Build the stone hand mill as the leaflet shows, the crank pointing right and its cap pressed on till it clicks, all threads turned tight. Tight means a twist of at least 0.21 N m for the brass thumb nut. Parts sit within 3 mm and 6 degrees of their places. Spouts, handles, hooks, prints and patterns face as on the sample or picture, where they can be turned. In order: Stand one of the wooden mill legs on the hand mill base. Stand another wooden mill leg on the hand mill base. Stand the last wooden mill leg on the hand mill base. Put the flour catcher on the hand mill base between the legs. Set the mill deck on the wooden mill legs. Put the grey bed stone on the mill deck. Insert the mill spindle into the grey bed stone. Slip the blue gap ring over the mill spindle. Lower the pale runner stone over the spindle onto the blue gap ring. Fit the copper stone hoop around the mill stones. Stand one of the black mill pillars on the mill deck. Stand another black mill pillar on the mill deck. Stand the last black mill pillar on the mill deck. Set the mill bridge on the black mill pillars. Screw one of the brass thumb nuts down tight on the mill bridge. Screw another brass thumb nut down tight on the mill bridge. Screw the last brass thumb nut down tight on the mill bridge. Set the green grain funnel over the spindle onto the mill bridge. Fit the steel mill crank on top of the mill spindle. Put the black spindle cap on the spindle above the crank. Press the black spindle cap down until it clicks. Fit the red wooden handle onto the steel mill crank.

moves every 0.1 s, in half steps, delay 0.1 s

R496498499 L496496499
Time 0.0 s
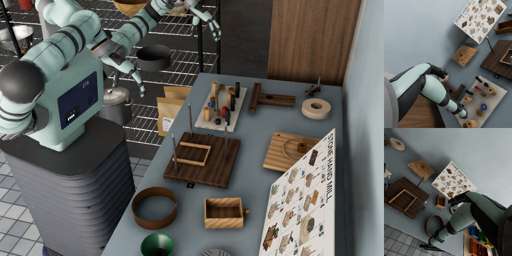C537 R452637487500600500588500453081t513490603i518589604m503590605e408593427 L510640574500600500412500547081t513510603i518411604m503410605e459638637

hold
hold
R498496499
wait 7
L498496499
L503498492500500497500
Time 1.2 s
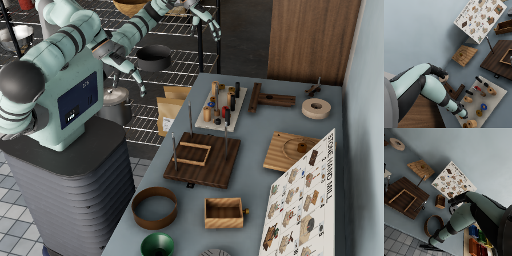C537 R452637487500600500588500453081t513490603i518589604m503590605e408593427 L510640574500600500412500547081t513510603i518411604m503410605e459638637

L513498482498498493500
L522498474497496488500
L534496465494498481500
L542494457494498475500e517492488
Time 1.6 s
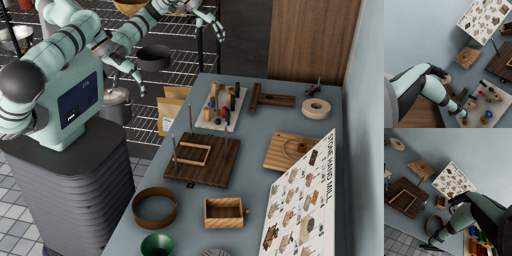C537 R452637487500600500588500453081t513490603i518589604m503590605e408593427 L516640568508600498411509546081t513510603i518411604m503410605e460636635

L548492449493500470500e518490486
L554488441491506461500e516486485
L555480436493512452500e514482485
L550474433495518446500e512478484
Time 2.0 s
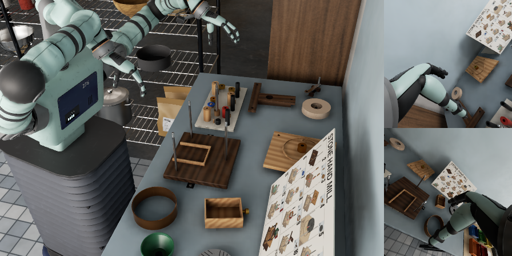C537 R452637487500600500588500453081t513490603i518589604m503590605e408593427 L529638556535593492419534548081t513510603i518411604m503410605e464632632

R496498499 L539470427499526442500e511478486
L525470424504536438500e507476488
L507474423511546436500e500474490
L487486428517556438500e496474492
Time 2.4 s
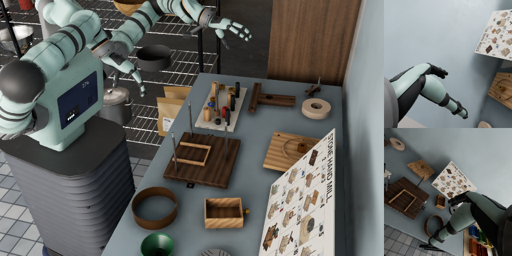C537 R452637487500600500588500453081t513490603i518589604m503590605e408593427 L536631539569570481456561566081t513510603i518411604m503410605e465625629

L465504434525562444500e491474496
L445524449533566450500e484472498
L437538471537568458500
L440540497537566468500
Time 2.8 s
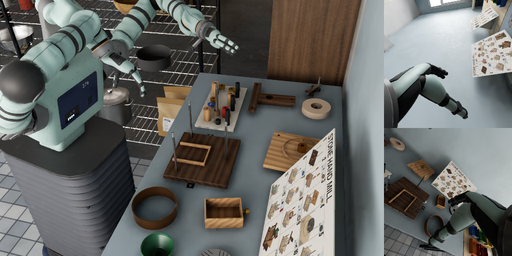C537 R452637487500600500588500453081t513490603i518589604m503590605e408593427 L528635527577548458516549586081t513510603i518411604m503410605e462619628

L446542522537558477500e473484510
L452542544537550487500e470486510
L455548561539544494500e470490510
L459552572542538501500e473496512
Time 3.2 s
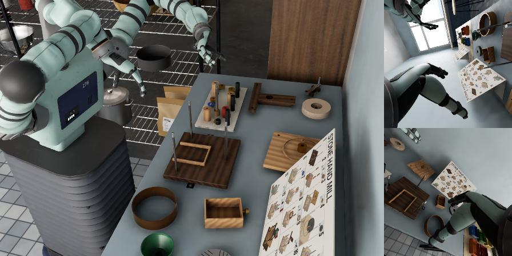C537 R452637487500600500588500453081t513490603i518589604m503590605e408593427 L517646535564553444554521582081t513510603i518411604m503410605e454616631

L461552579540532507500e479502512
L465550581537526510500e479504512
L467544578533520512500e483506510
L470536570529514514500e486508509
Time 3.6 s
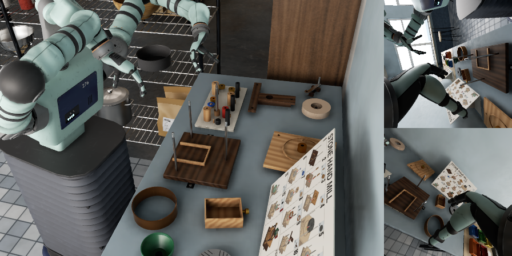C537 R452637487500600500588500453081t513490603i518589604m503590605e408593427 L509657552549571449569504573081t513510603i518411604m503410605e449616634

L473528560523510512500e490508507
L478520546517508510500e494508505
L486512532514506508500e498506503
L491506516509502504500e502504501
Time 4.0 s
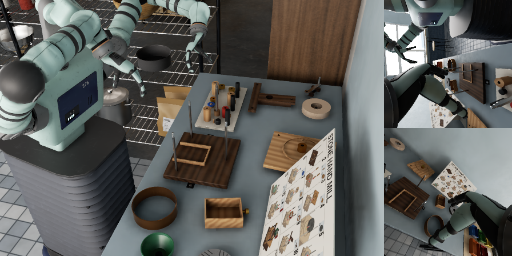C537 R452637487500600500588500453081t513490603i518589604m503590605e408593427 L505663563540581457573500568081t513510603i518411604m503410605e446618635

L494500505
hold
hold
hold
hold
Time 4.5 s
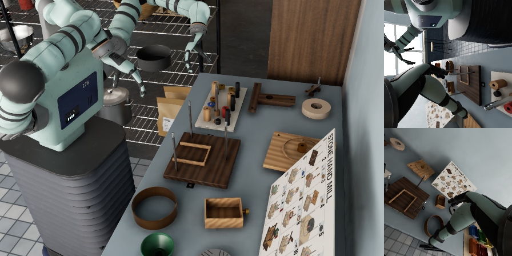C537 R452637487500600500588500453081t513490603i518589604m503590605e408593427 L504664564539582458573500569081t513510603i518411604m503410605e445618635

hold
L497494498
hold
L496494499
L496496499
hold
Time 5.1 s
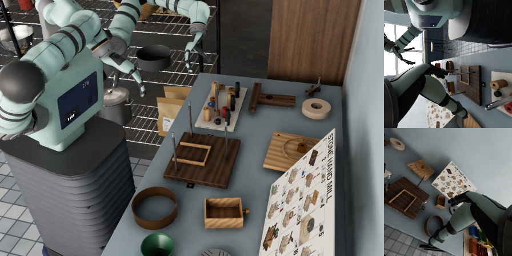C537 R452637487500600500588500453081t513490603i518589604m503590605e408593427 L504663564539582458573500569081t513510603i518411604m503410605e445617635

hold
L497520498t500495501i500505501m500506500
L497546498t500489501i500511501m500511500
L497572500t500489501i500512501m500512500
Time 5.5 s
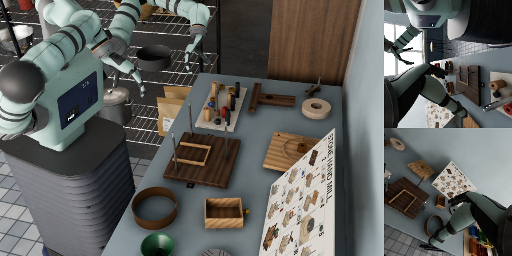C537 R452637487500600500588500453081t513490603i518589604m503590605e408593427 L504669563539582458573500568077t513506604i518416605m504416605e446618635

L497592500t500487500i500512500m500512500
L496600499t500489500i500511500m500512500
L497598500502500501500t500495500i500501500m500504500
L496580499t500490500i500506500m500504500
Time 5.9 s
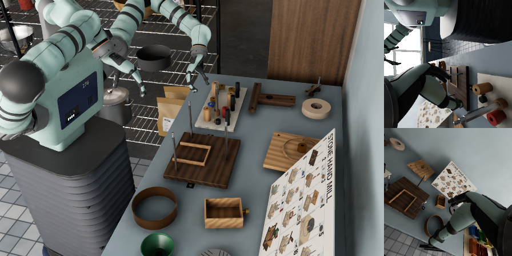C537 R452637487500600500588500453081t513490603i518589604m503590605e408593427 L504690564539582458573500568051t513493605i518429606m504429605e453621634

L496558499t500498500i500502500m500502500
L496532499t500496500i500504500m500505500
L497510500t500496500i500503500m500502500
L497500500t501481497i500512499m500506499
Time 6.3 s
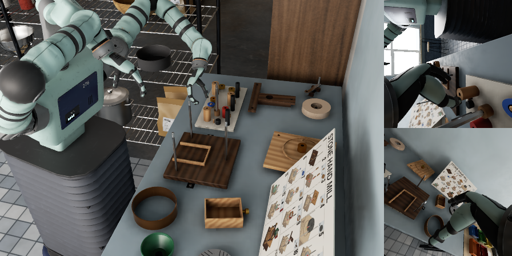C537 R452637487500600500588500453081t513490603i518589604m503590605e408593427 L504700564539582458573500568044t513488605i518432606m504432605e457623633

Lt500496500i500503500m500502500
Lt500504500i500499500m500501500
hold
Li500497500m500499500
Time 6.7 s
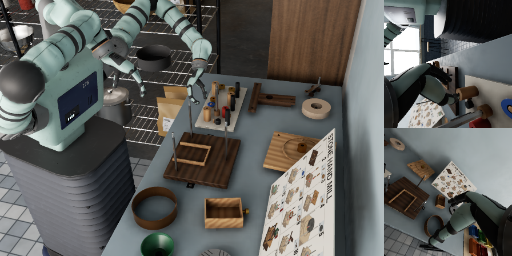C537 R452637487500600500588500453081t513490603i518589604m503590605e408593427 L504700564539582458573500568038t513485604i518435606m504434605e457623633

L498498499
L503510492498502499500
L510522487
L513530482
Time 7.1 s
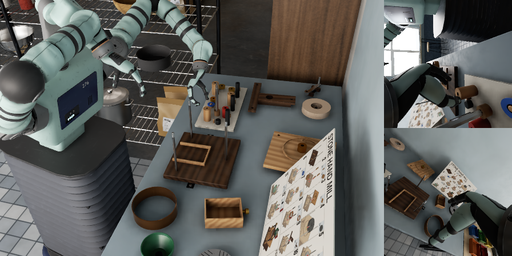C537 R452637487500600500588500453081t513490603i518589604m503590605e408593427 L505702562539582457574501568042t513488604i518434606m504434605e460625632

L513530482
L511524486
L507516490
L500506493
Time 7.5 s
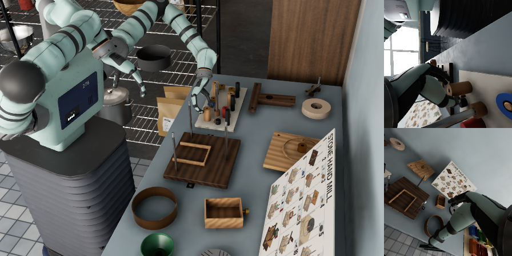C537 R452637487500600500588500453081t513490603i518589604m503590605e408593427 L508709559538582457574501568042t513488604i518434606m504434605e465629630

hold
hold
Lt500499500i500501500
Lt500494500i500505500m500505500
hold
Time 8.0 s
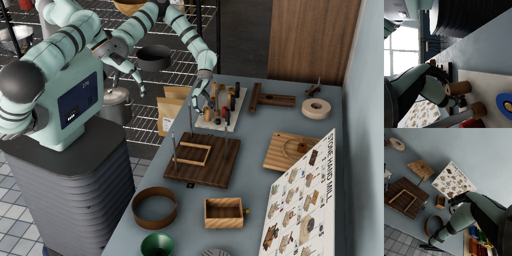C537 R452637487500600500588500453081t513490603i518589604m503590605e408593427 L508709559539582457574500568040t513487604i518435606m504434605e466629630

Li500506500m500505500
Lt500496500i500506500m500505500
Lt500496500i500506500m500505500
Lt500496500i500506500m500505500
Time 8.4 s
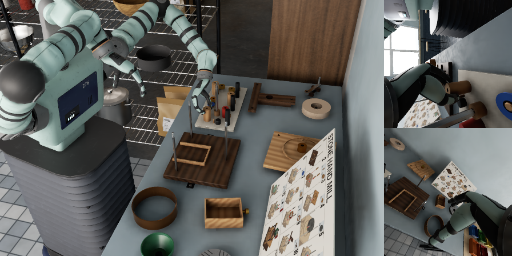C537 R452637487500600500588500453081t513490603i518589604m503590605e408593427 L508709559539582457574500568027t513481605i518442606m504441605e466629630

Lt500499500m500505500
Lt500499500i500502500m500501500
Lt500494499i500504499
Lt501491498i500504498m500500499
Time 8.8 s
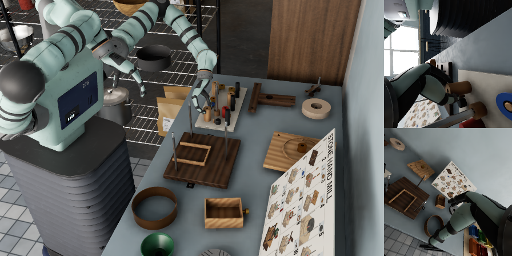C537 R452637487500600500588500453081t513490603i518589604m503590605e408593427 L508709559539582457574500568026t513482605i518444606m504443606e466629630

Lt501490498i500506498m500502499
Lm500503499
Lt500493499i499505499
Lt500495499
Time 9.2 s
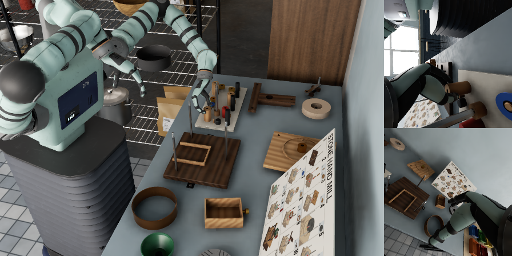C537 R452637487500600500588500453081t513490603i518589604m503590605e408593427 L508709559539582457574500568023t513479604i518445605m504443605e466629630

hold
L497484500
L497466500
L495446496
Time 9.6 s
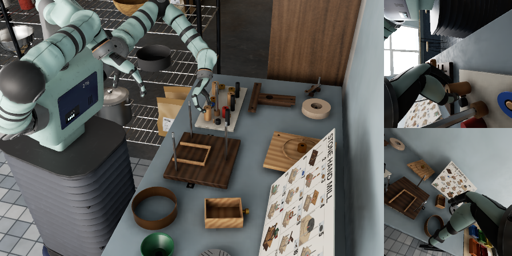C537 R452637487500600500588500453081t513490603i518589604m503590605e408593427 L508706559539582458573500568023t513480604i517445605m503443605e464628631

L494432491500504500500
L488422479500512500500
L479414462500520500500
L474408451500524500500t501493499
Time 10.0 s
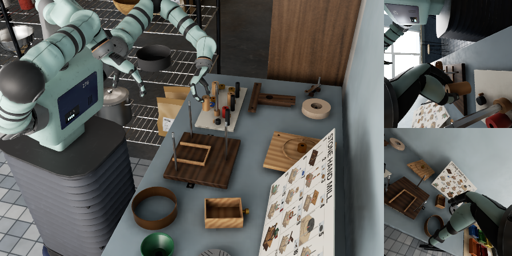C537 R452637487500600500588500453081t513490603i518589604m503590605e408593427 L506690554535582455579500561023t513480604i517445605m503443605e461624631

L474406448500526500500t501492498i500504499
L474408451500526500500
L474410451499526502500
L472418447497528500500
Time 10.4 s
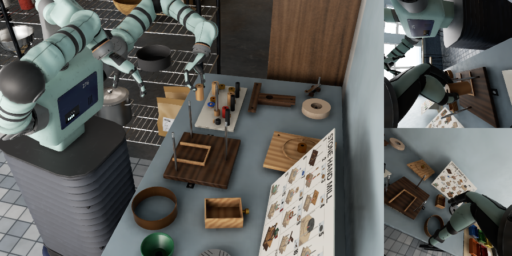C537 R452637487500600500588500453081t513490603i518589604m503590605e408593427 L500670543526582449589500545023t513480604i517445605m503443605e465625629

L470432440497530500500e551506465
L470460443500528500500
L475492454500524500500
L481506468499516502500
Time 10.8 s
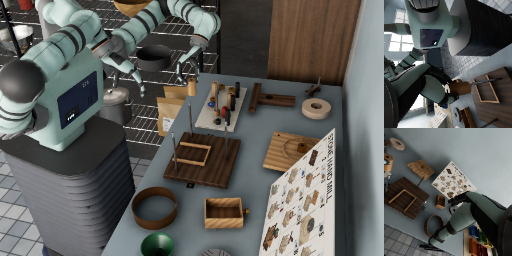C537 R452637487500600500588500453081t513490603i518589604m503590605e408592427 L494661531514582445597500526023t513480604i517445605m503443605e475626622

L491504486t500494499
L495500496498502499500t500495499i500503499
hold
L497496498
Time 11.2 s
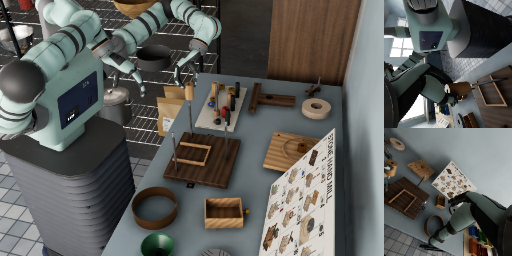C537 R452637487500600500588500453081t513490603i518589604m503590605e408592427 L493662530512582444598500522023t513480604i518445605m503443605e477627620

hold
hold
L496502499
L494508501
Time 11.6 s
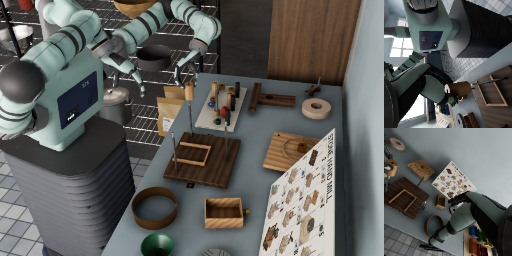C537 R452637487500600500588500453081t513490603i518589604m503590605e408592427 L493663529513582444597500522023t513480604i518445605m503443605e477627620

L493508502502500501500
L494504501
L496502499
hold
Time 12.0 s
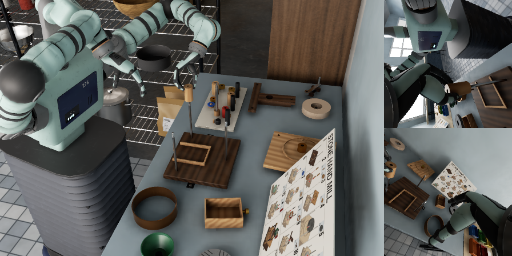C537 R452637487500600500588500453081t513490603i518589604m503590605e408592427 L493665530512582444597501522023t513480604i518445605m503443605e477627620

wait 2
L497498500
L497502500
L496510499500500497500
L497514498
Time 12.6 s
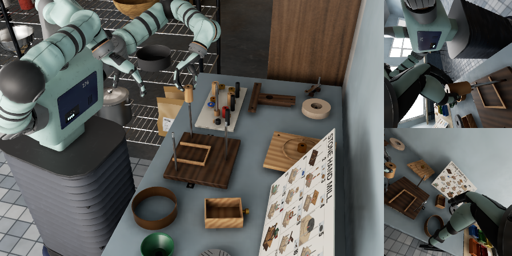C537 R452637487500600500588500453081t513490603i518589604m503590605e408592427 L493666530512582444597501522023t513480604i518445605m503443605e477628621

L497510500
L497502500
hold
hold
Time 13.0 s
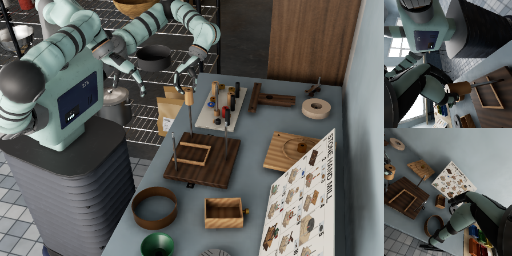C537 R452637487500600500588500453081t513490603i518589604m503590605e408592427 L493668530513582444597500522023t513480604i518445605m503443605e477628621

L497512498
L498532499
L497548500
L497558500
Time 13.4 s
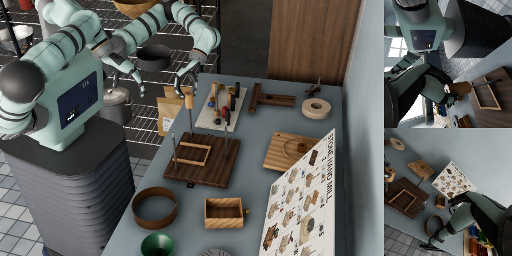C537 R452637487500600500588500453081t513490603i518589604m503590605e408592427 L493675530513582444598500522023t513480604i518445605m503443605e478630621

L498564499
L497566500
L496566499t500494499i500503500
L497564498
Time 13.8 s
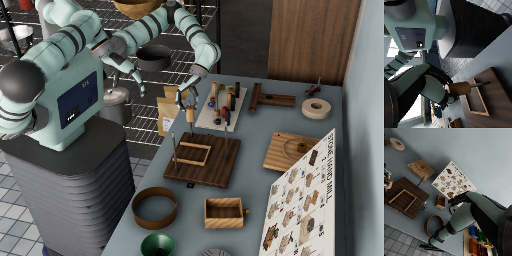C537 R452637487500600500588500453081t513490603i518589604m503590605e408592427 L493690530513582444598500522023t513480604i518445605m503443605e480634620

L497562500t500493499m500503499
L497560500i500504499
L497548498t500492499e514516488
L497534500
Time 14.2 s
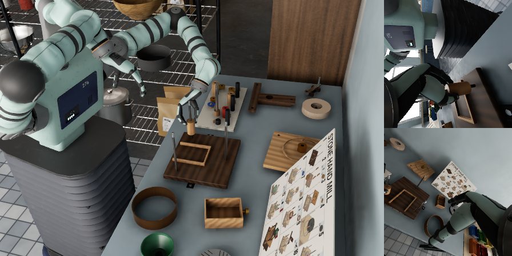C537 R452637487500600500588500453081t513490603i518589604m503590605e408592427 L493704530513582444598500522023t513480604i518446605m503443605e482639618

L497520500t499493499
L497510498t499495499i500502499
hold
Lt500495499
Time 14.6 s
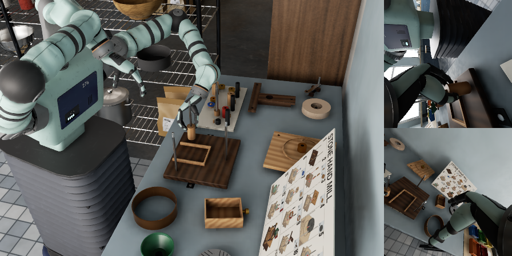C537 R452637487500600500588500453081t513490603i518589604m503590605e408592427 L493707530513582444598500522023t512480605i518446605m503444605e483640617

Lt500494499
hold
Lt500495499m500502500
Lt500498500i500501500m500501500
Lt500501500i500499500m500499500
Lt500502500i500498500m500499500
Lt500502500i500498500m500498500
L497498500t500502500i500497500m500497500
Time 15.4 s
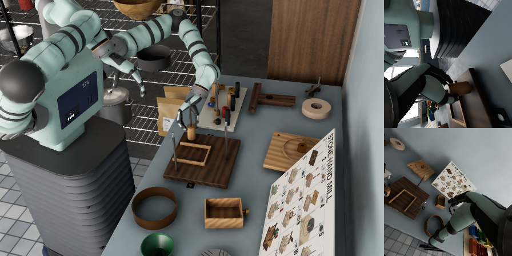C537 R452637487500600500588500453081t513490603i518589604m503590605e408592427 L493707530513582444598500522027t513482605i518444605m503442605e483640617

L497498500t500505500i500493500m500494500
Lt500506500i500491500m500492500
hold
hold
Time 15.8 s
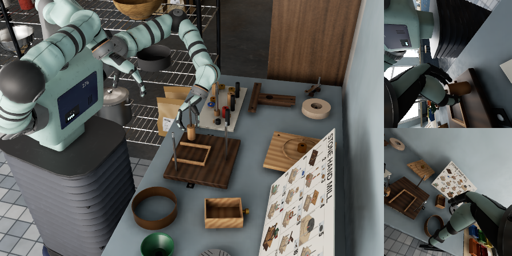C537 R452637487500600500588500453081t513490603i518589604m503590605e408592427 L493707530513582444597500522040t512487605i518435605m503435605e483640617

hold
Li499499500
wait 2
L498494499
L498480499
L497462500
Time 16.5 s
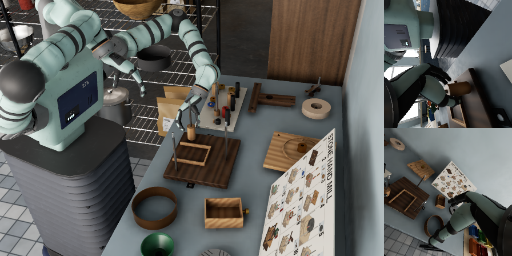C537 R452637487500600500588500453081t513490603i518589604m503590605e408592427 L493706530513582444598500522042t513488605i517434605m503433605e483640617

L496438499
L497416498
L498404499
L497398500
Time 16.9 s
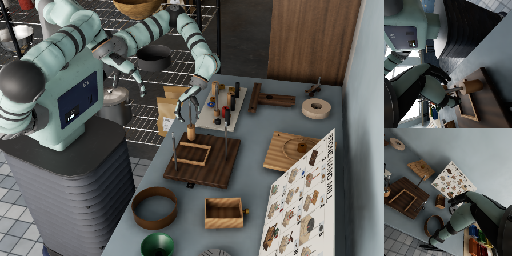C537 R452637487500600500588500453081t513490603i518589604m503590605e408592427 L493692530513582444597500522042t513488605i517434605m503433605e479633620

L499398502
L504404511500496503500
L523436540499490502500
L541470565500484500500
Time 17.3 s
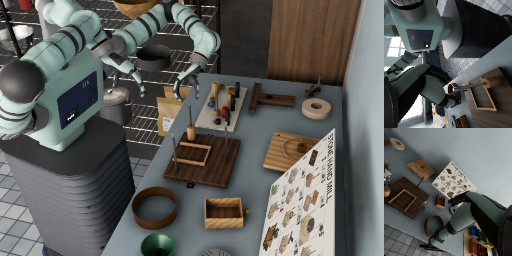C537 R452637487500600500588500453081t513490603i518589604m503590605e408592427 L494671532514582445597500525042t513488605i517434605m503433605e474628623

L549492581500480500500
L549502584500478500500
L549504584500478500500
L551504583500478500500
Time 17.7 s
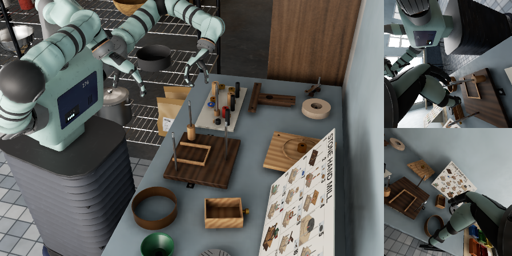C537 R452637487500600500588500453081t513490603i518589604m503590605e408592427 L506670550522582447592500539042t513488605i517434605m503433605e465625629

L551504583501476498500
L551506583503476500500
L549510581503478500500
L547518577501480498500
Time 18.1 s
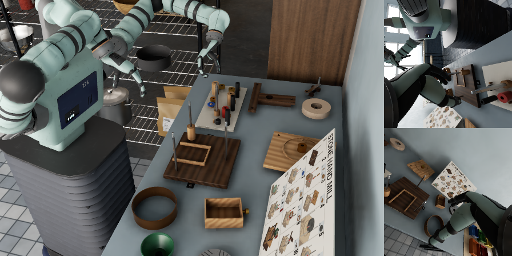C537 R452637487500600500588500453081t513490603i518589604m503590605e408592427 L518672569531582452584501554042t513488605i517434605m503433605e461623631

L538546563500482500500
L529572549500486500500
L523586540501490498500
L519584532501492498500
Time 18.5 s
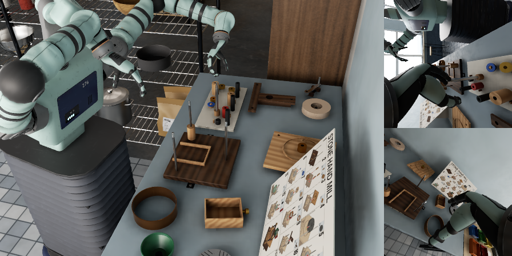C537 R452637487500600500588500453081t513490603i518589604m503590605e408592427 L526684582536582455577501564042t513488605i517434605m503433605e463626631

L514570525503492500500
L508550519503494500500
L504526511501496498500
L499508504
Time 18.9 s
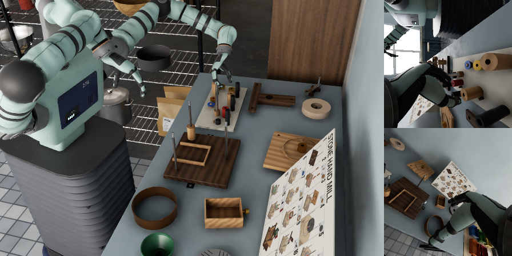C537 R452637487500600500588500453081t513490603i518589604m503590605e408592427 L530699588538582458574501568042t513488605i517434605m503433605e467630630

L497500500
hold
hold
L502510491
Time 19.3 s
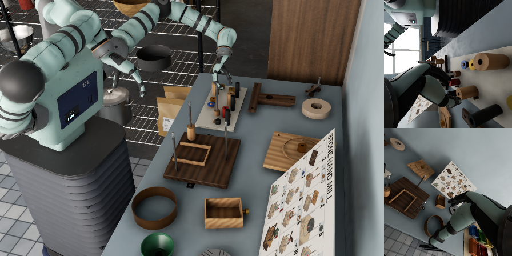C537 R452637487500600500588500453081t513490603i518589604m503590605e408592427 L530700588539582458573500568042t513488605i517434605m503433605e467630630

L508522486
L512528484
L513530482
L509524484
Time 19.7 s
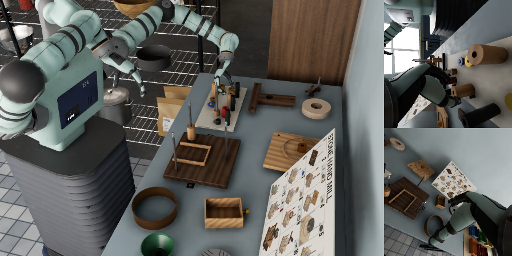C537 R452637487500600500588500453081t513490603i518589604m503590605e408592427 L533706585538582458573500568042t513488605i517434605m503433605e471635628

L507516488501498498500
L503508492
hold
hold
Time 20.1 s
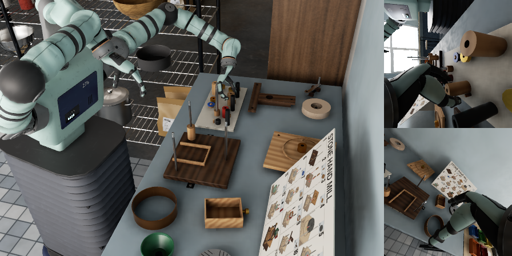C537 R452637487500600500588500453081t513490603i518589604m503590605e408592427 L534709583539582458573500568042t513488605i517434605m503433605e473637627

hold
Lt500494500i500505500m500505500
hold
Lm500505500
Lt500494500i500505500m500505500
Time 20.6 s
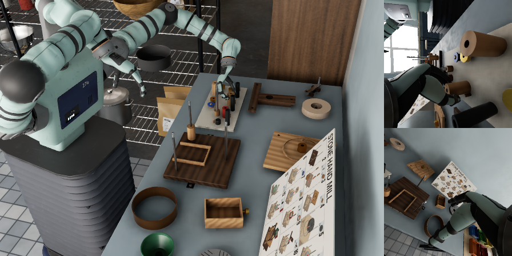C537 R452637487500600500588500453081t513490603i518589604m503590605e408592427 L534709583539582458573500568033t513483605i517438605m503438605e473637627

Lt500494500i500505500m500505500
Lm500505500
Li500505500m500505500
Lt500497499i500501500m500501500
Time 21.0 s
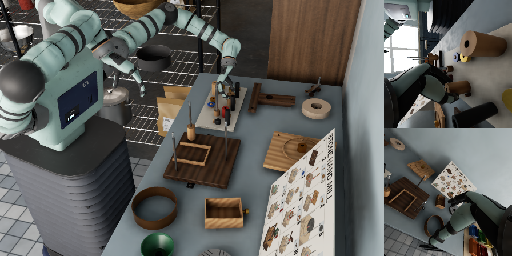C537 R452637487500600500588500453081t513490603i518589604m503590605e408592427 L534709583539582458573500568025t513480605i517442605m503442606e473637627

Lt501492498i500503499m500502499
Lt501491498
Lt500491498i500504499m500503499
Li500505499m500504499
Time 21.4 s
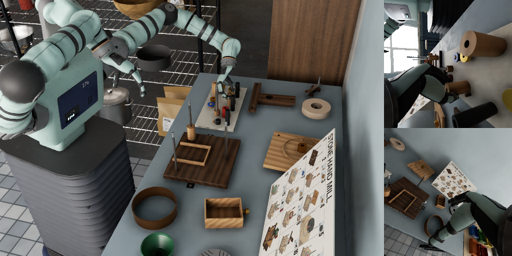C537 R452637487500600500588500453081t513490603i518589604m503590605e408592427 L534709583539582458573500568024t513479605i517442605m503442606e473637627

hold
hold
L496476499
L497454500
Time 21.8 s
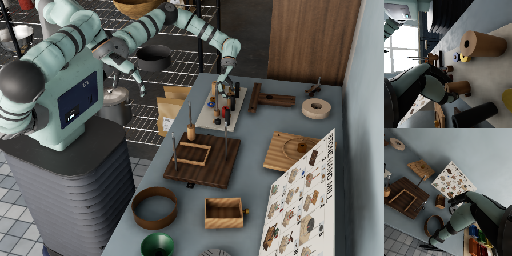C537 R452637487500600500588500453081t513490603i518589604m503590605e408592427 L534708583539582459573500568023t513479605i518443605m503442606e472636627

L497434500
L495420496
L496408482500506500500
L496404469500512500500
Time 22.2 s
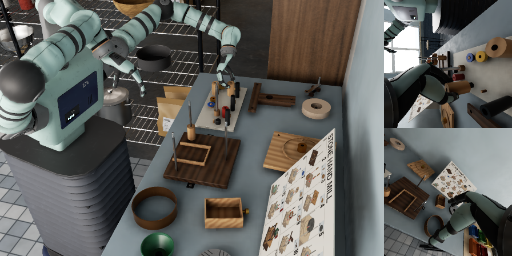C537 R452637487500600500588500453081t513490603i518589604m503590605e408592427 L534691582539582458574499567023t513479605i518443605m503442606e469630628

L493408450499518502500
L490418433499524502500
L489438417500530500500
L488454406498532499500
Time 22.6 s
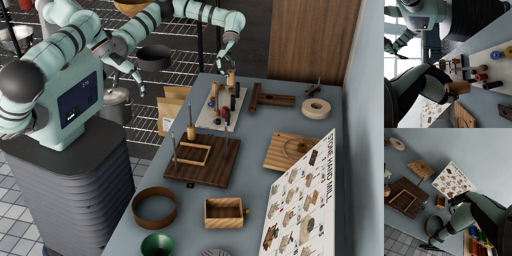C537 R452637487500600500588500453081t513490603i518589604m503590605e408592427 L532674568530582452585500553023t513479605i518443605m503442606e473630625

L485464399497534500500
L484470398499536502500e557510440
L485474399500536500500e559508431
L487474398498536499500
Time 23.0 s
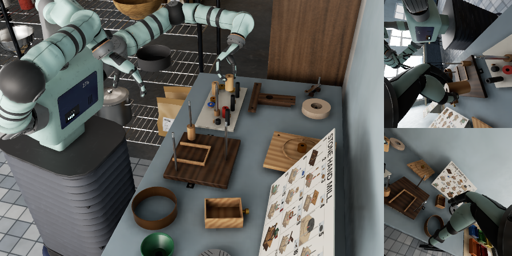C537 R452637487500600500588500453081t513490603i518589604m503590605e408592427 L529668545516582445596500529023t513479605i518443605m503442606e485633613

L485474396498536499500
L485472396498536499500
L487472398498536499500
L485474396500536500500
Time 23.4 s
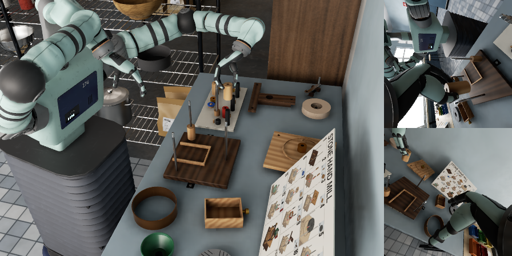C537 R452637487500600500588500453081t513490603i518589604m503590605e408592427 L526663523500582443600500501023t513479605i518443605m503442606e496633592

L485478396500534500500
L486484402498532499500
L487498418498528499500
L488510439498520499500
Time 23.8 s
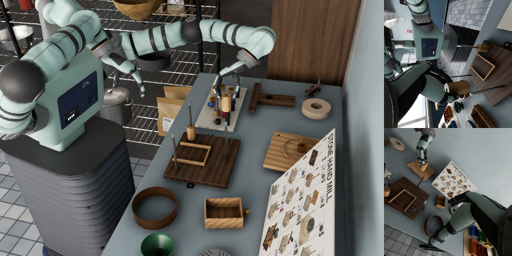C537 R452637487500600500588500453081t513490603i518589604m503590605e408592427 L523661502485582444597501476023t513479605i518443605m503442606e499631566

L492508467500512497500
L496502489
L496500499500500500500
hold
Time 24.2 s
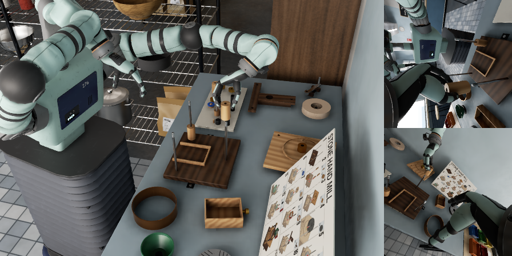C537 R452637487500600500588500453081t513490603i518589604m503590605e408592427 L523662497483582445596500470023t513479605i518443605m503442606e498631559

hold
hold
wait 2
L493496502
hold
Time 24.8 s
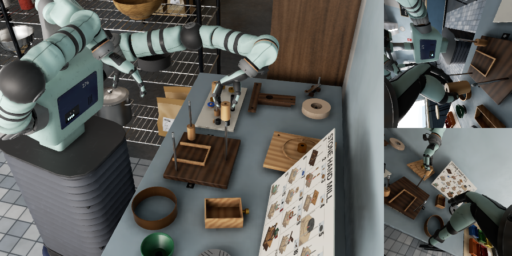C537 R452637487500600500588500453081t513490603i518589604m503590605e408592427 L523662497483582445596500471023t513479605i518443605m503442606e499631560

hold
hold
L496506502
L498514503
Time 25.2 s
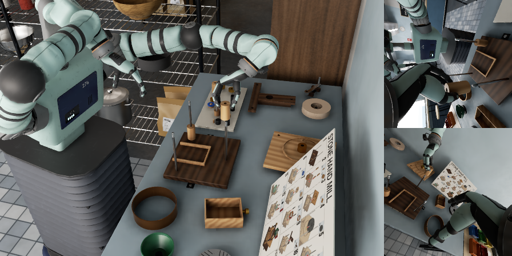C537 R452637487500600500588500453081t513490603i518589604m503590605e408592427 L523663497483582445596500471023t513479605i518443605m503442606e499632560

L498512503503500500500
L497506500
L496500499
hold
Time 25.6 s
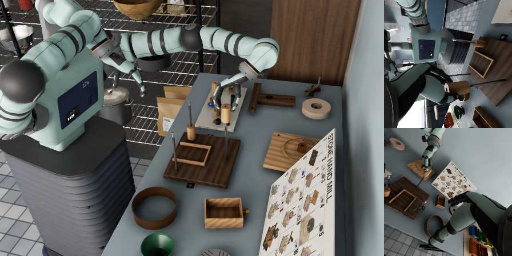C537 R452637487500600500588500453081t513490603i518589604m503590605e408592427 L523665497483582446596501471023t513479605i518443605m503442606e499632560

hold
L496498499
L496502499501500498500
L494510498
L496514499
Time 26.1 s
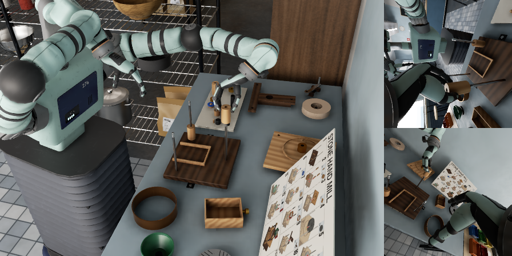C537 R452637487500600500588500453081t513490603i518589604m503590605e408592427 L523667497483583447596500471023t513479605i518443605m503442606e499633560

L496508499
L494500501
hold
hold
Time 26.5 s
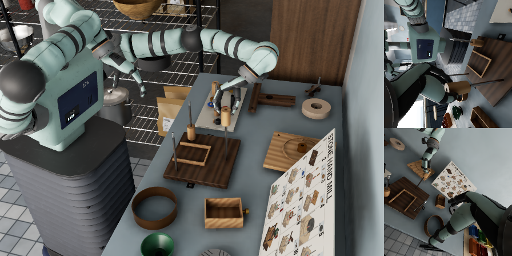C537 R452637487500600500588500453081t513490603i518589604m503590605e408592427 L523668497483583446596500471023t513479605i518443605m503442606e499634560

L496514502
L497534500
L497550500
L496560499
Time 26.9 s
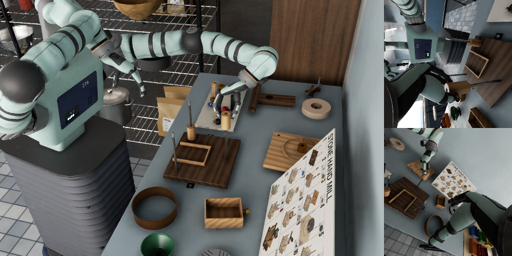C537 R452637487500600500588500453081t513490603i518589604m503590605e408592427 L523675497483583447596501471023t513479605i518443605m503442606e500638560

L494564501
L496564502
L496566502
L494566501
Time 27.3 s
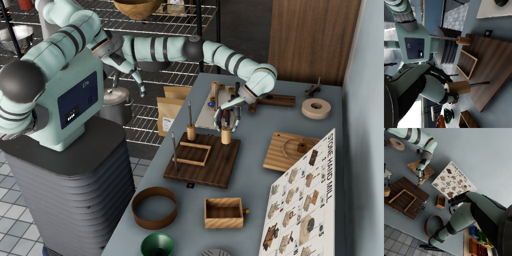C537 R452637487500600500588500453081t513490603i518589604m503590605e408592427 L523690497483583446596501471023t513479605i518443605m503442606e500646561

L494564501
L497560500
L496548499
L494534501
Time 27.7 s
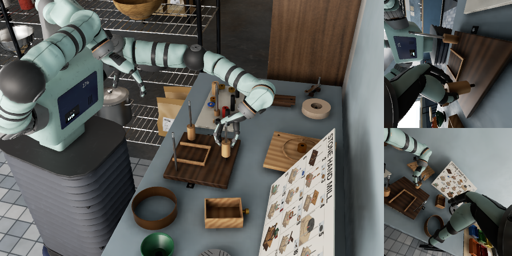C537 R452637487500600500588500453081t513490603i518589604m503590605e408592427 L523704497483583446596501470023t513479605i518443605m503443606e500653559

L496520502
L497512500
L496504499
hold
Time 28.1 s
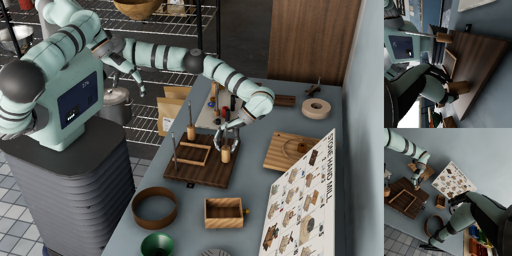C537 R452637487500600500588500453081t513490603i518589604m503590605e408592427 L523708497483583446596501471023t512479605i518443605m503443606e499655558

hold
R498500486500492500500 Lt501494499i500503500
R497504470500484500500 Lt501498500i500501500m500501500
R495508456500476500500 Lt500501500i500499500m500499500
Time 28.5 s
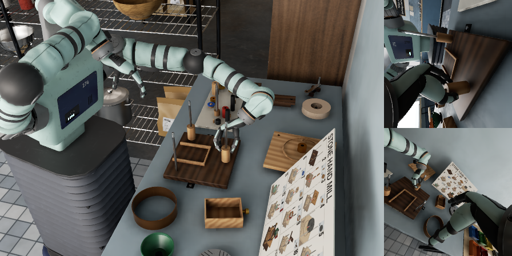C537 R452638484500600500591500458081t513490603i518589604m503590605e406594423 L523708497483583446596500471024t512479605i518443605m503443606e499655558

R497508448500470500500 L496494499t500501500i500498500m500498500
R497510440501466498500 L496480499t500502500i500498500m500498500
R497510438501466498500 L496458502t500502500i500497500m500497500
R495510439500466500500 L496434502t500506500i500495500m500494500
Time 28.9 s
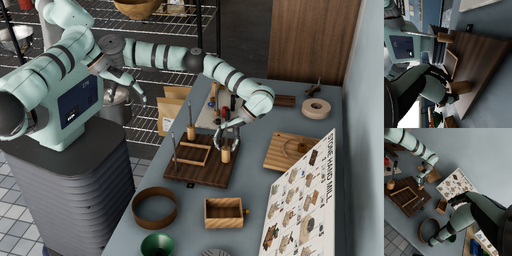C537 R452641471500600500598500482081t513490603i518589604m503590605e396604408 L523704497483583447596500471028t512481605i518441605m503440606e500653559

R496510445500466500500 L496412502t500507500i500493500m500493500
R496508455500472500500 L494400501
R498504466500480500500 L496396502t501503500
R499502482498490499500 L496396509
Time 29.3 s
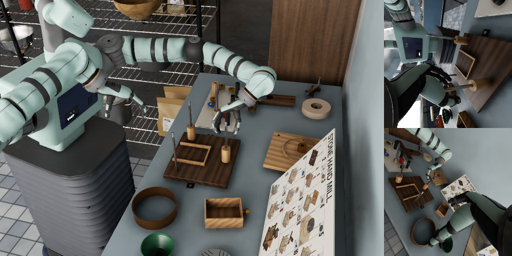C537 R452643461500600501600500504081t513490603i518589604m503590605e386612400 L523683497484583447596500471041t512487605i518434605m503434606e500642561

R498500493500496500500 L494404521500498500500
L493438552500494500500
L493472587499490502500
R499496504 L492494604499486502500
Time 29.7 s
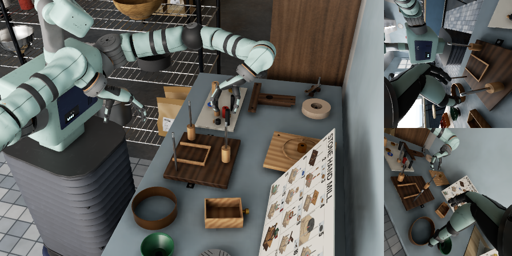C537 R451643460500600501600500505081t513490603i518589604m503590605e384613399 L523669508486583446597500475042t513488605i518434605m503433606e500635574

L491502608499486502500
L491504608499488502500
L491506606500488500500
L491506603500486500500
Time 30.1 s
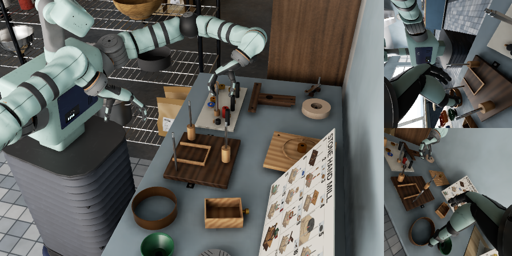C537 R452643460500600501600500505081t513490603i518589604m503590605e384613399 L522670531492582444599500486042t513488605i518434605m503433606e494635597

L492504604500486500500
L491504606502488501500
L491504606502488501500
L492506604500488500500
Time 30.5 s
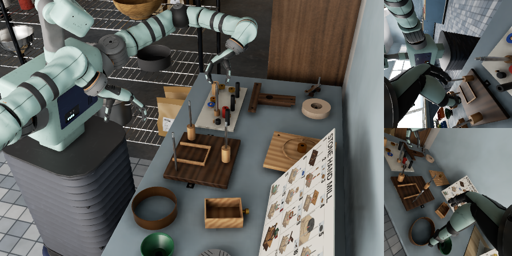C537 R452643460500600501600500505081t513490603i518589604m503590605e384613399 L521672554498582443600500496042t513488605i518434605m503433606e484632614

L492510601500488500500
L491520598502488501500
L492532594502488501500
R498498499 L493544590500488500500
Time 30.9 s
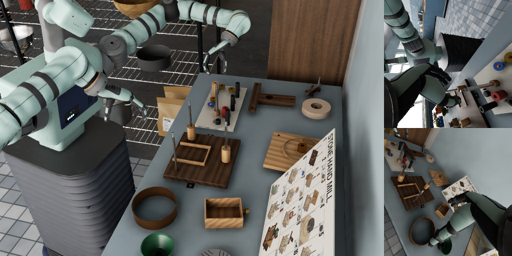C537 R452643460500600501600500505081t513490603i518589604m503590605e384613399 L520677576503582443600500506042t513488605i518434605m503433606e474630624

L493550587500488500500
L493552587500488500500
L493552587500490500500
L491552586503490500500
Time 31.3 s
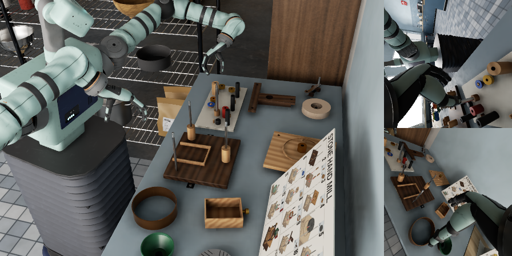C537 R452643460500600501600500505081t513490603i518589604m503590605e385613399 L519689596508581442599501515042t513488605i518434605m503433606e470631628

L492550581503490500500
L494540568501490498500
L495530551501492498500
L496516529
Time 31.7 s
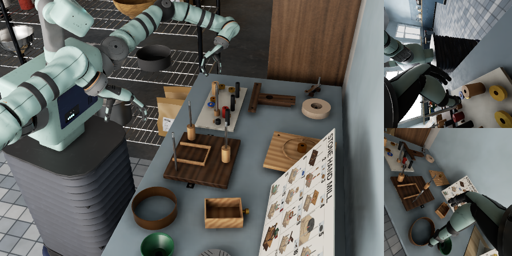C537 R452643460500600501600500505081t513490603i518589604m503590605e384613399 L518699611512582443598500522042t513488605i518434605m503433606e470634629

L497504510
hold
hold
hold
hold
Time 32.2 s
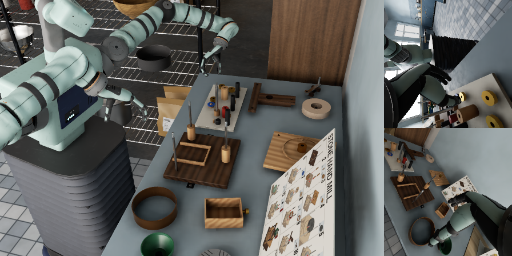C537 R452643460500600501600500505081t513490603i518589604m503590605e384613399 L518700613513582444598500522042t513488605i518434605m503433606e470634628

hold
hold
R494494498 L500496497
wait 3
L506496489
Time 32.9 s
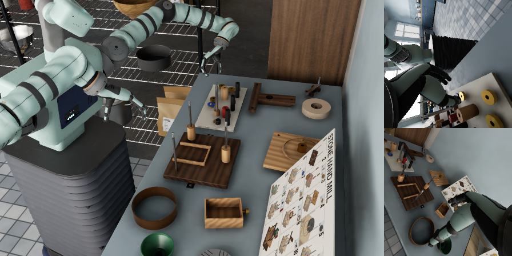C537 R451643460500600501600500505081t513490603i518589604m503590605e384613399 L518700613513582444598500522042t513488605i518434605m503433606e470634628

L517496478
L525496466
L530496460e531516478
L528496463e530512477
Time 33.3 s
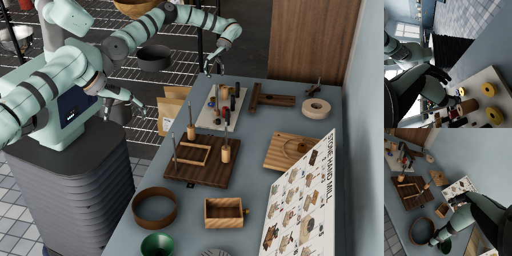C537 R451643460500600501600500505081t513490603i518589604m503590605e384613399 L523700607512582444598500522042t513488605i518434605m503433606e475637625

L522496471
L512496484
L503496492
hold
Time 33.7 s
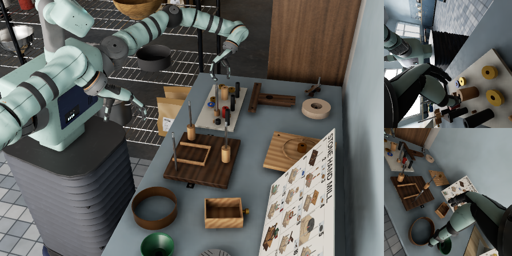C537 R452643460500600501600500505081t513490603i518589604m503590605e384613399 L527700602512582444598500522042t513488605i518434605m503433606e478638623

hold
hold
L500510490
L502522481
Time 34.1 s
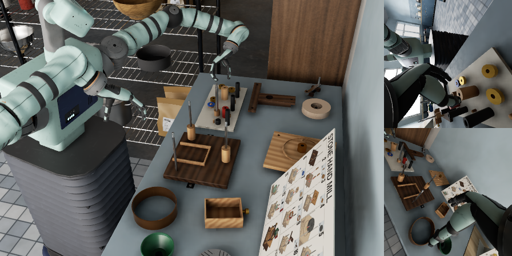C537 R451643460500600501600500505081t513490603i518589604m503590605e384613399 L528701601513582444598500522042t513488605i518434605m503433606e478639622

L502528477
L504530475
L503526480
L499518484
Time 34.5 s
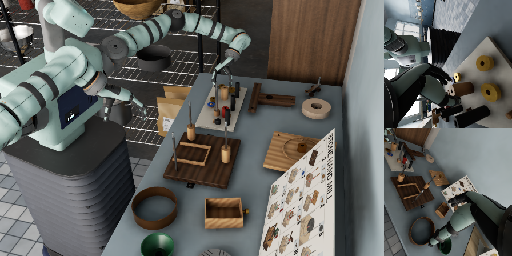C537 R452643460500600501600500505081t513490603i518589604m503590605e384613399 L529708596512582444598500522042t513488605i518434605m503433606e480642621

L497508490
hold
hold
hold
Lt500493500i500505500m501506500
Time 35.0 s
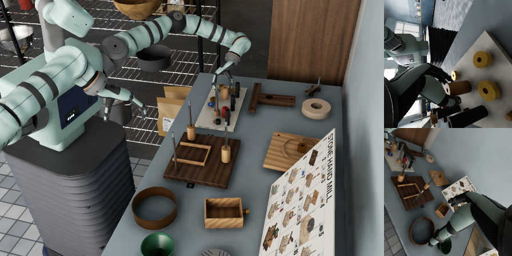C537 R451643460500600501600500505081t513490603i518589604m503590605e384613399 L529709595513582444598500522042t513488605i518434605m503433606e481643620

hold
Li500505500m500506500
Lt500494500i500505500m500506500
Lt500495500i500505500m500506500
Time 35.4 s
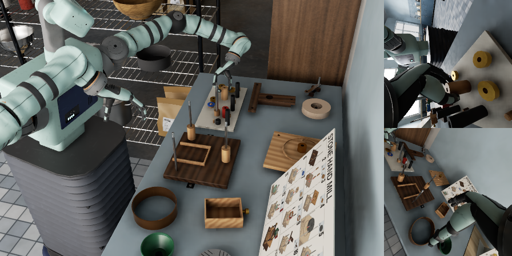C537 R451643460500600501600500505081t513490603i518589604m503590605e384613399 L529709595513582444598500522029t513481605i518440605m503440606e481643620

Lt500494499i500505500m500506499
Lt500499499i500501500m500502499
Lt500494498i500503499m500502499
Lt500491498i500504499m500502499
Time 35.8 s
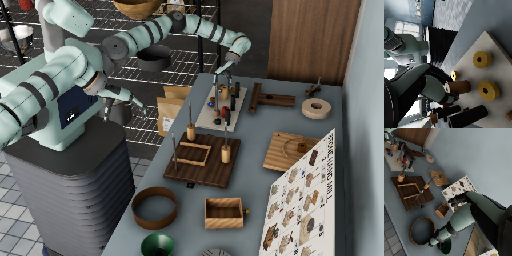C537 R451643460500600501600500505081t513490603i518589604m503590605e384613399 L529709595513582444598500522025t513480605i518442606m503443606e481643620

hold
Lm500503499
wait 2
L497476500
L497456498
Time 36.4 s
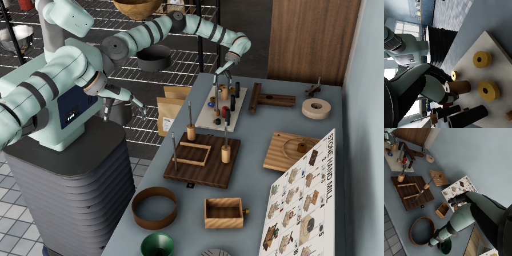C537 R452643460500600501600500505081t513490603i518589604m503590605e384613399 L529709595512582444598500522024t513478604i518442605m503443606e480642621

L492440487
L486428475500502500500
L480418463500506500500
L477412453500508500500
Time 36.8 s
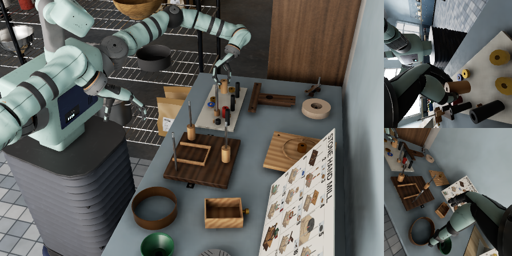C537 R451643460500600501600500505081t513490603i518589604m503590605e384613399 L528695592512582444598500521024t513478604i518442605m503443606e476635623

L475408449500506500500
L475408449499506502500
L474410448499508502500
L471416441499510502500
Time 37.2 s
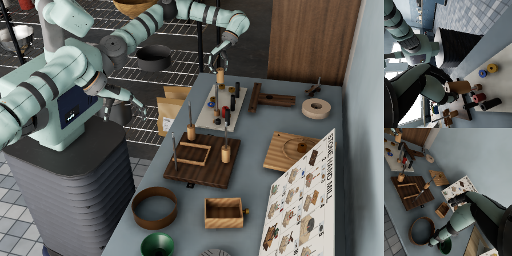C537 R451643460500600501600500505081t513490603i518589604m503590605e384613399 L523676581509582444599500516024t513478604i518442605m503443606e473629625

L465434429499510502500
L461452419497512500500
L458470409497512500500
L456482405499512502500e525500476
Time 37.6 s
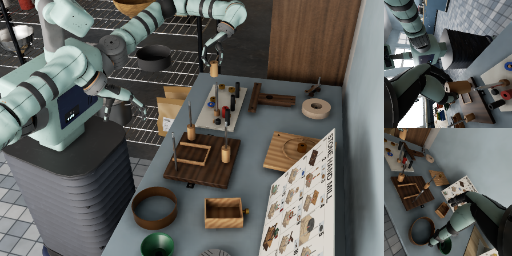C537 R451643460500600501600500505081t513490603i518589604m503590605e384613399 L515663565505582443600500508024t513478604i518442605m503443606e475628623

L456488405499514502500e529500472
L456488405497514500500e534500465
L455488404498514499500
L455490404500512500500
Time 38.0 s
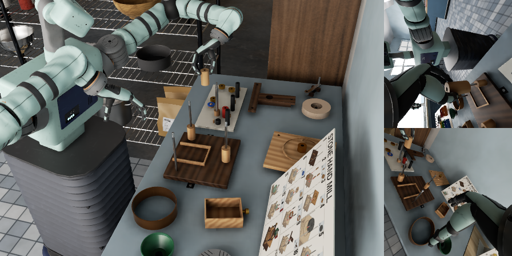C537 R452643460500600501600500505081t513490603i518589604m503590605e384613399 L506661544499582443600500498024t513478604i518442605m503443606e481627616

L456490402499512502500
L456490402497514500500
L456492405497514500500
L455494404497512500500t501493499i499505499
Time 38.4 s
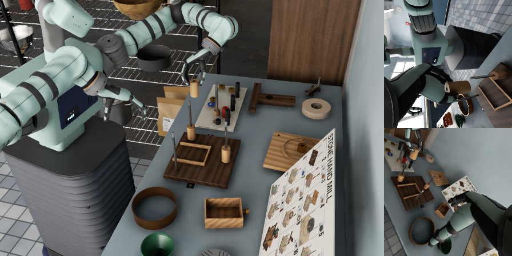C537 R451643460500600501600500505081t513490603i518589604m503590605e384613399 L497659523493582444599500487024t513478604i518442605m503443606e490629603

L455496404497512500500
L455498404499514502500
L457502403499514502500e527502408
R497498500 L459504407497512500500
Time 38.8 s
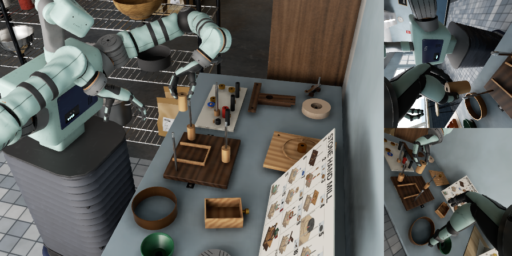C537 R451643460500600501600500505081t513490603i518589604m503590605e384613399 L487659502486582445597501477024t513479605i517442605m503443606e497630584

L465510424498508499500
L473516445498506499500
L484512471
L493504490499502502500
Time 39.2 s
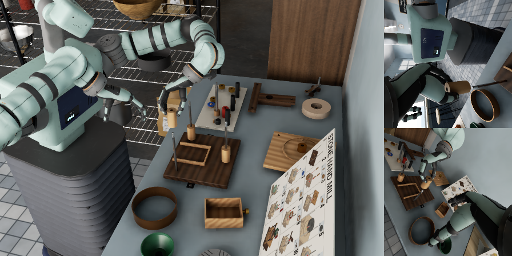C537 R451643460500600501600500505081t513490603i518589604m503590605e384613399 L480662487483582446596500471024t513479605i517442605m503443606e499631572

hold
hold
hold
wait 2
L499498502
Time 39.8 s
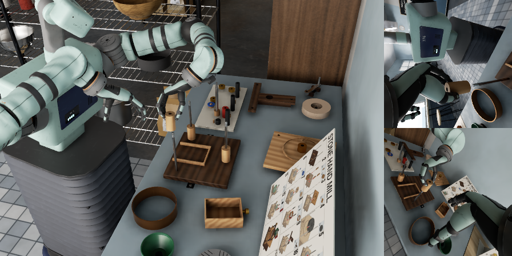C537 R451643460500600501600500505081t513490603i518589604m503590605e384613399 L480662486482582445595501470024t513479605i517442605m503443606e499632572

L499500504
hold
hold
hold
L500506500502500497500
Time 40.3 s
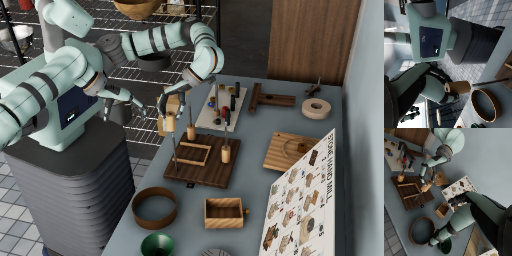C537 R451643460500600501600500505081t513490603i518589604m503590605e384613399 L480662486482582445595501470024t513479605i517442605m503443606e499632572

L500512500504500495500
L500510500
L499504502501500498500
L499500502
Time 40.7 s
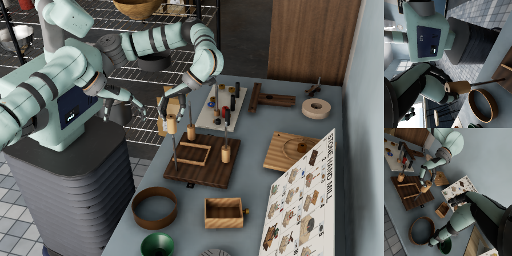C537 R451643460500600501600500505081t513490603i518589604m503590605e384613399 L481665486484583447595499470024t513479605i517442605m503443606e499632571

hold
L497498500
Lt499493498
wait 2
L497500500503500500500
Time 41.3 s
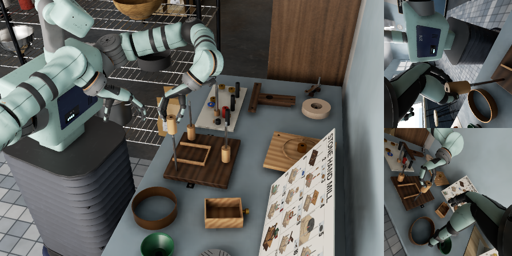C537 R451643460500600501600500505081t513490603i518589604m503590605e384613399 L481665486484583447595499470024t512479605i517442605m503443606e499632571

L497502500507500498500
L497508500
L497514500
L499510502
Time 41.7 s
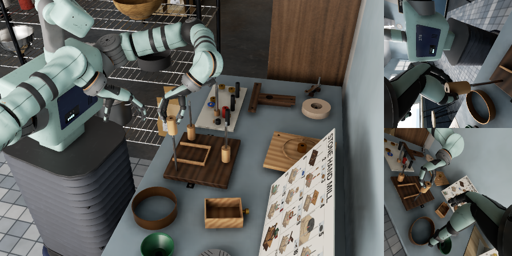C537 R451643460500600501600500505081t513490603i518589604m503590605e384613399 L481667486485585450595499470024t512479604i517442605m503443606e499632570

hold
hold
hold
L497514500
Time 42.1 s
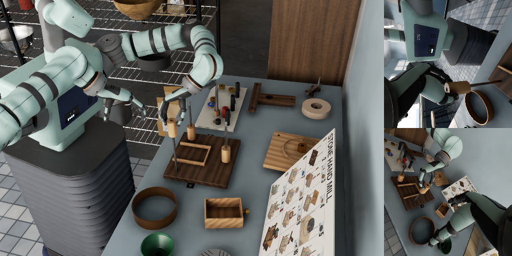C537 R451643460500600501600500505081t513490603i518589604m503590605e384613399 L481668486485585450595499470024t512479604i517442605m503443606e499633570

L497532500
L498548503
L498560503t502493499
L499566502
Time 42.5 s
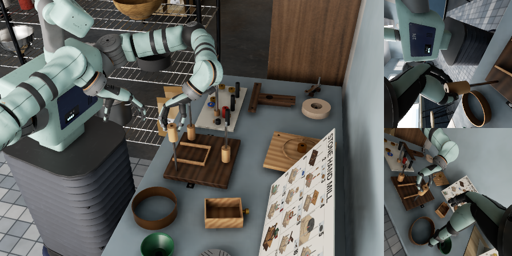C537 R451643460500600501600500505081t513490603i518589604m503590605e384613399 L481677486485585450595499470024t512479604i517443605m503443606e500638570

L497566500
L497566500
L497566500
L499564502
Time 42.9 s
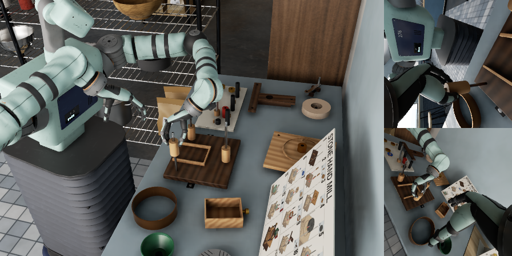C537 R451643460500600501600500505081t513490603i518589604m503590605e384613399 L481692486485585450595499470024t513479605i517443605m503443605e501646570

L499560502
L497548500
L496534502
L499522502t499493498i500504499
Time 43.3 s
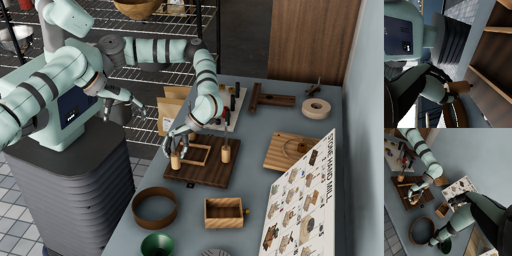C537 R451643460500600501600500505081t513490603i518589604m503590605e384613399 L480705486485585450595499470024t513479605i517443605m503443605e501652569

L497512500
hold
hold
hold
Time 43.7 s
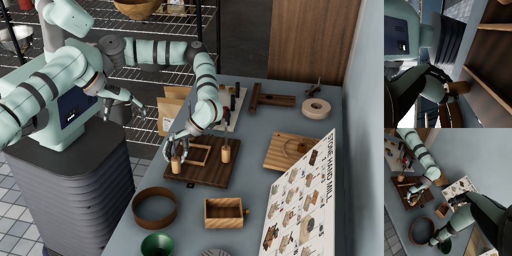C537 R451643460500600501600500505081t513490603i518589604m503590605e384613399 L480708486485585450595499470024t513479604i517443605m503443605e500653569

Lt500496500i500502500m500501500
Lt501500500i500500501m500501500
Lt500501500i500499500m500499500
L499498502t500501500i500498500m500498500
Lt499502500i500497500m500497500
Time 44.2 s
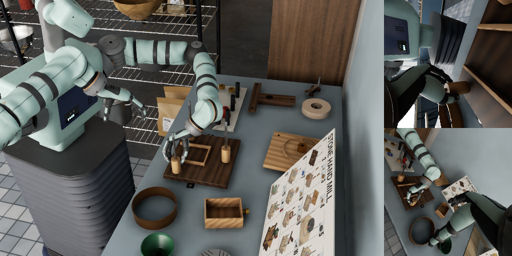C537 R451643460500600501600500505081t513490603i518589604m503590605e384613399 L480708486485585450595499470027t513481605i518441606m503442606e500653569

Lt500503500i500497500m500497500
Lt500506500i500494500m500493500
hold
hold
hold
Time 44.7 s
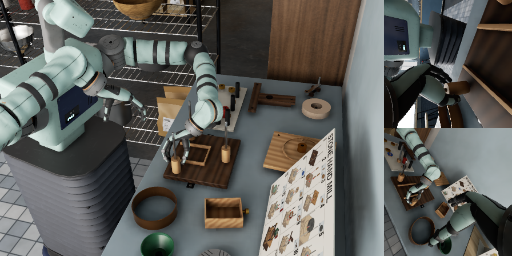C537 R451643460500600501600500505081t513490603i518589604m503590605e384613399 L481708486485585450595499470038t513486605i518436606m503435606e500653569

hold
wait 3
L497486500
L497470500
L499444502
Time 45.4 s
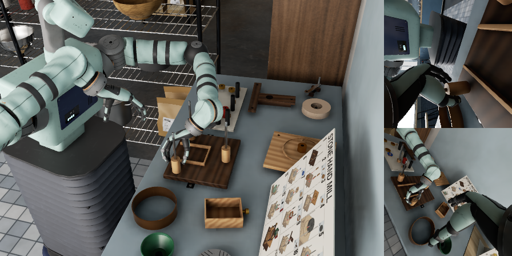C537 R451643460500600501600500505081t513490603i518589604m503590605e384613399 L480706486485585450595499470040t513487605i518435606m503434606e501652569

L499418502
L499402502
L497392500
L500392497500498500500
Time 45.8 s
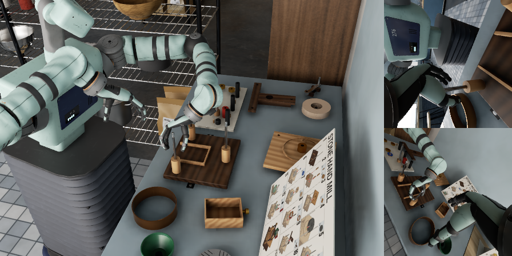C537 R451643460500600501600500505081t513490603i518589604m503590605e384613399 L481688486485585450595499470040t513487605i518435606m503434606e500641570

L503396492502492501500e494446495
L506420482502482501500
L513458470503472500500
L516490462504466501500
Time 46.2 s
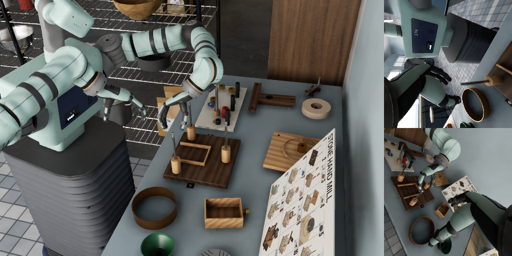C537 R451643460500600501600500505081t513490603i518589604m503590605e384613399 L482669483490586449598499480040t513487605i518435606m503434606e499633569

L517508460504464501500
L519516462504462501500
L519522462504462501500
L517526460504462501500
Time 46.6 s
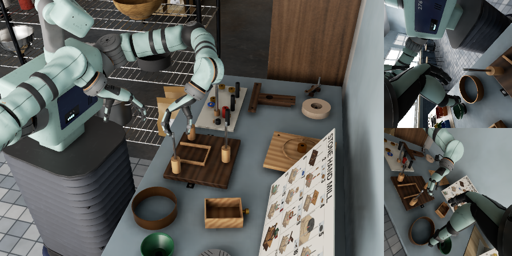C537 R451643460500600501600500505081t513490603i518589604m503590605e384613399 L487671474503588452600501508040t513487605i518435606m503434606e500634565

L517528460503462500500
L517528460503462500500
L517530460504462501500
L517528460503464502500
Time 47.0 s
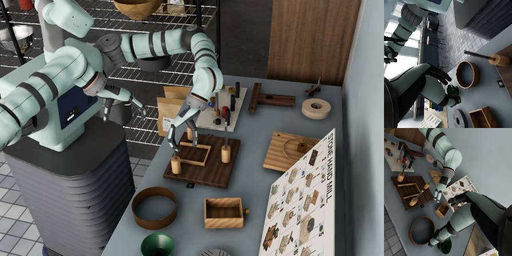C537 R451643460500600501600500505081t513490603i518589604m503590605e384613399 L492678465515590458593501536040t513487605i518435606m503434606e499636560

L519528462504464501500
L519528462504462501500
L517528460503462500500
L518528459502462501500
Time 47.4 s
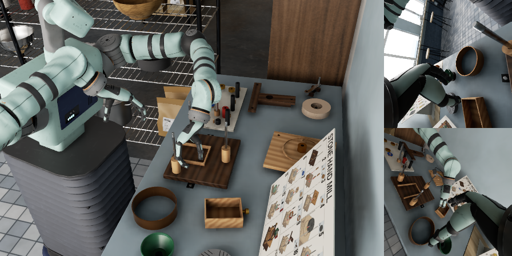C537 R451643460500600501600500505081t513490603i518589604m503590605e384613399 L496685456524591467580500560040t513487605i518435606m503434606e498637554

L520528460502462501500
L519528462503462502500
L520526460502462504500
L520526460500464503500
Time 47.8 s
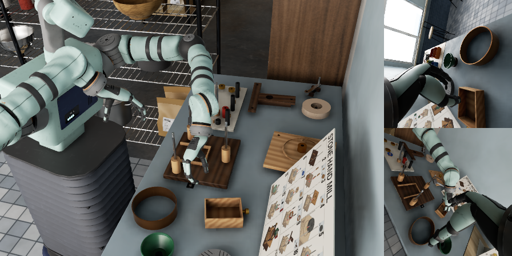C537 R451643460500600501600500505081t513490603i518589604m503590605e384613399 L501691447530593477560500580040t513487605i518435606m503434606e496637544

L520528460500464503500
L520528460500462503500
L520528460500462503500
L519528462503462502500
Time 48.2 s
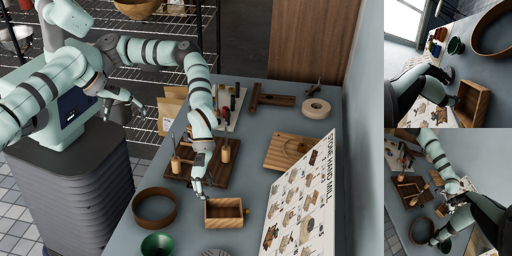C537 R451643460500600501600500505081t513490603i518589604m503590605e384613399 L506698438531594487535501594040t513487605i518435606m503434606e491638533

L520526463503462502500
L518522466502468501500
L513520472500474500500
L508512483500482500500
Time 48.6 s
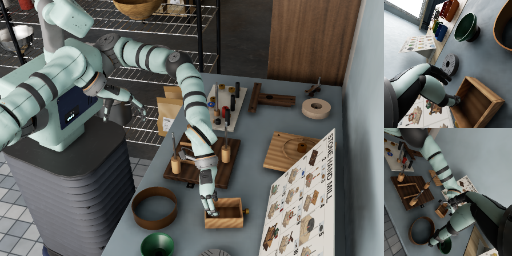C537 R451643459500600501600500505081t513490603i518589604m503590605e384613399 L510704430531595497510500600040t513487605i518435606m503434606e484642522

L505504494500490500500
L502500501
hold
hold
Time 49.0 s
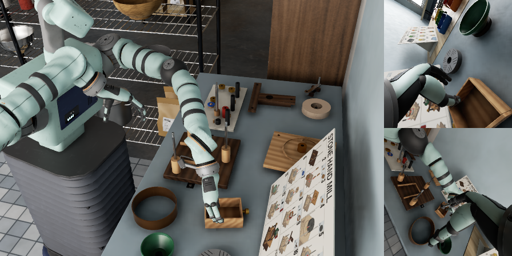C537 R451643460500600501600500505081t513490603i518589604m503590605e384613399 L511705428531595499503500600040t513487605i518435606m503434606e483643520

hold
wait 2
L496496505
hold
L498496506
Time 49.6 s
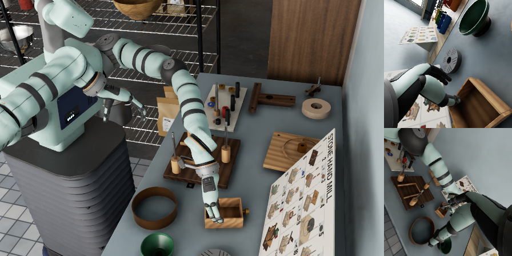C537 R451643459500600501600500505081t513490603i518589604m503590605e384613399 L511705428531595499503500600040t513487605i518435606m503434606e483643520

hold
hold
Lt500496500i500504500m500504500
Lt500493500i500506500m500506500
hold
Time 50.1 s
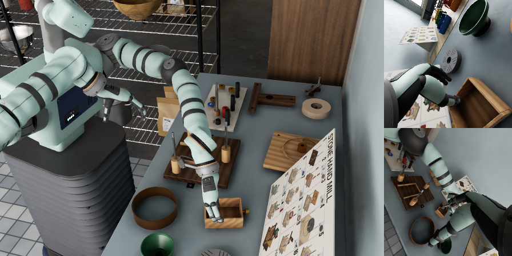C537 R451643459500600501600500505081t513490603i518589604m503590605e384613399 L511705428531595499503500600037t513485605i518437606m503436606e483643520

Lt500499500i500502500m500501500
Lt500495499i500504499m500502499
Lt500498500i500502500m500503500
Lt500497499i500503499m500502499
Lt500494499i500504499m500503499
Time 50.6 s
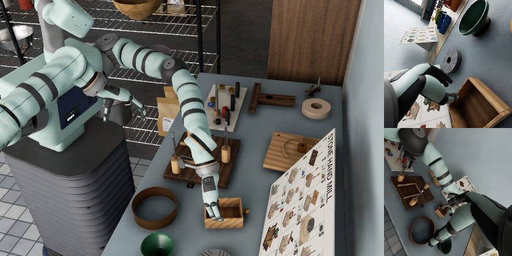C537 R451643459500600501600500505081t513490603i518589604m503590605e384613399 L511705428531595499503500600025t513479604i518442605m503441605e483643520

L499498504t499500500i501500500m500501500
L505508504i500499501
L512520504t500503501
L512530504
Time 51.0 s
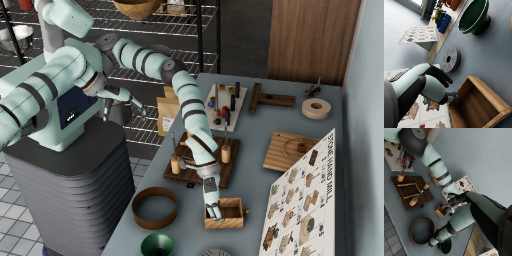C537 R451643459500600501600500505081t513490603i518589604m503590605e384613399 L513708428531595499503500600023t512478604i518443606m503443605e482646520

L509532504
L509528504498498499500
L505518504
L501508506
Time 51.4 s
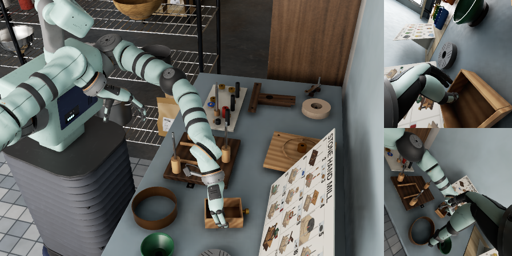C537 R451643459500600501600500505081t513490603i518589604m503590605e384613399 L515715428531595499503500600024t513479605i518443606m503443605e481651518

hold
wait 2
Lt500494500i500506500m500505500
hold
Lt500494500i500507500m500505500
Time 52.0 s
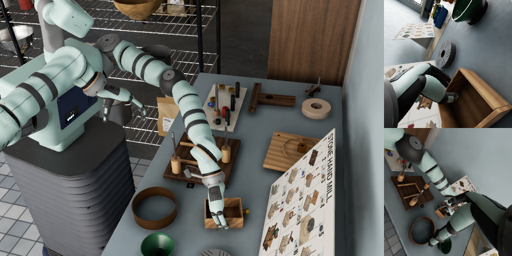C537 R451643459500600501600500505081t513490603i518589604m503590605e384613399 L515715428531595499502500600020t513477605i518445606m503445605e481652518

Lt500494500i500507500m500505500
Lt500495500i500507500m500505500
Lt500495500i500507500m500505500
Lt500494500i500506499m500506500
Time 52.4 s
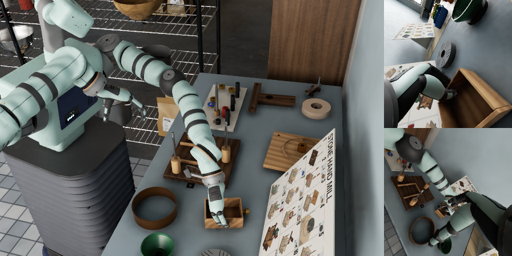C537 R451643459500600501600500505081t513490603i518589604m503590605e384613399 L515715428531595499502500600006t513470605i518453606m503451605e481652518

Lt500494500m500505500
Lt500498499
Lt501485494i499511496m501503498
Lt503473486i498520491m501507495
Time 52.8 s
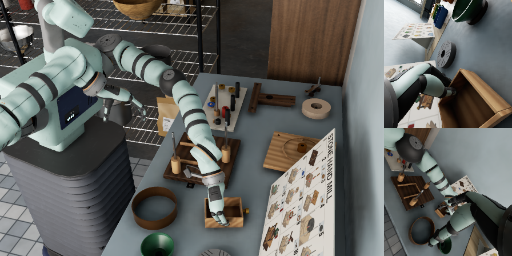C537 R451643459500600501600500505081t513490603i518589604m503590605e384613399 L515715428531595499502500600001t513469605i518455606m503455606e481652518

Lt505465479i497525486m501510493
Li497525486
L498488503i497526485m500511493
L498476503m500511494
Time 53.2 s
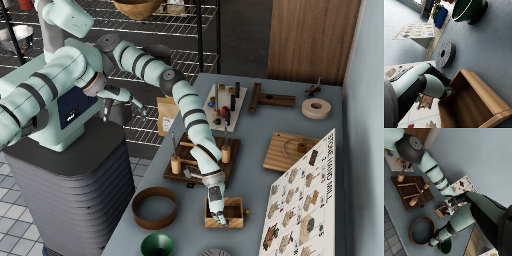C537 R451643459500600501600500505081t513490603i518589604m503590605e384613399 L515715428531595499502500600000t513466604i518457606m504455605e481651518

L496466505i497525486
L497462508500502500500
L496466512500510500500
L493472522500520500500
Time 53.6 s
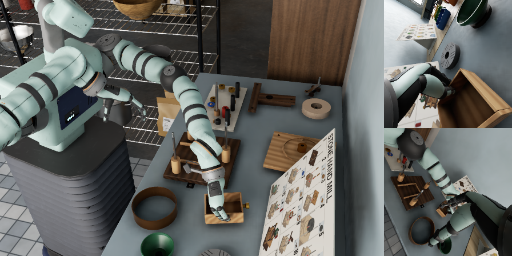C537 R451643459500600501600500505081t513490603i518589604m503590605e384613399 L515709428531595498504500600000t513466604i518457606m501456604e483647520

L492476531500530500500
L492476537499534502500
L491476538499536502500
L491478538500538500500
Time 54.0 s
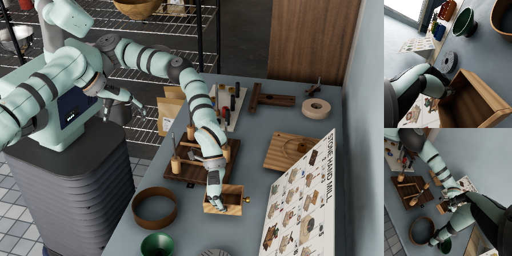C537 R451643460500600501600500505081t513490603i518589604m503590605e384613399 L514704434530595491526501597000t513466604i518457606m501456604e490645530

L490478537502538501500
L490478537502538501500
L491478538500538500500
L492478537500538500500
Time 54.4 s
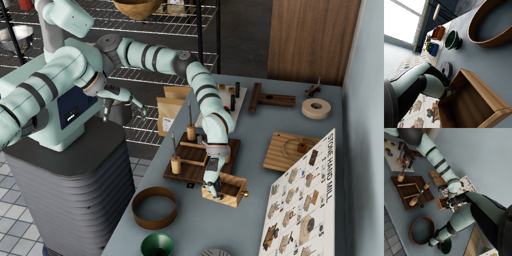C537 R451643460500600501600500505081t513490603i518589604m503590605e384613399 L512700441526595483552500585000t513466604i518457606m501456604e494646537

L492478537502538501500
L492478537502536501500
L491478536500536500500
L491478536500538500500i497526485
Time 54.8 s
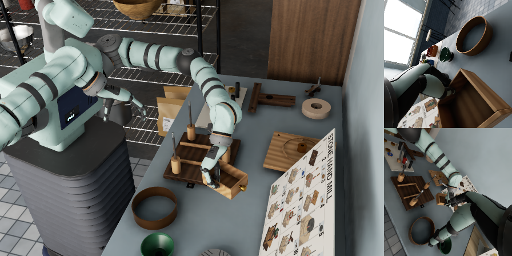C537 R451643460500600501600500505081t513490603i518589604m503590605e384613399 L511695449521595477574500567000t513466604i518457606m501456604e495645541

L491478536502538501500
L491478536502536501500
L492478537500536500500
L492478537500538500500
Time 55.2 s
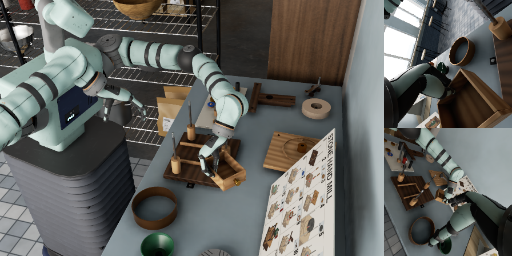C537 R451643460500600501600500505081t513490603i518589604m503590605e384613399 L509691456513595472590500544000t513466604i518457606m501456604e496643542

L491478536502538501500
L492478534502536501500
L492478534500536500500
L492478534500536500500
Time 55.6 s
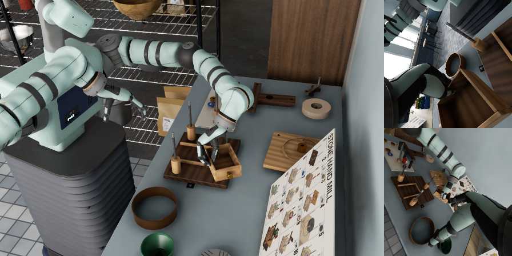C537 R451643460500600501600500505081t513490603i518589604m503590605e384613399 L508687463505595469599501517000t513466604i518457606m502456604e495640542

L490480533501534498500
L491482528501530498500
L493486522502524501500
L495490516502516501500
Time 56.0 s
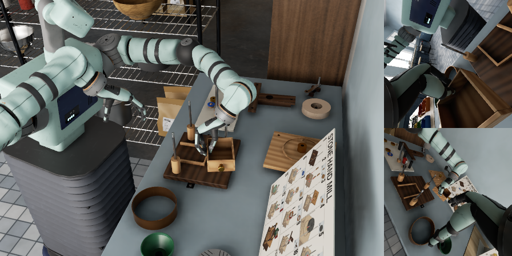C537 R451643460500600501600500505081t513490603i518589604m503590605e384613399 L506683469497595469600500493000t513466604i518457606m502456604e495637541

L496492512501510498500
hold
hold
hold
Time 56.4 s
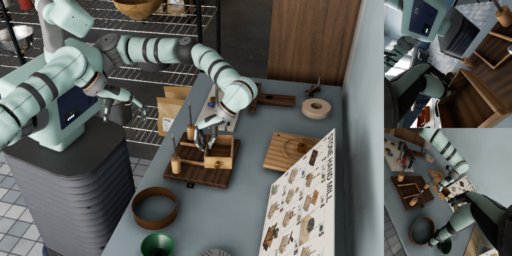C537 R451643460500600501600500505081t513490603i518589604m503590605e384613399 L506682471495595470599500486000t513466604i518457606m502456604e494636541

L495494506500504500500
L494492511500510500500
L494488518500518500500
L495484524500524500500
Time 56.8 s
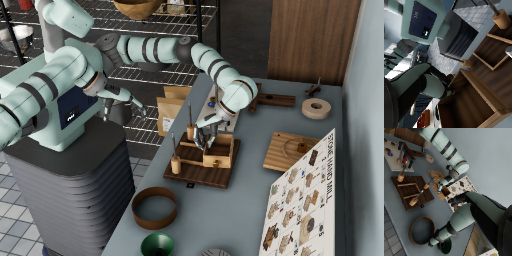C537 R451643460500600501600500505081t513490603i518589604m503590605e384613399 L505681473493595470598501478000t513466604i518457606m502456604e494635540

L493480530500530500500
L490480533500534500500
L490478533500536500500
L492478534500536500500
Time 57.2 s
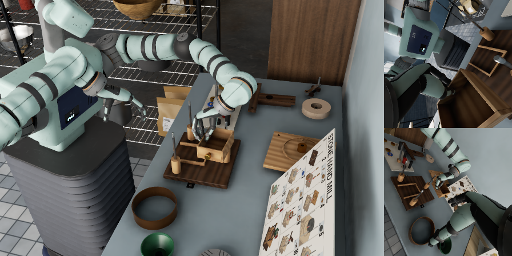C537 R451643460500600501600500505081t513490603i518589604m503590605e384613399 L504677479485595472589501455000t513466604i518457606m502456604e493630540

L489478534500538500500
L489478534500538500500
L489478534500536500500
L491478536501536498500
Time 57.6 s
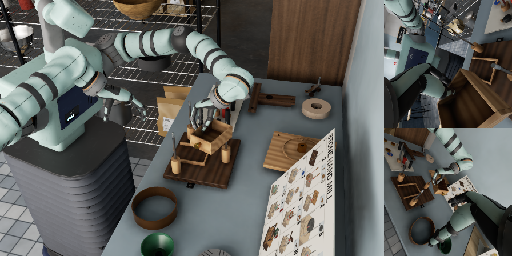C537 R451643460500600501600500505081t513490603i518589604m503590605e384613399 L502673486478595477573501432000t513466604i518457606m502456604e491623540

L492478534501538498500t504467480i497527484
L490478533500538500500
L489480534500538500500
L489480534500536500500
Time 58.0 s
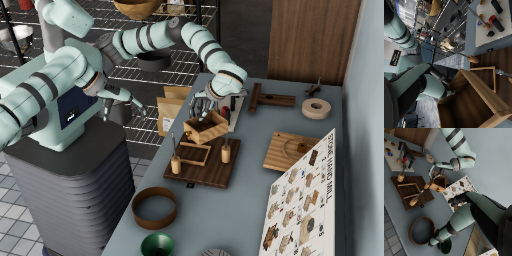C537 R451643460500600501600500505081t513490603i518589604m503590605e384613399 L501669493473595485551500414000t512466604i518457606m501456604e489615542

L490478533500536500500
L490480533500536500500
L489482534500538500500
L489484534500538500500
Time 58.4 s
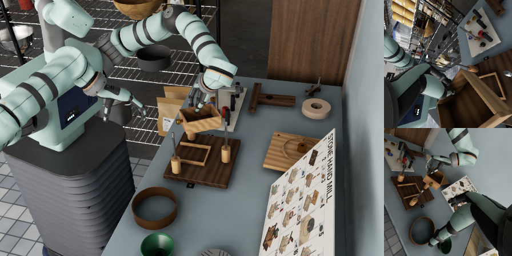C537 R451643460500600501600500505081t513490603i518589604m503590605e384613399 L499665501469595492525500403000t512467604i518457606m501456604e486608545

L490490533500536500500
L492504531500536500500
L493538530500534500500
L491574528500530500500
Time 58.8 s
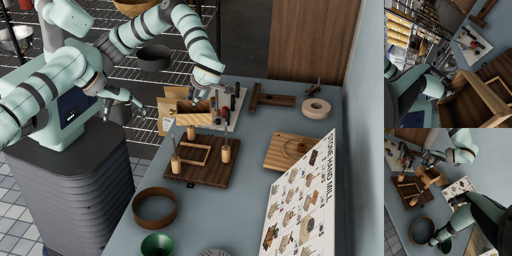C537 R451643460500600501600500505081t513490603i518589604m503590605e384613399 L497668507468595501498500400000t512467604i518457606m501456604e486605549

L494594525500524500500
L494600521498522499500
L494600518498520499500
L494598518500518500500
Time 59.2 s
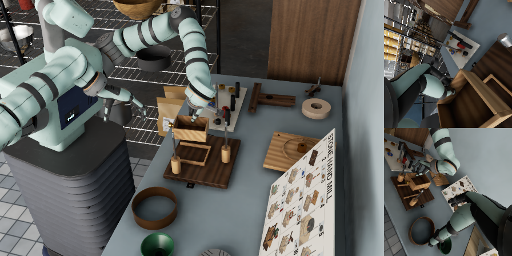C537 R451643460500600501600500505081t513490603i518589604m503590605e384613399 L497690512469595507480500402000t512467604i518457606m501456604e493617551

L494580515500516500500
L496560512498512499500
L497534508498508499500
L498512503
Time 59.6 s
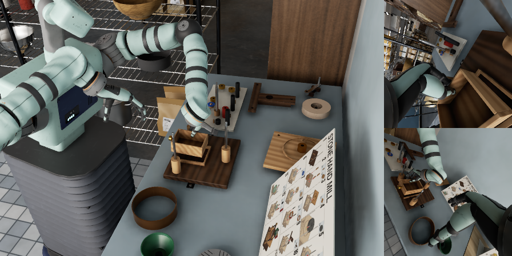C537 R451643460500600501600500505081t513490603i518589604m503590605e384613399 L496704514470595509470500404000t512467604i518457606m501456604e495625551

L498500503
hold
hold
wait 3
L500496500
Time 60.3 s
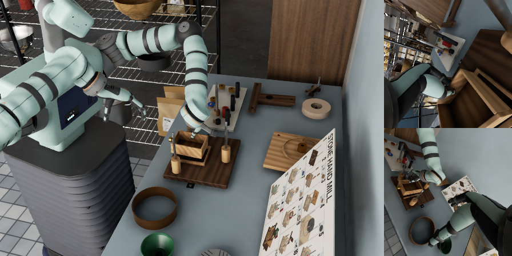C537 R451643460500600501600500505081t513490603i518589604m503590605e384613399 L496705515470595509470500405000t512467604i518457606m501456604e496625551

hold
hold
hold
L497506500501498496500
L497512498500496493500
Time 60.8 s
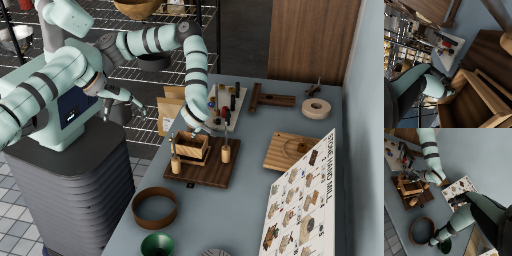C537 R451643460500600501600500505081t513490603i518589604m503590605e384613399 L496705514471595509471500404000t512467604i518457606m501456604e495626550

L498510499500496493500
L499504502t505466480i497528483
hold
hold
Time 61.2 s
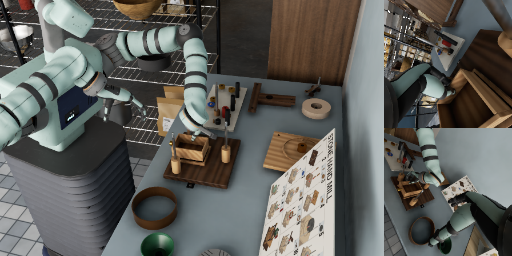C537 R451643460500600501600500505081t513490603i518589604m503590605e384613399 L496707514474596509473502404000t512467604i518457606m501456604e496627550

L498508503501498498500
L498518503
L499514502
L500506503
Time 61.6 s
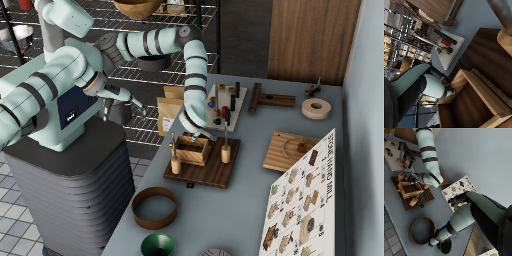C537 R451643460500600501600500505081t513490603i518589604m503590605e384613399 L496710514475596510473503404000t512467604i518457606m501456604e496629549

hold
L498498503
hold
hold
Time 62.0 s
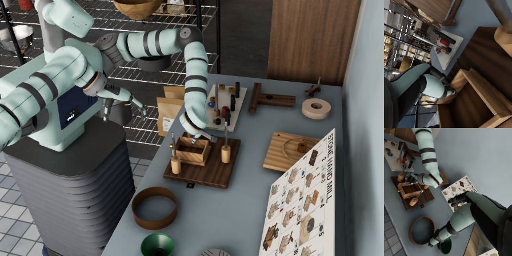C537 R451643460500600501600500505081t513490603i518589604m503590605e384613399 L496711514475596510473503404000t512467604i518457606m501456604e496629549

Lt504473487i498522489m502509496
Lt501490497i499508497m501503499
Lt500501500i500499500m500499500
Li500498500m500498500
Lt500501500i500498500m500498500
Lt500501500i500498500m500498500
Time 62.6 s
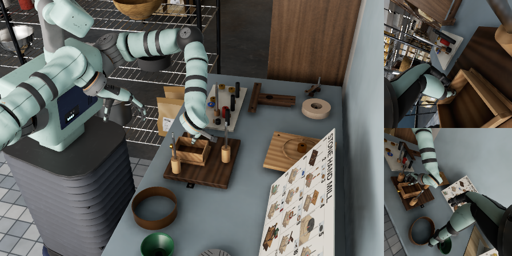C537 R451643460500600501600500505081t513490603i518589604m503590605e384613399 L496711514475596510473503404002t512469605i517455606m501454605e496630549

L499498502501500498500t500505500i500492500m500494500
Lt501507499i500492499m501493500
Lt501504499i500494499m501495500
hold
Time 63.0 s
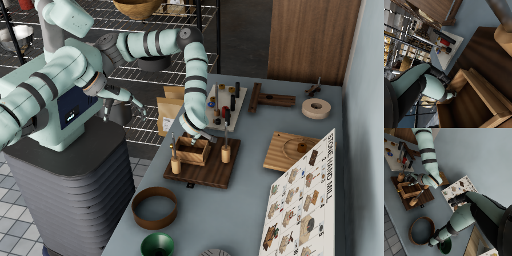C537 R451643460500600501600500505081t513490603i518589604m503590605e384613399 L496711514475596510473504404013t512474604i517449605m502448605e496630549

Lm501500500
hold
L499494502
L499482502
L499466502
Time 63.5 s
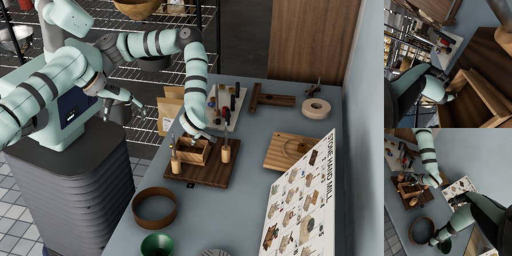C537 R451643460500600501600500505081t513490603i518589604m503590605e384613399 L496710514475596510473504404015t513474604i517447605m503447605e496628549

L497444500
L497426500e490458510
L498414503
L498406503
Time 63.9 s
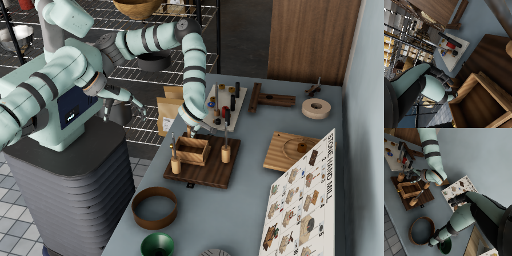C537 R451643460500600501600500505081t513490603i518589604m503590605e384613399 L496697514476596510473503404015t513474604i517447605m503447605e493619552

L499404502
L500404500
L500404500
L499404502
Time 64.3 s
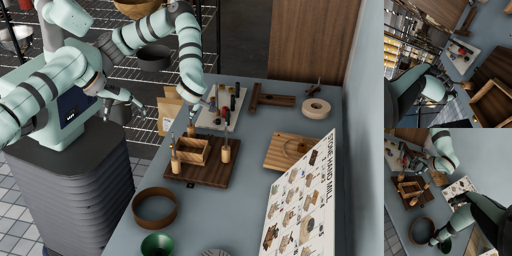C537 R451643460500600501600500505081t513490603i518589604m503590605e384613399 L496676514476596510473503404015t513474604i517447605m503447605e487604554

L498408503
L498418503
L499438502
L499458502
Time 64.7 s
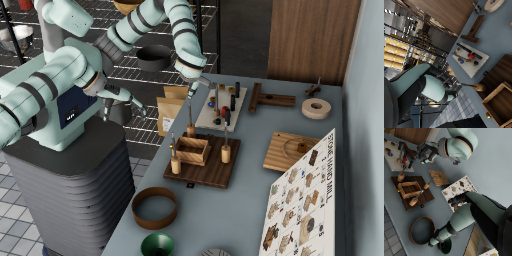C537 R451643460500600501600500505081t513490603i518589604m503590605e384613399 L496658514475596510474503404015t513474604i517447605m503447605e479593555

L499478502
hold
hold
hold
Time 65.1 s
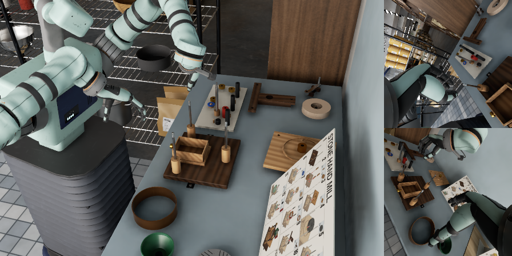C537 R451643460500600501600500505081t513490603i518589604m503590605e384613399 L496654514475596510473504404015t513474604i517447605m503447605e477592554

hold
hold
L498500503
hold
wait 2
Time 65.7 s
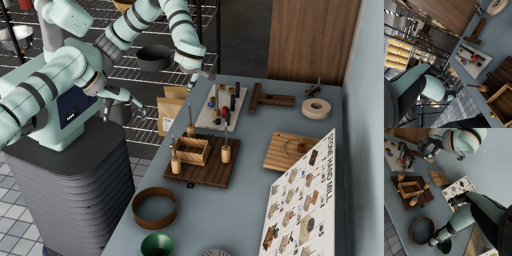C537 R451643460500600501600500505081t513490603i518589604m503590605e384613399 L496654514475596510473504404015t513474604i517447605m503447605e477592554

B504501498
B515505492
B529509484
R513502499499500502500 B538511480
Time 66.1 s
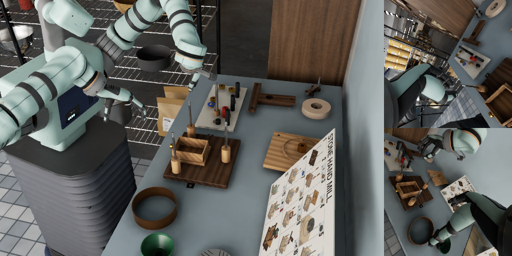C537 R454642457501600501600499503081t513490603i518589604m503590605e388613398 L500653511476597511471504404015t513474604i517447605m503447605e485592550

B539511480
B532509483
B518505490
L477486509498500499500
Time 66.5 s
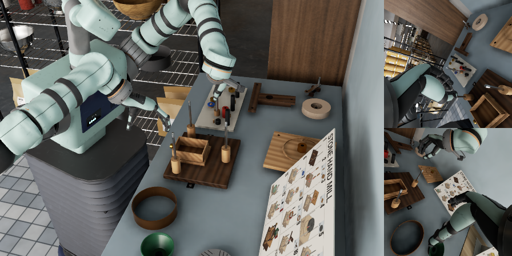C537 R469644449499600501600501498081t513490603i518589604m503590605e395612394 L518656500475596513466504406015t513474604i517447605m503447605e499592542

hold
hold
hold
hold
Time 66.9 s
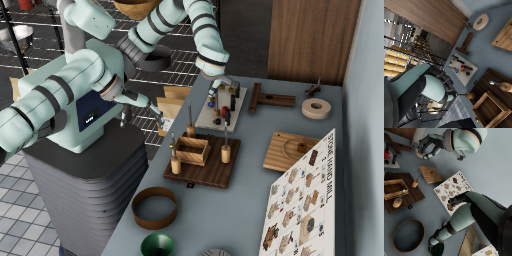C537 R465642450501600500600499498081t513490603i518589604m503590605e395612394 L513654502476596512466503406015t513474604i517447605m503447605e499592542

hold
hold
hold
hold
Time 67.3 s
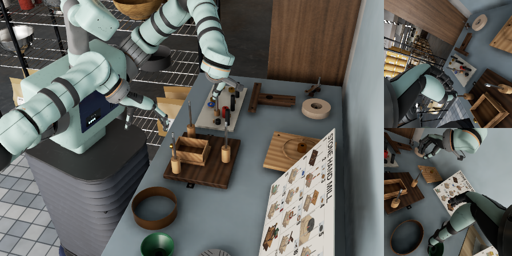C537 R466643450500600500600500498081t513490603i518589604m503590605e395612394 L515654501476596512466503406015t513474604i517447605m503447605e499592542

hold
R503506499e508514495 L503508499
R506522499e515534491 L506524499e497516486
R504540498501500503500e522554488 L503540499502500501500e495526485
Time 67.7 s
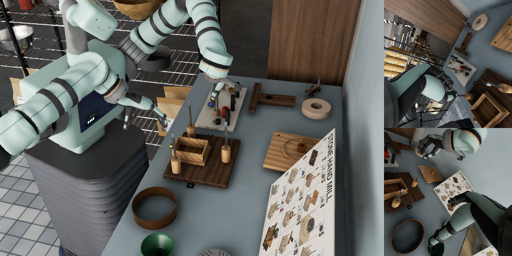C537 R466645450500600500600500498081t513490603i518589604m503590605e396616394 L515657501476596512466503406015t513474604i517447605m503447605e499593541

R501548498e523562486 L500548500e502538489
R499546502e523560486 L499546502e508540495
R497538505e519554488 L497538505e506536499
R493524507499500497500e520548491 L494522506498500499500e500530500
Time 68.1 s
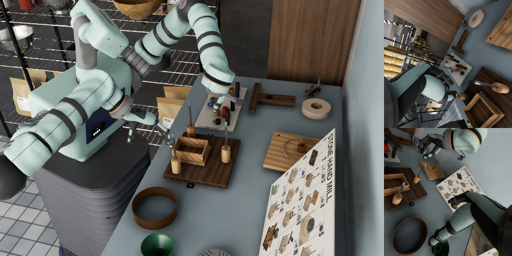C537 R467656449499600501600501498081t513490603i518589604m503590605e401628391 L515668501475596513466504406015t513474604i517447605m503447605e500602541

R491506506e513530494 L492504505e494516501
R494494506 L492492505
L495492504
R498498503
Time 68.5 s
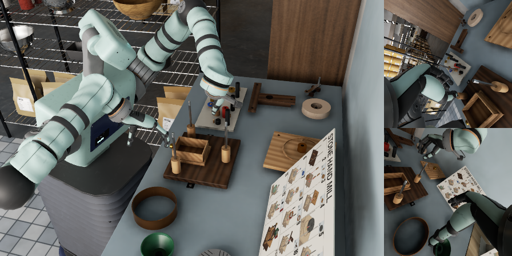C537 R466657450500600500600500498081t513490603i518589604m503590605e402632390 L514668501476596512466503406015t513474604i517447605m503447605e499603542

hold
L503500499t500503500i500497500m500497500
L519500500498500499500t500509500i500491500m500491500
L541498502496500495500t500514500i500486500m500486500e521518504
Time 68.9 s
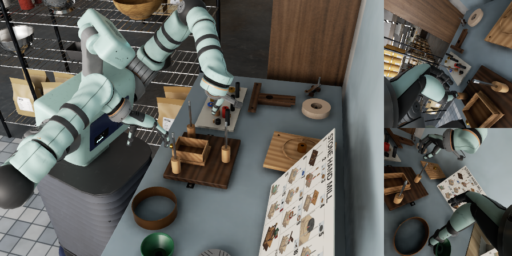C537 R466657450500600501600500498081t513490603i518589604m503590605e402632390 L516669501476596512467503406020t513477604i518444605m503445605e499603541

L568502505493498493500i500488500m500487500
L589510504491498492500t500508500
L597524504491498492500
L595540503491498492500
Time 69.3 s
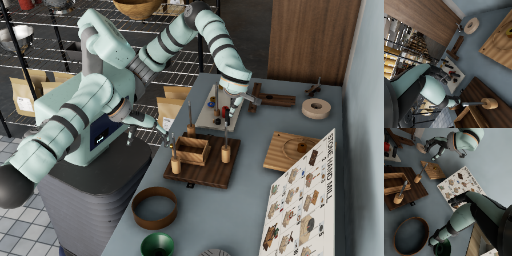C537 R466657450500600500600500498081t513490603i518589604m503590605e402632390 L534671501480598506468499405044t513489604i518433605m503432605e506609542

L592548503492498490500
L591552502492498490500
L589554501492498490500
L591554502490498489500
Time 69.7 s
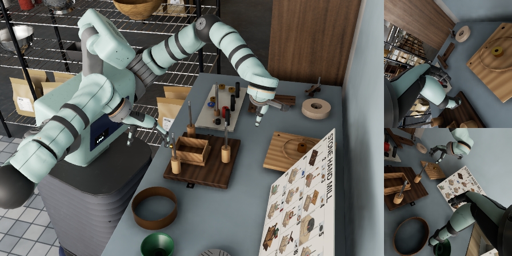C537 R466657450500600500600500498081t513490603i518589604m503590605e402632390 L555683501486599500470495405045t513489604i518432605m503432605e514620539

L591552502490498489500
L591552502491498492500
L589554501491498492500
L588552503490498489500
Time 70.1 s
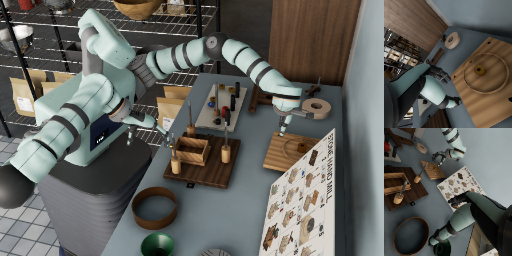C537 R466657450500600500600500498081t513490603i518589604m503590605e402632390 L575695501491599493472491405045t513489604i518432605m503432605e520634533

L574544502492500490500
L557534500494500491500
L533520500
L511508502
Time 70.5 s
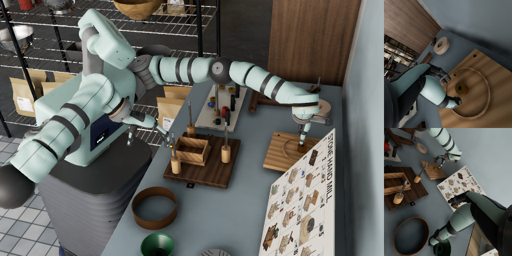C537 R466657450500600500600500498081t513490603i518589604m503590605e402632390 L589703501495599489472488405045t513489604i518432605m503432605e521651525

L501502503
hold
L493498503
hold
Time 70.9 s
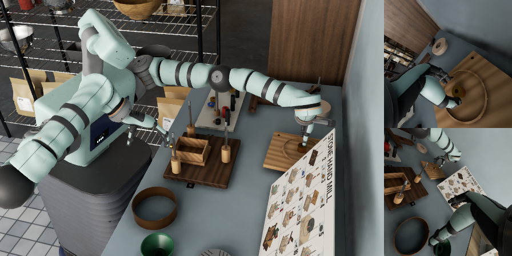C537 R466657450500600500600500498081t513490603i518589604m503590605e402632390 L590704501496599489472488405045t513489604i518432605m503432605e521653524

hold
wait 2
L491510506498500499500
L489522507
L490528508
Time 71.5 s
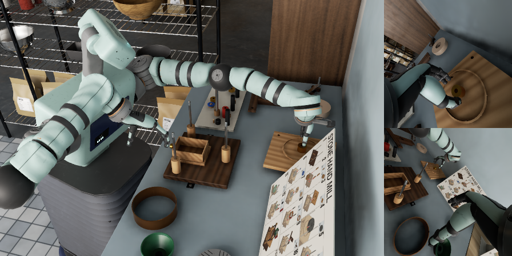C537 R466657450500600501600500498081t513490603i518589604m503590605e402632390 L589705501497599488472488405045t513489604i518432605m503432605e522651526

L494532506500498500500
L495528504
L494518501
L493508503
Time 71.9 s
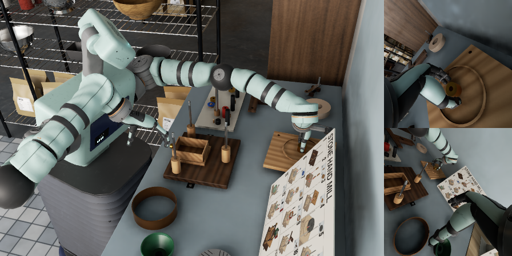C537 R466657450500600500600500498081t513490603i518589604m503590605e402632390 L589712501497599488472488405045t513489604i518432605m503432605e522654526

hold
L495498504
hold
hold
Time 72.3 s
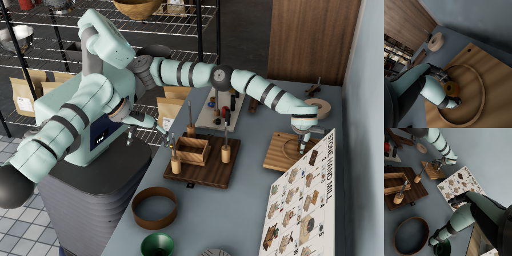C537 R466657450500600500600500498081t513490603i518589604m503590605e402632390 L589713501497599488472488405045t513489604i518433605m503432605e522654526

Lt500497500i500502500m500502500
Lt500495500i500505500m500504500
Lm500505500
Lt500495500i500505500m500504500
Li500504500m500504500
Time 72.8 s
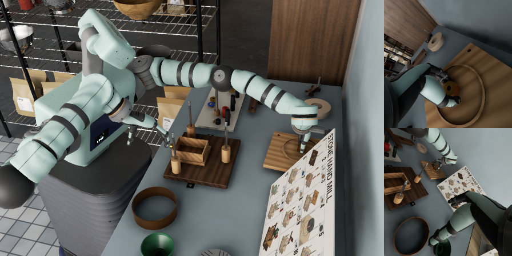C537 R466657450500600500600500498081t513490603i518589604m503590605e402632390 L589713501497599488472488405037t513485604i517436605m503436605e522655526

Lt500497500i500504500m500504500
Lt500497500i500504500m500504500
Lt500497500i500504500m500504500
Lt500497500i500504500m500504500
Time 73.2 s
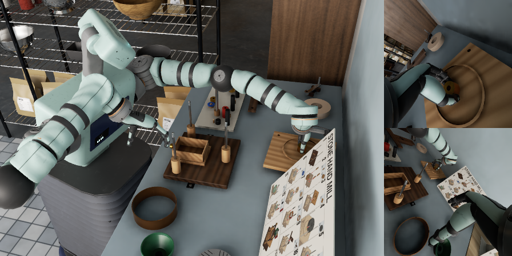C537 R466657450500600500600500498081t513490603i518589604m503590605e402632390 L589713501497599488472488405029t513482604i517441605m503440605e522655526

Lt500501500i500504500m500504500
Li500499500m500504500
Lm500504500
Lt500497500i500502500m501500500
Lt500492499i500506499m500501499
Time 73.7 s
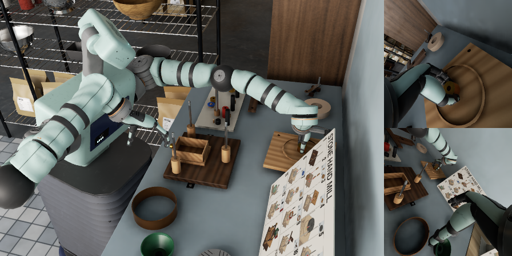C537 R466657450500600500600500498081t513490603i518589604m503590605e402632390 L589713501497599488472488405027t513483604i518442605m503444605e522654526

Lt501490499i500507499m500502499
Lt500491498i500507498m500503499
Lt500489498i500508498m500504499
Lt501488497i500509498
hold
Lt501486497i499510498m501506499
Li499510497m501506498
L493496503
L491496504
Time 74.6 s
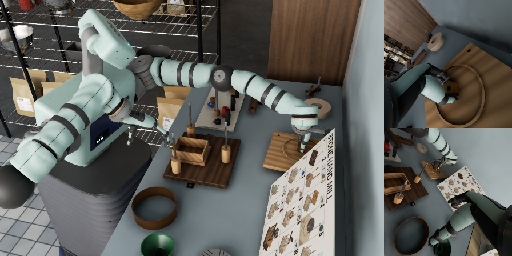C537 R466657450500600500600500498081t513490603i518589604m503590605e402632390 L589713501497599488472488405023t513480604i518445605m504445605e522654526

hold
Lt500484496i499510497
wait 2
L495488504t501483495i499511497
L495478504m500506498
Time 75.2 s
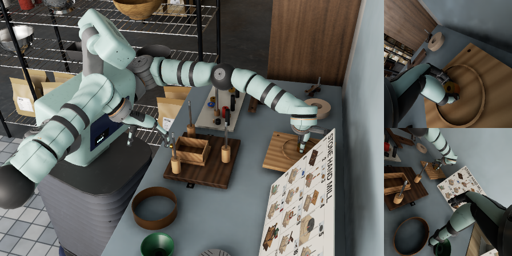C537 R466657450500600500600500498081t513490603i518589604m503590605e402632390 L589713501497599488472488405023t513480604i518445605m504445605e522653527

L495474504t501481495
L493474503t501480494i500513496m500507498
L493476503
L495482504
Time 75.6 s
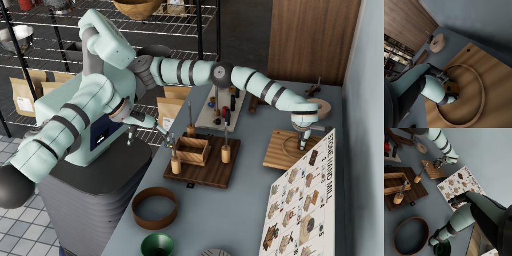C537 R466657450500600500600500498081t513490603i518589604m503590605e402632390 L589709501497599488472488405023t513480604i518444605m503445605e522651527

hold
hold
hold
L479476503498494499500e504490512
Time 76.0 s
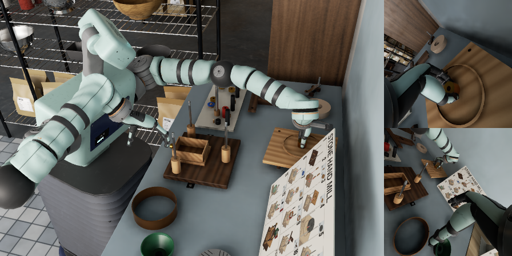C537 R466657450500600500600500498081t513490603i518589604m503590605e402632390 L589708501497599488472488405022t513480604i519445605m503445606e522651527

L463454503498484499500e504468519
L447432505500476500500e494448517
L436420505499470502500
L432410503499466502500
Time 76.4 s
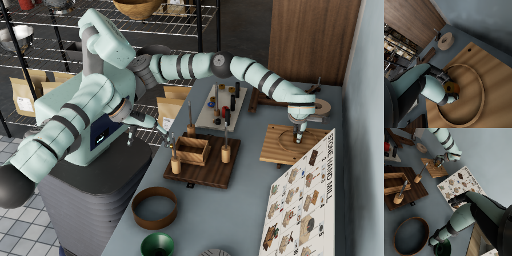C537 R466657450500600500600500498081t513490603i518589604m503590605e402632390 L581698501499599488485488402022t513479604i519445605m503445606e521638534

L431410504501464503500
L431410504501464503500
L431412504499466502500
L430412503500466500500
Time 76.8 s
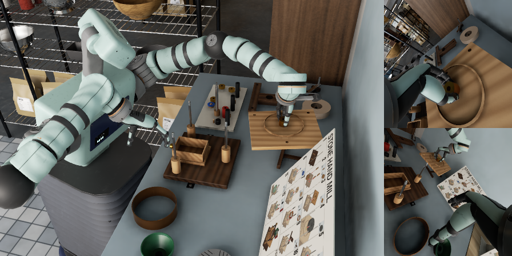C537 R466657450500600501600500498081t513490603i518589604m503590605e402632390 L567679502502599488511487401022t513479604i519445605m503445606e516624538

L430416503501464503500
L430434503501462503500t503480494m500508497
L428454502499462502500
L428474502499464502500
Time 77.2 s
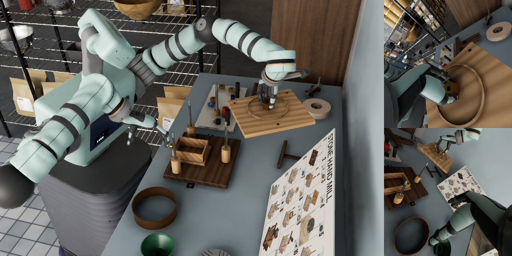C537 R466657450500600501600500498081t513490603i518589604m503590605e402632390 L553664502505599489537487408022t513479604i519445605m503445606e510614542

L429490505501464503500
L429498505501462503500
L430500503499462502500
L428500502499464502500
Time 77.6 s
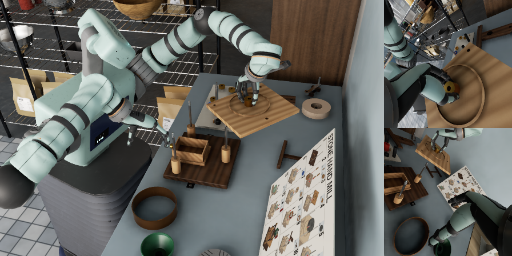C537 R466657450500600501600500498081t513490603i518589604m503590605e402632390 L538663502508599490561487422022t514480604i519445605m503445606e512614551

L428498502501464503500
L428498502501462503500
L428498502499462502500
L430498503499462502500
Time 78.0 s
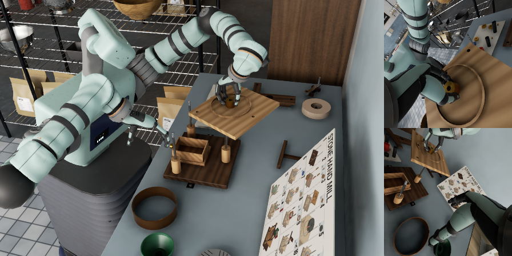C537 R466657450500600501600500498081t513490603i518589604m503590605e402632390 L523663502511599493580487441022t514480604i519445605m503445606e516620560

L430498503499462502500
L428498502501462503500
L431498502501464503500
L442498502498470503500
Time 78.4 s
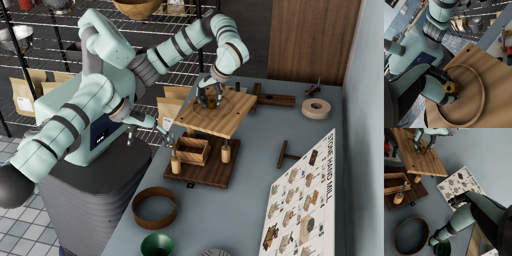C537 R466657450500600500600500498081t513490603i518589604m503590605e402632390 L508664503512599496593487465022t514480604i519445605m503445606e518624566

L457498501498478503500
L471496501499488502500
L486496500500494500500
hold
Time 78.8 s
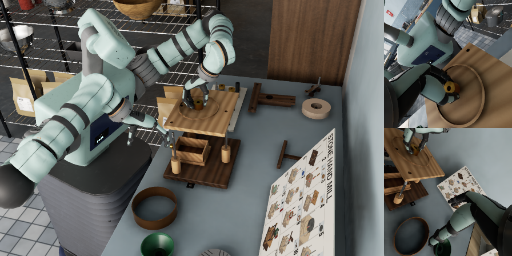C537 R466657450500600500600500498081t513490603i518589604m503590605e402632390 L500664503512599497597487479022t514479604i519445605m503445606e518625568

hold
hold
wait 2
L500494500500500500500
hold
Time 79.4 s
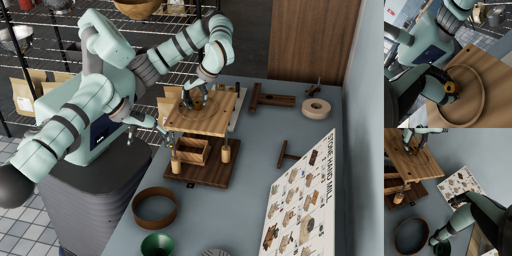C537 R466657450500600500600500498081t513490603i518589604m503590605e402632390 L500664503512599497597488479022t514479604i519445605m503445606e518625568

hold
L497496501
Lt500481494i498513495
hold
L497504501
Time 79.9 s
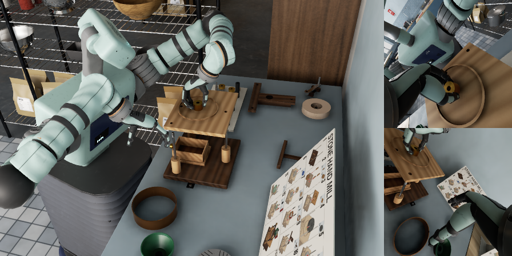C537 R466657450500600500600500498081t513490603i518589604m503590605e402632390 L501664503512599497597488479022t513480604i518445605m503445605e518625568

L499512502497500501500
L499516502496502500500
L499514502
L499510502
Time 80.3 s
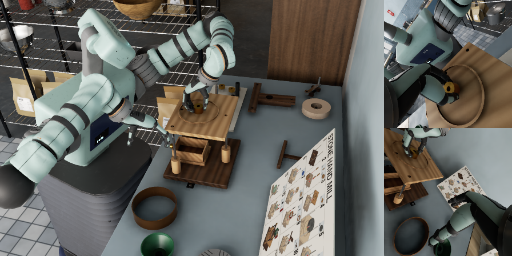C537 R466657450500600500600500498081t513490603i518589604m503590605e402632390 L501668503512599496597488479022t513480604i517445605m503445605e519627568

hold
L497498501498500499500
hold
L496496502
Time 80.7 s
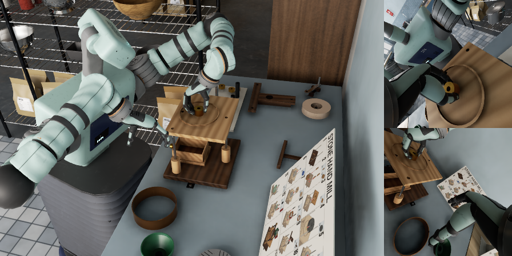C537 R466657450500600500600500498081t513490603i518589604m503590605e402632390 L501670503512599495597487479022t513480604i517445605m503445605e519627569

hold
L497494501500500500500
hold
L497496501
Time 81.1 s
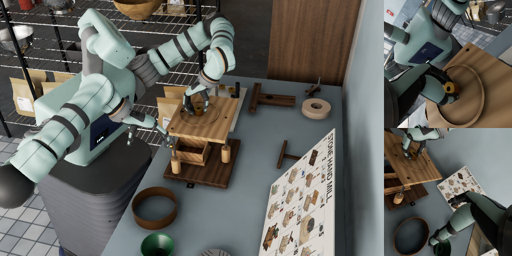C537 R466657450500600500600500498081t513490603i518589604m503590605e402632390 L501670503512599495597488479022t513480604i517445605m503445605e519627569

L496498502498500499500
L497500505496500500500
L497506505
L496512502
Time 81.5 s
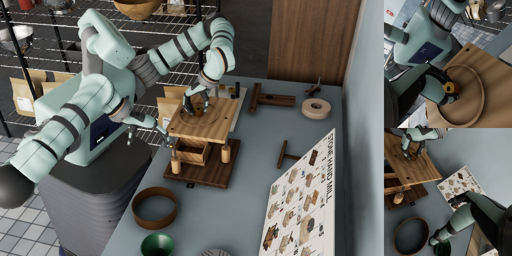C537 R466657450500600500600500498081t513490603i518589604m503590605e402632390 L501671503511599493597487479022t513480604i517445605m503445605e519628570

L497508501
hold
hold
hold
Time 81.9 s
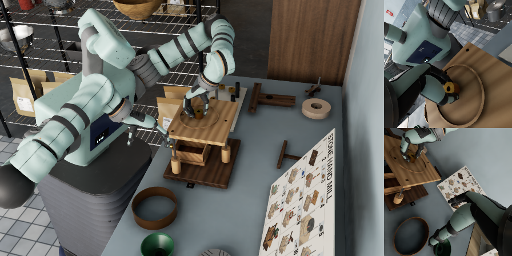C537 R466657450500600500600500498081t513490603i518589604m503590605e402632390 L501673503511599493597487479022t513480604i517445605m503445605e520629570

L497508501
L499524502
L499536502498500499500
L499544502
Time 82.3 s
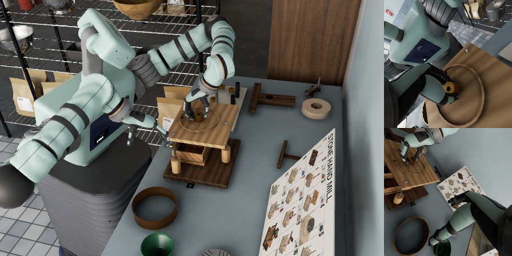C537 R466657450500600500600500498081t513490603i518589604m503590605e402632390 L501678503512599493597487479022t513480604i517445605m503445605e521631570

L497550501
L497552501t501480494i499512497
L497550501m501508496e508516495
L497544501
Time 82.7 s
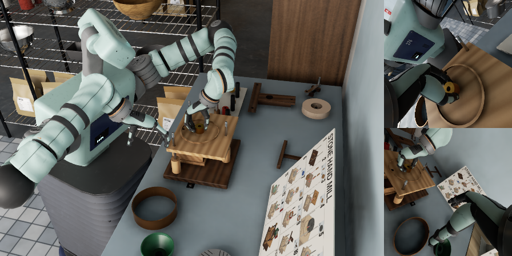C537 R466657450500600500600500498081t513490603i518589604m503590605e402632390 L501691503512599493597487479022t513480604i517445605m503445605e523636570

L496534502
L496524502
L497514501
L499508502
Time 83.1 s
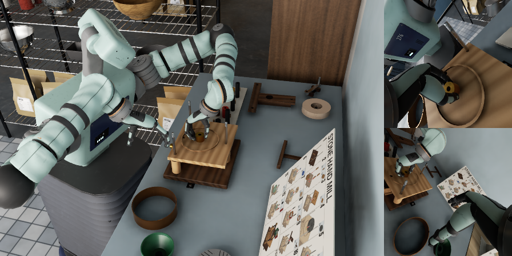C537 R466657450500600500600500498081t513490603i518589604m503590605e402632390 L501698503512599493597487479022t513480604i517445605m503445605e524638569

hold
L497496501
hold
hold
R510510485500506500500t500502501i500498501m500497500 L497496501t500485496i500510497m501506498
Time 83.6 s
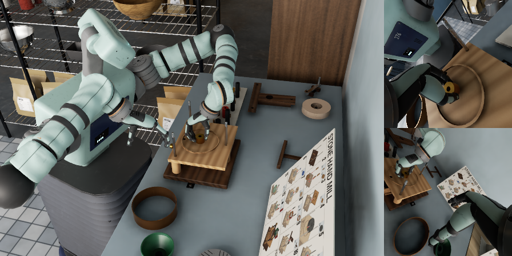C537 R466657450500600500600500498081t513490603i518589604m503590605e402632390 L501698503512599493597487479022t513480604i517445605m503445605e524639569

R523524467501512503500t500508501i500492501m500492500 Lt500495499i500503499m500502499
R536540450501518506500t500511501i500489501m500488500 Lt500501500i500499500m500499500
R546550437501522506500t500512500i500488500m500488500 Lt500501500i500498500m500499500
R551554430501526506500t500512500i500489500m500488500 Lt500501500i500498500m500498500
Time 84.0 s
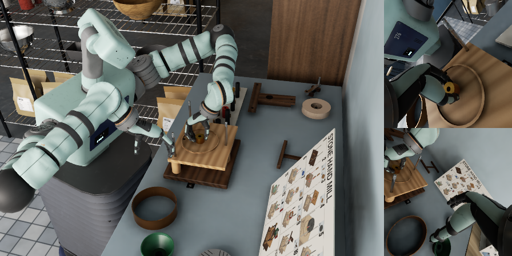C537 R473664441497600502599503487069t513498605i518579606m503580605e402636388 L501698503512599493597487479025t513482605i517444606m503444605e524639569

R553556430501526506500i500495501m500497500 L499494502t500502500i500498500m500498500
R552556431501526506500t500503500i500499500m500499500 L499480502t500505500i500494500m500493500
R551556430501526506500t500505500i500499500m500499500 L499460502t500507500i500491500m500491500
R552556429501526506500t501517498i500490499m500493499 L497434501t500505500i500493500
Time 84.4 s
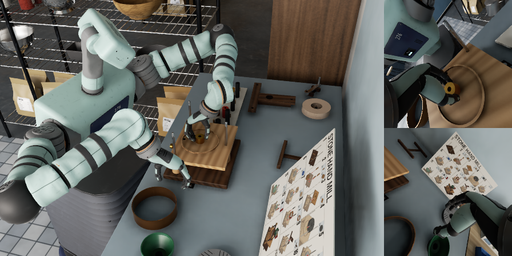C537 R484677426492600505594509469054t513507604i518573606m503574605e406643387 L501696503512599492597487479033t513485605i517439606m503440605e523637570

R553556427501526506500t500501500i500500499m500498500 L497414501t500502500
R552556429502526504500i500500499m500499500 L499402502i501499500
R553556430502526504500i500503500 L501398506502496501500
R553556430501526506500t500495500 L509414520502486501500e481470519
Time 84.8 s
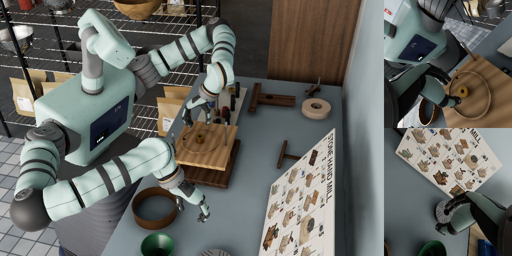C537 R496690410488599510586515451047t513511604i518570605m503571605e413649387 L501677503512599492597487480042t513488605i517434606m503434605e520630571

R553556430501526506500t500498500 L521436534501474503500
R552556431501526506500 L527456543500466504500
R550552435500526504500 L530470547502464504500
R542544444500522504500 L530474547502464504500
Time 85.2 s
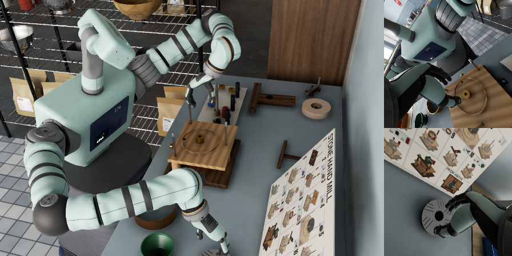C537 R508703394485598514574521436050t513508604i518570605m503571605e424656390 L506664510511599495599489500042t513488605i518434606m503434605e516628582

R529532457501516503500 L529474544502464504500
R518516476 L527472543501464503500
R506504490498504499500 L526472545501464503500
L528474546502464504500
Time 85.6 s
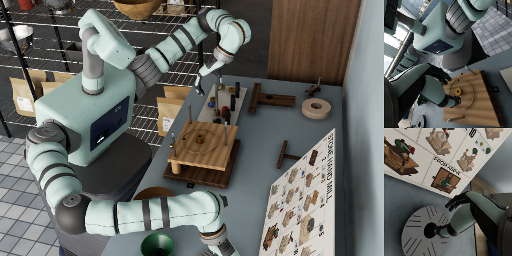C537 R514710387484597517567523429050t513508604i518570605m503571605e430659393 L513659520509600499596492527042t513488605i518434606m503434605e511631593

L528474546502466504500
L529474544500466504500
L529474544498464503500
L529474544499464502500
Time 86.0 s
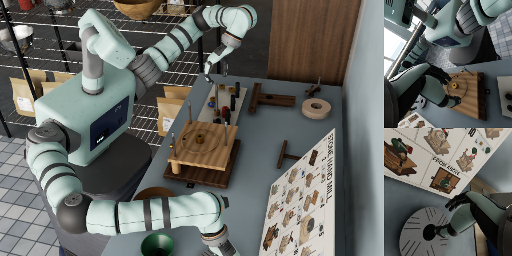C537 R514710386484597516566523429050t513508604i518570605m503571605e430659393 L520654531505600500585495552042t513488605i518434606m503434605e507633602

L526472545501464503500
L526472545500464504500
L529472544498466503500
L529474544499466502500
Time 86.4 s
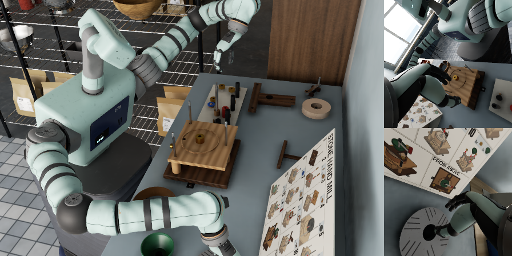C537 R514710386484597516566522429050t513508604i518570605m503571605e430659393 L527648541502600500568498574042t513488605i518434606m503434605e503636607

L526474542501466503500
L521478534499472502500
L515482526500478500500
L508488514500488500500
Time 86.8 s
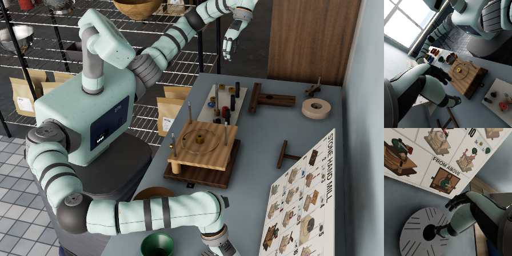C537 R514710386484597516566522429050t513508604i518570605m503571605e430659393 L533644549500600500549500587042t513488605i518434606m503434605e500637610

L501492506500496500500
hold
hold
hold
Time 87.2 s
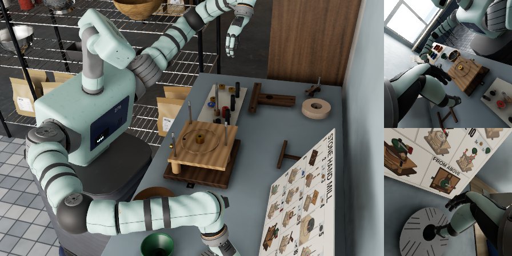C537 R514710386484597516566522429050t513508604i518570605m503571605e430659393 L534643551500600500546500589042t513488605i518434606m503434605e500637610

hold
hold
L497496498
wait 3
R494510499
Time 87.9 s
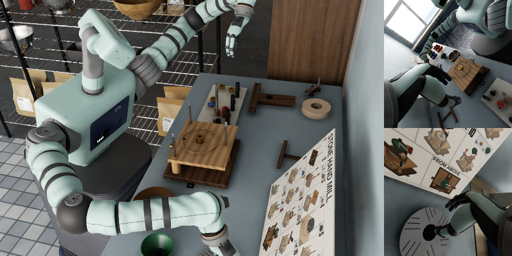C537 R514710386484597516566522429050t513508604i518570605m503571605e430659393 L534643550500600500546500589042t513488605i518434606m503434605e500637610

R492522497501498498500
R494530499
R497532498
R497526501
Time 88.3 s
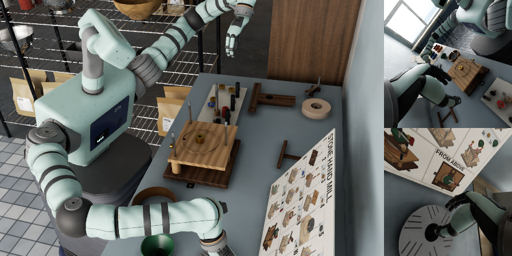C537 R513716386485597516567522429050t513508604i518570605m503571605e429662393 L533643550500600500546500589042t513488605i518434606m503434605e500637610

R497518501
hold
hold
Ri500501500 L497498498
hold
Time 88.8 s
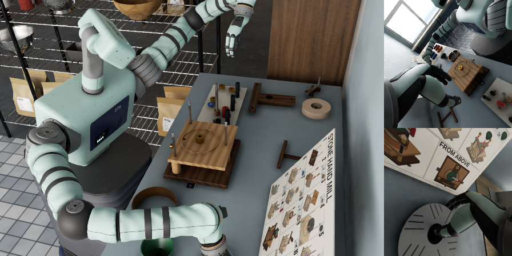C537 R513719386485598516567522429050t513508604i518570605m503571605e429664393 L533643550500600500546500589042t513488605i518434606m503434605e500637610

Rt500503500i500497500m500497500
Rt500505500i500495500m500495500
Rt500505500
Rt500505500i500495500m500495500
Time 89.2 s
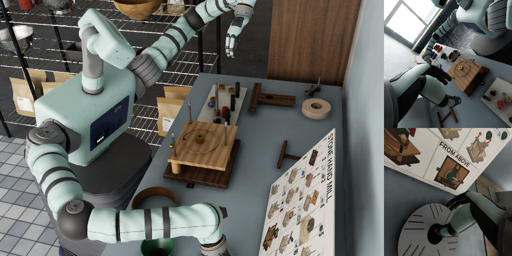C537 R513719386485598516567522429042t513512604i518566605m504567605e429664393 L533643550500600500546500589042t513488605i518434606m503434605e500637610

Rt500504500i500495500m500495500
Rt500504500i500495500m500495500
Rt500499500i500495500m500495500
Ri500495500m500495500
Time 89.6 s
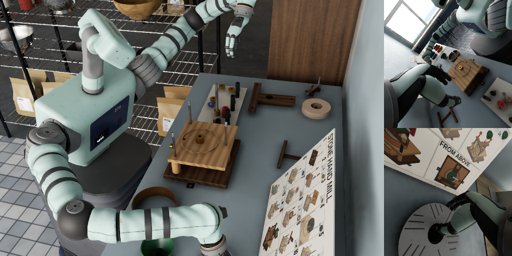C537 R513719386485597516567522429035t513514605i518561605m504561605e429664393 L533643550500600500546500589042t513488605i518434606m503434605e500637610

Ri500501500m500495500
R497498501i500501500m500495500
Rt500508499i500495499m500499499
Rt501520496i500487497m500495498
Rt502530491i499481494m500491496
Rt503530490i499480493m500489496
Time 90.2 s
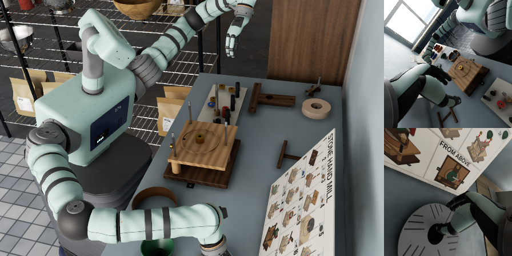C537 R513719386485597516567522429030t513516604i517559605m503558605e429664393 L533643550500600500546500589042t513488605i518434606m503434605e500637610

Rt503530490i499479493m500488496
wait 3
R496484500
R497470501
R498460503
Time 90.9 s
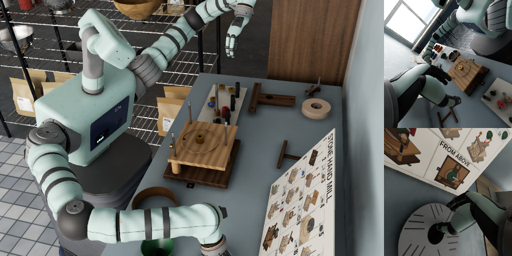C537 R513718386485598516567522429030t513516604i517559605m503558605e429662392 L534643550500600500546500589042t513488605i518434606m503434605e500637610

R496454510
R495456539502502501500
R493460571502504501500t501531490
R492462592e515486510
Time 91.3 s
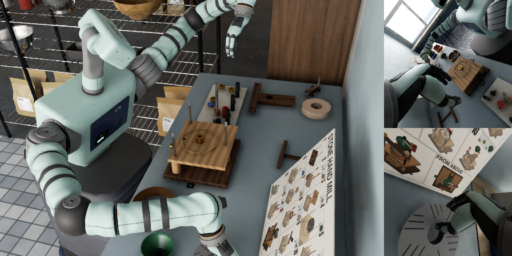C537 R513710392485597517566522429030t513516604i517559605m503558605e429657393 L533643550500600500546500589042t513488605i518434606m503434605e500637610

R491462601500504500500
R492462603
R492460603502502501500
R491460605503504502500
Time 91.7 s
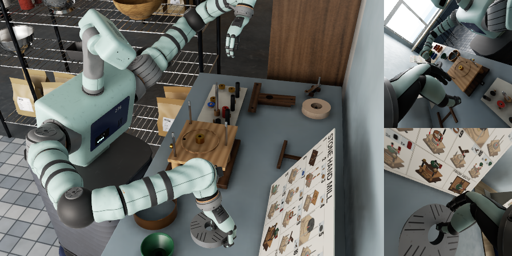C537 R512703414486598516565521427030t512516604i517558605m503558605e433652396 L534643550500600500546500589042t513488605i518434606m503434605e500637610

R491460605
R491460605502504501500
R490462602
R490464602501502503500
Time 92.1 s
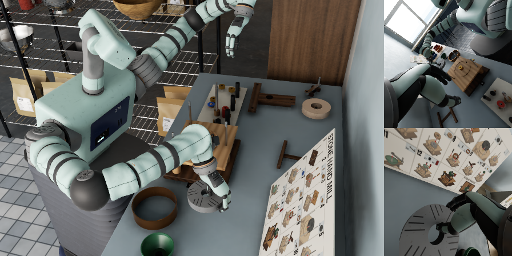C537 R510695437486598517562522425030t512516604i517558605m503558605e441646404 L534643550500600500546500589042t513488605i518434606m503434605e500637610

R491466605501504503500e548484556
R490470607502504501500e547486560
R490476607e544486563
R491480605502504501500
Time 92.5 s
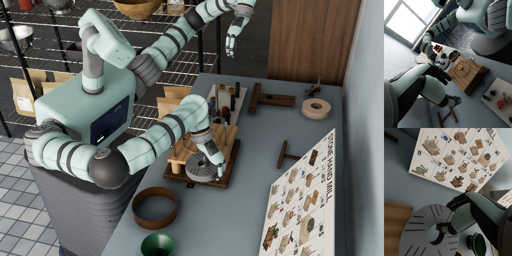C537 R509690460486598517561522423030t512516604i517558605m503558605e451641417 L534643550500600500546500589042t513488605i518434606m503434605e500637610

R491478605
R491482605502504501500
R491488601
R491500582503502499500
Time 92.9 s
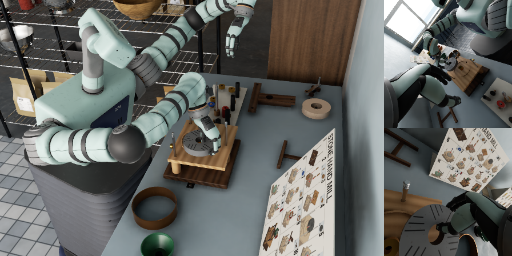C537 R508687484486598517558522422030t512516604i517558605m503558605e459638434 L534643550500600500546500589042t513488605i518434606m503434605e500636610

R493508560503502499500
R494506532
R495500511
hold
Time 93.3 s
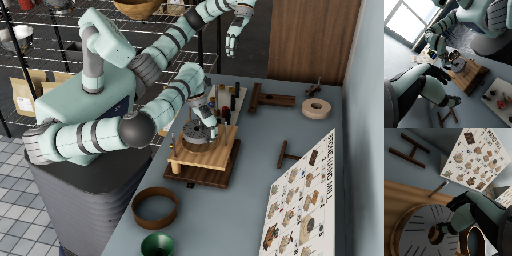C537 R507689495487598517557522421030t512516604i517558605m503558605e461639441 L534643550500600500546500589042t513488605i518434606m503434605e500636610

hold
hold
R500500500502498501500e506516501
R502506501503494502500
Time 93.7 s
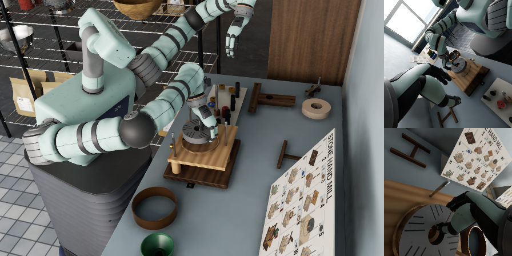C537 R507689495487598518558522421030t512516604i517558605m503558605e462640441 L533643550500600500546500589042t513488605i518434606m503434605e500637610

R502504501
R500498500503496499500
hold
R496496500
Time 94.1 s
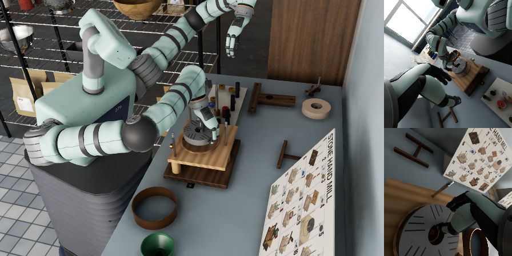C537 R508691496486597519560524424030t512516604i517558605m503558605e462642440 L534643550500600500546500589042t513488605i518434606m503434605e500637610

hold
hold
hold
R497496498499500502500
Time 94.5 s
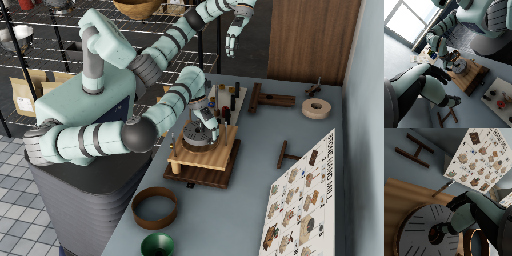C537 R508692496486597519560524424030t512516604i517558605m503558605e462642440 L534643550500600500546500589042t513488605i518434606m503434605e500637610

R495498497498500503500
R497504498t504531490m501490497
R497510498
R497506498
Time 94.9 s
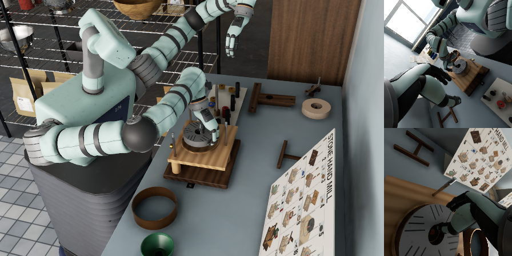C537 R507694495484597517560523423030t512516604i517558605m503558605e462643441 L534643550500600500546500589042t513488605i518434606m503434605e500637610

hold
R497494501
hold
hold
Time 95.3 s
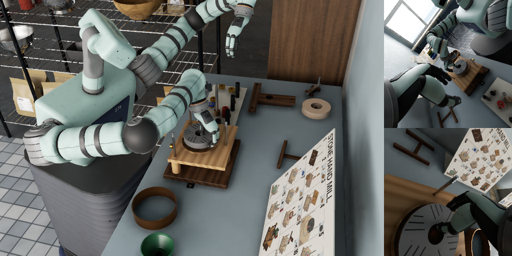C537 R507694495484597517560523423030t513516604i517558605m503558605e462643441 L534643550500600500546500589042t513488605i518434606m503434605e500637610

R496500500
R496504500
R498504499
R498500499
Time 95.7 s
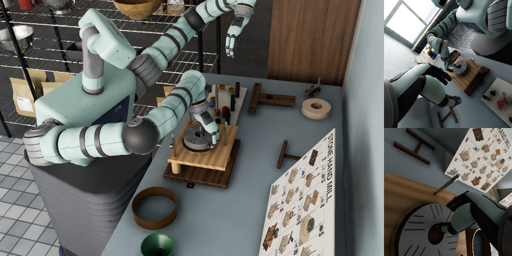C537 R507696495484597517560523424030t512516604i517558605m503558605e463644441 L534643550500600500546500589042t513488605i518434606m503434605e500637610

hold
hold
R498494499
hold
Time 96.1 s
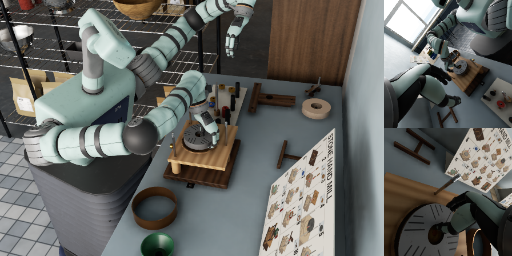C537 R507696495484597518560524424030t513516604i517558605m503558605e463644441 L533643550500600500546500589042t513488605i518434606m503434605e500637610

hold
hold
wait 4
Rt502529491i500481494 L494498501t500499500i500501500m501501500
R496496500t501515497i500491498m500495499 L489510507500504500500t500495500i500506500m501505500
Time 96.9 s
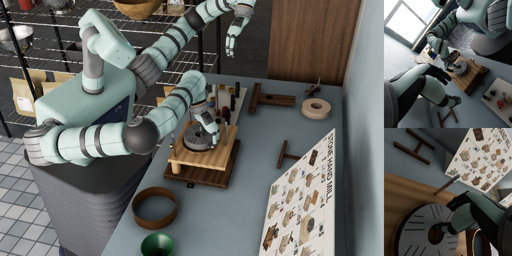C537 R508695495484597517560523424030t513516604i517558605m503558605e463644441 L533643550500600500546500589042t513488605i518434606m503434605e500637610

Rt500499500i499500500m500501500 L481526516500510500500
Ri499501500 L471542527500518500500t500495500i500506500m500505500
Rt500499500i500501500m500502500 L463554533500522500500t500495500m500504500
Rt500498500i500502500m500502500 L460562538500524500500t500495499i500504499m500502499
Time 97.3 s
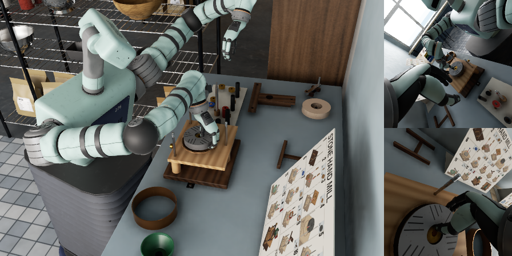C537 R507695495484597518560524424033t513514605i517560605m503559606e463644441 L529651555500600500554500584031t513483605i518440606m504439605e494641616

Rt500496500i500503500m500503500 L458566540500526500500t500499500i500501500m500502500
R498498499t500494500i500508500m500509500 L460564538500526500500t500499500
R498496499t500496500 L462562535502524501500
R498484499t500498500 L474552524502516501500e476514516
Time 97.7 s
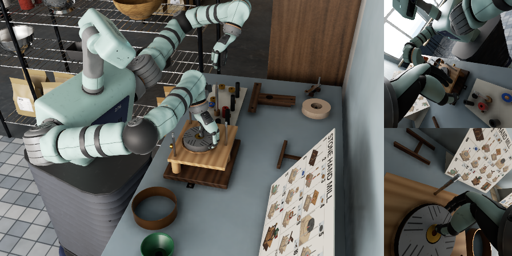C537 R507695495484597518560524424042t513510605i517565605m503565606e463644441 L521666564500600499569500572026t513480605i518442606m504441605e485645623

R497466498 L486540510e490514508
R496440500t500501500 L493524503500502500500
R497418501 L496508500
R498404496498500499500
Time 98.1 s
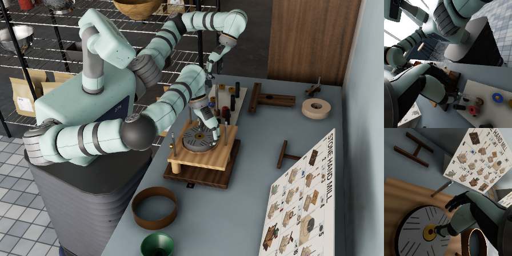C537 R507686495484597518560524424047t513509605i517568605m503569606e460636442 L518675566500600500573501568026t513480605i518441606m504442605e483647624

R495404485498498496500
R491426454496490495500e473464467
R488452424495480492500 L498498499
R485470406492476490500
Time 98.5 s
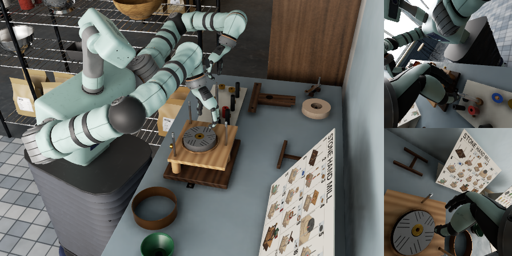C537 R507669489486598515565520427046t513510605i517568605m503569606e454627435 L518675566500600500573501568026t513480605i518441606m504442605e483647624

R484480401492476490500
R486480402492476490500
R487480404490476489500
R485480403490476489500e444516423
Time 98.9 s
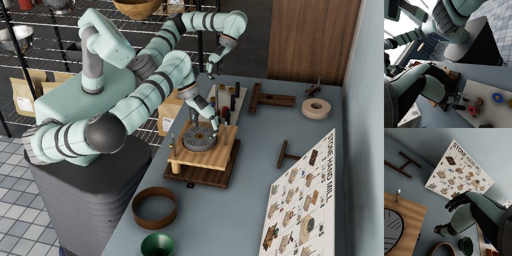C537 R504664467492599507579510439046t513510605i517568605m503569606e442626416 L518675566500600500573501568026t513480605i518441606m504442605e483647624

R484482408492478490500
R488484422494482491500
R489486441494486494500
R492492467497492498500 L497496501
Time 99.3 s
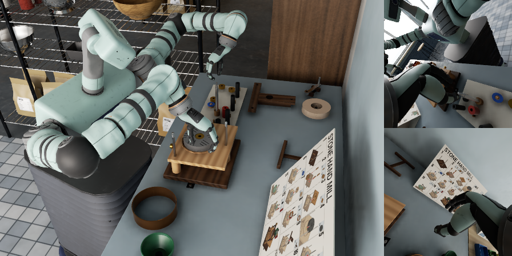C537 R502661448499600501588501452046t513510605i517568605m503569606e431629403 L518675566500600500573500568026t513480605i518441606m504442605e483647624

R496496488498496499500
R499496497
R498496499
hold
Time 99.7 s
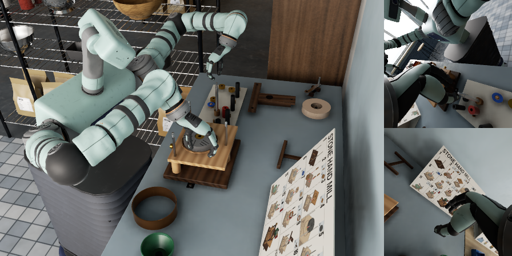C537 R502661445500600499589500455046t513510605i517568605m503569606e430629402 L518675566500600500573500568026t513480605i518441606m504442605e483647624

hold
L498512499501500498500
L500528500
L500536500
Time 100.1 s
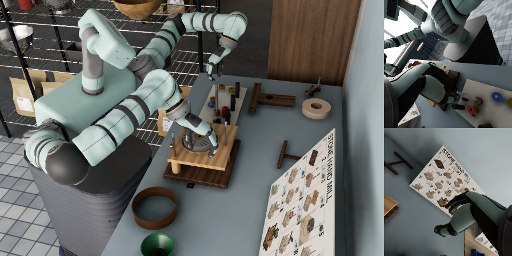C537 R502661445500600499589500455046t513510605i517568605m503569606e430629402 L519678566500600500573500568026t513480605i518441606m504442605e483647625

L497540501
L496540500
L496538500
L498530499
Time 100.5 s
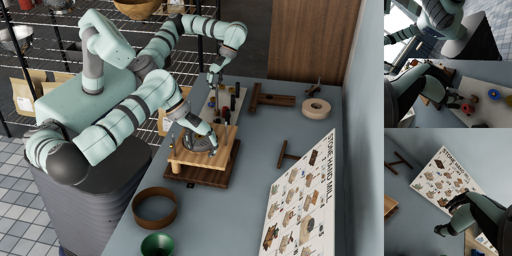C537 R502661445500600499589500455046t513510605i517568605m503569606e430629402 L519688566500600500573500568026t513480605i518441606m504442605e481647625

L498522499
L497510501
hold
hold
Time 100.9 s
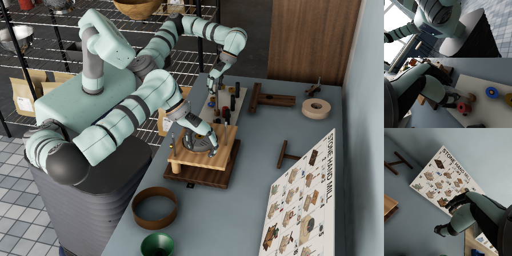C537 R502661445500600499589500455046t513510605i517568605m503569606e430629402 L519691566500600500573500568026t513480605i518441606m504442605e481647625

L497496498
Lt500497500i500504500m500503500
Lt500495500i500506500m500505500
Lt500495500i500506500m500505500
Lt500495500i500507500m500505500
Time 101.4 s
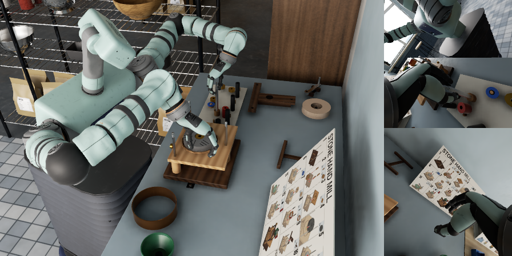C537 R502661445500600499589500455046t513510605i517568605m503569606e430629402 L519691566500600500573500568019t513477605i518445606m504445605e481647625

Lt500495500i500507500m500505500
Lt500496500i500507500m500505500
Lt500495500i500507500m500505500
Lt500495500i500506499m500505500
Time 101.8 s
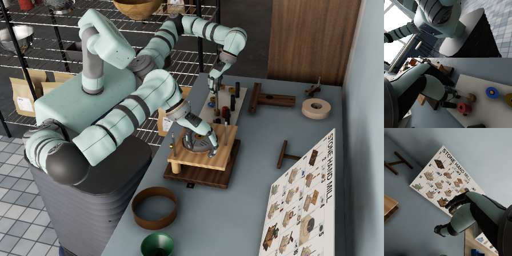C537 R502661445500600499589500455046t513510605i517568605m503569606e430629402 L519691566500600500573500568008t513472605i518453606m504451605e481647625

Lt500495500m500505500
Lt500497499i499504499m500501499
Lt500493497i499504498m500502498
Lt500492497
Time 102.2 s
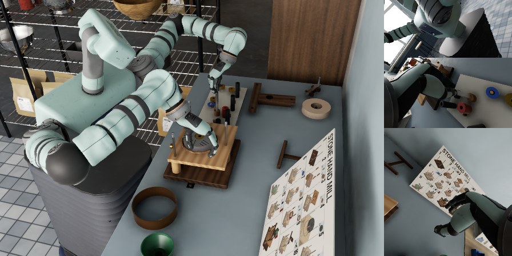C537 R502661445500600499589500455046t513510605i517568605m503569606e430629402 L519691566500600500573500568003t513470605i518457606m504453606e481647625

Lt500491497i500505498m500504498
Lm500505498
hold
Lt500493498i499505498
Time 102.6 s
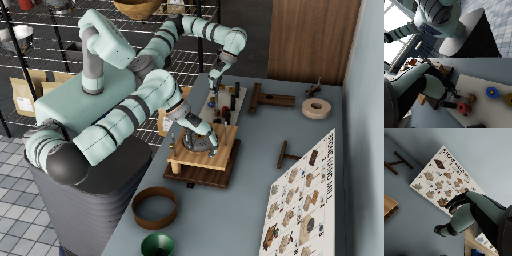C537 R502661445500600499589500455046t513510605i517568605m503569606e430629402 L519691566500600500573500568000t513468604i518459605m503452605e481647625

Lt500495499i499503499
L497494501
L497478501
L497462498
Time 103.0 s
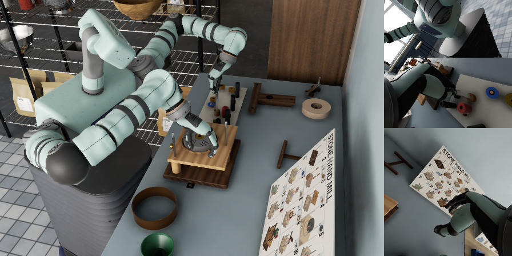C537 R502661445500600499589500455046t513510605i517568605m503569606e430629402 L519691566500600500573500568000t513469605i517460604m503452605e481647625

L496452495
L495448490
L487452461t500494497e526498488
L477456434t500493497i500503499e542496479
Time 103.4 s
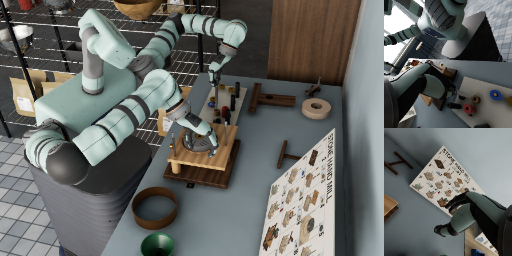C537 R502661445500600499589500455046t513510605i517568605m503569606e430629402 L518681564500600500573500569000t513469605i517461604m503452605e484647624

L474458420t500492497
L473460415
L472460412i499504498
L471458414
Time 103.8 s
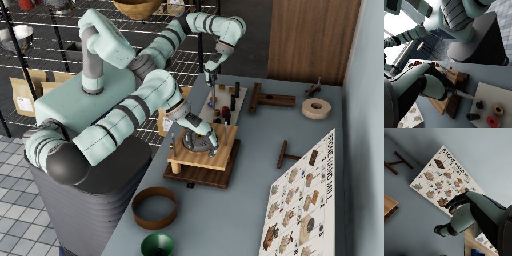C537 R502661445500600499589500455046t513510605i517568605m503569606e430629402 L513672546500600501573499568000t513469604i518460605m503452605e494642617

L471458414
L471460414
L472460412
L473462410
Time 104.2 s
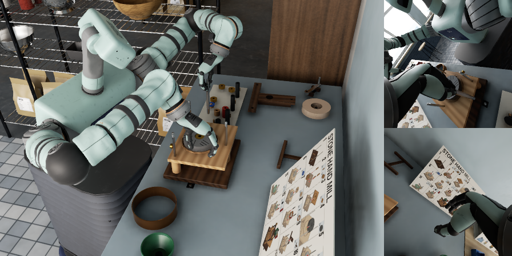C537 R502661445500600499589500455046t513510605i517568605m503569606e430629402 L508664527500600501573499568000t513468604i517461604m503452605e504635605

L472478409e539464430
L471496414497500501500e533470431
L476508429e526480443
L482514449
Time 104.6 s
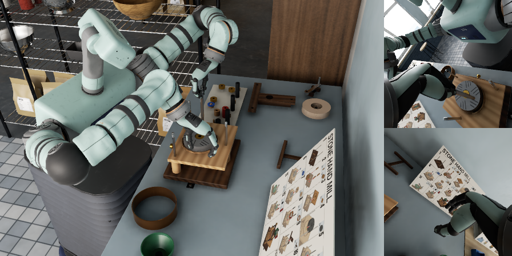C537 R502661445500600499589500455046t513510605i517568605m503569606e430629402 L502661509500600501573499568000t512469604i517461604m503452606e511629591

L490510470
L496504488
hold
hold
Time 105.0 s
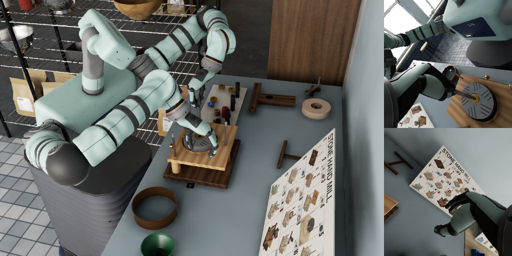C537 R502661445500600499589500455046t513510605i517568605m503569606e430629402 L501663503500600500573500568000t512469604i517461604m503452606e513628588

hold
L494504501
L493510503
L495508504
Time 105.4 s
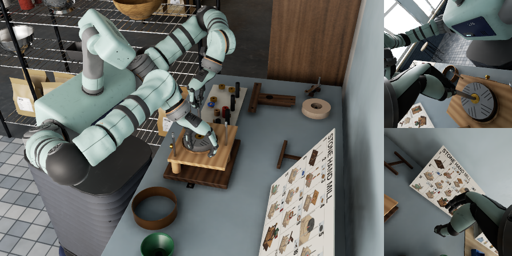C537 R502661445500600499589500455046t513510605i517568605m503569606e430629402 L500664503500600500573500568000t512469604i517461604m503452606e513629589

L496504502
hold
hold
hold
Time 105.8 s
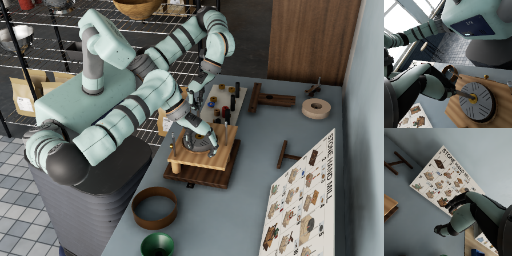C537 R502661445500600499589500455046t513510605i517568605m503569606e430629402 L500666504500600500573500568000t512469604i517461604m503452606e513629589

L497500501496500500500
L496500502490500501500
L498500503490502501500
L499498502494502499500
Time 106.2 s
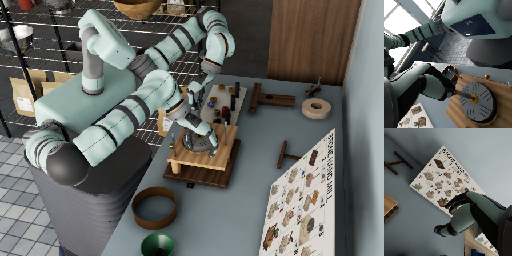C537 R502661445500600499589500455046t513510605i517568605m503569606e430629402 L500666504500600495573504568000t512469604i517461604m503452606e512630592

L497498501
hold
hold
hold
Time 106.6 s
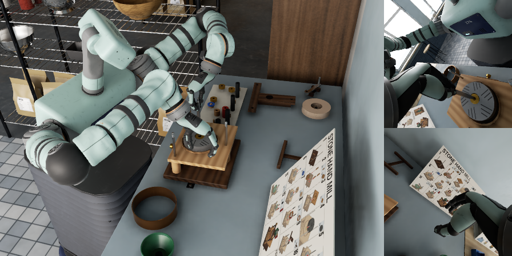C537 R502661445500600499589500455046t513510605i517568605m503569606e430629402 L500666504500600494574504567000t512469604i517461604m503452606e512631592

L496498500499498502500
L497502498
L498508499
L497512501
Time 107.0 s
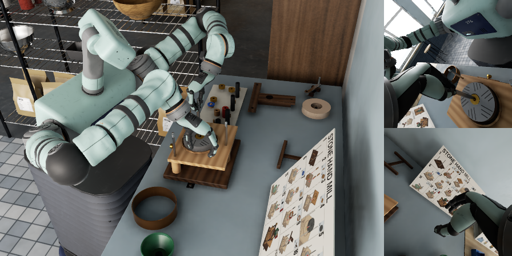C537 R502661445500600499589500455046t513510605i517568605m503569606e430629402 L500667503499600493573505568000t512469604i517461604m503452605e512631592

hold
hold
L498502499
hold
L497500501
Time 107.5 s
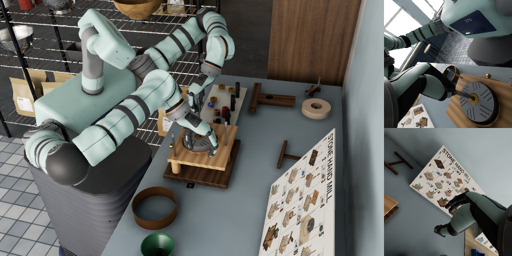C537 R502661445500600499589500455046t513510605i517568605m503569606e430629402 L500669503499600493573505568000t512469604i517461604m503453605e512631592

L497492501
L497486501
L497486501
L497488501
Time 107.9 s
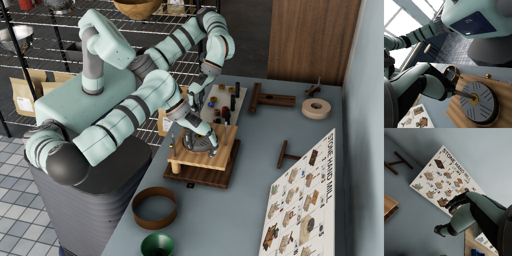C537 R502661445500600499589500455046t513510605i517568605m503569606e430629402 L500667504499600493573505568000t512469604i517461604m503452605e512631592

hold
hold
Lt501493498m501506497
hold
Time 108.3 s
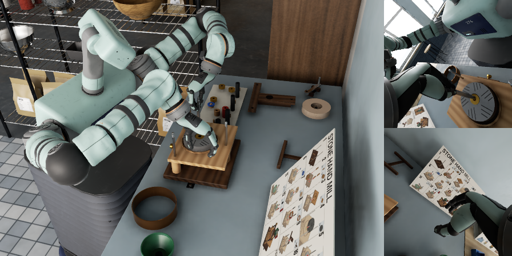C537 R502661445500600499589500455046t513510605i517568605m503569606e430629402 L500667504499600493573505568000t512469604i517461604m503452605e512631592

hold
L496498500497500498500
L496500500496500495500
L496498500496500495500
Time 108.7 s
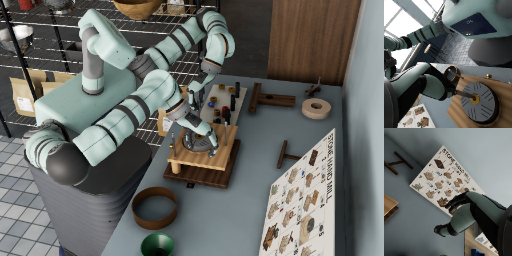C537 R502661445500600499589500455046t513510605i517568605m503569606e430629402 L500667504500600492573506568000t513469604i517462604m504453605e512631593

L496500500t501491497i500503499m500505498
L496508500498500499500
L497516501
L497510501
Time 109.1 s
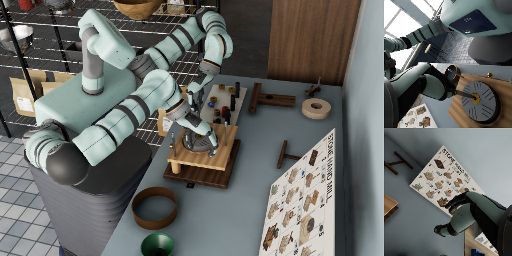C537 R502661445500600499589500455046t513510605i517568605m503569606e430629402 L500669503502599490573506568000t513469604i517461604m504453605e511632594

hold
hold
hold
L498492499
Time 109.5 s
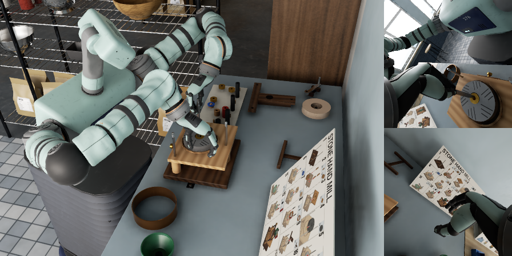C537 R502661445500600499589500455046t513510605i517568605m503569606e430629402 L500669504502599490573506568000t513469604i517461604m504453605e512632594

L498484499
L497484501
L497488501
hold
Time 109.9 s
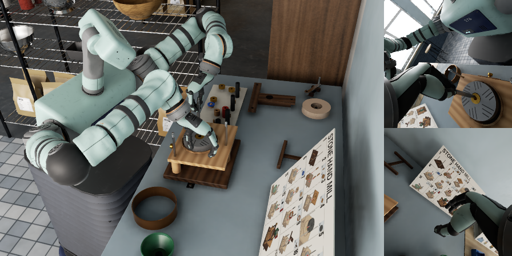C537 R502661445500600499589500455046t513510605i517568605m503569606e430629402 L500667504502599490573506568000t513469604i517461604m504453605e511631594

hold
hold
L496498500499498497500
L496502500499496494500
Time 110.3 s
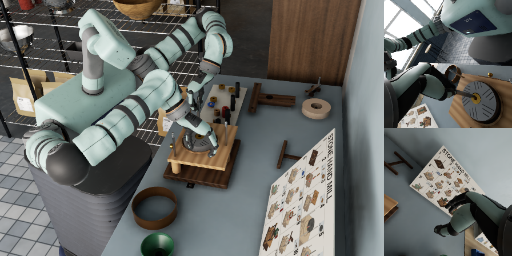C537 R502661445500600499589500455046t513510605i517568605m503569606e430629402 L500667503503599490573505568000t513469604i517461604m504453605e511631594

L496512500499498494500
L497520501
L497512501
hold
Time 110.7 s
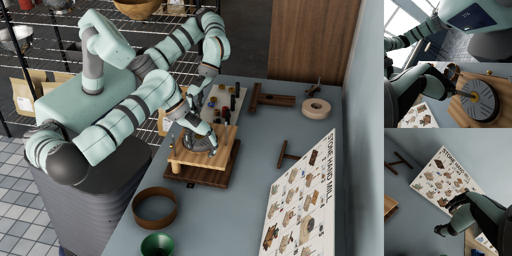C537 R502661445500600499589500455046t513510605i517568605m503569606e430629402 L500671504505599489572504569000t513469604i517461604m504453605e511632595

hold
hold
L497504501
L498510499
L498512499
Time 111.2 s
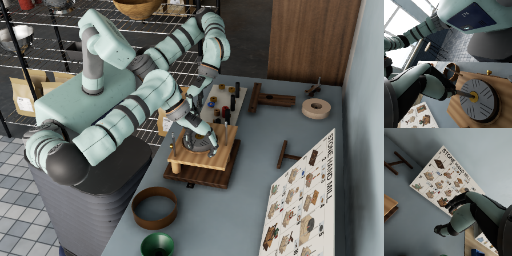C537 R502661445500600499589500455046t513510605i517568605m503569606e430629402 L500672504505599489572504569000t513469604i517461604m504453605e511633595

L497510501
L497508501
L497504501
hold
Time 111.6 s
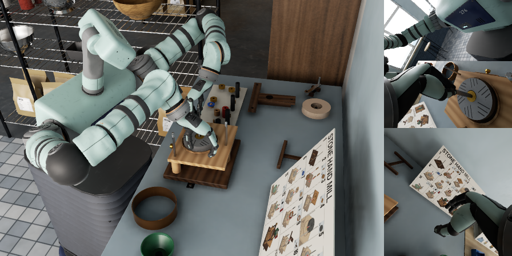C537 R502661445500600499589500455046t513510605i517568605m503569606e430629402 L500675504505599489572504569000t513469604i517461604m504453605e512633595

L498498499
hold
hold
Lt500494498i500503499m500504498
Lt500498500i500501500m500501500
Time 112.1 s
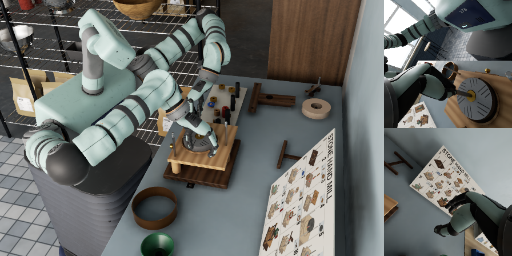C537 R502661445500600499589500455046t513510605i517568605m503569606e430629402 L500675503505599489572504569000t513469604i517461605m504453605e512633595

Lt500501500i500499500m500499500
Lt500501500i500498500m500498500
Lt500502499i500497500
Lt500502500i500493502m500497500
Lt500505500i500490501m500495500
Lt500506500i500484501m500494500
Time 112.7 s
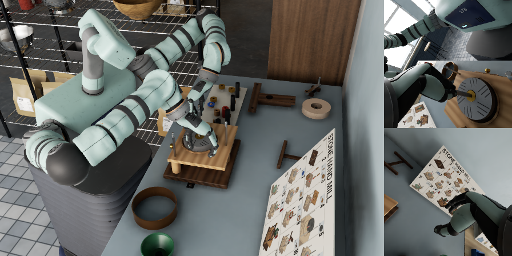C537 R502661445500600499589500455046t513510605i517568605m503569606e430629402 L500675503505599489572504569007t512473605i517458605m504449606e512633595

Lt500504500
hold
Li501496500
hold
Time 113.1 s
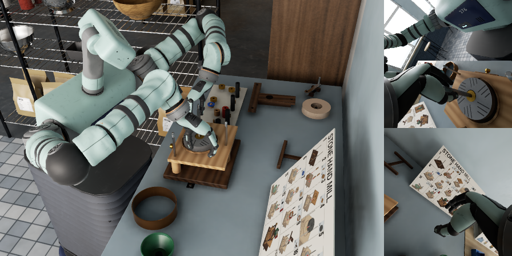C537 R502661445500600499589500455046t513510605i517568605m503569606e430629402 L500675503505599489572504569019t512477604i517446605m504444605e512633595

hold
Li500499500
L497494501
L497478501
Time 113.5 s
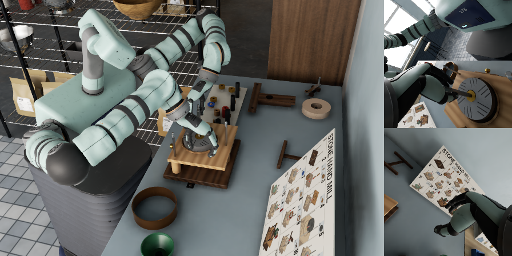C537 R502661445500600499589500455046t513510605i517568605m503569606e430629402 L500674504505599489572504569020t512477605i518445605m504444605e512633595

L496458500
L496434500e495480492
L497418501e495476490
L496428500e499482487
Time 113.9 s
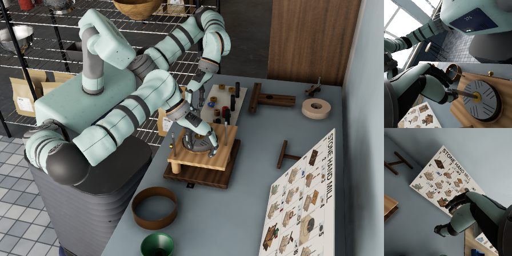C537 R502661445500600499589500455046t513510605i517568605m503569606e430629402 L500661504505599489572504569020t512477605i518444605m504444605e510630594

L496450500e500486488
L498472499
hold
hold
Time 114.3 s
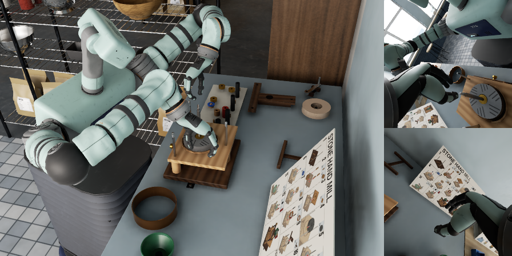C537 R502661445500600499589500455046t513510605i517568605m503569606e430629402 L500655503505599489572504569020t512477605i518444605m504444605e510628593

hold
hold
hold
hold
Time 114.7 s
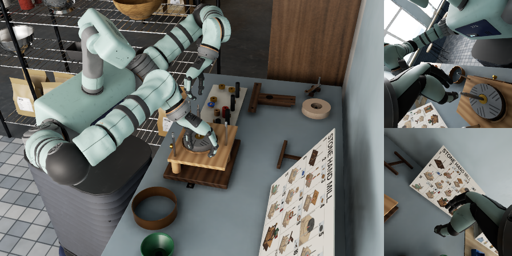C537 R502661445500600499589500455046t513510605i517568605m503569606e430629402 L500655503505599489572504569020t512477605i518444605m504444605e510628593

hold
R492482502500496500500 L501496524500504500500t500505500i500495500m500494500
R481466504500492500500 L506500551502510501500t500511500i500489500m500489500
R465456511500482500500 L510516575504516500500
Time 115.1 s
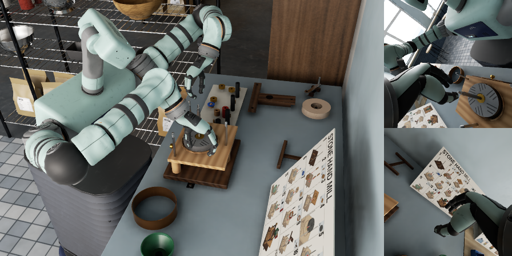C537 R500657445500600499590500457046t513510605i517568605m503569606e428628402 L501655509504599489575504567029t512481605i518440605m504440606e508630597

R453452515500472500500 L513534588504518500500
R446450516500470500500 L514544591504518500500
R447452514502470501500 L514550591506518501500
R456460510502474501500 L513556588506520501500
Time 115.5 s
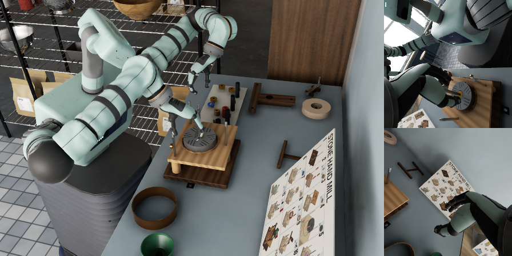C537 R490647449500600499598500478046t513510605i517568605m503569606e420625399 L504665528502600491583503556042t512488605i518434605m504434606e501637610

R466470509500480500500 L514562587506520501500
R480482506500488500500 L514566584507518500500
R490490501 L512568583506516499500e464524532
L511570580506516499500e467522527
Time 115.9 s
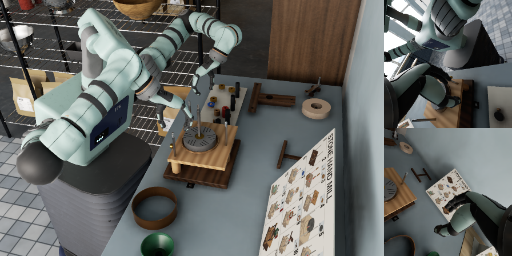C537 R485643450500600500599500488046t513510605i517568605m503569606e417624398 L508680547501600494589502545042t512488605i518433605m504433606e492643619

L511570580507516500500e470516521
L511568580507518500500
L511568580506518499500
L511568580506516499500
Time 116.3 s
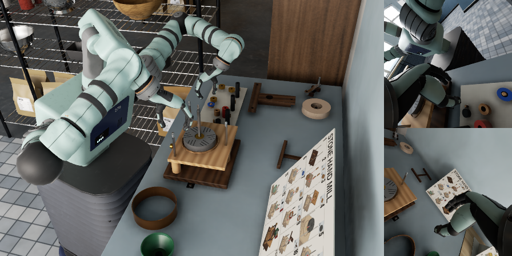C537 R485643450500600500599500488046t513510605i517568605m503569606e417625398 L511696565500600497594501533042t512488605i518433605m504433606e484645623

L511566577504516500500
L509556565504514500500
L507542549506510499500
L503522530504506498500
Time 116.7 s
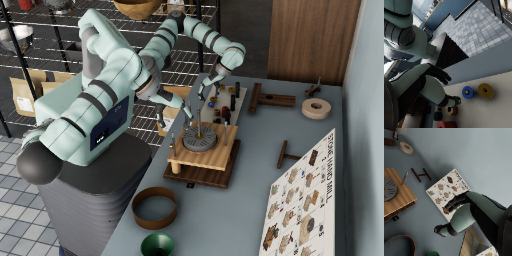C537 R485643450500600500599500488046t513510605i517568605m503569606e417625398 L513708579499600499597501524042t512488605i518433605m504433606e482644624

L500506512
hold
hold
hold
L499508502
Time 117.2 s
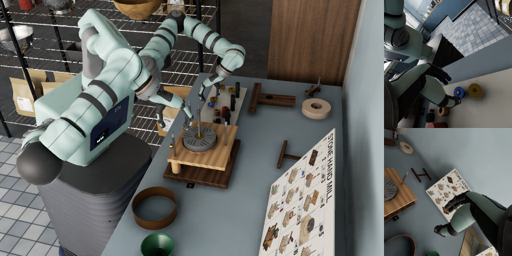C537 R485643450500600500599500488046t513510605i517568605m503569606e417625398 L514710581500600500597500523042t512488605i518433605m504433606e482644624

L501518503500502500500e511508497
L499524502
L497524501
L497520501
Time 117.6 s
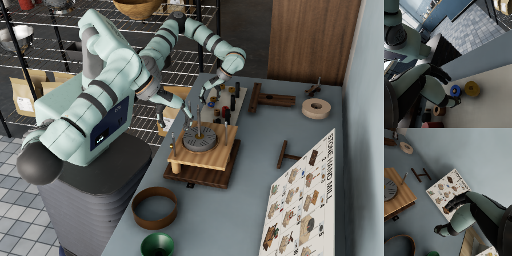C537 R485643450500600500599500488046t513510605i517568605m503569606e417625398 L514715581500600500598500522042t512488605i518433605m504433606e484645624

L497514501
hold
hold
hold
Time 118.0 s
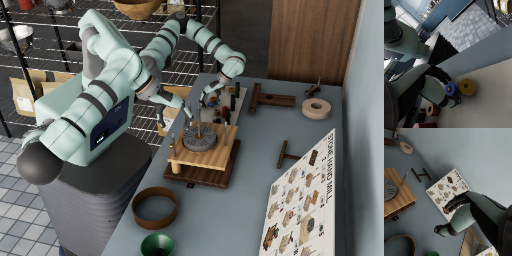C537 R485643450500600500599500488046t513510605i517568605m503569606e417625398 L514717581500600500598500522042t512488605i518433605m504433606e484645623

Lt500494500i500505500m500505500
hold
Li500505500m500506500
Lt500495500i500505500m500506500
Lt500496500i500505500m500506500
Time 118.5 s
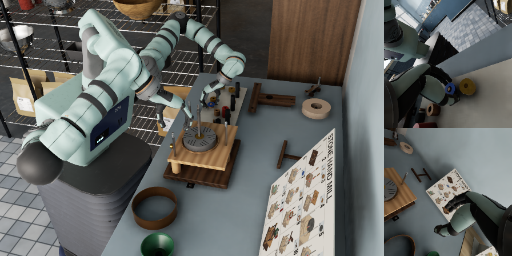C537 R485643450500600500599500488046t513510605i517568605m503569606e417625398 L514717581500600500598500522030t512482605i518439605m504440606e484645623

Lt500496500i500505500m500506500
Lt500501500i500505500m500501500
Lt500501500i500505500
Li500505500
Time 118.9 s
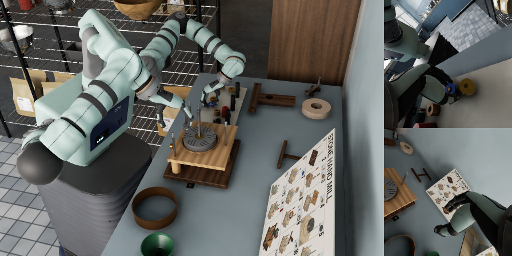C537 R485643450500600500599500488046t513510605i517568605m503569606e417625398 L514717581500600500598500522026t512482605i518445605m504443606e484645623

Lt500496499i500501499m500502499
Lt501492499i500502499m500504499
Lt501494499i500501499
hold
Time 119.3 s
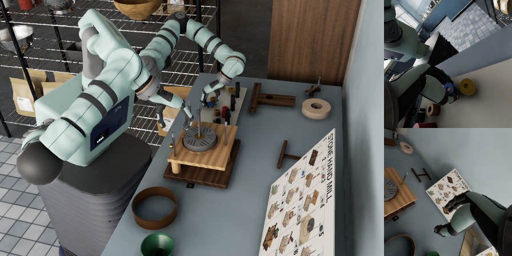C537 R485643450500600500599500488046t513510605i517568605m503569606e417625398 L514717581500600500598500522018t513477604i518447605m504445605e484645623

Li500501500
Lt499498500
hold
Li500502500m500502500
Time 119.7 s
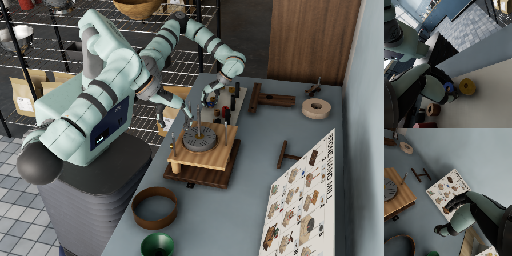C537 R485643450500600500599500488046t513510605i517568605m503569606e417625398 L514717581500600500598500522018t513477604i518447605m504445605e484645623

L497488498t500497500
L497470498t500497499
L496454491t500496499m500503499
L493446477t500496499i500502499
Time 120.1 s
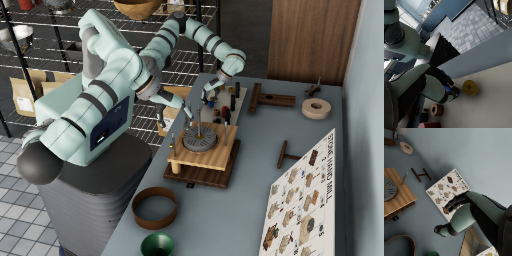C537 R485643450500600500599500488046t513510605i517568605m503569606e417625398 L514712580500600500598500522014t513474604i518449605m504447605e483645624

L490440459t500500501i500500501m500502500
L488438443t500498501i500503501m500504501
L490460459t500498501
L495484485t500496500i500506500m500505500
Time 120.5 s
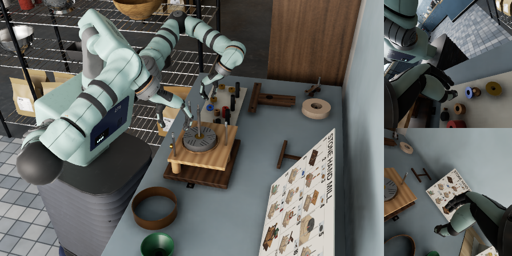C537 R485643450500600500599500488046t513510605i517568605m503569606e417625398 L512701571500600500598500522009t513472605i518451606m504451606e485644623

Lt500495500i500506500m500506500
L497496501t500495500i500506500m500506500
L496484500t500495500
L497466498t500495500
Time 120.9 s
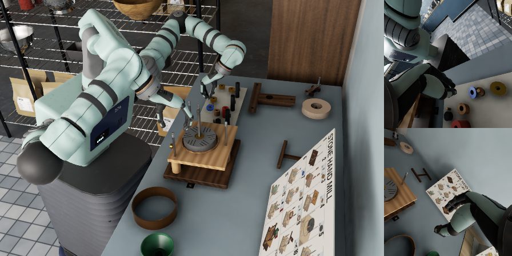C537 R485643450500600500599500488046t513510605i517568605m503569606e417625398 L512700571500600500598500522000t513467605i518457606m504457606e485644623

L495452485t500497499i499504499m500502499
L492446467t500495498i499504499m500502499
L489444446t500496498i500503499m500501499
L484442427t500495499i500503499
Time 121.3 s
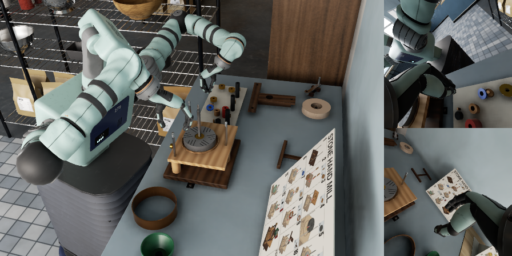C537 R485643450500600500599500488046t513510605i517568605m503569606e417625398 L511689564500600500598500522000t512466604i517458605m503459605e488643621

L482442416t501495499i500503499m500501500
L483444414m500501500
L483444414t501496499i500502499
L483442414
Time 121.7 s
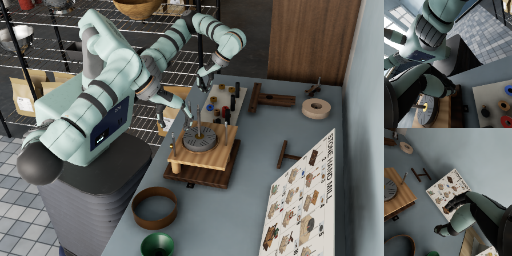C537 R485643450500600500599500488046t513510605i517568605m503569606e417625398 L508677545500600501598500522000t512466605i518458605m503459605e500640612

L483442414t501497499
L481442413e548468431
L481442413t500497499i499500500
L483442414i500499500
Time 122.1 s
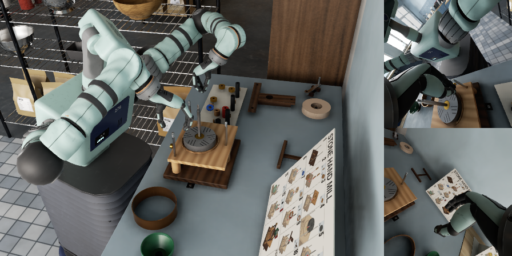C537 R485643450500600499599500488046t513510605i517568605m503569606e417624398 L505664527500600501598500522000t512467605i518460605m503459605e510634597

L483450414i500499500
L482460411t501496499i500501500
L485482422
L488508440
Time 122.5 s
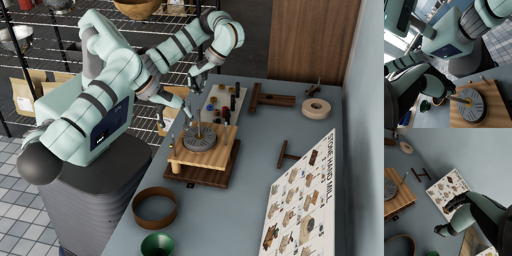C537 R485643450500600500599500488046t513510605i517568605m503569606e417624398 L501657508500600501598500522000t512466605i518458605m503459605e517629580

L492516464
L495508485
L498502496
hold
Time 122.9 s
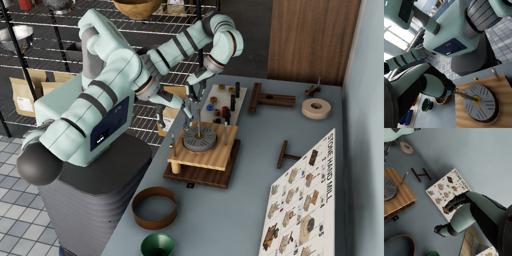C537 R485643450500600500599500488046t513510605i517568605m503569606e417624398 L500659503500600500598500522000t512466605i518458606m503459605e518629576

Lt501496499
hold
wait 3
L498498503
hold
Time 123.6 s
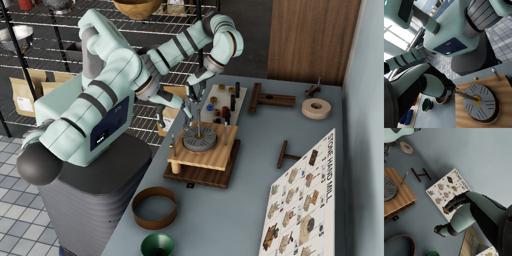C537 R485643450500600500599500488046t513510605i517568605m503569606e417624398 L500660503500600500598500522000t512466605i518458606m503459605e518629576

L499496502
hold
hold
L497498501
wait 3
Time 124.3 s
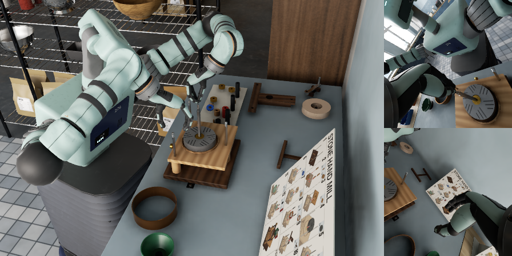C537 R485643450500600500599500488046t513510605i517568605m503569606e417624398 L501659504500600500598500522000t512466605i518458606m503459605e518629577

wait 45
L501492522500502500500t501499499i500501500m500498500
L505490548500506500500t500508500i500489502m500488501
L509502572500510500500t500519500i500480500m500480501
L511520587500514500500t500521500i500478500m500478500
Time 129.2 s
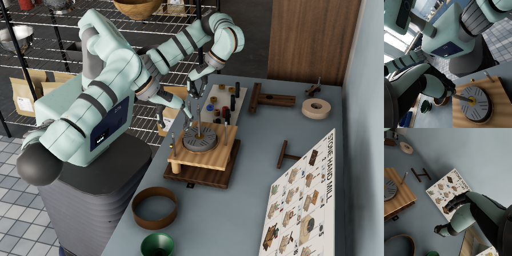C537 R485643450500600500599500488046t513510605i517568605m503569606e417624398 L502659513500600499598500518009t512472605i518450607m503449606e516631584

L513534596501514498500i500483499
L514542594503514499500i500490498m500491499
L512550590502514501500i500496499
L511556585502514501500
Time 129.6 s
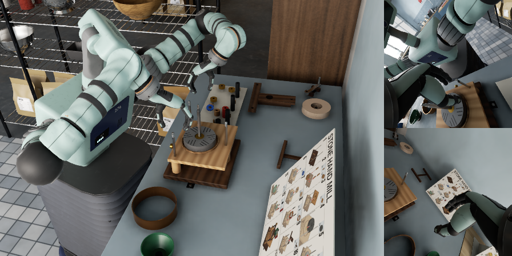C537 R485643450500600500599500488046t513510605i517568605m503569606e417625398 L506669533500600499600500508041t512487604i518434605m503434605e509636600

L510564579503512499500
L509570576501512498500
L510570575501512498500
L511570573501512498500
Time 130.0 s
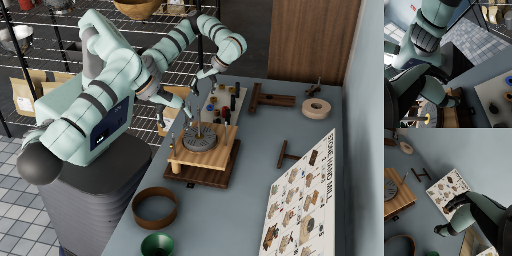C537 R485643450500600500599500488046t513510605i517568605m503569606e417625398 L508684550500600499600500499042t512488604i518434605m503433605e500641612

L511570573503512499500
L510570575503510499500
L509570572501510498500e471510524
L509568569501512498500e479514518
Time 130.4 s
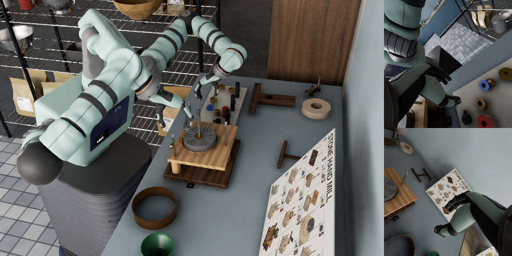C537 R485643450500600500599500488046t513510605i517568605m503569606e417625398 L511701567499600499600501491042t512488604i518434605m503433605e492643618

L506556558501510498500e486506510
L506540544501506498500
L503522525501504498500
L501508510
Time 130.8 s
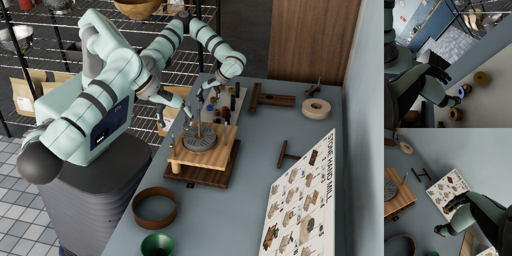C537 R485643450500600500599500488046t513510605i517568605m503569606e417625398 L513711576499600499599500486042t512488604i518434605m503433605e489644620

hold
hold
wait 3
L497496498
hold
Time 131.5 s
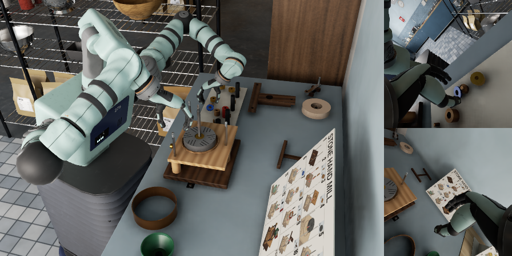C537 R485643450500600500599500488046t513510605i517568605m503569606e417624398 L513711577500600500599500485042t512488604i518434605m503433605e489644620

hold
hold
L497506498
L497516498
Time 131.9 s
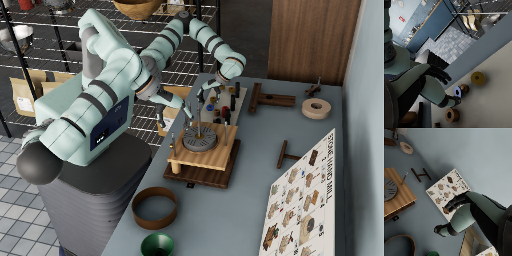C537 R485643450500600500599500488046t513510605i517568605m503569606e417624398 L513712576500600500599500485042t512488604i518434605m503433605e490644620

L496520500
L496520500
L497518498
L497512498501500498500
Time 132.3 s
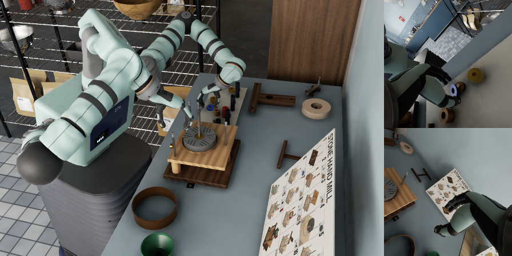C537 R485643450500600500599500488046t513510605i517568605m503569606e417624398 L513717576500600500599500485042t512488604i518434605m503433605e491644619

L497506498
hold
L497496501
hold
Lt500496500i500503500m500502500
Lt500494500i500505500m500505500
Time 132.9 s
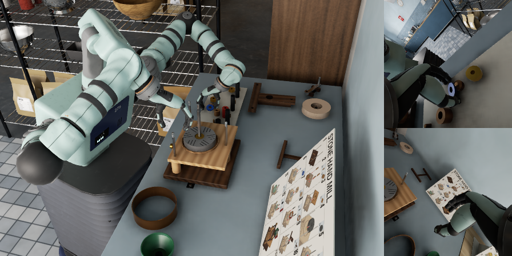C537 R485643450500600500599500488046t513510605i517568605m503569606e417624398 L512718576500600500599500485041t512487604i518434605m503433605e492644619

hold
Lt500495500i500505500m500505500
Lt500496500i500505500m500505500
Lt500496500i500505500
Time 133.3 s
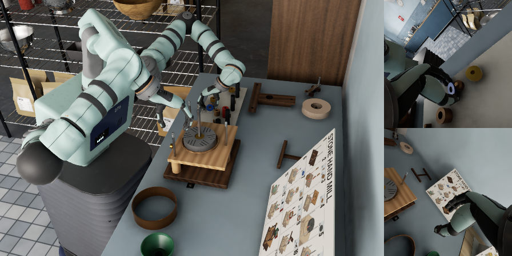C537 R485643450500600500599500488046t513510605i517568605m503569606e417624398 L512718576500600500599500485029t513481605i518440605m503439605e492644619

Lt500496500i500505500m500505500
Lt500498500i500505500m500505500
Lt500499500i500501500m500499500
Lt500495499i500502499m500500499
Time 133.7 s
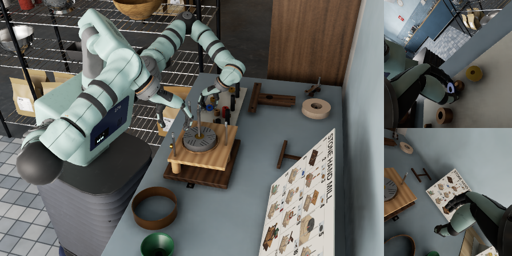C537 R485643450500600500599500488046t513510605i517568605m503569606e417624398 L512718576500600500599500485024t513480605i518444606m503443605e492644619

Lt501493498i500502499
Li499504499m500503500
Lt500495499m500503500
Lm500504499
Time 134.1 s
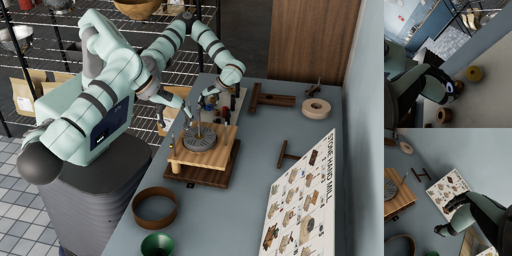C537 R485643450500600500599500488046t513510605i517568605m503569606e417624398 L512718576500600500599500485022t513477604i518445605m503442605e492644619

hold
Li500502500
L498494499
L498490499
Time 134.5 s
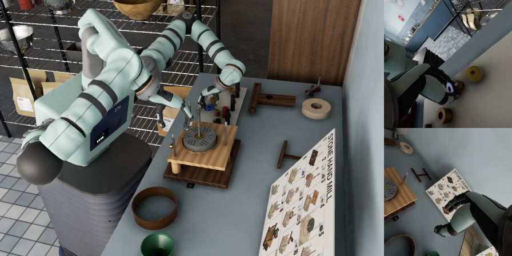C537 R485643450500600500599500488046t513510605i517568605m503569606e417624398 L512718576500600500599500485021t513478604i517446605m503442605e492644619

L497486501
L497486501
L498488499
hold
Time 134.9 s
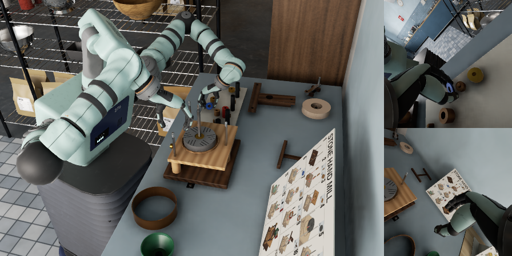C537 R485643450500600500599500488046t513510605i517568605m503569606e417624398 L513716576501600500599500485021t513478604i517446605m503442605e491644619

hold
hold
Lt499495499i499498500
hold
hold
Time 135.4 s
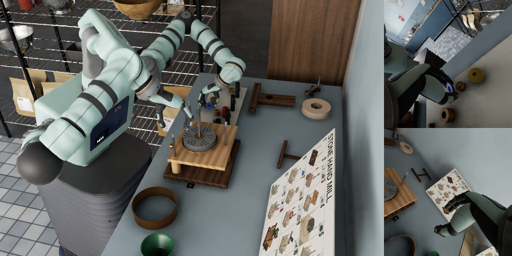C537 R485643450500600500599500488046t513510605i517568605m503569606e417624398 L513716576500600500599500485022t513477604i517445605m503442605e491644619

Lt499496499i500498500
hold
hold
hold
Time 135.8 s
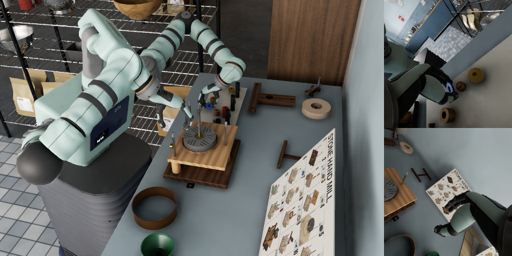C537 R485643450500600500599500488046t513510605i517568605m503569606e417624398 L513716576500600500599500485022t513477604i517443605m503442605e491644619

hold
hold
L497476498
L495454490497500501500
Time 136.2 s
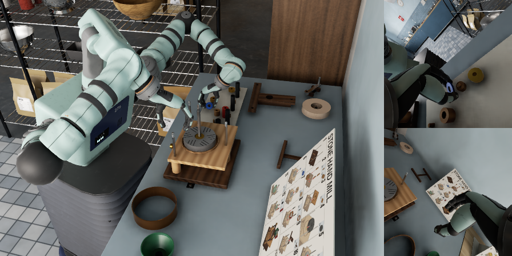C537 R485643450500600500599500488046t513510605i517568605m503569606e417625398 L513714576500600500599500485023t513477604i517443605m503442605e490644620

L492442467491502499500
L489436446486504500500
L486432435481506500500
L487432430479506499500
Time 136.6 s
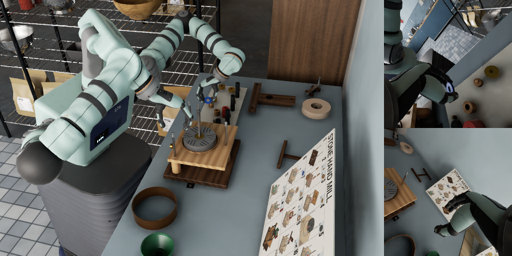C537 R485643450500600500599500488046t513510605i517568605m503569606e417624398 L511700565501600490598498483023t513477604i517443605m503442605e491643619

L488432429478504501500
L488432429480504502500
L488432429480506502500
L486432428478506501500
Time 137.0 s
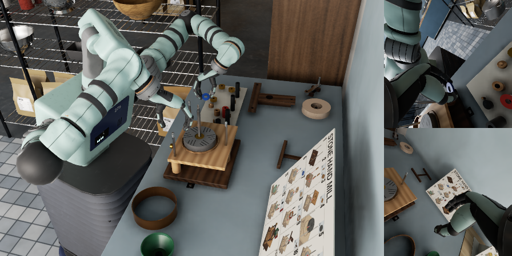C537 R485643450500600500599500488046t513510605i517568605m503569606e417624398 L508686550500597476598495479023t513477604i517443605m503442605e496641615

L486432428479504499500
L485432429479504499500
L486434428478506501500
L487436426476506501500
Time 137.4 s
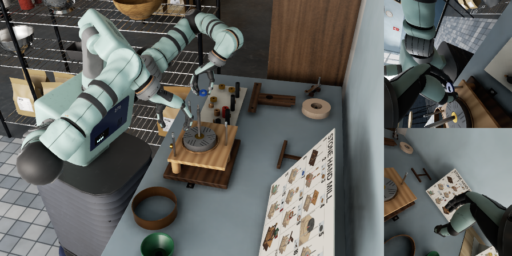C537 R485643450500600500599500488046t513510605i517568605m503569606e417624398 L506672534499592462597491476023t513477604i517443605m503442605e503638608

L488440422476506501500e530476455
L486446421476506501500
L485454418476506501500
L485464418476506501500
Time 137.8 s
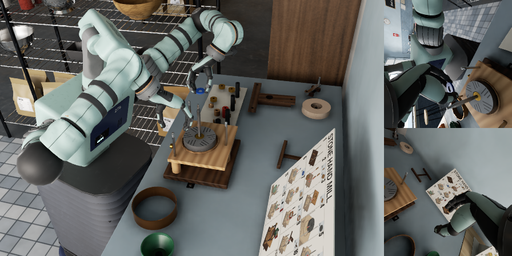C537 R485643450500600500599500488046t513510605i517568605m503569606e417625398 L503660516496584447595488473023t513477604i517443605m503442605e509634598

L487486430480506502500
L490506449486504500500
L495510471490502501500
L499504487
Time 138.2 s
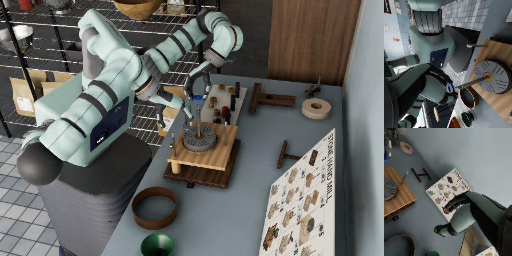C537 R485643450500600500599500488046t513510605i517568605m503569606e417625398 L501660504493578438595486471023t513477604i517443605m503442605e513633592

L498500496
L496498500498500499500
L497498501
hold
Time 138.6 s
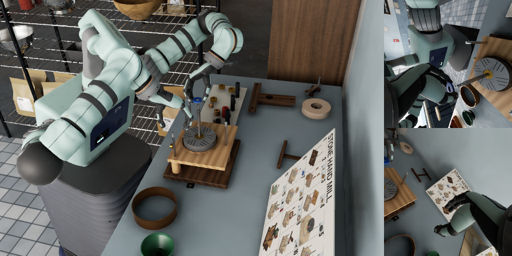C537 R485643450500600500599500488046t513510605i517568605m503569606e417625398 L501660503493577437595485471023t513477604i517443605m503442605e513633592

hold
hold
L497510501503500499500
L498524499507500500500
L498530499
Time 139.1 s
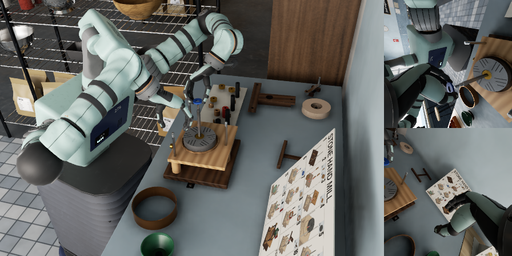C537 R485643450500600500599500488046t513510605i517568605m503569606e417625398 L502663503493579439595486471023t513477604i517443605m503442605e514633591

L499528502
L499518502
L497506501
hold
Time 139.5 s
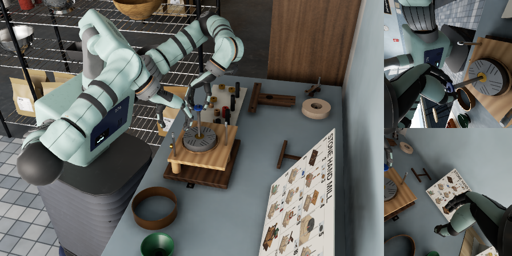C537 R485643450500600500599500488046t513510605i517568605m503569606e417625398 L502668503493579440595486471023t513477604i517443605m503442605e514635591

L497500501
hold
hold
L498496499
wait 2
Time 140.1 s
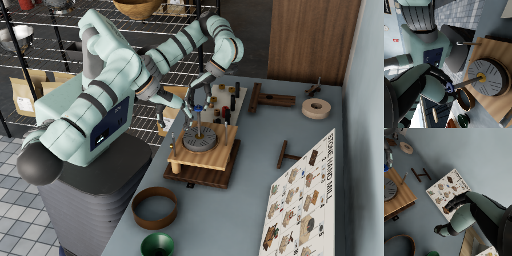C537 R485643450500600500599500488046t513510605i517568605m503569606e417625398 L502668503493579440595486471023t513477604i517443605m503442605e514635591

L496498500
L494502499
L496510500
L497514501
L497508501
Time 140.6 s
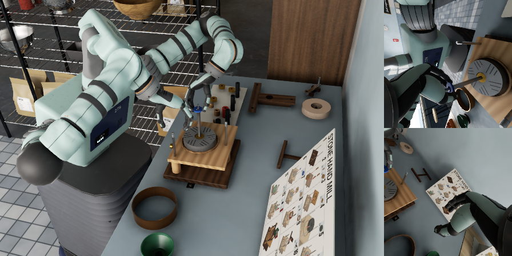C537 R485643450500600500599500488046t513510605i517568605m503569606e417625398 L502670503493579440595486471023t513477604i517443605m503442605e515635591

L497502501
hold
hold
L497512501
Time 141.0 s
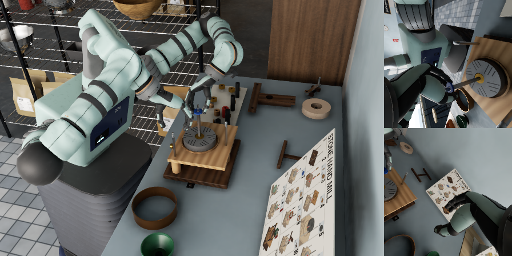C537 R485643450500600500599500488046t513510605i517568605m503569606e417625398 L502671503493579440595486471023t512477604i517443605m503442605e515635591

L500530500
L500542500504500500500e506504494
L499546502508500503500
L497550501511500502500
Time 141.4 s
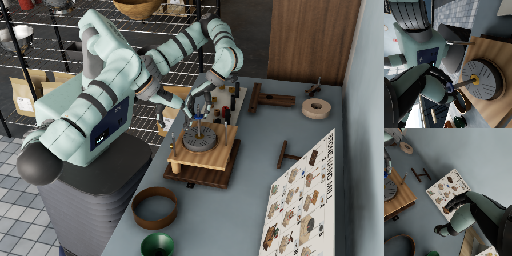C537 R485643450500600500599500488046t513510605i517568605m503569606e417625398 L502678503492581441595487470023t512477604i517443605m503442605e516637591

L498550499512498503500
L500544500514498504500
L498536499516498505500
L498526499516500505500
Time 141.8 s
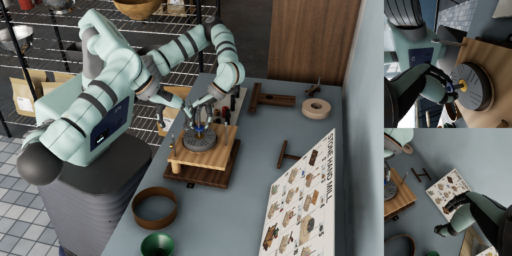C537 R485643450500600500599500488046t513510605i517568605m503569606e417625398 L502690503490586449595493470023t512477604i517443605m503442605e519639586

L498518499514500504500
L497508501
L497500501503500499500
hold
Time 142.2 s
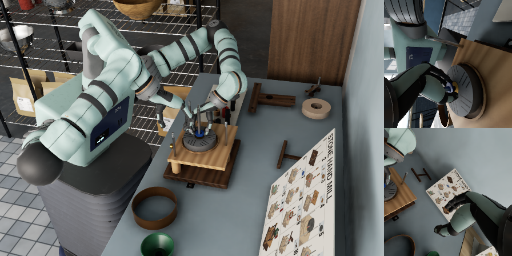C537 R485643450500600500599500488046t513510605i517568605m503569606e417625398 L502693503488589456595498470023t512477604i517443605m503442605e520640583

Li501498500
hold
Lt500497499i501499500m500503499
Lt500499500i500500501m500501500
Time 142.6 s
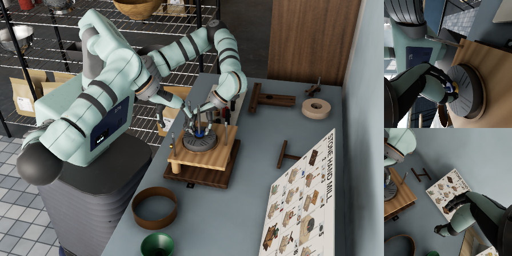C537 R485643450500600500599500488046t513510605i517568605m503569606e417625398 L502693503488589457595498470023t512477604i517443605m503442605e520640583

Lt500501500i499500500m500499500
Lt500501500i499499500
Lt500502500i500497500m500498500
Lt500503500i500496500m500497500
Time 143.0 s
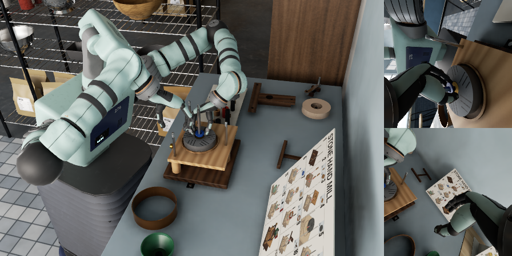C537 R485643450500600500599500488046t513510605i517568605m503569606e417625398 L502693504488589457595498470025t512479604i516443605m503440605e520640583

Lt500506500i500493500m500494500
Lt500510500i501487500m500492500
Li501486500
Li502486500m501496500
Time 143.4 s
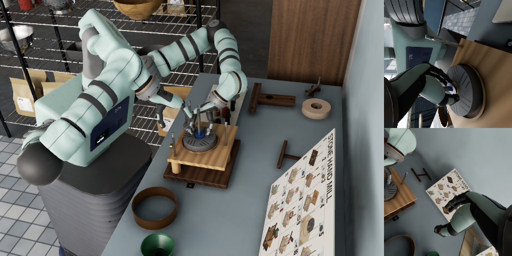C537 R485643450500600500599500488046t513510605i517568605m503569606e417625398 L502693503488589457595498470038t512486604i517437605m503434605e520640583

Li502490500
hold
hold
L497498501i501498500
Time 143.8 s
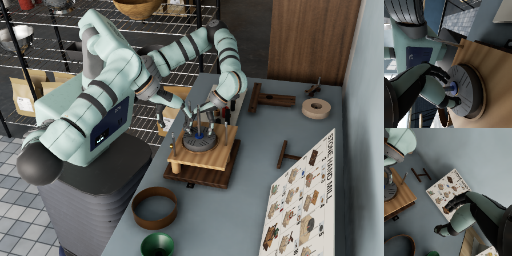C537 R485643450500600500599500488046t513510605i517568605m503569606e417625398 L502693503488589457595498470048t512489604i518427605m504431605e520640583

Li501499500
L497496501i501500501
Li501501501
Li500502501
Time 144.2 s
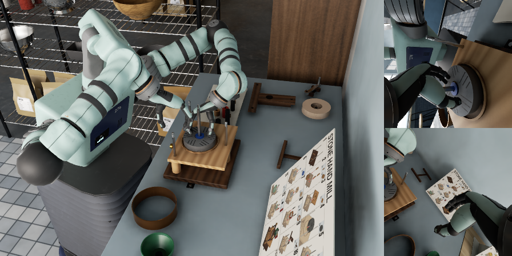C537 R485643450500600500599500488046t513510605i517568605m503569606e417625398 L502693504488589457595498470049t512490604i518427605m504431605e520640583

Li500503500
Li500504500
Li500504500
Li500504500
hold
L498488499i500503500
L498468499
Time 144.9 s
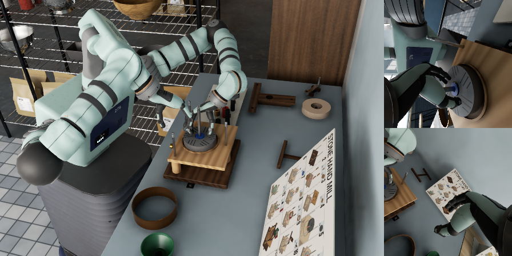C537 R485643450500600500599500488046t513510605i517568605m503569606e417625398 L502693504488589457595498470046t512490604i518431606m504431605e520640583

L497442501i499500500
L497418501
L496402500e488466497
L496396500i500499500
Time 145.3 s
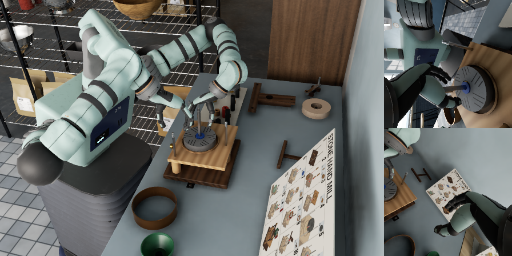C537 R485643450500600500599500488046t513510605i517568605m503569606e417625398 L502679504488589457595498470046t512490604i517432606m504431605e518634584

L501396503502496501500
L507400507502492501500
L521426515503484502500
L536466525505474503500
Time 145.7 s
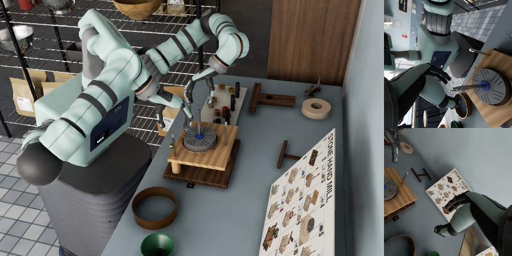C537 R485643450500600500599500488046t513510605i517568605m503569606e417625398 L504657505490590457597498474046t512490604i518432606m504431605e515629585

L546496531507466504500
L550508533506464506500
L548516532506466506500
L546520531506466506500
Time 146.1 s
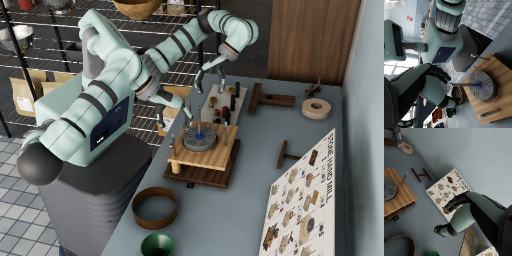C537 R485643450500600500599500488046t513510605i517568605m503569606e417625398 L514657511497591459600503499046t512490604i518432606m504431605e513633592

L548524532506464506500
L548524532504464505500
L548524532504466505500
L548524532506466506500
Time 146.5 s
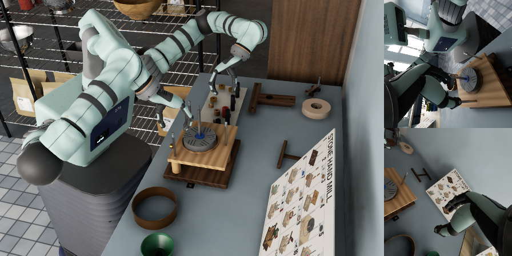C537 R485643450500600500599500488046t513510605i517568605m503569606e417625398 L526663519503593462596508526046t512490604i518432606m504431605e510636599

L546524531506466506500
L548524530504464505500
L548524530504464505500
L548524532506466506500
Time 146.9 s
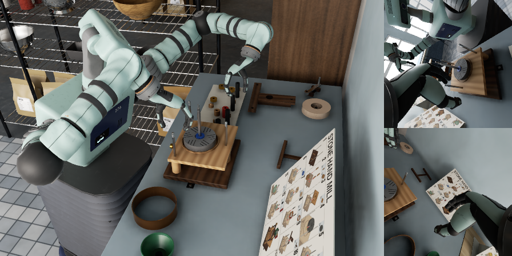C537 R485643450500600500599500488046t513510605i517568605m503569606e417625398 L538669526508594467585511551046t512490604i518432606m504431605e507639604

L548522532503466507500
L548522532503464507500
L549524531501464506500
L549524531499466506500
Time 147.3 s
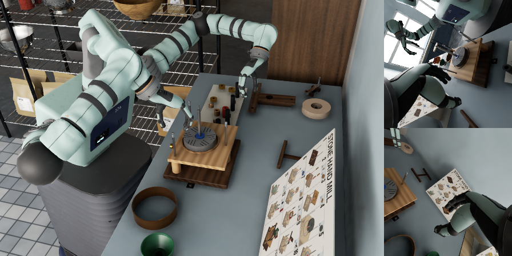C537 R485643450500600500599500488046t513510605i517568605m503569606e417625398 L549675533510595472568514572046t512490604i518432606m504431605e506641606

L548524532499466506500
L548524532500464507500
L548524532499464506500
L548524532499466506500
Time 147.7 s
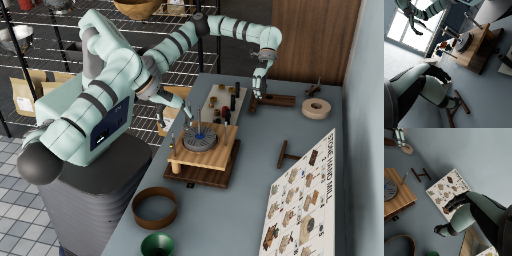C537 R485643450500600500599500488046t513510605i517568605m503569606e417625398 L561681541511596474545518587046t512490604i518432606m504431605e506642607

L550524533499466506500e508500491
L551524532499466506500
L549522531499464506500
L548524532499464506500
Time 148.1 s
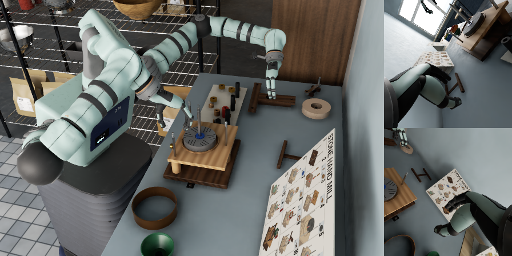C537 R485643450500600500599500488046t513510605i517568605m503569606e417625398 L572688548513596475520522595046t512490604i518432606m504431605e507643606

L550524533497464505500
L550524533497464505500
L550524533495466504500
L551524532493466503500
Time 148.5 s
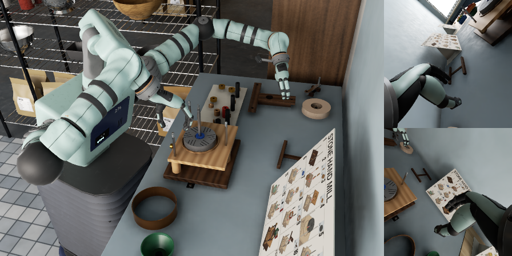C537 R485643450500600500599500488046t513510605i517568605m503569606e417625398 L584694556514596477493524597046t512490604i518432606m504431605e509645604

L551524532493464503500
L548524532493464503500
L548524532493466503500
L550524533493464503500
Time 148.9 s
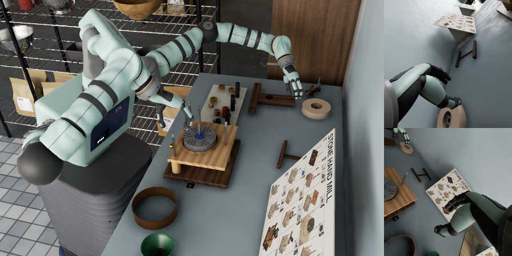C537 R485643450500600500599500488046t513510605i517568605m503569606e417625398 L596700563517596476467529590046t512490604i518432606m504431605e513649601

L551524532493464503500
L549524531493466503500
L544522528494470501500
L534516521496474500500
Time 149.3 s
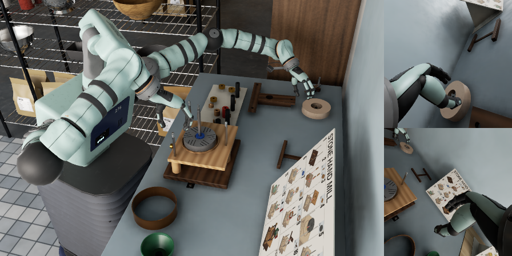C537 R485643450500600500599500488046t513510605i517568605m503569606e417625398 L608707571520595476444532577046t512490604i518432606m504431605e518656596

L520508513497482501500
L508502505
L500498500500498500500
L498496499
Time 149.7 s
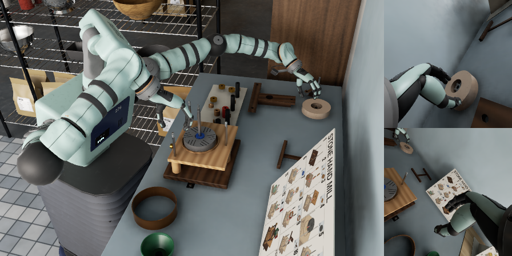C537 R485643450500600500599500488046t513510605i517568605m503569606e417625398 L612709574522595476436532570046t512490604i518432606m504431605e519658594

hold
hold
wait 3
L494494499
hold
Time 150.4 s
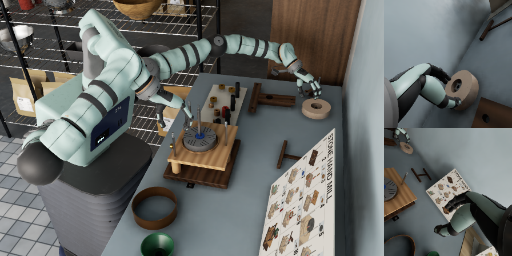C537 R485643450500600500599500488046t513510605i517568605m503569606e417625398 L613709574522595476436532569046t512490604i518432606m504431605e519658594

hold
hold
L494508499500498500500
L494522499
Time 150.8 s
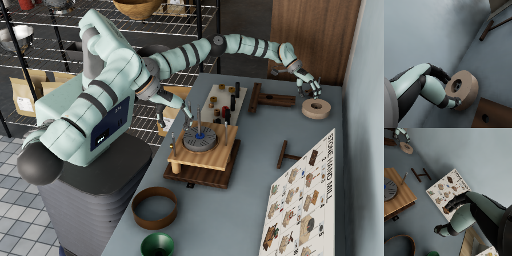C537 R485643450500600500599500488046t513510605i517568605m503569606e417625398 L612710573522595476435532569046t512490604i518432606m504431605e519658595

L496528500
L497532498
L497526498
L496518500
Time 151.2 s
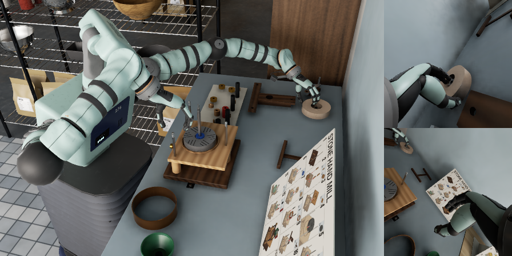C537 R485643450500600500599500488046t513510605i517568605m503569606e417625398 L612717573522595476435532569046t512490604i518432606m504431605e520662594

L496506500
hold
hold
hold
Lt501495501i500505500m500505500
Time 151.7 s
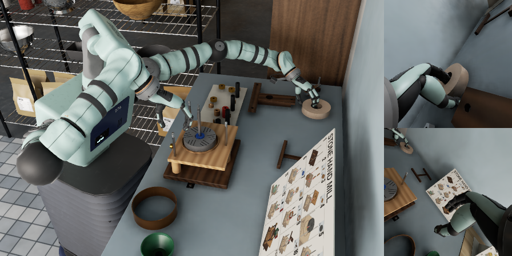C537 R485643450500600500599500488046t513510605i517568605m503569606e417625398 L612718574522595476435532569045t512489604i518432606m504431605e520663594

hold
Li500505500m500505500
Lt500496500i500506500m500505500
Lt500496500i500506500m500505500
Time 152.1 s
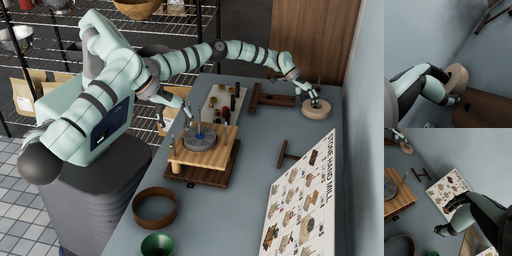C537 R485643450500600500599500488046t513510605i517568605m503569606e417625398 L612718574522595476435532569035t513484605i518437606m504437605e520663594

Lt500495500i500506500m500505500
Lt500495500i500501500m500505500
Lt500495500m499500500
Lt501488497i500511498m500504499
Lt502476492i500520494m500508497
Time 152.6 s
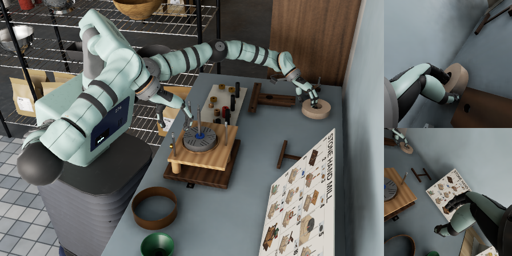C537 R485643450500600500599500488046t513510605i517568605m503569606e417625398 L612719573522595476435532569026t513479605i518440606m504440606e520663594

Lt502476491m500510496
Lt502476491i499521493m500511496
Lt502474491
Lt502473490i499522493
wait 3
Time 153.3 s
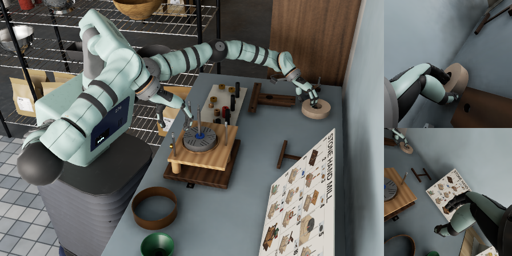C537 R485643450500600500599500488046t513510605i517568605m503569606e417625398 L612719573522595477435532569025t513479604i519441606m504442605e520663594

hold
hold
hold
L496486500
L496474500
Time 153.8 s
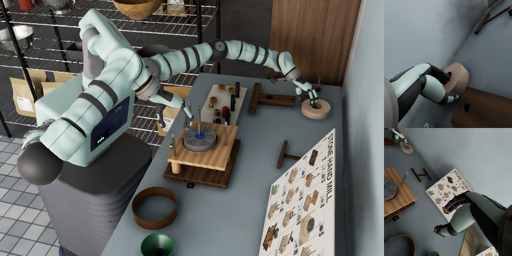C537 R485643450500600500599500488046t513510605i517568605m503569606e417625398 L612719573522595477435532569025t513479605i519442606m504442605e520663594

L496466500t504470488i498522492m500511496
L494462499t505467486i498524491m500512496
L494460499t505466485i498525490
L494464499
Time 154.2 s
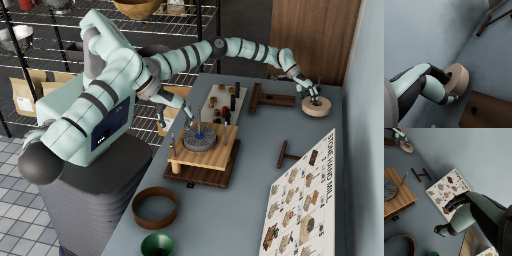C537 R485643450500600500599500488046t513510605i517568605m503569606e417625398 L612713574522595477435532569025t513479605i518442606m504442605e519659595

L496474500m500512495
L496484500
hold
L494490499498500496500t500466484m501509496
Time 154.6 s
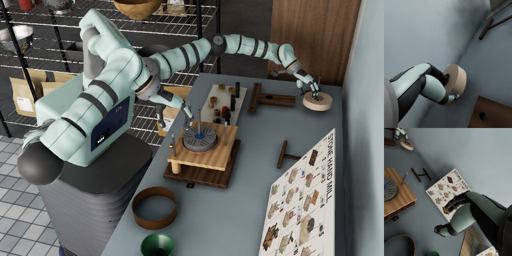C537 R485643450500600500599500488046t513510605i517568605m503569606e417625398 L612710574521595477435532569024t516479605i513442605m503444605e519658595

hold
hold
L482482491498508499500t499466485
L468472480500516500500
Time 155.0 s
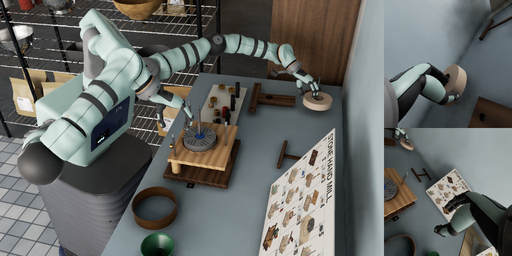C537 R485643450500600500599500488046t513510605i517568605m503569606e417625398 L612710573522594476436533569024t515479604i513442605m502444605e518657596

L452460470501526498500
L441454463499534497500
L435450460498536499500
L434450459498536499500e489472510
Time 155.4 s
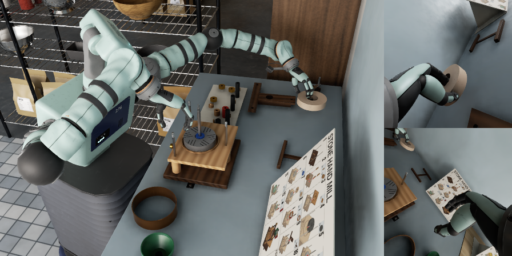C537 R485643450500600500599500488046t513510605i517568605m503569606e417625398 L602703566517595472452533581024t513479604i513442605m502443605e513651601

L435450457498538499500t500466485i504526490m501511496
L437450458498538499500
L436452460500536500500
L435452457499538502500
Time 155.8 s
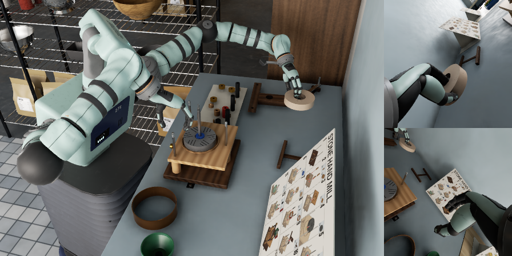C537 R485643450500600500599500488046t513510605i517568605m503569606e417625398 L588694558509595469476532591024t510479604i513442605m502443605e509646604

L435450457497538501500
L435450457497538501500
L435448457498538499500
L435450457498538499500t507466486m501512495
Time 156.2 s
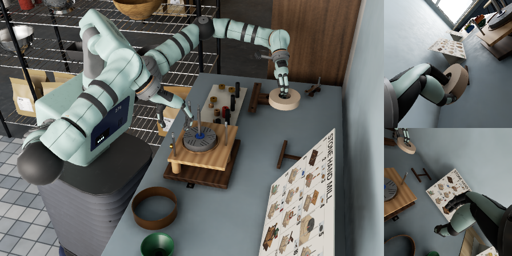C537 R485643450500600500599500488046t513510605i517568605m503569606e417625398 L575685548500595468502532595024t506479604i513443605m502442606e508643605

L435450457499538502500
L435452457499536502500
L435452457499536502500t509466486i503524490
L435450457497538501500
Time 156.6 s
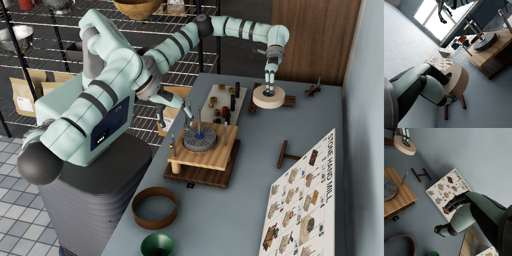C537 R485643450500600500599500488046t513510605i517568605m503569606e417625398 L561676539492595469527532591024t506479604i513443605m502442606e508641604

L435450457497538501500
L435450457499538502500
L435452457499538502500
L436452455499536502500e516480467
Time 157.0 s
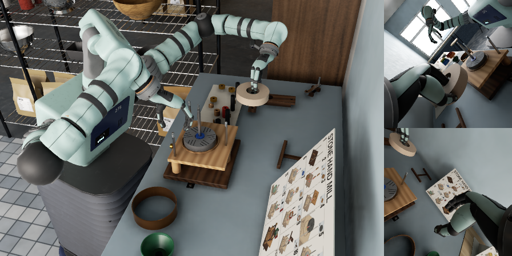C537 R485643450500600500599500488046t513510605i517568605m503569606e417625398 L547667530483595473552532580024t509480604i513443605m502443605e510639600

L436450455499536502500
L435450457497538501500
L435454457497538501500
L437458458499536502500
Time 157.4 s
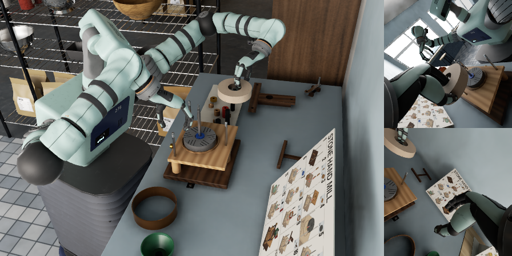C537 R485643450500600500599500488046t513510605i517568605m503569606e417624398 L534657521476595479572532562024t509480604i513443605m502443605e513635593

L437466458499536502500
L437478458499536502500
L437492458499536502500
L438502459499534502500e516488448
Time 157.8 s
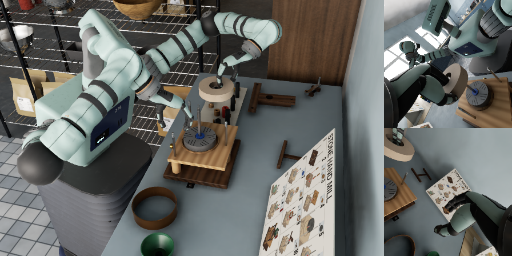C537 R485643450500600500599500488046t513510605i517568605m503569606e417624398 L520653512471595486586532540024t509480604i513443605m502443605e517632584

L448508465499528502500t507465485
L459508475500520500500
L475504487499512502500
L489498495
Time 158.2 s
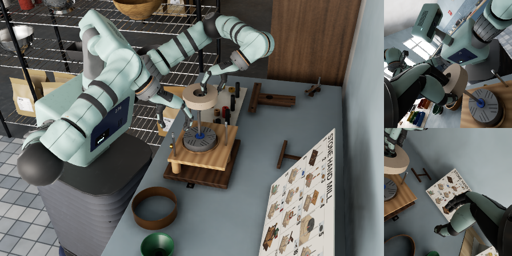C537 R485643450500600500599500488046t513510605i517568605m503569606e417625398 L510655505469595493592531522024t510480604i513443605m502443605e519631577

L496496500499502502500
hold
hold
hold
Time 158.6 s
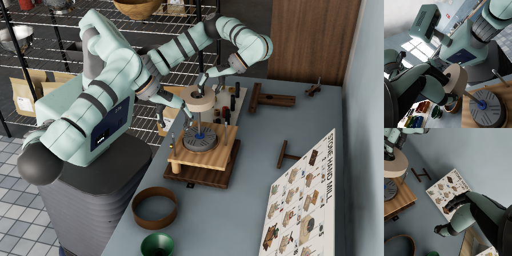C537 R485643450500600500599500488046t513510605i517568605m503569606e417625398 L510656505469595493592532521024t510480604i513443605m502443605e519631577

hold
hold
L496494502
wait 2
L497494501499500502500
hold
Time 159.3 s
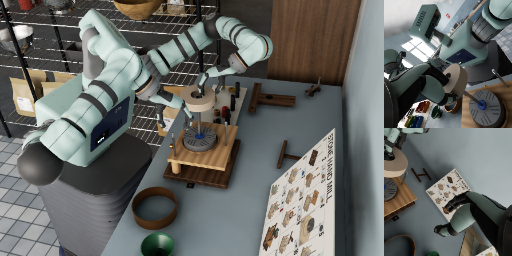C537 R485643450500600500599500488046t513510605i517568605m503569606e417625398 L510656505469595493592532521024t510480604i513443605m502443605e519631577

hold
L498500503496498500500
L496506507492498497500
L496502507494498499500
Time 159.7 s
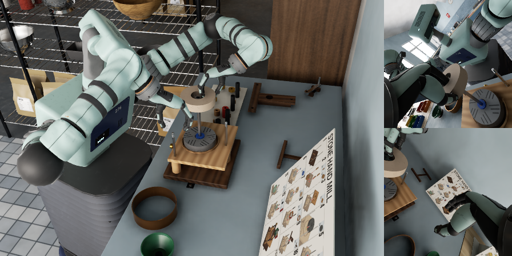C537 R485643450500600500599500488046t513510605i517568605m503569606e417625398 L510657506470595490592532521024t510480604i513443605m502443605e519632579

L498498503496500500500
hold
L497496501
hold
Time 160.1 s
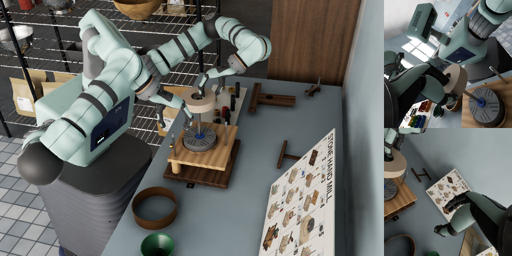C537 R485643450500600500599500488046t513510605i517568605m503569606e417625398 L510658506470595488593532520024t510480604i513443605m502443605e518632580

Lt505465485i504525490
hold
hold
L496494500498496499500
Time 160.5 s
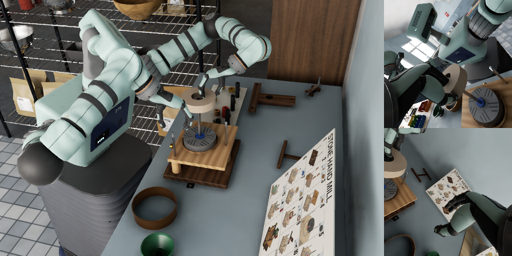C537 R485643450500600500599500488046t513510605i517568605m503569606e417625398 L510658506470595488593532520024t510480604i512443605m502443605e518632580

L494498501
L494504501500498500500
L496510500500498500500
L497514501
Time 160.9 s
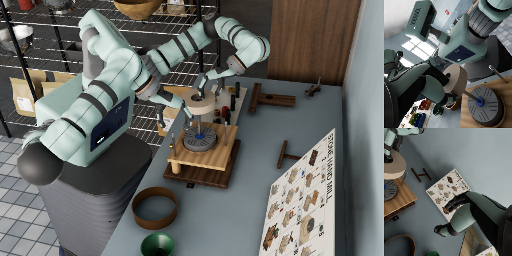C537 R485643450500600500599500488046t513510605i517568605m503569606e417625398 L510660506472595487593530522024t510480604i513443605m502443605e518633581

L497514501
L497514501
L497512501
L497510501
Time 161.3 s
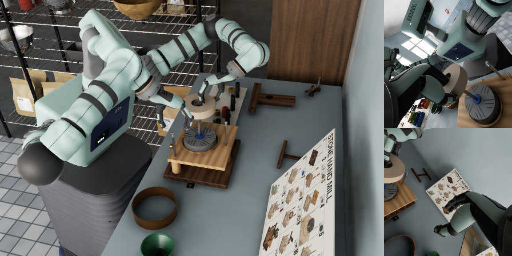C537 R485643450500600500599500488046t513510605i517568605m503569606e417625398 L510665506472595487593530523024t510480604i513443605m502443605e519634582

L497508501
L497502501
hold
hold
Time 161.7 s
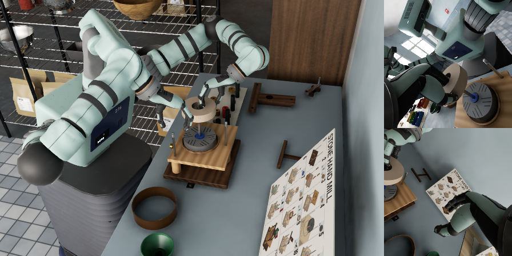C537 R485643450500600500599500488046t513510605i517568605m503569606e417625398 L510667506472595487593530523024t510480604i513443605m502443605e519635582

L494510501
L494530501
L497548501
L499558502t504465485m500510495
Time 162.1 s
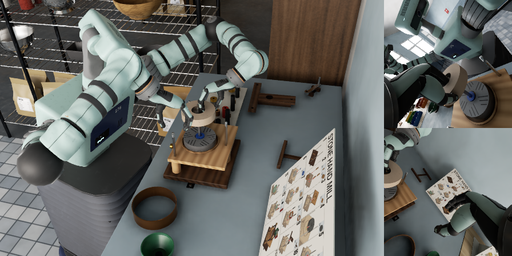C537 R485643450500600500599500488046t513510605i517568605m503569606e417625398 L510674506472595487592531523024t510480604i513443605m502443605e520637582

L499562502e509516494
L500562500e509514489
L500550500
L499536502m502510496
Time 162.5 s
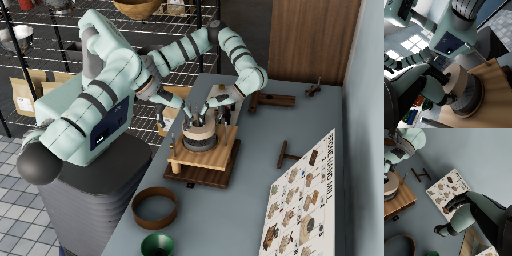C537 R485644450500600500599500488046t513510605i517568605m503569606e417625398 L510688506471595487592531523024t508479604i513443605m501443605e521640581

L497520501
L497508501
L496502502
hold
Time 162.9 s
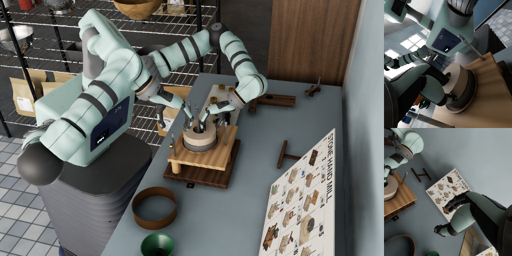C537 R485643450500600500599500488046t513510605i517568605m503569606e417624398 L510692506471595487592531523024t508479604i513443605m501442605e522642581

hold
hold
R495516497501502503500t500506500i500494500m500494500 Lt504482495i503515495m501506498
R495538492501504503500t500511500i500489500m500488500 Lt501500500i500501500m500501500
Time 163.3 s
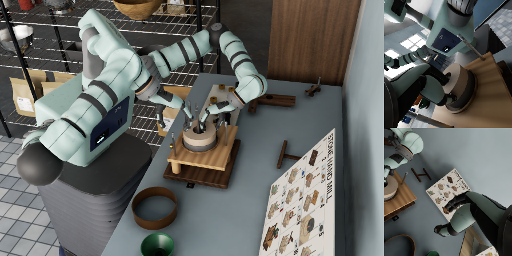C537 R485645449499600500599501487045t513511605i517567605m503568606e417625398 L510692506471595487592531523024t508479604i514443605m501442605e522642581

R493562489501506506500t500505500i500497500m500498500 Lt500501500i499499500m500499500
R491578485500508507500t501515497i500491498m500495498 Lt500501500i499499500m500498500
R492588483502510508500t500502500i500496500m500496500 L499500502495500511500t500501500i499499500m500497500
R492590483502510508500t500503500m500495500 L502498501492500524500t500502500i500498500
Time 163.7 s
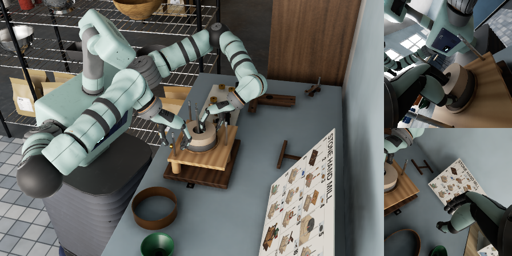C537 R484662446495600501598506481023t513523604i517557604m503560605e416632394 L510692506468594486591535523029t507482604i513440606m501440606e522643581

R490590482502510508500t500498501i500501501m500500501 L502490501493502522500t502508499i501492499m501491499
R490590482502510508500t501512497i500493498m500496498 L503476502496502514500t505509500i502491499m501491499
R490590482502510508500t500501500i501500500m500499500 L510456504499500506500t504505500i504493499m502494499
R492588483502508508500t500499500 L512438503t503501500i504499500m502500500
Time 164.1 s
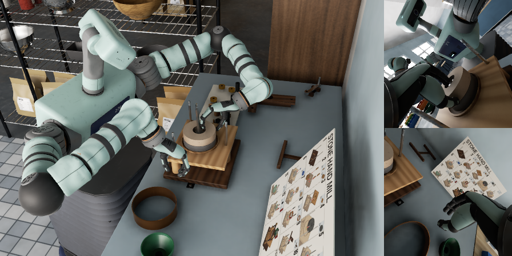C537 R482683442488599503596512474015t513527603i517554604m503557605e416642390 L511687507457589483586546521045t511489604i515432605m502431605e522644581

R494588487501506506500i500503501m500500501 L508420503503500492500t501498500
R495586492501504503500 L502404501504500486500
R495570497 L499396502503500483500m500501500e487458494
R496552500 L499400506504498482500i500501500e485456493
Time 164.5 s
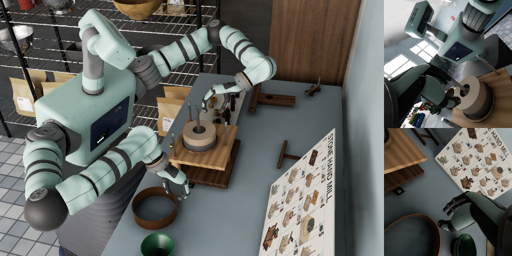C537 R481701440485599504594516471022t513522604i518557605m503557606e417651388 L513668507465592485590538522042t512488604i518433605m503433605e520636582

R497528501 L510422530509490482500t501500500
R499510502 L523452557512482481500
L532480577511476483500
R499498502 L536500586511472486500
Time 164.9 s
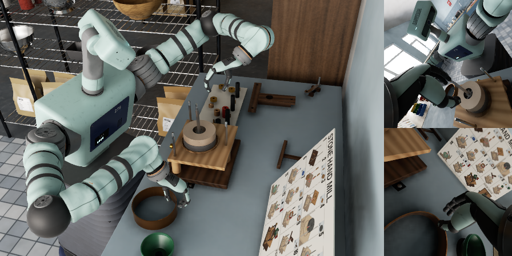C537 R481706440485599504595515471022t513522604i517557605m503557606e417653388 L519656518480597488591523535041t513488604i518434605m503433605e514633590

L538508590514470485500
L537508589514470485500
L536508586512472484500
L535508581511472486500
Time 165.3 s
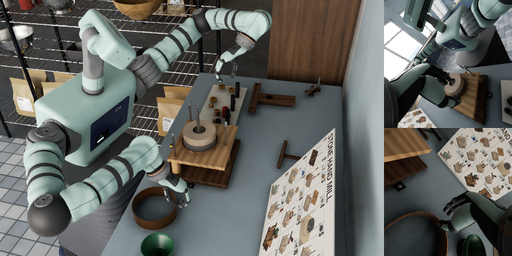C537 R481706440485599504595515471022t513522604i517557605m503557606e417653388 L528659538492600494582510557041t513488604i518434605m503433605e506636604

L529508567512476489500
L520506550510484492500
L511502528506490494500
L503498511
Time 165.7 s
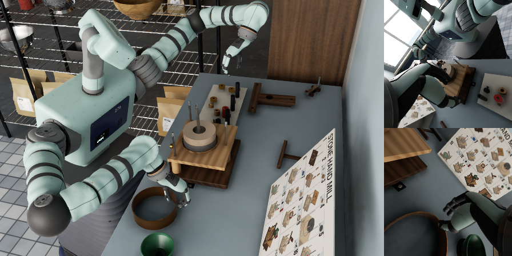C537 R481706440485599504595515471022t513522604i517557605m503557606e417653388 L533661550499600499573501568041t513488604i518434605m503433605e501639610

L499496502
hold
hold
hold
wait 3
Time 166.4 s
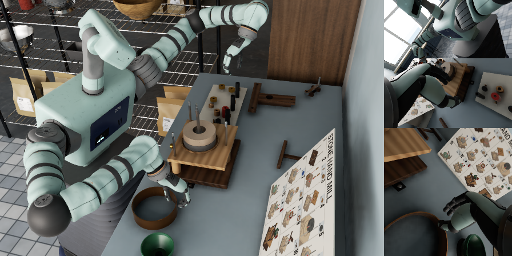C537 R481706440485599504595515471022t513522604i517557605m503557606e417653388 L534661550500600500573500568041t513488604i518434605m503433605e501639610

hold
R497510501
R496524502
R496530500
R496532500
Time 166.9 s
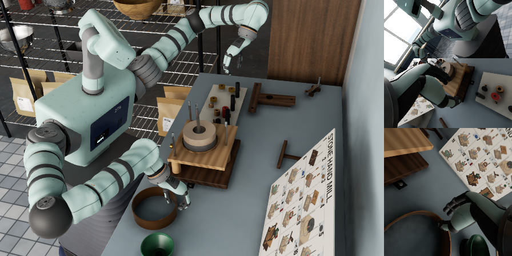C537 R481710441485599504594516471022t513522604i517557605m503557606e417656388 L534661550499600500573500568041t513488604i518434605m503433605e501639610

R497528501
R498518499
R498508499
hold
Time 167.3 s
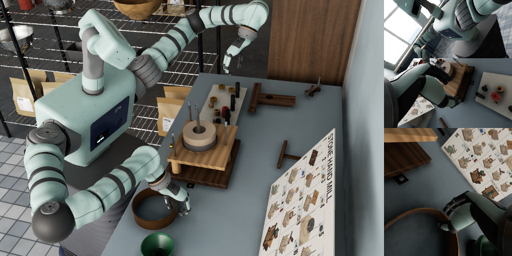C537 R481715441485599504595516471022t513522604i517557605m503557606e418659387 L534661550500600500573500568041t513488604i518434605m503433605e501639610

hold
Rt500502501i500497500m500497500
Rt500504501i500495500m500494500
Rt500504500i500495500
Rt500506500i500495500m500494500
Rt500506500i500495500m500494500
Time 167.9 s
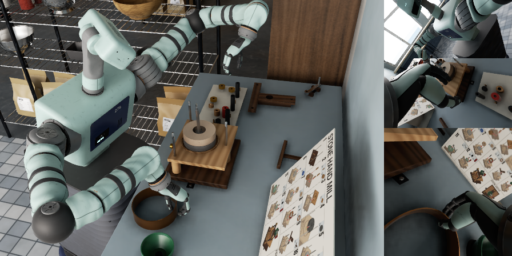C537 R481715441485599504595515471014t513525605i517552605m503552606e418659387 L534661550500600500573500568041t513488604i518434605m503433605e501639610

Ri500495500m500494500
Rt500505500i500494500m500494500
Rt500506500i500494500m500495500
Rt500506500i500494500
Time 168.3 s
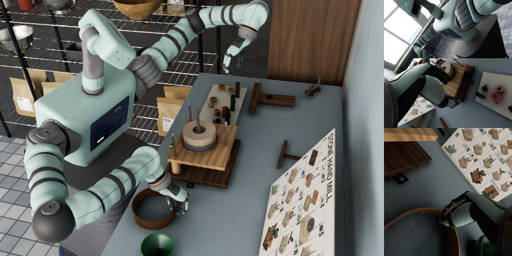C537 R481715441485599504595515471002t513531605i517546606m503545606e418659387 L534661550500600500573500568041t513488604i518434605m503433605e501639610

Rt500507497i500496498m500497498
Rt502520491i499488494m501493496
Rt504531482i498481489m501489493
Rt505534479i498481487m501488492
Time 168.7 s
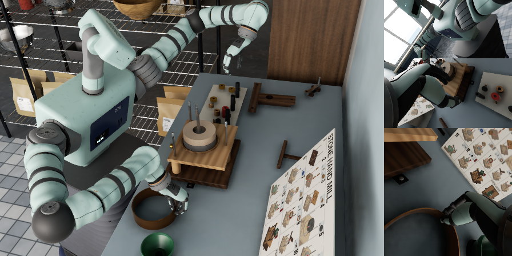C537 R481715441485599504595515471000t513533605i517542605m503543605e418659387 L534661550499600500573500568041t513488604i518434605m503433605e501639610

R497494501501500503500t505536479i498479487m501487493
R498478499502502508500t505535479e507496504
R500460500505502515500t505534480
R505442508505504515500
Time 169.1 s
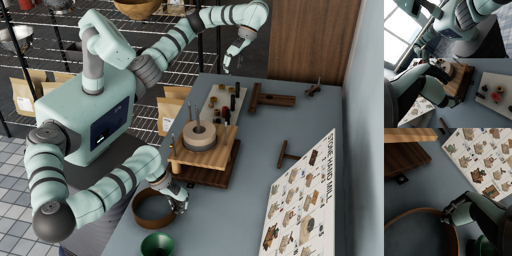C537 R481713440481598505594520471000t513534604i518542605m503543605e419657388 L534661550500600500573500568041t513488604i518434605m503433605e501638610

R509428515504506512500
R513414525503510507500
R516406531501516503500
R518402535500518500500
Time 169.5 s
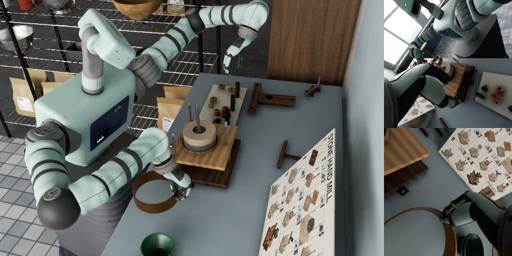C537 R484697445475596510590527465000t513534605i518542605m503542605e425646393 L534661550499600500573500568041t513488604i518434605m503433605e501638610

R518404535500516500500
R518404535502516501500
R518404535502516501500
R521406539500520500500
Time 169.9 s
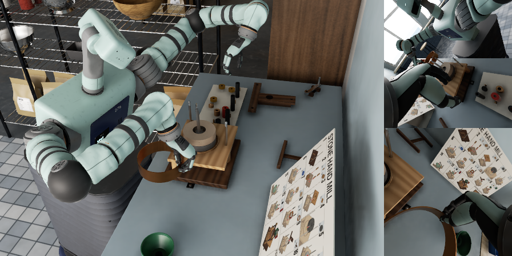C537 R488676453476596513585527454000t513534605i518542605m503542605e431633401 L534661550499600500573500568041t513488604i518434605m503433605e501638610

R524412545500522500500
R530422554500526500500e541452570
R536432563500532500500e546460581
R539442567501534498500
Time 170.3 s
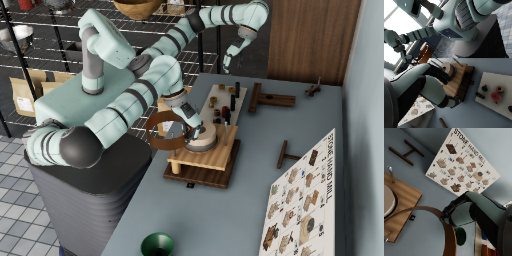C537 R495658464478596517574527439000t513534605i518542605m503542605e440621417 L534661550500600500573500568041t513488604i518434605m503433605e501639610

R539454569501534498500
R538472568500534500500
R536486567500532500500
R529496556501528498500
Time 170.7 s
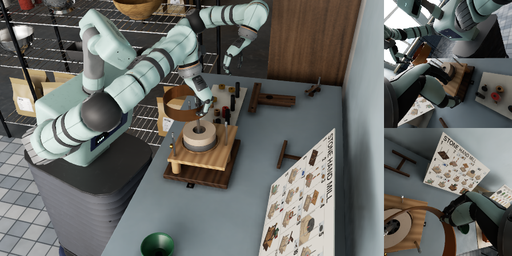C537 R505650479483596522556527422000t513534605i518542605m503542605e448615438 L534661550500600500573500568041t513488604i518434605m503433605e501639610

R522502540501520498500
R511502521501512498500
R503498507
hold
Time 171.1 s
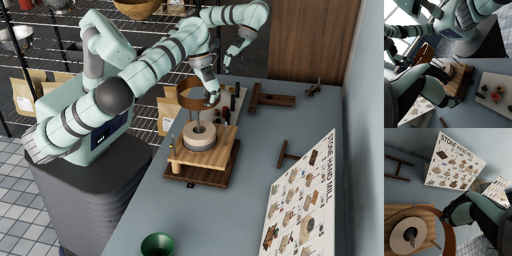C537 R509651487487596524545527415000t513534605i518542605m503542605e450616446 L534661550499600500573500568041t513488604i518434605m503433605e502639610

R496496500
hold
hold
R490510496500500500500t504535479i498479488
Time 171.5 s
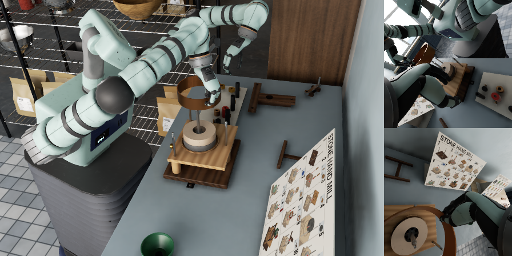C537 R509651487487596524545527415000t513534605i518542605m503542605e450616446 L534661550500600500573500568041t513488604i518434605m503433605e501639610

R485524493498500499500
R490540494
R495552497e522538480
R497556498e525544483
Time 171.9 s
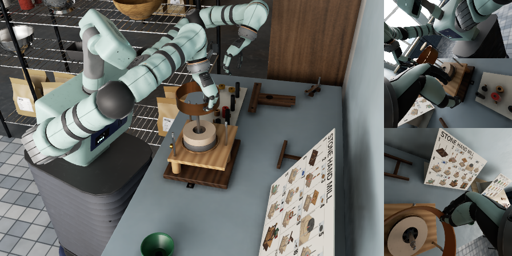C537 R508658487488597522545526415000t513534605i517542605m503542605e453620442 L534661550500600500573500568041t513488604i518434605m503433605e501639610

R497558498502500501500
R497560498
R496558500
R496556500
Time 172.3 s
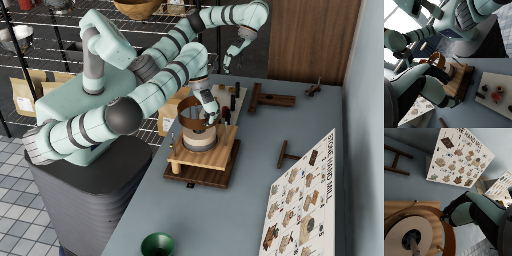C537 R508672486487597523545526415000t513534605i517542605m503542605e456629438 L534661550499600500573500568041t513488604i518434605m503433605e501639610

R498554499
R500548496
R500538493
R501528491
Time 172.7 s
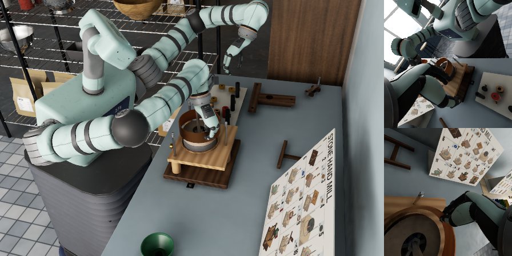C537 R508684486487597523545526415000t513534605i517542605m503542605e459636436 L534661550500600500573500568041t513488604i518434605m503433605e501639610

R501524491
R499522494e508526495
R497520498e507522497
R496516500e506518499
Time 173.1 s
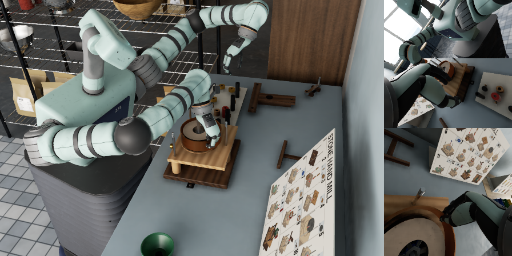C537 R509691485487597523545526415000t513534605i517542605m503542605e460640434 L534661550500600500573500568041t513488604i518434605m503433605e501639610

R497510498e504512500
R498502499e503508502
Re503508502
hold
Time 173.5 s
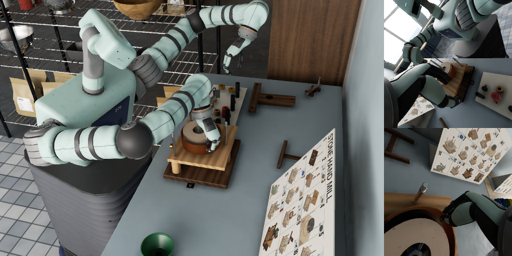C537 R509693485487597523545526415000t513534605i517542605m503542605e460642434 L534661550499600500573500568041t513488604i518434605m503433605e501638610

R496496500
hold
R496496500500500500500t502526487i499485493m501491495
Rt500508497i500495498m500497498
R498496499t500499500i500501500m500501500
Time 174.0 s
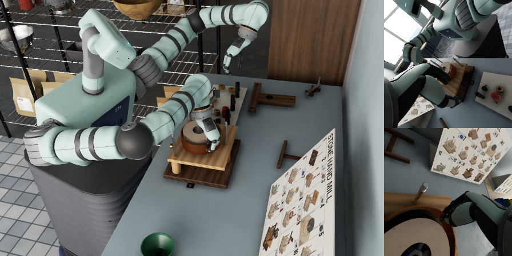C537 R509693485487597522545526415000t513534605i517543605m502541605e460642434 L534661550499600500573500568041t513488604i518434605m503433605e501638610

Rt500499500m501502500
Rt500499500i500502500m500503500
Rt500499500i500502500m500503500
Rt500495499i500506499m500508500
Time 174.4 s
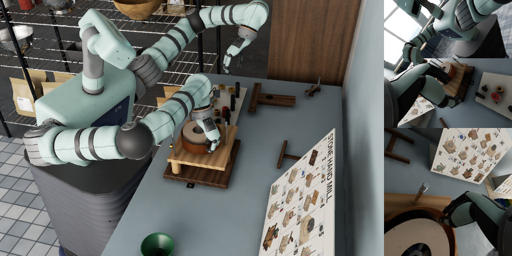C537 R509693485487597523545526415001t513531605i517545605m502544605e460642434 L534661550499600500573500568041t513488604i518434605m503433605e501638610

Ri500508499m501507500
Ri500505500
Rt500499500
hold
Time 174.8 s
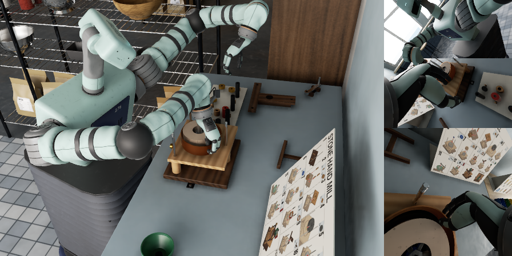C537 R509693485487597523545526415012t513527604i517552605m503551605e460642434 L534661550499600500573500568041t513488604i518434605m503433605e501638610

hold
R496494500
R496484500
R497472501
R497470501
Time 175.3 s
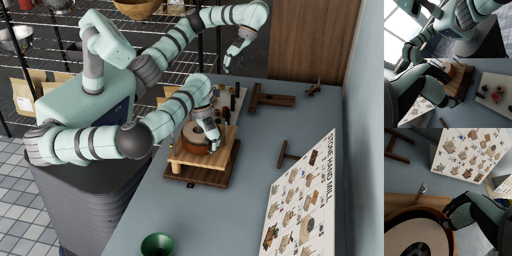C537 R509691485487597523545526415012t513527604i517551605m503551605e459640434 L534661550499600500573500568041t513488604i518434605m503433605e501638610

R497474498
R497484498
hold
hold
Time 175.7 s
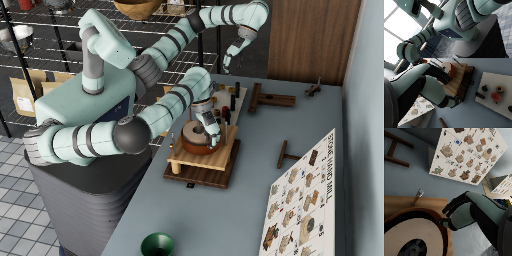C537 R509687485487597523545526415012t513527604i517551605m503551605e459638435 L534661550499600500573500568041t513488604i518434605m503433605e501638610

hold
R500496500
R514498492502500501500
R527502486504500500500
R530508486504500500500
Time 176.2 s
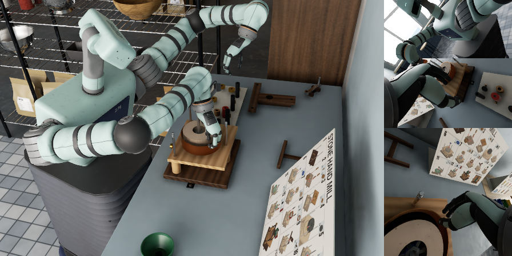C537 R511687484487596524545527415012t513527604i517551605m503551605e459639435 L534661550500600500573500568041t513488604i518434605m503433605e501638610

R525514487503500499500
R510520495
R497522505
R489514510
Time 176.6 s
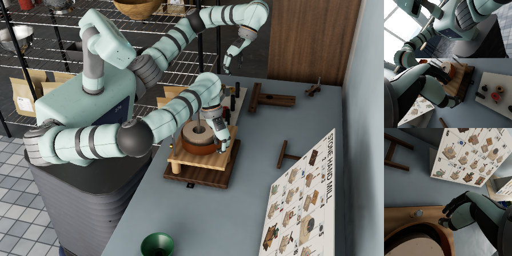C537 R516692482486596525545529415012t513527604i517551605m503551605e461642435 L534661550499600500573500568041t513488604i518434605m503433605e501638610

R488504511
R491498511
R494496510t499499500
R494496501502500501500
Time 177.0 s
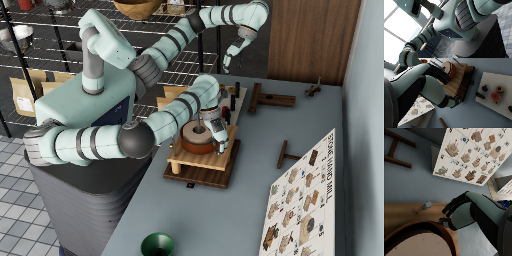C537 R515693485487596525545529415011t513528604i517551605m503551605e461642436 L534661550500600500573500568041t513488604i518434605m503433605e501638610

R494496491
R501494487
R508492486
R508494491
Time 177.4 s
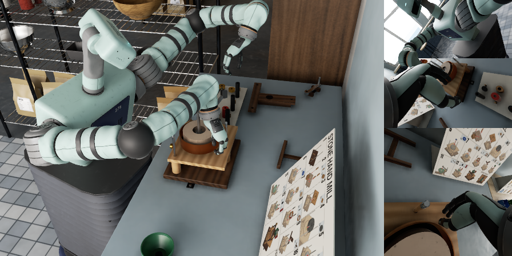C537 R515693483486595526545530416012t512527604i517551605m503551605e461642435 L534661550500600500573500568041t513488604i518434605m503433605e501638610

hold
hold
R496496500
R496492500t500497500i500503500m500504500 L497500498t500497500i500502500m500503500
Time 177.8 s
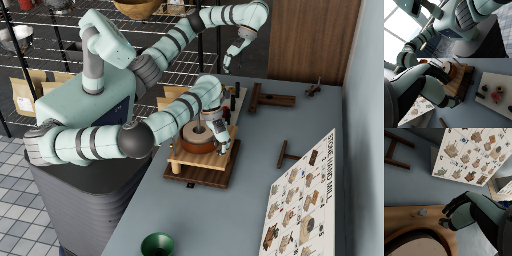C537 R516693482486596526545530416012t512527604i517551605m503551605e461642435 L534661550499600500573500568041t513488604i518434605m503433605e501638610

R497478501t500496500i500504500 L492518497501506498500t500495500i500505500m500505500
R497458501 L487542499500512500500
R496432500e493466512 L482568498500520500500t500498500i500501500m500501500
R494412499e487454513 L479586496498524499500t501487498i500508499m500504499
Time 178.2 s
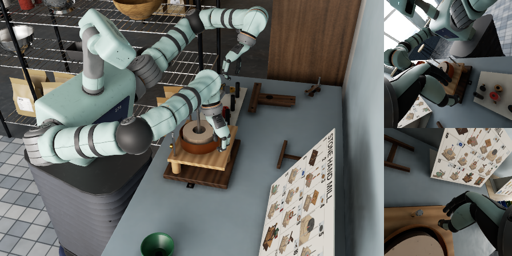C537 R516684482486596526545530416019t512523604i517555605m503555605e459637436 L532670550500600500579500561033t513483604i517438605m503438605e501640611

R484406488497492498500e477448500 L477594495498526499500t500499500i500501500m500501500
R468410475495484497500 L479592496500524500500t501488498i500509499m500505499
R449430461494476494500 L484576495500516500500t499505501i500498501m500500501
R435454450493468493500 L492556497
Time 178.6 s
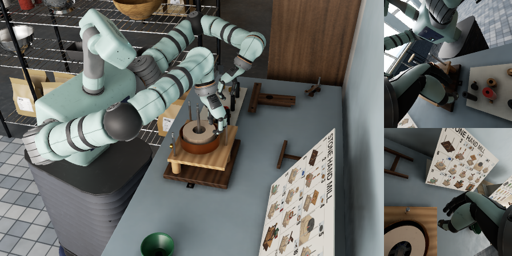C537 R510666477487597522555525420020t512523604i517555605m503555605e452625431 L528691549499600500588501547021t514475603i517444605m503441605e502642611

R429464444492464495500 L496530500
R429464444492464495500 L496510500501500498500m500499500
R431464445492466495500e437492430 L497500501t500501500
R431464445493464493500e435502431
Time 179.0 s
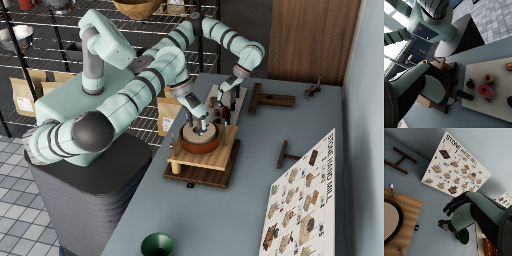C537 R495658465488599512575517436020t512523604i517555605m503555605e438621415 L528695549500600500588500547030t512482604i518440606m503440605e502642611

R429466444493464493500
R429466444494466494500
R429466444495464492500
R427466443496464491500
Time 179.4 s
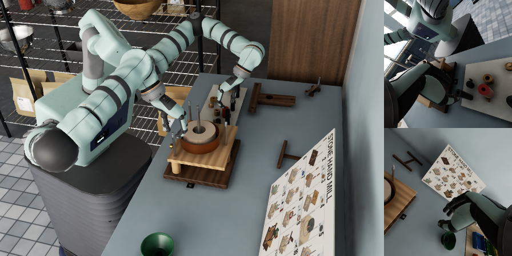C537 R480651453492600504591509459020t512523604i517555605m503555605e419622401 L528695549500600500588500547030t512482604i518440606m503439605e502642611

R429464444496464491500
R432466446495466492500
R443472455497472493500
R456478465499478494500
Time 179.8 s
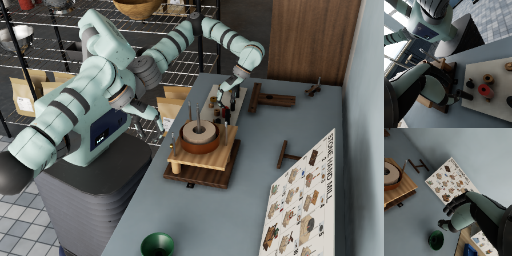C537 R466644441499600500598501482020t512523604i517555605m503555605e398627392 L528695549500600500588500547030t512482604i518440606m503439605e502642611

R475486480498488496500
R489494491498496499500
R497498498
hold
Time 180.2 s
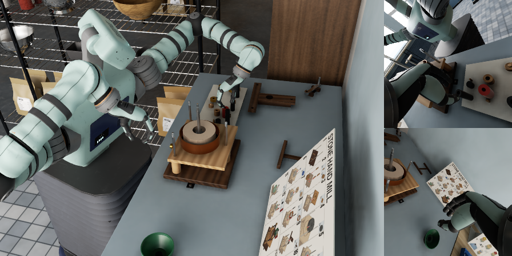C537 R463643438501600499599499488020t512523604i517555605m503555605e393628391 L528695549500600500588500547030t512482604i518440606m503439605e502642611

hold
hold
L497510498
L498524499
L498532499
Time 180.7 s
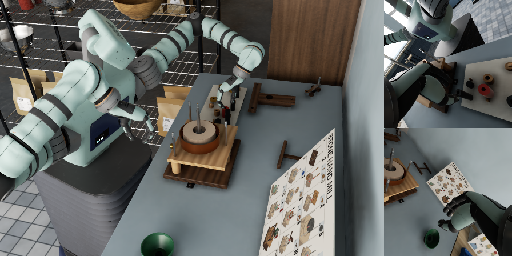C537 R463643438500600499599499487020t512523604i517555605m503555605e393628391 L528697549500600500588500547030t512482604i518440606m503439605e503643610

L498534499
L497528501
L497518501
L497508501
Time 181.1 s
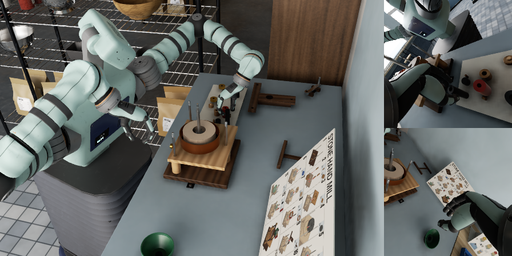C537 R463643438500600499599500487020t512523604i517555605m503555605e393628391 L528705549500600500588500547030t512482604i518440606m503439605e504643610

hold
hold
Lt500498500i500504500m500503500
Lt500495500i500506500m500505500
Li500506500m500505500
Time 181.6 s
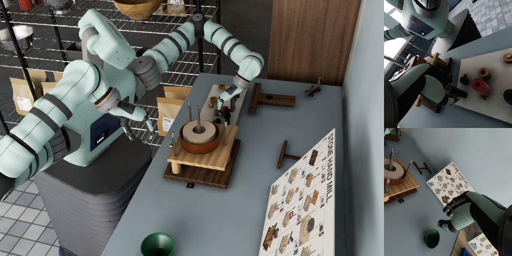C537 R463643438500600499599500487020t512523604i517555605m503555605e393628391 L528705549500600500588500547026t513480604i517443606m503442605e504643610

Lt500496500i500506500m500505500
Lt500496500i500506500m500505500
Li500506500m500505500
Lt500497500i500507500m500505500
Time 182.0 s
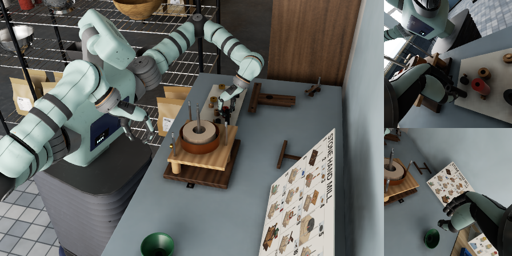C537 R463643438500600499599500487020t512523604i517555605m503555605e393628391 L528705549500600500588500547015t513476604i518450606m503448605e504643610

Lt500496500i500504500m500505500
Lt500501500i500501499m500505500
Lt500499500i500502499m500501500
Lt501494499i500506498m500501499
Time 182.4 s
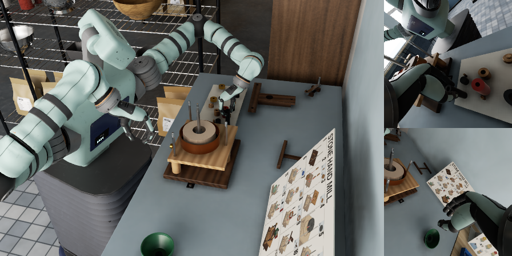C537 R463643438500600499599500487020t512523604i517555605m503555605e393628391 L528705549500600500588500547013t512477605i518452606m503452606e504643610

Lt501491498i500507499
Lt501493498i500506499
Lm500502499
hold
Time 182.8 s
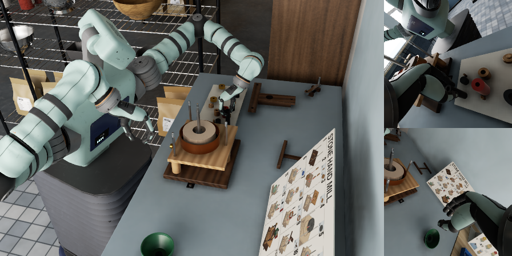C537 R463643438500600499599500487020t512523604i517555605m503555605e393628391 L528705549500600500588500547011t513476604i518454606m503451605e504643610

Lt500493499
hold
L497496501i499505498
L497484501t501492498
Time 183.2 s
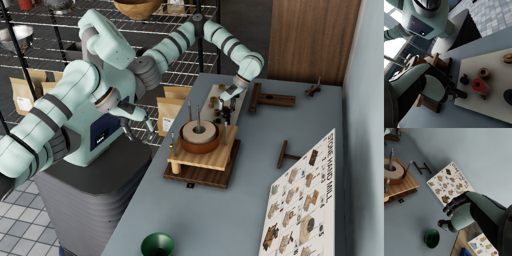C537 R463643438500600499599500487020t512523604i517555605m503555605e393628391 L528705549500600500588500547011t512476605i518454606m503451605e504643610

L498472499
L498466499
L497468501
L497476501
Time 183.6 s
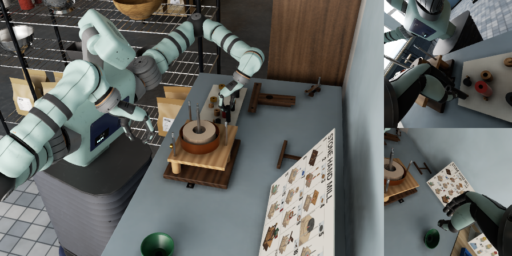C537 R463643438500600499599500487020t512523604i517555605m503555605e393628391 L528699549500600500588500547011t512475605i518454606m503451605e503643610

L498486499
Lt502492498i499506498
hold
hold
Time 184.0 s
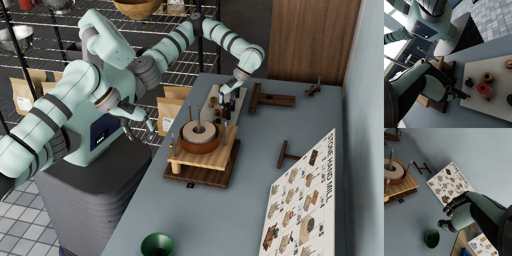C537 R463643438500600499599500487020t512523604i517555605m503555605e393628391 L528698549500600500588500547011t512475605i518453606m503451605e503643610

L489480491500502500500
L479462477500506500500
L468446464500510500500
L463432453500512500500
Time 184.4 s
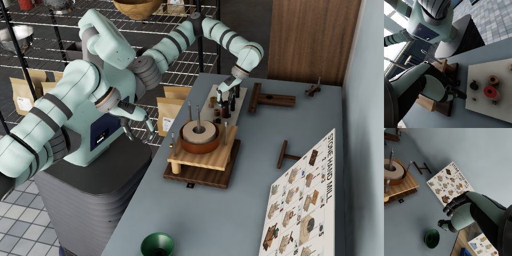C537 R463643438500600499599500487020t512523604i517555605m503555605e393628391 L524691544500600500590500543011t513475605i517453606m503451605e503642609

L461424450500512500500
L457422447499512502500
L457424447499512502500
L459424449500512500500
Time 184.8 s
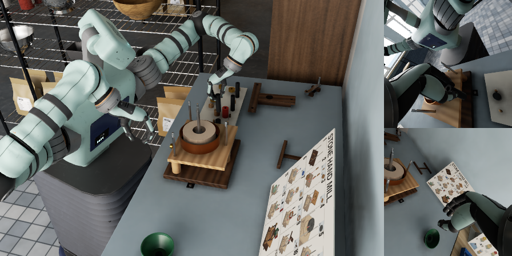C537 R463643438500600499599500487020t512523604i517555605m503555605e393628391 L516675533500600500594500535011t513475605i517453606m503451605e508638603

L458422450500512500500e522470453
L458424450499512502500e520466449
L459424449499512502500
L459424449499512502500
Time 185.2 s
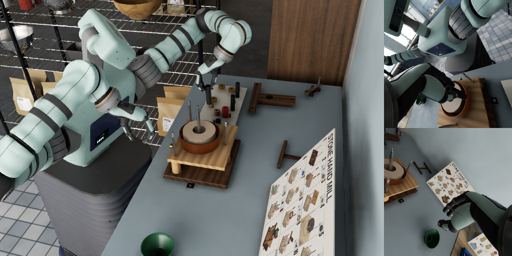C537 R463643438500600499599500487020t512523604i517555605m503555605e393628391 L507658521500600501597500526011t513475605i517453606m503451605e512631592

L458424450499512502500
L457428447498512499500
L453446440498514499500
L445472433499516502500e507472424
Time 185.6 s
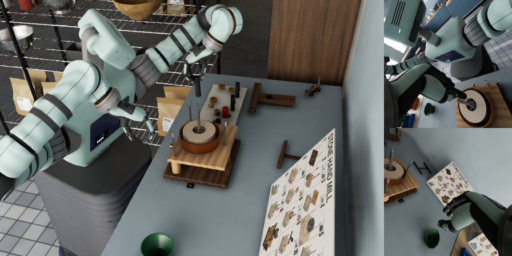C537 R463643438500600499599500487020t512523604i517555605m503555605e393628391 L498644509501600500599499516011t513475605i517453606m503451605e515624577

L445510433499516502500e507482429
L449540435500516500500
L451554439499514502500
L453556443497514501500
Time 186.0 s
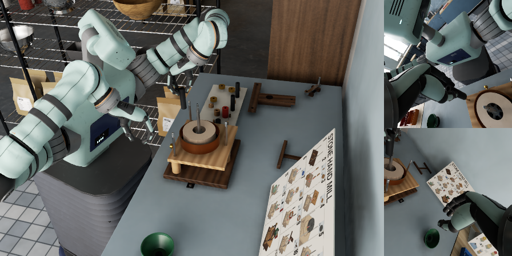C537 R463643438500600500599500487020t512523604i517555605m503555605e393628391 L486650494500600501600500504011t513475605i517453606m503451605e517621562

L463548453497512501500
L472534466497508501500t500492498
L483520482
L492506495498502499500
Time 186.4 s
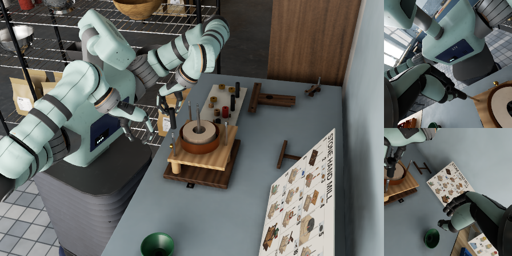C537 R463643438500600500599500487020t512523604i517555605m503555605e393628391 L480658486500600500600500497011t512475605i517453606m503451605e518623552

L497500501
hold
hold
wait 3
L500498504
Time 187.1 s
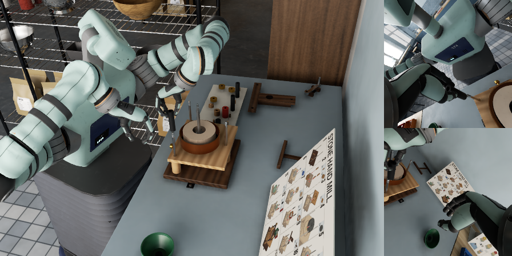C537 R463643438500600500599500487020t512523604i517555605m503555605e393628391 L480659485500600500600500496011t512475605i517453606m503451605e518623552

hold
hold
hold
L498504503502500501500
L499510506503500502500
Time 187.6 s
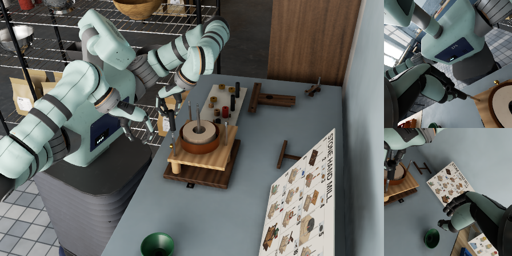C537 R463643438500600500599500487020t512523604i517555605m503555605e393628391 L480659486500600500600500496011t512475605i517453606m503451605e518624552

L499510506503500502500
L498504503
hold
hold
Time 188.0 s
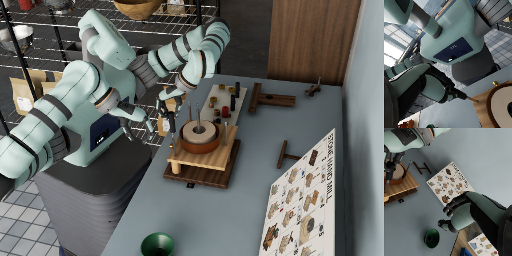C537 R463643438500600500599500487020t512523604i517555605m503555605e393628391 L480661486499600502600501496011t512475605i517453606m503451605e519625552

L499498502
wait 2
L497500501502500501500
L497504501506500501500
L497510501t502492498i500506498
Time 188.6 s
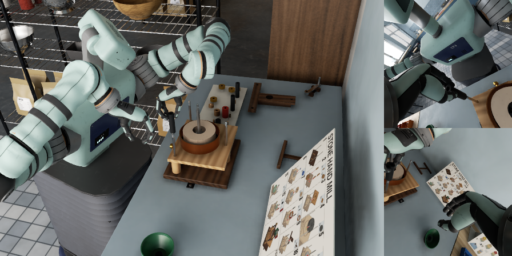C537 R463643438500600500599500487020t512523604i517555605m503555605e393628391 L480662486498600504600502496011t512475605i517453606m503451605e519625551

L497514501
L499510502
hold
hold
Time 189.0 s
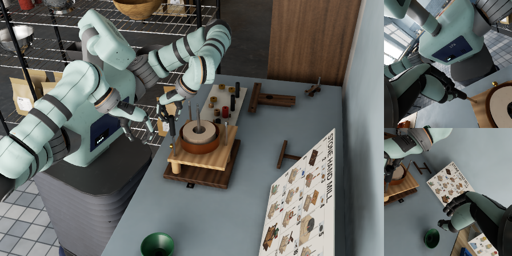C537 R463643438500600500599500487020t512523604i517555605m503555605e393628391 L480664486498600505600502496011t512475605i518453606m503451605e519626551

hold
L497512501
L497530501
L497546501
L499556502
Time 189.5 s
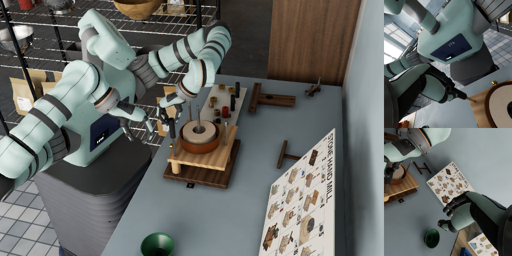C537 R463643438500600500599499487020t512523604i517555605m503555605e393628391 L480669486498600505600502497011t512475605i518453606m503451605e521629550

L499560502
L498556503e511524497
L498546503e506516494
L499532502
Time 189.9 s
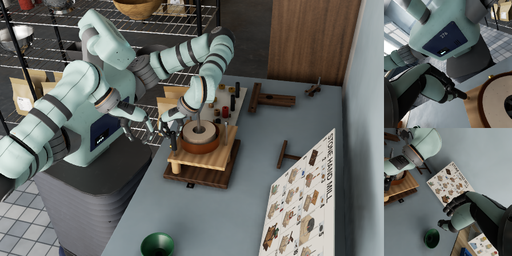C537 R463643438500600500599499487020t512523604i517555605m503555605e393628391 L480682486498600505600502497011t512475605i518453606m503451605e523633549

L497520501
L499510502
L498504503
hold
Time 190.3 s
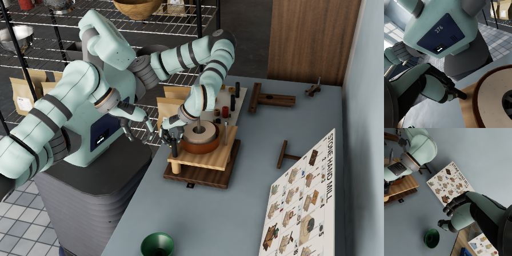C537 R463643438500600500599500487020t512523604i517555605m503555605e393629391 L480687486498600505600502496010t513475605i518453606m503451605e523635549

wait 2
Lt500496499i500503499m500501500
Lt500501500i500501500m500501500
Li500499500m500499500
Lt500501500i500498500m500498500
Lt500502500i500497500m500497500
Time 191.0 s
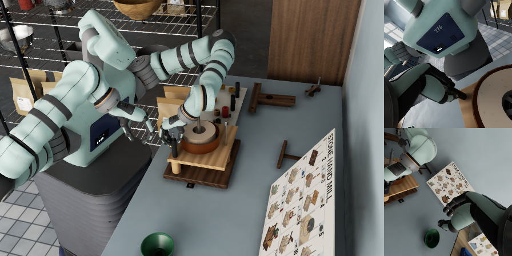C537 R463643438500600500599500487020t512523604i517555605m503555605e393629391 L480687486498600505600502496013t512477605i518453606m503450605e523635549

Lt500503500i500497500m500496500
Lt500508500i500488500m500491500
Lt500506500i500488499m500491500
Lt500503500
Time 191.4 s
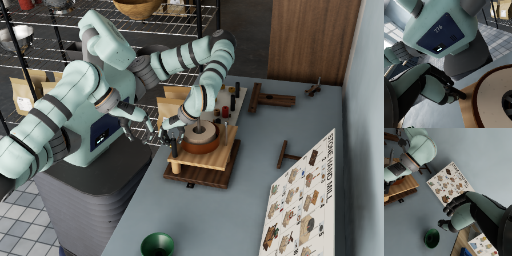C537 R463643438500600500599500487020t512523604i517555605m503555605e393629391 L480687486498600505600502496027t512483605i518443606m503442605e523635549

Lt500499500
Li500499500
hold
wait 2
L499488502
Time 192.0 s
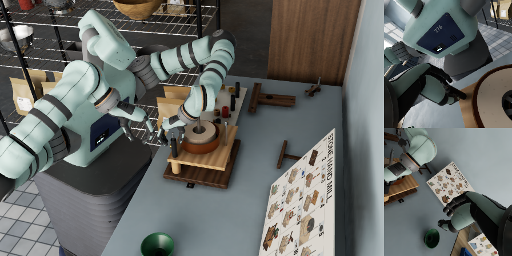C537 R463643438500600500599500487020t512523604i517555605m503555605e393629391 L480687486498600505600502496030t512482605i518439605m503439605e523635549

L499472502
L499450502
L498426503
L505414515500498500500
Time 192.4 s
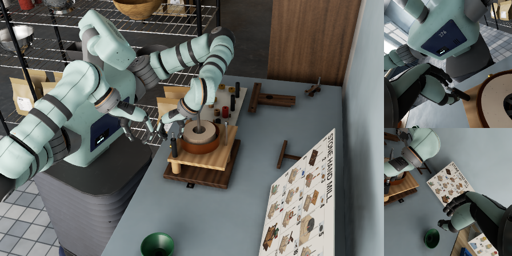C537 R463643438500600500599500487020t512523604i517555605m503555605e393629391 L480677486498600505600502496030t512482605i518439605m503439605e522631550

L518414535500494500500
L533420553500490500500
L541428566500490500500
L545446575498488499500
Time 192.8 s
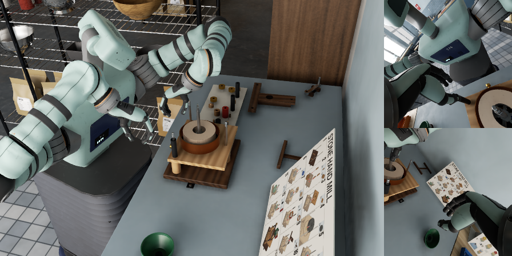C537 R463643438500600500599499487020t512523604i517555605m503555605e393629391 L486659496498600504600502503030t512482605i518439605m503439605e519626563

L548466582498486499500e484500587
L550492583500486500500
L551520581501486498500
L549542580501488498500
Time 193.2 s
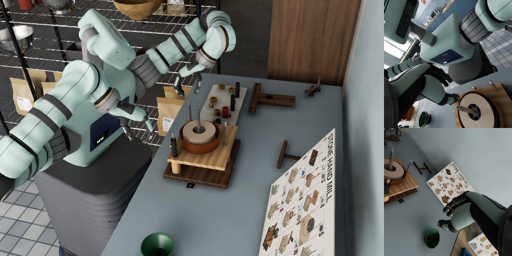C537 R463643438501600500599499487020t512523604i517555605m503555605e393629391 L497657514498600502599502514030t512482605i518439605m503439605e515628583

L548548577501488498500
L548548577501486498500
L547548579501486498500
L547548579501488498500
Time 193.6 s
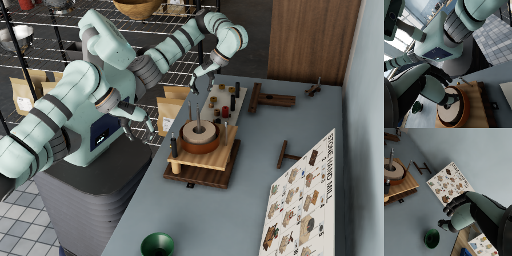C537 R463643438500600500599500487020t512523604i517555605m503555605e393629391 L508668530498600501597502524030t512482605i518439605m503439605e509636600

L547548579501488498500
L548550577501486498500
L548550577501486498500
L547548579501488498500
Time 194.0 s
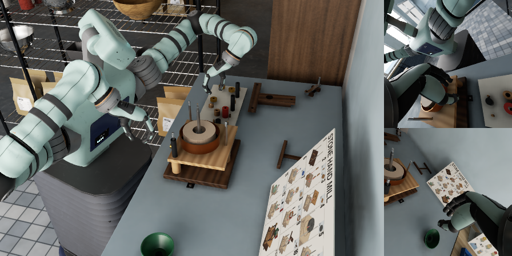C537 R463643438500600500599500487020t512523604i517555605m503555605e393629391 L519679547498600500594502533030t512482605i518439605m503439605e501641611

L547548579502488497500
L547548576502486497500
L547548576501486498500
L541544570501490498500
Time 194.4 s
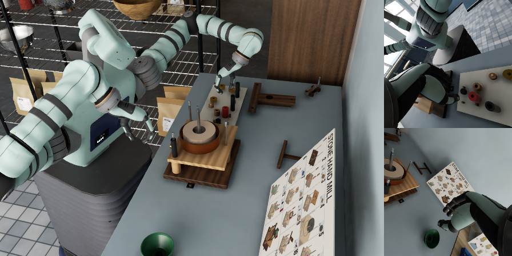C537 R463643438500600499599500487020t512523604i517555605m503555605e393629391 L530690564499600500590501543030t512482605i518439605m503439605e496643616

L533534556502492497500
L522522537502494497500
L508508517
L501500506
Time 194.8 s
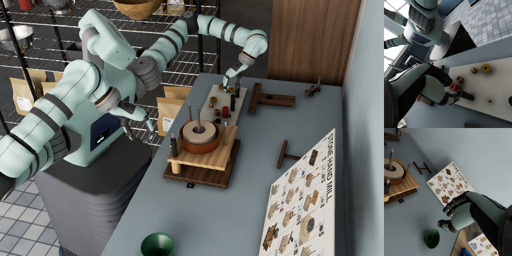C537 R463643438500600499599500487020t512523604i517555605m503555605e393629391 L535695573500600500588500547030t512482605i518439605m503439605e495643616

hold
L497498501500500500500
hold
hold
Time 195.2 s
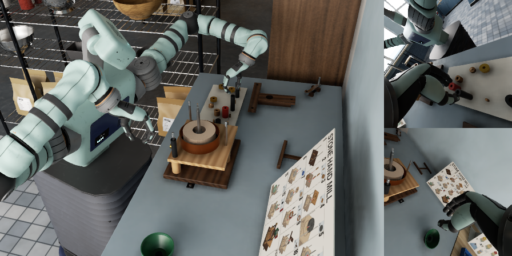C537 R463643438500600499599500487020t512523604i517555605m503555605e393629391 L536696573500600500588500547030t512482605i518439605m503439605e495643616

hold
L497496498
L496496495
hold
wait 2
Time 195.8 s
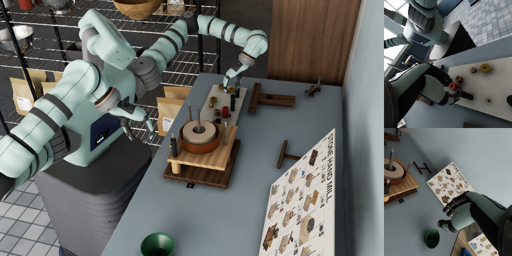C537 R463643438500600499599500487020t512523604i517555605m503555605e393629391 L535696573500600500588500547030t512482605i518439605m503439605e495643616

L497510498
L497524498
L497530501
L497530501
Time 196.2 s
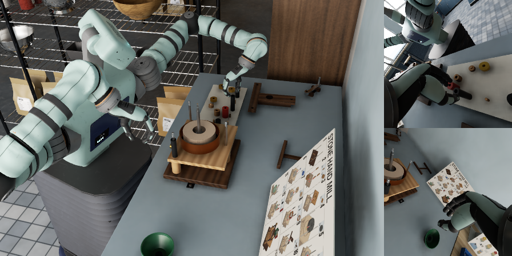C537 R463643438500600499599500487020t512523604i517555605m503555605e393629391 L535700572500600500588500547030t512482605i518439605m503439605e496643616

L497526501
L498518499
L498508499
hold
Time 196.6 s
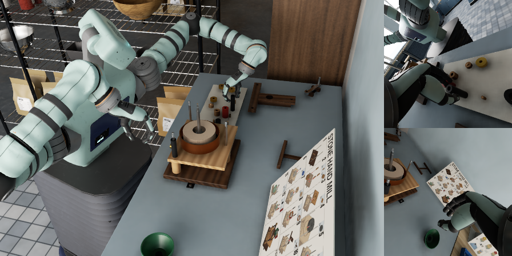C537 R463643438500600499599500487020t512523604i517555605m503555605e393629391 L535705572500600500588500547030t512482605i518439605m503439605e497644615

L496496500
hold
Lt500496500i500503500m500503500
Lt500494500i500505500m500505500
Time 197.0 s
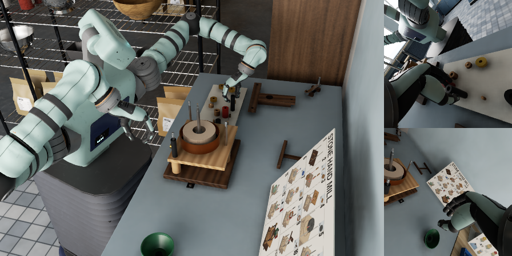C537 R463643438500600499599500487020t512523604i517555605m503555605e393629391 L535705572500600500588500547029t512481605i518440605m503440605e497644616

Lt500494500i500505500m500505500
Lt500494500i500506500m500505500
Lt500495500i500506500m500505500
Lt500495500i500506500m500505500
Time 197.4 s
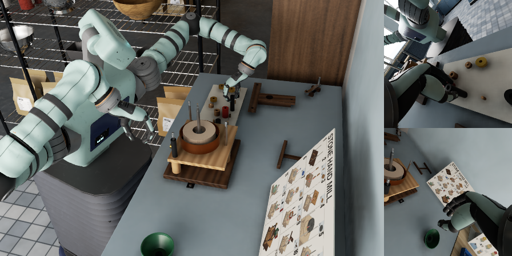C537 R463643438500600499599500487020t512523604i517555605m503555605e393629391 L535705572500600500588500547016t512474605i518447606m503446605e497644616

Lt500494500i500506500m500505500
Lt500499500i500501500m500506500
Lt500495498i499503499m500501499
Lt501491497i499505498m501501499
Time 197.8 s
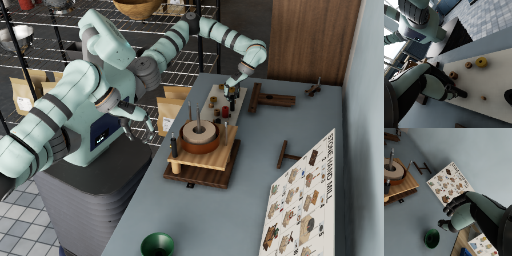C537 R463643438500600499599500487020t512523604i517555605m503555605e393629391 L535705572500600500588500547012t512474605i518449606m503450606e497644616

Lt501489496
Lt501490497i500505498m501503498
Li500506498
Lt501492498m500504498
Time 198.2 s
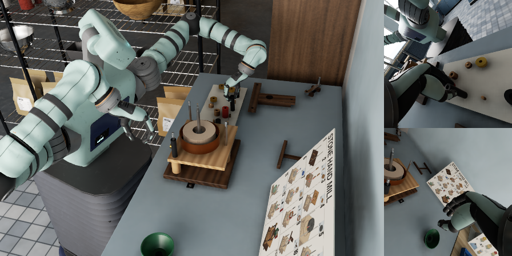C537 R463643438500600499599500487020t512523604i517555605m503555605e393629391 L535705572500600500588500547011t513472604i518450605m504448605e497644616

hold
L498494499
L498484499
L497472501
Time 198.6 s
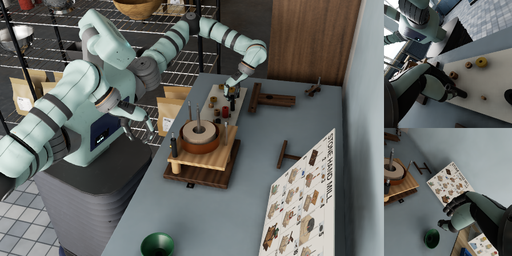C537 R463643438500600499599500487020t512523604i517555605m503555605e393629391 L535704572500600500588500547011t513473605i518450605m504449605e496644616

L497466501
L497466501
L498476499
L498486499
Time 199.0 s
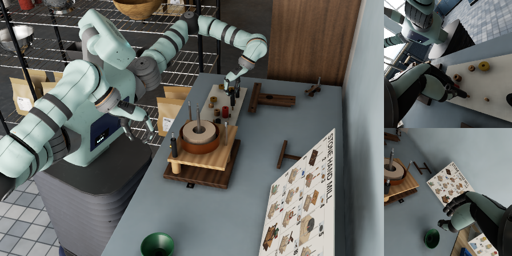C537 R463643438500600499599500487020t512523604i517555605m503555605e393628391 L535698572500600500588500547011t513473605i518450605m504449605e495643616

hold
hold
hold
L494480487
L492460471
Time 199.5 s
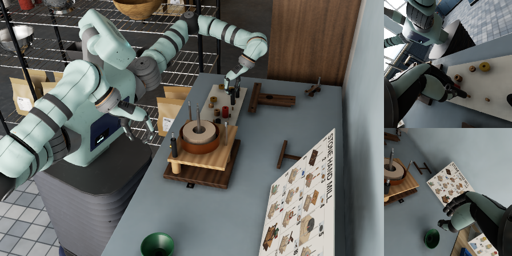C537 R463643438500600499599500487020t512523604i517555605m503555605e393629391 L535697572500600500588500547011t513473605i518450605m504449605e496643616

L489446450
L485436434
L483438421
L483446414
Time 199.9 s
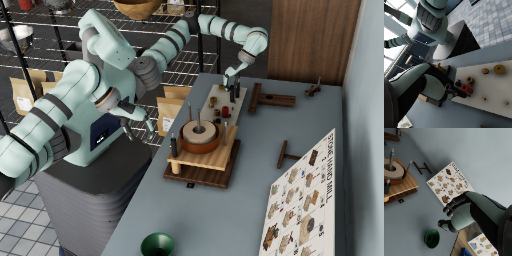C537 R463643438500600499599500487020t512523604i517555605m503555605e393628391 L533686560500600500588500547011t513473605i518450605m504449605e500642613

L481450413
L481450413
L482450411
L482450411e540482443
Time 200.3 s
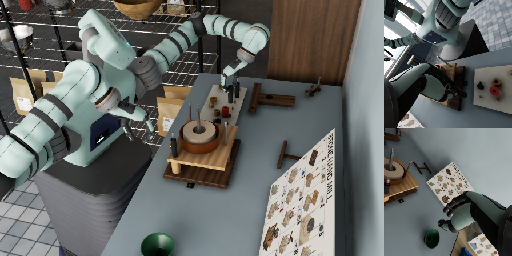C537 R463643438500600499599500487020t512523604i517555605m503555605e393628391 L530675541500600501588500547011t513473605i518450605m504449605e508640603

L482450411
L481450413
L481450413
L482452411
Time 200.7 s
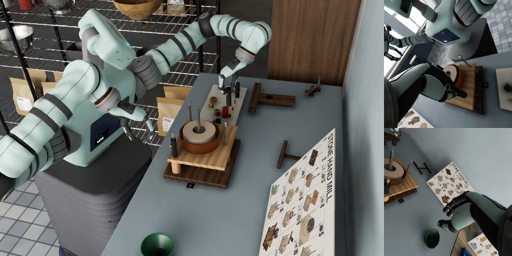C537 R463643438500600499599500487020t512523604i517555605m503555605e393628391 L526664521500600501588500547011t513473605i518450605m504449605e516636589

L482458411
L483466414
L486488428
L488508448
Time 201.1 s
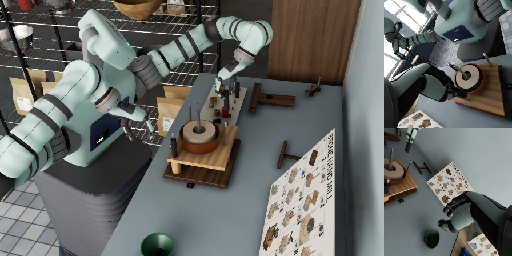C537 R463643438500600499599500487020t512523604i517555605m503555605e393628391 L523657502500600501588500547011t513473605i518450605m504449605e521633573

L492510471
L496504491
L498500499
hold
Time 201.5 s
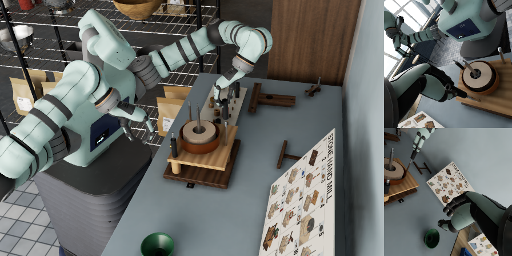C537 R463643438500600499599500487020t512523604i517555605m503555605e393628391 L522659496500600500588500547011t513473605i518450605m504449605e522634570

hold
hold
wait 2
L498498503
hold
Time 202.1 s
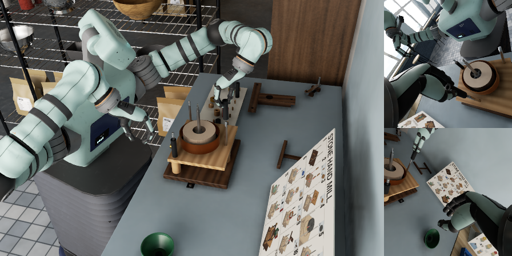C537 R463643438500600500599500487020t512523604i517555605m503555605e393628391 L522659496500600500588500547011t513473605i518450605m504449605e522634571

hold
hold
L501504503
L504510505501500503500
L502508504
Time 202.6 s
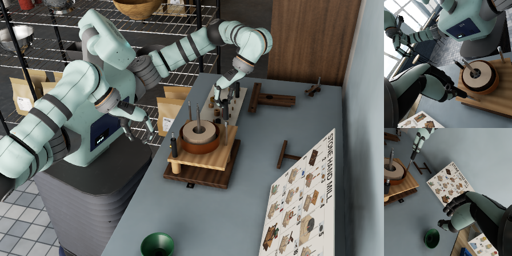C537 R463643438500600500599500487020t512523604i517555605m503555605e393628391 L522660496500600500588500547011t513473605i518450605m504449605e522635571

L501504503499500502500
hold
hold
L497498501
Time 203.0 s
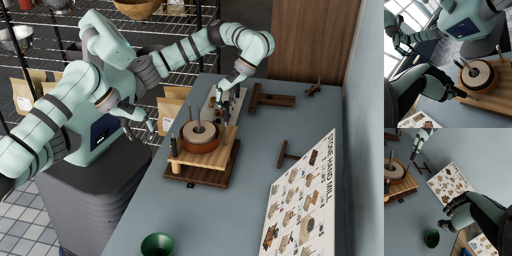C537 R463643438500600499599500487020t512523604i517555605m503555605e393628391 L523661497498600500588502547011t513473605i518450605m504449605e522635571

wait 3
L497500501499500502500
L498502499498500503500
L498508499
L497514501
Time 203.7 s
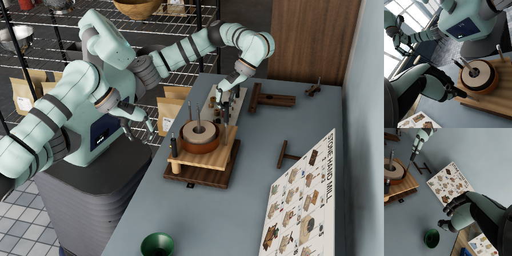C537 R463643438500600499599500487020t512523604i517555605m503555605e393628391 L523662496497600499588504547011t513473605i518450605m504449605e523636571

hold
L499502502
hold
hold
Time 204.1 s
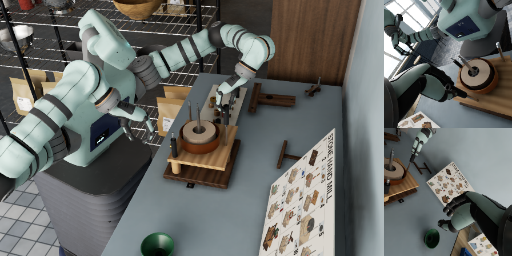C537 R463643438500600499599500487020t512523604i517555605m503555605e393628391 L523664496496600499588504547011t513473605i518450605m504449605e523637572

L497512501
L496530502
L496544502
L499554502e505518503
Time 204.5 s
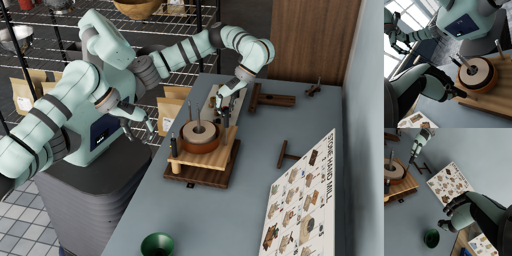C537 R463643438500600500599500487020t512523604i517555605m503555605e393628391 L523669496497600499588504547011t513473605i518450605m504449605e523640573

L499558502e506518501
L497556501e507520500
L497544501
L497532501
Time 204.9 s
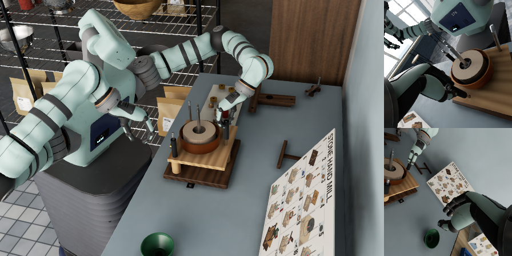C537 R463643438500600499599500487020t512523604i517555605m503555605e393629391 L523682496496600499588504547011t513473605i518450605m504449605e524643574

L499520502
L499510502
L497502501t502491498i499505499m500503499
L497500501
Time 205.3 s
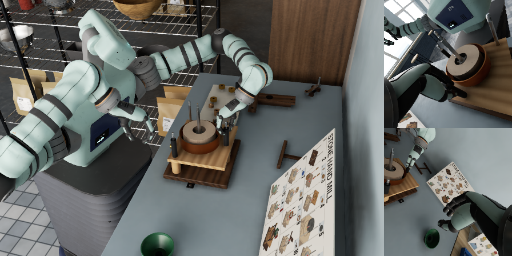C537 R463643438500600499599500487020t512523604i517555605m503555605e393628391 L523687496496600499588504547011t513472605i518450605m504449605e525645574

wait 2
Lt501494498i500504498
Lt500498500i500502500m500501500
Lt500501500i500499500m500499500
Lt500501500i500498500m500498500
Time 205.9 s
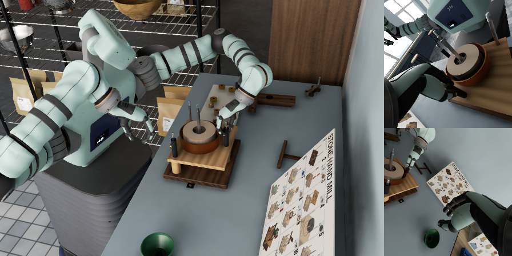C537 R463643438500600500599500487020t512523604i517555605m503555605e393628391 L523687496496600499588504547012t513473605i518449606m503448605e525645574

Lt500502500i500498500m500498500
Lt500502500i500497500m500497500
Lt500505500i500494500m500494500
Lt500508500i500491500m500492500
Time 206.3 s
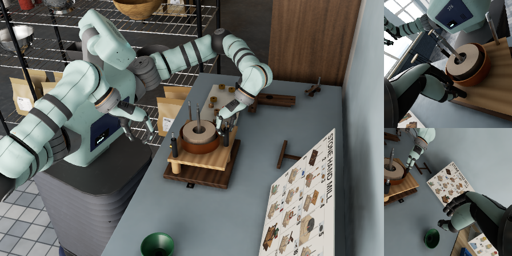C537 R463643438500600500599500487020t512523604i517555605m503555605e393628391 L523687496496600499588504547018t513476605i518446606m503445605e525645574

Lt500506499i500493499m500495500
hold
Li500499500
hold
hold
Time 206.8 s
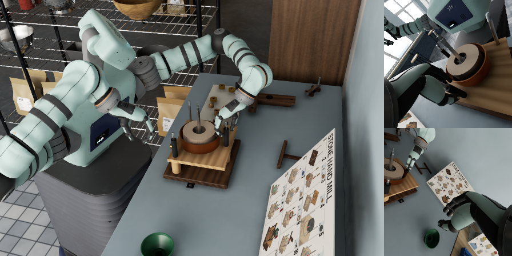C537 R463643438500600499599500487020t512523604i517555605m503555605e393628391 L523687496496600499588504547030t513482604i518439606m503440605e525645574

hold
L497494501
L497480501
L497462501
L498438503
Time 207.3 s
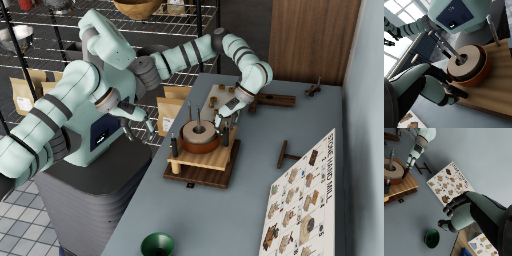C537 R463643438500600499599500487020t512523604i517555605m503555605e393628391 L523683496496600499588504547030t513482604i518439606m503440605e524643574

L499420509
L506430536500498500500
L512454568500494500500
L515486589501492498500
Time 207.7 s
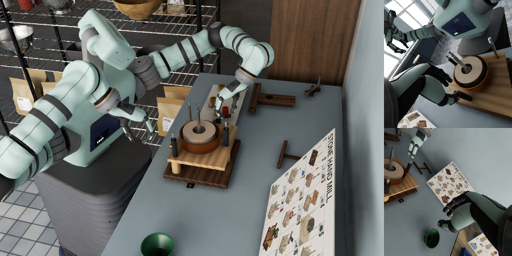C537 R463643438500600500599500487020t512523604i517555605m503555605e393628391 L524669504497600499587504549030t513482604i518439606m503440605e521639580

L517510598503494499500
L519522599502494501500
L517526598501492498500
L515528597501492498500
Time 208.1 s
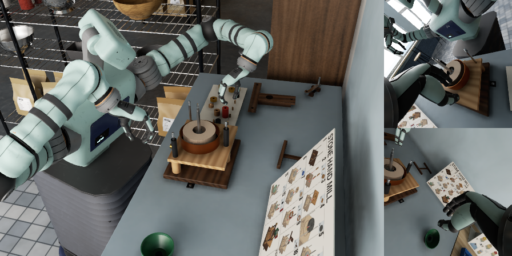C537 R463643438500600500599500487020t512523604i517555605m503555605e393629391 L529673525498600499584503554030t513482604i518439606m503440605e513641597

L515528597503494499500
L518528596503494499500
L518528596503494499500
L518528596503494499500
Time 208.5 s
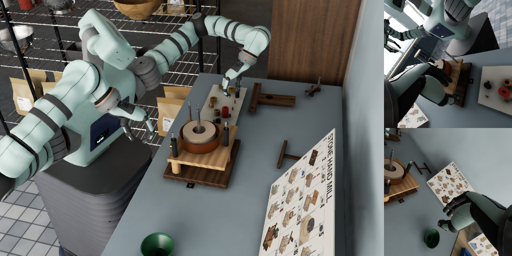C537 R463643438500600500599500487020t512523604i517555605m503555605e393629391 L533680546498600499581502558030t513482604i518439606m503440605e503642609

L518528596501492498500
L517528598501492498500
L515526597501494498500
L516526595503494499500
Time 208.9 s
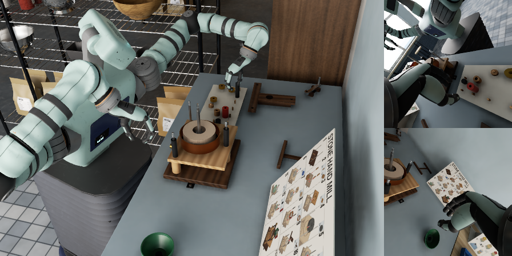C537 R463643438500600499599500487020t512523604i517555605m503555605e393629391 L537687568499600499578502562030t513482604i518439606m503440605e495642616

L516526595503494499500
L517526593502494497500e486506510
L517526591502492497500
L513520577503494499500
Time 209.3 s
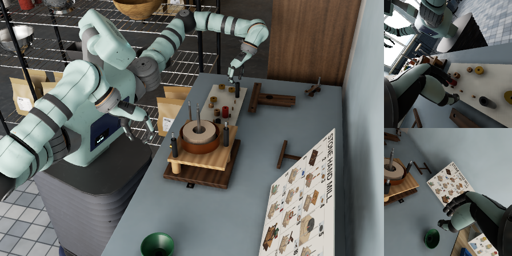C537 R463643438500600499599500487020t512523604i517555605m503555605e393629391 L541693588500600499574501567030t513482604i518439606m503440605e491642619

L509514557503496499500
L504508531
L500502512
hold
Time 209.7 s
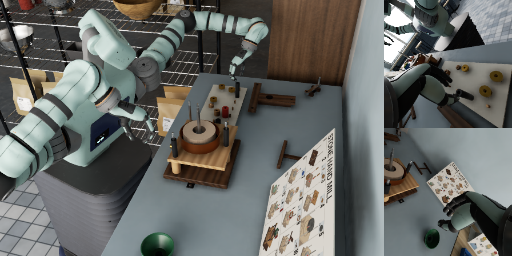C537 R463643438500600499599500487020t512523604i517555605m503555605e393629391 L543695597500600499573501568030t513482604i518439606m503440605e491642619

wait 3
L498496499
hold
L497496498
hold
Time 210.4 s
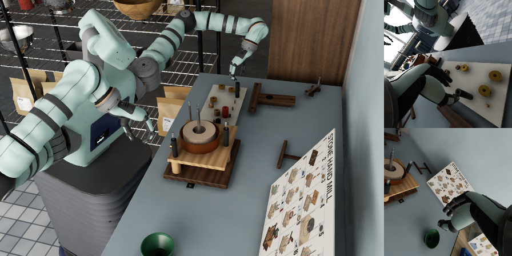C537 R463643438500600499599500487020t512523604i517555605m503555605e393629391 L543695597500600500573500568030t513482604i518439606m503440605e491642619

hold
hold
L498510499
L497524498
L496530500
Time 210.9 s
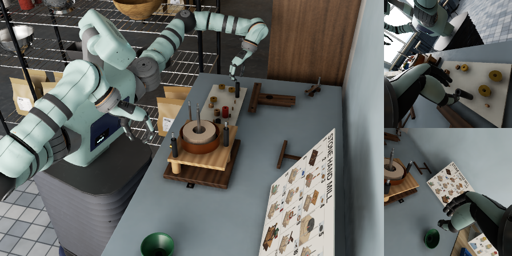C537 R463643438500600499599500487020t512523604i517555605m503555605e393629391 L543698596500600500573500568030t513482604i518439606m503440605e491643619

L497532501
L498526499
L497518498
L496508500
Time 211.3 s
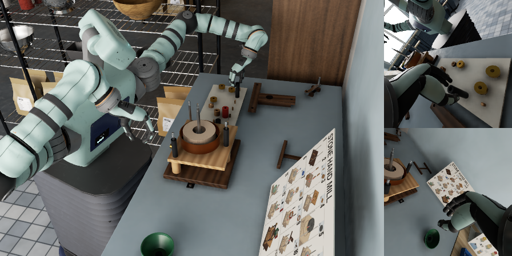C537 R463643438500600499599500487020t512523604i517555605m503555605e393629391 L543705596500600500573500568030t513482604i518439606m503440605e492643618

hold
hold
Lt500498501i500505500m500503500
Lt500496501i500507500m500505500
Lt500495500i500507499m500505500
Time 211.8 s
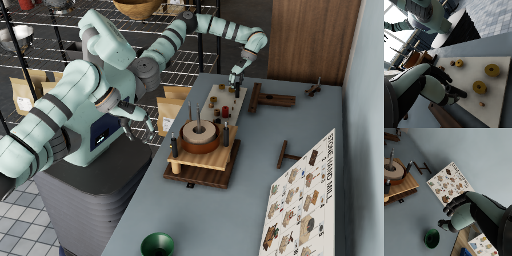C537 R463643438500600499599500487020t512523604i517555605m503555605e393629391 L543706596500600500573500568028t513481605i518441606m503441605e492643618

Lt500494500i500507500m500505500
Lt500494500i500506500m500505500
Lt500495500i500505500m500505500
Lt500495500i500507500m500505500
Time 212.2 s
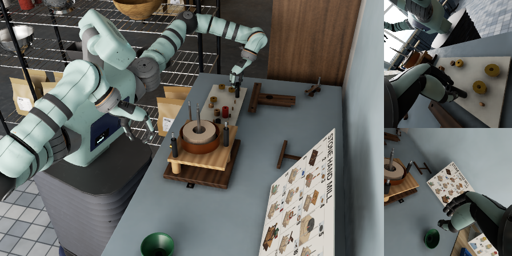C537 R463643438500600499599500487020t512523604i517555605m503555605e393629391 L543705596500600500573500568014t513475605i518449606m503447605e492643618

Lt500499500i500504500m500506500
Lt500495498i500503498m500501499
Lt501490497i499504498m500501499
hold
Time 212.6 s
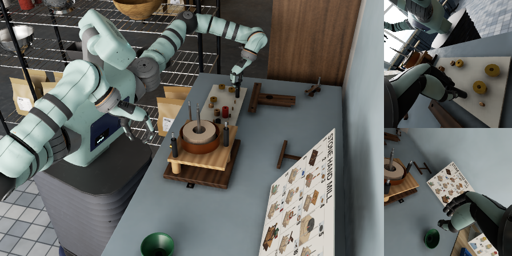C537 R463643438500600499599500487020t512523604i517555605m503555605e393629391 L543705596500600500573500568011t513475605i518452606m503450606e492643618

Li499505499m500503499
Li500506498
hold
hold
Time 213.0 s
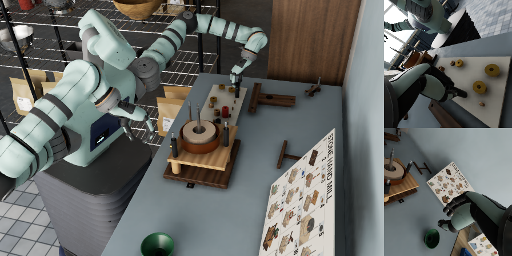C537 R463643438500600499599500487020t512523604i517555605m503555605e393629391 L543705596500600500573500568010t513473605i518452606m503449606e492643618

L498484499
L498470499
L497464501
L496466500
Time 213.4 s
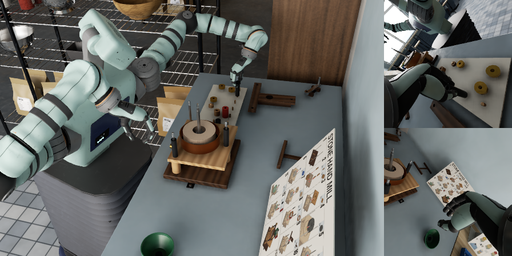C537 R463643438500600499599500487020t512523604i517555605m503555605e393629391 L543702596500600500573500568010t513473605i518452606m503449606e492643618

L496476500
L498486499
hold
hold
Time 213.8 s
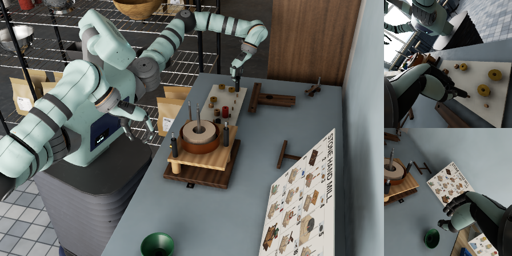C537 R463643438500600499599500487020t512523604i517555605m503555605e393629391 L543698596500600500573500568010t513473605i518452606m503449606e491642619

hold
L485484483500506500500
L470472465500514500500
L457460445500524500500
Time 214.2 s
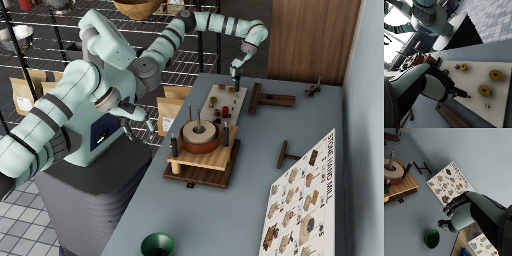C537 R463643438500600499599500487020t512523604i517555605m503555605e393629391 L541696594500600500575500566010t513473605i518452606m503449606e490642619

L448450432500530500500e491502506
L444444427500532500500
L443444425500534500500
L442446424499534502500t500492498m501504498
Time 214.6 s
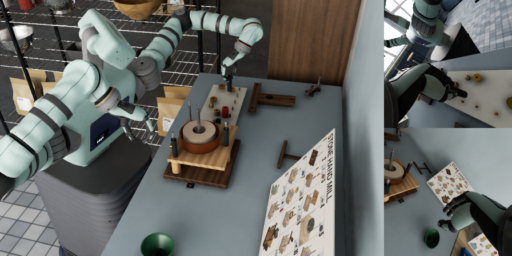C537 R463643438500600499599500487020t512523604i517555605m503555605e393628391 L530686579501600501588499547010t513473605i518452606m503449606e488641620

L442444424499534502500
L442444424499534502500
L442444424499534502500
L442444424498534503500
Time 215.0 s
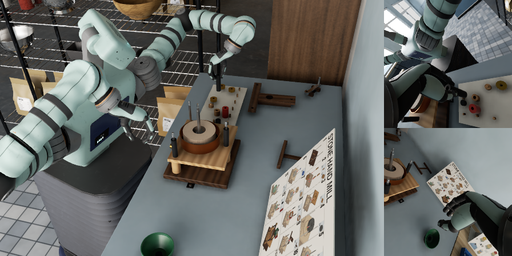C537 R463643438500600499599500487020t512523604i517555605m503555605e393628391 L518674563501600501597499523010t513473605i518452605m504449605e494640616

L443446425498534503500
L443446425499534502500
L442446424499534502500
L440450422499534502500e559480424
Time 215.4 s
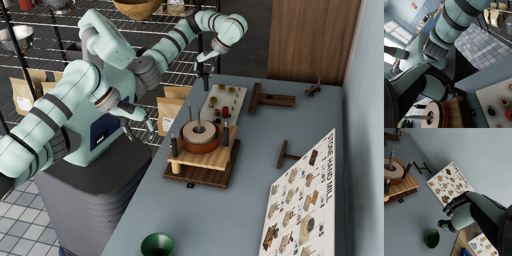C537 R463643438500600499599500487020t512523604i517555605m503555605e393628391 L506663546501600501600499497010t513473605i518452605m504449605e506638605

L441458425499532502500e552474417
L450482436499528502500
L462506451498522503500
L478510472496512502500
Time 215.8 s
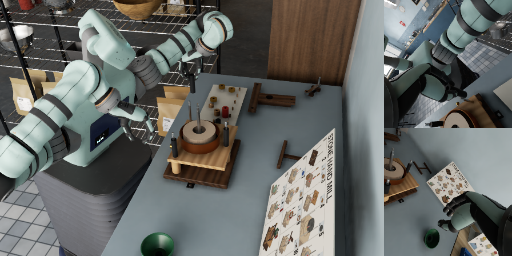C537 R463643438500600499599500487020t512523604i517555605m503555605e393628391 L495658531501600501597500474010t513473605i518452605m504449605e515635590

L490502489497504501500
L496498500
hold
hold
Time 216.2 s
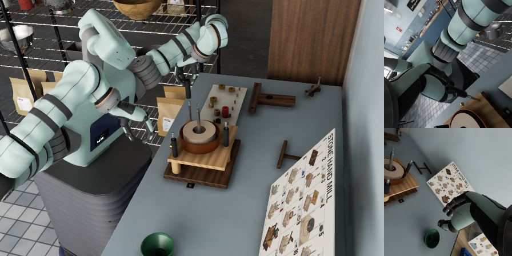C537 R463643438500600499599500487020t512523604i517555605m503555605e393628391 L493659529500600500596500471010t513473605i518452605m504449605e516635588

hold
L500504500
L502512501499500502500
L501510503
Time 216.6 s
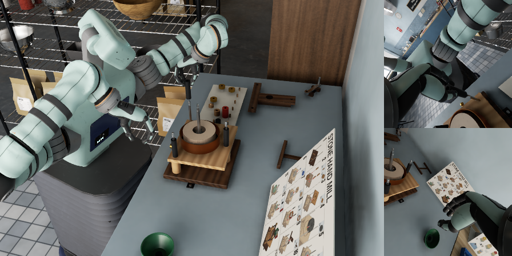C537 R463643438500600500599500487020t512523604i517555605m503555605e393628391 L493660529500600500596500471010t513473605i518452605m504449605e516635589

L499504502
hold
hold
L497498501
hold
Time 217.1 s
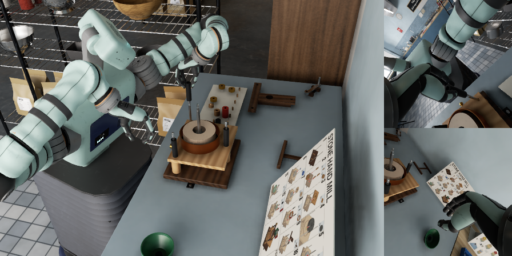C537 R463643438500600499599500487020t512523604i517555605m503555605e393628391 L494661529499600499596501471010t513473605i518452605m504449605e516636589

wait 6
L496500502498500499500
L498504503
L499510502
L497514501
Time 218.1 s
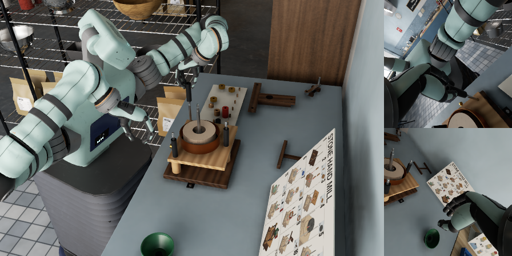C537 R463643438500600499599500487020t512523604i517555605m503555605e393628391 L494663529500600499596500471010t513473605i518452605m504449605e516636590

L497508501
hold
L497498501
hold
L497500501
L497512501
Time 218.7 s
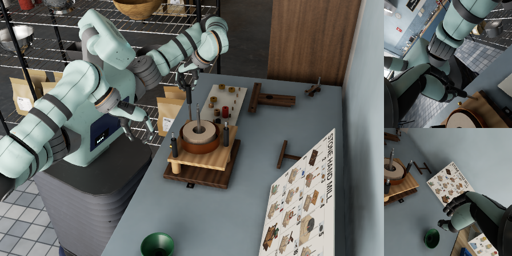C537 R463643438500600499599500487020t512523604i517555605m503555605e393628391 L493664529500600499596500471010t513473605i518452605m504449605e516637590

L500528500
L500544500
L497556501
L497558501
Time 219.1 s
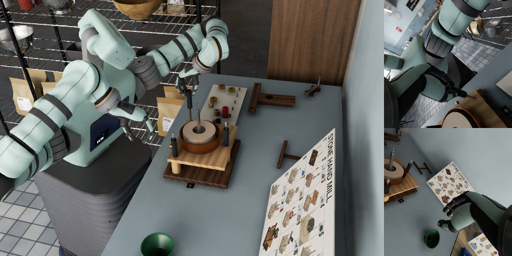C537 R463643438500600500599500487020t512523604i517555605m503555605e393628391 L494673529500600499596500471010t513473605i518452605m504449605e517640591

L499556502498500499500
L497544501
L497532501t501491498
L497520501
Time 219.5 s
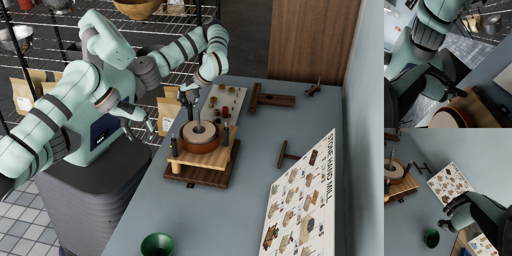C537 R463643438500600499599500487020t512523604i517555605m503555605e393628391 L494684529500600498596500471010t513473605i518452605m504449605e517643592

L497510501
L497502501
hold
L499498502
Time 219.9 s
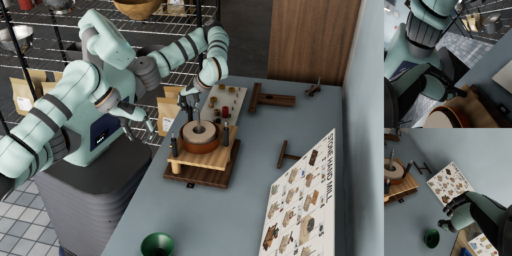C537 R463643438500600499599500487020t512523604i517555605m503555605e393628391 L494687529500600498596500471010t513473605i518452605m504449605e517644592

hold
Lt501493498i499503499m500503499
Lt500498500i500501500m500501500
Lt500501500i500499500m500499500
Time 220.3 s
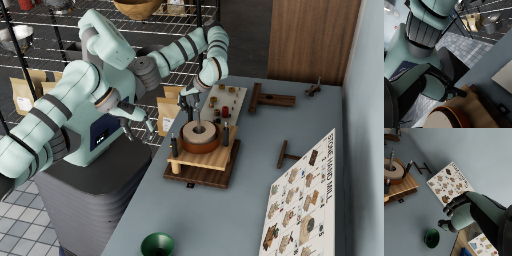C537 R463643438500600499599500487020t512523604i517555605m503555605e393628391 L494687529500600498596500471011t513474605i518451606m504449605e517644592

Lt500501500i500499500m500499500
Lt500502500i500498500m500498500
Lt500502500i500497500m500497500
Lt500505500i500493500m500494500
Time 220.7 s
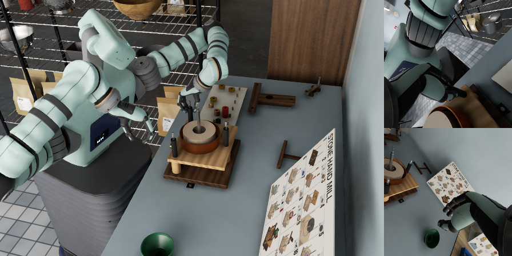C537 R463643438500600500599500487020t512523604i517555605m503555605e393628391 L494687529500600498596500471015t513476605i518449606m504447606e517644592

Lt500506500i500491500m500493500
hold
hold
Lt500501499
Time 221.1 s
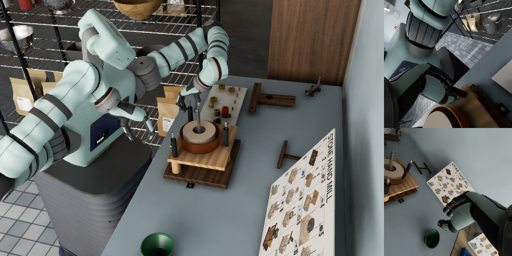C537 R463643438500600499599500487020t512523604i517555605m503555605e393628391 L494687529500600498596500471029t513481605i518441606m504440606e517644592

Lt500500499
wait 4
L497494501
L497480501
L497462501
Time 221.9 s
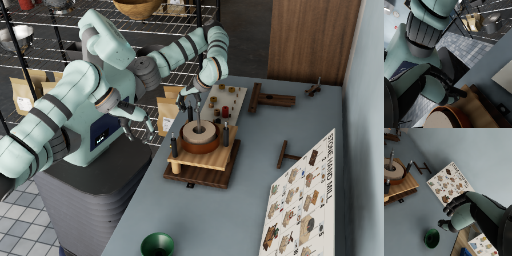C537 R463643438500600499599500487020t512523604i517555605m503555605e393628391 L494685529500600498596500471028t513481604i518440606m504440606e517643592

L497440501
L497426501e496474488
L497434501
L497452501
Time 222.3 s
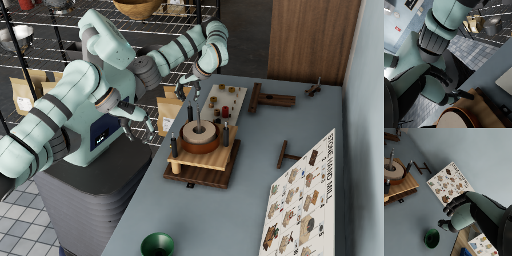C537 R463643438500600499599500487020t512523604i517555605m503555605e393628391 L494672529500600498596499471028t513481604i518440606m504440606e516639591

L497474501
hold
hold
hold
B499500500
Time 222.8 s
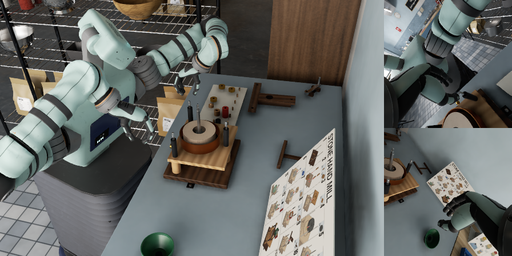C537 R463643438500600500599500487020t512523604i517555605m503555605e393628391 L494669529500600498596500471028t513481604i518440606m504440606e516638591

B491502503
B476506508
B463509511
B459510512
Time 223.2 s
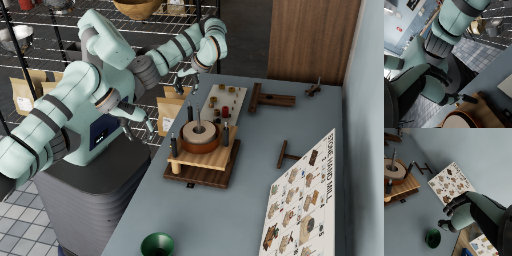C537 R461644443500600500599500489020t512523604i517555605m503555605e389628398 L490669534499600499596500472028t513481604i518440606m504440606e508638600

B463508512
B476505508
hold
hold
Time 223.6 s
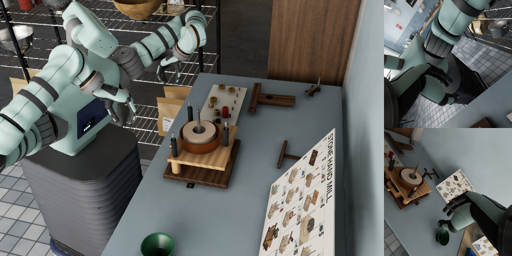C537 R450642458501600499600499492020t512523604i517555605m503555605e384629405 L477668550501600498597499475028t513481604i518440606m504440606e498638610

hold
hold
L488492511
hold
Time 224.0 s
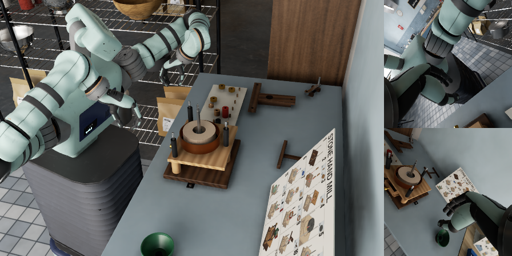C537 R453643455500600500600500492020t512523604i517555605m503555605e384628405 L479669547500600498597500475028t513481604i518440606m504440606e498638610

hold
hold
hold
hold
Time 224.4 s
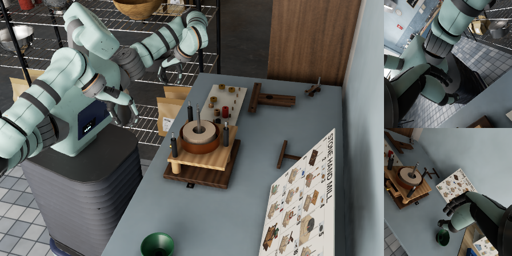C537 R453643455500600500600500492020t512523604i517555605m503555605e384628405 L479669547500600498597500475028t513481604i518440606m504440606e499638610

E495499
E475493
E443485
E410476
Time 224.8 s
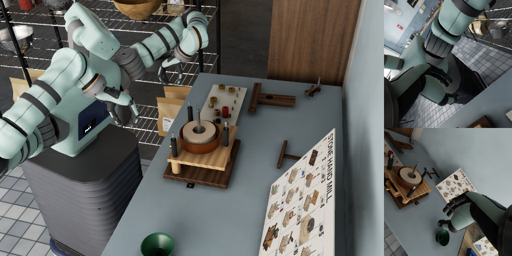C537 R452643456501600499600499492020t512523604i517555605m503555605e384628405 L479669548500600498597500475028t513481604i518440606m504440606e498638610

E386470
E378467
E386470
E410476
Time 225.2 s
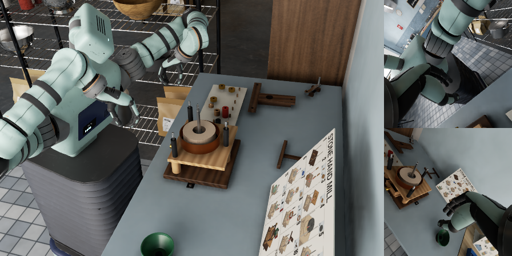C537 R452643455500600500600500492020t512523604i517555605m503555605e384628405 L479669547500600498597500475028t513481604i518440606m504440606e498638610

E444485
hold
hold
hold
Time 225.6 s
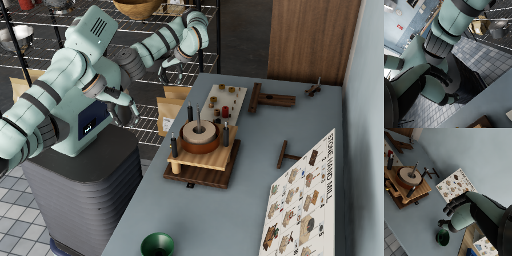C537 R452643455500600500600500492020t512523604i517555605m503555605e384628405 L479669547500600498597500475028t513481604i518440606m504440606e498638610

hold
hold
hold
L514506508498492500500t500502500i499497499m500498499
L532514516498482500500t500508500i499492499m500492499
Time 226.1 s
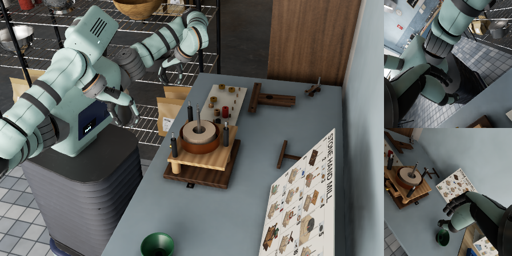C537 R452643455500600500600500492020t512523604i517555605m503555605e384628405 L480670548500600498597500477029t513481604i518440606m504440605e498638612

L550520525496474499500t500513500i500487500m500487500
L563526533496468499500t500516500i500485500m500484500
L570528536496464499500i500489500
L572530535495464497500m500494500
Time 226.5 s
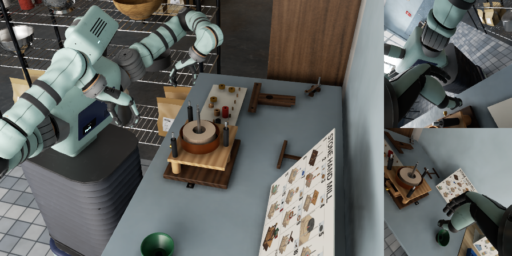C537 R452643456500600500600499492020t512523604i517555605m503555605e384628405 L494676554500600494600500501059t513496604i518425605m504424605e492641621

L569530534495464497500
L569530534495464497500
L571530533495464497500
L571530533495462497500
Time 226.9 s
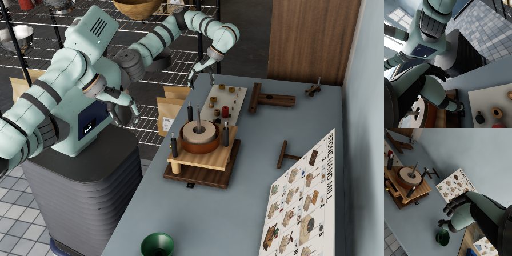C537 R452643455500600500600500492020t512523604i517555605m503555605e384628405 L510683562503600491596499528064t513499604i518423605m504422605e487643626

L571530533493462497500
L569530534495464497500
L569528534495464497500
L569528534495462495500
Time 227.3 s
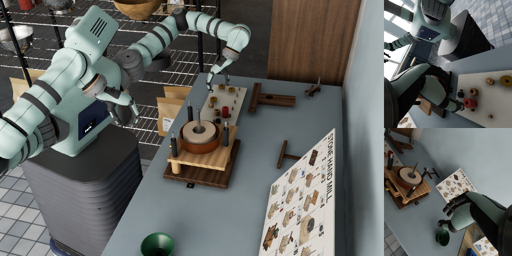C537 R452643456500600499600500492020t512523604i517555605m503555605e384628405 L526690569507599489584500554064t513499604i518423605m504422605e486644628

L569530532497462494500
L571530531497464494500
L571528531497464494500
L569528532497462494500
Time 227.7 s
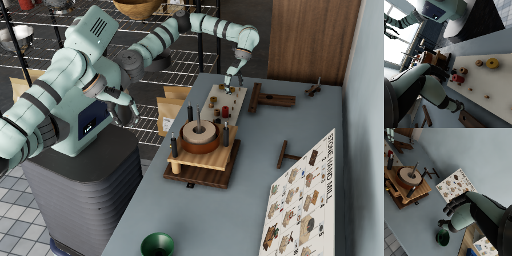C537 R452643456500600499600500492020t512523604i517555605m503555605e384628405 L542697577513599489566500575064t513499604i518423605m504422605e488646627

L569530532499462492500
L571530529499464492500
L571528529497464494500e526518477
L566528528497464494500e526518477
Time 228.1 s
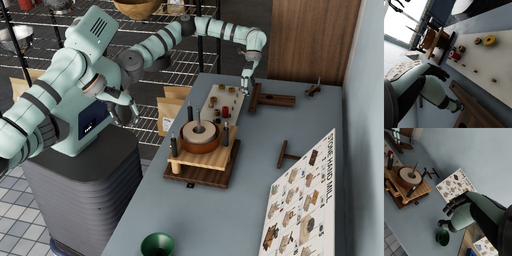C537 R452643456500600499600499492020t512523604i517555605m503555605e384628405 L558705584519598491543500590064t513499604i518423605m504422605e492650624

L555522524497470494500
L542514517497476494500
L524506508499486496500
L509500502
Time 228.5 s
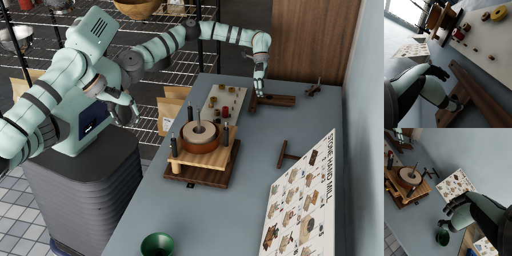C537 R452643456500600499600500492020t512523604i517555605m503555605e384628405 L568709589523597493527500596064t513499604i518423605m504422605e496653621

hold
hold
hold
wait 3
L495494497
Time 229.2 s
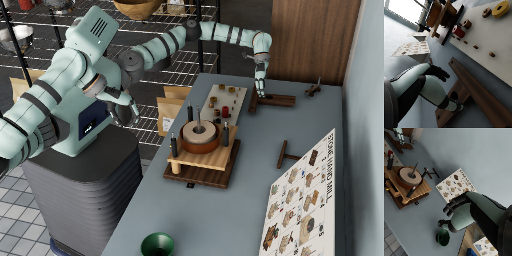C537 R452643456500600499600500492020t512523604i517555605m503555605e384628405 L568709589523597494526500596064t513499604i518423605m504422605e496653621

hold
L498496498
hold
L498498500500498500500
L500506500
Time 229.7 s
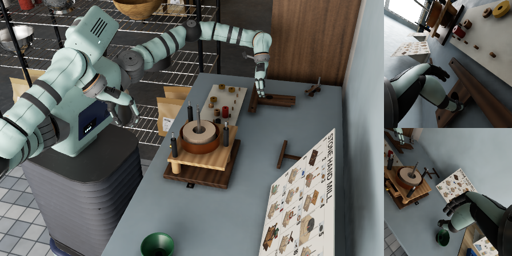C537 R452643456500600499600500492020t512523604i517555605m503555605e384628405 L568709588523597494526500596064t513499604i518423605m504422605e496653621

L502518498
L504526497
L506526499
L504520497
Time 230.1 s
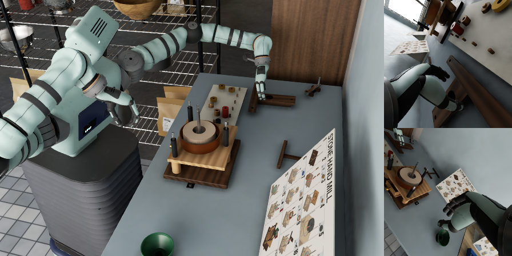C537 R452643456500600499600500492020t512523604i517555605m503555605e384629405 L570714588523597494526500597064t513499604i518423605m504422605e498656619

L500514498
L498506498
hold
hold
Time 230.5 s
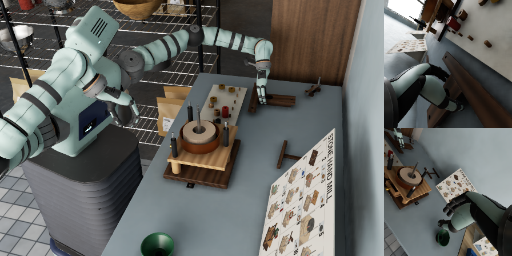C537 R452643456500600499600500492020t512523604i517555605m503555605e384628405 L570717588523597494526500597064t513499604i518423605m504422605e498658618

Lt500496500i500503500m500503500
Lt500494500i500506500m500505500
Lt500494500m500505500
Lt500494500i500506500m500505500
Lt500495500i500505500m500505500
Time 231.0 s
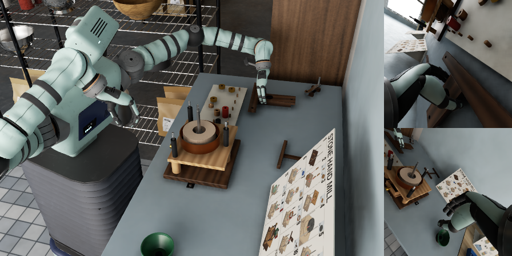C537 R452643456500600499600500492020t512523604i517555605m503555605e384628405 L570717588523597494526500597054t513494604i518428605m504427605e498657618

Lt500495500i500505500m500505500
Lt500501500i500501500m500505500
Lt500497500i500502500m500501500
Lt500492500i500504500
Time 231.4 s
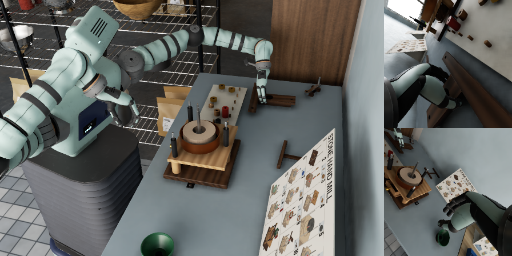C537 R452643456500600499600500492020t512523604i517555605m503555605e384628405 L570717588523597494526500597049t513492604i518431605m504430605e498657618

Lt500488500i500506500m500501500
Lm500502499
Li500507499m500504499
Lt501490499
hold
Li500507500
L498494500
L498482500
L498470498
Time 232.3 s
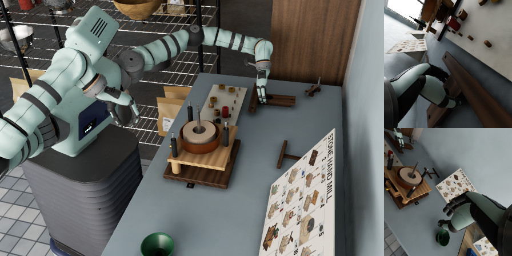C537 R452643456500600499600500492020t512523604i517555605m503555605e384629405 L570717588523597494526500597048t513491605i518431605m504430605e498657618

L495464497
L496466499
L496474499
L498484500
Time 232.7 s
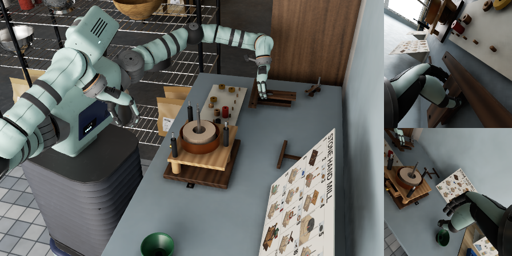C537 R452643456500600499600500492020t512523604i517555605m503555605e384628405 L570711588523597494526500597048t513491605i518431605m504430605e498655619

hold
hold
hold
L483482485
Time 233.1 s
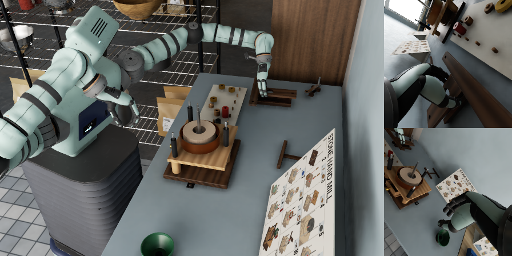C537 R452643456500600499600500492020t512523604i517555605m503555605e384628405 L571710588523597494526500597048t513491605i518431605m504430605e498655619

L467466467
L454452452
L444442441
L441436436500502500500
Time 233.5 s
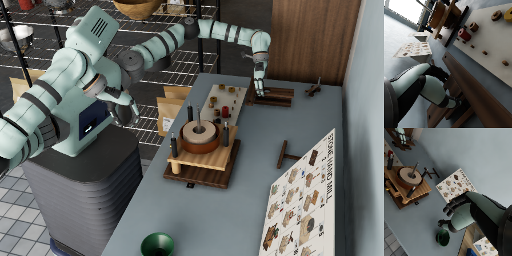C537 R452643456500600499600500492020t512523604i517555605m503555605e384628405 L563703580524597494525500597048t513491605i518431605m504430605e491649624

L441436434
L439436434
L439436436
L439434434498502500500
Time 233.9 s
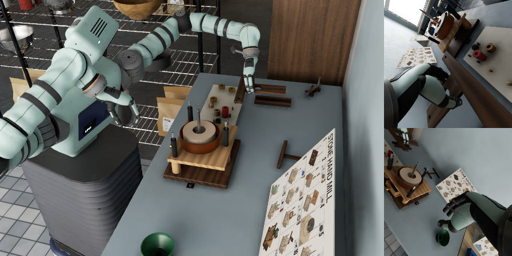C537 R452643456500600499600500492020t512523604i517555605m503555605e384628405 L551689566524597494526499597048t513491605i518431605m504430605e486644628

L441434434
L441436434
L439436434
L439436434
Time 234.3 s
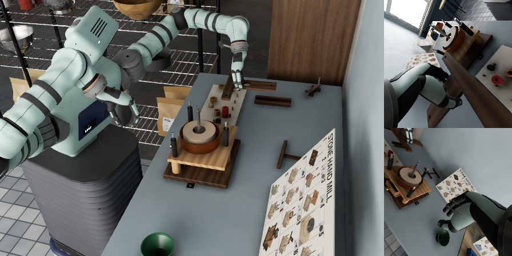C537 R452643456500600499600500492020t512523604i517555605m503555605e384628405 L538676552524597494527500596048t513491605i518431605m504430605e486642627

L441436436e520486476
L441436436498502500500e523486471
L439438434e528486464
L436448433500502500500e529486460
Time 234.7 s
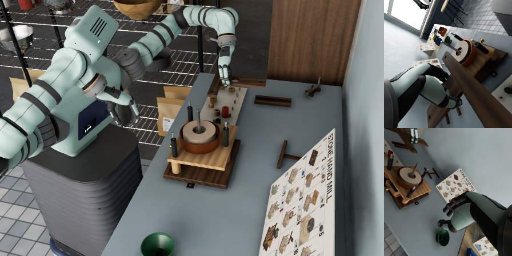C537 R452643456500600499600500492020t512523604i517555605m503555605e384628405 L525663537524597494527500596048t513491605i518431605m504430605e490639622

L434458429e530484456
L431476425e532486451
L428488422498502500500e531486447
L428496422
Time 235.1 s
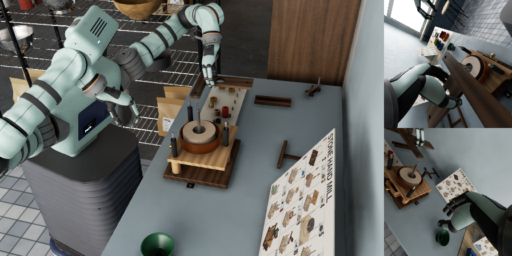C537 R452643455500600499600500492020t512523604i517555605m503555605e384628405 L511656521524597494528499596048t513491605i518431605m504430605e497635611

L431500425
L444502439498502502500
L457500455
L473498475
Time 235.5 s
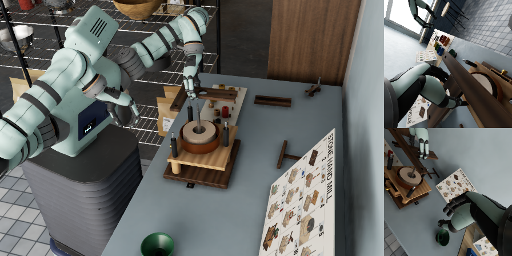C537 R452643455500600500600500492020t512523604i517555605m503555605e384628405 L498656506523597493529500596048t513491605i518431605m504430605e502633599

L488498490
hold
hold
hold
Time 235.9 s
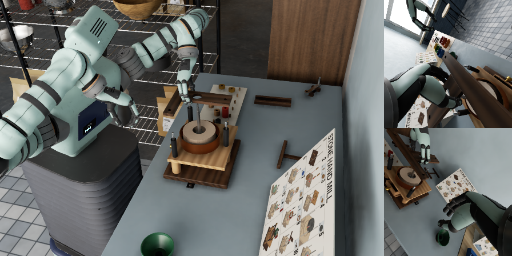C537 R452643455500600499600500492020t512523604i517555605m503555605e384628405 L495656504523597493529500596048t513491605i518431605m504430605e502633598

hold
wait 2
L499498504
hold
hold
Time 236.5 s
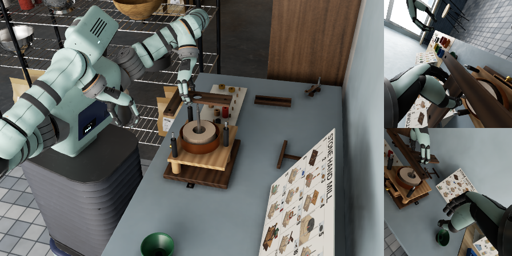C537 R452643455500600500600500492020t512523604i517555605m503555605e384628405 L496657504523597493529500596048t513491605i518431605m504430605e502633598

hold
L498506502
L500518502502502498500
L500526502
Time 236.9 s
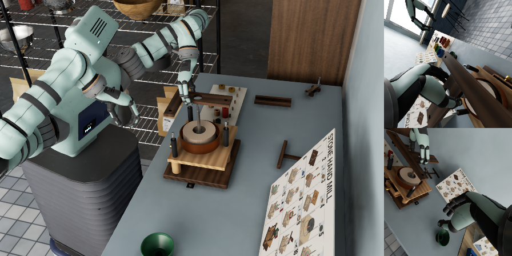C537 R452643455500600500600500492020t512523604i517555605m503555605e384628405 L496659504523597493530500596048t513491605i518431605m504430605e502634599

L498530502
L498536502
L498540502
L498538500
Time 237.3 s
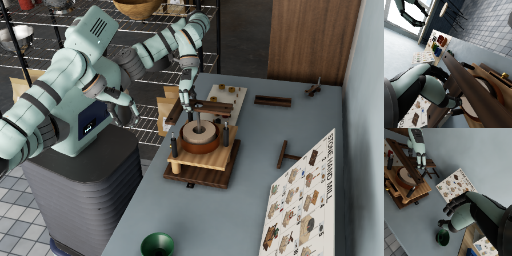C537 R452643455500600500600500492020t512523604i517555605m503555605e384628405 L496667504524597493530499595048t513491605i518431605m504430605e503637600

L498534500
L496522501
L498508500
L498500502e498496502
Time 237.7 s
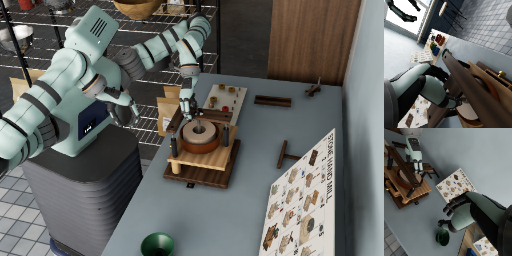C537 R452643455500600500600500492020t512523604i517555605m503555605e384628405 L496673504524597493530499595048t513491605i518431605m504430605e504639600

hold
hold
L498498500
hold
hold
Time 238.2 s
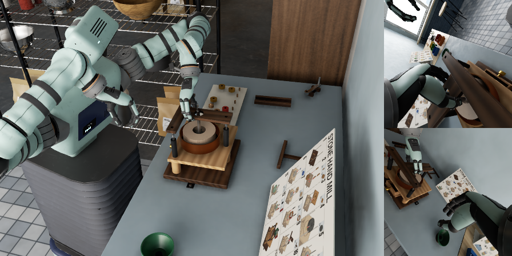C537 R452643455500600500600500492020t512523604i517555605m503555605e384628405 L496673504524597493530499595048t513491605i518431605m504430605e503638601

L496500499
L496502499498498500500
L496502501
L498502500500500500500
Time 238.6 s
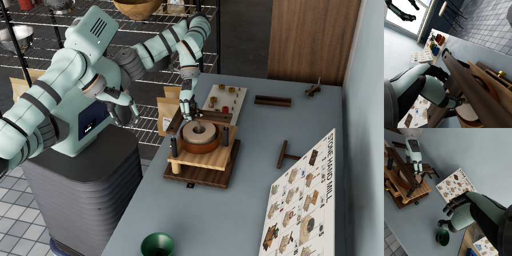C537 R452643455500600500600500492020t512523604i517555605m503555605e384628405 L496674504523597493529500596048t513491605i518431605m504430605e503638601

L498500500
hold
hold
L498500500
L498504502
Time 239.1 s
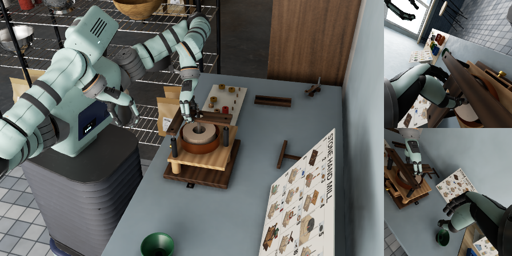C537 R452643455500600500600500492020t512523604i517555605m503555605e384628405 L496675504523597493529500596048t513491605i518431605m504430605e504639600

L498506502502500500500
L498506500t500490499i499507499m501503500
L498504500500500500500
hold
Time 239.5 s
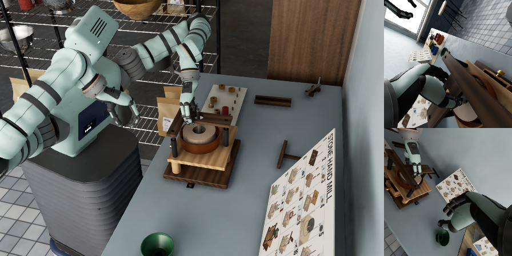C537 R452643455500600500600500492020t512523604i517555605m503555605e384628405 L496677504523597494529499596048t513491605i518431605m504430605e504639600

L496498501
hold
hold
hold
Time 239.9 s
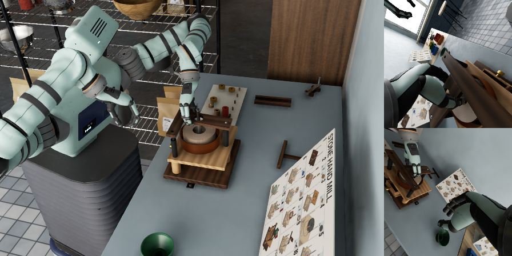C537 R452643455500600500600500492020t512523604i517555605m503555605e384628405 L496677504523597494529499596048t513491605i517431605m504430605e504639600

L498504502
L498512502500500498500
L498516502499500496500
L498516502497500496500
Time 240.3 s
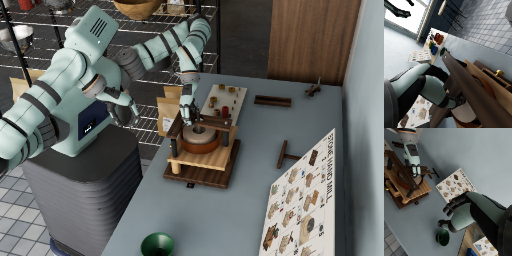C537 R452643455500600500600500492020t512523604i517555605m503555605e384628405 L496679504524597494529499596048t513491605i517431605m504430605e504640601

L498512502
L498506500500500498500
L498502500
hold
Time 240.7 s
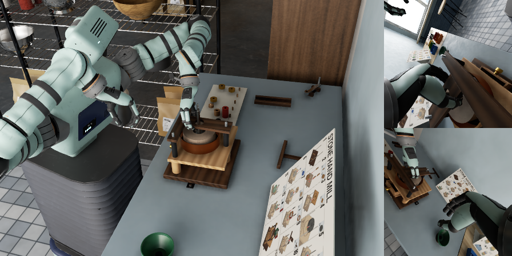C537 R452643455500600500600500492020t512523604i517555605m503555605e384628405 L496682504526596493529499596048t513491605i517431605m504430605e504641601

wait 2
Lt500495500i500503500m500501500
Lt499500500i500501500m500501500
Lt500501500i500499500m500499500
Lt500502500i500498500m500498500
Lt500502500i500497500m500497500
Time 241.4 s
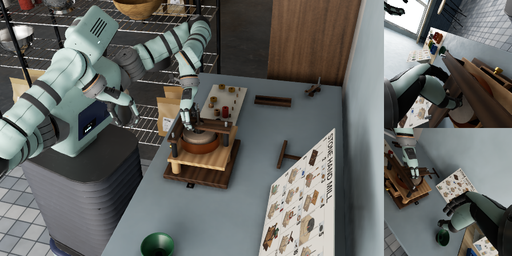C537 R452643455500600500600500492020t512523604i517555605m503555605e384628405 L496682504526596493529499596051t513493605i517430605m504429606e504641601

Lt500503500i500497500m500497500
Lt500505500i500495500m500495500
Lt500504500
Li500497500m499497500
hold
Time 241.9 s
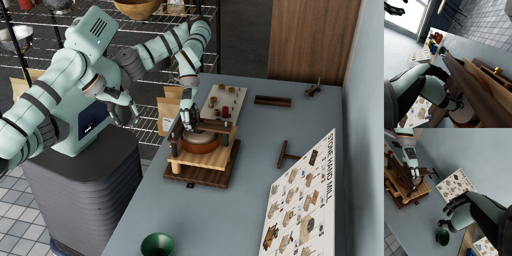C537 R452643455500600500600500492020t512523604i517555605m503555605e384628405 L496682504526596493529499596061t513498605i518424605m504424606e504641601

hold
hold
L498490500
L498474500
L496452503
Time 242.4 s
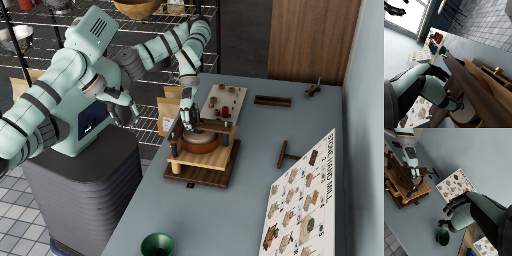C537 R452643455500600500600500492020t512523604i517555605m503555605e384628405 L496680504526596493529499596062t513498605i518424605m503424606e504640601

L498430502
L498416500
L498410500
L498422500e492470489
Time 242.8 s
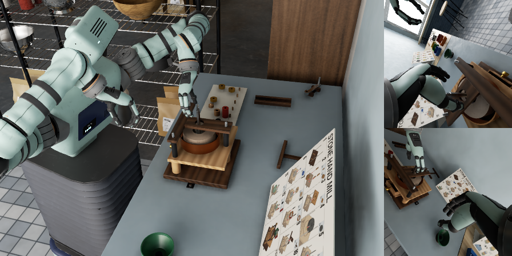C537 R452643455500600499600500492020t512523604i517555605m503555605e384628405 L496663504526596493529499596062t513498605i518424605m503424606e503635599

L498444500
L498466500
L498484502
hold
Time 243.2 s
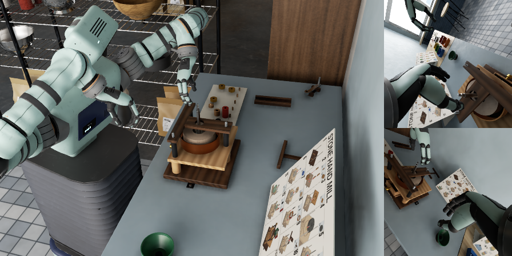C537 R452643455500600500600500492020t512523604i517555605m503555605e384628405 L496655504526596493529499596062t513498605i518424605m503424606e502631598

hold
hold
R495500485 L506498521500502502500t500495500i500506500m500505500
R493502465500502500500 L516498544501504504500t500489500i500511500m500511500
R490504447500504500500 L525502569501504504500t500497500i500502500m500501499
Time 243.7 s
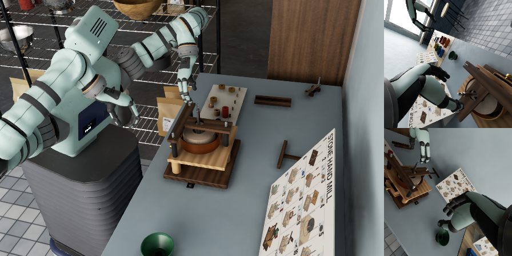C537 R452644453500600500600500491020t512523604i517555605m503555605e381630404 L497655507525597493530500595057t513496605i518427605m503426606e500633603

R488506435500504500500 L532508586503506506500t500493500i500504500m500502499
R489504441500504500500 L533522589503506506500t500498500i500503500m500504500
R491502453 L535536587503506506500t500497500m500505500
R495502472498502500500 L534546585503506506500t500497500m500505500
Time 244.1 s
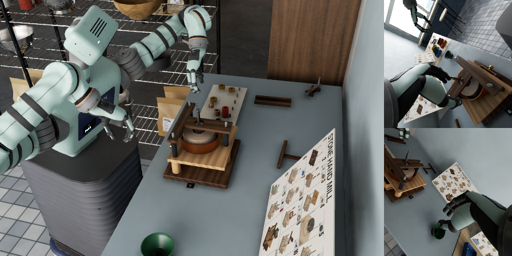C537 R450645440500600500599500489020t512523604i517555605m503555605e371634403 L504659525521598493534500594045t513489605i518433605m503431605e492638619

R498500488 L534548585505506505500t500496500i500503500m500500499
L532548584505506505500t500499500i500501500m500501500
L532546584503506506500t500498500i500502500m500501500
L532546584503506506500t500501500i500499500m500501501
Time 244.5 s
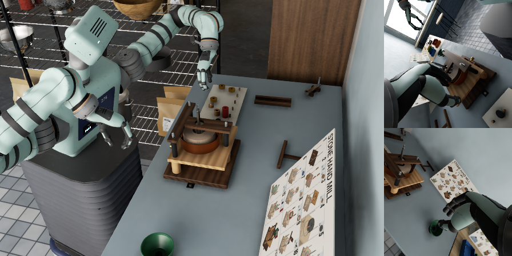C537 R450646437500600500599500488020t512523604i517555605m503555605e370634403 L512671543516599494539500592040t513487605i517435605m503434605e481640631

L532548584505506505500
L532546582505506505500
L534546581505506505500
L532548582505506505500
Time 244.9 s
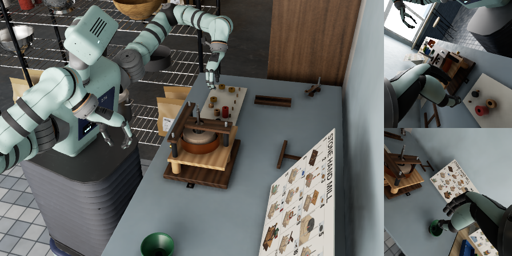C537 R450646437500600499599500488020t512523604i517555605m503555605e370634403 L519681562511599495543500590040t513487605i517434605m504434606e475640635

L532548582505506505500
L532546582505506505500
L534546581503506506500
L534548581503506504500
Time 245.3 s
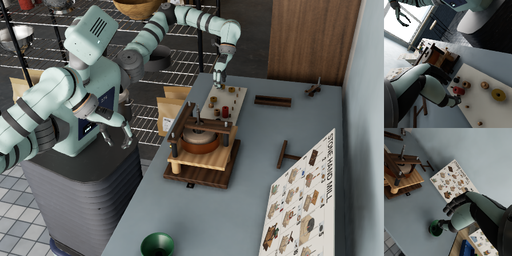C537 R450646437500600499599500488020t512523604i517555605m503555605e370634403 L526693580506600497547500588041t513487605i518434605m504434606e474641635

L534548581505506503500
L532546582505506505500
L531546578505506505500
L526538564505506503500
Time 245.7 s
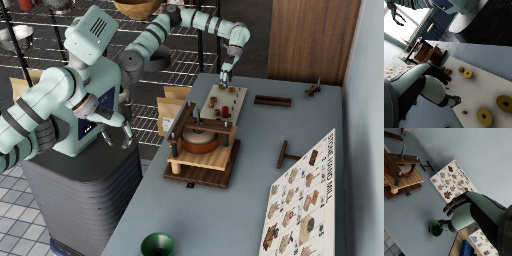C537 R450646437500600499599500488020t512523604i517555605m503555605e370634403 L534704599502600498551501586041t513487605i518434605m504434606e480644633

L519528547504504501500
L511514526
L504504509502502500500
hold
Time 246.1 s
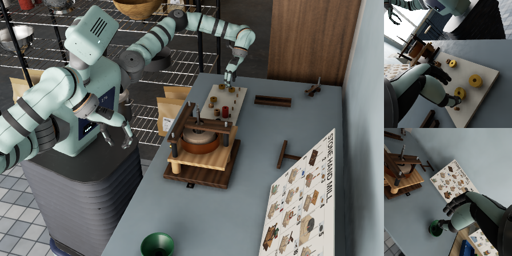C537 R450646437500600499599500488020t512523604i517555605m503555605e370634403 L538709608500600499553500585041t513487605i518434605m504434606e483646631

hold
L498496498
hold
hold
L498496498
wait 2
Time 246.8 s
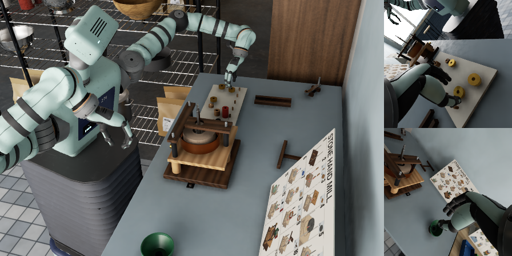C537 R450646437500600499599500488020t512523604i517555605m503555605e370634403 L538709608500600500553500585041t513487605i518434605m504434606e483646631

L496506499
L495518497500500502500
L498526498
L498528500
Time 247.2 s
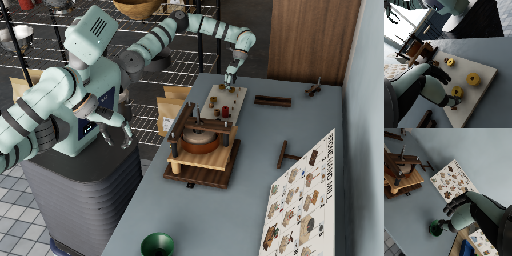C537 R450646437500600499599500488020t512523604i517555605m503555605e370634403 L538713607499600500553500585041t513487605i518434605m504434606e484648631

L498522500
L498512498
L496504499
hold
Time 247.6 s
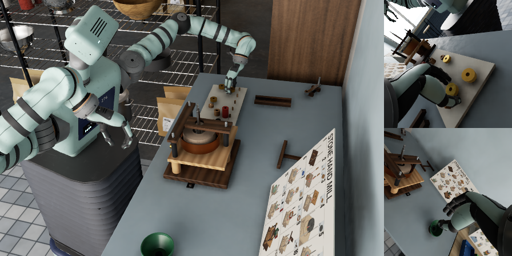C537 R450646437500600499599500488020t512523604i517555605m503555605e370634403 L538717607499600500553500585041t513487605i518434605m504434606e485649631

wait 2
Lt500495500i500505500m500506500
hold
Lt500495500i500505500m500506500
Lt500495500i500505500m500506500
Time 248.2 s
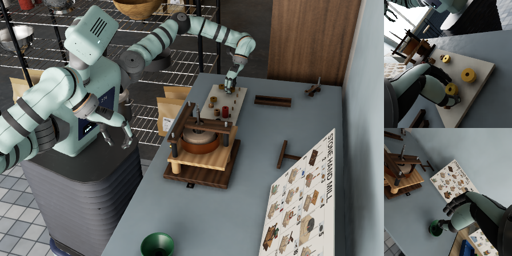C537 R450646437500600499599500488020t512523604i517555605m503555605e370634403 L537717607499600500553500585033t513484605i517438605m504439606e485649631

Lt500495500i500505500m500506500
Lt500495500i500505500m500506500
Lt500499500i500505500m500501500
Li500505500
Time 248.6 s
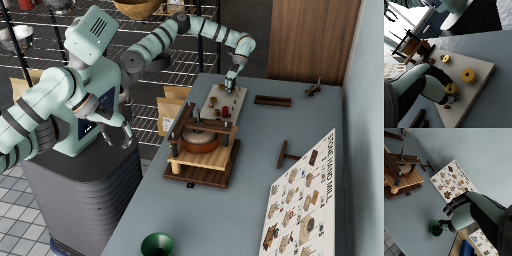C537 R450646437500600499599500488020t512523604i517555605m503555605e370634403 L537717607499600500553500585024t513481605i517444605m503444606e485649631

Lt500496499i500501500m500503499
Lt500490498i500503499m500504499
Lt500491498i500502499
Lt500493499
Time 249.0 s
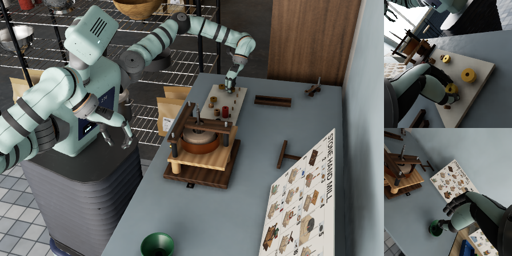C537 R450646437500600499599500488020t512523604i517555605m503555605e370634403 L537717607499600500553500585023t513480605i518445606m503445606e485649631

hold
hold
L498484498
L498470498i500503499
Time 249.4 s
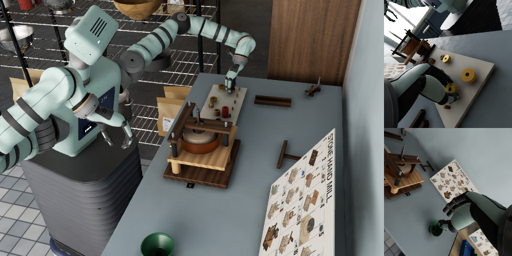C537 R450646437500600499599500488020t512523604i517555605m503555605e370634403 L537717607499600500553500585023t513480605i518445605m503444606e485648631

L498464500t500493498
L498466500
L498476498t500492498m500504498
L498486498i500504499
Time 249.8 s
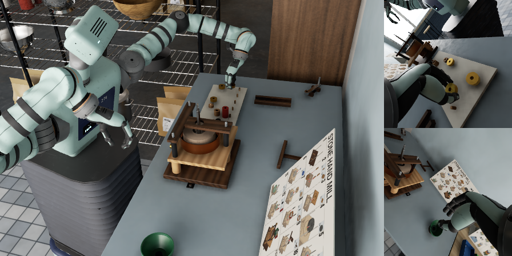C537 R450646437500600499599500488020t512523604i517555605m503555605e370634403 L538711607500600500553500585023t513480604i518445605m503444606e483647631

Lm500505498
hold
L496496501
hold
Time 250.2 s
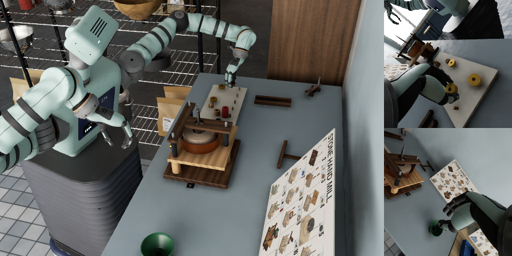C537 R450646437500600499599500488020t512523604i517555605m503555605e370634403 L538710607499600500553500585022t513480604i518445605m503445606e483647631

hold
hold
L488486480
L478472457
L468458437
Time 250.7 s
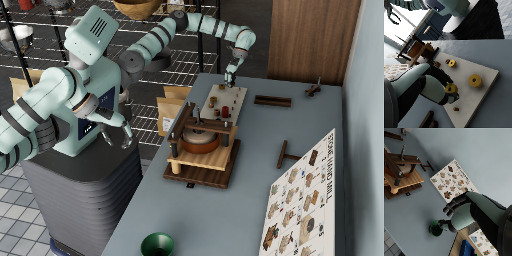C537 R450646437500600499599500488020t512523604i517555605m503555605e370634403 L536708604499600500553500585022t513480604i518445605m503445606e481645632

L461450420
L456448415
L455446413
L457446412
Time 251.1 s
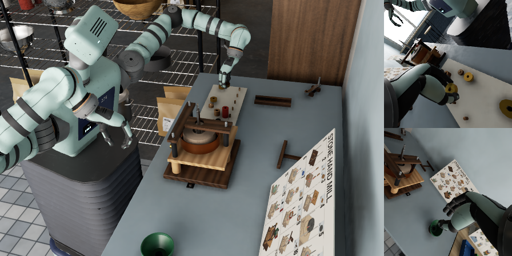C537 R450646437500600499599500488020t512523604i517555605m503555605e370634403 L528698587500600501553499585022t513480604i518445605m503445606e477642634

L457446412
L455446411
L455446411
L457446412
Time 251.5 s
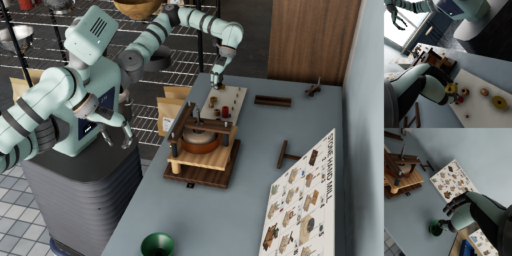C537 R450646437500600499599500488020t512523604i517555605m503555605e370634403 L519687568500600501553499585022t513480604i518445605m503445606e479641632

L457446412
L455446411
L455448411e546502461
L457450410
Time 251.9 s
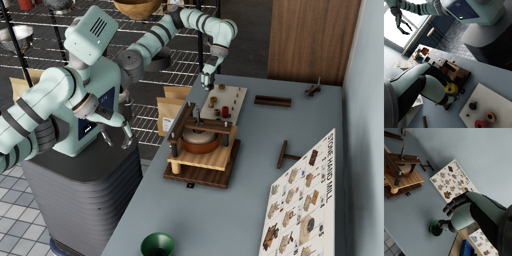C537 R450646437500600499599500488020t512523604i517555605m503555605e370634403 L510676549500600501553500585022t513480604i518445605m503445606e487642626

L454454409
L452466407
L453478403
L453488401
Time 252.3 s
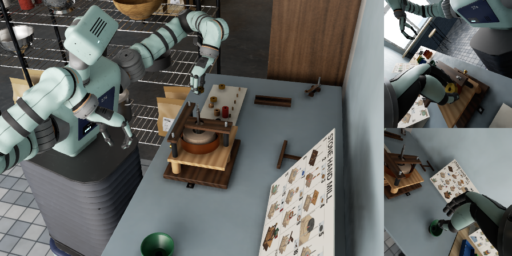C537 R450646437500600499599500488020t512523604i517555605m503555605e370634403 L500668529500600501553499585022t513480604i518445605m503445606e499642613

L451494399
L451496399
L451496401498500498500e529490405
L451498401
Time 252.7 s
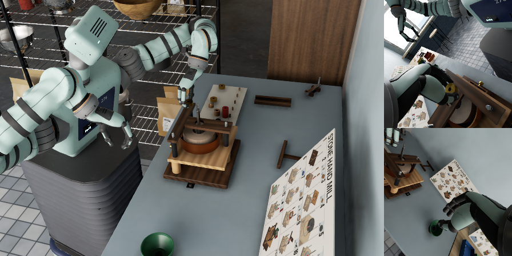C537 R450646437500600499599500488020t512523604i517555605m503555605e370634403 L490668507500600501553500585022t513480604i518445605m503445606e507641593

L452502405
L461510422
L471516444
L484512468
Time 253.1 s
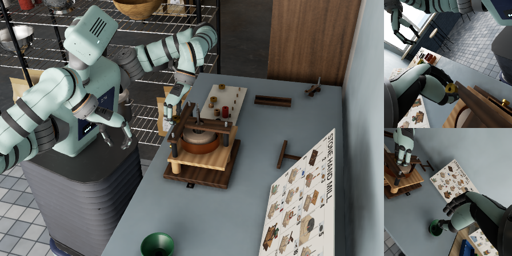C537 R450646437500600499599500488020t512523604i517555605m503555605e370634403 L481669488500600501553499585022t513480604i518445605m503445606e510640575

L492506489
L498500498
hold
hold
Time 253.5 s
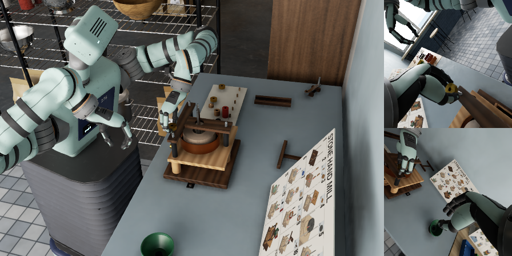C537 R450646437500600499599500488020t512523604i517555605m503555605e370634403 L479671485500600500553500585022t513480604i518445605m503445606e510641573

hold
hold
L499498504
L499498506
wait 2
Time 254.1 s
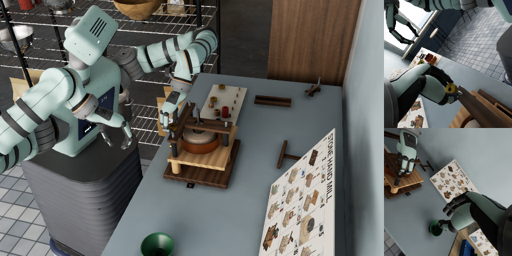C537 R450646437500600499599500488020t512523604i517555605m503555605e370634403 L480671485500600500553500585022t513480604i518445605m503445606e510641574

hold
L498502502
L498508502
L499508504
L499502504498500498500
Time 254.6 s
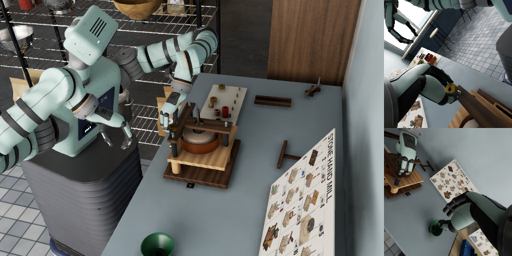C537 R450646437500600499599500488020t512523604i517555605m503555605e370634403 L480673485500600500553500585022t513480604i518445605m503445606e510642574

L498498502
L498498502
hold
hold
hold
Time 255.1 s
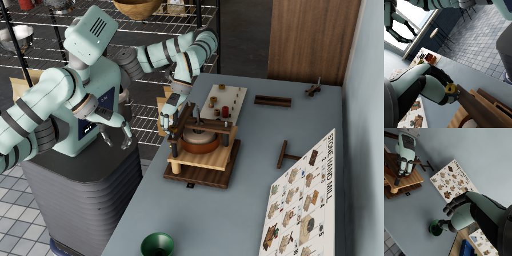C537 R450646437500600499599500488020t512523604i517555605m503555605e370634403 L480673486501600499553500585022t513480604i518445605m503445606e510642574

L498498500
L498502500
L498506502
L498508502
L498504502
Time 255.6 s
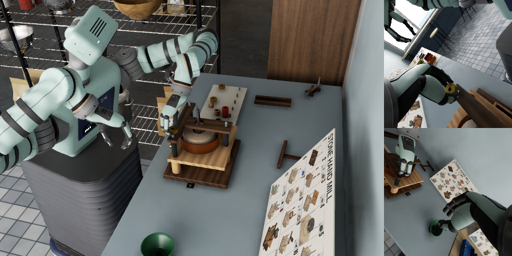C537 R450646437500600499599500488020t512523604i517555605m503555605e370634403 L480675485501600499553500585022t513480604i518445605m503445606e510643574

hold
hold
L498504502
L498510502
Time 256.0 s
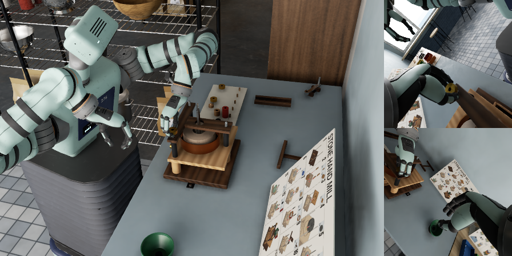C537 R450646437500600499599500488020t512523604i517555605m503555605e370634403 L480676485501600499553500585022t513480604i518445605m503445606e510643574

L498510502
L498508502500502500500
L498504502500510500500
L498500502500518500500
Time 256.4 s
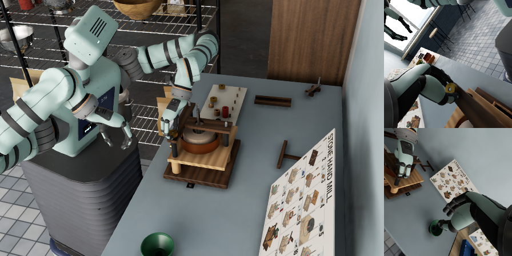C537 R450646437500600499599500488020t512523604i517555605m503555605e370634403 L479678485501600499556500583022t513480604i518445605m503445605e511644574

L498498502500528500500
L498498502500536500500
L498500502500538500500
L498500502500538500500
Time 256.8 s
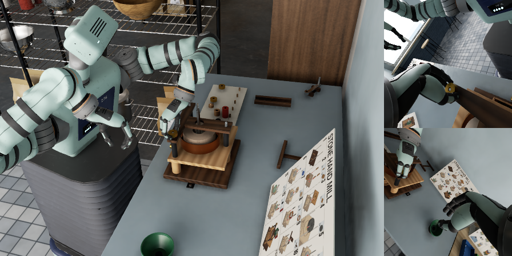C537 R450646437500600499599500488020t512523604i517555605m503555605e370634403 L480678486500600499574501567022t514480604i518446605m503445605e511646570

L499498504500538500500
L498498502500536500500
L498498502500522500500
L498498502500508500500
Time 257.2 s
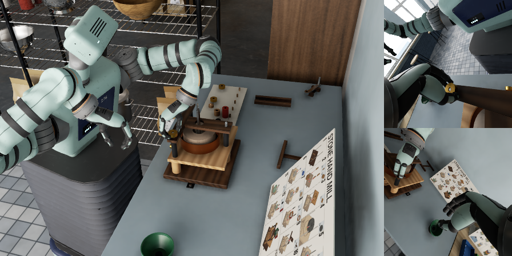C537 R450646437500600499599500488020t512523604i517555605m503555605e370634403 L480678486500600499588501547022t514480604i518446605m503445605e511647566

Lt498492499i499503499m501504499
hold
L500500502t498494499m501503499
L502502500502500500500t500498500i500501500m500501500
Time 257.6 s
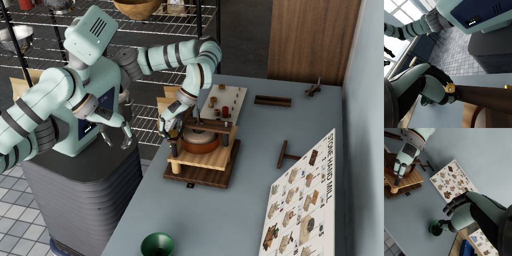C537 R450646437500600499599500488020t512523604i517555605m503555605e370634403 L480678486500600499588501547022t514480605i517446605m503445606e511647565

L504504499t500501500i501500500m499500500
Lt500502500i501499500m499499500
L502502500t500502500i500498500m500498500
L495498497t500503500i500498500m500497500
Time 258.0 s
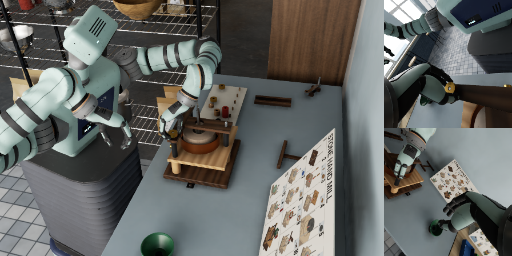C537 R450646437500600499599500488020t512523604i517555605m503555605e370634403 L480679485500600500588500547026t514482605i518443605m503444606e511647565

L488498492500498500500t500505500i500494500m500493500
L485498476500494500500t499505500i500493500m500493500
R496496503 L485496462500488500500t498503499
L473498464500486500500t496498499
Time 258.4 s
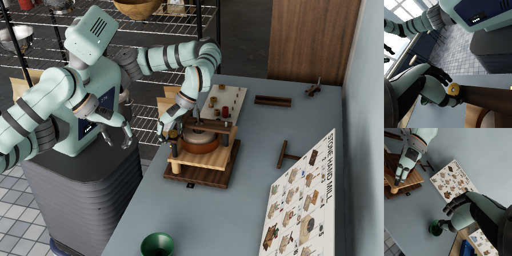C537 R450646437500600499599500488020t512523604i517555605m503555605e370634403 L478679480500600500586500551044t515493605i518437605m503437606e510647560

L457498479500486500500t497494499
L456496506500486500500t500491499
L467496531500486500500t505490500
L492496546498486500500t509494500m501500499
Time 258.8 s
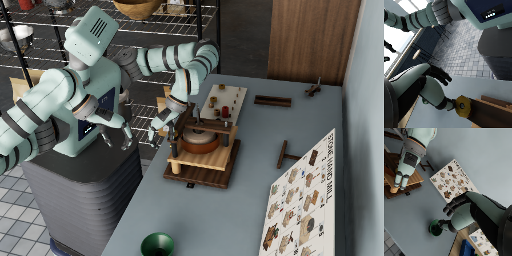C537 R449646436500600500599500488020t512523604i517555605m503555605e370634403 L471679479500600501581499559035t505483603i518436605m503436606e510646560

L521498547498486500500t509500501
L544500526500484500500t507506502
L551502499500484502500t503509502
L537502471500486502500t499509501
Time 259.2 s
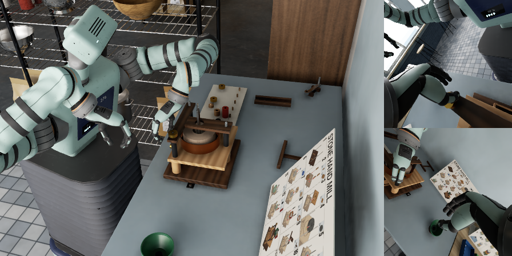C537 R450645437500600499599500488020t512523604i517555605m503555605e370634403 L477679485500600500574500568034t521482604i518436605m504436605e511646568

L516500454500486500500t495508501
L486498456500486498500
L464496468500486498500t493495500
L454496494498486500500t496489500
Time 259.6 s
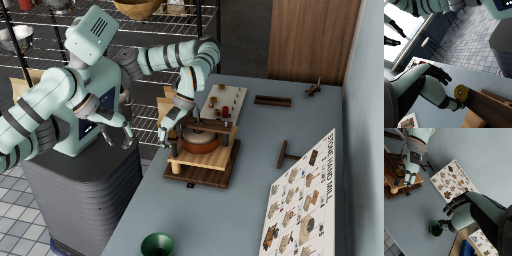C537 R450646437500600499599500488020t512523604i517555605m503555605e370634403 L477679476500600501566499575050t509498604i518436605m504436605e510645562

L457496522498486500500t502487500
L479496543500486500500t509489501
R498494509500500500500 L508498551500484500500t512497501
L534500538500484500500t511505502
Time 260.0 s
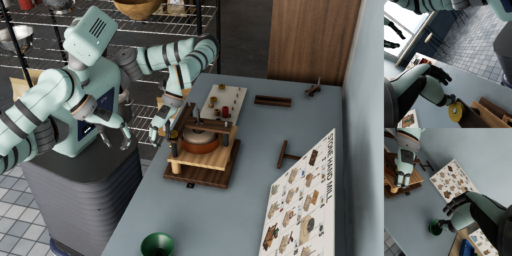C537 R449645436501600500599499488020t512523604i517555605m503555605e370634403 L472679481501600500559499581027t511475603i518436605m504436605e511644568

L550502515500486502500t506511502
L546502483500490502500t500512501
L527500460t496511501
L495498454t491504500
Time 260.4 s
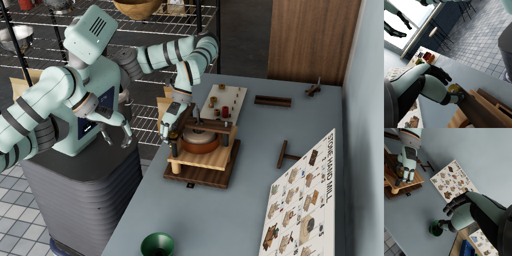C537 R450645438500600500599500488020t512523604i517555605m503555605e371634403 L481679480500600501553500585046t522494604i518436605m504436605e511645568

L468498461t491496500
L453496488t494488500
L450496515t502486500
L469494540t510487501
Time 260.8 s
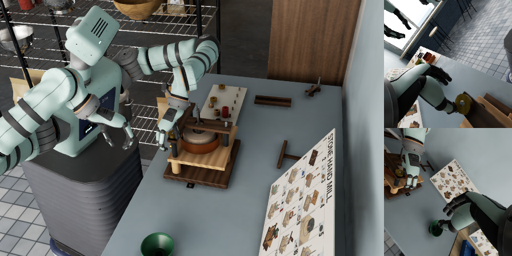C537 R450646436500600500599500488020t512523604i517555605m503555605e370634403 L475679476500600501554499584040t499488602i518436605m504436605e510644564

L494496554t514493501
L527500546t513504502
L550502529t509510502
L543502514t502513502
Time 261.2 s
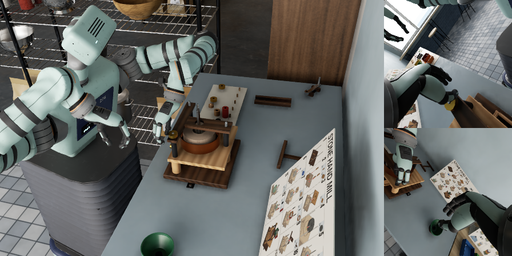C537 R449645438500600500599500488020t512523604i517555605m503555605e370634403 L477679484500600500553500585029t520477603i518436605m504436605e511645572

L524500508t497513502
L507498505500500500500t495508501
L497496505t495501500
Lt495498500
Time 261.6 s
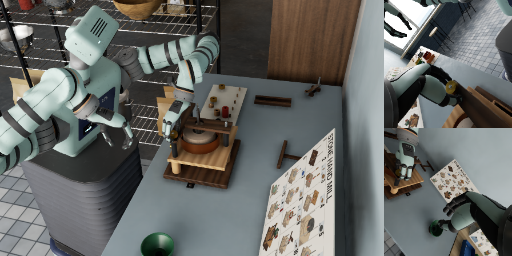C537 R450646437500600500599500488020t512523604i517555605m503555605e370634403 L481679485500600500553500585040t516489605i518436605m504436605e511645574

hold
R500498502 Lt498497500i499503500m500502500
Lt499495500i499505500m500504500
Lt500495500
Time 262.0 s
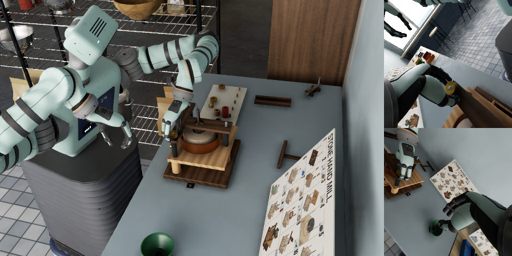C537 R450646437500600500599500488020t512523604i517555605m503555605e370634403 L481679485500600500553500585035t513485605i518438605m504438605e511645574

Lt500495500i500505500m500504500
Lt500495500i500505500m500504501
Lt500495500i500503500m500504501
Lt500498500i500499500m500505500
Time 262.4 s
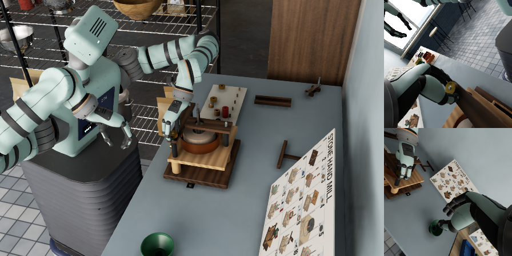C537 R450646437500600500599500488020t512523604i517555605m503555605e370634403 L480679485500600500553500585026t513480605i518442606m504442606e511645574

Lt500500499i500499500m500506500
Lt500494499i500505499m500502499
Lt501483496i500512497m500505498
Lt502477493i500515496m500507497
Lt502479493i499513496
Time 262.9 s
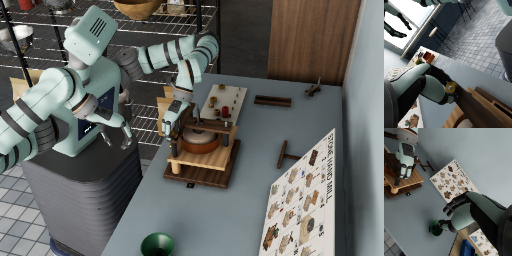C537 R450646437500600500599500488020t512523604i517555605m503555605e370634403 L480679485500600500553500585022t513478605i518443605m504444606e511645574

L498496502500504500500
L498496502500528500500i499513496m500508497
L500496502500554500500t501480494i500514496
L500496502500576500500
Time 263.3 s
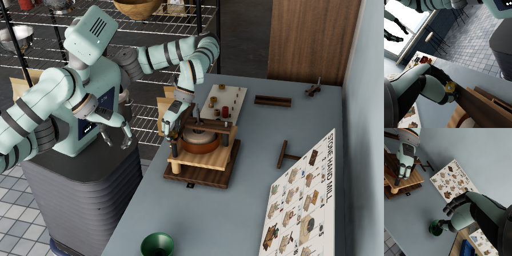C537 R450646437500600500599500488020t512523604i517555605m503555605e370634403 L480679485500600500570500572022t514478604i518443605m503444606e511647571

L498498502500592500500t501478492i499515495
L498496502500600500500t501475491i498517494m501510496
L498496502500602500500t501474490i498518494
L498496502498602498500
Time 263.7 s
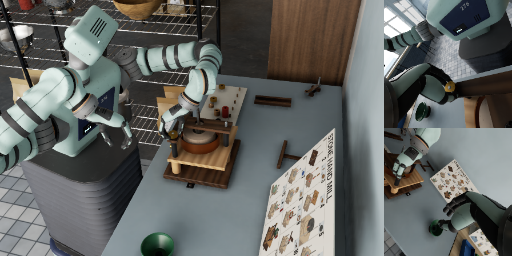C537 R450646437500600500599500488020t512523604i517555605m503555605e370634403 L481679485500600501600500507021t514477604i517443605m503444605e509645555

L498496502498602498500i500518494
L498496502500602498500
L496496503500598498500
L496496503500586500500
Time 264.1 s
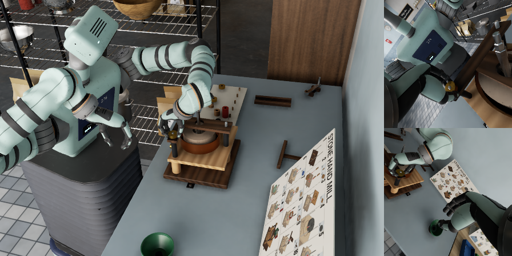C537 R450646437500600500599500488020t512523604i517555605m503555605e370634403 L480679485500600500577500437021t517477604i517443605m503445605e500635540

L499496504500572500500t496474490
L499496504500566498500
L499496504500566498500t492474490
L499496504498566498500
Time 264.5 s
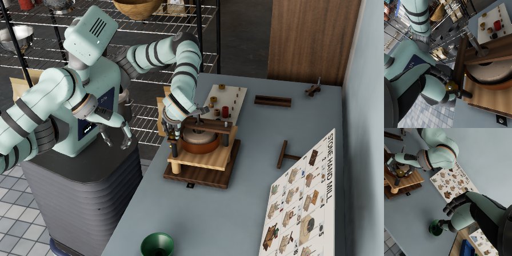C537 R450646437500600500599500488020t512523604i517555605m503555605e370634403 L480679485500600501536501407020t520477604i517443605m503446605e490626533

L499496504498564500500
L501496504500550500500t489475490
L501496504500532500500
L501496504500524500500t488475489i500519493m501507497
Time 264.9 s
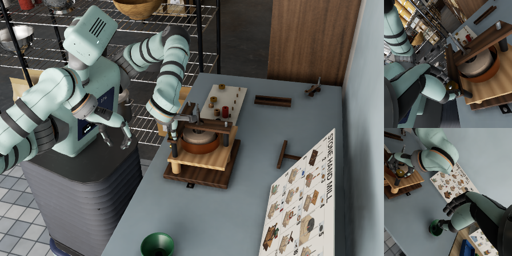C537 R449646437500600500599500488020t512523604i517555605m503555605e370634403 L480679485500600500501500400019t516476604i517442606m503447605e485620532

L505498505500522500500
L505496505498522498500
L503496504498524498500
L501498504500492502500
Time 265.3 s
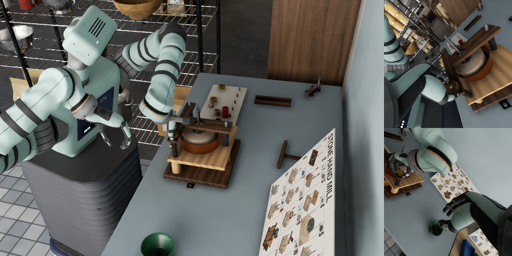C537 R449646437500600500599500488020t512523604i517555605m503555605e371634403 L480679485500600500485500401019t516476604i516442605m503448605e483618532

Lt491475490i501521493m501505498
L503498504
hold
hold
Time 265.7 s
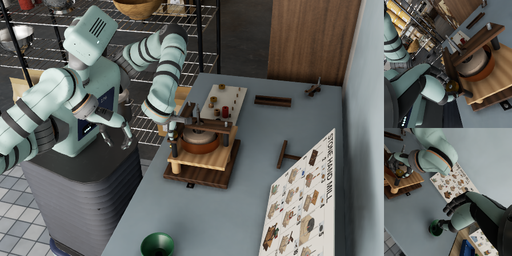C537 R449646437500600500599500488020t512523604i517555605m503555605e371634403 L480679485499600501493501400020t513477604i517442605m503448605e484619531

L501498504500530500500
L501498504500552500500
L503498504498538500500
Lt500480492
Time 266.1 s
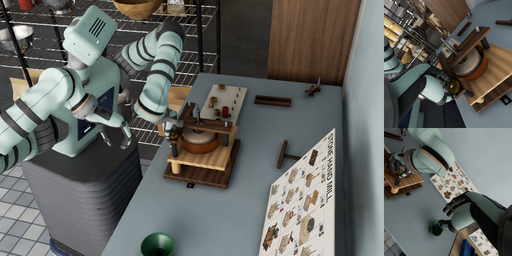C537 R449645437500600500599500488020t512523604i517555605m503555605e371634403 L479679486499600501470501405008t503468601i517443605m504451604e482617532

Lt512482493i500520493m500505498
L507498495i499519493m500505498
L502500500500500500500t513486495
L504500499m500503499
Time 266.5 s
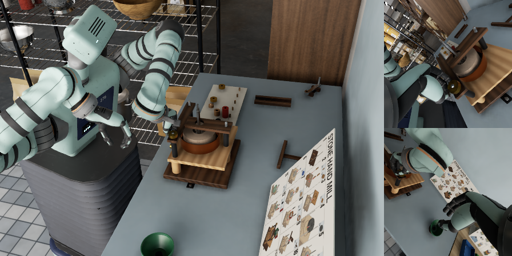C537 R449645437500600500599500488020t512523604i517555605m503555605e371634403 L479679486499600502469501405001t503463600i516446605m504454602e482617532

Lt512485494i500520493m500504499
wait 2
Lt512485495
Lt510496499i501511496m500496500
Lt506513503i502497499m500486502
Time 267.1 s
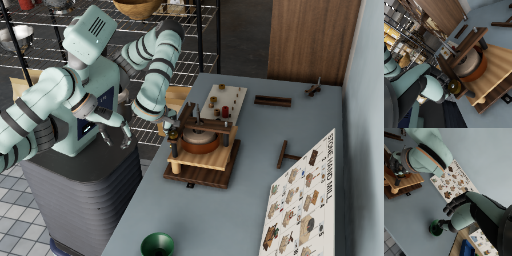C537 R449645437500600500599500488020t512523604i517555605m503555605e371634403 L479679486499600502469501405001t503463600i516446606m503454603e482616532

Lt505522504i501489500m500481502
Lt506523504i501488500m500484502
Lt510521503i501489500
Lt508510501i501494500
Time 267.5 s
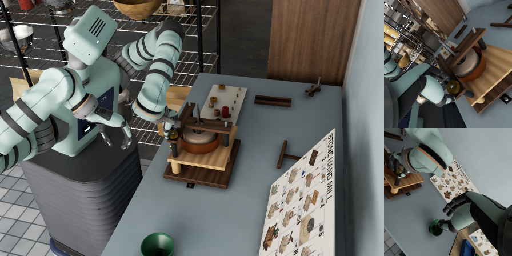C537 R450646436500600500599500488020t512523604i517555605m503555605e370634403 L479679485499600502469501405035t507484604i517437605m503436605e482616532

Lt505502500i501496500
Lt501497500i500499500
Li500501500m500499500
Li500502500
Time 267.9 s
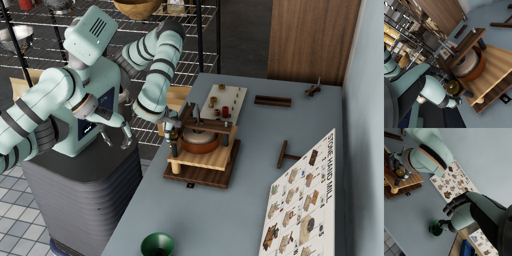C537 R450645437500600500599500488020t512523604i517555605m503555605e370634403 L479679486499600501469501405042t513488605i518432605m503435605e482617532

hold
Li500502500
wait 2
L500480502498502498500
L504462501498500498500
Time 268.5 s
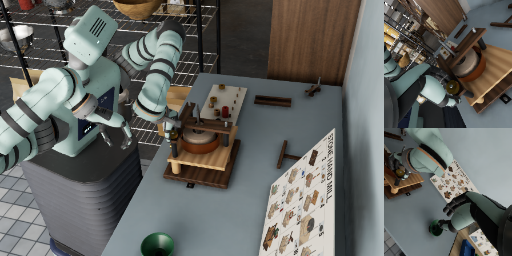C537 R450646437500600500599500488020t512523604i517555605m503555605e370634403 L480678486500600501468501405040t513487605i518434605m503434605e481616532

L508450519500494500500
L514448542500486500500
L523466569500476500500
L533486589500468500500
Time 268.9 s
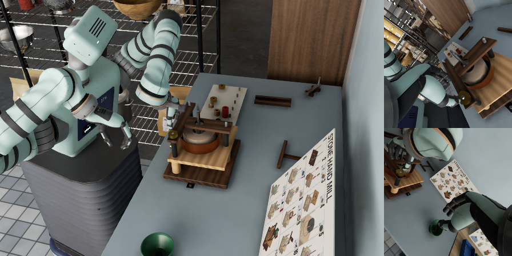C537 R449646437500600500599500488020t512523604i517555605m503555605e370634403 L483669493500600500479500402040t513487605i518435605m503434605e482609541

L537496599500466500500
L535498599500466500500
L533498600502464500500
L533496600502464500500
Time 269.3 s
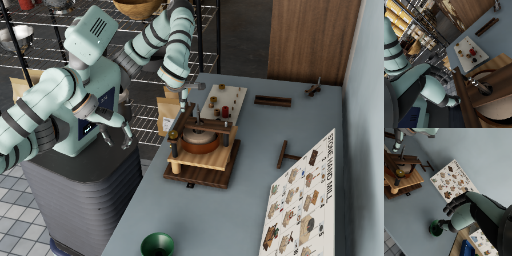C537 R450646437500600500599500488020t512523604i517555605m503555605e370634403 L491668515500600499505499400040t513487605i518435605m503434605e491610562

L533498600502464500500
L535504597502466500500
L534518595502466500500
L534532593502466500500
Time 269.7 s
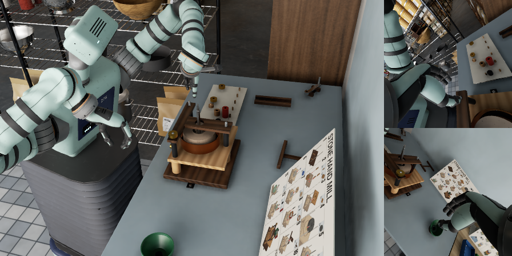C537 R450646437500600500599500488020t512523604i517555605m503555605e370634403 L498670535500600499531499405040t513487605i518435605m503434605e494613583

L531544588502468500500
L530554582500472500500
L527558580500472500500
L527556580502472500500
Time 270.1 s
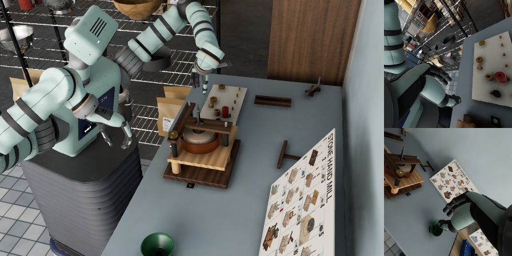C537 R450646437500600500599500488020t512523604i517555605m503555605e370634403 L505682554500600499552499414040t513487605i518435605m503434605e496623600

L527556578502472500500
L527556578502472498500
L527556578502472498500
L527556578500472498500
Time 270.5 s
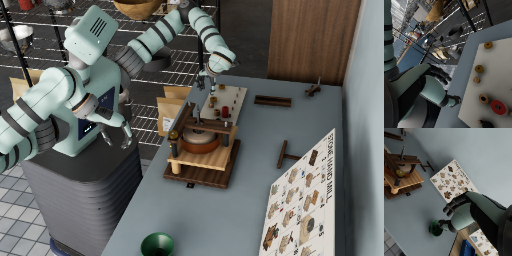C537 R450645437500600500599500488020t512523604i517555605m503555605e370634403 L512695571500600500569500428040t513487605i518435605m503434605e493632614

L527556578500472500500
L526552574502474500500
L522542561502478498500
L515530546500484498500
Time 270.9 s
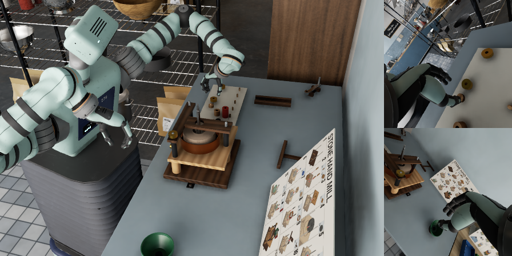C537 R450645437500600500599500488020t512523604i517555605m503555605e370634403 L518707587500600500582500443040t513487605i518435605m503434605e490639622

L507516527500492498500
L502504510
L500498502502498500500
hold
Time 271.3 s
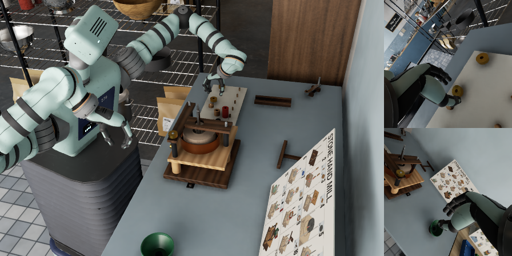C537 R450645437500600500599500488020t512523604i517555605m503555605e370634403 L519709591500600500584500446040t513487605i518435605m503434605e489640623

L498496498
hold
hold
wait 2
L496496499
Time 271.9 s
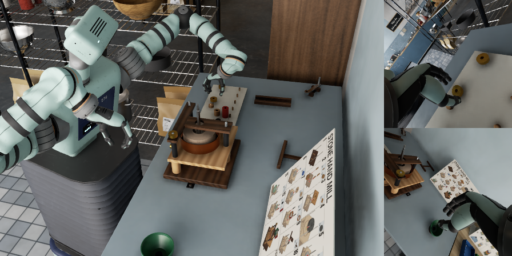C537 R450645437500600500599500488020t512523604i517555605m503555605e370634403 L519709590500600500584500446040t513487605i518435605m503434605e490640623

hold
hold
hold
L493506503
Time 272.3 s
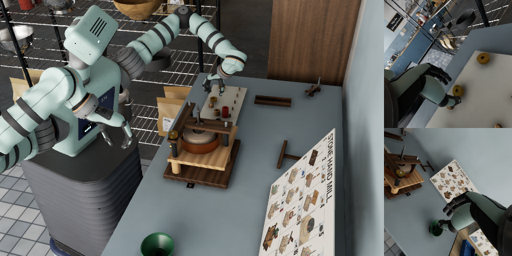C537 R450645437500600500599500488020t512523604i517555605m503555605e370634403 L519709590500600500584500446040t513487605i518435605m503434605e490640623

L487516505
L490524502
L496528501
L498522500
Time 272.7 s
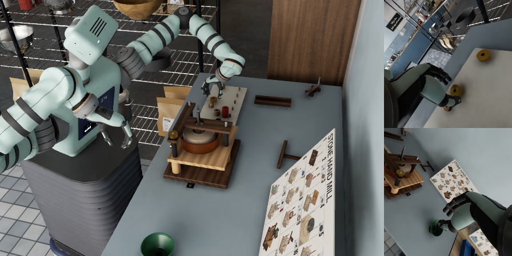C537 R450645437500600500599500488020t512523604i517555605m503555605e370634403 L517715591500600500584500446040t513487605i518435605m503434605e490641623

L498514500
L496506501
hold
hold
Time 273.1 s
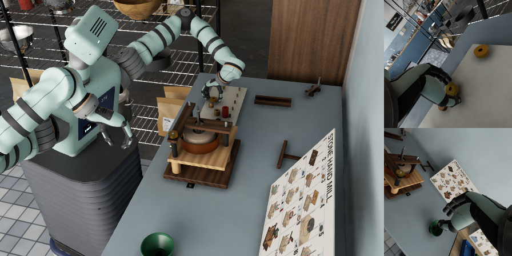C537 R450645437500600500599500488020t512523604i517555605m503555605e370634403 L517717591500600500584500446040t513487605i518435605m503434605e491641622

hold
Lt500497500i500503500m500503500
Lt500495500i500505500m500505500
Lt500495500m500505500
Lt500495500i500505500m500505500
Lt500495500i500505500m500505500
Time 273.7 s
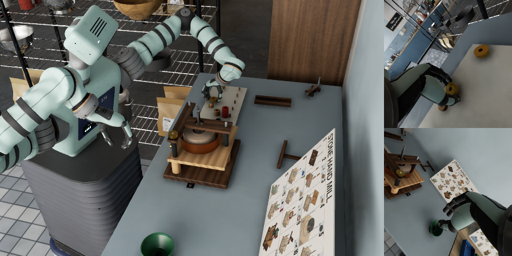C537 R450646437500600500599500488020t512523604i517555605m503555605e370634403 L517717591500600500584500446032t513483605i518439605m503439605e491641622

Lt500495500i500505500m500505500
Lt500495500i500505500m500505500
Lt500500499i499500500m500505500
Lt500495498i500502499m500501499
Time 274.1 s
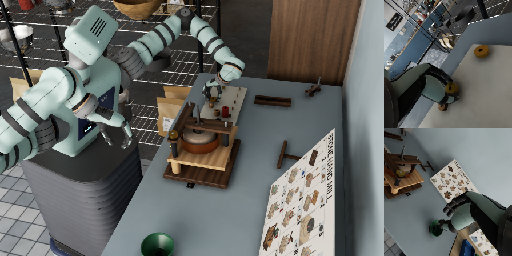C537 R450645437500600500599500488020t512523604i517555605m503555605e370634403 L517717591500600500584500446025t513480605i518443606m503444606e491641622

Lt500491498i500504499m500501499
Lt500493499i500503499m500499499
Lm500501499
hold
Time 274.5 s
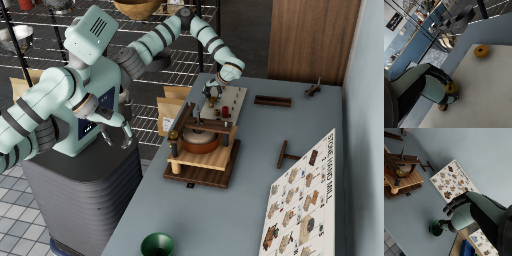C537 R450646437500600500599500488020t512523604i517555605m503555605e370634403 L517717591500600500584500446024t513479604i518443605m503443605e491641622

hold
L498484500
L498470500i500504499
L498464500
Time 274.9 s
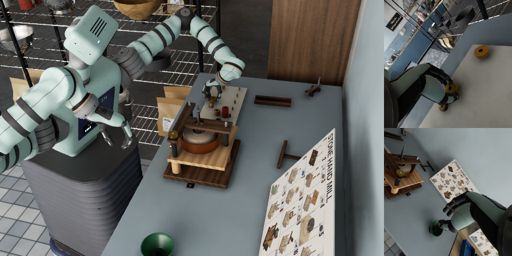C537 R450646437500600500599500488020t512523604i517555605m503555605e370634403 L517716591500600500584500446024t513479604i518443605m503443605e490641623

L498468500t500494499
L498476500500498500500t500493499m500502500
L498486500i500505499
hold
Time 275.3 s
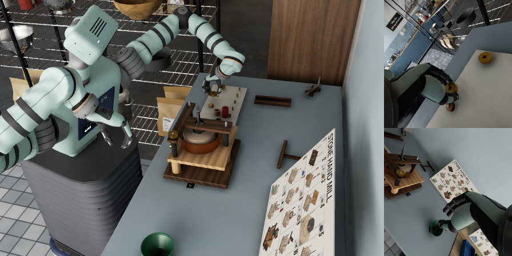C537 R450645437500600500599500488020t512523604i517555605m503555605e370634403 L517710591500600500585500447024t513479605i518443605m503443605e489640624

hold
hold
L498486480500508500500
L500474457500514500500
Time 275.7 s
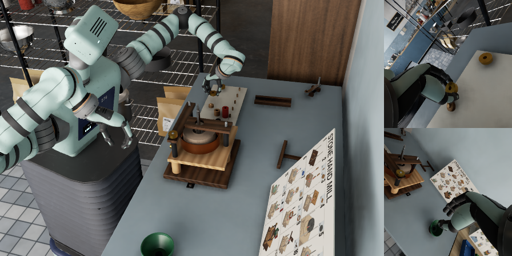C537 R450645437500600500599500488020t512523604i517555605m503555605e370634403 L517709589500600500583500445024t513479605i518443605m503443605e489640623

L502462433500520500500
L501454416500528500500
L501450408500530500500
L501448406500530500500
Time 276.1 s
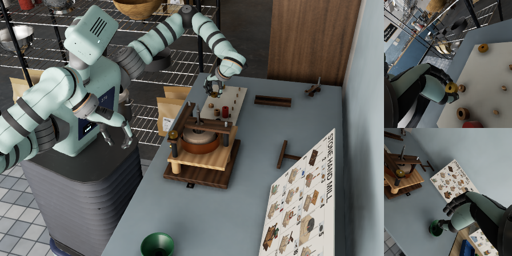C537 R450646437500600500599500488020t512523604i517555605m503555605e370634403 L518700572500600500572500430024t513479605i518443605m503443605e496634611

L503448408498530500500
L503450408498530500500
L501450408500530498500
L501450408500530498500t502493498
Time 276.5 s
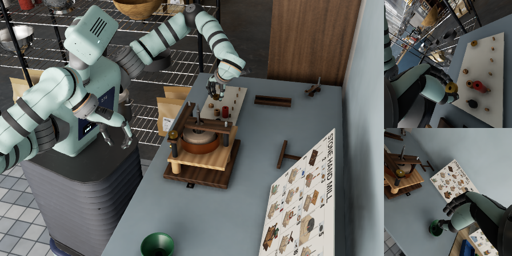C537 R450646437500600500599500488020t512523604i517555605m503555605e370634403 L519690551500600500554500416024t512479605i518443605m503443605e501627593

L503450408498530500500
L503450408498528500500
L501450408500530500500
L501450410500530498500
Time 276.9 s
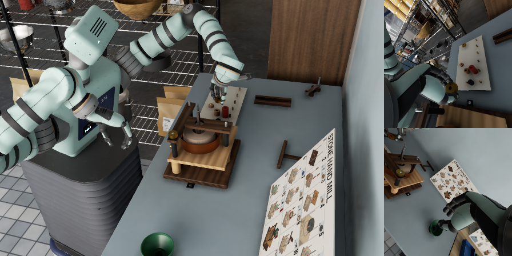C537 R450646437500600500599500488020t512523604i517555605m503555605e370634403 L520679530500600500533501406023t514479604i518443605m503443605e499619572

L501450410498530498500
L503450410498530498500
L503458408500530498500
L503470410500530498500
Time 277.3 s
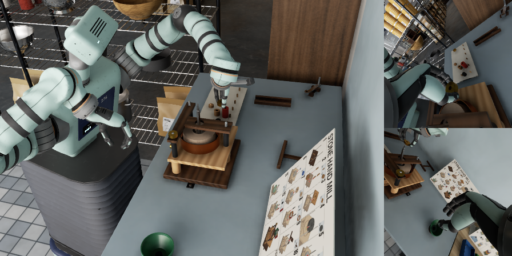C537 R450646437500600500599500488020t512523604i517555605m503555605e370634403 L521669509500600500511500401023t514479604i518443605m503443605e491614551

L504494426498526500500t499493499i499505499m501502499
L504512446498518500500
L503514473498510498500
L501506494
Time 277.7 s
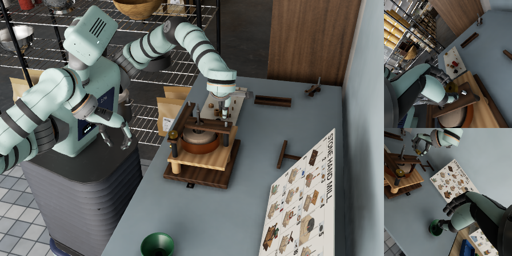C537 R450646437500600500599500488020t512523604i517555605m503555605e370634403 L522670496500600500496500400024t513479605i518443605m504443605e487617538

L500500502500502500500
hold
hold
hold
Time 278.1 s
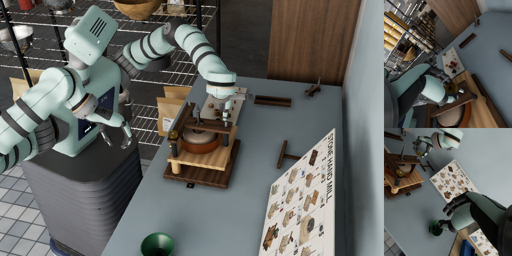C537 R450646437500600500599500488020t512523604i517555605m503555605e370634403 L522671496500600500495500400024t513479605i518443605m504443605e487617537

hold
hold
L499498506
L500498508
hold
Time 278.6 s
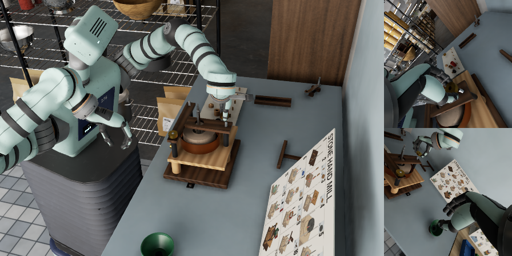C537 R450646437500600500599500488020t512523604i517555605m503555605e370634403 L522671496500600500495500400024t513479605i518443605m504443605e487617538

hold
L501504504t501493499
L503510504502500498500
L503508504
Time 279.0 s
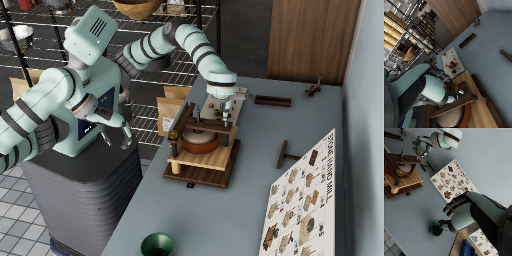C537 R450646437500600500599500488020t512523604i517555605m503555605e370634403 L522672496500600500495500400024t513479605i518443605m504443605e488618538

L502504502
hold
hold
hold
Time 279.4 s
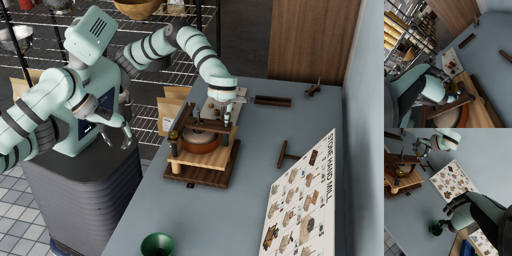C537 R450646437500600500599500488020t512523604i517555605m503555605e370634403 L523673496501600501495501400024t513479605i518443605m504443605e488619537

hold
L499500504
L498502502498500500500
L498506502
L499510504
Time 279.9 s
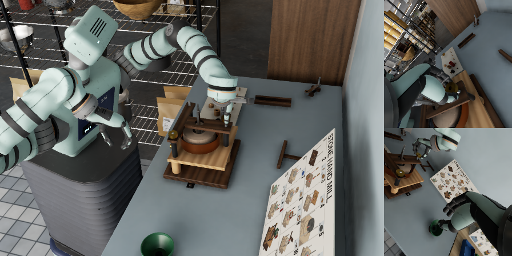C537 R450646437500600500599500488020t512523604i517555605m503555605e370634403 L523674496501600500495500400024t513479605i518443605m504443605e489619538

hold
hold
hold
hold
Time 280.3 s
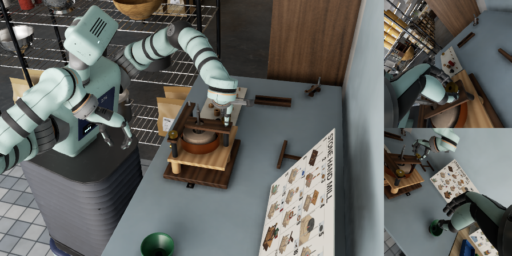C537 R450646437500600500599500488020t512523604i517555605m503555605e370634403 L523675496501600500495500400024t513479605i518443605m504443605e489620538

L498504502
L500510502
L501510504
L501508504
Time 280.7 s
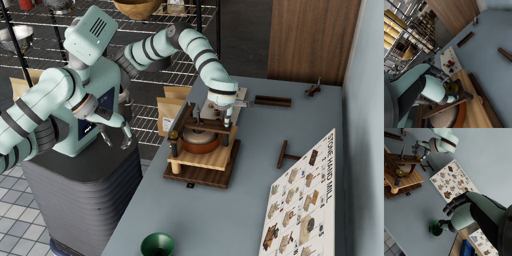C537 R450646437500600500599500488020t512523604i517555605m503555605e370634403 L523677496501600500495500400024t513479605i518443605m504443605e490621538

L498504502500510500500
L498498502500520500500
L498498502500528500500
L498498502500536500500
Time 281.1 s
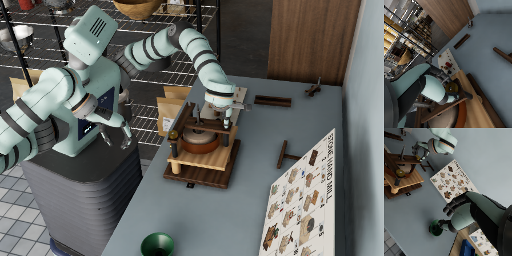C537 R450646437500600500599500488020t512523604i517555605m503555605e370634403 L523678496501600500482501402023t513479605i518443605m504443605e490620539

L498498500500538500500
L498498500500538500500e510500521
L498498500498538500500
L498498500498534500500
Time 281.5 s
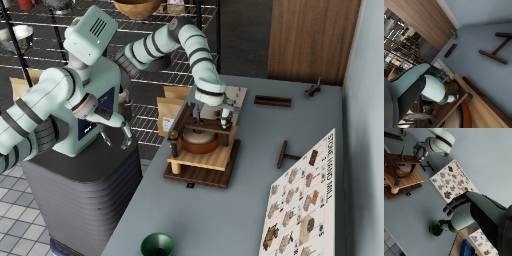C537 R450646437500600500599500488020t512523604i517555605m503555605e370634403 L523678495501600500454500411023t514478605i518442605m504443605e492618545

L498498500500522500500
hold
hold
L498500502500498500500t500496499i500504499m500503499
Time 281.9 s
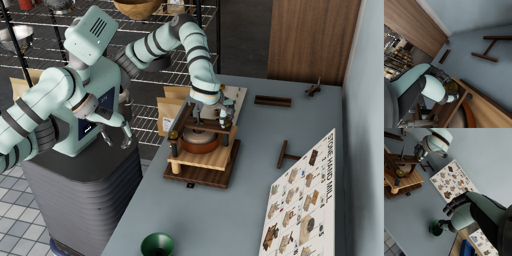C537 R450646437500600500599500488020t512523604i517555605m503555605e370634403 L523678495501600500446501416023t513478605i518442605m504442605e492618546

L499502504500496502500t500499500i500502500m500501500
Lt500501500i500499500m500499500
Lt500501500m500498500
L504500509t500502500i500498500m500498500
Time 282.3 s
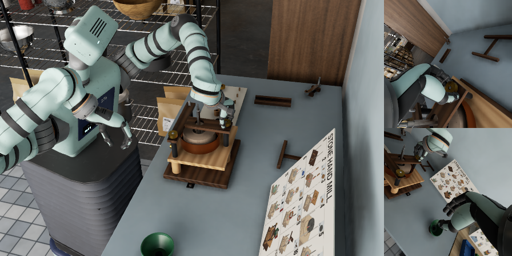C537 R450646437500600500599500488020t512523604i517555605m503555605e370634403 L523678495500600500447500415026t513479605i518441606m504441605e492618546

L506498519500498500500t500503500i500497500m500497500
L496498533500492500500t500506500i500494500m500494500
L488498547500488500500t500503499i500496500m500496500
L503498550498486500500t499499499
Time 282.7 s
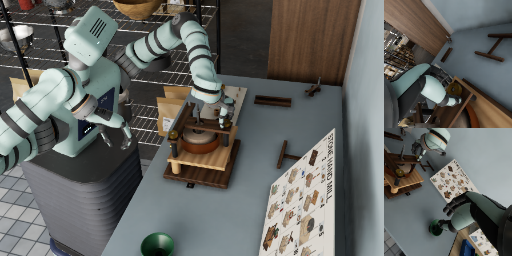C537 R449646436500600500599500488020t512523604i517555605m503555605e370634403 L522678501500600500451500413043t514491605i518436606m504436605e494617551

L525498544500486500500t499495499
L538498519500484500500t501491499
L539498493500484500500t506490500
L524500467500484500500t509495500
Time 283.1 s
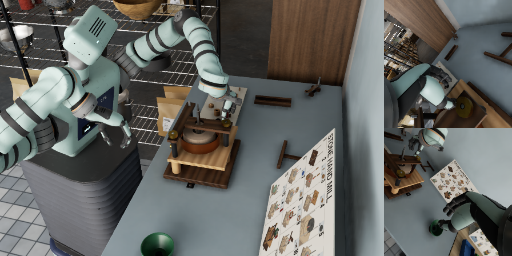C537 R449645438500600500599500488020t512523604i517555605m503555605e370634403 L528678506500600500460500408034t507482603i518436606m504436605e495618552

L502502455500484500500t509500501
L473500462500486500500t506505501
L452498483500486498500t503507501
L451496511500486498500t499507501
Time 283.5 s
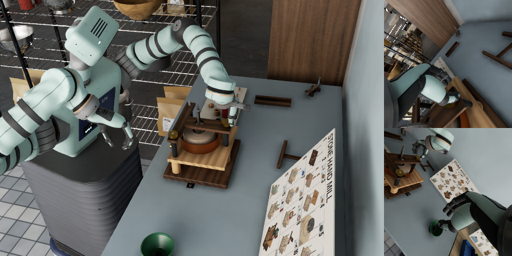C537 R450646436500600500599500488020t512523604i517555605m503555605e370634403 L525679498500600500470500405033t521481604i518436606m504436605e493619544

L462496536500486500500t495506501
L485498550500486500500t494501501
L512500551500486502500t493494500
L534500530500484502500t496488500
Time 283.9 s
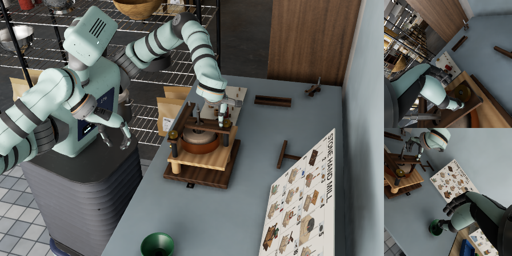C537 R449645437500600500599500488020t512523604i517555605m503555605e370634403 L521679505500600500479500402049t509497604i518436606m504436605e494618551

L546500506500484500500t502485500
L537500479500484500500t509489500
L517500458500484500500t512496501
L486500456502484498500t509504501
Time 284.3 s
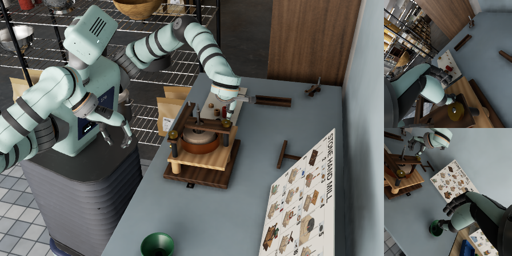C537 R450646437500600500599500488020t512523604i517555605m503555605e371634403 L528679503499600499490499400026t512475603i518436606m504436605e494621544

L460498469502486498500t505508502
L449496497t500510502
L452496525t495510502
L474496546t491504501
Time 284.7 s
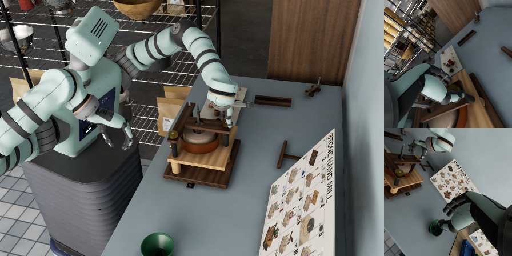C537 R450646436500600500599500488020t512523604i517555605m503555605e370634403 L520679500501600500496500400045t524494605i518436606m504436605e493619544

L504498552t491494500
L532498539t493486499
L550498515t500483499
L544500484t507486500
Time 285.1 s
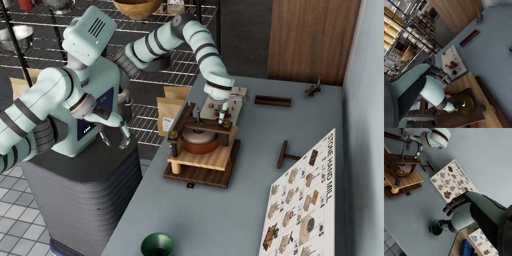C537 R449645437500600500599500488020t512523604i517555605m503555605e371634403 L523679507500600500495500400037t500486603i518436606m504436605e494619549

L525500459t512493501
L493500452t511502501
L468500459t507509502
L468498471t501515503
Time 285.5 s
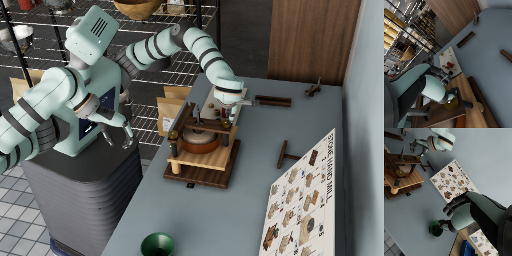C537 R450646437500600500599500488020t512523604i517555605m503555605e371634403 L525679498500600500496500400024t521472602i518436606m504436605e492621540

L481496483t495516503
L491496494t494512502
Lt495505500
L501500504t496500500
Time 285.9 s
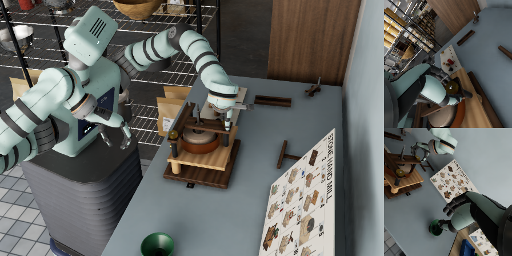C537 R449645437500600500599500488020t512523604i517555605m503555605e370634403 L523679495500600500496500400040t516488605i518436606m504436605e491622537

hold
Lt498496500i500504500m500503500
Lt499494500i500506500m500505500
Li500506500
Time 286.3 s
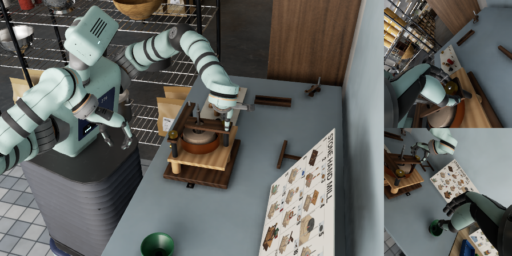C537 R450646437500600500599500488020t512523604i517555605m503555605e370634403 L523679495500600500496500400034t513485605i518439606m504438605e491622538

Lt500495500i500506500m500505500
Lt500495500i500501500m500505500
Lt500495500m500505500
Lt500495500m500499500
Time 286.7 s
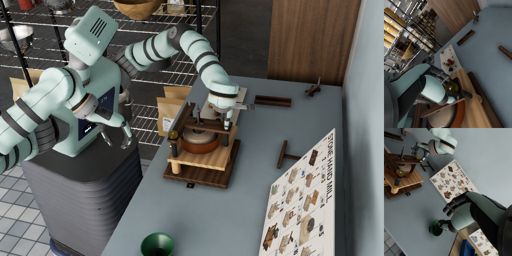C537 R450646437500600500599500488020t512523604i517555605m503555605e370634403 L523679496500600500497500400025t513479605i518440606m504443606e491622538

Lt500495499i500507499m500502499
Lt501485496i499514497m500506498
Lt502478492i499519494m500510496
L498498502498504500500t502481494i499516495m500509497
L498498502500526500500t501483494i499514495m500507497
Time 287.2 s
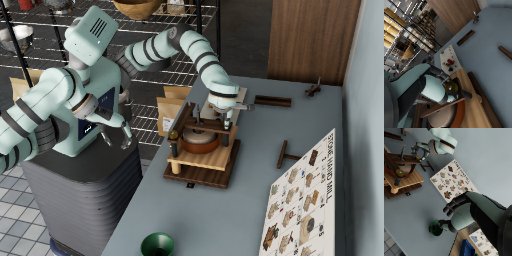C537 R450646437500600500599500488020t512523604i517555605m503555605e370634403 L523679496500600500496500400022t513477604i518443606m503443605e491622538

L496496503500552500500t501482494e507490525
L498496502500578500500t501483494i500513496
L499496504500594500500t500482494i500515496
L499496504498600500500t500479492i500516495m501508497
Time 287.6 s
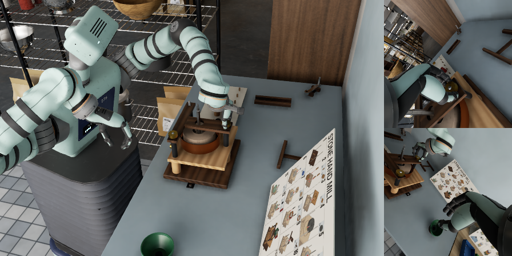C537 R450646437500600500599500488020t512523604i517555605m503555605e370634403 L523679496500600500452500412022t514477604i518443605m503444605e492617547

L498496502498600500500t501476491i499517494
L500496502500600500500t501475490m501509497
L500496502500598500500t499482494i498513496m501506498
L500496502498584500500
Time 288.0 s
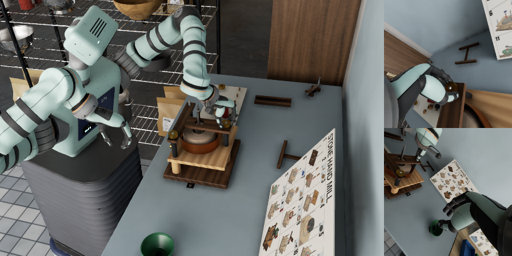C537 R450645437500600500599500488020t512523604i517555605m503555605e370634403 L523679496500600500405500470021t515477604i518444605m503444605e496616563

L500496502498570500500t497479493i499515496m501507498
L500496502500564500500t496476491i500517494
L500496502500562500500t495475490m500507497
L500496502500546500500i500517494
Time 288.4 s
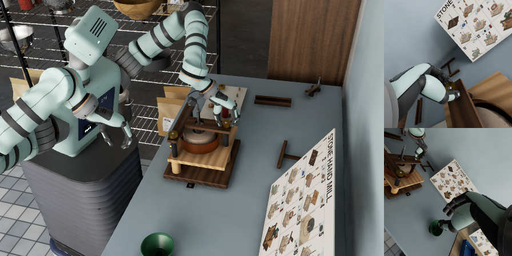C537 R450646437500600500599500488020t512523604i517555605m503555605e370634403 L523679496500600500403500523020t518477604i517444605m503445605e499619576

L498496502498530500500t493475490
L498496502498524500500
L500496502500522500500t490476490
L500496502500522502500
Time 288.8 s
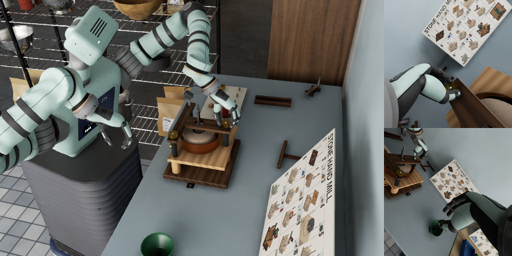C537 R450646437500600500599500488020t512523604i517555605m503555605e370634403 L523679496501600500411501545019t520477604i517444605m503446604e500621581

L498496502500522502500
L498498502500498500500t488476490
hold
L498496502500498500500t487476490m502506498
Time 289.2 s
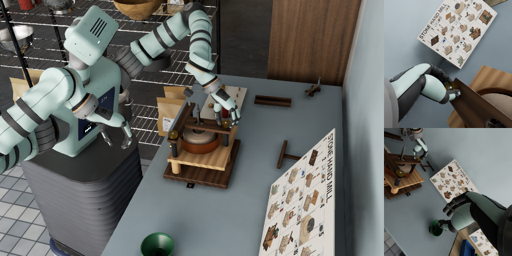C537 R450645437500600500599500488020t512523604i517555605m503555605e370634403 L523679496500600500413500549019t519477604i517444605m502446604e501622582

hold
hold
L500498502500530500500
L500498502500556500500
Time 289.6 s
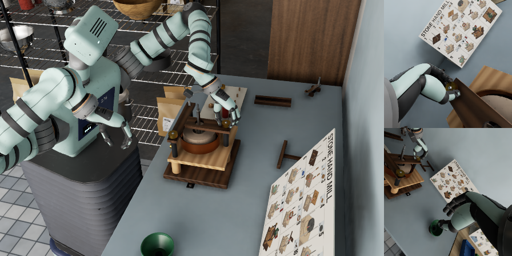C537 R450646437500600500599500488020t512523604i517555605m503555605e370634403 L523679496500600500417500556020t519477604i517444605m503445605e501623583

L501498504500566500500
L501498504498564500500
L498496500498540500500t490475490
L495496497500516500500
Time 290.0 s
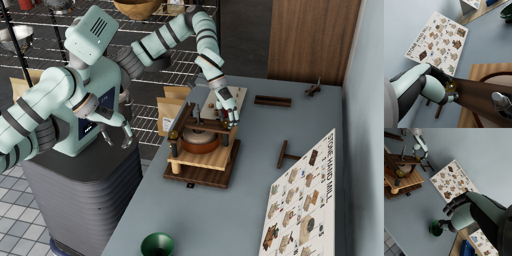C537 R450645437500600500599500488020t512523604i517555605m503555605e370634403 L524679496500600500445501583020t511477604i517442606m504447604e502628590

Li500519493m501504498
Lt504482494i500519493
L494494501500500500500t514487496i499519494m499505499
hold
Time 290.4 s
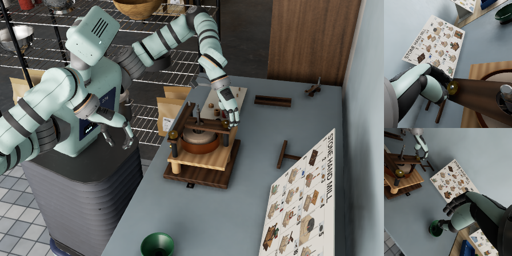C537 R450646437500600500599500488020t512523604i517555605m503555605e370634403 L525679496500600500446500584002t501463599i518447605m504451603e503628590

Lt514487496i499518494
Lt513486495i500520493m500504499
Lt513485495m501505499
Lt512486495i498519493m501504499
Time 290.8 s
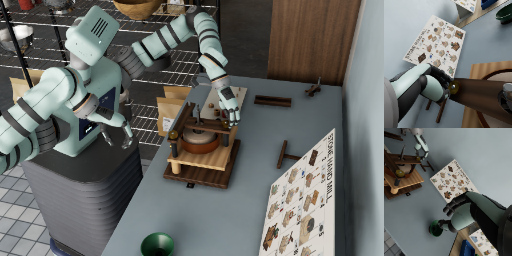C537 R450646437500600500599500488020t512523604i517555605m503555605e370634403 L525679496500600499446501584000t503463600i521447606m504454603e503628590

Lt510497500i497511496m500496501
Lt506513503i498497499m499489501
Lt505522504i500488500m499486502
Lt506524503i500487499m500484501
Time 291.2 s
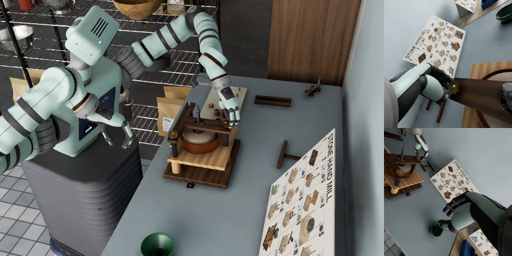C537 R450646437500600500599500488020t512523604i517555605m503555605e370634403 L524679496500600500447501584015t502471602i519443606m503445604e503628590

Lt510522502i498488499m500489501
Lt509511501i499496499
Lt505502501i499500500
Lt502497501
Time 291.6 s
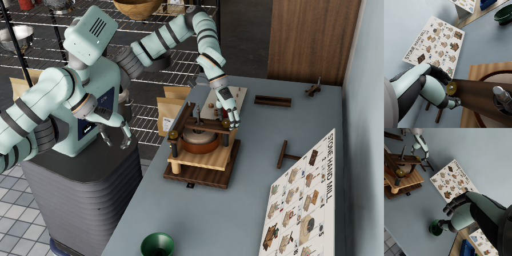C537 R450646437500600500599500488020t512523604i517555605m503555605e370634403 L523679496500600500447500585044t513491604i518433605m503435605e503628590

hold
hold
Lt499499500
hold
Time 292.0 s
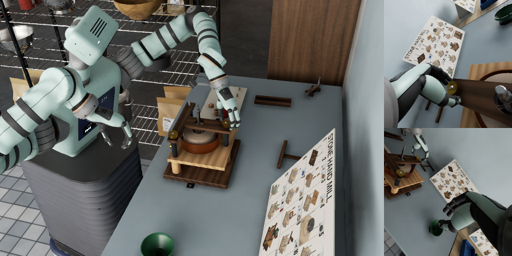C537 R450646437500600500599500488020t512523604i517555605m503555605e370634403 L524679496500600500446500584040t513487605i518434605m503435605e503628590

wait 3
L498496500
L498496498500502500500
hold
hold
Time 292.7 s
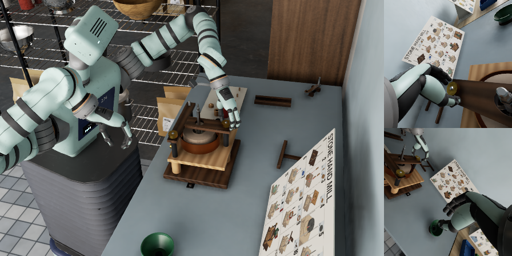C537 R450646437500600500599500488020t512523604i517555605m503555605e370634403 L524679495500600500447500585040t513487605i518434605m503435605e503628589

L494480501
L493462503500498500500
L494452513500490500500
L497452527500482500500
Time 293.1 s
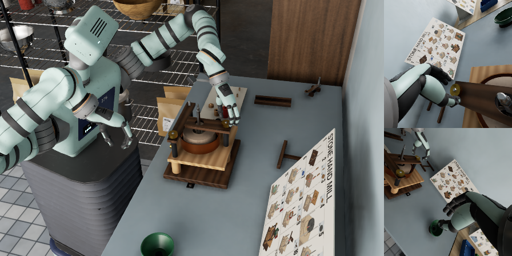C537 R450646437500600500599500488020t512523604i517555605m503555605e370634403 L523672496500600500444500583040t513487605i518434605m503435605e501626590

L500468541500474500500
L501488551500468500500
L502502555500464500500
L502508557500464500500
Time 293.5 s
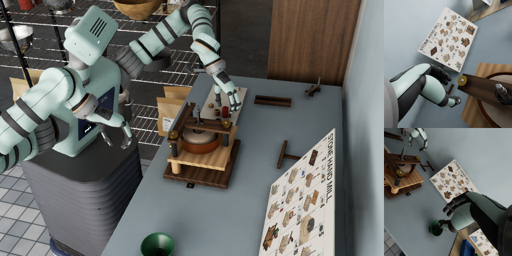C537 R450646437500600500599500488020t512523604i517555605m503555605e370634403 L523669506500600499427500568040t513487605i518434605m503435605e498624597

L502512557500464500500
L500516555502464500500
L500516553502464500500
L502518555500464500500
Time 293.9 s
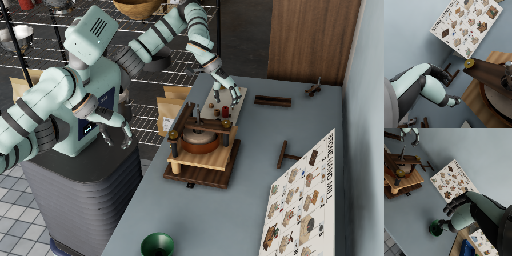C537 R450646437500600500599500488020t512523604i517555605m503555605e370634403 L524673518500600499411501545040t512487605i518434605m503435605e495625604

L502518555500464500500
L502518555502464502500
L502516555502464502500
L500516555500464500500
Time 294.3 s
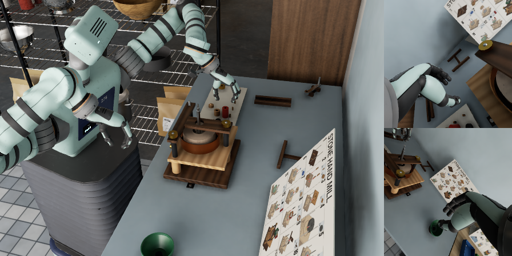C537 R450646437500600500599500488020t512523604i517555605m503555605e370634403 L525678530500600500402500519040t512487605i518434605m503435605e493627610

L500518553500464500500e491502516
L500518553502464500500
L502516555502464500500
L502518555502464500500
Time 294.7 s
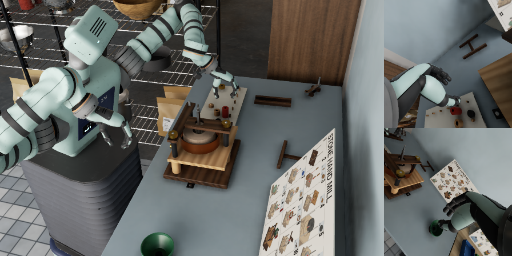C537 R450646437500600500599500488020t512523604i517555605m503555605e370634403 L525682542500600499400500492040t512487605i518434605m503435605e491629615

L502518555500464500500
L500516553500464500500
L500516553502464500500
L502518555502464500500
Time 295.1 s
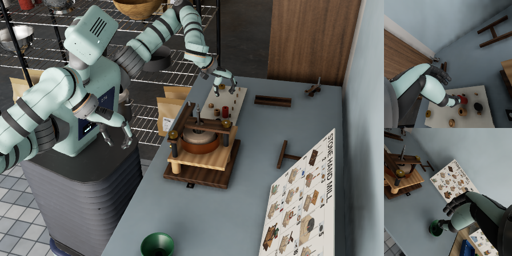C537 R450646437500600500599500488020t512523604i517555605m503555605e370634403 L526686554500600499406500465040t512487605i518434605m503435605e489632619

L502518555500464500500
L502516555500464502500
L500516555500464502500
L500518553502464500500
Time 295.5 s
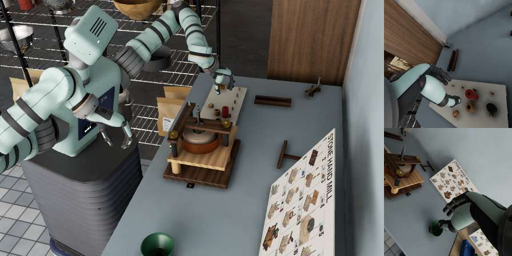C537 R450646437500600500599500488020t512523604i517555605m503555605e370634403 L527691566500600499420499440040t512487605i518434605m503435605e487636624

L502518553502464500500
L502516553500464500500
L500516555500464500500
L500516555502464500500
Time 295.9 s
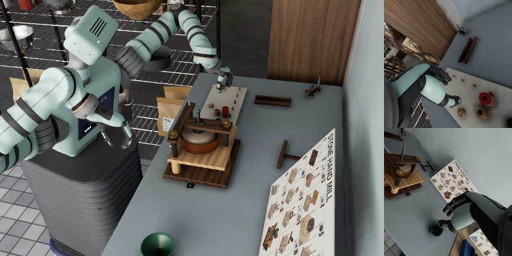C537 R450646437500600500599500488020t512523604i517555605m503555605e370634403 L527695578500600499439499421040t512487605i518434605m503435605e484639628

L502518553502464500500
L502518553502464500500
L500516555500464500500
L502516555500464500500
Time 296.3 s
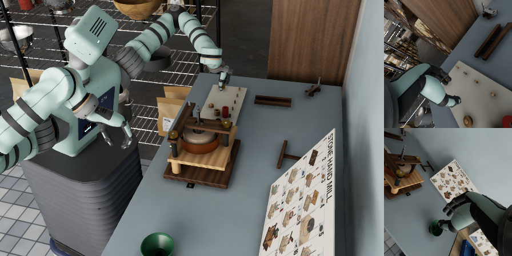C537 R450646437500600500599500488020t512523604i517555605m503555605e370634403 L528700590500600499464499407040t512487605i518434605m503435605e482642631

L502516553502464500500
L500516553502464500500
L500516553500464500500
L502516553500464498500
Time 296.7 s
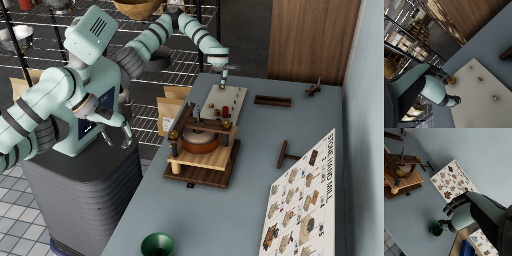C537 R450646437500600500599500488020t512523604i517555605m503555605e370634403 L529704601500600499491499400040t512487605i518434605m503435605e479644633

L500516555502464498500
L500516553502466500500
L500512543500472500500
L500508531500478500500
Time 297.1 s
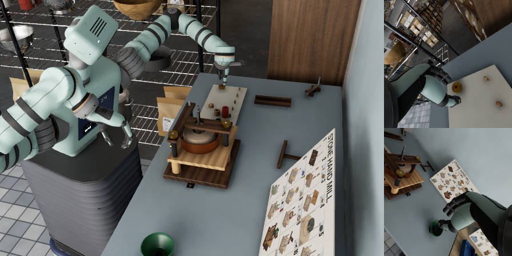C537 R450645437500600500599500488020t512523604i517555605m503555605e370634403 L529708612500600499516499401040t512487605i518434605m503435605e478645635

L499504516500488500500
L499498506500496500500
L498496502
hold
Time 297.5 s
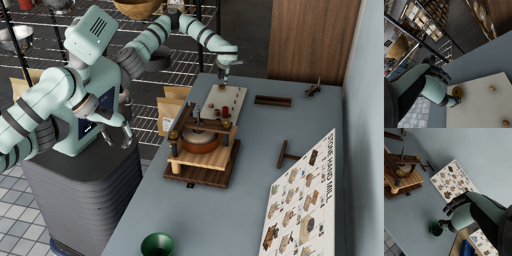C537 R450645437500600500599500488020t512523604i517555605m503555605e370634403 L530709615500600500522500402040t512487605i518434605m503435605e478645635

hold
hold
hold
L496496499
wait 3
L494506501500498500500
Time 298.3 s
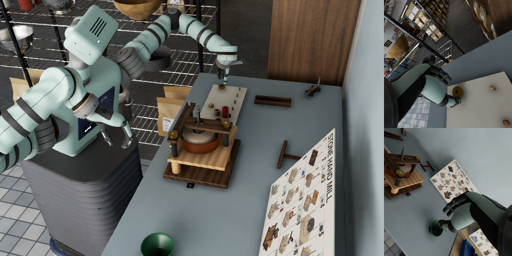C537 R450645437500600500599500488020t512523604i517555605m503555605e370634403 L529709614500600500521500402040t512487605i518434605m503435605e478645635

L490516502
L490524502502498500500
L494526501
L498522500
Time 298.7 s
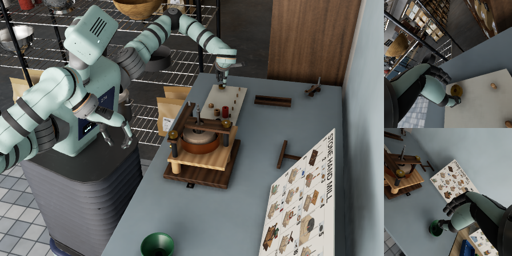C537 R450645437500600500599500488020t512523604i517555605m503555605e370634403 L528714615500600500523500403040t512487605i518434605m503435605e479645634

L498514500
L498504500
L498498500
hold
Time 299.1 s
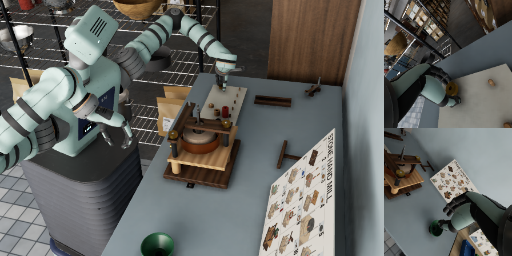C537 R450645437500600500599500488020t512523604i517555605m503555605e370634403 L528717615500600500523500403040t512487605i518434605m503435605e480645633

hold
Lt500494500i500505500m500505500
hold
Lm500505500
Lt500495500i500504500m500505500
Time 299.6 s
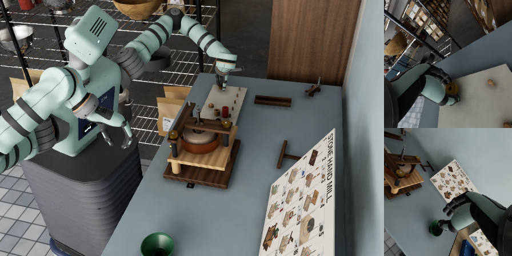C537 R450645437500600500599500488020t512523604i517555605m503555605e370634403 L528717615500600500523500403031t513482605i518439605m503439605e480645633

Lt500495500i500504500m500505500
Lt500494500i500504500m500505500
Lt500499499i500504500m500505500
Lt500497499i500501500m500501499
Lt500492498i500503499m500502499
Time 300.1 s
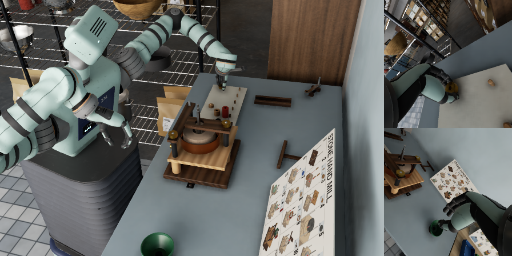C537 R450645437500600500599500488020t512523604i517555605m503555605e370634403 L528717615500600500523500403025t513480605i518443605m503444606e480645633

Lt501490498
Li500503499
Lm500503499
Lt500493499
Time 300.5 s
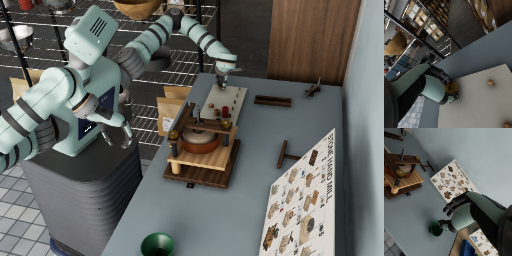C537 R450645437500600500599500488020t512523604i517555605m503555605e370634403 L528717615500600500523500403023t513478604i518442605m503443606e480645633

hold
hold
L498484500
L498470500
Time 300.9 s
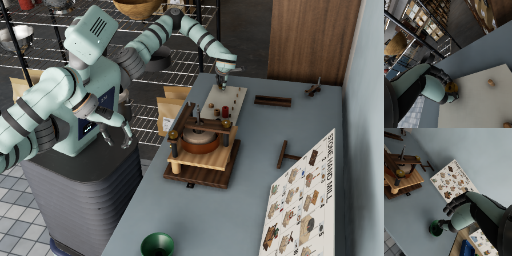C537 R450645437500600500599500488020t512523604i517555605m503555605e370634403 L528717615500600500523500403023t513478605i518442605m503443606e479645634

L496464499
L496466501
L498476500
L498486500
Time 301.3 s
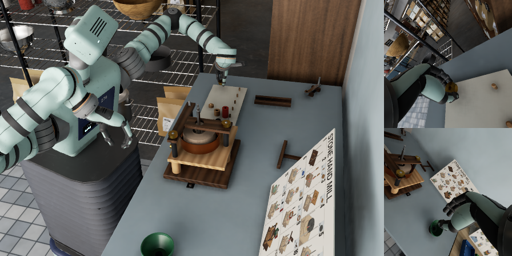C537 R450645437500600500599500488020t512523604i517555605m503555605e370634403 L528711615500600500523500403023t513478605i518442605m503443606e477645635

hold
hold
hold
L492490487500492500500
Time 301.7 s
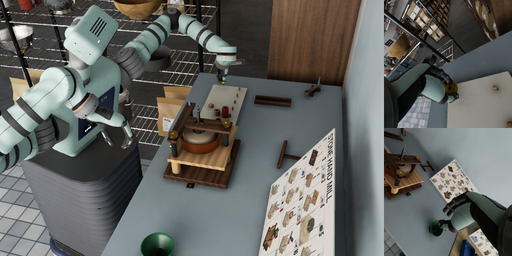C537 R450645437500600500599500488020t512523604i517555605m503555605e370634403 L528710615500600500523500403023t513478605i518442605m503443606e477645635

L487482476500484500500
L483476463500474500500
L479470453500468500500
L476468450500466500500
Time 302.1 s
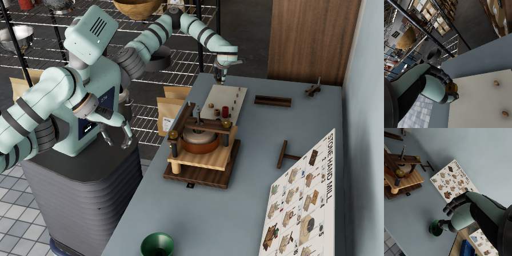C537 R450645437500600500599500488020t512523604i517555605m503555605e370634403 L525706607500600500540500408023t513478605i518442605m503443606e481644632

L476466450500464500500
L476466450498462500500
L476468448498464500500
L476468448500464500500
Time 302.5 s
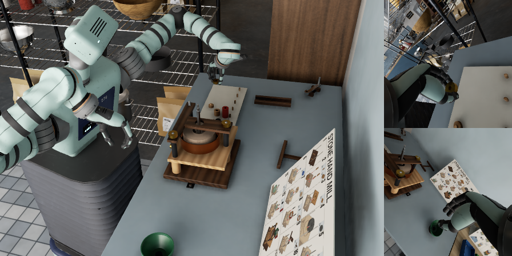C537 R450645437500600500599500488020t512523604i517555605m503555605e370634403 L520699596500600500563500423023t513478605i518442605m503443606e485641628

L476466450500464500500
L476466450498464502500
L476468448498464502500
L476468450500464500500
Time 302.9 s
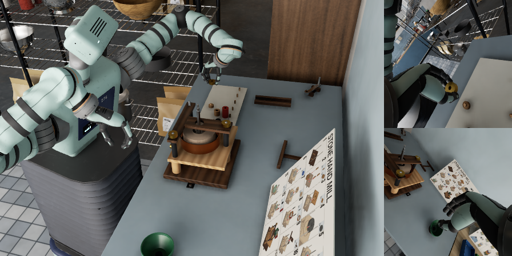C537 R450645437500600500599500488020t512523604i517555605m503555605e370634403 L515693584500600500582500443023t513478605i518442605m503443606e488639624

L476468450500462500500
L476468450498462500500
L476468450498464500500
L476468448498464500500
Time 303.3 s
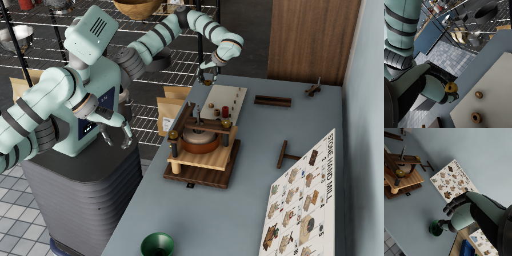C537 R450645437500600500599500488020t512523604i517555605m503555605e370634403 L511686573500600500594500467023t513478605i518442605m503443606e491639622

L476468448498464500500
L478468449498464500500
L476468450500462500500
L476468448500462500500
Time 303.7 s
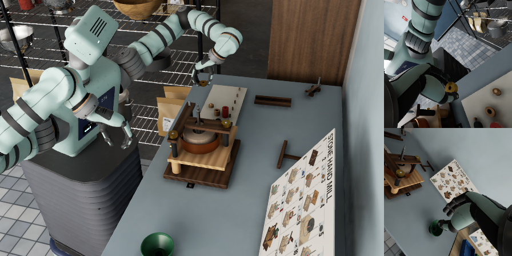C537 R450646437500600500599500488020t512523604i517555605m503555605e370634403 L506680562500600501600500494023t513478605i518442605m503443606e492639619

L476468448498464500500
L476470450498464500500
L476470450498462500500e504490489
L476468448498462500500
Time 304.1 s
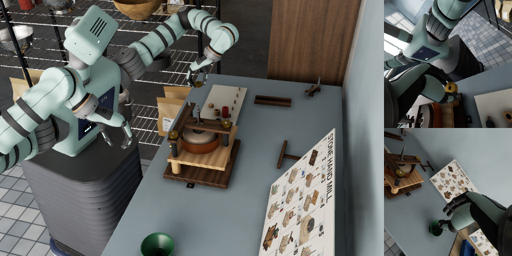C537 R450646437500600500599500488020t512523604i517555605m503555605e370634403 L501674550500600501598500522023t513478605i518442605m503443606e493637617

L476468448498464500500
L476470448498464500500
L478476449498462500500
L478490449498462500500
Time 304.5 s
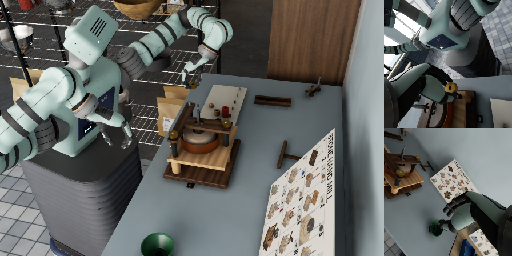C537 R450646437500600500599500488020t512523604i517555605m503555605e370634403 L496668539500600501588500548023t513478605i518442605m503443606e495635615

L477504451498464498500
L480510459498472498500
L486510468498478500500
L490506481498486500500
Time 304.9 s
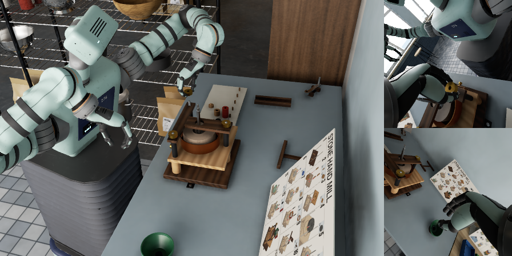C537 R450646437500600500599500488020t512523604i517555605m503555605e370634403 L492670530500600501576500565023t513478605i518442605m503443606e496635613

hold
L498498500
hold
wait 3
L498498502
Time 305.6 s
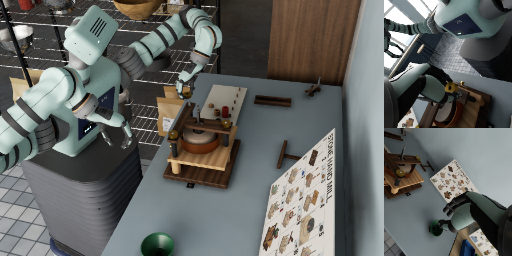C537 R450646437500600500599500488020t512523604i517555605m503555605e370634403 L492671529500600500574500567023t513478605i518442605m503443606e496635613

Li499504499m501504498
hold
hold
L502504500500498502500
L506510499
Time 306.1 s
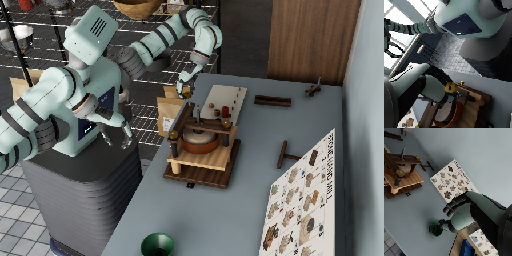C537 R450645437500600500599500488020t512523604i517555605m503555605e370634403 L492672529499600500574500568023t513478605i517442605m504443605e496636613

L506508499
L502504500498500500500
hold
L498498502
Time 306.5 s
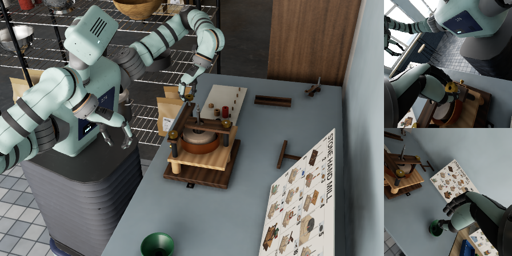C537 R450646437500600500599500488020t512523604i517555605m503555605e370634403 L493673529499600499574501568023t513478605i517442605m504443605e496636613

hold
hold
hold
L496498501504500499500
L496502499508500499500
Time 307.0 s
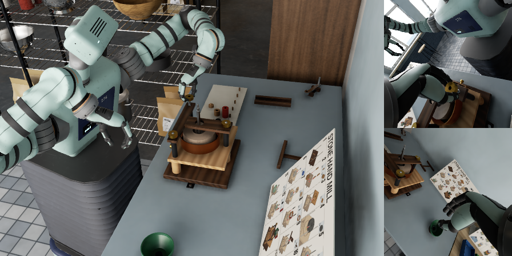C537 R450646437500600500599500488020t512523604i517555605m503555605e370634403 L493674529499600501574500568023t513478605i517442605m504443605e496636613

L498506498
L498506500
L498504502
hold
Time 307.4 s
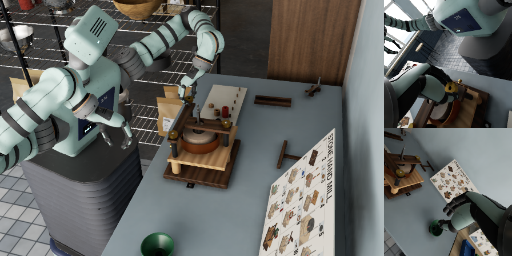C537 R450646437500600500599500488020t512523604i517555605m503555605e370634403 L493675529499600503574499568023t513478605i517442605m504443605e497636612

hold
hold
L498502500
L498506500
L498508502
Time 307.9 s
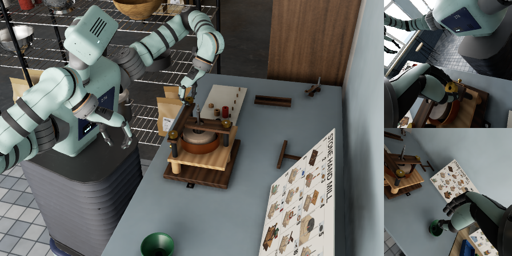C537 R450646437500600500599500488020t512523604i517555605m503555605e370634403 L493676529499600503574499568023t513478605i517442605m504443605e497637612

L498506502500502500500
L496502503500510500500e504494489
L498500500500520500500
L498496500500530500500
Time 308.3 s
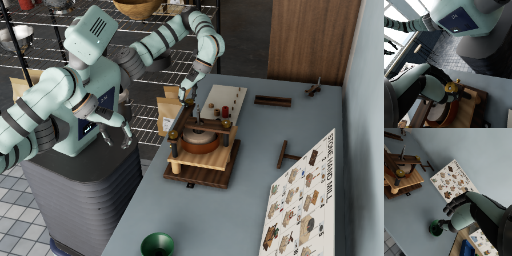C537 R450645437500600500599500488020t512523604i517555605m503555605e370634403 L493678529499600503579499562023t513478605i517442605m504443605e498636610

L498496500500536500500
L498498500500538500500
L496496501500538500500
L496496501500538500500t498493498m500503500
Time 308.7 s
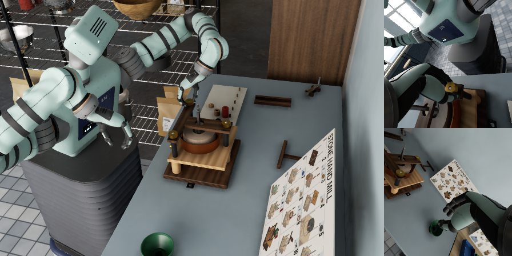C537 R450646437500600500599500488020t512523604i517555605m503555605e370634403 L493678529500600503593499537023t513478605i517443605m504443605e501636604

L498498500500534500500
L498496500500520500500
hold
hold
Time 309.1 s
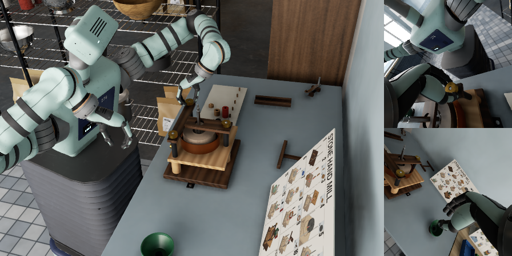C537 R450646437500600500599500488020t512523604i517555605m503555605e370634403 L494678529500600503598499522023t513479605i517443605m504443605e503636600

L496500499498500498500t499494499i500502500
L496502499494500499500t500498500i500501500m500501500
L498500498t500501500i500499500m500499500
Li500498500m500498500
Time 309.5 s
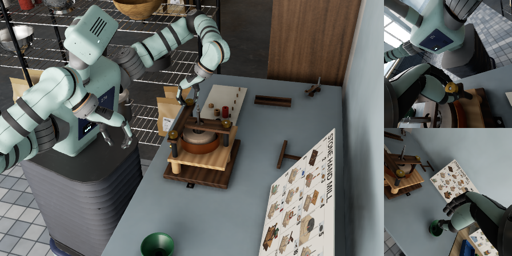C537 R450645437500600500599500488020t512523604i517555605m503555605e370634403 L493678528501600500598499522025t514480605i517443605m504444605e502636601

L491500498t499501500i500497500m500497500
L482498493t499502500i500497500m500496500
L478498478500494500500t499505499i500494500m500493500
L473498464500488500500i500496500m500495500
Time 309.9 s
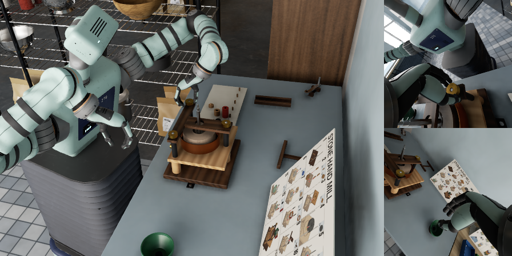C537 R450646437500600500599500488020t512523604i517555605m503555605e370634403 L491678526501600500597499524038t514490605i517439605m504439605e503636600

L462498471500486500500t498497499
L453496488500486500500t499492499
L458496516498486500500t501490499
L474496537498486500500t504490500
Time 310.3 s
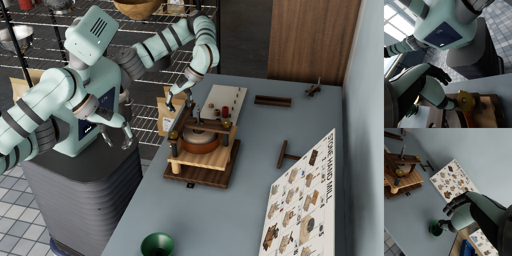C537 R450646436500600500599500488020t512523604i517555605m503555605e370634403 L483678523501600500594499533039t508487604i517436605m504436605e503636601

L504498544500486502500t506494500
L531500535500486502500t506498501
L544500508500486500500t503502501e494498511
L544500484500486500500t501506501
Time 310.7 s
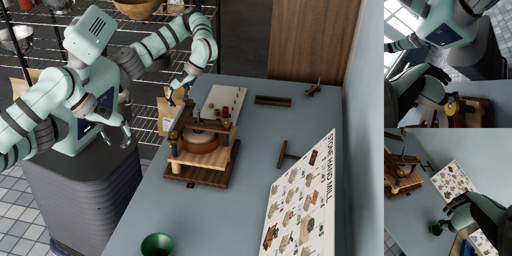C537 R449645437500600500599500488020t512523604i517555605m503555605e370634403 L487678529500600500590499543028t517477603i517436605m504436605e499636608

L528500462500486500500t497509501
L505500450500486500500t493508501
L477498455500486498500t487502501
L456498472500486498500t487492500
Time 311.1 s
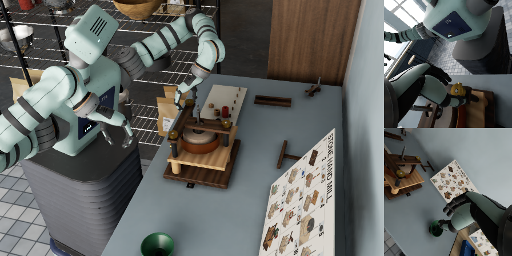C537 R451646437500600500599500488020t512523604i517555605m503555605e371634403 L490679522500600501585499553050t516499604i517436605m504436605e502636603

L451496501498486500500t492485500
L461494530498486500500t500484500
L488496545498486500500t505489500
L518498543500486500500t508496500
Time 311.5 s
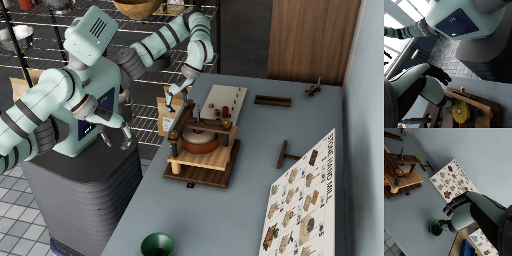C537 R449645437500600500599500488020t512523604i517555605m503555605e370634403 L483678525501600500579499561030t506479603i517436605m504436605e498636609

L541500523500486502500t507502500
L550502497500486502500t505508501
L539502470t499513502
L518500454t492516503
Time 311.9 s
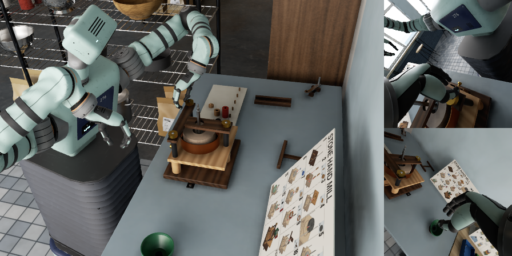C537 R449645438500600500599500488020t512523604i517555605m503555605e370634403 L490678526499600501574500568027t529475602i517436605m504436605e498637610

L494500454t483515503
L473500464t476511502
L467502488t472504501
L472502515498502498500t471500500
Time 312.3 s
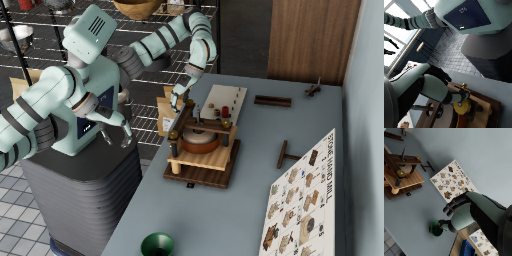C537 R450646437500600500599500488020t512523604i517555605m503555605e371634403 L485678521500600501573499568042t527490604i517436605m504436605e500636606

L492500536t475499499
L516500544t480500498
L540498529
L552498508t487511500e503500495
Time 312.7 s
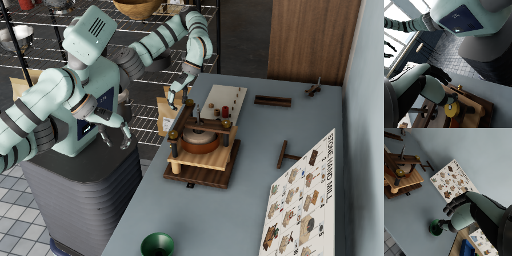C537 R449645437501600500599499488020t512523604i517555605m503555605e370634403 L487678528500600501573499568029t514478603i517436605m504436605e496637613

L547500499t484513500e504496491
L528500499t483509499
Lt501501500
L494494503t511497501
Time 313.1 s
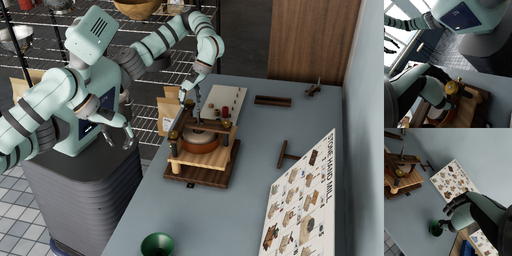C537 R451646437500600500599500488020t512523604i517555605m503555605e371634403 L494679528500600500573500568042t500491603i517436605m504436605e497637613

Lt512495501
Lt509496501
hold
L495498495500498502500t502499500
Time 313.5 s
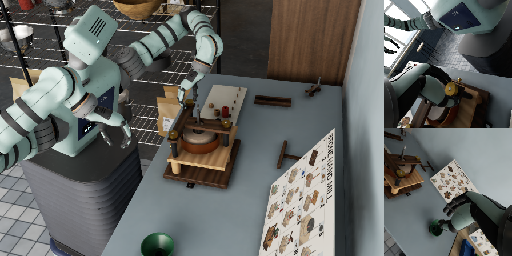C537 R450645437500600500599500488020t512523604i517555605m503555605e370634403 L493679528501600500574499568037t512486605i517436605m504436605e496637613

L488496488
L491496473
L494496458
L478496461t500495500
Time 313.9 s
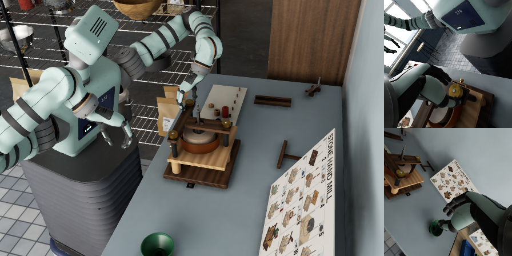C537 R450645437500600500599500488020t512523604i517555605m503555605e370634403 L492678523500600500573500568044t513492605i517436605m504436605e499636608

L458498473t500491500
L451498501t503489500
L458496528t506490500
L484496546t507495500
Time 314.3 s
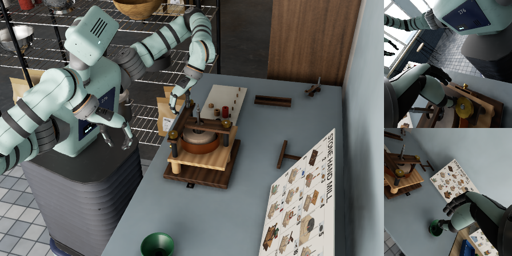C537 R450646436500600500599500488020t512523604i517555605m503555605e370634403 L484678522500600501573499568033t510482604i517436605m504436605e499636608

L515498548t505500500
L537500526t501503500
L544498498t499505500
L531498472500500500500t496506500
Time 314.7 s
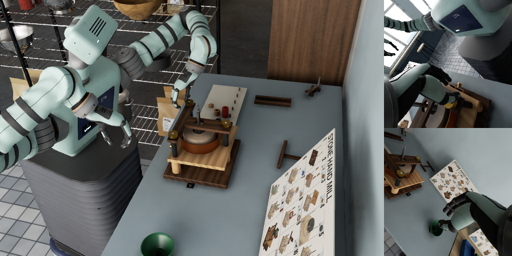C537 R450645437500600500599500488020t512523604i517555605m503555605e370634403 L490678528499600500573500569034t520482604i517436605m504436605e497637612

L512498453t492505500
L483498450t491498500
L454496462t492491500
L440496497t497489500e494488503
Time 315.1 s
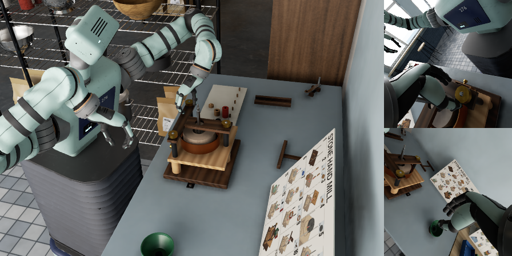C537 R450646437500600500599500488020t512523604i517555605m503555605e370634403 L489679519499600501573500568044t508492604i517436605m504436605e501636605

L447494532t501490500
L482496556t503495500
L521498559t504499500
L551500531t504502500
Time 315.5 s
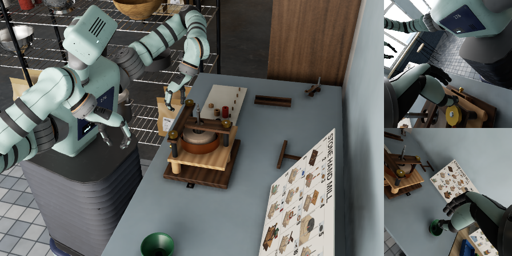C537 R449645437500600500599500488020t512523604i517555605m503555605e370634403 L484678528500600500573500569035t510483604i517436605m504436605e495636614

L561498501
L539498493
L512496498
hold
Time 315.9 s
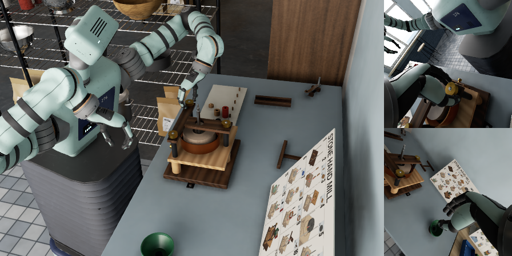C537 R450646437500600500599500488020t512523604i517555605m503555605e370634403 L493679528499600500573501568037t513485604i517436605m504436605e496637613

hold
L498498500
hold
hold
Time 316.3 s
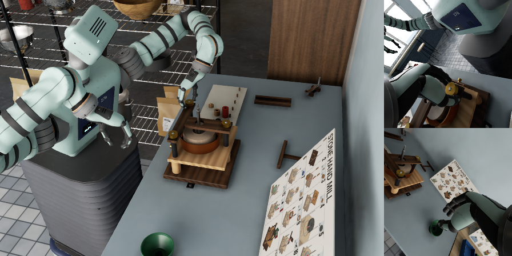C537 R450646437500600500599500488020t512523604i517555605m503555605e370634403 L493679528500600500573500568037t513485604i517436605m504436605e496637613

hold
L491498496
L487498486500498498500
L492498469
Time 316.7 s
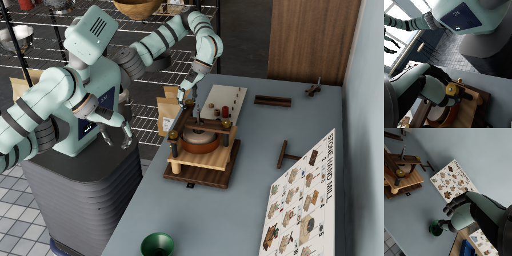C537 R450645437500600500599500488020t512523604i517555605m503555605e370634403 L492679527500600500572500569038t513487604i517436605m504436605e497637612

L496496456
L480496457t498494500
L457498467t499491500
L443496499t502490500
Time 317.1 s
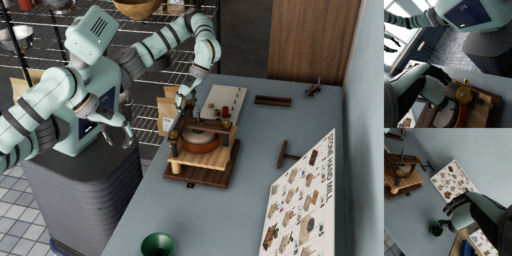C537 R450646437500600500599500488020t512523604i517555605m503555605e370634403 L489679519500600500572499569041t510489604i517436605m504436605e501636605

L447496532t503492500
L482498554t501499500
L523498559
L551498533t500503500
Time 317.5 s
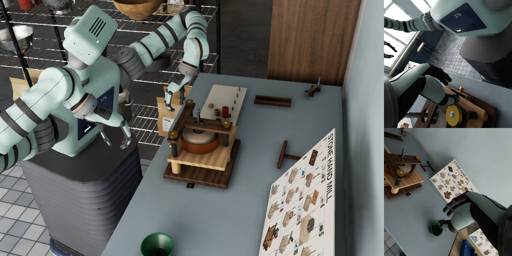C537 R449645437500600500599500488020t512523604i517555605m503555605e370634403 L485679528501600500572500569035t512484605i517436605m504436605e495637614

L562498503
L541498492t500501500
hold
hold
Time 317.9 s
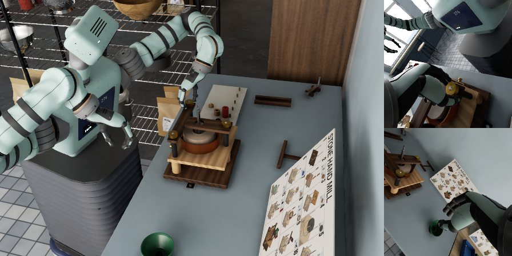C537 R450646437500600500599500488020t512523604i517555605m503555605e370634403 L494679528500600500572500569037t512485605i517436605m504436605e497638613

hold
hold
hold
Lt500497500i500502500m500503500
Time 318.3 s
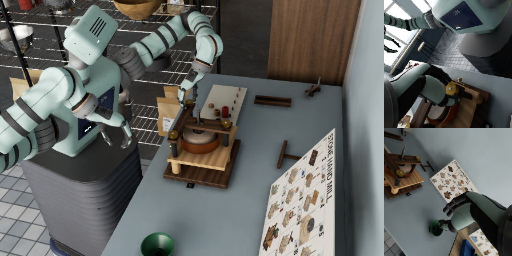C537 R450645437500600500599500488020t512523604i517555605m503555605e370634403 L493679528500600500572500569037t512485605i517436605m504436605e497638613

L498498500t500495500i500504500m500505500
Lt500495500m500505500
Lt500495500i500504500m500505500
Lt500495500i500504500m500505500
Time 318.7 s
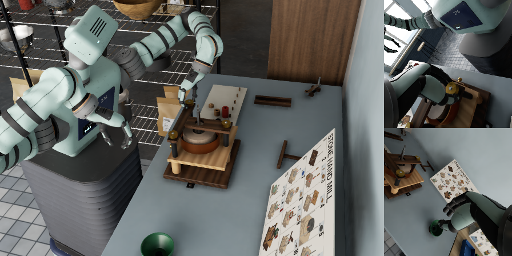C537 R450645437500600500599500488020t512523604i517555605m503555605e370634403 L493679528500600500572500569028t513481605i517440605m504441605e497638613

Lt500501500i500504500m500505500
Li500504501m500505500
Lt500498499i501500500m500501499
Lt501487497i500505498m500503498
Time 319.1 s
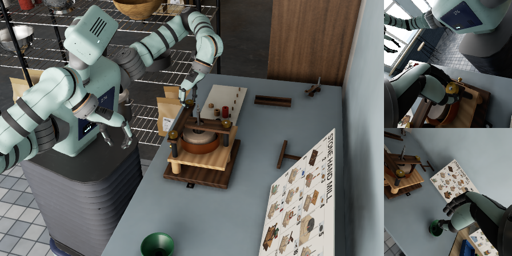C537 R450646437500600500599500488020t512523604i517555605m503555605e370634403 L493679528500600500572500569025t512482605i517443606m504445606e497638613

Lt502477494i500511496m500506497
L498498502500504500500t503471490i499516494m500509496e501494494
L498496500500528500500
L496496501500554500500m500509497
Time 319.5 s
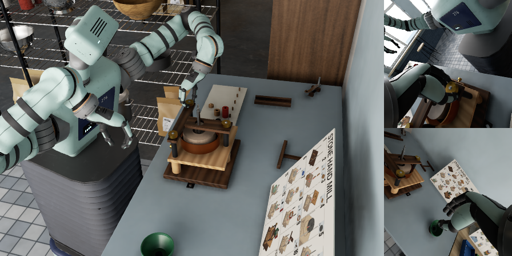C537 R450646437500600500599500488020t512523604i517555605m503555605e370634403 L493679528500600500578500562021t512478604i517444605m503446605e498637611

L496496501500576500500
L496496501500594500500m501509497
L496496501500600500500i500516495e530488413
L496496501500600500500
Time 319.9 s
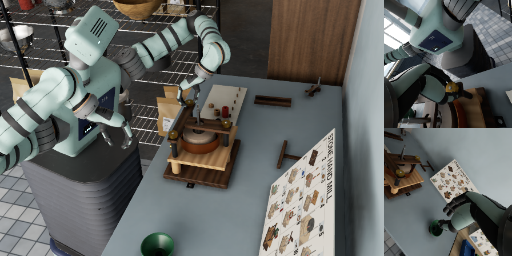C537 R450646437500600500599500488020t512523604i517555605m503555605e370634403 L493679528500600500600500501020t514478604i517444605m503446605e504636597

L496496501500602498500
L496496501500602498500t500475490i500517494
L496498503502600500500e491456432
L498496502502598500500t496475491i500518494
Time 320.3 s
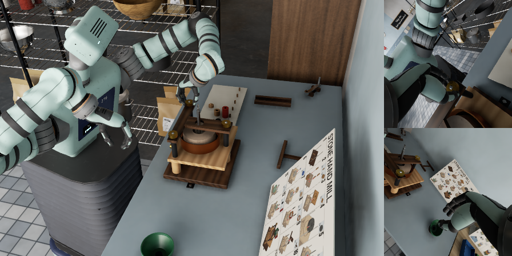C537 R450646437500600500599500488020t512523604i517555605m503555605e370634403 L493679528500600500573500432020t518478604i518443605m503447605e505629582

L498496502500586498500
L501496504498574498500
L503496504500568500500t492475490m501506497
L503498504500566500500t490476490i499520493
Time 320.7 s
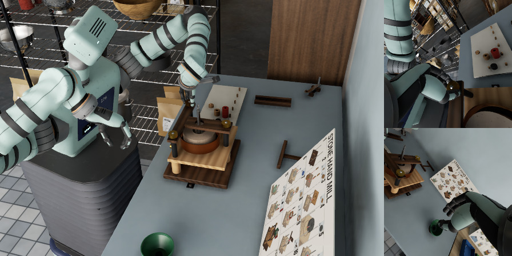C537 R449646437500600500599500488020t512523604i517555605m503555605e370634403 L493679528500600500524500403018t522476604i519442605m503447605e500621575

L500498502498566500500t488477491m501507497
L498496500500568500500
L498496500500568500500t485478491i499518494m501509497
L496496501498566500500
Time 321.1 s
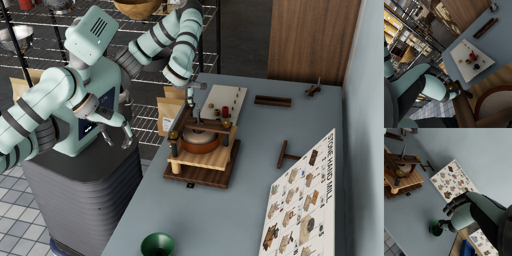C537 R450646437500600500599500488020t512523604i517555605m503555605e370634403 L493679528500600501475500403017t523474604i517443605m502447605e496615574

L496496501498562498500t483479491i500518493m502509496
L496496499500556498500
L498496498500536500500
hold
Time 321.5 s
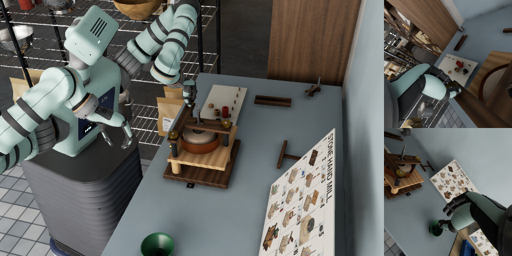C537 R450645437500600500599500488020t512523604i517555605m503555605e370634403 L494679528501600501442501418015t525473603i518444605m502447605e494612576

hold
Lt483480491i499514495m502512495
L493496503500500500500
hold
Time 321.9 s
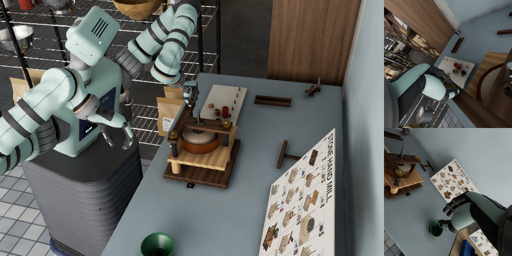C537 R450646437500600500599500488020t512523604i517555605m503555605e370634403 L495679528501600501441501419014t521472603i518447604m504445605e494612576

L493496503
hold
Lt492484494i500510497m500511496
Lt495493498i500504499m500505499
Lt500501500i500499500m500499500
Lt499501500
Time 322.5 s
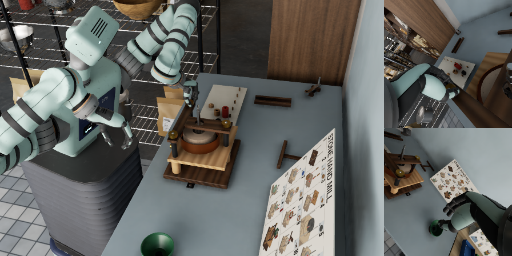C537 R450646437500600500599500488020t512523604i517555605m503555605e370634403 L495679528501600501441501419015t522473603i518447604m504444606e494612576

Lt498502500i500499500m500498500
Lt497502500i500499500m500498500
Lt497505500i499496500m500496500
Lt493511500i499490500m500493499
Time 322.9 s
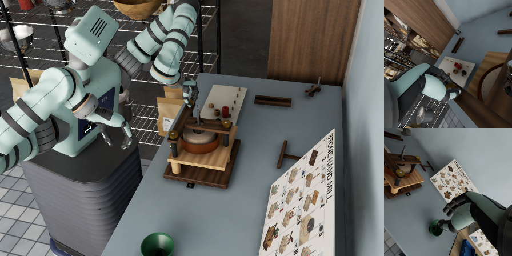C537 R450646437500600500599500488020t512523604i517555605m503555605e370634403 L494679528501600501441501419021t523476603i518443605m504441606e494612576

Lt490513500i499488500m500495499
Lt491509501i500493501
L500498502498498500500t495503501i500499501m499499500
L498498502498474500500i501503500
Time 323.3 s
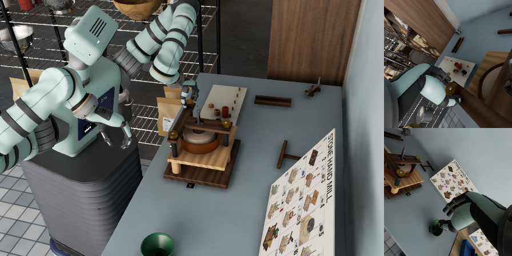C537 R450646437500600500599500488020t512523604i517555605m503555605e370634403 L494679528500600501441501419040t513488604i517433605m504436605e494612577

L494498503498440500500t500498500
L494498501498424500500
L496498501500422500500
L498498502500420500500
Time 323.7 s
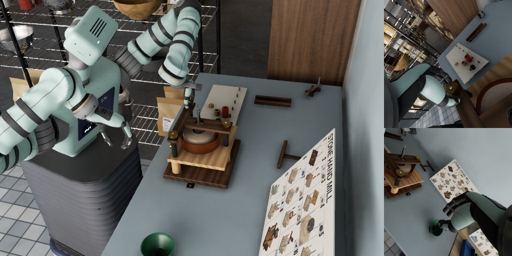C537 R450646437500600500599500488020t512523604i517555605m503555605e370634403 L493679528500600500489500401037t513486604i518436605m503436605e497616574

L499498504500420500500
L499498504500420500500
L498498502500422500500
L498498502500448500500
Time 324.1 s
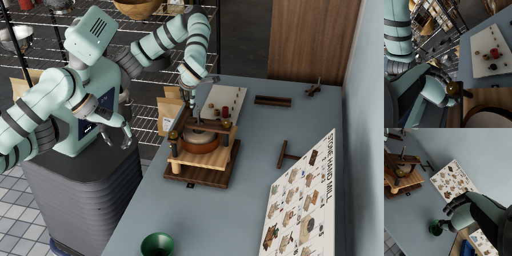C537 R450646437500600500599500488020t512523604i517555605m503555605e370634403 L493679528500600500548500412037t513486604i518436605m503436605e503624577

hold
hold
L498498502500500500500t500499500i500501500m500502500
Lt500496500i500504500m500505500
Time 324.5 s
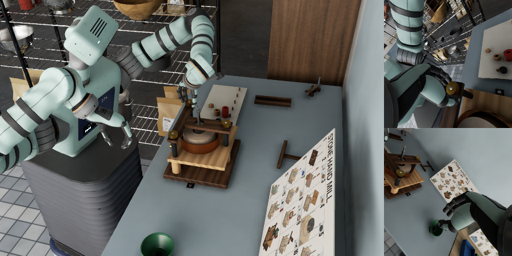C537 R450646437500600500599500488020t512523604i517555605m503555605e370634403 L493679528500600500556500417037t513486604i518436605m503436605e503626578

hold
Lt500496500i500504500m500505500
Lt500496500i500504500m500505500
L498496502498502500500t500496500m500505500
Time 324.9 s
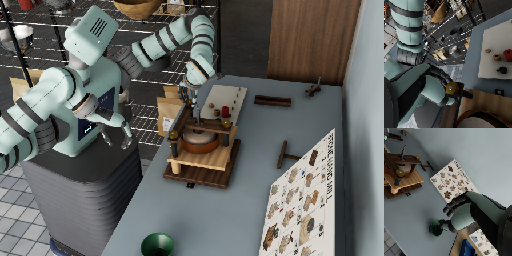C537 R450646437500600500599500488020t512523604i517555605m503555605e370634403 L493679528500600500556500417027t513481604i518441605m503442605e503626578

L498496502498508500500t500496500i500504500m500505500
L498498502500516500500t500501500i500499500m500505500
L498498502500524500500t500495499i499502499m500501499
L498498502500528498500t501484496i499509498m500504498
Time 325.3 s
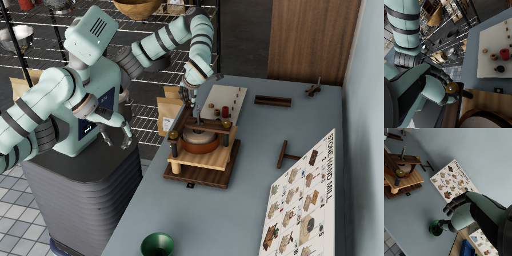C537 R450646437500600500599500488020t512523604i517555605m503555605e370634403 L493679528500600500546500411024t513481604i518442605m503446606e502624577

L498498502500530498500t501480494i499511497m501504497
L498496502500532500500m501505498
L498496502500532500500t500481494i500513496m501505498
L501498504500526500500t499479493i500515496m500506498
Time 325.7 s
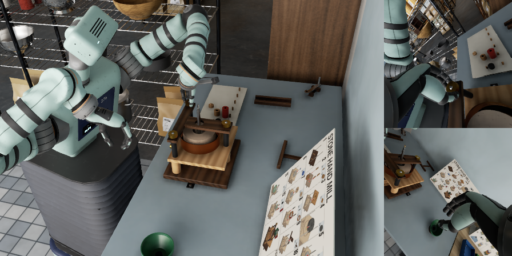C537 R450646437500600500599500488020t512523604i517555605m503555605e370634403 L493679528500600500524500403021t516478604i517442605m503446605e500621575

L501498504500516500500t498476491i500517494m501507497
Lt497476491m501506498
Lt496476491
Lt495476491
L503496504500504500500
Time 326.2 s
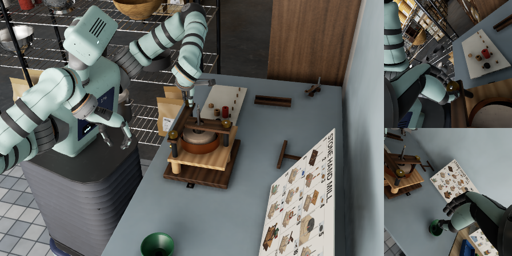C537 R449646437500600500599500488020t512523604i517555605m503555605e370634403 L493679528500600500517500401020t517477604i517443605m503447605e500620575

L503496504500518500500
L501498504498530500500t494476491
L503498504498524498500
Lt491476491
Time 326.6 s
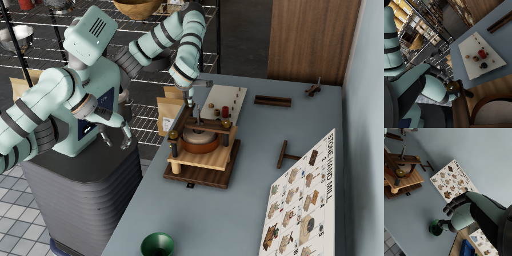C537 R449646437500600500599500488020t512523604i517555605m503555605e370634403 L493679528500600500504500400020t519477604i517442605m503448605e499618574

L503498504500504500500
Lt490476491m501504498
Ri500501500
Rt500494502i500509501m500504501 Lt488476491
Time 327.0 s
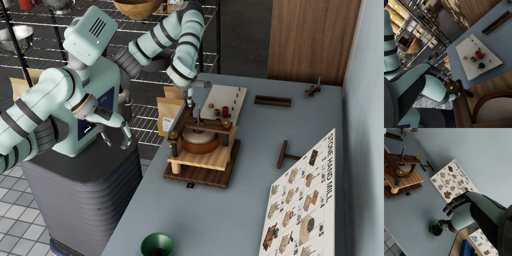C537 R450646437500600500599500488020t512523604i517556605m503555605e370634403 L493679528500600500502500400020t519477604i517442605m503448604e499618574

Rt500476501i501527498m500517500
Rt500459494i500541492m500534497
Rt500455486i500544485m500545489 Lt487476490
Rt499467486m500539486
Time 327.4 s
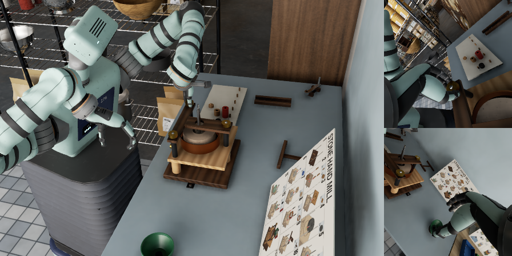C537 R450646437500600500599500488081t512488602i518594600m503586603e370634403 L493679528500600500502500400020t518477604i517442605m502446605e499618574

Rt499481487i500516490 Lt487477490i500517495m502507497
Rt501492493m500511493
Rt501497496 L494496503
L496496503500500500500i500514495
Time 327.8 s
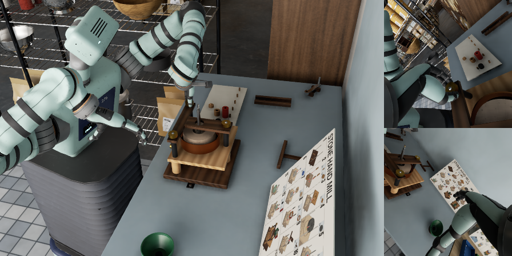C537 R450646437500600500599500488081t512469590i518609590m503610592e370634403 L494679528500600500502500400020t515478604i518444605m503445605e498618574

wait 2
Li499512496
Rt500501501i500499501m500498501 Lt495480493i499510497m501508497
R503512493500506500500t500507506i500493506m500492506 Lt496491498i499504499m500503499
R509530482500512500500t500511509i500489509m501488509 Lt500501500i500499500m500499500
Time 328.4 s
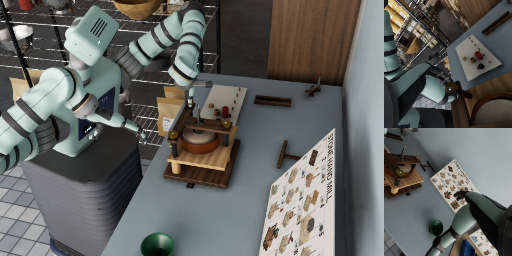C537 R450646437500600500599500487081t513469590i518609590m503609592e370634403 L494679528500600500502500400020t515478604i519445605m504445605e498618574

R516550468500520498500t500511509i500488509m500489509 Lt499501500i500499500
R525568459500528498500i500494504m500495503 Lt499501500i500499500m500498500
R530578454500532500500t500504502i500496502m500496502 L496484501t498502500i500498500m500498500
R532580451498532498500t500500499i500495503m500497501 L496466503t498504500i500496500m500495500
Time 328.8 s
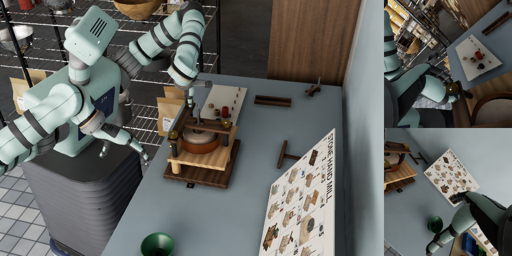C537 R455659429500600500596500471081t513481599i518598599m503598600e370638402 L493678528500600500502500400025t516480605i519443605m503443605e498617574

R530580452498532498500t500492495i500499501m500499501 L501454504500494500500t498508500i500490500m500492500
R528580452498532498500t500498499 L505450507500486500500t498506500i499493500
R530580452498532498500t500505502i500498500m500499500e527520491 L512462510500476500500
R532580451500532498500t500517506i500489503m500494501 L516482511500468500500m500498500
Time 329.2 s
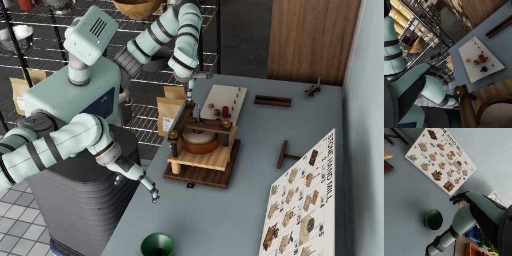C537 R461677418501600499586499448081t513477597i518596600m503597601e373643400 L494669529500600500509500400039t513487605i519435605m503436605e494612577

R532580451500532498500t500501500i500501500m501500500 L518494511500464500500
R532580453498532498500t500501500i500502499m500501500 L519496513500464500500
R524568465498524498500t500507502i500496501m500498501 L517494513500464498500
R512554479498514498500t500498500i500502499m500501500 L517494513500464498500e501504508
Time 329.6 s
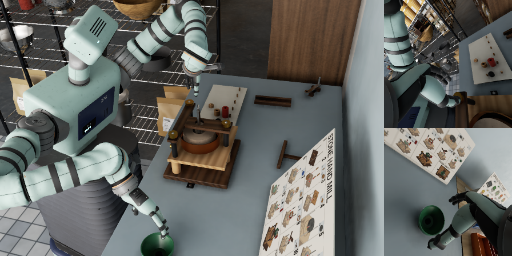C537 R468696407501600499572499430081t513485600i518594601m504596601e381649398 L499668531500600500536500407040t513487605i518434605m503434605e496614580

R502532491t500504502i500497502m500498501 L517494513500464500500
R500512498t500493498i500506498m500503499 L517492513500464500500
R500502502500502500500 L517492513500466500500
L517494513500464500500
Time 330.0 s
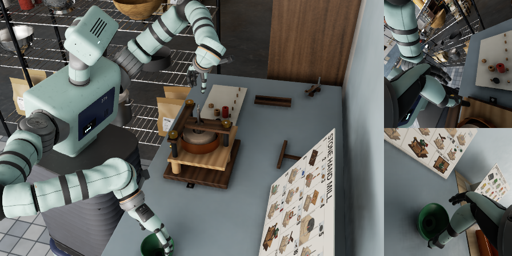C537 R469702405501600499569498427081t512486601i518594602m504595602e382652398 L503666534500600500560500420041t513487605i518434605m503434605e496616583

L516496511500464500500
L518494511500466500500
L516494511500464500500
L517494513500464500500
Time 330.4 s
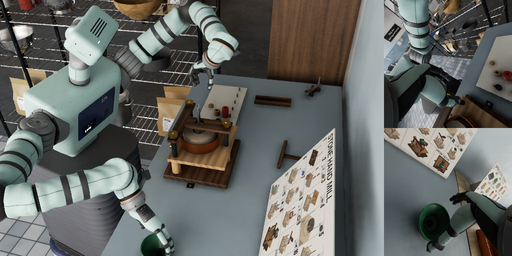C537 R470702405501600499568498427081t512483600i518596600m504597601e382652398 L507666536500600500579500439041t513487605i518434605m503434605e498619587

L517494513500464500500
L516494511500464500500
L516496511500466500500
L516494511500466498500
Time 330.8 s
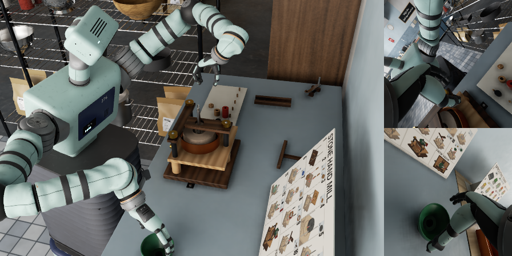C537 R470702405501600499568498427081t513482600i518596600m504597601e382652398 L511665538500600500593500464041t513487605i518434605m503434605e499623592

L517494513500464500500
L517494513500464500500
L516494511500464500500
L516492511500464500500
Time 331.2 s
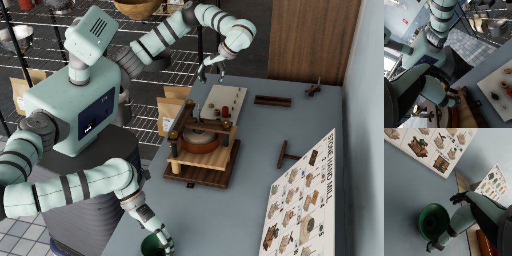C537 R470702405501600499568498427081t513482600i518596600m504597601e382652398 L515664540500600500600500490041t513487605i518434605m503434605e500626596

L516494511500464500500
L516494511500464498500
L516494511500464500500
L516494511500466500500
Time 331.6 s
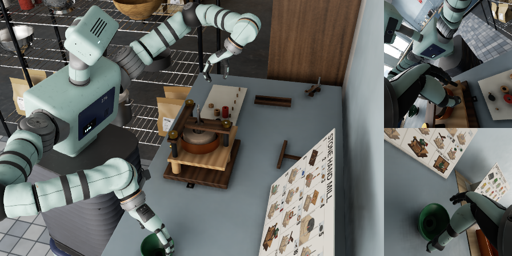C537 R470702405501600499568498427081t513482600i518596600m504597601e382652398 L520663543500600500598500518041t513487605i518434605m503434605e499629601

L516494511500466500500
L516494511500464500500
L516492511500464500500
L514492512500464498500
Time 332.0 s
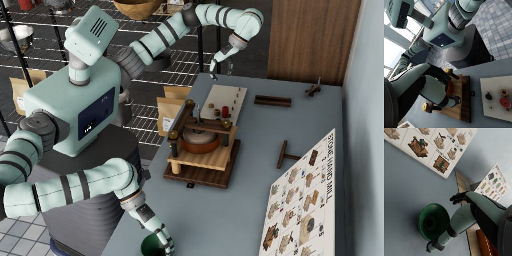C537 R470702405501600499568498427081t513482600i518596600m504597601e382652398 L524662545500600500590500544041t513487605i518434605m503434605e498631606

L514494512500464498500
L516494511500464500500
L516494511500464500500
L516494511498464500500
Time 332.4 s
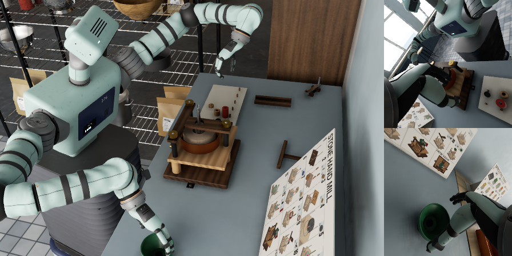C537 R470702405501600499568498427081t513482600i518596600m504597601e382652398 L528662547500600500574500567041t513487605i518434605m503434605e496633611

L516494511500466500500
L516492511500466500500
L512494510500470498500
L510494508500478498500
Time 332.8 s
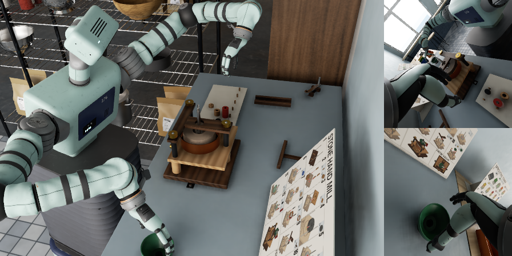C537 R470702405501600499568498427081t513482600i518596600m504597601e382652398 L532661549500600500554500584041t513487605i518434605m503434605e494634615

L505496503500486500500
L500496502
hold
hold
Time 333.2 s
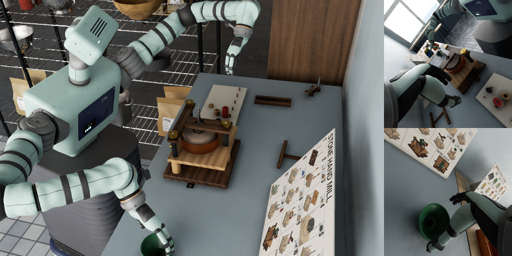C537 R470702405501600499568498427081t513482600i518596600m504597601e382652398 L533661550500600500546500589041t513487605i518434605m503434605e493634616

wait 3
R498496502
hold
hold
R498512500
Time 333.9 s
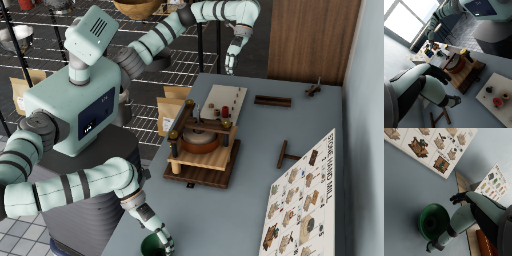C537 R470702405501600499568498427081t513482600i518596600m504597601e382652398 L533660550500600500547500588041t513487605i518434605m503434605e493634616

R498526498
R498534498
R498536500
R498530502
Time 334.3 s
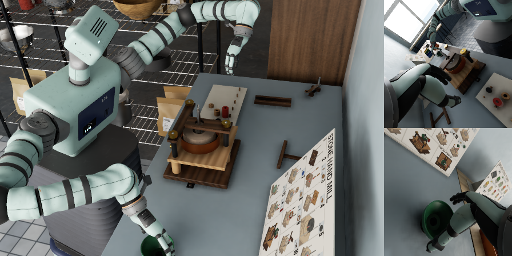C537 R470709405501600499568498427081t513482600i518596600m504597601e383655397 L533661550500600500547500588041t513487605i518434605m503434605e493634616

R498522500
R498510500
hold
hold
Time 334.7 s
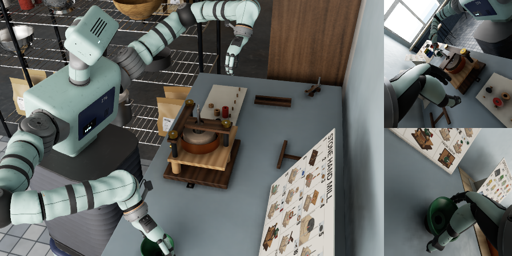C537 R470713405501600499568498427081t513482600i518596600m504597601e383656397 L533661550500600500547500588041t513487605i518434605m503434605e493634616

L498498500
Rt500505502i500497502m500498502
Rt500507503i500494503m500496503
Ri500494503m500495503
Rt500504502i500494503m500494503
Rt500500501i500498501m500494501
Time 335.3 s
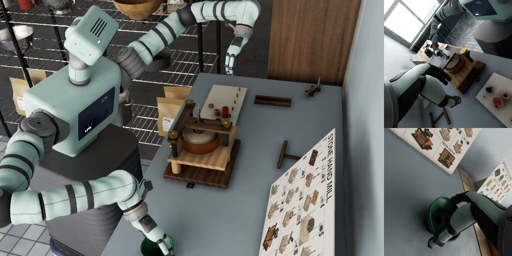C537 R470713405501600499568498427081t512488602i518592603m504592604e383656397 L533661550500600500547500588041t513487605i518434605m503434605e493634615

Rt500498499i500500499m500494501
Rm500495500
Rm500494500
Rm500495500
Rm500499500
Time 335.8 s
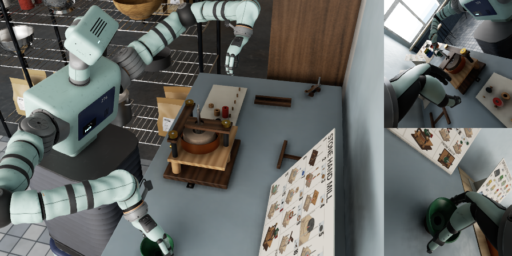C537 R470713405501600499568498427081t512483600i518592603m504584605e383656397 L533661550500600500547500588041t513487605i518434605m503434605e493634615

Rt500511504i500494502m500499500
Rt500515505i500491503m500497500
Rt500518506i500490504m500496501
Rm500495501
hold
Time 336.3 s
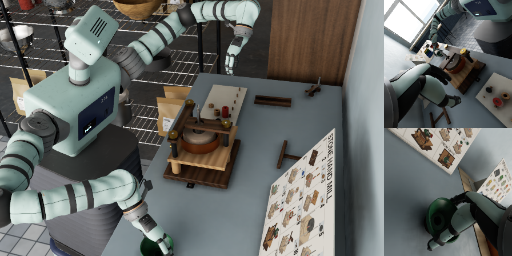C537 R470712405501600499568498427081t512486602i518590604m504585605e383656397 L533661550500600500547500588041t513487605i518434605m503434605e493634615

Rt501514504m500494500
hold
R498498500
R498486500
R498474500
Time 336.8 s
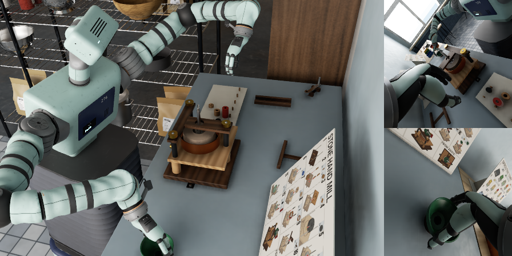C537 R470712405501600499568498427081t513487602i518589604m504584605e383656397 L533661550500600500547500588041t513487605i518434605m503434605e493634615

R498466500
R498466500
R498476500
R498486500t499512503
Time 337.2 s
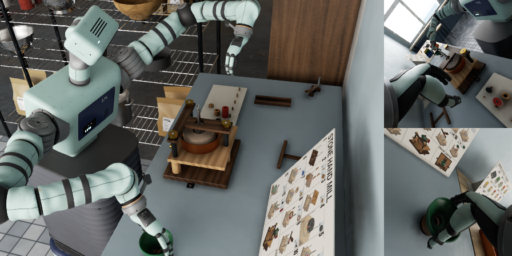C537 R470706405501600499568498427081t513487602i518589604m504584605e382653397 L533661550500600500547500588041t513487605i518434605m503434605e493634616

R498492500
hold
hold
R504484520500496500500
R510470543500490500500
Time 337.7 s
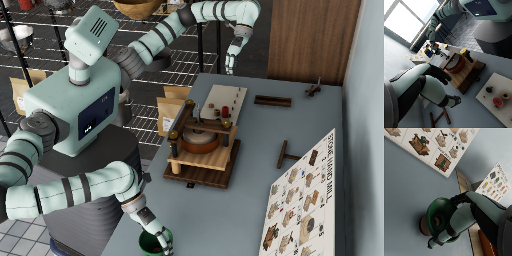C537 R470705406501600499568498427081t512487602i518589604m504584605e383653398 L533661550500600500547500588041t513487605i518434605m503434605e493634615

R518456564500486500500
R523446579500482500500
R526442585500480500500
R526440587500480500500
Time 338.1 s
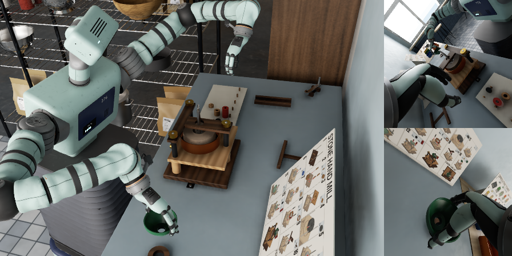C537 R475695420501600499576498436081t512487602i518589604m504584605e392649399 L533661550500600500547500588041t513487605i518434605m503434605e493634615

R524440587500480500500
R524440587500480500500
R524440587500480500500
R524440587502480500500
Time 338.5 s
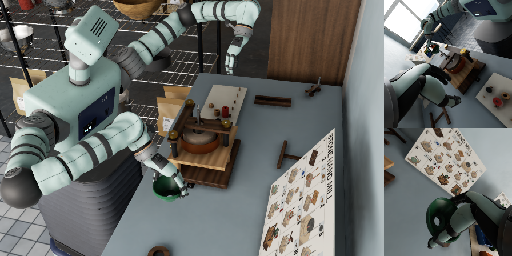C537 R481683440501600498585498448081t512487602i518589604m504584605e405642404 L533661550500600500547500588041t513487605i518434605m503434605e493634615

R526440585502480498500
R524440585502480498500
R524440587500480500500
R524440585500480500500
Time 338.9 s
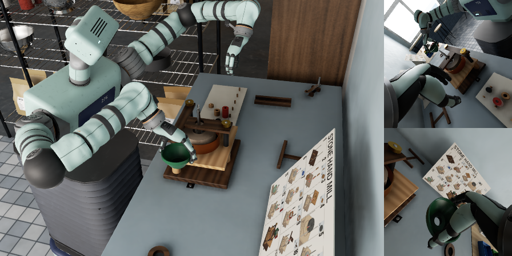C537 R487670459502600499592498461081t512487602i518589604m504584605e417635413 L533661550500600500547500588041t513487605i518434605m503434605e493634616

R524440585502480500500
R524440585502480498500
R524440585500480498500
R524442585500480500500
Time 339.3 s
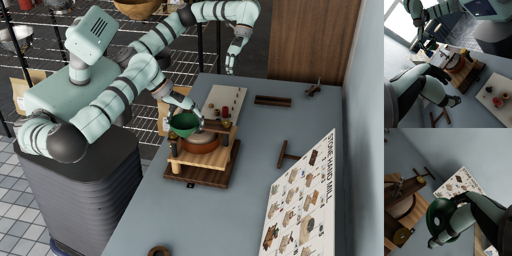C537 R493657478502600499597498476081t512487602i518589604m504584605e428627426 L534661550500600500547500588041t513487605i518434605m503434605e493634616

R525454589502478500500
R525470589502478498500
R522490575502482498500e538506552
R517506556502486498500e533518536
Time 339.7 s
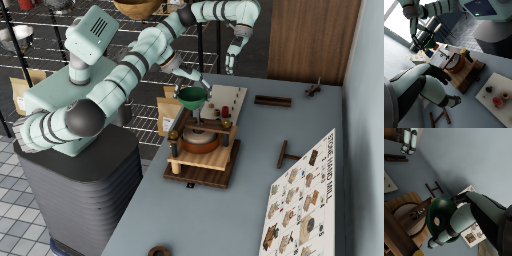C537 R499649497501600499600499492081t512487602i518589604m504584605e436624440 L534661550500600500547500588041t513487605i518434605m503434605e493634615

R508510531
R500502510
R496498501500498498500
hold
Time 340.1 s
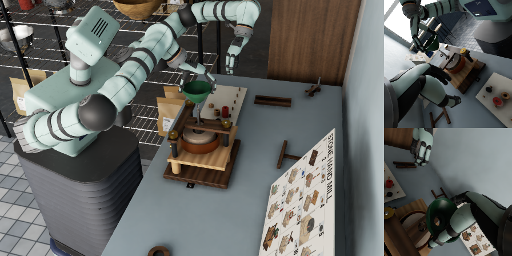C537 R501651504502600500600498496081t512487602i518589604m504584605e438625442 L534661550500600500547500588041t513487605i518434605m503434605e493634615

hold
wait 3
R496496499
hold
R496496499
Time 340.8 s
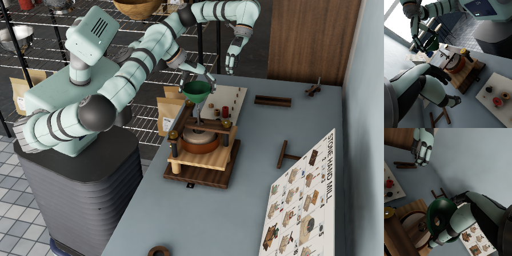C537 R501651503502600499600498497081t512487602i518589604m504584605e438625442 L534661550500600500547500588041t513487605i518434605m503434605e493634615

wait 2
R499512494506500501500
R502528491510500500500
R501544494508500500500
R500554498t500511503i498492502m500494501
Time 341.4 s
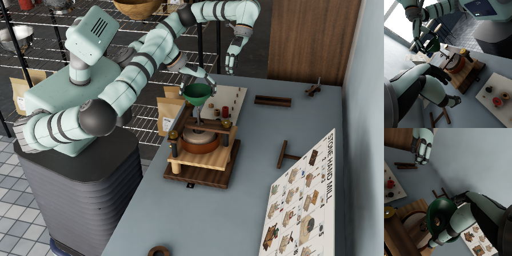C537 R502656503502600504600498497081t512487602i518589604m504584605e439630439 L533661550500600500547500588041t513487605i518434605m503434605e493634615

R498560500
R496558501
R496546499e510538490
R495534497 Le501496496
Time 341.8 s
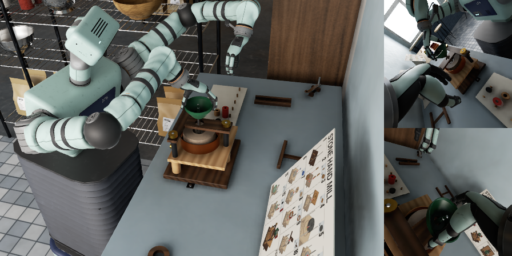C537 R502669503502600505600498497081t512487602i517588604m503584606e441638436 L534661550500600500547500588041t513487605i518434605m503434605e493635615

R498522498
R496510501
R496504501
hold
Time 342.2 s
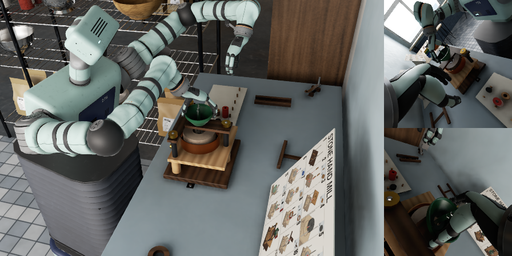C537 R502674503502600505600499497081t512487602i517588604m503584606e442640436 L533661550500600500547500588041t513487605i518434605m503434605e493634615

hold
Rt499511503i501493502
Rt499508503i501495502m501496501
Rt500503501i500498501m500499500
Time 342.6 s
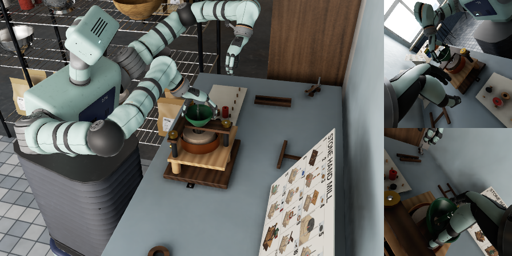C537 R502674503502600505600499497081t512487602i517588604m503584606e442640436 L534661550500600500547500588041t513487605i518434605m503434605e493634615

Rt501500500i499500500m500501500
Rt501500500i499500500
Rt500501500i499501499m500502500
Rt500500499i500502498m500503500
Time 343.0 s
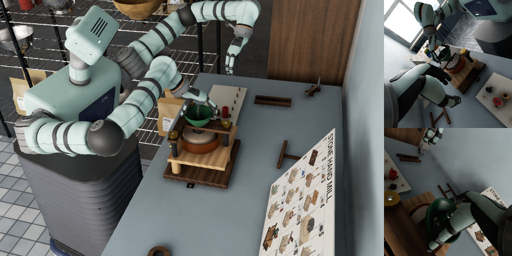C537 R502674503502600505600499497081t513483600i517591604m503585606e442640436 L534661550500600500547500588041t513487605i518434605m503434605e493634615

Rt500497498i500507496m500507498
Rt500498498i501509494m500509496
Ri501510493
Ri501506496m500505498
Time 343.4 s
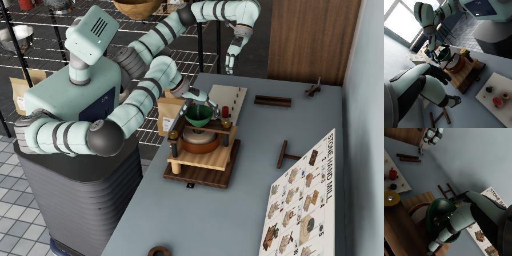C537 R502674503502600505600499497081t512480599i517598600m503593603e442640436 L534661550500600500547500588041t513487605i518434605m503434605e493634615

Rt500502501i500498500
Rt500503501i500496502
hold
hold
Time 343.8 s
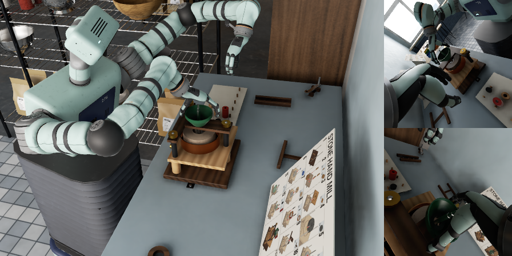C537 R502674503502600505600499497081t512483600i517595601m503596602e442640436 L534661550500600500547500588041t513487605i518434605m503434605e493634615

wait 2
R496494499
R496480499
R498458498
R496432499
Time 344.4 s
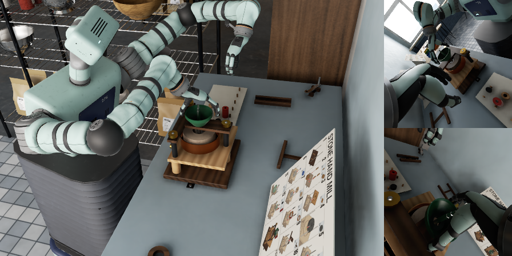C537 R502671503501600505600499497081t512483600i517595601m503596602e441637436 L534661550500600500547500588041t513487605i518434605m503434605e493634615

R491414494
R468422471500504498500
R443442446498508500500e460476459
R430462430498508500500e448488441
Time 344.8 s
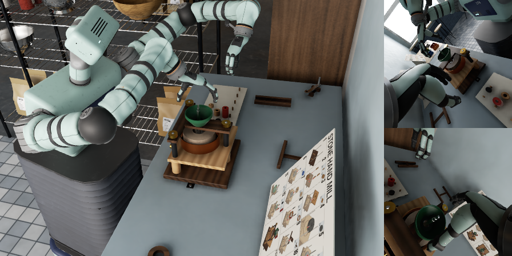C537 R497656498502600504600498495081t512483600i517595601m503596602e435629433 L534661551500600500547500588041t513487605i518434605m503434605e493634615

R424476423498508500500
R422480421498508502500
R422480423498510502500
R423482425496510503500
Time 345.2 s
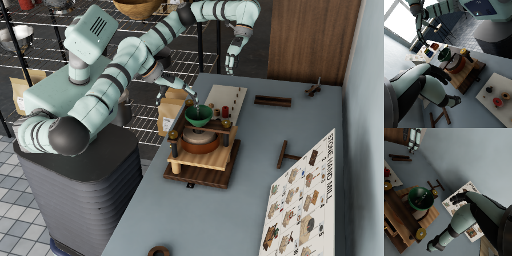C537 R481650482502600503599498489081t512483600i517595601m503596602e419626419 L533661550500600500547500588041t513487605i518434605m503434605e493633615

R422480423496508503500
R422480423498508502500
R422482423498510502500e413514459
R422482421496510503500
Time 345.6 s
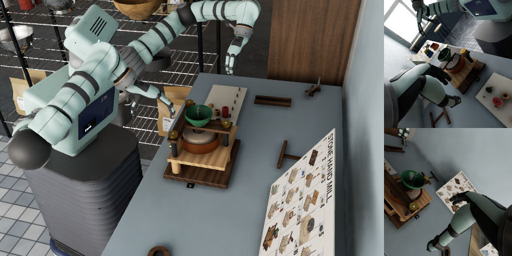C537 R465646465502600502598498482081t512483600i517595601m503596602e399627408 L533661550500600500547500588041t513487605i518434605m503434605e493634615

R422482421496510503500
R425480427498508502500
R428482432498508502500
R445486445
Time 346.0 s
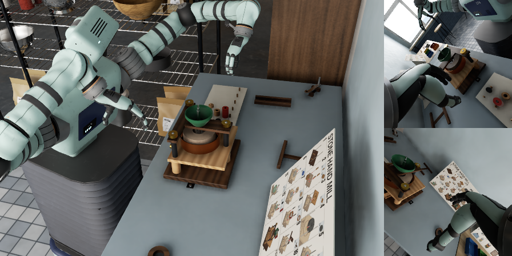C537 R449643449502600500597499476081t512483600i517595601m503596602e377631404 L533661550500600500547500588041t513487605i518434605m503434605e493634615

R462490462498504500500
R482494481
R495498495498502502500
R498498500
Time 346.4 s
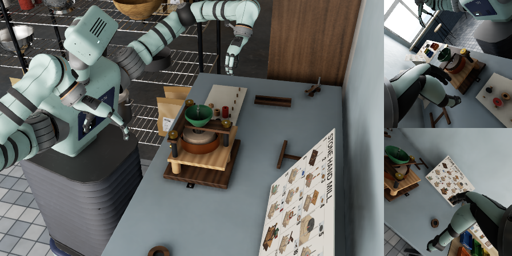C537 R442641442501600500596499473081t512483600i517595601m503596602e370632404 L533661550500600500547500588041t513487605i518434605m503434605e493634615

hold
hold
hold
B501504498
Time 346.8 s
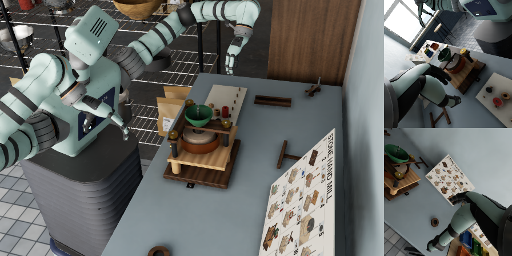C537 R442641442501600499596499473081t512483600i517595601m503596602e370632404 L533661550500600500547500588041t513487605i518434605m503434605e493634615

B502515490
B505529480
B507542471
R509496512498500500500 B508551466
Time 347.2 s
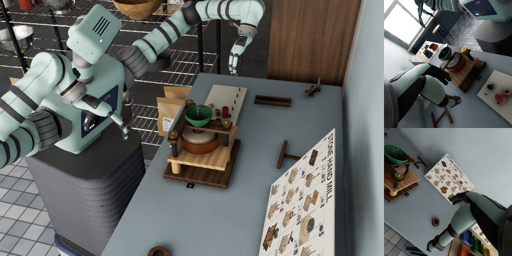C537 R444642447501600500595499468081t512483600i517595601m503596602e371631414 L541660550500600500551500586041t513487605i518434605m503434605e505634618

R504496509 B509555464
B509553465
B508546469
B506534477
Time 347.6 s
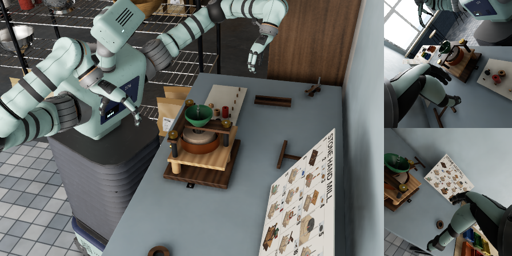C537 R451641460500600499591499458081t512483600i517595601m503596602e372632434 L558661553499600500560501580041t513487605i518434605m503434605e527634622

B503519486
hold
hold
hold
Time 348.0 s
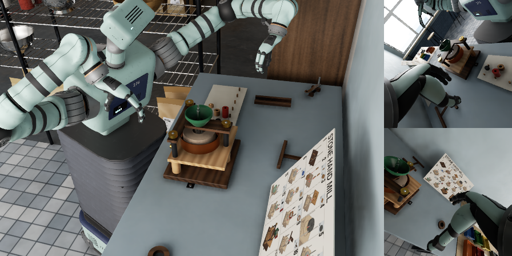C537 R450641461501600499590499456081t512483600i517595601m503596602e372632438 L560660551500600500562500578041t513487605i518434605m503434605e532634623

hold
hold
hold
hold
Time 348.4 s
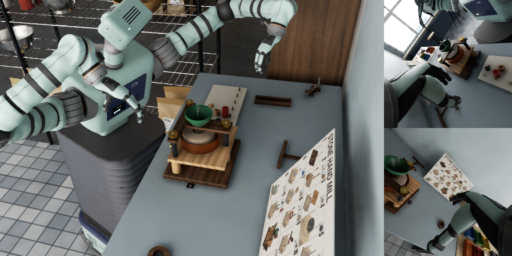C537 R451641462500600499590499456081t512483600i517595601m503596602e373632438 L560661551500600500562500578041t513487605i518434605m503434605e532634623

hold
hold
hold
L511508511500492500500t500494500i500505501m500505500
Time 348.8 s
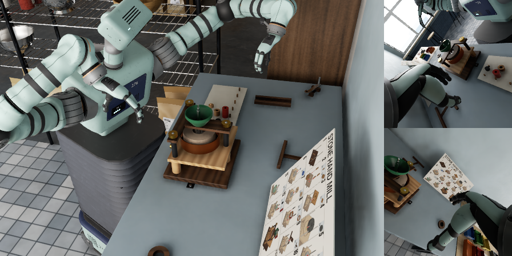C537 R451641461501600499590499456081t512483600i517595601m503596602e373632438 L560661551500600500562500578041t513487605i518434605m503434605e532634623

L526518522500482500500
L538526532500474500500m500505500
L548534541500468500500t500496499i500503499m500502499
L553538544500466500500t501488498i499508498m500504499
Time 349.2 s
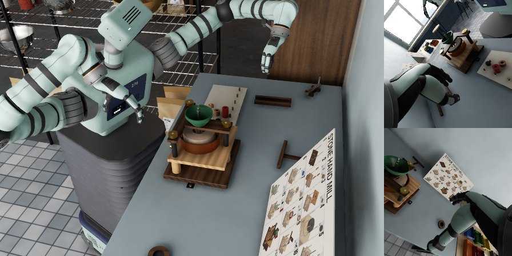C537 R451641461501600499590499456081t512483600i517595601m503596602e373632438 L568667558499600500546500589030t513482604i518439606m503440605e531637627

L555540543499464498500t500498500i500503500m500501500
L553540544501462497500t500494499i500505499m500503500
L554540545502464499500t499505501i500497501m500499501
L554538545500464500500
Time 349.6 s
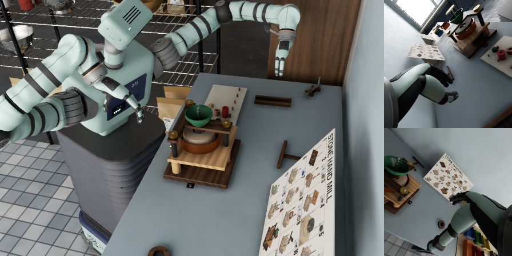C537 R451641461501600499590499456081t512483600i517595601m503596602e373632438 L581676567499600500521500598020t513476604i518444605m503442605e530640631

L555538543499464498500
L553540544501464497500i500498500m500499500
L553540544501462497500
L553538544499462498500
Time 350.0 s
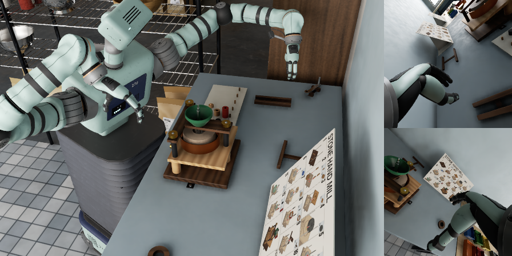C537 R451641461501600499590499456081t512483600i517595601m503596602e373632438 L594686577500600500492500600027t512480604i518441605m503440605e529642633

L555538543499464498500
L555538543502464499500
L555538543502464499500
L553538542499464498500
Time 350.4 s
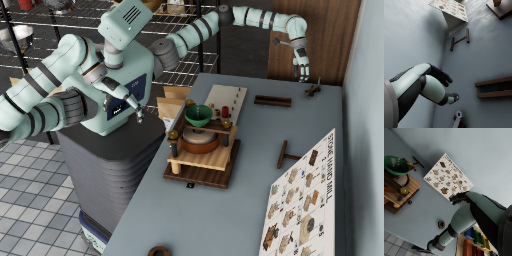C537 R451641461501600499590499456081t512483600i517595601m503596602e373632438 L606695587499600500465500594028t512480605i518440605m503440605e532645631

L553538542499464498500e518512476
L555538541501464497500
L552536540501464497500
L543532533502470499500
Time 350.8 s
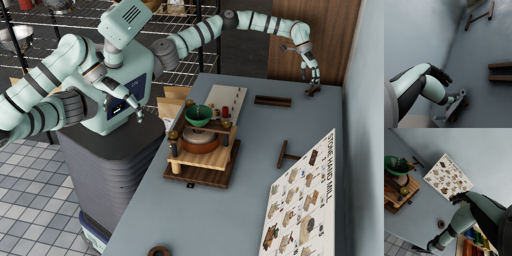C537 R451641462501600499590499456081t512483600i517595601m503596602e372631438 L619705596500600500441500581028t512480605i518440605m503440605e536649626

L533522524500478500500
L518510512499488498500
L504502505
L498496501502498499500
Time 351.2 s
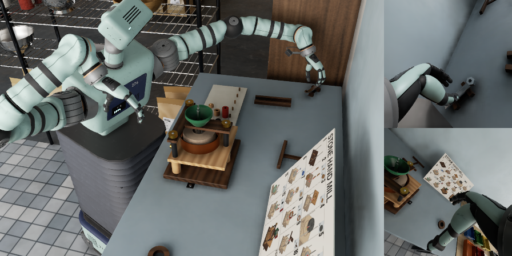C537 R451641461500600499590499456081t512483600i517595601m503596602e372631438 L624709600500600500433500574028t512480605i518440605m503440605e538652623

hold
hold
hold
hold
hold
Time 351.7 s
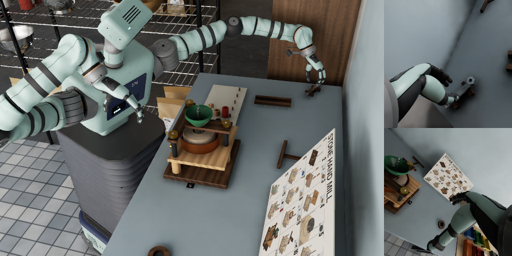C537 R451641461500600499590499456081t512483600i517595601m503596602e372631438 L624708600500600500432500574028t512480605i518440605m503440605e538652623

L495494498
hold
L495494498
hold
hold
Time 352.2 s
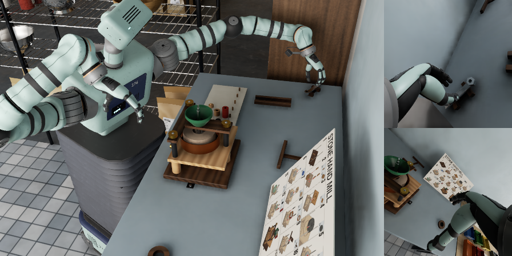C537 R451641461500600499590499456081t512483600i517595601m503596602e372631438 L623708600500600500432500574028t512480605i518440605m503440605e538652623

L498510501
L499524503499500498500
L497530503
L496530501
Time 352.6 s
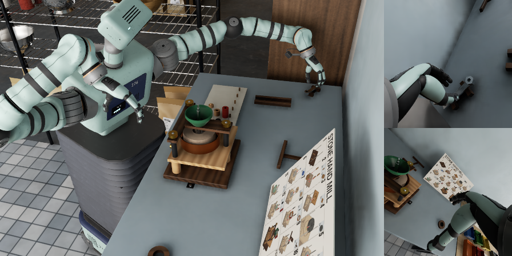C537 R451641461501600499590499456081t512483600i517595601m503596602e372631438 L624712600500600500432500574028t512480605i518440605m503440605e538654623

L496524500
L496516500
L497508499
hold
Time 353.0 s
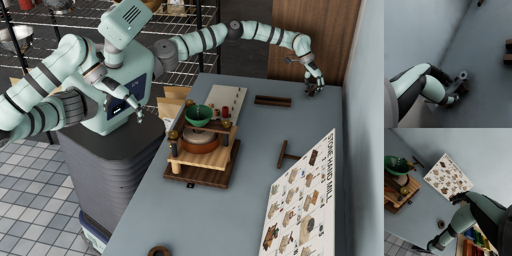C537 R451641462501600499590499456081t512483600i517595601m503596602e372631438 L624718600500600500432500574028t512480605i518440605m503440605e539656622

hold
hold
Lt500494500i500505500m500505500
L496494500
Li500505500m500505500
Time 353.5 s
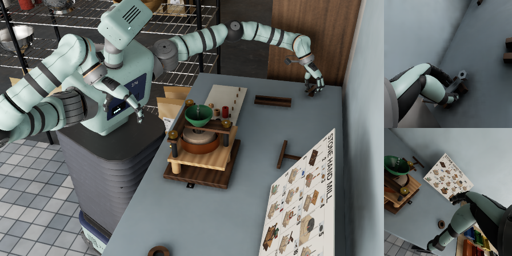C537 R451641461500600499590499456081t512483600i517595601m503596602e372631438 L624718600500600500432500574021t512477605i518444605m503444605e539656622

Lt500496500i500505500m500505500
Lt500496500i500505500m500505500
Lt500496500i500505500m500505500
Lt500495500i500505500m500506500
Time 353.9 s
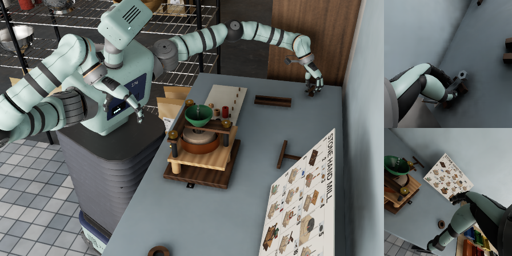C537 R451641461500600499590499456081t512483600i517595601m503596602e372631438 L624718600500600500432500574012t512473605i518449606m503449606e539656622

Lt500498499i500502499m500501499
Lt501493498i500503499m500501499
Lt501489496i500505498m500502498
hold
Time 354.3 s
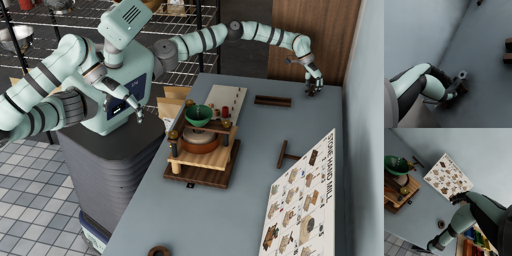C537 R451641461500600499590499456081t512483600i517595601m503596602e372631438 L624718600500600500432500574011t513472605i518449605m503449605e539656622

Li499507498m500504499
hold
hold
L498482501
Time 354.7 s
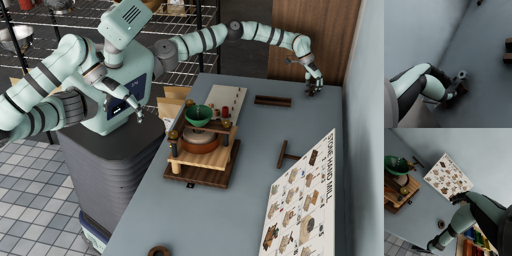C537 R451641461501600499590499456081t512483600i517595601m503596602e372631438 L624718600500600500432500574010t513472604i517450606m503450606e539656622

L498468501
L496462500
L496464500
L496474500
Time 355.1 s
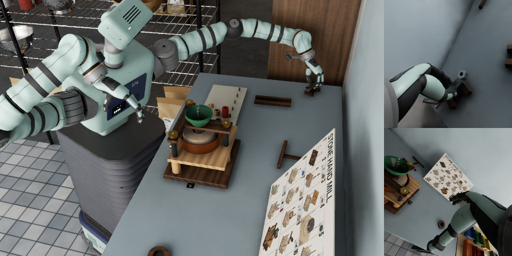C537 R451641462500600499590499456081t512483600i517595601m503596602e372631438 L624712600500600500432500574010t513472604i517450606m503450606e538653623

L496484500
hold
hold
hold
L485488489500508500500
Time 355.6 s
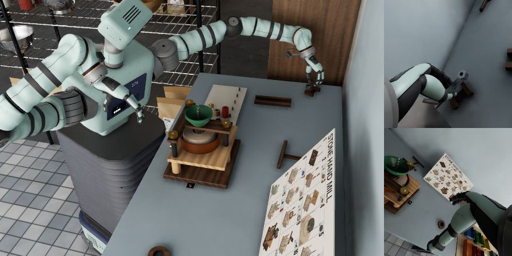C537 R451641462500600499590499456081t512483600i517595601m503596602e372631438 L624710600500600500432500574010t513472604i517450606m503450606e538653623

L469480476500518500500
L451472463500526500500
L441468454500534500500
L437466449500536500500
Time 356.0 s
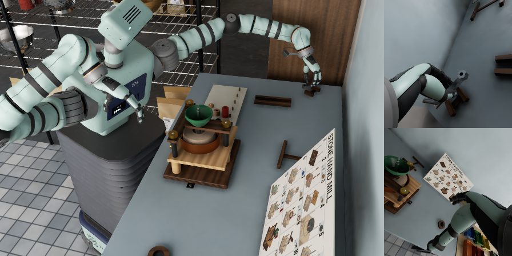C537 R451641462500600499590499456081t512483600i517595601m503596602e372631438 L616707594501600500444500583010t513472604i517450606m503450606e534648629

L437466449498538501500
L436466450499538503500
L436464450501538502500
L435464448500538500500
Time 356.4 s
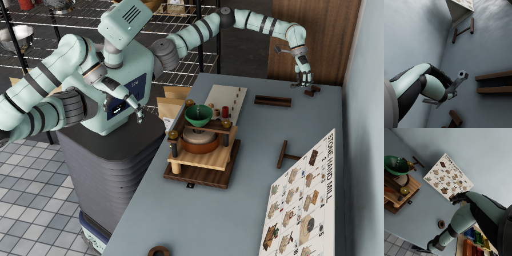C537 R451641461500600499590499456081t512483600i517595601m503596602e372631438 L603700583500600500470500595010t513472604i517450606m503450606e531645632

L435464448498538501500t500491498m501504498
L437466447499538503500
L437466449501538502500
L437466447501538502500
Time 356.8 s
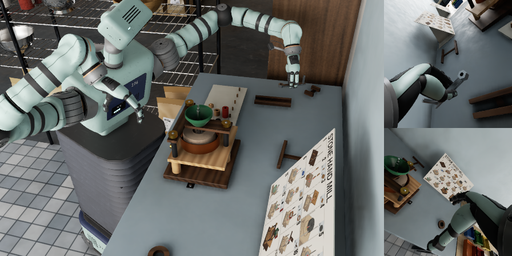C537 R451641462500600499590499456081t512483600i517595601m503596602e372631438 L590693572501600500498500600010t512472605i517450605m504450605e530643633

L435464448498538501500e506486483
L435466448498538501500
L437464447501538502500
L437466449501538502500
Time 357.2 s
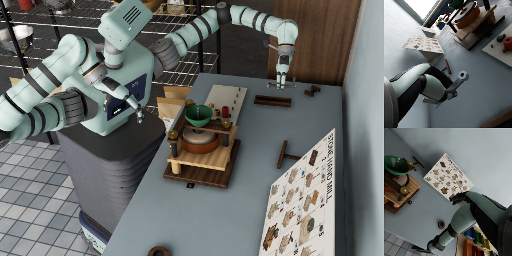C537 R451641461500600499590499456081t512483600i517595601m503596602e373632438 L576687560501600500526500596010t512472605i517450605m504450605e531640630

L436466450500538500500
L438466451500538500500
L437466449499538503500
L437466449499536503500
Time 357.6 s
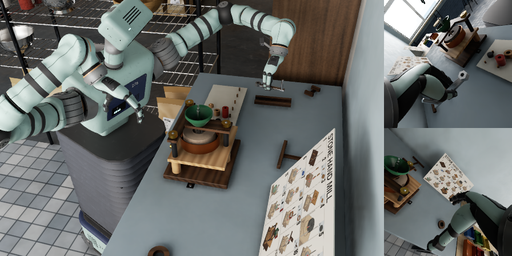C537 R451641461501600499590499456081t512483600i517595601m503596602e373632438 L563680549501600500553499585010t512472605i517450605m504450605e533638624

L437466449500536500500
L437466449500536500500
L438466451498538501500
L438468451498538501500e510478443
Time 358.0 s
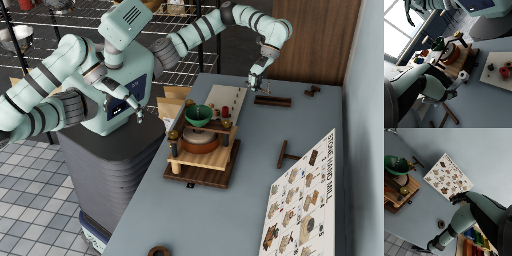C537 R451641461500600499590499456081t512483600i517595601m503596602e373632438 L550673538500600500574500567010t512472605i517450605m504450605e536635614

L437466449500536500500
L437466449500536500500
L438466451500538500500
L438466451500536500500
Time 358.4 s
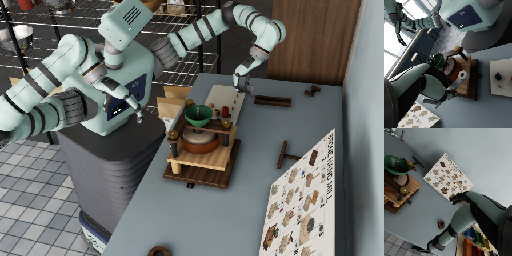C537 R451641461501600499590499456081t512483600i517595601m503596602e373632438 L536666526500600500590500543010t512473605i517450605m504450605e537630601

L436468452499536503500
L436468452498538501500
L438468451500538500500
L438468451500536500500
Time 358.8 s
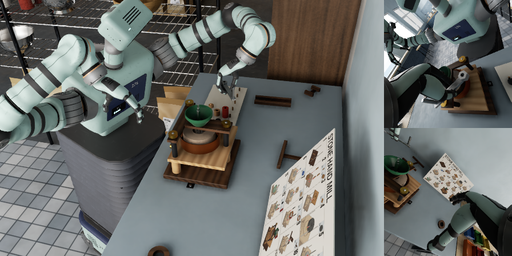C537 R451641461500600499590499456081t512483600i517595601m503596602e373632438 L523660515500600500599500515010t512473605i517450605m504450605e536626584

L438470451498536501500
L439478453498536501500
L439486453500536500500
L439498453500536500500e460492419
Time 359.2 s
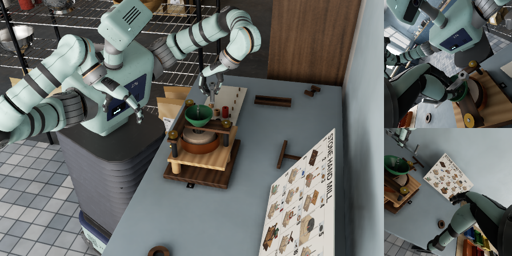C537 R451641461501600499590499456081t512483600i517595601m503596602e373632438 L509655504500600500599500487010t512473605i517450605m504450605e529623566

L441510454498534501500
L451516463498530501500
L464520473500522500500
L480514486500512500500
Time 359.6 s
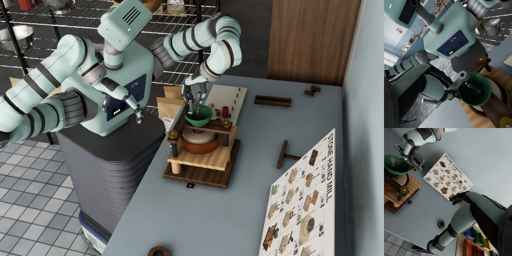C537 R450641461501600499590499456081t512483600i517595601m503596602e373632438 L498657494500600501593500463010t512473605i517450605m504450605e522623553

L492504497497506499500
L497498503
hold
hold
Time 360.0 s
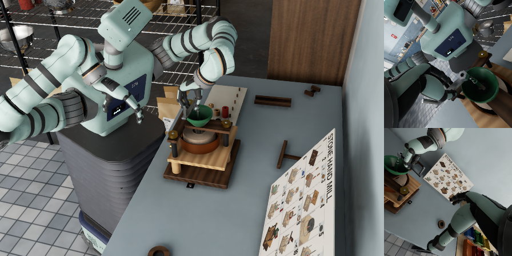C537 R451641461501600499590499456081t512483600i517595601m503596602e373632438 L496659492500600500591500459010t512473605i517450605m504450605e521624552

hold
Lt501489497i501506498m499503499
L500498504
L501498508
L501498508
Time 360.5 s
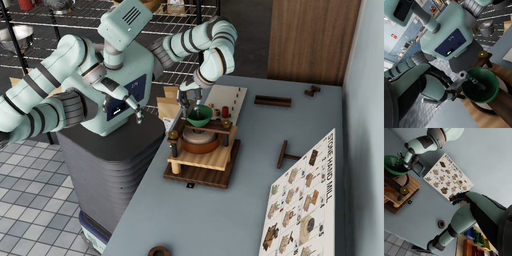C537 R450641461501600499590499456081t512483600i517595601m503596602e373632438 L496659492500600500591500459010t512472605i518450605m503450606e522624552

L500498506
hold
hold
L502504506498496501500
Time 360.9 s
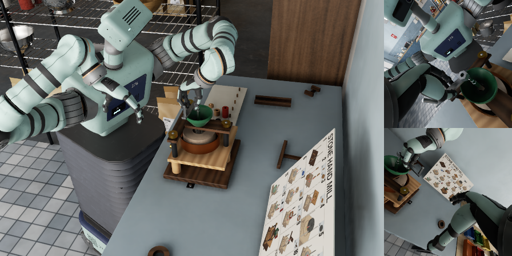C537 R450641461501600499590499456081t512483600i517595601m503596602e373632438 L496659493500600500591500459010t512472605i519450605m503450606e522624552

L504510509496494501500
L504506509
L502502506498498501500
hold
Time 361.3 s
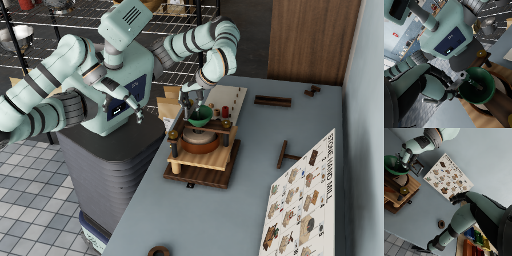C537 R451641461501600499590499456081t512483600i517595601m503596602e373632438 L497661494500600498593500462010t512472605i519450605m503450606e524625554

L497498503498500501500
hold
L500498504
hold
hold
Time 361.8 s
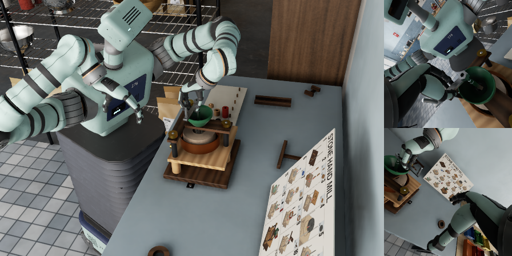C537 R450641461501600499590499456081t512483600i517595601m503596602e373632438 L497662494499600497593500462010t512472605i519450605m503450606e525625555

L501498502
L501502502
L500508504
L500512504
L500508504
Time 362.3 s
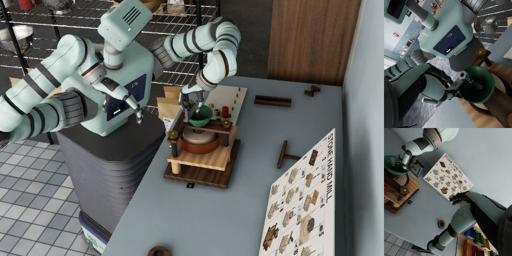C537 R450641461501600499590499456081t512483600i517595601m503596602e373632438 L497663494499600498593500462010t512472605i519450605m503450606e525626555

hold
hold
hold
L499502503
L499510503
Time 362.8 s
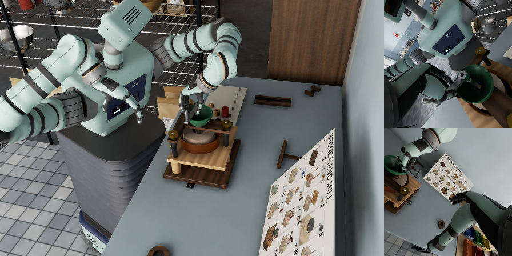C537 R450641461501600499590499456081t512483600i517595601m503596602e373632438 L497664494499600497593500462010t512472605i519450605m503450606e525627555

L499512503
L501510502
L499508503
L500504504
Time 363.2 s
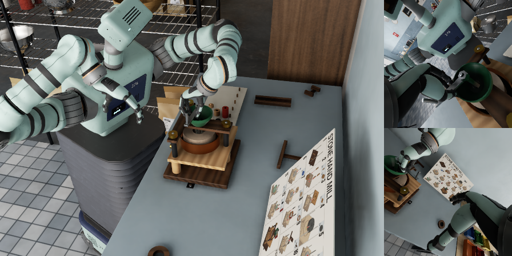C537 R451641461501600499590499456081t512483600i517595601m503596602e373632438 L497667493499600497593500462010t512472605i519450605m503450606e526628554

L500500504
hold
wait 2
Lt502490497i499506498m501504498
hold
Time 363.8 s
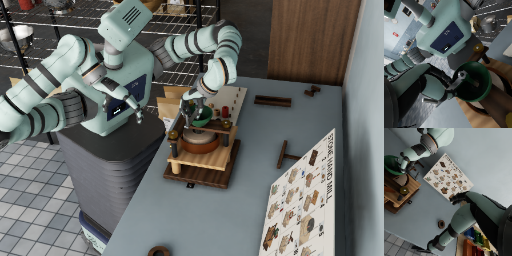C537 R450641461501600499590499456081t512483600i517595601m503596602e373632438 L497668493499600497593500462010t512472605i519450605m503450606e526628555

hold
L501498502500494500500
L503500501500488500500
L505500502500486500500
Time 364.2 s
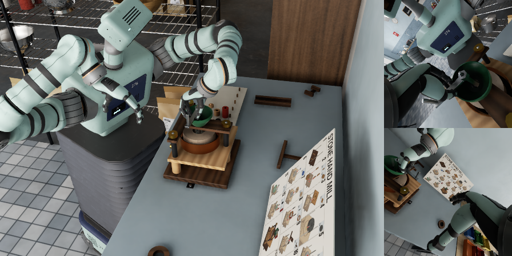C537 R450641461501600499590499456081t512483600i517595601m503596602e373632438 L497668493499600498594500465010t513472605i518450605m504450605e527629555

L503498503500486500500
L501496504
hold
L499496503
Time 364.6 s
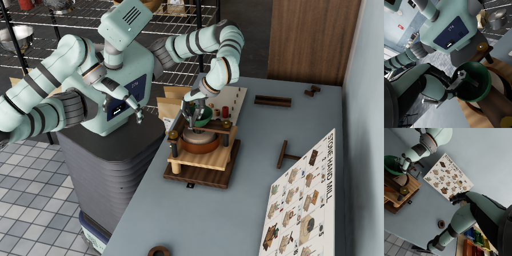C537 R451641461501600499590499456081t512483600i517595601m503596602e373632438 L498669493499600498596500472010t513472605i518450605m504450605e528629556

hold
hold
hold
L503496503499490498500
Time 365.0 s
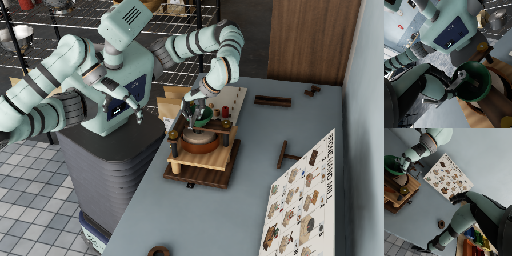C537 R450641461501600499590499456081t512483600i517595601m503596602e373632438 L498669493499600498596500472010t513472605i518450605m504450605e528629556

L507496502499482498500
L507498502500480500500
L505498502500480500500
L503496503500488500500
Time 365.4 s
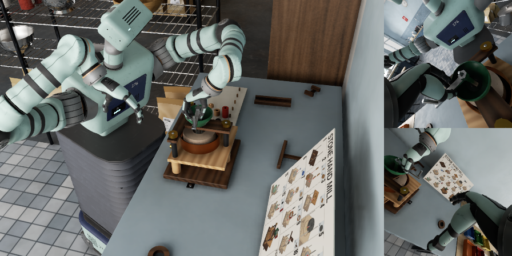C537 R451641461501600499590499456081t512483600i517595601m503596602e373632438 L500669493501600498599499486010t513472605i518450605m504450605e530629559

hold
hold
L501498502498494501500
L503498503498488501500
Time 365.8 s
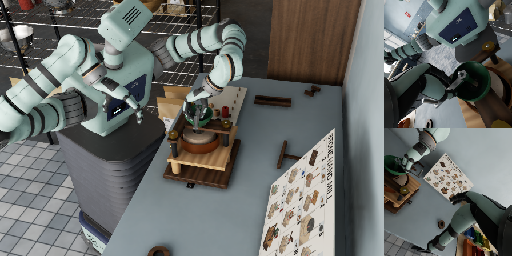C537 R450641461501600499590499456081t512483600i517595601m503596602e373632438 L500669492500600497599499490010t513472605i518450605m504450605e530630560

hold
L500496504500500500500
L495496504500512500500
L491496504500522500500
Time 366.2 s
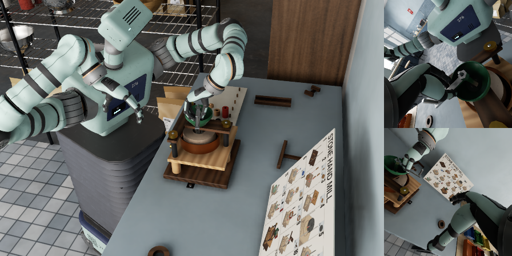C537 R451641461501600499590499456081t512483600i517595601m503596602e373632438 L500669493500600497599500489010t513472605i518450605m504450605e530630560

L491498504500526500500
L491498504500524500500
L493496505500516500500
L495496504500508500500
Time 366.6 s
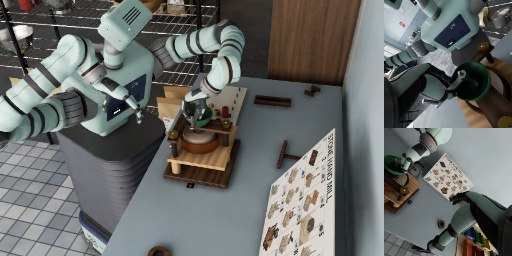C537 R450641461501600499590499456081t512483600i517595601m503596602e373632438 L498669493500600498596500473010t513472605i518450605m504450605e528629556

hold
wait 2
Lt500492497i499505498m500502499
Lt500497499i500502499m500501499
Lt500501500i500499500m500499500
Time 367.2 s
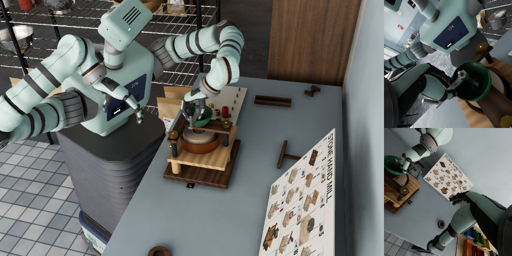C537 R450641461501600499590499456081t512483600i517595601m503596602e373632438 L498669493500600498596500472010t513472605i518450605m504450605e528629556

Lt500501500i500499500m500499500
Lt500502500i500498500m500498500
Lt500502500i500497500m500497500
Lt500505500i500494500m500494500
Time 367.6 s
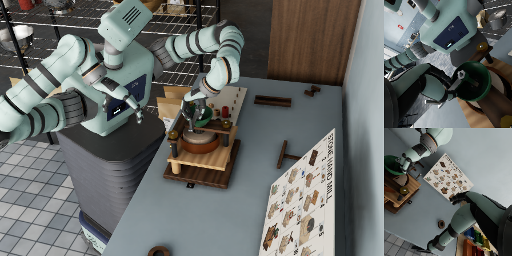C537 R450641461501600499590499456081t512483600i517595601m503596602e373632438 L498669493500600498596500472014t513475605i518448605m504448605e528629556

Lt500505500
hold
Lt500501500
hold
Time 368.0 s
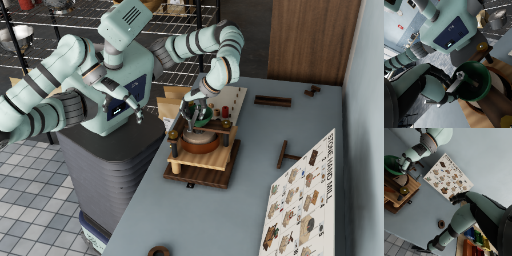C537 R450641461501600499590499456081t512483600i517595601m503596602e373632438 L498668493500600498596500472024t513479605i518442606m504442606e528629556

hold
L500496504
L500480504
L499460503
L497438503
L498424505
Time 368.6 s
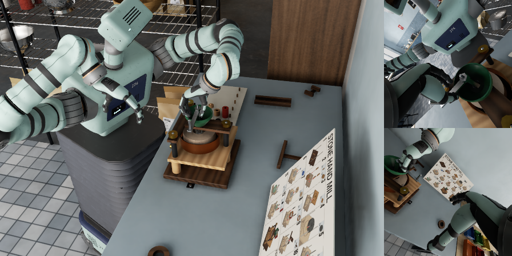C537 R451641461501600499590499456081t512483600i517595601m503596602e373632438 L498663493499600498596500472024t513479605i518442606m504442606e526626556

L500434504
L499452503
L499474503
hold
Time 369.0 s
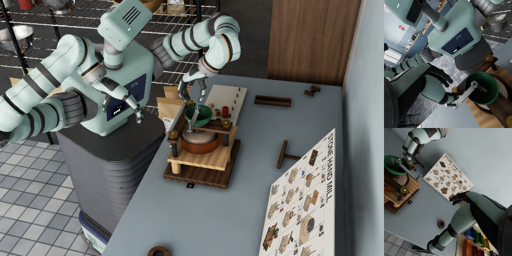C537 R450641461501600499590499456081t512483600i517595601m503596602e373632438 L498650493500600498596500472024t513479605i518442606m504442606e522621555

hold
hold
L505504524499496498500t500502500i500498500m500498500
L513510544500490500500t500505500i500495500m500495500e529500547
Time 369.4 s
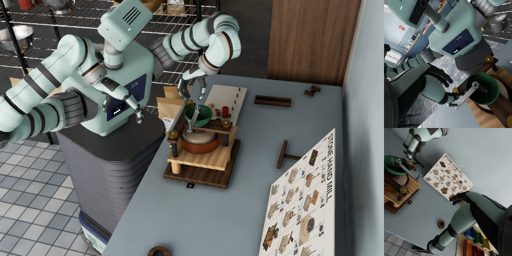C537 R450642461501600499590499456081t512483600i517595601m503596602e373632438 L499651494500600498596499473025t513479605i518442606m504442606e523621557

L522518567500484500500
L528526583502480499500
L530536587503480501500
L529544585503480501500
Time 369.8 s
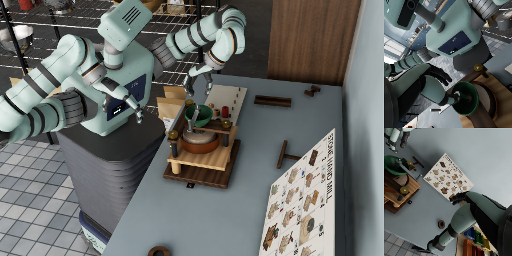C537 R451641461501600499590499456081t512483600i517595601m503596602e373632438 L504657510500600498599499487034t513483605i518438606m503437606e533623576

L527552582503480501500
L526556578500482500500
L523560575502482499500
L523564570503482501500
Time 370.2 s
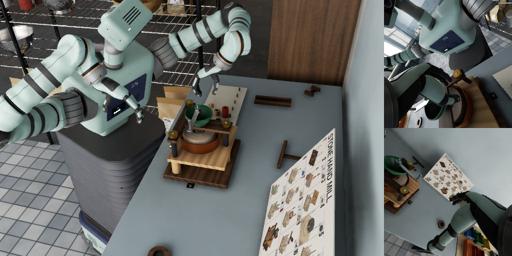C537 R451641461501600499590499456081t512483600i517595601m503596602e372632438 L510670527501600499600499502034t513484605i518437606m503437606e538630598

L522570567503484501500
L519574561502486499500e497526563
L517578554502488499500e495522553
L514582548500488500500
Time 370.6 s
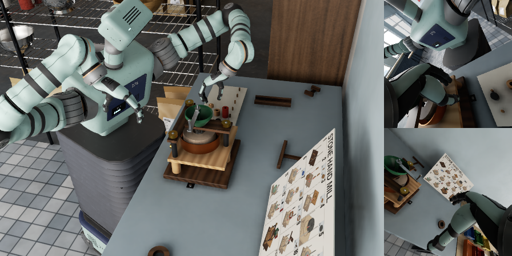C537 R451641461501600499590499456081t512483600i517595601m503596602e372632438 L515687541500600500599500513034t513484605i518437606m503437606e537636613

L516582545500488500500
L515580544502490499500
L511566534502492499500
L506548526500494500500
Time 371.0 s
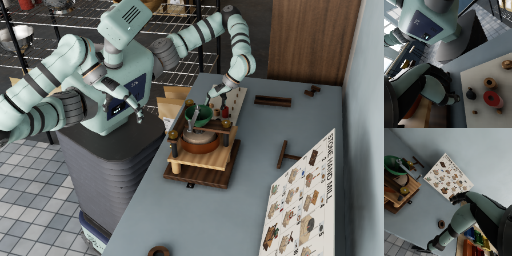C537 R451641461501600499590499456081t512483600i517595601m503596602e372632438 L518705550500600500598500521034t513484605i518437606m503437606e536642621

L504526516
L500508506
L499500503
hold
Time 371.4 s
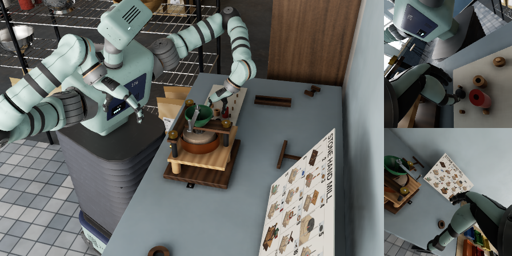C537 R451641461501600499590499456081t512483600i517595601m503596602e372631438 L519709552500600500598500522034t513484605i518437606m503437606e536643623

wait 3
L497496499
L497496497
hold
hold
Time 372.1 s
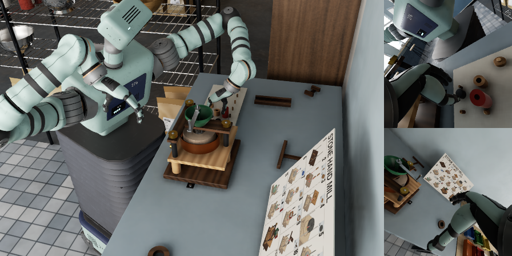C537 R451641461501600499590499456081t512483600i517595601m503596602e372631438 L519709551500600500598500522034t513484605i518437606m503437606e536643623

hold
L501508502
L501520502
L500528500502498499500
L498528501
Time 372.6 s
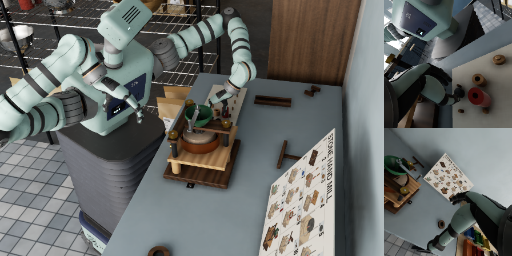C537 R451641461501600499590499456081t512483600i517595601m503596602e372631438 L519712551500600500597500522034t513484605i518437606m503437606e537645621

L498524501
L499516503
L499506503
L498500501
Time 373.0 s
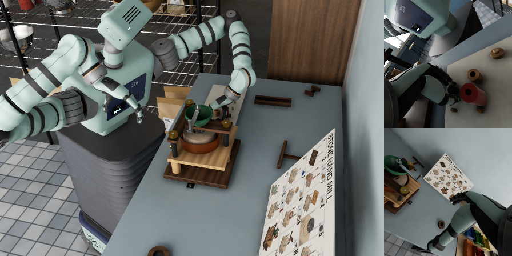C537 R451641461501600499590499456081t512483600i517595601m503596602e372631438 L519717551500600501597500523034t513484605i518437606m503437606e538646621

hold
hold
Lt500495500i500504500m500503500
Lt500493500i500506500m500506500
Lt500493500
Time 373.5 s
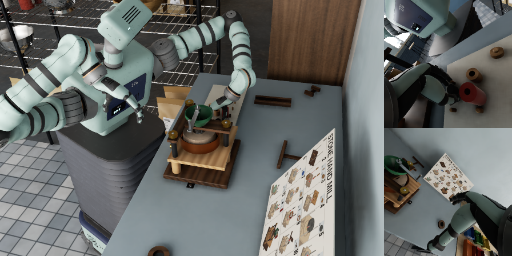C537 R451641461501600499590499456081t512483600i517595601m503596602e372631438 L519717551500600501597500523028t513480605i518440606m503440606e538646620

Lt500494500i500501500m500506500
Lt500495500m500506500
Lt500495500m500506500
Lm500504500
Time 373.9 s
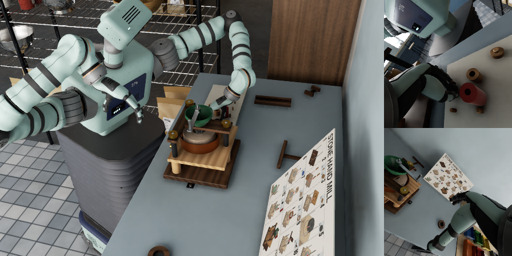C537 R451641461501600499590499456081t512483600i517595601m503596602e372631438 L519717551500600501597500523020t513475605i518440606m503446606e538646620

Lt500495499i499506499m500501499
Lt500493497i499508498m500502498
hold
hold
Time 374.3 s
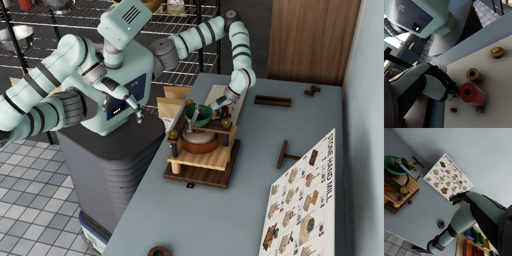C537 R451641461501600499590499456081t512483600i517595601m503596602e372631438 L519717551500600501597500523017t513473604i517442605m503445606e538646620

Li500505499m500504498
Lt500495499i500502500
hold
L499494503t500497499i500501500m501503499
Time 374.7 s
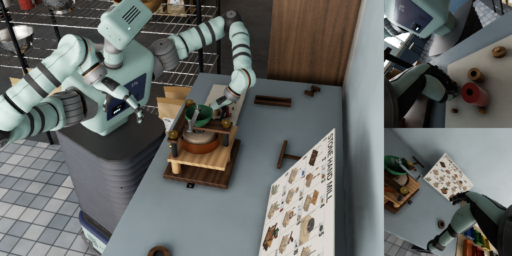C537 R451641461501600499590499456081t512483600i517595601m503596602e372631438 L519717551500600501597500523016t513473604i517444605m503446605e538646620

L498484501
L498472501
L498466501m500503499
L498468501i501500500
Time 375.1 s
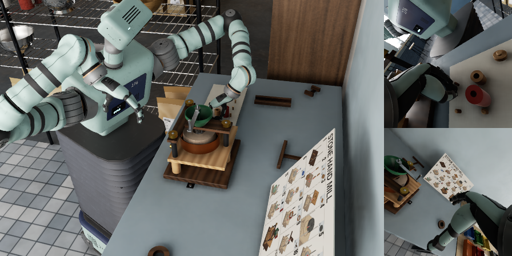C537 R451641461501600499590499456081t512483600i517595601m503596602e372631438 L519712551500600501597500523017t513474604i517444605m504445605e537645622

L498478501
L498488501t499497500
Li500501500
L498496501
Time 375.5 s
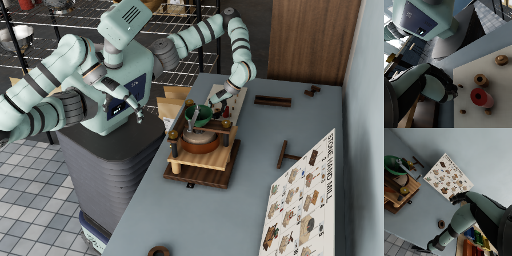C537 R451641461501600499590499456081t512483600i517595601m503596602e372631438 L519710551500600501597500523017t513474604i518444605m503446605e536644622

hold
hold
L495476491498498501500
L490454480498494501500
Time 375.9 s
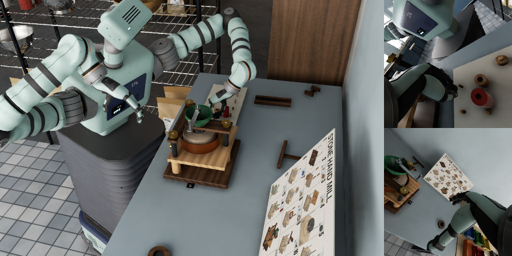C537 R451641461501600499590499456081t512483600i517595601m503596602e372632438 L519708550500600500597500523017t513474605i518444605m503446605e536643622

L485432467500490500500e500476483
L481416458500486500500
L480408454500486500500
L480406454500486500500
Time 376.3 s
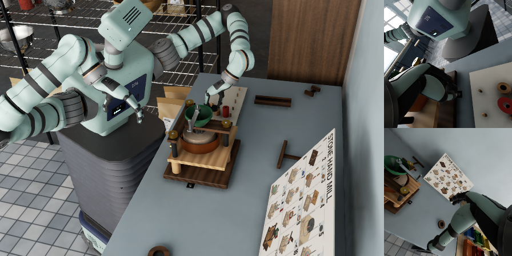C537 R451641461501600499590499456081t512483600i517595601m503596602e373632438 L515691542500600500595500532017t513474605i518444605m503446605e536638618

L479406452500484500500t500495499i499502500
L479408450500484500500i499503499
L476412445498484501500t500494498m500504499
L474416439498482501500t500493498i500503499
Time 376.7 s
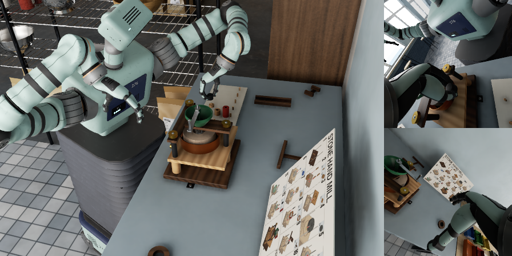C537 R451641461501600499590499456081t512483600i517595601m503596602e373632438 L511671530500600500590499543016t513474605i517445605m503446605e536632610

L472422434500478500500e495462442
L470430428500476500500e491460437
L468442422498476501500e490466435
L467460421498476501500
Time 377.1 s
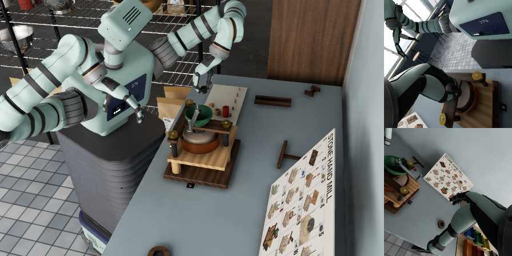C537 R451641461501600499590499456081t512483600i517595601m503596602e373632438 L505656514500600501581499558016t513473604i518445605m503446605e534623596

L471488432498478501500
L480510448498482501500
L489514472497490499500
L496506491497496499500
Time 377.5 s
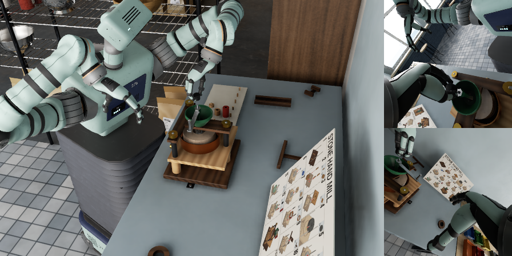C537 R451642461501600499590499456081t512483600i517595601m503596602e373632438 L500656502500600501573499568016t513473604i518445605m503446605e533621587

L498500501t500495499
Lt500496499i500501500
hold
hold
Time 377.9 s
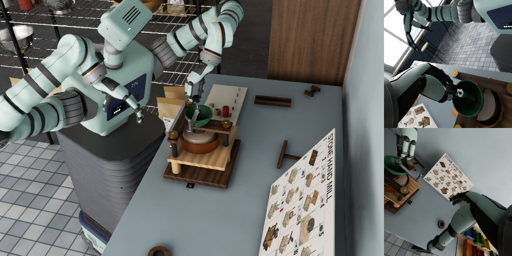C537 R451641461501600499590499456081t512483600i517595601m503596602e373632438 L500657502500600500573500568016t513474605i518445605m503446605e533621587

hold
hold
L500498504
hold
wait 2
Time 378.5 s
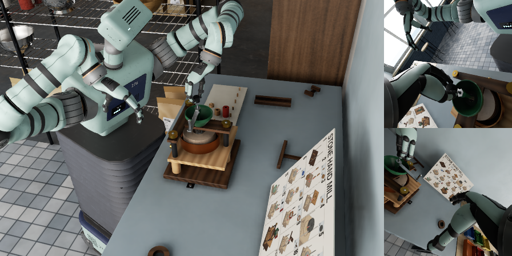C537 R451641461501600499590499456081t512483600i517595601m503596602e373632438 L500657502500600500573500568016t513474605i518445605m503446605e533621587

L500506504501500497500
L501512504
L501508504501500497500
L501504504
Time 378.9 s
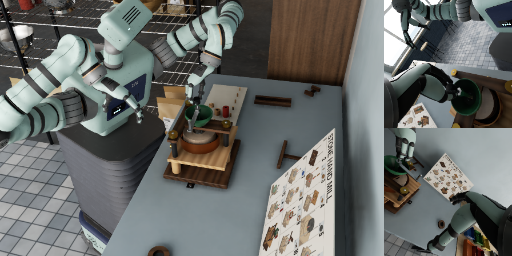C537 R451641461501600499590499456081t512483600i517595601m503596602e373632438 L501659502502600501573498568016t513474605i518445605m503446605e533621587

hold
hold
L499498503
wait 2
L498500501
L496502501498500501500
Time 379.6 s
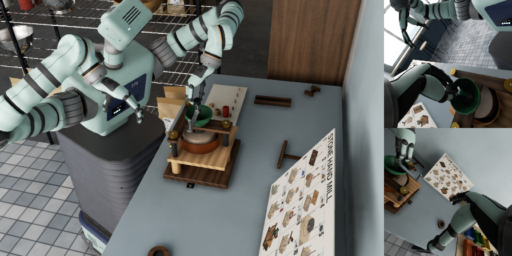C537 R451641461501600499590499456081t512483600i517595601m503596602e373632438 L501660502502600501573498568016t513474605i518445605m503446605e533621587

L497506503
L499508503498500501500
L501506502
hold
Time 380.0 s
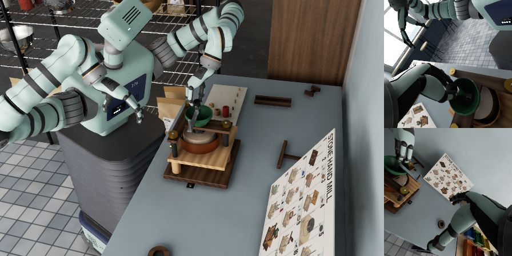C537 R451641461501600499590499456081t512483600i517595601m503596602e373632438 L500661502501600500573499568016t513474605i518445605m503446605e534622587

L499498503
hold
hold
L499502503
L499508503
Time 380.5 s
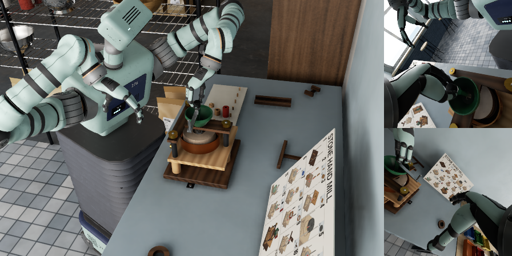C537 R451641461501600499590499456081t512483600i517595601m503596602e373632438 L500662502501600500573499568016t513474605i518445605m503446605e534623587

L499506503
L499502503
Lt499495499i500502499m500503499
hold
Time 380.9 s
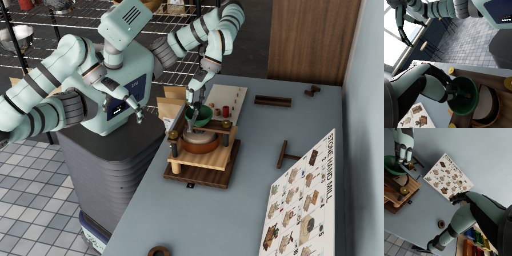C537 R451641461501600499590499456081t512483600i517595601m503596602e373632438 L501663502501600500573499568016t513474604i518445605m503446605e534623587

hold
Lt500498500i500501500m500502500
Lt501500500i500500501m501500500
Lt500501500i500499500m500499500
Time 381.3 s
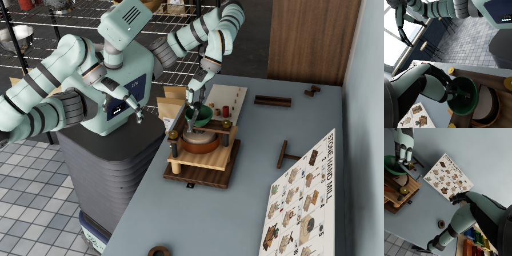C537 R451641461501600499590499456081t512483600i517595601m503596602e373632438 L501663502501600500573499568016t512474605i518445605m503446606e534623587

Lt500502500i500498500m500498500
Lt500502500i500497500m500497500
Lt500503500i500496500m500497500
Lt500504500i500498500m500497500
Lt500504500
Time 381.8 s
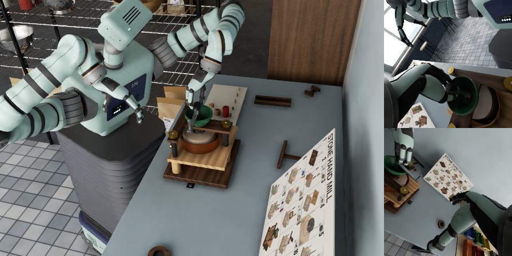C537 R451641461501600499590499456081t512483600i517595601m503596602e373632438 L501663502501600500573499568023t512477605i518441605m503442606e534623587

hold
hold
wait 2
L499492503
L499482503
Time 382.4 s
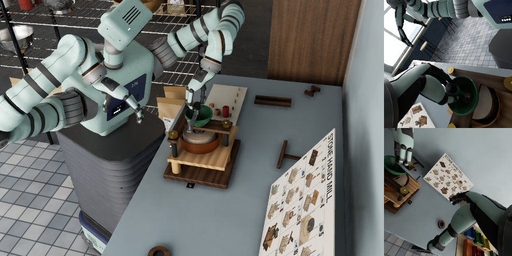C537 R451641461501600499590499456081t512483600i517595601m503596602e373632438 L501663502501600500573499568027t512480605i518441605m503441606e534623587

L498474501
L496474500499500503500
L496482500
L498492501501500502500
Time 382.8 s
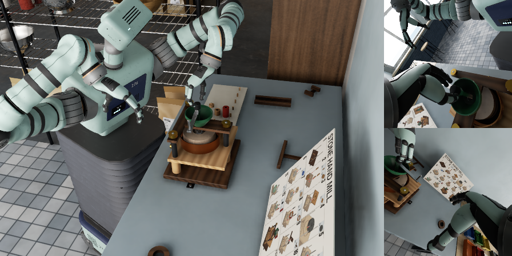C537 R450641461501600499590499456081t512483600i517595601m503596602e373632438 L500659502500600500573500568027t512480605i518441605m503441606e533622587

hold
hold
Lt500493499i500504500m500506499
L499496503
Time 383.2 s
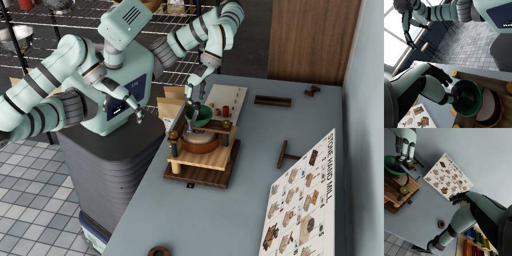C537 R451641461501600499590499456081t512483600i517595601m503596602e373632438 L500659502500600500573500568025t512479605i518442605m503442606e533622587

Lt500494500i500504500m500506500
Lt500496500i500504500m500505500
Lt500497500i500504500m500504500
Lt500496500i500504500m500505500
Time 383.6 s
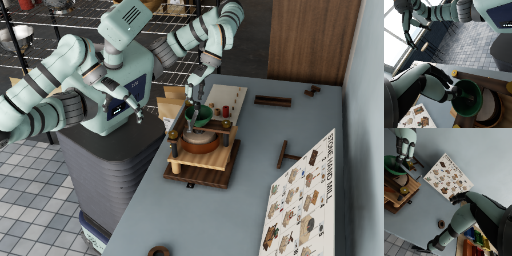C537 R451641461501600499590499456081t512483600i517595601m503596602e373632438 L500658502500600500573500568013t512473604i518447605m503449605e533622587

Lt500496500i500505500m500505500
Lt500496500i500505500m500505500
Lt500496500i500505500m500505500
Lt500496500i500505500m500505500
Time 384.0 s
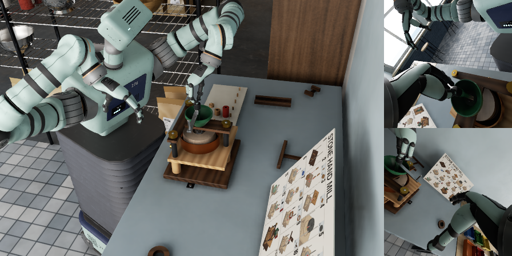C537 R451641461501600499590499456081t512483600i517595601m503596602e373632438 L500658502500600500573500568003t513468604i518452605m503454605e533622587

Lt500496500i500505500
Li500504500m500501500
Lt501492498i499506498m500503499
Lt502481492i499512494m501507497
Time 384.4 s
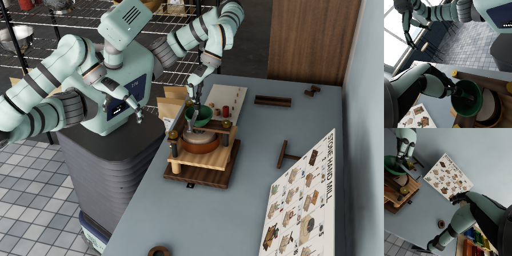C537 R451641461501600499590499456081t512483600i517595601m503596602e373632438 L500658502500600500573500568000t513465605i518456606m503458605e533622587

Lt504472484i498519489m501510494
Lt503478489i498514493m501507496
L499500503t502489495i498507497m500503498
L499506503t501499499i499501500m499501500
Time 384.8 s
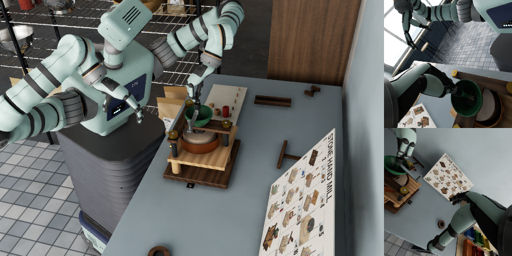C537 R451641461501600499590499456081t512483600i517595601m503596602e373632438 L500659502500600500573500568000t512460603i519458605m504460604e533622587

L499508503t500502500i499500500m499499500
L499508503i500501500
L499512503
L501516502t501489495i499508497m500503499
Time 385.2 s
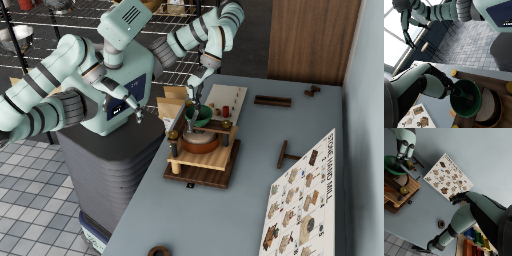C537 R450641461501600499590499456081t512483600i517595601m503596602e373632438 L500660502500600500573500568000t512463603i518457605m503459604e534622587

L501520502t503478488i498515492m500507496
L503524501t504473484i498519489m501509495
L503524501t505474485
Lt506476487i499514492
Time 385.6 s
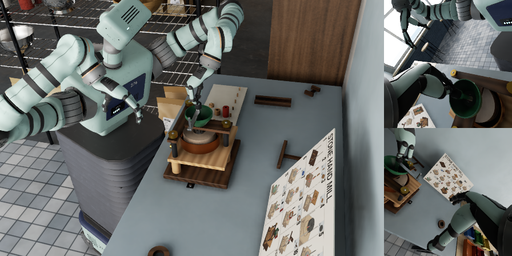C537 R450641461501600499590499456081t512483600i517595601m503596602e373632438 L499661502500600499573501568000t511459601i517463603m503461602e534623587

hold
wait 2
L503504503t505481490i499511494m501505498
L505484507t503499498i500496500m500494501
L512464525500504500500t502520503i501481503m499481503
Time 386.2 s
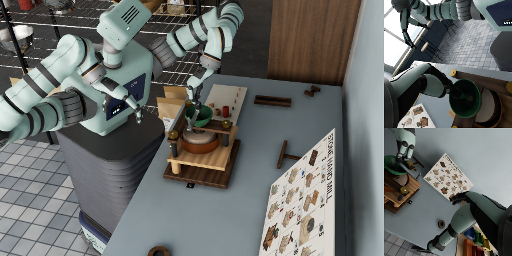C537 R451642461501600499590499456081t512483600i517595601m503596602e373632438 L500660502500600500573500568000t511458602i517461603m503459604e534623587

L518452551500506500500t502525503i501479502m499479502
L525474576500508500500t502527503m500484501
L535508591500510500500i500488500m501490500e504518578
L538542588500512500500e504528578
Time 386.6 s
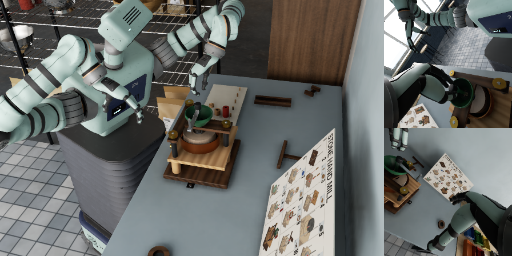C537 R450641461501600499590499456081t512483600i517595601m503596602e373632438 L505654514500600500576500565029t513481604i518441606m503439605e534624601

L537564578502510499500t500503500
L533572573502510499500
L530574572502510499500
L528574573502508499500
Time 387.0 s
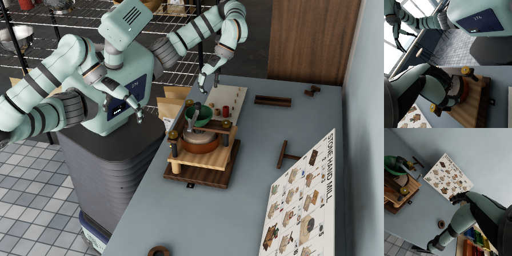C537 R451641461501600499590499456081t512483600i517595601m503596602e373632438 L513669531500600499581500558038t513486604i518436606m503436606e534632617

L528572573502508499500
L530572572502510499500
L529572570502510499500
L529572570502508499500
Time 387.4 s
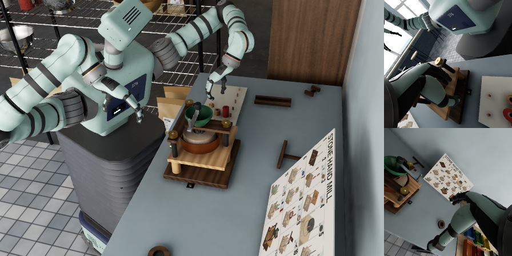C537 R451641461501600499590499456081t512483600i517595601m503596602e373632438 L520685547500600499585500553038t513486604i518436606m503436606e530639630

L529570568502508499500
L524558555500508500500
L516542541500506500500
L509522524
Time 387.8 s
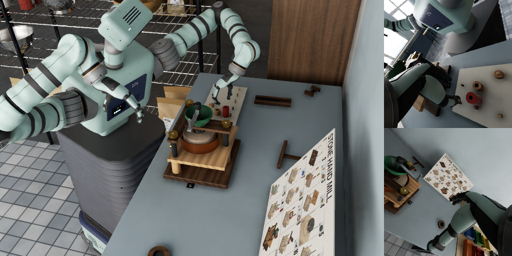C537 R451641461501600499590499456081t512483600i517595601m503596602e373632438 L526700560499600499588501548038t513486604i518436606m503436606e526643637

L504506509
L499500503
hold
hold
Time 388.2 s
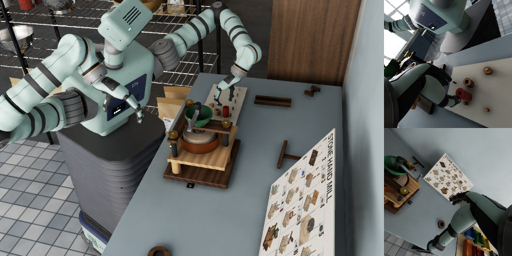C537 R451641461501600499590499456081t512483600i517595601m503596602e373632438 L527702562500600500588500547038t513486604i518436606m503436606e526643638

hold
hold
hold
L497496499
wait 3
L499512503
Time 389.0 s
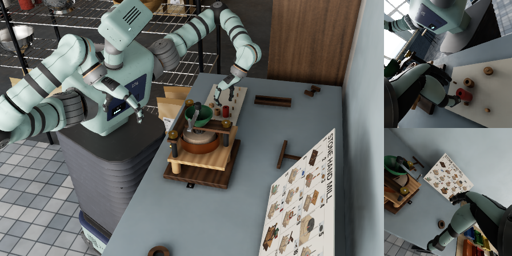C537 R451641461501600499590499456081t512483600i517595601m503596602e373632438 L527702562500600500588500547038t513486604i518436606m503436606e526643638

L501526504502502499500
L501532504
L499534503
L496528501
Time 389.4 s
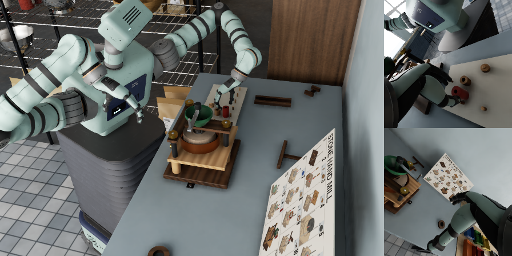C537 R451641461501600499590499456081t512483600i517595601m503596602e373632438 L527708562500600501589500546038t513486604i518436606m503436606e528644636

L498518501
L498508501
hold
L498498501
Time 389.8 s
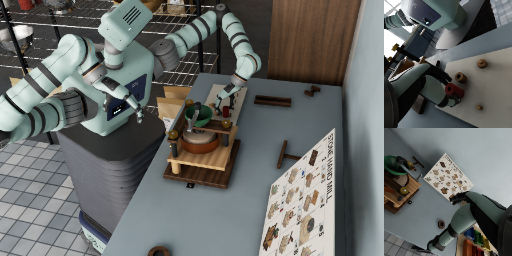C537 R451641461501600499590499456081t512483600i517595601m503596602e373632438 L527712562500600501589500546038t513486604i518436606m503436606e528644636

hold
Lt500496500i500503500m500503500
Lt500494500i500505500m500506500
Li500506500
Lt500496500i500506500m500506500
Lt500496500i500506500m500506500
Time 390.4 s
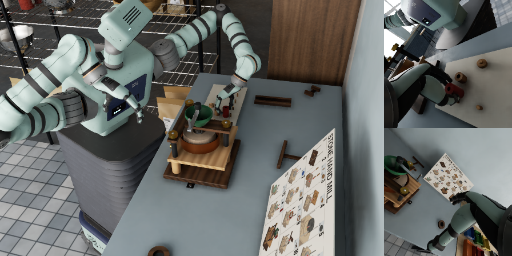C537 R451641461501600499590499456081t512483600i517595601m503596602e373632438 L527712562500600501589500546028t513481604i518441606m504441606e528644636

Li500506500m500506500
Lt500496500i500506500m500506500
Lt500501500i500501500m500506500
Lt500498499i499503499m500501499
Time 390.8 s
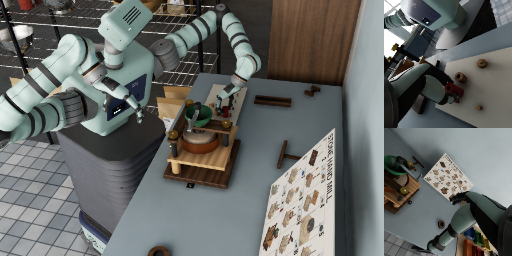C537 R451641461501600499590499456081t512483600i517595601m503596602e373632438 L527712562500600501589500546021t513480605i518446606m503447606e528644636

Lt500493498i499505498m500501498
Lt500493499i500504499m500500499
Li500503499
hold
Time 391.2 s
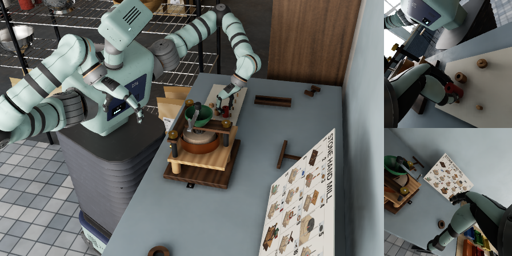C537 R451641461501600499590499456081t512483600i517595601m503596602e373632438 L527712562500600501589500546020t512480604i518447605m503447605e528644636

hold
L498484501
L498470501
L498466501
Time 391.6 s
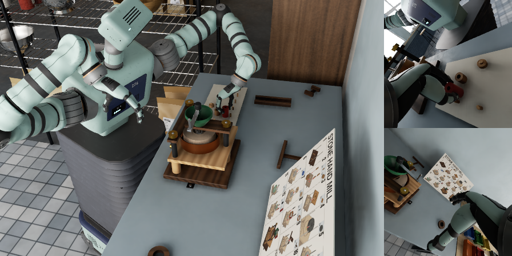C537 R451641461501600499590499456081t512483600i517595601m503596602e373632438 L527710562500600501589500546020t512479604i518446605m503447605e528644636

L498468501
L498476501
L498486501
hold
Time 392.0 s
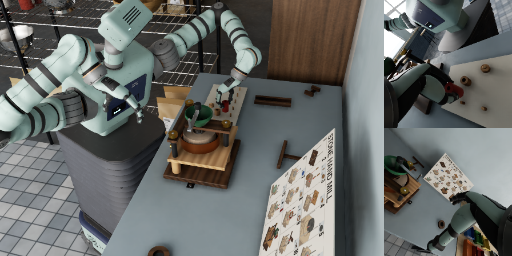C537 R451641461501600499590499456081t512483600i517595601m503596602e373632438 L527705562500600501589500546020t512479604i518446605m503447605e527643637

hold
hold
L492482486500498500500
L486464469500496500500
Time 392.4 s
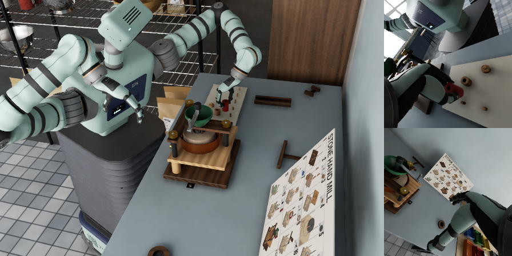C537 R451641461501600499590499456081t512483600i517595601m503596602e373632438 L527703561500600501588500547020t512479604i518446605m503447605e527643637

L478448455500496500500e516484470
L473434442500494500500
L471428436498494501500
L470426434498494501500
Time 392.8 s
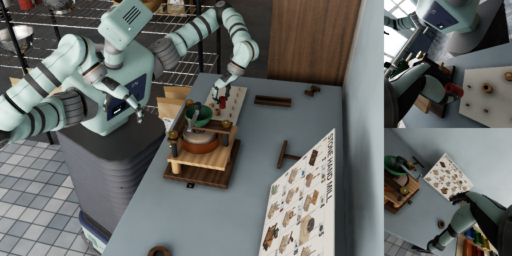C537 R451641461500600499590499456081t512483600i517595601m503596602e373632438 L522690549500600501586500550020t512479604i518446605m503447605e531639629

L472426434500494500500t501494499i500505499m500502499
L471426436498494501500t502493499
L471428436498494501500t502492498i500506499m500503499
L470428434498494501500
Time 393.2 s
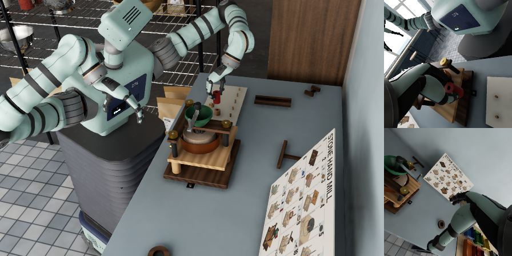C537 R451641461500600499590499456081t512483600i517595601m503596602e373632438 L516675534500600501584500554019t513479605i518446606m503448605e535634617

L470426434498494501500t501492498e504464434
L470426434498494501500i499506498
L471426436500494500500
L473428435497492499500
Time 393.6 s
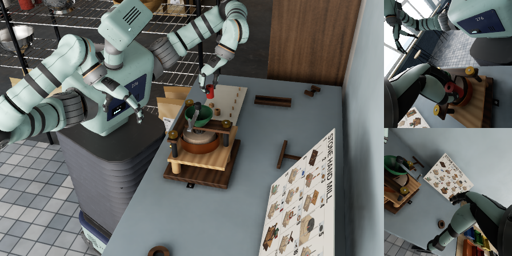C537 R451641461501600499590499456081t512483600i517595601m503596602e373632438 L510659519500600501581500558019t513479604i518446606m503448605e535626602

L471436430497492499500
L467444425498492501500
L464460418498492501500
L463478411497492499500
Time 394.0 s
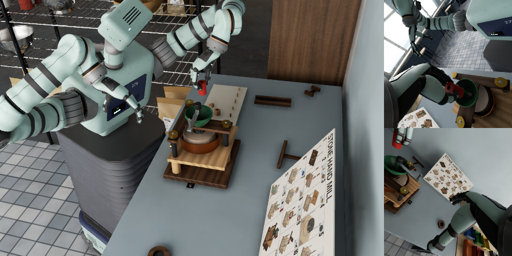C537 R451641461501600499590499456081t512483600i517595601m503596602e373632438 L503647502500600501578500563019t513479604i518446606m503448605e531619585

L463490409497492499500
L463500416498492501500
L471510430498492501500e475496435
L479516450497494499500e482500453
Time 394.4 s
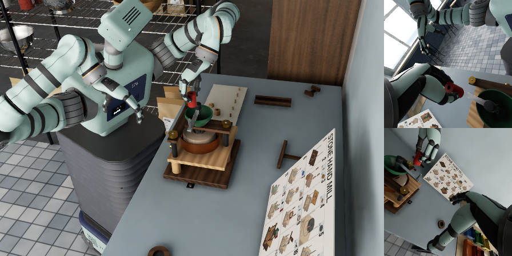C537 R450641461501600499590499456081t512483600i517595601m503596602e373632438 L495647483499600501574500567019t513479604i518446606m503448605e525617568

L488510475t500493499
L497504493t499494499m500501500
Lt499495499i500505499
Lt500494499
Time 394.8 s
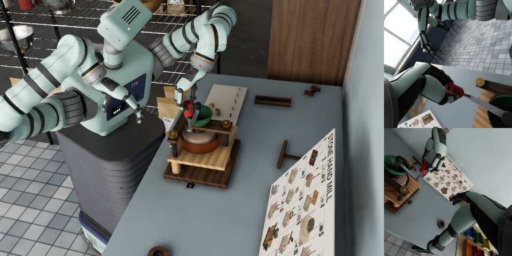C537 R450641461501600499590499456081t512483600i517595601m503596602e372632438 L493649480500600500573500568019t512479604i518447606m503448605e524617564

hold
hold
hold
L500498504
L500498506
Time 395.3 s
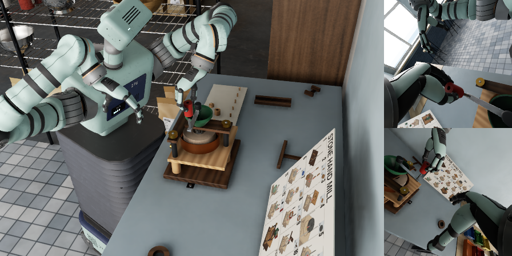C537 R450641461501600499590499456081t512483600i517595601m503596602e372632438 L493649480500600500573500568019t512479605i518447606m503448606e524617565

hold
hold
hold
L500504500506500500500
L499510496513500501500
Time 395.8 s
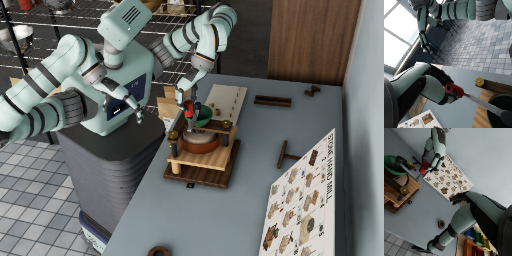C537 R450641461501600499590499456081t512483600i517595601m503596602e372632438 L494649480500600500573500568019t512479605i518447606m503448606e524617564

L499510496511500500500
L499504498506500500500
L499500503t502494499
hold
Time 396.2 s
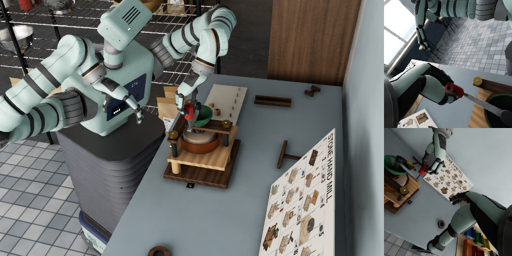C537 R450642461501600499590499456081t512483600i517595601m503596602e372632438 L494651479500600508573495568019t512479605i518447606m503448606e523617561

L500498504
hold
hold
L497500503499500496500
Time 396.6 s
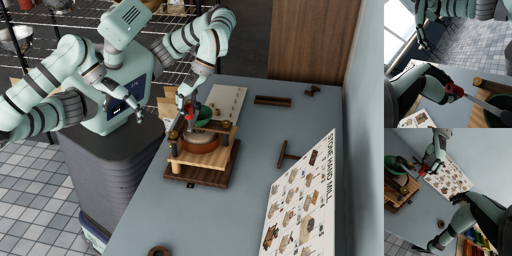C537 R450641461501600499590499456081t512483600i517595601m503596602e372632438 L494651479500600508573495568019t513479605i518447606m503448606e523617561

L495502504496500495500
L495508504
L498516505
hold
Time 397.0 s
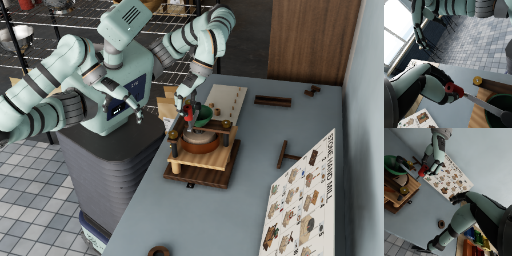C537 R450641461501600499590499456081t512483600i517595601m503596602e372632438 L493653479502600506573494568019t513479605i518447606m503448606e523618562

L501502504
hold
hold
L500504504
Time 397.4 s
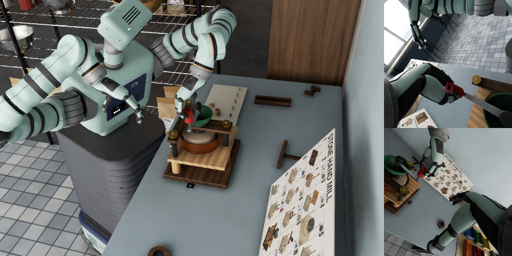C537 R450641461501600499590499456081t512483600i517595601m503596602e372632438 L493655479502600506573494568019t513479605i518447606m503448606e524618562

L500514504
L500516504
L499516503
L500516504
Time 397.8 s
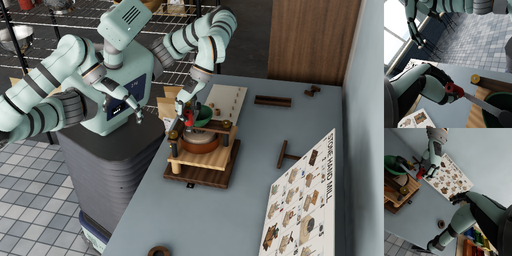C537 R450641461501600499590499456081t512483600i517595601m503596602e372632438 L493658479502600506573494568019t513479605i518447606m503448606e525619562

L501514504
L501512504
L500510504
hold
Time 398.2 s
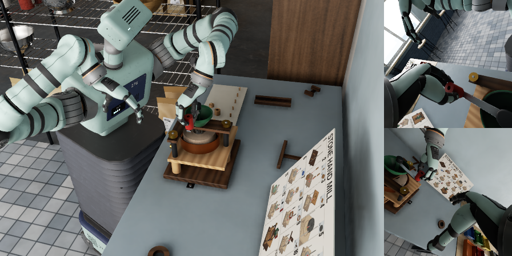C537 R450641461501600499590499456081t512483600i517595601m503596602e372632438 L493661479502600506573494568019t513479605i518447606m503448606e526621562

L499498503
hold
hold
L503494507t501492498i499506498
L506492510t501488497i499509497m501503499
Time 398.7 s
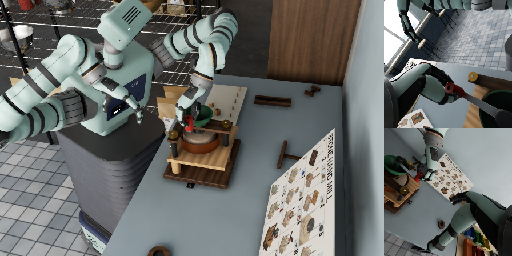C537 R450641461501600499590499456081t512483600i517595601m503596602e372632438 L493662479502600506573494568019t513479605i518447606m503448606e526621562

L508490514t501487497
L505488518
L504486522m500503499
L505486524i499509497
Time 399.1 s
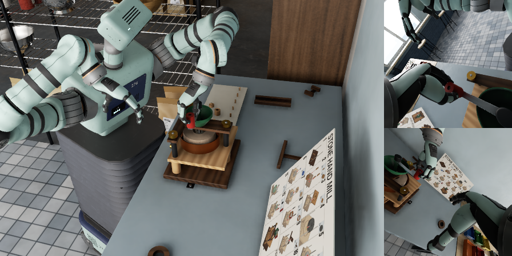C537 R450641461501600499590499456081t512483600i517595601m503596602e372632438 L495660482502600506573495568018t513478604i518447606m504448605e527620565

L505488519
L505492518t503487496i499511496m500505498
Lt504487496i499513496m500507497
L502498510t504486496i499515495m501509497
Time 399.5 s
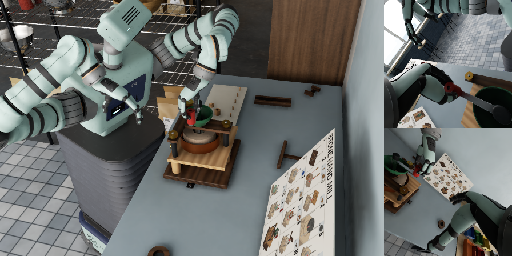C537 R450642461501600499590499456081t512483600i517595601m503596602e373631438 L495658484502600505573495568019t511476604i518445606m503445606e528619568

L501504502m501510497
L498508494
L494510490t504486496
L493508488
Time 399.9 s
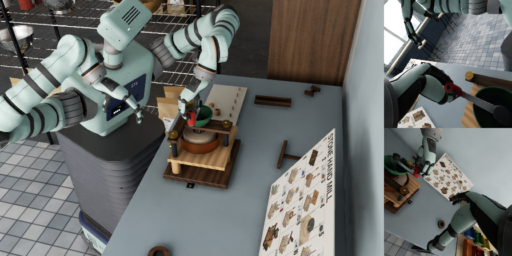C537 R451641461501600499590499456081t512483600i517595601m503596602e373631438 L495659483502600506573495568018t512477604i517446606m503447606e527620565

Lt503487496i500512496m500505498
L497500499t501489497i500510497m500503499
hold
hold
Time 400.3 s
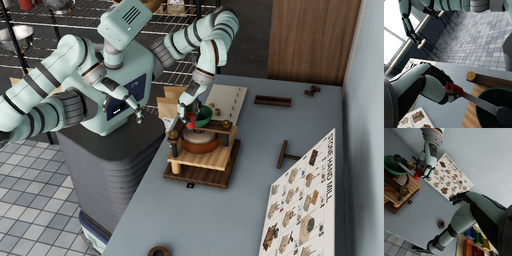C537 R450641461501600499590499456081t512483600i517595601m503596602e372632438 L494661481502600506573494568018t514478604i518447606m503448606e526620564

Lt501491498i499507498m500502499
Lt500497499i500502499m500501499
Lt500501500i500499500m500499500
Lt500501500i500499500m500499500
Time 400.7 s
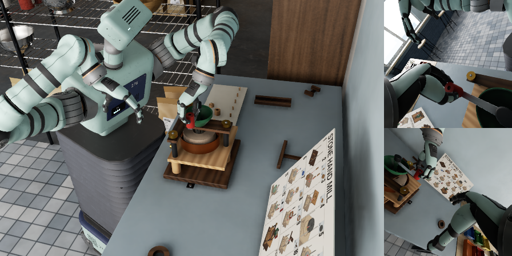C537 R450641461501600499590499456081t512483600i517595601m503596602e372632438 L494661481502600506573494568020t513479604i518446606m503447606e526620564

Lt500502500i500498500m500498500
Lt500502500i500498500m500498500
Lt500506500i500493500m500493500
Lt500506500i500492500m500490500
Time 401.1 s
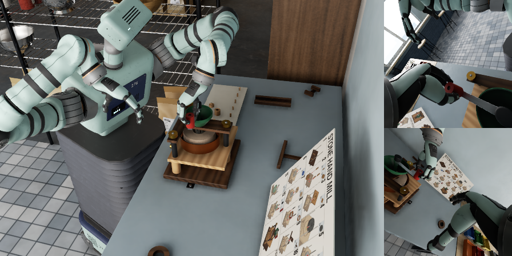C537 R450641461501600499590499456081t512483600i517595601m503596602e372632438 L494661481502600506573494568024t513481604i518443606m503445606e526620564

Lt500504500
Lm501496499
hold
hold
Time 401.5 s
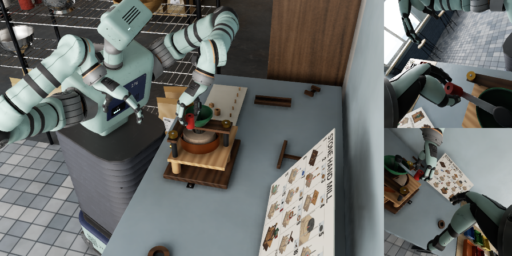C537 R450641461501600499590499456081t512483600i517595601m503596602e372632438 L494661481502600506573494568037t513486604i518436606m504437605e526620564

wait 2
L500494504
L500480504
L500462504i500501500
L499444515
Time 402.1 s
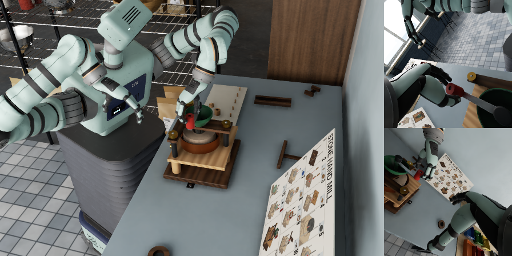C537 R451641461501600499590499456081t512483600i517595601m503596602e372632438 L494657481502600506573494568037t513486604i518436606m504437605e526619564

L497432531
L493436560t500499500
L492450585
L493460593
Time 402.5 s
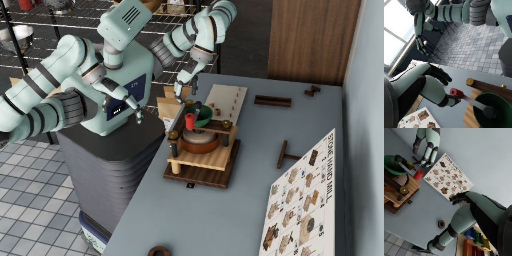C537 R450641461501600499590499456081t512483600i517595601m503596602e372632438 L493644493502600506573495568036t513485604i518437606m504437605e526614575

L493466586
L494472567
L496482545
L496490523
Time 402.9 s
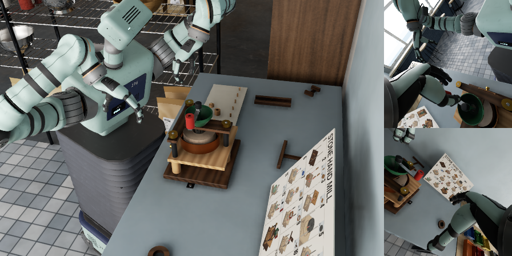C537 R451641461501600499590499456081t512483600i517595601m503596602e372632438 L492639507502600505573495568036t513485604i518437606m504437605e527612587

hold
hold
hold
hold
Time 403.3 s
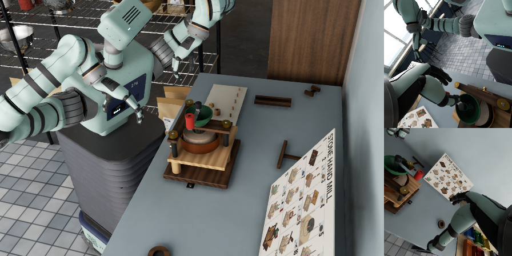C537 R451641461501600499590499456081t512483600i517595601m503596602e372632438 L492638508502600506573494568036t513485604i518437606m504437605e527612588

hold
hold
hold
hold
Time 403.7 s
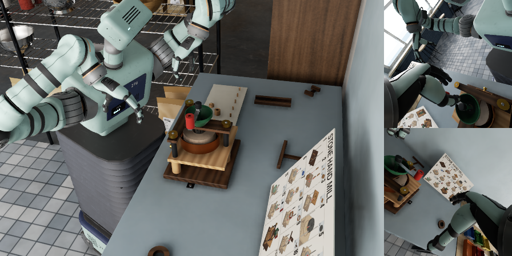C537 R451641461501600499590499456081t512483600i517595601m503596602e372632438 L492638508502600506573494568036t513485604i518437606m504437605e527612588

hold
hold
hold
hold
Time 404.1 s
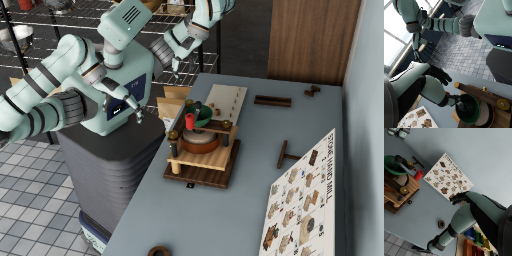C537 R451641461501600499590499456081t512483600i517595601m503596602e372632438 L492638508502600506573494568036t513485604i518437606m504437605e527612588

done
